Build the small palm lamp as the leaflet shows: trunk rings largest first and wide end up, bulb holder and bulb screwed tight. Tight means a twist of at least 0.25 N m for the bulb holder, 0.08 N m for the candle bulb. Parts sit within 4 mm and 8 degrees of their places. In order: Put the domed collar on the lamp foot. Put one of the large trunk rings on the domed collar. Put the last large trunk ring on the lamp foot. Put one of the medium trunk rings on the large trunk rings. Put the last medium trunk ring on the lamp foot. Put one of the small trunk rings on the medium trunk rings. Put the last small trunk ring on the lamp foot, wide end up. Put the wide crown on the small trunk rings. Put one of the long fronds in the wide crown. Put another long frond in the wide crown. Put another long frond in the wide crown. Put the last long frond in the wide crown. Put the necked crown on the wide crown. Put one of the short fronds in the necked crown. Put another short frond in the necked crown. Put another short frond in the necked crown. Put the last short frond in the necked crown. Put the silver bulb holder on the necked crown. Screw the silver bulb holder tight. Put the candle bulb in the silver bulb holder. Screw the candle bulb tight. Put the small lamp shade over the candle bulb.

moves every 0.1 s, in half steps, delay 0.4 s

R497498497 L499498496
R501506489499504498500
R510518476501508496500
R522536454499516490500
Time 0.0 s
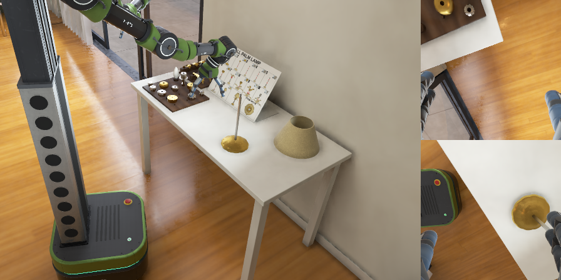C537 R512717629500600500598500520126t500425646i512574647m488574647e465637579 L404711776500600500402500481126t500575645i512426647m488426647e400654695

R536554431500524485500
R547564410500532479500
R553568395500534477500
R556558384501536475500
R556544378501536475500
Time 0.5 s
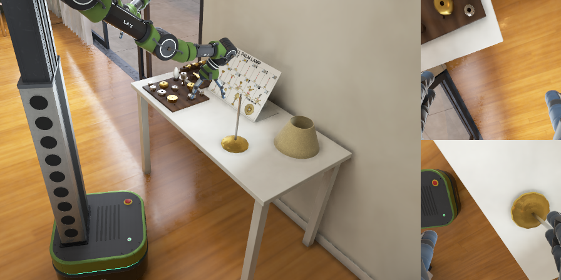C537 R513719627502600500599498516126t500425646i512574647m488574647e464639577 L404711776500600500402500481126t500575645i512426647m488426647e400654695

R555526372502534472500 L498498499
R554512368502534472500
R551502365504532472500
R548492363504532472500
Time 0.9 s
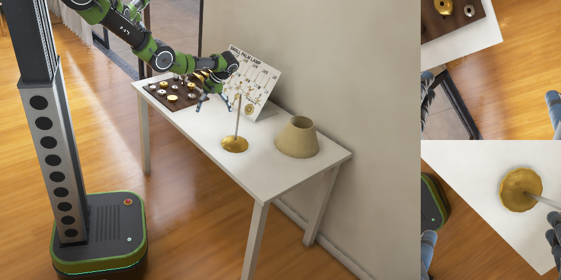C537 R521729612512599498599488499126t500425646i512574647m488574647e462647567 L404711776500600500402500481126t500575645i512426647m488426647e400654695

R546486362504530470500
R541478361504530470500
R537474362503530468500
R535470361504530470500
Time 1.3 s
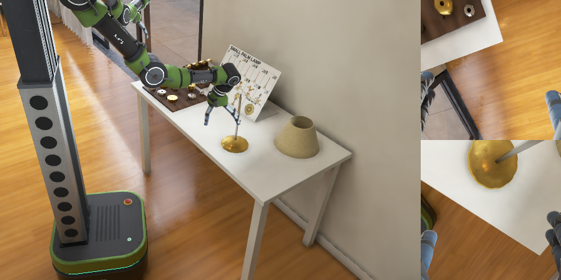C537 R530732593526597496595474481126t500425646i512574647m488574647e456656555 L404711776500600500402500481126t500575645i512426647m488426647e400654696

R533468362503528468500
R531466360503528468500
R527464361505528467500
R525462362505528467500
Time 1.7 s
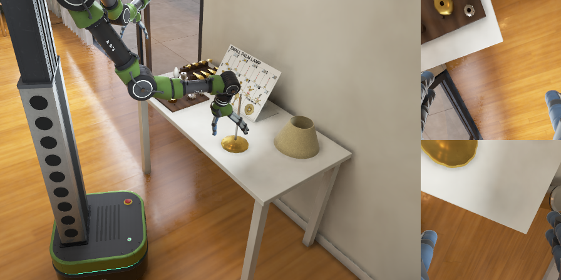C537 R538730572540592494585461466126t500425646i512574647m488574647e448663544 L404711776500600500402500481126t500575645i512426647m488426647e400653696

R523460362505528467500
R523458362503528468500
R521458363503528466500
R519456363503530466500
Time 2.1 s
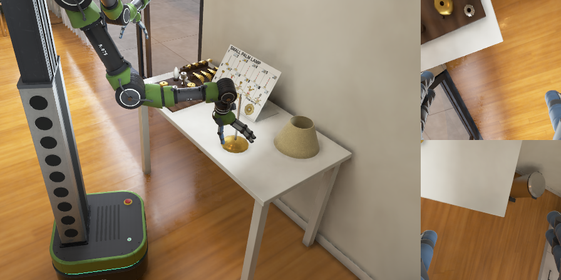C537 R543725551553584489572449453126t500425646i512574647m488574647e441667537 L404711776500600500402500481126t500575645i512426647m488426647e400653696

R517456362503530466500
R517454362503528466500
R515454365503528468500
R512456369503528468500
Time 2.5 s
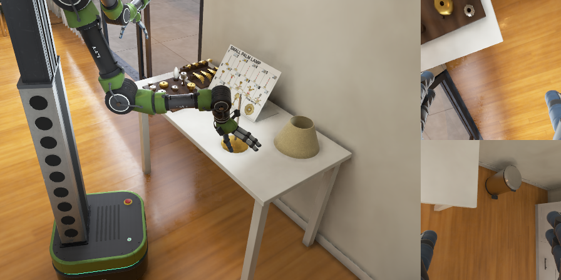C537 R547718530564575482554439442126t500425646i512574647m488574647e435669531 L404711776500600500402500481126t500575645i512426647m488426647e400653696

R511460385502524472500
R508468406502520477500
R505476436501514483500
hold
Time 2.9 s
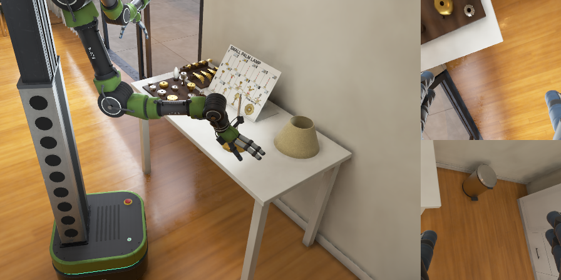C537 R550711509573563473533433434126t500425646i512574647m488574647e431670528 L404711776500600500402500481126t500575645i512426647m488426647e400653696

hold
R498498494
hold
hold
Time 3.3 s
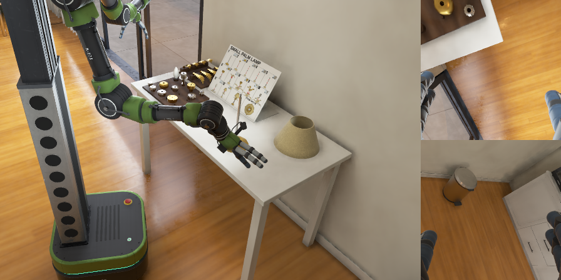C537 R552706493577553465517430430126t500425646i512574647m488574647e430670525 L404711776500600500402500481126t500575645i512426647m488426647e400653696

hold
hold
hold
R497500497
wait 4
R499504496e502506499 L498504499e500506500
R499514498e502516499 L498512499e500516500
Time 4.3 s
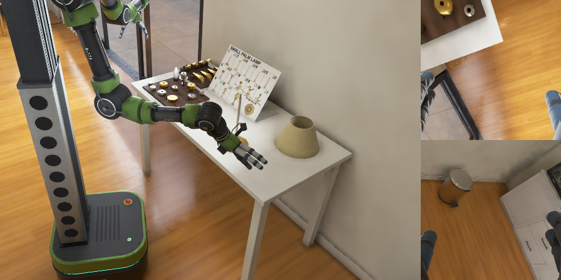C537 R552705491578552464514430430126t500425646i512574647m488574647e429670525 L404711776500600500402500481126t500575645i512426647m488426647e400653696

R499528498e502528499 L498526499e500528500
R499542498e502542499 L499540498e500542500
R499554498e502552499 L499552498e500552500
R498566499e500558500 L499564498e500558500
R498570499e500560500 L499568498e500560500
R498568499e500560500 L499566498e500560500
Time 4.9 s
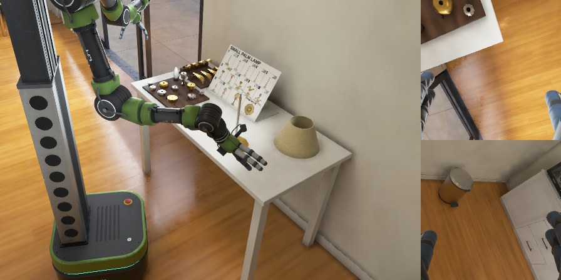C537 R552707491578552464514430430126t500425646i512574647m488574647e429672525 L404713776500600500402500481126t500575645i512426647m488426647e400655696

R497562497e502560499 L497562497e500560500
R497560497e502560499 L497558497e500560500
R499560496e502560499 L497558497e500560500
R499560498e502560499 L499558498e500560500
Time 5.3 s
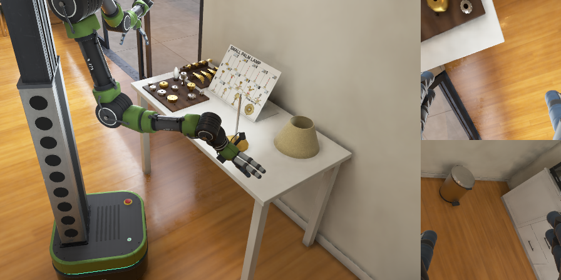C537 R552716491578552464514430430126t500425646i512574647m488574647e429680525 L404722776500600500402500481126t500575645i512426647m488426647e400663696

R499562498e502560499 L499560498e500560500
R499558498e502560499 L499558498e500560500
R498558499e502560499 L499558498e500560500
R498558499e502560499 L499558498e500560500
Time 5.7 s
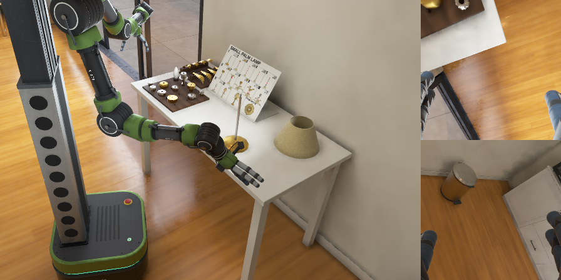C537 R552726491578552464514430430126t500425646i512574647m488574647e429689525 L404732776500600500402500481126t500575645i512426647m488426647e400673696

R498560499e502560499 L498558499e500560500
R499560498e502560499 L498556499e500560500
R499560498e502560499 L498558499e500560500
R499560498e502560499 L499558498e500560500
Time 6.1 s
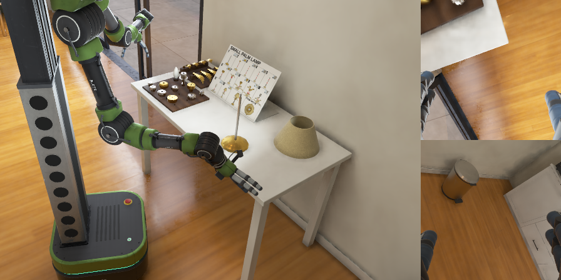C537 R552735491578552464514430430126t500425646i512574647m488574647e429699525 L404741776500600500402500481126t500575645i512426647m488426647e400682696

R498558499e502560499 L499558498e500560500
R498560499e500560500 L499558498e500560500
R498558499e502560499 L499556498e500560500
R499556498e502560499 L499554498e500560500
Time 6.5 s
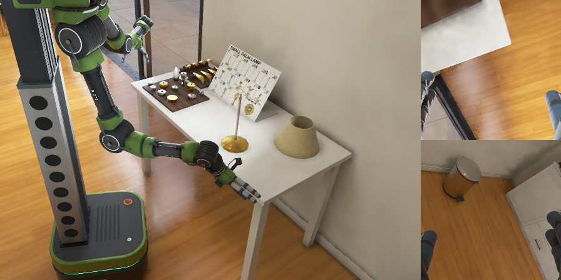C537 R552744491578552464514430430126t500425646i512574647m488574647e429708525 L404751776500600500402500481126t500575645i512426647m488426647e400691696

R499548498e502560499 L499546498e500560500
R499536498e502548499 L498534499e500548500
L498520499
hold
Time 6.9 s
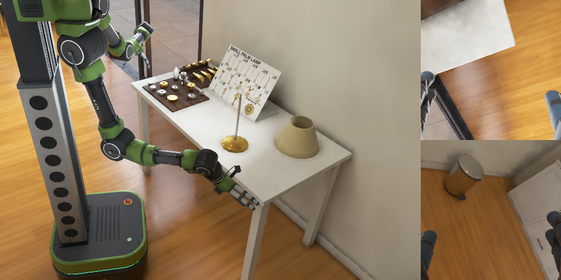C537 R552754491578552464514430430126t500425646i512574647m488574647e429717525 L404760776500600500402500481126t500575645i512426647m488426647e400700696

hold
hold
hold
L509502495503510497500t500498500i500502500m500502500
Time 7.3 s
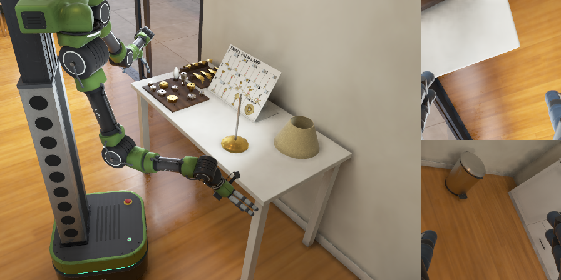C537 R552760491578552464514430430126t500425646i512574647m488574647e429725525 L404766776500600500402500481126t500575645i512426647m488426647e400708696

L521504494509522493500t500490500i500510500m500510500
L540506486514538490500t500488500i500512500m500512500
L556506478517552487500t500489500i500511500m500511500
L574498466521564486500t500489500i500511500m500511500
L583492457520570484500t500489500i500511500m500511500
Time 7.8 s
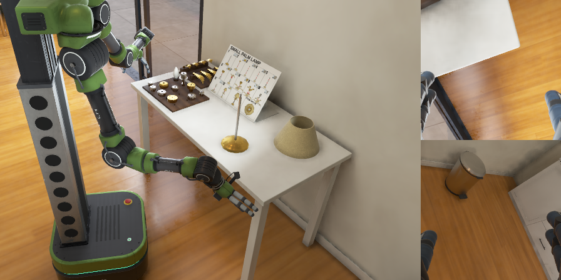C537 R552760491578552464514430430126t500425646i512574647m488574647e429725525 L404767776500600500402500481126t500575646i512427647m488427647e400709696

L590482449522574483500t500489500i500511500m500511500
L592478442522574483500t500489500i500511500m500511500
L595474439522574483500t500497500i500502500m500502500
L594472436522574483500t500485499i500511500m500511500
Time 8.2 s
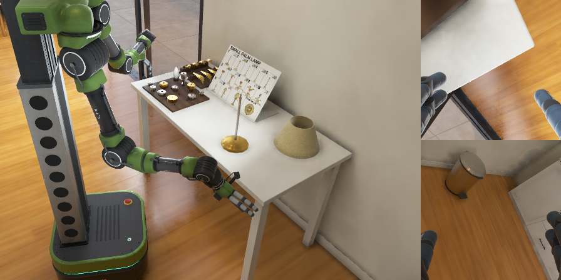C537 R552760491578552464514430430126t500425646i512574647m488574647e429725525 L412768774507600507400507505102t500560646i512441647m488441647e400715687

L595470433522574483500t500496500i500504500m500504500
L593470432522574483500t500487498i500511499m500511499
R498500499 L591472434522572483500t500503500i500499500m500499500
L582478439520566484500i500498500m500498500
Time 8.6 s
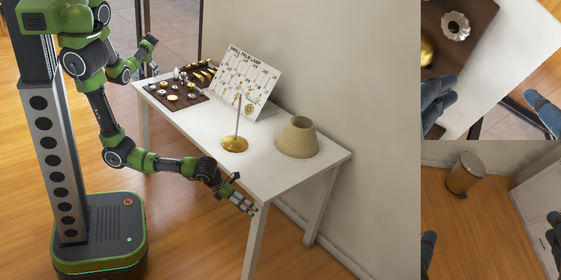C537 R552761491578552464514430430126t500425646i512574647m488574647e429725525 L426765766519597513411512544078t500548646i512453647m488453647e399722672

L560500456515548487500
L534520474
L513526488
L503518495501504498500
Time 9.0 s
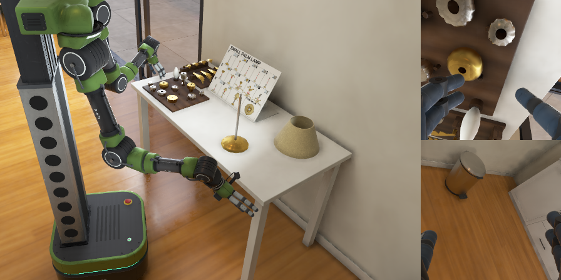C537 R552761491578552464514430430126t500425646i512574647m488574647e429725525 L441761756532594514436511576060t500538645i512461647m488461647e396726660

hold
hold
hold
hold
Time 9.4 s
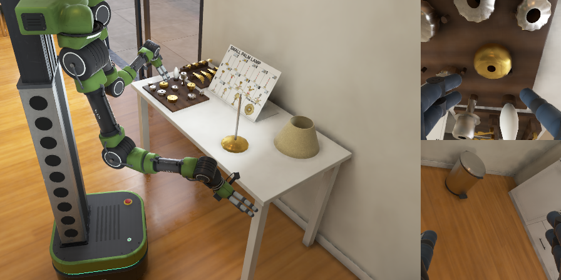C537 R552761491578552464514430430126t500425646i512574647m488574647e429725525 L449762751540591512454509588069t500544646i512457647m488457647e394727654

hold
hold
L498498501
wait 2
L498510499
L499524498
L499540498
L502548499
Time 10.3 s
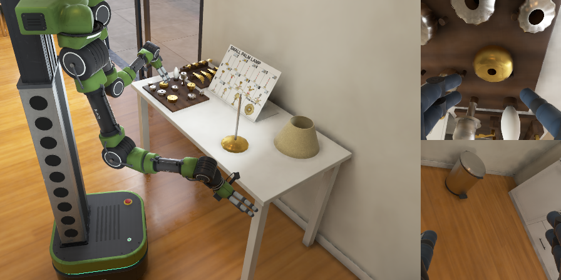C537 R552761491578552464514430430126t500425646i512574647m488574647e429725525 L449763750540591512454509588069t500544646i512457647m488457647e394727654

L500548500
L499542498
L499528498
hold
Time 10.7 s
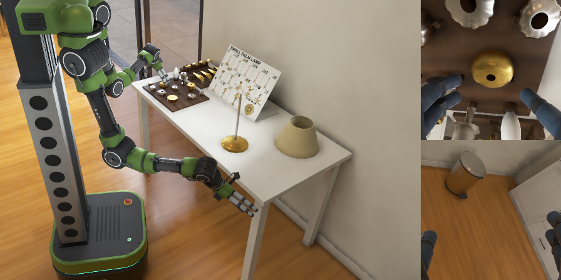C537 R552761491578552464514430430126t500425646i512574647m488574647e429725525 L449767750540591512454509588069t500544646i512457647m488457647e394727653

hold
hold
hold
L498504499t500496500i500504500m500504500
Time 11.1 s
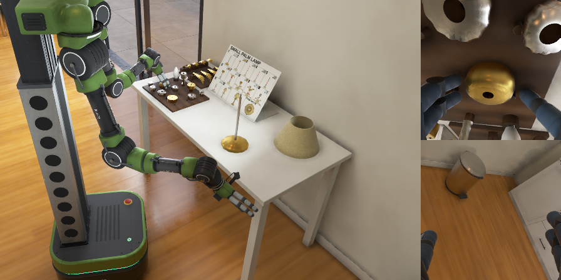C537 R552761491578552464514430430126t500425646i512574647m488574647e429725525 L449772750540591512454508588069t500544645i512457647m488457647e393727653

L497504497t500488500i500512500m500512500
Lt500488500i500512500m500512500
Lt500495500i500503500m500503500
L497504497496500501500t500485497i500511498m500511498
Lt500472492i500521495m500519495
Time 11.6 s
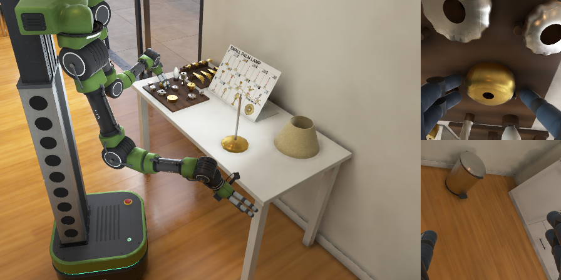C537 R552761491578552464514430430126t500425646i512574647m488574647e429725525 L449772750540591513454508588069t500544645i512458647m488458647e393727653

Lt500465487i500528492m500525492
Lt500470489m500519494
Lt500472491m500518495
L499498498t500479495i500523495m500513497
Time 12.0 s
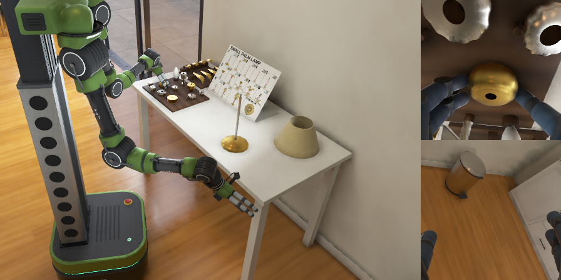C537 R552761491578552464514430430126t500425646i512574647m488574647e429725525 L449773750540591513454508588051t500535645i512466647m488468647e393727652

L499480496t500481495i500522495m500511497
L501458496
L509432489500504500500
L522418475500510500500t500479495m500512497
L548418449500520500500
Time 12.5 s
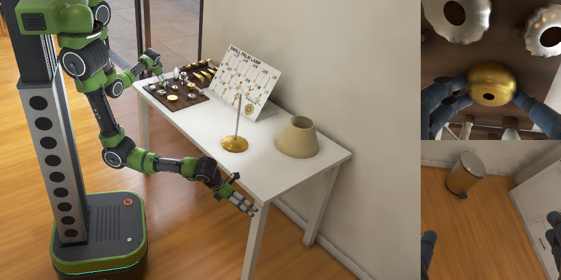C537 R552761491578552464514430430126t500425646i512574647m488574647e429725525 L449773750540591512454509588046t500532644i512466647m488473646e393727653

L570428424500528500500
L586438407498534501500
L591442397498538501500
L592444394498538499500
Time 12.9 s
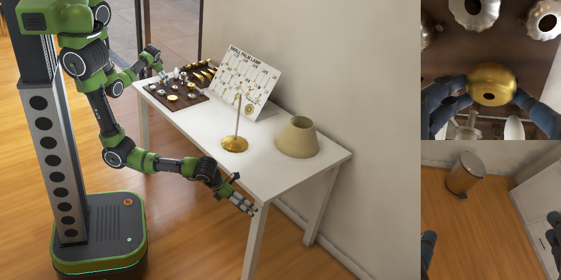C537 R552761491578552464514430430126t500425646i512574647m488574647e429725525 L450765749540591511455509589046t500532644i512466647m488472646e394727653

L594444392498540499500
L592444392498540499500
L592444392498540499500
L592444392498540499500
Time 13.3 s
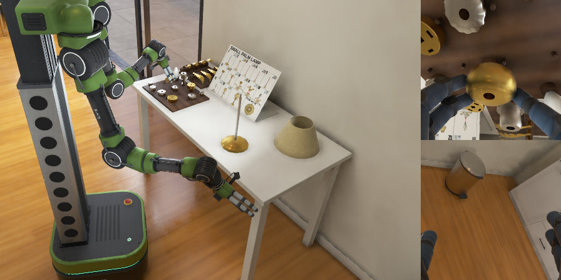C537 R552761491578552464514430430126t500425646i512574647m488574647e429725525 L462755736540591505470509595046t500532645i512466647m488472646e395727651

L592442392498540499500t500480495i500521495m500511497
L589442391498540499500
L589442389500540500500
L589442389499538498500
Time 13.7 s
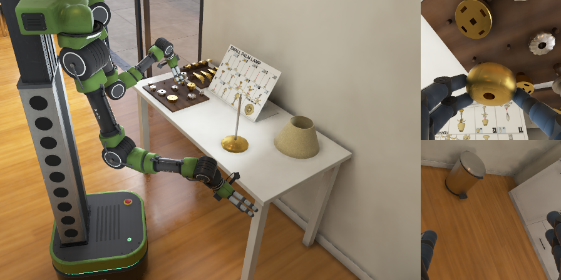C537 R552761491578552464514430430126t500425646i512574647m488574647e429725525 L477747719540591496490509599046t500532645i512466647m488473646e397727650

L587442390499538498500
L586442388498538499500
L584442388498540499500
L584442386498540501500
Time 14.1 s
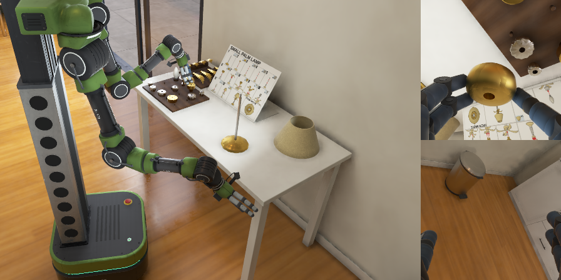C537 R552761491578552464514430430126t500425646i512574647m488574647e429725525 L491738703539591487511510599046t500532645i512466647m488472646e403726651

L584440386499540498500
L582440387499538498500
L581440385499538498500
L580440386499538498500
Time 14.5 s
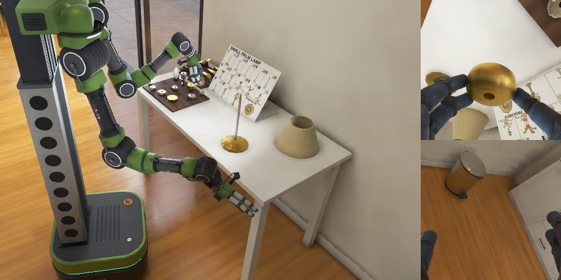C537 R552761491578552464514430430126t500425646i512574647m488574647e429725525 L504730685535591479531510595046t500532645i512466647m488472646e412724652

L579438384499538498500
L579438384500538500500
L577438384500538500500
L577438382500538500500
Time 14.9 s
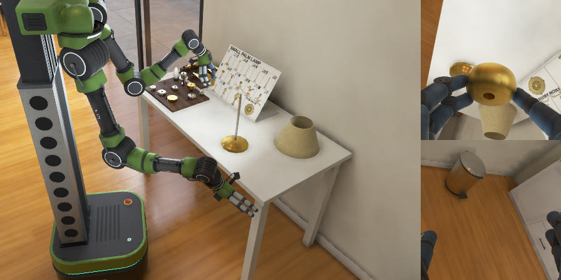C537 R552761491578552464514430430126t500425646i512574647m488574647e429726525 L517721668531591472550510586046t500532645i512466647m488472646e424720650

L575438383499538498500
L574438381499536498500
L572440382499536498500
L570446382499536498500
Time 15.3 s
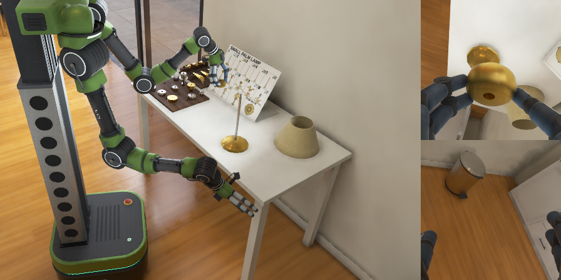C537 R552761491578552464514430430126t500425646i512574647m488574647e429726525 L530712650524591467566510574046t500532645i512466647m488472646e437713647

L562456391499534498500
L546486420499524498500
L526514453499514498500
L509526481
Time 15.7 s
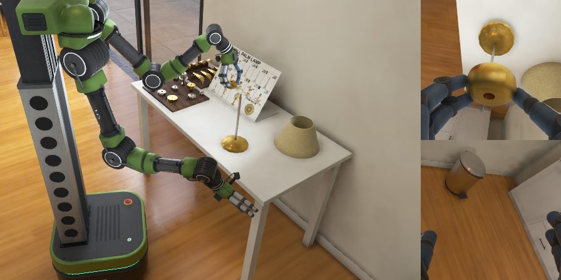C537 R552761490578552464514430430126t500425646i512574647m488574647e429726525 L542703631517591463580509560046t500532645i512466647m488472646e450704641

hold
hold
hold
hold
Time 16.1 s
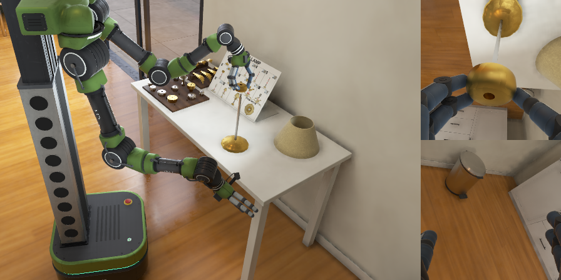C537 R552761490578552464514430430126t500425646i512574647m488574647e429726525 L550699617512591461588509547046t500532645i512466647m488472646e457696635

hold
L498498501
L499500496
L500500492
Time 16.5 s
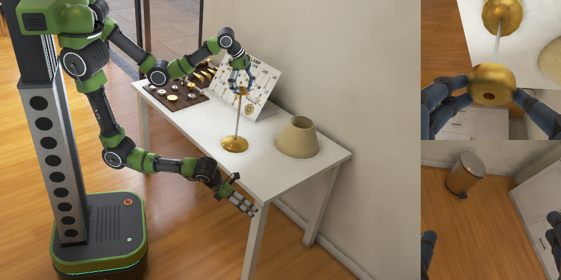C537 R552761490578552464514430430126t500425646i512574647m488574647e429726525 L550702616512591460588509546046t500532645i512466647m488472646e456697635

L501502489
L502504491
L500508494
L499512498
L498512501
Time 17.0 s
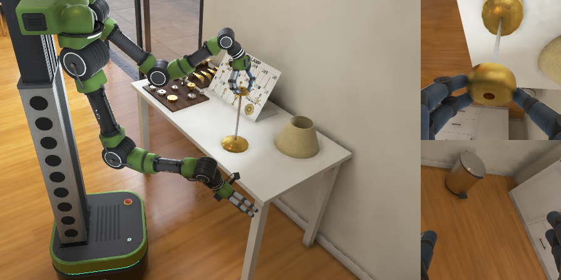C537 R552761490578552464514430430126t500425646i512574647m488574647e429726525 L551702615512591460588509547046t500532645i512466647m488472646e456697635

L497510503
hold
L497498503
hold
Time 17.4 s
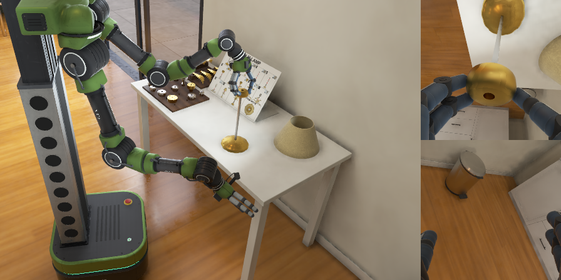C537 R552761490578552464514430430126t500425646i512574647m488574647e429726525 L551704614512591460588509547046t500532645i512466647m488472646e456697634

hold
hold
hold
hold
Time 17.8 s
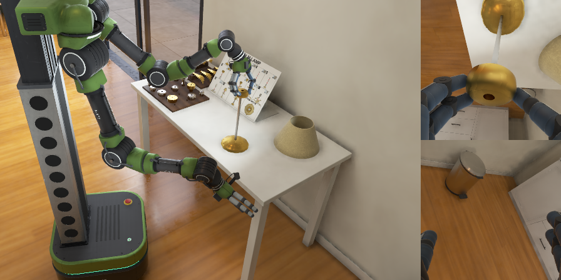C537 R552761490578552464514430430126t500425646i512574647m488574647e429725525 L551704614512591460588509547046t500532645i512466647m488472646e456698634

Li500522494
L500500506500502500500
hold
L498500507
L495500505
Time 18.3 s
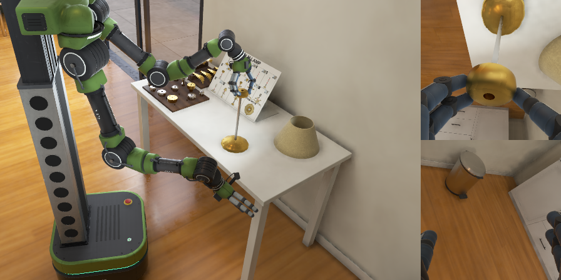C537 R552761490578552464514430430126t500425646i512574647m488574647e429726525 L551704614512591460588509547046t500532645i512466647m488472646e456697634

L492500502
hold
hold
hold
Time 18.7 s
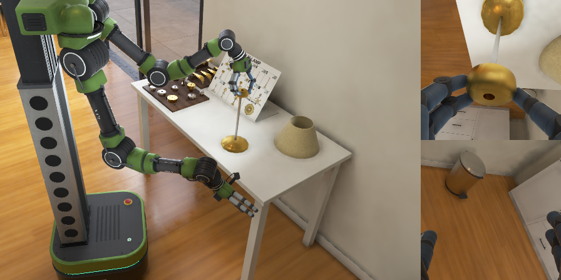C537 R552761490578552464514430430126t500425646i512574647m488574647e429726525 L551704614511591460588509546046t500532645i512466646m488472646e456697635

hold
L496500499
L495500497
L495500495
L496500495
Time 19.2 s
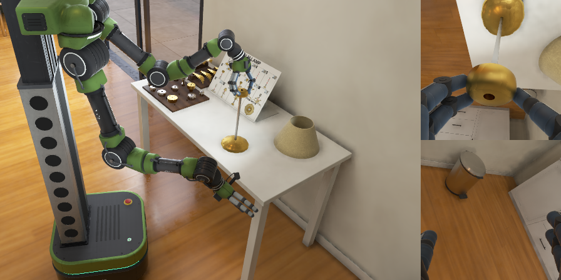C537 R552761490578552464514430430126t500425646i512574647m488574647e429726525 L551704615511591461588509546046t500533645i512466646m488472646e456698635

L498500494
L501500496
L501500496
hold
hold
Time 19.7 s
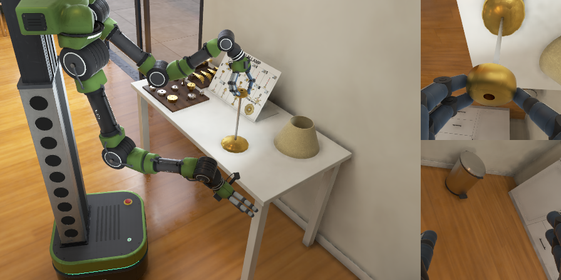C537 R552761490578552464514430430126t500425646i512574647m488574647e429726525 L550704614511591461588509546046t500533645i512466646m488472646e455698634

hold
hold
L500498500
L502498501
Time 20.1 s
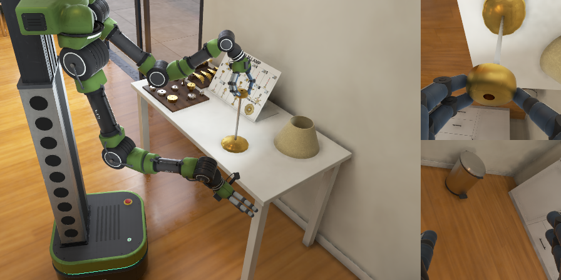C537 R552761490578552464514430430126t500425646i512574647m488574647e429726525 L551704613511591461588509546046t500532644i512466646m488472646e456698634

L505500503
L505500505
hold
L502500508
hold
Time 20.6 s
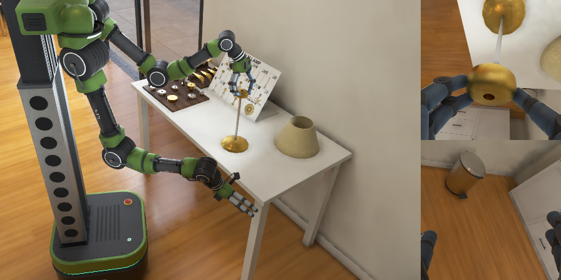C537 R552761490578552464514430430126t500425646i512574647m488574647e429726525 L551704613511591461588509546046t500532644i512466646m488472646e456697634

hold
hold
hold
L499500504
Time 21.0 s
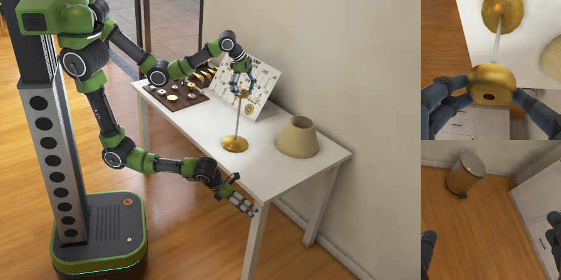C537 R552761490578552464514430430126t500425646i512574647m488574647e429726525 L552704613511591460588509546046t500532644i512466646m488472646e456697634

L500500508
L499500511
L497500511
L495500510
L491500507
L491500505
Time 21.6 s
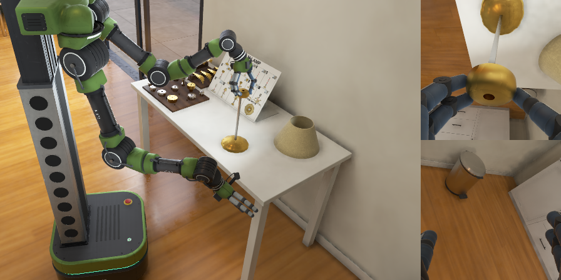C537 R552761490578552464514430430126t500425646i512574647m488574647e429726525 L552704614511591460588509546046t500532644i512466646m488472646e457697634

hold
hold
hold
hold
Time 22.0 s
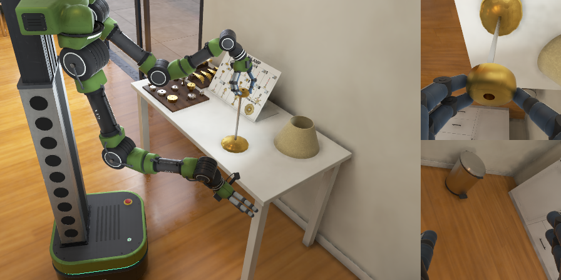C537 R552761490578552464514430430126t500425646i512574647m488574647e429726525 L552704615511591460588509546046t500532645i512466646m488472646e457697635

hold
L492500500
L489500499
L489500497
L491500496
L493496496
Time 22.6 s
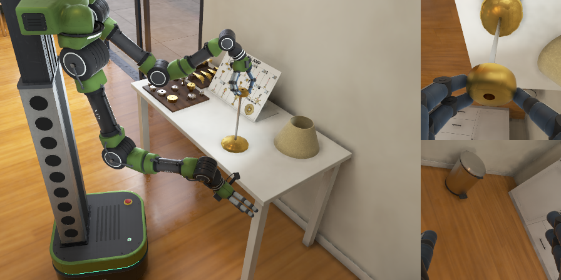C537 R552761490578552464514430430126t500425646i512574647m488574647e429726525 L552704615511591460588509546046t500533645i512466646m488473646e456697635

L493496496
hold
hold
hold
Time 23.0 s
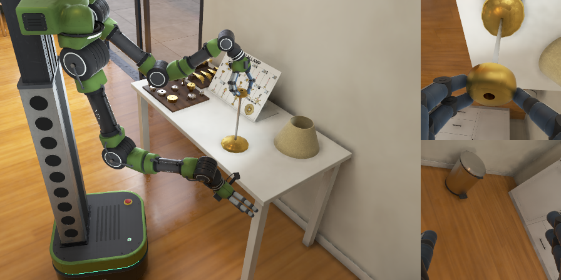C537 R552761490578552464514430430126t500425646i512574647m488574647e429726525 L550704615511591460588509546046t500533645i512466646m488473646e455698635

hold
L499498502
hold
L501502502
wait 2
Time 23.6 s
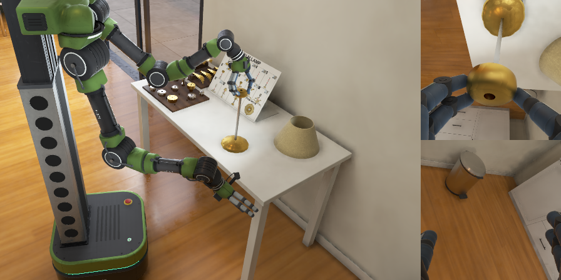C537 R552761491578552464514430430126t500425646i512574647m488574647e429726525 L550704615511591461588509546046t500533645i512466646m488473645e455698635

hold
L498500501
hold
hold
L497506503
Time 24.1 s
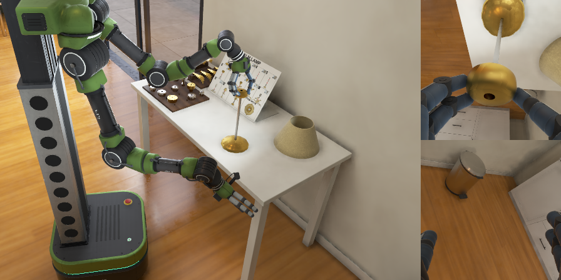C537 R552761490578552464514430430126t500425646i512574647m488574647e429726525 L550705615511591460588509546046t500533645i512466646m488473645e455698635

L497514503498498501500
L497524503
L497532503
L499550502
L499572502
L498600501
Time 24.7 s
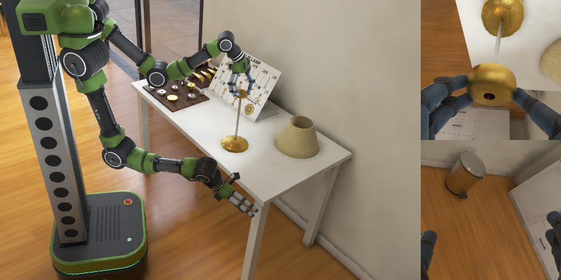C537 R552761490578552464514430430126t500425646i512574647m488574647e429726525 L550706615511591460588509546046t500533645i512466646m488473645e455699635

L498618501
L498632501
L498636501
L498638501
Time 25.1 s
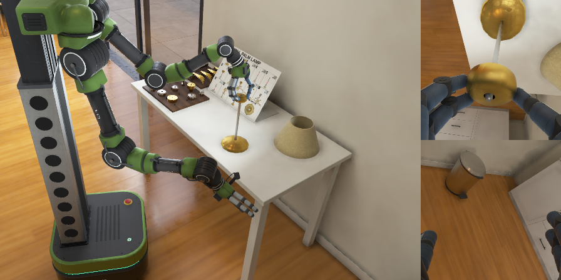C537 R552761490578552464514430430126t500425646i512574647m488574647e429726525 L550713615511591460588510546046t500533645i512466646m488473645e452701635

L496636501
L496636501
L496632501
L496614501
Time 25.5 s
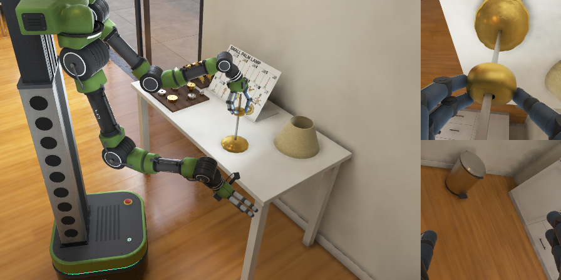C537 R552761490578552464514430430126t500425646i512574647m488574647e429726525 L551732615511591460588510546046t500533645i512466646m488473645e447706636

L496594501
L498568501
L498548501
L498526501
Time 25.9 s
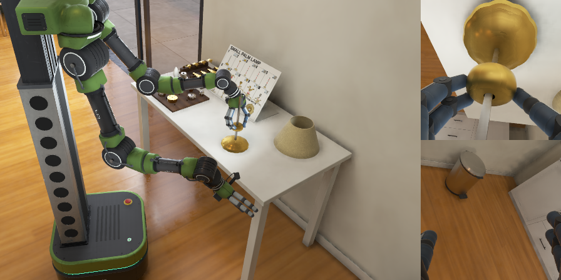C537 R552761490578552464514430430126t500425646i512574647m488574647e429726525 L551753615511591460588510546046t500533645i512466646m488473645e443709636

hold
hold
hold
Lt500484497i500517496m500509498
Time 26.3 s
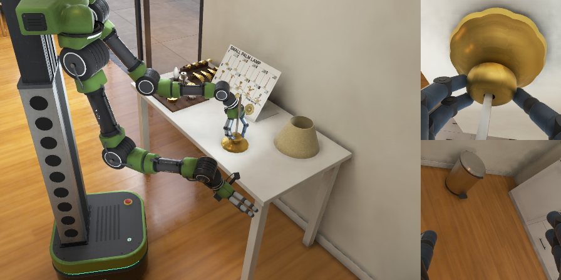C537 R552761490578552464514430430126t500425646i512574647m488574647e429726525 L550767615511591460588510546046t500533645i512466646m488473645e442710636

Lt500495499i500506499m500503499
Lt500501500i500499500m500499500
Lt500502500i500498500m500498500
Lt500503500i500497500m500497500
Lt500504500i500496500m500496500
Lt500509500i500491500m500487500
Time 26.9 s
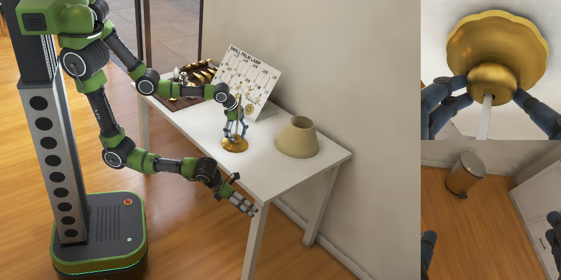C537 R552761490578552464514430430126t500425646i512574647m488574647e429726525 L550768615511591460588509547047t500533645i512465646m488472645e442710636

Li500495500m500488501
Lt500505501
hold
L497498503
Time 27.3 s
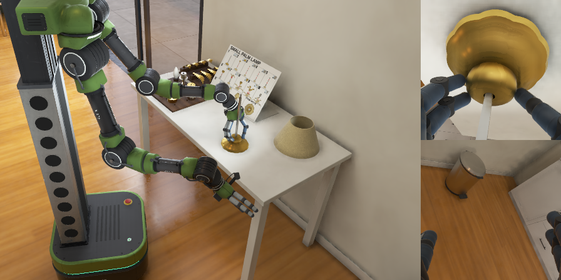C537 R552761490578552464514430430126t500425646i512574647m488574647e429726525 L550768615511591460588510547055t500537645i512461646m488468646e442710636

L488490516
L478478533
L461466559500498500500
L448460579500494500500
L428468598500488500500
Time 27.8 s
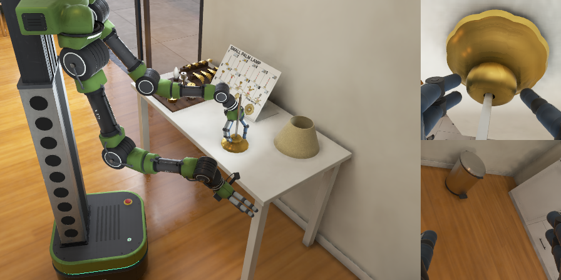C537 R552761490578552464514430430126t500425646i512574647m488574647e429726525 L550768615511591460588510547069t500544646i512457646m488458646e442710636

L416480605500480500500
L407492610500474500500
L403496611500470500500
L400496610502468499500
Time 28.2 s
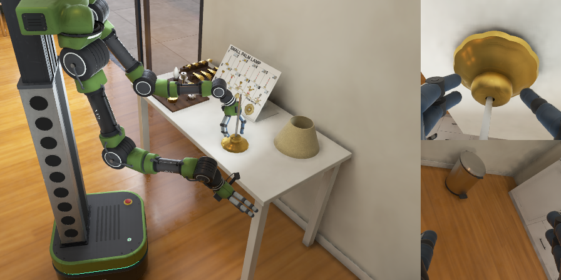C537 R552761490578552464514430430126t500425646i512574647m488574647e429726525 L546764622512591460588509547069t500544646i512457646m488458646e437713639

L398496608502468499500
L398496608502468499500
L397496606502468499500
L397494606502468499500
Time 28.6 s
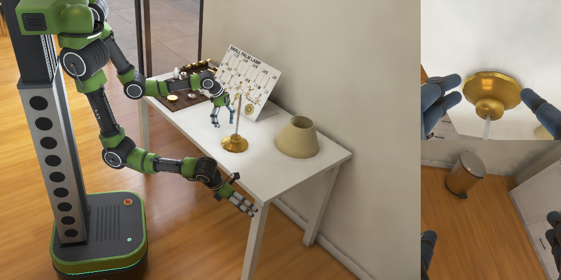C537 R552761490578552464514430430126t500425646i512574647m488574647e429726525 L533762639517591462581509558069t500544646i512457646m488458646e424720643

L395494605502466499500
L395494605502466499500
L394492603502466499500
L394492601502466501500
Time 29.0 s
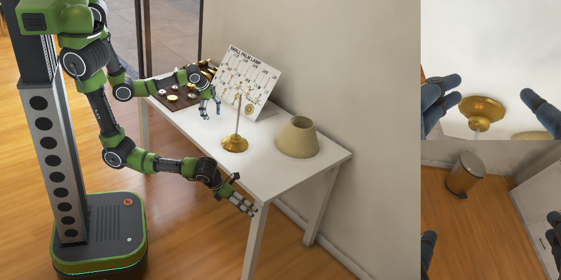C537 R552761490578552464514430430126t500425646i512574647m488574647e429726525 L518761656524591466570508571069t500544646i512457646m488458646e409725645

L392492602504466501500
L391492600504464501500
L391490600504464501500
L391490598504464499500
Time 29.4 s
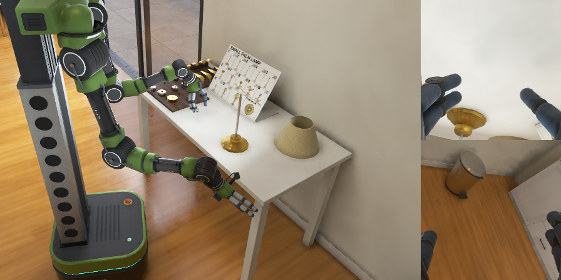C537 R552761491578552464514430430126t500425646i512574647m488574647e429725525 L503761672530591471556507582069t500544646i512457646m488458646e397728644

L391488598504464499500
L391490598506464498500
L388488597506464500500
L388488597506462500500
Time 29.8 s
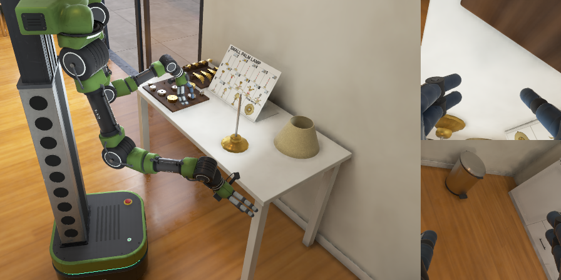C537 R552761491578552464514430430126t500425646i512574647m488574647e429725525 L486759688535591479540506591069t500544646i512457646m488458646e388728641

L388488595506462500500
L391490592506464500500
L400496585504466501500
L424514561504474501500
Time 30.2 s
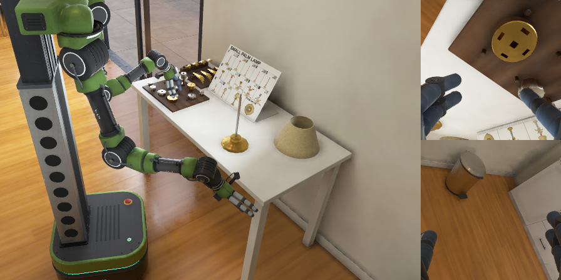C537 R552761491578552464514430430126t500425646i512574647m488574647e429725525 L470758703539591488522503597069t500544646i512457646m488458646e383728637

L455528538
L480530516
hold
hold
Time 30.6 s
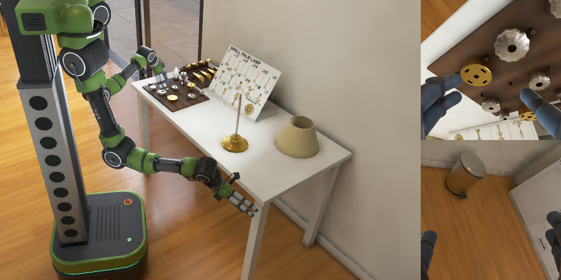C537 R552761491578552464514430430126t500425646i512574647m488574647e429725525 L454756718541591498503501600069t500544646i512457646m488458646e382728634

hold
hold
hold
L498512499t500499500i500501500m500501500
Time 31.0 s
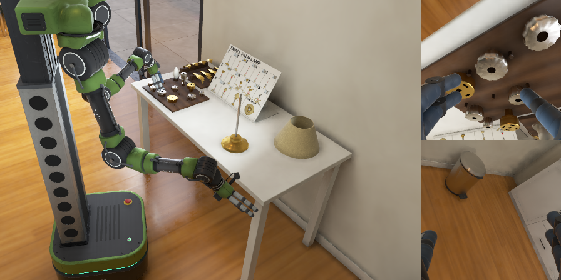C537 R552761491578552464514430430126t500425646i512574647m488574647e429725525 L448760723541591502496500600069t500544646i512457646m488458646e382728633

L498526499t500490499i500508500m500508500
L496542499t500497500i500503500m500503500
L496550501t500491499i500508500m500508500
L496550501t500501500i500501500m500499500
L498544499498500499500i500499500m500499500
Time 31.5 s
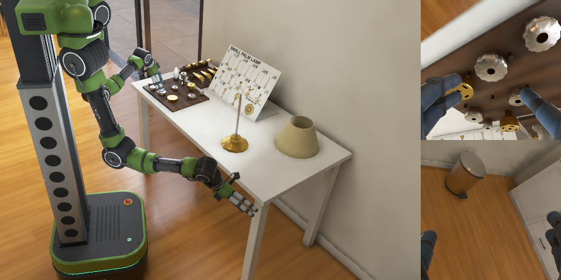C537 R552761491578552464514430430126t500425646i512574647m488574647e429725525 L448760723540591502496500600069t500544646i512457646m488458646e382728632

L498530499i500498500
hold
L498506501500500500500
hold
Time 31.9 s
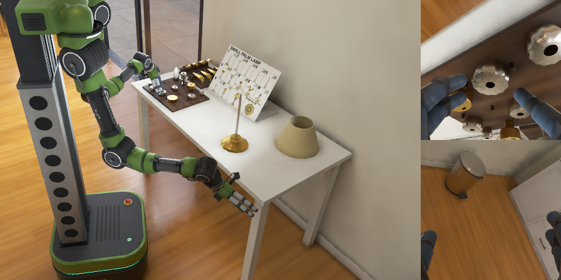C537 R552761491578552464514430430126t500425646i512574647m488574647e429725525 L448767723540591502496500600055t500536645i512464647m488464647e381728631

hold
hold
Lt500492500i500508500m500508500
Lt500496500i500503500m500503500
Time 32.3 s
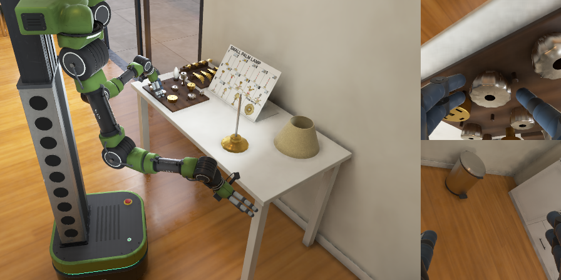C537 R552761491578552464514430430126t500425646i512574647m488574647e429725525 L448771723541591501496501600060t500539645i512462646m488462647e381728631

Lt500485497i500511498m500511498
Lt500495500i500505500m500505500
Lt500496500i500504500m500504500
Lt500495500i500503500m500504500
Lt500481494i500514497m500515497
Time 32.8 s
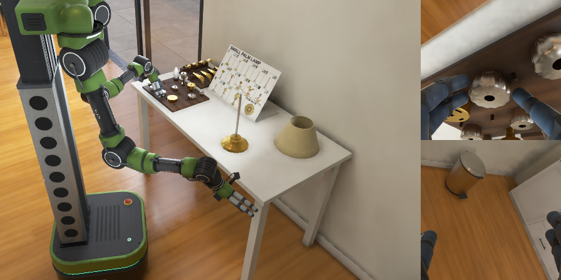C537 R552761491578552464514430430126t500425646i512574647m488574647e429725525 L448771723541591501496500600051t500534645i512466646m488466647e381728631

Lt500470488i500523493m500524493
L498488499t500471488
L498470499t500473490m500524493
L503444495500502500500t500476491i500521494m500523493
L513424488500504500500t500477492i500520494m500521494
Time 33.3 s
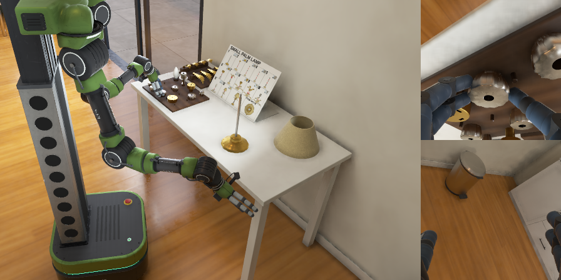C537 R552761491578552464514430430126t500425646i512574647m488574647e429725525 L448771723541591501496500600040t500528644i512471646m488470646e381728631

L533416472500512500500t500478493i500519495
L560422449500520500500t500479493i500518495m500520495
L582432431498528501500
L595438419498532499500t500480494m500519495
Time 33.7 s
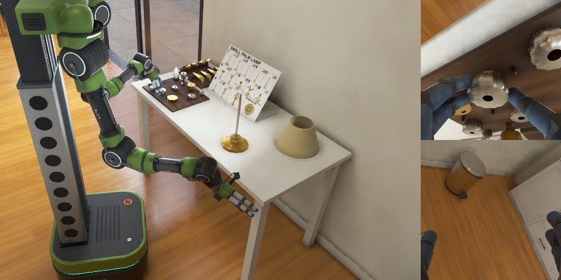C537 R552761491578552464514430430126t500425646i512574647m488574647e429725525 L448767722541591501496500600039t500527644i512471646m488470646e381728631

L598440414498534499500
L599440411498534499500
L599440409498534499500i500517496
L599440409498534499500t500480494m500518495
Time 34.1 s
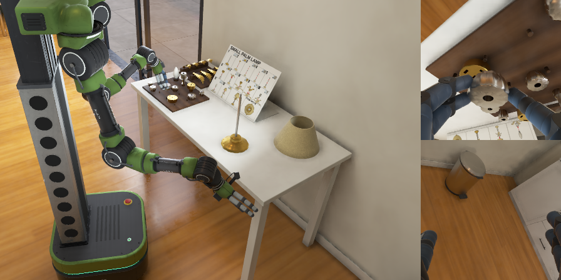C537 R552761491578552464514430430126t500425646i512574647m488574647e429725525 L457755715540592497506500600039t500527644i512471646m488470646e381728634

L598440407498534499500i500516496
L598440407498534499500t500481494
L598440405499532498500
L596440406499532498500
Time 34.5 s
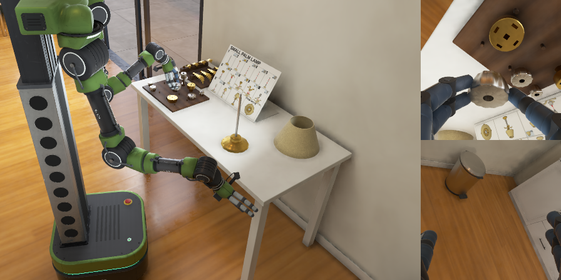C537 R552761491578552464514430430126t500425646i512574647m488574647e429725525 L472746701539592489524501597039t500527644i512471646m488470646e384728639

L595438404499532498500
L593438405498532499500
L593438405498532499500
L593438403498532499500
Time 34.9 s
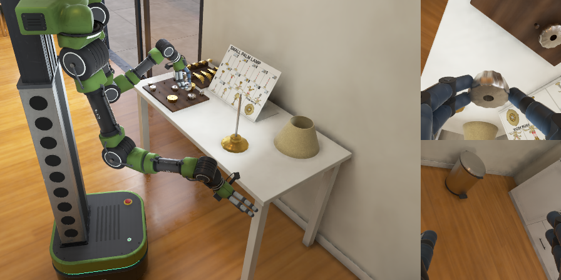C537 R552761491578552464514430430126t500425646i512574647m488574647e429725525 L488737687537591483541501591040t500528644i512471646m488470646e392728644

L591438403499530498500
L590436401499530498500
L588436402499530498500
L588434400500530500500
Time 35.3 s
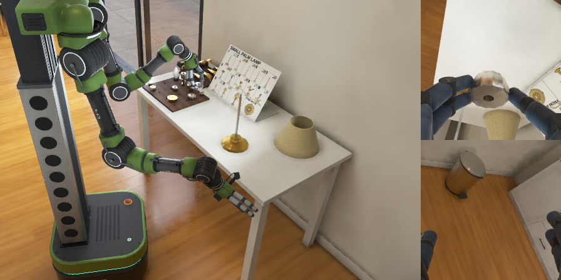C537 R552761491578552464514430430126t500425646i512574647m488574647e429725525 L502728672533591476555502583040t500528644i512471646m488470646e405726647

L588436400500530500500
L588434400500530500500
L586434400499530498500
L583434399499528498500
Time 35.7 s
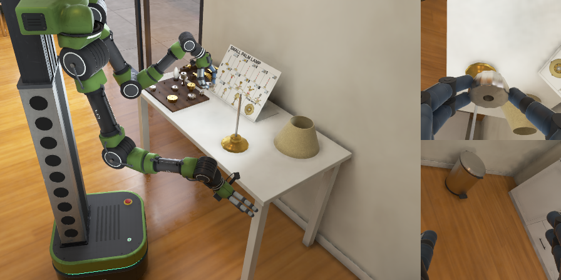C537 R552761491578552464514430430126t500425646i512574647m488574647e429725525 L516719657529591471568501573040t500528644i512471646m488470646e419722647

L583432399499528498500
L581432398499528498500
L580436400499528498500
L576444403499526498500
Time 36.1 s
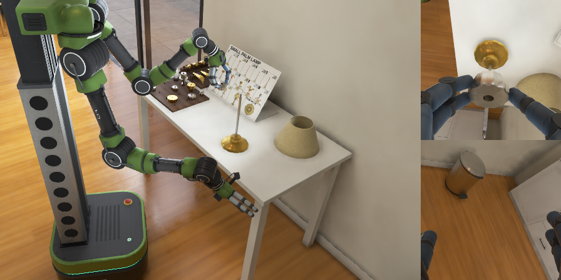C537 R552761490578552464514430430126t500425646i512574647m488574647e429726525 L530709641524591467579501562040t500528644i512471646m488470646e435715644

L561468422499522498500
L538500450
L518520474
L504520493
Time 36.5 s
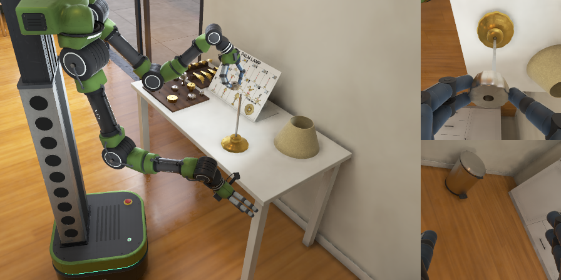C537 R552761490578552464514430430126t500425646i512574647m488574647e429726525 L543700625519591464587501549040t500528644i512471646m488470646e449705639

hold
hold
hold
hold
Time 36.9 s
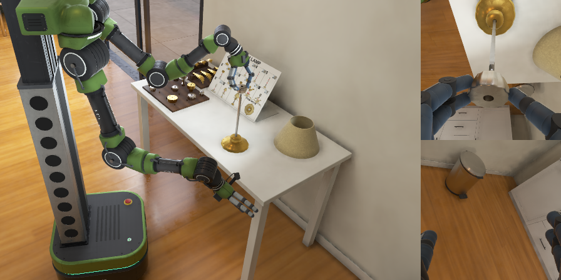C537 R552761490578552464514430430126t500425646i512574647m488574647e429726525 L550699617516591463591501542040t500528644i512471646m488470646e455699635

hold
hold
L497498503
hold
hold
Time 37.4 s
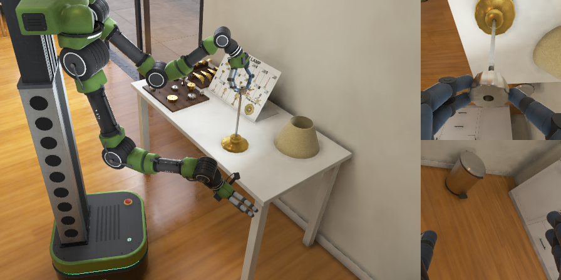C537 R552761490578552464514430430126t500425646i512574647m488574647e429726525 L550700616517591462591501542040t500528644i512471646m488470646e454699635

L497506503501500502500
L497516505
L497526505
L499532502
L499536502
L498542501
L496560501
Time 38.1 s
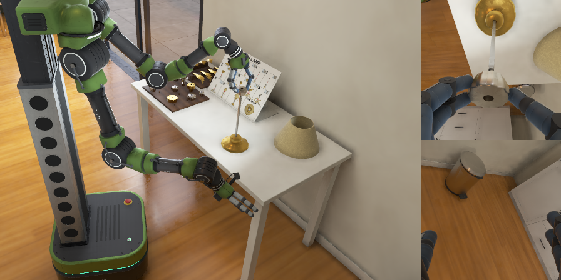C537 R552761490578552464514430430126t500425646i512574647m488574647e429726525 L550702617516591463591501542040t500528644i512471646m488470646e454700635

L496584501
L498612499500500500500
L498628499
L498642499
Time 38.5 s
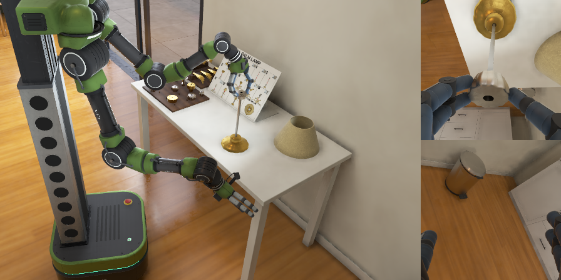C537 R552761490578552464514430430126t500425646i512574647m488574647e429726525 L550707617516591463591501542040t500527644i512471646m488470646e452702636

L498646499
L498648499
L498644499
L498630499
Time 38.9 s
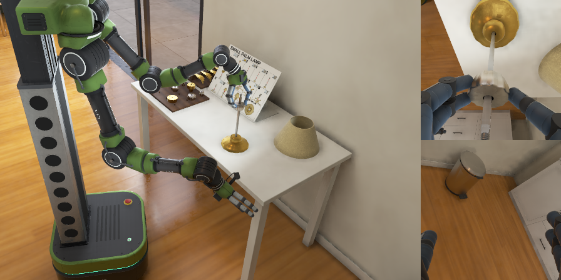C537 R552761491578552464514430430126t500425646i512574647m488574647e429726525 L550724617516592463591502542040t500528644i512471646m488470646e447706636

L498608499
L498580501
L498556501
L498532501
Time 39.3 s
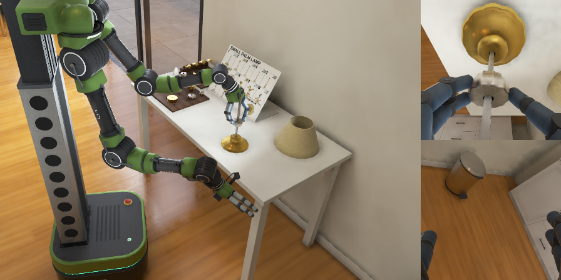C537 R552761491578552464514430430126t500425646i512574647m488574647e429726525 L550747617515592463591502542039t500528644i512471646m488470646e441711637

hold
hold
hold
hold
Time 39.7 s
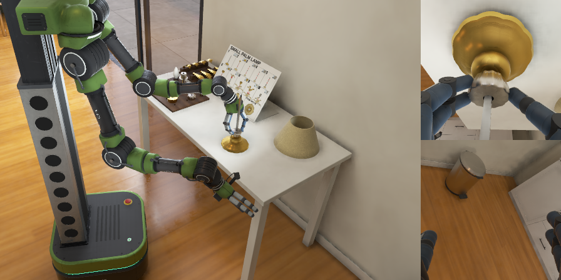C537 R552761490578552464514430430126t500425646i512574647m488574647e429726525 L550760617516592463591502542039t500528644i512471646m488470646e439712637

Lt500490498i500508498m500509498
Lt500501500i500501500m500501500
Lt500501500i500499500m500499500
Lt500502500i500497500m500497500
Lt500503500i500496500m500496500
Lt500508500i500492500m500492500
Lt500509500m500495500
L496498501t500506501
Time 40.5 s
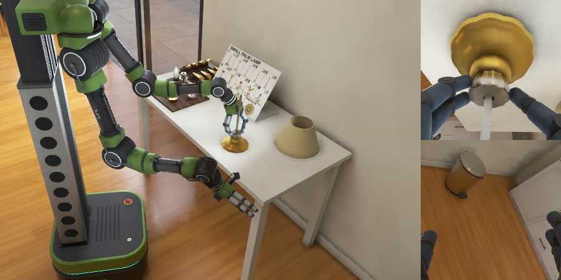C537 R552761490578552464514430430126t500425646i512574647m488574647e429726525 L550761617516592463591501542043t500530645i512470646m488468646e438713637

Lt500503501m500499500
hold
L495494510
L486484525
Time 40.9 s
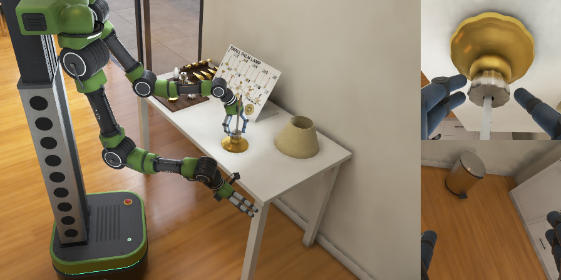C537 R552761490578552464514430430126t500425646i512574647m488574647e429726525 L550761617516592463591501542058t500538645i512463646m488462646e438712637

L475472549
L461462576500496500500
L449464598500486500500
L439476615501474502500
L431490624501464502500
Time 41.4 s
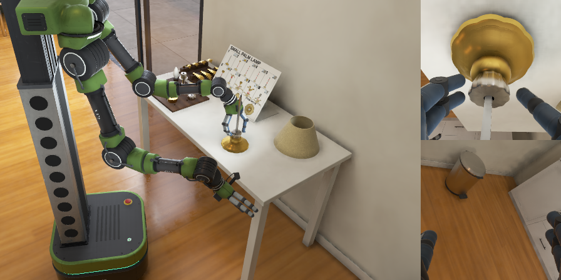C537 R552761490578552464514430430126t500425646i512574647m488574647e429726525 L549760618516592463591501542060t500539646i512462646m488462646e438713637

L429498629499458502500
L425502630499454502500
L425502630501454502500
L422502628500452500500
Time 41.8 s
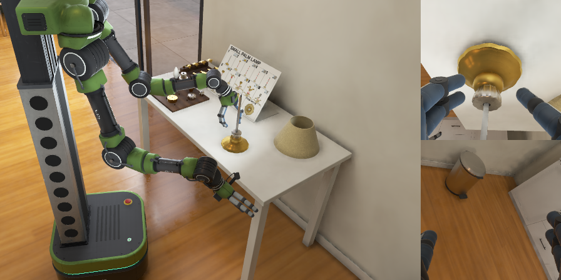C537 R552761490578552464514430430126t500425646i512574647m488574647e429726525 L543755631518592464588501547060t500539646i512462646m488462646e432717641

L422500626502452499500
L420500627502452499500
L419500625502452501500
L419500625501452502500
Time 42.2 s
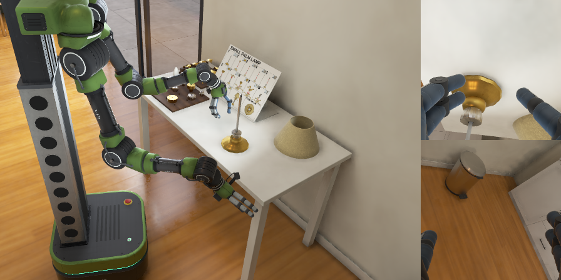C537 R552761490578552464514430430126t500425646i512574647m488574647e429726525 L532755651525592468575502566060t500539646i512462646m488462646e421721645

L419500625500452500500
L417498624502452499500
L417498624502452499500
L416496622502452499500
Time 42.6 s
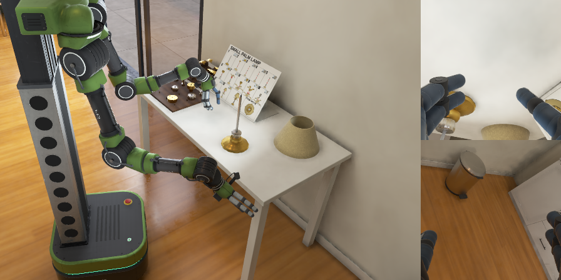C537 R552761490578552464514430430126t500425646i512574647m488574647e429726525 L521755671532592476556502583060t500539646i512462646m488462646e412725647

L416498622502452499500
L416498620504452499500
L417500615504454499500
L431510595504460501500
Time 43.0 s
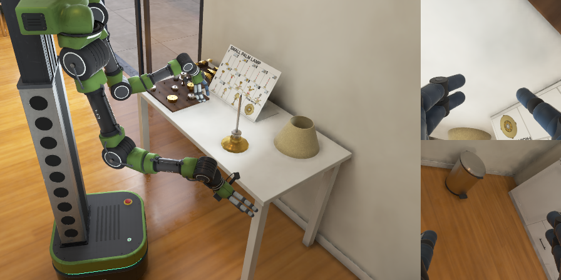C537 R552761491578552464514430430126t500425646i512574647m488574647e429725525 L509755690538591485533502594060t500539646i512462646m488462646e405726649

L454526563
L476534532
L491526511500494500500
hold
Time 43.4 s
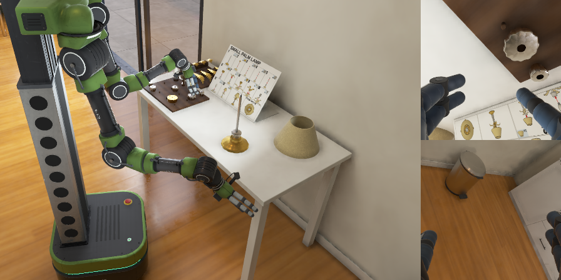C537 R552761491578552464514430430126t500425646i512574647m488574647e429725525 L496755709541591496508501600060t500539646i512462646m488462646e401727650

hold
hold
hold
hold
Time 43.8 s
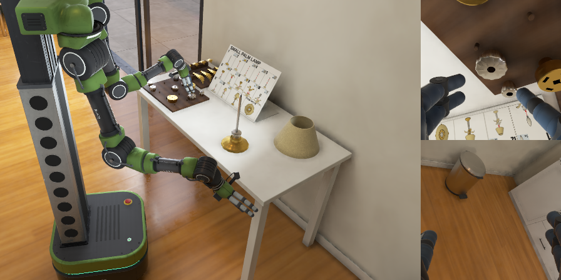C537 R552761491578552464514430430126t500425646i512574647m488574647e429725525 L491759717540591501497500600060t500539646i512462646m488462646e400727650

hold
L499500498
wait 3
L500512500
L498526501
L498542501
L498550501
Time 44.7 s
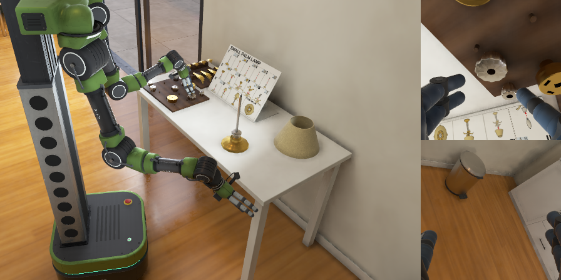C537 R552761491578552464514430430126t500425646i512574647m488574647e429725525 L491760717541591501496500600060t500539646i512462646m488462646e400727650

L498550501
L498544501
L498530499
hold
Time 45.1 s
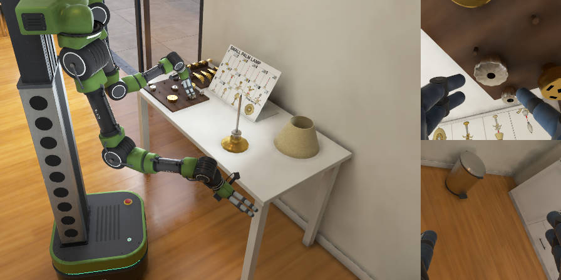C537 R552761491578552464514430430126t500425646i512574647m488574647e429725525 L491763717541591501496500600060t500539646i512462646m488462646e399727650

hold
hold
hold
Lt500496500i500504500m500504500
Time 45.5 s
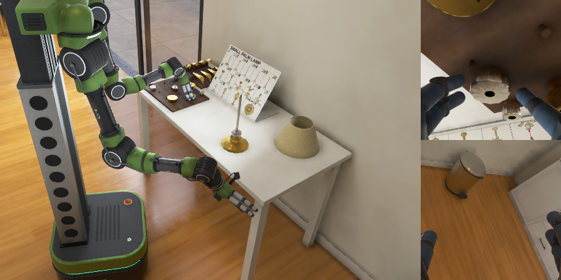C537 R552761491578552464514430430126t500425646i512574647m488574647e429725525 L491770717541591501496500600060t500539646i512462646m488462646e399727649

Lt500489500i500511500m500511500
Lt500491499i500507500m500507500
Lt500498500i500502500m500502500
Lt500497500i500501500m500502500
Lt500484496i500512498m500512498
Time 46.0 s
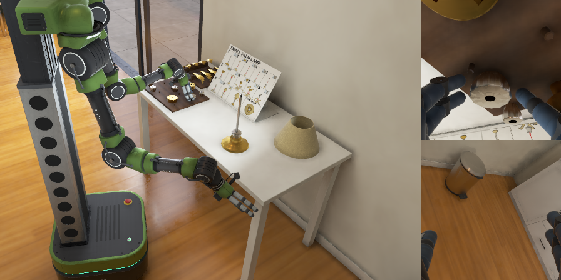C537 R552761491578552464514430430126t500425646i512574647m488574647e429725525 L491771717541591501496500600057t500537646i512463646m488464646e398727649

Lt500471489i500522494m500522494
Lt500468486i500525492m500527491
L498494501t500474490i500521494m500524493
L498476501t500478492i500519494m500522493
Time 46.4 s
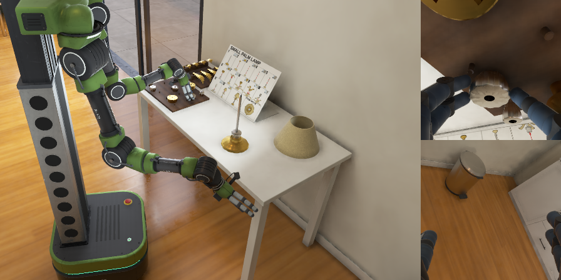C537 R552761491578552464514430430126t500425646i512574647m488574647e429725525 L491771717541591501496500600044t500531646i512469646m488469647e398727649

L500454500t500480493i500518495m500521494
L509430489500504500500t500482494i500516496m500520495
L519412474500508500500m500519495
L539410447500514500500t500483495i500515496m500518495
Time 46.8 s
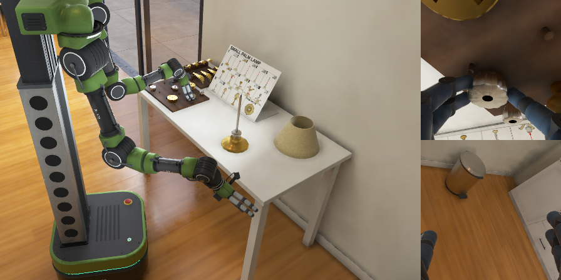C537 R552761491578552464514430430126t500425646i512574647m488574647e429725525 L491771717541591501496500600039t500527644i512471646m488470646e398727649

L557412423500520500500
L571418405500524500500
L577420397498526501500
L577420393498526501500
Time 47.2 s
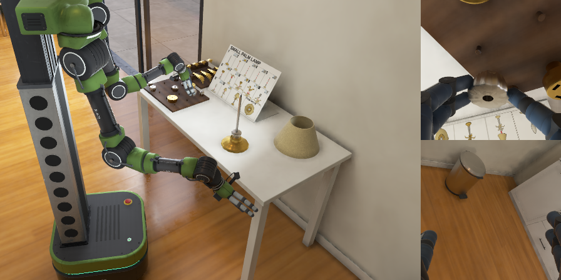C537 R552761491578552464514430430126t500425646i512574647m488574647e429725525 L492761715541591501499500600039t500527644i512471646m488470646e399727649

L575420391498526501500
L574420389500526500500
L572420390500526500500
L572418390498526499500
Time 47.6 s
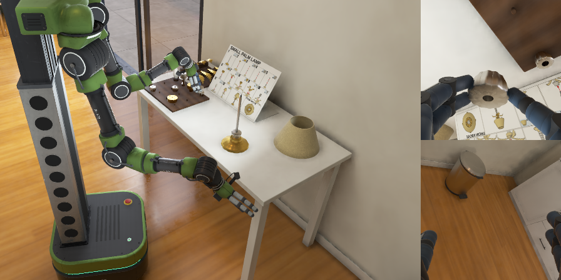C537 R552761491578552464514430430126t500425646i512574647m488574647e429725525 L503749701540592496510500599039t500527644i512471646m488470646e404726650

L570418390498528499500
L568418389498528499500
L566418388500526500500
L566418388500526500500
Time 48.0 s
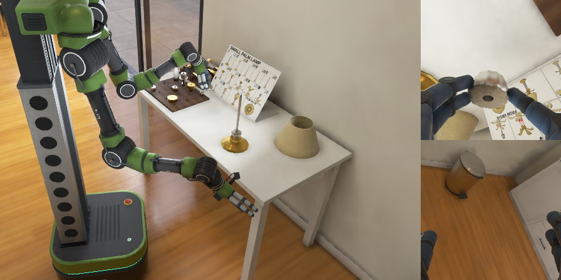C537 R552761491578552464514430430126t500425646i512574647m488574647e429725525 L515737684539592491524500597039t500527644i512471646m488470646e413724649

L563418386500526500500
L563418386498526499500
L561418385498526499500
L558418383499526498500
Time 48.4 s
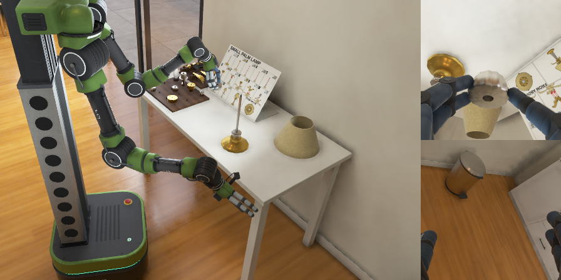C537 R552761491578552464514430430126t500425646i512574647m488574647e429726525 L526724667537592485537500593039t500527644i512471646m488470646e424720647

L558420382500526500500
L555422378500526500500
L553426379500526500500
L548436378499524498500
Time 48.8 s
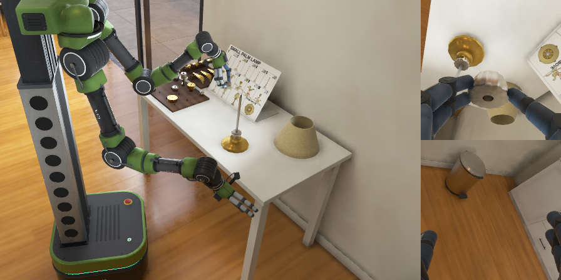C537 R552761490578552464514430430126t500425646i512574647m488574647e429726525 L536712649535591480550500587039t500527644i512471646m488470646e437714643

L544450385499522498500
L532482416499516498500
L517514449
L505524480
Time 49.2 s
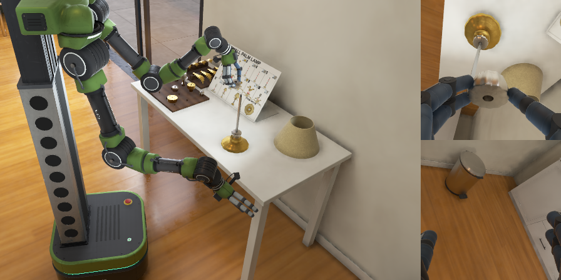C537 R552761490578552464514430430126t500425646i512574647m488574647e429726525 L544701630531592475561500579039t500527644i512471646m488470646e448705636

L499520496
hold
hold
hold
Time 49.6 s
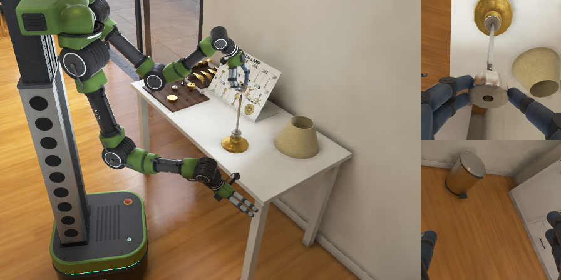C537 R552761490578552464514430430126t500425646i512574647m488574647e429726525 L549698617530592473568500574039t500527644i512471646m488470646e453700630

hold
hold
hold
L497496503
hold
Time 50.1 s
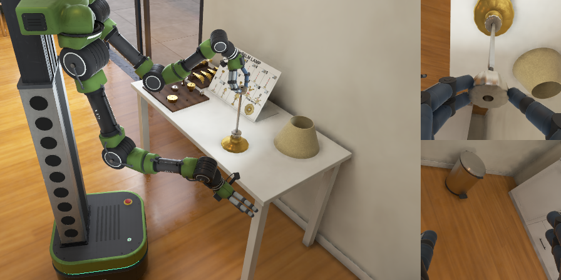C537 R552761490578552464514430430126t500425646i512574647m488574647e429726525 L550700617530591473568500573039t500527644i512471646m488470646e452701630

L497496503t500484496
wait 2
L497506503499500502500
L497514505497500503500
L497524505
L499530502
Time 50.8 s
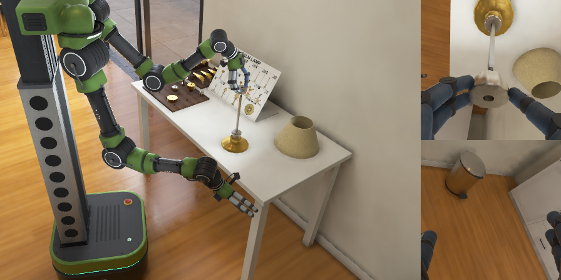C537 R552761490578552464514430430126t500425646i512574647m488574647e429726525 L549700617530591473568500573040t500528645i512472646m488470646e452701630

L499532502i500513497m500516496
L496536501
L496548501
L496566501
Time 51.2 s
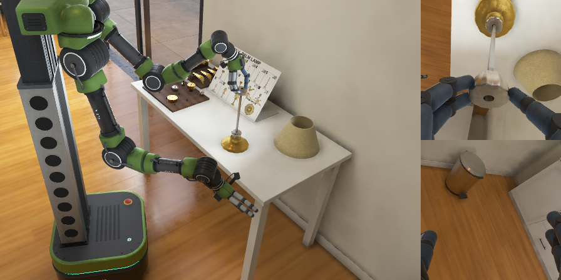C537 R552761490578552464514430430126t500425646i512574647m488574647e429726525 L549702617529592472568502573040t500528645i512472646m488470646e452701630

L499590502
L499614502
L499628502
L498636501
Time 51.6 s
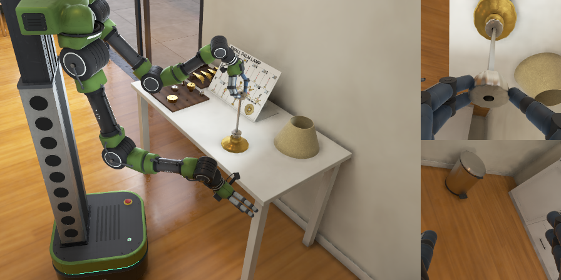C537 R552761490578552464514430430126t500425646i512574647m488574647e429726525 L549709617528592472568502573040t500528645i512472646m488470646e450703631

L496636501t500485496i500513496
L498634501
L498618501
L498598501
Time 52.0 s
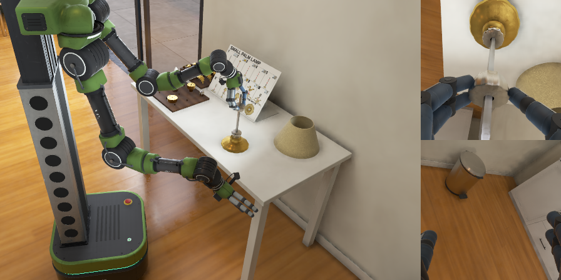C537 R552761490578552464514430430126t500425646i512574647m488574647e429726525 L549726617528592471568502573040t500528645i512472646m488470646e444708632

L498570501t500484496
L496548501
L496528501
hold
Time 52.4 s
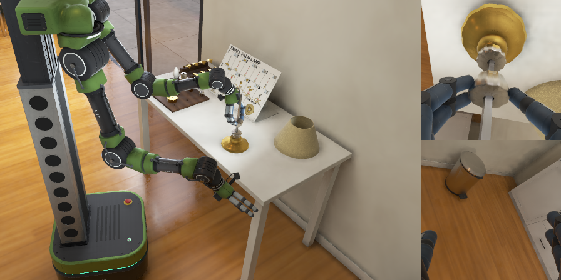C537 R552761490578552464514430430126t500425646i512574647m488574647e429726525 L549746617528592471568502573040t500528645i512472646m488470646e438712633

hold
hold
hold
Lt500492498i500507498m500508498
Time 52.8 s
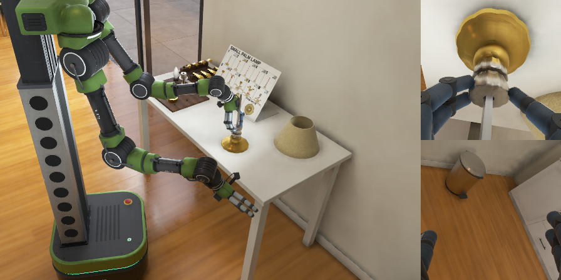C537 R552761490578552464514430430126t500425646i512574647m488574647e429726525 L549754617529591471568502573040t500528645i512472646m488471646e436714633

Lt500499500i500500501m500501500
Lt500501500i500499500m500499500
Lt500503500i500497500m500497500
Lt500504500i500497500m500497500
Lt500509500i500492500m500492500
Lm500494500
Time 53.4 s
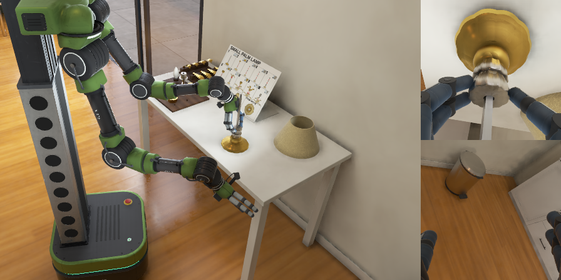C537 R552761490578552464514430430126t500425646i512574647m488574647e429726525 L549754617529591472568502573042t500529645i512471646m488469646e436714633

hold
hold
hold
L492492509
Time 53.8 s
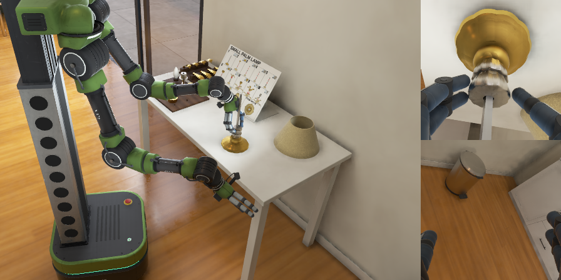C537 R552761490578552464514430430126t500425646i512574647m488574647e429726525 L549754617529591471568502573054t500536645i512466646m488464646e436714633

L479482521
L457472539500498500500
L436464560500494500500
L419468579499486502500
L409482597499474502500
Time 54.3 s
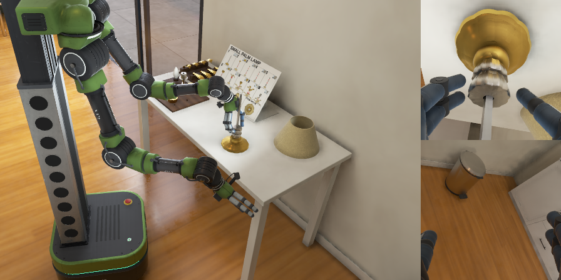C537 R552761490578552464514430430126t500425646i512574647m488574647e429726525 L549754618529591471568502573060t500539645i512462646m488462646e436714633

L404496607499464502500
L399506612499458502500
L397508613499454502500
L397510613499454502500
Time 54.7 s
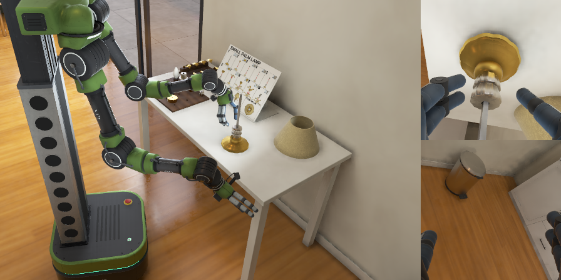C537 R552761490578552464514430430126t500425646i512574647m488574647e429726525 L540749627530591473565502576060t500539645i512462646m488462646e430718636

L397508613501454502500
L397508613501454502500
L397508611501452502500
L394508609501452502500
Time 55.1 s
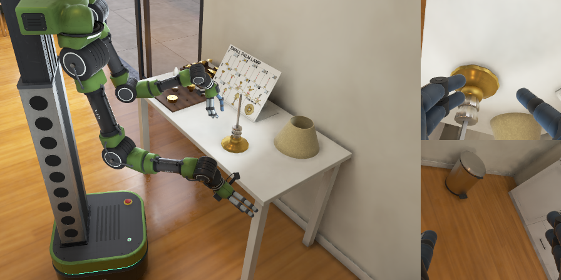C537 R552761490578552464514430430126t500425646i512574647m488574647e429726525 L525750644534591478547503588060t500539645i512462646m488462646e417723640

L394508609501452502500
L394508608501452502500
L394508608501452502500
L393506606501452502500
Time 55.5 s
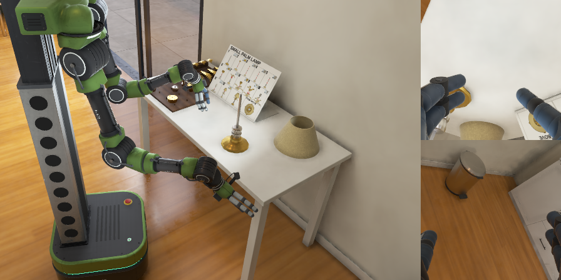C537 R552761490578552464514430430126t500425646i512574647m488574647e429725525 L510751661538592487524504597060t500539645i512462646m488462646e404726642

L393504606502452501500
L390504604502452501500
L390506604502452501500
L390504604502452501500
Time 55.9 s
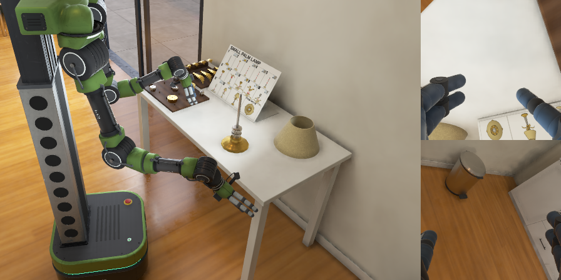C537 R552761490578552464514430430126t500425646i512574647m488574647e429725525 L494753678539592497499504600060t500539645i512462646m488462646e394728642

L390506602502450501500
L387504601502450501500
L387504601502450501500
L387504599504450501500
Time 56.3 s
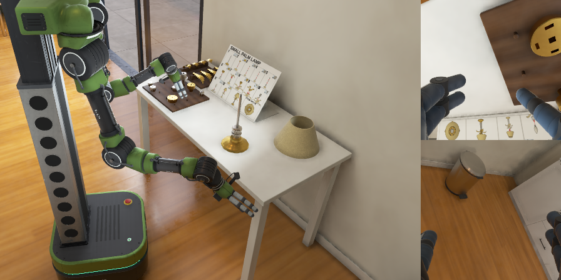C537 R552761491578552464514430430126t500425646i512574647m488574647e429725525 L477753695538592507474504596060t500539645i512462646m488462646e386728640

L387502599504450501500
L387502599504450501500
L386504597504450501500
L390504594504452501500
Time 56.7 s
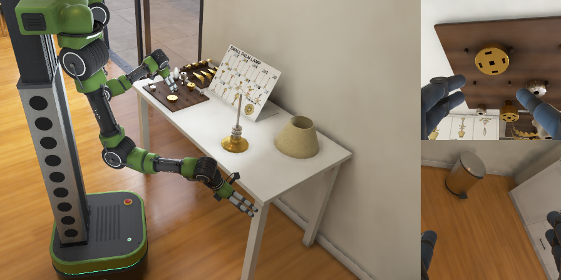C537 R552761491578552464514430430126t500425646i512574647m488574647e429725525 L461754711535592517449503586060t500539645i512462646m488462646e383728638

L408514578504460501500
L438530553502472501500
L467536528
hold
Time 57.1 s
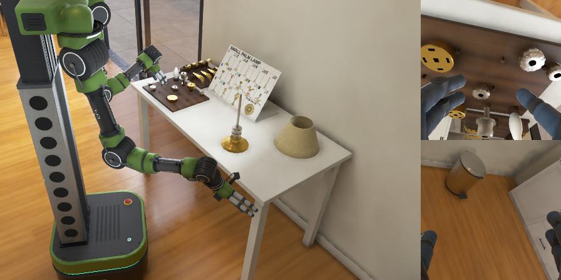C537 R552761491578552464514430430126t500425646i512574647m488574647e429725525 L443755726529592527429502570060t500539645i512462646m488462646e384728637

hold
hold
hold
hold
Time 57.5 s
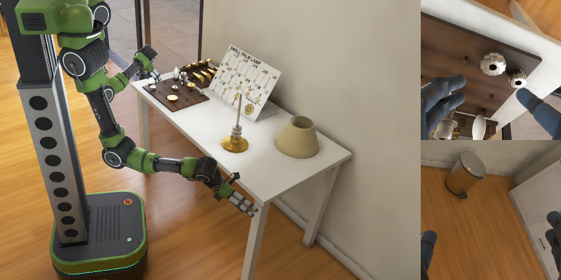C537 R552761491578552464514430430126t500425646i512574647m488574647e429725525 L434759735525591532419501559060t500539645i512462646m488462646e385728638

hold
hold
L499500498
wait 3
L500514500t500496500i500504500m500504500
L498528499t500495500i500503500
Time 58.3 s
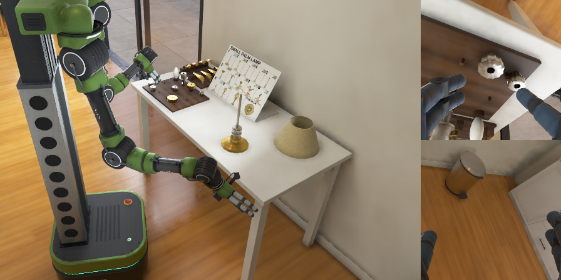C537 R552761491578552464514430430126t500425646i512574647m488574647e429725525 L433760735524591533419501558060t500539645i512462646m488462646e385728638

L498544499t500484498i500512499m500512499
L498552499t500497500i500503500m500503500
L498552499t500502501i500499501m500499501
L498546499m500496501
L498530499m500498500
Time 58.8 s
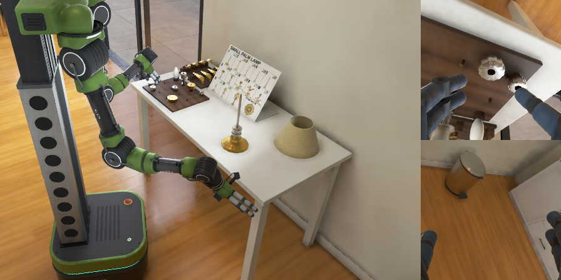C537 R552761491578552464514430430126t500425646i512574647m488574647e429725525 L434761735524591533419501558055t500537645i512464646m488464646e385728638

L498516499
Lt500501500
hold
hold
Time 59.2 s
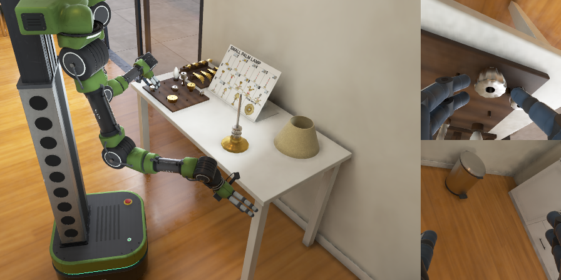C537 R552761491578552464514430430126t500425646i512574647m488574647e429725525 L433769734524591533419501558050t500534646i512467647m488467647e384728637

Lt500495500i500505500m500504500
Lt500489500i500511500m500511500
Lt500491498i500507499m500507499
Lt500497500i500503500m500502500
Lt500497500i500502500m500501500
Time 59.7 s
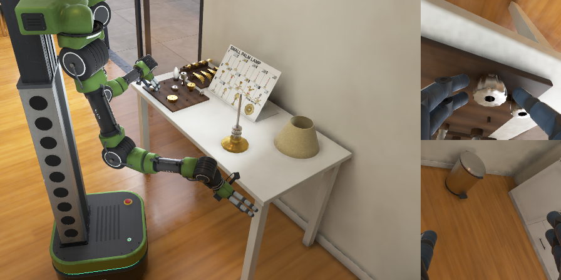C537 R552761491578552464514430430126t500425646i512574647m488574647e429725525 L433771734524591533419501558051t500535646i512466647m488466647e384728636

Lt500485495i500512497m500512497
Lt500473488i500522492m500522493
Lt500470485i500525490m500525491
L498496501t500475489i500522492m500522492
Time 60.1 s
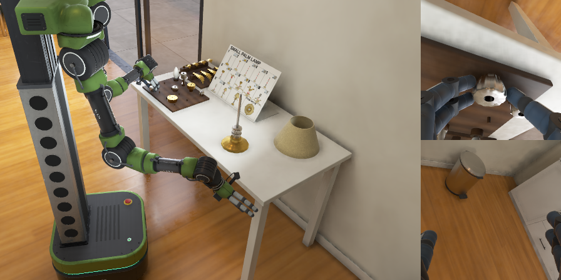C537 R552761491578552464514430430126t500425646i512574647m488574647e429725525 L433771734524591533419501558035t500526645i512474646m488473646e384728636

L498478501t500477491
L501456498t500478491i500521493m500522493
L510432491501504502500m500521493
L525420478501510502500t500479492
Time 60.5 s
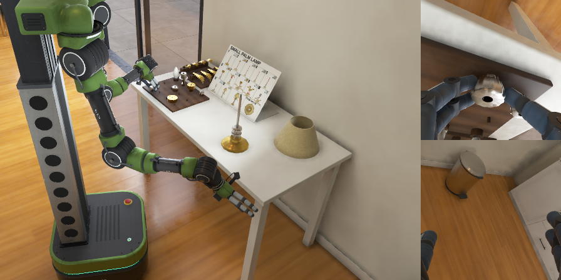C537 R552761491578552464514430430126t500425646i512574647m488574647e429725525 L433772734524591533419501558029t500522643i512476646m488475646e384728636

L552422456501520502500i500520493
L577430436500530500500m500520494
L594438421498538501500
L602444413498542499500t500480493i500519494m500519494
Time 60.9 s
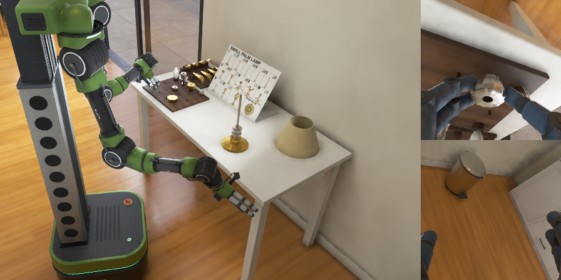C537 R552761491578552464514430430126t500425646i512574647m488574647e429725525 L434767734524591533419500559029t500522644i512476646m488475646e384728637

L605446410498542499500
L605446408498544499500i500518494
L605446408498544499500t500481493m500518494
L604446406498544499500
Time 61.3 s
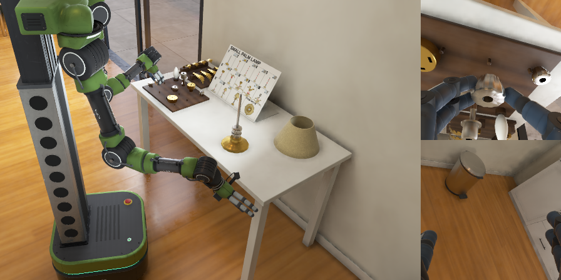C537 R552761491578552464514430430126t500425646i512574647m488574647e429725525 L443755726527592530427499568029t500522644i512476646m488475646e384728637

L604446406498544499500
L603444404498542499500i500517495m500517495
L602444404498542499500
L602444404498542499500t500482494
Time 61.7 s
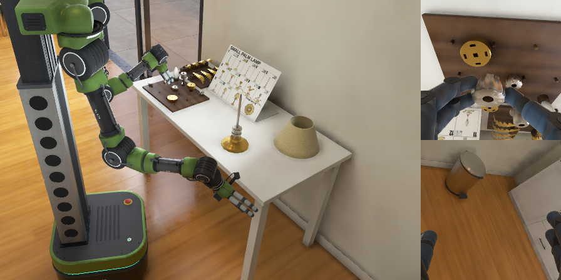C537 R552761491578552464514430430126t500425646i512574647m488574647e429725525 L460747712533592522444500583029t500523644i512476646m488475646e385728640

L599444403499544498500
L599444403499542498500i500516495
L599444401499542498500m500516495
L597442402498542499500
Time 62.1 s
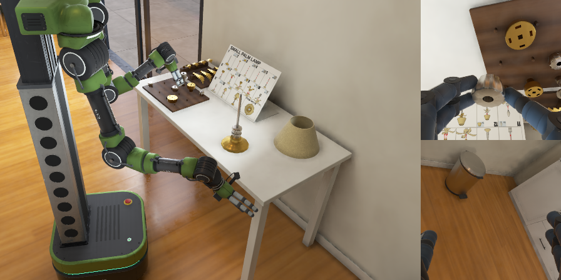C537 R552761491578552464514430430126t500425646i512574647m488574647e429725525 L476739697537592514464500593029t500523644i512476646m488475646e392728643

L596442400498542499500
L596442400498542499500t500483494i500515495m500515495
L594442400499542498500
L594442400499542498500
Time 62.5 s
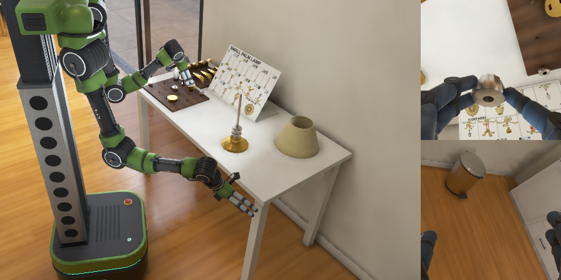C537 R552761491578552464514430430126t500425646i512574647m488574647e429725525 L492731682539592505486500599030t500523644i512477646m488476646e402727644

L592440399499542498500
L592440399499540498500
L591438397499540498500
L591438397499540498500
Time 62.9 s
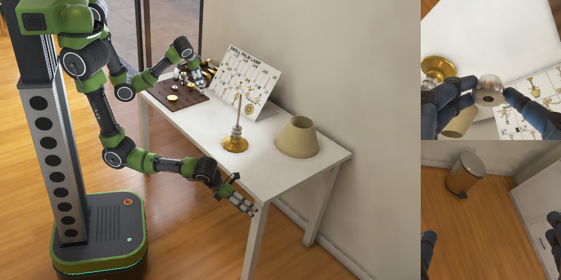C537 R552761491578552464514430430126t500425646i512574647m488574647e429725525 L507722666540592496508501600030t500523644i512477646m488476646e415724644

L589438397499540498500
L589438397499540498500
L587438396499540498500
L587438396499540498500
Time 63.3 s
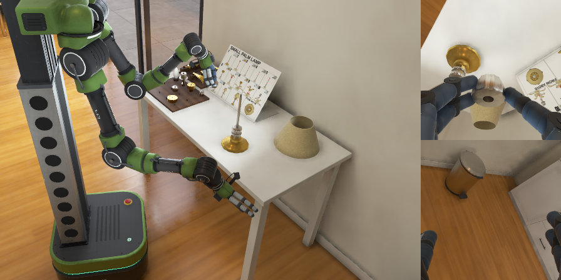C537 R552761490578552464514430430126t500425646i512574647m488574647e429726525 L521713650538592488529501596030t500523644i512477646m488476646e429718640

L583442399499540498500
L575454406499538498500
L553484433499528498500
L530514460
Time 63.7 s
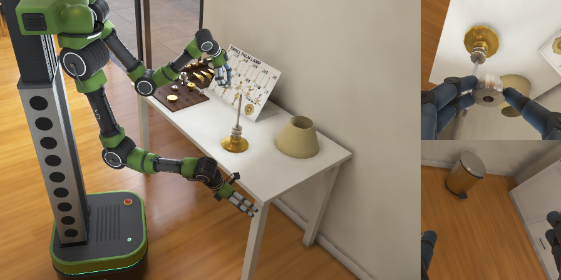C537 R552761490578552464514430430126t500425646i512574647m488574647e429726525 L535704634535592480549501587030t500523644i512477646m488476646e443710636

L512524484
hold
L498508501
hold
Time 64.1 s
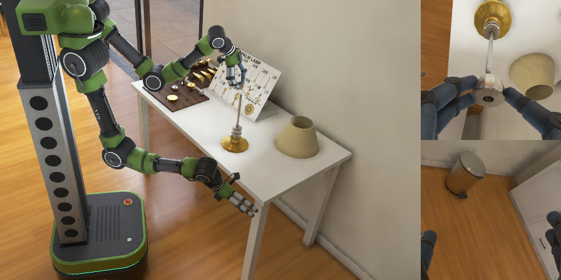C537 R552761490578552464514430430126t500425646i512574647m488574647e429726525 L548697619530592474565500576030t500523644i512477646m488476646e453700630

hold
hold
hold
hold
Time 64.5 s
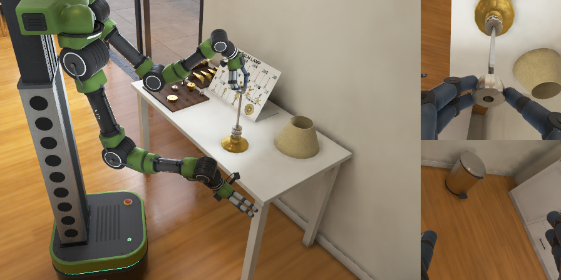C537 R552761490578552464514430430126t500425646i512574647m488574647e429726525 L549700617530591473567500574030t500523644i512477646m488476646e452701630

L497496503
hold
L497496503
L497498503
L497498503
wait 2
L497508503
L499516502499502502500
L499526502
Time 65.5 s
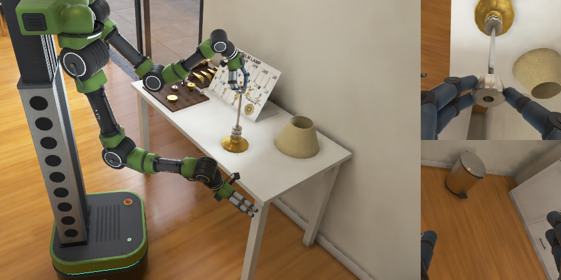C537 R552761490578552464514430430126t500425646i512574647m488574647e429726525 L549700617530591473567500574030t500523644i512477646m488476646e452701630

L499530502
L497534503
L497540503
L497558503
L499578502
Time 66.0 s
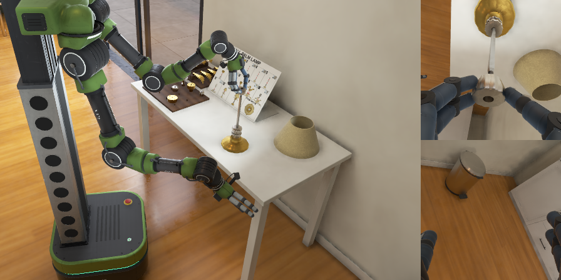C537 R552761490578552464514430430126t500425646i512574647m488574647e429726525 L549702617529592472568501573030t500523644i512477646m488476646e452701630

L496604501
L496624501
L496638501
L496640501
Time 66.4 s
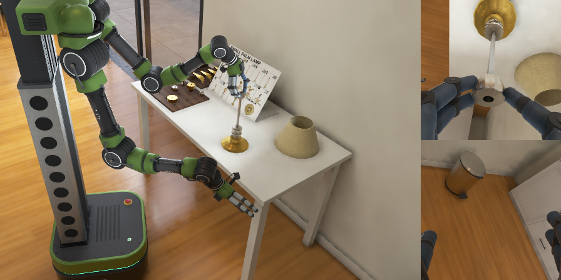C537 R552761490578552464514430430126t500425646i512574647m488574647e429726525 L549708617528592472568501573030t500523644i512477646m488476646e449704631

L496626501
L496606501
L496578501
L496554501
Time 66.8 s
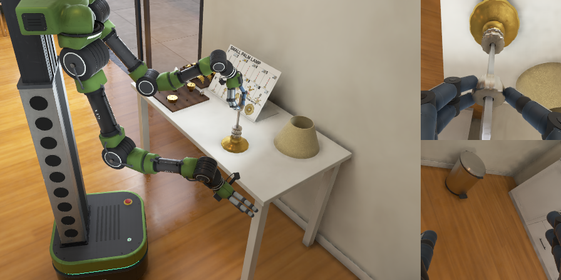C537 R552761490578552464514430430126t500425646i512574647m488574647e429726525 L549726617528592472568502573030t500523644i512477646m488476646e443709632

L498530501
hold
hold
hold
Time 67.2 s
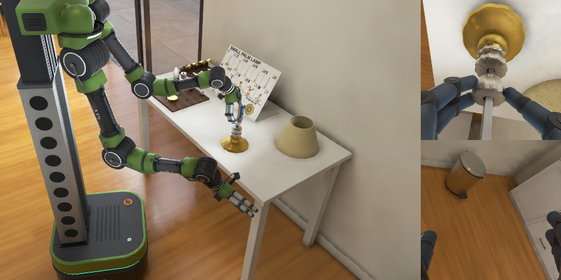C537 R552761490578552464514430430126t500425646i512574647m488574647e429726525 L549744617528592472568502573030t500523644i512477646m488476646e438712633

hold
Lt500488496i500512496m500512496
Lt500496499i500504499m500504499
Lt500501500i500499500m500499500
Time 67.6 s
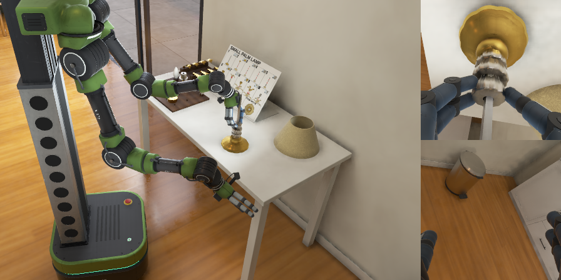C537 R552761490578552464514430430126t500425646i512574647m488574647e429726525 L549748617528592472568501573030t500523644i512477646m488476646e437713633

Lt500502500i500498500m500498500
Lt500503500i500497500m500497500
Lt500503500i500496500m500496500
Lt500508500i500492500m500492500
Lm500494500
Lt500506500
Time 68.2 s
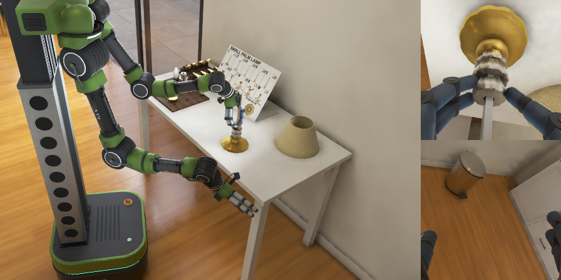C537 R552761490578552464514430430126t500425646i512574647m488574647e429726525 L549748617529592472568501573034t500526645i512475646m488474646e437713633

Lt500503501
L495498504
L485490515
L470480527
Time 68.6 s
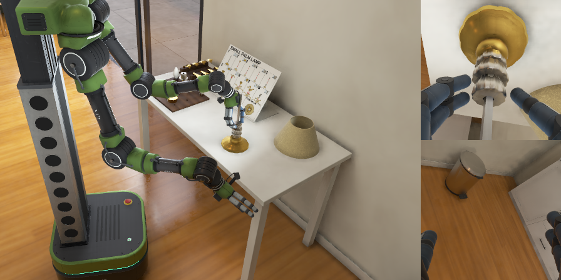C537 R552761490578552464514430430126t500425646i512574647m488574647e429726525 L549748617529592472568501573048t500533645i512468646m488467646e437713633

L450468550500498500500
L434462569500494500500
L425474592500486500500
L423492609499480502500
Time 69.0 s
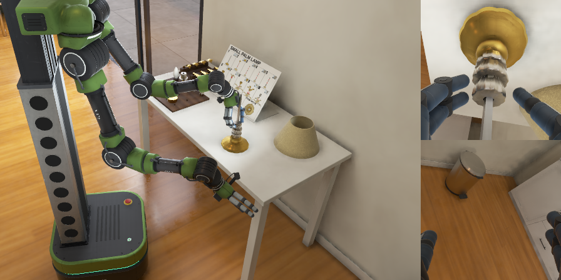C537 R552761490578552464514430430126t500425646i512574647m488574647e429726525 L549748618529592472568501573051t500535646i512466646m488466646e437713633

L424508620499474502500
L423514624499470502500
L423516624500470500500
L421516623500468500500
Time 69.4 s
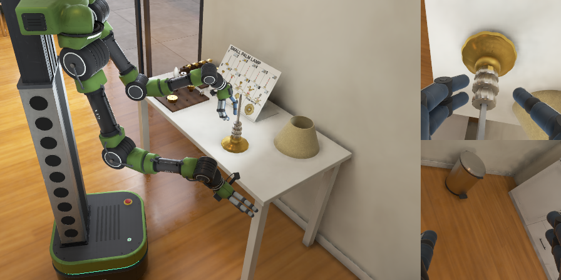C537 R552761490578552464514430430126t500425646i512574647m488574647e429726525 L539743628530592473565501576051t500535646i512466646m488466646e430717636

L421516623501468502500
L421514623501468502500
L421514623501468502500
L418514621501468502500
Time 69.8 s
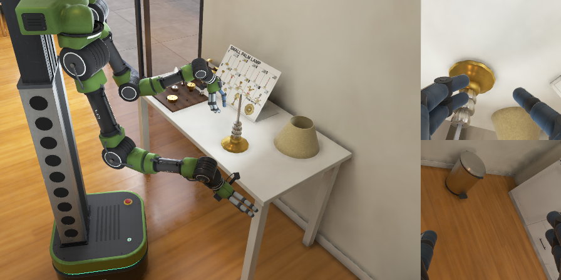C537 R552761490578552464514430430126t500425646i512574647m488574647e429726525 L528745647533592477553502585051t500535646i512466646m488466646e420722641

L418514621502468499500
L416514620502468499500
L416514620502468499500
L416512620502468499500
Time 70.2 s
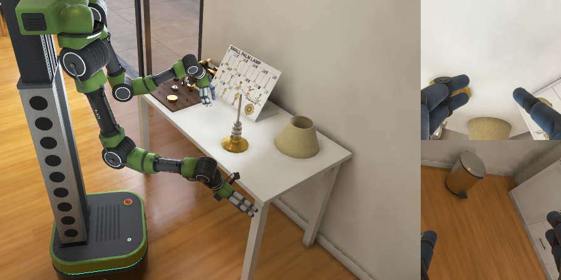C537 R552761490578552464514430430126t500425646i512574647m488574647e429725525 L516747667536592483538503593051t500535646i512466646m488466646e411725645

L416512620502468501500
L415512618502466501500
L413512617502466501500
L413512617502466499500
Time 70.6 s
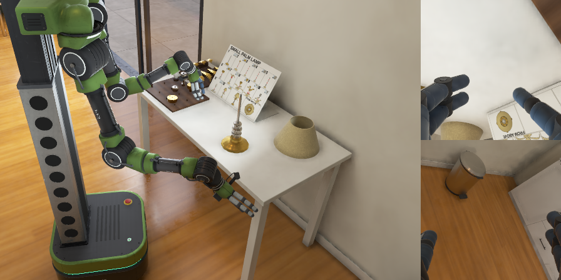C537 R552761491578552464514430430126t500425646i512574647m488574647e429725525 L504750685539592489521502598051t500535646i512466646m488466646e403727646

L411512617502466499500
L411510617502466499500
L410510615502468499500
L412510613502468499500
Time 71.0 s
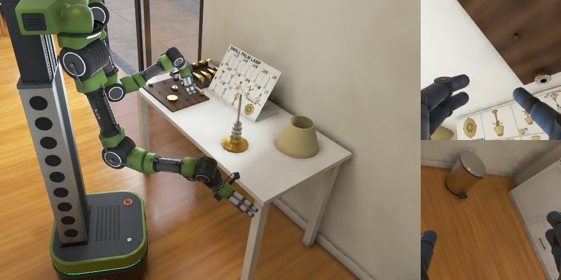C537 R552761491578552464514430430126t500425646i512574647m488574647e429725525 L491752704540592497504502600051t500535646i512466646m488466646e398727647

L413512610502468499500
L419514602504470499500
L438526574502478501500
L463536544502486501500
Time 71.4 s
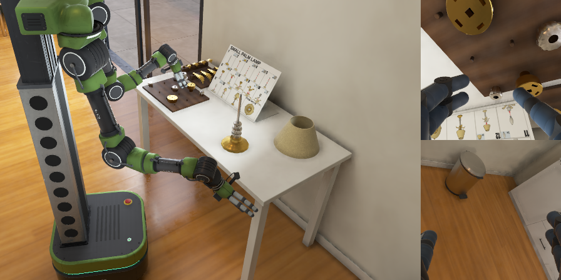C537 R552761491578552464514430430126t500425646i512574647m488574647e429725525 L478754722540592504487502599051t500535646i512466646m488466646e396727648

L482532518
L493520506
hold
hold
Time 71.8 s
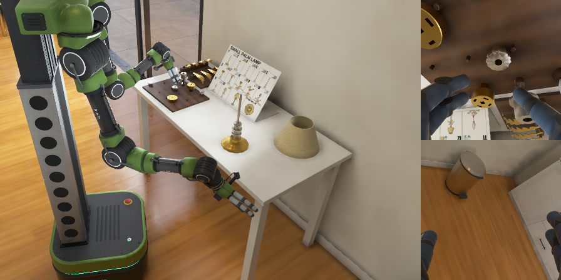C537 R552761491578552464514430430126t500425646i512574647m488574647e429725525 L467756737539591510473501596051t500535646i512466646m488466646e395727651

hold
hold
hold
L499500498
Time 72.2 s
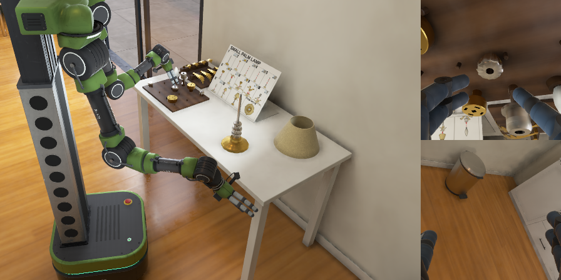C537 R552761491578552464514430430126t500425646i512574647m488574647e429725525 L465760739539591512471500596051t500535646i512466646m488466646e395727650

L499500496
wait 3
L499512498
L500526500
L500542500
L500552500
L498552499
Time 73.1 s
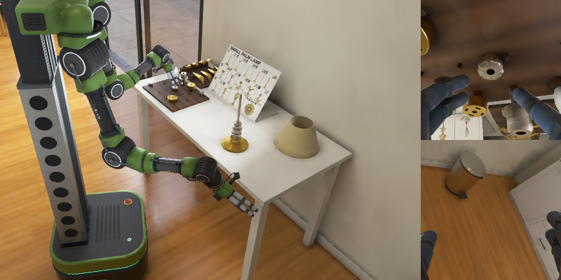C537 R552761491578552464514430430126t500425646i512574647m488574647e429725525 L465760738539591512471500596051t500535646i512466646m488466646e395727650

L498544499
L498528499501500498500
hold
hold
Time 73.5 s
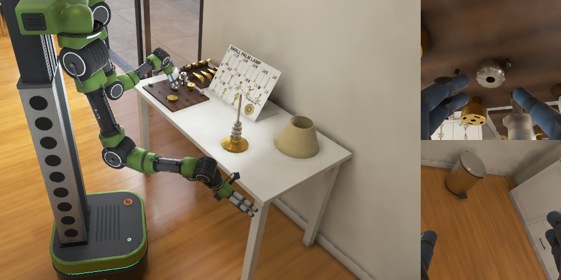C537 R552761491578552464514430430126t500425646i512574647m488574647e429725525 L466765738539592512471500596051t500535646i512466646m488466646e394727650

hold
hold
Lt500491500i500508501m500508501
Lt500496499i500502500m500502500
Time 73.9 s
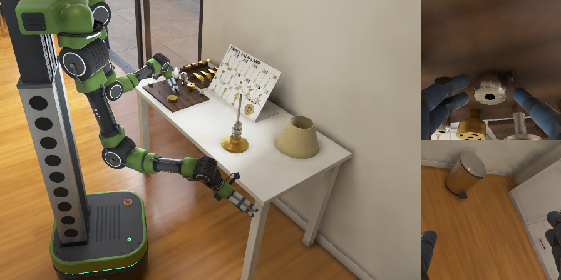C537 R552761491578552464514430430126t500425646i512574647m488574647e429725525 L466771738539591512471500596051t500535646i512466646m488466646e393728649

Lt500485496i500511498m500511498
Lt500495500i500505500m500505500
hold
Lt500500501i500501500m500501500
Lt500485495i500511497m500511497
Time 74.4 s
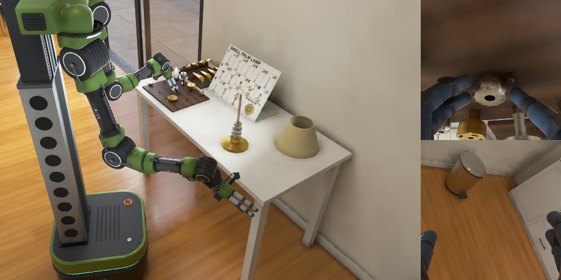C537 R552761491578552464514430430126t500425646i512574647m488574647e429725525 L466771738539591512471500596043t500530645i512470647m488470647e393728649

Lt500474488i500520493m500520493
L500488500t500473487i500522492m500522492
L500468500t500475489i500523492m500523492
L503444495500502500500t500477490i500522492
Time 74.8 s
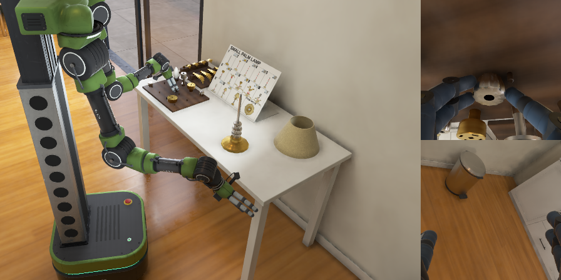C537 R552761491578552464514430430126t500425646i512574647m488574647e429725525 L466771738539591512471500596033t500525645i512475646m488474646e393728649

L511424487500504500500
L527418465498508501500t500477491i500522493m500522493
L551422440498514501500
L569432416498520501500
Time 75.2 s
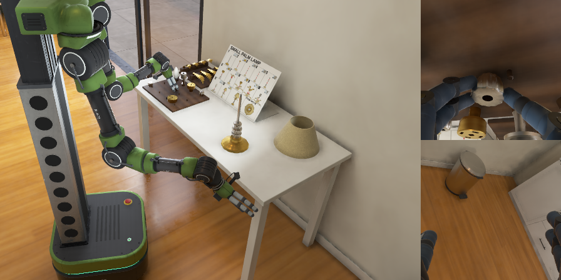C537 R552761491578552464514430430126t500425646i512574647m488574647e429725525 L466769738539591512471500596029t500521643i512476646m488475646e393728649

L580438402498524501500
L582440395498526501500t500478491i500520493m500521493
L582440395500526500500i500519494m500520494
L582440393500526500500t500479492
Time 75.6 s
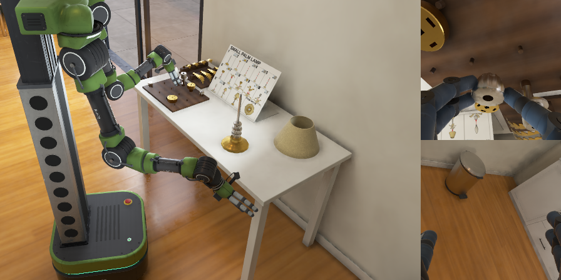C537 R552761491578552464514430430126t500425646i512574647m488574647e429725525 L470757733540591510475500597029t500522644i512476646m488475646e395727649

L582440393500526500500m500519494
L582440393498526499500t500480492i500518494
L579440392498524499500
L579440392498524499500
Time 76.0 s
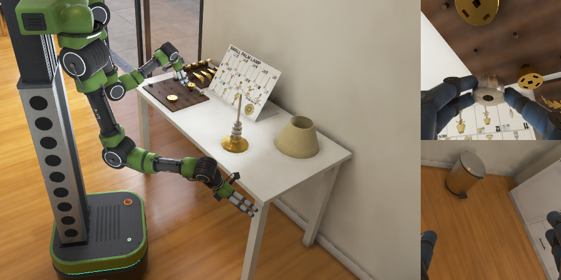C537 R552761491578552464514430430126t500425646i512574647m488574647e429725525 L483748717540592505488500599029t500522644i512476646m488475646e397727649

L579440392498524501500
L577438391498526501500
L577438391498526499500
L574438389499526498500
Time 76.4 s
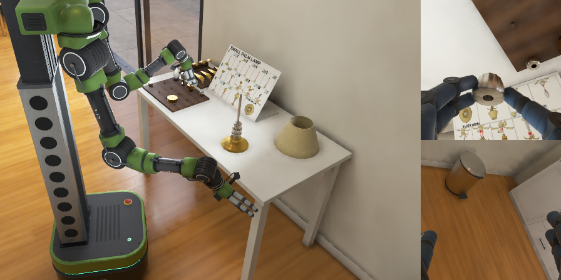C537 R552761491578552464514430430126t500425646i512574647m488574647e429725525 L496739700540592499501500600029t500522644i512476646m488475646e403726649

L574438389499524498500
L574438389499524498500
L574438389498524499500
L572436388498524501500
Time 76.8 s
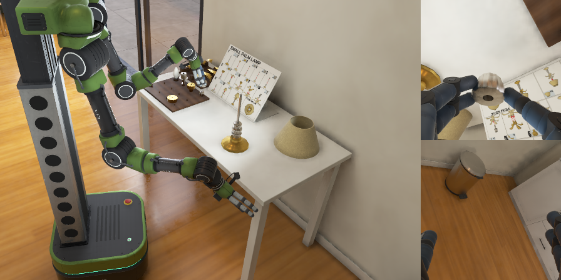C537 R552761491578552464514430430126t500425646i512574647m488574647e429725525 L508730683540592494514501599029t500522644i512476646m488475646e412724648

L570436388500524500500
L570436388500524500500
L570436388499524498500
L567434387499524498500
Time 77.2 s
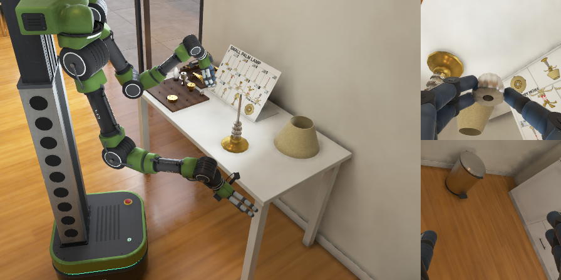C537 R552761490578552464514430430126t500425646i512574647m488574647e429726525 L520721666539591489527501596029t500522644i512476646m488475646e422721646

L567434387499524498500
L566434388499524498500
L566434388499522498500
L562438389499522498500
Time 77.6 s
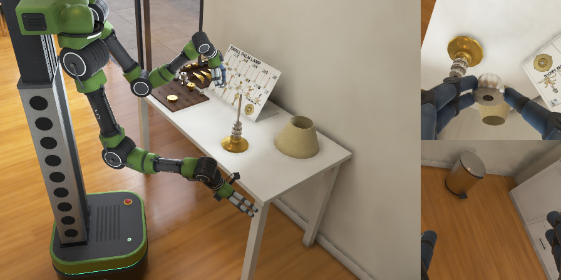C537 R552761490578552464514430430126t500425646i512574647m488574647e429726525 L531712648537592484539501592029t500522644i512476646m488475646e435715641

L558446392500522500500
L547468411500518500500
L532500443
L513520473
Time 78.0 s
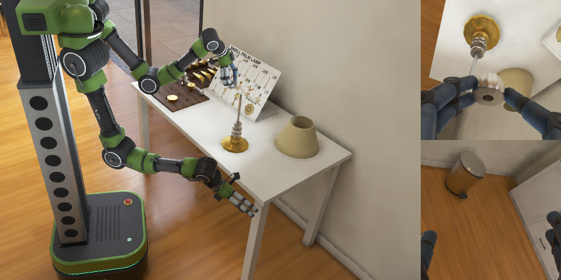C537 R552761490578552464514430430126t500425646i512574647m488574647e429726525 L542702631535591480550500587029t500522644i512476646m488475646e446707635

L502522491498502499500
hold
hold
hold
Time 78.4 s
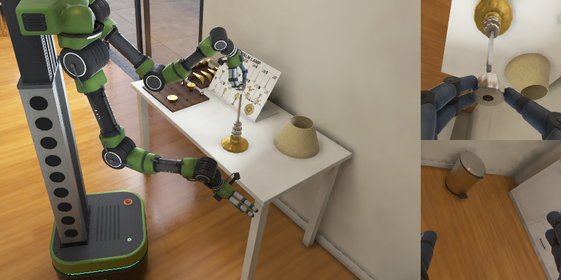C537 R552761490578552464514430430126t500425646i512574647m488574647e429726525 L549698617533592477557500582029t500522644i512476646m488475646e453699628

hold
hold
hold
Li500517495m500520493
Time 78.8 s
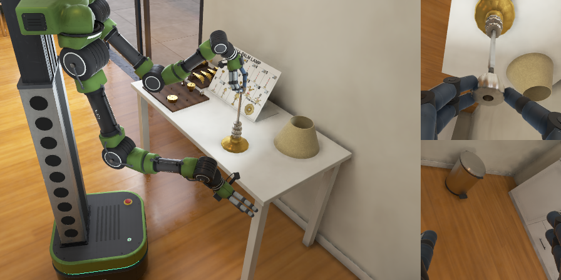C537 R552761490578552464514430430126t500425646i512574647m488574647e429726525 L549700617533591476558501582029t500522644i512476646m488475646e452700628

L497498505
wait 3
L497506503498500501500
L497516503
L497528503497500503500
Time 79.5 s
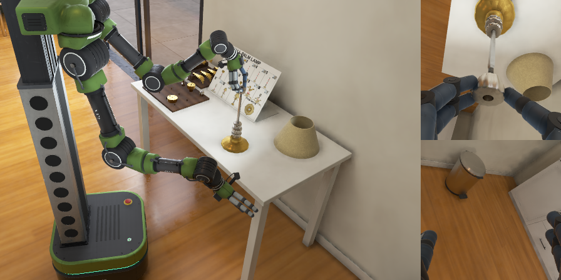C537 R552761490578552464514430430126t500425646i512574647m488574647e429726525 L549700617533591476558501582029t500522644i512476646m488475646e452701628

L497534503
L499538502
L498546501500500500500
L496570501
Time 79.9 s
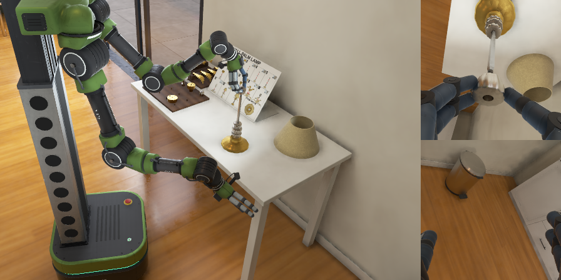C537 R552761490578552464514430430126t500425646i512574647m488574647e429726525 L549702617533591475558501582029t500522644i512476646m488475646e452701629

L496596501
L496622501
L496636501
L496630501
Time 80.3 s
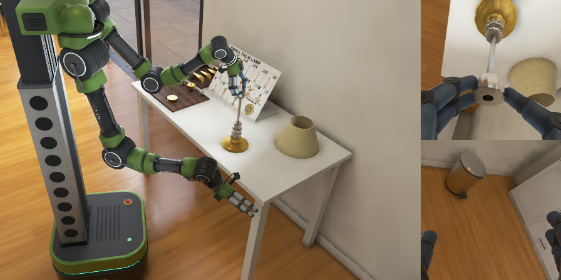C537 R552761490578552464514430430126t500425646i512574647m488574647e429726525 L549708617532591475558503582029t500522644i512476646m488475646e450703629

L496614501
L496584501
L497560503
L497534503
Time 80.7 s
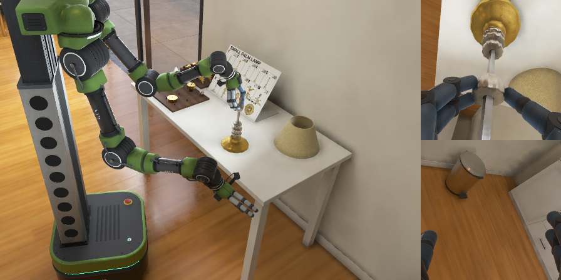C537 R552761490578552464514430430126t500425646i512574647m488574647e429726525 L549726617532591475558502582029t500522644i512476646m488475646e444708630

hold
L498504501
hold
hold
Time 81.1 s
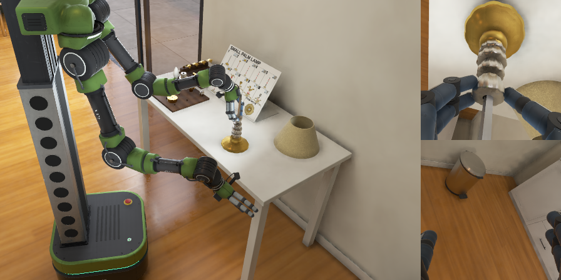C537 R552761490578552464514430430126t500425646i512574647m488574647e429726525 L549740617532591475558502582029t500522644i512476646m488475646e439712631

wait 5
Lt500490497i500508498m500510497
L498498501t500501500i500501500m500501500
Lt500501500i500499500m500499500
Lt500502500i500497500m500497500
Lt500503500i500496500m500496500
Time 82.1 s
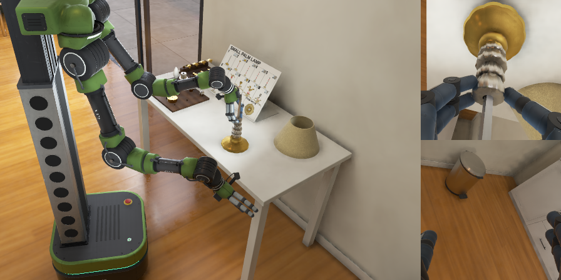C537 R552761490578552464514430430126t500425646i512574647m488574647e429726525 L549741617532591475558502582029t500522644i512476646m488475646e439712631

Lt500508500i500492500m500492500
Lt500508501m500494500
Lt500507501
hold
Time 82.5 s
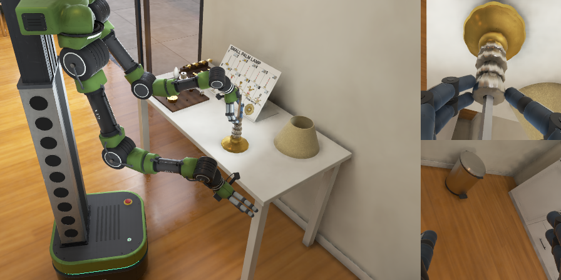C537 R552761490578552464514430430126t500425646i512574647m488574647e429726525 L549741617532591475558502582035t500525644i512473647m488472646e439712631

hold
L490492507
L474482518
L454472534
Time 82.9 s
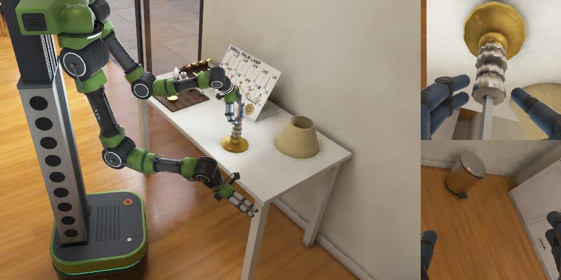C537 R552761490578552464514430430126t500425646i512574647m488574647e429726525 L549741617532591475558502582050t500534645i512467647m488466646e439712631

L431464555500496500500
L414472577500490500500
L407488597498480501500
L404506609499474502500
L405516617499470502500
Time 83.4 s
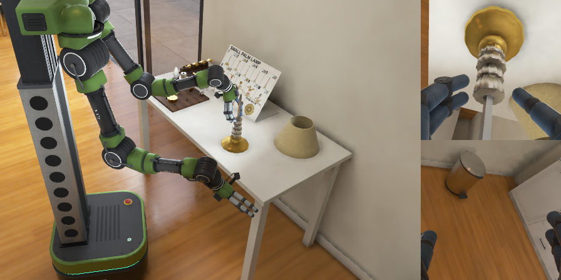C537 R552761490578552464514430430126t500425646i512574647m488574647e429726525 L547739619532591475558502582051t500535645i512466647m488466646e437713632

L405520619501468502500
L403522619501468502500
L403522617501468502500
L401520618499468502500
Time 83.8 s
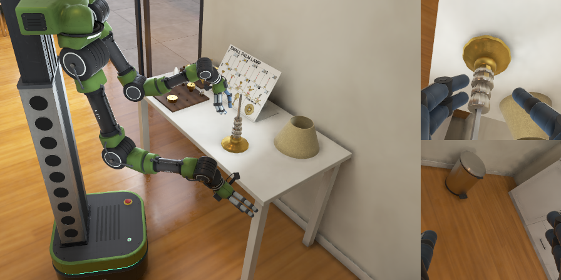C537 R552761490578552464514430430126t500425646i512574647m488574647e429726525 L534737632534591477551503586051t500535645i512466647m488466646e426719637

L400520616501466502500
L400518616501466502500
L400518614501466502500
L400518614501466502500
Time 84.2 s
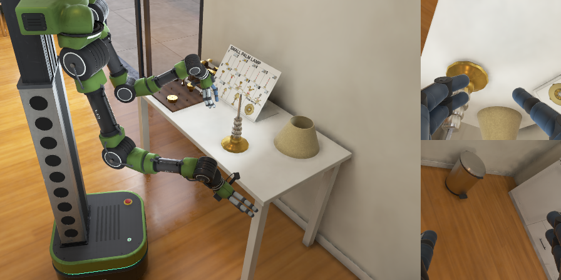C537 R552761490578552464514430430126t500425646i512574647m488574647e429726525 L519740650537591483536503593051t500535645i512466647m488466646e414724641

L397518613501466502500
L397518613502466501500
L397518611502466501500
L395518611502466501500
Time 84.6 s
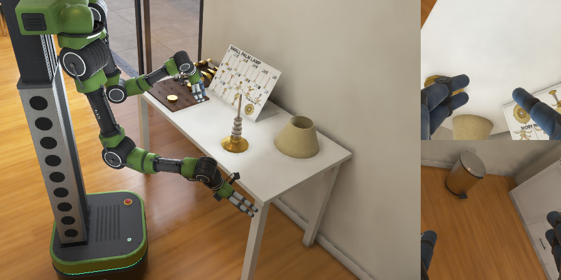C537 R552761490578552464514430430126t500425646i512574647m488574647e429725525 L505743668539592489519504598051t500535645i512466647m488466646e402727643

L394516609502464501500
L394516609502464501500
L394516608502464501500
L394516608502464501500
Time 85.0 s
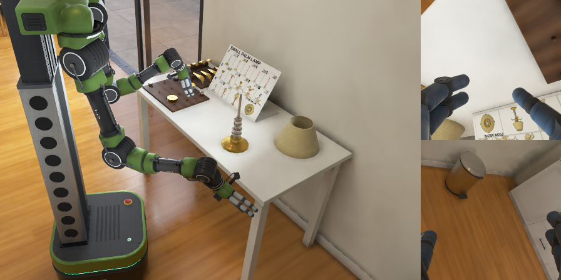C537 R552761491578552464514430430126t500425646i512574647m488574647e429725525 L489746686540592496501504600051t500535645i512466647m488466646e393728643

L391516606502464501500
L391514606504464501500
L391516606504464501500
L389514605504464501500
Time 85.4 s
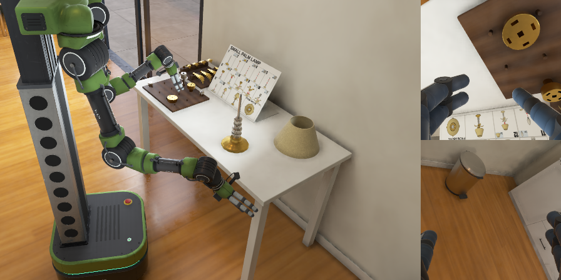C537 R552761491578552464514430430126t500425646i512574647m488574647e429725525 L473749703539592504482503598051t500535645i512466647m488466646e387728641

L389514605504464501500
L389514605504464501500
L390514602504464501500
L391514600504466499500
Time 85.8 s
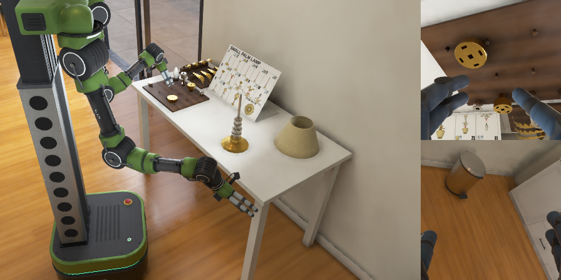C537 R552761491578552464514430430126t500425646i512574647m488574647e429725525 L457751720538592512464502593051t500535645i512466647m488466646e385728639

L409522582502472499500
L437536556502480499500
L467540530
hold
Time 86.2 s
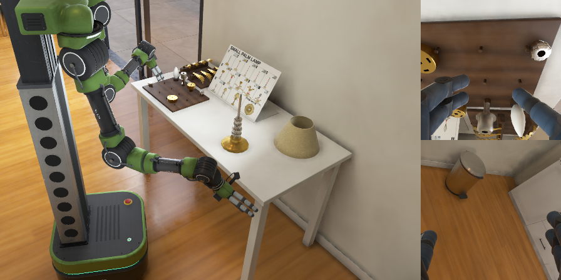C537 R552761491578552464514430430126t500425646i512574647m488574647e429725525 L440753736535592520447501585051t500535645i512466647m488466646e386728640

L495514504
hold
hold
hold
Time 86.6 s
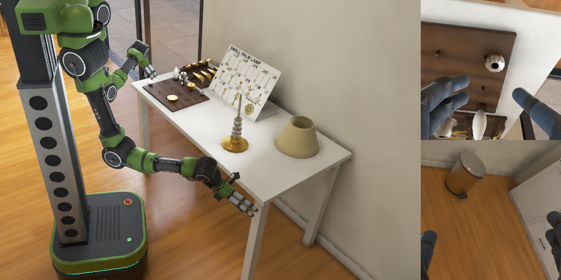C537 R552761491578552464514430430126t500425646i512574647m488574647e429725525 L429758747533591525437501578051t500535645i512466647m488466646e388728643

hold
L498512499t500496500i500504500m500504500
L498528499i500503500m500503500
L498544499t500485497i500512498m500512498
L498554499t500497500i500503500m500503500
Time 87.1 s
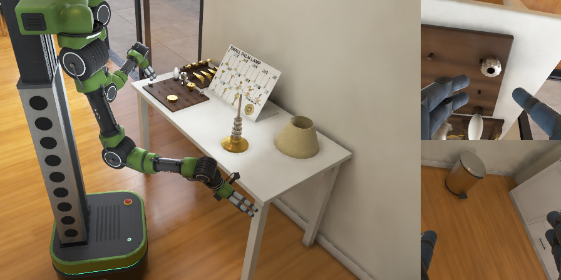C537 R552761491578552464514430430126t500425646i512574647m488574647e429725525 L428760748532591526437500577051t500535645i512466647m488466646e388728643

L498552501501500502500t500487497i500511498m500511498
L498546499t500506502i500496501m500497501
L498530499i500496501m500496501
L499516498500500500500
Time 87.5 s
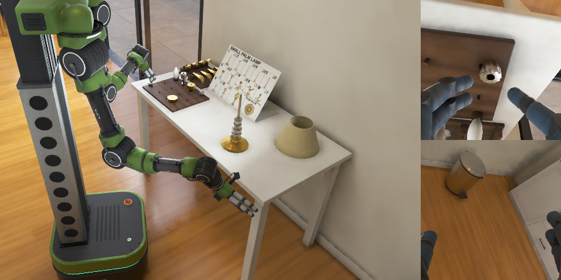C537 R552761491578552464514430430126t500425646i512574647m488574647e429725525 L428764748532591526437500577035t500526644i512473646m488473645e387728642

hold
hold
hold
hold
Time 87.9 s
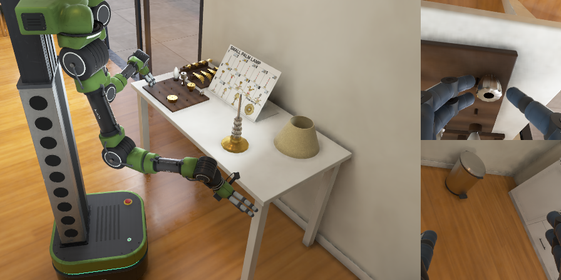C537 R552761491578552464514430430126t500425646i512574647m488574647e429725525 L428771748531591526437500577039t500529645i512472647m488472646e387728641

hold
Lt500491500i500509500m500508500
Lt500496499i500503499m500502500
Lt500485495i500511497m500511497
Lt500495500i500505500m500505500
Li500503501
Lt500499500i500501500m500501500
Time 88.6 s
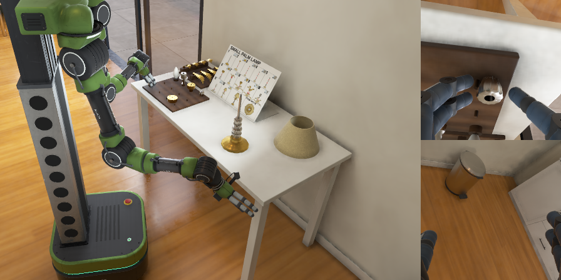C537 R552761491578552464514430430126t500425646i512574647m488574647e429725525 L428771748531591526437500577039t500529646i512472647m488472647e387728641

Lt500485493i500511496m500511496
L498500501t500474486i500520492m500520492
L498488501t500474487i500520492m500521492
L498468501t500474487i500521491m500523491
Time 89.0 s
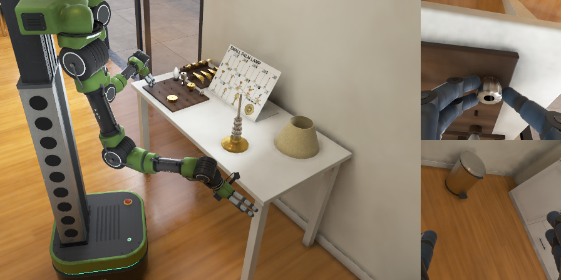C537 R552761491578552464514430430126t500425646i512574647m488574647e429725525 L428771748531591526437500577025t500521645i512479646m488479646e387728641

L505444495500502500500m500524490
L516424485500504500500
L538420466500512500500
L564428442498518501500
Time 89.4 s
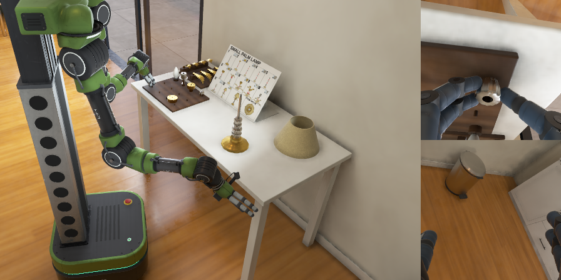C537 R552761491578552464514430430126t500425646i512574647m488574647e429725525 L428771748531591526437500577019t500517643i512482645m488480646e387728641

L586438423498526501500
L599446411498528501500
L602448406498530501500
L603450404498532501500
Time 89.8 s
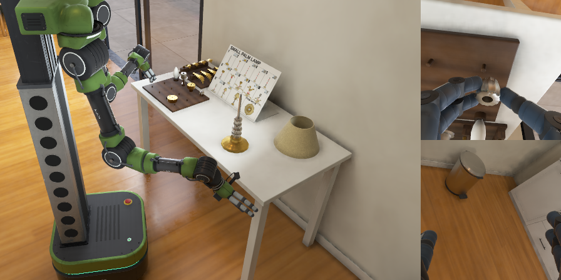C537 R552761491578552464514430430126t500425646i512574647m488574647e429725525 L430762746532591525438500578019t500517643i512482645m488480646e387728642

L603450404498532499500
L603448404498532499500
L603448404498532499500
L603448402498532499500
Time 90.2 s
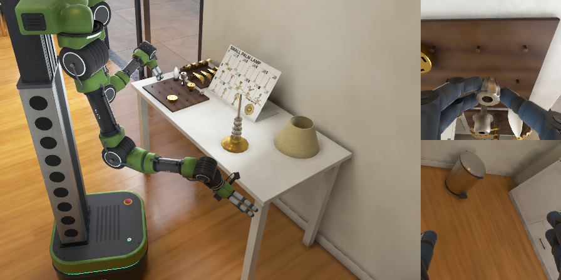C537 R552761491578552464514430430126t500425646i512574647m488574647e429725525 L444753734534592521449500586019t500517643i512482645m488480646e386728640

L602448400498532499500
L602448400498532499500
L600448399498532499500
L600448399499532498500
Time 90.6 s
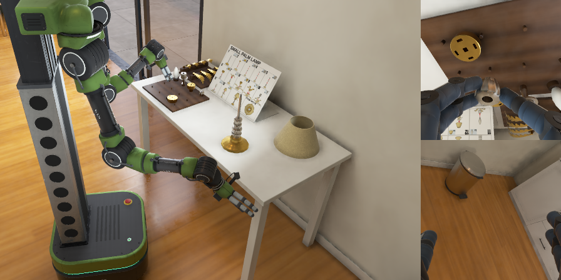C537 R552761491578552464514430430126t500425646i512574647m488574647e429725525 L460745719537592514464500593019t500517643i512482645m488480646e387728641

L597448397499532498500
L597446397499532498500
L595446398498532499500
L595446396498532499500
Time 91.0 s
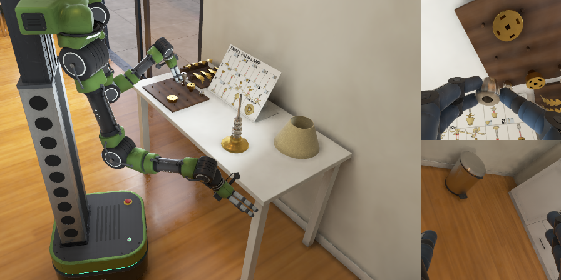C537 R552761491578552464514430430126t500425646i512574647m488574647e429725525 L476737703538592507480500598019t500517643i512482645m488480646e393728644

L595446396498530499500t500476488
L594446394499530498500
L592446394499530498500
L591444395499530498500
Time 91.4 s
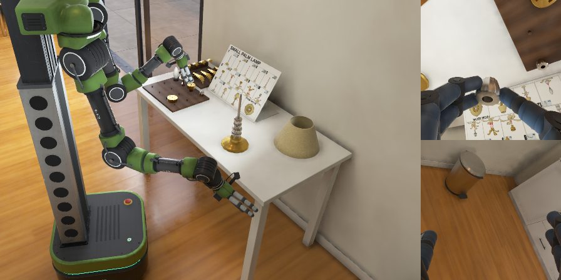C537 R552761491578552464514430430126t500425646i512574647m488574647e429725525 L491729687539592501497500600019t500517643i512482645m488480646e402727646

L590444393499530498500
L590444393498530499500
L589442391499530498500
L588442392499528498500
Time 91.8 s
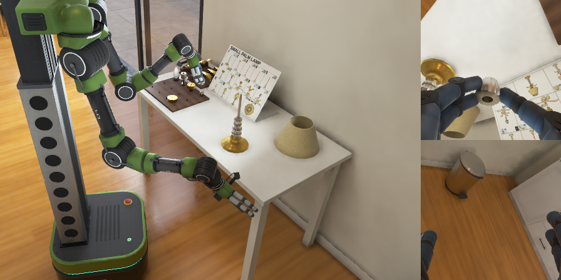C537 R552761491578552464514430430126t500425646i512574647m488574647e429725525 L506721671539592495513501599019t500517643i512482645m488480646e415724645

L586442392499528498500
L586442392499528498500
L585440390499528498500
L585440390499530498500
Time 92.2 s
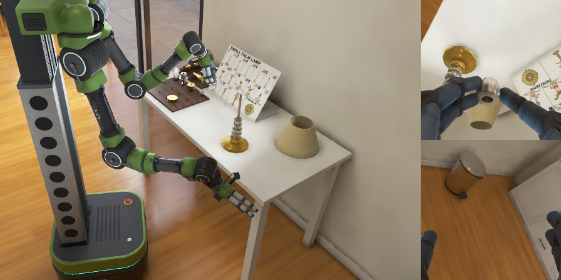C537 R552761490578552464514430430126t500425646i512574647m488574647e429726525 L520713654538592488528501596019t500517643i512482645m488480646e429718642

L581442391499528498500
L578450396499528498500
L563472413499522498500
L540504443
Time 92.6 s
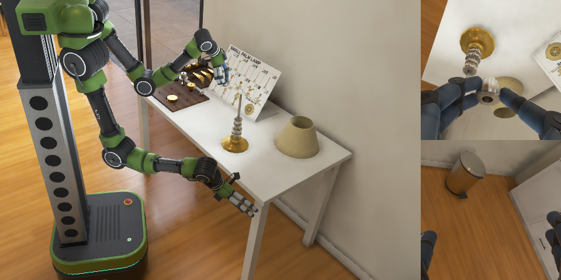C537 R552761490578552464514430430126t500425646i512574647m488574647e429726525 L534705637536592483542500591019t500517643i512482645m488480646e442710636

L519522472499508498500
hold
L500512500
hold
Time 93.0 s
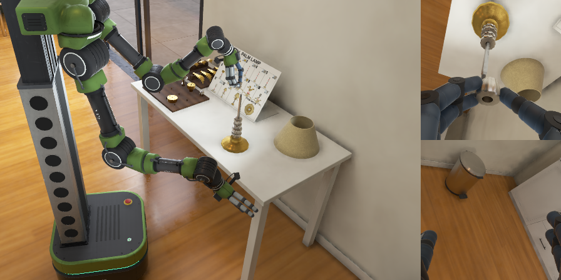C537 R552761490578552464514430430126t500425646i512574647m488574647e429726525 L547697621533592478555500584019t500517643i512482645m488480646e452701629

hold
hold
hold
L496498501
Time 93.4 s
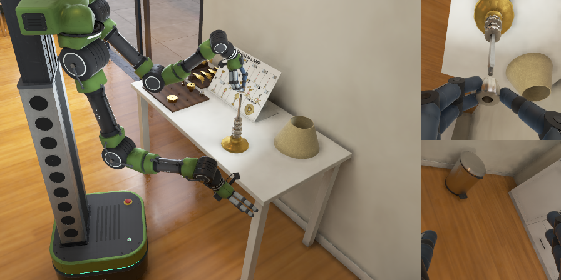C537 R552761490578552464514430430126t500425646i512574647m488574647e429726525 L549700617533591477558500582019t500517643i512482645m488480646e452700628

Lt500477489i500521491m500525489
hold
L496498501
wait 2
L497508505497500503500
L498516507495500505500
L498526507
L497530505
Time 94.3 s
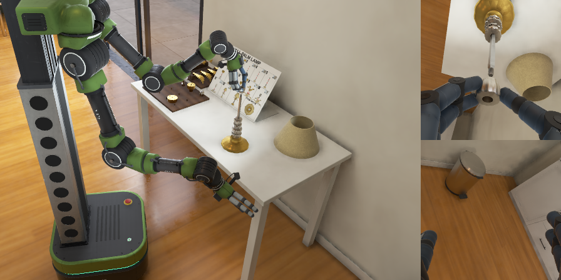C537 R552761490578552464514430430126t500425646i512574647m488574647e429726525 L549700617533591476558500582019t500517643i512482645m488480645e452701628

L497534503499500502500
L496538501
L498552501
L498570501
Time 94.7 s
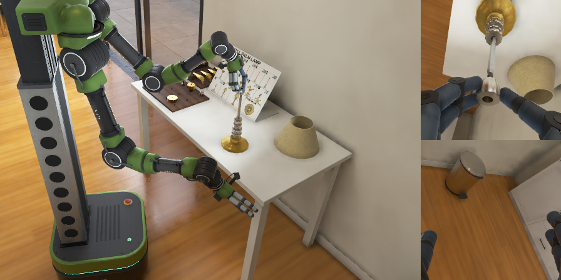C537 R552761490578552464514430430126t500425646i512574647m488574647e429726525 L549703617531592475558503582019t500517643i512482645m488480645e452701629

L498596501
L496616501
L496616501
L496602501
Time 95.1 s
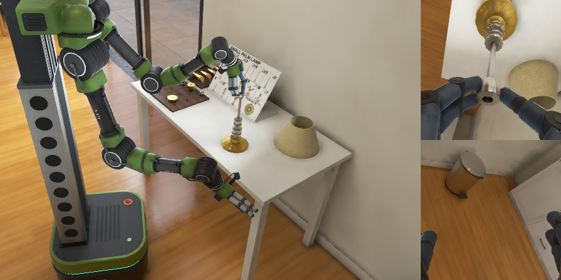C537 R552761490578552464514430430126t500425646i512574647m488574647e429726525 L549710617530592475558504582019t500517643i512482645m488480645e450703630

L497576503
L497554503
L497532503
hold
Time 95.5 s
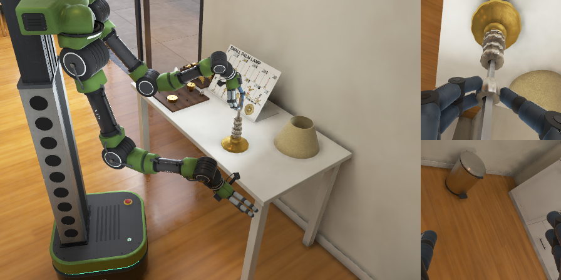C537 R552761490578552464514430430126t500425646i512574647m488574647e429726525 L549726617530592474558504582019t500517643i512482645m488480645e444708631

hold
hold
Lt500482493i500516494m500519492
Lt500494498i500506498m500507498
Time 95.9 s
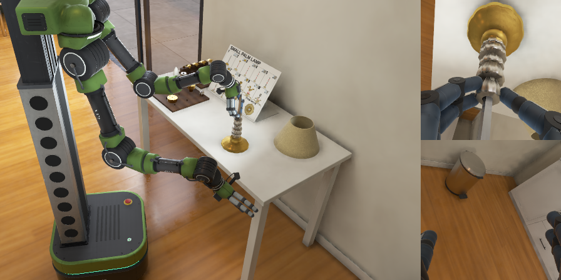C537 R552761490578552464514430430126t500425646i512574647m488574647e429726525 L549735617530592474558504582019t500517643i512482645m488480645e441710631

Lt500501500i500499500m500499500
Lt500502500i500498500m500498500
Lt500502500i500497500m500497500
Lt500503500i500496500m500496500
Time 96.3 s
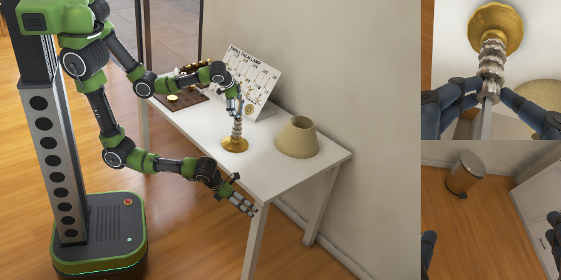C537 R552761490578552464514430430126t500425646i512574647m488574647e429726525 L549735617530592474558504582019t500518643i512482645m488480645e441711631

Lt500508501i500492501m500493501
Lt500508502m500495501
Lt500507502i500495501
hold
L497496503i500498500m500499500
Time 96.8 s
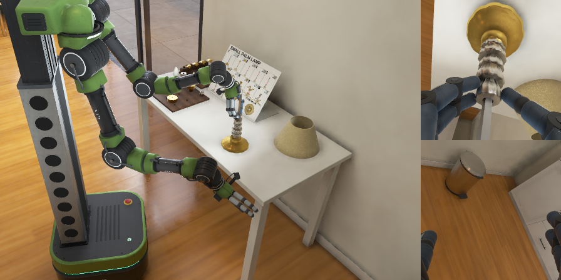C537 R552761490578552464514430430126t500425646i512574647m488574647e429726525 L549736618530592474558504582026t500521643i512478645m488476646e441711631

L484488511t500501500
L469478521i500499500
L448468542500498500500
L433468563500494500500
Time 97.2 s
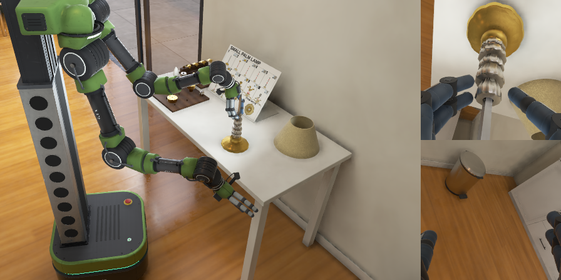C537 R552761490578552464514430430126t500425646i512574647m488574647e429726525 L549735617530592474558504582040t500530645i512472646m488472647e441711631

L434484590500488500500
L442504610500480500500
L453522626500474500500
L458530631500472500500
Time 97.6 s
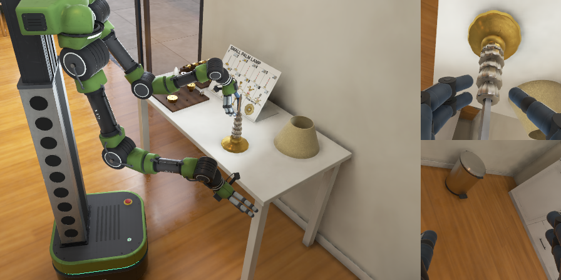C537 R552761490578552464514430430126t500425646i512574647m488574647e429726525 L544732621531592475557503582042t500530645i512471646m488471647e438712632

L459534632502472501500
L457534633502472501500
L455534634502472501500
L453534634502470499500
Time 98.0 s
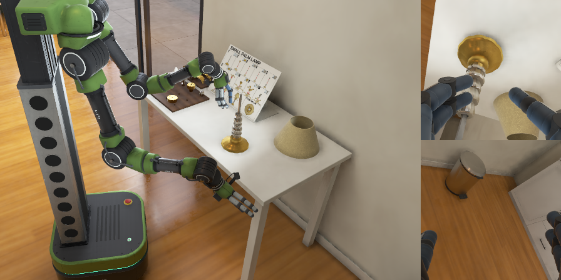C537 R552761490578552464514430430126t500425646i512574647m488574647e429726525 L536733637533592478549503587042t500530645i512471646m488471647e431717638

L453534634502470499500
L453534634502470499500
L453532634502470499500
L451532633502470499500
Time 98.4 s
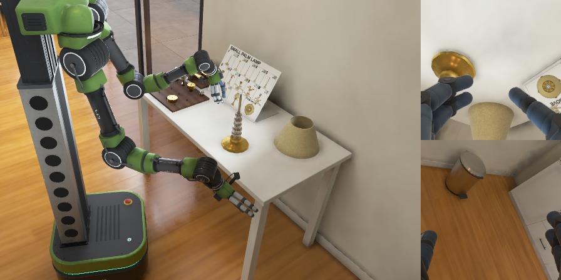C537 R552761490578552464514430430126t500425646i512574647m488574647e429726525 L530738658536592484535503594042t500530645i512471646m488471647e425720643

L450532631502472499500
L450532631504472499500
L448532631504472499500
L448530631504470499500
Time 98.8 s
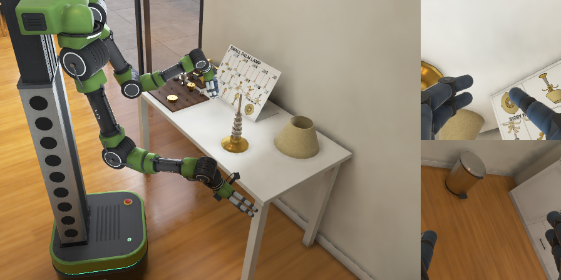C537 R552761490578552464514430430126t500425646i512574647m488574647e429726525 L523743679538592490520503598042t500530645i512471646m488471647e420722648

L448530629502470499500
L448530629501470498500
L448532625501472498500
L450534614503474497500
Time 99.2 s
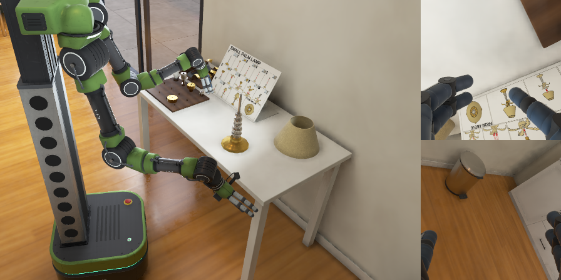C537 R552761491578552464514430430126t500425646i512574647m488574647e429726525 L516749699540592497505501600042t500530645i512471646m488471647e417722652

L464538583
L476542548502488499500
L489534520
hold
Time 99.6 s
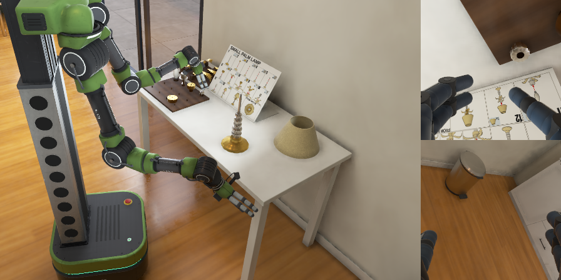C537 R552761491578552464514430430126t500425646i512574647m488574647e429725525 L509754719540591503490501599042t500530645i512471646m488471647e415722657

hold
hold
hold
hold
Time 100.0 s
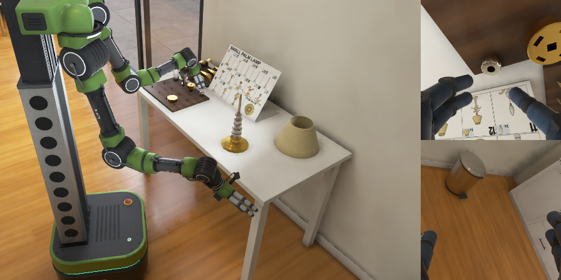C537 R552761491578552464514430430126t500425646i512574647m488574647e429725525 L505760728540591506483501599042t500530645i512471646m488471647e414722659

hold
L500498500
L501498498
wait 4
L498512501
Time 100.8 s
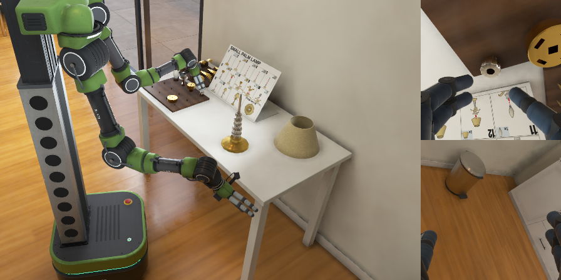C537 R552761491578552464514430430126t500425646i512574647m488574647e429726525 L505760728540591507483500599042t500530645i512471646m488471647e414722659

L498526501
L496544501
L496552501500502500500
L496550501
L496544499
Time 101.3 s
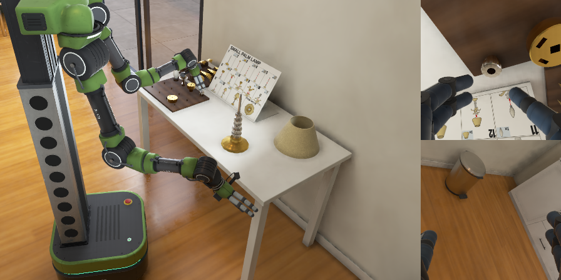C537 R552761491578552464514430430126t500425646i512574647m488574647e429725525 L505761727540591507483500599042t500530645i512471646m488471647e414722659

L498530499
hold
hold
hold
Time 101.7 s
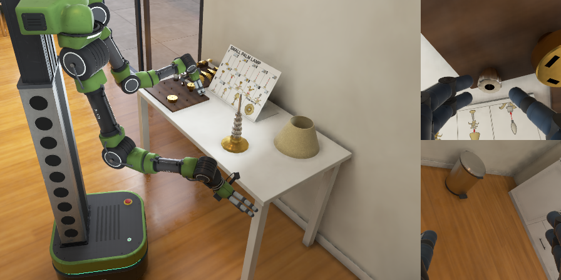C537 R552761491578552464514430430126t500425646i512574647m488574647e429726525 L505768728540591506484500599042t500530645i512471646m488471647e414722659

hold
Lt500496500i500504500m500504500
Lt500489500i500511500m500511500
Lt500492498i500506499m500506499
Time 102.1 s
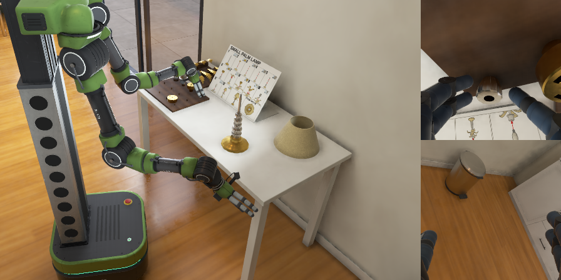C537 R552761491578552464514430430126t500425646i512574647m488574647e429725525 L505772728540591506484500599042t500530645i512471646m488471647e413722659

Lt500498500i500502500m500502500
Lt500498500i500502500m500502500
Lt500487496i500510497m500511497
Lt500474489i500520493m500521493
Lt500499500i500500501m500501500
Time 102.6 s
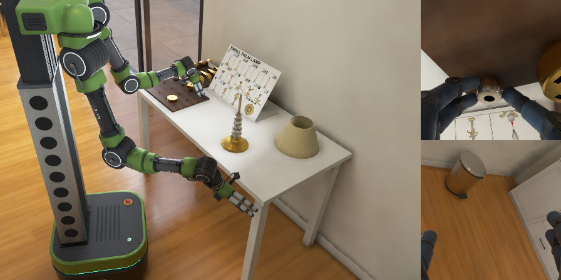C537 R552761491578552464514430430126t500425646i512574647m488574647e429725525 L505772728540591506484500599027t500522645i512478646m488478646e413722658

Lt500489497i500509498m500511497
Lt500478490i500519493m500520492
L498494501t500473486i500523490m500524490
L498478501t500476488i500521492m500522491
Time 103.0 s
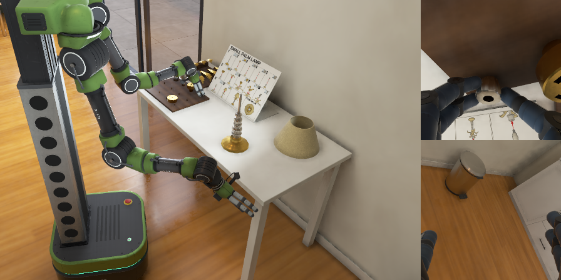C537 R552761491578552464514430430126t500425646i512574647m488574647e429726525 L505772728540591506484500599021t500518644i512481645m488480646e413722658

L499458498t500478490i500519493m500521492
L504434491500502500500t500480491
L510418476500508500500m500520492
L525414449501518502500t500480492i500518493m500520493
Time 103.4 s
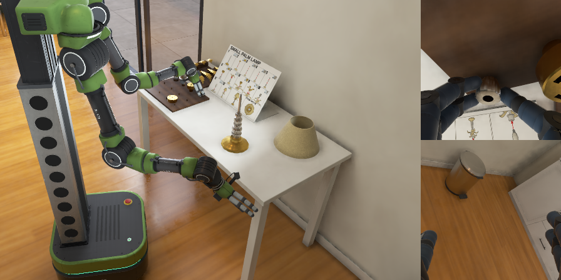C537 R552761491578552464514430430126t500425646i512574647m488574647e429726525 L505771728540591506484500599020t500517644i512481646m488480646e413722658

L538420422501528502500t500481492m500519493
L550426400500534500500
L553430389498538501500
L554430385498540501500t500481492i500517493m500518493
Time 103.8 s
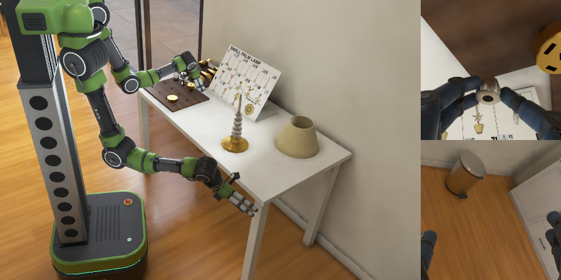C537 R552761491578552464514430430126t500425646i512574647m488574647e429725525 L506762726541591506486500599020t500517644i512481646m488480646e414722658

L554430385498540501500t500482493i500517494
L552428385498540501500
L552428385498540501500
L550428386498540501500
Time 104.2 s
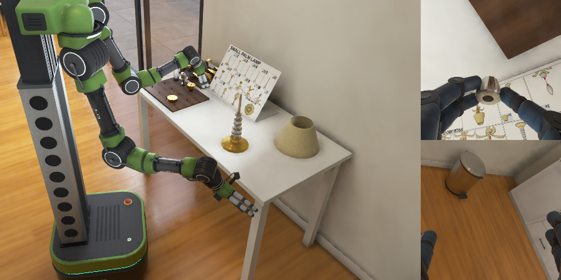C537 R552761491578552464514430430126t500425646i512574647m488574647e429726525 L513751711540592499503500600020t500518644i512481646m488480646e416722656

L550428384499540498500
L550428384499540498500
L547428382499540498500t500482493i500515494m500517494
L547428382498540501500
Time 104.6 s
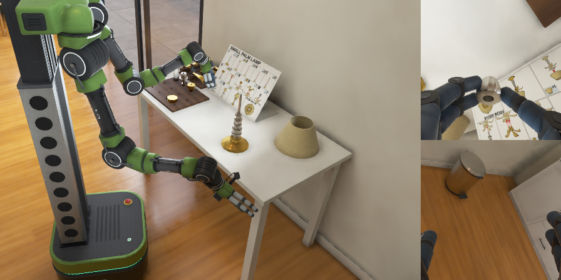C537 R552761491578552464514430430126t500425646i512574647m488574647e429726525 L522740693538592490524500597020t500518644i512481646m488480646e420721654

L545428383498542501500
L545426383498542501500
L544426383498542499500
L543426382499540498500
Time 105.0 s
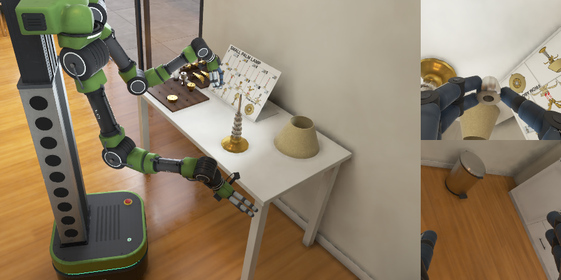C537 R552761491578552464514430430126t500425646i512574647m488574647e429726525 L530729675536592482544500590020t500518644i512481646m488480646e426719651

L541426382499540498500
L541426382499540498500
L539424383500540500500
L539424381500540500500
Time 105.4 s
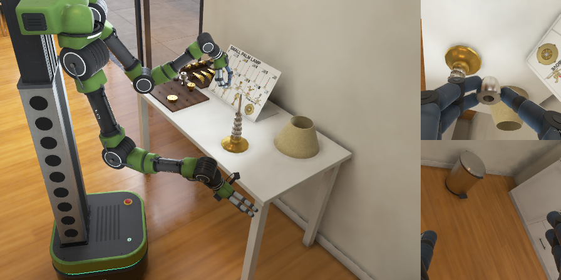C537 R552761490578552464514430430126t500425646i512574647m488574647e429726525 L537718657531592474563501578020t500518644i512481646m488480646e435714648

L537426381499540498500
L534434386499538498500
L529448398498536499500
L520480426498526499500
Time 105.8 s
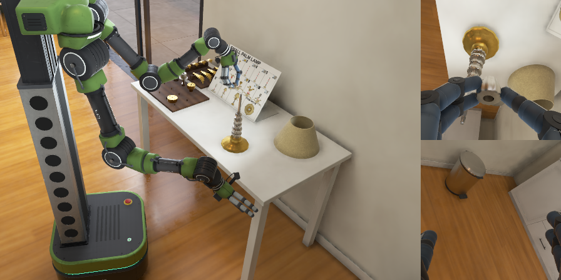C537 R552761490578552464514430430126t500425646i512574647m488574647e429726525 L543707638525592469578500563020t500518644i512481646m488480646e445708643

L511510457
L503522482
hold
hold
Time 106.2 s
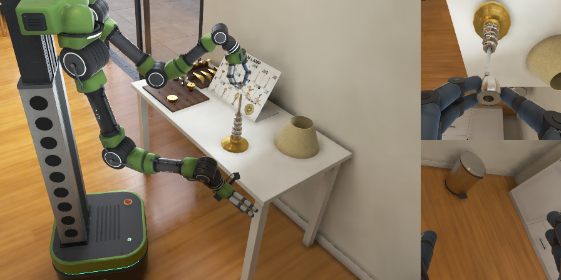C537 R552761490578552464514430430126t500425646i512574647m488574647e429726525 L549698621518592464589500546020t500518644i512481646m488480646e453700637

hold
hold
Lt500483493
hold
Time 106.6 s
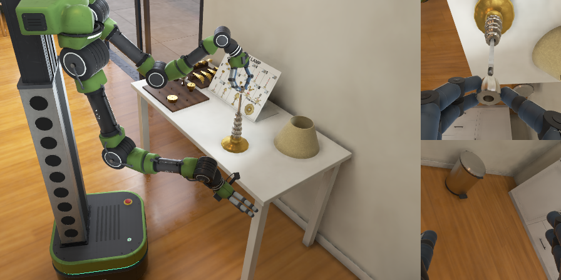C537 R552761490578552464514430430126t500425646i512574647m488574647e429726525 L550700617517591463591500542020t500518644i512481646m488480646e454699635

hold
L497498503
L495498505
hold
L497498503
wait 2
L499500502
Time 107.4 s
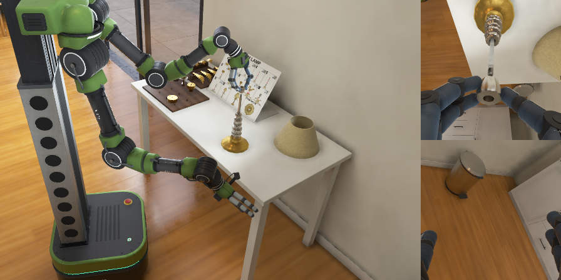C537 R552761490578552464514430430126t500425646i512574647m488574647e429726525 L550700617517591463591500542020t500518644i512481646m488480646e454700635

L503502503502500501500
L506506507
L509506508503502503500
L508508506503502503500
L505510505
L501512504
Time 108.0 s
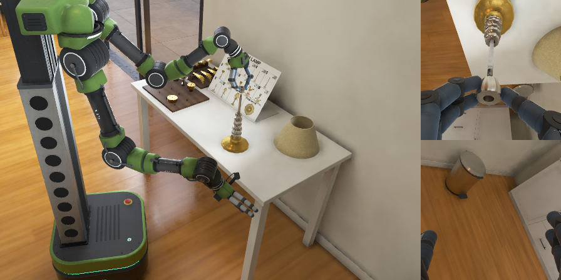C537 R552761490578552464514430430126t500425646i512574647m488574647e429726525 L550701617517591463591500542020t500518644i512481646m488480646e454700636

L499514502
L497512503
L496508501
L496498501
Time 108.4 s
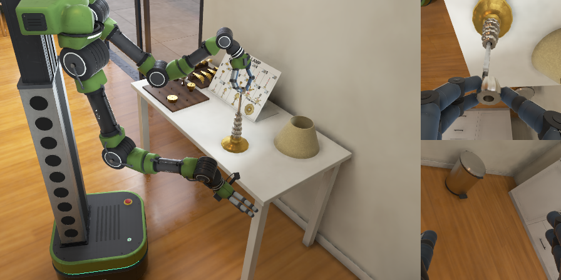C537 R552761490578552464514430430126t500425646i512574647m488574647e429726525 L551702618515592464591501541020t500518644i512481646m488480646e455699636

hold
hold
hold
hold
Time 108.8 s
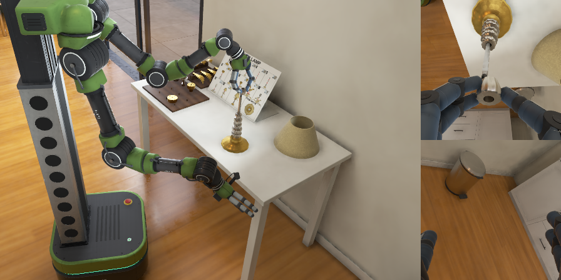C537 R552761490578552464514430430126t500425646i512574647m488574647e429725525 L551703618515592464591501541020t500518644i512481646m488481646e455699636

hold
L499498502t500482493i500516494m500517494
L502500506499498498500
L502500508
L500500508
L495500505
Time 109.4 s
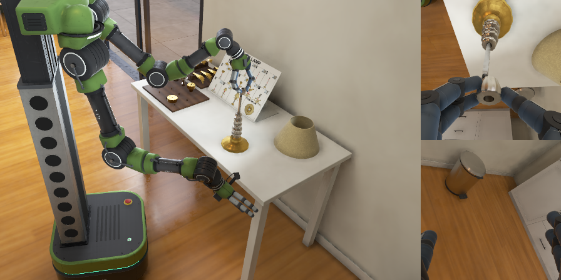C537 R552761490578552464514430430126t500425646i512574647m488574647e429726525 L551703618515592465591501541020t500518644i512481646m488481646e455699636

L492500502
hold
hold
hold
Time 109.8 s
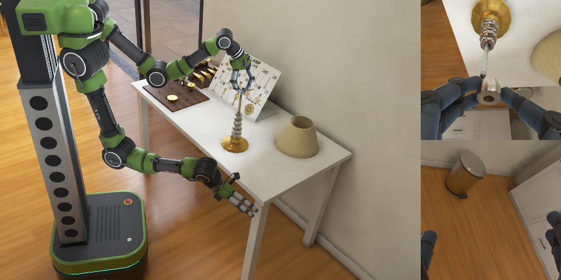C537 R552761490578552464514430430126t500425646i512574647m488574647e429726525 L552703619516592464591501542020t500518644i512481646m488481646e455699636

hold
L496500501
L496500499
L495500497
L495500495
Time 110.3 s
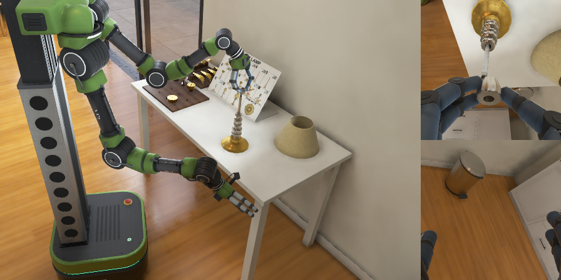C537 R552761490578552464514430430126t500425646i512574647m488574647e429726525 L551703619516592464591501542020t500518644i512482646m488481646e454699636

L496500495
L498500494
L500500494
hold
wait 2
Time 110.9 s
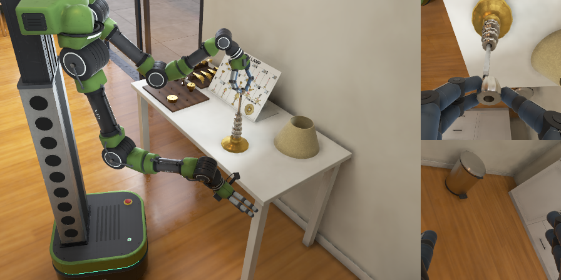C537 R552761490578552464514430430126t500425646i512574647m488574647e429726525 L551703618516592465591501542020t500518644i512482646m488481646e454700636

hold
hold
L502500499
L504500501
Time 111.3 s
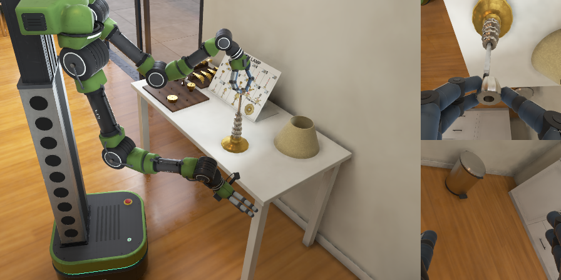C537 R552761490578552464514430430126t500425646i512574647m488574647e429726525 L551703618516592465591501542020t500518644i512481646m488481646e454699635

L505500503
L505500503
L504500505
L502500506
hold
L499500504
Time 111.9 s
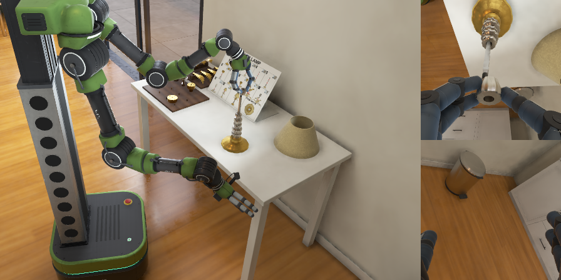C537 R552761490578552464514430430126t500425646i512574647m488574647e429726525 L552703618516592465591501542020t500518644i512481646m488481646e455699635

hold
hold
L499500504
L500500508
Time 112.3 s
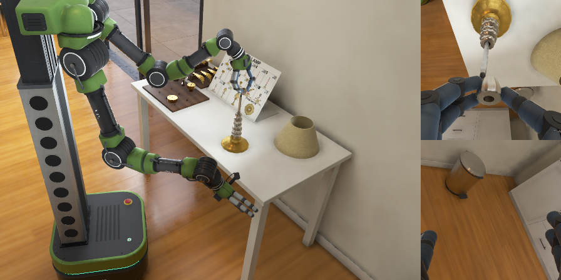C537 R552761490578552464514430430126t500425646i512574647m488574647e429726525 L552703618516592464591501542020t500518644i512481646m488481646e455699636

L501500512
L499500513
L496500509
L493500506
L493496504
L493496504500500500500
hold
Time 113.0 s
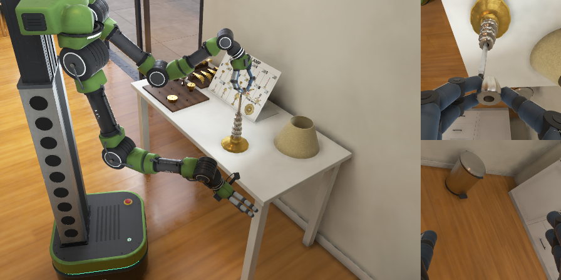C537 R552761490578552464514430430126t500425646i512574647m488574647e429726525 L553703619516592464591501542020t500518644i512482646m488481646e455698636

hold
L498498501
hold
hold
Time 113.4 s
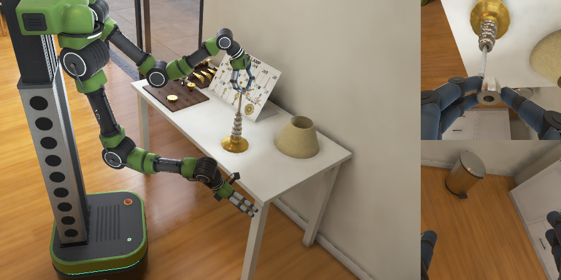C537 R552761490578552464514430430126t500425646i512574647m488574647e429726525 L552703620516592465591501542020t500518644i512482646m488481646e455699636

hold
hold
hold
L499500502
L499502502
L499506502
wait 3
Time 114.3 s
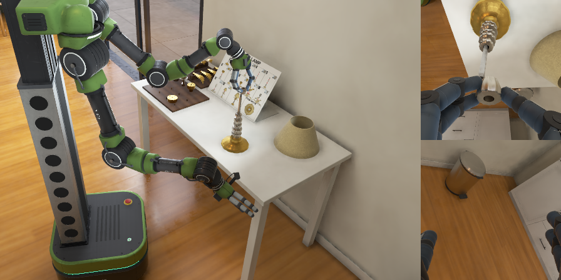C537 R552761490578552464514430430126t500425646i512574647m488574647e429726525 L552703620516592465591501542020t500518644i512482646m488481646e455699636

L496500501
hold
hold
hold
hold
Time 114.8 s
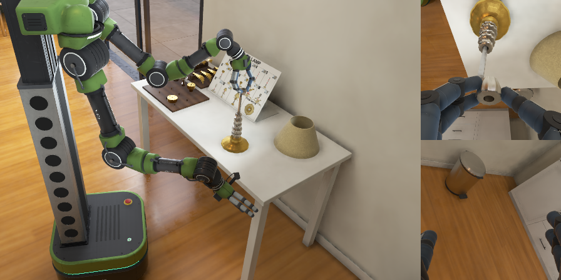C537 R552761490578552464514430430126t500425646i512574647m488574647e429726525 L552704620516592465591501542020t500518644i512482646m488481646e454699637

Lt500483494
L496500499
hold
Li500514495m500516494
Lt500483493i500513495m500515494
Lt500484494m500514495
Li500512496
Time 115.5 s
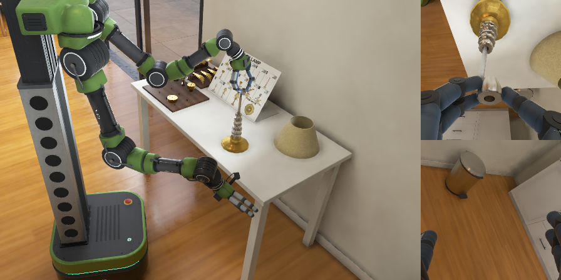C537 R552761490578552464514430430126t500425646i512574647m488574647e429726525 L552704620516592465591501542020t500519645i512482645m488481646e454699637

hold
L498508501
L500518500m500513495
L501530502
L498542501t500485494
L496570501t500484494m500513496
L496602501t500480491i500513495m500514496
L499628502501500504500t500475489i500515495m500516497
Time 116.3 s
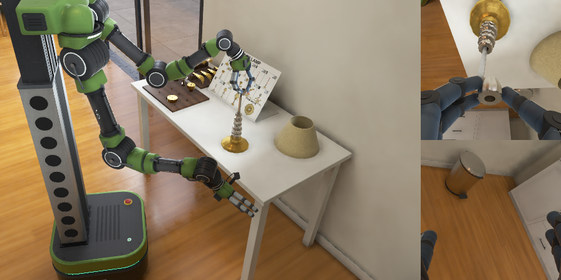C537 R552761490578552464514430430126t500425646i512574647m488574647e429726525 L552705620516592465591501542020t500519645i512482646m488481646e454700637

L499642504t500469485i500518493m500515499
L507506504500500500500t500467483i500520492
L513490502t500484491i500513494m500496513
L508490500498500501500i500509496m500496512
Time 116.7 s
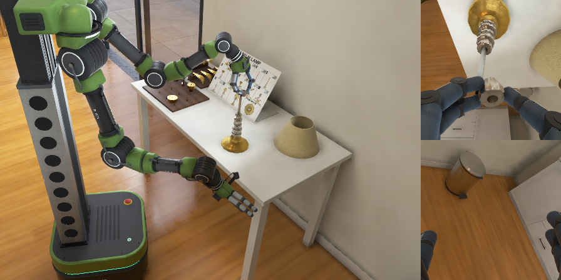C537 R551760490578552464514430430126t500425646i512574647m488574647e429725525 L552708619518591463591499542019t500522645i512484645m488486639e453701637

L508492498t500487493m500497510
R500498500 Lm500498506
hold
Lt500517507i500485506m500474512
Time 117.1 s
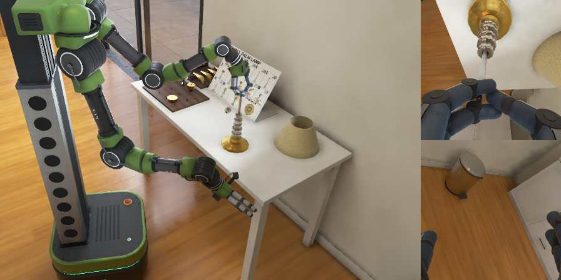C537 R551760490578551464514430430126t500425646i512574647m488574647e429725525 L552711620518591462591500542000t500503638i512497640m488505629e451702637

Lt500518507m500468513
Lm500471512
Lm500477508
Li500496500m500479507
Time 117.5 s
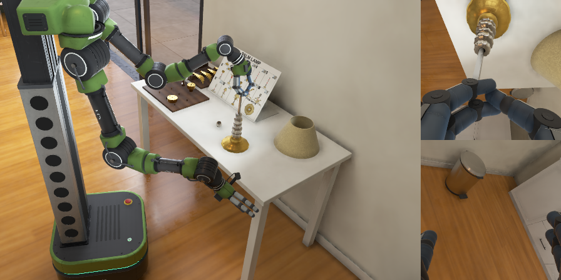C537 R552761491578552464514430430126t500425646i512574647m488574647e429726525 L554710619517590461591501542000t500502639i512497641m488506634e452702637

Li500496501m500478508
L491506498t500503500i500493501m500473507
L491492498t500510500i500485501m500463505
L492476500i500483500m500463502
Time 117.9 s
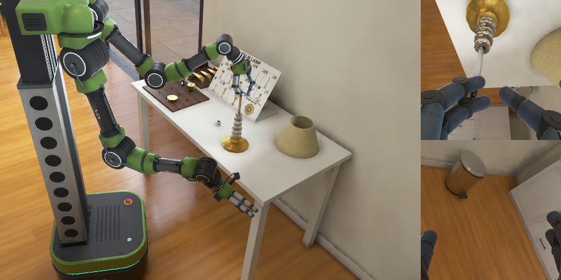C537 R552761490578552464514430430126t500425646i512574647m488574647e429725525 L554709619518590461591500542014t500519646i512484646m488492642e452701637

L486462502492496502500i500484500m500465501
L481450506482488501500i500491500m500487499
L467456509464476506500i500501500m500511499
L456474513449464510500i500505500m500518499
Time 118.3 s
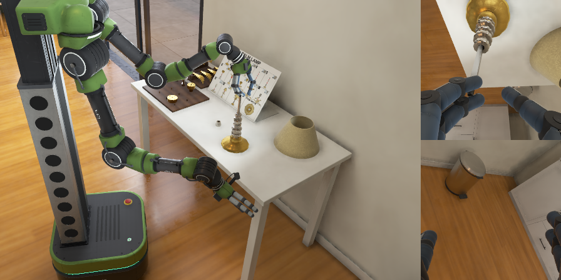C537 R552761490578552464514430430126t500425646i512574647m488574647e429725525 L554708619518590461591500542025t500523646i512479646m488483646e453701637

L449488517439458513500m500515499
L444494516434454515500i500503500m500508499
L442498517434454515500m500504500
L444500514432454517500
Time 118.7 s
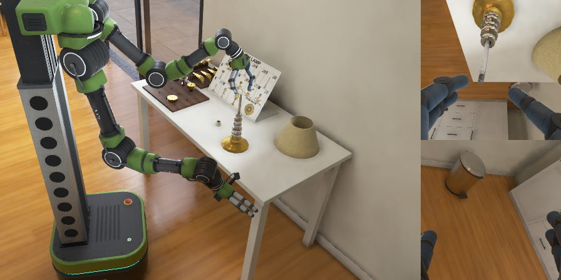C537 R552761490578552464514430430126t500425646i512574647m488574647e429726525 L551702619519588456588505546052t500530646i512466646m488456647e453701638

L446504514432454517500
L448508515432454517500
L452514514432452517500
L454520515432454517500
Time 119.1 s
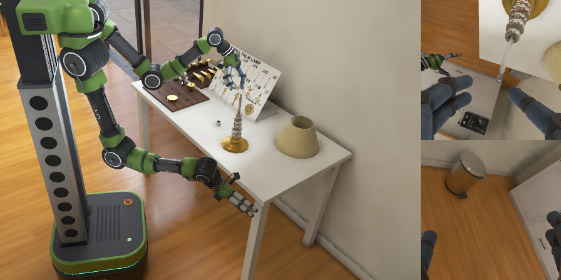C537 R552761490578552464514430430126t500425646i512574647m488574647e429725525 L544701621526571434574529560042t500530646i512471646m488470646e446707644

L461530515433454519500
L465538514433454519500
L469548515433454519500
L473552516433454519500
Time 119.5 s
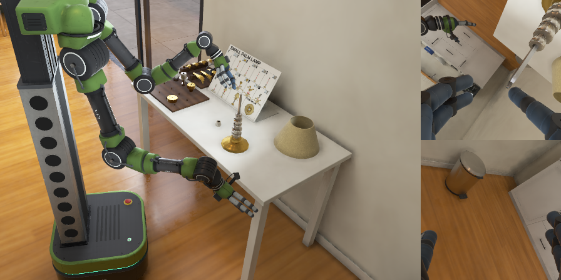C537 R552761490578552464514430430126t500425646i512574647m488574647e429725525 L536701623539547421555557561041t500530646i512471646m488471647e435715647

L476558517433454521500
L478562519433454521500
L479568521433454521500
L479570523433452521500
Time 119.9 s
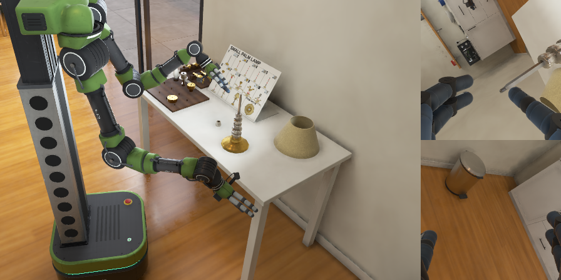C537 R552761490578552464514430430126t500425646i512574647m488574647e429725525 L531706625556523420534581547041t500530646i512471646m488471647e421722647

L480572524433452521500
L478572525433452521500
L477574527433454521500
L475574528433454521500
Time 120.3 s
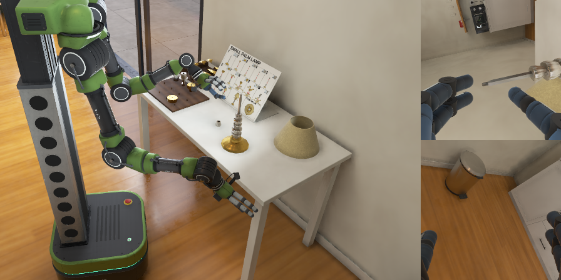C537 R552761490578552464514430430126t500425646i512574647m488574647e429725525 L528715628573504431515597521041t500530646i512471646m488471647e406726645

L473574531433454521500
L473576531433452521500
L471576531433452521500
L471576531434452523500
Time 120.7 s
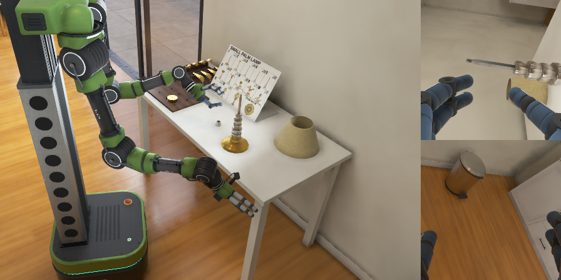C537 R552761490578552464514430430126t500425646i512574647m488574647e429725525 L526726632588492453502599488041t500530646i512471646m488471647e394728642

L470576532434454523500
L470576532433454521500
L470576532435454521500
L470576532435454521500
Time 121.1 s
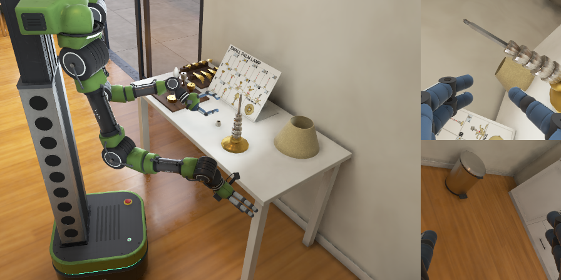C537 R552761490578552464514430430126t500425646i512574647m488574647e429725525 L523737637597491480498589454041t500530646i512471646m488471647e384728640

L470574532433454521500
L470574532435454519500
L475578530440458517500
L485580527450466514500
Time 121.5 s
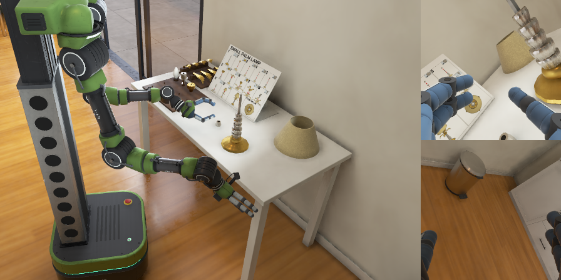C537 R552761490578552464514430430126t500425646i512574647m488574647e429725525 L519749643600501506504567426041t500530646i512471646m488471647e377728639

L498576521465478510500
L506566515
L509544510492494502500
hold
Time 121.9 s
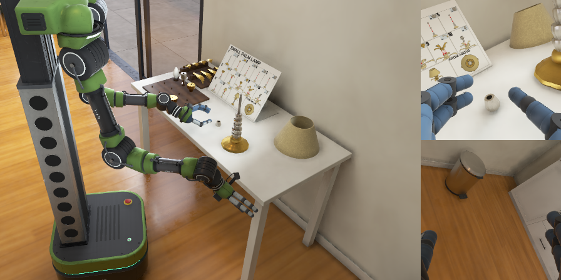C537 R552761490578552464514430430126t500425646i512574647m488574647e429725525 L514761648595517527518539410041t500530646i512471646m488471647e374727639

hold
hold
L498500501
hold
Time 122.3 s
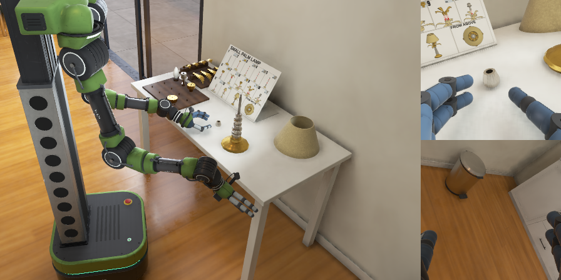C537 R552761490578552464514430430126t500425646i512574647m488574647e429725525 L515772651591526533526527407041t500530646i512471646m488471647e377728639

Lt500501500i500490500m500499500
Li500475501
hold
Li500475498
Li500475495
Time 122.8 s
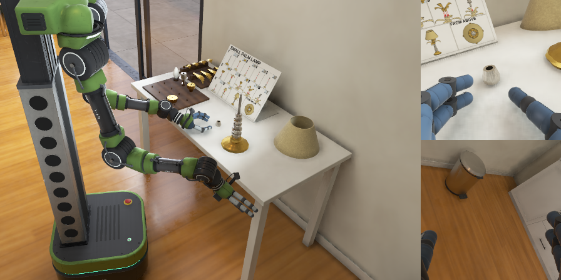C537 R552761490578552464514430430126t500425646i512574647m488574647e429725525 L515773651591526533526527407042t500530646i512471646m488471647e378728639

Li500475493
Li500478493
Li500484494
Li500488495
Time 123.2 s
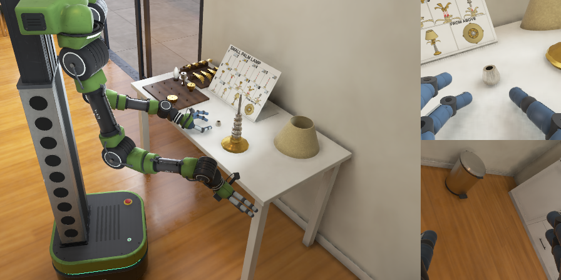C537 R552761490578552464514430430126t500425646i512574647m488574647e429725525 L515773651591526533526527407057t500531646i512442647m488471647e378728639

Li500490496
Li500491496
Li500492496
Li500492495
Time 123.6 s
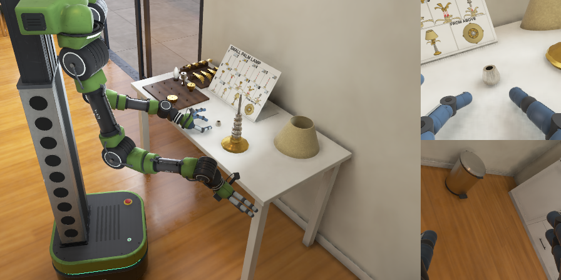C537 R552761490578552464514430430126t500425646i512574647m488574647e429725525 L515773651591526533526527407070t500531646i512416639m488471647e378728639

Li500492495
Li500493495
hold
hold
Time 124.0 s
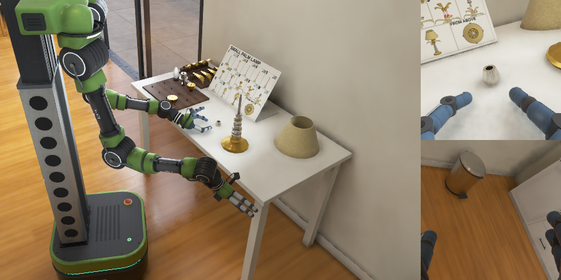C537 R552761490578552464514430430126t500425646i512574647m488574647e429725525 L515773651591526533526527407076t500531646i512405634m488471647e378728639

Li500499499
L499498498
hold
hold
L500498500
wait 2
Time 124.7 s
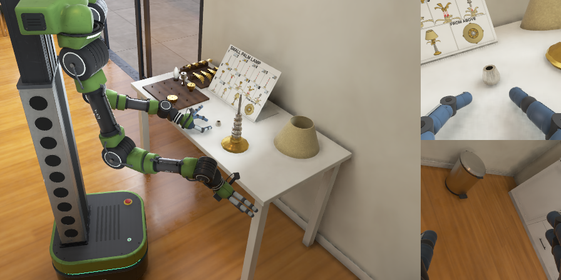C537 R552761490578552464514430430126t500425646i512574647m488574647e429725525 L515773651591526533526527407080t500531646i512397628m488471647e378728639

L514500506
L532502512
L549504519
L556506521
L552508521
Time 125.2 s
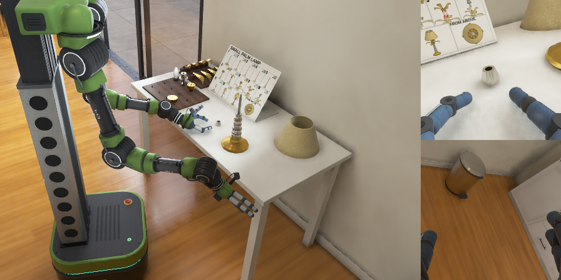C537 R552761490578552464514430430126t500425646i512574647m488574647e429725525 L515773651591526533526527407080t500531646i512397628m488471647e378728639

L547510518
L535508515
L526506511
L514504506
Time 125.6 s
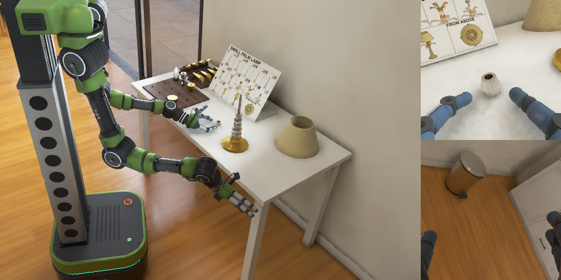C537 R552761490578552464514430430126t500425646i512574647m488574647e429725525 L522774654591526533526527407080t500531646i512397628m488471647e384728640

hold
L502500501
hold
hold
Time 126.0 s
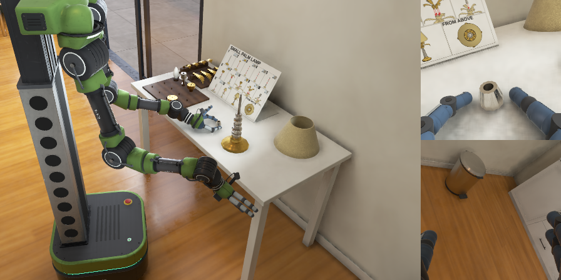C537 R552761490578552464514430430126t500425646i512574647m488574647e429725525 L528776656591526533526527407080t500531646i512397628m488471647e392728641

hold
Lt500490500m500514501
Lt500487499
Lm500515500
Lt500496500m500510499
Lt500497500m500517496
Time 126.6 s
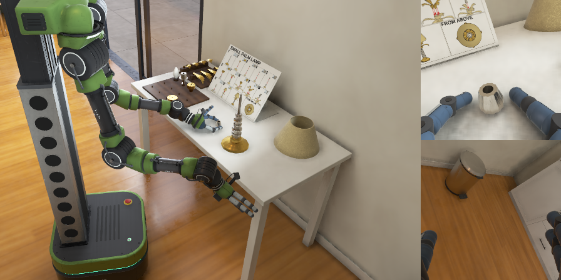C537 R552761490578552464514430430126t500425646i512574647m488574647e429725525 L529776656591526533526527407080t500531646i512397628m488471647e393728641

Lt500496499
Lt500493498
Lt500491497
Lt500489495
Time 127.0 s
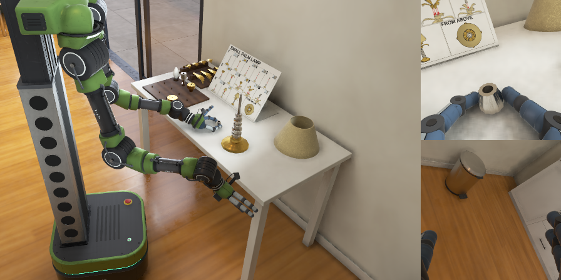C537 R552761490578552464514430430126t500425646i512574647m488574647e429725525 L529776656591526533526527407066t500522646i512397628m488481649e393728641

Lt500487494
hold
hold
L498488501
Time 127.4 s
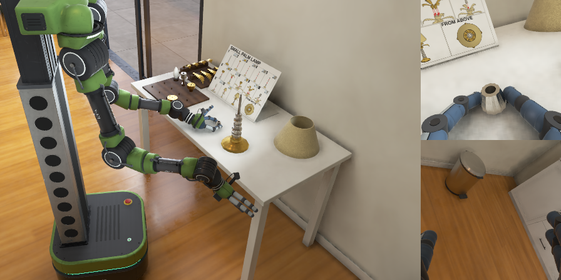C537 R552761490578552464514430430126t500425646i512574647m488574647e429725525 L529776656591526533526527407066t500523646i512397628m488483649e393728641

L498476501
L498454501
L499434502
L499428502
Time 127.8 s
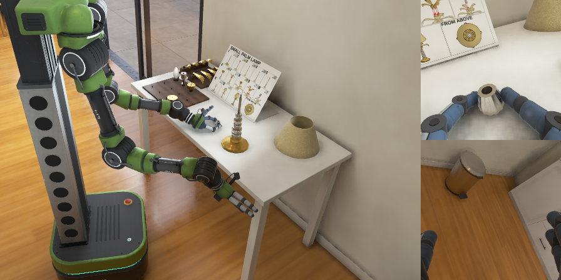C537 R552761490578552464514430430126t500425646i512574647m488574647e429725525 L529776656591526533526527407063t500519644i512397628m488481650e393728641

L498434501
L498454501
hold
L498488501499500498500
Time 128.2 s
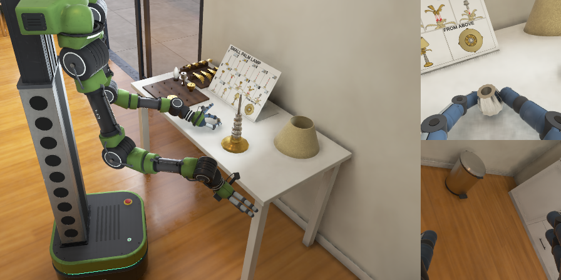C537 R552761490578552464514430430126t500425646i512574647m488574647e429725525 L529771656591526533526527407063t500519644i512397628m488481650e391728641

hold
hold
hold
L501492498490500501500
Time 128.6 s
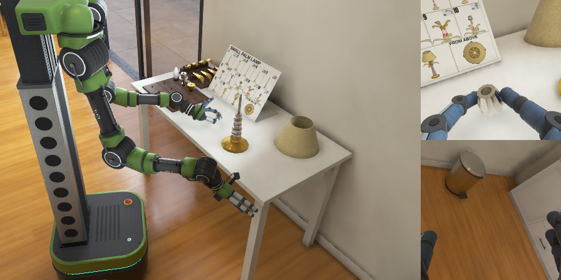C537 R552761490578552464514430430126t500425646i512574647m488574647e429725525 L529763656591526533526527407063t500519644i512397628m488481650e389728641

L504484493480502504500
L508470485464502506500
L510460478452502507500
L511454474443502510500
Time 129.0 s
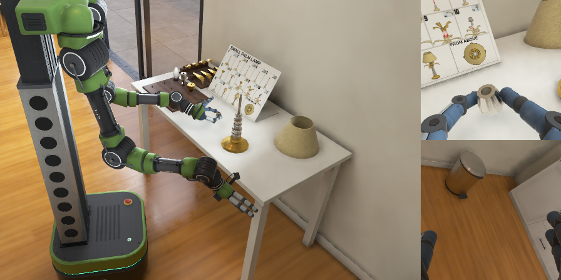C537 R552761490578552464514430430126t500425646i512574647m488574647e429725525 L529762656591526533526526407063t500519644i512397628m488481650e389728641

L511448472437504512500
L510446470435504512500
L511444472433504513500
L511444472433504513500
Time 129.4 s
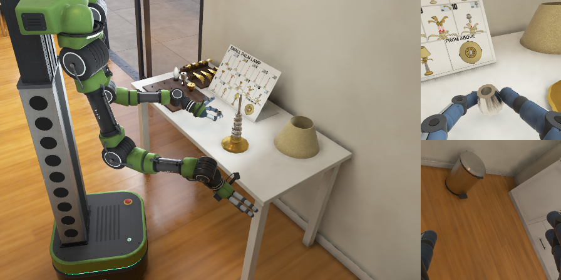C537 R552761490578552464514430430126t500425646i512574647m488574647e429725525 L530759654590532528525513404063t500519644i512397628m488481650e390728641

L509444473433504513500
L509442473435504512500
L509440473435504512500
L507440473435504514500
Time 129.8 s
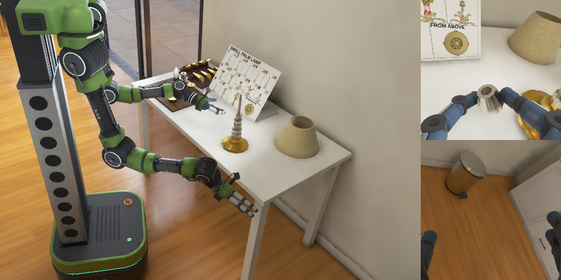C537 R552761490578552464514430430126t500425646i512574647m488574647e429725525 L532752649588546513524482405063t500519644i512397628m488481650e394728642

L507440473434506515500
L507442475434506515500
L508440477434506515500
L508440477436506516500
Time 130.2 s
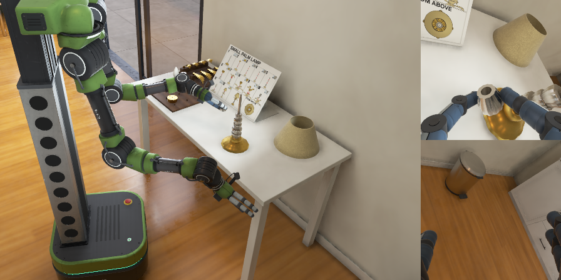C537 R552761490578552464514430430126t500425646i512574647m488574647e429725525 L533743645584553494525451416063t500519644i512397628m488481650e398727643

L505440476436506516500
L505440476436508516500
L505442476434508517500
L506442477434508517500
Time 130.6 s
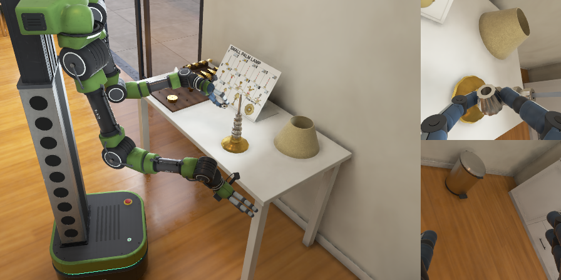C537 R552761490578552464514430430126t500425646i512574647m488574647e429725525 L535735640579554473528427437063t500519644i512397628m488481650e402727645

L508442479434508517500
L508444479436508516500
L508444479436508516500
L508444477437508518500
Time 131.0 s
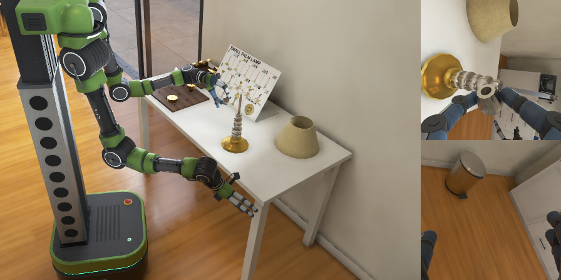C537 R552761490578552464514430430126t500425646i512574647m488574647e429725525 L536726636573548452534413464063t500519644i512397628m488481650e406726646

L510448476435508519500
L512450476435508519500
L514452475437508518500
L516454477437508520500
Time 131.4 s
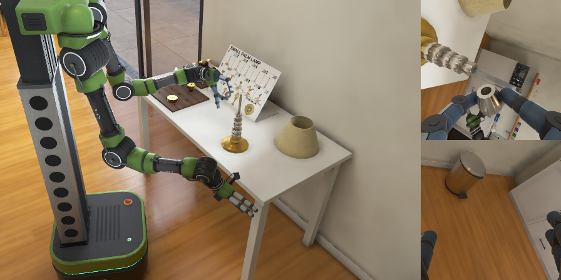C537 R552761490578552464514430430126t500425646i512574647m488574647e429725525 L537717632567535434541409493063t500519643i512397628m488481650e410725647

L519458474437508520500
L523462473438510522500
L527468471438510522500
L531472470438510524500
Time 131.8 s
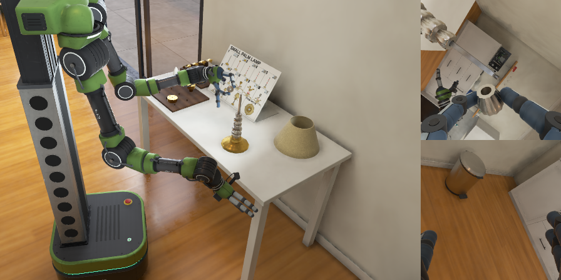C537 R552761490578552464514430430126t500425646i512574647m488574647e429725525 L539709628561517422551417522063t500519643i512397628m488481650e413724647

L535478469438508524500
L535484469439508526500
L533494472445508524500
L525514478459506518500
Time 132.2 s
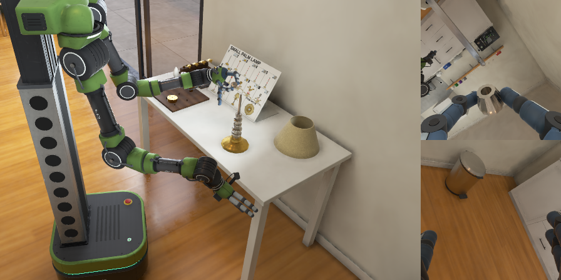C537 R552761490578552464514430430126t500425646i512574647m488574647e429725525 L543702623556496417561434544063t500519643i512397628m488481650e416723646

L515530487476504511500
L505530496
hold
hold
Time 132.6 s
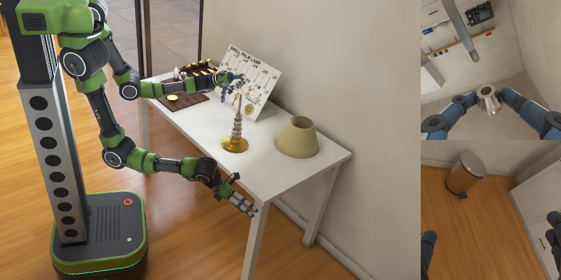C537 R552761490578552464514430430126t500425646i512574647m488574647e429725525 L548699619553477419571460558063t500519643i512397628m488481650e420722644

hold
hold
hold
L498502499501500498500
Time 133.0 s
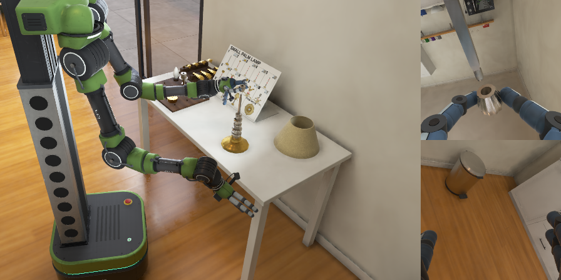C537 R552761490578552464514430430126t500425646i512574647m488574647e429725525 L550703617553471421574470560063t500519643i512397628m488481650e421721643

L498504499505500495500
L498508499506500492500
L496510499507500494500
L496514499
L496516499
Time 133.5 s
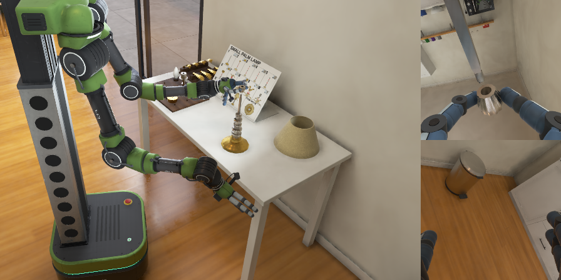C537 R552761490578552464514430430126t500425646i512574647m488574647e429725525 L550704617553471420574469560063t500519643i512397628m488481650e421721643

L496516501
L498514501
L498514501
L498514501
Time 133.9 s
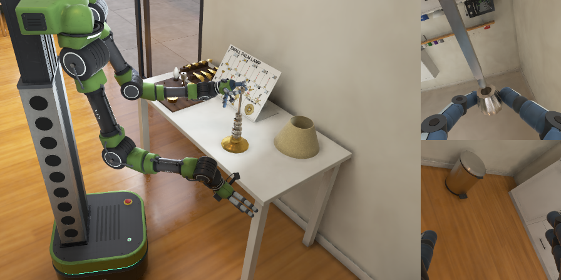C537 R552761490578552464514430430126t500425646i512574647m488574647e429725525 L550705617552472420573465559063t500519643i512397628m488481650e422721644

L498514501
L498514501
L498514501
L498516501
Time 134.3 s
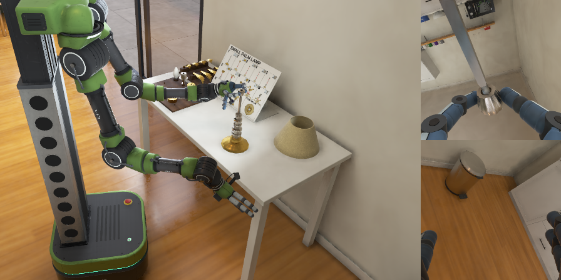C537 R552761490578552464514430430126t500425646i512574647m488574647e429725525 L550708617553472420573465559063t500519643i512397628m488481650e422721644

L498512501
L498508501
hold
hold
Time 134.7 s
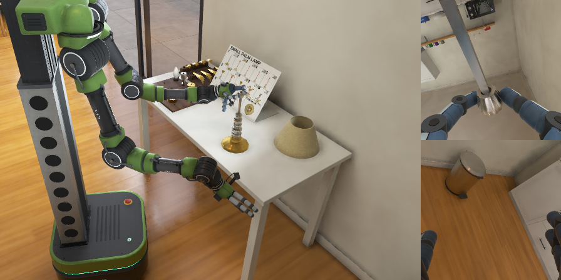C537 R552761490578552464514430430126t500425646i512574647m488574647e429725525 L550711617552472420573465559063t500519643i512397628m488481650e422721644

hold
L496502501
L496520501
L496540501
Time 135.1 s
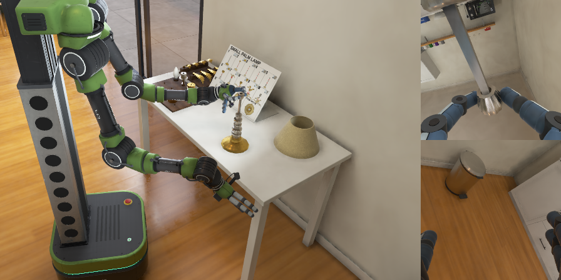C537 R552761490578552464514430430126t500425646i512574647m488574647e429725525 L550712617552472420573465559063t500519643i512397628m488481650e423721644

L499564502
L499580502
L499582502
L498576501
L498560501
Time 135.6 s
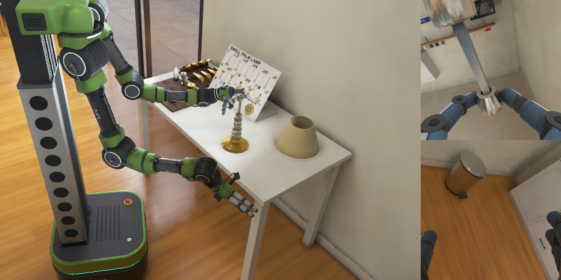C537 R552761490578552464514430430126t500425646i512574647m488574647e429725525 L550716617552472420573465559063t500519643i512397628m488481650e423721644

L498542501
L496524501
hold
hold
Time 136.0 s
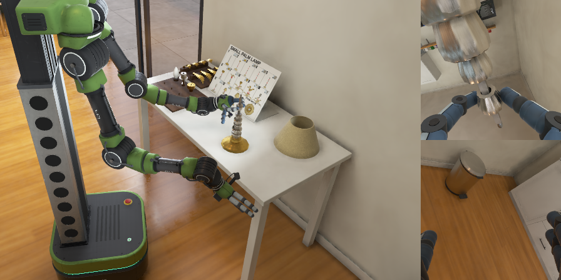C537 R552761490578552464514430430126t500425646i512574647m488574647e429725525 L550728617552472420573465559063t500519643i512397628m488481650e427719644

L498500501
L498500501
hold
Lt500511500i500505504m500493500
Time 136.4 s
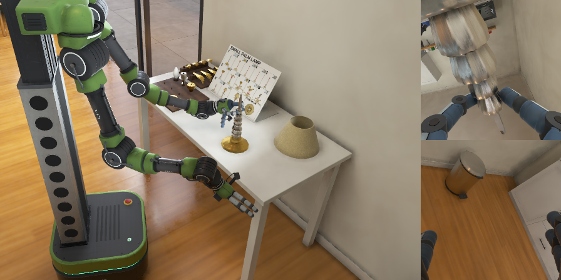C537 R552761490578552464514430430126t500425646i512574647m488574647e429725525 L550732617552472420573465559063t500519643i512397628m488481650e430718644

Lt500525501i500517512m500481501
Lt500528501i500522515m500479501
Lt500525500i500522513m500482500
Lt500508500i500522510m500487497
Lt500500501i500517506m500493496
Lt500496501i500513504m500497497
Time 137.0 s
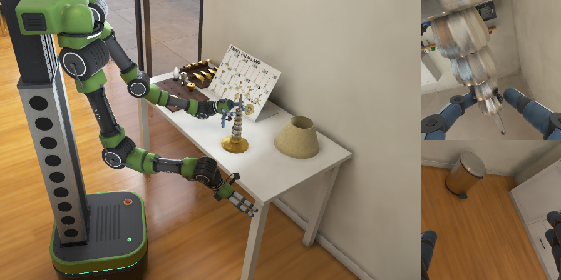C537 R552761490578552464514430430126t500425646i512574647m488574647e429725525 L550733617552472420573465559073t500529644i512402633m488475650e430718644

Li500511502
Li500510501
Li500508500
Li500508499
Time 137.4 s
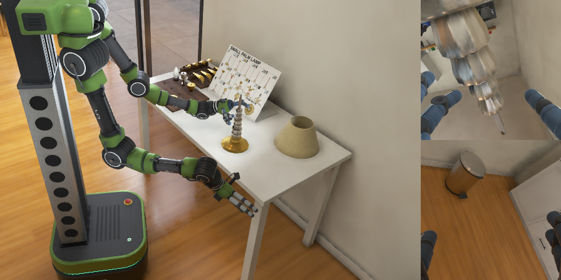C537 R552761490578552464514430430126t500425646i512574647m488574647e429725525 L550733617552472420573465559088t500548645i512429647m488456648e430718644

Li500508499
Li500508499
Li500508498
hold
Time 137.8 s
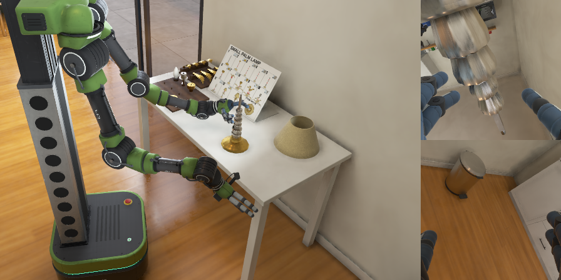C537 R552761490578552464514430430126t500425646i512574647m488574647e429725525 L550733617552472420573465559080t500546645i512442649m488456647e430718644

L497496503t500499500i500499499m500501499
L489492513i500500499
L481486526t500494500i500503500m500503500
L469480544t500499500i500503500m500500501
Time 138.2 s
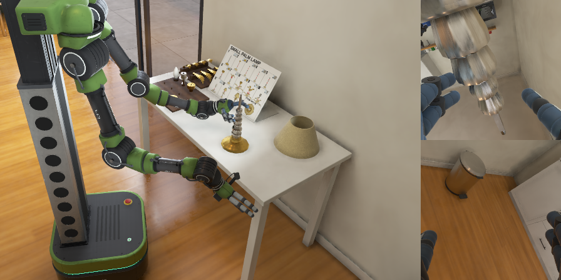C537 R552761490578552464514430430126t500425646i512574647m488574647e429725525 L550733617552472420573465559075t500546645i512452648m488455647e430718644

L462472557m500499500
L462474557i500501500m500499500
L468476549
L478484531
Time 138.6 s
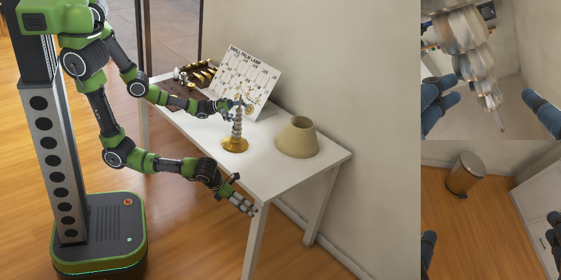C537 R552761490578552464514430430126t500425646i512574647m488574647e429725525 L549732618553472420573465559071t500544645i512454646m488457646e428718645

hold
hold
hold
hold
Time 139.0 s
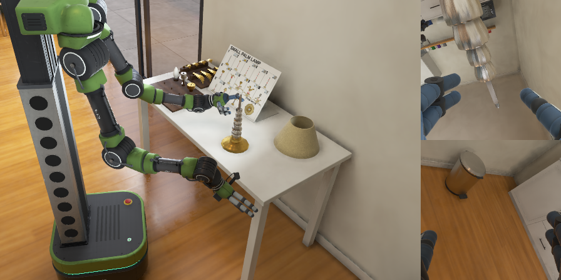C537 R552761490578552464514430430126t500425646i512574647m488574647e429725525 L544728626553472420573465559070t500544645i512456646m488456647e421721647

hold
R498492501e502492499 L498492501e507490502
R498482501e502480499 L498482501e507478502
R498468501e502466499 L498468501e507464502
R498454501e502454499 L498454501e504452501
R498440501e502446499 L498440501e502446501
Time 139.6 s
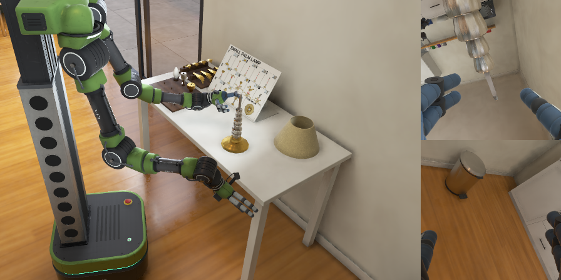C537 R552761490578552464514430430126t500425646i512574647m488574647e429725525 L543727628552472420573465559070t500544645i512456646m488456647e420722647

R498426501e504442499 L498426501e500444500
R498428501e504440499 L498428501e500442500
R498432501e502440499 L496432501e500440500
R498438501e502440499 L496438501e502438501
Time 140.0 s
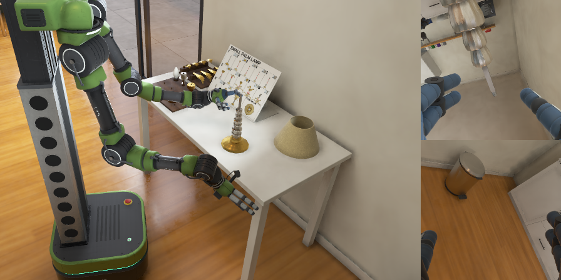C537 R552757490578552464514430430126t500425646i512574647m488574647e429722525 L543724628552472420573465559070t500544645i512456646m488456647e420718647

R498438501e502440499 L498440501e504438501
R498438501e502440499 L498438501e504438501
R498438501e502440499 L498438501e504438501
R498438501e502440499 L498436501e504438501
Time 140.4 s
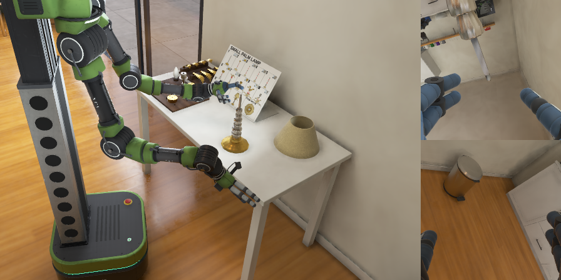C537 R552747490578552464514430430126t500425646i512574647m488574647e429713525 L543713628552472420573465559070t500544645i512456646m488456647e420709647

R498438501e502440499 L496438501e504438501
R498438501e502440499 L498440501e504438501
R498440501e502440499 L498442501e504438501
R498440501e502440499 L498442501e504438501
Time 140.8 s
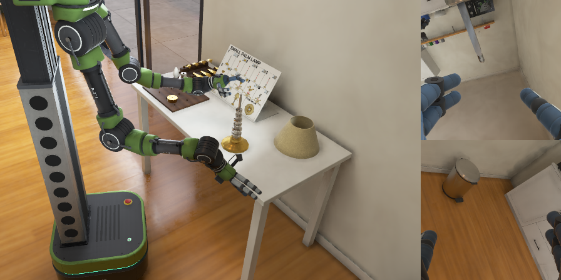C537 R552737490578552464514430430126t500425646i512574647m488574647e429703525 L543704628552472420573465559070t500544645i512456646m488456647e420700647

R498440501e502440499 L498438499e504438501
R498438501e502440499 L496436499e504438501
R496440501e502440499 L496438501e504438501
R496446501e502440499 L496446501e507438502
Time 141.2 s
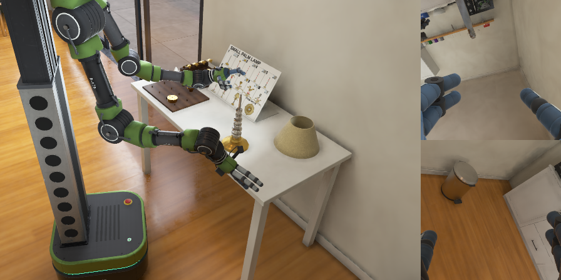C537 R552728490578552464514430430126t500425646i512574647m488574647e429694525 L543695628552472420573465559070t500544645i512456646m488456647e420691647

R496456501e502446499 L498458501e509442502
R498472501e502462499 L498472501e509458502
hold
hold
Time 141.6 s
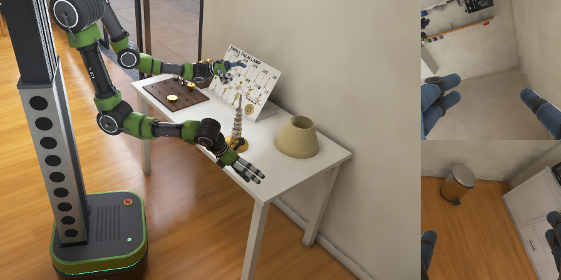C537 R552719490578552464514430430126t500425646i512574647m488574647e429685525 L543686628552472420573465559070t500544645i512456646m488456647e419681647

hold
R498494501 L495498504502500499500
L485510515507500502500
L473526529514500506500
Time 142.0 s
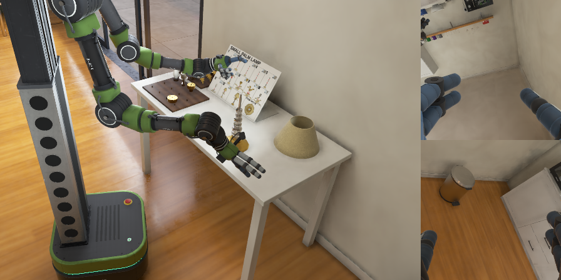C537 R552714491578552464514430430126t500425646i512574647m488574647e429678525 L543681628552472420573465559070t500544645i512456646m488456647e420674647

L456550550524500512500
L440570567534500515500
L429584581539500520500
L423590587544500523500
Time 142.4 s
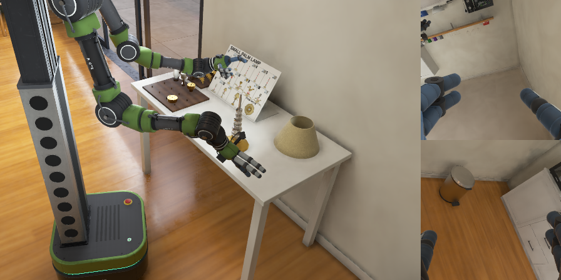C537 R552714490578552464514430430126t500425646i512574647m488574647e429678525 L542681629553474419573465559070t500544645i512456646m488456647e420674647

L420590590545498525500
L416590591547498526500
L416588591547498526500
L414588591548500528500
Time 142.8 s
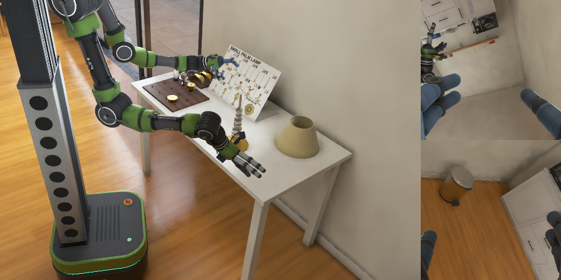C537 R552714491578552464514430430126t500425646i512574647m488574647e429678525 L534692639554492416576461553070t500544645i512456646m488456647e413676649

L414586591546500530500
L414584591547500532500
L411582590549498534500
L409580590549498534500
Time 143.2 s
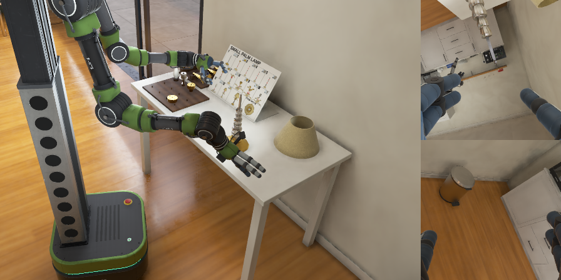C537 R552714491578552464514430430126t500425646i512574647m488574647e429678525 L521707653554520418580460544070t500544645i512456646m488456647e405678650

L409578590550498536500
L408578591548498536500
L407576589548500538500
L407574589548500538500
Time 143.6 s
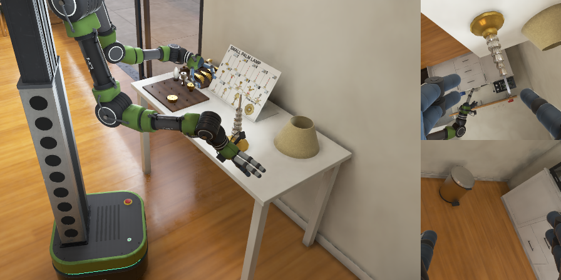C537 R552714491578552464514430430126t500425646i512574647m488574647e429678525 L508721667549548427587464534070t500544645i512456646m488456647e400679650

L405572590550500538500
L405572590550500538500
L403570588551498540500
L403568588549498540500
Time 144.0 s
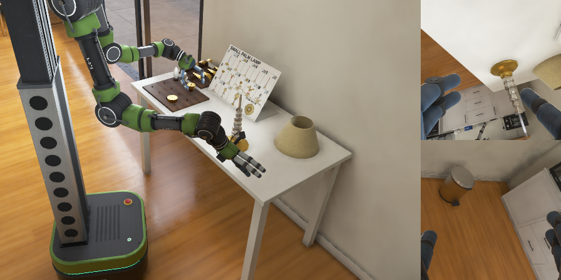C537 R552714491578552464514430430126t500425646i512574647m488574647e429678525 L494734682538573443592473527070t500544645i512456646m488456647e396680650

L404566586549498540500
L409566582546500537500
L432566559535500529500
L458562535
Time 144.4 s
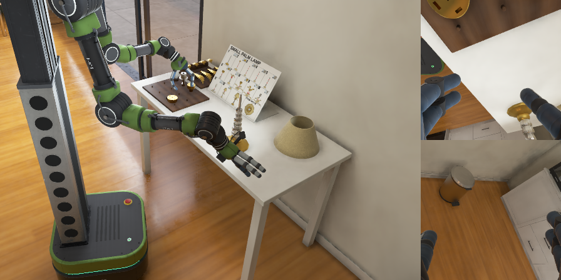C537 R552714491578552464514430430126t500425646i512574647m488574647e429678525 L479746696522591465596485522070t500544645i512456646m488456647e394680649

L482544516
hold
hold
hold
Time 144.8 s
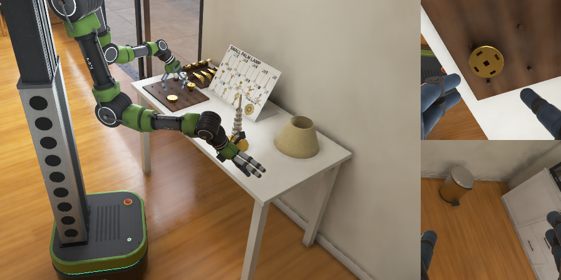C537 R552714491578552464514430430126t500425646i512574647m488574647e429678525 L466756708504599487598499521070t500544645i512456646m488456647e393680648

hold
L498514499
L498528499
L499546498
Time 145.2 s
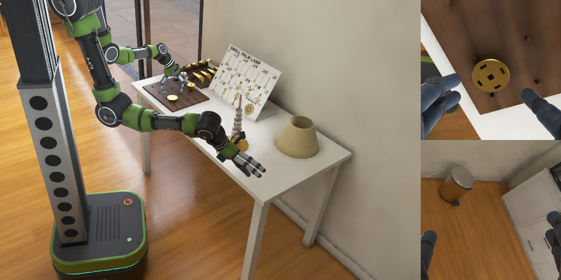C537 R552714491578552464514430430126t500425646i512574647m488574647e429678525 L465761710502599490598500521070t500544645i512456646m488456647e393680648

L500552500
L500552500
L499546498
L498532499
hold
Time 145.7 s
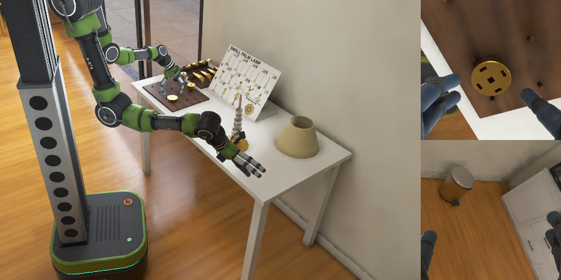C537 R552714491578552464514430430126t500425646i512574647m488574647e429678525 L465764709502599489598500521070t500544645i512456646m488456647e394680649

hold
hold
hold
Lt500496500i500504500m500504500
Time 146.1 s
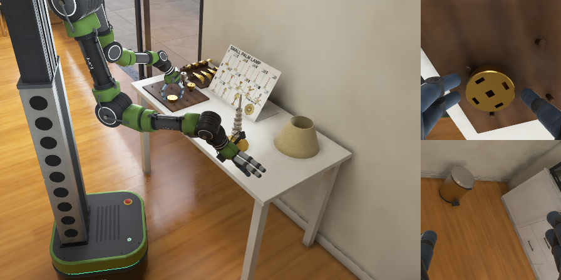C537 R552714491578552464514430430126t500425646i512574647m488574647e429678525 L465772709502599489598500521070t500544645i512456646m488456647e396679652

Lt500488500i500512500m500512500
Lt500491500i500507500m500506500
Lt500498500i500502500m500502500
Lt500499500i500501500m500501500
Lt500485497i500511498m500512498
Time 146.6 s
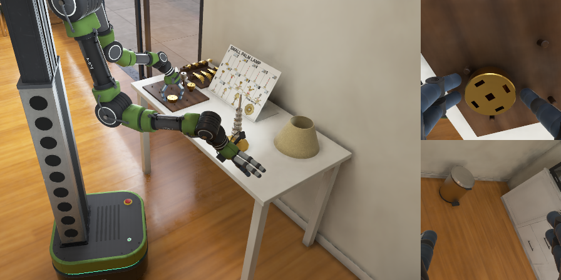C537 R552714491578552464514430430126t500425646i512574647m488574647e429678525 L465772709502599490598500521067t500542645i512458646m488458647e396679652

Lt500472491i500522495m500522495
Lt500466487i500527493m500527493
L500494500t500472490i500524494m500524494
L500478500t500476493i500522495m500522495
L499460498t500479494i500520496m500520495
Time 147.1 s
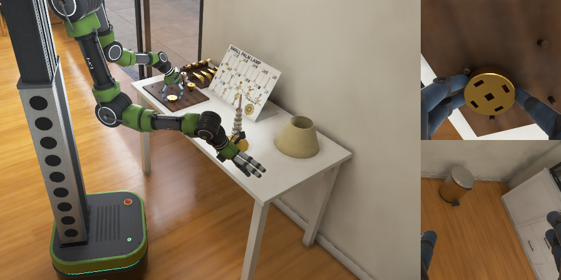C537 R552714491578552464514430430126t500425646i512574647m488574647e429678525 L465772709502599490598500521050t500533645i512466646m488466647e396679652

L500436494500502500500t500481495i500518496m500518496
L505420482500504500500t500482496i500517497m500517497
L515416452500512500500t500483496i500516497m500516497
L525422420500518500500
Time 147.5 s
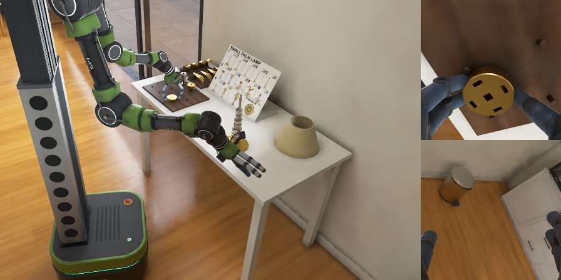C537 R552713491578552464514430430126t500425646i512574647m488574647e429678525 L465771709502599490598500521049t500532644i512466646m488466646e396679652

L531428397498524501500t500483496
L534432386498528499500i500515497m500515497
L535432382498528499500
L535434382498528499500t500484496
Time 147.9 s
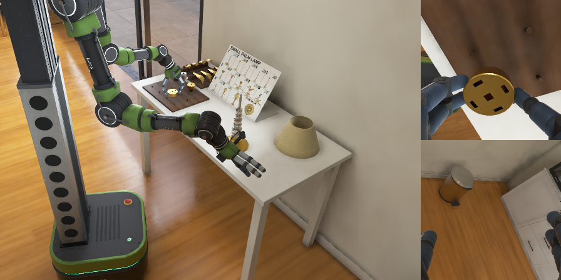C537 R552713491578552464514430430126t500425646i512574647m488574647e429678525 L466760706502599490598500517049t500532645i512466646m488466647e393680648

L535432382498528499500
L533432382498528499500
L530432385497526497500
L527436390495524497500
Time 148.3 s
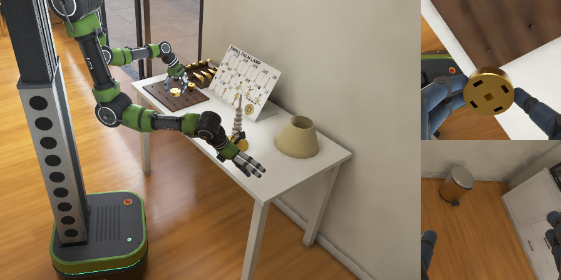C537 R552714491578552464514430430126t500425646i512574647m488574647e429678525 L472750689500599489600500503049t500532645i512466646m488466646e388680641

L522446408495520497500
L518458430496516499500
L509474458498510499500
hold
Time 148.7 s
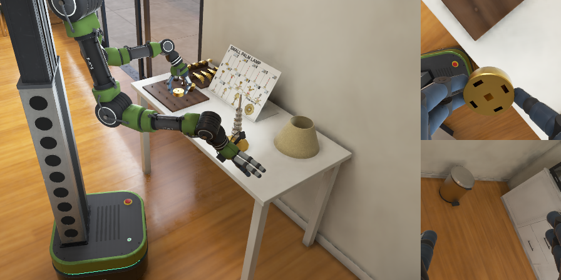C537 R552714491578552464514430430126t500425646i512574647m488574647e429678525 L477739671499599489599499489050t500533645i512466646m488466646e384680639

hold
hold
hold
B500500499
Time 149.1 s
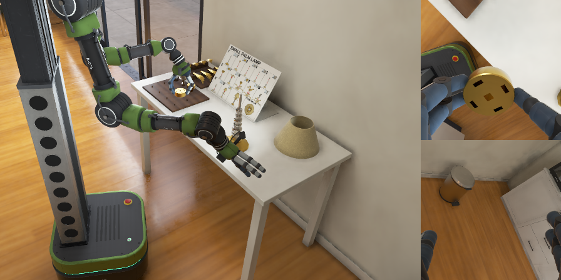C537 R552714490578552464514430430126t500425646i512574647m488574647e429678525 L480733660499599488598499481050t500533645i512466646m488466646e382680639

B504504497
B510512492
B519522487
B526530482
B533538477
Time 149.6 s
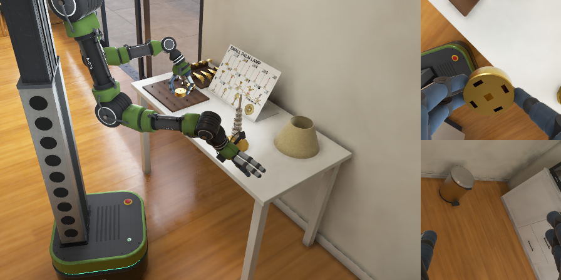C537 R552714490578552464514430430126t500425646i512574647m488574647e429678525 L480733659499599487598498480050t500533645i512466646m488466646e382680639

B539544473
B543548470
B546551469
B547552467
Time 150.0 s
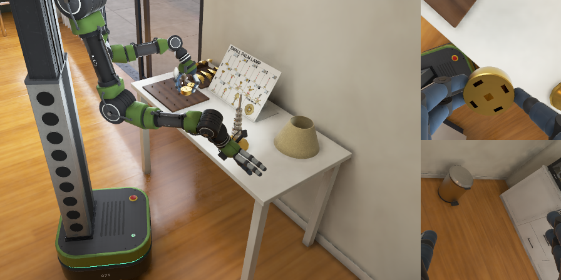C537 R554713494576552461511430429126t500425646i512574647m488574647e432678532 L489733665499599488597498476050t500533645i512466646m488466646e389680647

B547552467
B545550469
B542547471
B537542474
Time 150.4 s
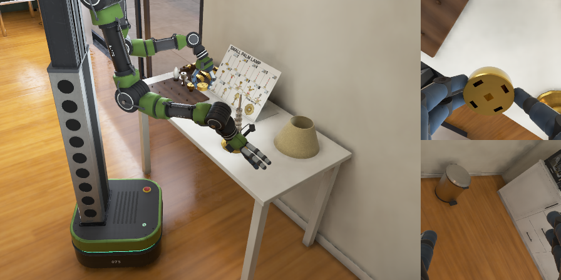C537 R560714502572552454505430429126t500425646i512574647m488574647e441678550 L510733679498599487595498468050t500533645i512466646m488466647e408680668

B531536478
B524528483
B517519488
B509510493
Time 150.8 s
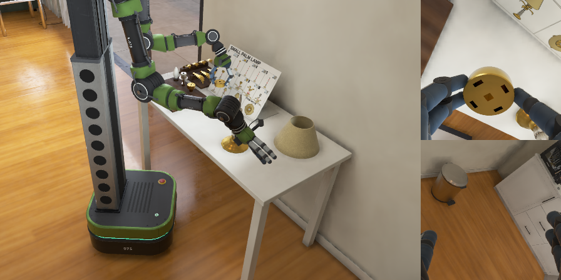C537 R567713510568552448499430429126t500425646i512574647m488574647e453678568 L532733690497599487592498460050t500533645i512466646m488466647e430680688

hold
hold
hold
hold
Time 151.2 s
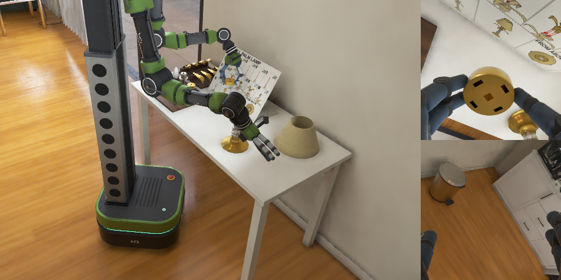C537 R570713514566552445495430429126t500425646i512574647m488574647e460678578 L544733695496599488590498456050t500533645i512466646m488466646e443680699

hold
hold
hold
hold
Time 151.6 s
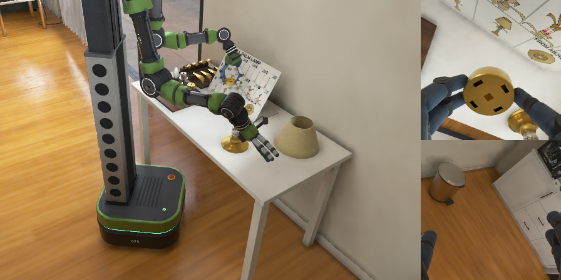C537 R569713513566552445495430428126t500425646i512574647m488574647e460678578 L543733694496599488590498456050t500533645i512466646m488466646e444680700

R496498499
hold
hold
hold
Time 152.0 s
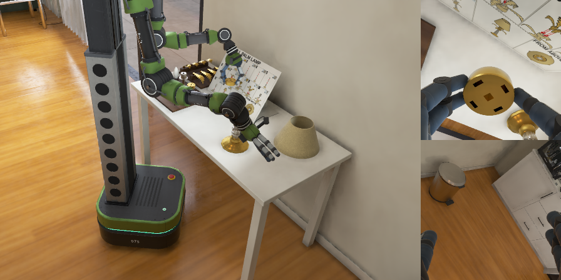C537 R570714513566552445495430429126t500425646i512574647m488574647e460678578 L544733695496599488590498456050t500533645i512466646m488466647e444680700

L499496498500502500500
L501488481500510500500
L505476459500520500500
L510460426500536500500
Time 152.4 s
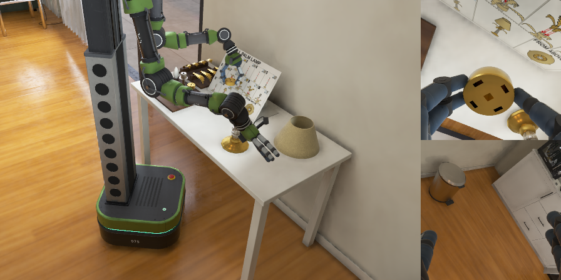C537 R570714513566552445495430428126t500425646i512574647m488574647e460678578 L544733695496599488590498456050t500533645i512466646m488466646e444680700

L517446399502548501500
L519436378502558501500
L518430368502562501500
L515428365500564500500
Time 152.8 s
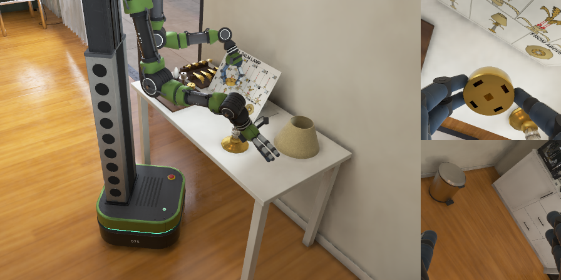C537 R570714513566552445495430429126t500425646i512574647m488574647e460678578 L544731691495599488587498451050t500533645i512466646m488466647e445680700

L515426363500564500500
L511424364498564501500
L511424364498564501500
L508424362498564501500
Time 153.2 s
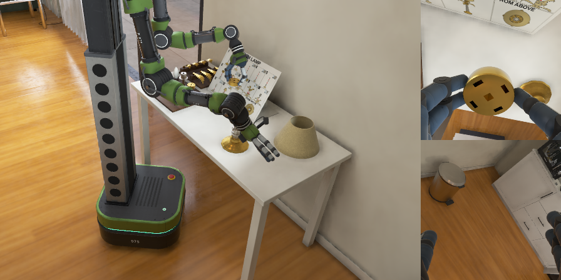C537 R570714513566552445495430429126t500425646i512574647m488574647e460678578 L547722673492599492569500427050t500533645i512466646m488466646e453680700

L506426363500562500500
L504430362500562500500
L501434360500560500500
L500444363500558500500
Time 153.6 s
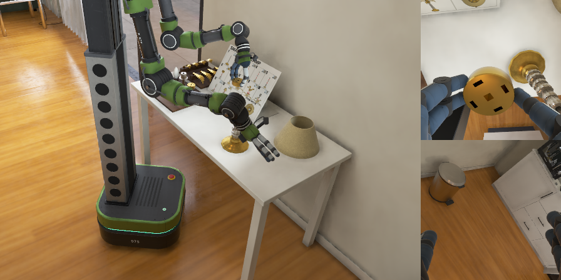C537 R570714513566552445495430429126t500425646i512574647m488574647e460678578 L549711652490599495540500409050t500533645i512466646m488466646e466679696

L497458372500554500500
L496488407498538499500
L497516447498522499500
L496526480
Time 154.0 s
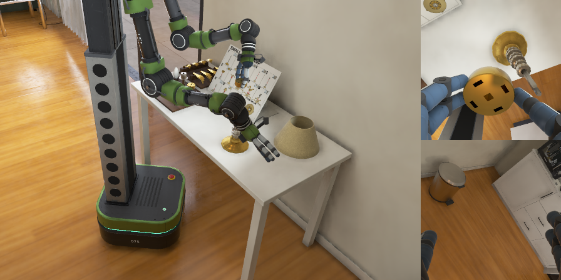C537 R570714513566552445495430429126t500425646i512574647m488574647e460678578 L550701631489599500509501400050t500533645i512466646m488466647e480674686

hold
hold
hold
hold
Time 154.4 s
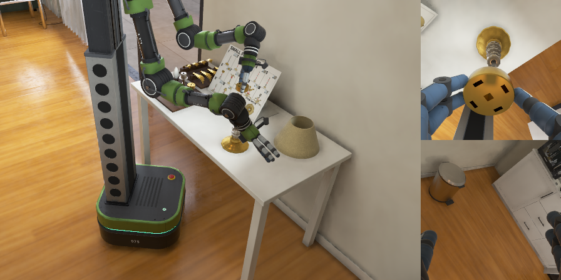C537 R570714513566552445495430428126t500425646i512574647m488574647e460678578 L550699617489599502488501401050t500533645i512466646m488466647e488669677

hold
hold
hold
L498498507
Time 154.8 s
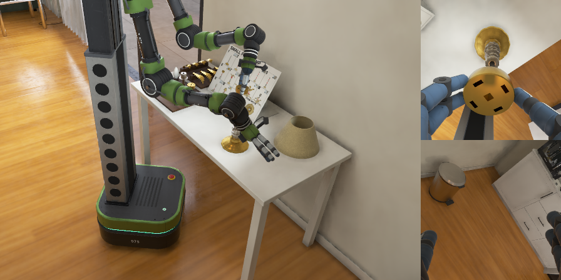C537 R570714513566552445495430428126t500425646i512574647m488574647e460678578 L550701616490599501488500401050t500533645i512466646m488466647e487669677

hold
hold
hold
hold
L496500501
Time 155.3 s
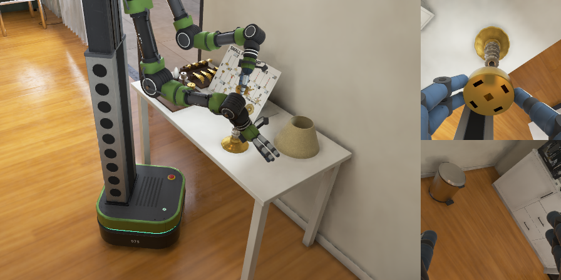C537 R570714513566552445495430428126t500425646i512574647m488574647e460678578 L550701616490599501488500401050t500533645i512466646m488466647e487669677

L496504499502496499500
L495508495501494498500
L495510495501494498500
L495512497
L496512501
L497514503
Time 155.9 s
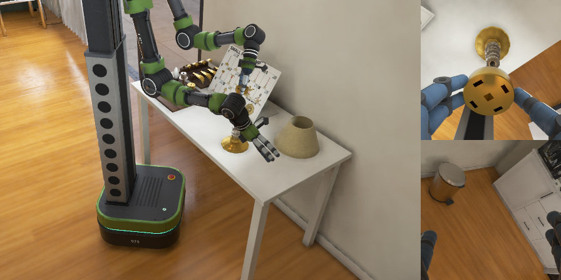C537 R570714513566552445495430428126t500425646i512574647m488574647e460678578 L550702617490599502488500401050t500533645i512466646m488466647e487669677

L499512502
L499498502
hold
hold
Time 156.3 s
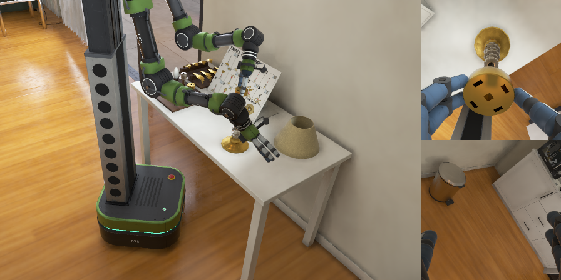C537 R570714513566552445495430428126t500425646i512574647m488574647e460678578 L550703616491600502491501400050t500533645i512466646m488466646e486670677

hold
hold
hold
hold
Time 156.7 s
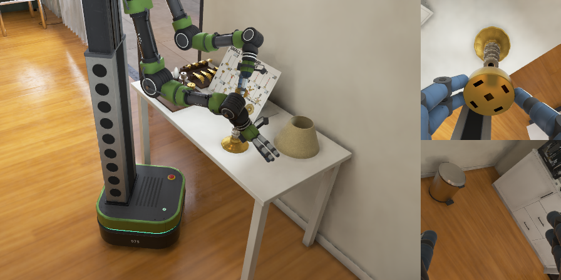C537 R570714513566552445495430428126t500425646i512574647m488574647e460678578 L550705616490600502491501400050t500533645i512466646m488466646e486670677

L499498504
L502498506502498499500
hold
L500498506
L497498505499498498500t500482496i500515496m500515496
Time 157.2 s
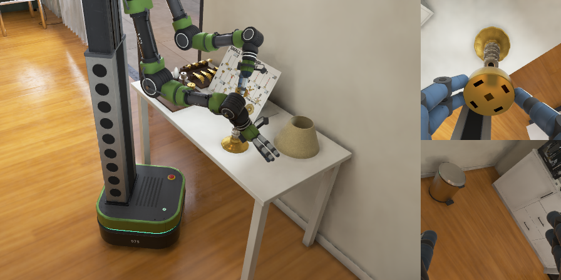C537 R570714513566552445495430428126t500425646i512574647m488574647e460678578 L550704616491600502491501400050t500533645i512466646m488466646e486670677

L497498503
hold
hold
Lt500480496i500515497
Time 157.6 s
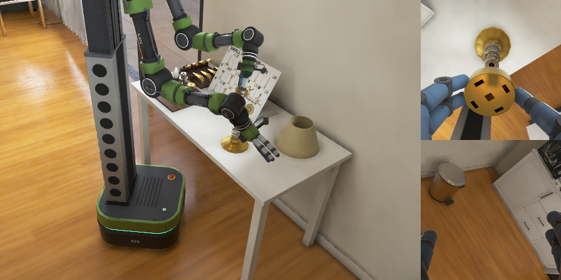C537 R570714513566552445495430428126t500425646i512574647m488574647e460678578 L550704616490600503491502400050t500534645i512467646m488467646e486670677

hold
hold
hold
L498498501500502500500
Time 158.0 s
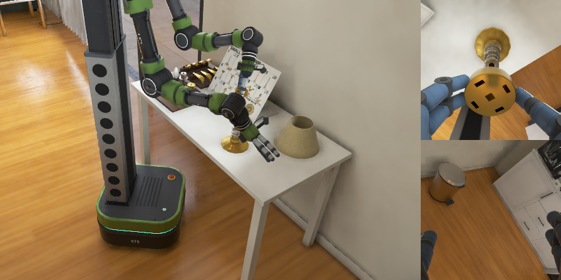C537 R570714513566552445495430428126t500425646i512574647m488574647e460678578 L550704616491600502492501400049t500534645i512467646m488467646e485670678

L498500501t500481496i500514497m500514497
L498504501
L498506501
hold
hold
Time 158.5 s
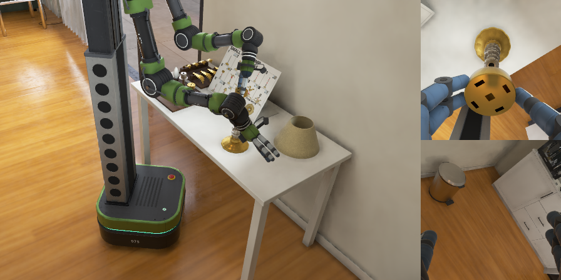C537 R570714513566552445495430428126t500425646i512574647m488574647e460678578 L550704616491600502492501400049t500534645i512467646m488467646e485670678

hold
hold
L497500503
L497504503501500502500
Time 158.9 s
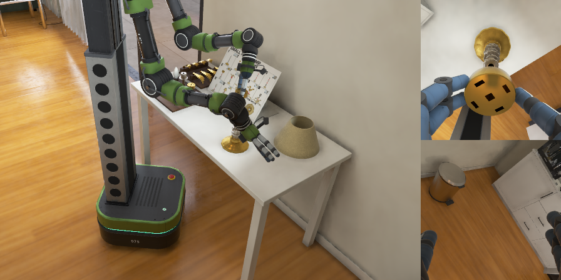C537 R570714513566552445495430428126t500425646i512574647m488574647e460678578 L550705616491600502491501400049t500534645i512467646m488467646e485670677

L497508503
L499512502
L499514502
L499514502
L497512503
hold
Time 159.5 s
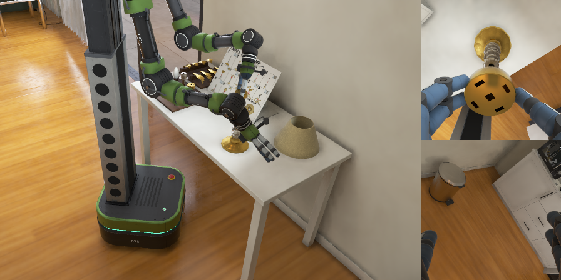C537 R570714513566552445495430428126t500425646i512574647m488574647e460678578 L549706616490599503491502400049t500534645i512467646m488467646e485670677

hold
L499500502
hold
hold
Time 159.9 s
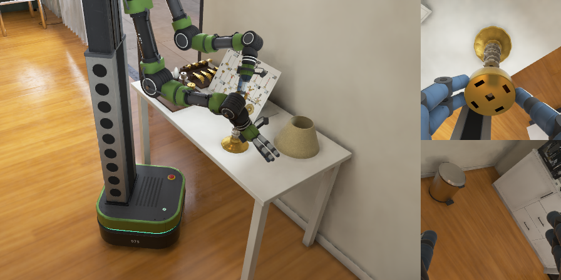C537 R570714513566552445495430428126t500425646i512574647m488574647e460678578 L550709616490599503491502400050t500534645i512467646m488467646e485670678

hold
L497506503498500499500
L497518503
L497538503
L499554502
L499560502
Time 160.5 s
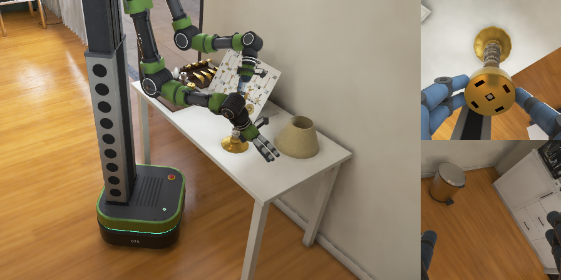C537 R570714513566552445495430428126t500425646i512574647m488574647e460678578 L550709616490599503491502400050t500534645i512467646m488467646e485670678

L498556501
L496544501
L496534501t500482496i500513497m500513497
hold
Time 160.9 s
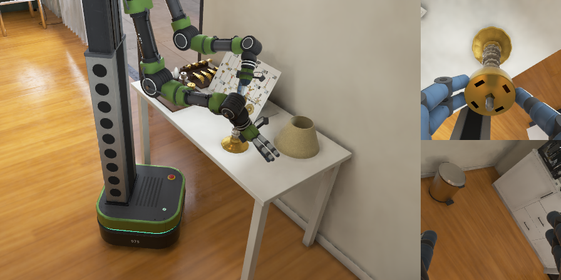C537 R570714513566552445495430428126t500425646i512574647m488574647e460678578 L550715616491600502491501400050t500534645i512467646m488467646e484671678

L499510502
hold
hold
hold
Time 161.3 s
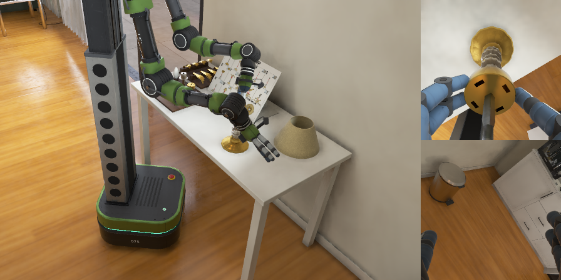C537 R570714513566552445495430428126t500425646i512574647m488574647e460678578 L550722616490600502491501400050t500534645i512467646m488467646e483671679

Lt500491498i500507499m500507499
Lt500499500i500501500m500501500
Lt500502500i500499500m500499500
Lt500503500i500497500m500497500
Lt500503500i500496500m500496500
Lt500508500i500492500m500492500
hold
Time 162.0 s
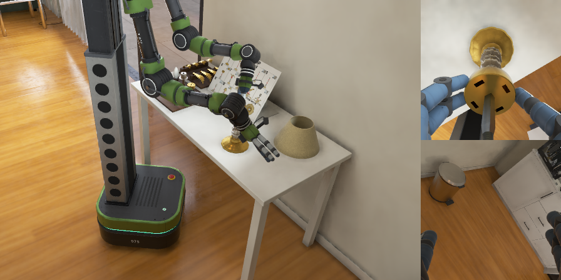C537 R570714513566552445495430428126t500425646i512574647m488574647e460678578 L550723616491600502491501400053t500535645i512465646m488466646e483671679

hold
hold
hold
L497488503
L497468503
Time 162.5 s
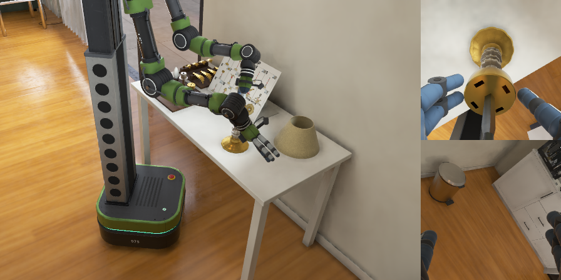C537 R570714513566552445495430428126t500425646i512574647m488574647e460678578 L550723616491600502491501400066t500542645i512459646m488459646e483671679

L507444510499496498500
L524424524501490498500
L545424547501480498500
L565436575501468498500
L571456602501460498500
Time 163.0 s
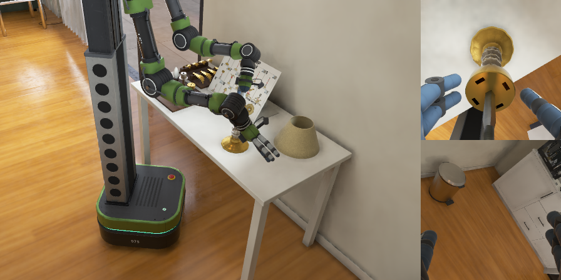C537 R570714513566552445495430428126t500425646i512574647m488574647e460678578 L549721616491600502491501400069t500544645i512457646m488457646e483671679

L565472625503454495500
L546484639505454495500
L524494647505456496500
L504500651505458496500
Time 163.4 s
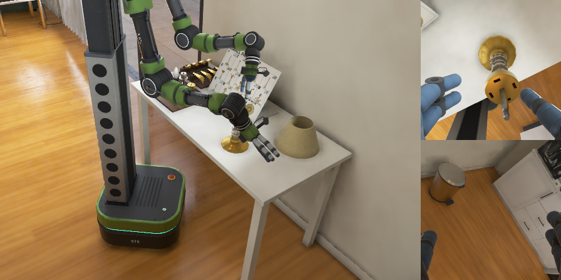C537 R570714513566552445495430428126t500425646i512574647m488574647e460678578 L557710623492600501502501400070t500544645i512457646m488457646e485671680

L487504651505460496500
L477508650507460496500
L470510650508462498500
L463512648508462498500
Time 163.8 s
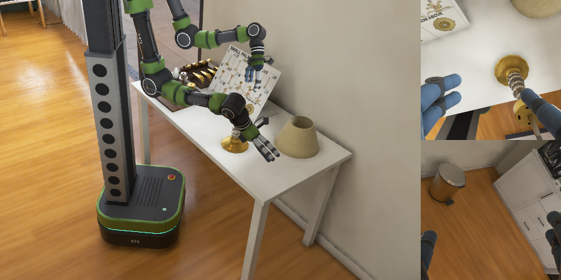C537 R570714513566552445495430428126t500425646i512574647m488574647e460678578 L564708643494600501526503404070t500544645i512457646m488457646e485672687

L459512647508464498500
L454514644508464498500
L450514643508464498500
L447514642508464498500
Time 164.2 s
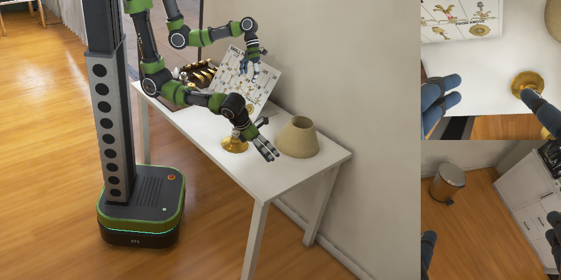C537 R570714513566552445495430428126t500425646i512574647m488574647e460678578 L561709666495600502546504411070t500544645i512457646m488457646e476676695

L445514641508464498500
L442514639508464498500
L440514640510464497500
L438516639510464497500
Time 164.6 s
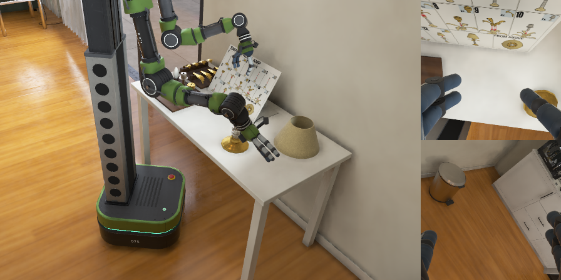C537 R570714513566552445495430428126t500425646i512574647m488574647e460678578 L555711689496600505562506422070t500544645i512457646m488457646e465679700

L435516637510464497500
L433518636510462497500
L430520634510462497500
L427524631512462497500
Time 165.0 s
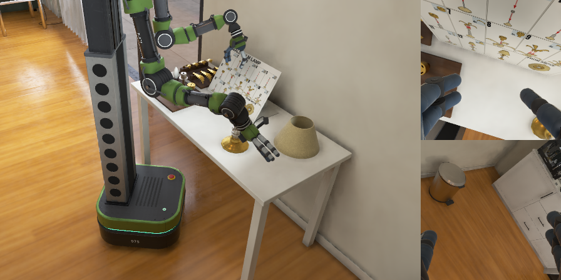C537 R570714513566552445495430428126t500425646i512574647m488574647e460678578 L547714710496600507576508436070t500544645i512457646m488457646e455680702

L425526630512464499500
L421530625512464499500
L418534621512462499500
L413542617512462499500
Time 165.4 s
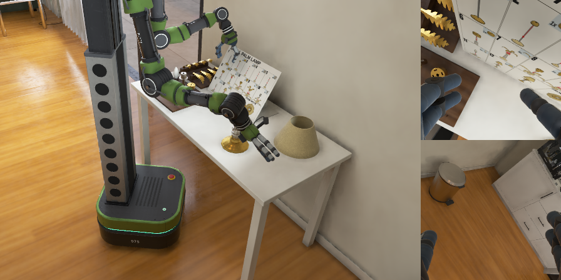C537 R570714513566552445495430429126t500425646i512574647m488574647e460678578 L537717732496599511588509453070t500544645i512457646m488457646e448680700

L409552609512462499500
L406564602512464499500
L406576592512464499500
L407586583513466501500
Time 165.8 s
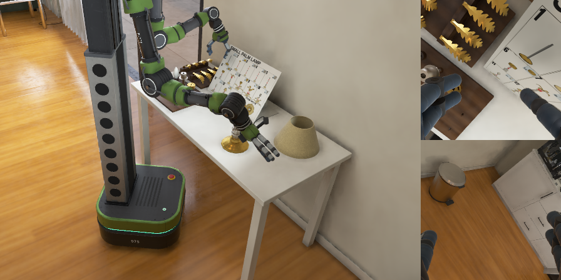C537 R570714513566552445495430429126t500425646i512574647m488574647e460678578 L525721751494599515595510471070t500544645i512457646m488457646e444680697

L409594574513466501500
L411600567513468502500
L415604560513468502500
L428598548511474501500
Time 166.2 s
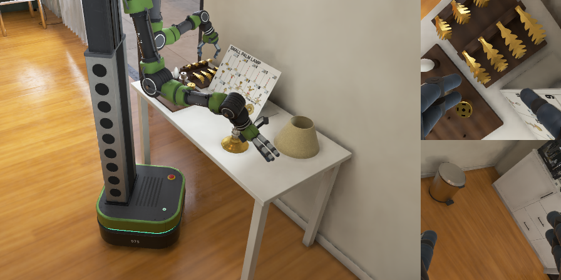C537 R570714513566552445495430429126t500425646i512574647m488574647e460678578 L511731767492598519599510491070t500544645i512457646m488457646e442680693

L453586530507482502500
L473564516
hold
hold
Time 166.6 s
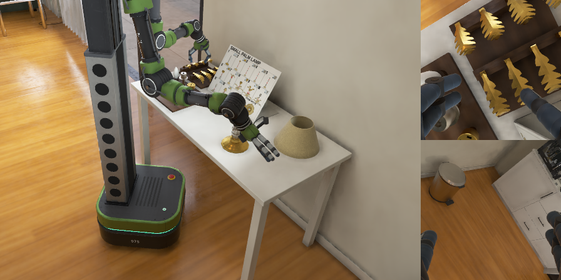C537 R570714513566552445495430429126t500425646i512574647m488574647e460678578 L498746777487597523599511509070t500544645i512457646m488457646e442680690

L498506501502500499500
hold
hold
hold
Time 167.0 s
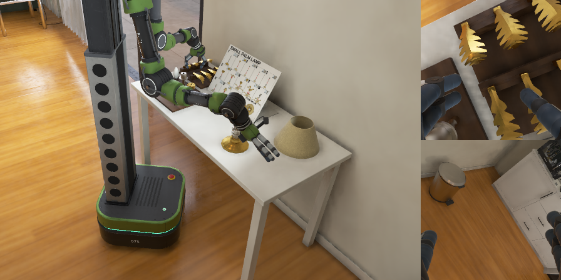C537 R570714513566552445495430429126t500425646i512574647m488574647e460678578 L493756780485596524598511515070t500544645i512457646m488457646e444680691

Lt500482501i500497501m500513501
Lt500484501m500512501
Lt500484501m500512501
Lt500485499i500499500m500512500
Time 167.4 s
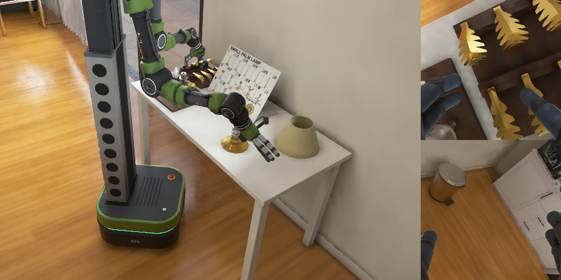C537 R570714513566552445495430429126t500425646i512574647m488574647e460678578 L493756780485596524598511515070t500544645i512457646m488457646e443680690

Lt500489499m500512499
hold
Lm500505500
hold
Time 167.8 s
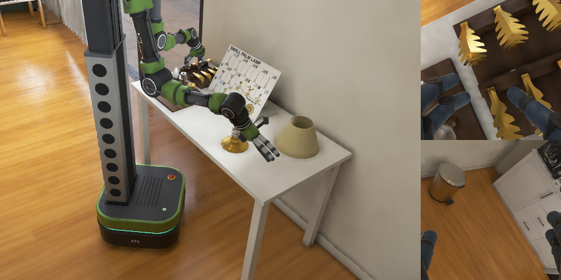C537 R570714513566552445495430429126t500425646i512574647m488574647e460678578 L493756780486596524598511515048t500527646i512454647m488469647e443680690

hold
hold
hold
hold
L499500498
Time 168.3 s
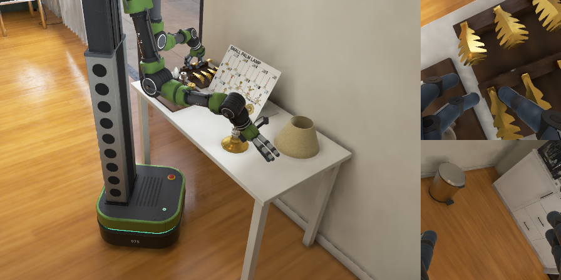C537 R570714513566552445495430429126t500425646i512574647m488574647e460678578 L493756780486596524598511515033t500518645i512454647m488480647e443680690

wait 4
L498514501
L499528502498502499500
L499542502
L499546502
L498540501
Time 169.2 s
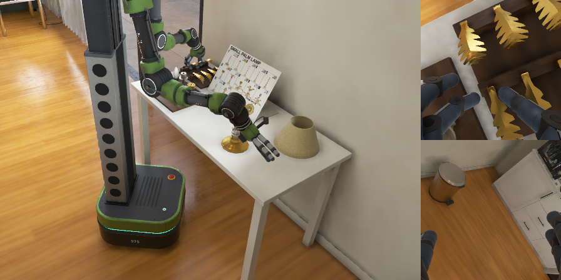C537 R570714513566552445495430429126t500425646i512574647m488574647e460678578 L493756780485596524598511515033t500518645i512454647m488480647e443680690

L498530501
L498518501
hold
hold
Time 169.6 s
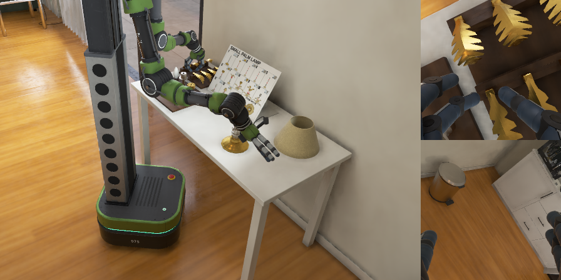C537 R570714513566552445495430429126t500425646i512574647m488574647e460678578 L493761780486596524598511514033t500518645i512454647m488480647e444680692

hold
hold
Lt500491500m500513497
hold
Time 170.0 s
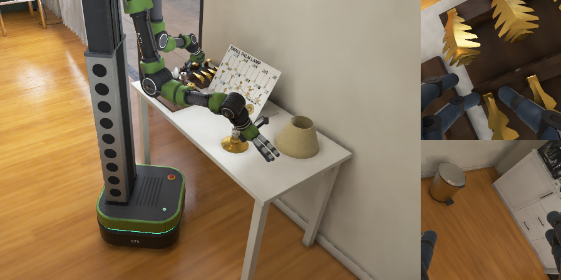C537 R570714513566552445495430429126t500425646i512574647m488574647e460678578 L493765780486596524598511514033t500518645i512454647m488480647e445680693

Lt500493500m500513497
Lt500496500m500513497
Lt500495499m500513496
Lt500492498
Lt500490497
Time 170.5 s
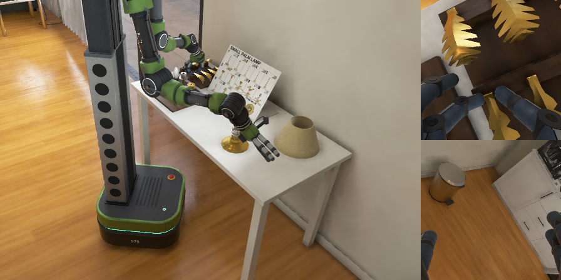C537 R570714513566552445495430429126t500425646i512574647m488574647e460678578 L493766780486596524598511514024t500512646i512454647m488488646e445680693

Lt500489495
Lt500488494
hold
hold
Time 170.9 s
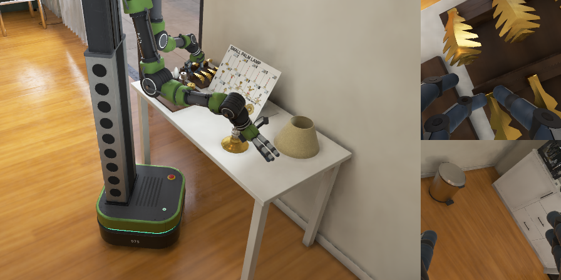C537 R570714513566552445495430429126t500425646i512574647m488574647e460678578 L493765780486596524598511514022t500511647i512454647m488489646e445680693

L498488501
L498478501
L498466501
L500458500
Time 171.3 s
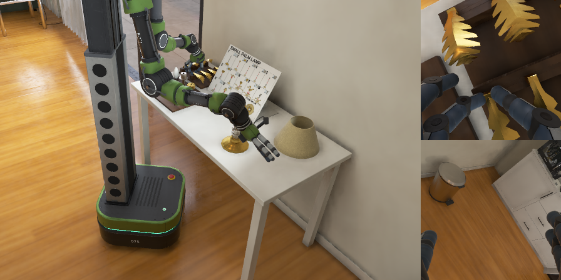C537 R570714513566552445495430429126t500425646i512574647m488574647e460678578 L493766780486596523598511514020t500508645i512454647m488488647e445680693

L503440497502506501500
L510424493503516503500
L522422481509536508500
L533426472512556511500
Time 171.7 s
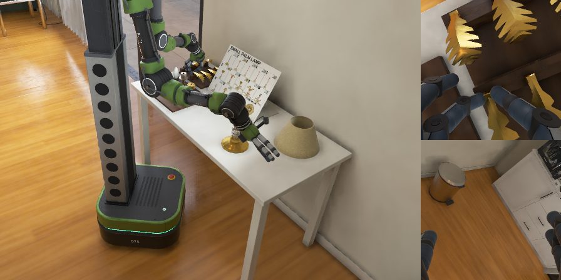C537 R570714513566552445495430429126t500425646i512574647m488574647e460678578 L493763780486596523598511514020t500508645i512454647m488487647e445680692

L543434463515570515500
L549438459517578516500
L551440458517580516500
L551440458517580516500
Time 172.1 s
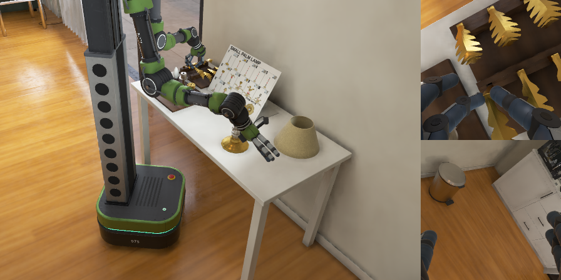C537 R570714513566552445495430429126t500425646i512574647m488574647e460678578 L495753779487596526599512508020t500508645i512454647m488487647e443680690

L550440457517580516500
L551440454517580516500
L551440452518580513500
L551440452518580513500
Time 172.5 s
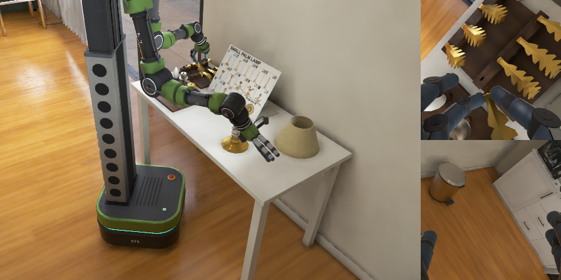C537 R570714513566552445495430429126t500425646i512574647m488574647e460678578 L502743773491592539593521471020t500508645i512454647m488487647e439679687

L550442450518580513500
L550444448518580513500
L549448444518580513500
L548452443520580511500
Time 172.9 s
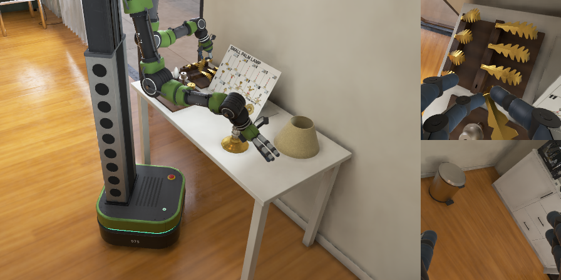C537 R570714513566552445495430429126t500425646i512574647m488574647e460678578 L510734767503587549571533438020t500508645i512454647m488487647e437679687

L547456439520580511500
L546458437522580510500
L546462435522580510500
L545464433523580508500
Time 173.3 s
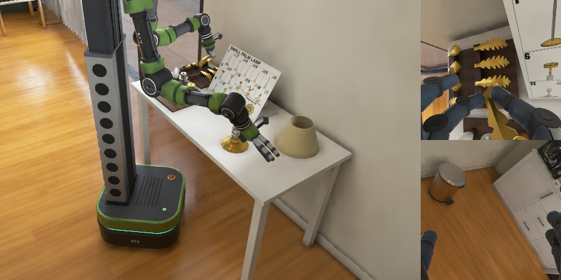C537 R570714513566552445495430429126t500425646i512574647m488574647e460678578 L519725759519582554537545419020t500508645i512454647m488487647e435679689

L545470431523580506500
L544474429523580506500
L541478426524580505500
L539478426524580504500
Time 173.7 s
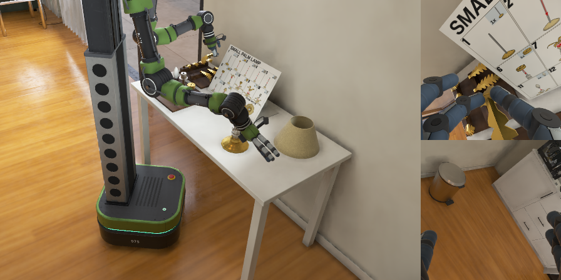C537 R570714513566552445495430429126t500425646i512574647m488574647e460678578 L526718749537578551498556417020t500508645i512454647m488487647e433679691

L539480424524580504500
L538482422524580504500
L536484421525580501500
L536486421525580501500
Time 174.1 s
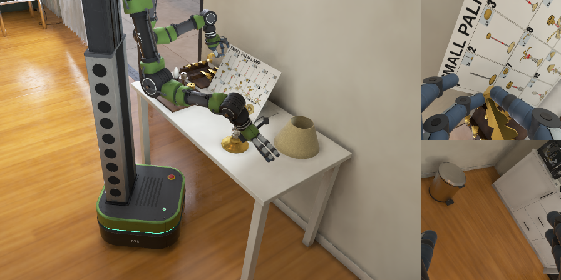C537 R570714513566552445495430429126t500425646i512574647m488574647e460678578 L534714738554573541463565433020t500508645i512454647m488487647e432679693

L533488420525580501500
L533488418525580501500
L533488418525580501500
L533488418525580501500
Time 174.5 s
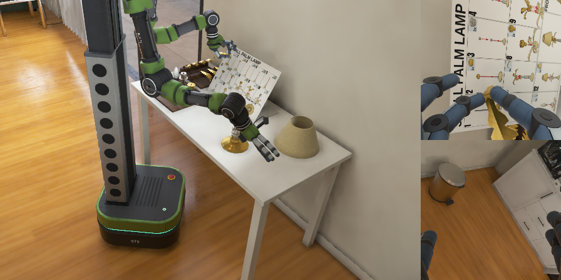C537 R570714513566552445495430429126t500425646i512574647m488574647e460678578 L541711726567570524440571463020t500508645i512454647m488487647e432679696

L532488416525580501500
L530488416525580501500
L530486415525580501500
L530486415525580501500
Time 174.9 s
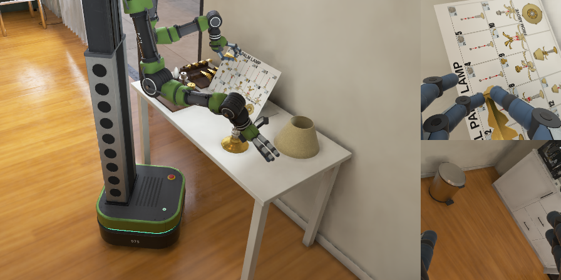C537 R570714513566552445495430429126t500425646i512574647m488574647e460678578 L546709712573568504432573501020t500508645i512454647m488487647e434679699

L529486413525580501500
L527486413526580503500
L527484411526580503500
L526484409528578502500
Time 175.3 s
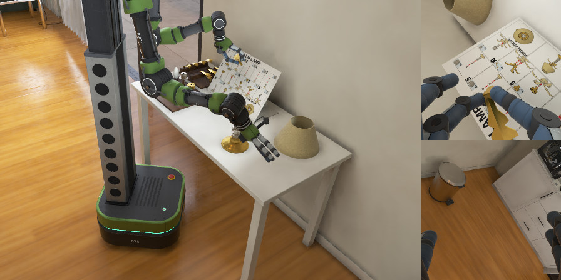C537 R570714513566552445495430429126t500425646i512574647m488574647e460678578 L551707699570570482440570539020t500508645i512454647m488487647e440680700

L524482410528578502500
L524482408526578503500
L522480408526580505500
L519482407527580507500
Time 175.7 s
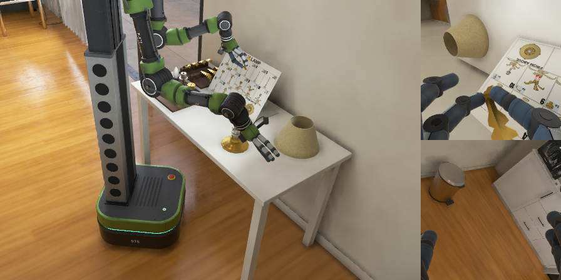C537 R570714513566552445495430429126t500425646i512574647m488574647e460678578 L556706685557574465463561570020t500508645i512454647m488487647e449680701

L517482406529580506500
L514482404529578506500
L510482405527578507500
L508482404527578507500
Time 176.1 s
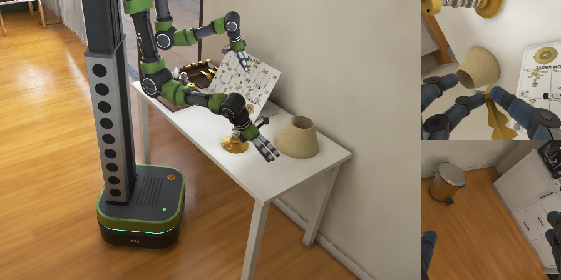C537 R570714513566552445495430429126t500425646i512574647m488574647e460678578 L559703670539581456495549587020t500508645i512454647m488487647e459680698

L504484405527578509500
L502488404529578508500
L495492404529578508500
L491496405529578508500
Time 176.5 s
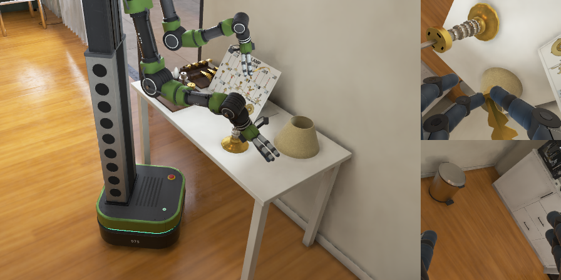C537 R570714513566552445495430429126t500425646i512574647m488574647e460678578 L561701655517589457531536588020t500508645i512454647m488487647e471677692

L485502404529576508500
L479508406529576508500
L475514407529576508500
L472518408529576508500
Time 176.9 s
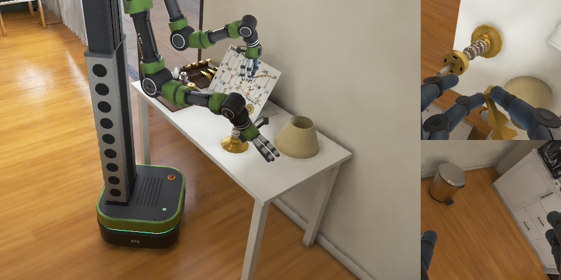C537 R570714513566552445495430429126t500425646i512574647m488574647e460678578 L561700641497595469564526572020t500508645i512454647m488487647e481673683

L469528413527574509500
L469538421525568507500
L476550445518550505500
L485552469
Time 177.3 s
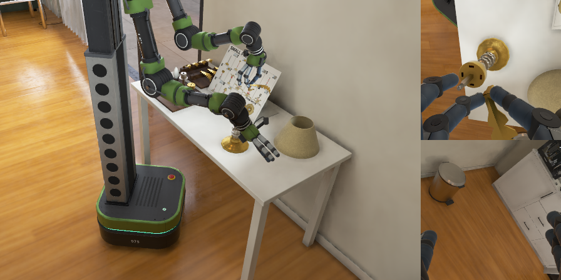C537 R570714513566552445495430428126t500425646i512574647m488574647e460678578 L559701626483598489587520545020t500508645i512454647m488487647e486668673

L492540488
L496524499500504500500
hold
hold
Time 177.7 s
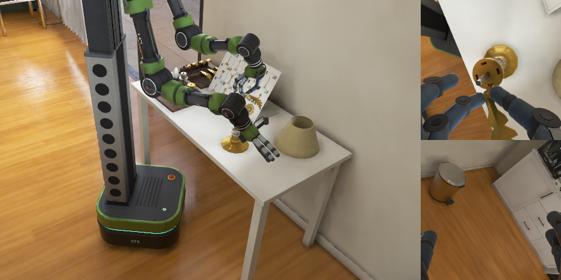C537 R570714513566552445495430428126t500425646i512574647m488574647e460678578 L554706614478597511597520513020t500508645i512454647m488487647e487664664

hold
L498498501
hold
L499498502493500498500
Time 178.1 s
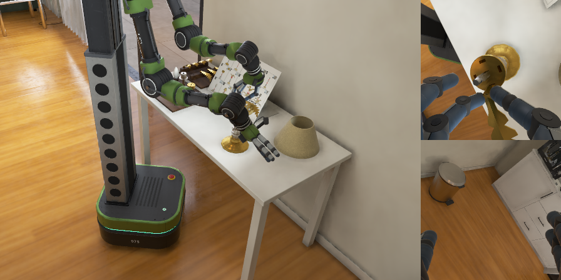C537 R570714513566552445495430429126t500425646i512574647m488574647e460678578 L554711612479597514598520508020t500508645i512454647m488487647e487664664

L497496505488502495500
L498498507484504494500
L498496507484504494500
L498502507488504495500
L497504505
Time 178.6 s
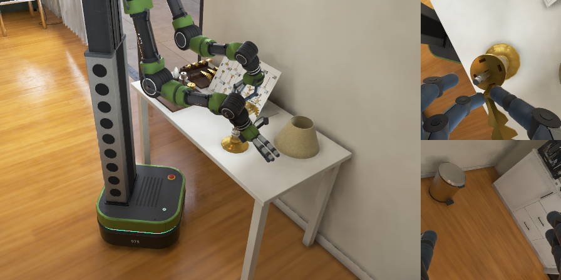C537 R570714513566552445495430428126t500425646i512574647m488574647e460678578 L554712612479597513598520508020t500508645i512454647m488487647e487664664

L497510503
L498510501
L498510501
L499508502
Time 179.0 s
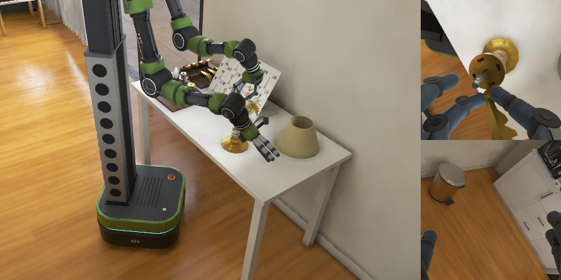C537 R570714513566552445495430428126t500425646i512574647m488574647e460678578 L554712613482598506598518504020t500508645i512454647m488487647e484667667

L497508503
L497510503
L499512502
L499512502
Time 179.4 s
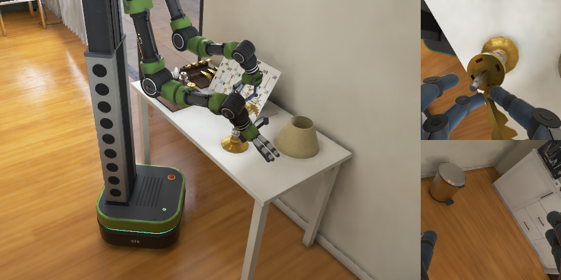C537 R570714513566552445495430428126t500425646i512574647m488574647e460678578 L554713613482598505598517504020t500508645i512454647m488487647e483668668

L499512502
L499510502
L499508502
hold
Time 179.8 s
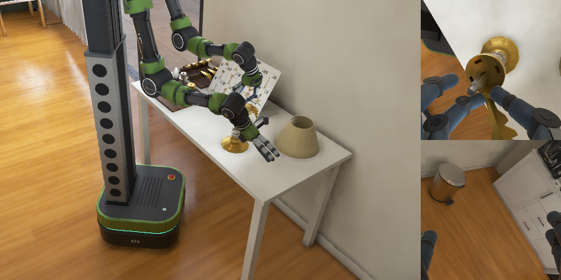C537 R570714513566552445495430428126t500425646i512574647m488574647e460678578 L554715613483598505598517504020t500508645i512454647m488487647e483668668

hold
hold
hold
hold
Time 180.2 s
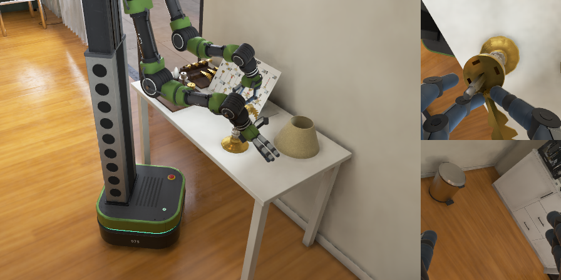C537 R570714513566552445495430428126t500425646i512574647m488574647e460678578 L554717613482598505598517504020t500508645i512454647m488487647e483668668

hold
L497498503
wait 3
Lt500510501m500494500
Lt500513500m500490500
Lm500491499
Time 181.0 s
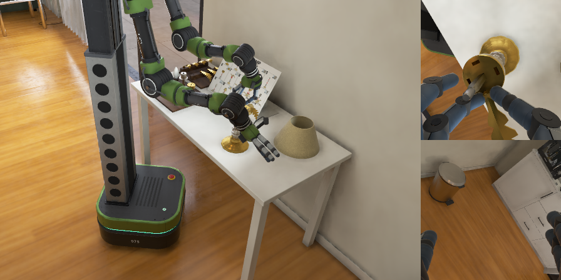C537 R570714513566552445495430428126t500425646i512574647m488574647e460678578 L554717613483598505598517504020t500508645i512454647m488487647e483668669

Lt500507500m500494500
Lt500499501m500499500
Lt500496501m500502500
Lt500496500
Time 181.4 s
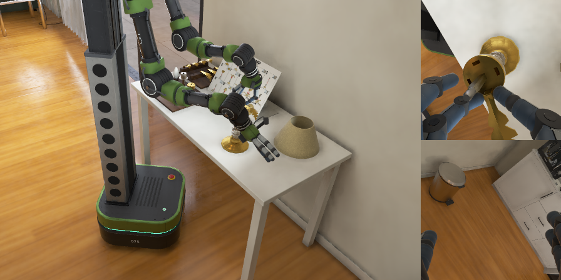C537 R570714513566552445495430428126t500425646i512574647m488574647e460678578 L553717613483598505598517504028t500514645i512454647m488483647e483668669

hold
hold
L499478502
L497456505500498500500
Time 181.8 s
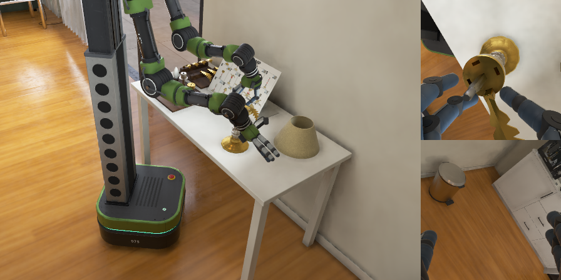C537 R570714513566552445495430428126t500425646i512574647m488574647e460678578 L554717613483598505598517504035t500518646i512454647m488479647e483668669

L492428517498492501500
L487412535498484499500
L474418570498468499500
L463434604497454497500
L455460632496440495500
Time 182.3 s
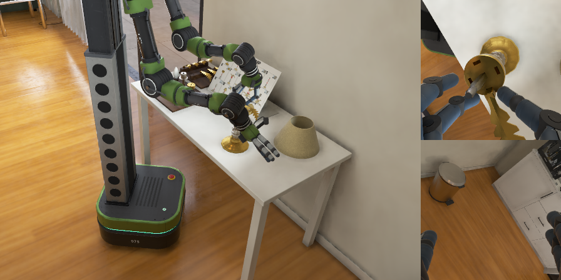C537 R570714513566552445495430428126t500425646i512574647m488574647e460678578 L554715613483598505598517504032t500516645i512454647m488480647e483668668

L453482647496434495500
L454504651496432495500
L456520650496432495500
L460534649498434494500
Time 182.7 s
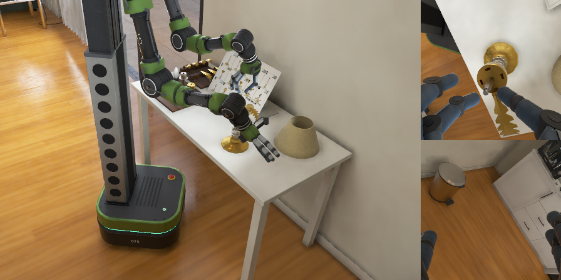C537 R570714513566552445495430428126t500425646i512574647m488574647e460678578 L551703621483599501597516516032t500516645i512454647m488480647e481670672

L459542647500434494500
L458548645500434494500
L458552643502434493500
L455554642502434493500
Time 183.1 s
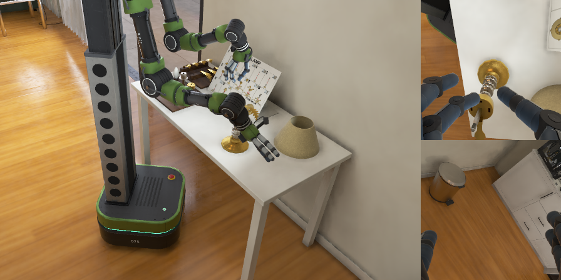C537 R570714513566552445495430428126t500425646i512574647m488574647e460678578 L544701643487599493586514548032t500516645i512454647m488480647e471676685

L455554642503434495500
L453554640503432497500
L452554639503430497500
L450556637505430496500
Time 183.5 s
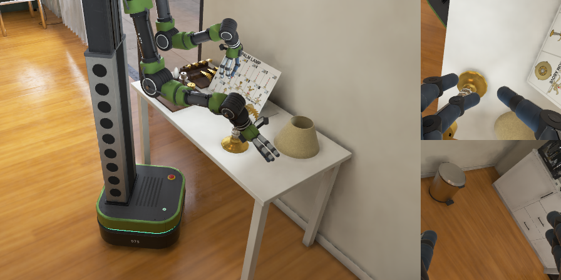C537 R570714513566552445495430428126t500425646i512574647m488574647e460678578 L539708665494599489565512575032t500516645i512454647m488480647e458680696

L450556637505428496500
L447556636506428498500
L447554636506426498500
L447554636508426498500
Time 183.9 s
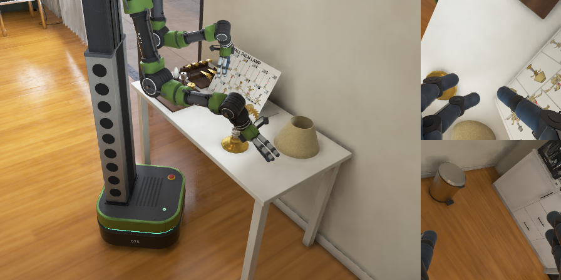C537 R570714513566552445495430428126t500425646i512574647m488574647e460678578 L532717686500599488534511593032t500516645i512454647m488480647e446680702

L447554636508426498500
L447554636508424498500
L447554636508424500500
L449554635508422500500
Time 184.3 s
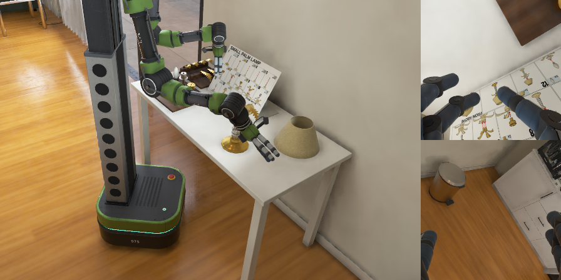C537 R570714513566552445495430428126t500425646i512574647m488574647e460678578 L525725707506599492497509600032t500516645i512454647m488480647e437680702

L452554637508422500500
L454552638508420500500
L459550641509418502500
L463546640507416504500
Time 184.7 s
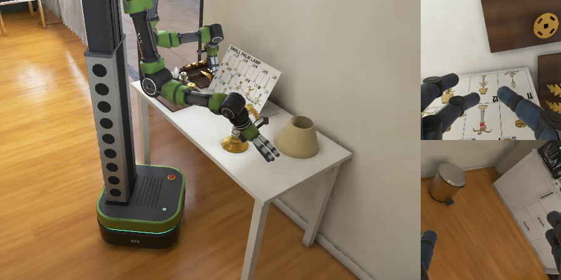C537 R570714513566552445495430428126t500425646i512574647m488574647e460678578 L518734728509600497458506591032t500516645i512454647m488480647e435679698

L469542638506416507500
L474536634505416509500
L477530629505416511500
L480526624504416513500
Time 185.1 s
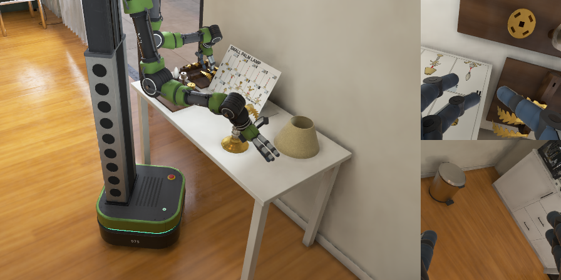C537 R570714513566552445495430428126t500425646i512574647m488574647e460678578 L511742749509600505425504565032t500516645i512454647m488480647e442680697

L483524613502422514500
L487532585501442510500
L492538552502464506500
L494534523
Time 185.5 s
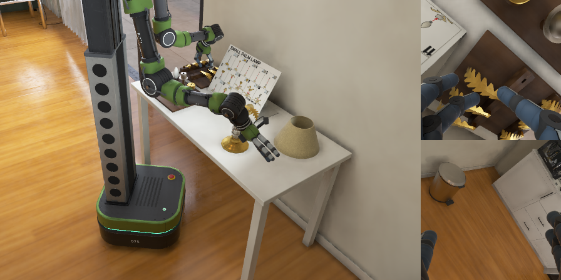C537 R570714513566552445495430428126t500425646i512574647m488574647e460678578 L506749770502600509403499526032t500516645i512454647m488480647e456680706

hold
L498506501500498500500
hold
hold
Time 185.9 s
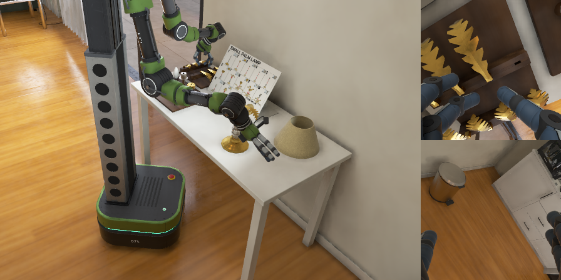C537 R570713513566552445495430429126t500425646i512574647m488574647e460678578 L504754785492599509401493491032t500516645i512454647m488480647e468676721

hold
hold
hold
hold
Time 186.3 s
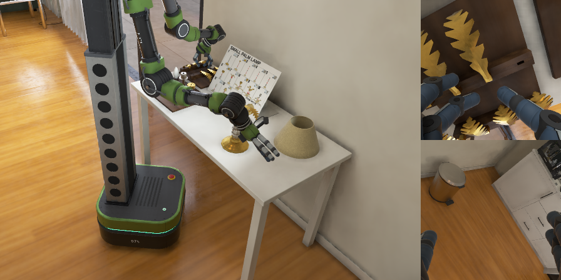C537 R570714513566552445495430429126t500425646i512574647m488574647e460678578 L504756786492599509401493488032t500516645i512454647m488480647e470675723

L499500498
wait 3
L497514497
L495528497
L495542497
L498546499
L498540499
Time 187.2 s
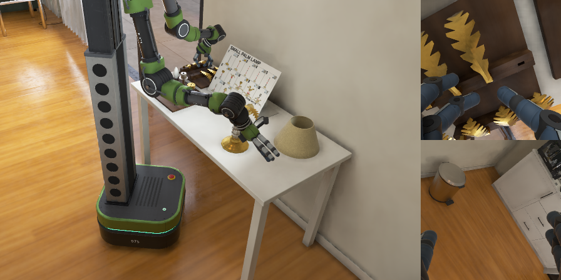C537 R570714513566552445495430429126t500425646i512574647m488574647e460678578 L504757786492599509401493488032t500516645i512454647m488480647e470675723

L498532499
hold
L498508499
hold
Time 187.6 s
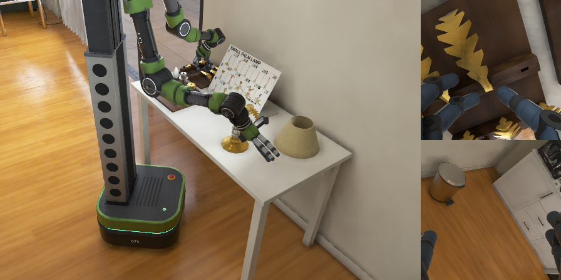C537 R570714513566552445495430429126t500425646i512574647m488574647e460678578 L504763785492599509401493488032t500516645i512454647m488480647e471675724

hold
Li500498499
hold
Lt500493500i500498500m500509500
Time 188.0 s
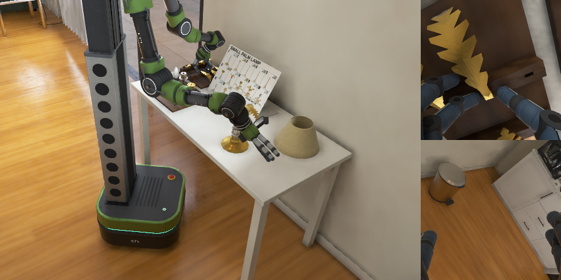C537 R570713513566552445495430429126t500425646i512574647m488574647e460678578 L503766785492599509401493488031t500516645i512455647m488480647e472674726

Li500497500m500513497
Li500497501m500513497
Lt500497500i500496501m500515495
Lt500495499m500515494
Lt500493498m500516492
Lt500490497m500516492
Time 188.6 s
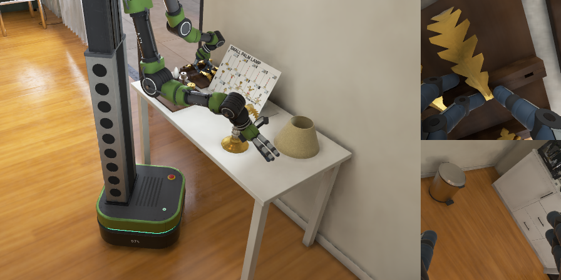C537 R570714513566552445495430429126t500425646i512574647m488574647e460678578 L503766785492599509401493488023t500511646i512455646m488487646e472674726

Lt500488496i500496499
Lt500487495i500496498
Lt500486494
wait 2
L500490500
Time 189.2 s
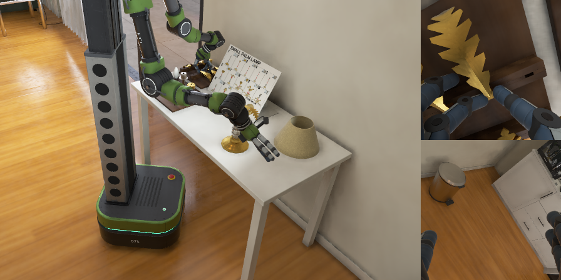C537 R570714513566552445495430429126t500425646i512574647m488574647e460678578 L504766785492599509401493488021t500511647i512454647m488490646e472674725

L500478500
L500466500
L500454500t500499499i500503502
L508436506503498495500t500499498i500503501
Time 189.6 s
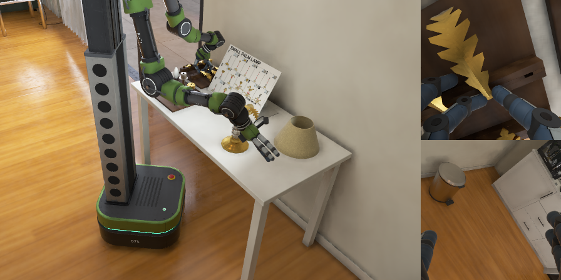C537 R570714513566552445495430429126t500425646i512574647m488574647e460678578 L503766785492599509401493488021t500510646i512453646m488489646e472674725

L521420515504496486500t500498497
L547412532511492472500t500492496
L571412546517490458500t500487495
L589412556521486448500t500482494
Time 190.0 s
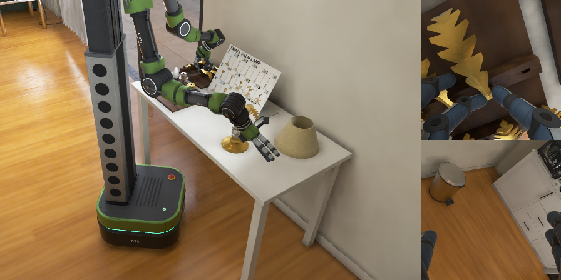C537 R570714513566552445495430429126t500425646i512574647m488574647e460678578 L504762785492599509401493488023t500510646i512451646m488489646e471675724

L600410557523486441500
L603404547521484442500
L603400533521482442500t500498500
L601394513517482443500t500498500
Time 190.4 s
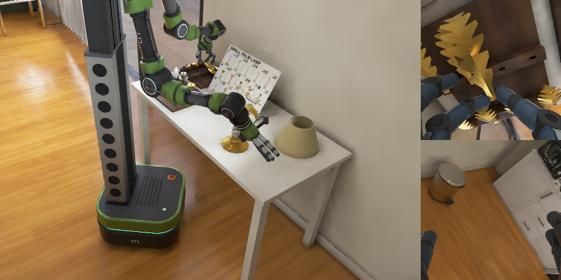C537 R570713513566552445495430429126t500425646i512574647m488574647e460678578 L510750789503599513401505485023t500514646i512454647m488493644e468676722

L599392490516480446500t500497499
L593390467510480449500t500492497
L588392446508480450500t500488494
L578398424503480453500t500484492
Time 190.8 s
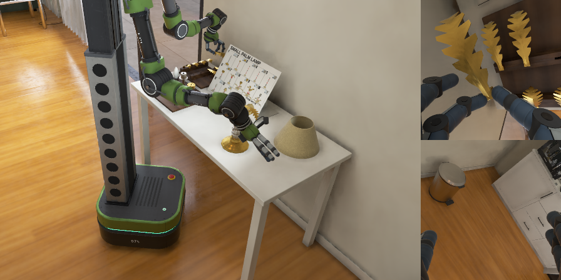C537 R570714513566552445495430429126t500425646i512574647m488574647e460678578 L526736797530592526409535480021t500510646i512454647m488490645e468676722

L571404407502480456500
L559418387495478462500
L552432375492478465500t500497500
L544450363487476470500t500496500
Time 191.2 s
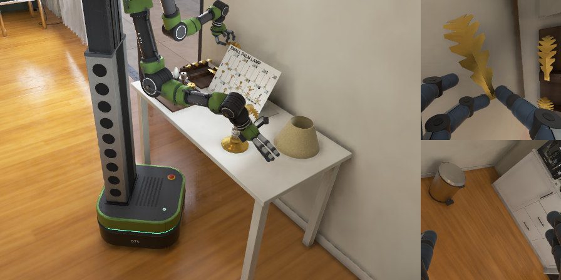C537 R570713513566552445495430429126t500425646i512574647m488574647e460678578 L542719794550579536425560474023t500513647i512454647m488492645e467677718

L538464356485476475500t500494500
L532476351480476481500t500489497
L527484349479476483500t500484494
L523490348476476488500t500481491
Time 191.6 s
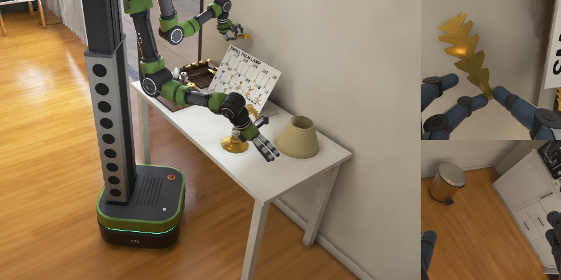C537 R570714513566552445495430429126t500425646i512574647m488574647e460678578 L553705779561567543443574466022t500511646i512454647m488490645e463679711

L519494347474476491500
L514496346474478495500
L510500345472478498500t500499499
L508502346471478500500t500500499
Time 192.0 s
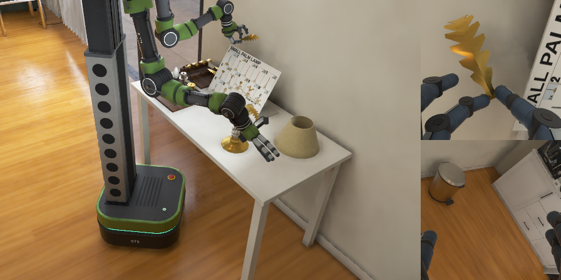C537 R570714513566552445495430429126t500425646i512574647m488574647e460678578 L558700756563563546457577452022t500512648i512454647m488492645e457680705

L506504346470478504500t500499498
L504506347469478507500t500493496
L501508346469478509500t500487495
L500508346468480513500t500482493
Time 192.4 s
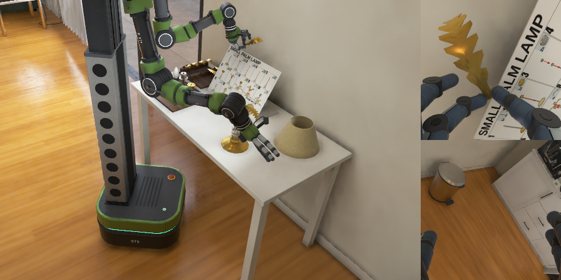C537 R570714513566552445495430429126t500425646i512574647m488574647e460678578 L561700733559567545467571438021t500510646i512454647m488489645e455680702

L500508346467480516500
L498508347468480520500
L496508347467480522500
L494508348467480524500t500497500
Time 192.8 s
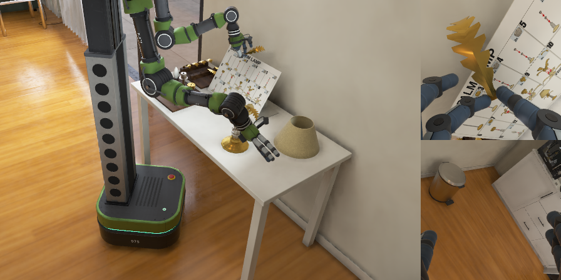C537 R570714513566552445495430429126t500425646i512574647m488574647e460678578 L562701709552575541474559424023t500514646i512454647m488494644e457680701

L494506348467480524500t500496500
L492506348468480526500t500494500
L492504348467480528500t500490497
L490504349467480530500t500485494
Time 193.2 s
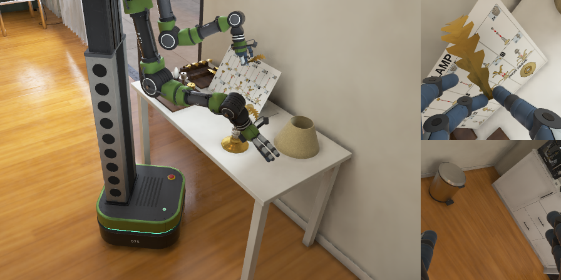C537 R570714513566552445495430429126t500425646i512574647m488574647e460678578 L562702685540585533479544413021t500510645i512454647m488490645e464679698

L489502351467480530500t500483491
L489502351467480530500
L487502352467480530500
L488508356467480530500t500498499
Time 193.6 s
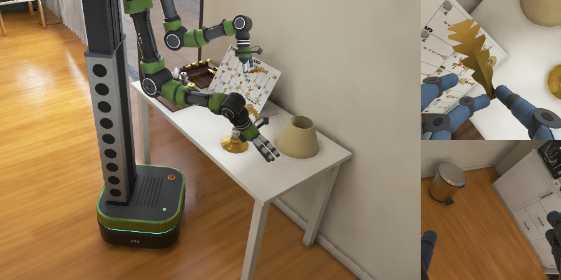C537 R570714513566552445495430429126t500425646i512574647m488574647e460678578 L560704661525594522484526405023t500513648i512454647m488493644e472677692

L488516370471482529500
L492532407479486521500t500497499
L495542447487492512500t500492497
L498538480t500487495
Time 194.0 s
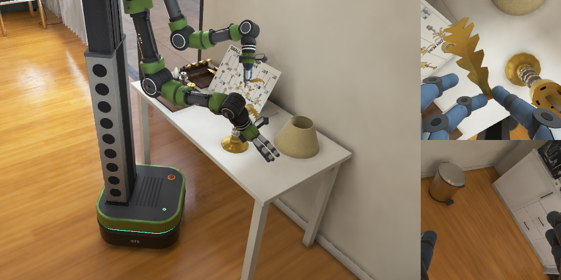C537 R570714513566552445495430428126t500425646i512574647m488574647e460678578 L558705637507599507492508401020t500509645i512454647m488489645e480674686

Lt500483493
hold
L499502502
Lt500497499
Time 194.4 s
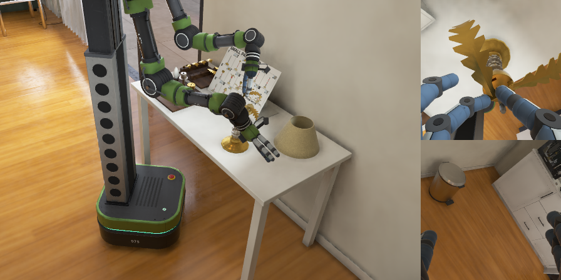C537 R570714513566552445495430428126t500425646i512574647m488574647e460678578 L556709620494600496500496400023t500514647i512454647m488493644e485671681

Lt500496499
Lt500494498
Lt500489496
L497498505t500485493
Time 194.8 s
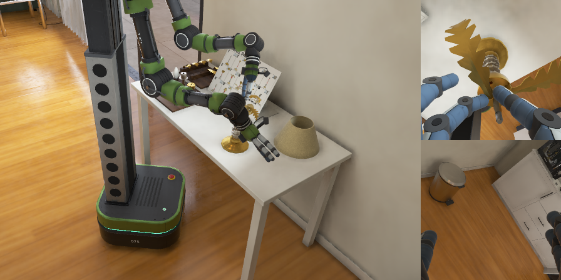C537 R570714513566552445495430428126t500425646i512574647m488574647e460678578 L556712619494600494500494400021t500511646i512454647m488491645e485671681

Lt500482491
hold
hold
hold
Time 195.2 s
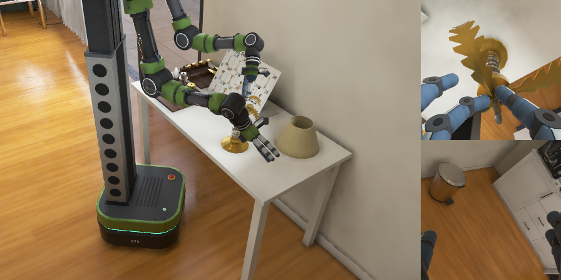C537 R570714513566552445495430428126t500425646i512574647m488574647e460678578 L556712619494600494500494400023t500513647i512454647m488493644e485671681

L496498501505498495500
L496498501509498487500
L494496500516496477500
L491496498520494467500
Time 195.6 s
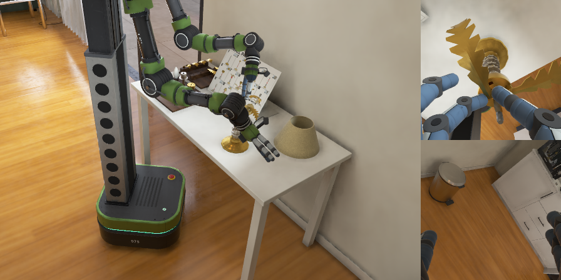C537 R570714513566552445495430428126t500425646i512574647m488574647e460678578 L556712619494600494500494400020t500510645i512454647m488489645e485671681

L491496496524492462500
L489496499524492462500
L491494498522494467500
L494496500518496474500
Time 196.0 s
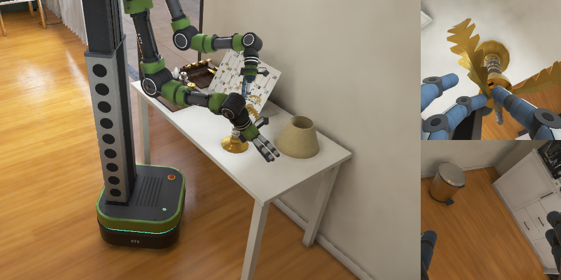C537 R570714513566552445495430428126t500425646i512574647m488574647e460678578 L556712619499600498501498400020t500509645i512454647m488489646e483672681

hold
L496498501505498490500
hold
hold
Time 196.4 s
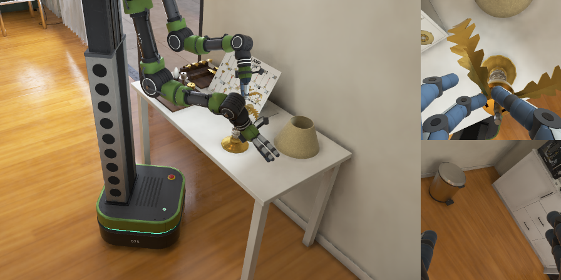C537 R570714513566552445495430428126t500425646i512574647m488574647e460678578 L555711619518598510506510401020t500509645i512454647m488489646e476674681

L499498502500500500500
hold
hold
L498500501509500502500
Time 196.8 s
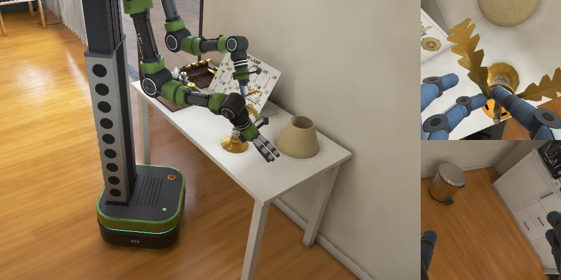C537 R570714513566552445495430428126t500425646i512574647m488574647e460678578 L555711619524596515508514401020t500509645i512454647m488489646e474675680

L499502498516498504500
L499502496523496506500
L499502496524496505500
L499504498518496505500
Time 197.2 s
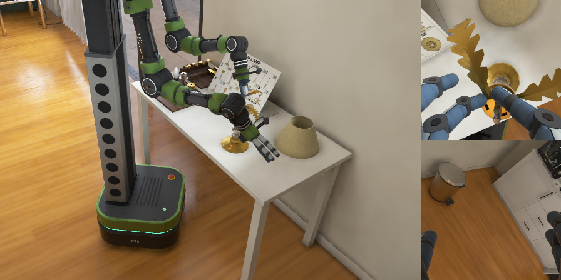C537 R570714513566552445495430428126t500425646i512574647m488574647e460678578 L555711619524596515508514401020t500509645i512454647m488489646e474675680

L498506501511498503500
L499508502
L497510503
L499510502
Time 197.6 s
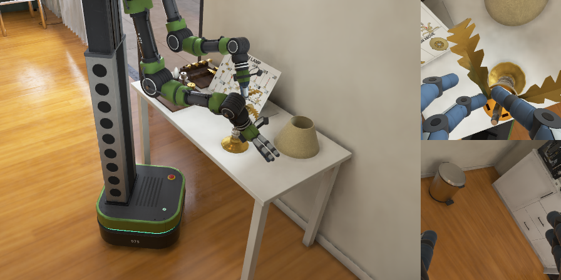C537 R570714513566552445495430428126t500425646i512574647m488574647e460678578 L555712618522594525509523403020t500509645i512454647m488489646e477673677

L498510501
L498510501
L498510501
L499498502
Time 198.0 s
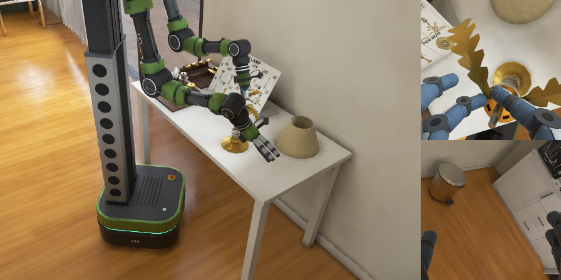C537 R570714513566552445495430428126t500425646i512574647m488574647e460678578 L555713618520593530509528405020t500509645i512454647m488489646e478672675

hold
hold
L499498502
hold
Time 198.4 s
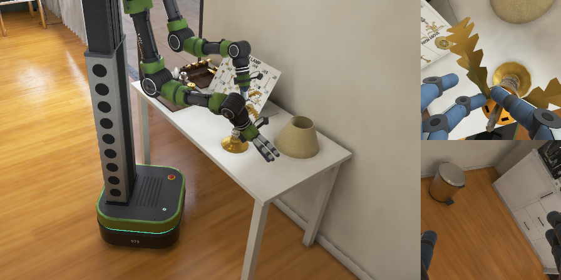C537 R570714513566552445495430428126t500425646i512574647m488574647e460678578 L555714618520593530509528405020t500508644i512454647m488488646e478672675

hold
L497494503
L497490503
L499490502496500501500
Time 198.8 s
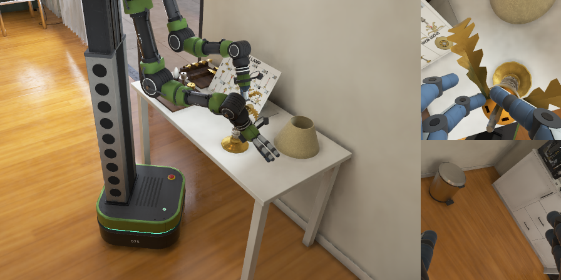C537 R570714513566552445495430428126t500425646i512574647m488574647e460678578 L555714618520593530509528405019t500507644i512454647m488487646e478672675

L498494501494498502500
L498496501
hold
hold
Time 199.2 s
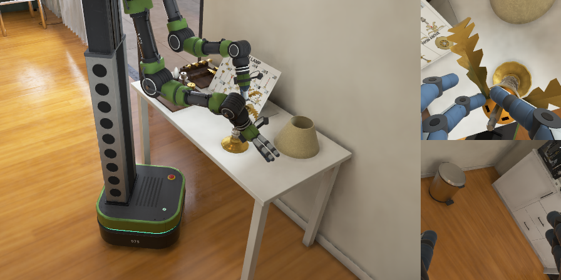C537 R570714513566552445495430428126t500425646i512574647m488574647e460678578 L555714618520593530509528405019t500507644i512454647m488487646e478672675

hold
hold
L499502502
L501504502
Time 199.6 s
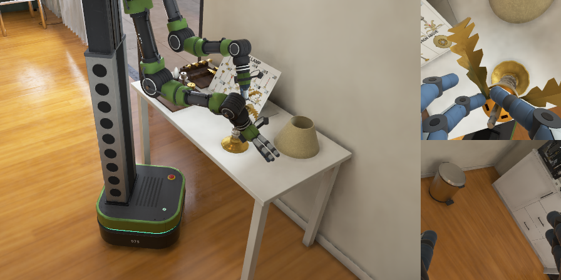C537 R570714513566552445495430428126t500425646i512574647m488574647e460678578 L555713618519594528510526404019t500507644i512454647m488487646e478672675

hold
L501504502
L499504502
L499506502
L499508502
L499510502
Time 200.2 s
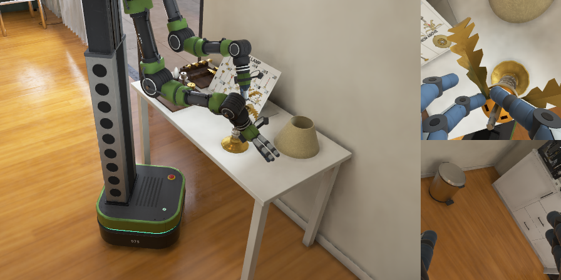C537 R570714513566552445495430428126t500425646i512574647m488574647e460678578 L555714618519594528510526404019t500507644i512454647m488487646e478672675

L499498502
hold
hold
hold
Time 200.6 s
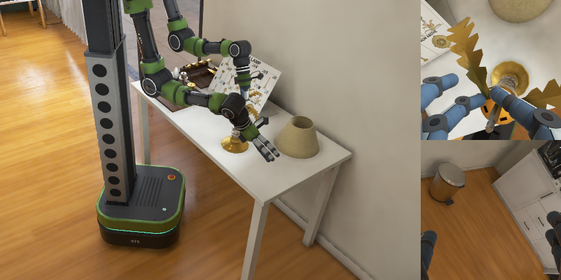C537 R570714513566552445495430428126t500425646i512574647m488574647e460678578 L556714618519594528510526404019t500507644i512454647m488487646e478672675

hold
hold
L497494503
L497490503
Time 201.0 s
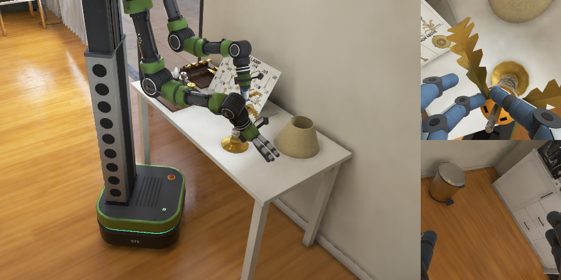C537 R570714513566552445495430428126t500425646i512574647m488574647e460678578 L556714618519594528510526404019t500507644i512454647m488487646e479672675

L499490502502498499500
L499492502502498501500
hold
hold
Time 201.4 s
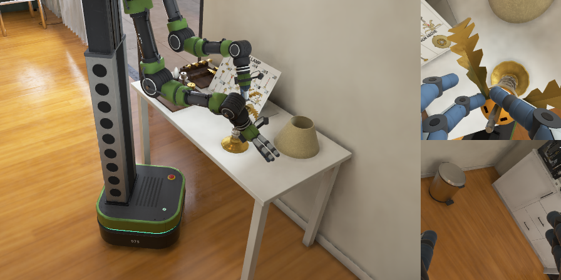C537 R570714513566552445495430428126t500425646i512574647m488574647e460678578 L556714618519594528510526404019t500507644i512454647m488487646e478672675

hold
hold
L499502502
L501504504
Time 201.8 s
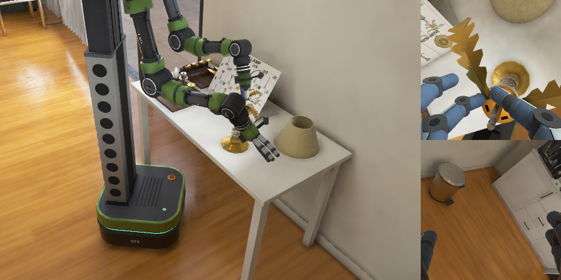C537 R570714513566552445495430428126t500425646i512574647m488574647e460678578 L556713618519594529510527404019t500507644i512454647m488487646e479672675

L501506504
L499506502
L499504502
L499504502
L499506502
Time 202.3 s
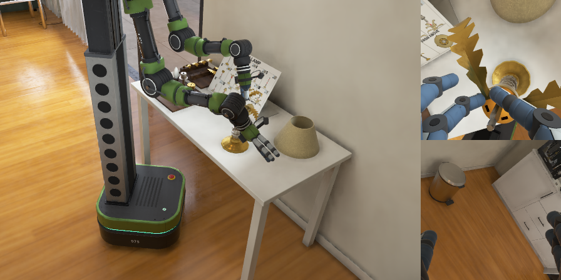C537 R570714513566552445495430428126t500425646i512574647m488574647e460678578 L556713618518594529510527404019t500507644i512454647m488487646e479672675

L499508502
L499498502
hold
hold
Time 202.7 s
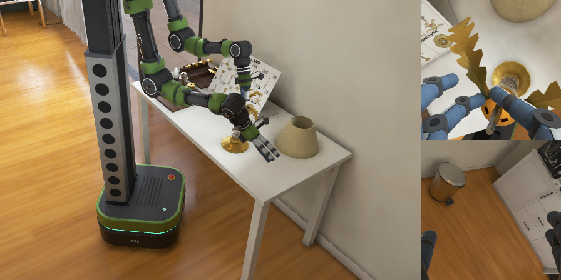C537 R570714513566552445495430428126t500425646i512574647m488574647e460678578 L556714618518594529510527404019t500507644i512454647m488487646e479672675

hold
hold
hold
L496494501
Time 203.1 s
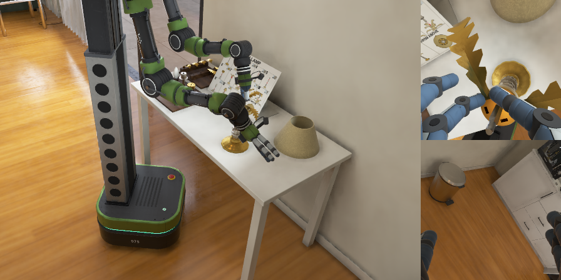C537 R570714513566552445495430428126t500425646i512574647m488574647e460678578 L556714618518594529510527404019t500507644i512454647m488487646e479672675

L496490501500502500500
L491490498
L489494497
hold
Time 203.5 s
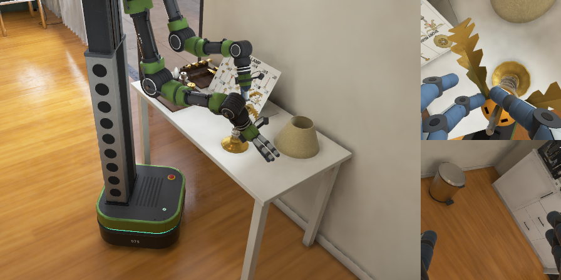C537 R570714513566552445495430428126t500425646i512574647m488574647e460678578 L556714618518594529510527404019t500507644i512454647m488487646e479672675

L494498500501500498500
hold
hold
hold
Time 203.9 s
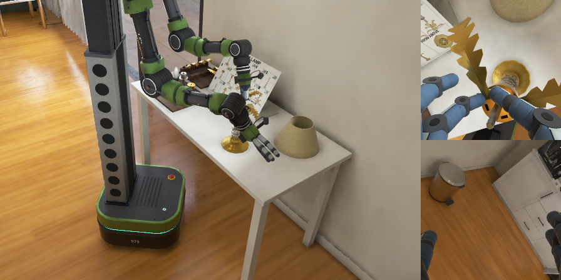C537 R570714513566552445495430428126t500425646i512574647m488574647e460678578 L555713618518594529510527404019t500507644i512454647m488487646e479672675

hold
L499500502
L501502502
L501504502498498501500
L501504502
L499504502
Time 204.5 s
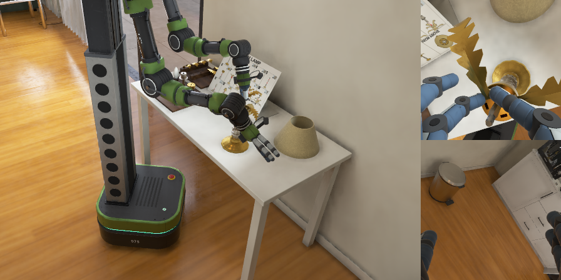C537 R570714513566552445495430428126t500425646i512574647m488574647e460678578 L555713618519594529510528404019t500507644i512454647m488487646e478672674

L499504502
L499506502
L499508502
L499510502
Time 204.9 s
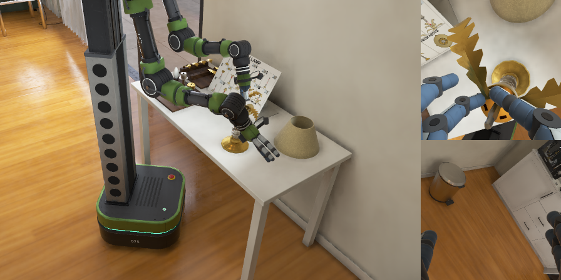C537 R570714513566552445495430428126t500425646i512574647m488574647e460678578 L555714617519594529510527404019t500507644i512454647m488487646e479672675

L499510502
L499512502
L497512503
L497510503
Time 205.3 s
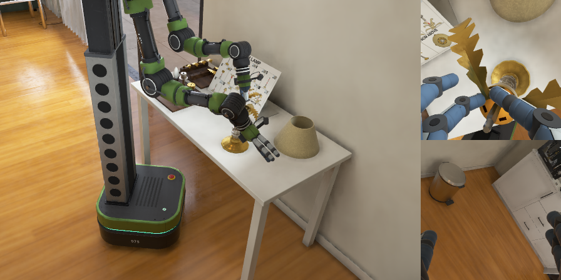C537 R570714513566552445495430428126t500425646i512574647m488574647e460678578 L555715618519594529511527404019t500507644i512454647m488487646e479672675

hold
hold
hold
L498500501
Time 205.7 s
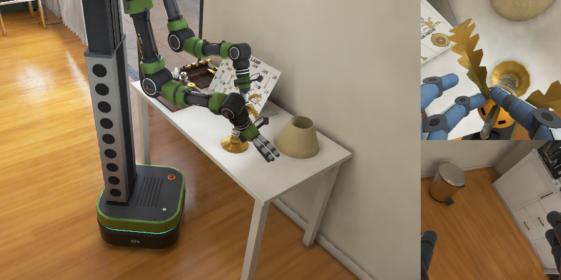C537 R570714513566552445495430428126t500425646i512574647m488574647e460678578 L555717618519594529511527404019t500507644i512454647m488487646e478672675

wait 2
Lt500513504m500491500
Lt500520505m500492499
Lt500523505m500492498
Lt500523504m500494500
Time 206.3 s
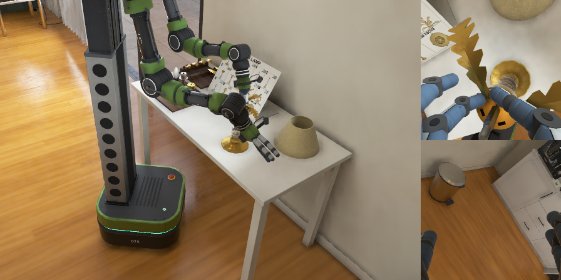C537 R570714513566552445495430428126t500425646i512574647m488574647e460678578 L555718618519594529511527404019t500507644i512454647m488487646e478672675

Lm500499501
Lt500513503
Lt500509503m500502501
hold
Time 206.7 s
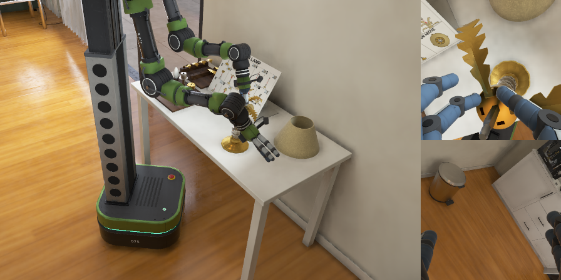C537 R570714513566552445495430428126t500425646i512574647m488574647e460678578 L555717617519594529511527404032t500517646i512454647m488481645e478672675

hold
Lt500509502m500501500
hold
hold
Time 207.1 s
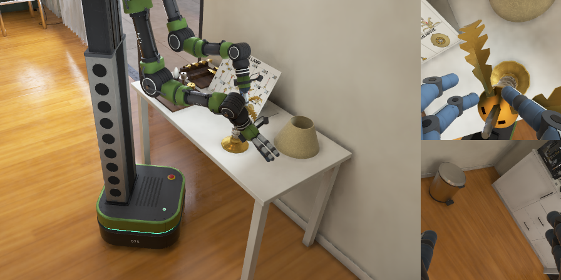C537 R570714513566552445495430429126t500425646i512574647m488574647e460678578 L555717618519594528511527404037t500521647i512454647m488479646e478672675

L501500504
L505486505
L505458503
L504434507504504499500t500508502
L512430536509514495500
L525446574517528493500
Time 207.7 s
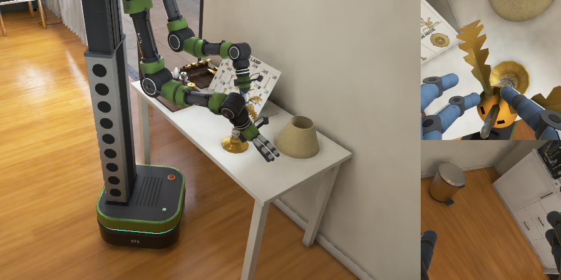C537 R570714513566552445495430429126t500425646i512574647m488574647e460678578 L555716618519594528511527404036t500521648i512454647m488480646e478672675

L540470609523538491500
L552484629526544490500
L556492636528548490500
L554494638528548490500
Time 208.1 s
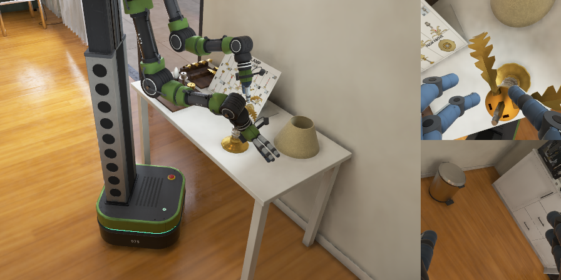C537 R570714513566552445495430428126t500425646i512574647m488574647e460678578 L557708619521593530507529405046t500530650i512454647m488481646e480671674

L552496639528548490500
L552494639528548490500
L550494640528548490500
L550494640526548490500
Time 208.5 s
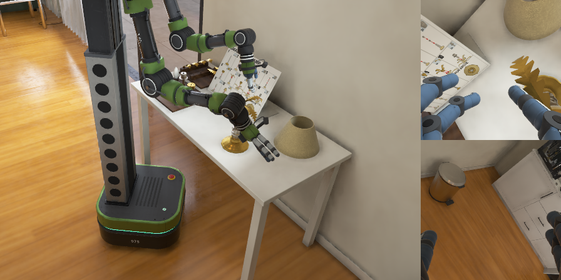C537 R570714513566552445495430428126t500425646i512574647m488574647e460678578 L565705639533587536488542410046t500530650i512454647m488481646e480673680

L547494641526548490500
L547494643526548490500
L543494644527548492500
L541494644527550494500
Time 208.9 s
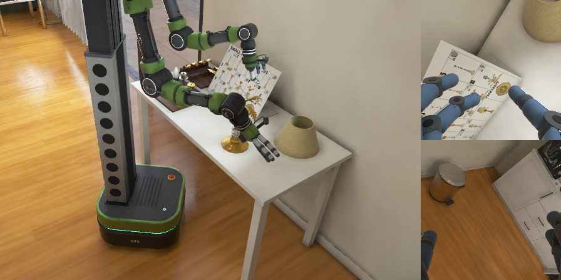C537 R570714513566552445495430428126t500425646i512574647m488574647e460678578 L574704660548580537468555423046t500530650i512454647m488481646e478675687

L538492645527550494500
L534492646528552496500
L528494648528552496500
L522496650529554500500
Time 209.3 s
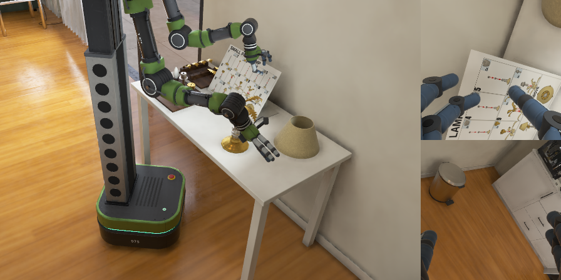C537 R570714513566552445495430428126t500425646i512574647m488574647e460678578 L582704681560572533453566441046t500530650i512454647m488481646e476676693

L514498650530556502500
L506500652529560506500
L494506652530562510500
L481510651529564515500
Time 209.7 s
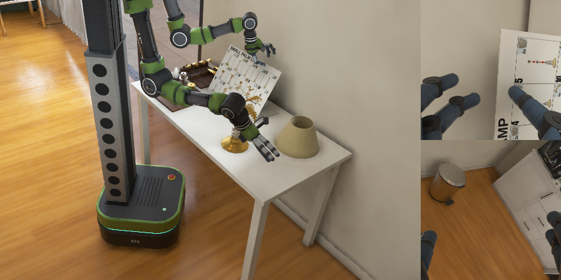C537 R570714513566552445495430428126t500425646i512574647m488574647e460678578 L588702704570567525442574466046t500530650i512454647m488481646e476676699

L465518645528564519500
L453524640527566523500
L441534634529566527500
L433538628529566529500
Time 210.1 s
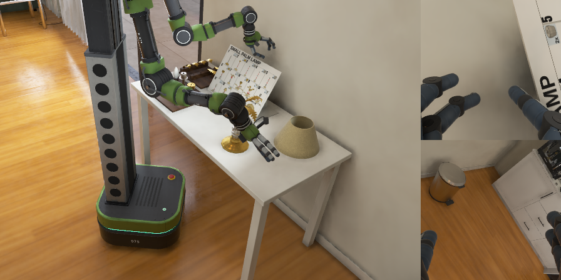C537 R570714513566552445495430428126t500425646i512574647m488574647e460678578 L590703727574566512434575497046t500530650i512454647m488481646e478676705

L425542623528566532500
L422546620528564532500
L423548618528564532500
L423550616528564532500
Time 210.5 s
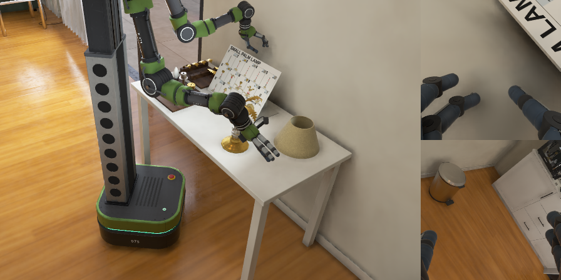C537 R570714513566552445495430429126t500425646i512574647m488574647e460678578 L583707748568574497431565532046t500530650i512454647m488481646e479675712

L425554615528564532500
L424556613529564529500
L421560608529566529500
L414564598529568529500
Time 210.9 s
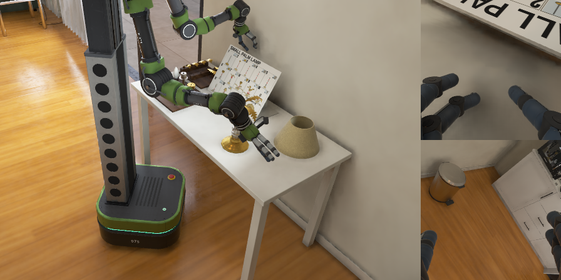C537 R570714513566552445495430429126t500425646i512574647m488574647e460678578 L572714766552585488439547563046t500530650i512454647m488481646e480673718

L405568583531570529500
L397572567531570529500
L388578545529570527500
L381580528529568527500
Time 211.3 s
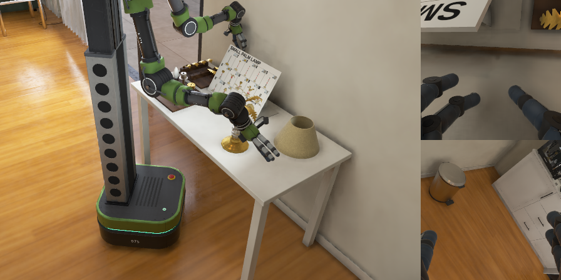C537 R570714513566552445495430429126t500425646i512574647m488574647e460678578 L560724784533593486459528587046t500530650i512454647m488481646e480672724

L379580512527568528500
L376578504528566525500
L380578497526564526500
L388578493523558523500
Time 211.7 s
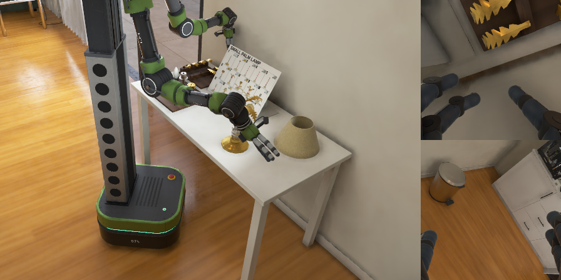C537 R570713513566552445495430429126t500425646i512574647m488574647e460678578 L544735795514599491492510599046t500530650i512454647m488481646e475674724

L417572493518542518500
L448564494512526511500
L477544498
hold
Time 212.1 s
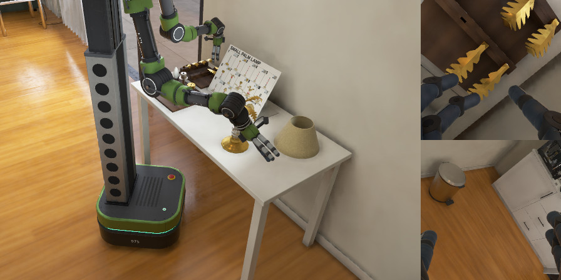C537 R570713513566552445495430429126t500425646i512574647m488574647e460678578 L525748796499600503526497596046t500530650i512454647m488481646e464678716

hold
L498502501
L498500499
hold
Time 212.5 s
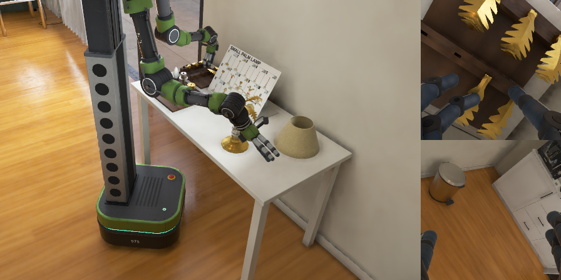C537 R570714513566552445495430429126t500425646i512574647m488574647e460678578 L517757795493599510541494591046t500530650i512454647m488481646e458679711

hold
hold
hold
L499498498
hold
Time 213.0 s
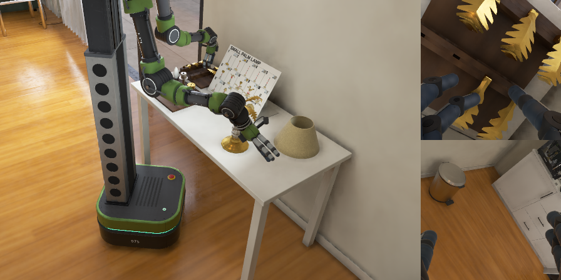C537 R570713513566552445495430429126t500425646i512574647m488574647e460678578 L516758795493599510541493591046t500530650i512454647m488481646e458679711

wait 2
Lt500496497i500508500m500490500
Lt500490497i500514501m500485502
Lt500489496i500514500m500485501
Li500513500m500485500
Lt500495498i500513500m500487499
Li500512500m500490499
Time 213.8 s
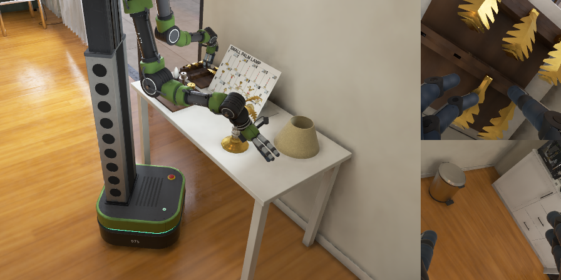C537 R570714513566552445495430429126t500425646i512574647m488574647e460678578 L517758795493599510541493591044t500528649i512458647m488476646e458679711

hold
hold
hold
L499512498m500499500
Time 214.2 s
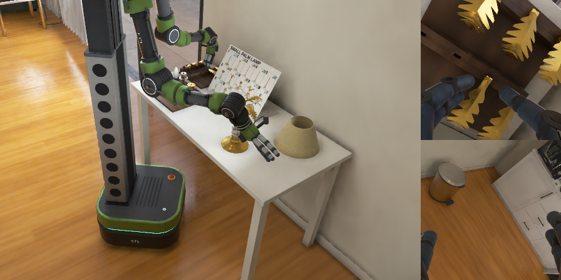C537 R570714513566552445495430429126t500425646i512574647m488574647e460678578 L517758795493599510541494591035t500518645i512474647m488458647e458679711

L499526498501498498500
L499538498
L499542498
L499536498
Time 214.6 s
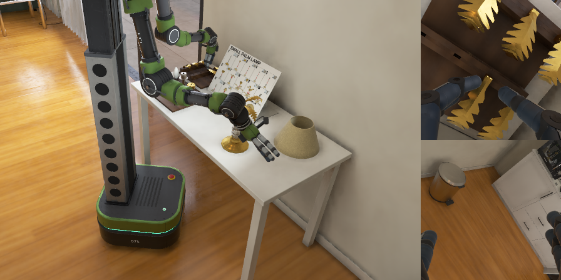C537 R570714513566552445495430429126t500425646i512574647m488574647e460678578 L517758795493599510541493591033t500517645i512480647m488455646e458679711

L498528499
hold
hold
hold
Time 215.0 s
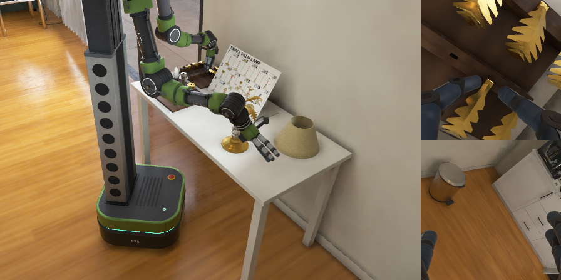C537 R570714513566552445495430429126t500425646i512574647m488574647e460678578 L517763795494599510540493591033t500517645i512480647m488454647e459679712

hold
Lt500492500i500508500
Li500513497
Li500513497
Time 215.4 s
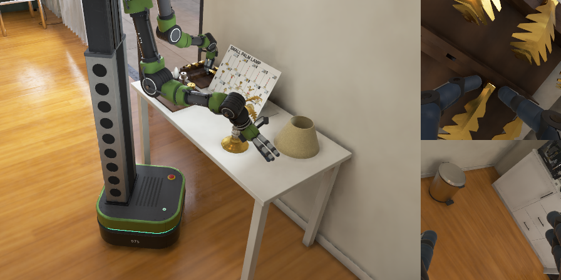C537 R570714513566552445495430429126t500425646i512574647m488574647e460678578 L517766795494599511540493591033t500517645i512480647m488454647e460679713

Lt500497500i500514495
Lt500495499i500515494
Lt500492499i500515493
Lt500489498i500516492
Lt500487496
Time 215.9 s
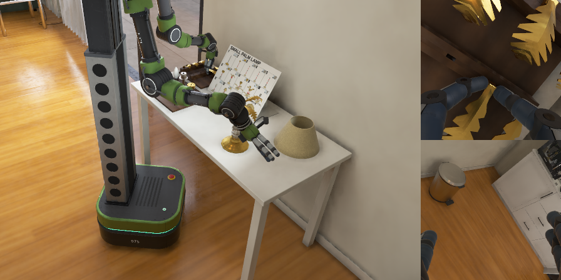C537 R570714513566552445495430429126t500425646i512574647m488574647e460678578 L517766795494599511540493591023t500512646i512489646m488454647e460679713

Lt500485494
Lt500484491
hold
hold
hold
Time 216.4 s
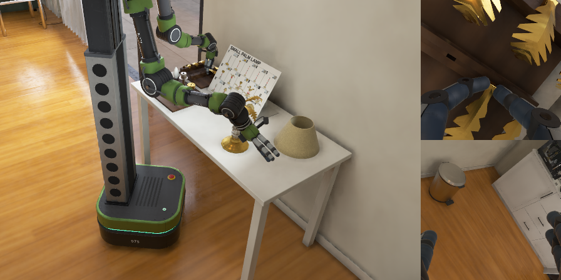C537 R570714513566552445495430429126t500425646i512574647m488574647e460678578 L517766795494599511540492591021t500511647i512490645m488454647e460679713

hold
L499488498
L499476498
L499464498
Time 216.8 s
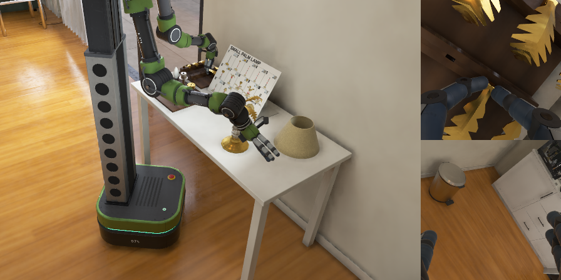C537 R570713513566552445495430429126t500425646i512574647m488574647e460678578 L517766795494599511540493591020t500509645i512488646m488454647e460679713

L499452498
L497432497
L494410493
L487384483501500498500
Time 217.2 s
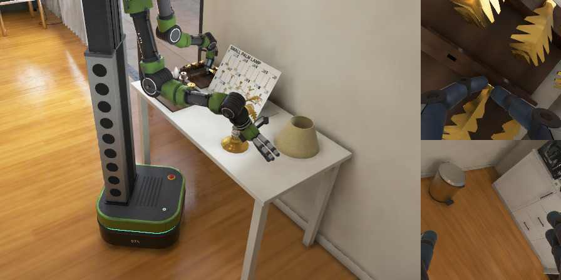C537 R570713513566552445495430429126t500425646i512574647m488574647e460678578 L517765795494599511540493591020t500508645i512488646m488454647e460679713

L481368470501502496500
L478358459
L479356450498504494500
L482358438499504496500
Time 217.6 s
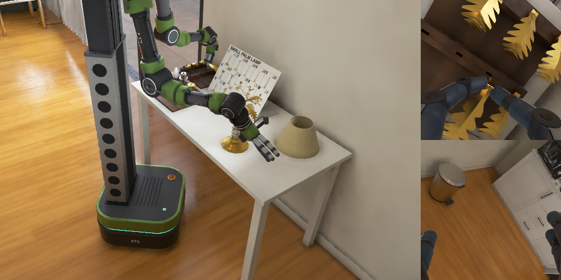C537 R570714513566552445495430429126t500425646i512574647m488574647e460678578 L517754794494599511540492591019t500508645i512488646m488454647e457680710

L489364426499508496500
L497376411499512496500
L508390396499518496500
L516408381498522499500
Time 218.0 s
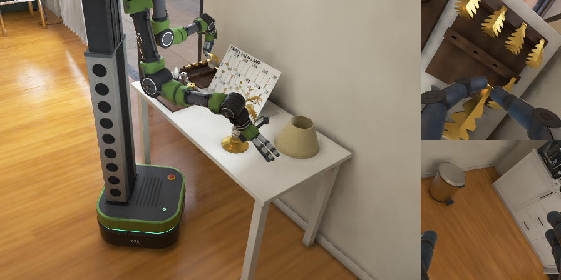C537 R570714513566552445495430429126t500425646i512574647m488574647e460678578 L514733788497599512541491591019t500508645i512488646m488454647e451680703

L523424371498528501500
L529440363496532501500
L534452359496536501500
L537462354497540503500
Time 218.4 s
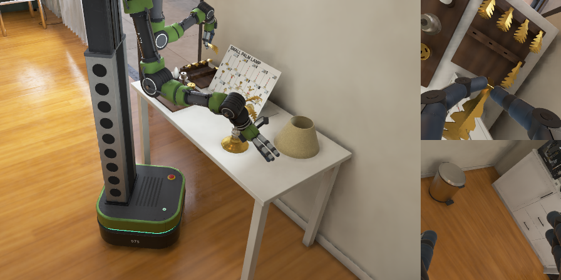C537 R570714513566552445495430429126t500425646i512574647m488574647e460678578 L514714775500599512546489588019t500508645i512488646m488454647e445680696

L539470354497542503500
L539476352497544503500
L539482352495544504500
L538486350494544502500
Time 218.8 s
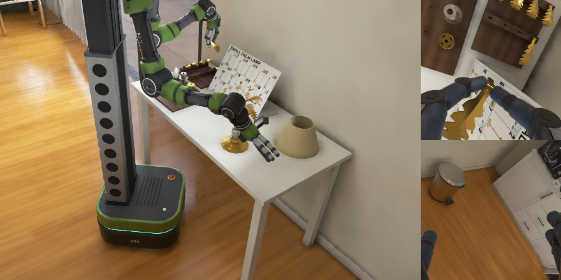C537 R570714513566552445495430429126t500425646i512574647m488574647e460678578 L519704754501599511561490579019t500508645i512488646m488454647e437679693

L536488350494546502500
L536488348496546501500
L534490349496546501500
L533492347496546501500
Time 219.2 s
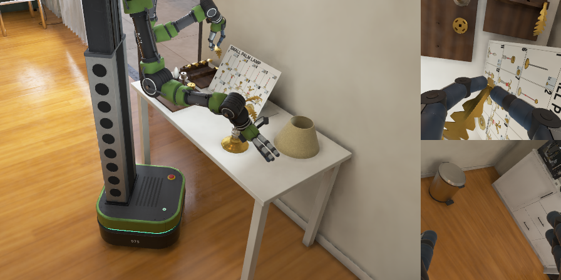C537 R570714513566552445495430429126t500425646i512574647m488574647e460678578 L525700731502599510577492563019t500508645i512488646m488454647e432679696

L531494347496546501500
L531494346496546501500
L529494346496546501500
L528496344496544501500
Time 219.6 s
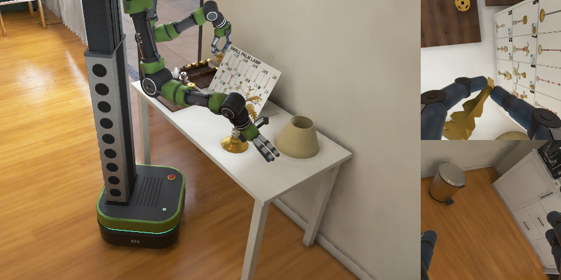C537 R570714513566552445495430429126t500425646i512574647m488574647e460678578 L530698708503600508590494543019t500508645i512487646m488454647e433679701

L526496345498544499500
L524498343498544499500
L522500344498544499500
L522502344498542499500
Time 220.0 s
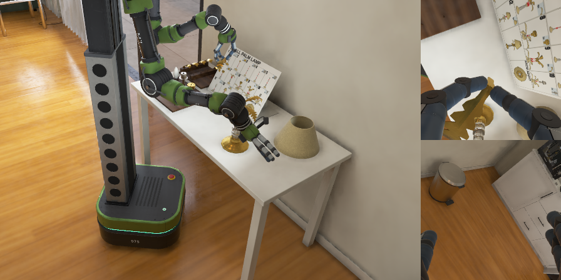C537 R570714513566552445495430429126t500425646i512574647m488574647e460678578 L535697685504600507598495520019t500508645i512487646m488454647e440680703

L522506344498542501500
L520510344499540498500
L518516345500540500500
L516522346499540498500
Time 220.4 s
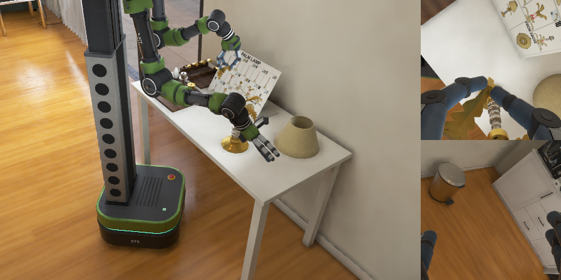C537 R570714513566552445495430429126t500425646i512574647m488574647e460678578 L539697661506600505600494497019t500508645i512487646m488454647e450680700

L517528348499540498500
L515540356499538498500
L513550371500534500500
L507558409498524501500
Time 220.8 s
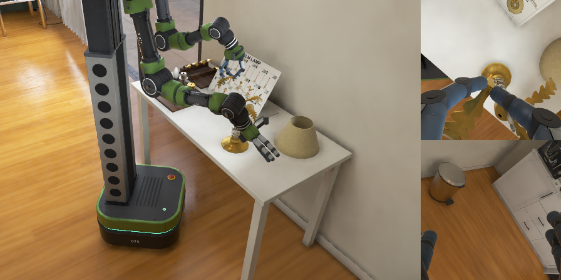C537 R570714513566552445495430428126t500425646i512574647m488574647e460678578 L542699637507600505597494476019t500508644i512487646m488454647e460679692

L504560447
L500546479
hold
hold
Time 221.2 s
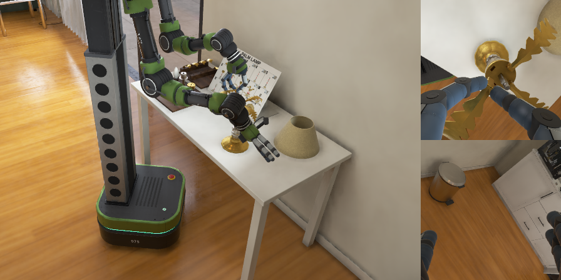C537 R570714513566552445495430428126t500425646i512574647m488574647e460678578 L544705616508600504591495458019t500507644i512487646m488454647e467677682

hold
hold
hold
hold
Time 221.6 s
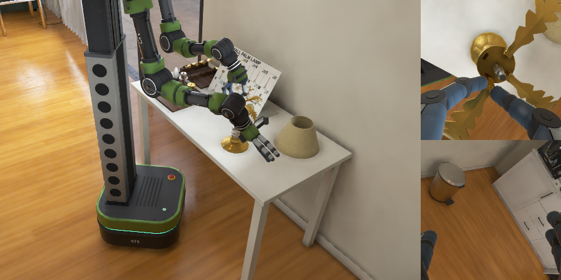C537 R570714513566552445495430428126t500425646i512574647m488574647e460678578 L545712611508600503589494454019t500507644i512487646m488454647e468676680

hold
L499498504
hold
L497498505
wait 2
L499498502
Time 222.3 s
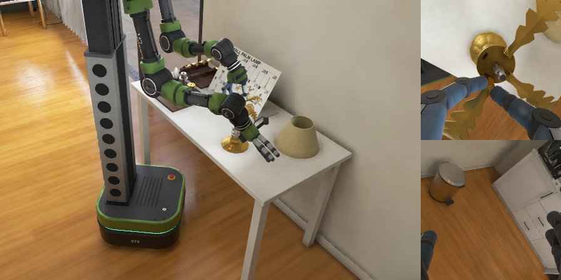C537 R570714513566552445495430428126t500425646i512574647m488574647e460678578 L545712611508600503589494454019t500507644i512487646m488454647e468676680

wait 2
L499500502501502502500
L499500502500506508500
L499502504500508515500
L499500504499510519500
L499502504499510517500
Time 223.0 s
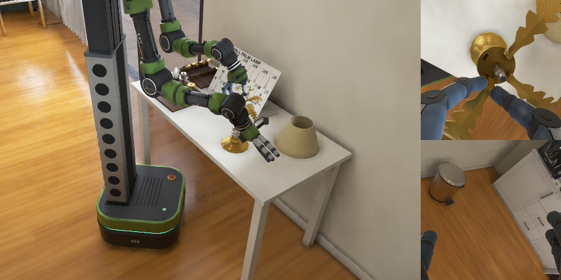C537 R570714513566552445495430428126t500425646i512574647m488574647e460678578 L545712611508600503589494454019t500507644i512487646m488454647e468676680

L499506502
L497508503
L497510503
L497508503
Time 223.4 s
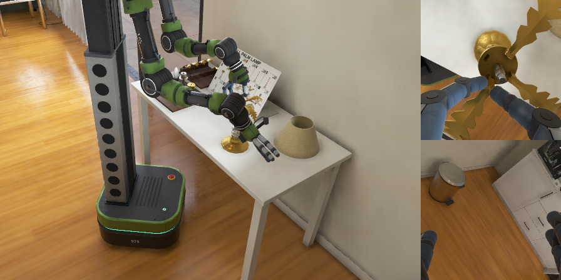C537 R570714513566552445495430428126t500425646i512574647m488574647e460678578 L545712611501600503587500451019t500507644i512487646m488454647e469676679

L499510502
L499510502
L498510501500498500500
L498510501500494500500
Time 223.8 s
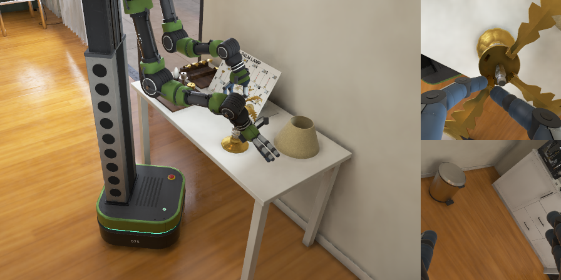C537 R570714513566552445495430428126t500425646i512574647m488574647e460678578 L545714612498600502586503449019t500507644i512487646m488454647e471675679

L498512501500492500500
L500512500500490500500
L500512500498490501500
L500510500
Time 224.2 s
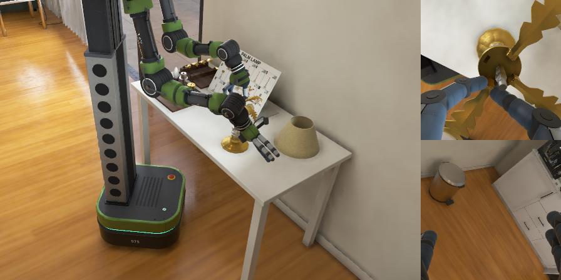C537 R570714513566552445495430428126t500425646i512574647m488574647e460678578 L545716612497600502586503449019t500507644i512487646m488454647e470675679

L501506502500494500500
L499502502
hold
hold
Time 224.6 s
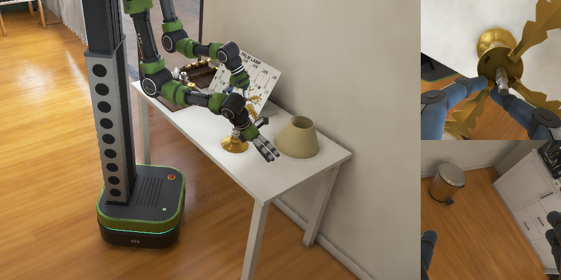C537 R570714513566552445495430428126t500425646i512574647m488574647e460678578 L545718611497600502588504453019t500507644i512487646m488454647e470675679

hold
Lt500508502i500491500
Lt500512503i500492499
Lt500516503i500492498
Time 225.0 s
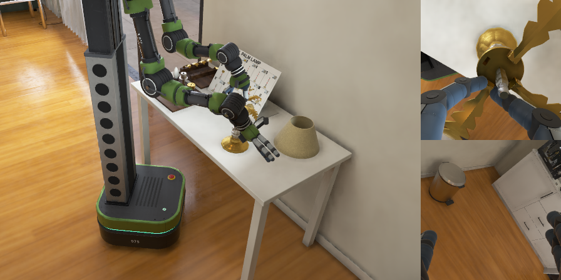C537 R570714513566552445495430428126t500425646i512574647m488574647e460678578 L545718611497600502589504455019t500507644i512487646m488454647e471675679

Lt500514502i500494499
Lt500508502i500499501
Lt500498501i500501502
Lt500493500
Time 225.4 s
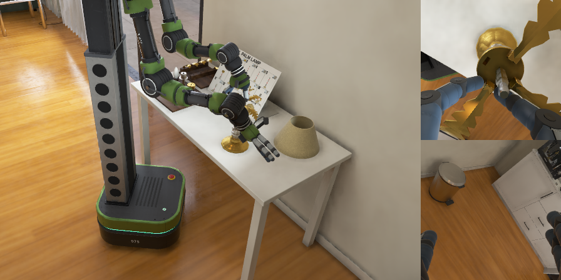C537 R570714513566552445495430428126t500425646i512574647m488574647e460678578 L545718611497600502589504455029t500514646i512482645m488454647e471675679

Li500502500
L499502502500500500500
L497502503t500497500i500501500
Lt500497500
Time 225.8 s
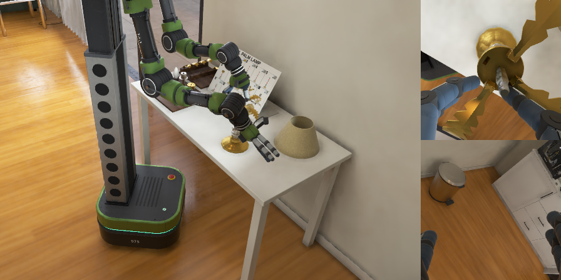C537 R570714513566552445495430428126t500425646i512574647m488574647e460678578 L545718611497600502589503455036t500520648i512479646m488454647e471675679

Lt500497500
Lt500497500
Lt500497500
L497498503
L497486503t500498500
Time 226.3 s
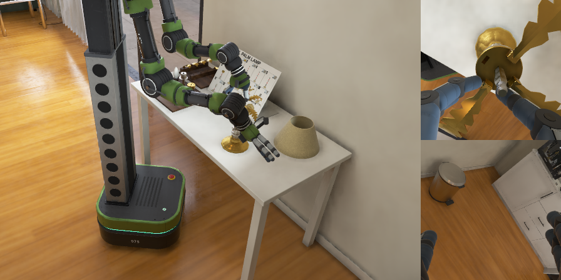C537 R570714513566552445495430428126t500425646i512574647m488574647e460678578 L545718611498600502589503455029t500514647i512481646m488454647e471675679

L497468505
L498438509500498500500
L497414520500496500500
L495410554501486502500
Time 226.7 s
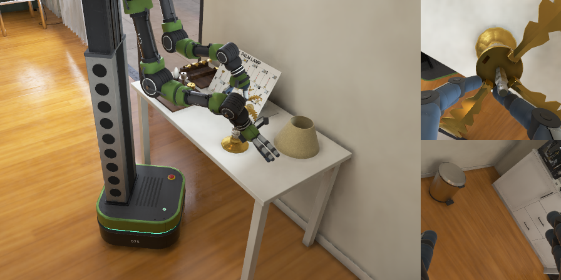C537 R570714513566552445495430428126t500425646i512574647m488574647e460678578 L545718611497600502589503455026t500511647i512481646m488454647e470675679

L490420590501476504500
L485438621503468503500
L481450638504464505500
L479464645505462505500
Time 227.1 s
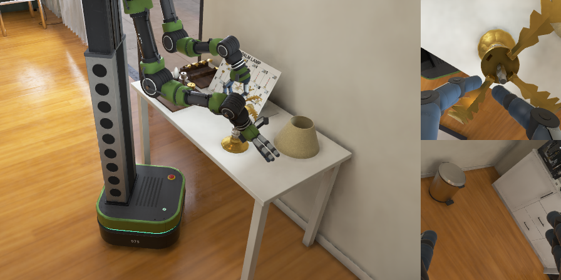C537 R570714513566552445495430428126t500425646i512574647m488574647e460678578 L545709613497600502590503456025t500510647i512481646m488454647e471675678

L478476648506460507500
L476490648506460507500
L474498649506460507500
L472506649506460507500
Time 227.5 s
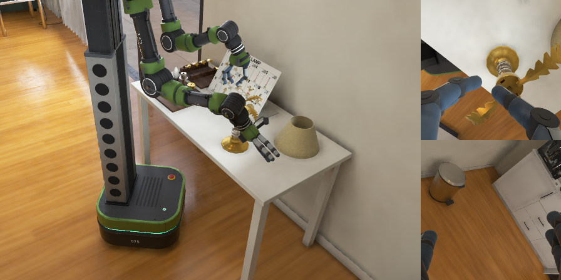C537 R570714513566552445495430428126t500425646i512574647m488574647e460678578 L543699630495600502596505471025t500510647i512481646m488454647e469677684

L470512650508460506500
L470516650508460506500
L468520649508460506500
L467524647507460504500
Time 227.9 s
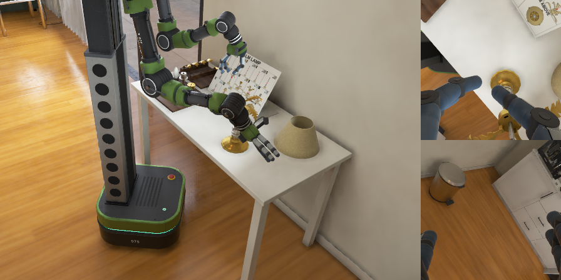C537 R570714513566552445495430428126t500425646i512574647m488574647e460678578 L540697652491600503599509492025t500510647i512481646m488454647e463679692

L467526645507460504500
L465528645509460504500
L464532643509460504500
L464534643509462502500
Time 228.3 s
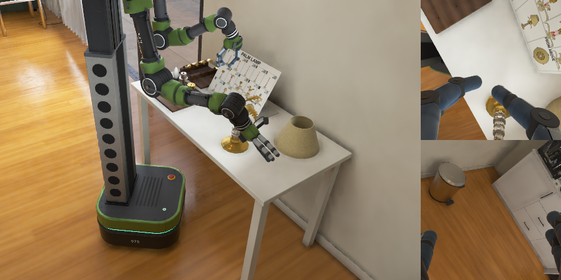C537 R570714513566552445495430428126t500425646i512574647m488574647e460678578 L536700675487599504598512513025t500510647i512481646m488454647e454680698

L464538643509462502500
L464540642508462500500
L464542642508462500500
L465546639508462500500
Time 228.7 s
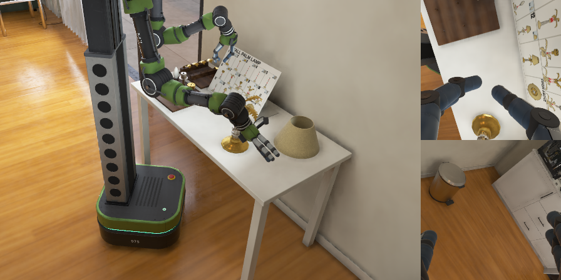C537 R570714513566552445495430428126t500425646i512574647m488574647e460678578 L531704697484599504593513534025t500510647i512481646m488454647e445680701

L467548640510464499500
L469552640510464497500
L471556639510466497500
L475558638509466495500
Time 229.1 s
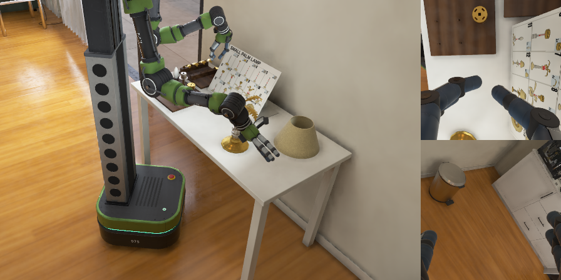C537 R570714513566552445495430428126t500425646i512574647m488574647e460678578 L526710719483599504584512553025t500510647i512481646m488454647e439680700

L479562637509468495500
L487564637509470493500
L495566637509472493500
L504568636510474493500
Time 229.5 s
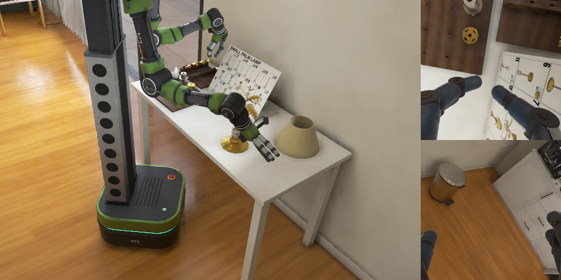C537 R570714513566552445495430428126t500425646i512574647m488574647e460678578 L521718740483598505572509568025t500510647i512481646m488454647e438680697

L509570635510476493500
L517572632510476491500
L521572631508478491500
L525572630507480490500
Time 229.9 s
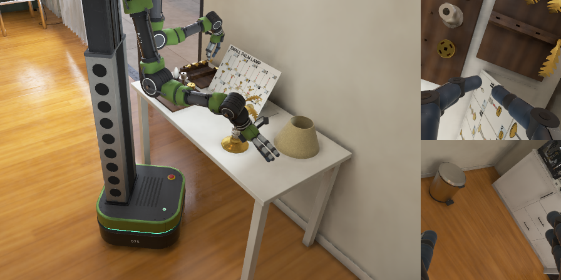C537 R570714513566552445495430428126t500425646i512574647m488574647e460678578 L520728760485599505560505580025t500510647i512481646m488454647e443680697

L526572628507482490500
L528572625507484490500
L525570616507484490500
L520568584
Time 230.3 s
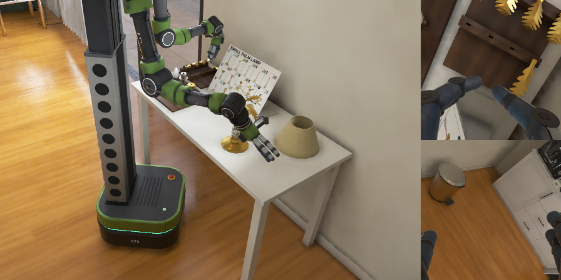C537 R570714513566552445495430429126t500425646i512574647m488574647e460678578 L522739781488599507550500587025t500510647i512481646m488454647e453680704

L512560551
L504544522
L502522508501500498500
hold
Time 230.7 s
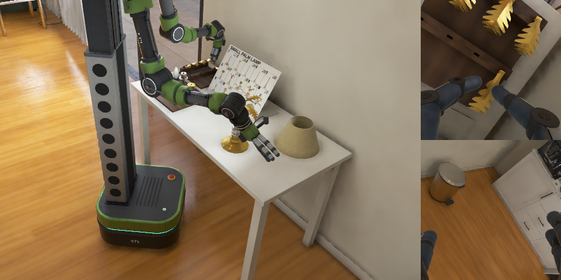C537 R570714513566552445495430429126t500425646i512574647m488574647e460678578 L527750799492599509542495591025t500510647i512481646m488454647e464678716

L500500500
hold
hold
hold
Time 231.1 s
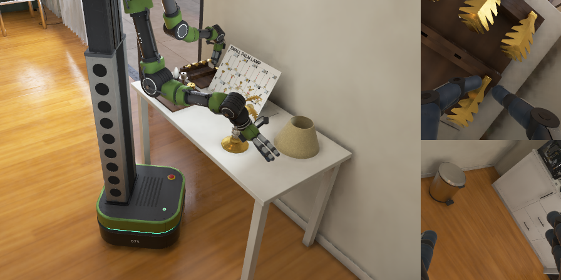C537 R570713513566552445495430429126t500425646i512574647m488574647e460678578 L528757804493599510540493591025t500510647i512481646m488454647e468676722

hold
L499500496
hold
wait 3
Lt500509499
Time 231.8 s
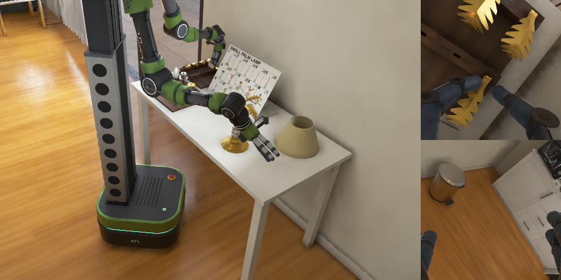C537 R570714513566552445495430429126t500425646i512574647m488574647e460678578 L528757804494599510540493591025t500510647i512481646m488454647e468676722

Lt500508498
Lt500506499
hold
hold
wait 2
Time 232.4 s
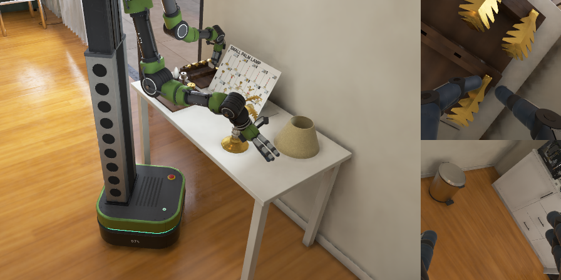C537 R570714513566552445495430429126t500425646i512574647m488574647e460678578 L528757803494599510540493591030t500515646i512481646m488454647e468676721

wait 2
L498512499
L496526499
L496540499
L498542499
L498538499
L498528499
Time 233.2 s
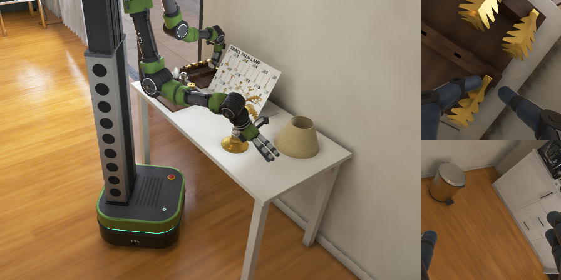C537 R570714513566552445495430429126t500425646i512574647m488574647e460678578 L528758803494599510540493591032t500517646i512481646m488454647e468676721

L498516501
L498508501
hold
hold
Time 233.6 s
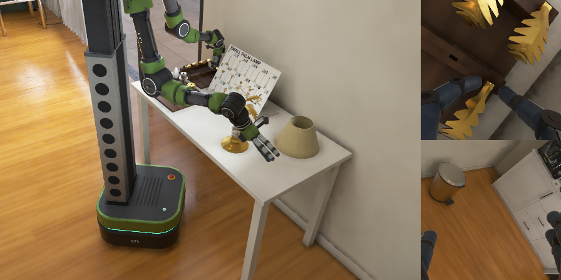C537 R570714513566552445495430429126t500425646i512574647m488574647e460678578 L528764803494599510540493591032t500517646i512481646m488454647e470675723

hold
hold
Lt500492500i500512498
hold
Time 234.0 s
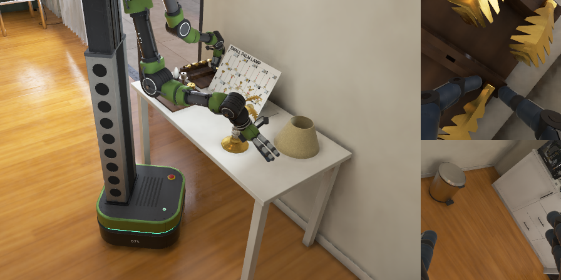C537 R570713513566552445495430429126t500425646i512574647m488574647e460678578 L528766803494599510540493591032t500517646i512481646m488454647e471675724

Li500512498
Lt500496499i500512497
Lt500494498i500513496
Lt500491497
Lt500489495
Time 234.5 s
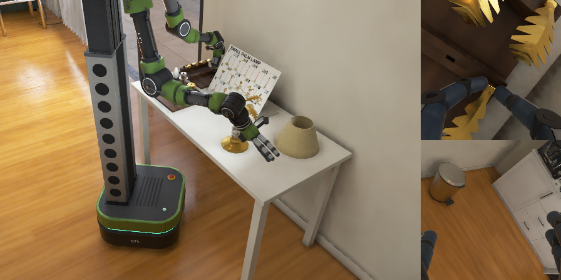C537 R570714513566552445495430429126t500425646i512574647m488574647e460678578 L528766803494599510540493591023t500512646i512488646m488454647e471675724

Lt500487494
Lt500486493
hold
hold
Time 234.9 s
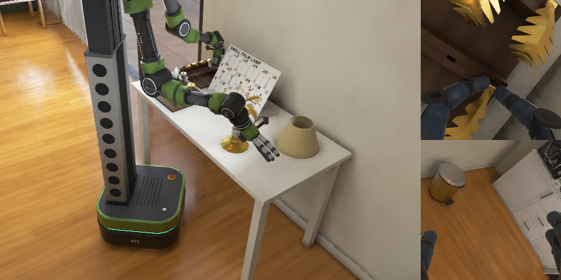C537 R570714513566552445495430429126t500425646i512574647m488574647e460678578 L528766803494599510540493591022t500511646i512490646m488454647e471675724

L499486498
L499476498
L499464498
L500454500
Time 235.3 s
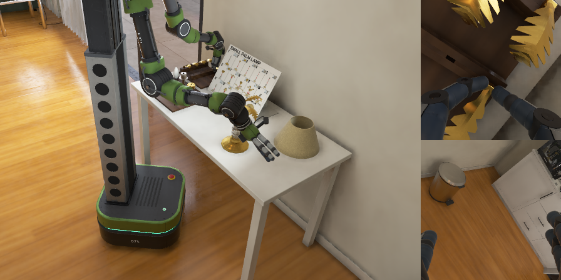C537 R570713513566552445495430429126t500425646i512574647m488574647e460678578 L528766804494599510540493591021t500509645i512489647m488454647e471675724

L503432497499498498500
L509412495496494495500
L528390490490488488500
L544376485484482482500
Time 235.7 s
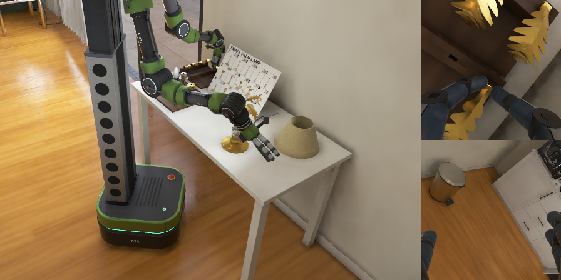C537 R570713513566552445495430429126t500425646i512574647m488574647e460678578 L528763803494599510540493591020t500508644i512487647m488454647e470675723

L558370477481476478500
L563366472478474475500
L563366465476472476500
L561366460476472474500
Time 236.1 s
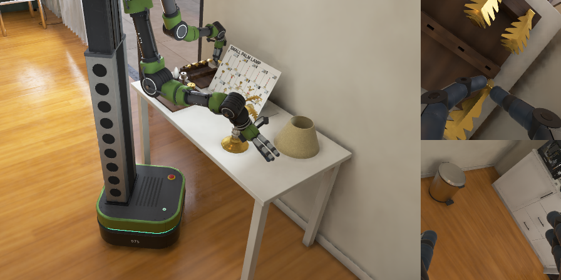C537 R570713513566552445495430429126t500425646i512574647m488574647e460678578 L530750803497600508536494593019t500507644i512487648m488454647e468676721

L558370448473470472500
L554376435471468473500
L547386418469462471500
L543398402467458472500
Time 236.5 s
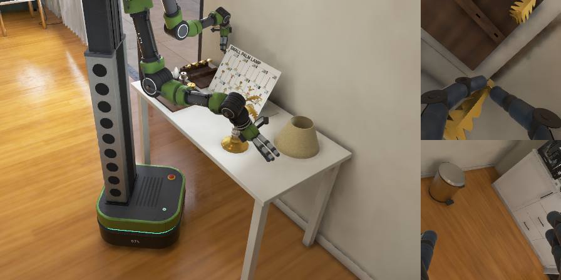C537 R570714513566552445495430429126t500425646i512574647m488574647e460678578 L540729798509600497523500597019t500507644i512487648m488454647e469676721

L538416385463452473500
L532432372461450474500
L527452361459446474500
L523468354458444477500
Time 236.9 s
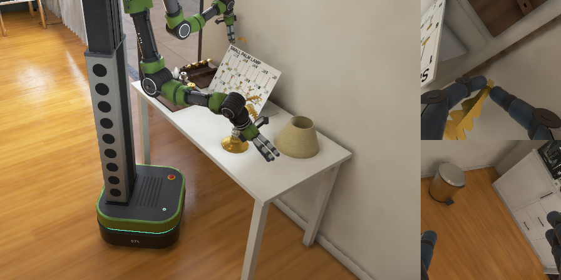C537 R570713513566552445495430429126t500425646i512574647m488574647e460678578 L549711788526596486506512599019t500507644i512487648m488454647e472675722

L515482350457442479500
L510492347458442483500
L506500346458442485500
L503508345459442487500
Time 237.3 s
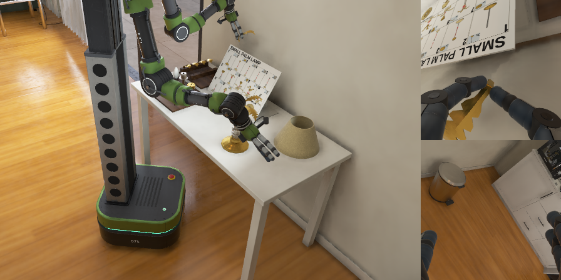C537 R570714513566552445495430429126t500425646i512574647m488574647e460678578 L555700768544587478483532593019t500507644i512487648m488454647e470677717

L501516346457442487500
L500522346457442489500
L496528347457442494500
L494534348458442498500
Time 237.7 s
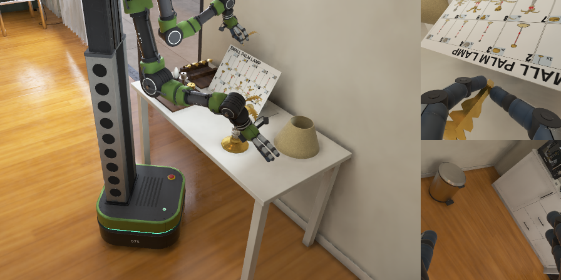C537 R570714513566552445495430429126t500425646i512574647m488574647e460678578 L558698745559577476461553575019t500507644i512487648m488454647e462679708

L492538350459442501500
L490540351458442506500
L488540349459442510500
L486540350458440514500
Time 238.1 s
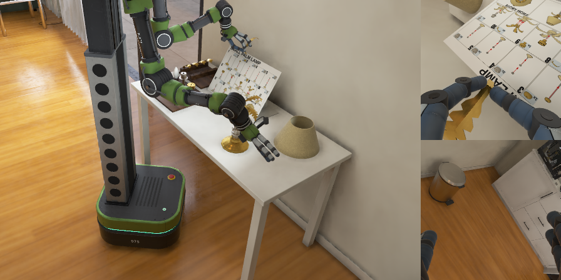C537 R570714513566552445495430429126t500425646i512574647m488574647e460678578 L558701721570569480445569546019t500507644i512487648m488454647e452680702

L486536348459440518500
L484532349460440522500
L483526347462440526500
L481518345461440530500
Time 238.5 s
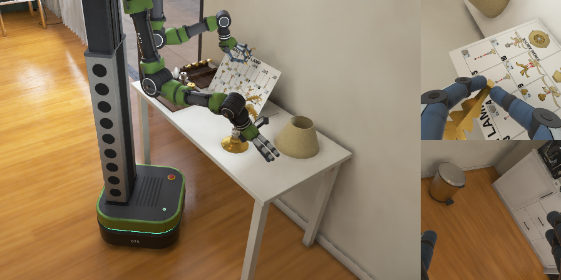C537 R570714513566552445495430429126t500425646i512574647m488574647e460678578 L557707698573567489434574512019t500507644i512487648m488454647e445680700

L481510345462442536500
L479502346464442542500
L477492346465442545500
L475484349467442551500
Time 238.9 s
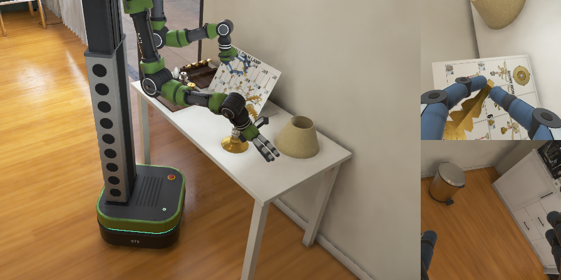C537 R570714513566552445495430429126t500425646i512574647m488574647e460678578 L555712675568574498428565475019t500507644i512487648m488454647e448680701

L476474351470444554500
L475468355471446558500
L476468365473448560500
L476478380477452557500
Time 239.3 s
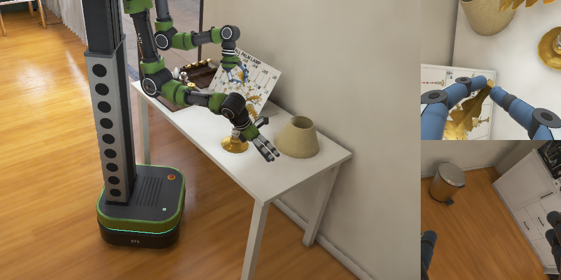C537 R570714513566552445495430429126t500425646i512574647m488574647e460678578 L552712652551586502430542442019t500507644i512487648m488454647e458680697

L482502414483466542500
L488526449
L494530481
L496522495497496503500
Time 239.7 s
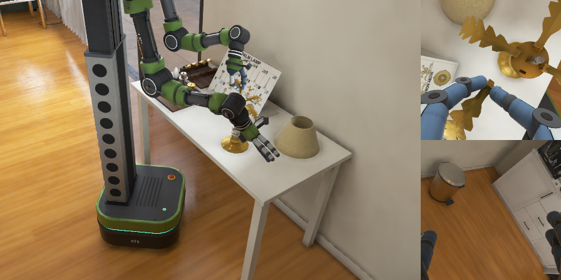C537 R570714513566552445495430428126t500425646i512574647m488574647e460678578 L547708630523597500442513419019t500507644i512487648m488454647e472677688

L498508501
hold
hold
hold
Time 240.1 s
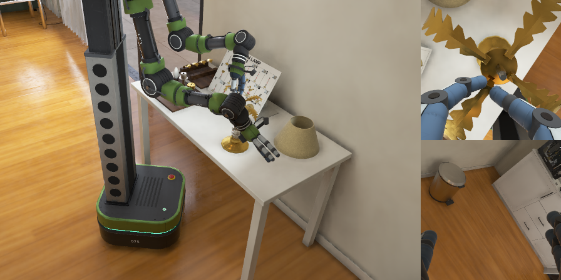C537 R570714513566552445495430428126t500425646i512574647m488574647e460678578 L545711621509600496451501413019t500507644i512487648m488454647e477674683

hold
hold
L497498505
hold
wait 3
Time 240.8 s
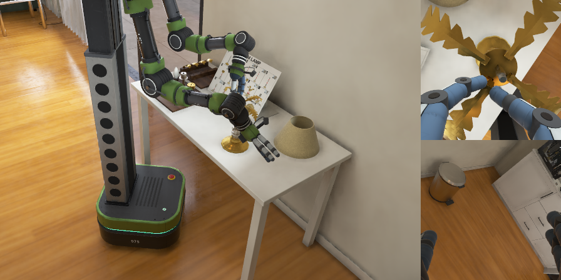C537 R570714513566552445495430428126t500425646i512574647m488574647e460678578 L546712621508600496452500412019t500507644i512487648m488454647e477674683

L498500501502498499500
L496502499507496496500
L493504498513494494500
L493506496517494493500
L493508498515494494500
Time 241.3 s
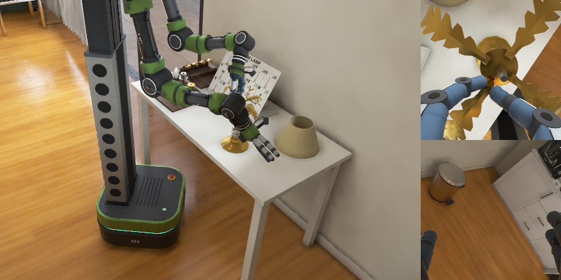C537 R570714513566552445495430428126t500425646i512574647m488574647e460678578 L545712621509600496452500412019t500507644i512487648m488454647e477675683

L496508499
L496510501
L497510503
L497510503
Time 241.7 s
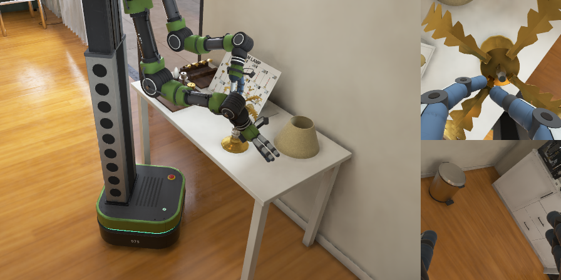C537 R570714513566552445495430428126t500425646i512574647m488574647e460678578 L545713621511599502454507411019t500507644i512487648m488454647e476675683

L499510502
L498510501
L499498502
hold
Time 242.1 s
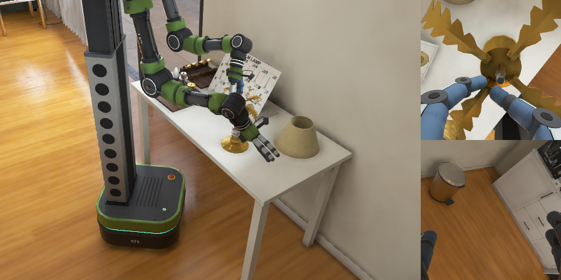C537 R570714513566552445495430428126t500425646i512574647m488574647e460678578 L545714621512599505456510411019t500507644i512487648m488454647e476675682

hold
hold
hold
hold
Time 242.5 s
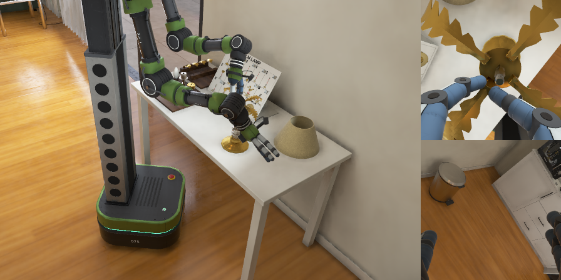C537 R570714513566552445495430428126t500425646i512574647m488574647e460678578 L545714620513599505456510411019t500506643i512486648m488454647e476675682

L497494503
L496490501501500498500
L496492501502500493500
L496496499501500489500
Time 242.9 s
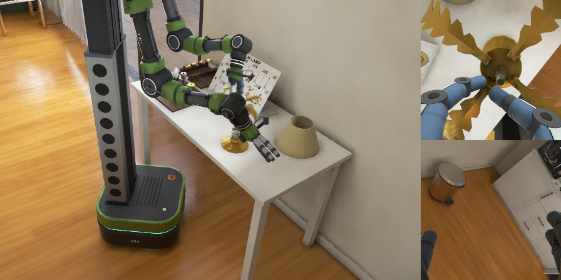C537 R570714513566552445495430428126t500425646i512574647m488574647e460678578 L545714621512599505456510411019t500506643i512486648m488454647e476675682

hold
L496498501500500494500
hold
L498498501
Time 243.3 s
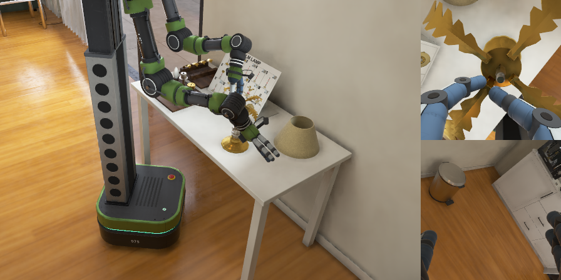C537 R570714513566552445495430428126t500425646i512574647m488574647e460678578 L545714621514599506456512411019t500506643i512486648m488454647e476675682

hold
hold
hold
hold
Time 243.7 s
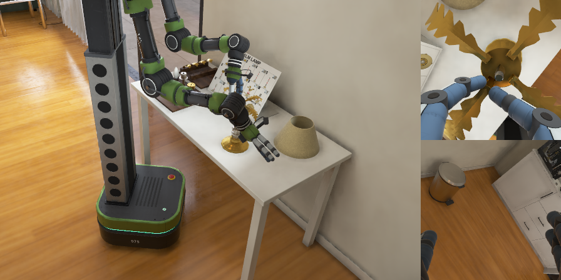C537 R570714513566552445495430428126t500425646i512574647m488574647e460678578 L544713620517598506456513411019t500506643i512486648m488454647e474675682

L499500502
L501504502
L501506502
L501506502
L499504502499500498500
L499504502
L497506503
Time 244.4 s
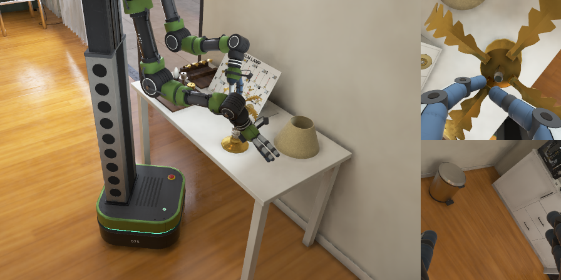C537 R570714513566552445495430428126t500425646i512574647m488574647e460678578 L545714620518598506456513411019t500506643i512486648m488454647e474675682

L497508503500498500500
L497512503500496500500
L498512501500494500500
L498514501
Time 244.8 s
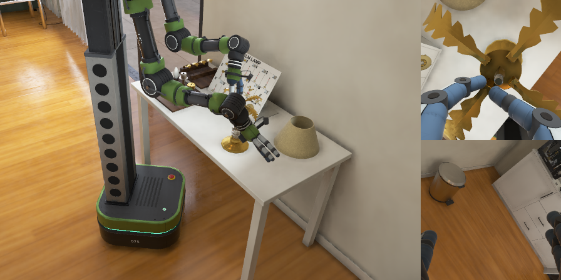C537 R570714513566552445495430428126t500425646i512574647m488574647e460678578 L545715620518598506456514411019t500506643i512486648m488454647e474675682

L498512501500494500500
hold
L497504503
hold
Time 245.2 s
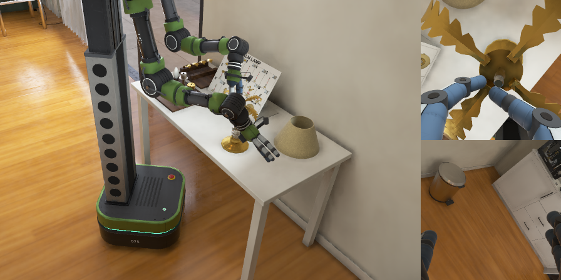C537 R570714513566552445495430428126t500425646i512574647m488574647e460678578 L545717620518598506458514410019t500506643i512486648m488454647e473675683

hold
hold
hold
Lt500509503i500494500
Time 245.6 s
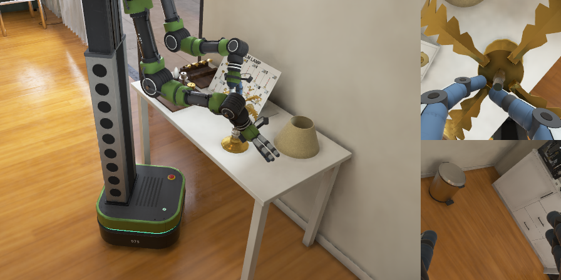C537 R570714513566552445495430428126t500425646i512574647m488574647e460678578 L545718620518598507460514409019t500506643i512486648m488454647e473676683

Lt500516504i500490500
Lt500522505
Lt500523504i500493500
Lt500519504i500501500
Lt500511503i500503500
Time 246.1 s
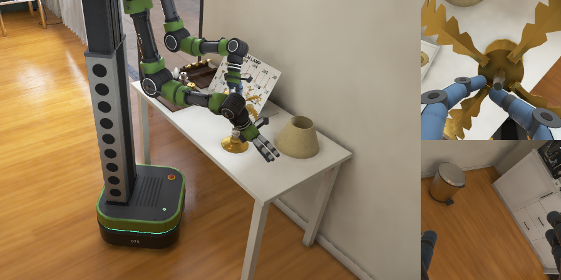C537 R570714513566552445495430428126t500425646i512574647m488574647e460678578 L545718620518598507460514409020t500507644i512486648m488454647e473676683

Lt500506503i500504500
hold
hold
hold
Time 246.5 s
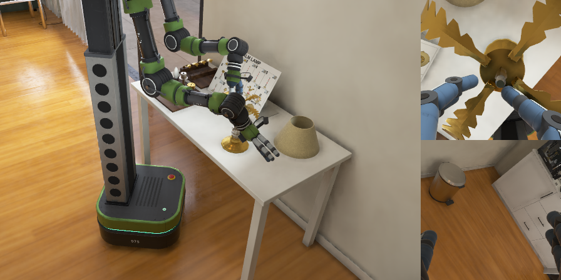C537 R570714513566552445495430429126t500425646i512574647m488574647e460678578 L545717621518598507460513409039t500522647i512477648m488454647e473676683

hold
L499500504
L498490509
L500468508
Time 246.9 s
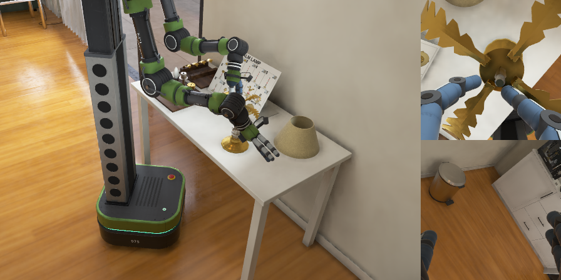C537 R570714513566552445495430428126t500425646i512574647m488574647e460678578 L544717620518598506460513409036t500521648i512481648m488454647e473676683

L501448504
L502436499t500503501
L501440498t500502501
L499460498i500499499
L500478500
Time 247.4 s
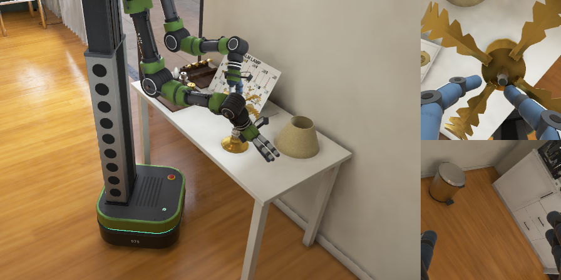C537 R570714513566552445495430428126t500425646i512574647m488574647e460678578 L545716621517598507460513409041t500526650i512481648m488454647e473676683

Li500498499
hold
hold
L508488498497490505500t500497496i500495500m500520500
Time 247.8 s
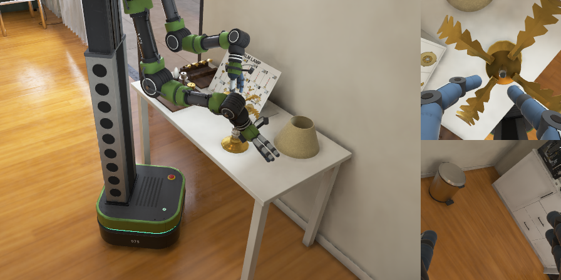C537 R570714513566552445495430428126t500425646i512574647m488574647e460678578 L545707621518598507460514409044t500529651i512481648m488454647e475675682

L521480494495480510500t500506495i500487500m500512500
L545474496493462519500t500511496i500484500m500504500
L563478503491448526500
L578488517488438531500t500506499
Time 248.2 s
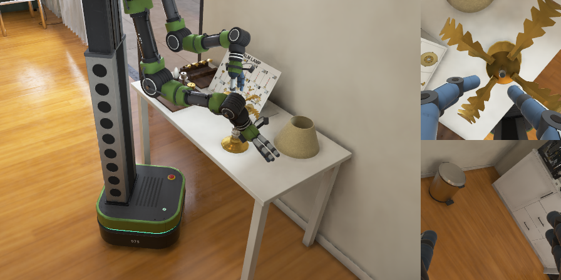C537 R570714513566552445495430428126t500425646i512574647m488574647e460678578 L545706620518598507460514409045t500529651i512479647m488455647e475675681

L581500529487432533500
L574508541485430534500
L565512546483430534500
L557510548483430534500
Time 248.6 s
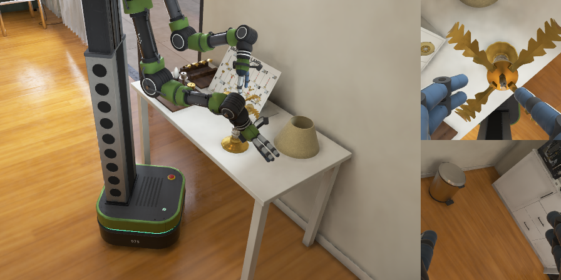C537 R570714513566552445495430428126t500425646i512574647m488574647e460678578 L552703620507600506478507403057t500538646i512464647m488463647e481672679

L551508548483432536500
L548504544485434535500
L543500542485438535500
L535498536488448531500
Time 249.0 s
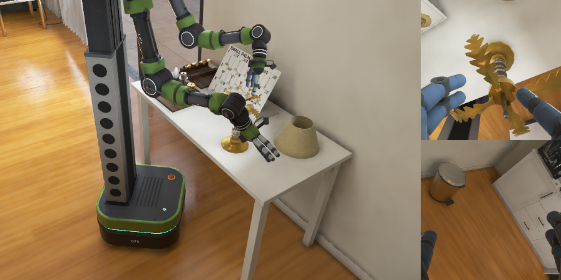C537 R570714513566552445495430428126t500425646i512574647m488574647e460678578 L563705625487599497514499401060t500539646i512462647m488462647e490668680

L527496528490460524500
L515496516496474514500
L505498509
hold
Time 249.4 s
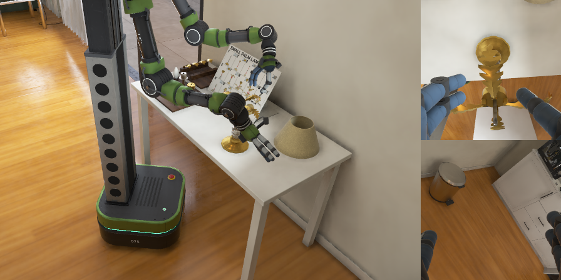C537 R570714513566552445495430428126t500425646i512574647m488574647e460678578 L570705631472594482548497412060t500539646i512462647m488462647e496666684

hold
L499500502500500500500
hold
hold
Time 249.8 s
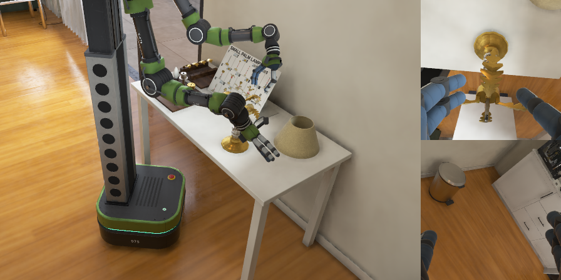C537 R570714513566552445495430428126t500425646i512574647m488574647e460678578 L573705633467591475560500420060t500539646i512462647m488462647e498665686

L491514498
L486530494498498501500
L479546492
L478552490
L478550490500498500500
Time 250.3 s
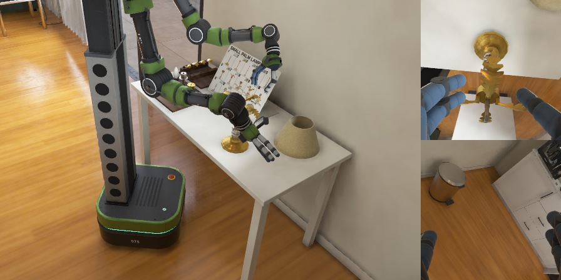C537 R570714513566552445495430428126t500425646i512574647m488574647e460678578 L573705634467591475560500420060t500539646i512462647m488462647e498665686

L480546489
L487534489
L493522490
L501512489
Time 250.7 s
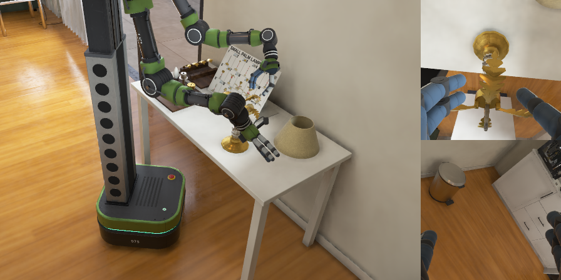C537 R570714513566552445495430428126t500425646i512574647m488574647e460678578 L571711632467591474561499421060t500539646i512462647m488462647e496667686

L505506488
L509500487
L509500487
L509498487
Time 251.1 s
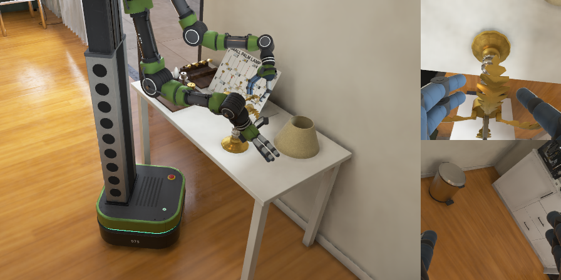C537 R570714513566552445495430428126t500425646i512574647m488574647e460678578 L569717630467591474561500421060t500539646i512462647m488462647e494668686

L507498490
L503498495
L498498501
hold
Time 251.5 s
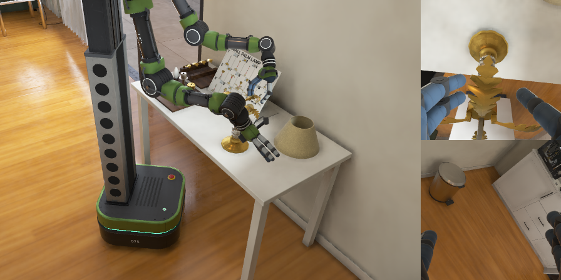C537 R570714513566552445495430428126t500425646i512574647m488574647e460678578 L570718628467591474561500421060t500539646i512462647m488462647e496667685

hold
hold
L499498502
hold
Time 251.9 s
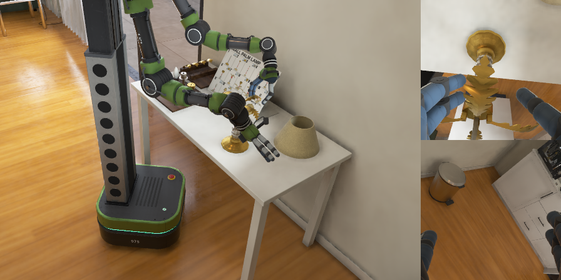C537 R570714513566552445495430428126t500425646i512574647m488574647e460678578 L571718627467591474561500421060t500539646i512462647m488462647e497666684

hold
L502498499
L503498497
L506498492
L506500492
L501500498
L497500503
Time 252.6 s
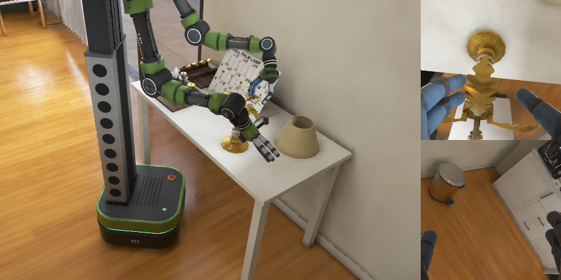C537 R570714513566552445495430428126t500425646i512574647m488574647e460678578 L571718627467591474561500421060t500539646i512462647m488462647e497666684

hold
hold
L497498503
hold
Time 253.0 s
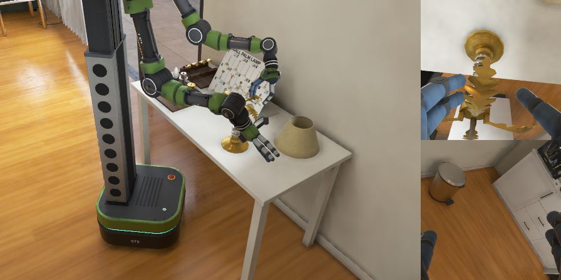C537 R570714513566552445495430428126t500425646i512574647m488574647e460678578 L572718626467591474561500421060t500539646i512462647m488462647e498665683

hold
L499482513
L501464525
L502442537
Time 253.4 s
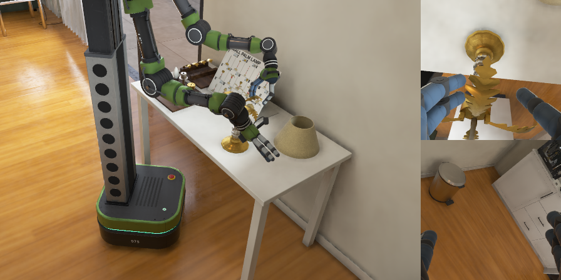C537 R570714513566552445495430428126t500425646i512574647m488574647e460678578 L572718626467591474561500421060t500539646i512462647m488462647e498665683

L500434550500498500500
L487448570500494500500
L472474591500488500500
L455506611502484501500
L443528620502480501500
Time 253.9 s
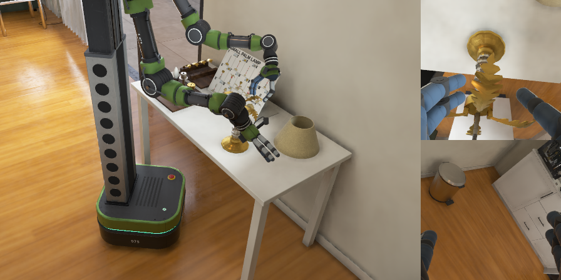C537 R570714513566552445495430428126t500425646i512574647m488574647e460678578 L572714628467591474561500421060t500539646i512462647m488462647e497666685

L436540626502478501500
L434546625502476499500
L431548624504476499500
L429550622504476499500
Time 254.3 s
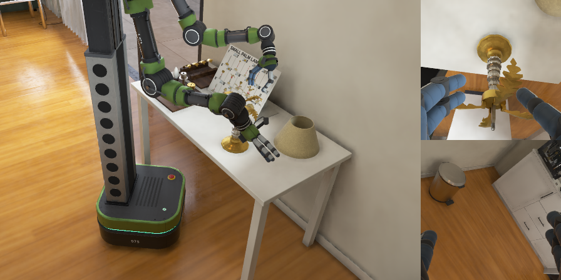C537 R570714513566552445495430428126t500425646i512574647m488574647e460678578 L570709640469591472565499424060t500539646i512462647m488462647e492669690

L427550623506478498500
L427550621504478501500
L427550621506478500500
L424550620504476501500
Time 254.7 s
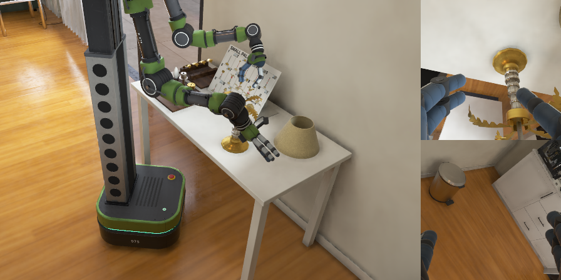C537 R570714513566552445495430428126t500425646i512574647m488574647e460678578 L560715660472591470574500433060t500539646i512462647m488462647e477676698

L424550620506476500500
L422550618504476501500
L419550617506476500500
L417550615506476500500
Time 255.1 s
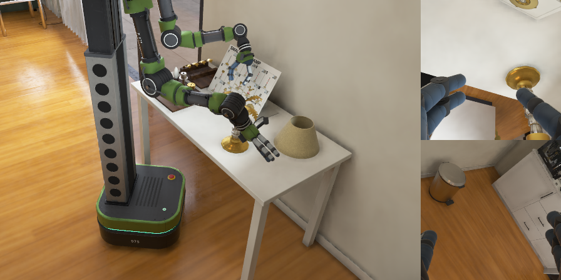C537 R570714513566552445495430428126t500425646i512574647m488574647e460678578 L550723678476592468582501443060t500539646i512462647m488462647e462680701

L417548615506476500500
L414546614506476500500
L412546613506476500500
L409546609508476500500
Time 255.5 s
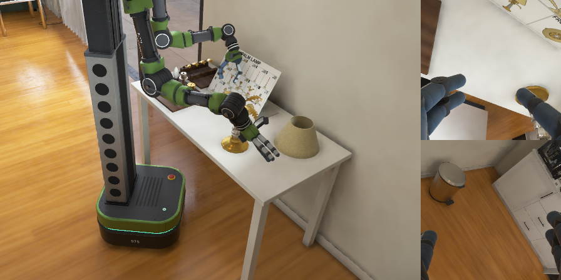C537 R570714513566552445495430428126t500425646i512574647m488574647e460678578 L538731697481593467589502454060t500539646i512462647m488462647e450680701

L406546606510474499500
L401544603512472497500
L392542594515470496500
L383538584519468494500
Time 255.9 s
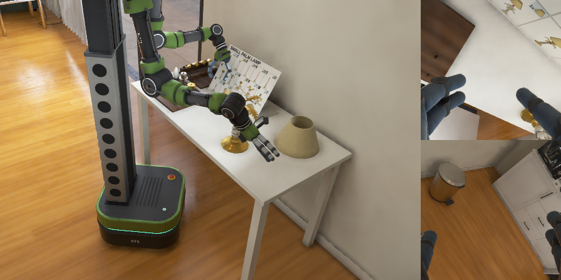C537 R570714513566552445495430428126t500425646i512574647m488574647e460678578 L526738714485593468594503466060t500539646i512462647m488462647e442680697

L374534561527466494500
L377532542529466494500
L404538521526474495500
L443544510
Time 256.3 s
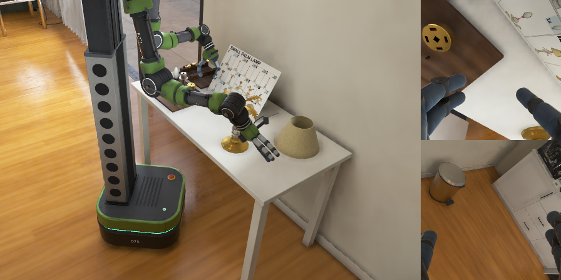C537 R570714513566552445495430429126t500425646i512574647m488574647e460678578 L511745731492595470598503480060t500539646i512462647m488462647e439679690

L474536505
L491524505
hold
hold
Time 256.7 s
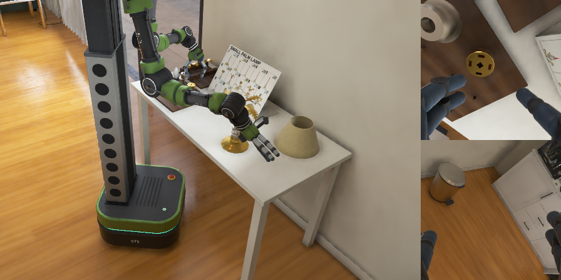C537 R570714513566552445495430429126t500425646i512574647m488574647e460678578 L493751739500598482600500498060t500539646i512462647m488462647e436676676

hold
hold
hold
hold
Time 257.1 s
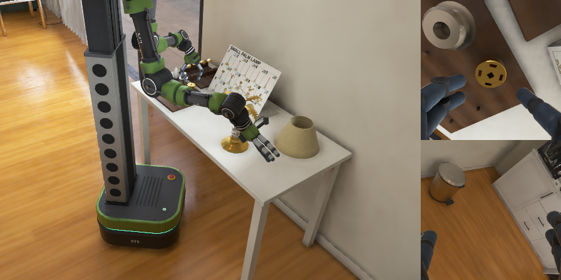C537 R570714513566552445495430429126t500425646i512574647m488574647e460678578 L490755740501599485600500501060t500539646i512462647m488462647e436676674

L500500500
hold
hold
hold
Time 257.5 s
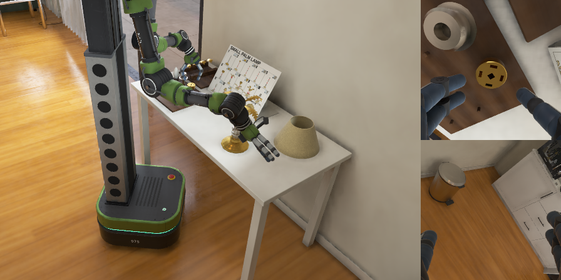C537 R570714513566552445495430428126t500425646i512574647m488574647e460678578 L490755740500599486600500501060t500539646i512462647m488462647e436676674

L498514501t500501500i500499500m500499500
L498528501
L498544501
L499552502i500499500
L501552502
L498546501
L498532501
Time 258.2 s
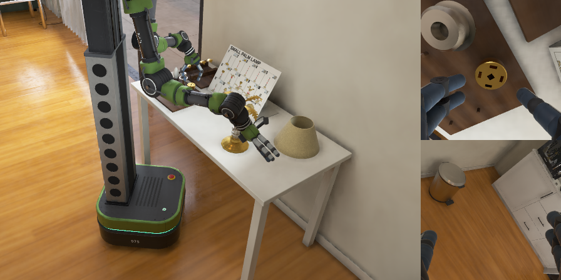C537 R570714513566552445495430428126t500425646i512574647m488574647e460678578 L490757739500599485600500501061t500540646i512462647m488462647e436676674

hold
hold
hold
hold
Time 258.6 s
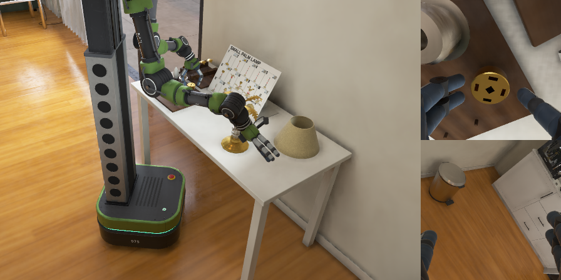C537 R570714513566552445495430429126t500425646i512574647m488574647e460678578 L490765740500599485600500501061t500540646i512461647m488461647e437677677

Lt500496500i500504500m500504500
Lt500488500i500512500m500512500
Lt500491500i500508500m500508500
Lt500491498i500507499m500507499
Lt500497500i500503500m500503500
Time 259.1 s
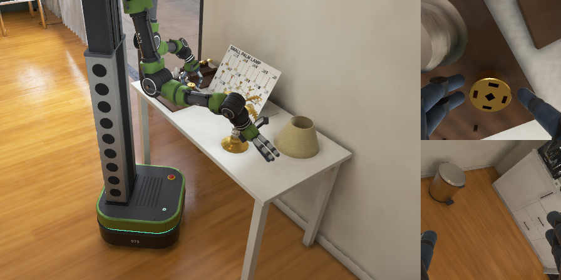C537 R570714513566552445495430429126t500425646i512574647m488574647e460678578 L490767740500599486600500501061t500540646i512461647m488461647e438677677

Lt500491498i500507499m500507499
Lt500480494i500516496m500516496
Lt500470487i500524492m500524492
L500496500t500474490i500522493m500522493
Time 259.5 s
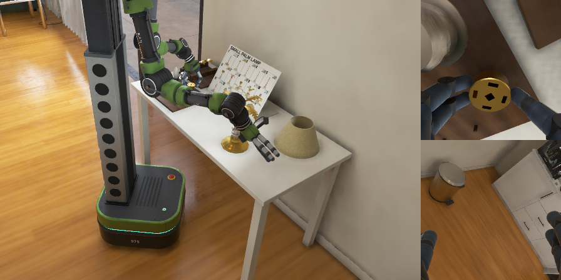C537 R570714513566552445495430429126t500425646i512574647m488574647e460678578 L490767740500599486600500501043t500530645i512470646m488470647e438677677

L500478500t500477492i500521494m500521494
L502458499t500479493m500520494
L512436499498506501500i500520495
L530426496496514501500t500480494i500519495m500519495
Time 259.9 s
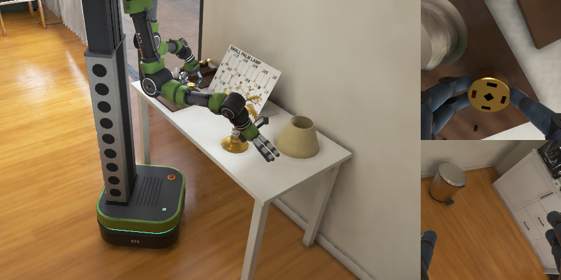C537 R570714513566552445495430429126t500425646i512574647m488574647e460678578 L490767740500599486600500501038t500527644i512471646m488471647e437677677

L564432484490528501500t500481494m500518495
L596446471485542500500i500518495
L612454449485550500500
L613458428489554499500t500482494m500517495
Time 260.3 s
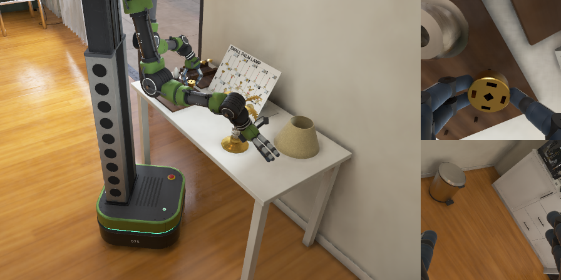C537 R570714513566552445495430429126t500425646i512574647m488574647e460678578 L491761739500599485600500500039t500527644i512471646m488471647e437676676

L605456410493554496500
L595454398496552495500t500482495
L589452389500550492500
L581452383502548491500
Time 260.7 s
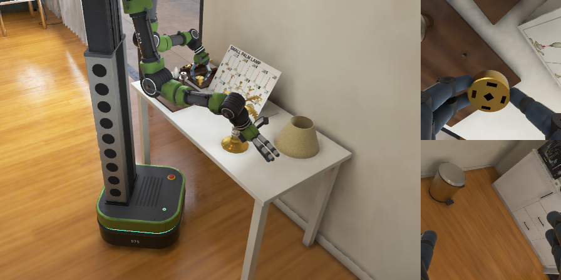C537 R570714513566552445495430429126t500425646i512574647m488574647e460678578 L505752734496598480598500479039t500527644i512471646m488471647e436678684

L576448380502548491500
L572446380502546491500
L567444379500546494500
L565440379500544494500
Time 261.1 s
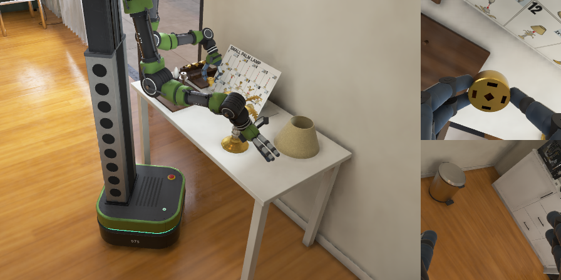C537 R570714513566552445495430429126t500425646i512574647m488574647e460678578 L520745719492598481588498453039t500528645i512471646m488472646e436679692

L560438377500544494500
L558434377500544494500
L554432376501544496500
L550430377501542496500
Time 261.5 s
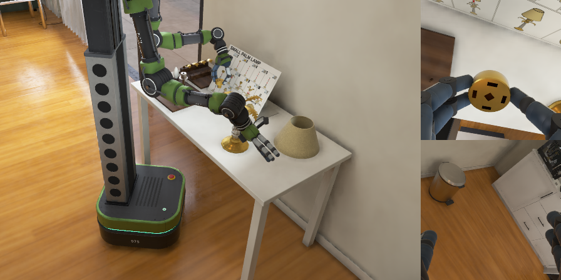C537 R570714513566552445495430429126t500425646i512574647m488574647e460678578 L531737701491598485574496433039t500528645i512471646m488472646e439680697

L546428377501542498500
L541426376501540498500
L537422375502540499500
L533422376502540499500
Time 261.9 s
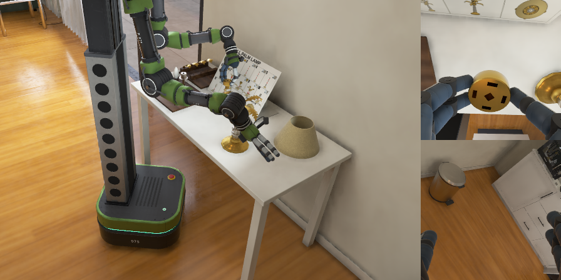C537 R570714513566552445495430429126t500425646i512574647m488574647e460678578 L540728682491599488556496417039t500528645i512471646m488472646e448680701

L527420376500540500500
L522422375500540500500
L516422373501540502500
L509424373502538501500
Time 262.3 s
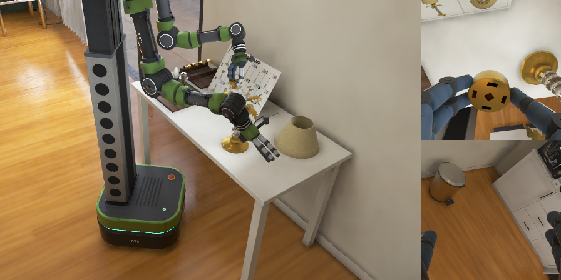C537 R570714513566552445495430429126t500425646i512574647m488574647e460678578 L547717663489599492537497407039t500528645i512471646m488472646e461680699

L505424372502538501500
L498426371502538501500
L495434374502536501500
L492448386501532502500
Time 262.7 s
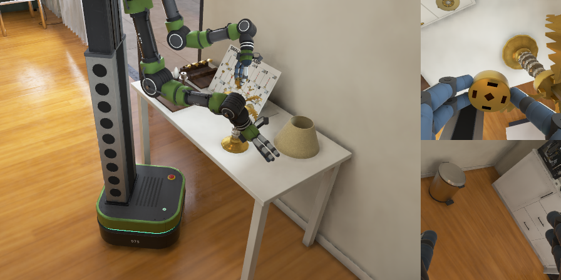C537 R570714513566552445495430429126t500425646i512574647m488574647e460678578 L550705644488599496516498401039t500528645i512471646m488472646e475677692

L493480417501524502500
L494510452
L496522480
hold
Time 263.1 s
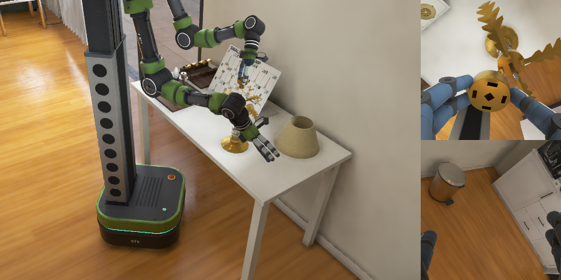C537 R570714513566552445495430428126t500425646i512574647m488574647e460678578 L551695624487599500496500400039t500528645i512471646m488472646e486671681

hold
hold
hold
hold
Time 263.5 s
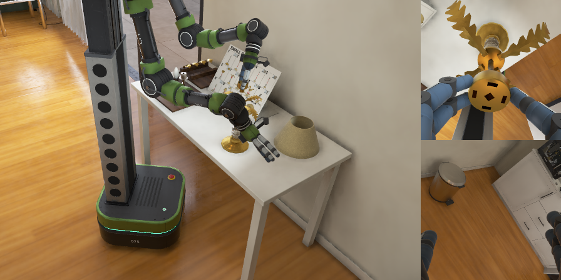C537 R570714513566552445495430428126t500425646i512574647m488574647e460678578 L550695615486599502488500401039t500528645i512471646m488472646e490667675

L497502503
L495506504499496498500
L493508504499494496500
L493510504499492496500
L493512504
L495514504
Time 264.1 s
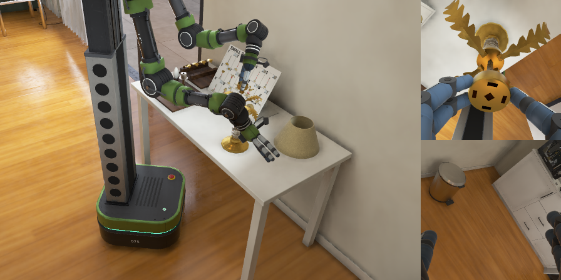C537 R570714513566552445495430428126t500425646i512574647m488574647e460678578 L550696615486599502488500401039t500528645i512471646m488472646e490667675

L497516503
L499514502
L499510502
hold
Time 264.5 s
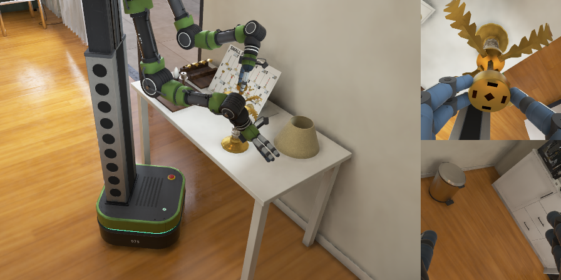C537 R570714513566552445495430428126t500425646i512574647m488574647e460678578 L549697616487599501491500400039t500528645i512471646m488472646e488669676

hold
hold
hold
hold
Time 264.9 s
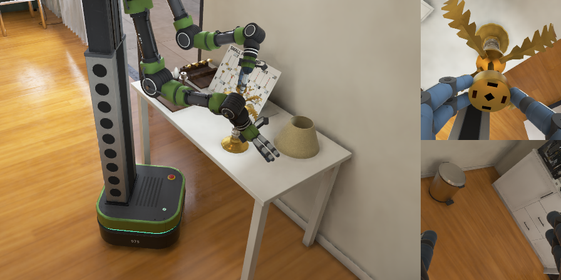C537 R570714513566552445495430428126t500425646i512574647m488574647e460678578 L549700616487599501492500400039t500528645i512471646m488472646e487669677

hold
L497496503
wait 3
L499508502502500499500
L499518504
L499532504
L499540504
L499546502
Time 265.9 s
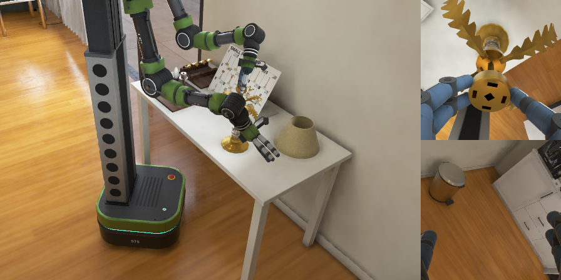C537 R570714513566552445495430428126t500425646i512574647m488574647e460678578 L549700616487599501492500400039t500528645i512471646m488472646e487669677

L499548502
L499542502
L497534505
hold
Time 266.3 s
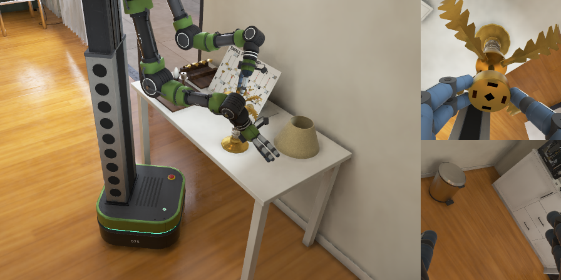C537 R570714513566552445495430428126t500425646i512574647m488574647e460678578 L550704616488599502492501400039t500528645i512471646m488472646e486669677

L499510504
hold
hold
hold
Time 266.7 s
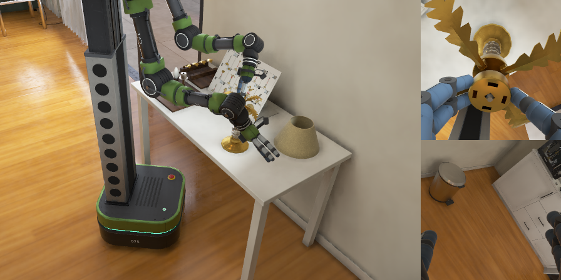C537 R570714513566552445495430428126t500425646i512574647m488574647e460678578 L550711616487599502492501400039t500528645i512472646m488472646e486670678

L499498502
hold
hold
hold
Lt500489498i500510498m500509498
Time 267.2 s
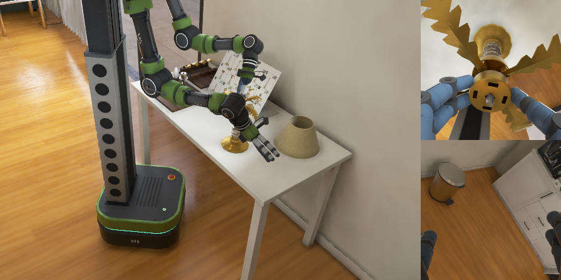C537 R570714513566552445495430428126t500425646i512574647m488574647e460678578 L550712616488599502492501400039t500529645i512472646m488472646e485670678

Lt500498500i500502500m500502500
Lt500501500i500499500m500499500
Lt500502500i500497500m500497500
Lt500503500i500496500m500496500
Lt500505500i500494500m500493500
Lt500509500i500492500m500492500
Lt500507500
Lm500496500
hold
L497492503
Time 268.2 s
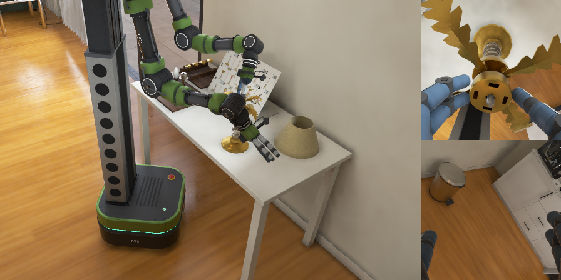C537 R570714513566552445495430428126t500425646i512574647m488574647e460678578 L550712616488599502492501400051t500534645i512466646m488466646e485670678

L497472503
L496452514501498498500
L493438535503498495500
L488444568507498494500
L482466603510500491500
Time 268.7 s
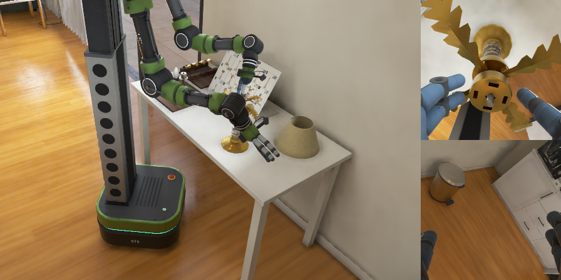C537 R570714513566552445495430428126t500425646i512574647m488574647e460678578 L550712616488599502492501400061t500540645i512461646m488462646e485670678

L477492629513498488500
L472512643515498487500
L470524648517498487500
L468530649517498487500
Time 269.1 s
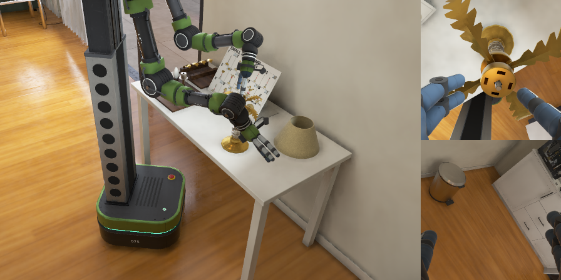C537 R570714513566552445495430428126t500425646i512574647m488574647e460678578 L549705620490599503493502400061t500540645i512461646m488461646e484671679

L467536647517498487500
L465540645518498489500
L465542645518498489500
L462542644520500490500
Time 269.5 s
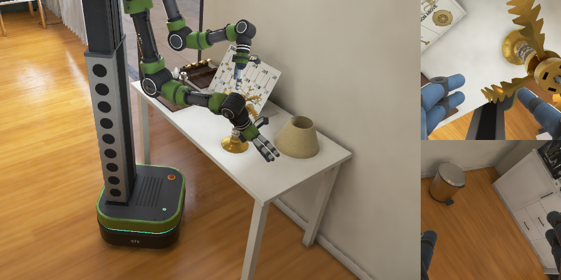C537 R570714513566552445495430428126t500425646i512574647m488574647e460678578 L546704640496599509494509401061t500540645i512461646m488461646e475676688

L460542645520500490500
L458540643521500492500
L455540642519500493500
L453538640519500494500
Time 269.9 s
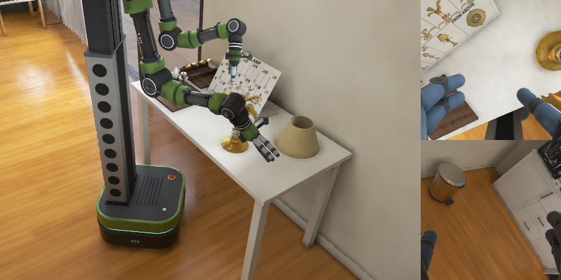C537 R570714513566552445495430428126t500425646i512574647m488574647e460678578 L541710662503598518496518402061t500540645i512461646m488461646e463679696

L451538641520500496500
L449536642520500496500
L449534642520500498500
L447534640520502498500
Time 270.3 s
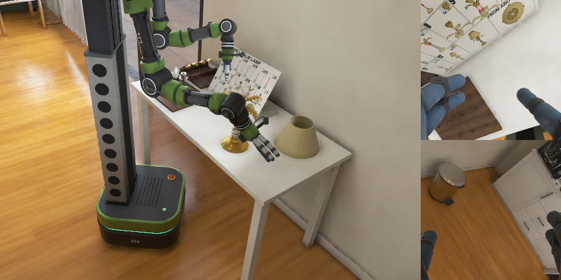C537 R570714513566552445495430428126t500425646i512574647m488574647e460678578 L536717685507596527497527404061t500540645i512461646m488461646e450680701

L444532639519502501500
L440532640520504503500
L438532639518504505500
L437536637517504508500
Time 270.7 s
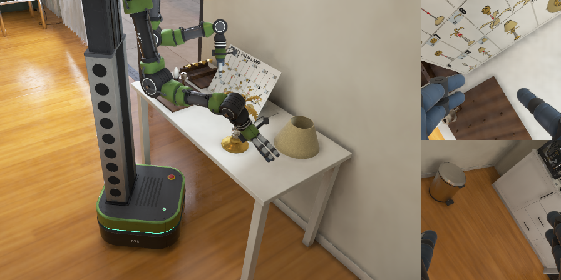C537 R570714513566552445495430428126t500425646i512574647m488574647e460678578 L529723707509593536498536407061t500540645i512461646m488461646e439680700

L434540633515506510500
L431546630514508513500
L431550628511508516500
L428554627509510518500
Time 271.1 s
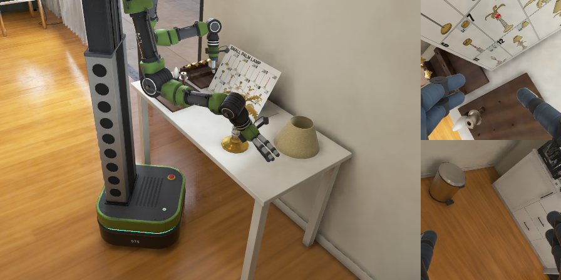C537 R570714513566552445495430428126t500425646i512574647m488574647e460678578 L520727728509589544496545411061t500540645i512461646m488461646e433679696

L428556625506510521500
L423558624503510524500
L423554624499512525500
L419552625494512529500
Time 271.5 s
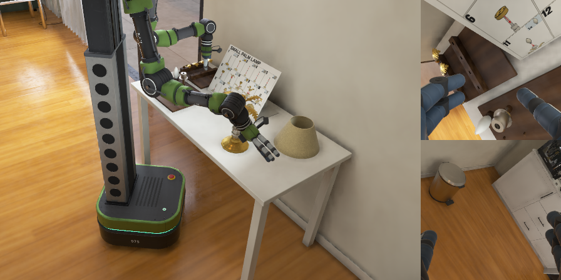C537 R570714513566552445495430428126t500425646i512574647m488574647e460678578 L510734749506586550490551414061t500540645i512461646m488461646e434679692

L417544626488512532500
L414536627481512537500
L413528625474512541500
L412522623467512543500
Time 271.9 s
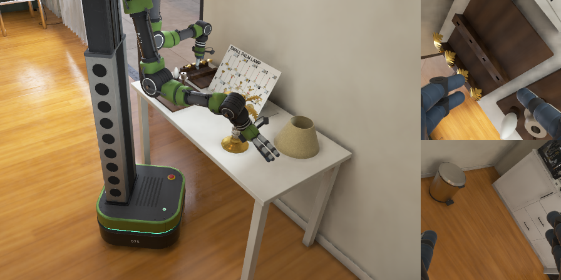C537 R570714513566552445495430428126t500425646i512574647m488574647e460678578 L499743768499586552480550416061t500540645i512461646m488461646e442680693

L421522608466510541500
L443530577473506531500
L467536543
L487528518
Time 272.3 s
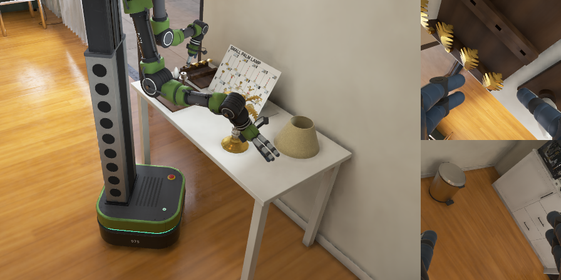C537 R570714513566552445495430428126t500425646i512574647m488574647e460678578 L486749787487588545466539414061t500540645i512461646m488461646e452680705

hold
hold
hold
hold
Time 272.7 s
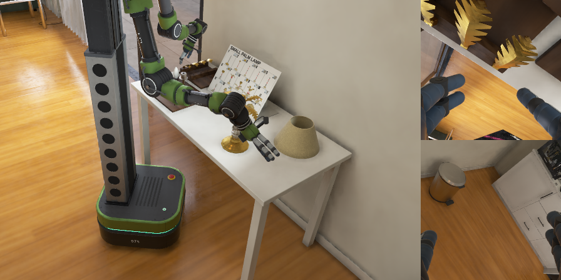C537 R570713513566552445495430429126t500425646i512574647m488574647e460678578 L476754800473591532457518412061t500540645i512461646m488461646e461677724

hold
hold
hold
L499500498
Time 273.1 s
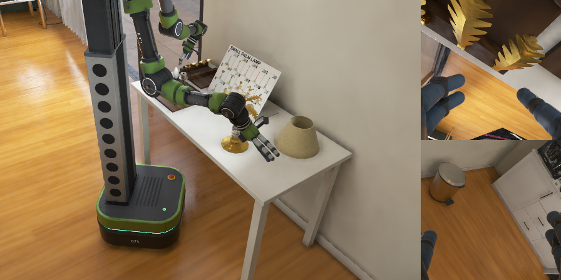C537 R570714513566552445495430429126t500425646i512574647m488574647e460678578 L475756801472591531457517412061t500540645i512461646m488461646e462676726

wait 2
Lt500486500i500511500m500493500
Lt500486501i500510501
Lt500486500i500510500m500494500
L498498499t500487500i500510500
Li500510499
hold
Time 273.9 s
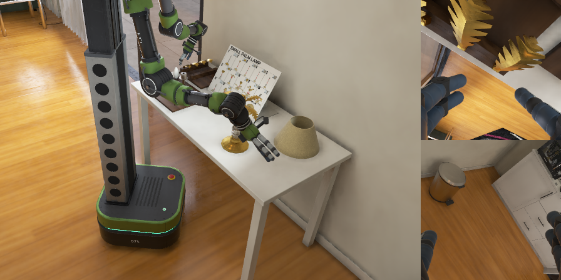C537 R570714513566552445495430429126t500425646i512574647m488574647e460678578 L475756801472591531457517412054t500534646i512466647m488458647e462676726

Li500504500
hold
hold
hold
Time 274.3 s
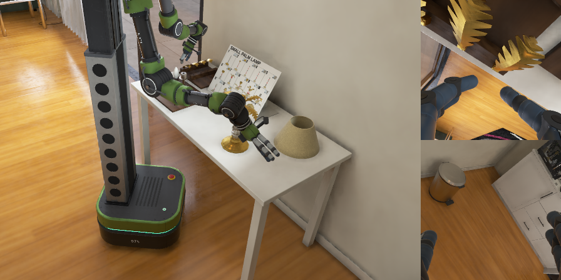C537 R570713513566552445495430429126t500425646i512574647m488574647e460678578 L475756801472591531456517412035t500519646i512478647m488455647e462676726

L499514498498502501500
L499528498
L499540498
L498544499501502502500
L498538499
L498530499
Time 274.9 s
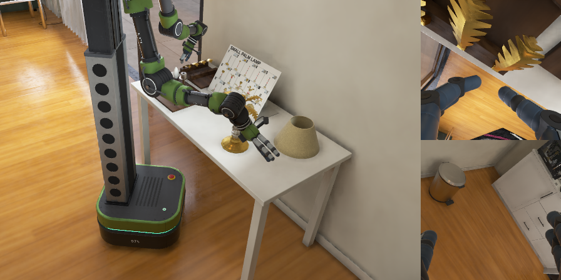C537 R570713513566552445495430429126t500425646i512574647m488574647e460678578 L475757801472591531456517412033t500518646i512480647m488454647e462676726

hold
L500508500
hold
hold
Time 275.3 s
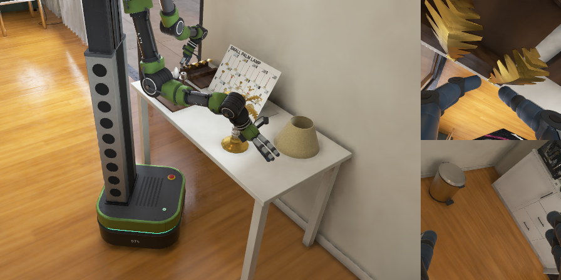C537 R570713513566552445495430429126t500425646i512574647m488574647e460678578 L475763800471591531455516412033t500518646i512480647m488454647e463675728

hold
L496498499499500498500t500500499
hold
L495498497499498498500
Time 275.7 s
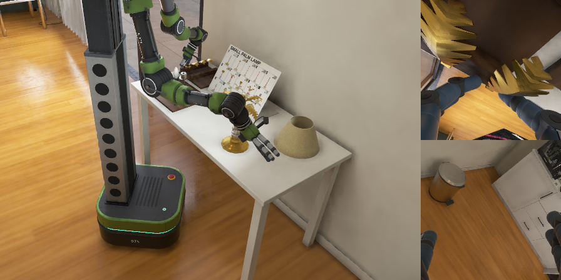C537 R570713513566552445495430429126t500425646i512574647m488574647e460678578 L475765800471590531455516412033t500517646i512480647m488454647e464675729

hold
Lt500500501
hold
hold
hold
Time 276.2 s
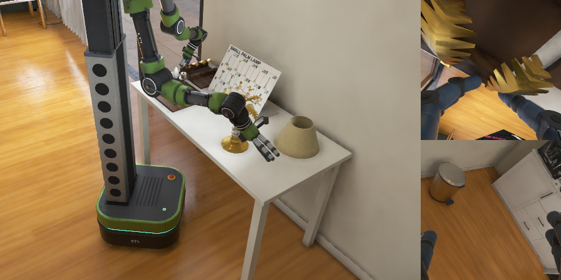C537 R570714513566552445495430429126t500425646i512574647m488574647e460678578 L475765800472591531455516412033t500517645i512480647m488454647e463675729

Lt500492500i500508500
Li500511498
Li500512497
Lt500496499i500512496
Lt500495499i500513495
Lt500493498i500513495
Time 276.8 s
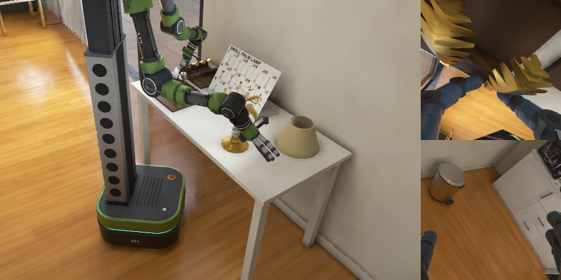C537 R570713513566552445495430429126t500425646i512574647m488574647e460678578 L475765800472591531456516412027t500514646i512484647m488454647e463675729

Lt500491497
Lt500489496
Lt500489495
Lt500488494
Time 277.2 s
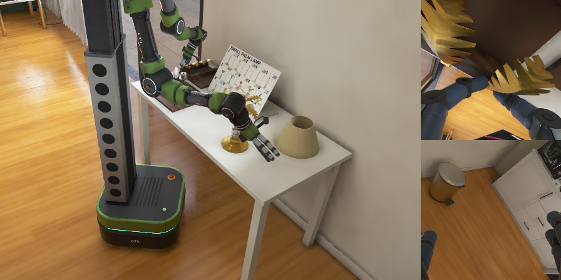C537 R570713513566552445495430429126t500425646i512574647m488574647e460678578 L475765800472591531456516412022t500511646i512489646m488454647e463675729

hold
hold
hold
hold
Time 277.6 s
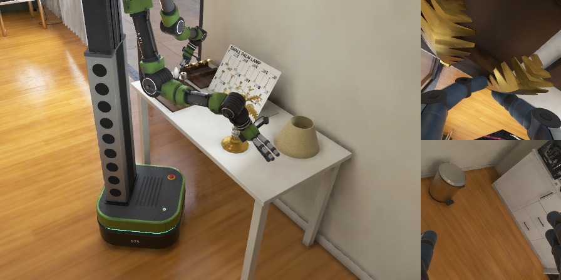C537 R570713513566552445495430429126t500425646i512574647m488574647e460678578 L475765800472591531456516412021t500509646i512488646m488454647e463675729

hold
hold
L498496499
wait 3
L498488499
L498476499
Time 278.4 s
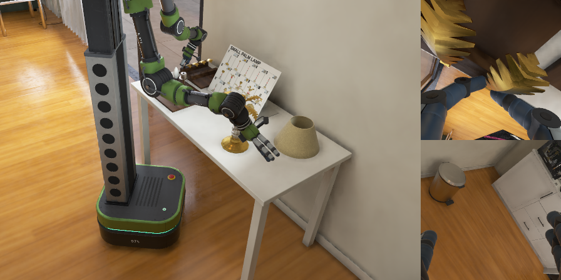C537 R570713513566552445495430429126t500425646i512574647m488574647e460678578 L475765800472591531456516412020t500508645i512487647m488454647e463675729

L498464499
L499456498
L506440500505498496500
L521422507510496491500
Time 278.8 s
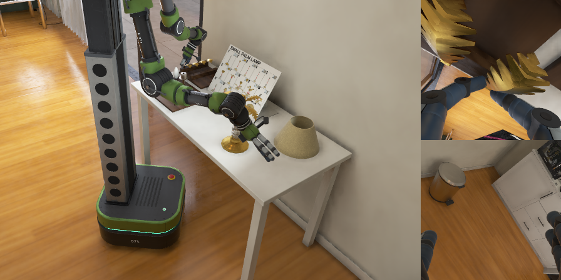C537 R570713513566552445495430429126t500425646i512574647m488574647e460678578 L475765800472591531456516412020t500508645i512487647m488454647e463675729

L551414519523490477500
L582416526534484465500
L606422530540480459500
L620426526540478457500
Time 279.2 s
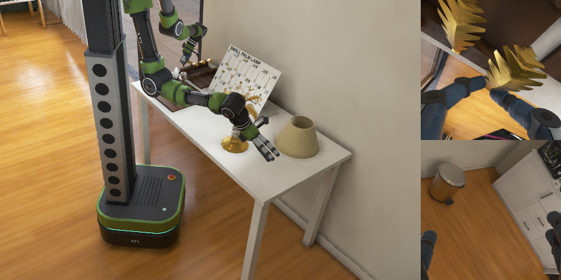C537 R570713513566552445495430429126t500425646i512574647m488574647e460678578 L476757800472591532456518412020t500507645i512487647m488454647e462676726

L628428519535480457500
L632428510530480458500
L632428502524482460500
L632426495521482463500
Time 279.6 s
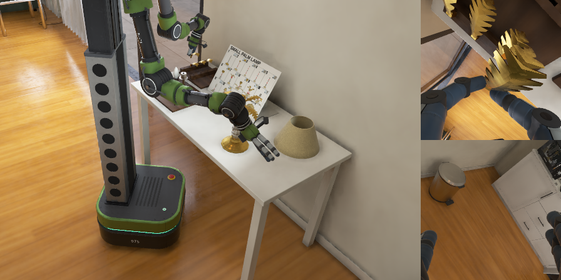C537 R570714513566552445495430429126t500425646i512574647m488574647e460678578 L488745804484588545468538413020t500507645i512487647m488454647e460678721

L630426488517484464500
L629424480513484465500
L627424470510484468500
L624424462508484469500
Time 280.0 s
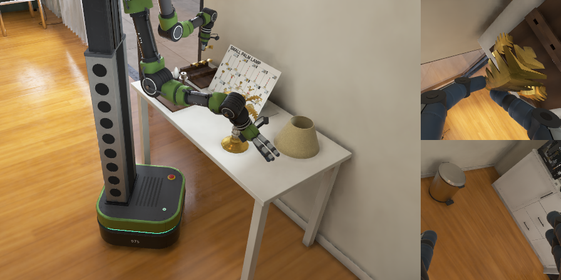C537 R570714513566552445495430429126t500425646i512574647m488574647e460678578 L509734806497582558488557419020t500507645i512487647m488454646e462678719

L619426449504484472500
L615426436502484472500
L603430418500486477500
L595434402496486480500
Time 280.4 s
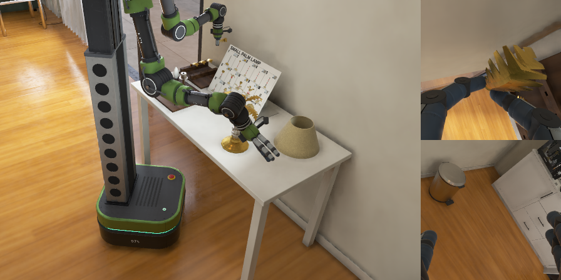C537 R570714513566552445495430429126t500425646i512574647m488574647e460678578 L529722803505577563505563423020t500507645i512487647m488454646e466677719

L582442387493488483500
L570450376490488488500
L559460366489490491500
L550468361488490493500
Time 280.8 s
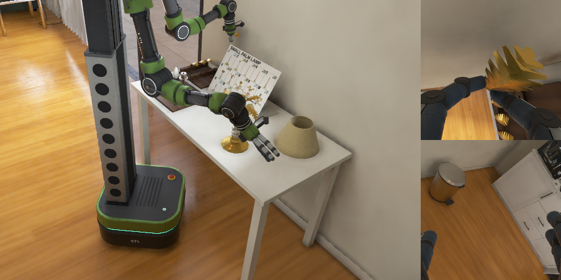C537 R570714513566552445495430429126t500425646i512574647m488574647e460678578 L547711794510575565521563425020t500507645i512487647m488454646e471676719

L540474355486492496500
L531480354485492498500
L524484352484492501500
L520488351484492501500
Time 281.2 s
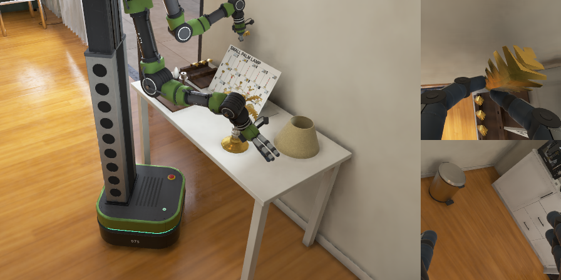C537 R570714513566552445495430429126t500425646i512574647m488574647e460678578 L558704775511577563529558424020t500507645i512487647m488454647e474676715

L513492349482492503500
L508494348482492503500
L505496349481492506500
L503498349481492506500
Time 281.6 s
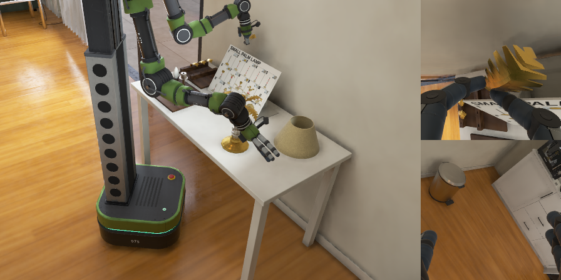C537 R570714513566552445495430429126t500425646i512574647m488574647e460678578 L564701752509582557533552421020t500507645i512487647m488454646e475676710

L500500348481494507500
L498500349481494507500
L496498349482496509500
L494498350481496512500
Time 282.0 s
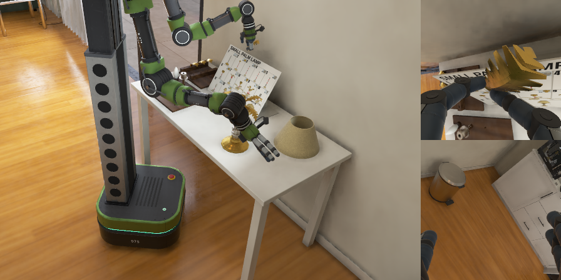C537 R570714513566552445495430429126t500425646i512574647m488574647e460678578 L565700728505587550536545418020t500507645i512487647m488454647e476676705

L492496348481496514500
L490496349481496514500
L488492349482496516500
L486492350482498516500
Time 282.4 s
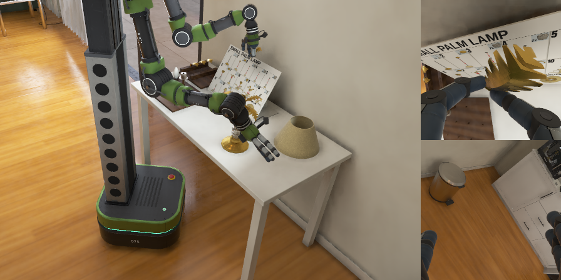C537 R570714513566552445495430429126t500425646i512574647m488574647e460678578 L565700705499591542537539416020t500507645i512487647m488454646e478676700

L486488350482498518500
L484488351482498518500
L482484351482498518500
L480484352483498520500
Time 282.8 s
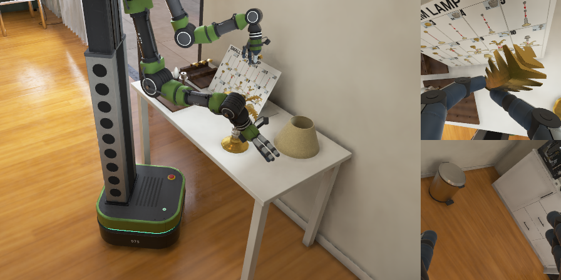C537 R570714513566552445495430429126t500425646i512574647m488574647e460678578 L564700681491594533536534413020t500507645i512487647m488454647e483674695

L476482353483498520500
L476480353483498520500
L475480353481498520500
L475480353481498520500
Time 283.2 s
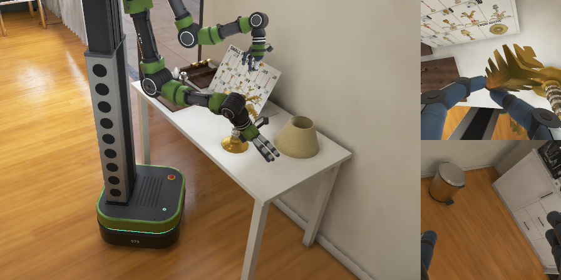C537 R570714513566552445495430429126t500425646i512574647m488574647e460678578 L561698657482595525534529411020t500507645i512487647m488454647e488671688

L474488360483498520500
L476498372484498517500
L480518408489498513500
L487534448
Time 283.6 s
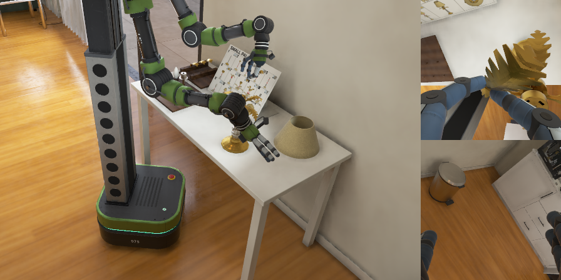C537 R570714513566552445495430428126t500425646i512574647m488574647e460678578 L558696634471594516532525408020t500507645i512487647m488454646e494666679

L494532479
L496520495
hold
L498502501498500499500
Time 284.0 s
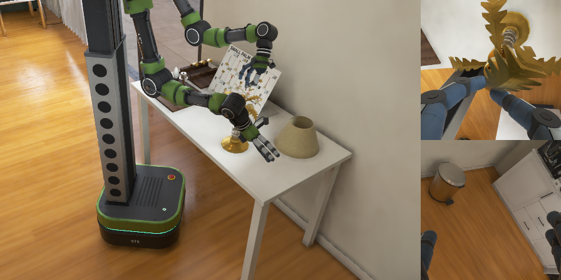C537 R570714513566552445495430428126t500425646i512574647m488574647e460678578 L554696615463592509530522407020t500507645i512487647m488454646e498661671

hold
hold
hold
L497500503501504496500
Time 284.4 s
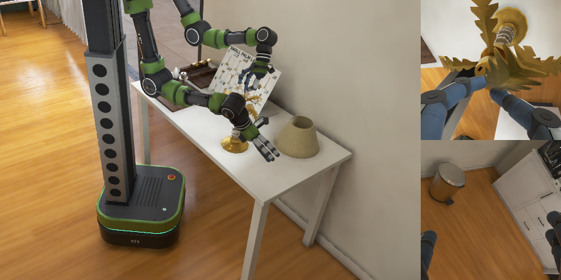C537 R570714513566552445495430429126t500425646i512574647m488574647e460678578 L554700613462592508530521407020t500507645i512487647m488454646e498661670

L495502504504508491500
L493504504504512486500
L493506504506512486500
L493508504
L495510504502506493500
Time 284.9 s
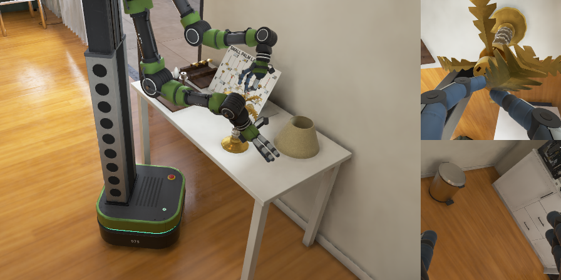C537 R570714513566552445495430428126t500425646i512574647m488574647e460678578 L554700613462592508530520407020t500507645i512487647m488454646e497661670

L497510503
L499510502
L499510502500500500500
L499510502
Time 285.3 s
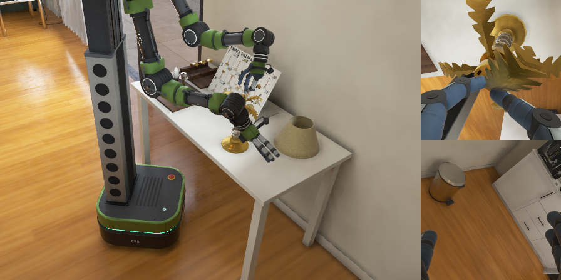C537 R570714513566552445495430428126t500425646i512574647m488574647e460678578 L553701613469594513526521406020t500507645i512486647m488454646e495662670

L497510503
L497510503
L497510503
L499512502
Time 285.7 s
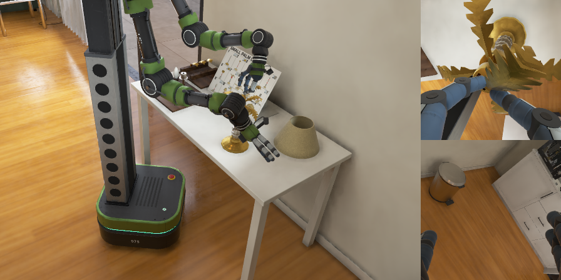C537 R570714513566552445495430428126t500425646i512574647m488574647e460678578 L553703614470595513525521405020t500507645i512486647m488454646e495663670

L498512501
L498512501
hold
hold
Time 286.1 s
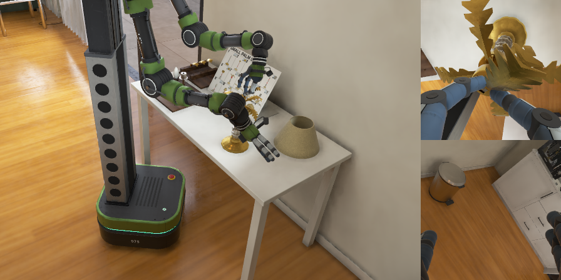C537 R570714513566552445495430428126t500425646i512574647m488574647e460678578 L553704614470595513525521406020t500507645i512486647m488454646e494663670

hold
hold
hold
hold
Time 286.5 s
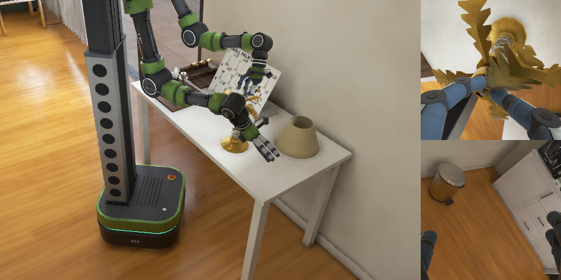C537 R570714513566552445495430428126t500425646i512574647m488574647e460678578 L553706614470595513525521406020t500507645i512486647m488454646e494663671

L497500505
hold
hold
L497498505
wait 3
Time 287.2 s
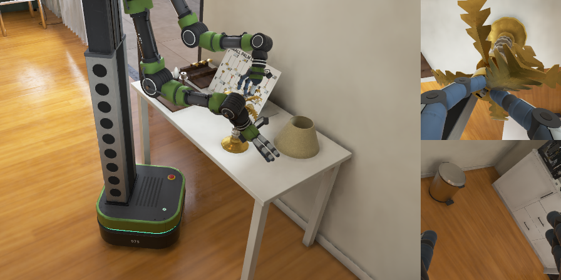C537 R570714513566552445495430428126t500425646i512574647m488574647e460678578 L553707614470595513525521406020t500507645i512486647m488454646e494663671

Lt500511501i500492500
Lt500511500i500492499
Lt500511500
Li500495500
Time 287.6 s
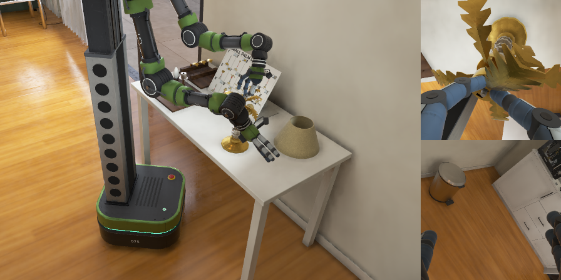C537 R570714513566552445495430428126t500425646i512574647m488574647e460678578 L553707614470595513525521406020t500507645i512487647m488454646e494664671

Lt500499501i500500501
Lt500496501
hold
Lt500497500
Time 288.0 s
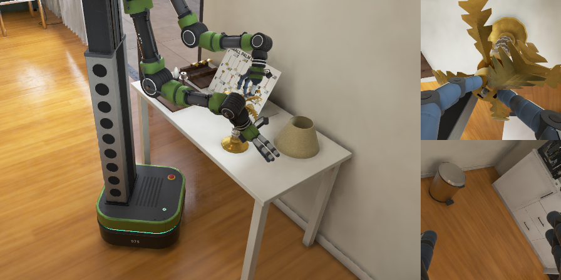C537 R570714513566552445495430428126t500425646i512574647m488574647e460678578 L553707614470595513525521406033t500517645i512480646m488454646e494664671

hold
hold
L499480502
L499460504
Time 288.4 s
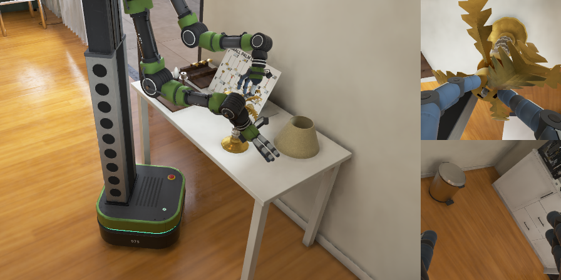C537 R570714513566552445495430428126t500425646i512574647m488574647e460678578 L553707614470595513525521406031t500516646i512480647m488454646e494664671

L501436518501500498500
L503426541503500495500
L508442579504500493500
L512468613505500490500
L515492639507500488500
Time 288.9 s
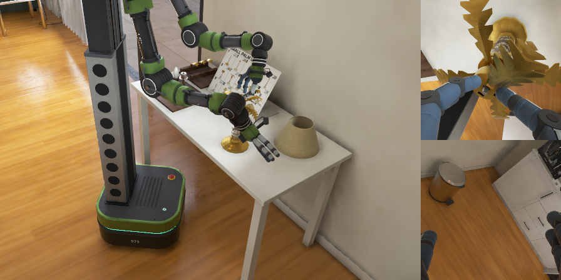C537 R570714513566552445495430428126t500425646i512574647m488574647e460678578 L553705614470595513525521406030t500514645i512480647m488454647e494663671

L516502649508500485500
L517508653508498485500
L516510651510498485500
L516512651510500485500
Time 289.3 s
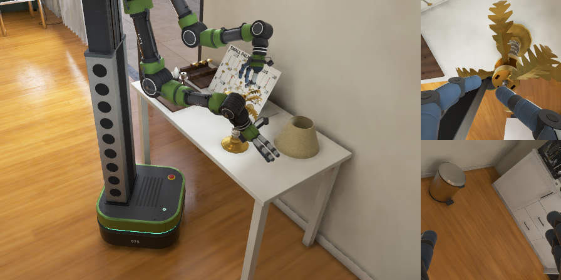C537 R570714513566552445495430428126t500425646i512574647m488574647e460678578 L555696623474595514526522406030t500514645i512480647m488454646e494665674

L516512651510500485500
L517512653510500485500
L517512653510500485500
L514512652512500484500
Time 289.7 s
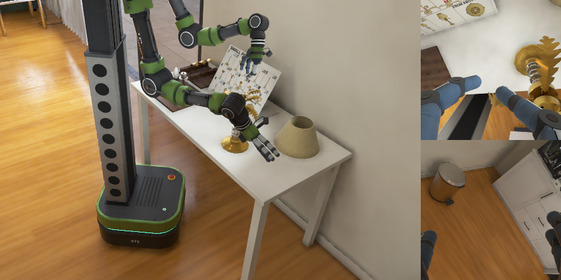C537 R570714513566552445495430428126t500425646i512574647m488574647e460678578 L558697646481597518529523407030t500514645i512480647m488454646e489670684

L513512652513502486500
L510510651513502486500
L508510652513502488500
L506508652513502488500
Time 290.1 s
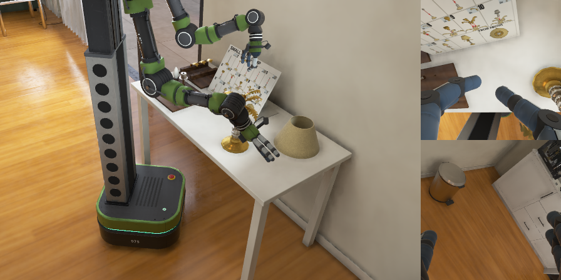C537 R570714513566552445495430428126t500425646i512574647m488574647e460678578 L561699669489597522531525408030t500514645i512480647m488454646e484673692

L506506652515502487500
L504506653515502487500
L502506653515502487500
L498504652515504487500
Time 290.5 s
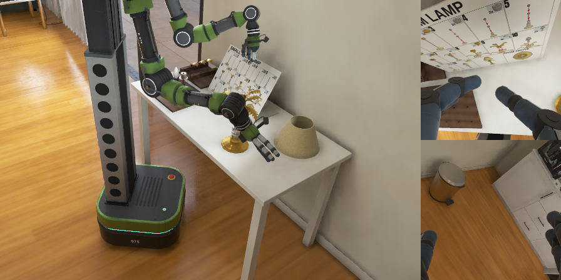C537 R570714513566552445495430428126t500425646i512574647m488574647e460678578 L564701692497596528532528409030t500514645i512480647m488454646e480675698

L496504653515504487500
L492504652515504487500
L487506651516504489500
L481508651514506490500
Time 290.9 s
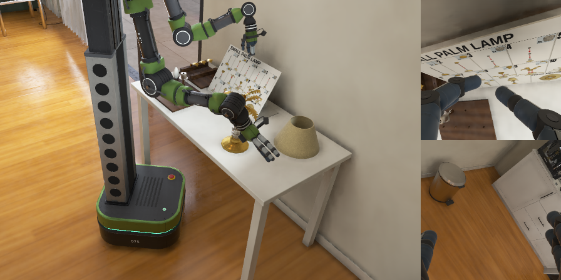C537 R570714513566552445495430428126t500425646i512574647m488574647e460678578 L565702716503594535533532411030t500514645i512480647m488454646e478676704

L475510651514506492500
L470512650514508492500
L463514648516508491500
L458518645516510491500
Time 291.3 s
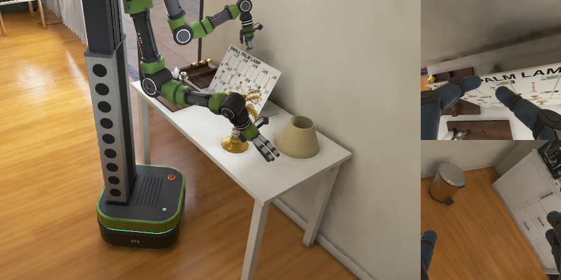C537 R570714513566552445495430429126t500425646i512574647m488574647e460678578 L565702740510590541533536413030t500514645i512480647m488454646e476676709

L452522643515510494500
L444528639513512496500
L436536633513512501500
L429550622510514505500
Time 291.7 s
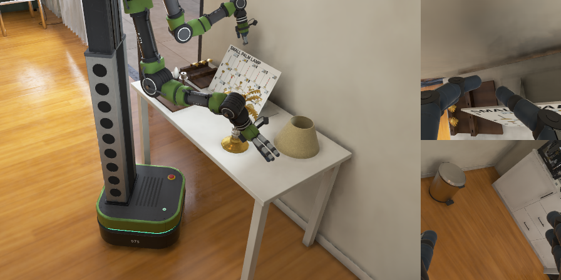C537 R570714513566552445495430429126t500425646i512574647m488574647e460678578 L561704763516587547532541414030t500514645i512480647m488454646e474676714

L422562612505516511500
L414574598502520516500
L405582583498522521500
L398588565495524526500
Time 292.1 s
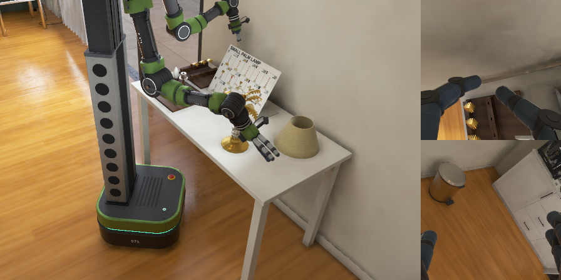C537 R570714513566552445495430429126t500425646i512574647m488574647e460678578 L554709785521583552528546416030t500514645i512480647m488454646e472676719

L392590552492524531500
L384588539489524534500
L380586530486526537500
L375580521482526540500
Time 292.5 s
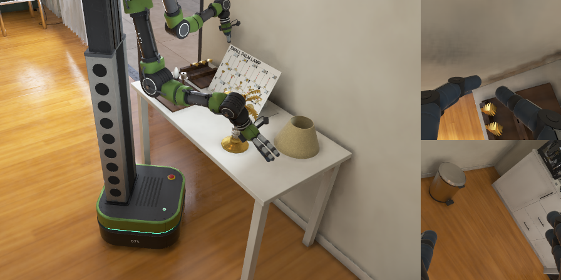C537 R570714513566552445495430429126t500425646i512574647m488574647e460678578 L542719801521583552516549414030t500514645i512480647m488454646e470675724

L371574514479528542500
L367566507475528543500
L363560500471528544500
L363554495469528544500
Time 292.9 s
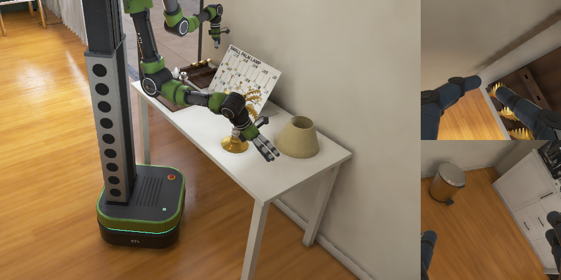C537 R570713513566552445495430429126t500425646i512574647m488574647e460678578 L525733809512588545496546411030t500514645i512480647m488454646e469674729

L371550491469526544500
L404550492476520534500
L440550494
L472538498495506510500
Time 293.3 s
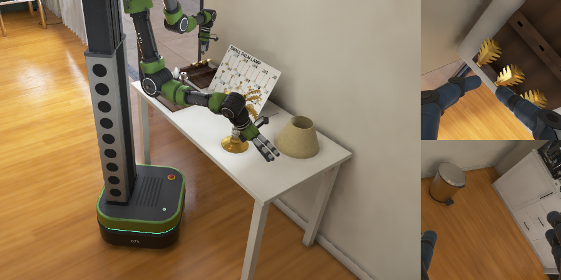C537 R570713513566552445495430429126t500425646i512574647m488574647e460678578 L504745811498594533473532409030t500514645i512480647m488454646e468672734

hold
hold
L498500499
hold
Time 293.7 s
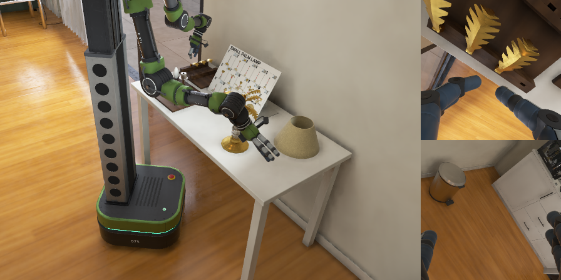C537 R570713513566552445495430429126t500425646i512574647m488574647e460678578 L488753809483596521458512410030t500514645i512480647m488454646e468670740

hold
hold
hold
L499500496
hold
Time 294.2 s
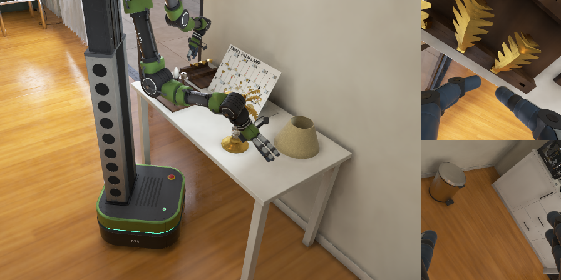C537 R570713513566552445495430429126t500425646i512574647m488574647e460678578 L486756809482596521457511410030t500514645i512480647m488454646e469669741

hold
L499498498
hold
hold
Lt500503500
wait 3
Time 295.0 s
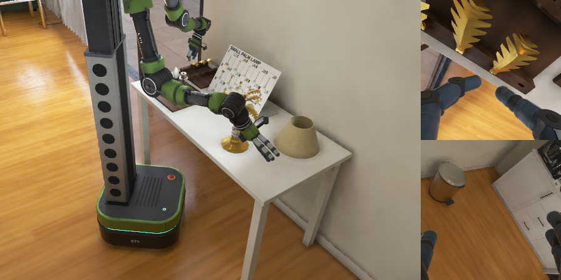C537 R570713513566552445495430429126t500425646i512574647m488574647e460678578 L486756809482596521457511410030t500514645i512480647m488454646e469669741

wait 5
L498512499
L498528499
L498542499
L498546501
L498540499
L500530500500500500500
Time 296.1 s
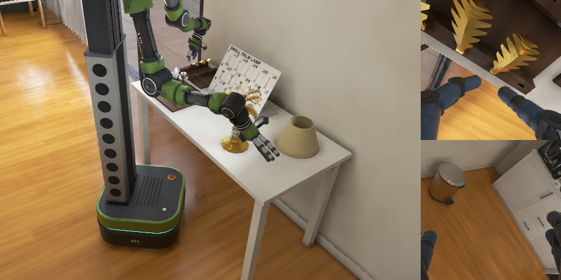C537 R570713513566552445495430429126t500425646i512574647m488574647e460678578 L486756809482596521457511410033t500517645i512480647m488454646e469669741

hold
hold
hold
hold
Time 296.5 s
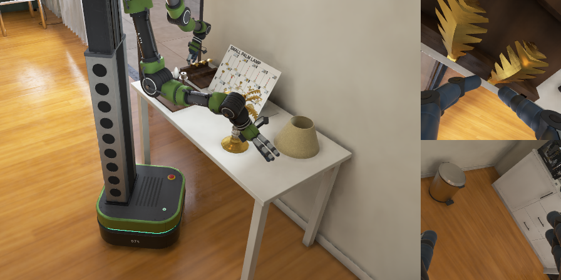C537 R570713513566552445495430429126t500425646i512574647m488574647e460678578 L486763809481596521457511410033t500517645i512480647m488454646e471666745

L498498499
hold
Lt500492500i500509500
Li500512498
Li500512497
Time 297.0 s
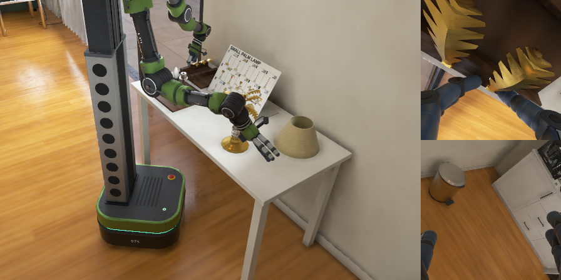C537 R570713513566552445495430429126t500425646i512574647m488574647e460678578 L487765809481596520457511410033t500517645i512480647m488454646e472665747

Lt500497500i500513495
Lt500495499i500515494
Lt500493498i500514494
Lt500490497
Lt500488495
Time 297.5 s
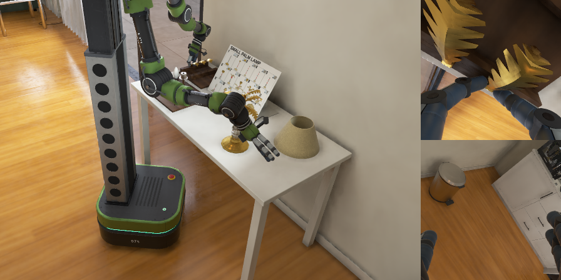C537 R570713513566552445495430429126t500425646i512574647m488574647e460678578 L486765809481596520457511410023t500511646i512488646m488454646e472665747

Lt500487494
Lt500486493
hold
hold
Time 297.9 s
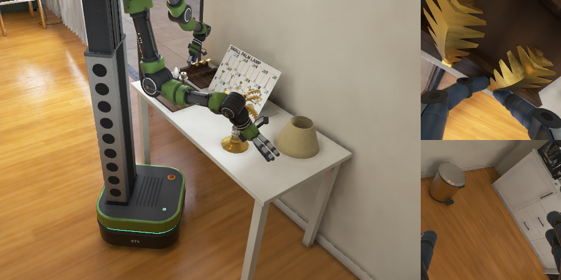C537 R570713513566552445495430429126t500425646i512574647m488574647e460678578 L486765809481596520457511410022t500511647i512489646m488454646e472665747

L498488499
L498476499
L498464499
L499456498
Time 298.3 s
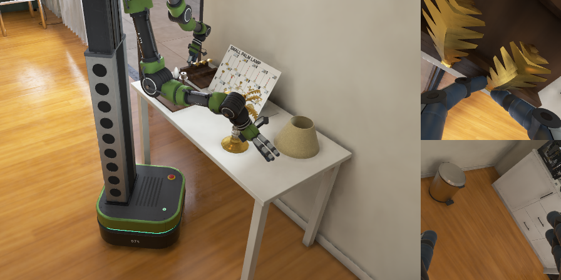C537 R570713513566552445495430429126t500425646i512574647m488574647e460678578 L486766809481596520457511410020t500508645i512487646m488454646e472665747

L504440501500506500500
L512426505502518499500
L531426512506538498500
L549434517510558499500
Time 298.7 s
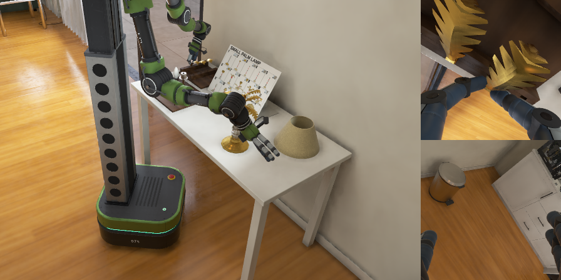C537 R570713513566552445495430429126t500425646i512574647m488574647e460678578 L486762809482596520457511410020t500508645i512487647m488454646e471666745

L564444519512574499500
L571448517512580499500
L582448510512582499500
L590446501510584497500
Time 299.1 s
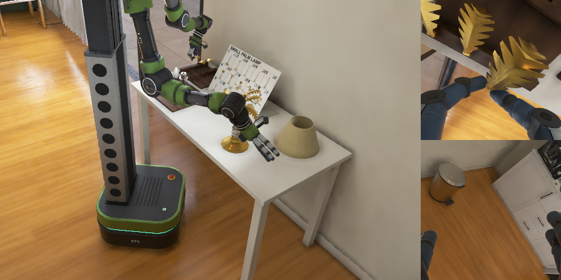C537 R570713513566552445495430429126t500425646i512574647m488574647e460678578 L489752810485596524448512416019t500507645i512487647m488454646e469670740

L600440492508584500500
L605436482506584500500
L612432470504584501500
L615428459503582503500
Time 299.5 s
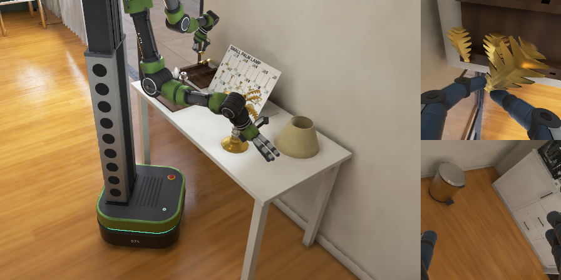C537 R570714513566552445495430429126t500425646i512574647m488574647e460678578 L501744813498594533418517445019t500507645i512487647m488454646e470672734

L614424449501580504500
L612424441501576504500
L610424433499574504500
L606424426499572504500
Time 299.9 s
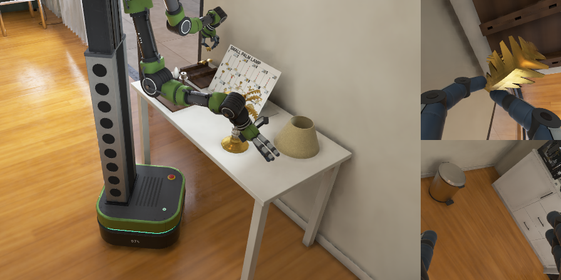C537 R570713513566552445495430429126t500425646i512574647m488574647e460678578 L518735811513593534403518487019t500507645i512487647m488454646e472673729

L599424417499570504500
L592424409499570504500
L586428400499568504500
L577430393499566504500
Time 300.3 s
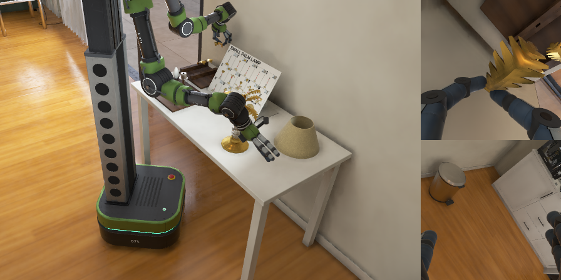C537 R570714513566552445495430429126t500425646i512574647m488574647e460678578 L536723801523594526405516527019t500507645i512487647m488454646e475674725

L568434383499564504500
L560440377499564504500
L552446369499564504500
L544452365499562504500
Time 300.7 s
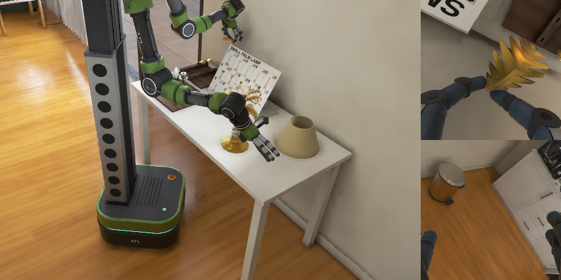C537 R570714513566552445495430429126t500425646i512574647m488574647e460678578 L551712787528594516421513560019t500507645i512487647m488454646e478674721

L534460359499560504500
L525468355497560505500
L518474353497558505500
L513480351497558505500
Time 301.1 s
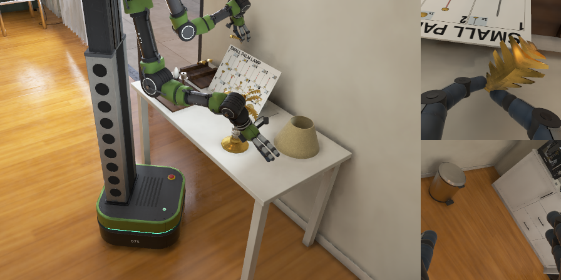C537 R570714513566552445495430429126t500425646i512574647m488574647e460678578 L560703768530595506445512583019t500507645i512487647m488454646e479674716

L507486350497556505500
L503488349497556505500
L498490349497556505500
L496492349497554505500
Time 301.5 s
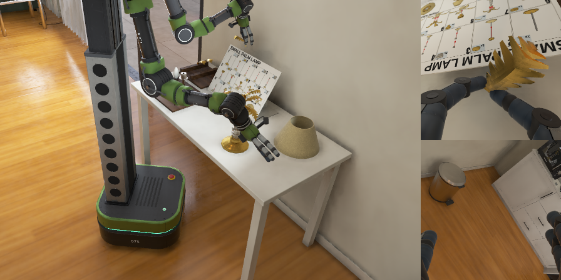C537 R570714513566552445495430429126t500425646i512574647m488574647e460678578 L565698745527596497473511596019t500507645i512487647m488454646e478676709

L492494350497554505500
L490494351497552505500
L488494349497552505500
L486494348497552503500
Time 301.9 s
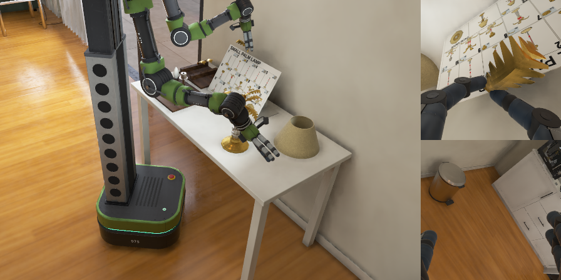C537 R570714513566552445495430429126t500425646i512574647m488574647e460678578 L565696722522597489502511599019t500507645i512487647m488454646e475677704

L484494349497552503500
L482494349497552503500
L480496350497552503500
L480496350497552503500
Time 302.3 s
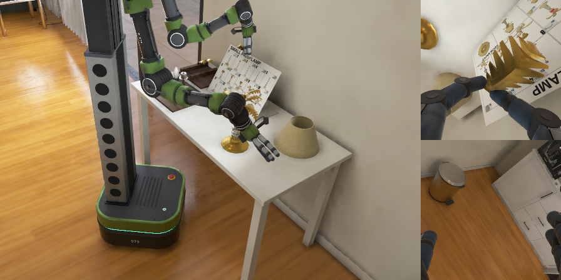C537 R570714513566552445495430429126t500425646i512574647m488574647e460678578 L564695698516597483529512595019t500507645i512487647m488454646e473677699

L478496350497552503500
L476494351497550503500
L474494351497550503500
L472494352498550501500
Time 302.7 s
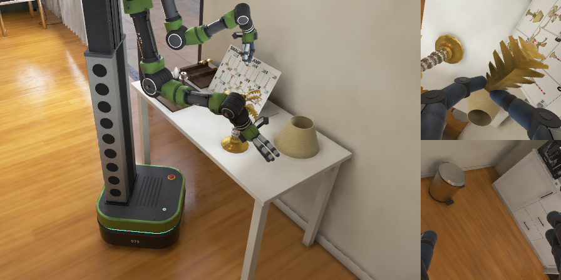C537 R570714513566552445495430429126t500425646i512574647m488574647e460678578 L561695675508597479554513583019t500507645i512487647m488454646e473677694

L472494352498552501500
L470494353498550501500
L470502359496548501500
L473512370496544501500
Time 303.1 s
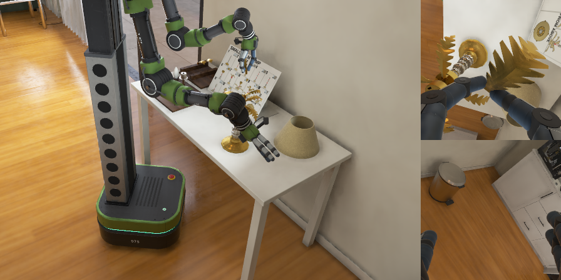C537 R570714513566552445495430429126t500425646i512574647m488574647e460678578 L558694652501597477574515566019t500507644i512487647m488454646e475676688

L480528408496532501500
L487540448
L492534479498508501500
L495522497
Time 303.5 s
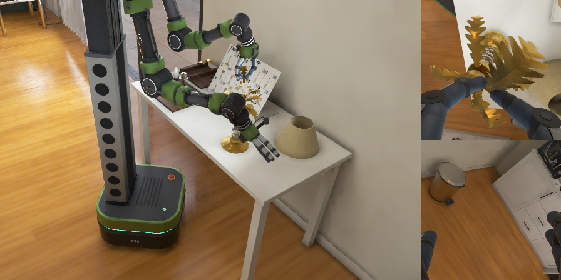C537 R570714513566552445495430428126t500425646i512574647m488574647e460678578 L554694629494597477589516544019t500507644i512487647m488454646e477674681

L498508501
hold
hold
hold
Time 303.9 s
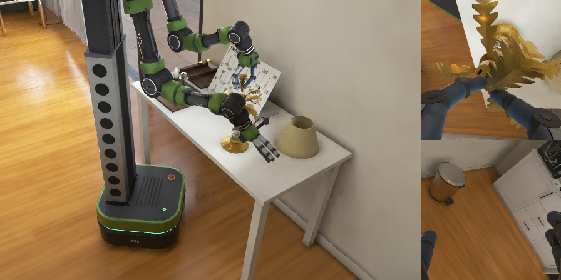C537 R570714513566552445495430428126t500425646i512574647m488574647e460678578 L552699619491597477593517533019t500507644i512487647m488454646e478673677

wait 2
L497498505
hold
L497498505
hold
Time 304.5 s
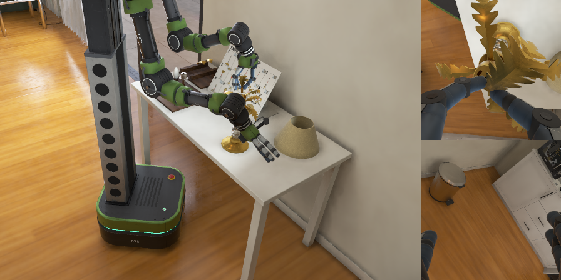C537 R570714513566552445495430428126t500425646i512574647m488574647e460678578 L552700619491597477593517533019t500507644i512487647m488454646e477673678

hold
L499500502502500501500
L499504502507502509500
L501506502512502513500
L501508502515502516500
L502508501513500515500
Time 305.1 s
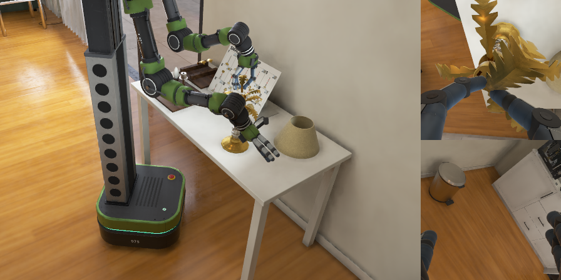C537 R570714513566552445495430428126t500425646i512574647m488574647e460678578 L552700620491597477593517533019t500507644i512487647m488454646e477673678

L501508502509500510500
L499508502
L497510503
L497510503
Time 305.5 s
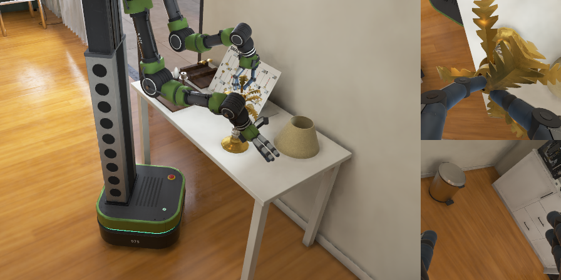C537 R570714513566552445495430428126t500425646i512574647m488574647e460678578 L552701620485597482592520533019t500507644i512487647m488454646e480672676

L497510503
L499510502
L499510502
L499498502
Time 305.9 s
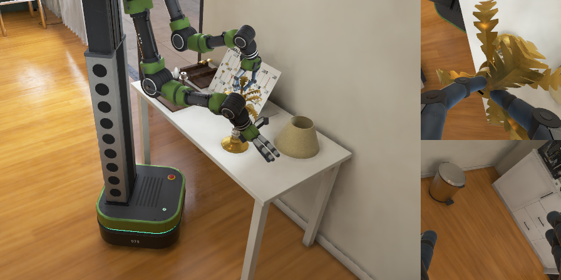C537 R570714513566552445495430428126t500425646i512574647m488574647e460678578 L552703620481597486591523534019t500507644i512487647m488454646e482670674

hold
hold
hold
hold
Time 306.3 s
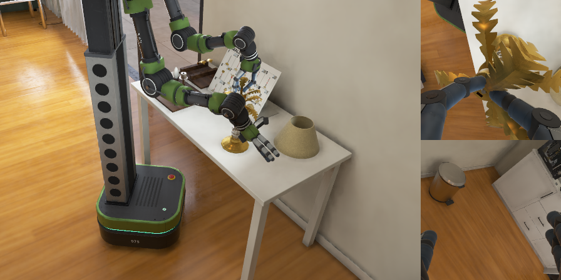C537 R570714513566552445495430428126t500425646i512574647m488574647e460678578 L552704620481597486591523534019t500506644i512486647m488454646e482670674

hold
L497494503500502500500
L498490501
L500490500502500501500
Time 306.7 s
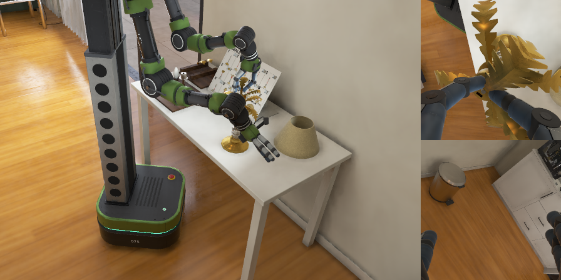C537 R570714513566552445495430428126t500425646i512574647m488574647e460678578 L552704620481597486591523534019t500506644i512486647m488454646e482671674

L499494498505500503500
L500498500
hold
hold
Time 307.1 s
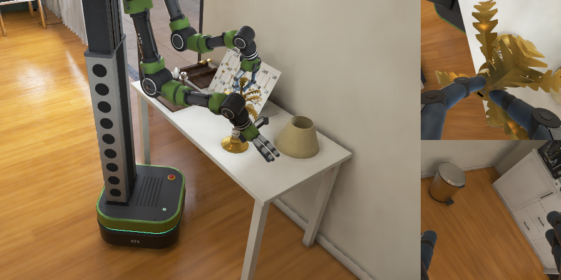C537 R570714513566552445495430428126t500425646i512574647m488574647e460678578 L552703620481597486591523534019t500506644i512486647m488454646e482670674

hold
hold
L499502502502498499500
L499506502502496501500
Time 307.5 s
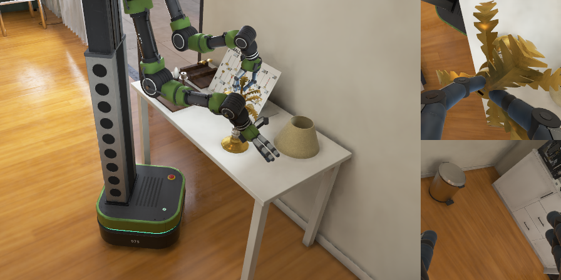C537 R570714513566552445495430428126t500425646i512574647m488574647e460678578 L552703619480597488591523534019t500506644i512486647m488454646e483670673

L499508502
L499506502
L499504502
L499504502
L499506502
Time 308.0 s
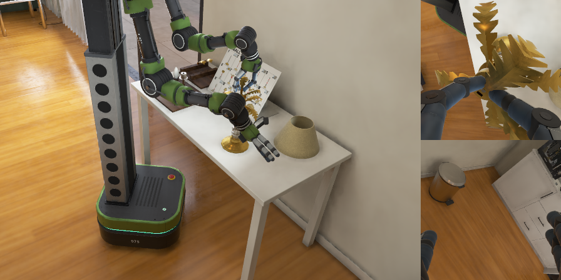C537 R570714513566552445495430428126t500425646i512574647m488574647e460678578 L552703620480597489591523535019t500506644i512486647m488454646e483669673

L499508502
L499510502500502500500
L499512502500504500500
L499514502
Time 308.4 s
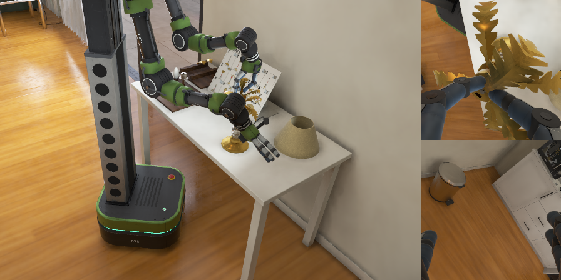C537 R570714513566552445495430428126t500425646i512574647m488574647e460678578 L552704620479597489590523536019t500506644i512486647m488454646e483669672

L499512502499504498500
L499508502
hold
hold
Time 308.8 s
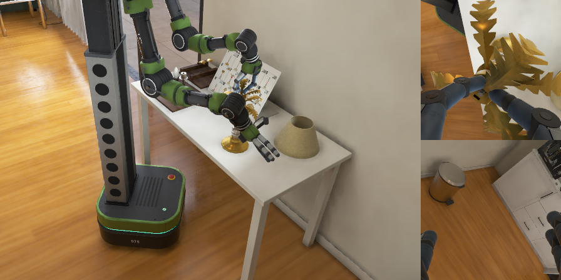C537 R570714513566552445495430428126t500425646i512574647m488574647e460678578 L552706620479597489591523535019t500506644i512486647m488454646e483669673

hold
hold
Lt500510502i500495500
Lt500514502i500492499
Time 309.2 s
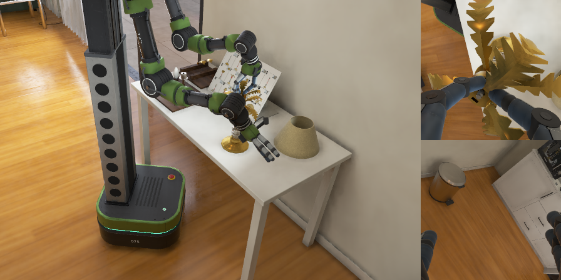C537 R570714513566552445495430428126t500425646i512574647m488574647e460678578 L552707620480597489591523534019t500506644i512486647m488454646e483670673

Lt500515502
L497502503t500517503i500492499
Lt500505501i500498500
Lt500496500
Lt500492499i500502501
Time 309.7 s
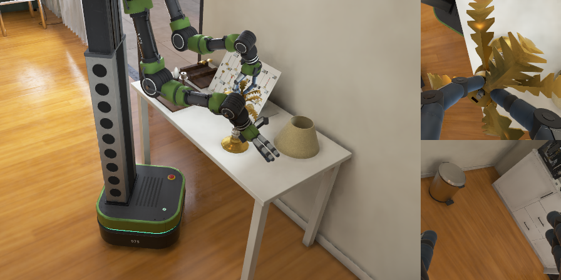C537 R570714513566552445495430428126t500425646i512574647m488574647e460678578 L552707620480597489591523534024t500510644i512482647m488454646e483670673

Lt500493499
hold
Li500501500
Lt500499500
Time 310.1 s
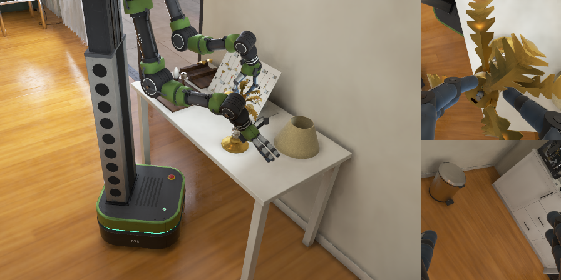C537 R570714513566552445495430428126t500425646i512574647m488574647e460678578 L552708620480597489591523534039t500522646i512477646m488454646e482670673

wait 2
L499480502
L497458505
L496428514
L492410531501500496500
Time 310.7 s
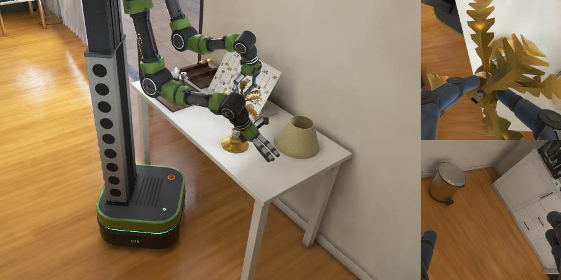C537 R570714513566552445495430428126t500425646i512574647m488574647e460678578 L552708620480597489591523534031t500515645i512479647m488454646e482670673

L486408566500498492500
L479422602501496487500
L473448631502492487500
L470470644503492489500
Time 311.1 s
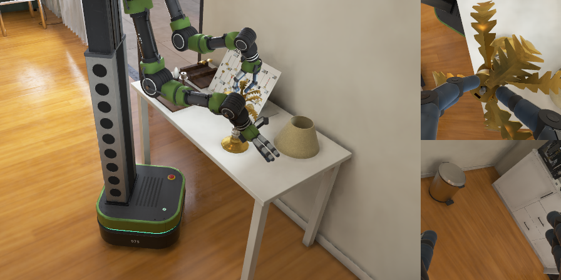C537 R570714513566552445495430428126t500425646i512574647m488574647e460678578 L552703620480597489591523534031t500514645i512479647m488454646e483670673

L470492650505490490500
L468508651507488494500
L468522649507486496500
L466528649508484500500
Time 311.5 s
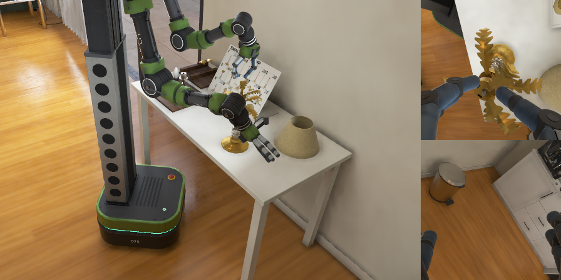C537 R570714513566552445495430428126t500425646i512574647m488574647e460678578 L550691632486598489592518535031t500514645i512479647m488454646e480672678

L465534647510484499500
L465538645511484501500
L462542644511484501500
L462544644511482503500
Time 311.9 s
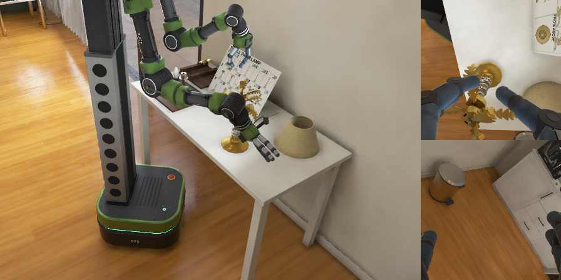C537 R570714513566552445495430428126t500425646i512574647m488574647e460678578 L546691655491599490590513541031t500514645i512479647m488454646e470677689

L460546643511482503500
L461548640511482503500
L459550639511482501500
L459550639511482501500
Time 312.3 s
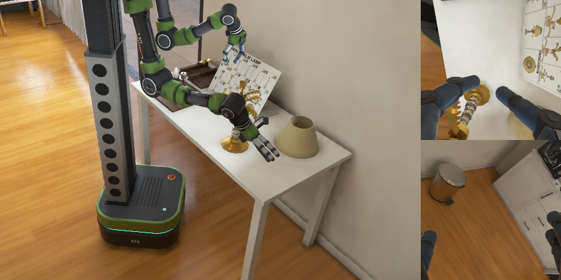C537 R570714513566552445495430428126t500425646i512574647m488574647e460678578 L541696677491599494586511549031t500514645i512479647m488454646e459680697

L457550639513480501500
L457552639513480502500
L457554639513480502500
L459554639513480502500
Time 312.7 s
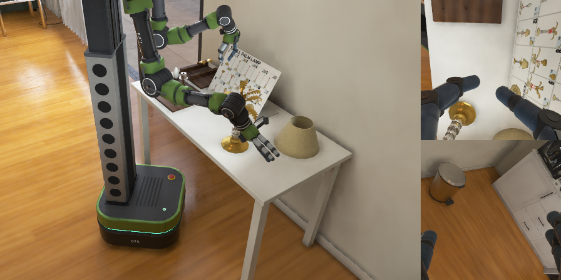C537 R570714513566552445495430428126t500425646i512574647m488574647e460678578 L536704699490599498581509558031t500514645i512479647m488454646e448680701

L458556637515480500500
L458556637515480500500
L456556637515480500500
L456556637515480500500
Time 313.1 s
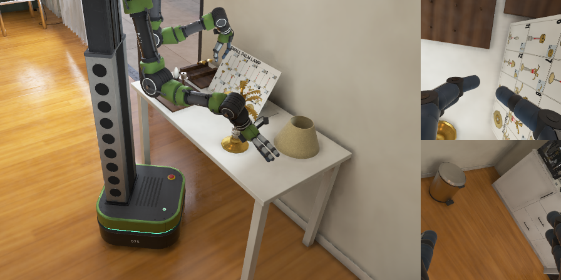C537 R570714513566552445495430428126t500425646i512574647m488574647e460678578 L530712721489599503574507567031t500514645i512479647m488454646e441680700

L456558637515480500500
L458558637515482500500
L458560637514482498500
L460560636514482498500
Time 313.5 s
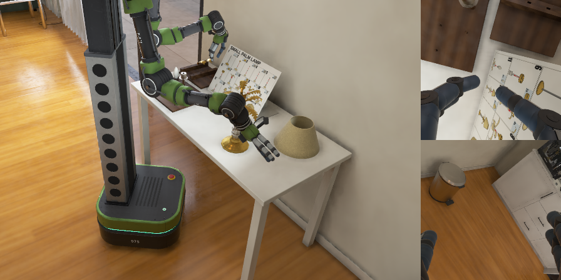C537 R570714513566552445495430428126t500425646i512574647m488574647e460678578 L524720742488599508567503575031t500514645i512479647m488454646e438680697

L460558636514482498500
L460558636514482498500
L459556639514484498500
L457558639512486499500
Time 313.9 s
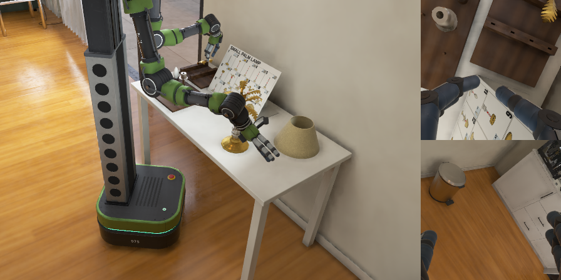C537 R570714513566552445495430428126t500425646i512574647m488574647e460678578 L517729763486598512559498581031t500514645i512479647m488454646e441680696

L456556637512486499500
L456554637512488497500
L455554634512490497500
L457554625510490497500
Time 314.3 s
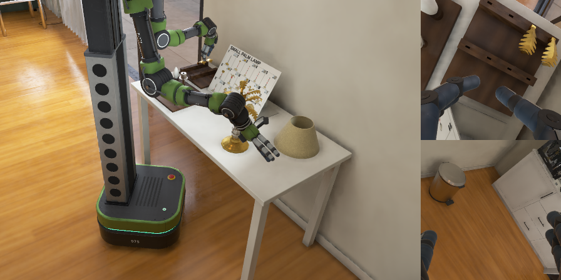C537 R570714513566552445495430428126t500425646i512574647m488574647e460678578 L511738784486597517551492586031t500514645i512479647m488454646e448680699

L468554592
L481554557
L491540527
hold
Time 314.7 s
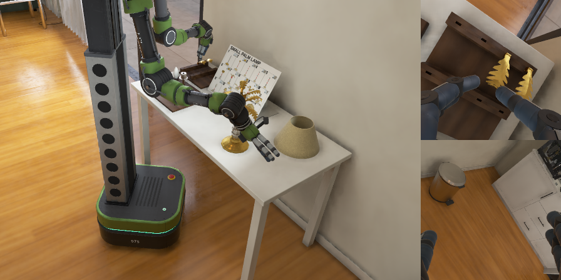C537 R570714513566552445495430429126t500425646i512574647m488574647e460678578 L505747805486597521544487589031t500514645i512479647m488454646e455680708

hold
hold
hold
hold
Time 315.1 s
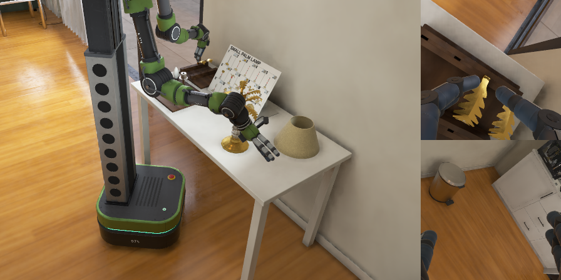C537 R570713513566552445495430429126t500425646i512574647m488574647e460678578 L501756817485596523542485590031t500514645i512479647m488454646e459678717

hold
L499500498
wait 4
Lt500503500i500502500
hold
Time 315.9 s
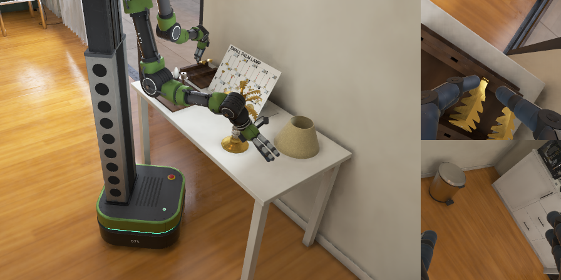C537 R570714513566552445495430429126t500425646i512574647m488574647e460678578 L501757817485596524542484590031t500514645i512479647m488454646e459678718

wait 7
L499512498501500498500
L498528499501498498500
L498542499
L498546501
L498540499
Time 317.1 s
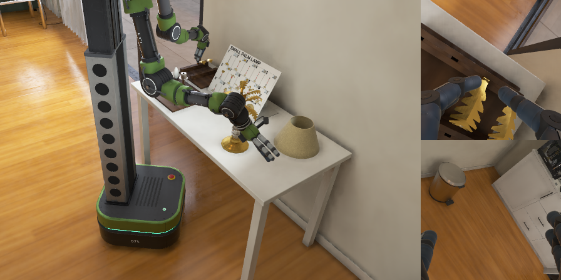C537 R570714513566552445495430429126t500425646i512574647m488574647e460678578 L501757817485596524542484590033t500517645i512481647m488454646e459678718

L499530498
L499518498
hold
hold
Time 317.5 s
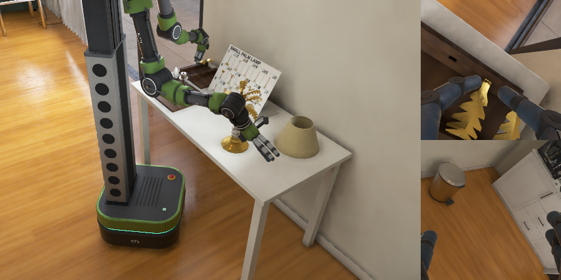C537 R570714513566552445495430429126t500425646i512574647m488574647e460678578 L501762817486596524541483590033t500517645i512481647m488454646e460678719

hold
hold
L496498501i500499500
hold
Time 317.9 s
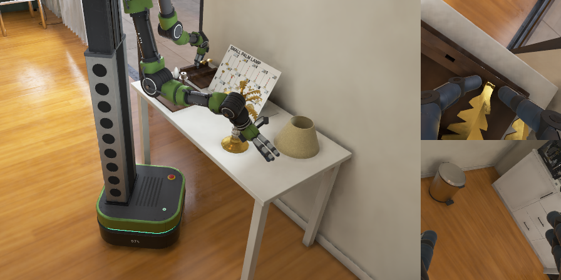C537 R570713513566552445495430429126t500425646i512574647m488574647e460678578 L501766817486596524541483590033t500517645i512481647m488454646e461677721

hold
L496498501
hold
hold
hold
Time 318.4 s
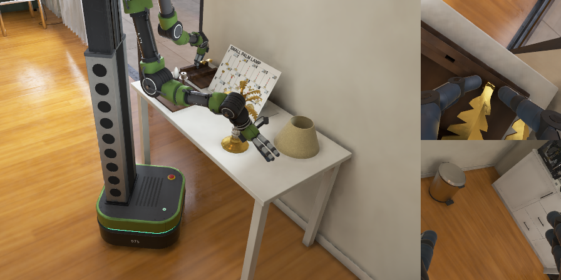C537 R570714513566552445495430429126t500425646i512574647m488574647e460678578 L500766817486596524541483590033t500517645i512480647m488454646e461677721

Lt500492500i500509500
Li500511498
Li500512497
Lt500497500i500512496
Lt500495499i500513495
Lt500493498i500514494
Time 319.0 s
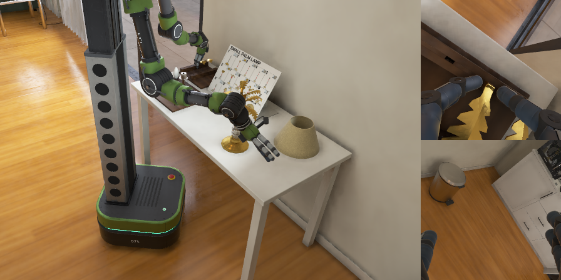C537 R570713513566552445495430429126t500425646i512574647m488574647e460678578 L500766817486596524541483590027t500514646i512484647m488454646e461677721

Lt500490497i500514493
Lt500488496i500514493
Lt500486494
Lt500484493
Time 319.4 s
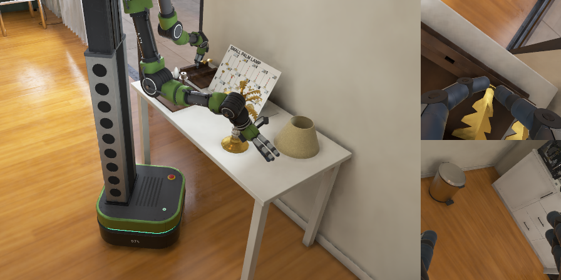C537 R570714513566552445495430429126t500425646i512574647m488574647e460678578 L500766817486596524541483590022t500512647i512490645m488454646e461677721

hold
hold
L498488499
L499476498
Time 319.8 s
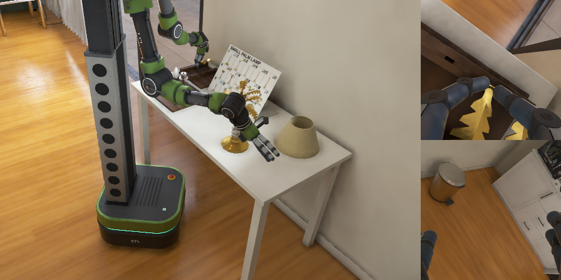C537 R570714513566552445495430429126t500425646i512574647m488574647e460678578 L500766817486596524541483590021t500510646i512490645m488454646e461677721

L499464498
L499452498
L507434496499500498500
L519414493501502498500
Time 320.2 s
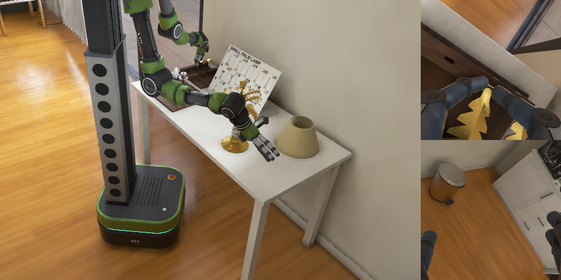C537 R570713513566552445495430429126t500425646i512574647m488574647e460678578 L500766817486596524541483590020t500509646i512488646m488454646e461677721

L545400483505502496500
L569392474507504496500
L588392466509506493500
L598392464510506493500
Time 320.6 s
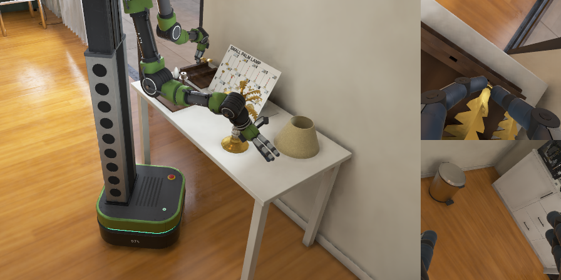C537 R570713513566552445495430429126t500425646i512574647m488574647e460678578 L501758817487596524541483590020t500508646i512488646m488454646e459678718

L602394458510506491500
L604396456512508492500
L605398451510508491500
L603400445510508491500
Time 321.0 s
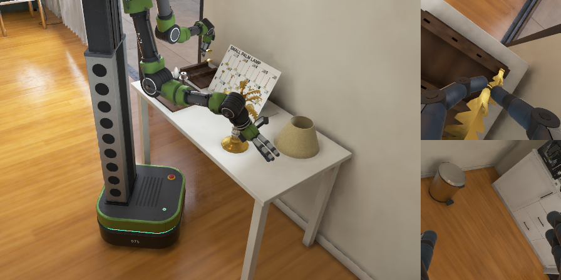C537 R570714513566552445495430429126t500425646i512574647m488574647e460678578 L511742813490595528542479588020t500508646i512487646m488454646e459679714

L601402440510508491500
L600404434508510491500
L595406425509510493500
L588408416507510494500
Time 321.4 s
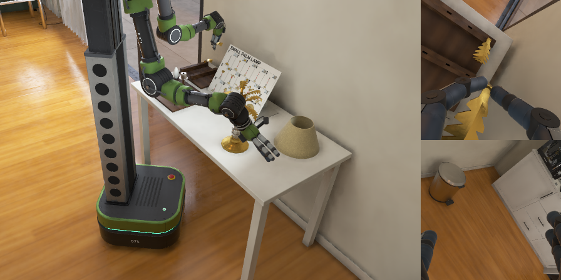C537 R570714513566552445495430429126t500425646i512574647m488574647e460678578 L528726807495594534545471585020t500508646i512487646m488454646e460679712

L579412405507510494500
L571418392505510495500
L559426381503512497500
L550436369500512500500
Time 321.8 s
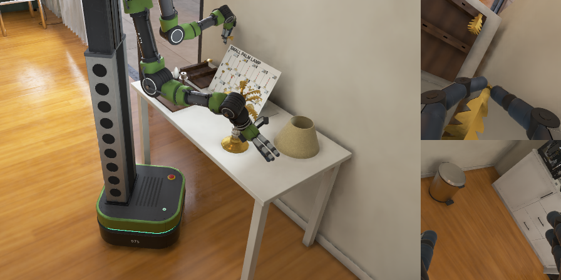C537 R570714513566552445495430429126t500425646i512574647m488574647e460678578 L543711796500592539547465581020t500508646i512487646m488454646e464679712

L537446362499514502500
L530454356499514502500
L523462354497514503500
L516466352497514503500
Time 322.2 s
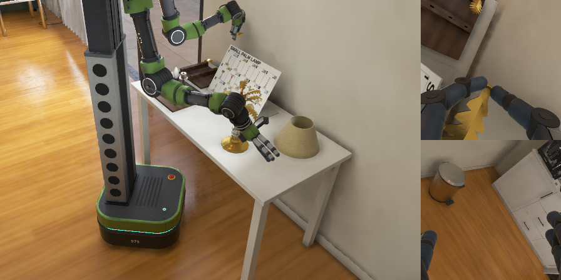C537 R570714513566552445495430429126t500425646i512574647m488574647e460678578 L555699780505591542551462577019t500508646i512487646m488454646e467678709

L511472349495514505500
L506476348495514505500
L504478347495514505500
L502480348495514505500
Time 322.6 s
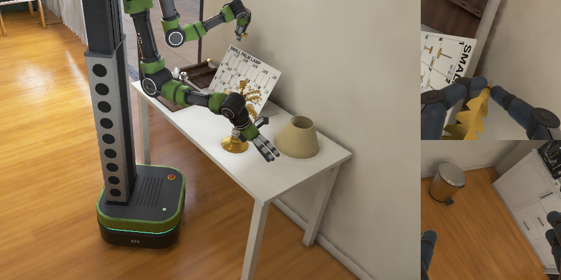C537 R570714513566552445495430429126t500425646i512574647m488574647e460678578 L560692758507591541557463573019t500508645i512487646m488454646e467679705

L498482347495516505500
L496484347493516506500
L494486348493516506500
L494486348493516506500
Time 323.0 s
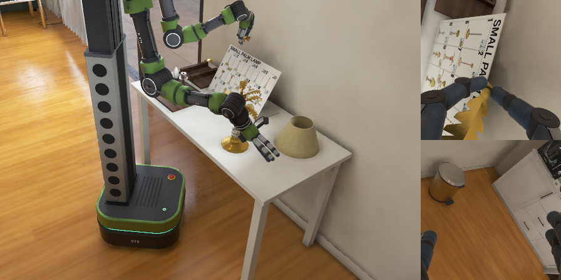C537 R570714513566552445495430429126t500425646i512574647m488574647e460678578 L561688734507592539563465569019t500508645i512487646m488454646e467679701

L492488348493516506500
L489488347493516506500
L487490348493516506500
L487490348493518506500
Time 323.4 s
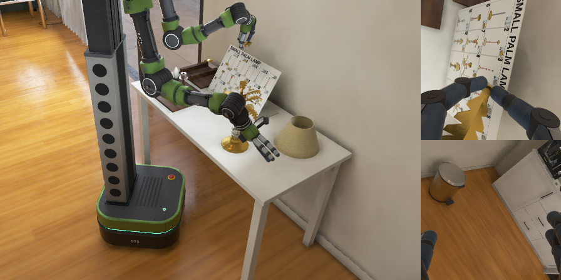C537 R570714513566552445495430429126t500425646i512574647m488574647e460678578 L561685711508593536570469564019t500508645i512487646m488454646e468678697

L486492348493518506500
L484492349493518506500
L482494349493518506500
L480496350493518506500
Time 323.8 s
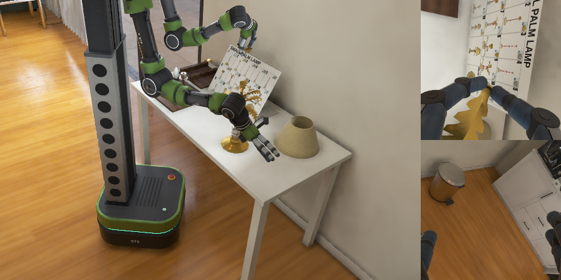C537 R570714513566552445495430429126t500425646i512574647m488574647e460678578 L560684687508594533576473559019t500508645i512487646m488454646e472677691

L479498348493518504500
L477502348493518504500
L478508350493518504500
L476514351493518506500
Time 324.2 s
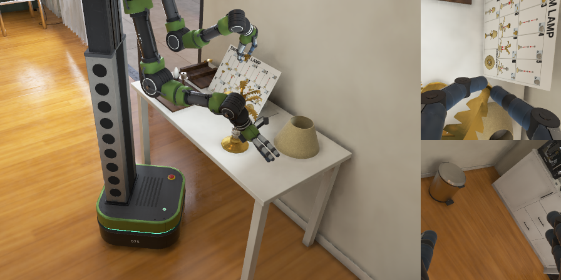C537 R570714513566552445495430429126t500425646i512574647m488574647e460678578 L557683663508595530582476552019t500508645i512487646m488454646e475675683

L476526353493520506500
L476538357493520506500
L477556369495520505500
L478566388495516505500
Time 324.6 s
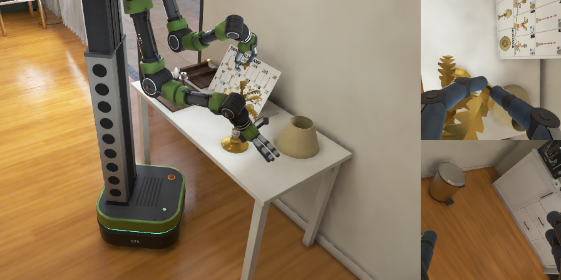C537 R570714513566552445495430428126t500425646i512574647m488574647e460678578 L554684639509596526587480544019t500508645i512487646m488454646e478671673

L484570421497512503500
L489566455
L495546483
L497526497
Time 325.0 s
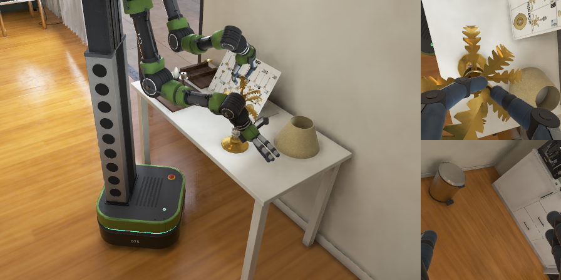C537 R570714513566552445495430428126t500425646i512574647m488574647e460678578 L551690617508597524592484535019t500508645i512487646m488454646e479667663

hold
hold
L497500503498500501500
hold
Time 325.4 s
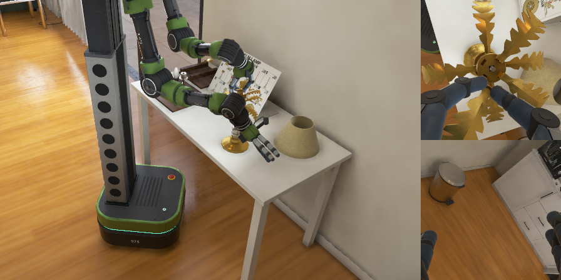C537 R570714513566552445495430428126t500425646i512574647m488574647e460678578 L550700609508597523593485532019t500508645i512487646m488454646e479666660

hold
L499498502498500501500
L499500504492500500500
L500502506485500500500
L500506508480500502500
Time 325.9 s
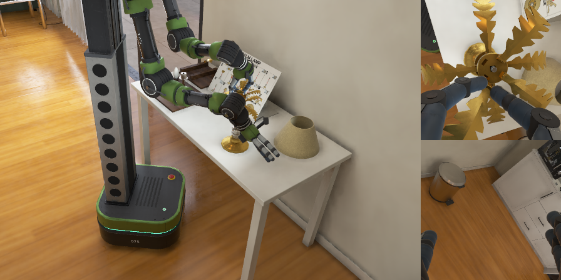C537 R570714513566552445495430428126t500425646i512574647m488574647e460678578 L549700609508597522594485532019t500508645i512487646m488454646e478666660

L498506509478500502500
L498508509482500503500
L500508506
L497510503
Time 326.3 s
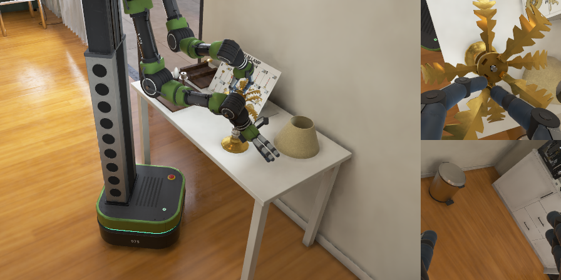C537 R570714513566552445495430428126t500425646i512574647m488574647e460678578 L550701609508598519594487533019t500508645i512487646m488454646e478667661

L499510502
L498510501
L499508502
L499510502
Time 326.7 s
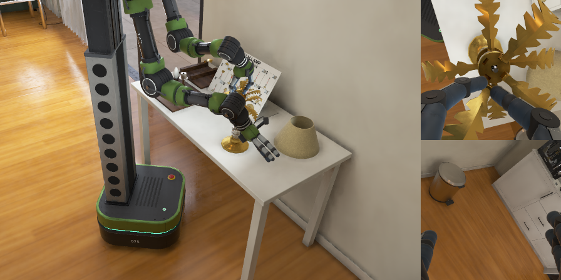C537 R570714513566552445495430428126t500425646i512574647m488574647e460678578 L550702610506599509594491534019t500508645i512487646m488454646e477669665

L497498503
Lt500503500
Lt500504500
Lt500504500
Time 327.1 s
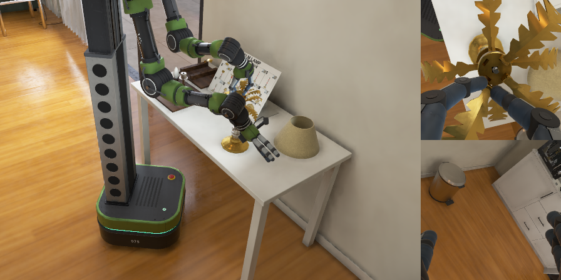C537 R570714513566552445495430428126t500425646i512574647m488574647e460678578 L550703610506599509594491534019t500507645i512487646m488454646e477669665

L499498502t500498498
Lt500490497
L499496502499500498500t500484495
L499490502501500498500
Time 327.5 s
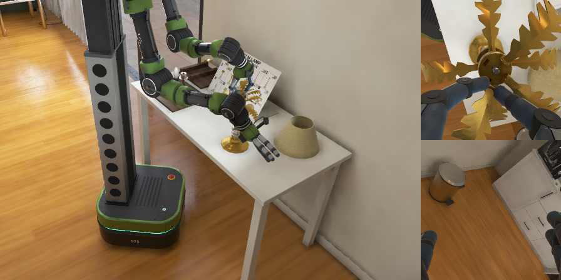C537 R570714513566552445495430428126t500425646i512574647m488574647e460678578 L550703610506599509594492534023t500513647i512492644m488454646e477669665

L496490501505502495500t500493499
L494492500511506488500t500492498
L489496499515510481500t500489497
L485500498522514475500t500485495
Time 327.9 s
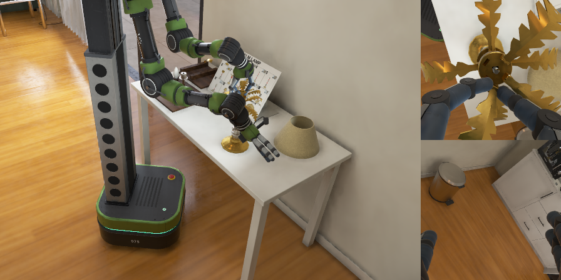C537 R570714513566552445495430428126t500425646i512574647m488574647e460678578 L550703610506599509594491534023t500514646i512493644m488454646e477669665

L485502498522516475500t500483493
L485502500521514477500t500482491
L490502501514510484500
hold
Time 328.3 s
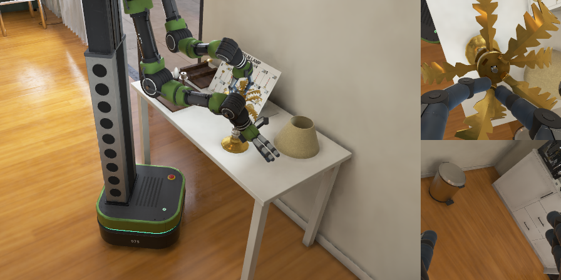C537 R570714513566552445495430428126t500425646i512574647m488574647e460678578 L549702610511599513594486531022t500512647i512492644m488454646e476669665

hold
hold
hold
hold
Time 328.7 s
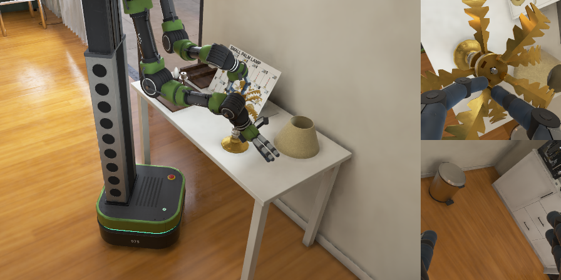C537 R570714513566552445495430428126t500425646i512574647m488574647e460678578 L548703610524595522593471522019t500508645i512488646m488454646e472671665

hold
hold
L497498505
hold
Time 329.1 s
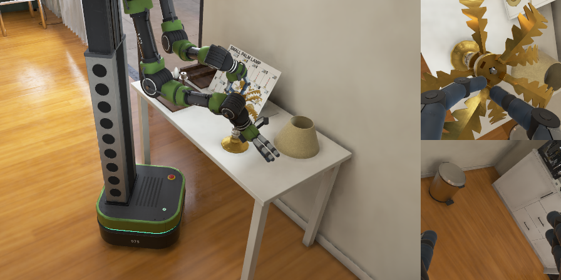C537 R570714513566552445495430428126t500425646i512574647m488574647e460678578 L548703610526594523593469520019t500507645i512487646m488454646e471671665

hold
hold
hold
L498500501502500499500
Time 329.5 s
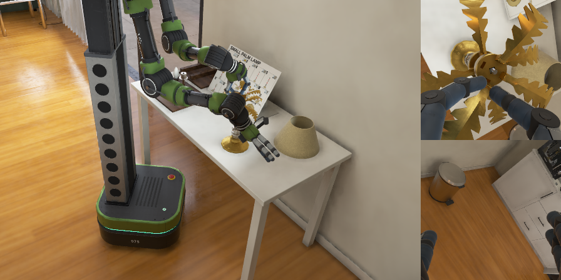C537 R570714513566552445495430428126t500425646i512574647m488574647e460678578 L548703610526594523593469520019t500507645i512486646m488454646e471671666

L500504500
L500506500
L500508500
L498506501
L499498502
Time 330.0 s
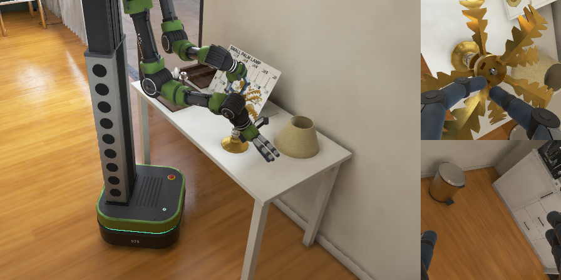C537 R570714513566552445495430428126t500425646i512574647m488574647e460678578 L548703610526594523593469520019t500507645i512486646m488454646e471671666

hold
hold
hold
hold
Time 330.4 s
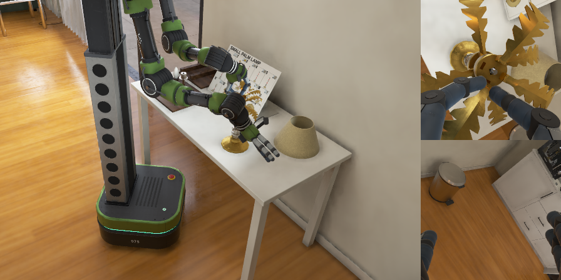C537 R570714513566552445495430428126t500425646i512574647m488574647e460678578 L548703610526594524593469520019t500506644i512486646m488454646e471671665

hold
L497494503
L499490502499500502500
L501490502499496511500
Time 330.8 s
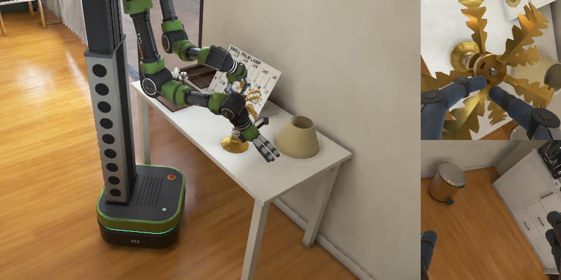C537 R570714513566552445495430428126t500425646i512574647m488574647e460678578 L548703610526594524593469520019t500506644i512486646m488454646e471671665

L502492501497494520500
L506496500496490528500
L507498502495488533500
L507500502494488531500
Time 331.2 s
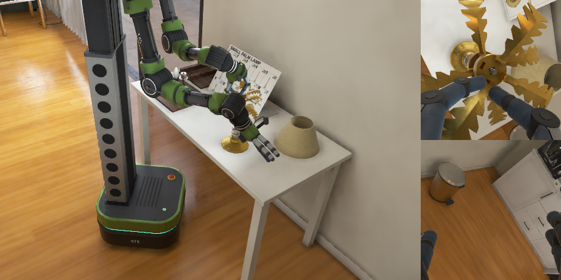C537 R570714513566552445495430428126t500425646i512574647m488574647e460678578 L548703610526594524593469520018t500506644i512486646m488454646e471671665

L503500503497490526500
hold
L499498502
hold
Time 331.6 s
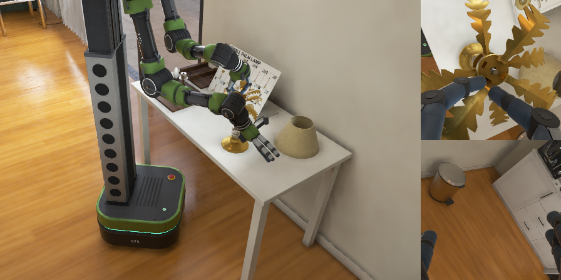C537 R570714513566552445495430428126t500425646i512574647m488574647e460678578 L548702610513596523595481525018t500506644i512486646m488454646e476668662

L499498502
L499498502498500501500
hold
hold
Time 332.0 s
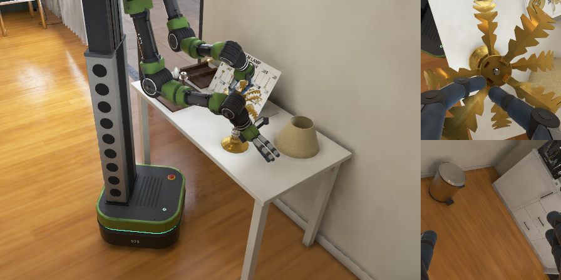C537 R570714513566552445495430428126t500425646i512574647m488574647e460678578 L549703610502598522595492529018t500506644i512486646m488454646e480666660

hold
hold
L499502502
L501504504
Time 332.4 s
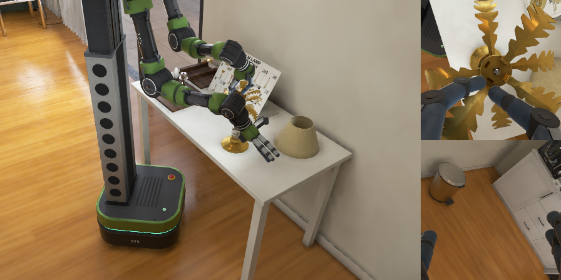C537 R570714513566552445495430428126t500425646i512574647m488574647e460678578 L549702610501598522595493529018t500506644i512486646m488454646e480666660

L501506504
L501506504
L499506502
L499506502
L499498502
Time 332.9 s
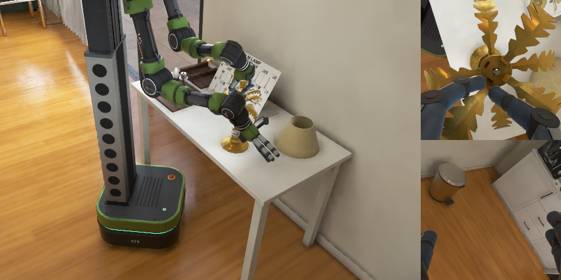C537 R570714513566552445495430428126t500425646i512574647m488574647e460678578 L549703610501598521595493529018t500506644i512486646m488454646e480666660

L497498503
hold
hold
hold
hold
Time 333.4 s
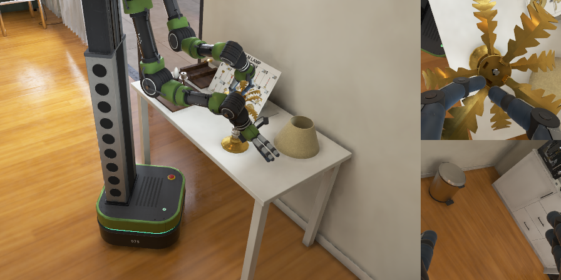C537 R570714513566552445495430428126t500425646i512574647m488574647e460678578 L549703610501598521595493529018t500506644i512486646m488454646e480666660

L497494503
L497492503500498500500
L498492507501498502500
L498496509501498504500
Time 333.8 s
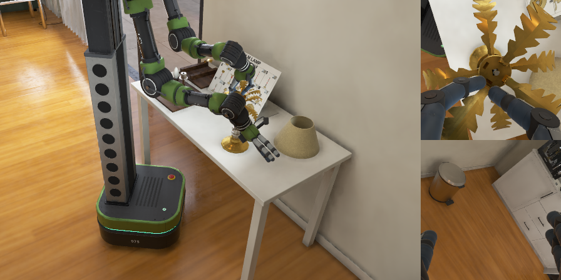C537 R570714513566552445495430428126t500425646i512574647m488574647e460678578 L549703610501598521595493529018t500506644i512486646m488454646e480666660

L498498509
hold
hold
L497498503
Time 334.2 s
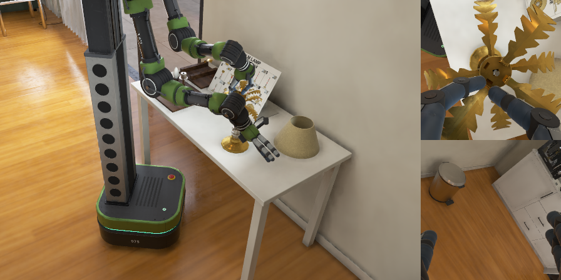C537 R570714513566552445495430428126t500425646i512574647m488574647e460678578 L549703610500598522595493530018t500506644i512486646m488454646e480666660

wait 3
L499500502
L499502502501500502500
L499504502
L499506502
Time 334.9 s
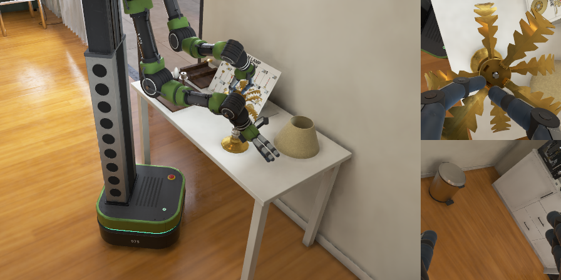C537 R570714513566552445495430428126t500425646i512574647m488574647e460678578 L549703611499598522595494530018t500506644i512486646m488454646e480666660

L499506502
L501506502
L499498502
L497498503
L497498503
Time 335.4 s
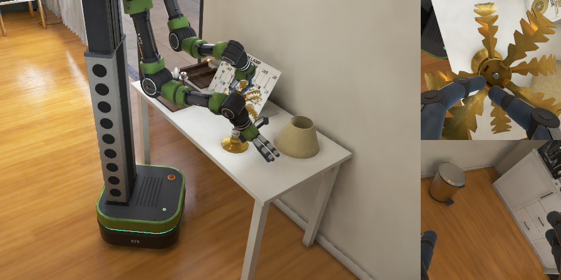C537 R570714513566552445495430428126t500425646i512574647m488574647e460678578 L549703611498597522595495530018t500505644i512486646m488454646e480665660

hold
hold
hold
L499494502
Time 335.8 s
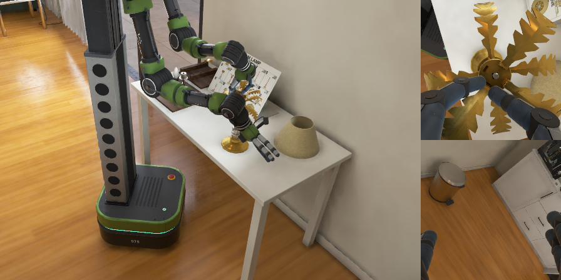C537 R570714513566552445495430428126t500425646i512574647m488574647e460678578 L549703611498597522595495530018t500505644i512486646m488454646e481665660

L500492500
L501492498497498503500
L505494495495498505500
hold
hold
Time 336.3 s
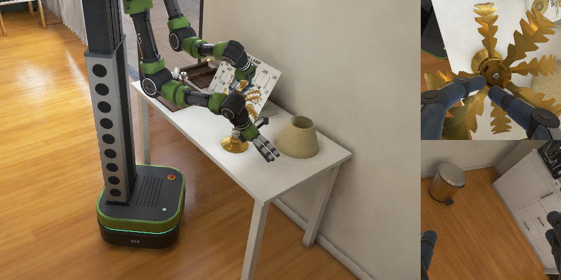C537 R570714513566552445495430428126t500425646i512574647m488574647e460678578 L549703611498597522595495530018t500506644i512486646m488454646e481665660

L500498500
hold
hold
hold
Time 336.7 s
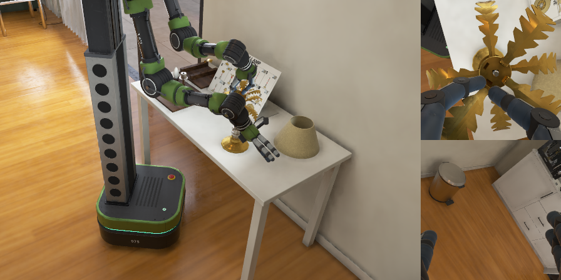C537 R570714513566552445495430428126t500425646i512574647m488574647e460678578 L550702610496598521595497531018t500505644i512486646m488454646e482664660

L499500502
L499504502
hold
L499506502
L499504502
L499506502
L499508502
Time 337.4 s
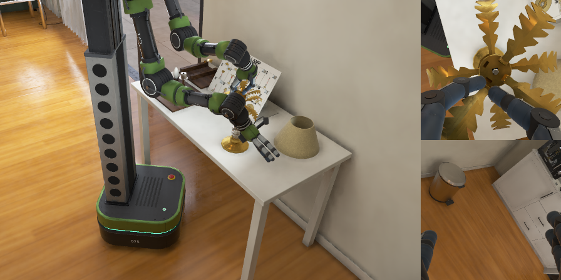C537 R570714513566552445495430428126t500425646i512574647m488574647e460678578 L550703610496598521595498531018t500505644i512486646m488454646e482664659

L499498502
hold
hold
hold
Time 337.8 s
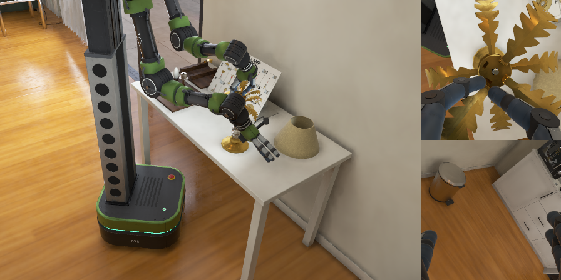C537 R570714513566552445495430428126t500425646i512574647m488574647e460678578 L550703610496598521595498531018t500505644i512486646m488454646e482664659

hold
hold
L496484501
L498472501498498501500
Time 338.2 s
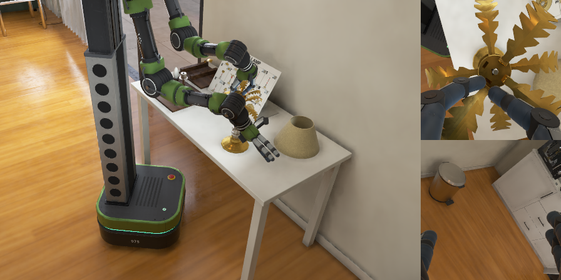C537 R570714513566552445495430428126t500425646i512574647m488574647e460678578 L550703610495598521595498531018t500505644i512485646m488454646e482664659

L498464494491488496500
L499466488479476493500
L500474479468460488500
L501482473459448487500
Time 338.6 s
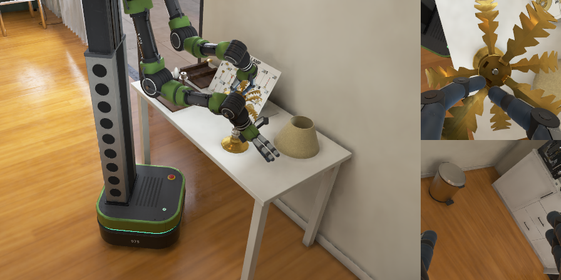C537 R570714513566552445495430428126t500425646i512574647m488574647e460678578 L550703610495598521595498531018t500505644i512485646m488454646e482664659

L504490470452440485500
L505494467449438483500
L508494469448436484500
L510494470448436484500
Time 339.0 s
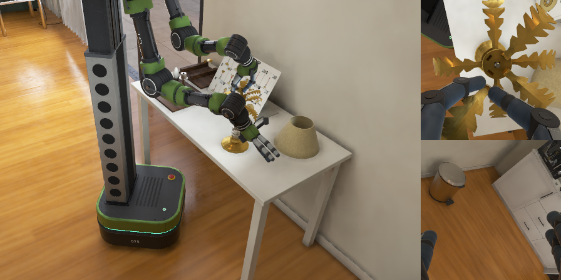C537 R570714513566552445495430428126t500425646i512574647m488574647e460678578 L550698608497599512592498540018t500505644i512485646m488454646e483664659

L512496476448436486500
L512496478448436486500
L512496482449436488500
L511496487449434488500
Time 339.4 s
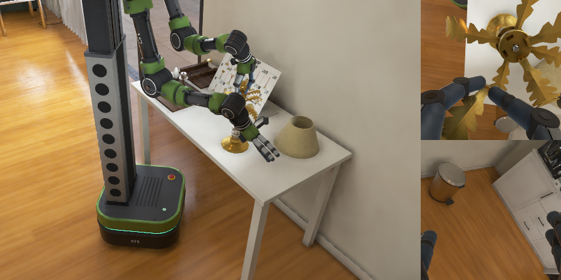C537 R570714513566552445495430428126t500425646i512574647m488574647e460678578 L551697602505599486574505567018t500505644i512485646m488454646e482665661

L509494489449434490500
L509494493449434490500
L508494498449434490500
L507494502450434492500
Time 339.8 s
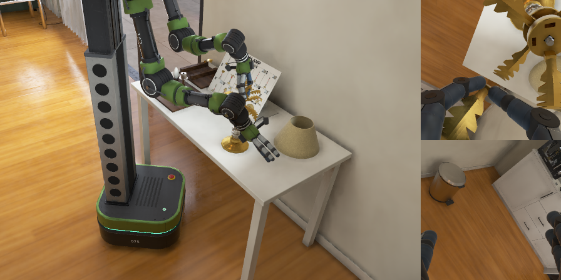C537 R570714513566552445495430428126t500425646i512574647m488574647e460678578 L554697597521591464549522584018t500505644i512485646m488454646e479668665

L505494505450432493500
L504492507451432495500
L503492510451432495500
L502490514449434498500
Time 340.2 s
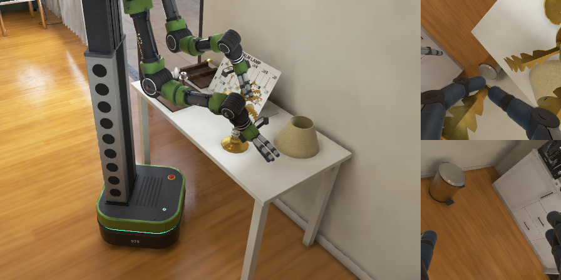C537 R570714513566552445495430428126t500425646i512574647m488574647e460678578 L556696595541578452520543588018t500505644i512485646m488454646e476671669

L499490517449432498500
L497490520450432500500
L495488518451432502500
L493488521451432504500
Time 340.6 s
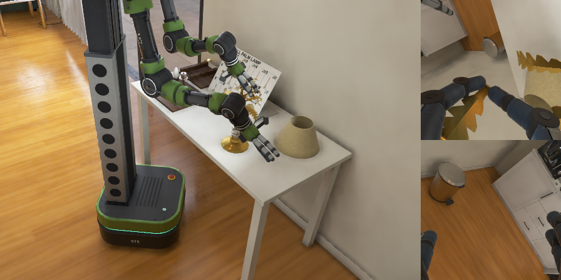C537 R570714513566552445495430428126t500425646i512574647m488574647e460678578 L557694596561563452492565576018t500505644i512485646m488454646e472673673

L492488521451434504500
L490486522450434506500
L488486522450434506500
L486486523450432508500
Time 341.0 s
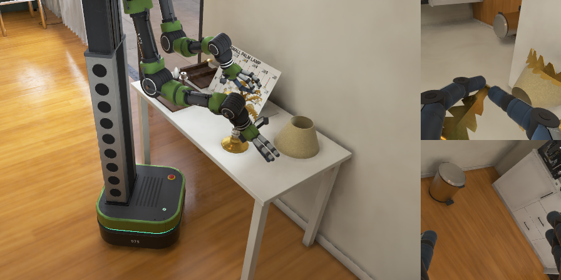C537 R570714513566552445495430428126t500425646i512574647m488574647e460678578 L558693598577551462469582549018t500505644i512485646m488454646e469675675

L486486523451432510500
L483488521451432512500
L481488522449434512500
L479490521450434514500
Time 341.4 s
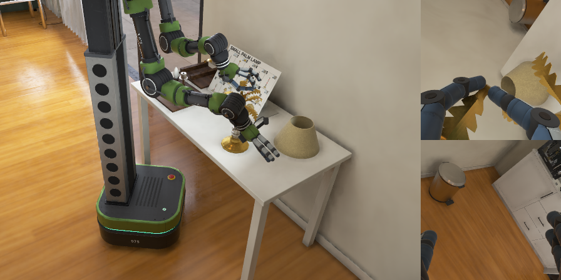C537 R570714513566552445495430428126t500425646i512574647m488574647e460678578 L557691601586546479456589512018t500505644i512485646m488454646e467676677

L479492523450434514500
L479496523452434516500
L479500521453434518500
L477504521451434518500
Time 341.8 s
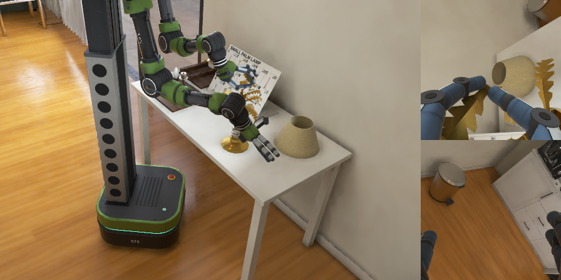C537 R570714513566552445495430428126t500425646i512574647m488574647e460678578 L555689605588548498454584473018t500505644i512485646m488454646e466676677

L478508519452434520500
L478510519452434520500
L478514519452434520500
L478516519452434522500
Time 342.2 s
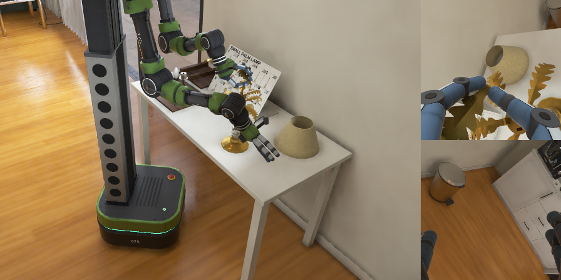C537 R570714513566552445495430428126t500425646i512574647m488574647e460678578 L552688608581557515463569438018t500505644i512485646m488454646e466676677

L480518518452434522500
L482518516454434521500
L482522516454436521500
L483526513456440521500
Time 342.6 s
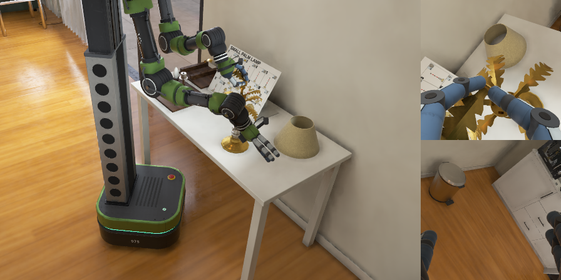C537 R570714513566552445495430428126t500425646i512574647m488574647e460678578 L549690611567570525484547413018t500505644i512485646m488454646e467676677

L487536512467456516500
L490542509480472510500
L493536506
hold
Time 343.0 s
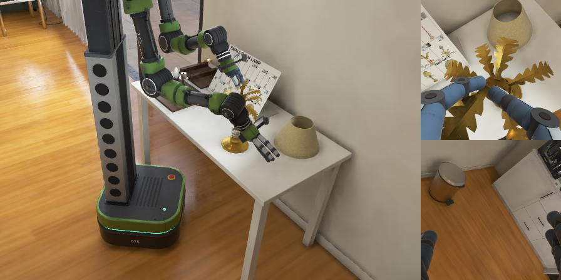C537 R570714513566552445495430428126t500425646i512574647m488574647e460678578 L546694613549583526513523404018t500505644i512485646m488454646e467676678

hold
hold
hold
hold
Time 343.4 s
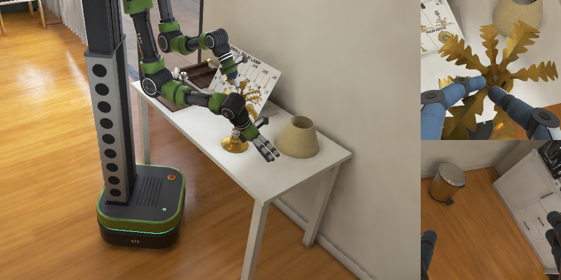C537 R570714513566552445495430428126t500425646i512574647m488574647e460678578 L544700615537590522530511405018t500505644i512485646m488454646e465677681

L499500502
L499504502502500499500
L499506502
L499508502
L499508502
L499510502
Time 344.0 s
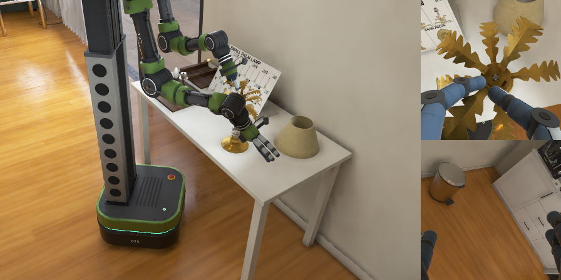C537 R570714513566552445495430428126t500425646i512574647m488574647e460678578 L544701615537590522531511405018t500505644i512485646m488454646e465677682

L499510502
L497508503
L497508503
L497510503
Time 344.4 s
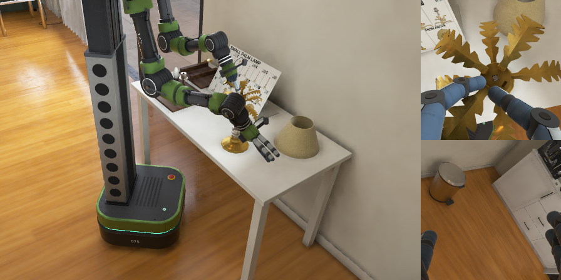C537 R570714513566552445495430428126t500425646i512574647m488574647e460678578 L544702615537590523531511406018t500505644i512485646m488454646e465677682

L499512502
L499512502
L499512502
L499512502
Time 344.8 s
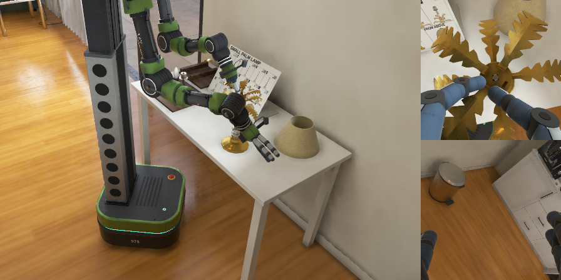C537 R570714513566552445495430428126t500425646i512574647m488574647e460678578 L544704615537590523531512406018t500505644i512485646m488454646e465677682

L498510501
hold
hold
hold
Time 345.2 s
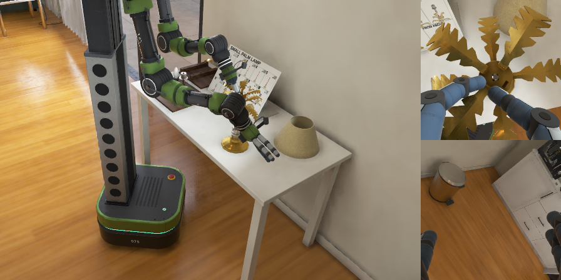C537 R570714513566552445495430428126t500425646i512574647m488574647e460678578 L544706615537590523531512406018t500505644i512486646m488454646e464677682

hold
Lt500513503i500492500
Lt500516504i500493499
Lt500516503i500493498
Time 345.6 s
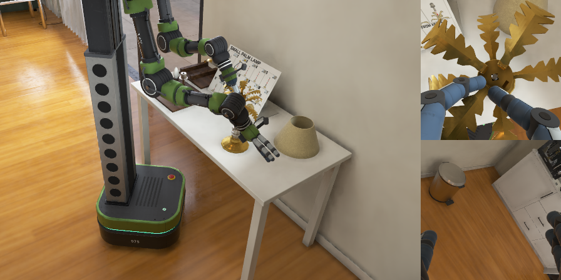C537 R570714513566552445495430428126t500425646i512574647m488574647e460678578 L544707615537590523531512406018t500505644i512485646m488454646e464677683

Lt500517503i500494500
Li500498501
Lt500506502i500500501
Lt500490499i500502501
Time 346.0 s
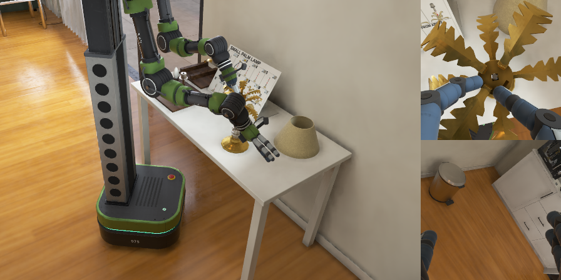C537 R570714513566552445495430428126t500425646i512574647m488574647e460678578 L544707615537590523531511406029t500513646i512481646m488454646e464677683

Lt500487498
Lt500481495
Lt500480493
L498502507t500480492
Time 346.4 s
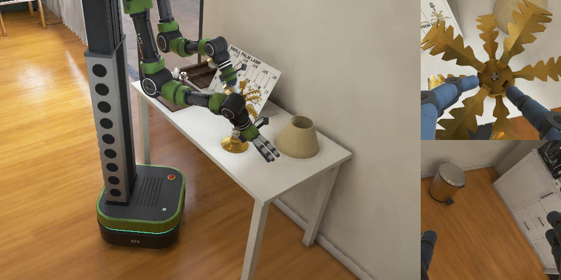C537 R570714513566552445495430428126t500425646i512574647m488574647e460678578 L544707615537590523531512406043t500526648i512478646m488454646e464677683

Lt500492496
Lt500505502
Lt500515506
Lm500502501
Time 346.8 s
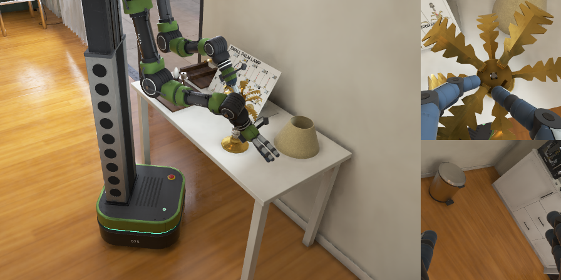C537 R570714513566552445495430428126t500425646i512574647m488574647e460678578 L544707614537590523531511406022t500506643i512479647m488454646e464677683

Lt500517503m500501500
Lt500515502
Lt500514501
Lt500514501m500499500
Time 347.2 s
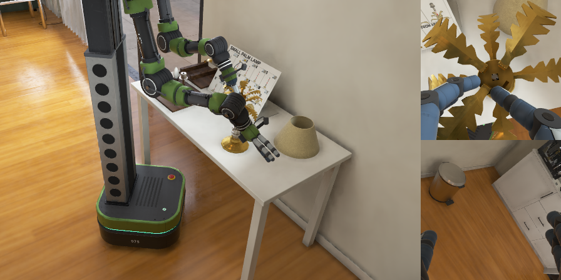C537 R570714513566552445495430428126t500425646i512574647m488574647e460678578 L544707615537590523531511406026t500510645i512479647m488454646e464678683

Lt500502500
Lt500494499
Lt500490499
hold
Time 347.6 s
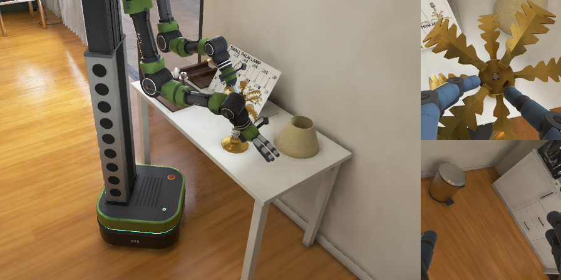C537 R570714513566552445495430428126t500425646i512574647m488574647e460678578 L544707615537590523531511406042t500526647i512479647m488455647e464677683

Lt500495500
Lt500493499
Lt500492499
Lt500491498
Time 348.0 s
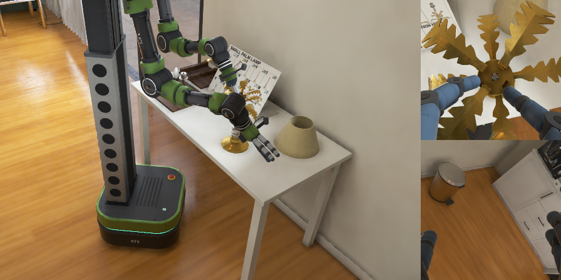C537 R570714513566552445495430428126t500425646i512574647m488574647e460678578 L544707615537590523531511406038t500522646i512479647m488454647e464678683

Lt500492498
Lt500494498m500501500
L498500507t500500499
L499488504t500506501
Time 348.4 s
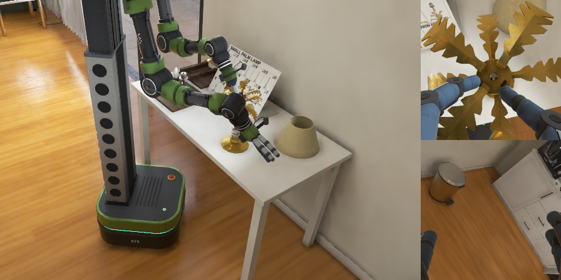C537 R570714513566552445495430428126t500425646i512574647m488574647e460678578 L544707614537590523531511405034t500518646i512479647m488454647e464677683

L499472502t500512502
L498444501t500514503
L496424507t500502501
L491424540498494492500t500494500
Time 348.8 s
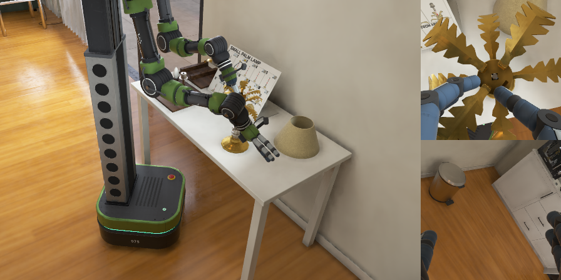C537 R570714513566552445495430428126t500425646i512574647m488574647e460678578 L544707615537590523531511406029t500513644i512479647m488454647e464678683

L485438577494488485500t500491499
L476466611492484479500t500493499
L472492629491482476500
L476518634492480473500
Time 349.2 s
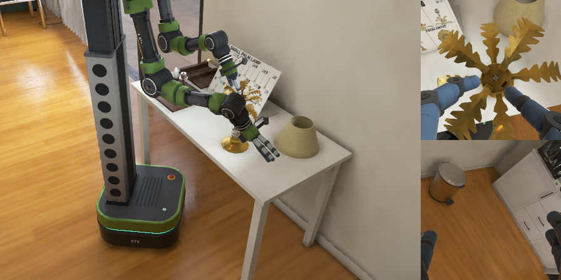C537 R570714513566552445495430428126t500425646i512574647m488574647e460678578 L544699615537590523531511406039t500523647i512479647m488454647e465677681

L482538632494478471500
L494548631495476468500
L502550629495474468500
L507546627495476468500
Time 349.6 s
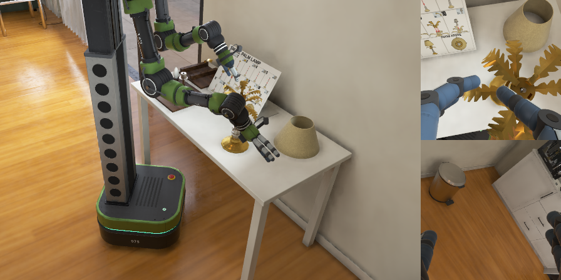C537 R570714513566552445495430428126t500425646i512574647m488574647e460678578 L541694631545587522539503408031t500515646i512479647m488454647e458680691

L505542619496478470500
L502532601495482474500
L499524577496486480500
L497514549
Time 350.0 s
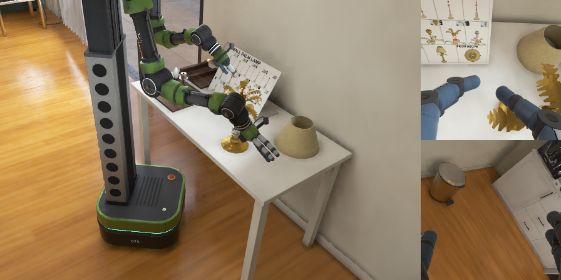C537 R570714513566552445495430428126t500425646i512574647m488574647e460678578 L541701651555580526550493414030t500515646i512479647m488454647e442680707

hold
hold
hold
hold
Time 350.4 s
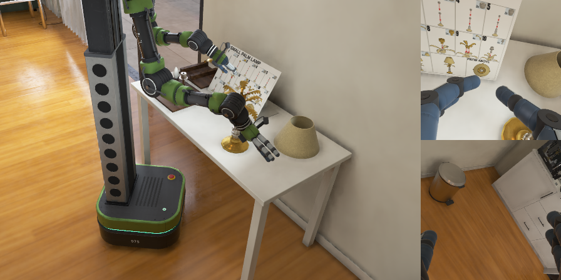C537 R570714513566552445495430429126t500425646i512574647m488574647e460678578 L542706666562573529557484419030t500515646i512479647m488454647e430677716

L498500501
R498508501e500510500 L498510501e500510500
R498524501e500526500 L498526501e500526500
R498546501e500542500 L498546501e500542500
R498560501e500552500 L498560501e500552500
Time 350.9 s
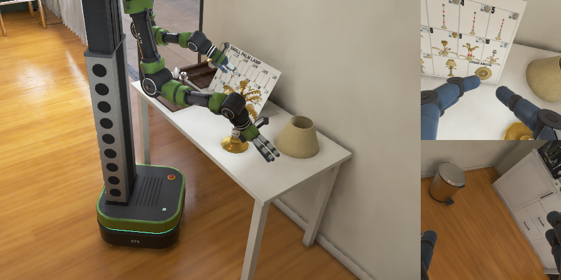C537 R570714513566552445495430428126t500425646i512574647m488574647e460678578 L542706668563572530557483420030t500515646i512479647m488454647e427677717

R499564502e500556500 L498564501e500556500
R499562502e500558500 L498562501e500558500
R499556502e500558500 L499556502e500558500
R496544501e502558499 L499544502e502558499
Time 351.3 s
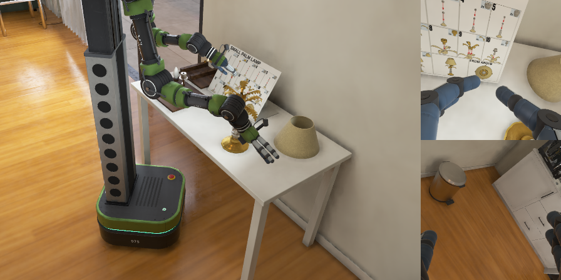C537 R570717513566552445495430429126t500425646i512574647m488574647e460681578 L542710668563572530557483420030t500515646i512479647m488454647e427679717

hold
L498512501
L498502501499500498500
hold
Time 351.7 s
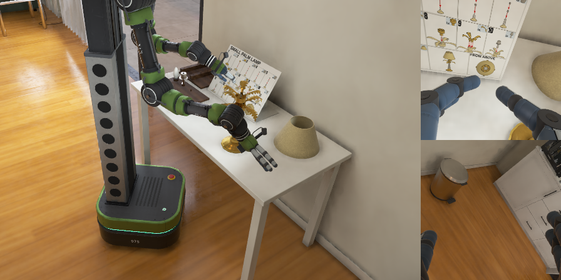C537 R570727513566552445495430429126t500425646i512574647m488574647e460689578 L542720668563572530557483420030t500515646i512479647m488454647e427688717

hold
hold
L502494520501494502500
L506486544501488504500
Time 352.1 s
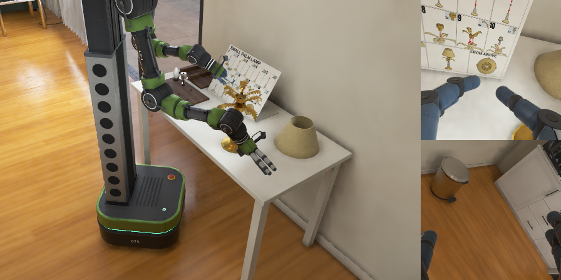C537 R570730513566552445495430428126t500425646i512574647m488574647e460694578 L542723668563572530557483420030t500515646i512479647m488454647e427693717

L512474580500478508500
L516464608501472510500
L518456628499466511500
L519454638499464511500
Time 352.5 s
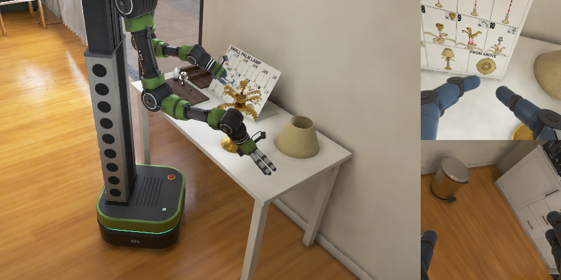C537 R570730513566552445495430428126t500425646i512574647m488574647e460694578 L542723668563571530558483420030t500515646i512479647m488454647e427693717

L518454643499464511500
L519454644499464513500
L517456647499464513500
L517458647499466511500
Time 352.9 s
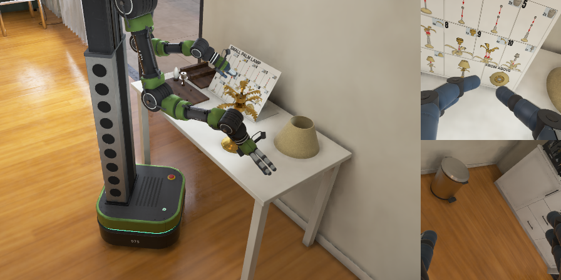C537 R570730513566552445495430428126t500425646i512574647m488574647e460694578 L544718682555574538568486428030t500515646i512479647m488454647e425693713

L514462650497468511500
L512464651496470509500
L510466651495470510500
L508470652494472508500
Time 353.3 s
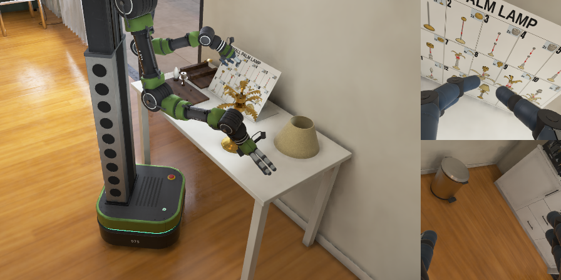C537 R570730513566552445495430428126t500425646i512574647m488574647e460694578 L547712704542578546581490442030t500515646i512479647m488454647e428694705

L507474654494474508500
L505480655494474508500
L503488655492476509500
L500496654490476507500
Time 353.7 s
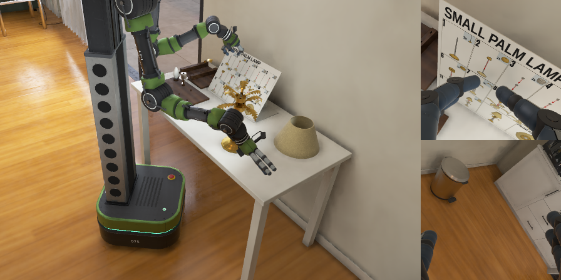C537 R570730513566552445495430428126t500425646i512574647m488574647e460694578 L550706727530581550590493457030t500515646i512479647m488454647e438696700

L496510653488476508500
L492522652487476506500
L484536648485478506500
L479548643485478504500
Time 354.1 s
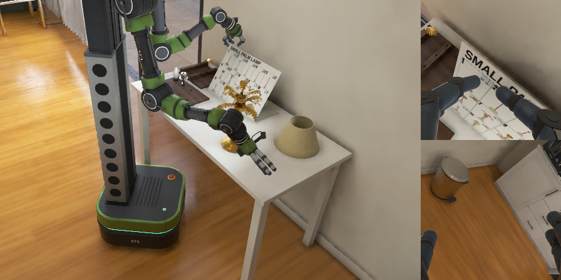C537 R570730513566552445495430428126t500425646i512574647m488574647e460694578 L551703750520584550595496470030t500515646i512479647m488454647e451697701

L468560636483480505500
L458568629482480503500
L447574619482482503500
L436580612482482503500
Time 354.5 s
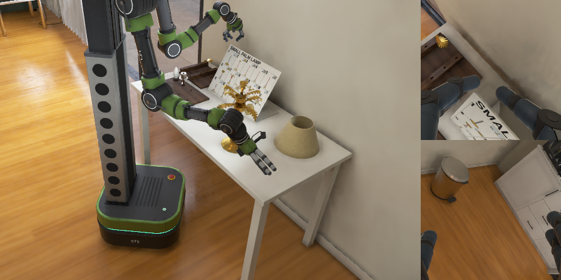C537 R570730513566552445495430429126t500425646i512574647m488574647e460694578 L550706774510588546598498482030t500515646i512479647m488454647e462696709

L425584603480482504500
L420586598480484504500
L413588589480484504500
L410590584480486504500
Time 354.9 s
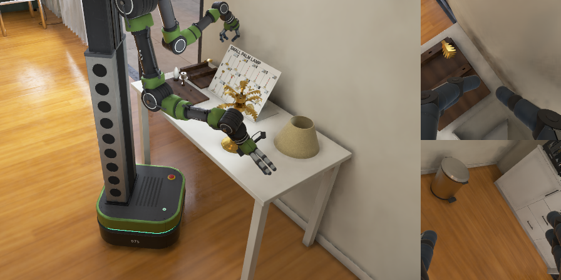C537 R570730513566552445495430429126t500425646i512574647m488574647e460694578 L545716794504593537600499493030t500515646i512479647m488454647e467694718

L404590579480486504500
L403588576482486503500
L401588570482486503500
L408586564484486502500
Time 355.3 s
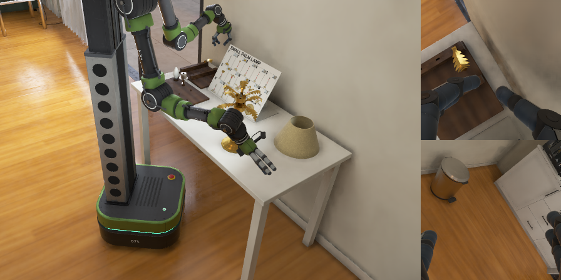C537 R570730513566552445495430429126t500425646i512574647m488574647e460694578 L534730809499596527600501501030t500515646i512479647m488454647e467692725

L430580545488490501500
L456568527
L480544510
R499500498 L490524503
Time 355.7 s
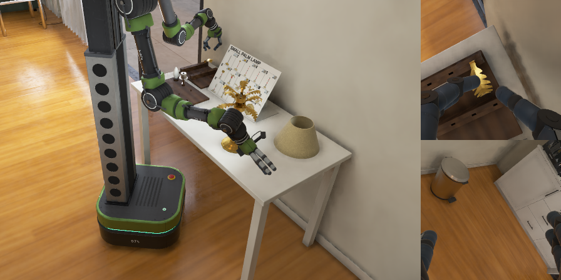C537 R570730513566552445495430429126t500425646i512574647m488574647e460694578 L519744821495598517600504509030t500515646i512479647m488454647e465689734

hold
L498500499500500500500
hold
hold
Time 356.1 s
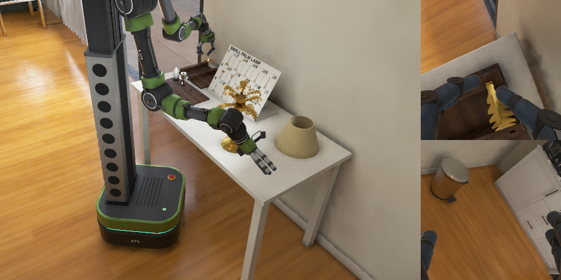C537 R570730513566552445495430429126t500425646i512574647m488574647e460694578 L510755827494599511599505513030t500515646i512479647m488454647e465687740

hold
hold
L501498498
L501496496
hold
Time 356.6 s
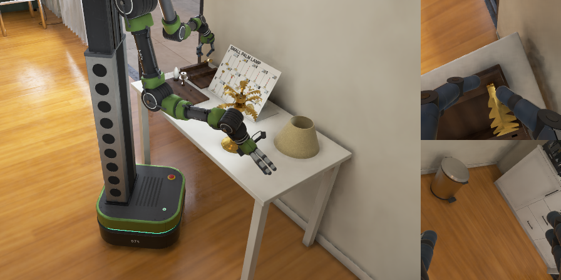C537 R570730513566552445495430429126t500425646i512574647m488574647e460694578 L510757827494599511599505513030t500515646i512479647m488454647e464687740

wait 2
Lt500503500i500491500m500508500
Li500487501m500513500
Li500487501m500512501
Li500487500m500511500
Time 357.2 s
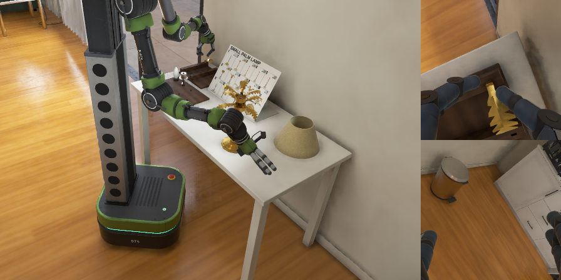C537 R570730513566552445495430429126t500425646i512574647m488574647e460694578 L510756827494599511599505513030t500515646i512479647m488454647e465687740

Li500488499m500511500
Li500489499m500511500
Lm500510499
hold
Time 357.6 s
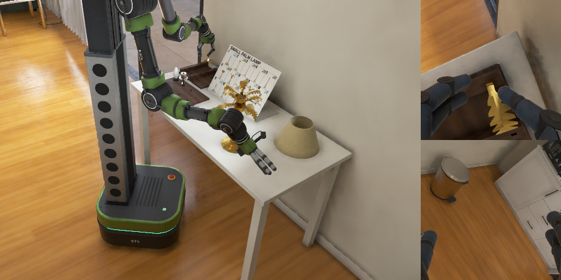C537 R570730513566552445495430429126t500425646i512574647m488574647e460694578 L510756827494599511599505513034t500517646i512467648m488466647e465687740

Lm500503500
hold
hold
L498514499
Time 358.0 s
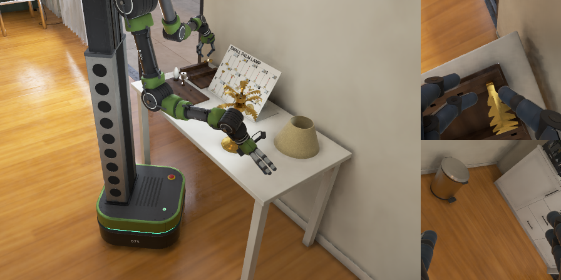C537 R570730513566552445495430429126t500425646i512574647m488574647e460694578 L510756827494599511599505513033t500517646i512455647m488478647e465687740

L498528499
L498542499
L498544499
L498538499
L498530499
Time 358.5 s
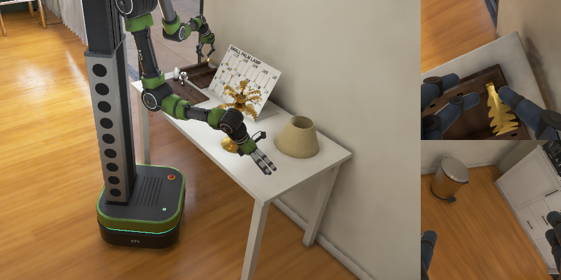C537 R570730513566552445495430429126t500425646i512574647m488574647e460694578 L510757827494599511599505513033t500517646i512455647m488480647e465687740

L498518499
hold
hold
hold
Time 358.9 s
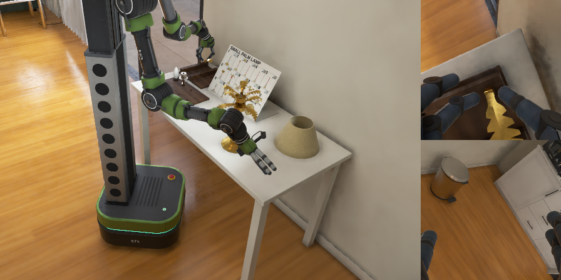C537 R570730513566552445495430429126t500425646i512574647m488574647e460694578 L510764827494599511599505513033t500517646i512455647m488480647e465686741

hold
Lt500492500m500512498
hold
Lm500512497
Lt500495499m500512496
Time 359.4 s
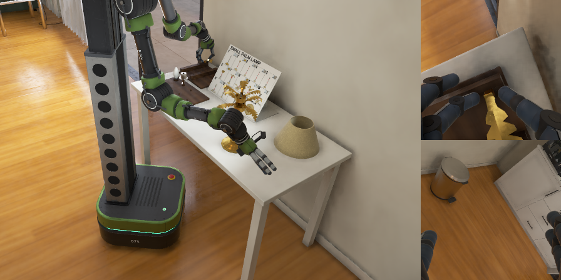C537 R570730513566552445495430429126t500425646i512574647m488574647e460694578 L510766827494599511599505513033t500517646i512455647m488480647e465686742

Lt500494498m500513495
Lt500491497
Lt500489496
Lt500488494
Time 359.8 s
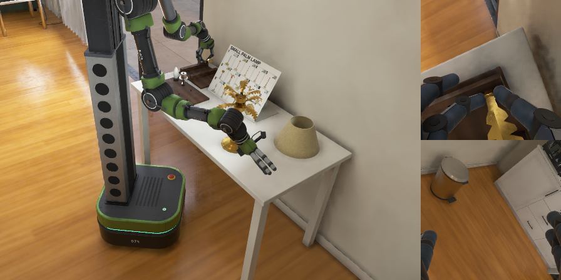C537 R570730513566552445495430429126t500425646i512574647m488574647e460694578 L510766827494599511599505513023t500512647i512455647m488488646e465686742

Lt500487494
hold
hold
L498488499
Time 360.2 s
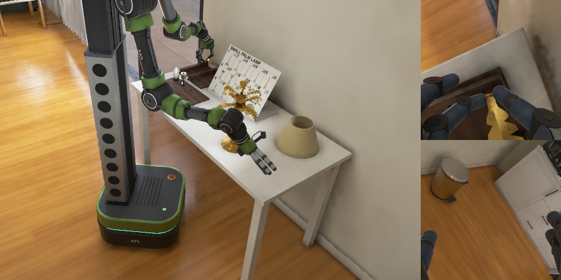C537 R570730513566552445495430429126t500425646i512574647m488574647e460694578 L510766827494599511599505513021t500510646i512455647m488489646e465686742

L498476499
L498464501
L499456498
L502440493500502500500
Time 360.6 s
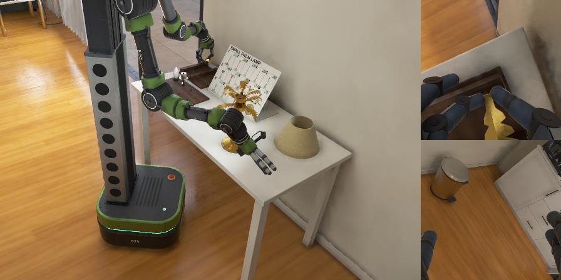C537 R570730513566552445495430429126t500425646i512574647m488574647e460694578 L510766827494599511599505513020t500508645i512455647m488487646e465686742

L508424479500506500500
L523418450498516501500
L535418419497526503500
L543424396495532504500
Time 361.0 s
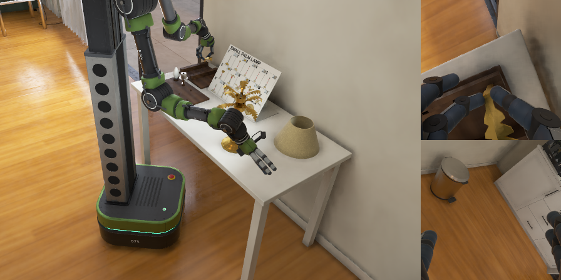C537 R570730513566552445495430429126t500425646i512574647m488574647e460694578 L510761827494599511599505513020t500508645i512454647m488487647e465687741

L545430389495534504500
L539442404495528504500
L530454425497522503500
L518472453
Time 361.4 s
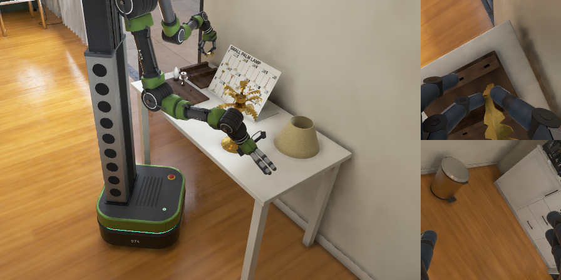C537 R570730513566552445495430429126t500425646i512574647m488574647e460694578 L514749820494599511600506504020t500508645i512454647m488487647e464689735

L509484474498508501500
L501494489
hold
hold
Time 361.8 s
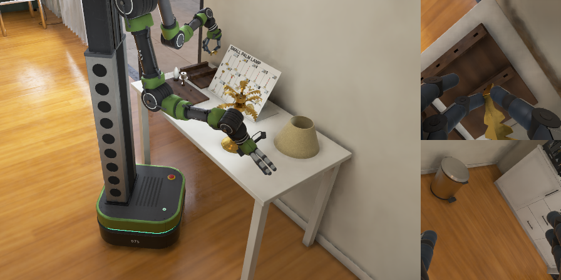C537 R570730513566552445495430429126t500425646i512574647m488574647e460694578 L520740805494599510599508489020t500508645i512454647m488487647e464692727

hold
B498498500
B490492500
B480482500
B469473500
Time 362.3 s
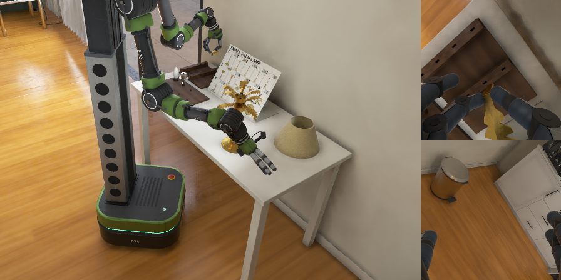C537 R570730513566552445495430429126t500425646i512574647m488574647e460694578 L521739803494599510599508487020t500508645i512454647m488487647e464692726

B460466500
B454461500
B451457501
B451457501
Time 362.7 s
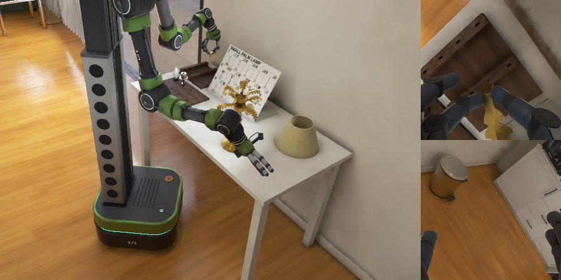C537 R565730510565552445495430429126t500425646i512574647m488574647e456694575 L516740800493599509599508487020t500508645i512454647m488487647e460692723

B453460501
B459465500
B466470500
B475478500
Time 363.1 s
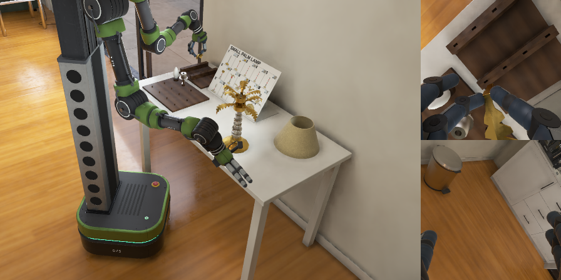C537 R544730494566552445495430429126t500425646i512574647m488574647e438694561 L495739784494599510599507487020t500508645i512454647m488487647e441692709

B486488500
hold
hold
hold
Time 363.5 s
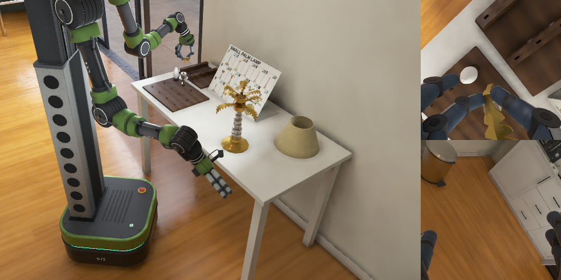C537 R528730481566552445495430428126t500425646i512574647m488574647e420694547 L478739771494599510599507487020t500508645i512454647m488487647e423692695

hold
hold
hold
hold
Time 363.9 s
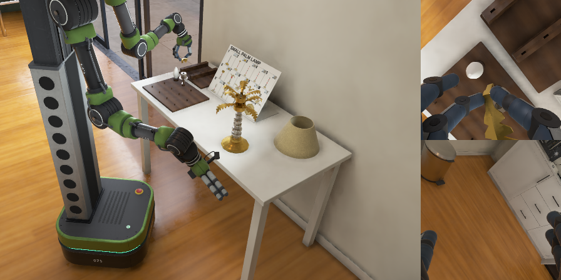C537 R526730480566552445495430429126t500425646i512574647m488574647e416694545 L476739770494599510599508487020t500508645i512454647m488487647e419692693

hold
hold
hold
hold
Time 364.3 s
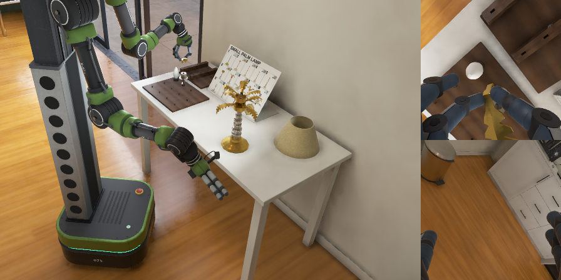C537 R525730480566552445495430429126t500425646i512574647m488574647e416694545 L476739770494599510599507487020t500508645i512454647m488487647e419692693

hold
hold
L508490483500502500500
L521482465498504501500
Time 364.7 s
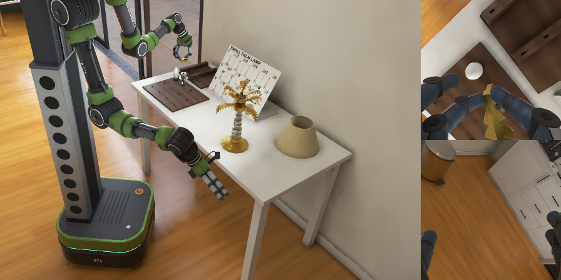C537 R526730480566552445495430429126t500425646i512574647m488574647e416694545 L476739770493599509599508487020t500508645i512454647m488487647e419692693

L539470435499508502500
L554460412499512502500
L561452393497514503500
L564448384497516503500
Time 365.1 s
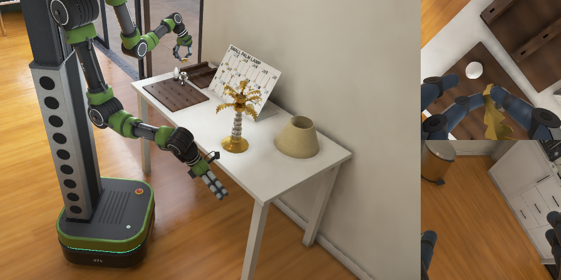C537 R526730480566552445495430429126t500425646i512574647m488574647e416694545 L477739769494599510599508487020t500508645i512454647m488487647e419692692

L566446381497516503500
L568444381497516503500
L565444379497516503500
L565444379497516503500
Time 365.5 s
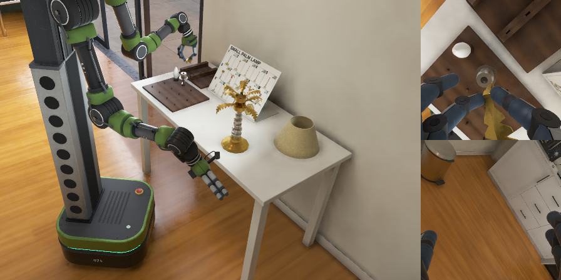C537 R526730480566552445495430429126t500425646i512574647m488574647e416694545 L485733756493599509598509481020t500508645i512454647m488487647e420693688

L565444377496516501500
L565444377496516501500
L563444378496514501500
L560444377496514501500
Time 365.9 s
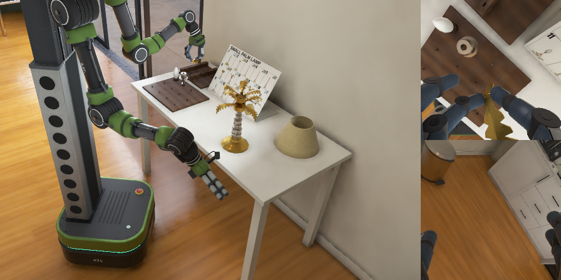C537 R526730480566552445495430429126t500425646i512574647m488574647e416694545 L495724738491599509596511473020t500507645i512454647m488487647e422694683

L560444377498514501500
L560444377498516501500
L560444375498516501500
L558444375498516501500
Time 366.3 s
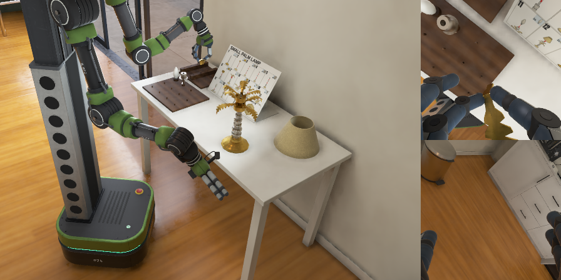C537 R526730480566552445495430429126t500425646i512574647m488574647e416694545 L505716719491599508593511465020t500507645i512454647m488487647e425694680

L555444374498514501500
L555444374498514499500
L553444374498514499500
L553446374498514499500
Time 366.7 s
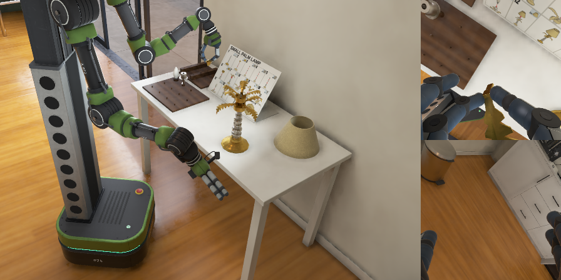C537 R526730480566552445495430429126t500425646i512574647m488574647e416694545 L515708700491599509590512457020t500507645i512454647m488487647e432692678

L553448372498514501500
L552448371498514501500
L552450369498514499500
L552454369499516498500
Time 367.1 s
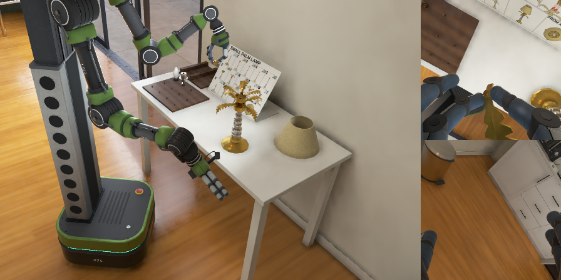C537 R526730480566552445495430429126t500425646i512574647m488574647e416694545 L524699680492599509586511450020t500507645i512454647m488487647e440690674

L552460369499514498500
L551466367499514498500
L551476365499514498500
L551486365499514498500
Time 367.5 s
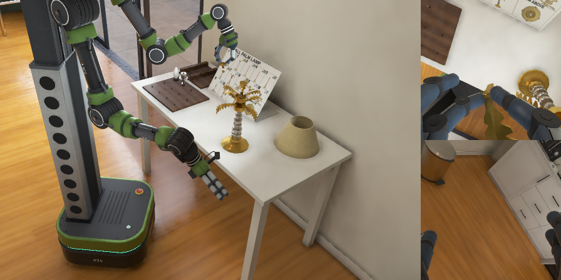C537 R526730480566552445495430429126t500425646i512574647m488574647e416694545 L532692660492599509582511444020t500507645i512454647m488487647e450685667

L548506363499516498500
L545524368499514498500
L538546379500514500500
L530560396500512500500
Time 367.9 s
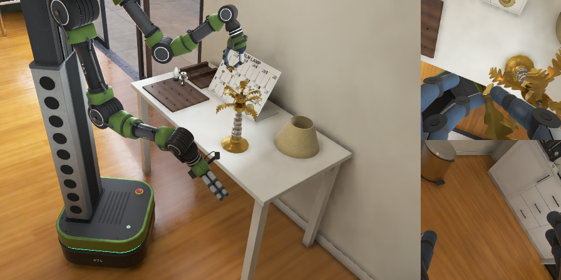C537 R526730480566552445495430429126t500425646i512574647m488574647e416694545 L540687640493599510578511438020t500507645i512454647m488486647e459679659

L519566428
L509564460
L502544487
L499526498
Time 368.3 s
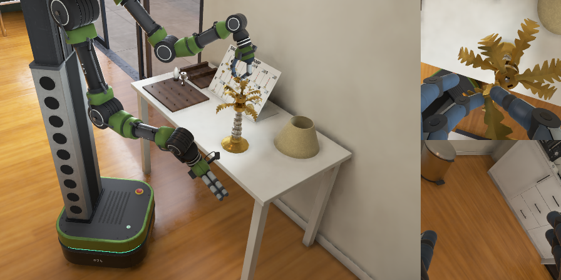C537 R526730480566552445495430428126t500425646i512574647m488574647e416694545 L548691619494599511573512432020t500507645i512454647m488486647e464673649

hold
hold
L499500502499500498500
hold
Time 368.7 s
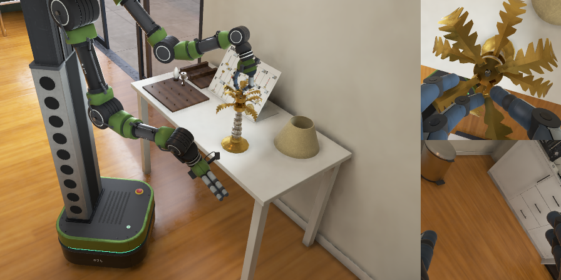C537 R526730479566552445495430428126t500425646i512574647m488574647e416694545 L550700612494599511571512430020t500507645i512454647m488486647e464672646

hold
L499498502499500502500
L501500504494502514500
L505502505489504526500
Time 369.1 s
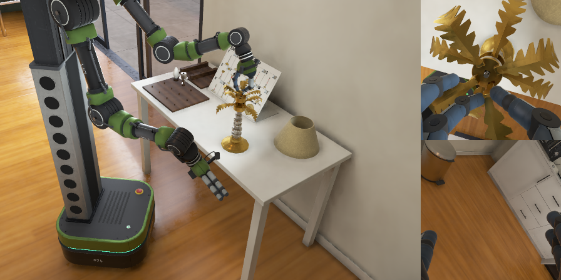C537 R526730480566552445495430428126t500425646i512574647m488574647e416694545 L550701612495599511571511430020t500507645i512454647m488486647e464673646

L505504505491504526500
L505506505493502519500
L501508504
L499508502
L496508501
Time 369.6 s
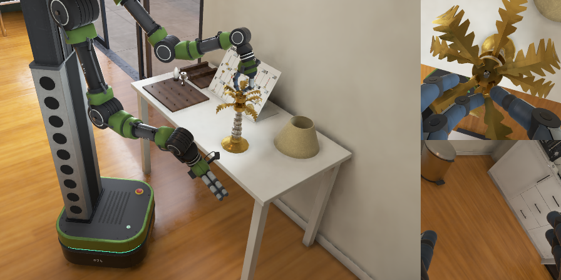C537 R526730479566552445495430428126t500425646i512574647m488574647e416694545 L550701612490599509570514430020t500507645i512454647m488486647e466671646

L496508501
L496510501
L499512502500498500500
L499512502
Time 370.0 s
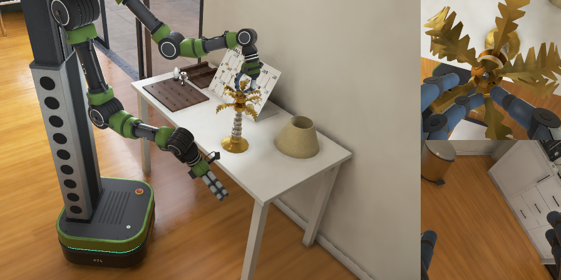C537 R526730480566552445495430428126t500425646i512574647m488574647e416694545 L551702612481598506568517428020t500507645i512454647m488486647e469668647

L499512502499494498500
L499512502
L499512502499494498500
hold
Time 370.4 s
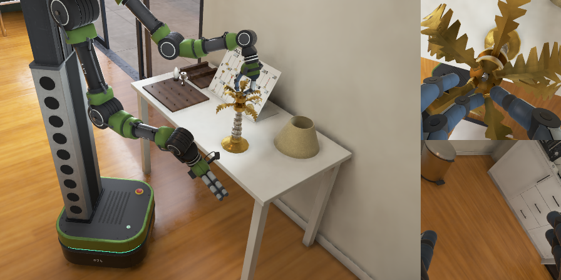C537 R526730480566552445495430428126t500425646i512574647m488574647e416694545 L551704612481598506568517429020t500507645i512454647m488486647e469668647

hold
hold
hold
hold
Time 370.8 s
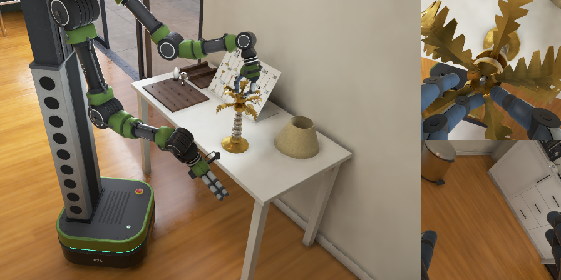C537 R526730480566552445495430428126t500425646i512574647m488574647e416694545 L551706612482598505570517430020t500507645i512454647m488486647e468669647

hold
hold
L497500505
hold
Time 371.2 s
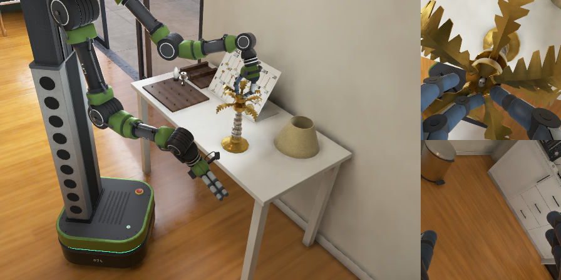C537 R526730479566552445495430428126t500425646i512574647m488574647e416694545 L551707612482598505570517431020t500507645i512454647m488486647e468669647

hold
hold
Lt500511501m500494500
Lt500511500m500491500
Lt500511500
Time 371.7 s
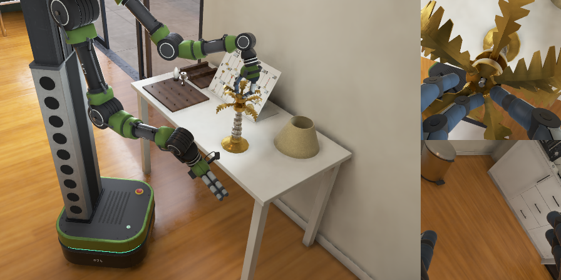C537 R526730479566552445495430428126t500425646i512574647m488574647e416694545 L551707612482598505570517431020t500507645i512454647m488486647e468669647

L497498503t500510500m500495500
Lt500500501m500500501
Lt500495501m500503501
Lm500507501
Lt500496500m500507501
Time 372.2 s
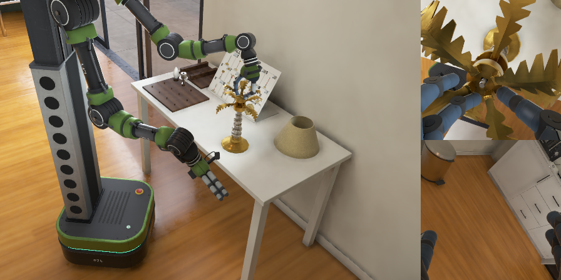C537 R526730480566552445495430428126t500425646i512574647m488574647e416694545 L551707613482598505570517431032t500517645i512454647m488480647e468669647

Lm500503500
Lm500499499
Lm500497499
hold
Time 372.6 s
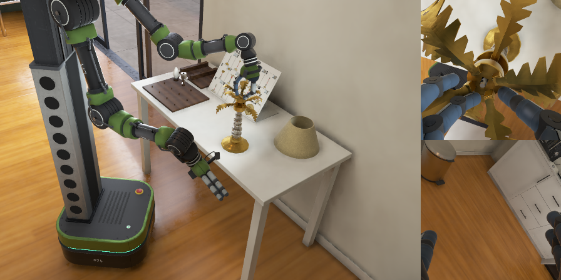C537 R526730479566552445495430428126t500425646i512574647m488574647e416694545 L551707613482598505570517431030t500516646i512454647m488482647e468670647

hold
R499496517492492502500t500504500i500496500m500496500 L496480501
R497492534484482502500t500512500i500488500m500488500 L495460504
R499488561471466506500 L491434513500498500500
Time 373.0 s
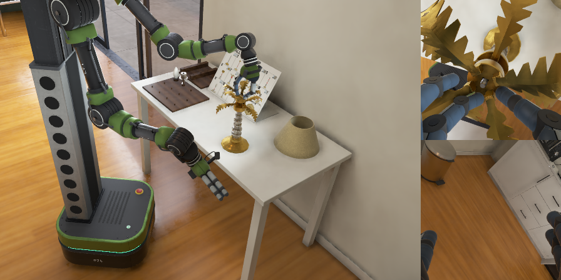C537 R526730480566552445495430428126t500425646i512574647m488574647e416694545 L551707613482598505570517431028t500514646i512454647m488484647e468670647

R497486584460454507500t500511499i500490499m500490499 L487418529500496500500
R499482598451444510500t500511500i500489500m500489500 L479426564501490498500
R498482609447440511500t500511500i500489500m500489500 L470444598501484496500
R498478611447438511500t500512500i500488500m500488500 L459470626501480496500
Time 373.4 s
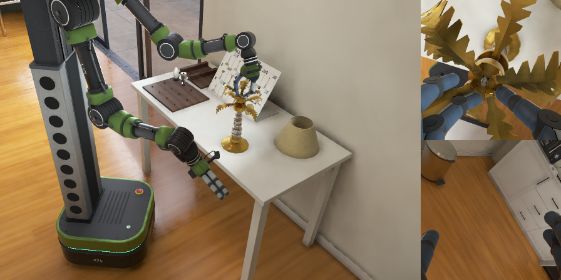C537 R526730481567551446498428430121t500430646i512568647m488568647e415694546 L551705613482598505570517431028t500514646i512454647m488483647e468669647

R497478613447438511500t500511500i500489500m500489500 L454484638500478494500
R495478614447438511500t500511500i500488500m500488500 L449500642503476495500
R495478612447438511500t500504500i500497500m500497500 L447510640503474495500
R497476611447438511500t500516498i500488499m500488499 L444522637503474495500
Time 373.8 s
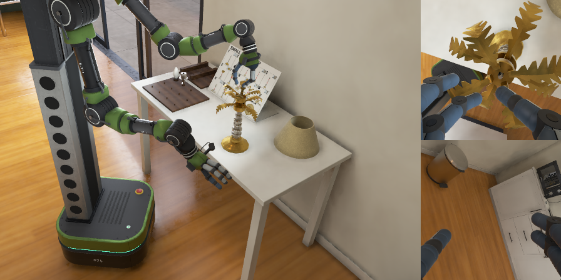C537 R526728494578543454518415451092t500445646i512554647m488554647e409696551 L548694620483598505573516434028t500514646i512454647m488483647e468670650

R497476611447438511500t500501500i500499500m500499500 L443528635503472495500
R495476612445438512500t500515498i500488499m500488499 L441534634503472497500
R495476612445438510500t500497500i500501500m500501500 L440536632503470497500
R495476612446436509500t500497500 L438540630501470498500
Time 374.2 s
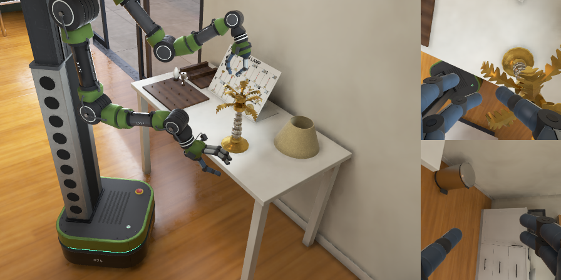C537 R526724512588537471534407485068t500457646i512542647m488542647e402697555 L542693641486599503582513444028t500514646i512454647m488483647e460678659

R495474612446436509500 L435540629501468498500
R495474612447438511500 L434542627501466498500
R494474610446438509500 L432542626503466497500
R493474612446438509500 L431544624503464497500
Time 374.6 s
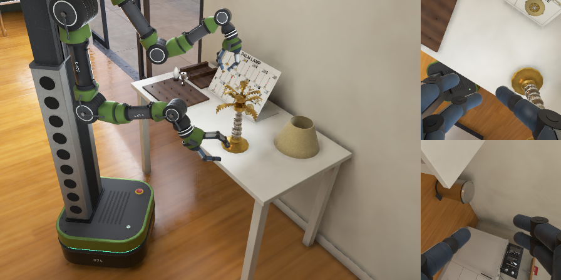C537 R526721530592537490539411524049t500468645i512534646m488534646e398697557 L533698662488599502589512457028t500514646i512454647m488483647e450685668

R492474610446438509500 L429544622503464495500
R492472610446438509500 L427544623501464496500
R493472612446438509500 L427544621501464496500
R493472612446438509500 L427544621503464497500
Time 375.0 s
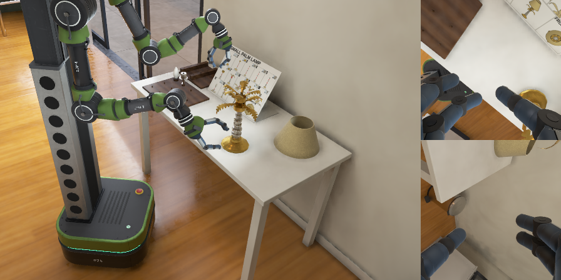C537 R526717548590543509529425560059t500461645i512538646m488538646e396697557 L524704681489599500596510473028t500514646i512454647m488483647e439690673

R491472613445438510500 L426544619503462497500
R491474613445438510500 L424544620503462497500
R490472611446438507500 L422542618503462495500
R490474609448440507500 L422542618503462495500
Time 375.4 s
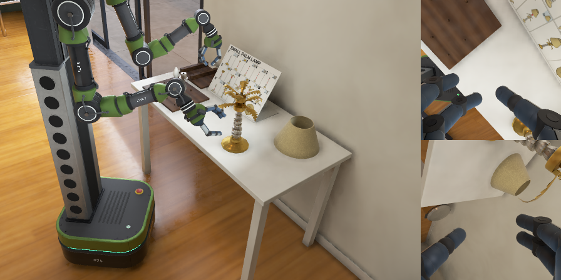C537 R525713565582552524508447585059t500461645i512538646m488538646e397697557 L513711701492600499599508492028t500514646i512454647m488483647e428693676

R490476603450442506500 L420542619503462495500
R490480588458450506500 L420542619505462496500
R492484567466462504500 L419542617505462496500
R495490541480476502500 L420542612505462496500
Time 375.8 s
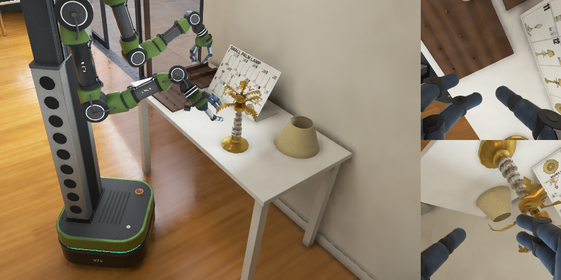C537 R523710583569565532480474595059t500461645i512538646m488538646e403697558 L502718719494600498599506512028t500514646i512454647m488483647e420695677

R497494520490488501500 L422538606505464495500
L434530588503470495500
L447522567503476497500
L468512540
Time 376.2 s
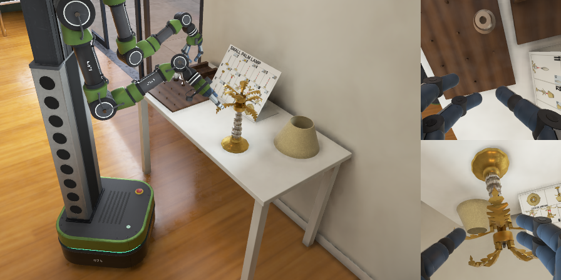C537 R522707598558575532455496589059t500461645i512538646m488538646e409696562 L490725738497600498595504532028t500514646i512454647m488483647e415696677

L483506520
hold
hold
hold
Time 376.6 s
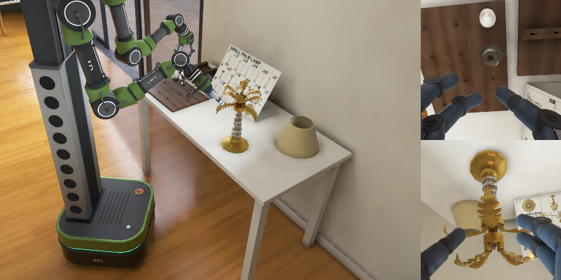C537 R522706600556577532450500587059t500461645i512538646m488538646e410696563 L480730753500600499588501548028t500514646i512454647m488483647e413696679

L498498499
hold
hold
L499498496
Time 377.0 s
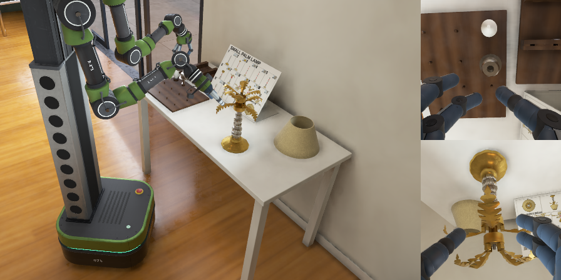C537 R522706600556577532450500587059t500461645i512538646m488538646e410696563 L478732756500600500586500551028t500514646i512454647m488483647e413696679

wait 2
R507514502
R517528508
R527542513
R529546515
R529544515
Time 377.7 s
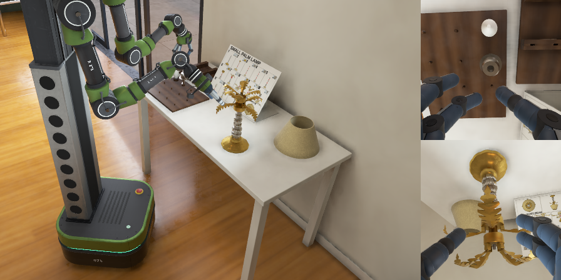C537 R522706600556577532450500587059t500461645i512538646m488538646e410696563 L478732755500600500586500551028t500514646i512454647m488483647e413696679

R526538511
R520526503
R515514496
R511506487
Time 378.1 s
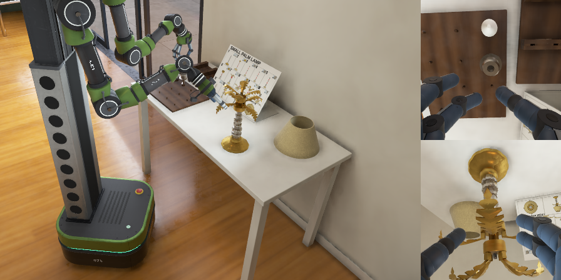C537 R526712602555577532450500587059t500461645i512538646m488538646e412696564 L478732755500600500586500551028t500514646i512454647m488483647e413696679

R508502485
R508500483
R506498484
R503498489
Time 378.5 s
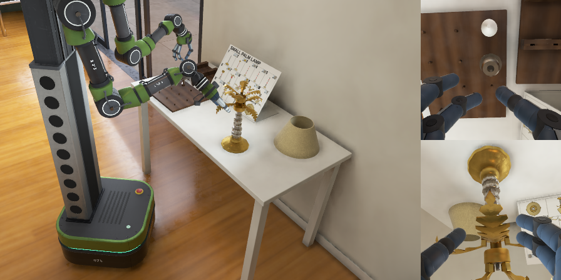C537 R529717603556577532450500587059t500461645i512538646m488538646e414695565 L478732755500600500586500551028t500514646i512454647m488483647e413696679

R498498494
hold
hold
hold
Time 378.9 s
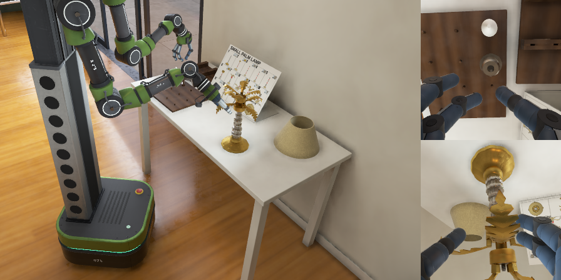C537 R531717601556577532450500587059t500461645i512538646m488538646e414695564 L478732755500600500586500551028t500514646i512454647m488483647e413696679

hold
R501500496
R504500491499502498500
R502500493
R499498498
R498498501500500500500
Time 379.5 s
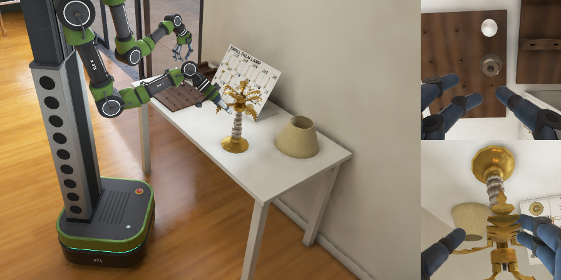C537 R531717601556577532450500587060t500461645i512538646m488538646e414695564 L478732755500600500586500551028t500514646i512454647m488483647e413696679

hold
hold
hold
R485486498
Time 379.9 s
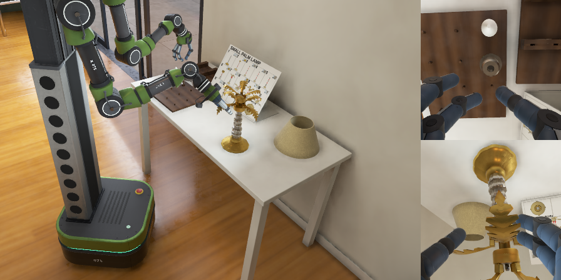C537 R531717600556576531451500587060t500461645i512538646m488538646e414695564 L478732755500600500586500551028t500514646i512454647m488483647e413696679

R472472496
R455454496
R450444493500496500500
R465436485501484502500
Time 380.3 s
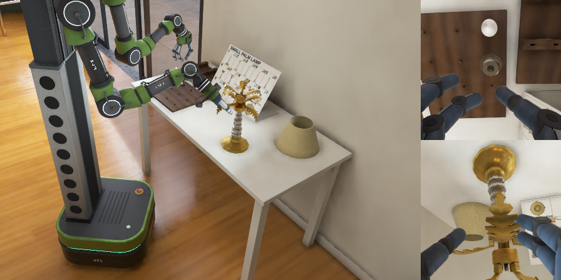C537 R531717600556577531451500587060t500461645i512538646m488538646e415695564 L478732755500600500586500551028t500514646i512454647m488483647e413696679

R489436476499468504500
R522440467499450504500
R547442460499436504500
R563444459501428502500
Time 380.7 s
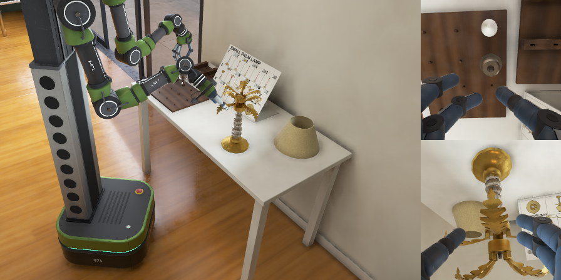C537 R525710600556577532450500587060t500461645i512538646m488538646e412696563 L478732755500600500586500551028t500514646i512454647m488483647e413696679

R572444461502424499500
R576446466503424495500
R573450471503428495500
R562458478503440495500
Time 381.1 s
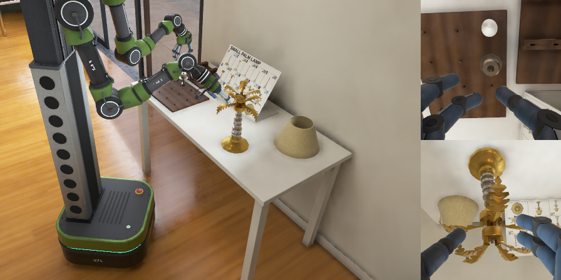C537 R528702596544578544430499571060t500461645i512538646m488538646e415695562 L478732755500600500586500551028t500514646i512454647m488483647e413696679

R547466482503456495500
R526478490503472495500
R511488495501486498500
R501494498
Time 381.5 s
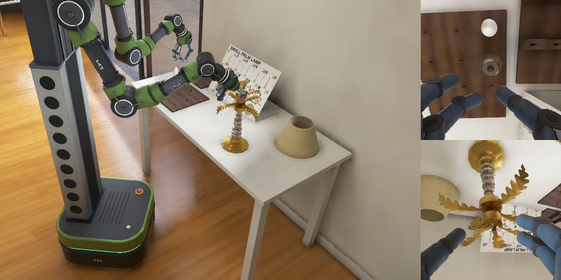C537 R539694591523578559408499538060t500461645i512538646m488538646e431691560 L478732755500600500586500551028t500514646i512454647m488483647e413696679

hold
hold
hold
R501512510
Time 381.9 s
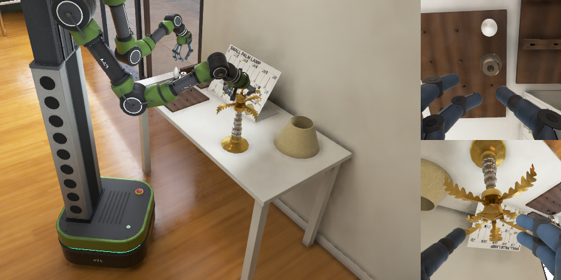C537 R544691590515577562403500523060t500461645i512538646m488538646e441686558 L478732755500600500586500551028t500514646i512454647m488483647e413696679

R504526522
R505540532500498500500
R507544538
R506544536
R507538531
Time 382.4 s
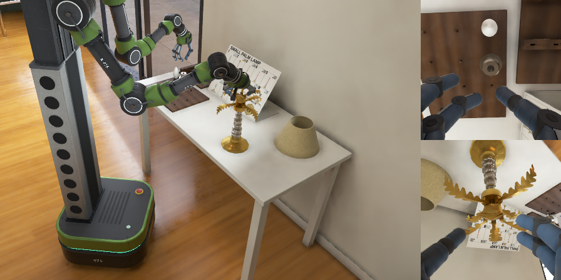C537 R544691590515577562403500523060t500461645i512538646m488538646e441686558 L478732755500600500586500551028t500514646i512454647m488483647e413696679

R507528523
R510518512
R511510503
R514504498
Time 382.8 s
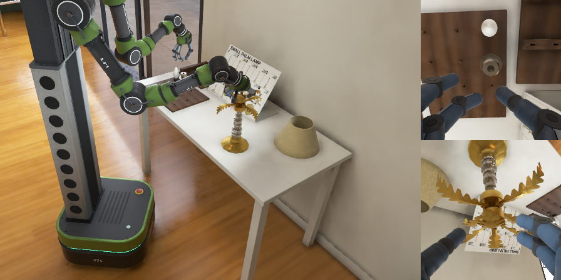C537 R545697596514577562402500522060t500461645i512538646m488538646e440687559 L478732755500600500586500551028t500514646i512454647m488483647e413696679

R515500496
R515498496
R507498496
hold
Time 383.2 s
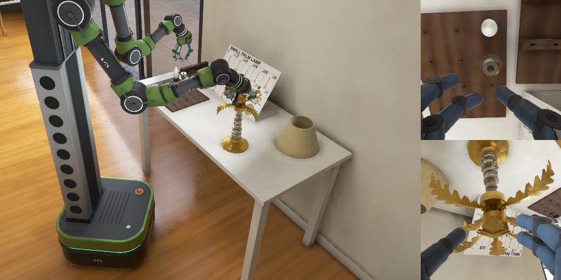C537 R547701599514577562402500522060t500461645i512538646m488538646e440686561 L478732755500600500586500551028t500514646i512454647m488483647e413696679

R495498497
hold
R496498499
hold
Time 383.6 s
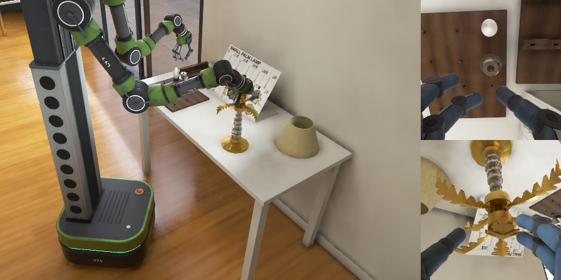C537 R550702598514577562402500522060t500461645i512538646m488538646e442685560 L478732755500600500586500551028t500514646i512454647m488483647e413696679

hold
hold
hold
hold
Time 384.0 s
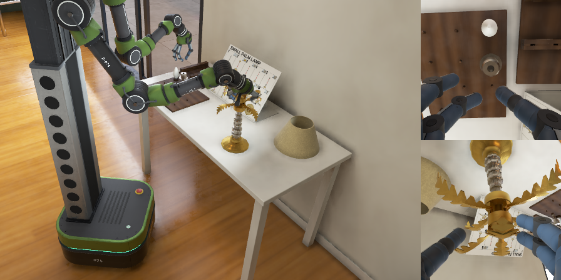C537 R549702598514577562402500522060t500461645i512538646m488538646e442686560 L478732755500600500586500551028t500514646i512454647m488483647e413696679

R498496499
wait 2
R503498497
R507498496
R505498495
R497498497
hold
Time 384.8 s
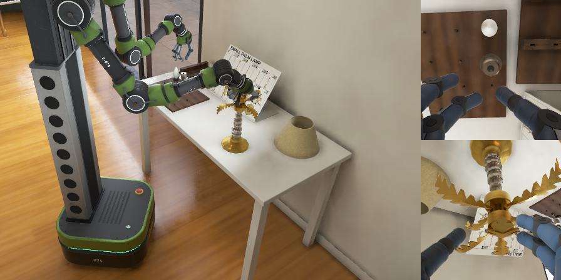C537 R549701598514577562402500522060t500461645i512538646m488538646e442685561 L478732755500600500586500551028t500514646i512454647m488483647e413696679

hold
hold
hold
hold
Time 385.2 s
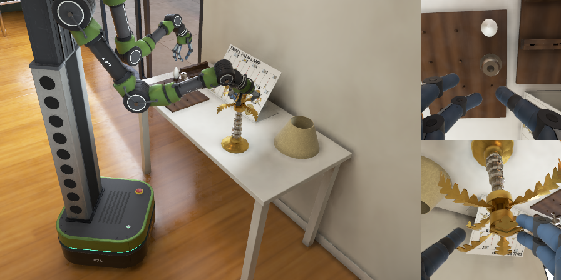C537 R550701598514577562402500522060t500461645i512538646m488538646e443685560 L478732755500600500586500551028t500514646i512454647m488483647e413696679

R503500497
R507502496502498499500
R505500496
R499500498
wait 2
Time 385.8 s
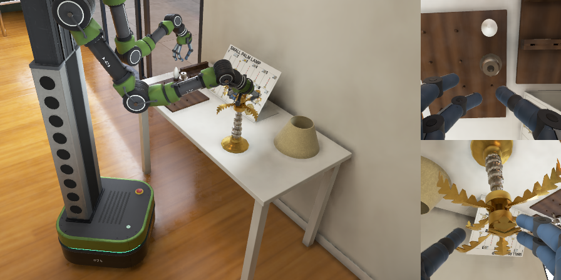C537 R550701598514577562402500522060t500461645i512538646m488538646e443685560 L478732755500600500586500551028t500514646i512454647m488483647e413696679

hold
hold
R501500498
R505500496498502501500
R503498497
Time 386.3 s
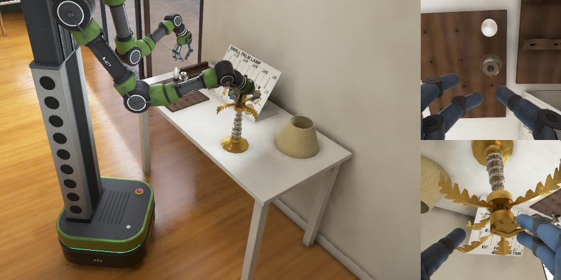C537 R551702598514576563402500521060t500461645i512538646m488538646e443685560 L478732755500600500586500551028t500514646i512454647m488483647e413696679

R497498497
hold
hold
R496498499
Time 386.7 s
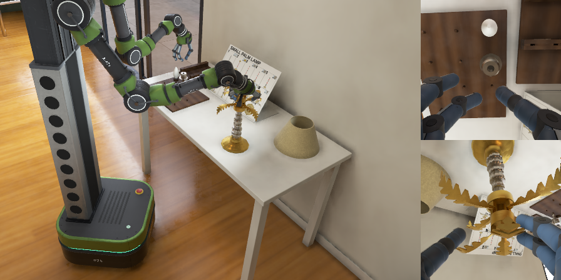C537 R551702598514577563402500522060t500461645i512538646m488538646e444685560 L478732755500600500586500551028t500514646i512454647m488483647e413696679

hold
hold
R488484489 L498514499t500517500i500515500m500487500
R479468477 L498534499t500520500i500513500m500484500
R469450463 L497560497i500510500
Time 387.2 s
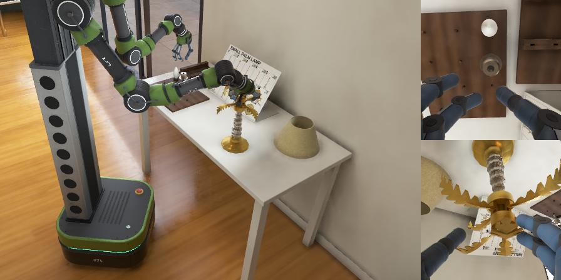C537 R551702598514577562402500522060t500461645i512538646m488538646e443685560 L478732755500600500586500551028t500514646i512454647m488483647e413696679

R458444454 L498578499501498498500
R440464444505504509500 L497576497
R423494435507510519500 L497564497
R406530427510516528500 L498540499
R395552424510520535500 L498522499500500500500
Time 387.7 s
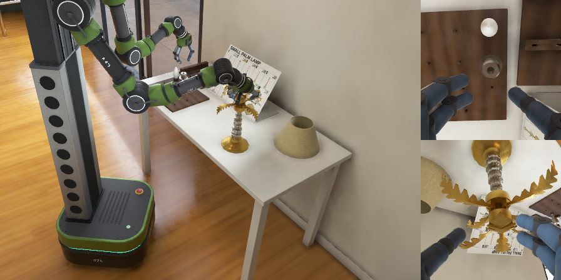C537 R549698595514577562403500522060t500461645i512538646m488538646e442685560 L478736755500600500586501551047t500532646i512466647m488469647e413696678

R391564423511522538500
R389568426512522540500
R389568426512522540500 L499498498
R387568426511522538500
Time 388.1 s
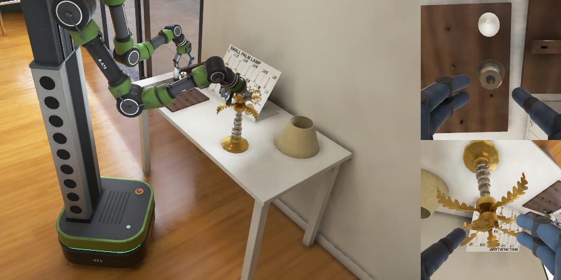C537 R539695587512576564404493526060t500461645i512538646m488538646e437688556 L478746755500600500586500551050t500534646i512467647m488467647e411696677

R385568427511524538500
R385568427511524538500
R384568429512524540500
R384566429512524540500
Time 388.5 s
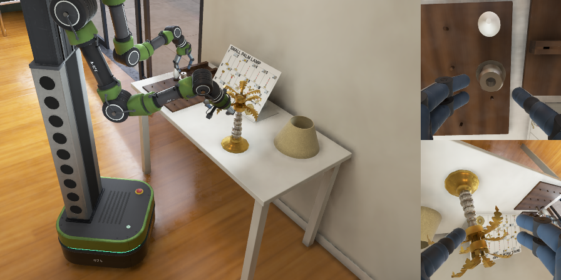C537 R522705575505574568411472536060t500461645i512538646m488538646e424693554 L478748755500600500586500551050t500534646i512467647m488467647e412696677

R382566430510526541500
R382566430509526539500
R383564434509526539500
R388560436509524537500
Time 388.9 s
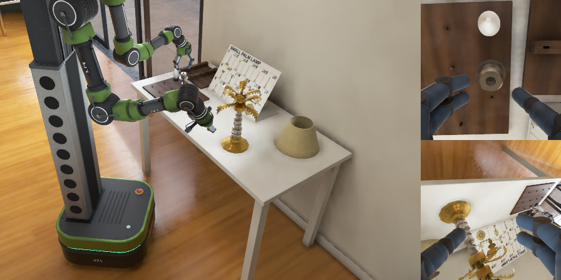C537 R504716564499569572424453545060t500461645i512538646m488538646e412696553 L478748755500600500586500551050t500534646i512467647m488467647e412696677

R406550448507520531500
R426538461507514523500
R454524476504508515500
hold
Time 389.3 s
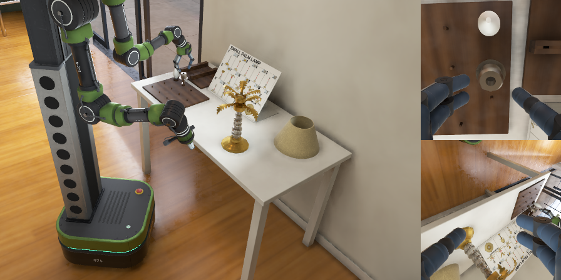C537 R486726554496564576443436551060t500461645i512538646m488538646e402697555 L478748755500600500586500551050t500534646i512467647m488467647e412696677

R490504495499502504500
hold
hold
hold
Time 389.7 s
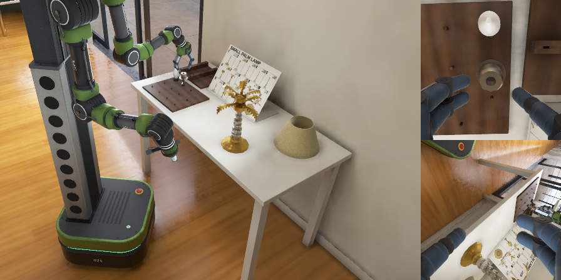C537 R474733547494560580458426553060t500461645i512538646m488538646e397697557 L478747755500600500586500551050t500534646i512467647m488467647e412696677

L498510501
L498524501
L498540501
L498548501
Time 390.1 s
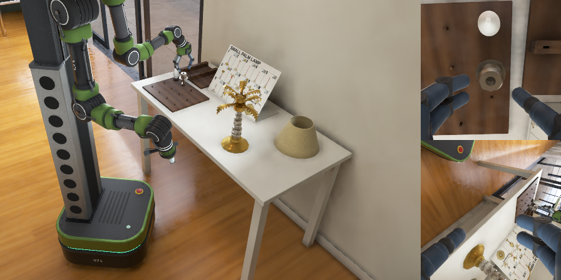C537 R473733546494560579460426553060t500461645i512538646m488538646e397697557 L478748755500600500586500551050t500534646i512467647m488467647e412696677

L499548502
L499542502
L498528501
hold
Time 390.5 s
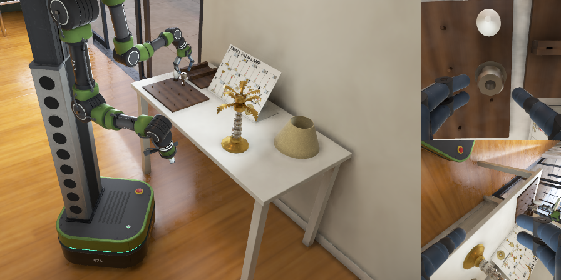C537 R473733546494561579460426553060t500461645i512538646m488538646e397697557 L478751755500600500586500551050t500534646i512467647m488467647e412696677

hold
hold
hold
Lt500495500i500504500m500505500
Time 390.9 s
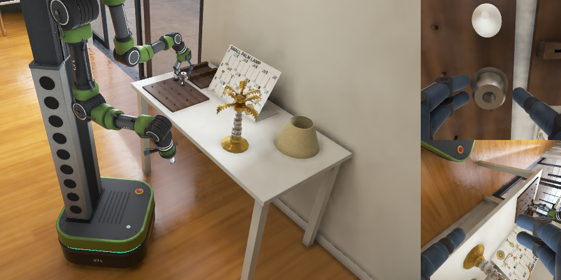C537 R473733546494561579460426553060t500461645i512538646m488538646e397697557 L478758756500600500586500551050t500534646i512467647m488467647e412696677

Li500505500m500506500
Lt500495500i500505500m500506500
Lt500494500i500505500m500506500
Lt500494500i500505500m500505500
Lt500496499i500503499m500504499
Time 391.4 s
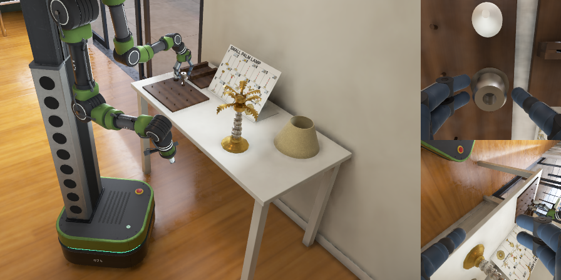C537 R473733546494561579460426553060t500461645i512538646m488538646e397697557 L478758756500600500586500551046t500532646i512469647m488469647e412696677

Lt500488496i500510497m500511497
Lt500492498i500506499m500508498
L498496501t500493498i500505499
L498486501
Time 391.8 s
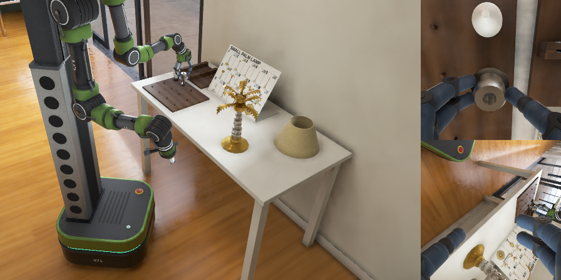C537 R473733546494561579460426553060t500461645i512538646m488538646e397697557 L478758756500600500586500551033t500526646i512474647m488475647e412696677

L498472501
L500454500t500494498i500504499m500506498
R498500499 L499444498
L499444498
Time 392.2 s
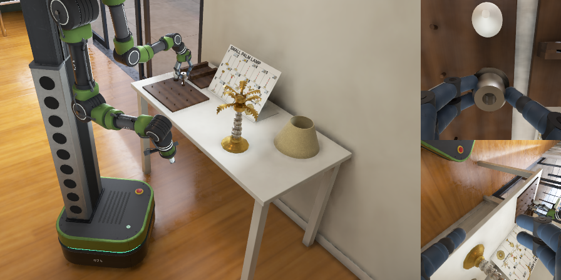C537 R473733546494561579460426553060t500461645i512538646m488538646e397697557 L478758756500600500586500551030t500524645i512476646m488476647e412696677

L498452499
L498468499t500492498i500506499m500508498
Lt500490497i500507498m500509497
Lt500489497i500508498m500510497
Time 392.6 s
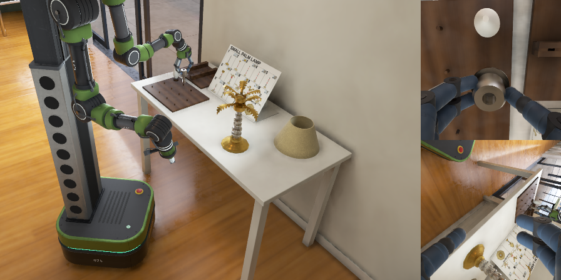C537 R473733546494561579460426553060t500461645i512538646m488538646e397697557 L478752756500600500586500551030t500524645i512476646m488476647e412696677

Lt500490497
Li500508498
hold
L498496499
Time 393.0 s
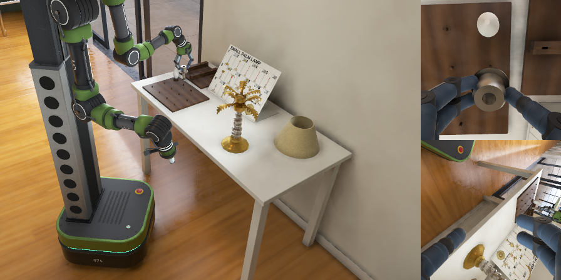C537 R473733546494561579460426553060t500461645i512538646m488538646e397697557 L478747756500600500586500551030t500524645i512477646m488476646e412696677

R498492501e500492500 L498490499e500492500
R498480501e500480500 L498478499t500491498i500507498m500509498e500480500
R498462499e500462500 L498460499e500462500
R498446499e502450499 L498444501e500450500
R498430499e502444499 L498430501e501442502
R498430499e502442499 L498430501t500492498i500506498m500508498e501442502
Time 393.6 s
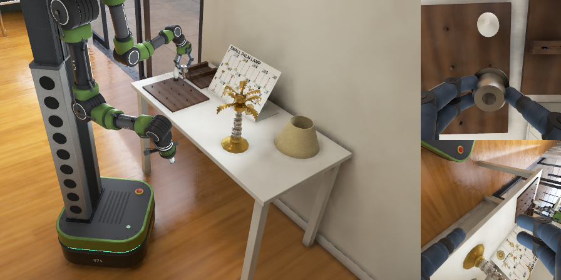C537 R473733546494561579460426553060t500461645i512538646m488538646e397697557 L478746756500600500586500551030t500524645i512477646m488477646e412696677

R499434498e502442499 L498434499e500442500
R499440498e502442499 L498438499e500442500
R499440498e502442499 L498438499t500493498m500507498e500442500
R498440501e500442500 L499438498i500505499e500442500
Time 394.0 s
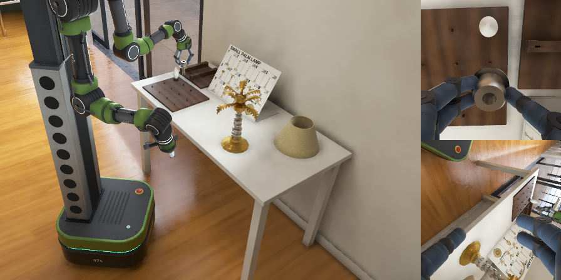C537 R472725546494561579460426553060t500461645i512538646m488538646e397690557 L478738756500600500586500551030t500524645i512477646m488477647e412690677

R498442501e500442500 L499440498e500442500
R498442501e500442500 L498442499e500442500
R498442499e500442500 L498442499e500442500
R498444499e500442500 L498442499e500442500
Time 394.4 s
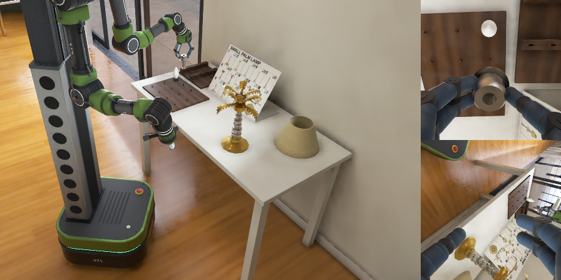C537 R473715546494561579460426553060t500461645i512538646m488538646e397681557 L478729756500600500586500551030t500524645i512477646m488477647e412681677

R498448499e500442500 L498446499e500442500
R498458499e500444500 L498456501e500444500
hold
hold
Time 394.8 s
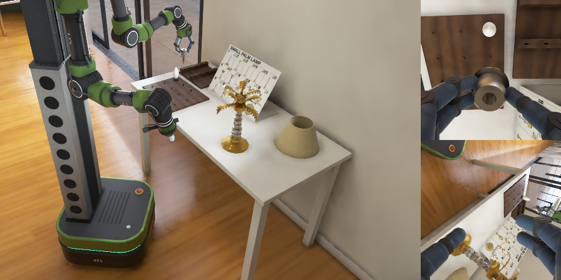C537 R473706546494561579460426553060t500461645i512538646m488538646e397673557 L478720756500600500586500551030t500524645i512477646m488476647e412672677

hold
hold
L509490481500506500500
L522482460500512500500
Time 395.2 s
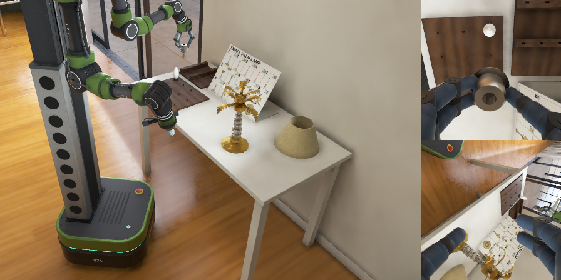C537 R473700546494561579460426553060t500461645i512538646m488538646e397664557 L478714756500600500586500551030t500524645i512477646m488476647e412663677

L542474430500522500500
R498498499 L558466404498528501500
L567460387498534501500
L573458377499536502500
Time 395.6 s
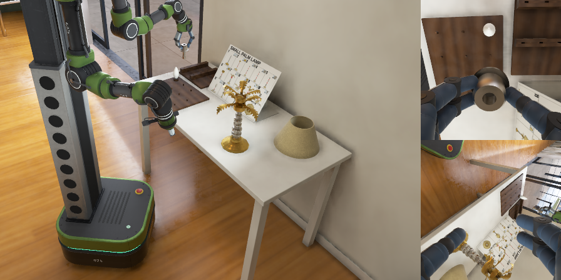C537 R473700546494561579460426553060t500461645i512538646m488538646e397663557 L479713755500600500586500550030t500524645i512477646m488476647e412663677

L572456375499536502500
L574456373498536501500
L572454373498536501500
L571454371498538501500
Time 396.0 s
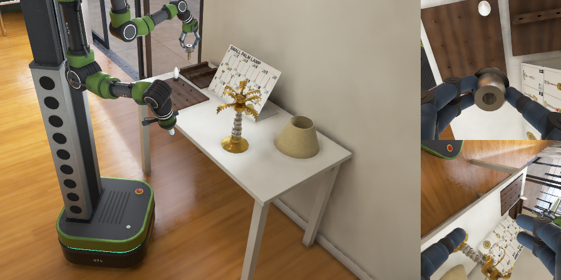C537 R473700546494561579460426553060t500461645i512538646m488538646e397663557 L488708741499600500593501537030t500524645i512477646m488476647e411663674

L571454371498538501500
L571454371498538499500
L569454370496536499500
L567452371496536499500
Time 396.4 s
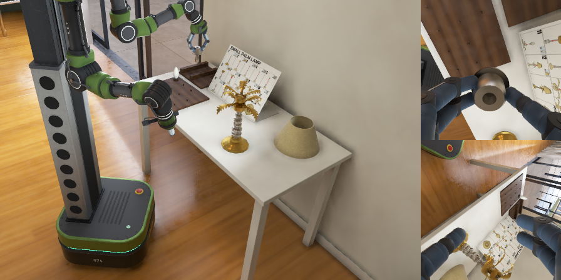C537 R473700546494561579460426553060t500461645i512538646m488538646e397663557 L499702721498600500598502519030t500524645i512477646m488476647e412663672

L567452371498536501500
L564454369498536501500
L564454369498536501500
L562454368498536501500
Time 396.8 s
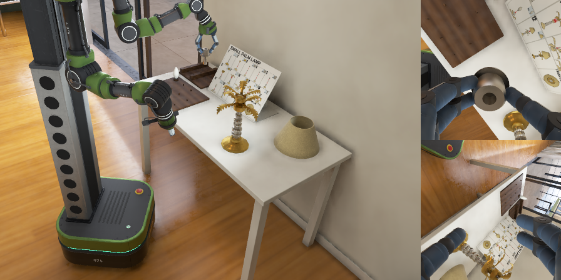C537 R473700546494561579460426553060t500461645i512538646m488538646e397663557 L510695702498600500600502499030t500524645i512477646m488476647e415663672

L561454366498536499500
L559454366498534499500
L559456364498534499500
L557458365500534500500
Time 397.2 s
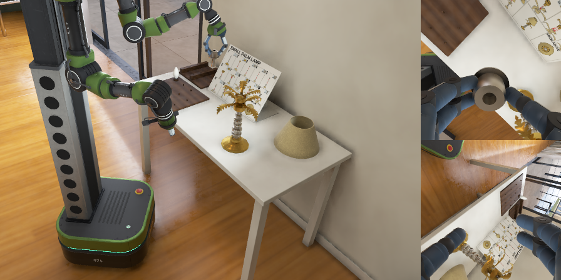C537 R473700546494561579460426553060t500461645i512538646m488538646e397663557 L520688682497600500598503480030t500524645i512477646m488476647e423661671

L558460363500536500500
L558464363499534498500
L558468363499534498500
L556474361499534498500
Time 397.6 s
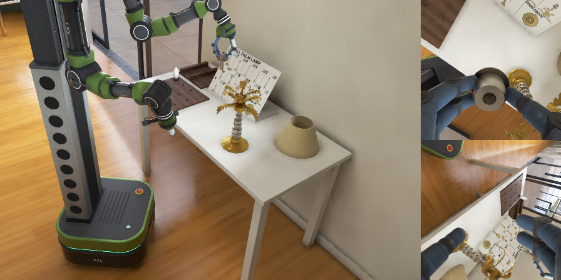C537 R473700546494561579460426553060t500461645i512538646m488538646e397663557 L530682661497600500592503462030t500524645i512477646m488476647e434659668

L556482363499534498500
L554488370499532496500
L546494391499526496500
L535496417499520496500t500494498i500506498
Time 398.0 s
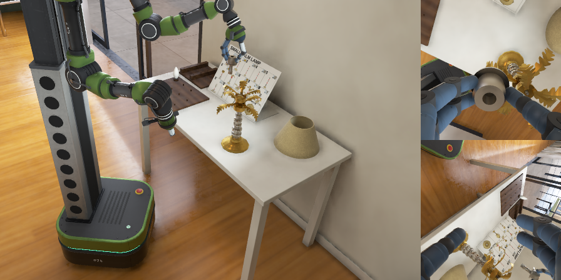C537 R473700546494561579460426553060t500461645i512538646m488538646e397663557 L539677640497600501584503445030t500524645i512477646m488476647e445654662

L521498450
hold
L502498493t500492498i500506498
Lt500490498i500507498m500509498
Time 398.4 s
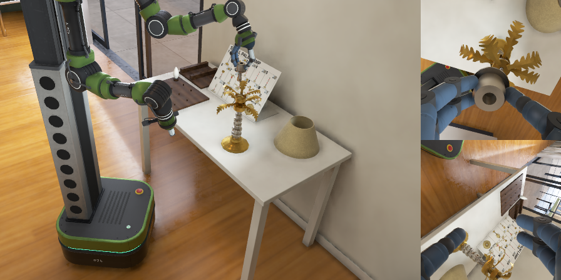C537 R473700546494560579460426553060t500461645i512538646m488538646e397663557 L548675620498600502574502433030t500524645i512477646m488477647e455647654

L498498501t500489497i500508498
Lt500490497
L498502501t500492498i500507498m500508498
L497518503498500501500i500506498
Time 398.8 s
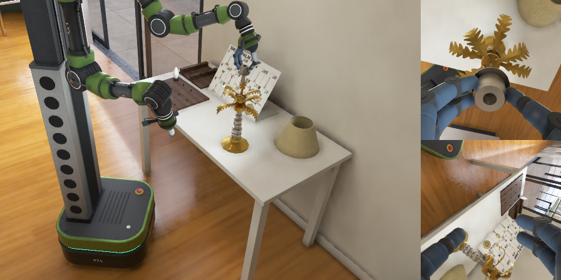C537 R473700546494560579460426553060t500461645i512538646m488538646e397663557 L550675615499600501571502430030t500524645i512477646m488477647e458645651

L497538503496500501500t500493498m500507498
L495560505494500500500
L495572504494500500500t500494498
L495564504494500500500t500493498
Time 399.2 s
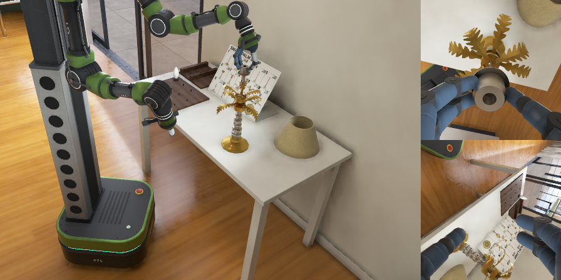C537 R473700546494560579460426553060t500461645i512538646m488538646e397663557 L550676615499600501571501430030t500524645i512477646m488477647e458645651

L497550503i500505499
L496536501t500491498i500506499
L498526501m500508498
hold
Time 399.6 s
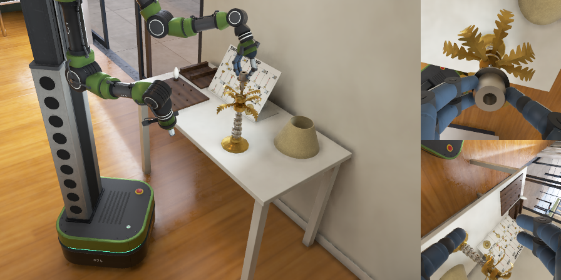C537 R473700546494560579460426553060t500461645i512538646m488538646e397663557 L550685616499600499571500430030t500524645i512477646m488477647e456646652

Lt500492498m500507498
L497512503t500493498
hold
hold
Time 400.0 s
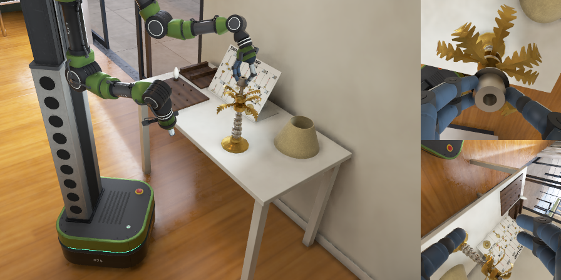C537 R472700546494560579460426553060t500461645i512538646m488538646e397663557 L550690616499600497571499430030t500524645i512477646m488477646e455647653

L497498503t500490497i500507498m500508498
L495482504t500488497i500509498m500509498
L495466504t500487497m500510498
L496452501i500510497
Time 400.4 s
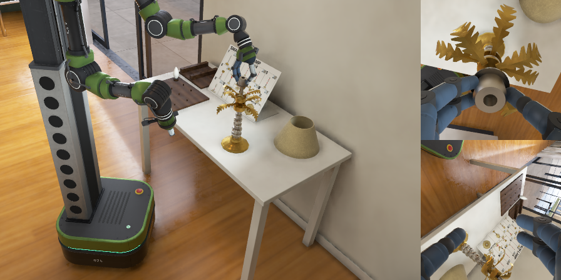C537 R472700546494560579460426553060t500461645i512538646m488538646e397663557 L550690615499600497571498430030t500524645i512477646m488477646e455647653

L498442501t500489497i500510497
L496442501t500491497i500508497m500509497
L496446501502500501500t500493498i500507498m500508498
L498454501t500495498i500506498m500506498
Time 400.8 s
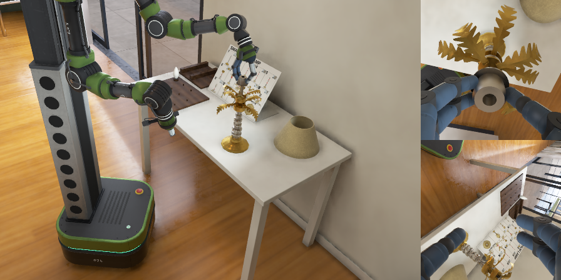C537 R473700546494560579460426553060t500461645i512538646m488538646e397663557 L550688616499600497571499430029t500523645i512477646m488476647e455647653

L498466501t500494499i500505499
L498480501500500500500
Lt500492498i500506498m500507498
hold
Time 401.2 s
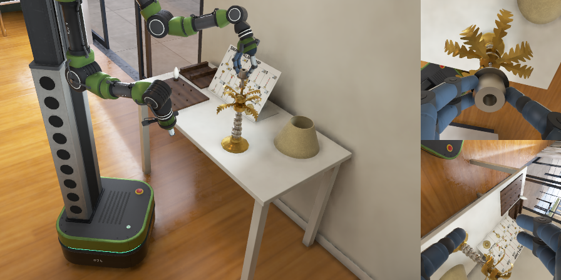C537 R472700546494560579460426553060t500461645i512538646m488538646e397663557 L549680616499600498571499430030t500524645i512477646m488477647e457646652

Lt500493498
Li500505498
Li500505499m500506499
hold
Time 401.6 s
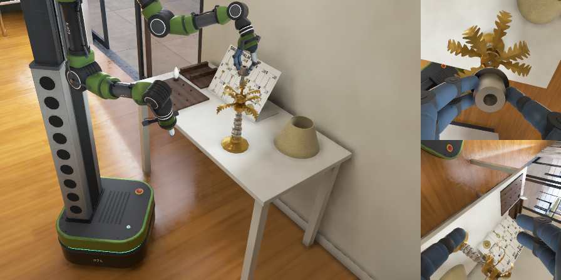C537 R473700546494560579460426553060t500461645i512538646m488538646e397663557 L550677616498600498571500430030t500524645i512477646m488477646e458645652

L499498502
L499498504
hold
Lt500494498
Lt500495499i500505499
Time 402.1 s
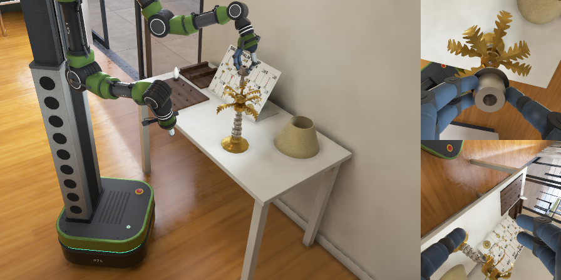C537 R473700546494560579460426553060t500461645i512538646m488538646e397663557 L549676616498600498571500430030t500524645i512477646m488476647e458645652

hold
L496498501
Li500504499m500505499
L496508501t500495499i500503499m500504499
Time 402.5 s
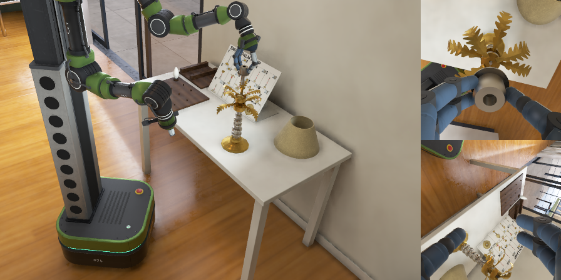C537 R473700546494560579460426553060t500461645i512538646m488538646e397663557 L550676616498600498571500430030t500524645i512477646m488476647e458645652

L496526501498500499500t500496499
L496548501i500502499
L496566501495500497500
L496566501495500497500
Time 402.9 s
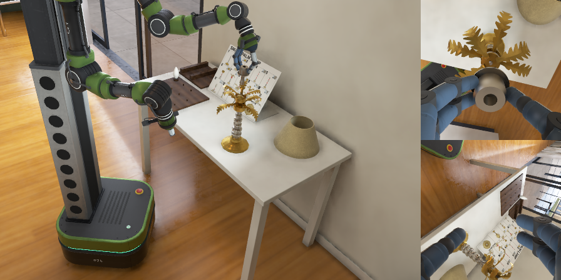C537 R473700546494560579460426553060t500461645i512538646m488538646e397663557 L550677616498600498571500430031t500525646i512477646m488477647e458645652

L496556501t500495499i500503499
L497540503i500504499m500505499
L497528503t500494498
L497520503
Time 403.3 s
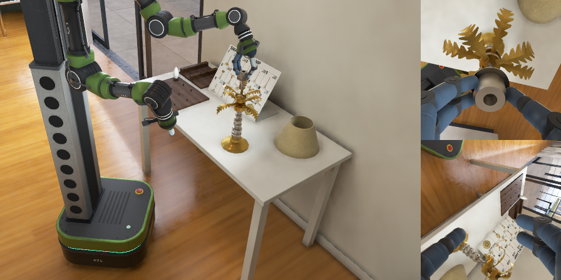C537 R473700546494560579460426553060t500461645i512538646m488538646e397663557 L549684616499600496571498430031t500525646i512477646m488477647e456647653

Lt500495499
Lt500494499i500505499m500506498
Lt500491498i500506499m500508498
hold
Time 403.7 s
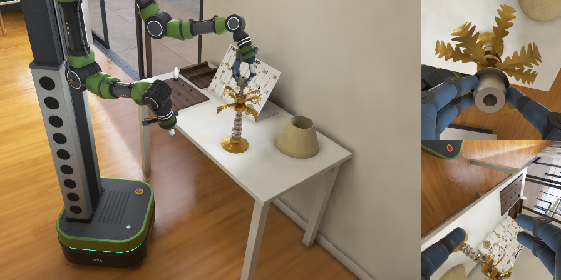C537 R473700546494560579460426553060t500461645i512538646m488538646e397663557 L550690616500600495571496430030t500524645i512477646m488477647e454648654

L498498501
Lt500492498i500505499m500507498
Lt500493498i500503499m500505498
L494486500498500501500t500494499m500505499
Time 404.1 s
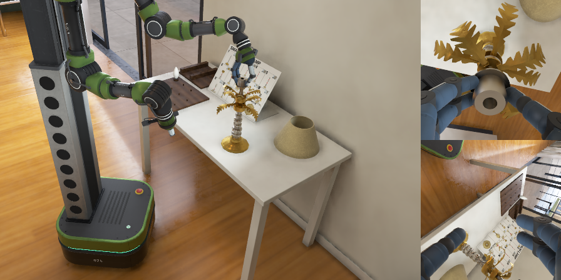C537 R473700546494560579460426553060t500461645i512538646m488538646e397663557 L549692616500600495571497430030t500525645i512477646m488477647e454648654

L496472499t500495499i500502499m500504499
L496456499
L496446501m500502499
L497444503t500496499
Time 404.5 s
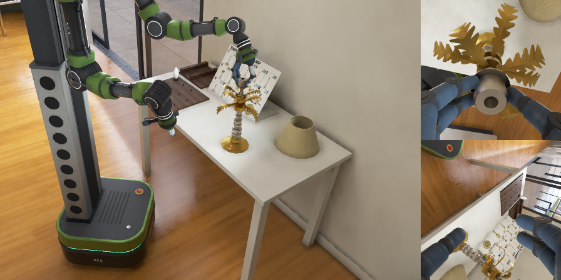C537 R473700546494560579460426553060t500461645i512538646m488538646e397663558 L550692616500600495571497430031t500525646i512478646m488477647e454648654

L499444502t500496499m500503499
L499448502t500502501i500498502m500498501
L501452502
L498464501i500498501
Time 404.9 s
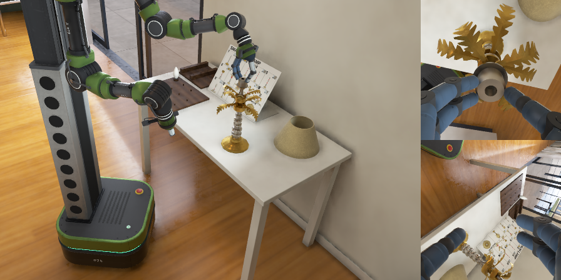C537 R473700546494560579460426553060t500461645i512538646m488538646e396663558 L549686616500600494571496430027t500523645i512478645m488479646e454648654

Lt500501500
hold
hold
hold
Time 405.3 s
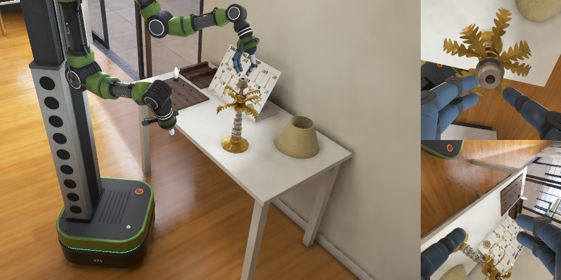C537 R473700546494560579460426553060t500461645i512538646m488538646e397663557 L549679616500600494571496430028t500523646i512477647m488478647e456647653

Lt500507500i500493500m500493500
Lt500508500m500492500
hold
hold
hold
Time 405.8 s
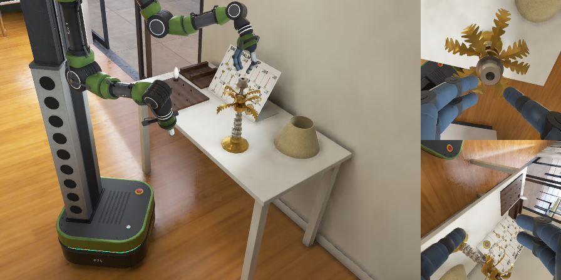C537 R473700546494560579460426553060t500461645i512538646m488538646e397663557 L549677616499600494571497430029t500524646i512477647m488477647e457646653

hold
L498508501502500499500
L500526500506500498500
L500546500508500500500
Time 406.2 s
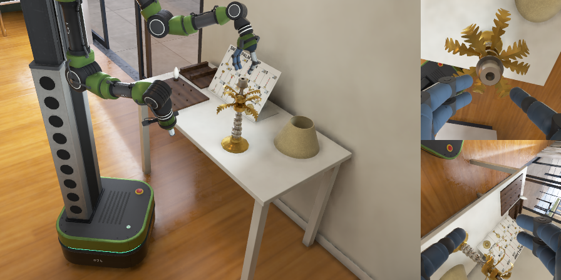C537 R473700546494560579460426553060t500461645i512538646m488538646e397663557 L549677616499600495571497430044t500532646i512470647m488470647e457646653

L500558500508500500500
L498562501506500498500
L498556501504500499500
L498546501
hold
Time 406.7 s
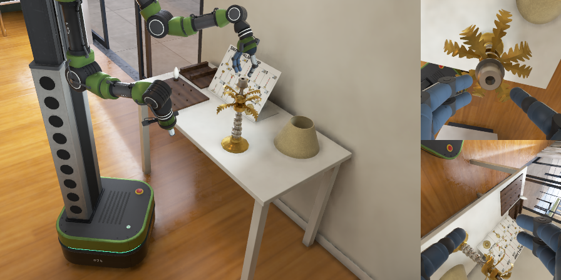C537 R473700546494560579460426553060t500461645i512538646m488538646e397663557 L550681616500600497571498430045t500532646i512470647m488470647e456646653

hold
hold
L496500501
hold
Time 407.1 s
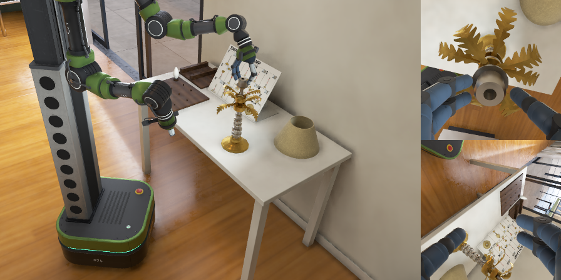C537 R473700546494560579460426553060t500461645i512538646m488538646e397663557 L550690616500600500571500430045t500532646i512470647m488470647e455647652

hold
Lt500494500i500505500m500506500
L499498502500508500500
L499498502500536500500t500494500i500505500m500506500
L498498501500568500500t500496499i500503499m500503499
L498498501500602500500t500489497i500508498m500509498
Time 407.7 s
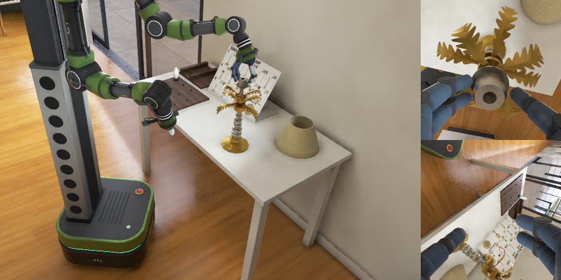C537 R473700546494560579460426553060t500461645i512538646m488538646e397663557 L550691616500600500571500430045t500532646i512470647m488470647e455647652

L496500499500622500500t500488496i500509498
L498498501498634499500t500490497i500508498m500507498
L498498501498638499500m500506498
L498498501496640501500t500492498i500506499m500505499
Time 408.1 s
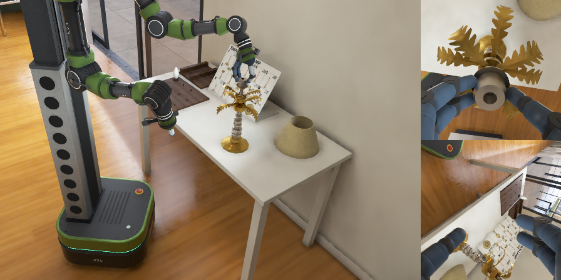C537 R473700546494560579460426553060t500461645i512538646m488538646e397663557 L550691616500600500561500421033t500526646i512475646m488476647e456647653

L498498501496634501500t500493498
L498496499497600503500
L498496499499560502500m500505499
Li500505499
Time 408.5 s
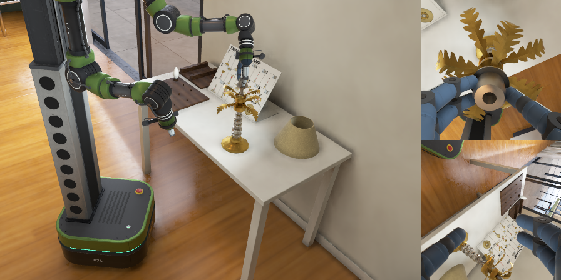C537 R473700546494560579460426553060t500461645i512538646m488538646e397663557 L549691616500600501499501400030t500524645i512476646m488477646e465640653

Lm500505499
Lt500494499
hold
L498498499500496500500t500496499i500504499m500503499
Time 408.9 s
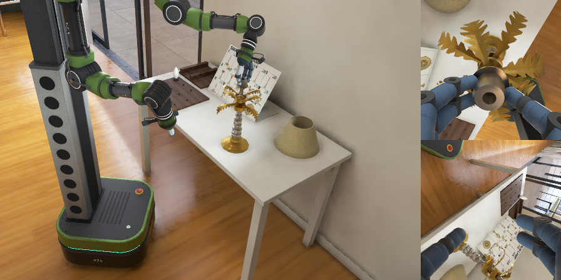C537 R473700546494560579460426553060t500461645i512538646m488538646e397663557 L549691616500600500444500417030t500524645i512476646m488477646e475629650

L498498499499478498500t500498500i500501500m500501500
L499498498499456498500t500501500i500499500m500499500
L500498500499422498500t500502500i500498500m500498500
L500498500500392500500t500503500i500497500m500498500
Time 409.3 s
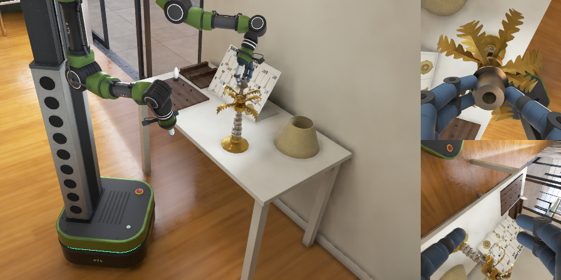C537 R473700546494560579460426553060t500461645i512538646m488538646e397663557 L549691616499600500440500420030t500524645i512476646m488477646e476628650

L498498501500372500500
L496498501500364500500i500499500
L496496501499362498500
L498498501499360498500t500501500
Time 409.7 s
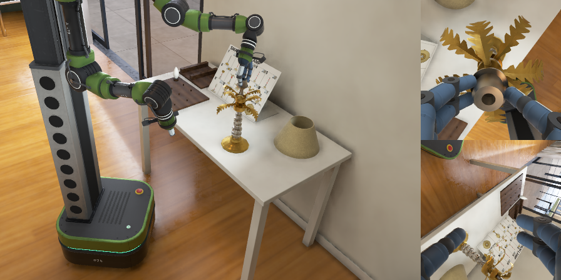C537 R473700546494560579460426553060t500461645i512538646m488538646e397663557 L550691615500600500462500408034t500526645i512474647m488474647e473632651

L498498501499360496500m500499500
L499498498499368496500t500501500
L499498498499402496500t500501500
hold
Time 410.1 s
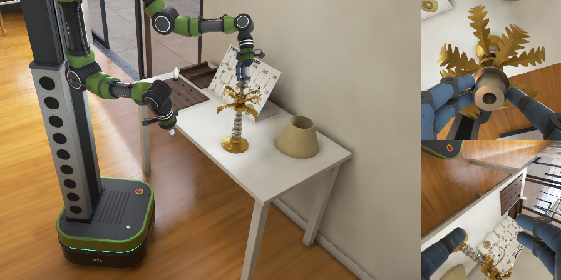C537 R473700546494560579460426553060t500461645i512538646m488538646e397663557 L550691616499600501532502405037t500527646i512473647m488473647e462642653

hold
L498498501499492498500
hold
hold
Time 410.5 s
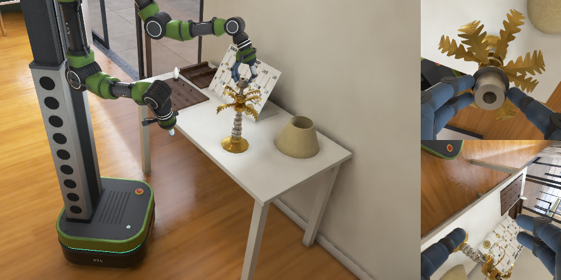C537 R473700546494560579460426553060t500461645i512538646m488538646e397663557 L550691615499600500583501444039t500528646i512473647m488472647e454648651

hold
Lt500496500i500504500m500504500
L497498503500508500500t500492498i500506499m500507499
L497498503500534500500t500480493i500515495m500516495
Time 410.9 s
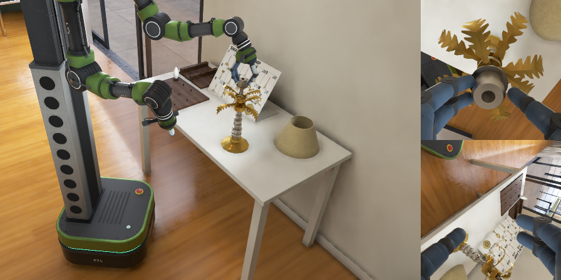C537 R473700546494560579460426553060t500461645i512538646m488538646e397663557 L550691615500600500586500449039t500529646i512473647m488472647e453648651

L496498501500568500500t500473488i500523492m500522492
L496498501500600500500t500479491i500518494m500515494
L496498501500622500500t500487495i500512496m500509497
L494498502498632501500t500490497i500510497m500507498
L494498502498638501500t500488497i500511497m500508498
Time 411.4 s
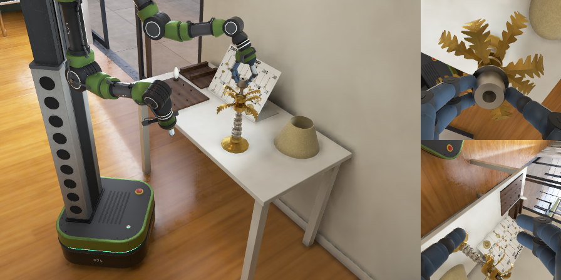C537 R473700546494560579460426553060t500461645i512538646m488538646e397663557 L550691615500600500584500446030t500524644i512475646m488477646e453648651

L495496504498640501500t500486495i500513496m500510497
L497498503498640501500t500485495
L497498503498640501500t500484495i500515496m500512497
L497496503497632503500
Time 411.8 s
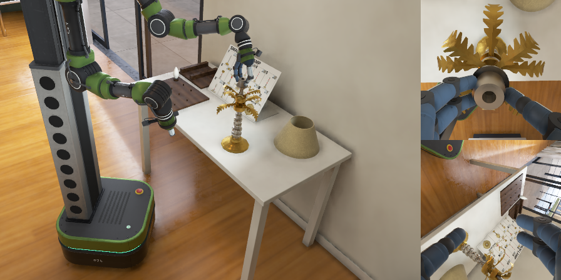C537 R473700546494560579460426553060t500461645i512538646m488538646e397663557 L549691615500600502542501409029t500523644i512476646m488478646e459645653

L496496501497598503500
L496496501
Lt500485495i500513496m500510497
Lt500486496i500513497
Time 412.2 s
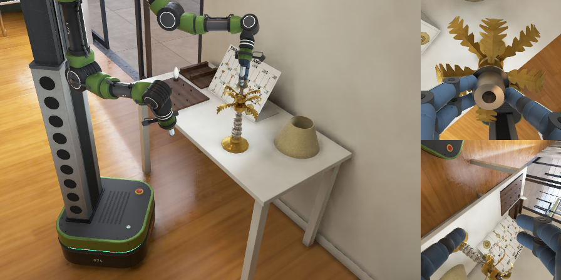C537 R473700546494560579460426553060t500461645i512538646m488538646e397663557 L549691616501600501470502405029t500523644i512476646m488478646e469636652

Lt500487496i500512497m500509497
Lt500488496
L496498501500498500500t500491498i500509498m500506499
L498498499502480499500t500497499i500503499m500502499
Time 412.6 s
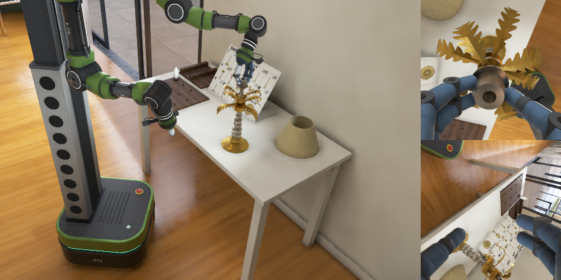C537 R473700546494560579460426553060t500461645i512538646m488538646e397663557 L549691616500600499434500425029t500523644i512476646m488478646e476628650

L499498498502454499500t500501500i500499500m500499500
L501498498502418499500t500502500i500498500m500498500
L500498500500386500500t500502500i500498500
L500498500500366500500
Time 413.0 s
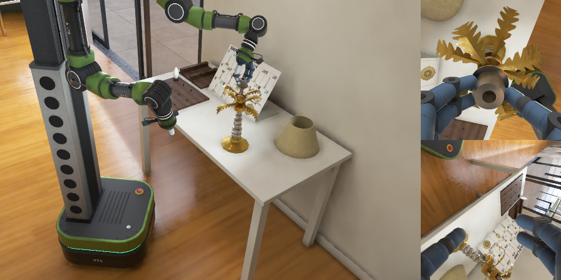C537 R473700546494560579460426553060t500461645i512538646m488538646e397663558 L549691616500600500433500425030t500523644i512475646m488477646e477627650

L498498501498356499500
L498498501498354499500
L496498501498352499500
L498498501498352499500
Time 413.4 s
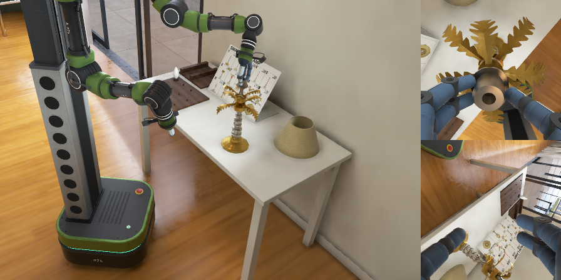C537 R473700546494560579460426553060t500461645i512538646m488538646e397663557 L550691615500600502470502405035t500526645i512473646m488474646e472633651

L498498501499360498500i500501500
L500496500499396496500
hold
L500496500499474496500
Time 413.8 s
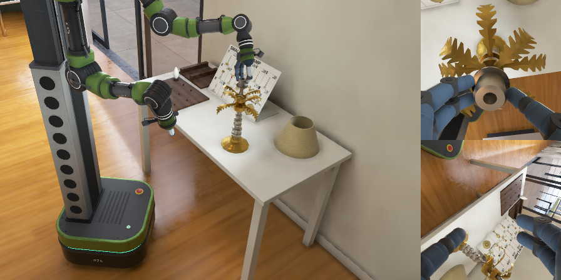C537 R473700546494560579460426553060t500461645i512538646m488538646e397663557 L549691616499600501546502411036t500527645i512473646m488475646e460644653

Lm500499500
Lt500501500i500499500m500498500
hold
L496500501t500498501i500503500m500503500
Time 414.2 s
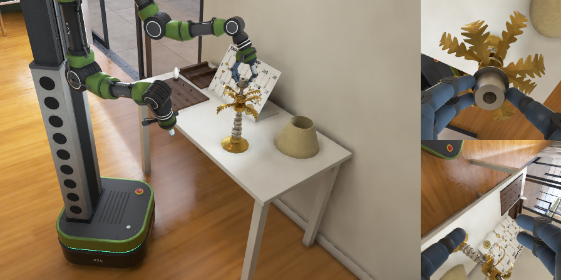C537 R473700546494560579460426553060t500461645i512538646m488538646e397663557 L550691616499600500585501447035t500527645i512473646m488475646e454648651

Lt500494499i500506499m500506499
L496500501500508500500t500499501i500503500m500502500
L496498501500534500500t500495499i500504499m500504499
L496498501501568502500t500487495i500510497m500510497
L496498501500600500500t500481493i500515496m500514496
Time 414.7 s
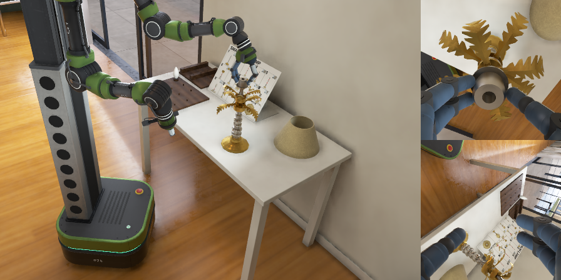C537 R473700546494560579460426553060t500461645i512538646m488538646e397663557 L550691616500600500586500449034t500526645i512474646m488475646e453648651

L496498501500620500500t500484494i500512496m500511497
L496498501498632501500t500484495i500513497m500511497
L496498501498636501500t500485495i500512497m500510497
L496498501496638501500t500486496i500511497
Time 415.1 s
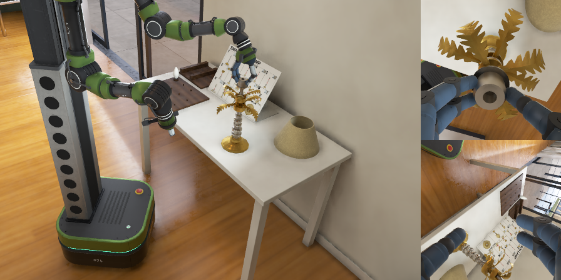C537 R473700546494560579460426553060t500461645i512538646m488538646e397663557 L550691615499600501574501433030t500524644i512476646m488478646e454648652

L496498501496638501500t500487496m500509498
L496498501496638501500i500510497
L496498501498632501500t500488496
L496496501498598501500t500488497m500508498
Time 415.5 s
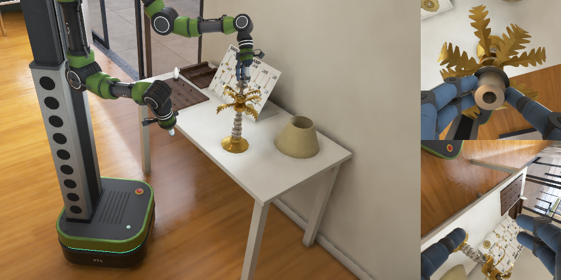C537 R473700546494560579460426553060t500461645i512538646m488538646e397663557 L549691615500600502515502401029t500523644i512477646m488478646e461643653

L496496499499558502500
hold
Li500509498
Lt500490497m500508498
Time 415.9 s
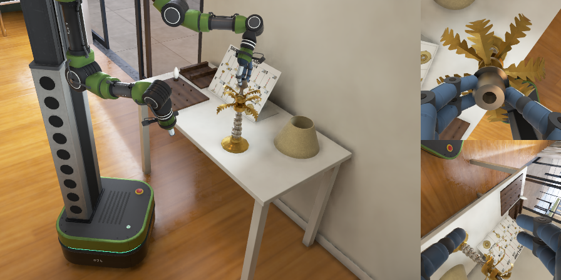C537 R473700546494560579460426553060t500461645i512538646m488538646e397663557 L549691616501600501446501416029t500524644i512477646m488478646e473632651

Lt500491497i500508498m500507498
L498498501500496500500t500493498i500506499m500505499
L498498501500478500500t500498500i500502500m500502500
L500498500499454498500t500501500i500499500m500499500
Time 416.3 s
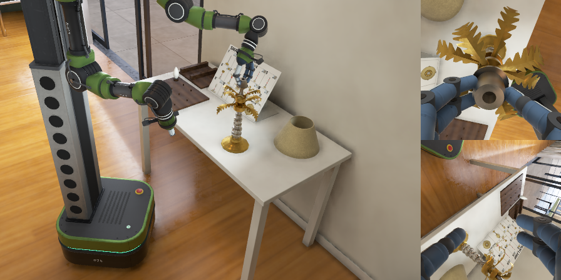C537 R473700546494560579460426553060t500461645i512538646m488538646e397663557 L549691616500600500433500426029t500523645i512476646m488477646e477627649

L500500500499418498500t500502500i500498500m500498500
L500500500499388498500t500503500i500497500m500498500
L499500502500366500500
L496498501498356499500i500499500
L496498501498352499500
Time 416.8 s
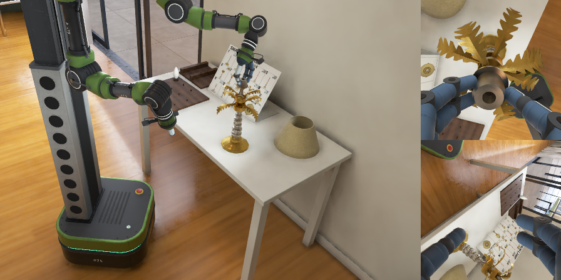C537 R473700546494560579460426553060t500461645i512538646m488538646e397663558 L549691615500600501439500420032t500524645i512475647m488476647e476628650

L498498499498352499500t500501500m500499500
L498496501498352499500
L500496500499360496500t500501500
L500496500499396496500
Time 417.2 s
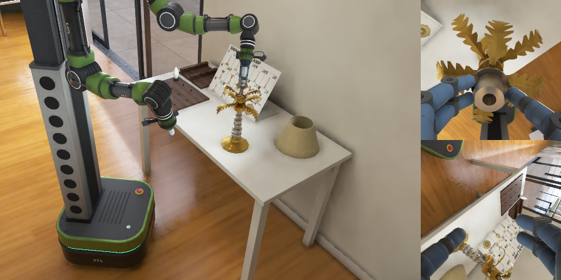C537 R473700546494560579460426553060t500461645i512538646m488538646e397663557 L550691616500600502498502400036t500527645i512473647m488474647e466639652

L499498498
L500498500499474498500
hold
hold
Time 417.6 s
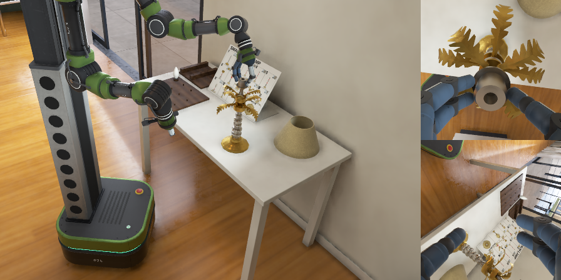C537 R473700546494560579460426553060t500461645i512538646m488538646e397663557 L550691616498600501569502428038t500528645i512473647m488473647e456647652

hold
L496498501t500497500i500504500m500504500
L496498501500508500500t500496499i500503499m500503499
L496498501500534500500t500486496i500512497m500512497
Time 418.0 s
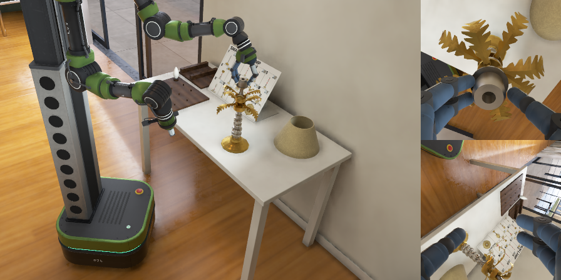C537 R473700546494560579460426553060t500461645i512538646m488538646e397663557 L550691616500600500586500449038t500528645i512473647m488473647e453648651

L496500501500568500500t500476491i500519494m500519494
L496498501500600500500t500480492i500517495m500516495
L496498501500620500500m500516495
L496498501498632501500t500483494i500514496m500514496
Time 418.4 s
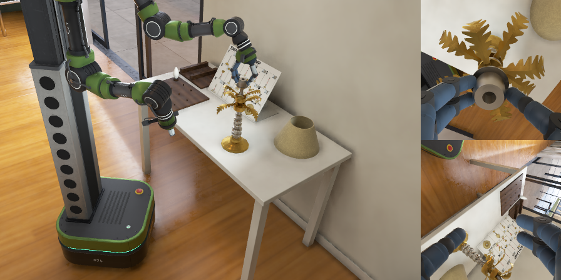C537 R473700546494560579460426553060t500461645i512538646m488538646e397663557 L550691616500600500585500447033t500525645i512475646m488475646e453648651

L496498501498636499500t500484495m500513496
L496498501496638501500t500485496i500513497m500512497
L496498501496638501500t500486496
L496498501498640501500i500512497m500511497
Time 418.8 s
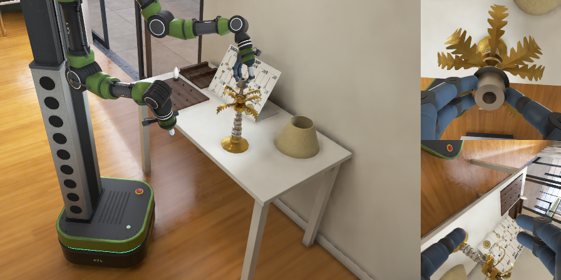C537 R473700546494560579460426553060t500461645i512538646m488538646e397663557 L550691615499600502549502413028t500523644i512477646m488478646e457646652

L496498501498632501500t500488496i500511497m500510497
L496498501499598502500t500489497i500510497m500509498
L496498499499558502500t500490497i500509497
Lm500508498
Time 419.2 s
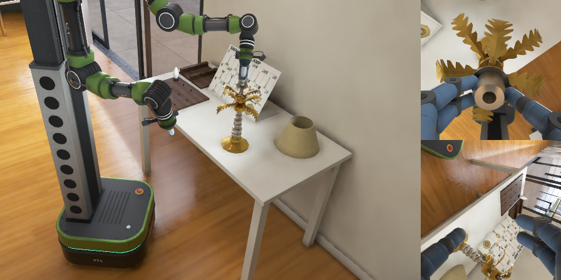C537 R472700546494560579460426553060t500461645i512538646m488538646e397663557 L549691616501600501479501402029t500523644i512477646m488477646e467638652

Lt500491498
Li500509498
hold
L496498499500496500500t500493498i500506498m500506498
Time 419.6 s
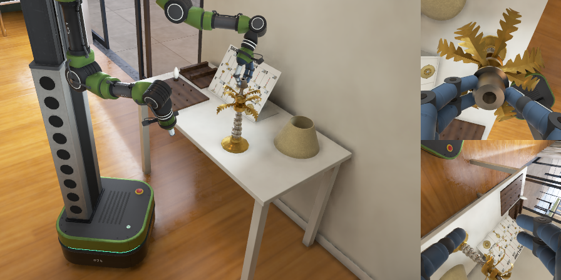C537 R473700546494560579460426553060t500461645i512538646m488538646e397663557 L549691616501600500434500425029t500523644i512477646m488477646e476628650

L498498501501478502500t500498499i500502499m500502499
L500500500501452502500t500501500i500499500m500499500
L500500500502416501500t500503500i500499500m500499500
L498500501502386499500i500498500m500498500
L498498501500366500500
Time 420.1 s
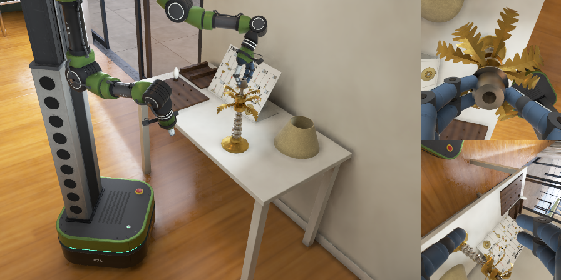C537 R473700546494560579460426553060t500461645i512538646m488538646e397663557 L549691616500600500433500426030t500523645i512476646m488477646e477627649

L496498501498356499500
L498496501498354499500
L498498501498352499500t500501500i500499500m500499500
L498498501499352498500
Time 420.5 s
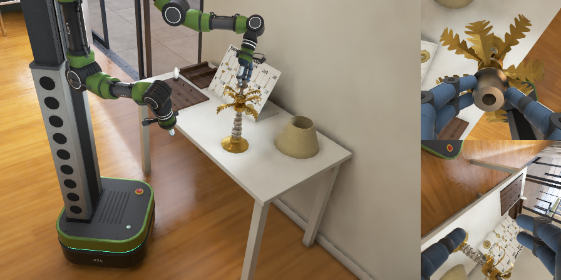C537 R473700546494560579460426553060t500461645i512538646m488538646e397663557 L550691615499600501462501408034t500526645i512475646m488474646e472633651

L498498501499358496500
L500498500499396496500
L499496498499438496500
hold
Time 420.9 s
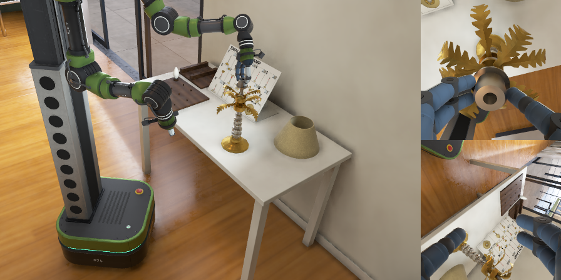C537 R472700546494560579460426553060t500461645i512538646m488538646e397663557 L550691616499600501537501407036t500527645i512473646m488473646e460644653

Lt500501500
hold
Lt500501501
Lt500497501i500503500m500504500
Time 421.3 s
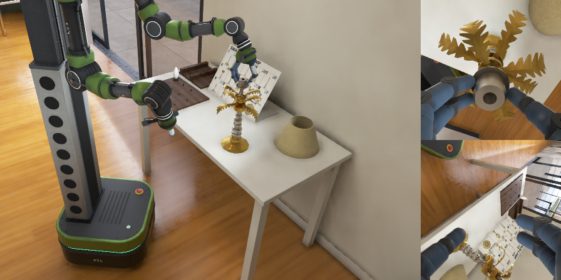C537 R473700546494560579460426553060t500461645i512538646m488538646e397663557 L550691616499600500584500446037t500527645i512473646m488473646e454648652

L496500501500502500500i500504500
L496500501500508500500t500496499i500503500
L496500501500536500500t500488496i500510498m500509498
L496500501500568500500t500484494i500513496m500512496
L497498503500600500500t500486495m500510497
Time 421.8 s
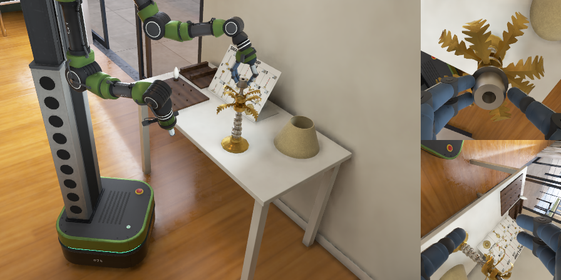C537 R473700546494560579460426553060t500461645i512538646m488538646e397663557 L550691615500600500586500449037t500528645i512473646m488473646e453648651

L497498503500620500500t500486496i500512497
L497498503498632501500
L497498503498636501500
L497498503496638501500t500487496
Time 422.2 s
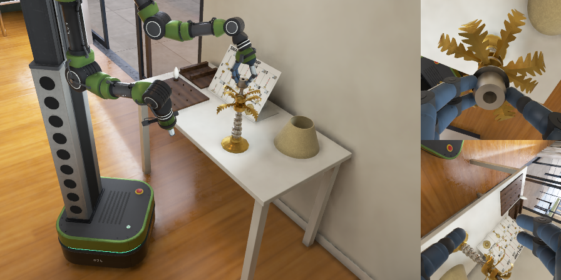C537 R473700546494560579460426553060t500461645i512538646m488538646e397663557 L550691615500600500578500438030t500524644i512476646m488478646e454648652

L497498503496640501500
L497498503498640501500t500488497i500511497m500508498
L497498503498634501500i500510497
L496496501499598502500
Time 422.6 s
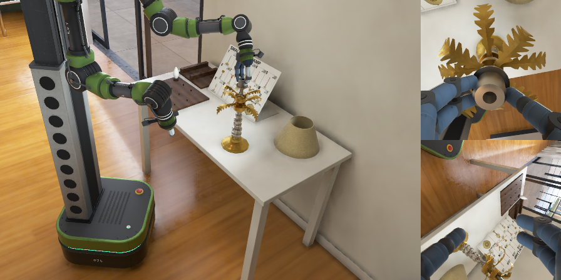C537 R473700546494560579460426553060t500461645i512538646m488538646e397663557 L549691615500600501524501403029t500524644i512476646m488478646e461643653

L496498501499558502500t500489497m500507498
hold
Lt500490497
Li500509498
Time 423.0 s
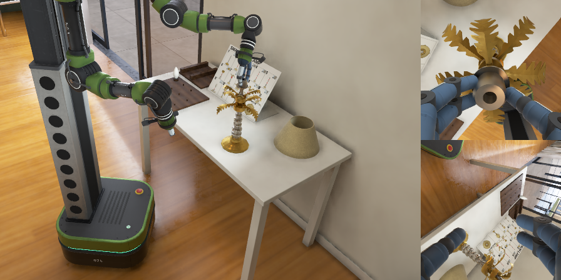C537 R472700546494560579460426553060t500461645i512538646m488538646e397663557 L549691616501600501453501412029t500524645i512477646m488478646e473632651

L496498501m500506499
L496498501500496500500t500493498i500507498m500505499
L498498501500478500500t500498500i500503500m500502500
L500498500500454500500t500501500i500499500m500499500
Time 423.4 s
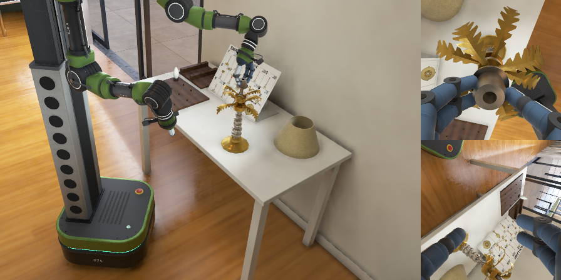C537 R473700546494560579460426553060t500461645i512538646m488538646e397663557 L549691616500600500433500426029t500524645i512476646m488478646e477627649

L500498500500418500500t500502500i500498500m500498500
L500498500500388500500t500502500i500498500
L498498501500366500500
L498496501498356501500
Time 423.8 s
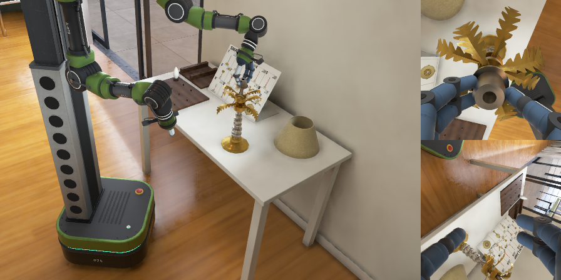C537 R473700546494560579460426553060t500461645i512538646m488538646e397663557 L549691616500600500436500423031t500525645i512476647m488477646e477627650

L496498501498352499500
L498498501498352499500
L498498501499352498500
L500496500499360496500
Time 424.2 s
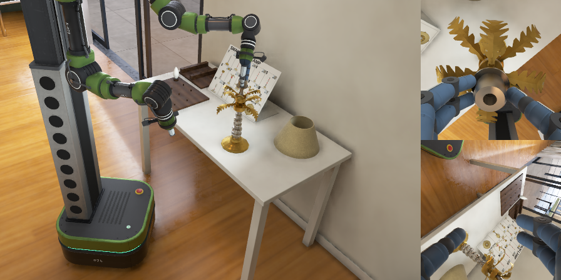C537 R473700546494560579460426553060t500461645i512538646m488538646e397663557 L550691616499600501488501401035t500527645i512474647m488475646e469636652

L500496500499396496500
L499496498499438496500
Lm500499500
hold
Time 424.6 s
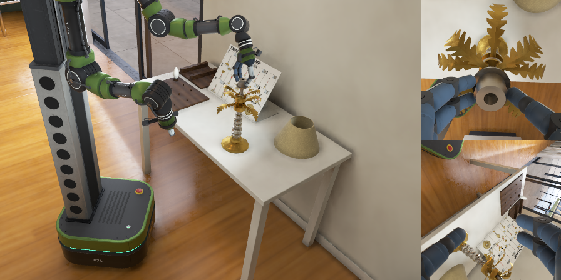C537 R473700546494560579460426553060t500461645i512538646m488538646e397663557 L550691616498600501562502422036t500527645i512474647m488475646e458645653

hold
hold
Lt500497500i500503500m500503500
L496500501500508500500t500493499i500505499m500505499
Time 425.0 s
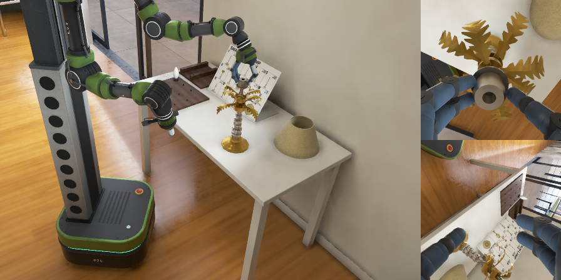C537 R473700546494560579460426553060t500461645i512538646m488538646e397663557 L550691616500600500586500449036t500527645i512474647m488474646e453648651

L496500501500536500500t500483494i500513496m500513496
L496500501500568500500t500482493i500515495m500515495
L496500501500600500500t500486495i500512497m500511497
L496498501500620500500i500512497m500511497
L496498501498632501500
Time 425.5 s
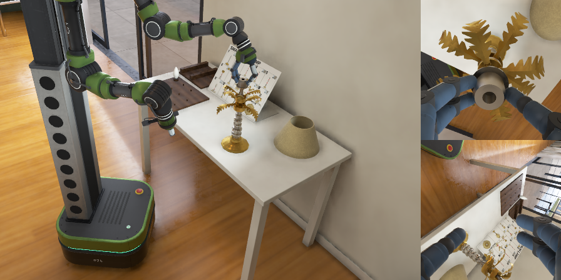C537 R473700546494560579460426553060t500461645i512538646m488538646e397663557 L550691616500600500585500448031t500524645i512476646m488476646e453648651

L496498501498636501500
L496498501496638501500
L496498501496640501500
L497498503498640501500
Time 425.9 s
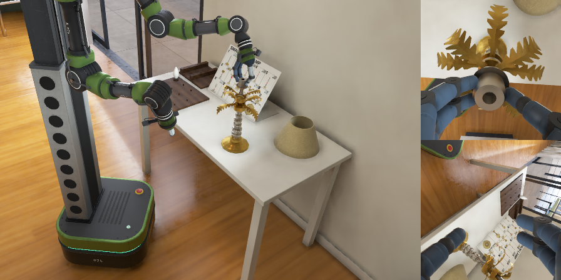C537 R473700546494560579460426553060t500461645i512538646m488538646e397663557 L550691616500600501549501413029t500523644i512477646m488477646e457646653

L497498503498632501500
L496498501499598502500
L496498501499558502500
hold
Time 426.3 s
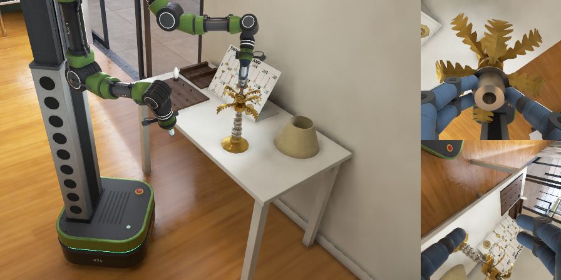C537 R473700546494560579460426553060t500461645i512538646m488538646e397663557 L549691616500600501479501402029t500523644i512477646m488477646e467638652

Lt500487496i500511497m500510498
hold
hold
L498498501500478500500t500491497i500508498m500508498
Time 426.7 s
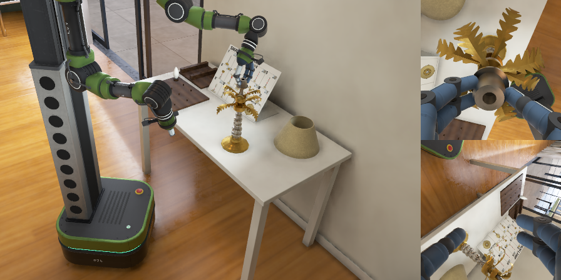C537 R473700546494560579460426553060t500461645i512538646m488538646e397663557 L549691616500600500434500425029t500523644i512477646m488477646e477627650

L499498502500452500500t500497499i500503499m500503499
L499498502500414500500t500501500i500499500m500499500
L499498502500386500500t500502500i500498500m500498500
L499498502499366498500i500498500m500498500
L498498501498356499500i500498500
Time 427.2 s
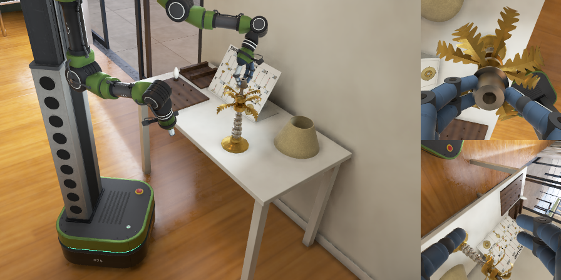C537 R473700546494560579460426553060t500461645i512538646m488538646e397663557 L549691616500600500434500425029t500523644i512477646m488477646e477626649

L498498501498352499500
L498498501498352499500
L498498501499352498500
L498498501499360496500
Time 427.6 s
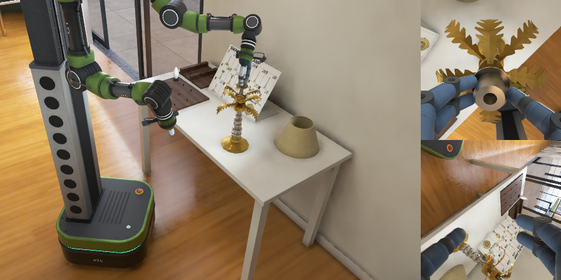C537 R473700546494560579460426553060t500461645i512538646m488538646e397663557 L550691616499600501479501402034t500527644i512475646m488475646e469636652

L499496498499396496500
L499496498499438496500
hold
Lm500499500
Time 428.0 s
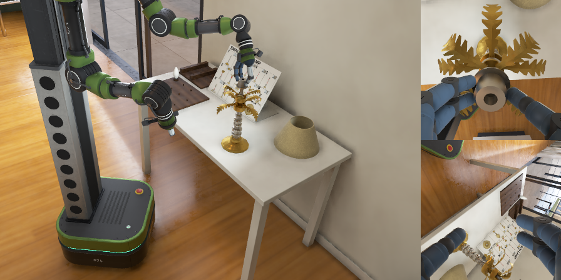C537 R473700546494560579460426553060t500461645i512538646m488538646e397663557 L550691616499600501554502416035t500527644i512474646m488475646e458646653

hold
hold
L496500501t500498501i500503500m500503500
L496500501500508500500t500498500i500502500m500502500
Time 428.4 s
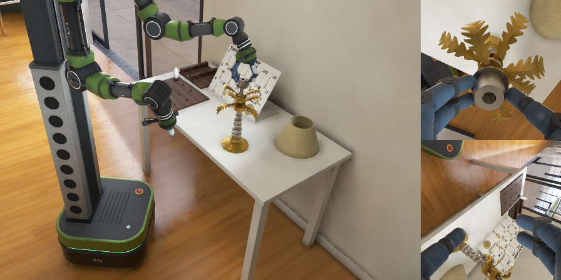C537 R473700546494560579460426553060t500461645i512538646m488538646e397663557 L550691616500600500586500448035t500526644i512474646m488474646e453648651

L496500501500534500500t500487497i500511498m500511498
L496500501500568500500t500478491i500518494m500518494
L496500501500600500500t500477490i500519494m500518494
L496498501498622501500t500479492i500517495
L496498501498632501500t500482494i500515496m500514496
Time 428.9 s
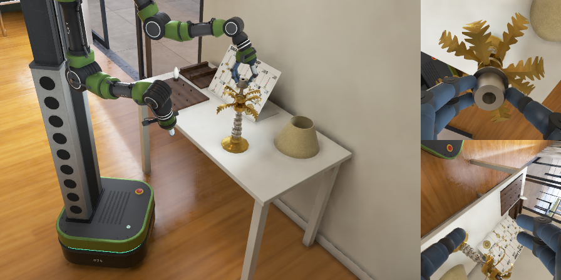C537 R473700546494560579460426553060t500461645i512538646m488538646e397663557 L550691616500600500586500449033t500525645i512475646m488475646e453648651

L496498501498638501500t500484495i500514496m500513497
L496498501498640501500t500485495i500513496m500512497
L496498501496640501500t500486496i500512497m500511497
L496498501497640503500t500487496i500511497m500510497
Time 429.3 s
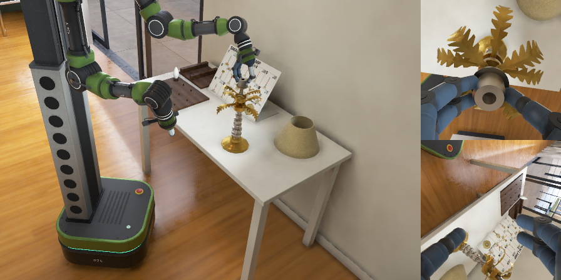C537 R473700546494560579460426553060t500461645i512538646m488538646e397663557 L550691616500600501557501418028t500523644i512477646m488477646e457646653

L496498501497632503500t500488497i500510498
L496498501499598502500t500489497m500509498
L496498501499558502500i500509498m500508498
Lt500490497
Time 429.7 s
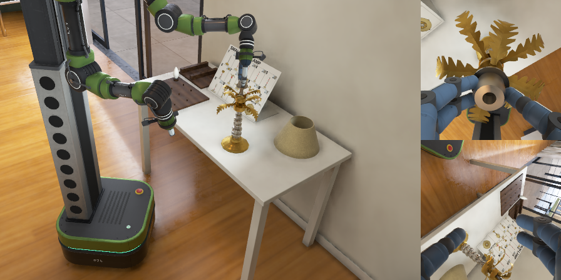C537 R472700546494560579460426553060t500461645i512538646m488538646e397663557 L549691615500600502488502401029t500523644i512477646m488477646e467638652

Li500508498m500507498
L496498501t500491498
Li500507498
L496498501500496500500t500493499i500505499m500505499
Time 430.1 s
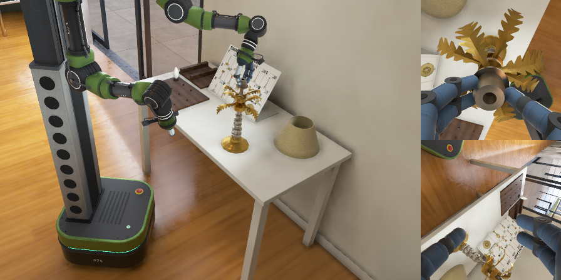C537 R473700546494560579460426553060t500461645i512538646m488538646e397663557 L549691616500600500436500424029t500524644i512477646m488477646e477627650

L496500501500478500500t500498500i500502500m500502500
L498500501499454498500t500501500i500499500m500499500
L498500501499418498500t500502500i500498500m500498500
L499500502499386498500t500502500i500498500m500498500
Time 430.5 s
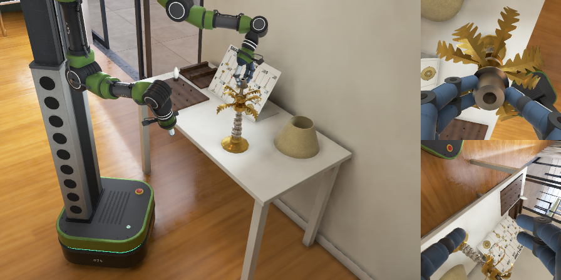C537 R473700546494560579460426553060t500461645i512538646m488538646e397663557 L549691616500600500433500426030t500524645i512477646m488477646e478626649

L497498503499366498500i500498500
L497498503498356499500
L496496501498354499500
L498498501498352499500t500500499
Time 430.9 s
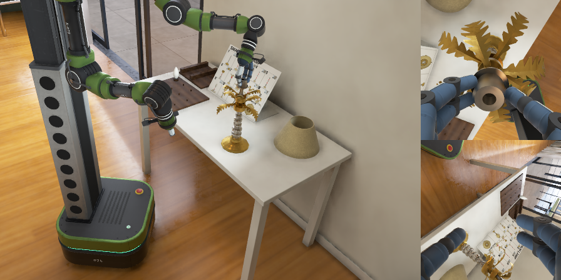C537 R473700546494560579460426553060t500461645i512538646m488538646e397663557 L550691615500600501454501411034t500526645i512475647m488474647e474630650

L498498499498352499500
L499498498499358498500t500500499
L499496498499396496500
L499496498499438496500
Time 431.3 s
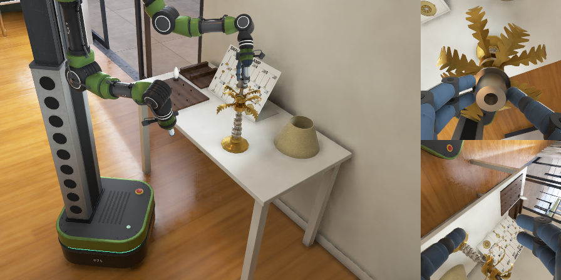C537 R472700546494560579460426553060t500461645i512538646m488538646e397663557 L550691616500600501527501404036t500527645i512474647m488474647e462642653

Li500499500m500499500
Lt500500501
Lt500501501
Lm500499500
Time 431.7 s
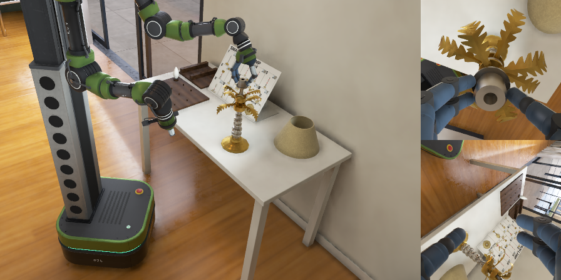C537 R473700546494560579460426553060t500461645i512538646m488538646e397663557 L550691616499600500582501443036t500527644i512474647m488474647e454648652

Lt500497501i500504500m500504500
L497500503500502500500t500496499i500504499m500504499
L497500503500508500500t500485496i500512497m500512497
L497500503500536500500t500496499i500503499m500503499
L496498501500568500500t500490497i500507498m500507498
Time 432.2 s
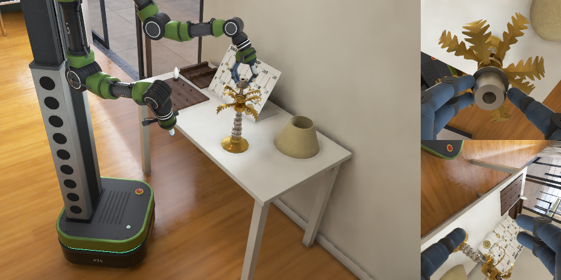C537 R473700546494560579460426553060t500461645i512538646m488538646e397663557 L550691616500600500586500449038t500528645i512473647m488473647e453648651

L496498501500600500500t500485495i500512497m500511497
L496498501500620500500i500511497
L497498503498632501500
L497498503498638501500t500486496m500509498
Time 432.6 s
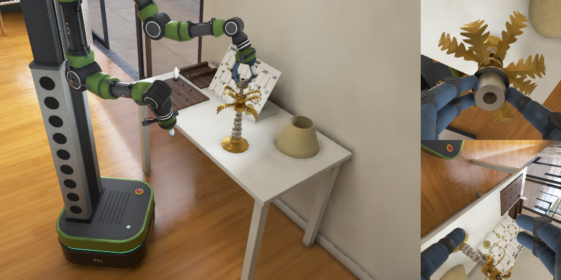C537 R473700546494560579460426553060t500461645i512538646m488538646e397663557 L550691616500600500582500442031t500525645i512476646m488477646e453648651

L497498503496640501500t500487497i500509498
L497498503498640501500
L497498503498640501500t500488497m500508498
L497498503499632502500t500489497i500508498
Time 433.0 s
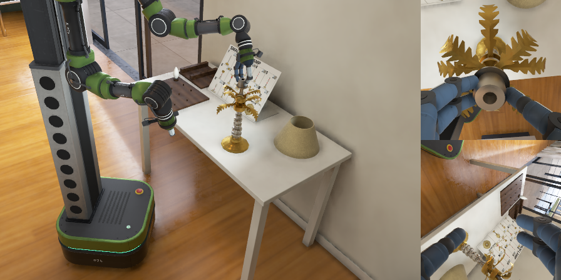C537 R473700546494560579460426553060t500461645i512538646m488538646e397663557 L549692616500600501533501406029t500524644i512477646m488478646e459645653

L497498503499598502500t500491497i500506498m500506498
L497498503499558502500t500492498m500505499
L497498503499526502500t500493498i500505499
hold
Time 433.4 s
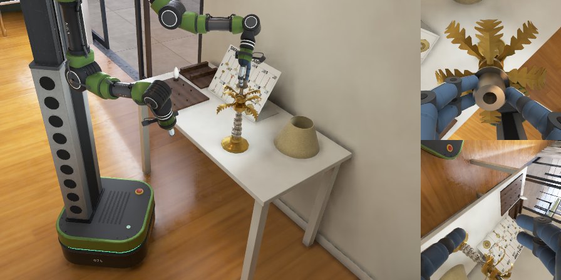C537 R472700546494560579460426553060t500461645i512538646m488538646e397663557 L549692616501600501461501408029t500524645i512477646m488477646e470636652

Lt500492498
hold
L497498503500496500500t500494499i500505499m500504499
L498498501500478500500t500498500i500502500m500502500
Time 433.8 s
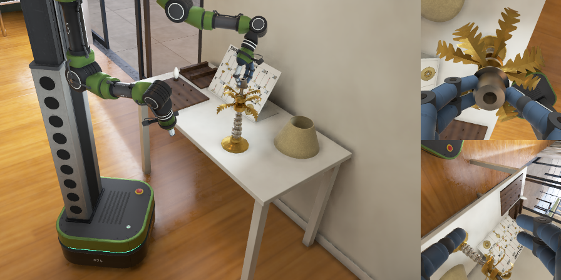C537 R473700546494560579460426553060t500461645i512538646m488538646e397663557 L549691616500600500433500426030t500524645i512477646m488477646e477627650

L498498501500454500500t500501500i500499500m500499500
L498498501502418499500t500502500i500498500m500498500
L498500501502386499500t500502500i500497500m500497500
L499498502500366500500
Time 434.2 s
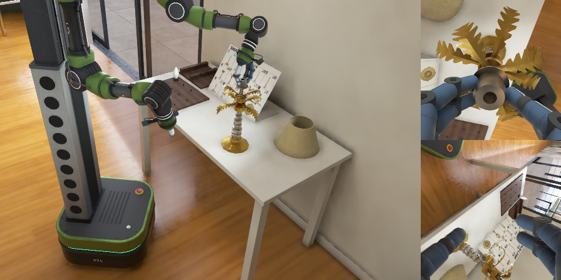C537 R473700546494560579460426553060t500461645i512538646m488538646e397663557 L549691616500600500433500426030t500525645i512477646m488477646e477626649

L498498501498356499500
L498496501498352499500
L498498501498352499500t500500499
L498498501499352498500
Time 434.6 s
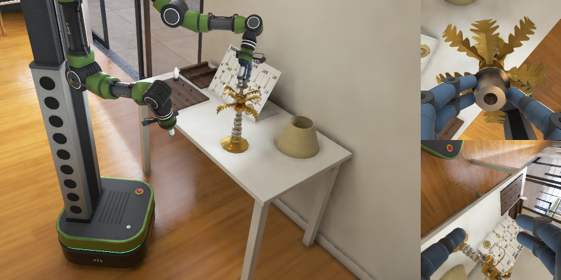C537 R473700546494560579460426553060t500461645i512538646m488538646e397663557 L550692616500600502470501405036t500527645i512474647m488474647e472633651

L498498499499360496500t500500499
L499498498499396496500
L499496498499438496500
hold
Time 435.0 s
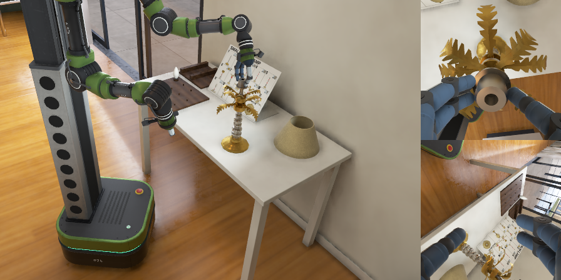C537 R473700546494560579460426553060t500461645i512538646m488538646e397663557 L550692616499600501546502411037t500528645i512474647m488474647e460644653

Lt500500501i500499500m500499500
Lt500501501
hold
Lt500497500i500504500m500504500
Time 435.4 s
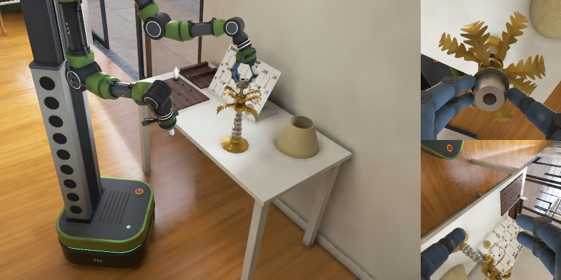C537 R473700546494560579460426553060t500461645i512538646m488538646e397663557 L550691616500600500585500447037t500528644i512474647m488473647e454648651

Lt500496499i500503499m500504499
L496500501500508500500t500485496i500512497m500512497
L496500501500534500500t500498500i500502500m500503500
L498500501500568500500t500490497i500508498m500509498
L496500501500600500500t500482494i500514496m500515496
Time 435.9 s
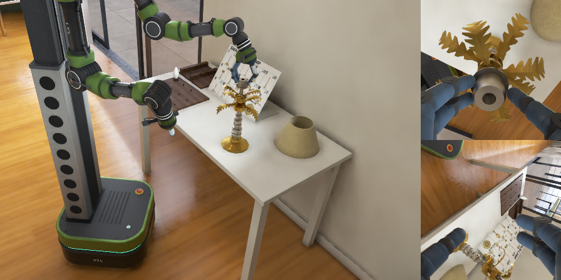C537 R473700546494560579460426553060t500461645i512538646m488538646e397663557 L550691616500600500586500449035t500527645i512474647m488474647e453648651

L496500501498622501500
L496498499498632501500t500483494m500513496
L496498499498636501500t500485495i500510497m500511496
L496498499498638501500t500487496i500509498m500510497
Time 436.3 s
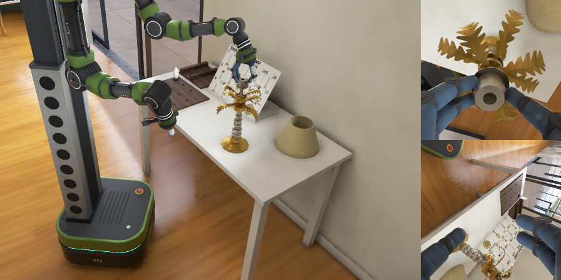C537 R473700546494560579460426553060t500461645i512538646m488538646e397663557 L550691616500600501575501433030t500524644i512477646m488477646e454648652

L496498499498640501500
L496498501498640501500t500488497i500509498m500509498
L496498501496632501500
L496498501497598503500t500489497i500508498
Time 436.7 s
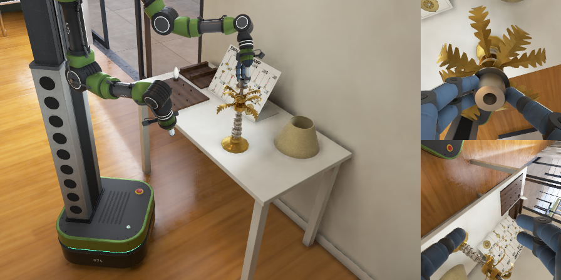C537 R473700546494560579460426553060t500461645i512538646m488538646e397663557 L550692616500600502516502401029t500524644i512478646m488477646e461643653

hold
L496498501t500490497i500507498m500508498
L496498501500508500500
hold
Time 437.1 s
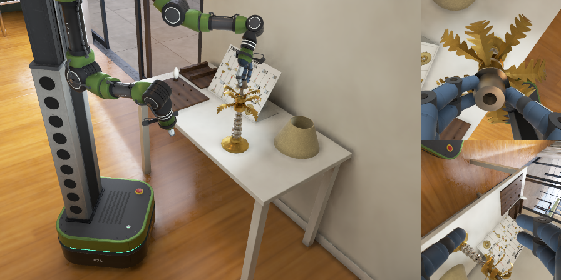C537 R472700546494560579460426553060t500461645i512538646m488538646e397663557 L550692616501600501446501416029t500524644i512478646m488477646e473632651

hold
L496498501500478500500t500493499i500505499m500506499
L496500501500452500500t500498500i500502500m500502500
L496500501500416500500t500501500i500499500m500499500
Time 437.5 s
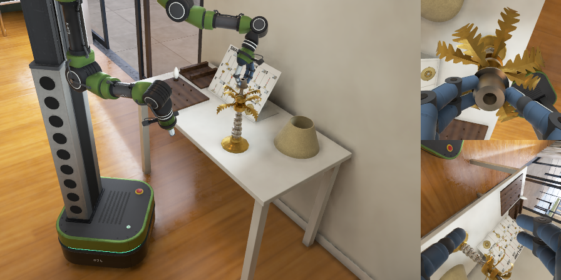C537 R473700546494560579460426553060t500461645i512538646m488538646e397663557 L549691616500600500433500426030t500524644i512478646m488477646e477626649

L497500503499386498500t500502500i500498500m500498500
L497500503498366499500t500502500i500498500m500498500
L498498501498354499500
L498496501498352499500i500499500
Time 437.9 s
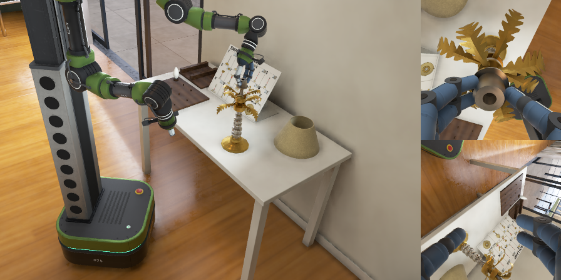C537 R473700546494560579460426553060t500461645i512538646m488538646e397663558 L550691615500600501443501418031t500525645i512477646m488476647e476628650

L498496499498352499500
L498496501498352499500
L499498498499358496500t500500499
L500496500499396496500
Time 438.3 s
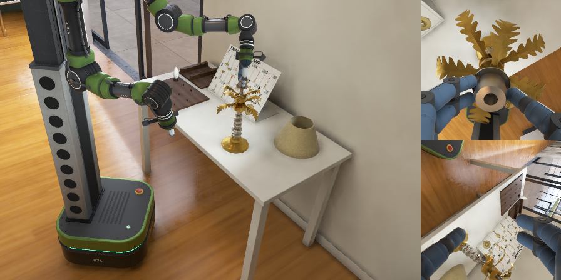C537 R473700546494560579460426553060t500461645i512538646m488538646e397663557 L550692616500600501508501400035t500527645i512475646m488474647e465640653

L499498498499438496500t500500499
hold
Lt500500501i500498500m500499500
hold
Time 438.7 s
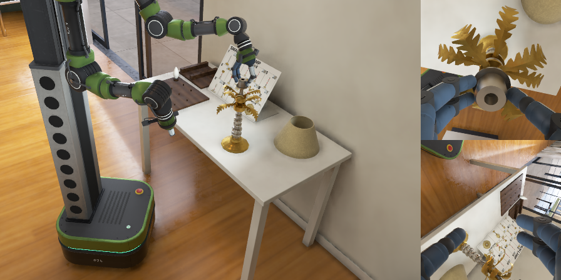C537 R473700546494560579460426553060t500461645i512538646m488538646e397663557 L550692616499600501575501434036t500528645i512475647m488474647e455647652

Lt500500501
Lt500498501i500504500m500503500
L496498501500502500500t500497499i500504499m500504499
L496498501500508500500t500486496i500512497m500512497
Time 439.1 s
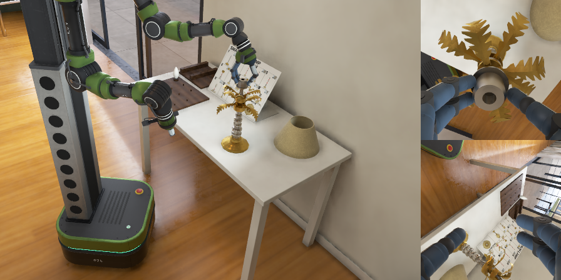C537 R473700546494560579460426553060t500461645i512538646m488538646e397663557 L550692616500600500586500449037t500528645i512473647m488473647e453648651

L496498501500536500500t500496499i500503499m500503499
L499498502500568500500t500490497i500508498m500507498
L497498503500600500500t500483494i500513496m500512496
L496498501500620500500
L496498501498632501500t500484495
L496498501498638501500i500512497m500511497
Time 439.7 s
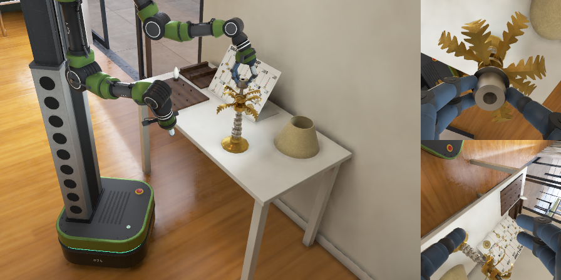C537 R473700546494560579460426553060t500461645i512538646m488538646e397663557 L550692616500600500584500445031t500525645i512476646m488477646e453648651

L497498503496640501500t500485495
L497498503496640501500
L497498503498638501500t500486496i500511497
L497496503498632501500m500510497
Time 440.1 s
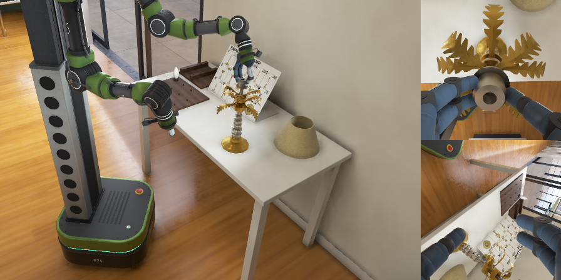C537 R473700546494560579460426553060t500461645i512538646m488538646e397663557 L549692616500600502542501409029t500524644i512477646m488478646e459645653

L497496503499598502500
L496496501499558502500
Lt500487496i500510497m500509498
hold
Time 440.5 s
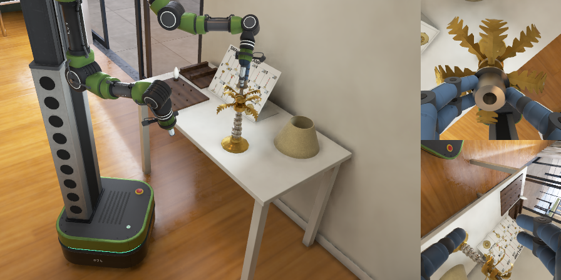C537 R472700546494560579460426553060t500461645i512538646m488538646e397663557 L549692616501600501469501405029t500524644i512477646m488478646e470635652

hold
hold
hold
Lt500488497i500509498m500509498
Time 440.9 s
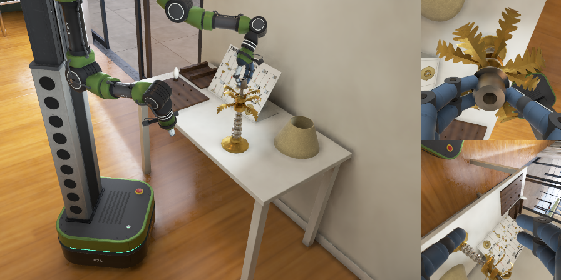C537 R473700546494560579460426553060t500461645i512538646m488538646e397663557 L549692616500600500433500426029t500524644i512477646m488478646e477627650

hold
Lt500489497
Lt500490497m500508498
Lt500491498i500508498m500507498
Lt500492498i500507498m500506498
Lt500493498
Li500506498m500505498
Lt500493498
L496496501500488500500t500497499i500503499m500503499
L498496501500468500500t500500501i500501500m500501500
L499496502500436500500t500502500i500499500m500499500
L499496502500402500500t500503500i500497500m500498500
L499498502500374500500m500498500
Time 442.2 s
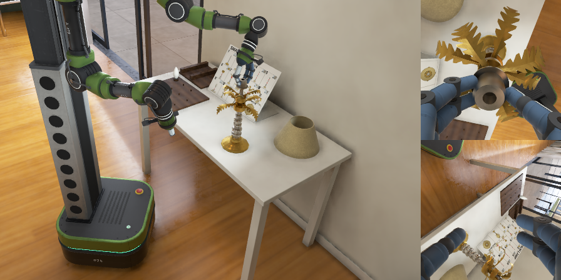C537 R473700546494560579460426553060t500461645i512538646m488538646e397663557 L549692616500600500433500426030t500524645i512476646m488477646e477627649

L498498501499360498500
L498498501498354499500
L496498501498352499500
L498498501498352499500m500499500
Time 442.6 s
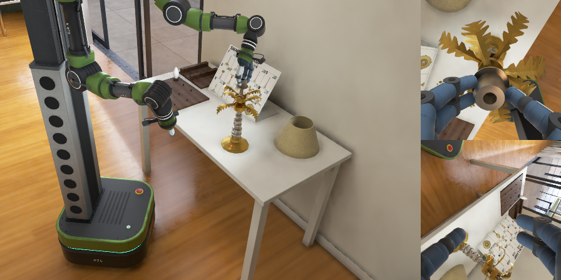C537 R473700546494560579460426553060t500461645i512538646m488538646e397663557 L550691616500600501454501411034t500527645i512475646m488475646e473632651

L498498499499352498500
L499496498499376496500m500499500
L499496498499418496500
L499496498499458496500
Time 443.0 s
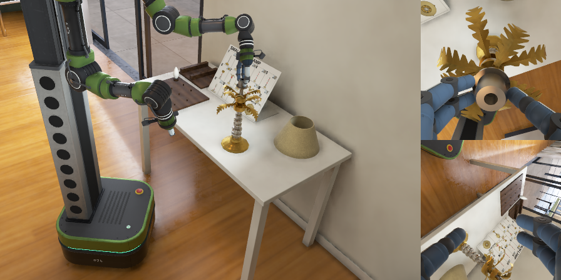C537 R473700546494560579460426553060t500461645i512538646m488538646e397663557 L550691616499600501527501404037t500528645i512473646m488474646e461643653

L498498501m500499500
Lt500501500
hold
hold
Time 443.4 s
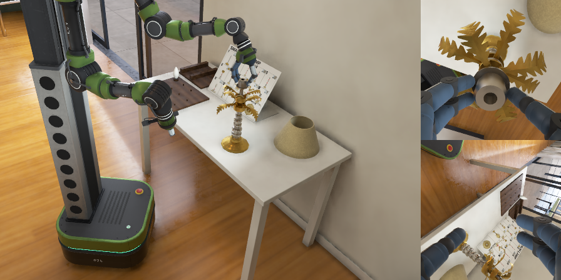C537 R473700546494560579460426553060t500461645i512538646m488538646e397663557 L550691616499600500582501443038t500528645i512473646m488473646e454648652

L496500501500502500500t500499500
L496500501500508500500t500491498i500507499m500507499
L496500501500534500500t500497500i500503500m500503500
L496500501500568500500t500492498i500506499m500507499
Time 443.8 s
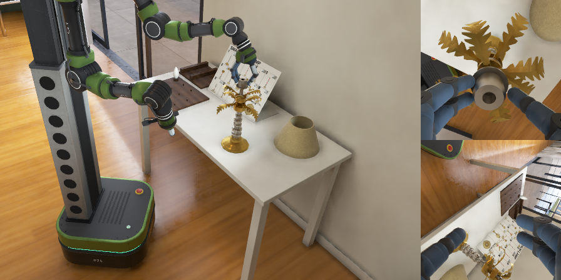C537 R473700546494560579460426553060t500461645i512538646m488538646e397663557 L550691616500600500586500449039t500529645i512473646m488472646e453648651

L496498501500600500500t500483494i500513496m500512496
L496498501500620500500t500476490i500518494m500517494
L496498501498632501500t500479492i500515495m500514495
L496496501498638501500t500480493m500514496
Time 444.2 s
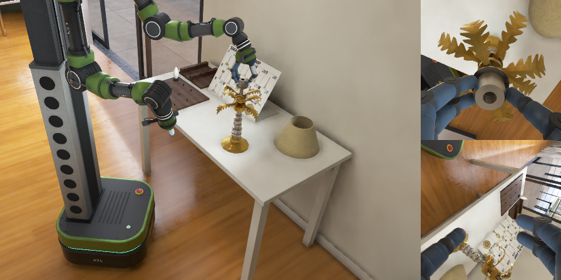C537 R473700546494560579460426553060t500461645i512538646m488538646e397663557 L550691616500600500582500442032t500525645i512476646m488476646e453648652

L496496501496640501500t500482494i500514496m500513497
L497496503496640501500m500512497
L497496503496640501500t500483495
L497496503498632501500t500484495i500513497m500511497
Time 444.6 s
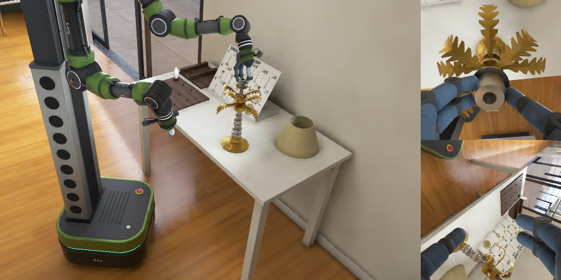C537 R473700546494560579460426553060t500461645i512538646m488538646e397663557 L550692616500600501533501406028t500523644i512477646m488478645e459645653

L496496501499598502500t500485495i500512497
L496496501499558502500i500511497m500510497
Lt500486496i500510497m500509498
Lt500487496
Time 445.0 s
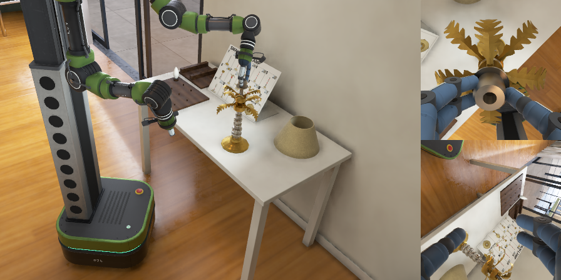C537 R472700546494560579460426553060t500461645i512538646m488538646e397663557 L549692616501600501461501408029t500524644i512477646m488478646e470635652

Lt500488497m500508498
Li500509498
L496498501500496500500t500491497i500507498m500506498
L498498501500478500500t500497499i500502499m500502499
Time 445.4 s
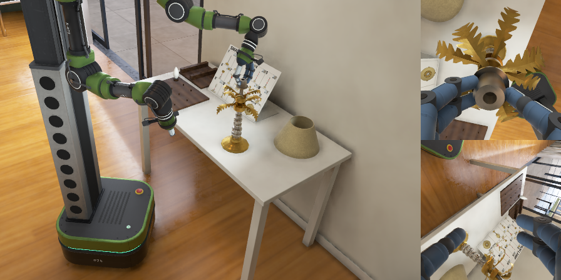C537 R473700546494560579460426553060t500461645i512538646m488538646e397663557 L549692616500600500433500426029t500524644i512477646m488478646e477627650

L498498501500452500500t500501500i500499500m500499500
L498498501500416500500t500502500i500498500m500498500
L499500502500386500500t500502500i500498500
L499500502500366500500
L498498501499356498500
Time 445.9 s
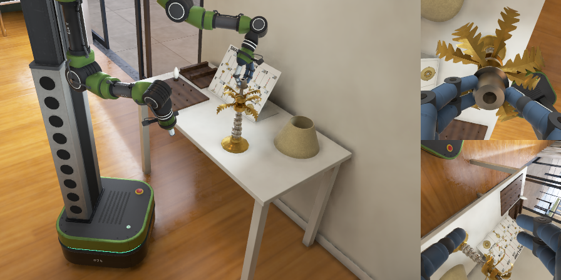C537 R473700546494560579460426553060t500461645i512538646m488538646e397663558 L549692616500600500434500425030t500524645i512477646m488477646e477627649

L498498501498352499500
L496496501498352499500
L498498501498352499500
L498498499499360496500
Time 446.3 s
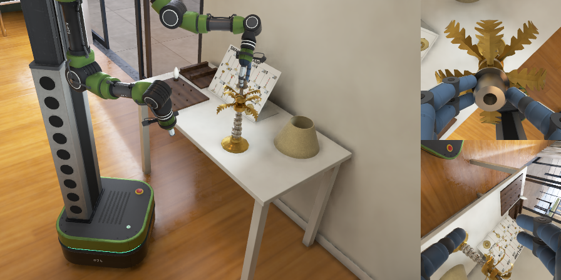C537 R473700546494560579460426553060t500461645i512538646m488538646e397663557 L550692616500600501479501402035t500527645i512475646m488475646e469636652

L499498498499396496500
L499496498499438496500
Li500499500m500498500
L498498501
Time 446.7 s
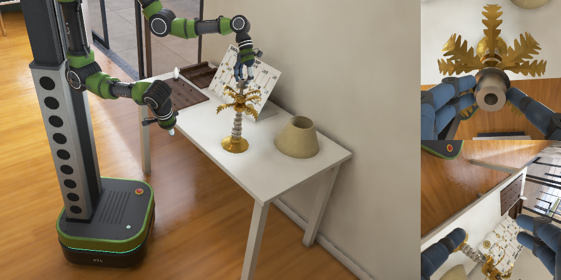C537 R473700546494560579460426553060t500461645i512538646m488538646e397663557 L550692616499600501555501416035t500527645i512474646m488475646e458646653

hold
Li500499500
Lt500498501i500503501m500503501
L496498501500502500500t500497500i500503500m500503500
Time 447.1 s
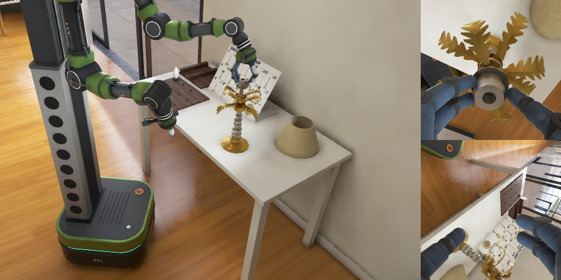C537 R473700546494560579460426553060t500461645i512538646m488538646e397663557 L550691616500600500586500449036t500527645i512474646m488474646e453648651

L496498501500508500500t500486496i500511497m500511497
L496500501500534500500t500498499i500502499m500503499
L496500501500568500500t500492498i500507498m500507498
L496498501500600500500t500486495i500512497m500511497
L496498501500622500500t500483494i500514496m500513496
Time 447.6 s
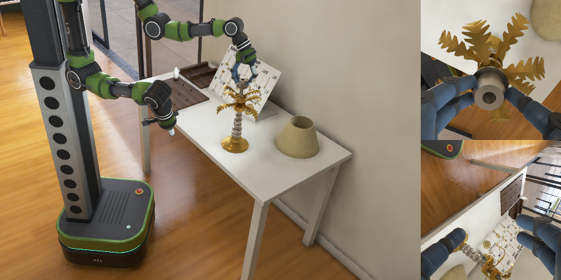C537 R473700546494560579460426553060t500461645i512538646m488538646e397663557 L550691616500600500586500449033t500525645i512475647m488475647e453648651

L496498501498632501500i500512497m500512497
L496498501498638501500t500485495i500511497m500510497
L496498501496638501500t500486496
L496498501498640501500t500487496i500510497
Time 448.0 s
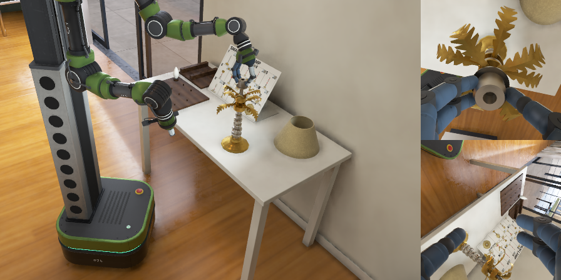C537 R473700546494560579460426553060t500461645i512538646m488538646e397663557 L550692616500600501564501423029t500524644i512477646m488477646e455647652

L496498501498640501500m500509497
L496498501499632502500
L496496501497598503500m500509498
L496496501499558502500
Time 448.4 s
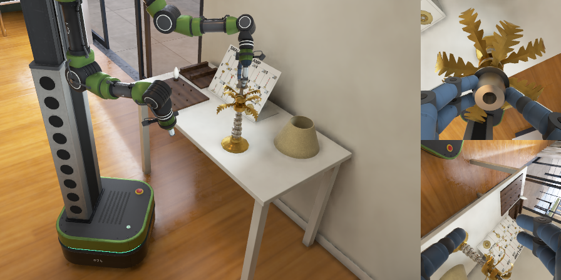C537 R473700546494560579460426553060t500461645i512538646m488538646e397663557 L549692616500600501497501400029t500524644i512477646m488477646e464641653

hold
hold
hold
L496498501
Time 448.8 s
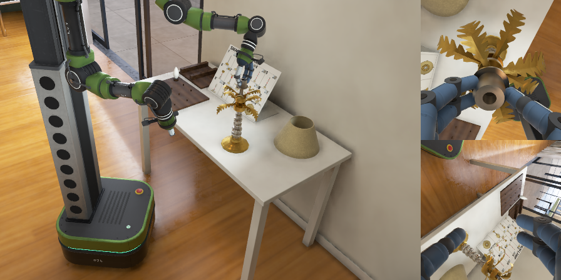C537 R473700546494560579460426553060t500461645i512538646m488538646e397663557 L549692616500600500437500422029t500524644i512477646m488477646e475629650

L496498501500496500500t500491497i500507498m500507498
L498498501498478501500t500497499i500503499m500502499
L498498501498454501500t500501500i500499500m500499500
L499498502500418500500t500502500i500498500m500498500
L499498502500386500500t500502500
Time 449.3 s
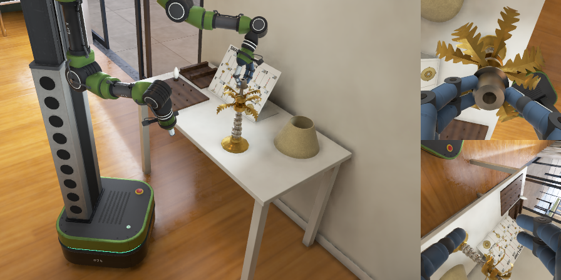C537 R473700546494560579460426553060t500461645i512538646m488538646e397663558 L549692616500600500432500426029t500523644i512477646m488477646e477626649

L499498502500364500500
L498498501498356499500
L498498501498352499500
L498498501498352499500
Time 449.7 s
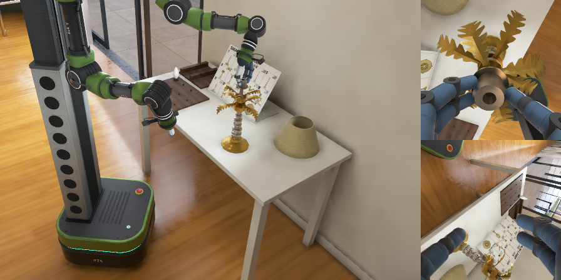C537 R473700546494560579460426553060t500461645i512538646m488538646e397663558 L549692615500600500448500415033t500526644i512476646m488475646e474630651

L498498501499352498500
L498498499499360496500
L499496498499396496500
L499496498499438496500t500499500
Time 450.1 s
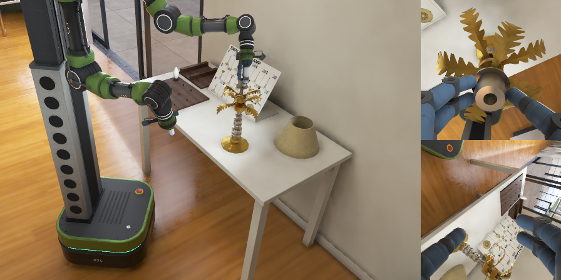C537 R473700546494560579460426553060t500461645i512538646m488538646e397663557 L550692616499600501518501402035t500527644i512475646m488474646e463642653

hold
Li500499500m500499500
L496500501i500498500
hold
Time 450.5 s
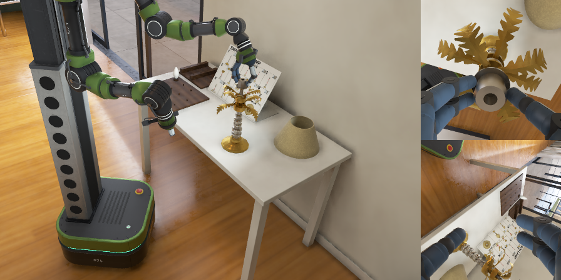C537 R473700546494560579460426553060t500461645i512538646m488538646e397663557 L550692616499600500580501440035t500527644i512475646m488474646e454648652

Lt500498501i500503500m500503500
L498498501500502500500m500504500
Lt500497501i500504501
L498500501500504500500t500501500i500499500m500499500
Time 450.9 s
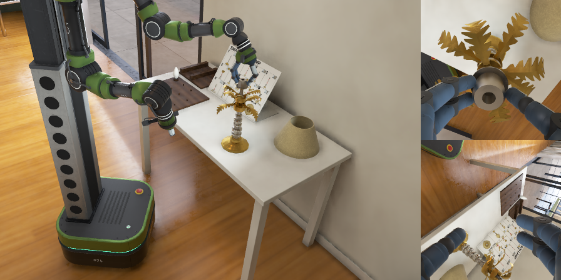C537 R473700546494560579460426553060t500461645i512538646m488538646e397663557 L550692616500600500586500449035t500526644i512473646m488473646e453648651

L499504502500506500500t500488496i500509497m500509497
L498508501500514500500t500476490i500519493m500519494
L498510501500526500500t500468484i500526490m500526490
L496512501500538500500
L496510501498546501500i500526490m500526490
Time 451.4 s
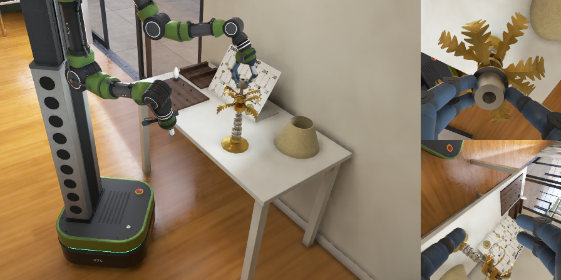C537 R473700546494560579460426553060t500461645i512538646m488538646e397663557 L550692616500600500586500449033t500525646i512475647m488475647e453648651

L497510503498550501500
L497510503498552501500
L497510503500552500500
L497510503500552500500
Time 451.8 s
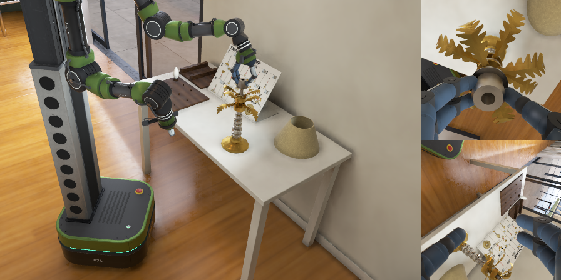C537 R472700546494560579460426553060t500461645i512538646m488538646e397663557 L550692615500600501580500440028t500522644i512476645m488477645e454648652

L497510503500552500500
L497510503498552501500
L497510503498552501500
L497510503498552501500
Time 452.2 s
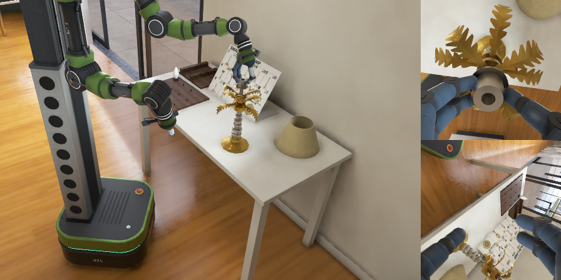C537 R472700546494560579460426553060t500461645i512538646m488538646e397663557 L550692615500600500561500421028t500522644i512477645m488477645e456646652

L497510503498552501500
L497510503498554501500
L497510503498554501500
L497510503498554501500
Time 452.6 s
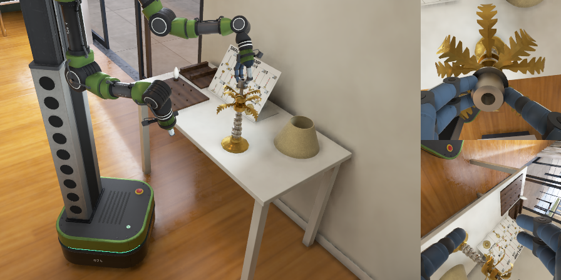C537 R472700546494560579460426553060t500461645i512538646m488538646e397663557 L550692615500600501538500407028t500522644i512476645m488477645e460644653

L497510503498552501500
L497510503498552501500
L497510503498552501500
L497510503498552501500
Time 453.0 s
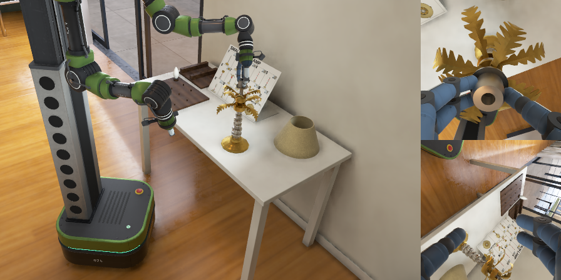C537 R472700546494560579460426553060t500461645i512538646m488538646e397663557 L550692615500600500511500401028t500522644i512476645m488477645e464641653

L497510503498552501500
L497510503499552502500
L497510503501552502500
L499510502501552502500
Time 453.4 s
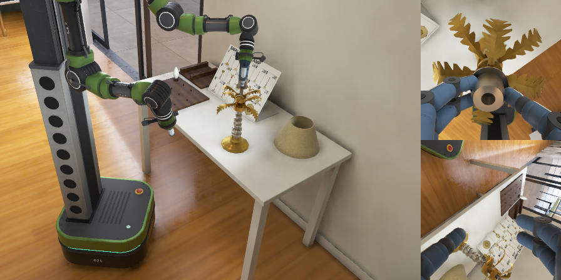C537 R472700546494560579460426553060t500461645i512538646m488538646e397663557 L549692615500600500484500401028t500522644i512477645m488477645e468637652

L499508502498552501500
L497508503498550501500
L499508502498538501500
hold
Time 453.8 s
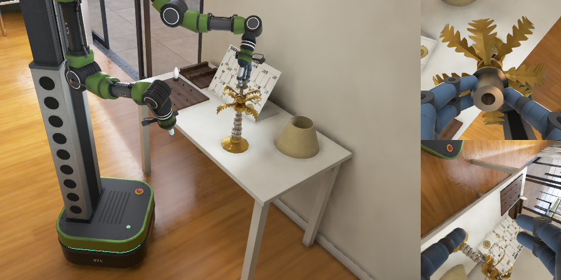C537 R472700546494560579460426553060t500461645i512538646m488538646e397663557 L549692615500600500458500409028t500522644i512477645m488477645e473632651

hold
hold
hold
hold
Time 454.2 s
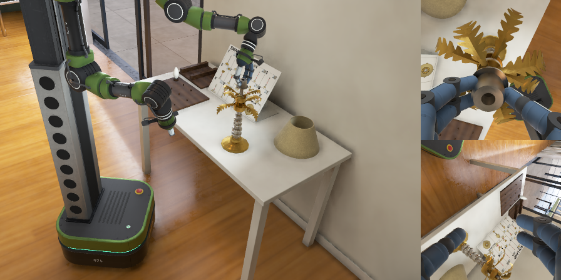C537 R472700546494560579460426553060t500461645i512538646m488538646e397663557 L549692615501600500436500423028t500522644i512477645m488477645e477627649

L501502502499478502500t500484494i500513496m500513496
L501504504499454502500t500499500i500501500m500501500
L501506504498416501500t500501500i500499500m500499500
L501506504500386500500t500501500i500498500m500498500
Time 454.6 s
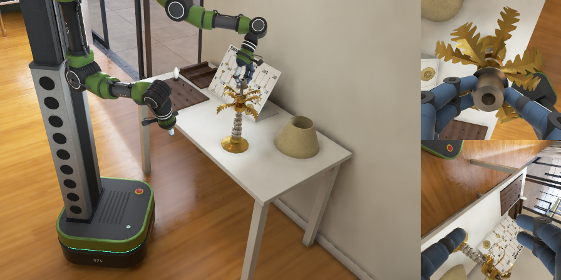C537 R472700546494560579460426553060t500461645i512538646m488538646e397663557 L549692615500600500433500426028t500522644i512477645m488477645e478626649

L499504502500366500500
L497498503498356501500
L496496501498352499500
L496496501497352497500t500498499
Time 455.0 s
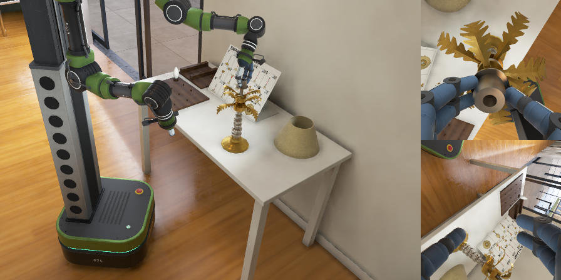C537 R473700546494560579460426553060t500461645i512538646m488538646e397663557 L550693615500600500454500411032t500525644i512476645m488475645e475629650

L498498501499352496500t500497499
L500498500499360496500
L500498500499396496500
L500498500499438496500t500497499
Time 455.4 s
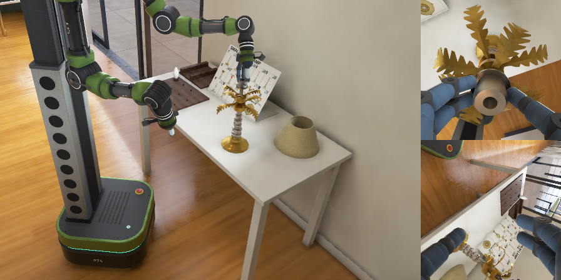C537 R473700546494560579460426553060t500461645i512538646m488538646e397663557 L550693616499600501527501404034t500526644i512475645m488475645e463642653

Lt500497499
Lm500501500
hold
Lt500498500m500502500
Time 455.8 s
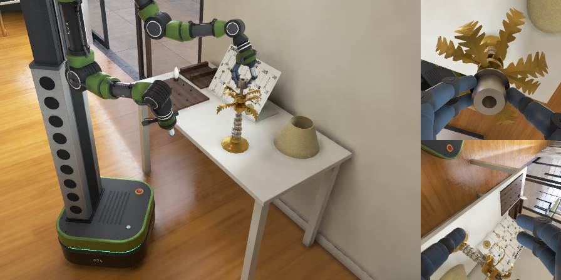C537 R473700546494560579460426553060t500461645i512538646m488538646e397663557 L550693616500600500582500443033t500525644i512475645m488474645e454648652

Lt500503502i500502501m500499501
L496502501t500504502i500499501m500498501
L496508501500502500500t500491498i500507499m500508498
L498510501t500476491i500518494m500520494
L498508501500506500500t500468484i500526490m500527490
L498508501500516500500t500471486m500525491
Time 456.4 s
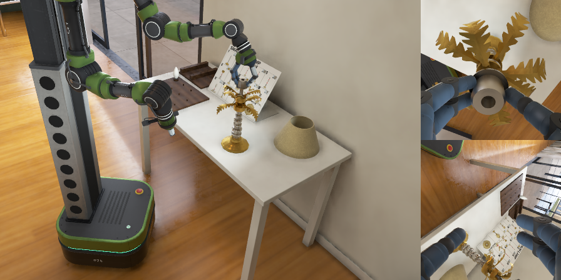C537 R473700546494560579460426553060t500461645i512538646m488538646e397663557 L550693616501600500586499449033t500525644i512475646m488473646e453648651

L496508501498526501500t500471486i500525491m500525491
L496508501498538501500
L496510501498546501500
L496510501500550500500
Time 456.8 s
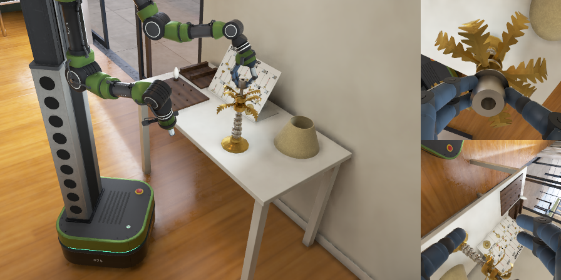C537 R473700546494560579460426553060t500461645i512538646m488538646e397663557 L550694616501600500585499448028t500522643i512477645m488476645e453648651

L496510501500552500500
L496510501500552500500
L496510501498552501500
L496510501498552501500
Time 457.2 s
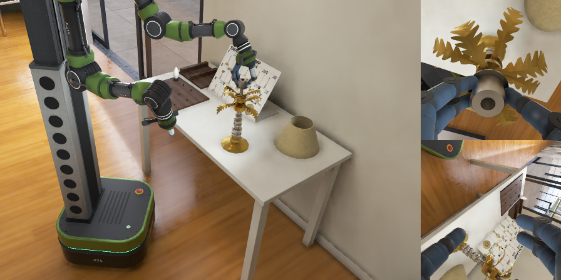C537 R472700546494560579460426553060t500461645i512538646m488538646e397663557 L550694616500600500576499435028t500522643i512477645m488476645e454648652

L496510501498552501500
L496510501498552501500
L496510501498552501500
L496510501500552500500
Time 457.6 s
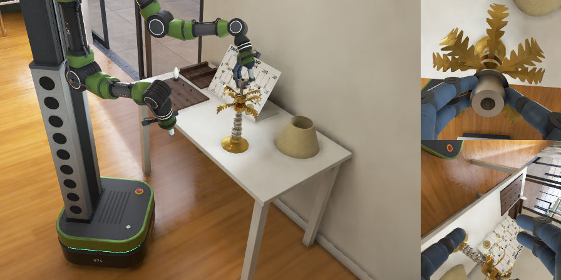C537 R472700546494560579460426553060t500461645i512538646m488538646e397663557 L550694615500600500556500417028t500522643i512477645m488476645e457646653

L496510501500554500500
L496510501498554501500
L496510501498554501500
L496508501498552501500
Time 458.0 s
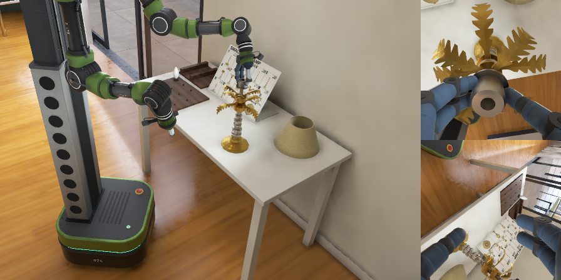C537 R472700546494560579460426553060t500461645i512538646m488538646e397663557 L550694615500600500531500405028t500522643i512477645m488476645e461643653

L496510501498552501500
L497510503499552502500
L497510503499552502500
L497510503499552502500
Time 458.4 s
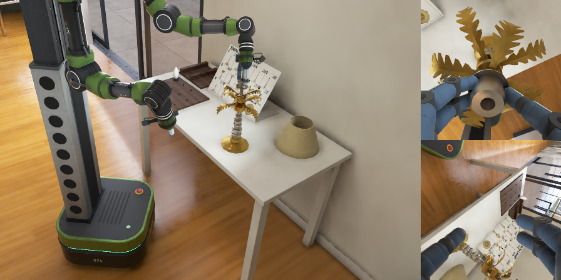C537 R472700546494560579460426553060t500461645i512538646m488538646e397663557 L550694615500600500504500400028t500522643i512477645m488476645e465640653

L496508501498552501500
L496508501498552501500
L496510501498552501500
L497510503498552501500
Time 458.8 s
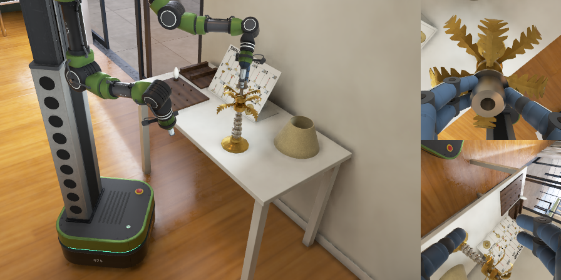C537 R472700546494560579460426553060t500461645i512538646m488538646e397663557 L550694615500600500477500403028t500522643i512477645m488476645e470635652

L497510503501550502500
L498508501501538502500
L498508501
hold
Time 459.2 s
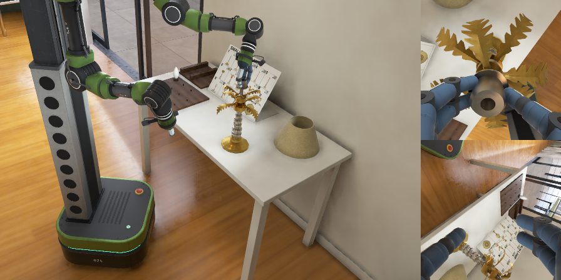C537 R472700546494560579460426553060t500461645i512538646m488538646e397663557 L549694615500600500452500412028t500522643i512477645m488476645e474630651

L499508502498504501500
hold
hold
L499496502498478501500t500478492i500519494m500520494
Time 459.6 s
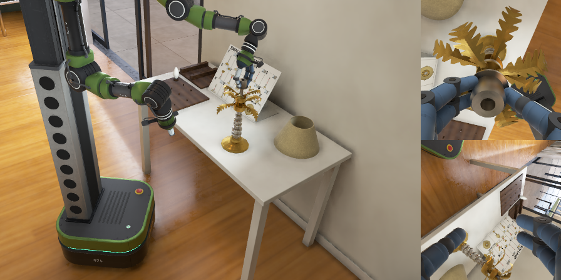C537 R472700546494560579460426553060t500461645i512538646m488538646e397663557 L549694615500600500434500425028t500522643i512477645m488476645e479624649

L499492504498454501500t500492498i500507499m500507499
L499492504498416501500t500501500i500499500m500499500
L499494504500386500500t500501500i500499500m500499500
L499494504499364498500i500499500
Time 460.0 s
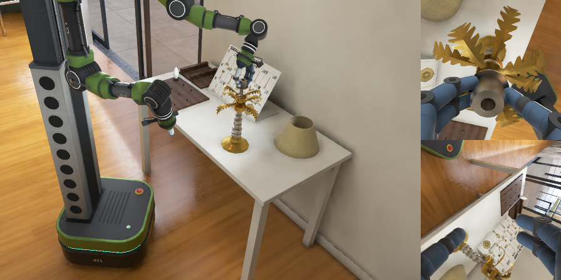C537 R472700546494560579460426553060t500461645i512538646m488538646e397663557 L549694615500600500433500426028t500522643i512477645m488476645e479624649

L497494503499356498500t500499499
L496496501498352499500t500498499
L496496501498352499500
L498498501498352499500t500497499
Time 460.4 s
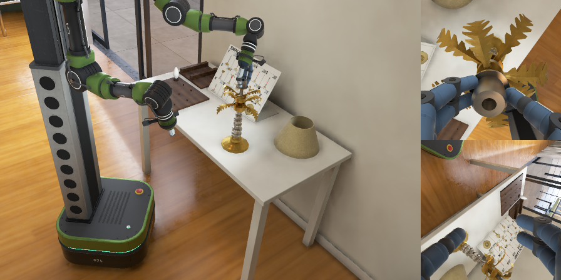C537 R473700546494560579460426553060t500461645i512538646m488538646e397663557 L550694615500600500461500408032t500525644i512476646m488474646e472633651

L498498501499360496500
L500498500499396496500t500496499
hold
hold
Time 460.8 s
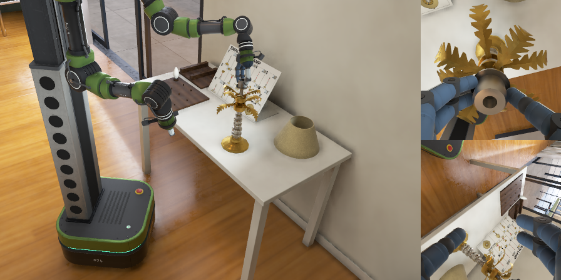C537 R472700546494560579460426553060t500461645i512538646m488538646e397663557 L550693616499600501537501407033t500526644i512476646m488474646e460644653

L496498501499492498500t500497499
hold
Li500501499
Lt500498501i500503500m500503500
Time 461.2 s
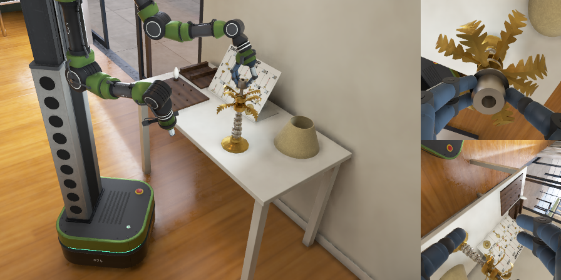C537 R473700546494560579460426553060t500461645i512538646m488538646e397663557 L550693616500600500584500446032t500524643i512475646m488474646e453648652

L498504501t500486496i500513497m500513497
L498508501500502500500t500474490i500522493m500522493
L498512501t500471486i500525491m500524491
L496514501501506502500t500471486i500526490m500525491
L496514501501514502500
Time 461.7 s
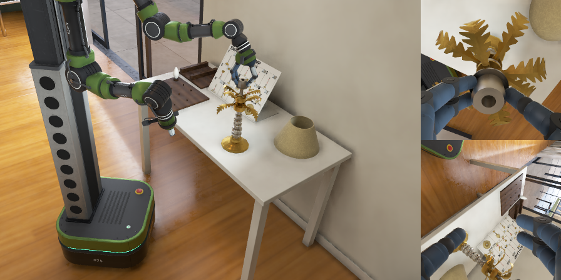C537 R473700546494560579460426553060t500461645i512538646m488538646e397663557 L550693616501600500586499449032t500524644i512475646m488475646e452649652

L496512501501526502500m500526491
L496512501501538502500
L496512501500546500500
L496512501500550500500
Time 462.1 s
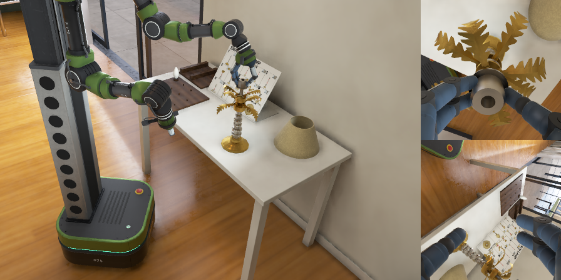C537 R472700546494560579460426553060t500461645i512538646m488538646e397663557 L550693616501600500585499447028t500521643i512477646m488476646e453648651

L496512501500552500500
L496510501498552501500
L496510501498552501500
L496510501498552501500
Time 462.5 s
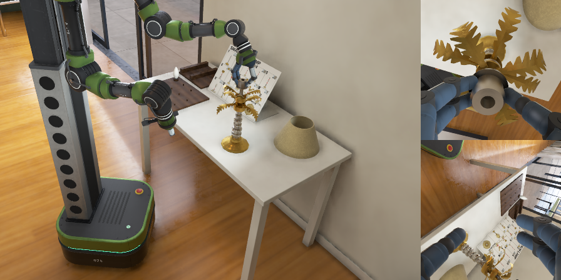C537 R472700546494560579460426553060t500461645i512538646m488538646e397663557 L550693615501600500574499432028t500521643i512477646m488476646e454648652

L496512501500552500500
L496510501501552502500
L497510503501554502500
L497510503501554502500
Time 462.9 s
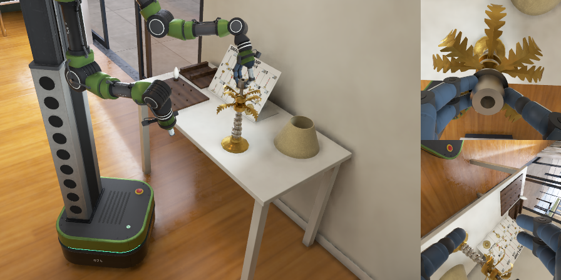C537 R472700546494560579460426553060t500461645i512538646m488538646e397663557 L550693615501600500553499415028t500521643i512477646m488476646e457646653

L497510503498554501500
L495510504498552501500
L497510503498552501500
L497510503500552500500
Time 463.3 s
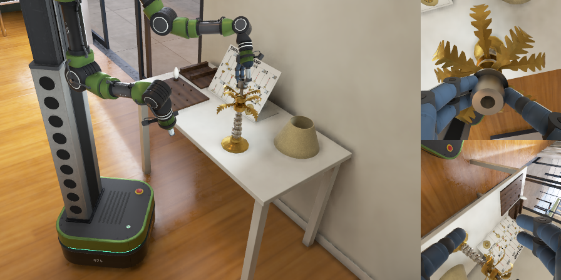C537 R472700546494560579460426553060t500461645i512538646m488538646e397663557 L550693615500600500528500404028t500521643i512477646m488476646e461644653

L497510503500552500500
L497510503500552500500
L497510503499552502500
L497510503499552502500
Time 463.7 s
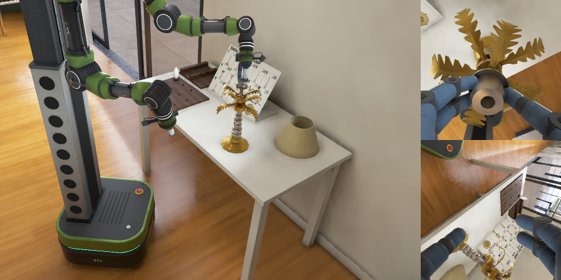C537 R472700546494560579460426553060t500461645i512538646m488538646e397663557 L550693615501600500501500400028t500521643i512477646m488476646e465640653

L497510503499552502500
L497510503500552500500
L497510503500552500500
L497508503500554500500
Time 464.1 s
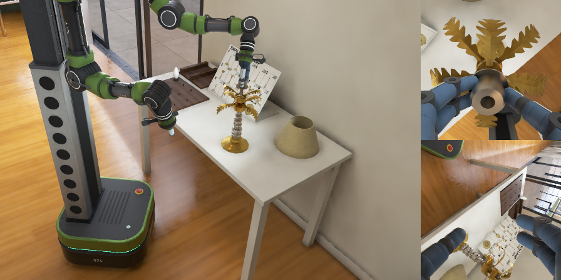C537 R472700546494560579460426553060t500461645i512538646m488538646e397663557 L550694615500600500474500403028t500521643i512477646m488476646e469636652

L497508503499550502500
L497508503499538502500
hold
L497508503500510500500
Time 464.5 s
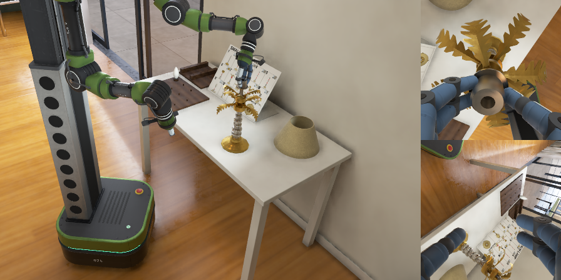C537 R472700546494560579460426553060t500461645i512538646m488538646e397663557 L549694615500600500449500414028t500521643i512477645m488476646e474631651

hold
hold
hold
L499498504500478500500t500478491i500520494m500520494
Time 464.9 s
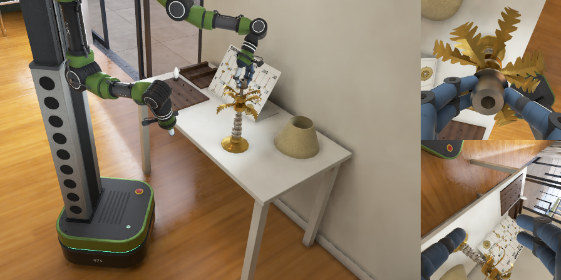C537 R472700546494560579460426553060t500461645i512538646m488538646e397663557 L549694615500600499434499425028t500521643i512477645m488476646e478625649

L500496506500454500500t500492498i500507499m500507499
L500498506500416500500t500501500i500499500m500499500
L500498506500386500500t500501500i500498500m500499500
L500500506500366500500m500499500
L499498504498356499500i500499500
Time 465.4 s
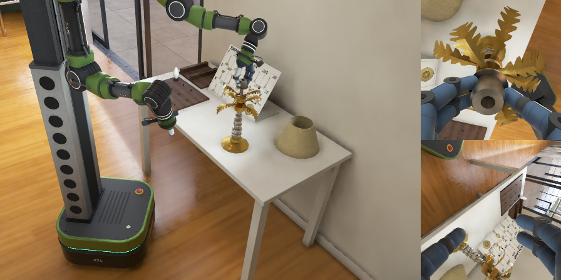C537 R472700546494560579460426553060t500461645i512538646m488538646e397663557 L549693615500600500434500425028t500522643i512477646m488476646e478626649

L499498502498352499500
L499496502498350499500t500497499
L499496502499350498500
L501496502499358496500t500496499
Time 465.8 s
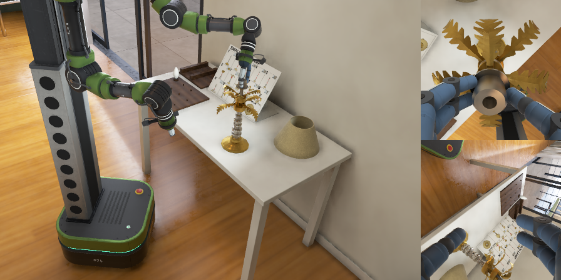C537 R473700546494560579460426553060t500461645i512538646m488538646e397663557 L550694616500600501479501402033t500525644i512475646m488475646e469636652

L501498502498394494500
L501498502t500495499
L501498502499472496500t500495499
L499498502t500495499
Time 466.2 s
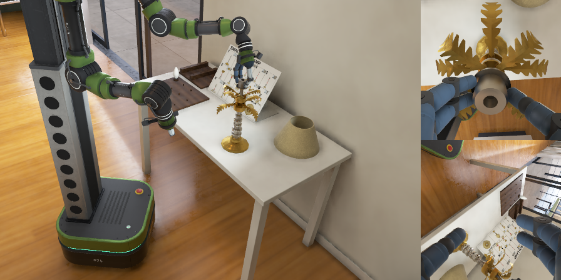C537 R473700546494560579460426553060t500461645i512538646m488538646e397663557 L550693616498600501554502416034t500526644i512475646m488475646e458646653

Lt500496498
Lt500496498
Lt500497500i500503499m500503499
L497502503500502500500t500486497i500513497m500514497
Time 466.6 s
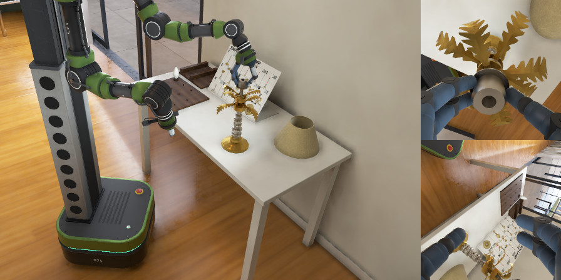C537 R473700546494560579460426553060t500461645i512538646m488538646e397663557 L550693616500600500585500448033t500524643i512475646m488474646e453648652

L497508503t500475490i500523492m500523492
L497512503500504500500t500471486i500525491m500525491
L497516503500506500500t500470486m500525491
L497514503501514502500
L497512503501526502500t500471487
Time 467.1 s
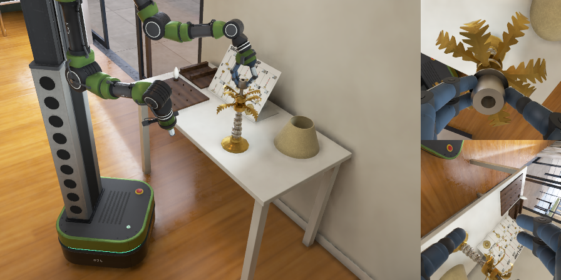C537 R473700546494560579460426553060t500461645i512538646m488538646e397663557 L550693616500600500586500449029t500523643i512476646m488475646e453648652

L497512503501538502500
L497512503500546500500
L495512504500550500500
L495510504500552500500
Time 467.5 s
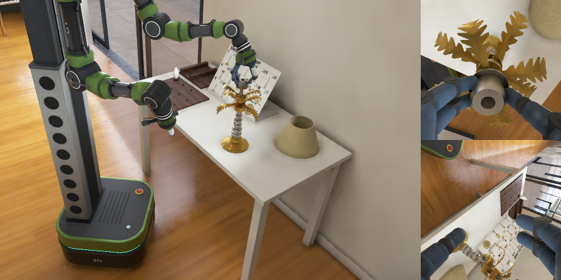C537 R472700546494560579460426553060t500461645i512538646m488538646e397663557 L550694616501600500584499445028t500522643i512477645m488476646e453648652

L495510504500552500500
L497510503498552501500
L495510504498552501500
L495510504498552501500
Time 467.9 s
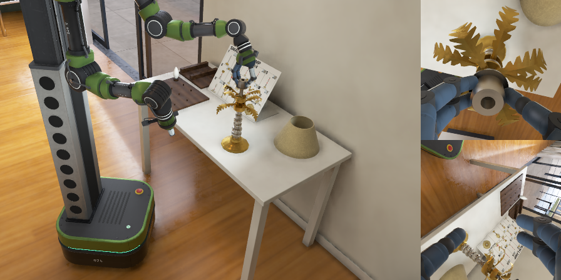C537 R472700546494560579460426553060t500461645i512538646m488538646e397663557 L550694616500600500569500428028t500522643i512477645m488476646e455647652

L495510504500552500500
L497510503501552502500
L497510503501554502500
L497510503499554502500
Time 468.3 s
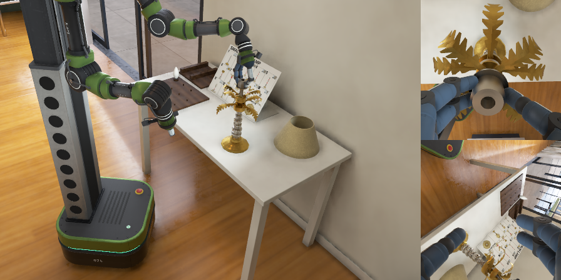C537 R472700546494560579460426553060t500461645i512538646m488538646e397663557 L550694615500600500547500412028t500522643i512477645m488476646e458646653

L495510504498554501500
L495510504498552501500
L495510505500552500500
L495510505500552500500
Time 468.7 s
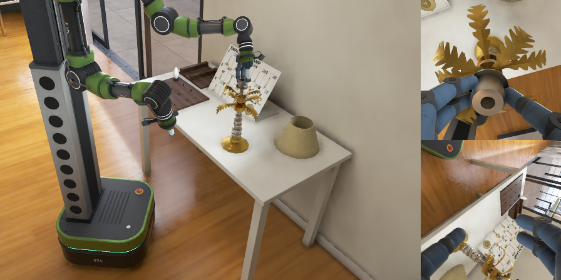C537 R472700546494560579460426553060t500461645i512538646m488538646e397663557 L550694615500600500521500402028t500522643i512477645m488476646e462643653

L495510505501552502500
L497510505499552502500
L497510505499552502500
L497510505498552501500
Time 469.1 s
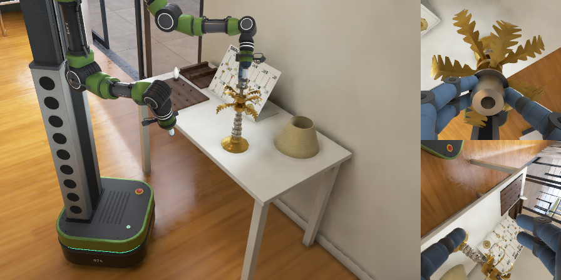C537 R472700546494560579460426553060t500461645i512538646m488538646e397663557 L550694615501600500494500400028t500522643i512477645m488476646e466639653

L497510505500554500500
L497508505500554500500
L497508505501554502500
L497510505501550502500
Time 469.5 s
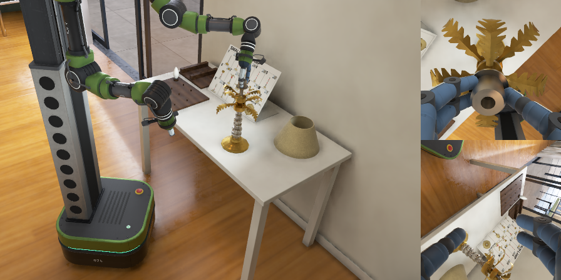C537 R472700546494560579460426553060t500461645i512538646m488538646e397663557 L550694615500600500468500405028t500522643i512477645m488476646e471634652

L497510505501538502500
hold
hold
L497508505498504501500
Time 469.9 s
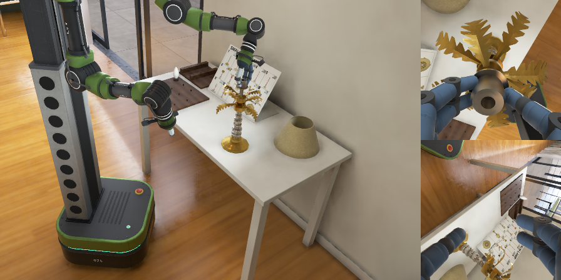C537 R472700546494560579460426553060t500461645i512538646m488538646e397663557 L549694615500600500443500418028t500522643i512477645m488476646e475629650

hold
hold
hold
L499498504500478500500t500478491i500519494m500519494
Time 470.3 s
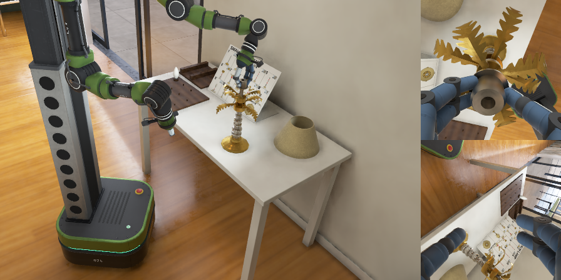C537 R472700546494560579460426553060t500461645i512538646m488538646e397663557 L549694615500600500433500426028t500522643i512477645m488476646e478625649

L500496506501454502500t500492498i500507499m500507499
L500496508500416500500t500501500i500499500m500499500
L500498508500386500500t500501500i500498500m500499500
L498498507500364500500
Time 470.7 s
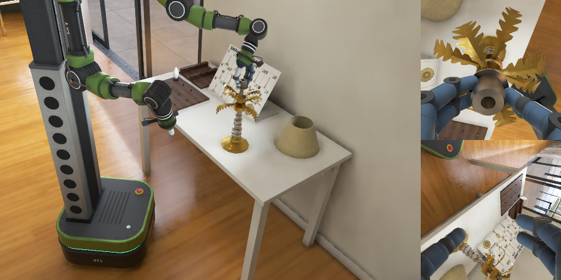C537 R472700546494560579460426553060t500461645i512538646m488538646e397663557 L549694615500600500433500426028t500522643i512477645m488476646e478625649

L497496505498354499500i500499500
L497496503498352499500
L499496502498350499500
L501498502499350498500t500496499
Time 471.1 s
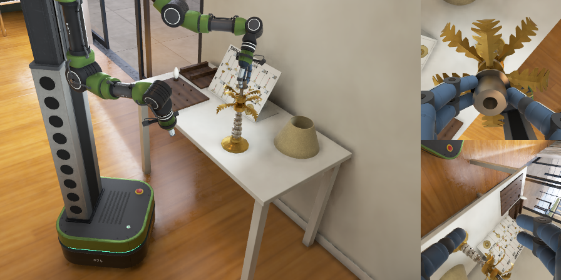C537 R473700546494560579460426553060t500461645i512538646m488538646e397663557 L550694616500600501470501405033t500526644i512476646m488475646e472633651

L502498501499358496500t500495499
L502496501498394494500t500494498
L501496502t500494498
L499496502499472496500
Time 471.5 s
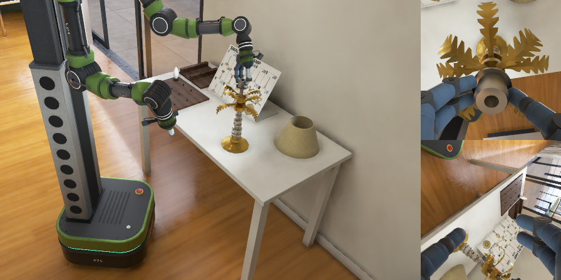C537 R472700546494560579460426553060t500461645i512538646m488538646e397663557 L549694616498600501545501411035t500527644i512475646m488475646e460644653

Lt500495499
hold
hold
Lt500503502i500502501m500499501
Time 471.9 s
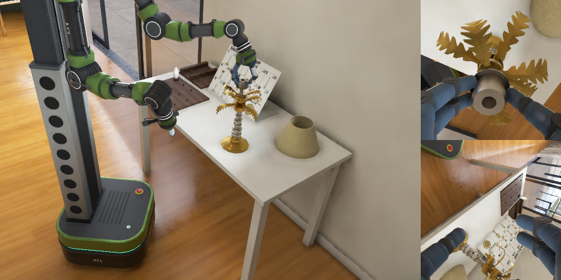C537 R473700546494560579460426553060t500461645i512538646m488538646e397663557 L550693616500600500585500447032t500524643i512475646m488474646e453648652

L497502503t500505502i500503501
L497508503500502500500i500504501
L499510502500504500500i500505500
L500510500500506500500t500488497i500508497m500510497
L500510500500516500500t500475491i500518493m500520493
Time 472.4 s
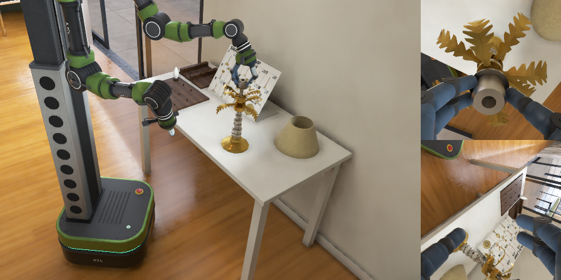C537 R473700546494560579460426553060t500461645i512538646m488538646e397663557 L550693616500600500586500449034t500526644i512476646m488473647e453648652

L500510500500526500500t500467484i500526489m500527489
L500508500500538500500t500469485i500524490
L498508501499546498500t500471486m500529489
L498510501498550499500t500471487
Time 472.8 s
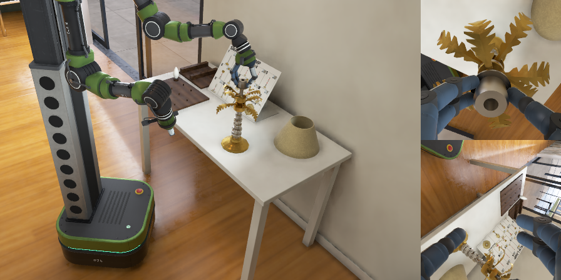C537 R472700546494560579460426553060t500461645i512538646m488538646e397663557 L550694616500600500585500447032t500525644i512479646m488474646e453648652

L498508501497550497500
L498508501498542499500
L498508501498534499500
L498510501498526499500
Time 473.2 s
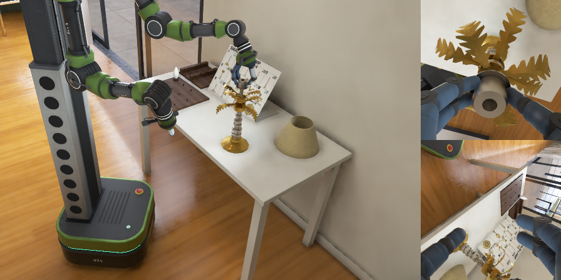C537 R473700546494560579460426553060t500461645i512538646m488538646e397663557 L550694616499600501574501433030t500524644i512479645m488474646e455647652

L498510501497522497500
L498510501497520497500
L498508501497518497500
L498508501498518499500
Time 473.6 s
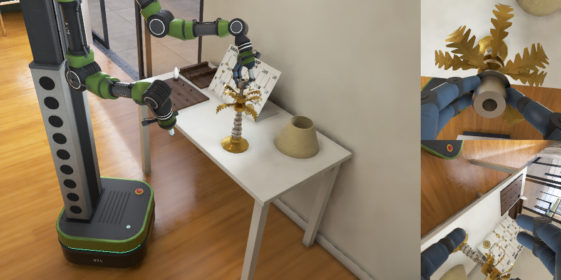C537 R472700546494560579460426553060t500461645i512538646m488538646e397663557 L550694616499600501558501419030t500524644i512479645m488474646e457646653

L498508501498518499500
L498510501498520499500
L498510501498520499500
L496508501498520499500
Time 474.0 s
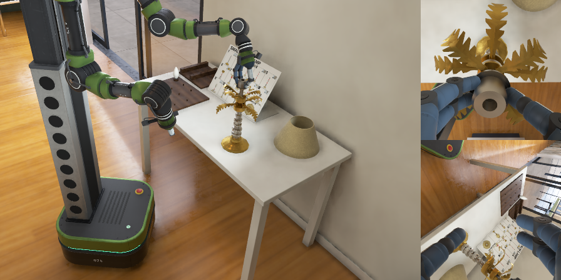C537 R472700546494560579460426553060t500461645i512538646m488538646e397663557 L550694616499600501550501413030t500524644i512479645m488474646e458645653

L496508501498520499500
L496510501498520499500
L496510501498520499500
L496508501498518499500
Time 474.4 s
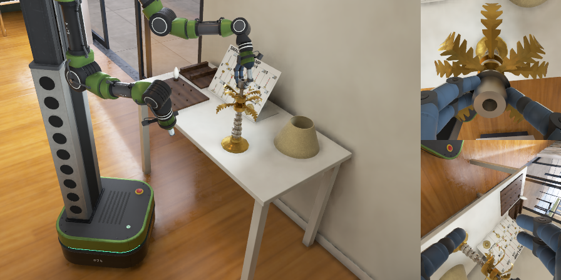C537 R472700546494560579460426553060t500461645i512538646m488538646e397663557 L550694616499600501542501409030t500524644i512479645m488474646e460644653

L496508501498518499500
L496510501498520499500
L496510501498522499500
L496510501498530499500
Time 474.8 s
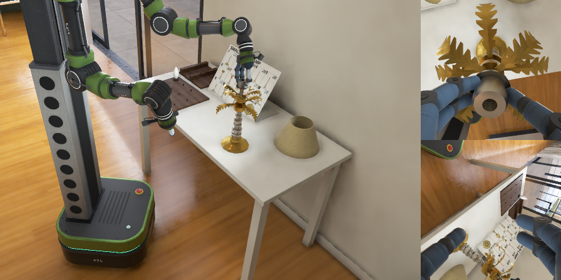C537 R472700546494560579460426553060t500461645i512538646m488538646e397663557 L550694616499600501533501406030t500524644i512479645m488474646e461643653

L496510501496540499500
L496508501496548499500
L496510501496552499500
L496510501498554501500
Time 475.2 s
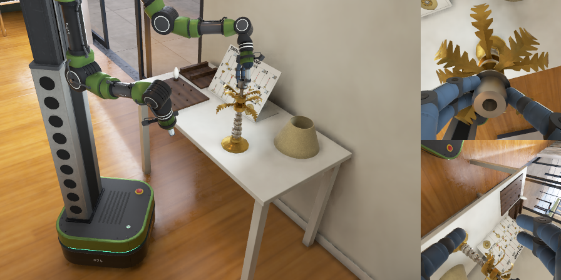C537 R472700546494560579460426553060t500461645i512538646m488538646e397663557 L550694616499600501524501403030t500524644i512479645m488474646e462642653

L496510501498552501500
L496508501496544501500
L496508501496534501500
L496510501496526499500
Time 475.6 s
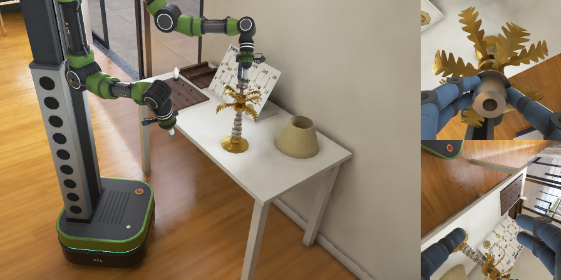C537 R472700546494560579460426553060t500461645i512538646m488538646e397663557 L550694616500600501501501400030t500524644i512480645m488474646e465640653

L496510501496522499500
L499500502500498500500
hold
hold
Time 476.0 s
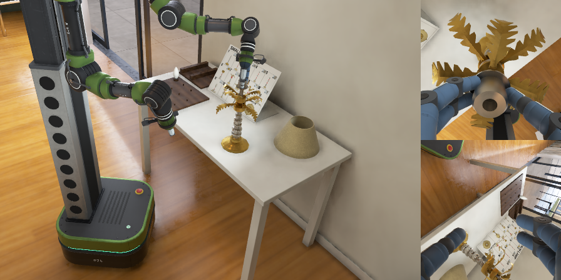C537 R472700546494560579460426553060t500461645i512538646m488538646e397663557 L550694616499600501480501402030t500524644i512480645m488474646e469636652

hold
hold
Lt500477491i500519493m500524492
Lt500491497i500507498m500509498
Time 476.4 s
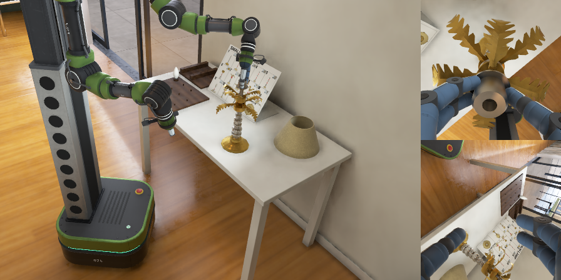C537 R473700546494560579460426553060t500461645i512538646m488538646e397663557 L550694616499600502479502402030t500524644i512480645m488474646e470635652

Lt500501500i500499500m500499500
Lt500502500i500498500m500498500
Lt500503500i500497500m500496500
Lt500503500i500496500m500495500
Lt500507501i500489501m500495500
Li500487501
Lt500504501i500486501
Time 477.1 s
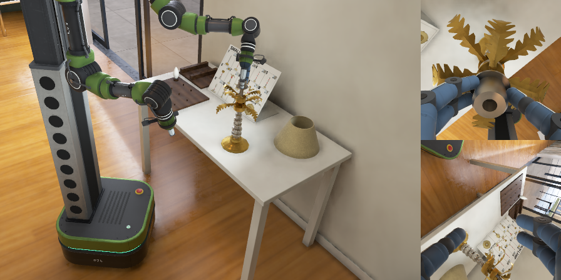C537 R473700546494560579460426553060t500461645i512538646m488538646e397663557 L550694616499600502480501402034t500526644i512478645m488473646e469636652

L498498501t500502501i500495501
L498494501i500500501
L498478501i500503500
L495458504
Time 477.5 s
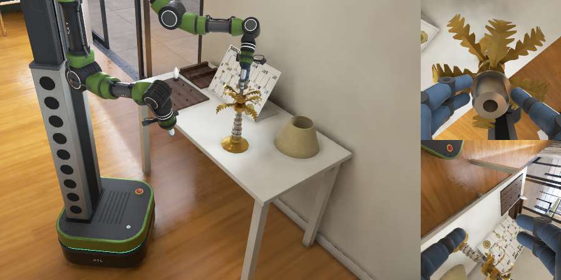C537 R473700546494560579460426553060t500461645i512538646m488538646e397663557 L550695616499600501480501402047t500533645i512468646m488468646e469636652

L490440522498490501500
L482430547499478502500
L474444582499460504500
L463466610500448506500
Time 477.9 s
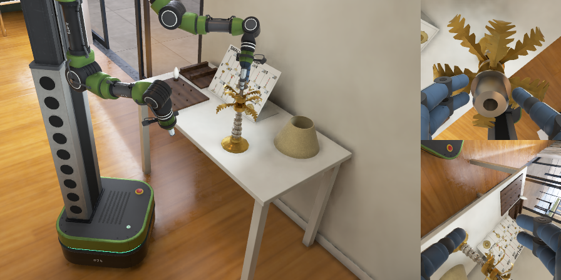C537 R473700546494560579460426553060t500461645i512538646m488538646e397663557 L550693616499600501480501402050t500534645i512466647m488467646e469636652

L456492631500440506500
L450512637500436506500
L448528638500436506500
L445538634501436504500
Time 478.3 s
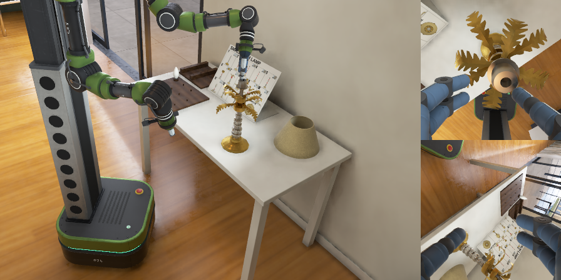C537 R473700546494560579460426553060t500461645i512538646m488538646e397663557 L548684623498600501492500400050t500534645i512467646m488467646e467639655

L442544631501438504500
L441548627503438503500
L438552626503438503500
L438556626503440503500
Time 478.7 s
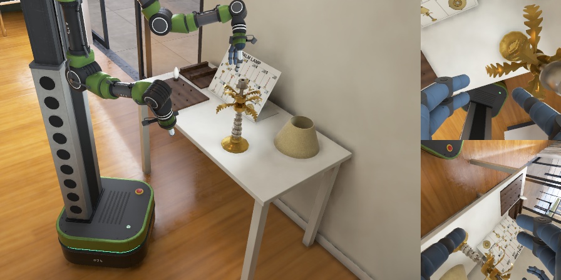C537 R473700546494560579460426553060t500461645i512538646m488538646e397663557 L541686644495600499525500403050t500534645i512467646m488467646e456648664

L436556625503440503500
L436558625503440503500
L435556623505440503500
L435558621504440501500
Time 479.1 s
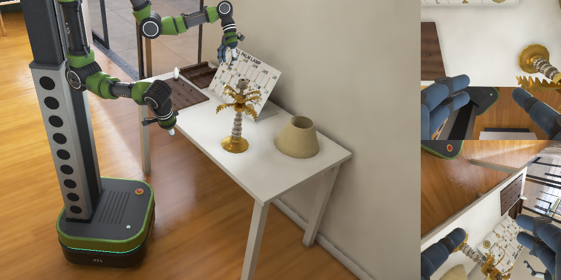C537 R473700546494560579460426553060t500461645i512538646m488538646e397663557 L532693663494600498556502417050t500534645i512467646m488467646e443655670

L432556619504442501500
L430558620504442501500
L430558618504442501500
L428558618504440501500
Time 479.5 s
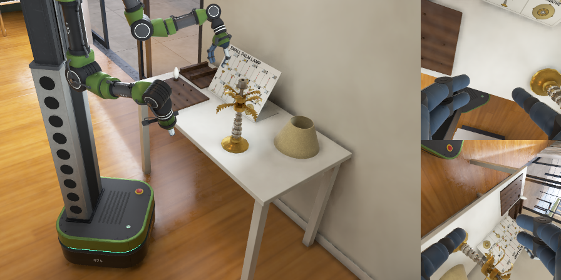C537 R473700546494560579460426553060t500461645i512538646m488538646e397663557 L523702683493600497579504439050t500534645i512467646m488467646e431659674

L428556618506440500500
L425556617506440500500
L425556617506440500500
L425556615506440500500
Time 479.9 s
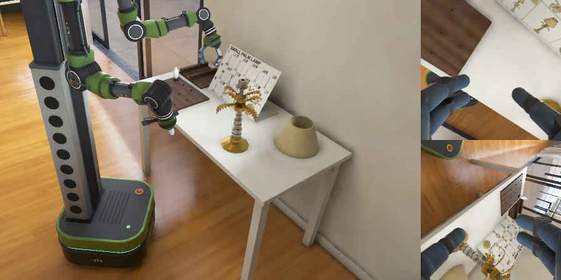C537 R473700546494560579460426553060t500461645i512538646m488538646e397663557 L513711701493600496594505466050t500534645i512467646m488467646e422661674

L423554616506442500500
L420554614506442500500
L420554614506442498500
L420554614506440498500
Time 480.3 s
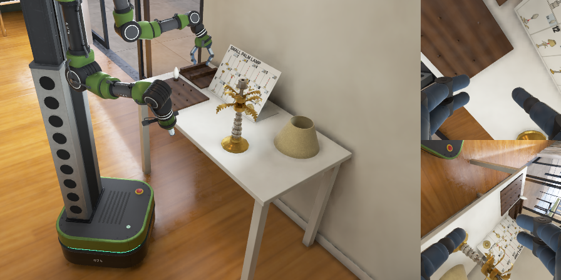C537 R473700546494560579460426553060t500461645i512538646m488538646e397663557 L502720720494600496600505498050t500534645i512467646m488467646e416662674

L419552615506440498500
L419550615508442498500
L416550614508442498500
L416550612508442498500
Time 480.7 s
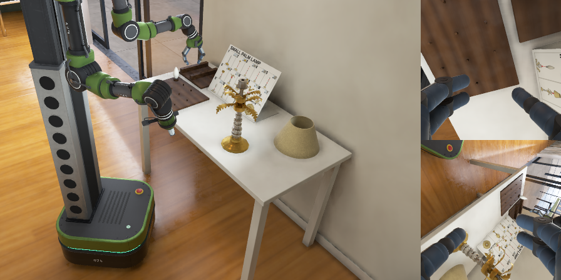C537 R473700546494560579460426553060t500461645i512538646m488538646e397663557 L490729737496600497596505529050t500534645i512467646m488467646e413663675

L417550609507444496500
L421550602505448496500
L439552576505460496500
L461552546
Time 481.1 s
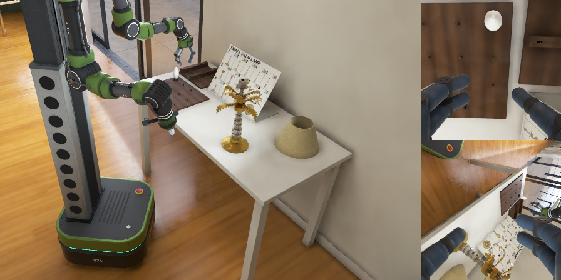C537 R473700546494561579460426553060t500461645i512538646m488538646e397663557 L478737755498600498582503557050t500534645i512467646m488467646e413662678

L481540522
hold
hold
hold
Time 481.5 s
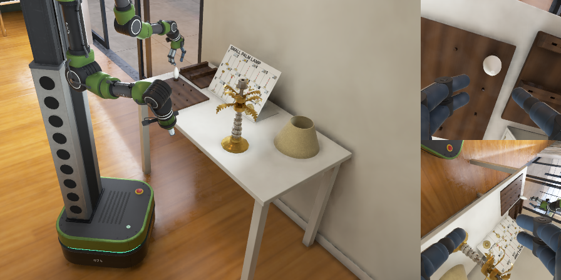C537 R473700546494561579460426553060t500461645i512538646m488538646e397663557 L467745770500600500564500577050t500534645i512467646m488467646e415661685

hold
L499498498500498500500
hold
L499506498t500498500i500501500m500501500
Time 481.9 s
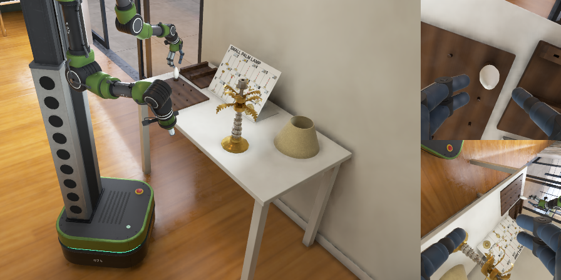C537 R473700546494561579460426553060t500461645i512538646m488538646e397663557 L465749772500600501562499578050t500534645i512467646m488467646e416660687

L499522498t500493499i500505500m500504500
L499542498t500498500i500502500m500501500
L499560498498500501500t500501500
L499566498i500499500
L500562500
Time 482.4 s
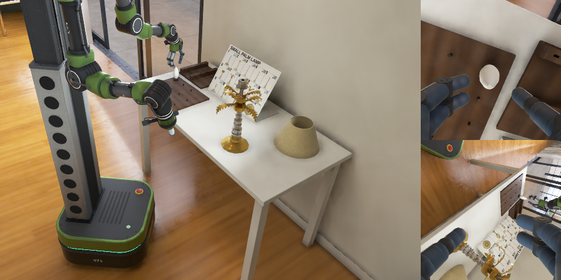C537 R473700546494561579460426553060t500461645i512538646m488538646e397663557 L466749772500600501561499579049t500534645i512467646m488467646e416660687

L498550499
L498530499
L498514499
hold
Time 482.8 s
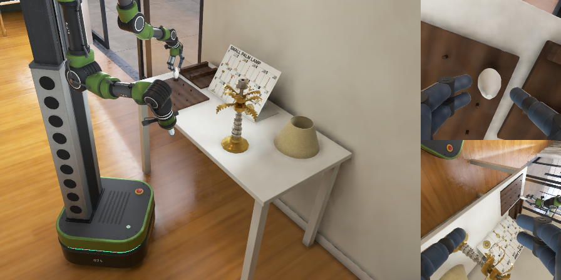C537 R473700546494561579460426553060t500461645i512538646m488538646e397663557 L466757772500600500561500579046t500532645i512469646m488469646e418659692

hold
hold
hold
hold
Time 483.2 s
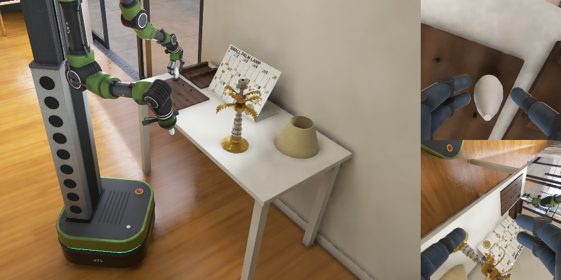C537 R473700546494561579460426553060t500461645i512538646m488538646e397663557 L466764772500600500561500579046t500532645i512469646m488469646e421657696

hold
L499500498
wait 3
Lt500497500i500503500m500503500
Lt500489500i500511500m500511500
Lt500493498i500505499m500505499
Lt500499500i500501500m500501500
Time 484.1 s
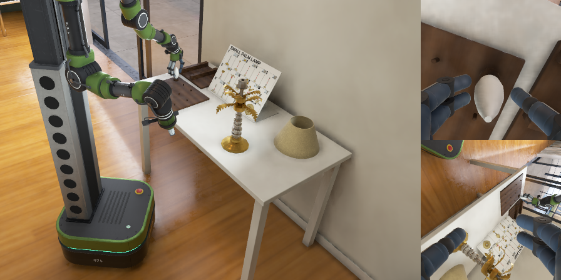C537 R473700546494561579460426553060t500461645i512538646m488538646e397663557 L466764771500600500561500579046t500532645i512469646m488469646e421657697

Lt500497500i500504500m500504500
Lt500497501i500504501m500503501
Lm500504501
Lt500495499i500504499m500503500
Lt500484494i500513495m500512496
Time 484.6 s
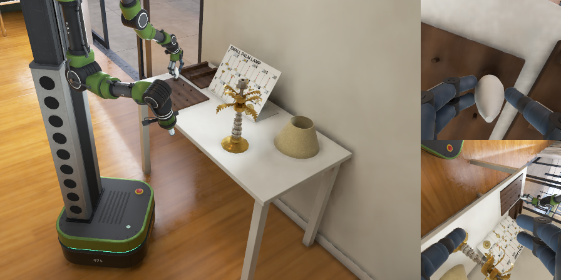C537 R473700546494561579460426553060t500461645i512538646m488538646e397663557 L466764771500600500561500579033t500525644i512475646m488475646e421657697

Lt500476489i500520492m500518493
L500496500t500480492i500517494m500515495
L500480500t500485494i500515495m500512496
L499458498t500488496i500513496m500510497
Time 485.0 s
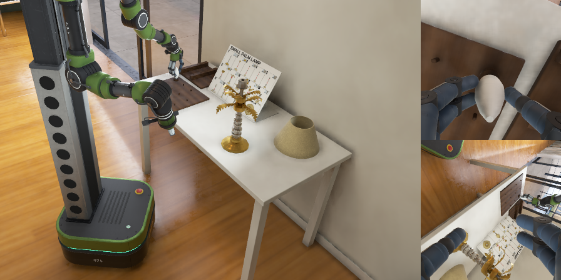C537 R473700546494561579460426553060t500461645i512538646m488538646e397663557 L466764771500600500561500579029t500523645i512477647m488477647e421657697

L505434490500504500500i500512496
L514418477500508500500t500487496i500513496m500511497
L533418449498520501500t500488496i500512496m500510497
L553424422498532501500t500486496i500514496m500511497
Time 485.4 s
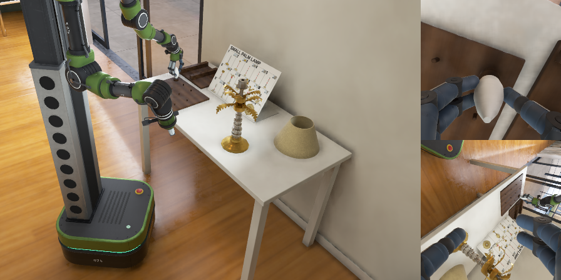C537 R473700546494561579460426553060t500461645i512538646m488538646e397663557 L466764771500600500561500579025t500521644i512478646m488479646e421657696

L568432403496540501500t500484494i500515495m500513496
L575434393496542501500t500482493i500517494m500514495
L577436391496542501500i500516495
L574436389496542501500t500483494m500513496
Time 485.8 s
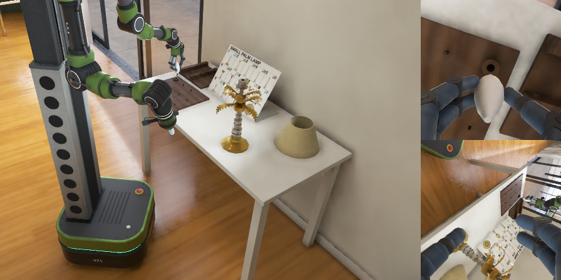C537 R473700546494561579460426554060t500461645i512538646m488538646e397663557 L468753769500600500564500577026t500521644i512478646m488479646e417660688

L574436387496542501500
L572434388496540501500
L572434388496540501500
L572432388498538501500
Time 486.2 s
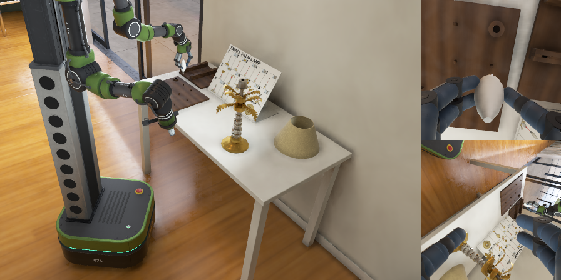C537 R473700546494561579460426553060t500461645i512538646m488538646e397663557 L479743754499600499579502562025t500521644i512478646m488479646e414662679

L572432388498538501500
L569432386498538501500
L567432387496538499500
L567430387496538499500
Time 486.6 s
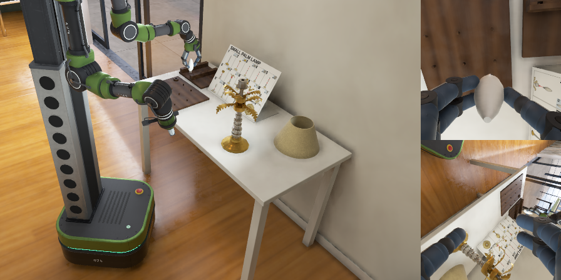C537 R473700546494561579460426553060t500461645i512538646m488538646e397663557 L490733737497600498590503543025t500521644i512478646m488479646e412663674

L567430387496538499500t500484495
L565430386498536501500
L563430384498536501500
L563428384498536501500
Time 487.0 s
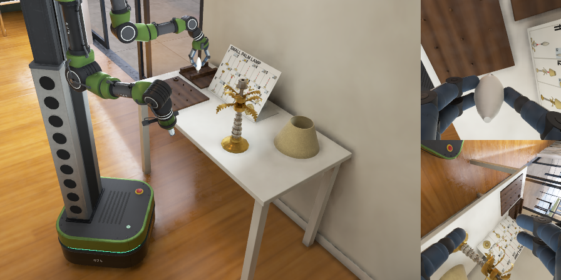C537 R473700546494561579460426553060t500461645i512538646m488538646e397663557 L501723719496600499597504524025t500521644i512478646m488479646e412663672

L563428384498536501500t500485495i500514496m500511497
L561430385498536501500t500486495
L558428383498534499500
L558428383498534499500t500489496i500512496m500509497
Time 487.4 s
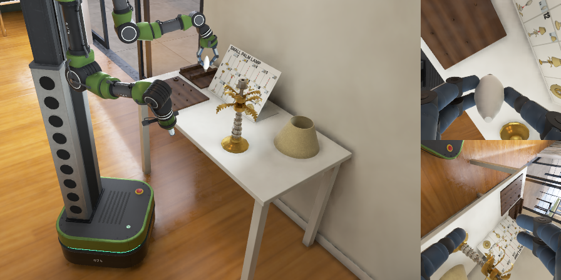C537 R473700546494561579460426553060t500461645i512538646m488538646e397663557 L512712702496600499600505504025t500521645i512478646m488479646e416663671

L556428382498534499500t500491498i500510497m500507498
L555430380500534500500
L553430381500534500500t500492498i500509497m500506498
L553430381500534500500
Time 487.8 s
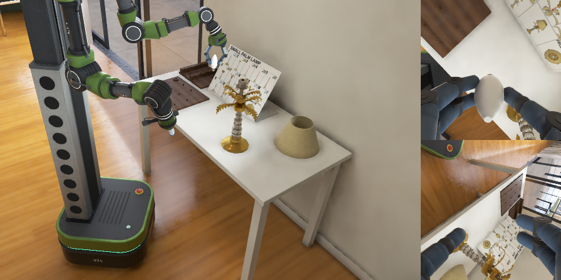C537 R473700546494561579460426553060t500461645i512538646m488538646e397663557 L521701684495600499599505485025t500521645i512478647m488479646e423661671

L553430379499532498500
L550432377499532498500i500508498m500505499
L548436376499532498500
L547438374500532500500
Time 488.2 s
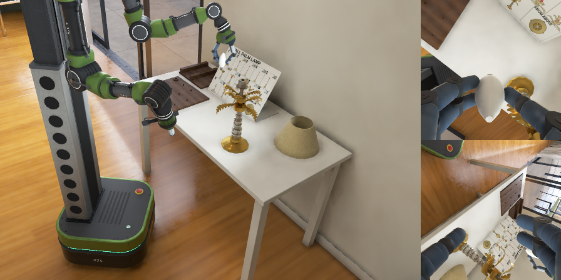C537 R473700546494561579460426553060t500461645i512538646m488538646e397663557 L530691666495600500595505468026t500522645i512478647m488479646e433659668

L547442372500532500500
L546446370499532498500
L543456373498532499500t500493498
L539470381498530499500
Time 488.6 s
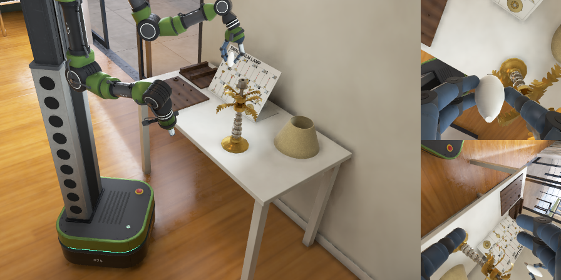C537 R473700546494561579460426553060t500461645i512538646m488538646e397663557 L539681647496600501587504452026t500522645i512478647m488479646e445654663

L528496411498522499500
L516522446t500492497i500509497m500506498
L506528477t500491497
L498520494499502498500t500493498i500508497m500505498
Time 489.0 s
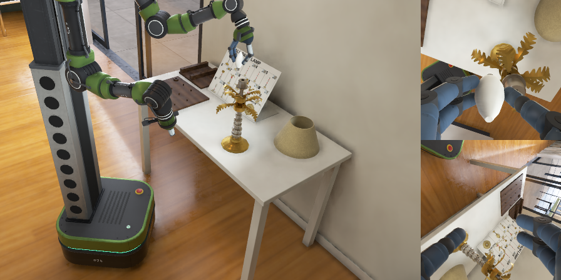C537 R473700546494560579460426553060t500461645i512538646m488538646e397663557 L546672627496600502578504437026t500522645i512478647m488479647e456647655

Lt500492498
L497502503t500491497i500509497m500506498
Lt500490497i500510497m500507498
hold
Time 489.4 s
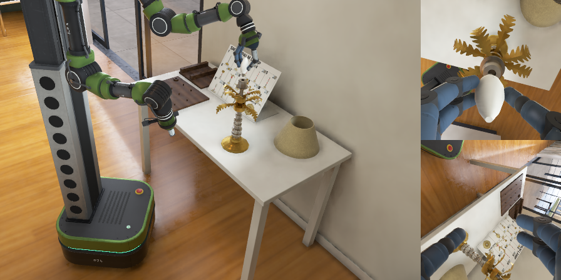C537 R473700546494560579460426553060t500461645i512538646m488538646e397663557 L550674615497600502572504430026t500522645i512478647m488479646e460644650

Lt500489497
hold
hold
L497498503
hold
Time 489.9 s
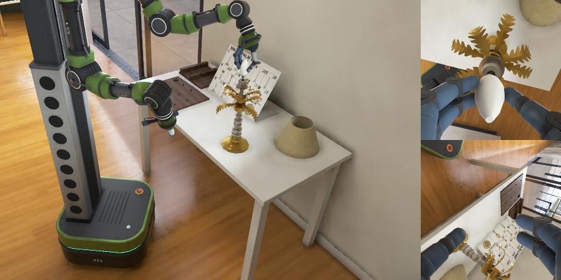C537 R473700546494560579460426553060t500461645i512538646m488538646e397663557 L550675615497600502571504430026t500522645i512478646m488479646e459644651

L497498503
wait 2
L497502503496500499500t500491497
L497506503491500496500
L497512503
L497516503
L496518501
L496518501
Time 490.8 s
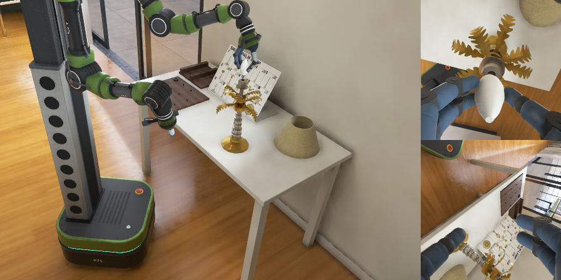C537 R473700546494560579460426553060t500461645i512538646m488538646e397663557 L550675616497600502571503430026t500522645i512478646m488479646e459644651

hold
L498506501
hold
hold
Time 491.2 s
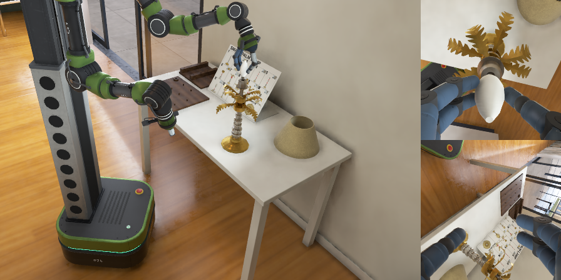C537 R473700546494560579460426553060t500461645i512538646m488538646e397663557 L550677616499600498571500430026t500522645i512478646m488479646e458645652

Lt500489497
hold
L497498503498506501500t500492498i500508498m500505499
L497498503498530501500t500497499i500503499m500502499
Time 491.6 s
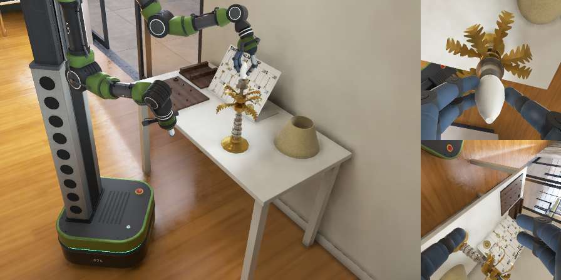C537 R473700546494560579460426553060t500461645i512538646m488538646e397663557 L550679616499600498571500430026t500522645i512478646m488479646e457646652

L497498503500562500500t500499500i500501500m500501500
L497500503500594500500t500499500
L496500501500614500500i500501500
L496500501498624501500m500501500
L496500501498630501500
L499498502498632501500
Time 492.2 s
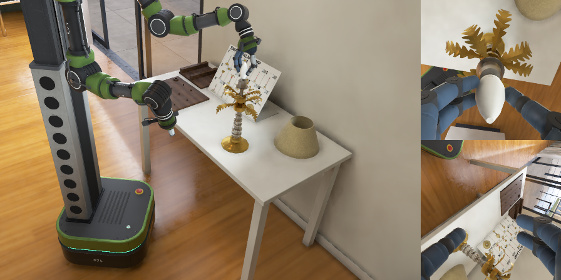C537 R473700546494560579460426553060t500461645i512538646m488538646e397663557 L550679616498600498563500422028t500523645i512478646m488479646e458645653

L498498501498626501500t500497499
L496498501496592501500t500496499
L496498501498554501500
Lt500496499i500502499
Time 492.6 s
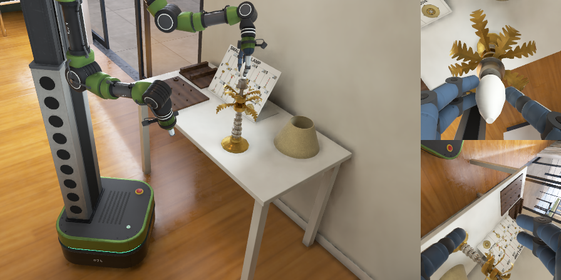C537 R473700546494560579460426553060t500461645i512538646m488538646e397663557 L549679616498600500506500400028t500524646i512478647m488479646e466639653

Lt500496499i500503499
Lm500502499
Lt500495498
L498498501500496500500t500500498i500498499m500497499
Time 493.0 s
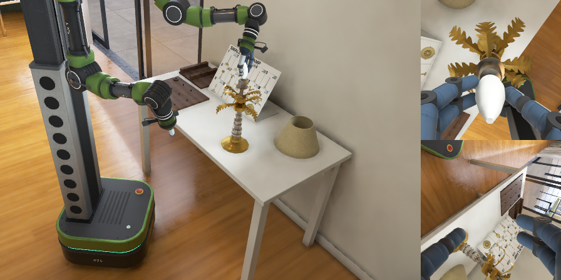C537 R473700546494560579460426553060t500461645i512538646m488538646e397663557 L549679616498600500452499412028t500523645i512477647m488479646e475630651

L498498501499480498500t500501499i500497499m500496499
L500496500499458496500t500502499m500496499
L500496500499428496500t500502500i500498500m500497500
L498498501499400496500m500499501
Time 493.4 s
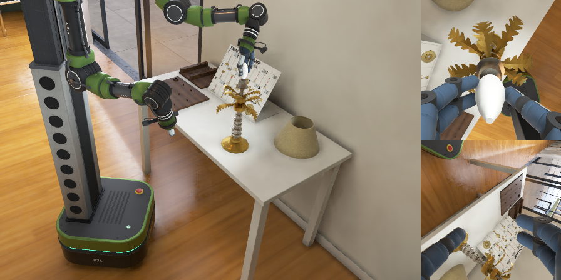C537 R473700546494560579460426553060t500461645i512538646m488538646e397663558 L549679616498600501449499414028t500523645i512477646m488478646e475629651

L498498501499382498500t500502501i500499501m500499501
L496498501499374498500t500502501i500499501
L498498501499370498500t500502501
L498498501499370498500
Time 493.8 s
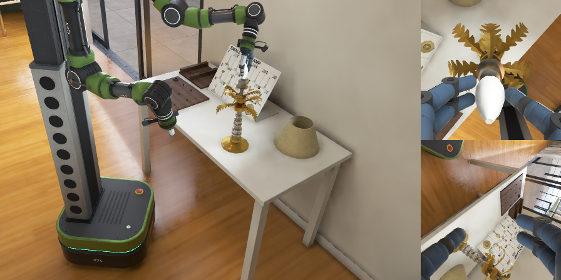C537 R473700546494560579460426553060t500461645i512538646m488538646e397663557 L550679616499600500471500404034t500525644i512475646m488474645e472633651

L498498501499368498500
L498498501499376498500
L500498500499408496500
L499498498499446496500
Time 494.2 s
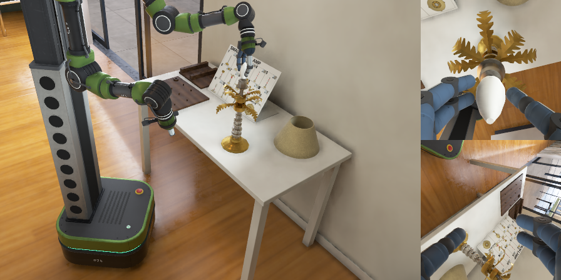C537 R473700546494560579460426553060t500461645i512538646m488538646e397663557 L550679616499600501536501407037t500527645i512473647m488474646e463642653

hold
hold
hold
hold
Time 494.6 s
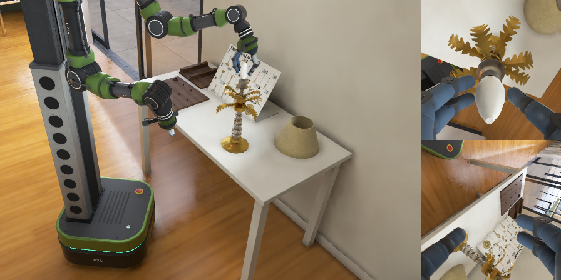C537 R473700546494560579460426553060t500461645i512538646m488538646e397663557 L550679616499600500583500444037t500528645i512473647m488474646e456646651

L497498503500502500500t500497500i500504500m500503500
L497498503500508500500t500496500i500505500m500504500
L496498501501542502500t500499500i500501500m500501500
L496500501501580502500t500493498i500506498m500505499
L496500501500618500500t500483494i500513496m500513496
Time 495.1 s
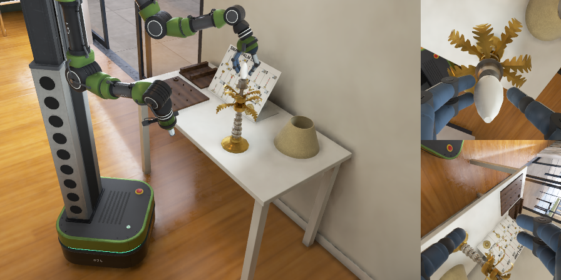C537 R473700546494560579460426553060t500461645i512538646m488538646e397663557 L550679616500600500586500450037t500528645i512473647m488474646e455647651

L496500501498644501500t500478492i500517495m500517495
L496498501498656501500t500481493i500515495m500513496
L496498501496664501500t500483494i500514496m500512497
L496498501496666501500t500485494i500512496m500510497
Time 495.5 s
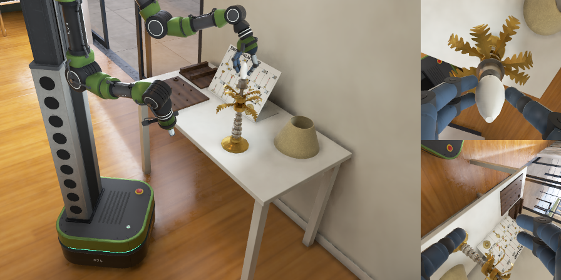C537 R473700546494560579460426553060t500461645i512538646m488538646e397663557 L550679616500600500577501436030t500524645i512477646m488477646e456646651

L496498501496658501500t500486496i500511497
L496496501496618501500t500487496m500509498
Lt500488496i500510497m500508498
hold
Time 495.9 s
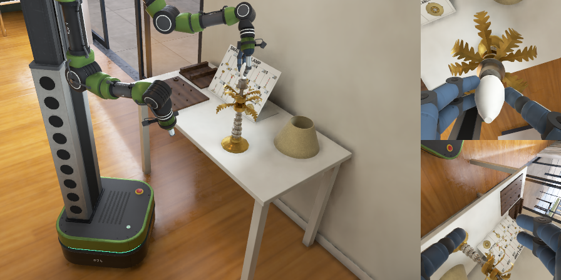C537 R473700546494560579460426553060t500461645i512538646m488538646e397663557 L549679616500600502510502401025t500522644i512479646m488480645e465640652

Lt500489497i500509498m500507498
Lt500492498i500507499m500505499
Lt500491497i500508498m500506498
L496498501500498500500t500494499i500505499m500503499
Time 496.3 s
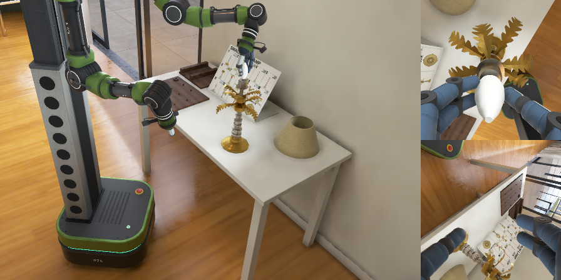C537 R473700546494560579460426553060t500461645i512538646m488538646e397663557 L549679616500600500444500417026t500522644i512479646m488479646e475630650

L498498499501480502500t500498499i500502499m500501499
L498498499501456502500t500501500i500499500m500499500
L500498500500422500500t500502500i500498500m500499500
L498498501500394500500t500503500i500497500m500498500
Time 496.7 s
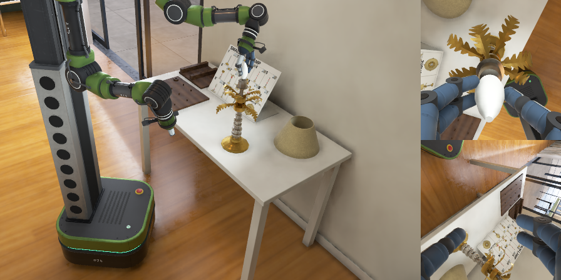C537 R473700546494560579460426553060t500461645i512538646m488538646e397663558 L549679616500600500441500419026t500522645i512478646m488479646e475629650

L499500502500374500500
L496498501498364499500
L498498501498362499500i500499500m500499500
L498498501499360498500t500501500i500499500m500498500
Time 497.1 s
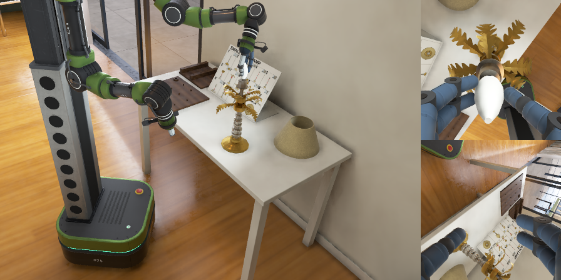C537 R473700546494560579460426553060t500461645i512538646m488538646e397663557 L550679615499600501462501407030t500524645i512476646m488476646e473631651

L498498501499360498500t500502500i500499500
L498498499499368498500
L500498500499402496500t500501501i500499500
L499498498499442496500
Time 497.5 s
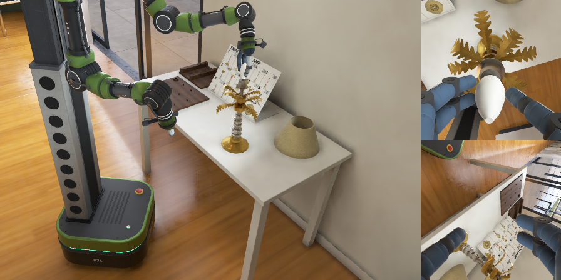C537 R472700546494560579460426553060t500461645i512538646m488538646e397663557 L550679616499600500532501405034t500526645i512474646m488475646e464641653

hold
hold
hold
L497498503
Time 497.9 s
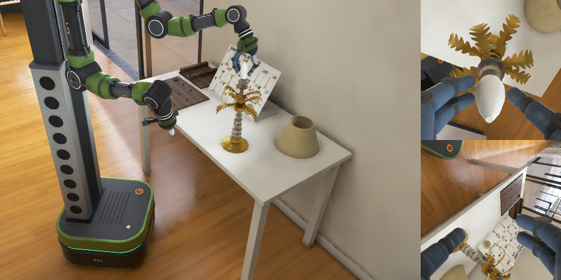C537 R473700546494560579460426553060t500461645i512538646m488538646e397663557 L550679616499600500583501444037t500528645i512473646m488474646e456646651

Lt500495500i500504500m500503501
L497498503500502500500i500505500m500504501
L496498501500508500500t500499500i500501500m500501500
L496500501500542500500t500493498i500505499m500505499
L496500501500580500500t500490497i500507498m500507498
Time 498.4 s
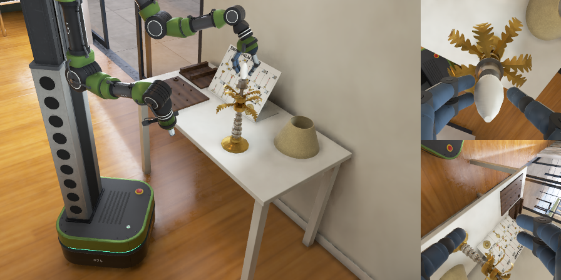C537 R473700546494560579460426553060t500461645i512538646m488538646e397663557 L550679615500600499586500449037t500528646i512473646m488474646e455647651

L496500501500618500500t500489497i500508498m500507498
L494498502500644500500
L495498504498656501500t500491497
L495498504498664501500t500493498i500505499m500504499
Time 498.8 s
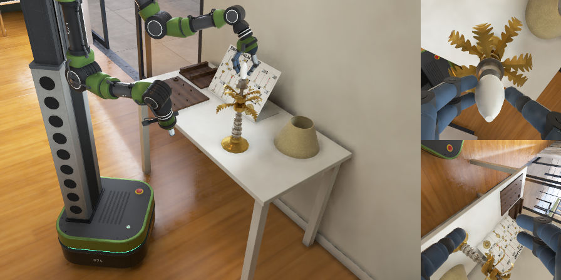C537 R473700546494560579460426553060t500461645i512538646m488538646e397663557 L550679615500600500584500445030t500524645i512476646m488477646e455647651

L495498504496666501500m500503499
L495498504497658503500t500494498i500504499
L495498504497616503500
L497498503497570503500m500503499
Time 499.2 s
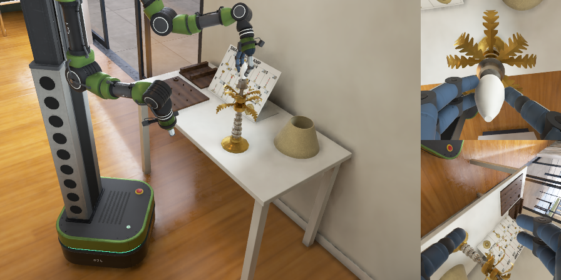C537 R473700546494560579460426553060t500461645i512538646m488538646e397663557 L549679615500600501531501405027t500522645i512478646m488479646e462642652

Lt500493498i500505499
Li500506499m500504499
Lt500492498i500507498m500505499
L496498501
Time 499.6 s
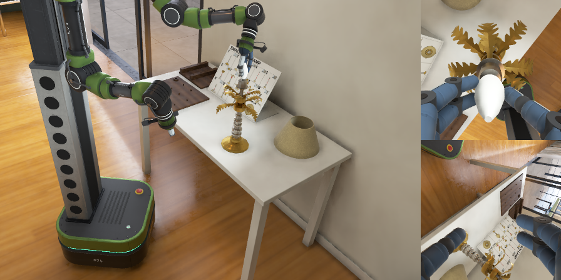C537 R473700546494560579460426553060t500461645i512538646m488538646e397663557 L549679616500600501452501412027t500522645i512477646m488479646e473631651

hold
hold
Lt500493498i500506499m500504499
Lt500494498i500505499
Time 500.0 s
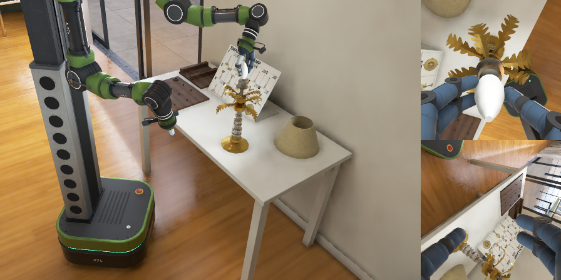C537 R473700546494560579460426553060t500461645i512538646m488538646e397663558 L549679616500600500440500420027t500522645i512477646m488478646e475629650

Lm500503499
L496498501t500495499
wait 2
L498498501500478500500t500497499i500503499m500502499
L498498501502454499500t500500499i500501500m500500501
L500498500502420499500t500501500i500498500m500499500
L500498500501392498500t500503500i500497500m500497500
L501498502499374498500t500503500i500496500m500497500
L499498502498364499500i500498500
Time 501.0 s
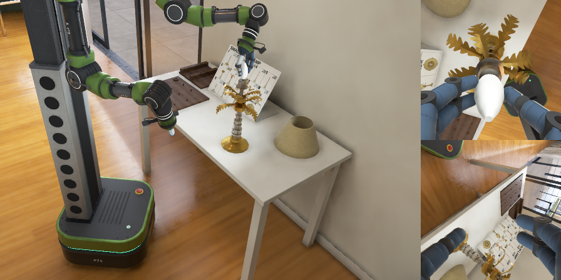C537 R473700546494560579460426553060t500461645i512538646m488538646e397663557 L549679616499600500442500419027t500522645i512477646m488478646e475629650

L498498501498362499500m500499500
L498498501498360499500t500501500m500499500
L498498499499360498500t500501500
L498498499499366496500
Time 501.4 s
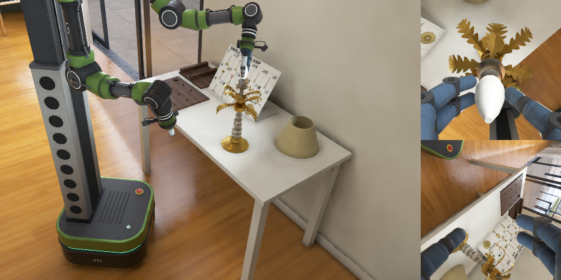C537 R473700546494560579460426553060t500461645i512538646m488538646e397663557 L549679616500600502487502401033t500525645i512474646m488475646e468637652

L499496498499402496500t500501500m500499500
L499498498499442496500
hold
hold
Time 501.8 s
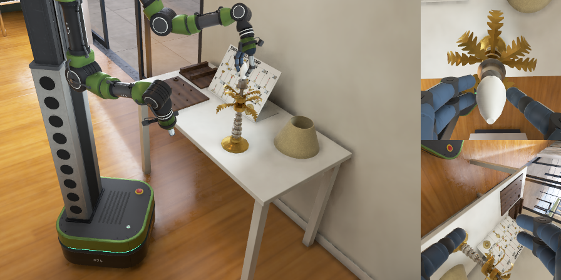C537 R473700546494560579460426553060t500461645i512538646m488538646e397663557 L549680616499600501557501418036t500527645i512473647m488474646e459644652

L497498503
L497498503
Lt500497500i500504500m500504500
L496498501500502500500t500496500i500505500m500505500
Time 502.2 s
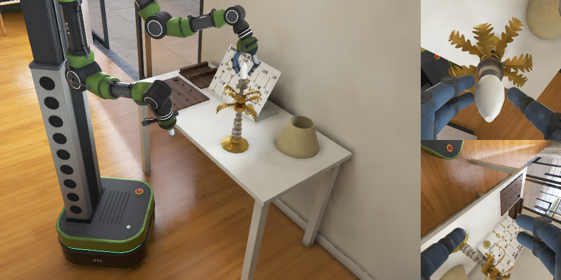C537 R473700546494560579460426553060t500461645i512538646m488538646e397663557 L550679615500600500586500449037t500528645i512473647m488473646e455647651

L496498501500508500500i500504500m500504500
L496500501500542500500t500493499i500506499m500506499
L497500503501580502500t500485495i500512496m500511496
L497500503501620502500t500482493i500514495m500513495
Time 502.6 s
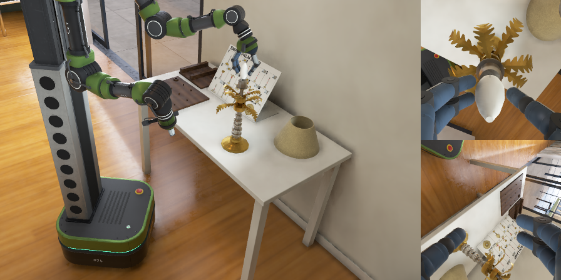C537 R473700546494560579460426553060t500461645i512538646m488538646e397663557 L550679616500600500586500450034t500526645i512475647m488475646e455647651

L497500503500644500500t500486495i500511497m500509497
L497498503498658501500t500487496m500508498
L497498503496664501500t500488497i500509498m500507499
L497498503496666501500t500489497
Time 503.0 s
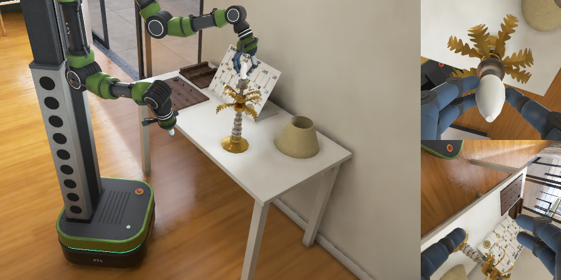C537 R473700546494560579460426553060t500461645i512538646m488538646e397663557 L549679616499600501572501431026t500523645i512479646m488480646e456646651

L497498503496658501500t500490497m500506498
L497498503496618501500t500492498i500507498m500505499
Lt500493498i500506498m500504499
L496498501499530502500t500494498m500503499
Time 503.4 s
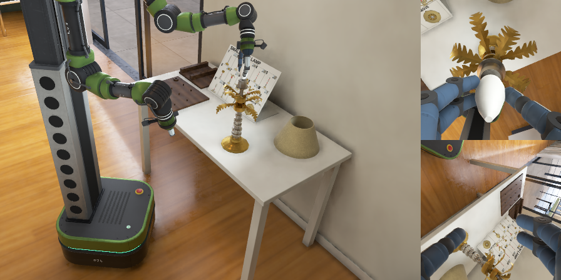C537 R472700546494560579460426553060t500461645i512538646m488538646e397663557 L549680616500600502499502400026t500522645i512479646m488480646e465640652

Lt500494499i500505499
Lt500495499m500503499
Lt500494499
L496498501500496500500t500495499i500504499m500503500
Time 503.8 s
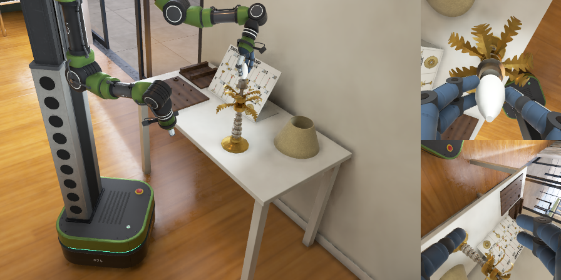C537 R473700546494560579460426553060t500461645i512538646m488538646e397663557 L549680616501600500443501418026t500523645i512478646m488480646e474630650

L498498501500480500500t500499500i500502500m500501500
L500500500498456501500t500501500i500499500m500499500
L500500500500422500500t500502500i500498500m500498500
L500500500500394500500t500504500i500497500m500497500
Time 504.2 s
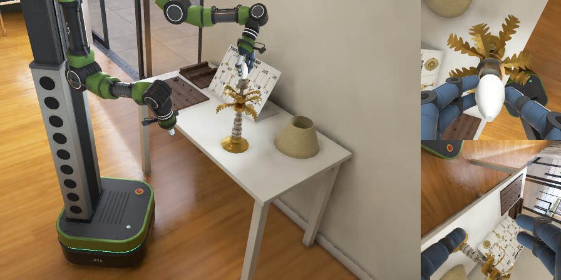C537 R473700546494560579460426553060t500461645i512538646m488538646e397663557 L549680616500600500441500420027t500523645i512478647m488479646e475629650

L498500501500374500500i500497500
L498498501498364499500t500502500
L498498501498362499500i500498500m500498500
L498496501498360499500m500498500
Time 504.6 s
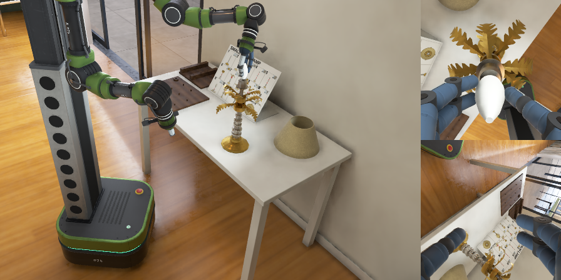C537 R473700546494560579460426553060t500461645i512538646m488538646e397663557 L549680616500600501462500407031t500525645i512476647m488477647e473632651

L498496501499360498500t500501500m500498500
L498496499499368496500
L499498498499402496500
L499498498
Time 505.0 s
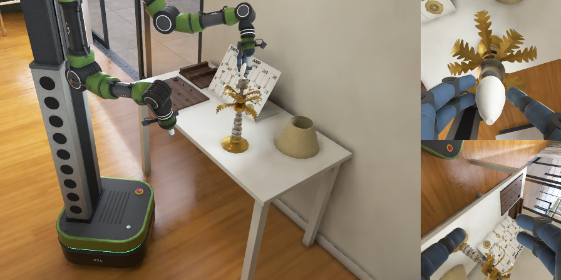C537 R473700546494560579460426553060t500461645i512538646m488538646e397663557 L550680616499600501532501405036t500527645i512474647m488475647e463641653

hold
hold
hold
hold
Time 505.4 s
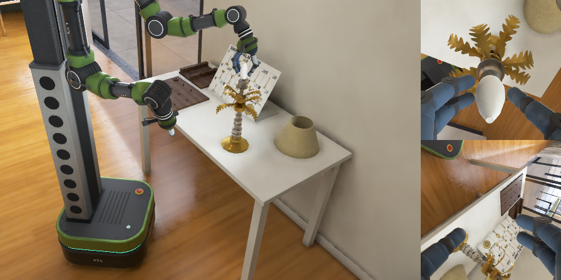C537 R473700546494560579460426553060t500461645i512538646m488538646e397663557 L550680616500600500583500444037t500528645i512473647m488473647e456646651

Lt500496500i500505500m500504500
L496498501500508500500t500495500m500505500
L496498501500540500500t500499500i500501500m500501500
L496500501500580500500t500492498i500506498m500506498
L497500503500618500500t500489496i500510497m500509497
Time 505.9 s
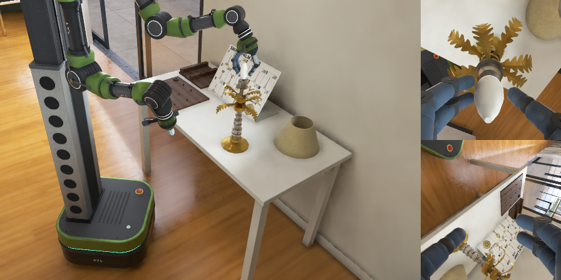C537 R473700546494560579460426553060t500461645i512538646m488538646e397663557 L550680616500600500586500449038t500528645i512473647m488473647e455647651

L497500503500642500500t500486495i500512496m500511497
L497498503498656501500i500511497m500509498
L496498501498662501500t500488496i500510497m500508498
L497498503496664501500
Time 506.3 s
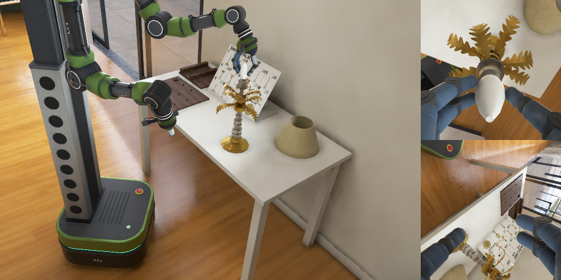C537 R473700546494560579460426553060t500461645i512538646m488538646e397663557 L550680616500600500577500436030t500524645i512477647m488477646e456646651

L496498501496658501500t500489497i500509498
L496496501497616503500m500507498
L496496501497570503500t500490497
hold
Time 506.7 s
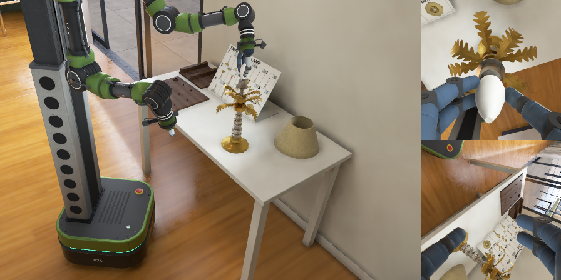C537 R473700546494560579460426553060t500461645i512538646m488538646e397663557 L549680616500600502510502401026t500522644i512479646m488480646e465640653

Lt500491498i500508498m500506499
L496498501
Lt500492498i500507498
L496498501500496500500t500494498i500505499m500504499
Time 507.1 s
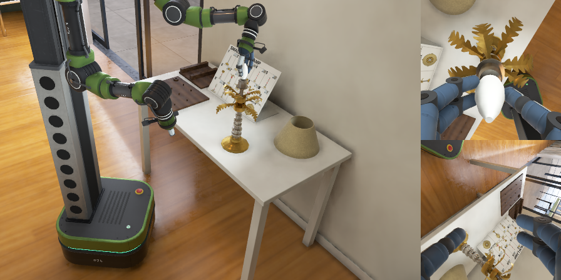C537 R473700546494560579460426553060t500461645i512538646m488538646e397663557 L549680616500600500445500417026t500522644i512478646m488479646e475630651

L498498501500480500500t500498499i500502499m500502499
L500498500501456498500t500501500i500499500m500499500
L500498500501422498500t500502500i500498500m500498500
L500498500502392499500t500503500i500497500m500497500
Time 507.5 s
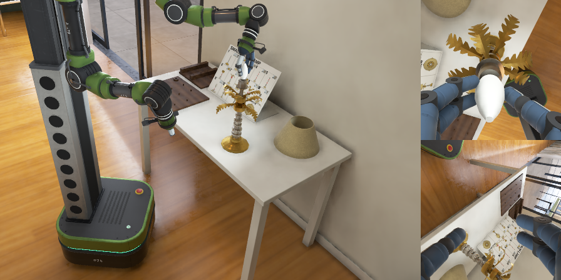C537 R473700546494560579460426553060t500461645i512538646m488538646e397663558 L549680616500600500441500419027t500522645i512478646m488479646e475629650

L498500501500374500500t500503500i500497500
L498498501498364501500m500498500
L498498501498362499500i500498500m500498500
L498498501499360498500t500501500
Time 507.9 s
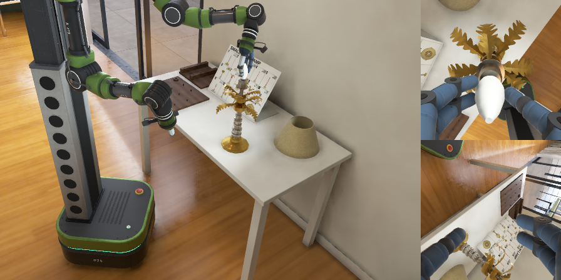C537 R473700546494560579460426553060t500461645i512538646m488538646e397663558 L550680616500600501463501407031t500525645i512477647m488477646e473632651

L498498501499362498500
L498498499499368496500m500499500
L499496498499402496500
L498498499
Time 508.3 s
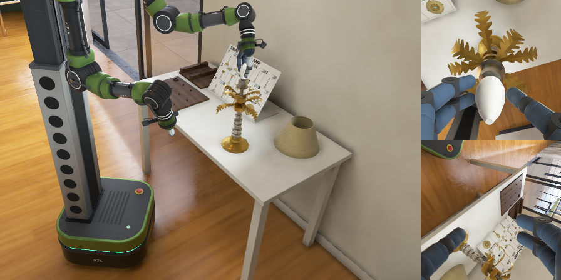C537 R473700546494560579460426553060t500461645i512538646m488538646e397663557 L550680616499600501532501405036t500527645i512474647m488474646e464641653

hold
hold
hold
hold
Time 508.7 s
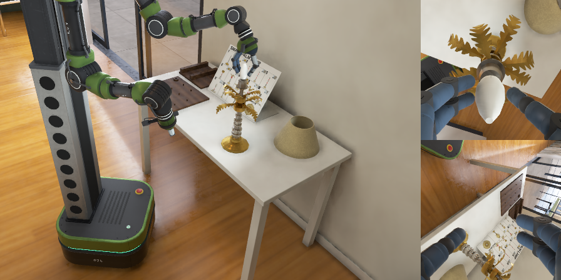C537 R473700546494560579460426553060t500461645i512538646m488538646e397663557 L550680616499600500583501444037t500528645i512473647m488473646e456646651

Lt500497500i500504500m500504500
L498498501500508500500t500496500i500505500
L496498501500540500500t500499500i500501500m500501500
L497498503500580500500t500493498i500506498m500506498
L497500503500618500500t500484494i500513496m500513496
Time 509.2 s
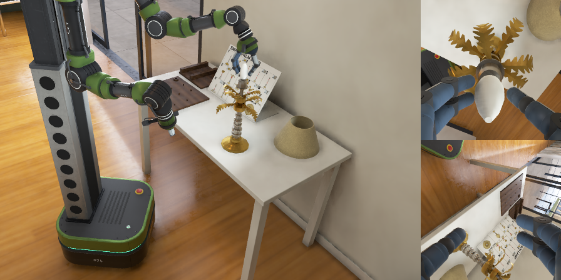C537 R473700546494560579460426553060t500461645i512538646m488538646e397663557 L550680616500600500586500449037t500528645i512473647m488473646e455647650

L497500503500644500500t500478491i500517494m500517494
L497498503498656501500t500480492i500515495m500513496
L497498503496662501500t500481493
L497498503496664501500t500482494i500514496m500512497
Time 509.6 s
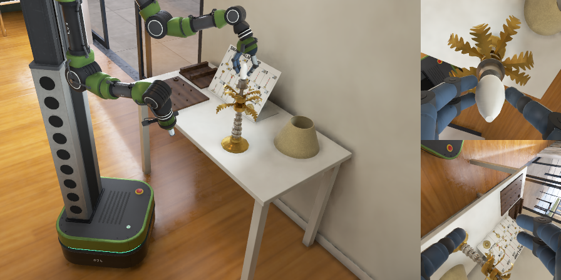C537 R473700546494560579460426553060t500461645i512538646m488538646e397663557 L550680616500600501577501437030t500524645i512477646m488477646e456646651

L497498503496658501500t500483494i500513496m500511497
L497496503496618501500
L498498501497570503500t500484495m500510497
Lt500485495i500512496
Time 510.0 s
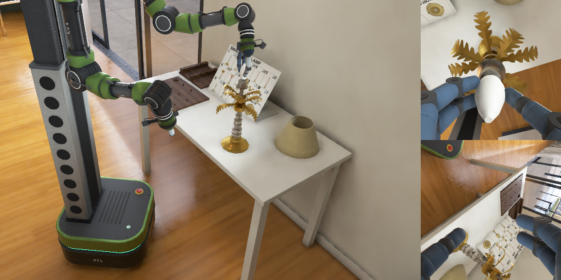C537 R473700546494560579460426553060t500461645i512538646m488538646e397663557 L549680616500600502511502401025t500522644i512479645m488480645e465640652

Li500511497
Lt500486496m500509498
Li500510497
L498498501500496500500t500490497i500508498m500506498
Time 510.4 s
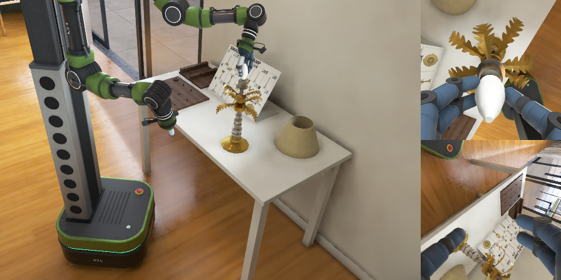C537 R473700546494560579460426553060t500461645i512538646m488538646e397663557 L549680616501600500445501417025t500522644i512479646m488480645e474630651

L498498501500480500500t500497499i500503499m500503499
L500498500500456500500t500501500i500499500m500499500
L500498500500422500500t500502500i500498500m500498500
L500498500498394501500t500502500i500498500m500498500
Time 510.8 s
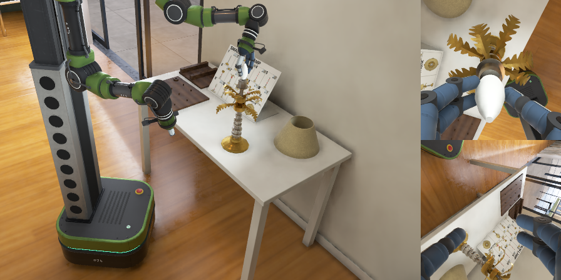C537 R473700546494560579460426553060t500461645i512538646m488538646e397663557 L549680616500600500441500419025t500522644i512479646m488480646e475629650

L499498502498374501500
L499498502498366499500
L498498501499362498500
L498498501499362498500
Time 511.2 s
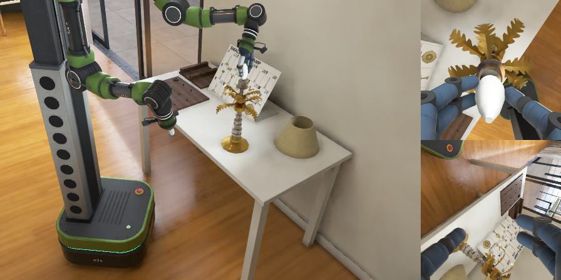C537 R473700546494560579460426553060t500461645i512538646m488538646e397663557 L550680616500600501456501410029t500524645i512477646m488478646e473632651

L498498501499360498500
L498498501499368498500
L500496500499402496500
L498498499499442496500
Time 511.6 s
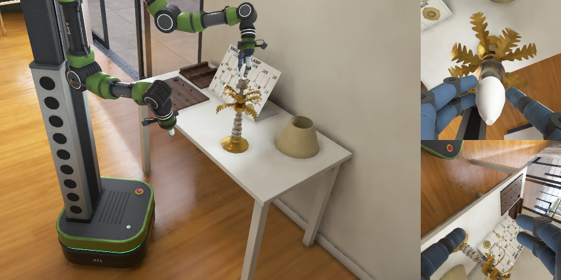C537 R473700546494560579460426553060t500461645i512538646m488538646e397663557 L550680616499600501523501403032t500525645i512476646m488477646e464641653

hold
hold
L498498501
hold
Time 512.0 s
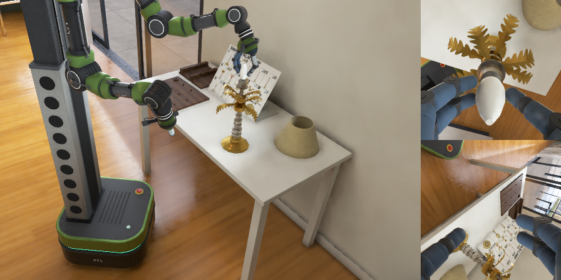C537 R473700546494560579460426553060t500461645i512538646m488538646e397663557 L550680616499600500580501440032t500525645i512476646m488477646e456646651

Lt500498501i500502501m500502501
L498498501500502500500t500498500i500502500m500502500
L496498501500508500500t500488496i500510497m500510497
L496500501500542500500t500478491i500517494m500517494
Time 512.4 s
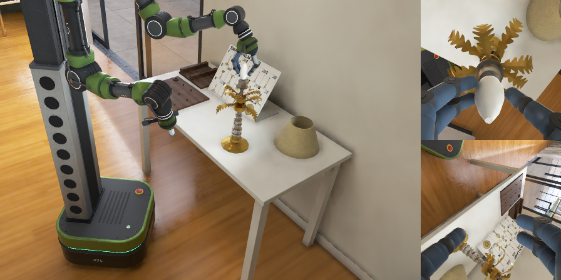C537 R473700546494560579460426553060t500461645i512538646m488538646e397663557 L550680616500600500586500449032t500525644i512476646m488476646e455647651

L496500501500580500500t500485494i500513496m500513496
L496498501501618502500t500489497i500510498m500510498
L497498503498644501500t500488496i500510497
L497498503498656501500t500487496i500511497m500511497
L497500503496664501500m500510497
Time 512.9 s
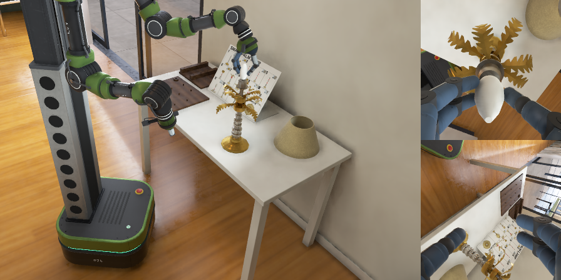C537 R473700546494560579460426553060t500461645i512538646m488538646e397663557 L550680616500600500584500445026t500522644i512479646m488479646e455647651

L497500503496664501500t500488496i500510497m500509497
L496498501496658501500t500489497i500509497
L496498501497616503500i500508498m500508498
L498498501497570503500t500490498
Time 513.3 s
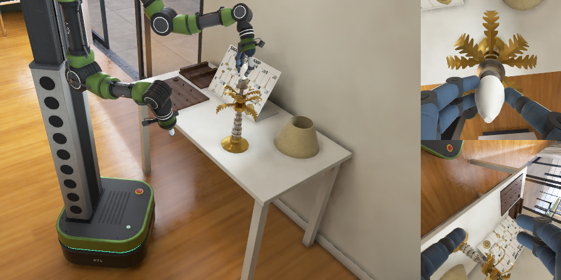C537 R473700546494560579460426553060t500461645i512538646m488538646e397663557 L550680616500600502531502405026t500522644i512479646m488479646e462642653

Lm500507498
Lt500491498i500507498
Lt500492497i500506498m500506498
Lt500493498i500505499m500505499
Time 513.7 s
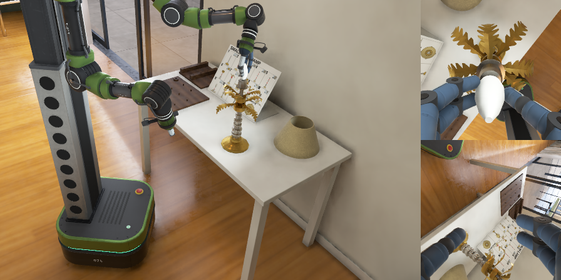C537 R472700546494560579460426553060t500461645i512538646m488538646e397663557 L549680616501600500452501412026t500522644i512479646m488479646e473631651

L499500502502496499500t500495499i500504499m500504499
L499500502502478499500t500498500i500501500m500501500
L499502502502456499500t500501500i500499500m500499500
L499502502502422499500t500502500i500498500m500498500
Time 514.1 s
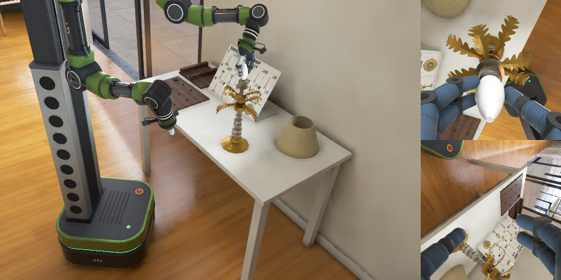C537 R473700546494560579460426553060t500461645i512538646m488538646e397663557 L549680616500600499441499420026t500522645i512479646m488479646e476628650

L499502502502394499500t500503500i500497500m500497500
L499500502499372498500i500497500
L496498501499364498500
L496496501499362498500
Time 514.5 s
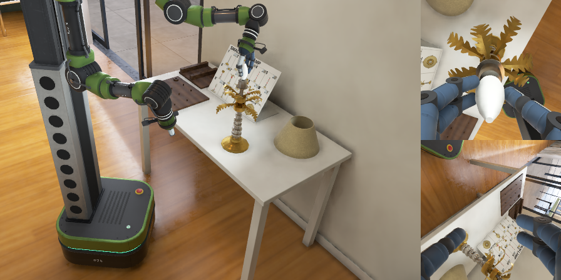C537 R473700546494560579460426553060t500461645i512538646m488538646e397663557 L550680616500600500447500415028t500523645i512478646m488478646e475630650

L496496499499360498500
L498498501499360498500i500499500m500499500
L499498498499366496500
L500498500499402496500
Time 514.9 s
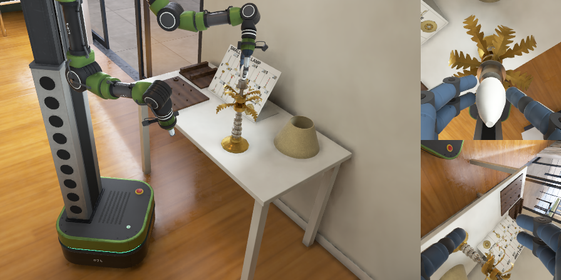C537 R473700546494560579460426553060t500461645i512538646m488538646e397663557 L550680616499600502505502400034t500526645i512475646m488475646e466639652

L499498498499442496500
Lt500501500m500499500
Li500499500
hold
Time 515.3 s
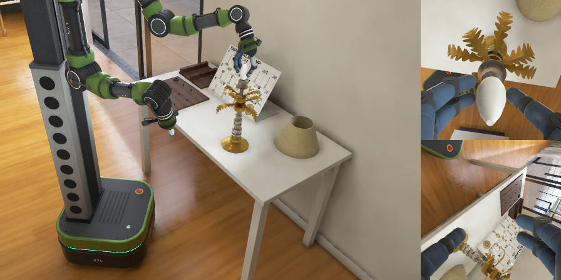C537 R473700546494560579460426553060t500461645i512538646m488538646e397663557 L550680616498600501571502430035t500527645i512474646m488474647e458645652

hold
L497498503500502500500t500497500i500504500m500504500
L497498503500510500500t500496500i500505500
L496498501500542500500t500500501i500501500m500501500
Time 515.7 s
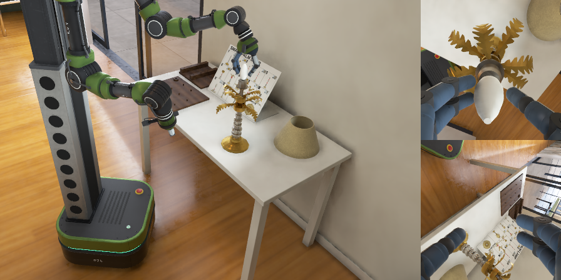C537 R473700546494560579460426553060t500461645i512538646m488538646e397663557 L550680616500600500586501450036t500527645i512474646m488474647e455647650

L496500501500580500500t500492498i500506498m500507498
L496500501500618500500t500483494i500512496m500513496
L496500501498644501500t500481493i500514496m500514496
L496498501498658501500t500484494i500512497
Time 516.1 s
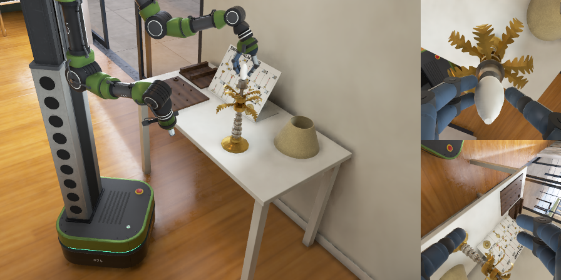C537 R473700546494560579460426553060t500461645i512538646m488538646e397663557 L550680616500600501585501448031t500525645i512477646m488476647e455647651

L496498501498664501500t500485495i500510497m500511497
L496498501496666501500t500486495m500510497
L496498501497658503500t500487496i500509498m500509498
L496496501497616503500t500488497i500508498
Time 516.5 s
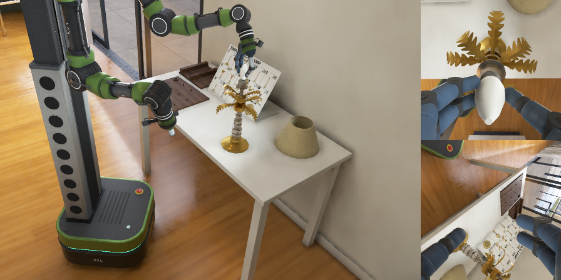C537 R473700546494560579460426553060t500461645i512538646m488538646e397663557 L550681616500600502541502409026t500522644i512479645m488479646e459644652

L496496501497570503500m500508498
Lt500489497i500508498
Lt500490497i500507498m500507498
Lt500492497i500505498m500506498
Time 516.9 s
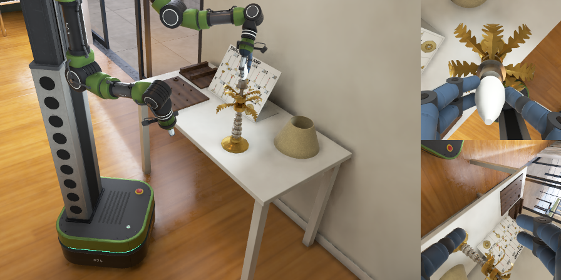C537 R472700546494560579460426553060t500461645i512538646m488538646e397663557 L549681616501600502458502409026t500522644i512479646m488479646e471634651

Lt500493498i500505499m500505499
L496498501500496500500t500495499i500503499m500504499
L496498501500478500500t500498500i500501500m500502500
L496496501500456500500t500501500i500499500m500499500
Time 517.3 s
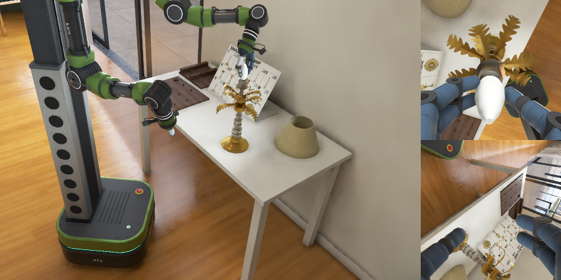C537 R473700546494560579460426553060t500461645i512538646m488538646e397663557 L549681616500600500440500420026t500523645i512479646m488479646e475629650

L499496502500422500500t500502500i500498500m500498500
L499498502500394500500t500503500i500497500m500497500
L499498502498372501500
L498498501498364499500
L498498501498360499500
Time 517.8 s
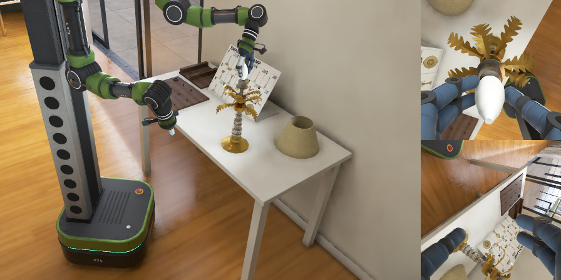C537 R473700546494560579460426553060t500461645i512538646m488538646e397663558 L549680616500600501447501415029t500524645i512478646m488478647e474630650

L498498501499360498500i500499500m500499500
L498498501499360498500t500501500
L498498499499368496500m500499500
L499496498499402496500m500499500
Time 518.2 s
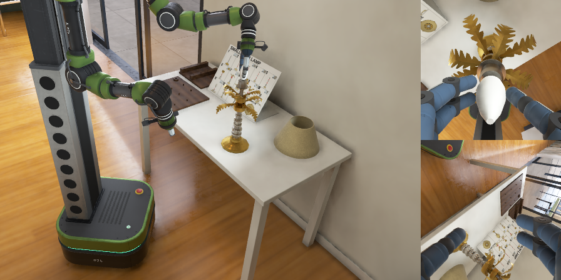C537 R473700546494560579460426553060t500461645i512538646m488538646e397663557 L550680616499600501505501400034t500526645i512475646m488475647e466639653

L499498498499442496500i500499500
hold
Lt500501500
hold
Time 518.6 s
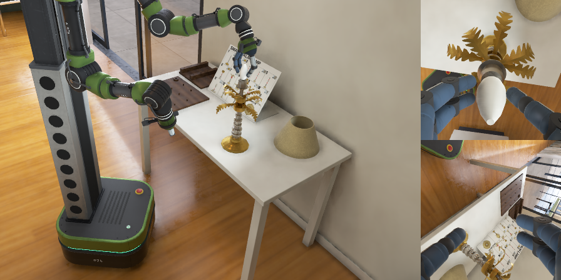C537 R473700546494560579460426553060t500461645i512538646m488538646e397663557 L550680616499600501571502430036t500527645i512474646m488474647e457646652

hold
L496498501500502500500t500496500i500503500m500504500
L496498501500508500500t500495500i500504500
L496498501500542500500m500504500
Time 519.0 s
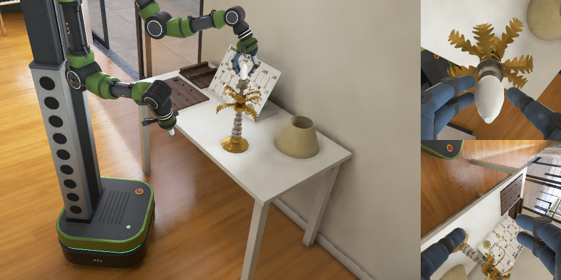C537 R473700546494560579460426553060t500461645i512538646m488538646e397663557 L550680616500600500586500450037t500528645i512474646m488474647e455647651

L497498503500580500500t500493498i500505499m500506498
L496500501501620502500t500486495i500510497m500511497
L496500501500644500500t500486495i500510497
L496498501498658501500
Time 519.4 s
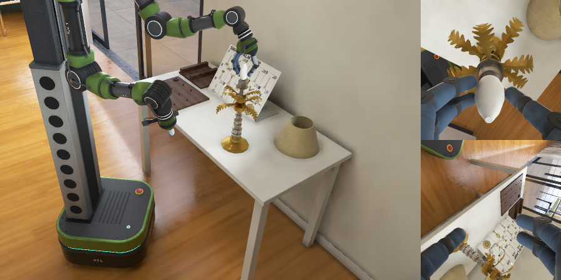C537 R473700546494560579460426553060t500461645i512538646m488538646e397663557 L550680616500600500585500448031t500524645i512476646m488477647e455647651

L495498504496664501500t500488496i500508498
L495498504496666501500t500489497
L495498504496658501500m500508498
L494496502497616503500i500507498
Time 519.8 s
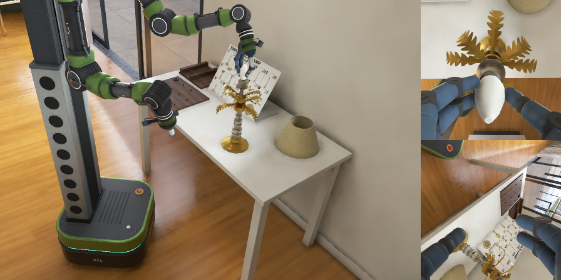C537 R473700546494560579460426553060t500461645i512538646m488538646e397663557 L550681616500600502541502409026t500522644i512479646m488479646e459644652

L496496501497570503500t500489497m500507498
Lt500490497i500506499
Lt500491497
Li500506499m500506499
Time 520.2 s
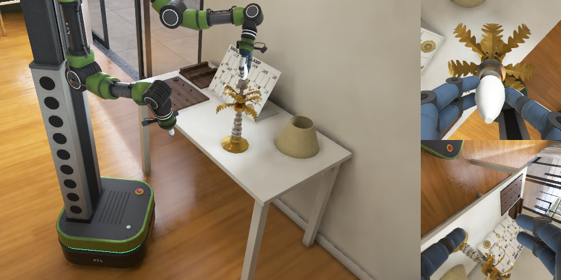C537 R473700546494560579460426553060t500461645i512538646m488538646e397663557 L549681616501600501458502409026t500523645i512479646m488479646e471634651

Lt500492498
L496498501500496500500t500494499i500504499m500504499
L497498503500478500500t500498499i500502499m500502499
L499498502500454500500t500501500i500499500m500499500
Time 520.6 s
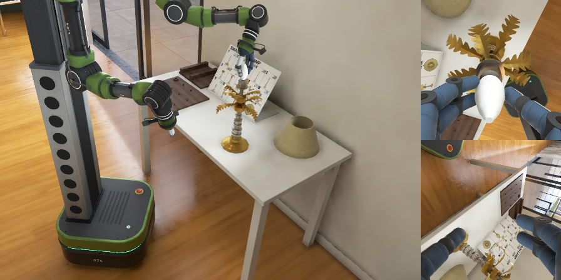C537 R473700546494560579460426553060t500461645i512538646m488538646e397663557 L549680616500600500440500420027t500523645i512478646m488479646e475629650

L499498502500422500500t500502500i500498500m500498500
L499498502500394500500t500503500i500497500m500497500
L499500502500374500500i500497500
L498500501499364498500
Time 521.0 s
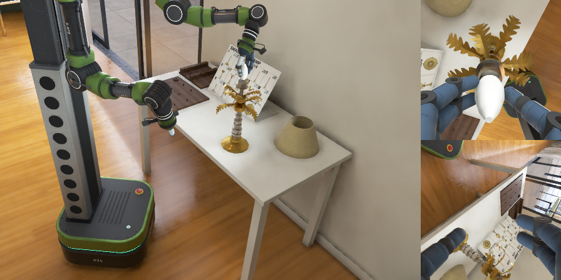C537 R473700546494560579460426553060t500461645i512538646m488538646e396663558 L549680616500600500444500417028t500523645i512478646m488478646e475629650

L498498501499360498500
L498498499499360498500
L498496501498360499500
L498498499497368497500
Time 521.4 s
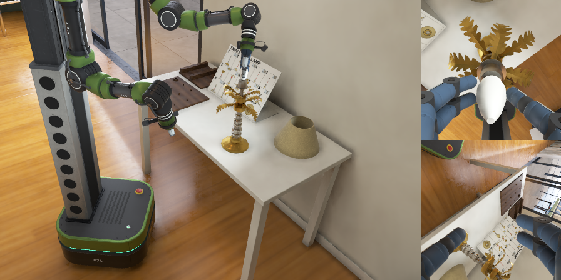C537 R473700546494560579460426553060t500461645i512538646m488538646e397663558 L550680616499600501495501400034t500526645i512475646m488475646e468637652

L500496500499402496500m500499500
L499498498499442496500
Lm500499500
Lt500501500i500499500m500499500
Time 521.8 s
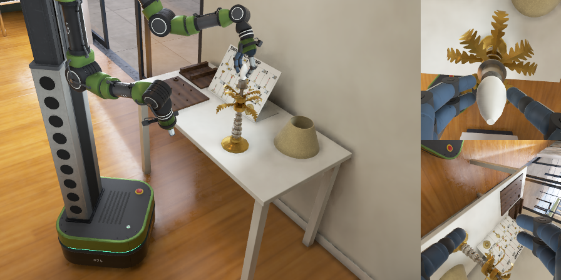C537 R473700546494560579460426553060t500461645i512538646m488538646e397663557 L550681616498600501564502424035t500527645i512474646m488475646e459645652

hold
Lm500499500
Lt500497500i500503500m500504500
L496498501500502500500t500496500i500504500
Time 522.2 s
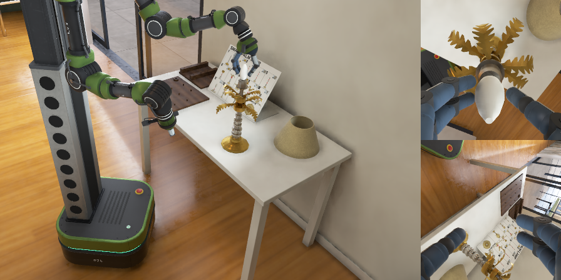C537 R473700546494560579460426553060t500461645i512538646m488538646e397663557 L550680616500600500586500449035t500527645i512474646m488474646e455647651

L497498503500508500500t500499500i500501500m500501500
L497498503500542500500t500493498i500506499m500506498
L497500503501580502500t500484494i500512496m500513496
L496500501501620502500t500478491i500517494m500517494
L496498501500644500500t500480493i500513496m500515496
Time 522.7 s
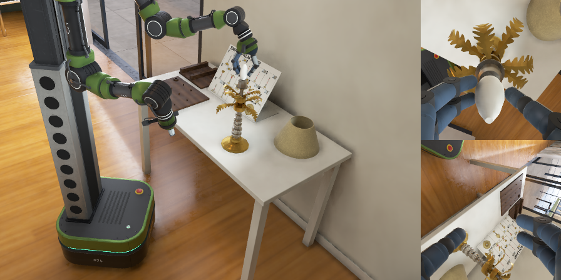C537 R473700546494560579460426553060t500461645i512538646m488538646e397663557 L550680616500600500586500449031t500525645i512476646m488477647e455647651

L496498501498658501500t500481494m500514496
L496498501496664501500t500483494i500512497m500513496
L497498503496666501500t500484494i500511497m500512496
L495498504496658501500t500486495i500510497m500511496
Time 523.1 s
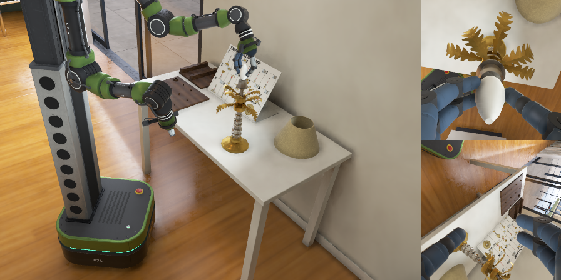C537 R473700546494560579460426553060t500461645i512538646m488538646e397663557 L550681616499600501559502419025t500522644i512480645m488480645e458646652

L495498504496618501500t500487496i500508497m500510497
L496498501497570503500t500488497i500507498m500509498
Lm500508498
Lt500489497
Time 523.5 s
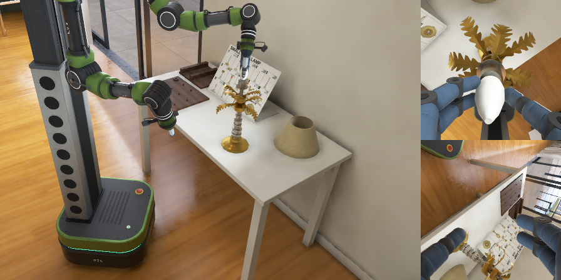C537 R472700546494560579460426553060t500461645i512538646m488538646e397663557 L550681616501600502478502403025t500522644i512480646m488479646e468637652

L497498503
Lt500490497i500506498m500507498
L497498503500496500500t500493498i500504499m500505499
L497498503500480500500t500498500i500502500m500502500
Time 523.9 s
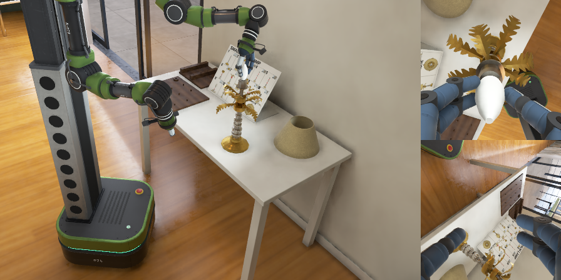C537 R473700546494560579460426553060t500461645i512538646m488538646e397663557 L549681616500600500441500419026t500522645i512479646m488479646e475629650

L497498503500456500500t500501500i500499500m500499500
L497500503499422498500t500502500i500498500m500498500
L499500502499392498500t500503500i500497500m500497500
L499500502499374498500
L498498501500364500500
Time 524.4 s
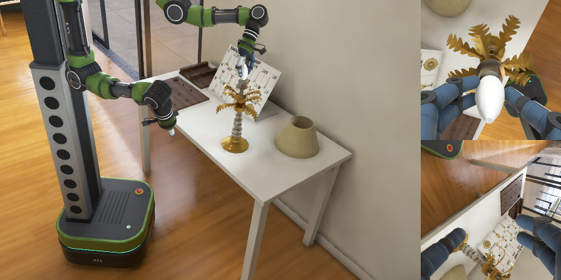C537 R473700546494560579460426553060t500461645i512538646m488538646e397663558 L549681616500600500442500418027t500523645i512479646m488479646e475629650

L498496501498362499500
L498498499498360499500
L498498501499360498500
L498498499499368498500
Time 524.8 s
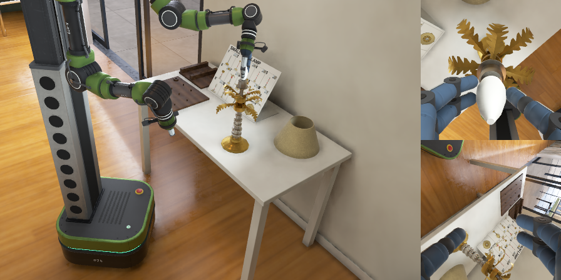C537 R473700546494560579460426553060t500461645i512538646m488538646e397663557 L550681616500600501487501401033t500526645i512476646m488476647e468637652

L500496500499402496500
hold
Li500499500m500499500
Li500498500m500498500
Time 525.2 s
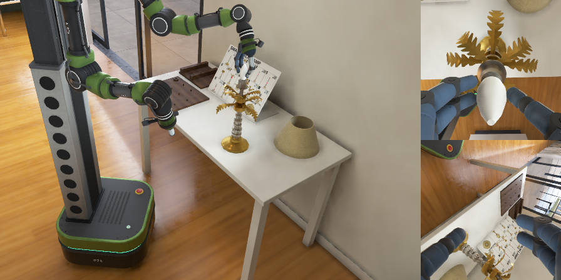C537 R473700546494560579460426553060t500461645i512538646m488538646e397663557 L550681616499600501557501418034t500527645i512476646m488475647e459645652

L498498501500498500500t500501500
hold
L496498501
Lt500497500i500503500m500504500
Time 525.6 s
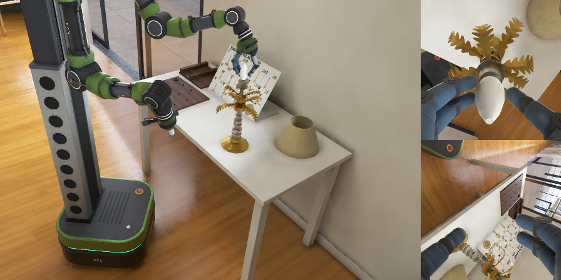C537 R473700546494560579460426553060t500461645i512538646m488538646e397663557 L550681616500600500586500448034t500527645i512475646m488475647e455647651

Lt500496500i500504500
L496500501500508500500m500504500
L498500501500540500500t500493498i500505499m500506498
L498500501500580500500t500485495i500511497m500512496
L498500501500618500500t500482493i500513496m500513495
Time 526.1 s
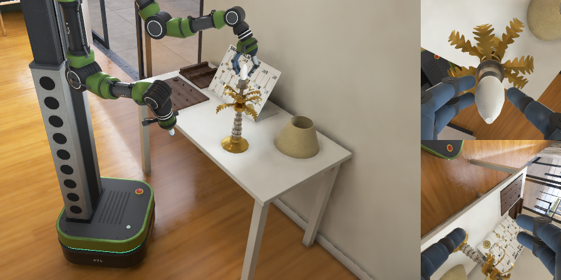C537 R473700546494560579460426553060t500461645i512538646m488538646e397663557 L550681616500600500586500449034t500526645i512475646m488475647e455647651

L498498501500644500500t500485495i500511497m500511497
L498498501498656501500m500511497
L496498501496662501500t500486496
L498498501496664501500t500487496i500510497m500510497
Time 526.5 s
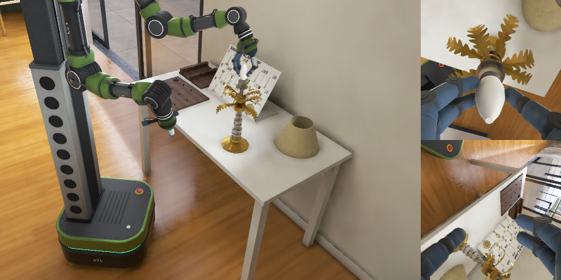C537 R473700546494560579460426553060t500461645i512538646m488538646e397663557 L550681616500600501572501431026t500522644i512479646m488479646e456646651

L496498501496658501500t500488496i500509497
L496498501496618501500t500488497m500509498
L496496501497570503500t500489497i500508498
hold
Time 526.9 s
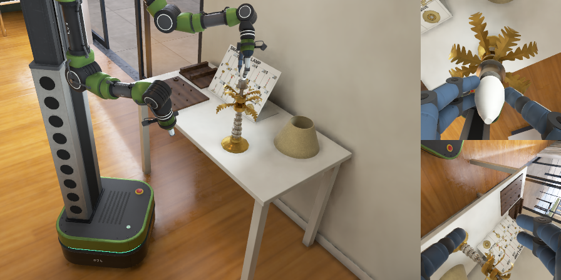C537 R473700546494560579460426553060t500461645i512538646m488538646e397663557 L550681616500600502500502400026t500522644i512479646m488479646e465640652

L498498501m500508498
Lt500491497i500507498
Lm500507498
Lt500492498i500506498
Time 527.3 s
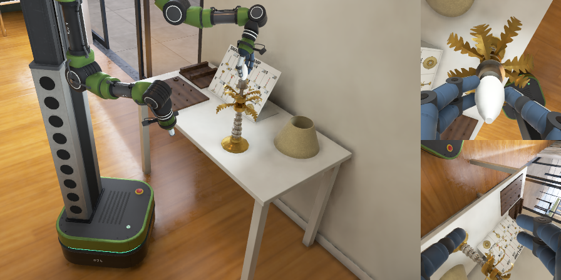C537 R473700546494560579460426553060t500461645i512538646m488538646e397663557 L549681616501600500443500418026t500522644i512479646m488479646e474630650

L498498501500496500500t500494499i500505499m500505499
L498498501500480500500t500498500i500502500m500502500
L498498501499456498500t500501500i500499500m500499500
L499498502499422498500t500502500i500498500m500498500
L499498502499394498500t500503500i500497500m500497500
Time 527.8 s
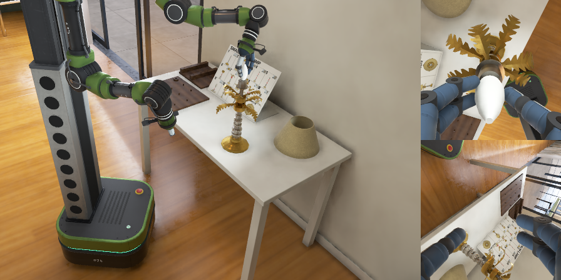C537 R473700546494560579460426553060t500461645i512538646m488538646e397663557 L549681616500600500441500419026t500522645i512479646m488479646e476629650

L499500502500374500500
L496498501500364500500
L498498501498362499500i500498500m500498500
L498498501498360499500t500501500
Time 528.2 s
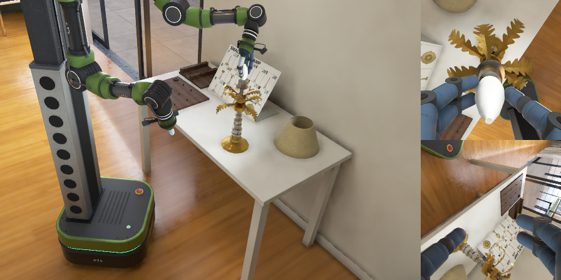C537 R473700546494560579460426553060t500461645i512538646m488538646e397663557 L550681615500600500456501410030t500524645i512477646m488477647e473632651

L498498501499362498500
L498498499499368498500t500501500i500499500m500499500
L499496498499402496500
L499496498499442496500t500501500
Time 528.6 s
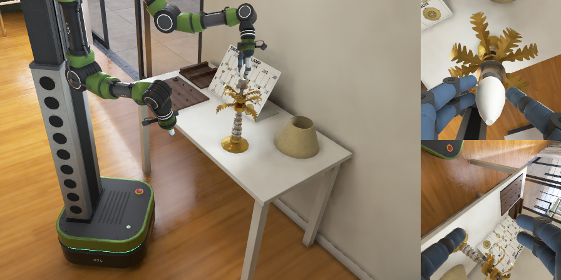C537 R473700546494560579460426553060t500461645i512538646m488538646e397663557 L550681616499600501523502403034t500526645i512475646m488475647e463641653

hold
hold
hold
hold
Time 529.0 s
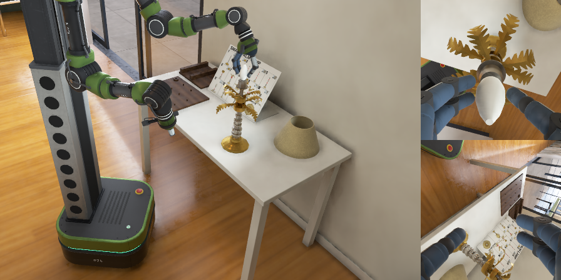C537 R473700546494560579460426553060t500461645i512538646m488538646e397663557 L550681616499600501580501440037t500527645i512474646m488473647e456646651

Lt500496500i500504500m500504500
L496500501500508500500m500505500
L496500501500542500500t500496500i500504500
L496500501500580500500t500493498i500505499m500506498
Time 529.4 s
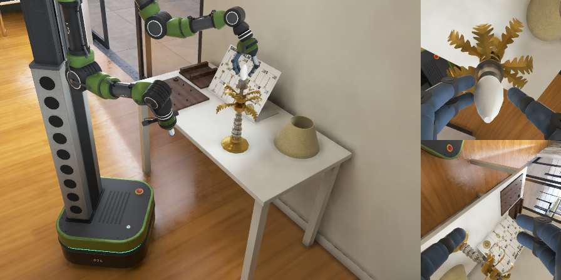C537 R473700546494560579460426553060t500461645i512538646m488538646e397663557 L550681616500600500586500449037t500528645i512473646m488473647e455647651

L496500501500618500500t500486495i500511497m500511496
L496500501500644500500t500488496i500509497m500509497
L496498501498656501500t500488496i500510497m500509497
L496498501496664501500m500509498
L496498501496666501500
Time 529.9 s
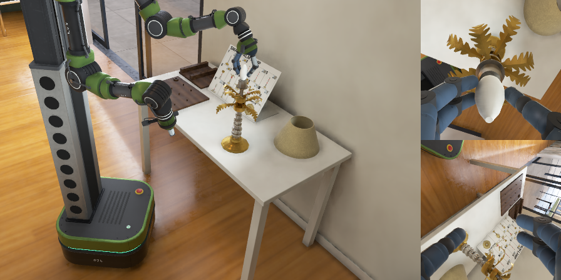C537 R472700546494560579460426553060t500461645i512538646m488538646e397663557 L550681616500600501577501436029t500524645i512477646m488478646e456646651

L496498501496658501500
L496496501497616503500
L496496501497570503500t500489497i500508498m500508498
Lt500490497
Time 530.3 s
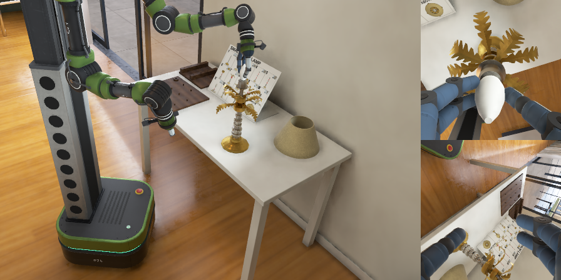C537 R473700546494560579460426553060t500461645i512538646m488538646e397663557 L549681616500600502510502401026t500522644i512479646m488479646e464640652

hold
Lm500507498
Li500508498
L496496501500496500500t500493498i500506498m500505498
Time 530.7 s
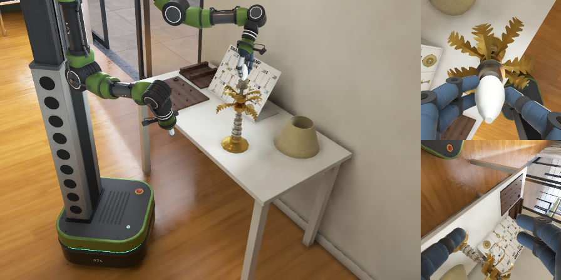C537 R473700546494560579460426553060t500461645i512538646m488538646e397663557 L549681616501600500444500417026t500522644i512479646m488479646e474630650

L498496501500478500500t500498500i500502500m500502500
L498496501500456500500t500501500i500499500m500499500
L498498501500422500500t500502500i500498500m500498500
L498498501500394500500t500503500i500497500m500497500
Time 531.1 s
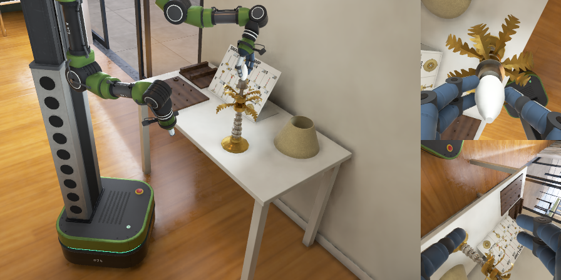C537 R473700546494560579460426553060t500461645i512538646m488538646e397663558 L549681616500600500440500420026t500522644i512478646m488479646e475629650

L498500501500372500500
L498498501500364500500t500501500m500499500
L498498501498360499500t500501500i500498500m500498500
L498498501498360499500t500501500
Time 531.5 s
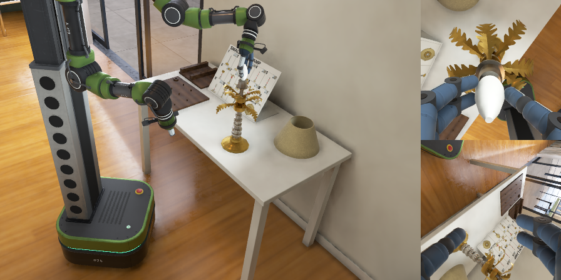C537 R473700546494560579460426553060t500461645i512538646m488538646e397663558 L549681616500600500462500407030t500524645i512477646m488477646e473632651

L498498501499360498500t500502500m500498500
L498498499499368498500
L500496500499402496500t500501501
hold
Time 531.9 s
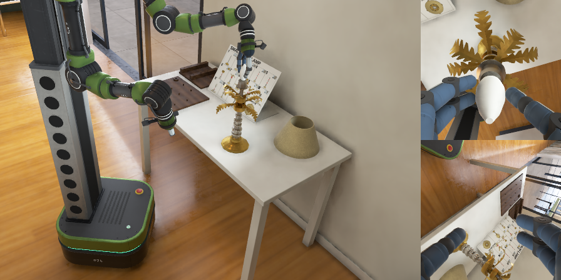C537 R473700546494560579460426553060t500461645i512538646m488538646e397663557 L550681616499600501532501405034t500526645i512474646m488475646e463641653

hold
hold
L498498501500498500500
hold
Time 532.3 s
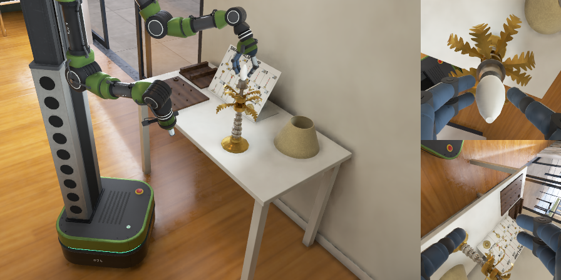C537 R473700546494560579460426553060t500461645i512538646m488538646e397663557 L550681616499600500583501444037t500528645i512473646m488473646e456646651

hold
L496500501t500495500i500504500m500504500
L496500501500508500500t500495499i500503500m500503500
L496500501500540500500t500484495i500511497m500512497
L496500501500580500500t500496499i500502500m500502500
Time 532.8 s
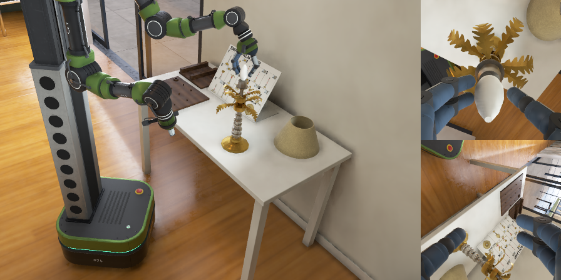C537 R473700546494560579460426553060t500461645i512538646m488538646e397663557 L550681616500600500586500449037t500528646i512473646m488473646e455647651

L496498501500618500500t500491497i500507498m500506498
L495498504500644500500t500485495i500511497m500510497
L497498503498658501500t500486495m500509497
L497498503498664501500m500508498
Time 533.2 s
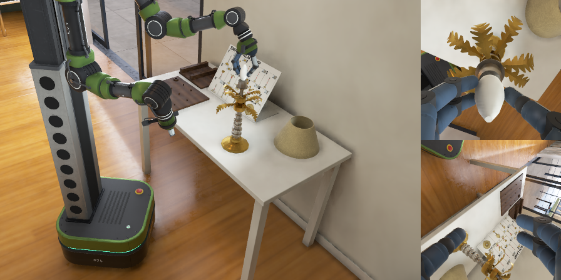C537 R473700546494560579460426553060t500461645i512538646m488538646e397663557 L550681615500600500581500442027t500522645i512477646m488478646e455647651

L497498503496664501500t500488496i500509497m500507498
L497498503496658501500t500489497i500508498m500506499
L497496503497618503500
L496498501497570503500
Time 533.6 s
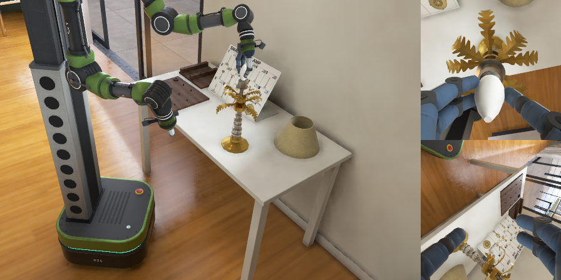C537 R473700546494560579460426553060t500461645i512538646m488538646e397663557 L549681615500600502521502402026t500522644i512478646m488479646e462643652

L499500502500470500500t500489497i500507498
hold
L499500502501452498500
hold
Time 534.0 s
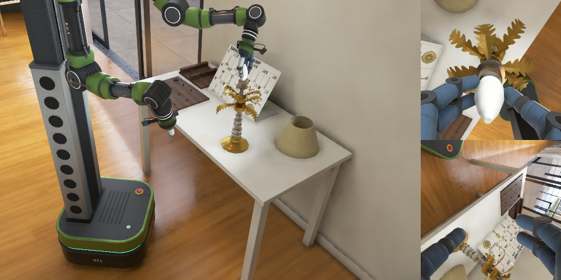C537 R473700546494560579460426553060t500461645i512538646m488538646e397663557 L549681615501600501448501415026t500522645i512478646m488479646e473632651

hold
L499500504500476500500t500494498i500504499m500504499
L499500504499454502500t500499500i500501500m500501500
L499502504499422502500t500501500i500499500m500499500
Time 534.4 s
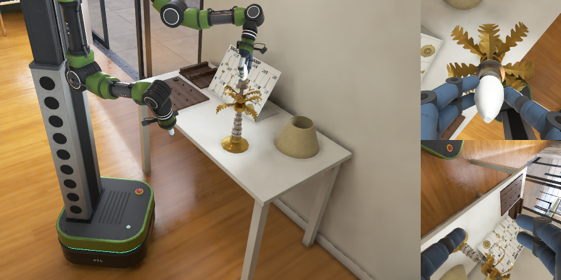C537 R472700546494560579460426553060t500461645i512538646m488538646e397663557 L549681615501600501462501407026t500522645i512479646m488478646e472633651

L499502504498402501500t500502500i500497500m500497500
L499500502498416501500t500503500i500496500m500496500
Lm500497500
hold
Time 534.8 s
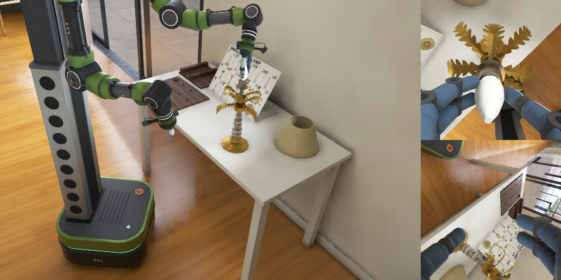C537 R473700546494560579460426553060t500461645i512538646m488538646e397663557 L550681616500600501476501403028t500523645i512478646m488477647e470635652

L498498501499492498500
Lt500501500i500499500
hold
Lt500501500
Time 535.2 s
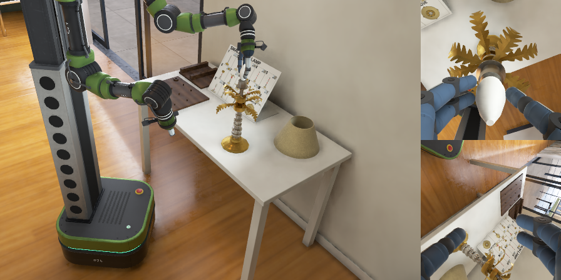C537 R473700546494560579460426553060t500461645i512538646m488538646e397663557 L550681616499600500516500401035t500526645i512475646m488474647e464640653

Lt500496500i500503500m500504500
L497498503500502500500i500504500m500505500
Lt500496500m500505500
L499498502500504500500t500501500i500500501m500501500
L498500501500504500500t500489496i500507498m500508497
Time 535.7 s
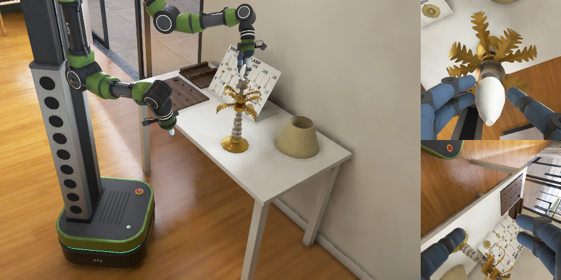C537 R473700546494560579460426553060t500461645i512538646m488538646e397663557 L550681616500600500518500402036t500527645i512474646m488474647e464641653

L498498501500510500500t500477491i500516495m500517494
L496498501500518500500t500472487i500520492m500521492
L497498503500524500500t500475488i500517493
L497498503500528500500t500476490
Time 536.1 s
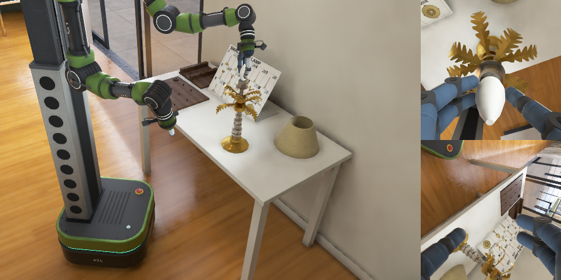C537 R473700546494560579460426553060t500461645i512538646m488538646e397663557 L550681616500600500517500401030t500525645i512477646m488477647e464641653

L497496503500532500500i500517494
L497496503500532500500t500477491m500520493
L497498503500494500500
hold
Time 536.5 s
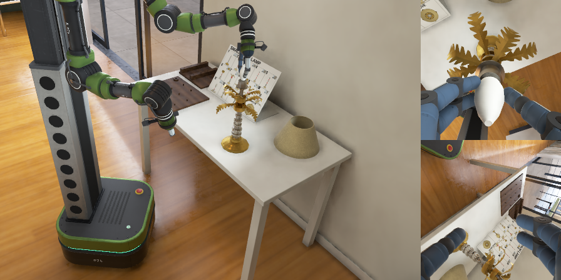C537 R473700546494560579460426553060t500461645i512538646m488538646e397663557 L550681616500600501510501400025t500521644i512480645m488478646e465640653

hold
hold
hold
Lt500486495i500510497m500512496
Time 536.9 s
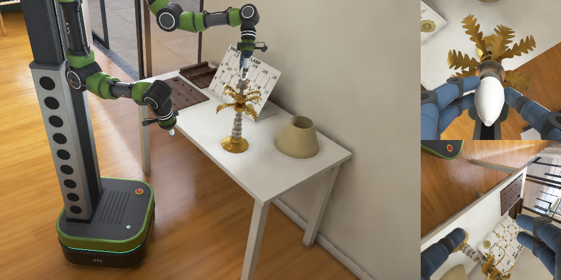C537 R473700546494560579460426553060t500461645i512538646m488538646e397663557 L550681616500600501496501400025t500521644i512480645m488479646e467638652

Lt500498500i500502500m500502500
Lt500501500i500499500m500499500
Lt500502500i500498500m500498500
Lt500503500i500496500m500497500
Lt500506500i500493500m500493500
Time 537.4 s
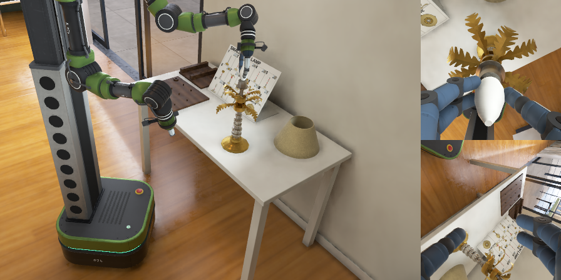C537 R473700546494560579460426553060t500461645i512538646m488538646e397663557 L550681616500600501505501400027t500523645i512479646m488478646e466639653

Lt500517500i500484500m500485500
Lt500523500i500478500m500478500
Lt500526500i500473500m500474500
Lt500526500i500472500m500473500
Lt500527500i500473500m500473500
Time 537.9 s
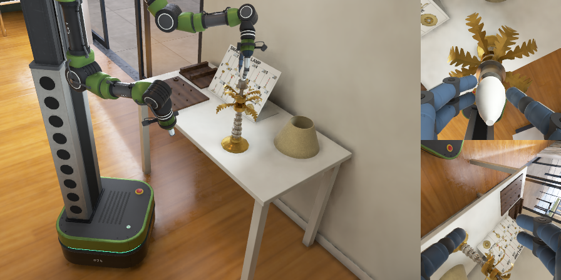C537 R473700546494560579460426553060t500461645i512538646m488538646e397663557 L550681616500600501505501400038t500528645i512474646m488473646e466639653

Lt500517501i500484501m500484501
Lt500510500i500488500m500489499
Li500495500
hold
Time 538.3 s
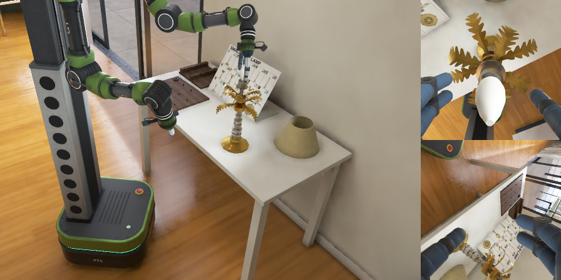C537 R473700546494560579460426553060t500461645i512538646m488538646e397663557 L550681616500600501505501400101t500560646i512442647m488442647e466639653

hold
L498492501
L496476501
L496452501
L496424501
L501412512498498501500
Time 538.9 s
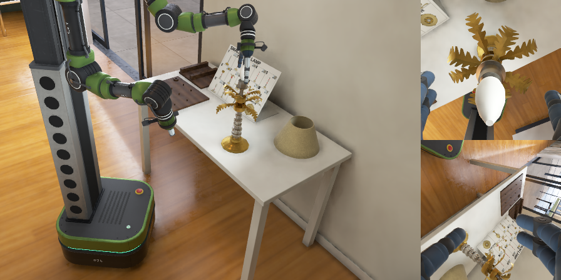C537 R473700546494560579460426553060t500461645i512538646m488538646e397663557 L550681616500600501505501400126t500575646i512426647m488427647e466639653

L514422542498494499500
L526446576496488499500
L534478605496484499500
L532506620496484501500
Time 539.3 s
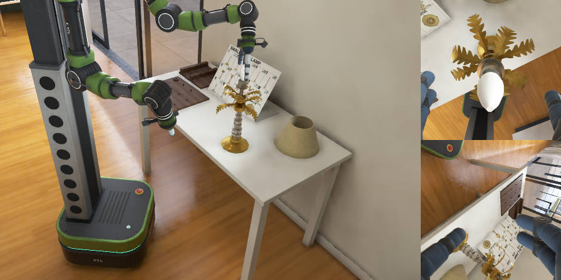C537 R473700546494560579460426553060t500461645i512538646m488538646e397663557 L550676616500600501505501400126t500575646i512426647m488427647e466639652

L522534621496484501500
L505556613498486501500
L484574596499488502500
L473578579
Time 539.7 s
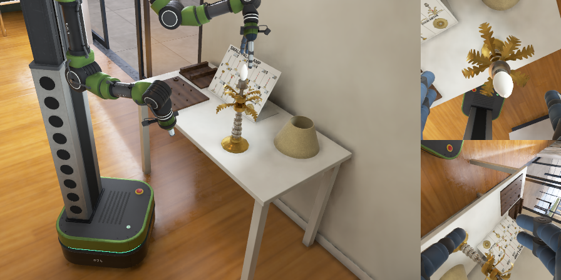C537 R473700546494560579460426553060t500461645i512538646m488538646e397663557 L553666624500600499510499400126t500575646i512426647m488427647e469637656

L470568556501496502500
L476552538502498501500
L483530521
hold
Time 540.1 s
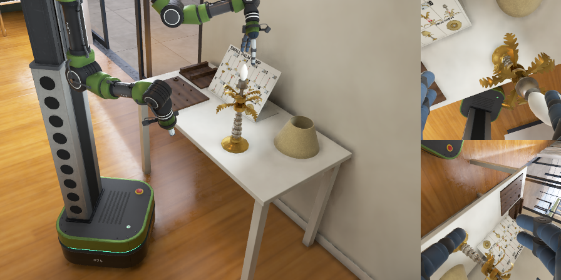C537 R473700546494560579460426553060t500461645i512538646m488538646e397663557 L556673642500600497517497402126t500575646i512426647m488427647e468638664

hold
hold
hold
B501500500
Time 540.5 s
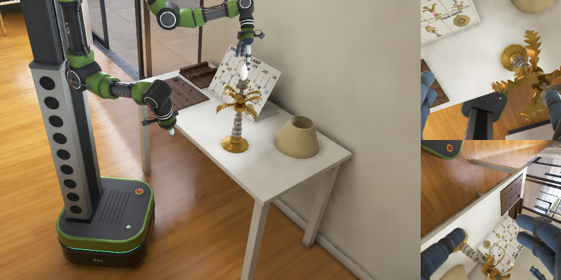C537 R472700546494560579460426553060t500461645i512538646m488538646e397663557 L552683649499600498519498402126t500575646i512426647m488427647e464642667

B505499500
B512497500
B520494500
B527492500
B534491499
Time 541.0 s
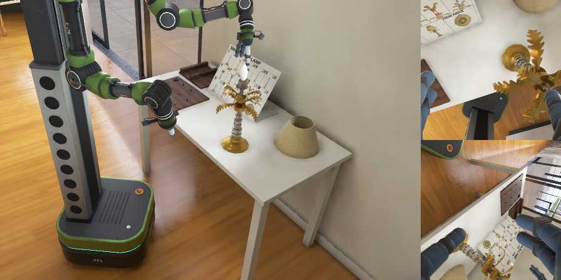C537 R473700546494560579460426553060t500461645i512538646m488538646e397663557 L551683649498600498519499402126t500575646i512426647m488427647e464643667

B540489499
B545488499
B549486500
B553486500
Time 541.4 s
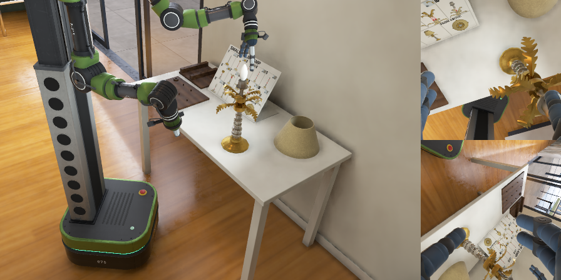C537 R479700544494561579459426554060t500461645i512538646m488538646e404663555 L558683647499600498519498402126t500575646i512426647m488427647e471642665

B556485500
B558484499
B559484499
B559484500
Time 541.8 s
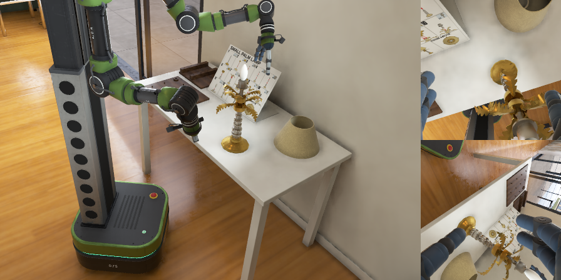C537 R497700537494561579460426554060t500461645i512538646m488538646e421663549 L576683641498600498519499402126t500575646i512426647m488427647e488642659

B558484500
B555484500
B552486499
B548487499
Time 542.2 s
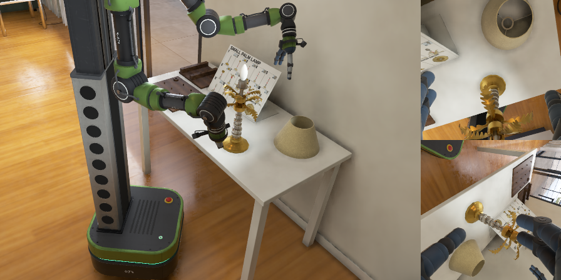C537 R520700529494561579460426554060t500461645i512538646m488538646e444663541 L599683633498600498519498402126t500575646i512426647m488427647e511643651

B544488499
B538490500
B532492500
B525493500
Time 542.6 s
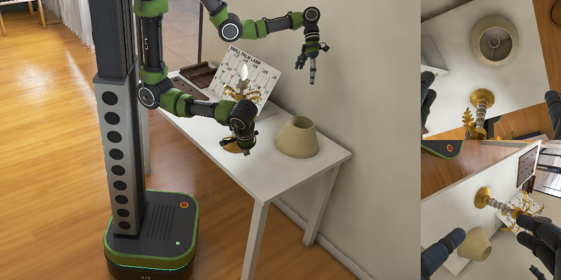C537 R542700521494560579460426554060t500461645i512538646m488538646e466663533 L622683624498600498519499402126t500575646i512426647m488427647e533643643

B518495500
B511497500
hold
hold
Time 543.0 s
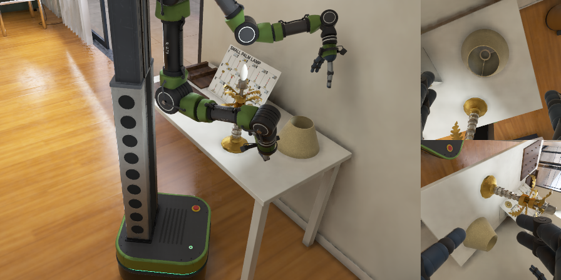C537 R558700516494560579460426554060t500461645i512538646m488538646e482663528 L638683619498600498519499402126t500575646i512426647m488427647e549643638

hold
hold
hold
hold
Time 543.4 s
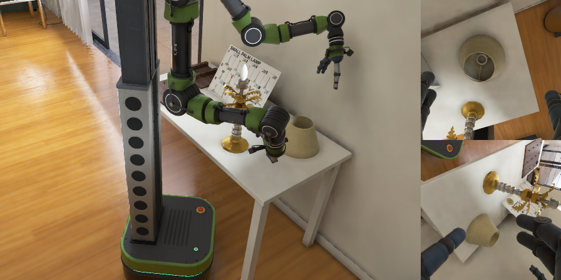C537 R563700514494560579460426554060t500461645i512538646m488538646e487663526 L643683617498600498519499402126t500575646i512426647m488427647e554643636

hold
hold
hold
L490518503500494500500
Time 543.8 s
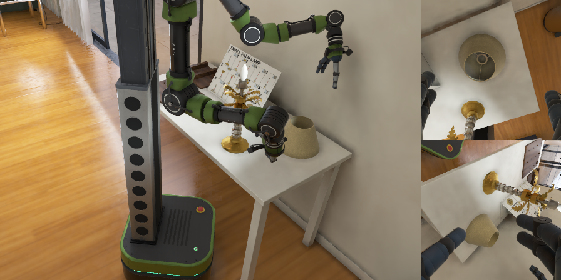C537 R562700514494561579460426554060t500461645i512538646m488538646e487663526 L642683617498600498519498402126t500575646i512426647m488427647e554643636

L487544506501488502500
L477582509499480502500
L472610512499472502500
L465630514499466502500
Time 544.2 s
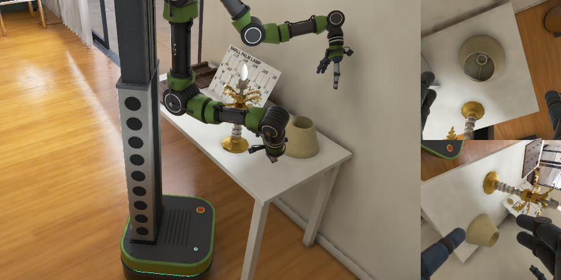C537 R563700514494560579460426554060t500461645i512538646m488538646e487663526 L642683617498600498519499402126t500575646i512426647m488427647e554643636

L459638516501462502500
L453642518501462502500
L451642516501462502500
L451640516501462502500
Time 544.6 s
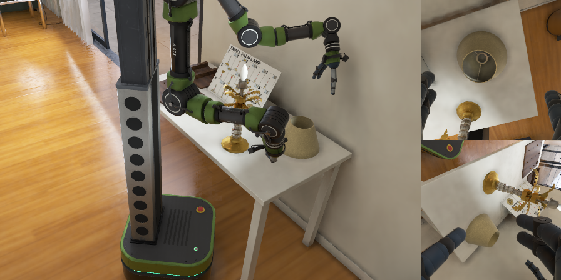C537 R563700514494560579460426554060t500461645i512538646m488538646e487663526 L640693618497600498527499404126t500575646i512426647m488427647e550646636

L452634516501464502500
L464614512502474499500
L477590507502484499500
L488554503
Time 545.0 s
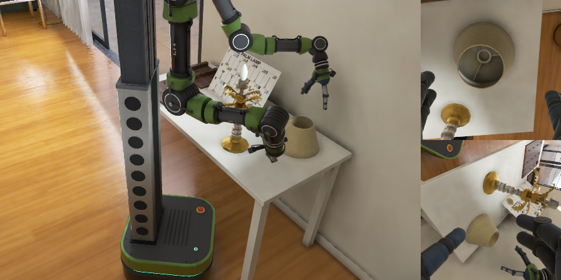C537 R563700514494560579460426554060t500461645i512538646m488538646e487663526 L634715620496600497546499411126t500575646i512426647m488427647e542651636

hold
hold
hold
hold
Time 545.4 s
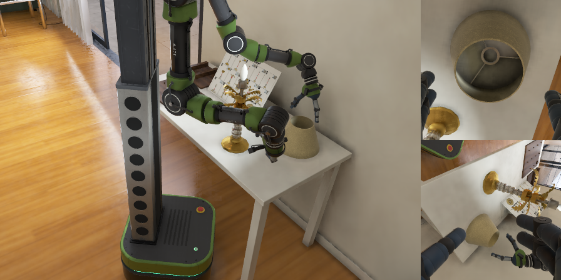C537 R563700514494560579460426554060t500461645i512538646m488538646e487663526 L628734622495600497559500419126t500575646i512426647m488427647e537654637

hold
hold
hold
L499500498
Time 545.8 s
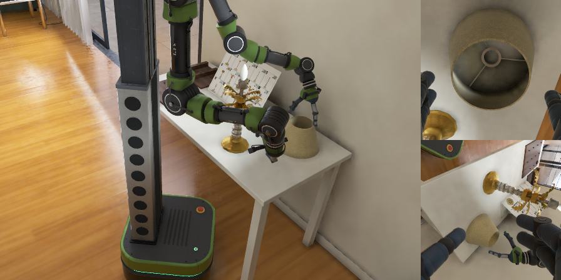C537 R563700514494560579460426554060t500461645i512538646m488538646e487663526 L627737623496600497560500420126t500575646i512426647m488427647e537654637

hold
hold
L500498500
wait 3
L498510501
L498524501499500498500
L499540502
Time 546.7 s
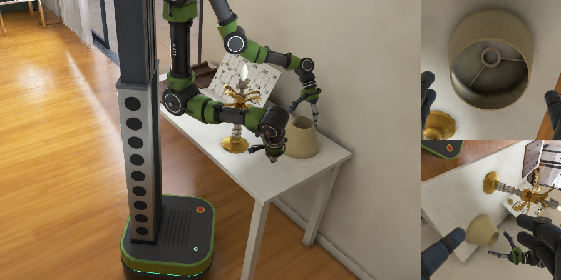C537 R563700514494560579460426554060t500461645i512538646m488538646e487663526 L628737622495600497560500420126t500575646i512426647m488427647e538653636

L497548503
L497548503
L497540503
L498526501
L498514501
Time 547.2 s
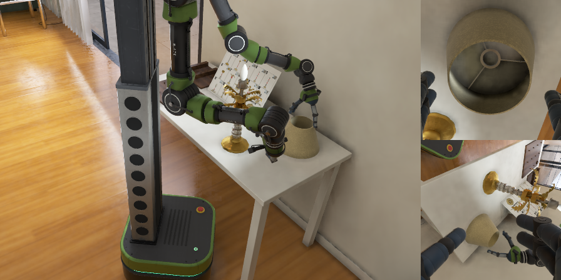C537 R563700514494560579460426554060t500461645i512538646m488538646e487663526 L628740622496600497560500420126t500575646i512426647m488427647e539653637

hold
hold
hold
hold
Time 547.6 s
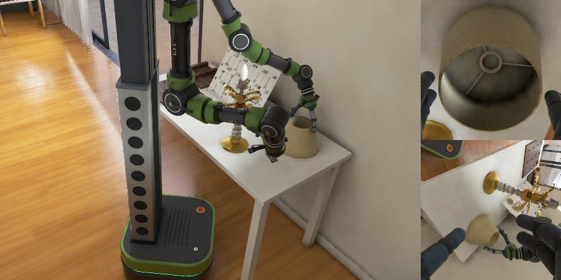C537 R563700514494560579460426554060t500461645i512538646m488538646e487663526 L628747623496600497560500420126t500575646i512426647m488427647e543650637

Lt500495500i500505500m500505500
hold
Lt500496500m500505500
Lt500495502i500503502m500504502
Lt500481505i500514504m500514504
Lt500469505i500524505m500524505
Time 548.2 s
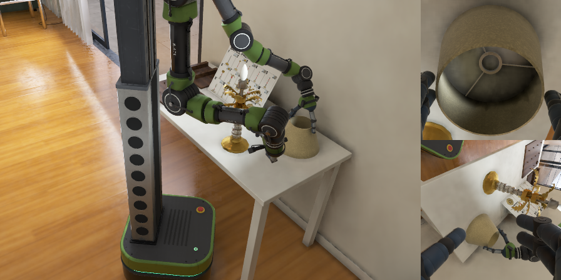C537 R563700514494560579460426554060t500461645i512538646m488538646e487663526 L628748623496600497560500420126t500574646i512428647m488428647e544650637

L496488501t500469504i500524504m500525504
L496470501t500469504i500525504m500525504
L498444499m500526504
L500416494498502501500
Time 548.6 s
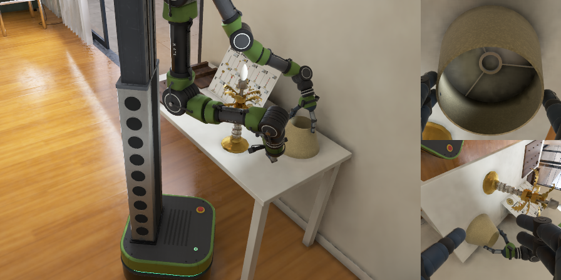C537 R563700514494560579460426554060t500461645i512538646m488538646e487663526 L628748623496600497560500420120t500569647i512431648m488432647e544650637

L504400476498504501500t500471504m500525504
L511390451499510502500
L517386429499514502500
L521384413499516504500t500472504i500524504m500524504
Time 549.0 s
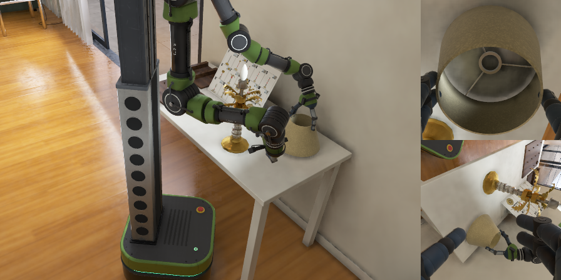C537 R563700514494560579460426554060t500461645i512538646m488538646e487663526 L628743623496600497560500420118t500567647i512432648m488432647e541652637

L519384407499516502500
L517384406499516502500
L511382407499516502500
L507380409499516502500
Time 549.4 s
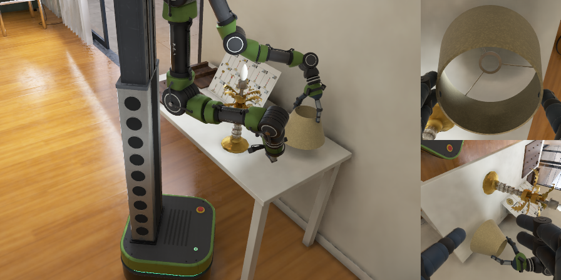C537 R563700514494560579460426554060t500461645i512538646m488538646e487663526 L630727615495600496556499417118t500567647i512432648m488432647e537653635

L504378412499514502500
L501380410499514502500
L499378411501512502500
L496378412501512502500
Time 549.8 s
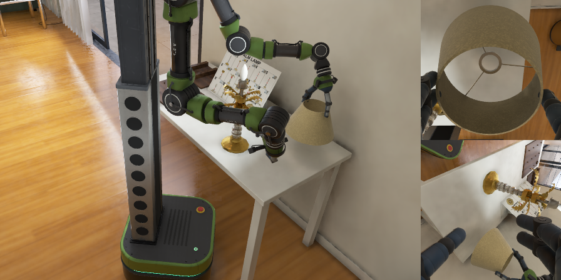C537 R563700514494560579460426554060t500461645i512538646m488538646e487663526 L633709601494600496549500413118t500567647i512432648m488432647e541652630

L492376415500512500500
L488376416500512500500
L484376415500512500500
L480374416499510498500
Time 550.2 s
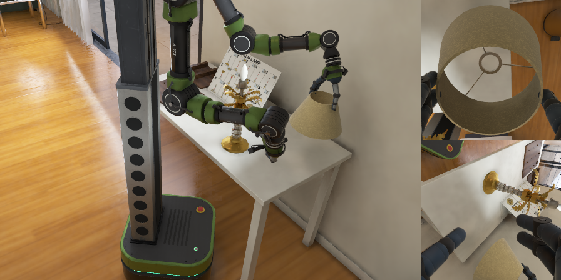C537 R563700514494560579460426554060t500461645i512538646m488538646e487663526 L633691587493600497542500409118t500567647i512432648m488432647e545648625

L479374419499510498500
L475376422499510498500
L474374422499510498500
L470374423499510498500
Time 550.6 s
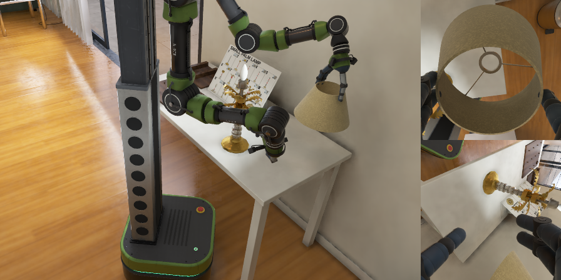C537 R563700514494560579460426554060t500461645i512538646m488538646e487663526 L632672574493600498537501407118t500567647i512432648m488432647e550644618

L468374424499508498500
L466378426499508498500
L467390437499506498500
L473410449499506498500
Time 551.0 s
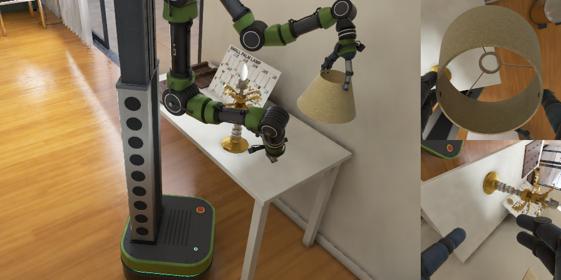C537 R563700514494560579460426554060t500461645i512538646m488538646e487663526 L628653561494600498532500405118t500567647i512432648m488432647e555638611

L480438468
L489464482
hold
hold
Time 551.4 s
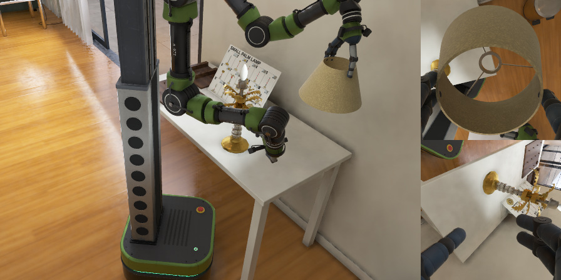C537 R563700514494560579460426554060t500461645i512538646m488538646e487663526 L624635550495600498528500404118t500567647i512432648m488432647e559630602

hold
L497498503
hold
hold
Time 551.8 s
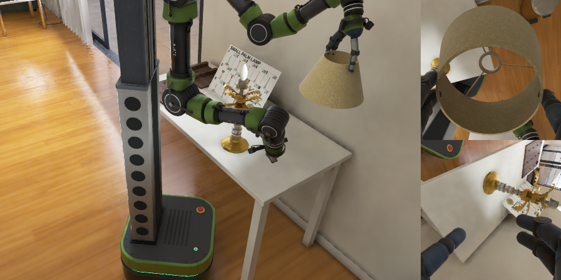C537 R563700514494560579460426554060t500461645i512538646m488538646e487663526 L622629546495600498526500404118t500567647i512432648m488432647e560626599

hold
L495498505
hold
hold
L497498505
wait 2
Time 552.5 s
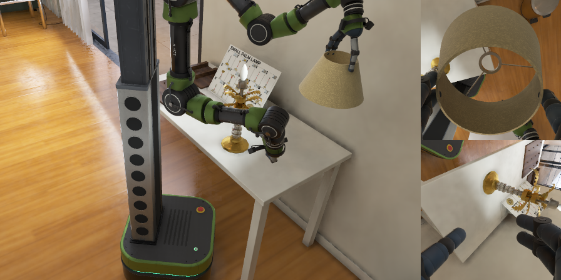C537 R563700514494560579460426554060t500461645i512538646m488538646e487663526 L622629546495600498526500404118t500567647i512432648m488432647e560626598

B498501500
B493506500
B485512500
B477519500
B469525500
B463530501
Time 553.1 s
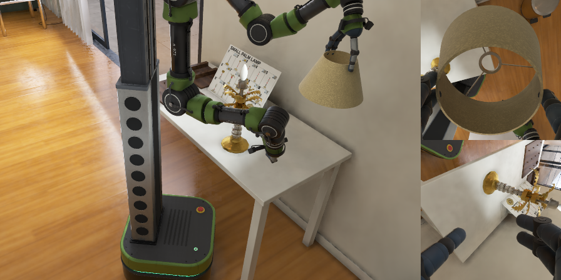C537 R563700514494560579460426554060t500461645i512538646m488538646e487663526 L622630547495600498526500404118t500567647i512432648m488432647e560627599

B456535501
B452539501
B448542500
B446544500
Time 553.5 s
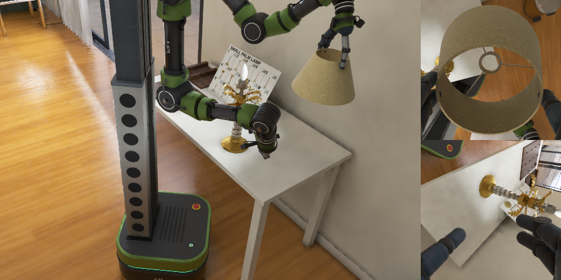C537 R555700521494560580460425553060t500461645i512538646m488538646e478663534 L614630554495600498526500404118t500567647i512432648m488432647e552627607

B443545500
B443546501
B444545501
B447543501
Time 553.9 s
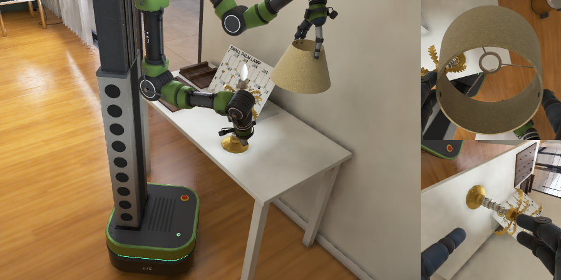C537 R537700538494560579460426553060t500461645i512538646m488538646e461663550 L596629571495600498527500404118t500567647i512432648m488432647e534627623

B450540500
B454537500
B460533500
Lt500473504 B466527501
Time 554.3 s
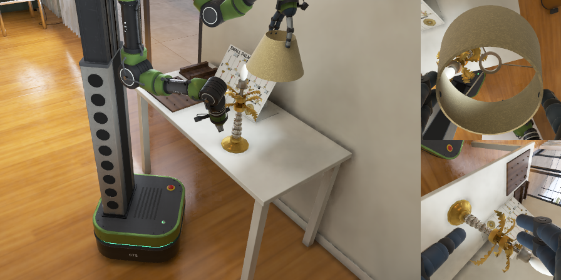C537 R515700559494560579460426553060t500461645i512538646m488538646e439663571 L574629592495600498527500404118t500567647i512432648m488432647e512627643

B473521501
B481515500
B490509500
hold
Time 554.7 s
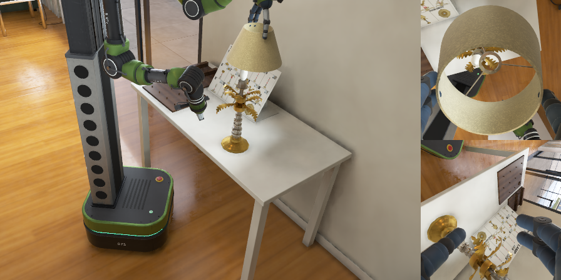C537 R497700576494561579460426554060t500461645i512538646m488538646e421663587 L556629609495600498527499404118t500567647i512432648m488432647e494627660

hold
hold
hold
hold
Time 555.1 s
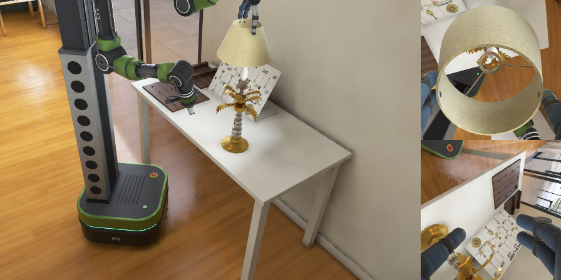C537 R489700583494561579459426554060t500461645i512538646m488538646e414663594 L548629617496600498527499404118t500567647i512432648m488432647e486626668

hold
hold
hold
hold
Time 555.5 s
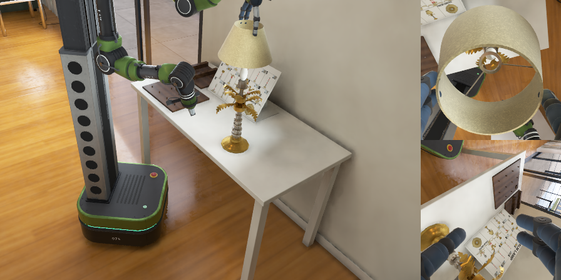C537 R490700582494560580460426553060t500461645i512538646m488538646e413663594 L549630615495600498527500404118t500567647i512432648m488432647e486627668

L506508498
L508518500
L506530500
L503536503
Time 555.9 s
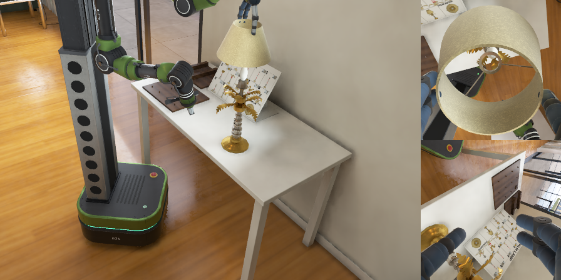C537 R489700583494560579460426553060t500461645i512538646m488538646e413663595 L548629616495600498527499404118t500567647i512432648m488432647e486627668

L501528502
L499516502
hold
hold
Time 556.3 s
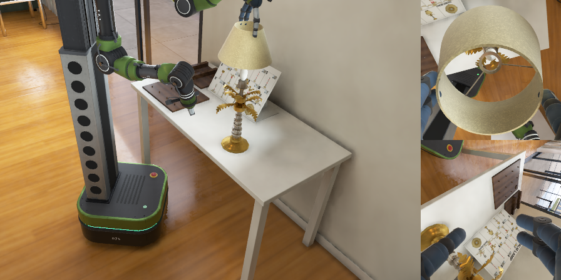C537 R489700583494560579460426553060t500461645i512538646m488538646e413663594 L549632616495600498527500404118t500567647i512432648m488432647e486627668

hold
hold
R497498503 L497516505
L495534505
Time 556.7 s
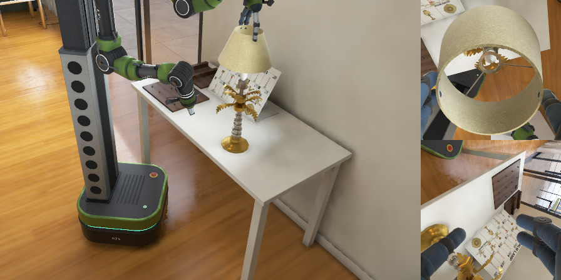C537 R489700583494560579460426553060t500461645i512538646m488538646e413663594 L550636616495600498527500404118t500567647i512432648m488432647e485629668

L495558505
L497574505499500498500
L497586503
L497588503
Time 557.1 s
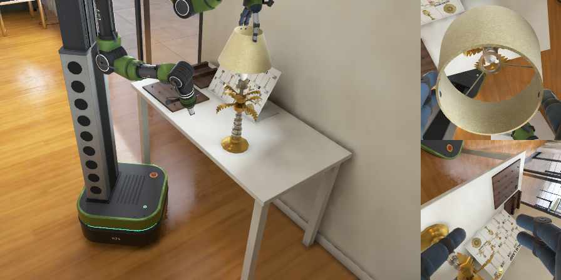C537 R489700583494560579460426553060t500461645i512538646m488538646e413663594 L550637616495600498527500404118t500567647i512432648m488432647e485629669

L497578503
L497562503
L497548503
L499538502
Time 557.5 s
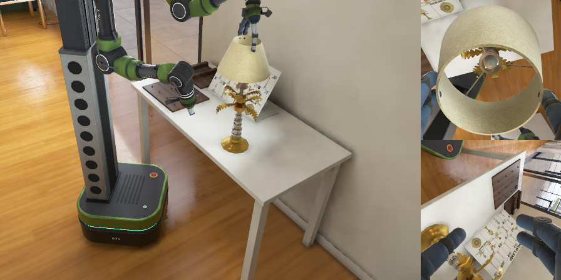C537 R489700583494560579460426553060t500461645i512538646m488538646e413663595 L550648616496600498527500404118t500567647i512432648m488432647e481633671

L497536503
L497536503
L497532503
L497526503
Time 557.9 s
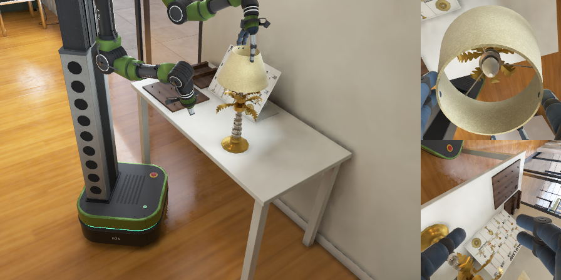C537 R489700583494560579460426553060t500461645i512538646m488538646e413663595 L550658616496600498527499404118t500567647i512432648m488432647e478637672

L499516502
L499508502
hold
hold
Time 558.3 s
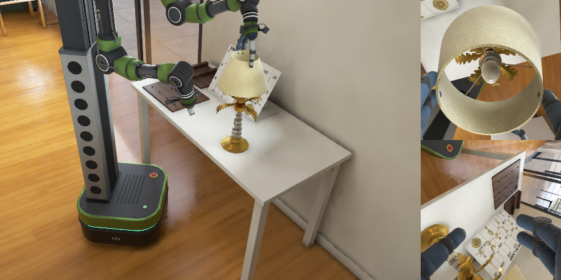C537 R489700583494560579460426553060t500461645i512538646m488538646e413663595 L550664616496600498527499404118t500567647i512432648m488432648e476639673

Lt500480503i500518503m500518503
Lt500493502i500506502m500506502
L497502503t500501500i500499500m500499500
Lt500502500i500498500m500498500
L497502503500500500500t500502501m500498501
Lt500501501
hold
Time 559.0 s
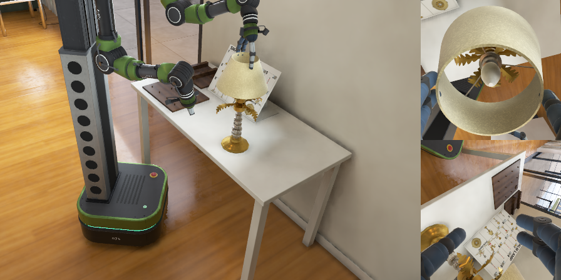C537 R489700583494560579460426553060t500461645i512538646m488538646e413663594 L550665616496600498527499404121t500569646i512430647m488431647e476639674

hold
L497494503
L497476503
L494454502
L483434492
L463428481t500501499i500499500m500499499
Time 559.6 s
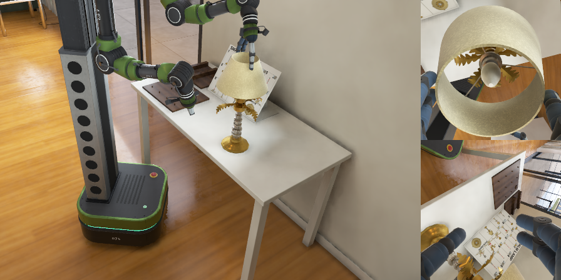C537 R489700583494560579460426553060t500461645i512538646m488538646e413663594 L550666616496600498527500404126t500572647i512429647m488428648e476640674

L431448462502500501500t500503499i500498500m500498499
L400476443
L380510430i500498499m500498499
L373530426t500501499
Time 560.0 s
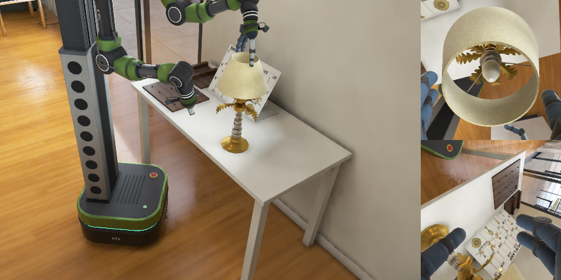C537 R489700583494560579460426553060t500461645i512538646m488538646e413663595 L549661616496600498527499404125t500571647i512429647m488429648e477639673

L377544425
L384552429
L404548440498500501500
L427538454
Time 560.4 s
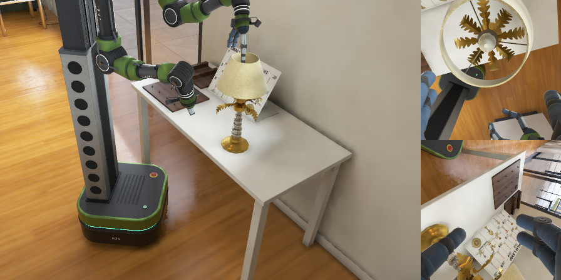C537 R489700583494560579460426553060t500461645i512538646m488538646e413663595 L537655608496600499527500404126t500574646i512427647m488427647e472641669

L455522473498500499500
L476512488
hold
hold
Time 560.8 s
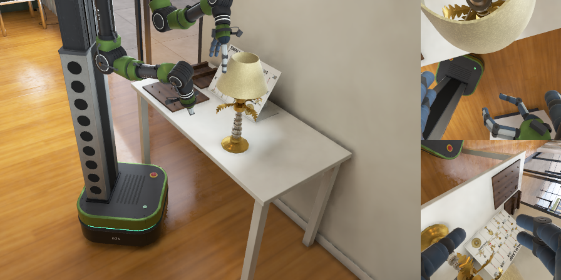C537 R489700583494560579460426553060t500461645i512538646m488538646e413663594 L519663597496600500527501404126t500575645i512426646m488426647e461646667

hold
hold
hold
hold
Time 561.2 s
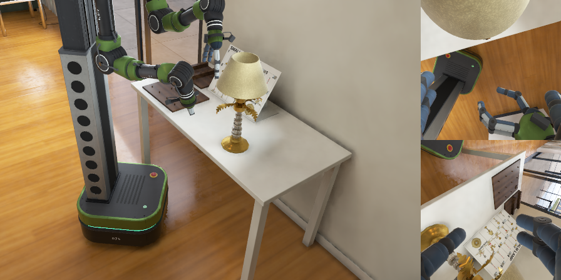C537 R489700583494560579460426553060t500461645i512538646m488538646e413663594 L514666593496600499527500404126t500575645i512426646m488426647e457648667

hold
hold
hold
hold
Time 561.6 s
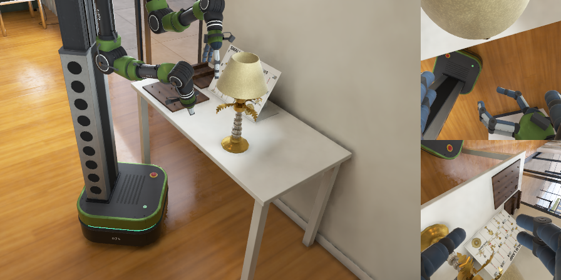C537 R489700583494560579460426553060t500461645i512538646m488538646e413663594 L514666593496600499527500404126t500575645i512426646m488426647e457648667

hold
hold
hold
hold
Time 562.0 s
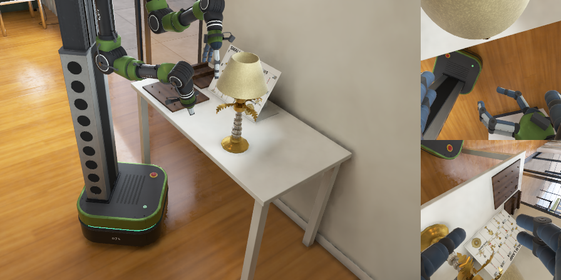C537 R489700583494560579460426553060t500461645i512538646m488538646e413663594 L514666593496600499527500404126t500575645i512426646m488426647e457648667

done
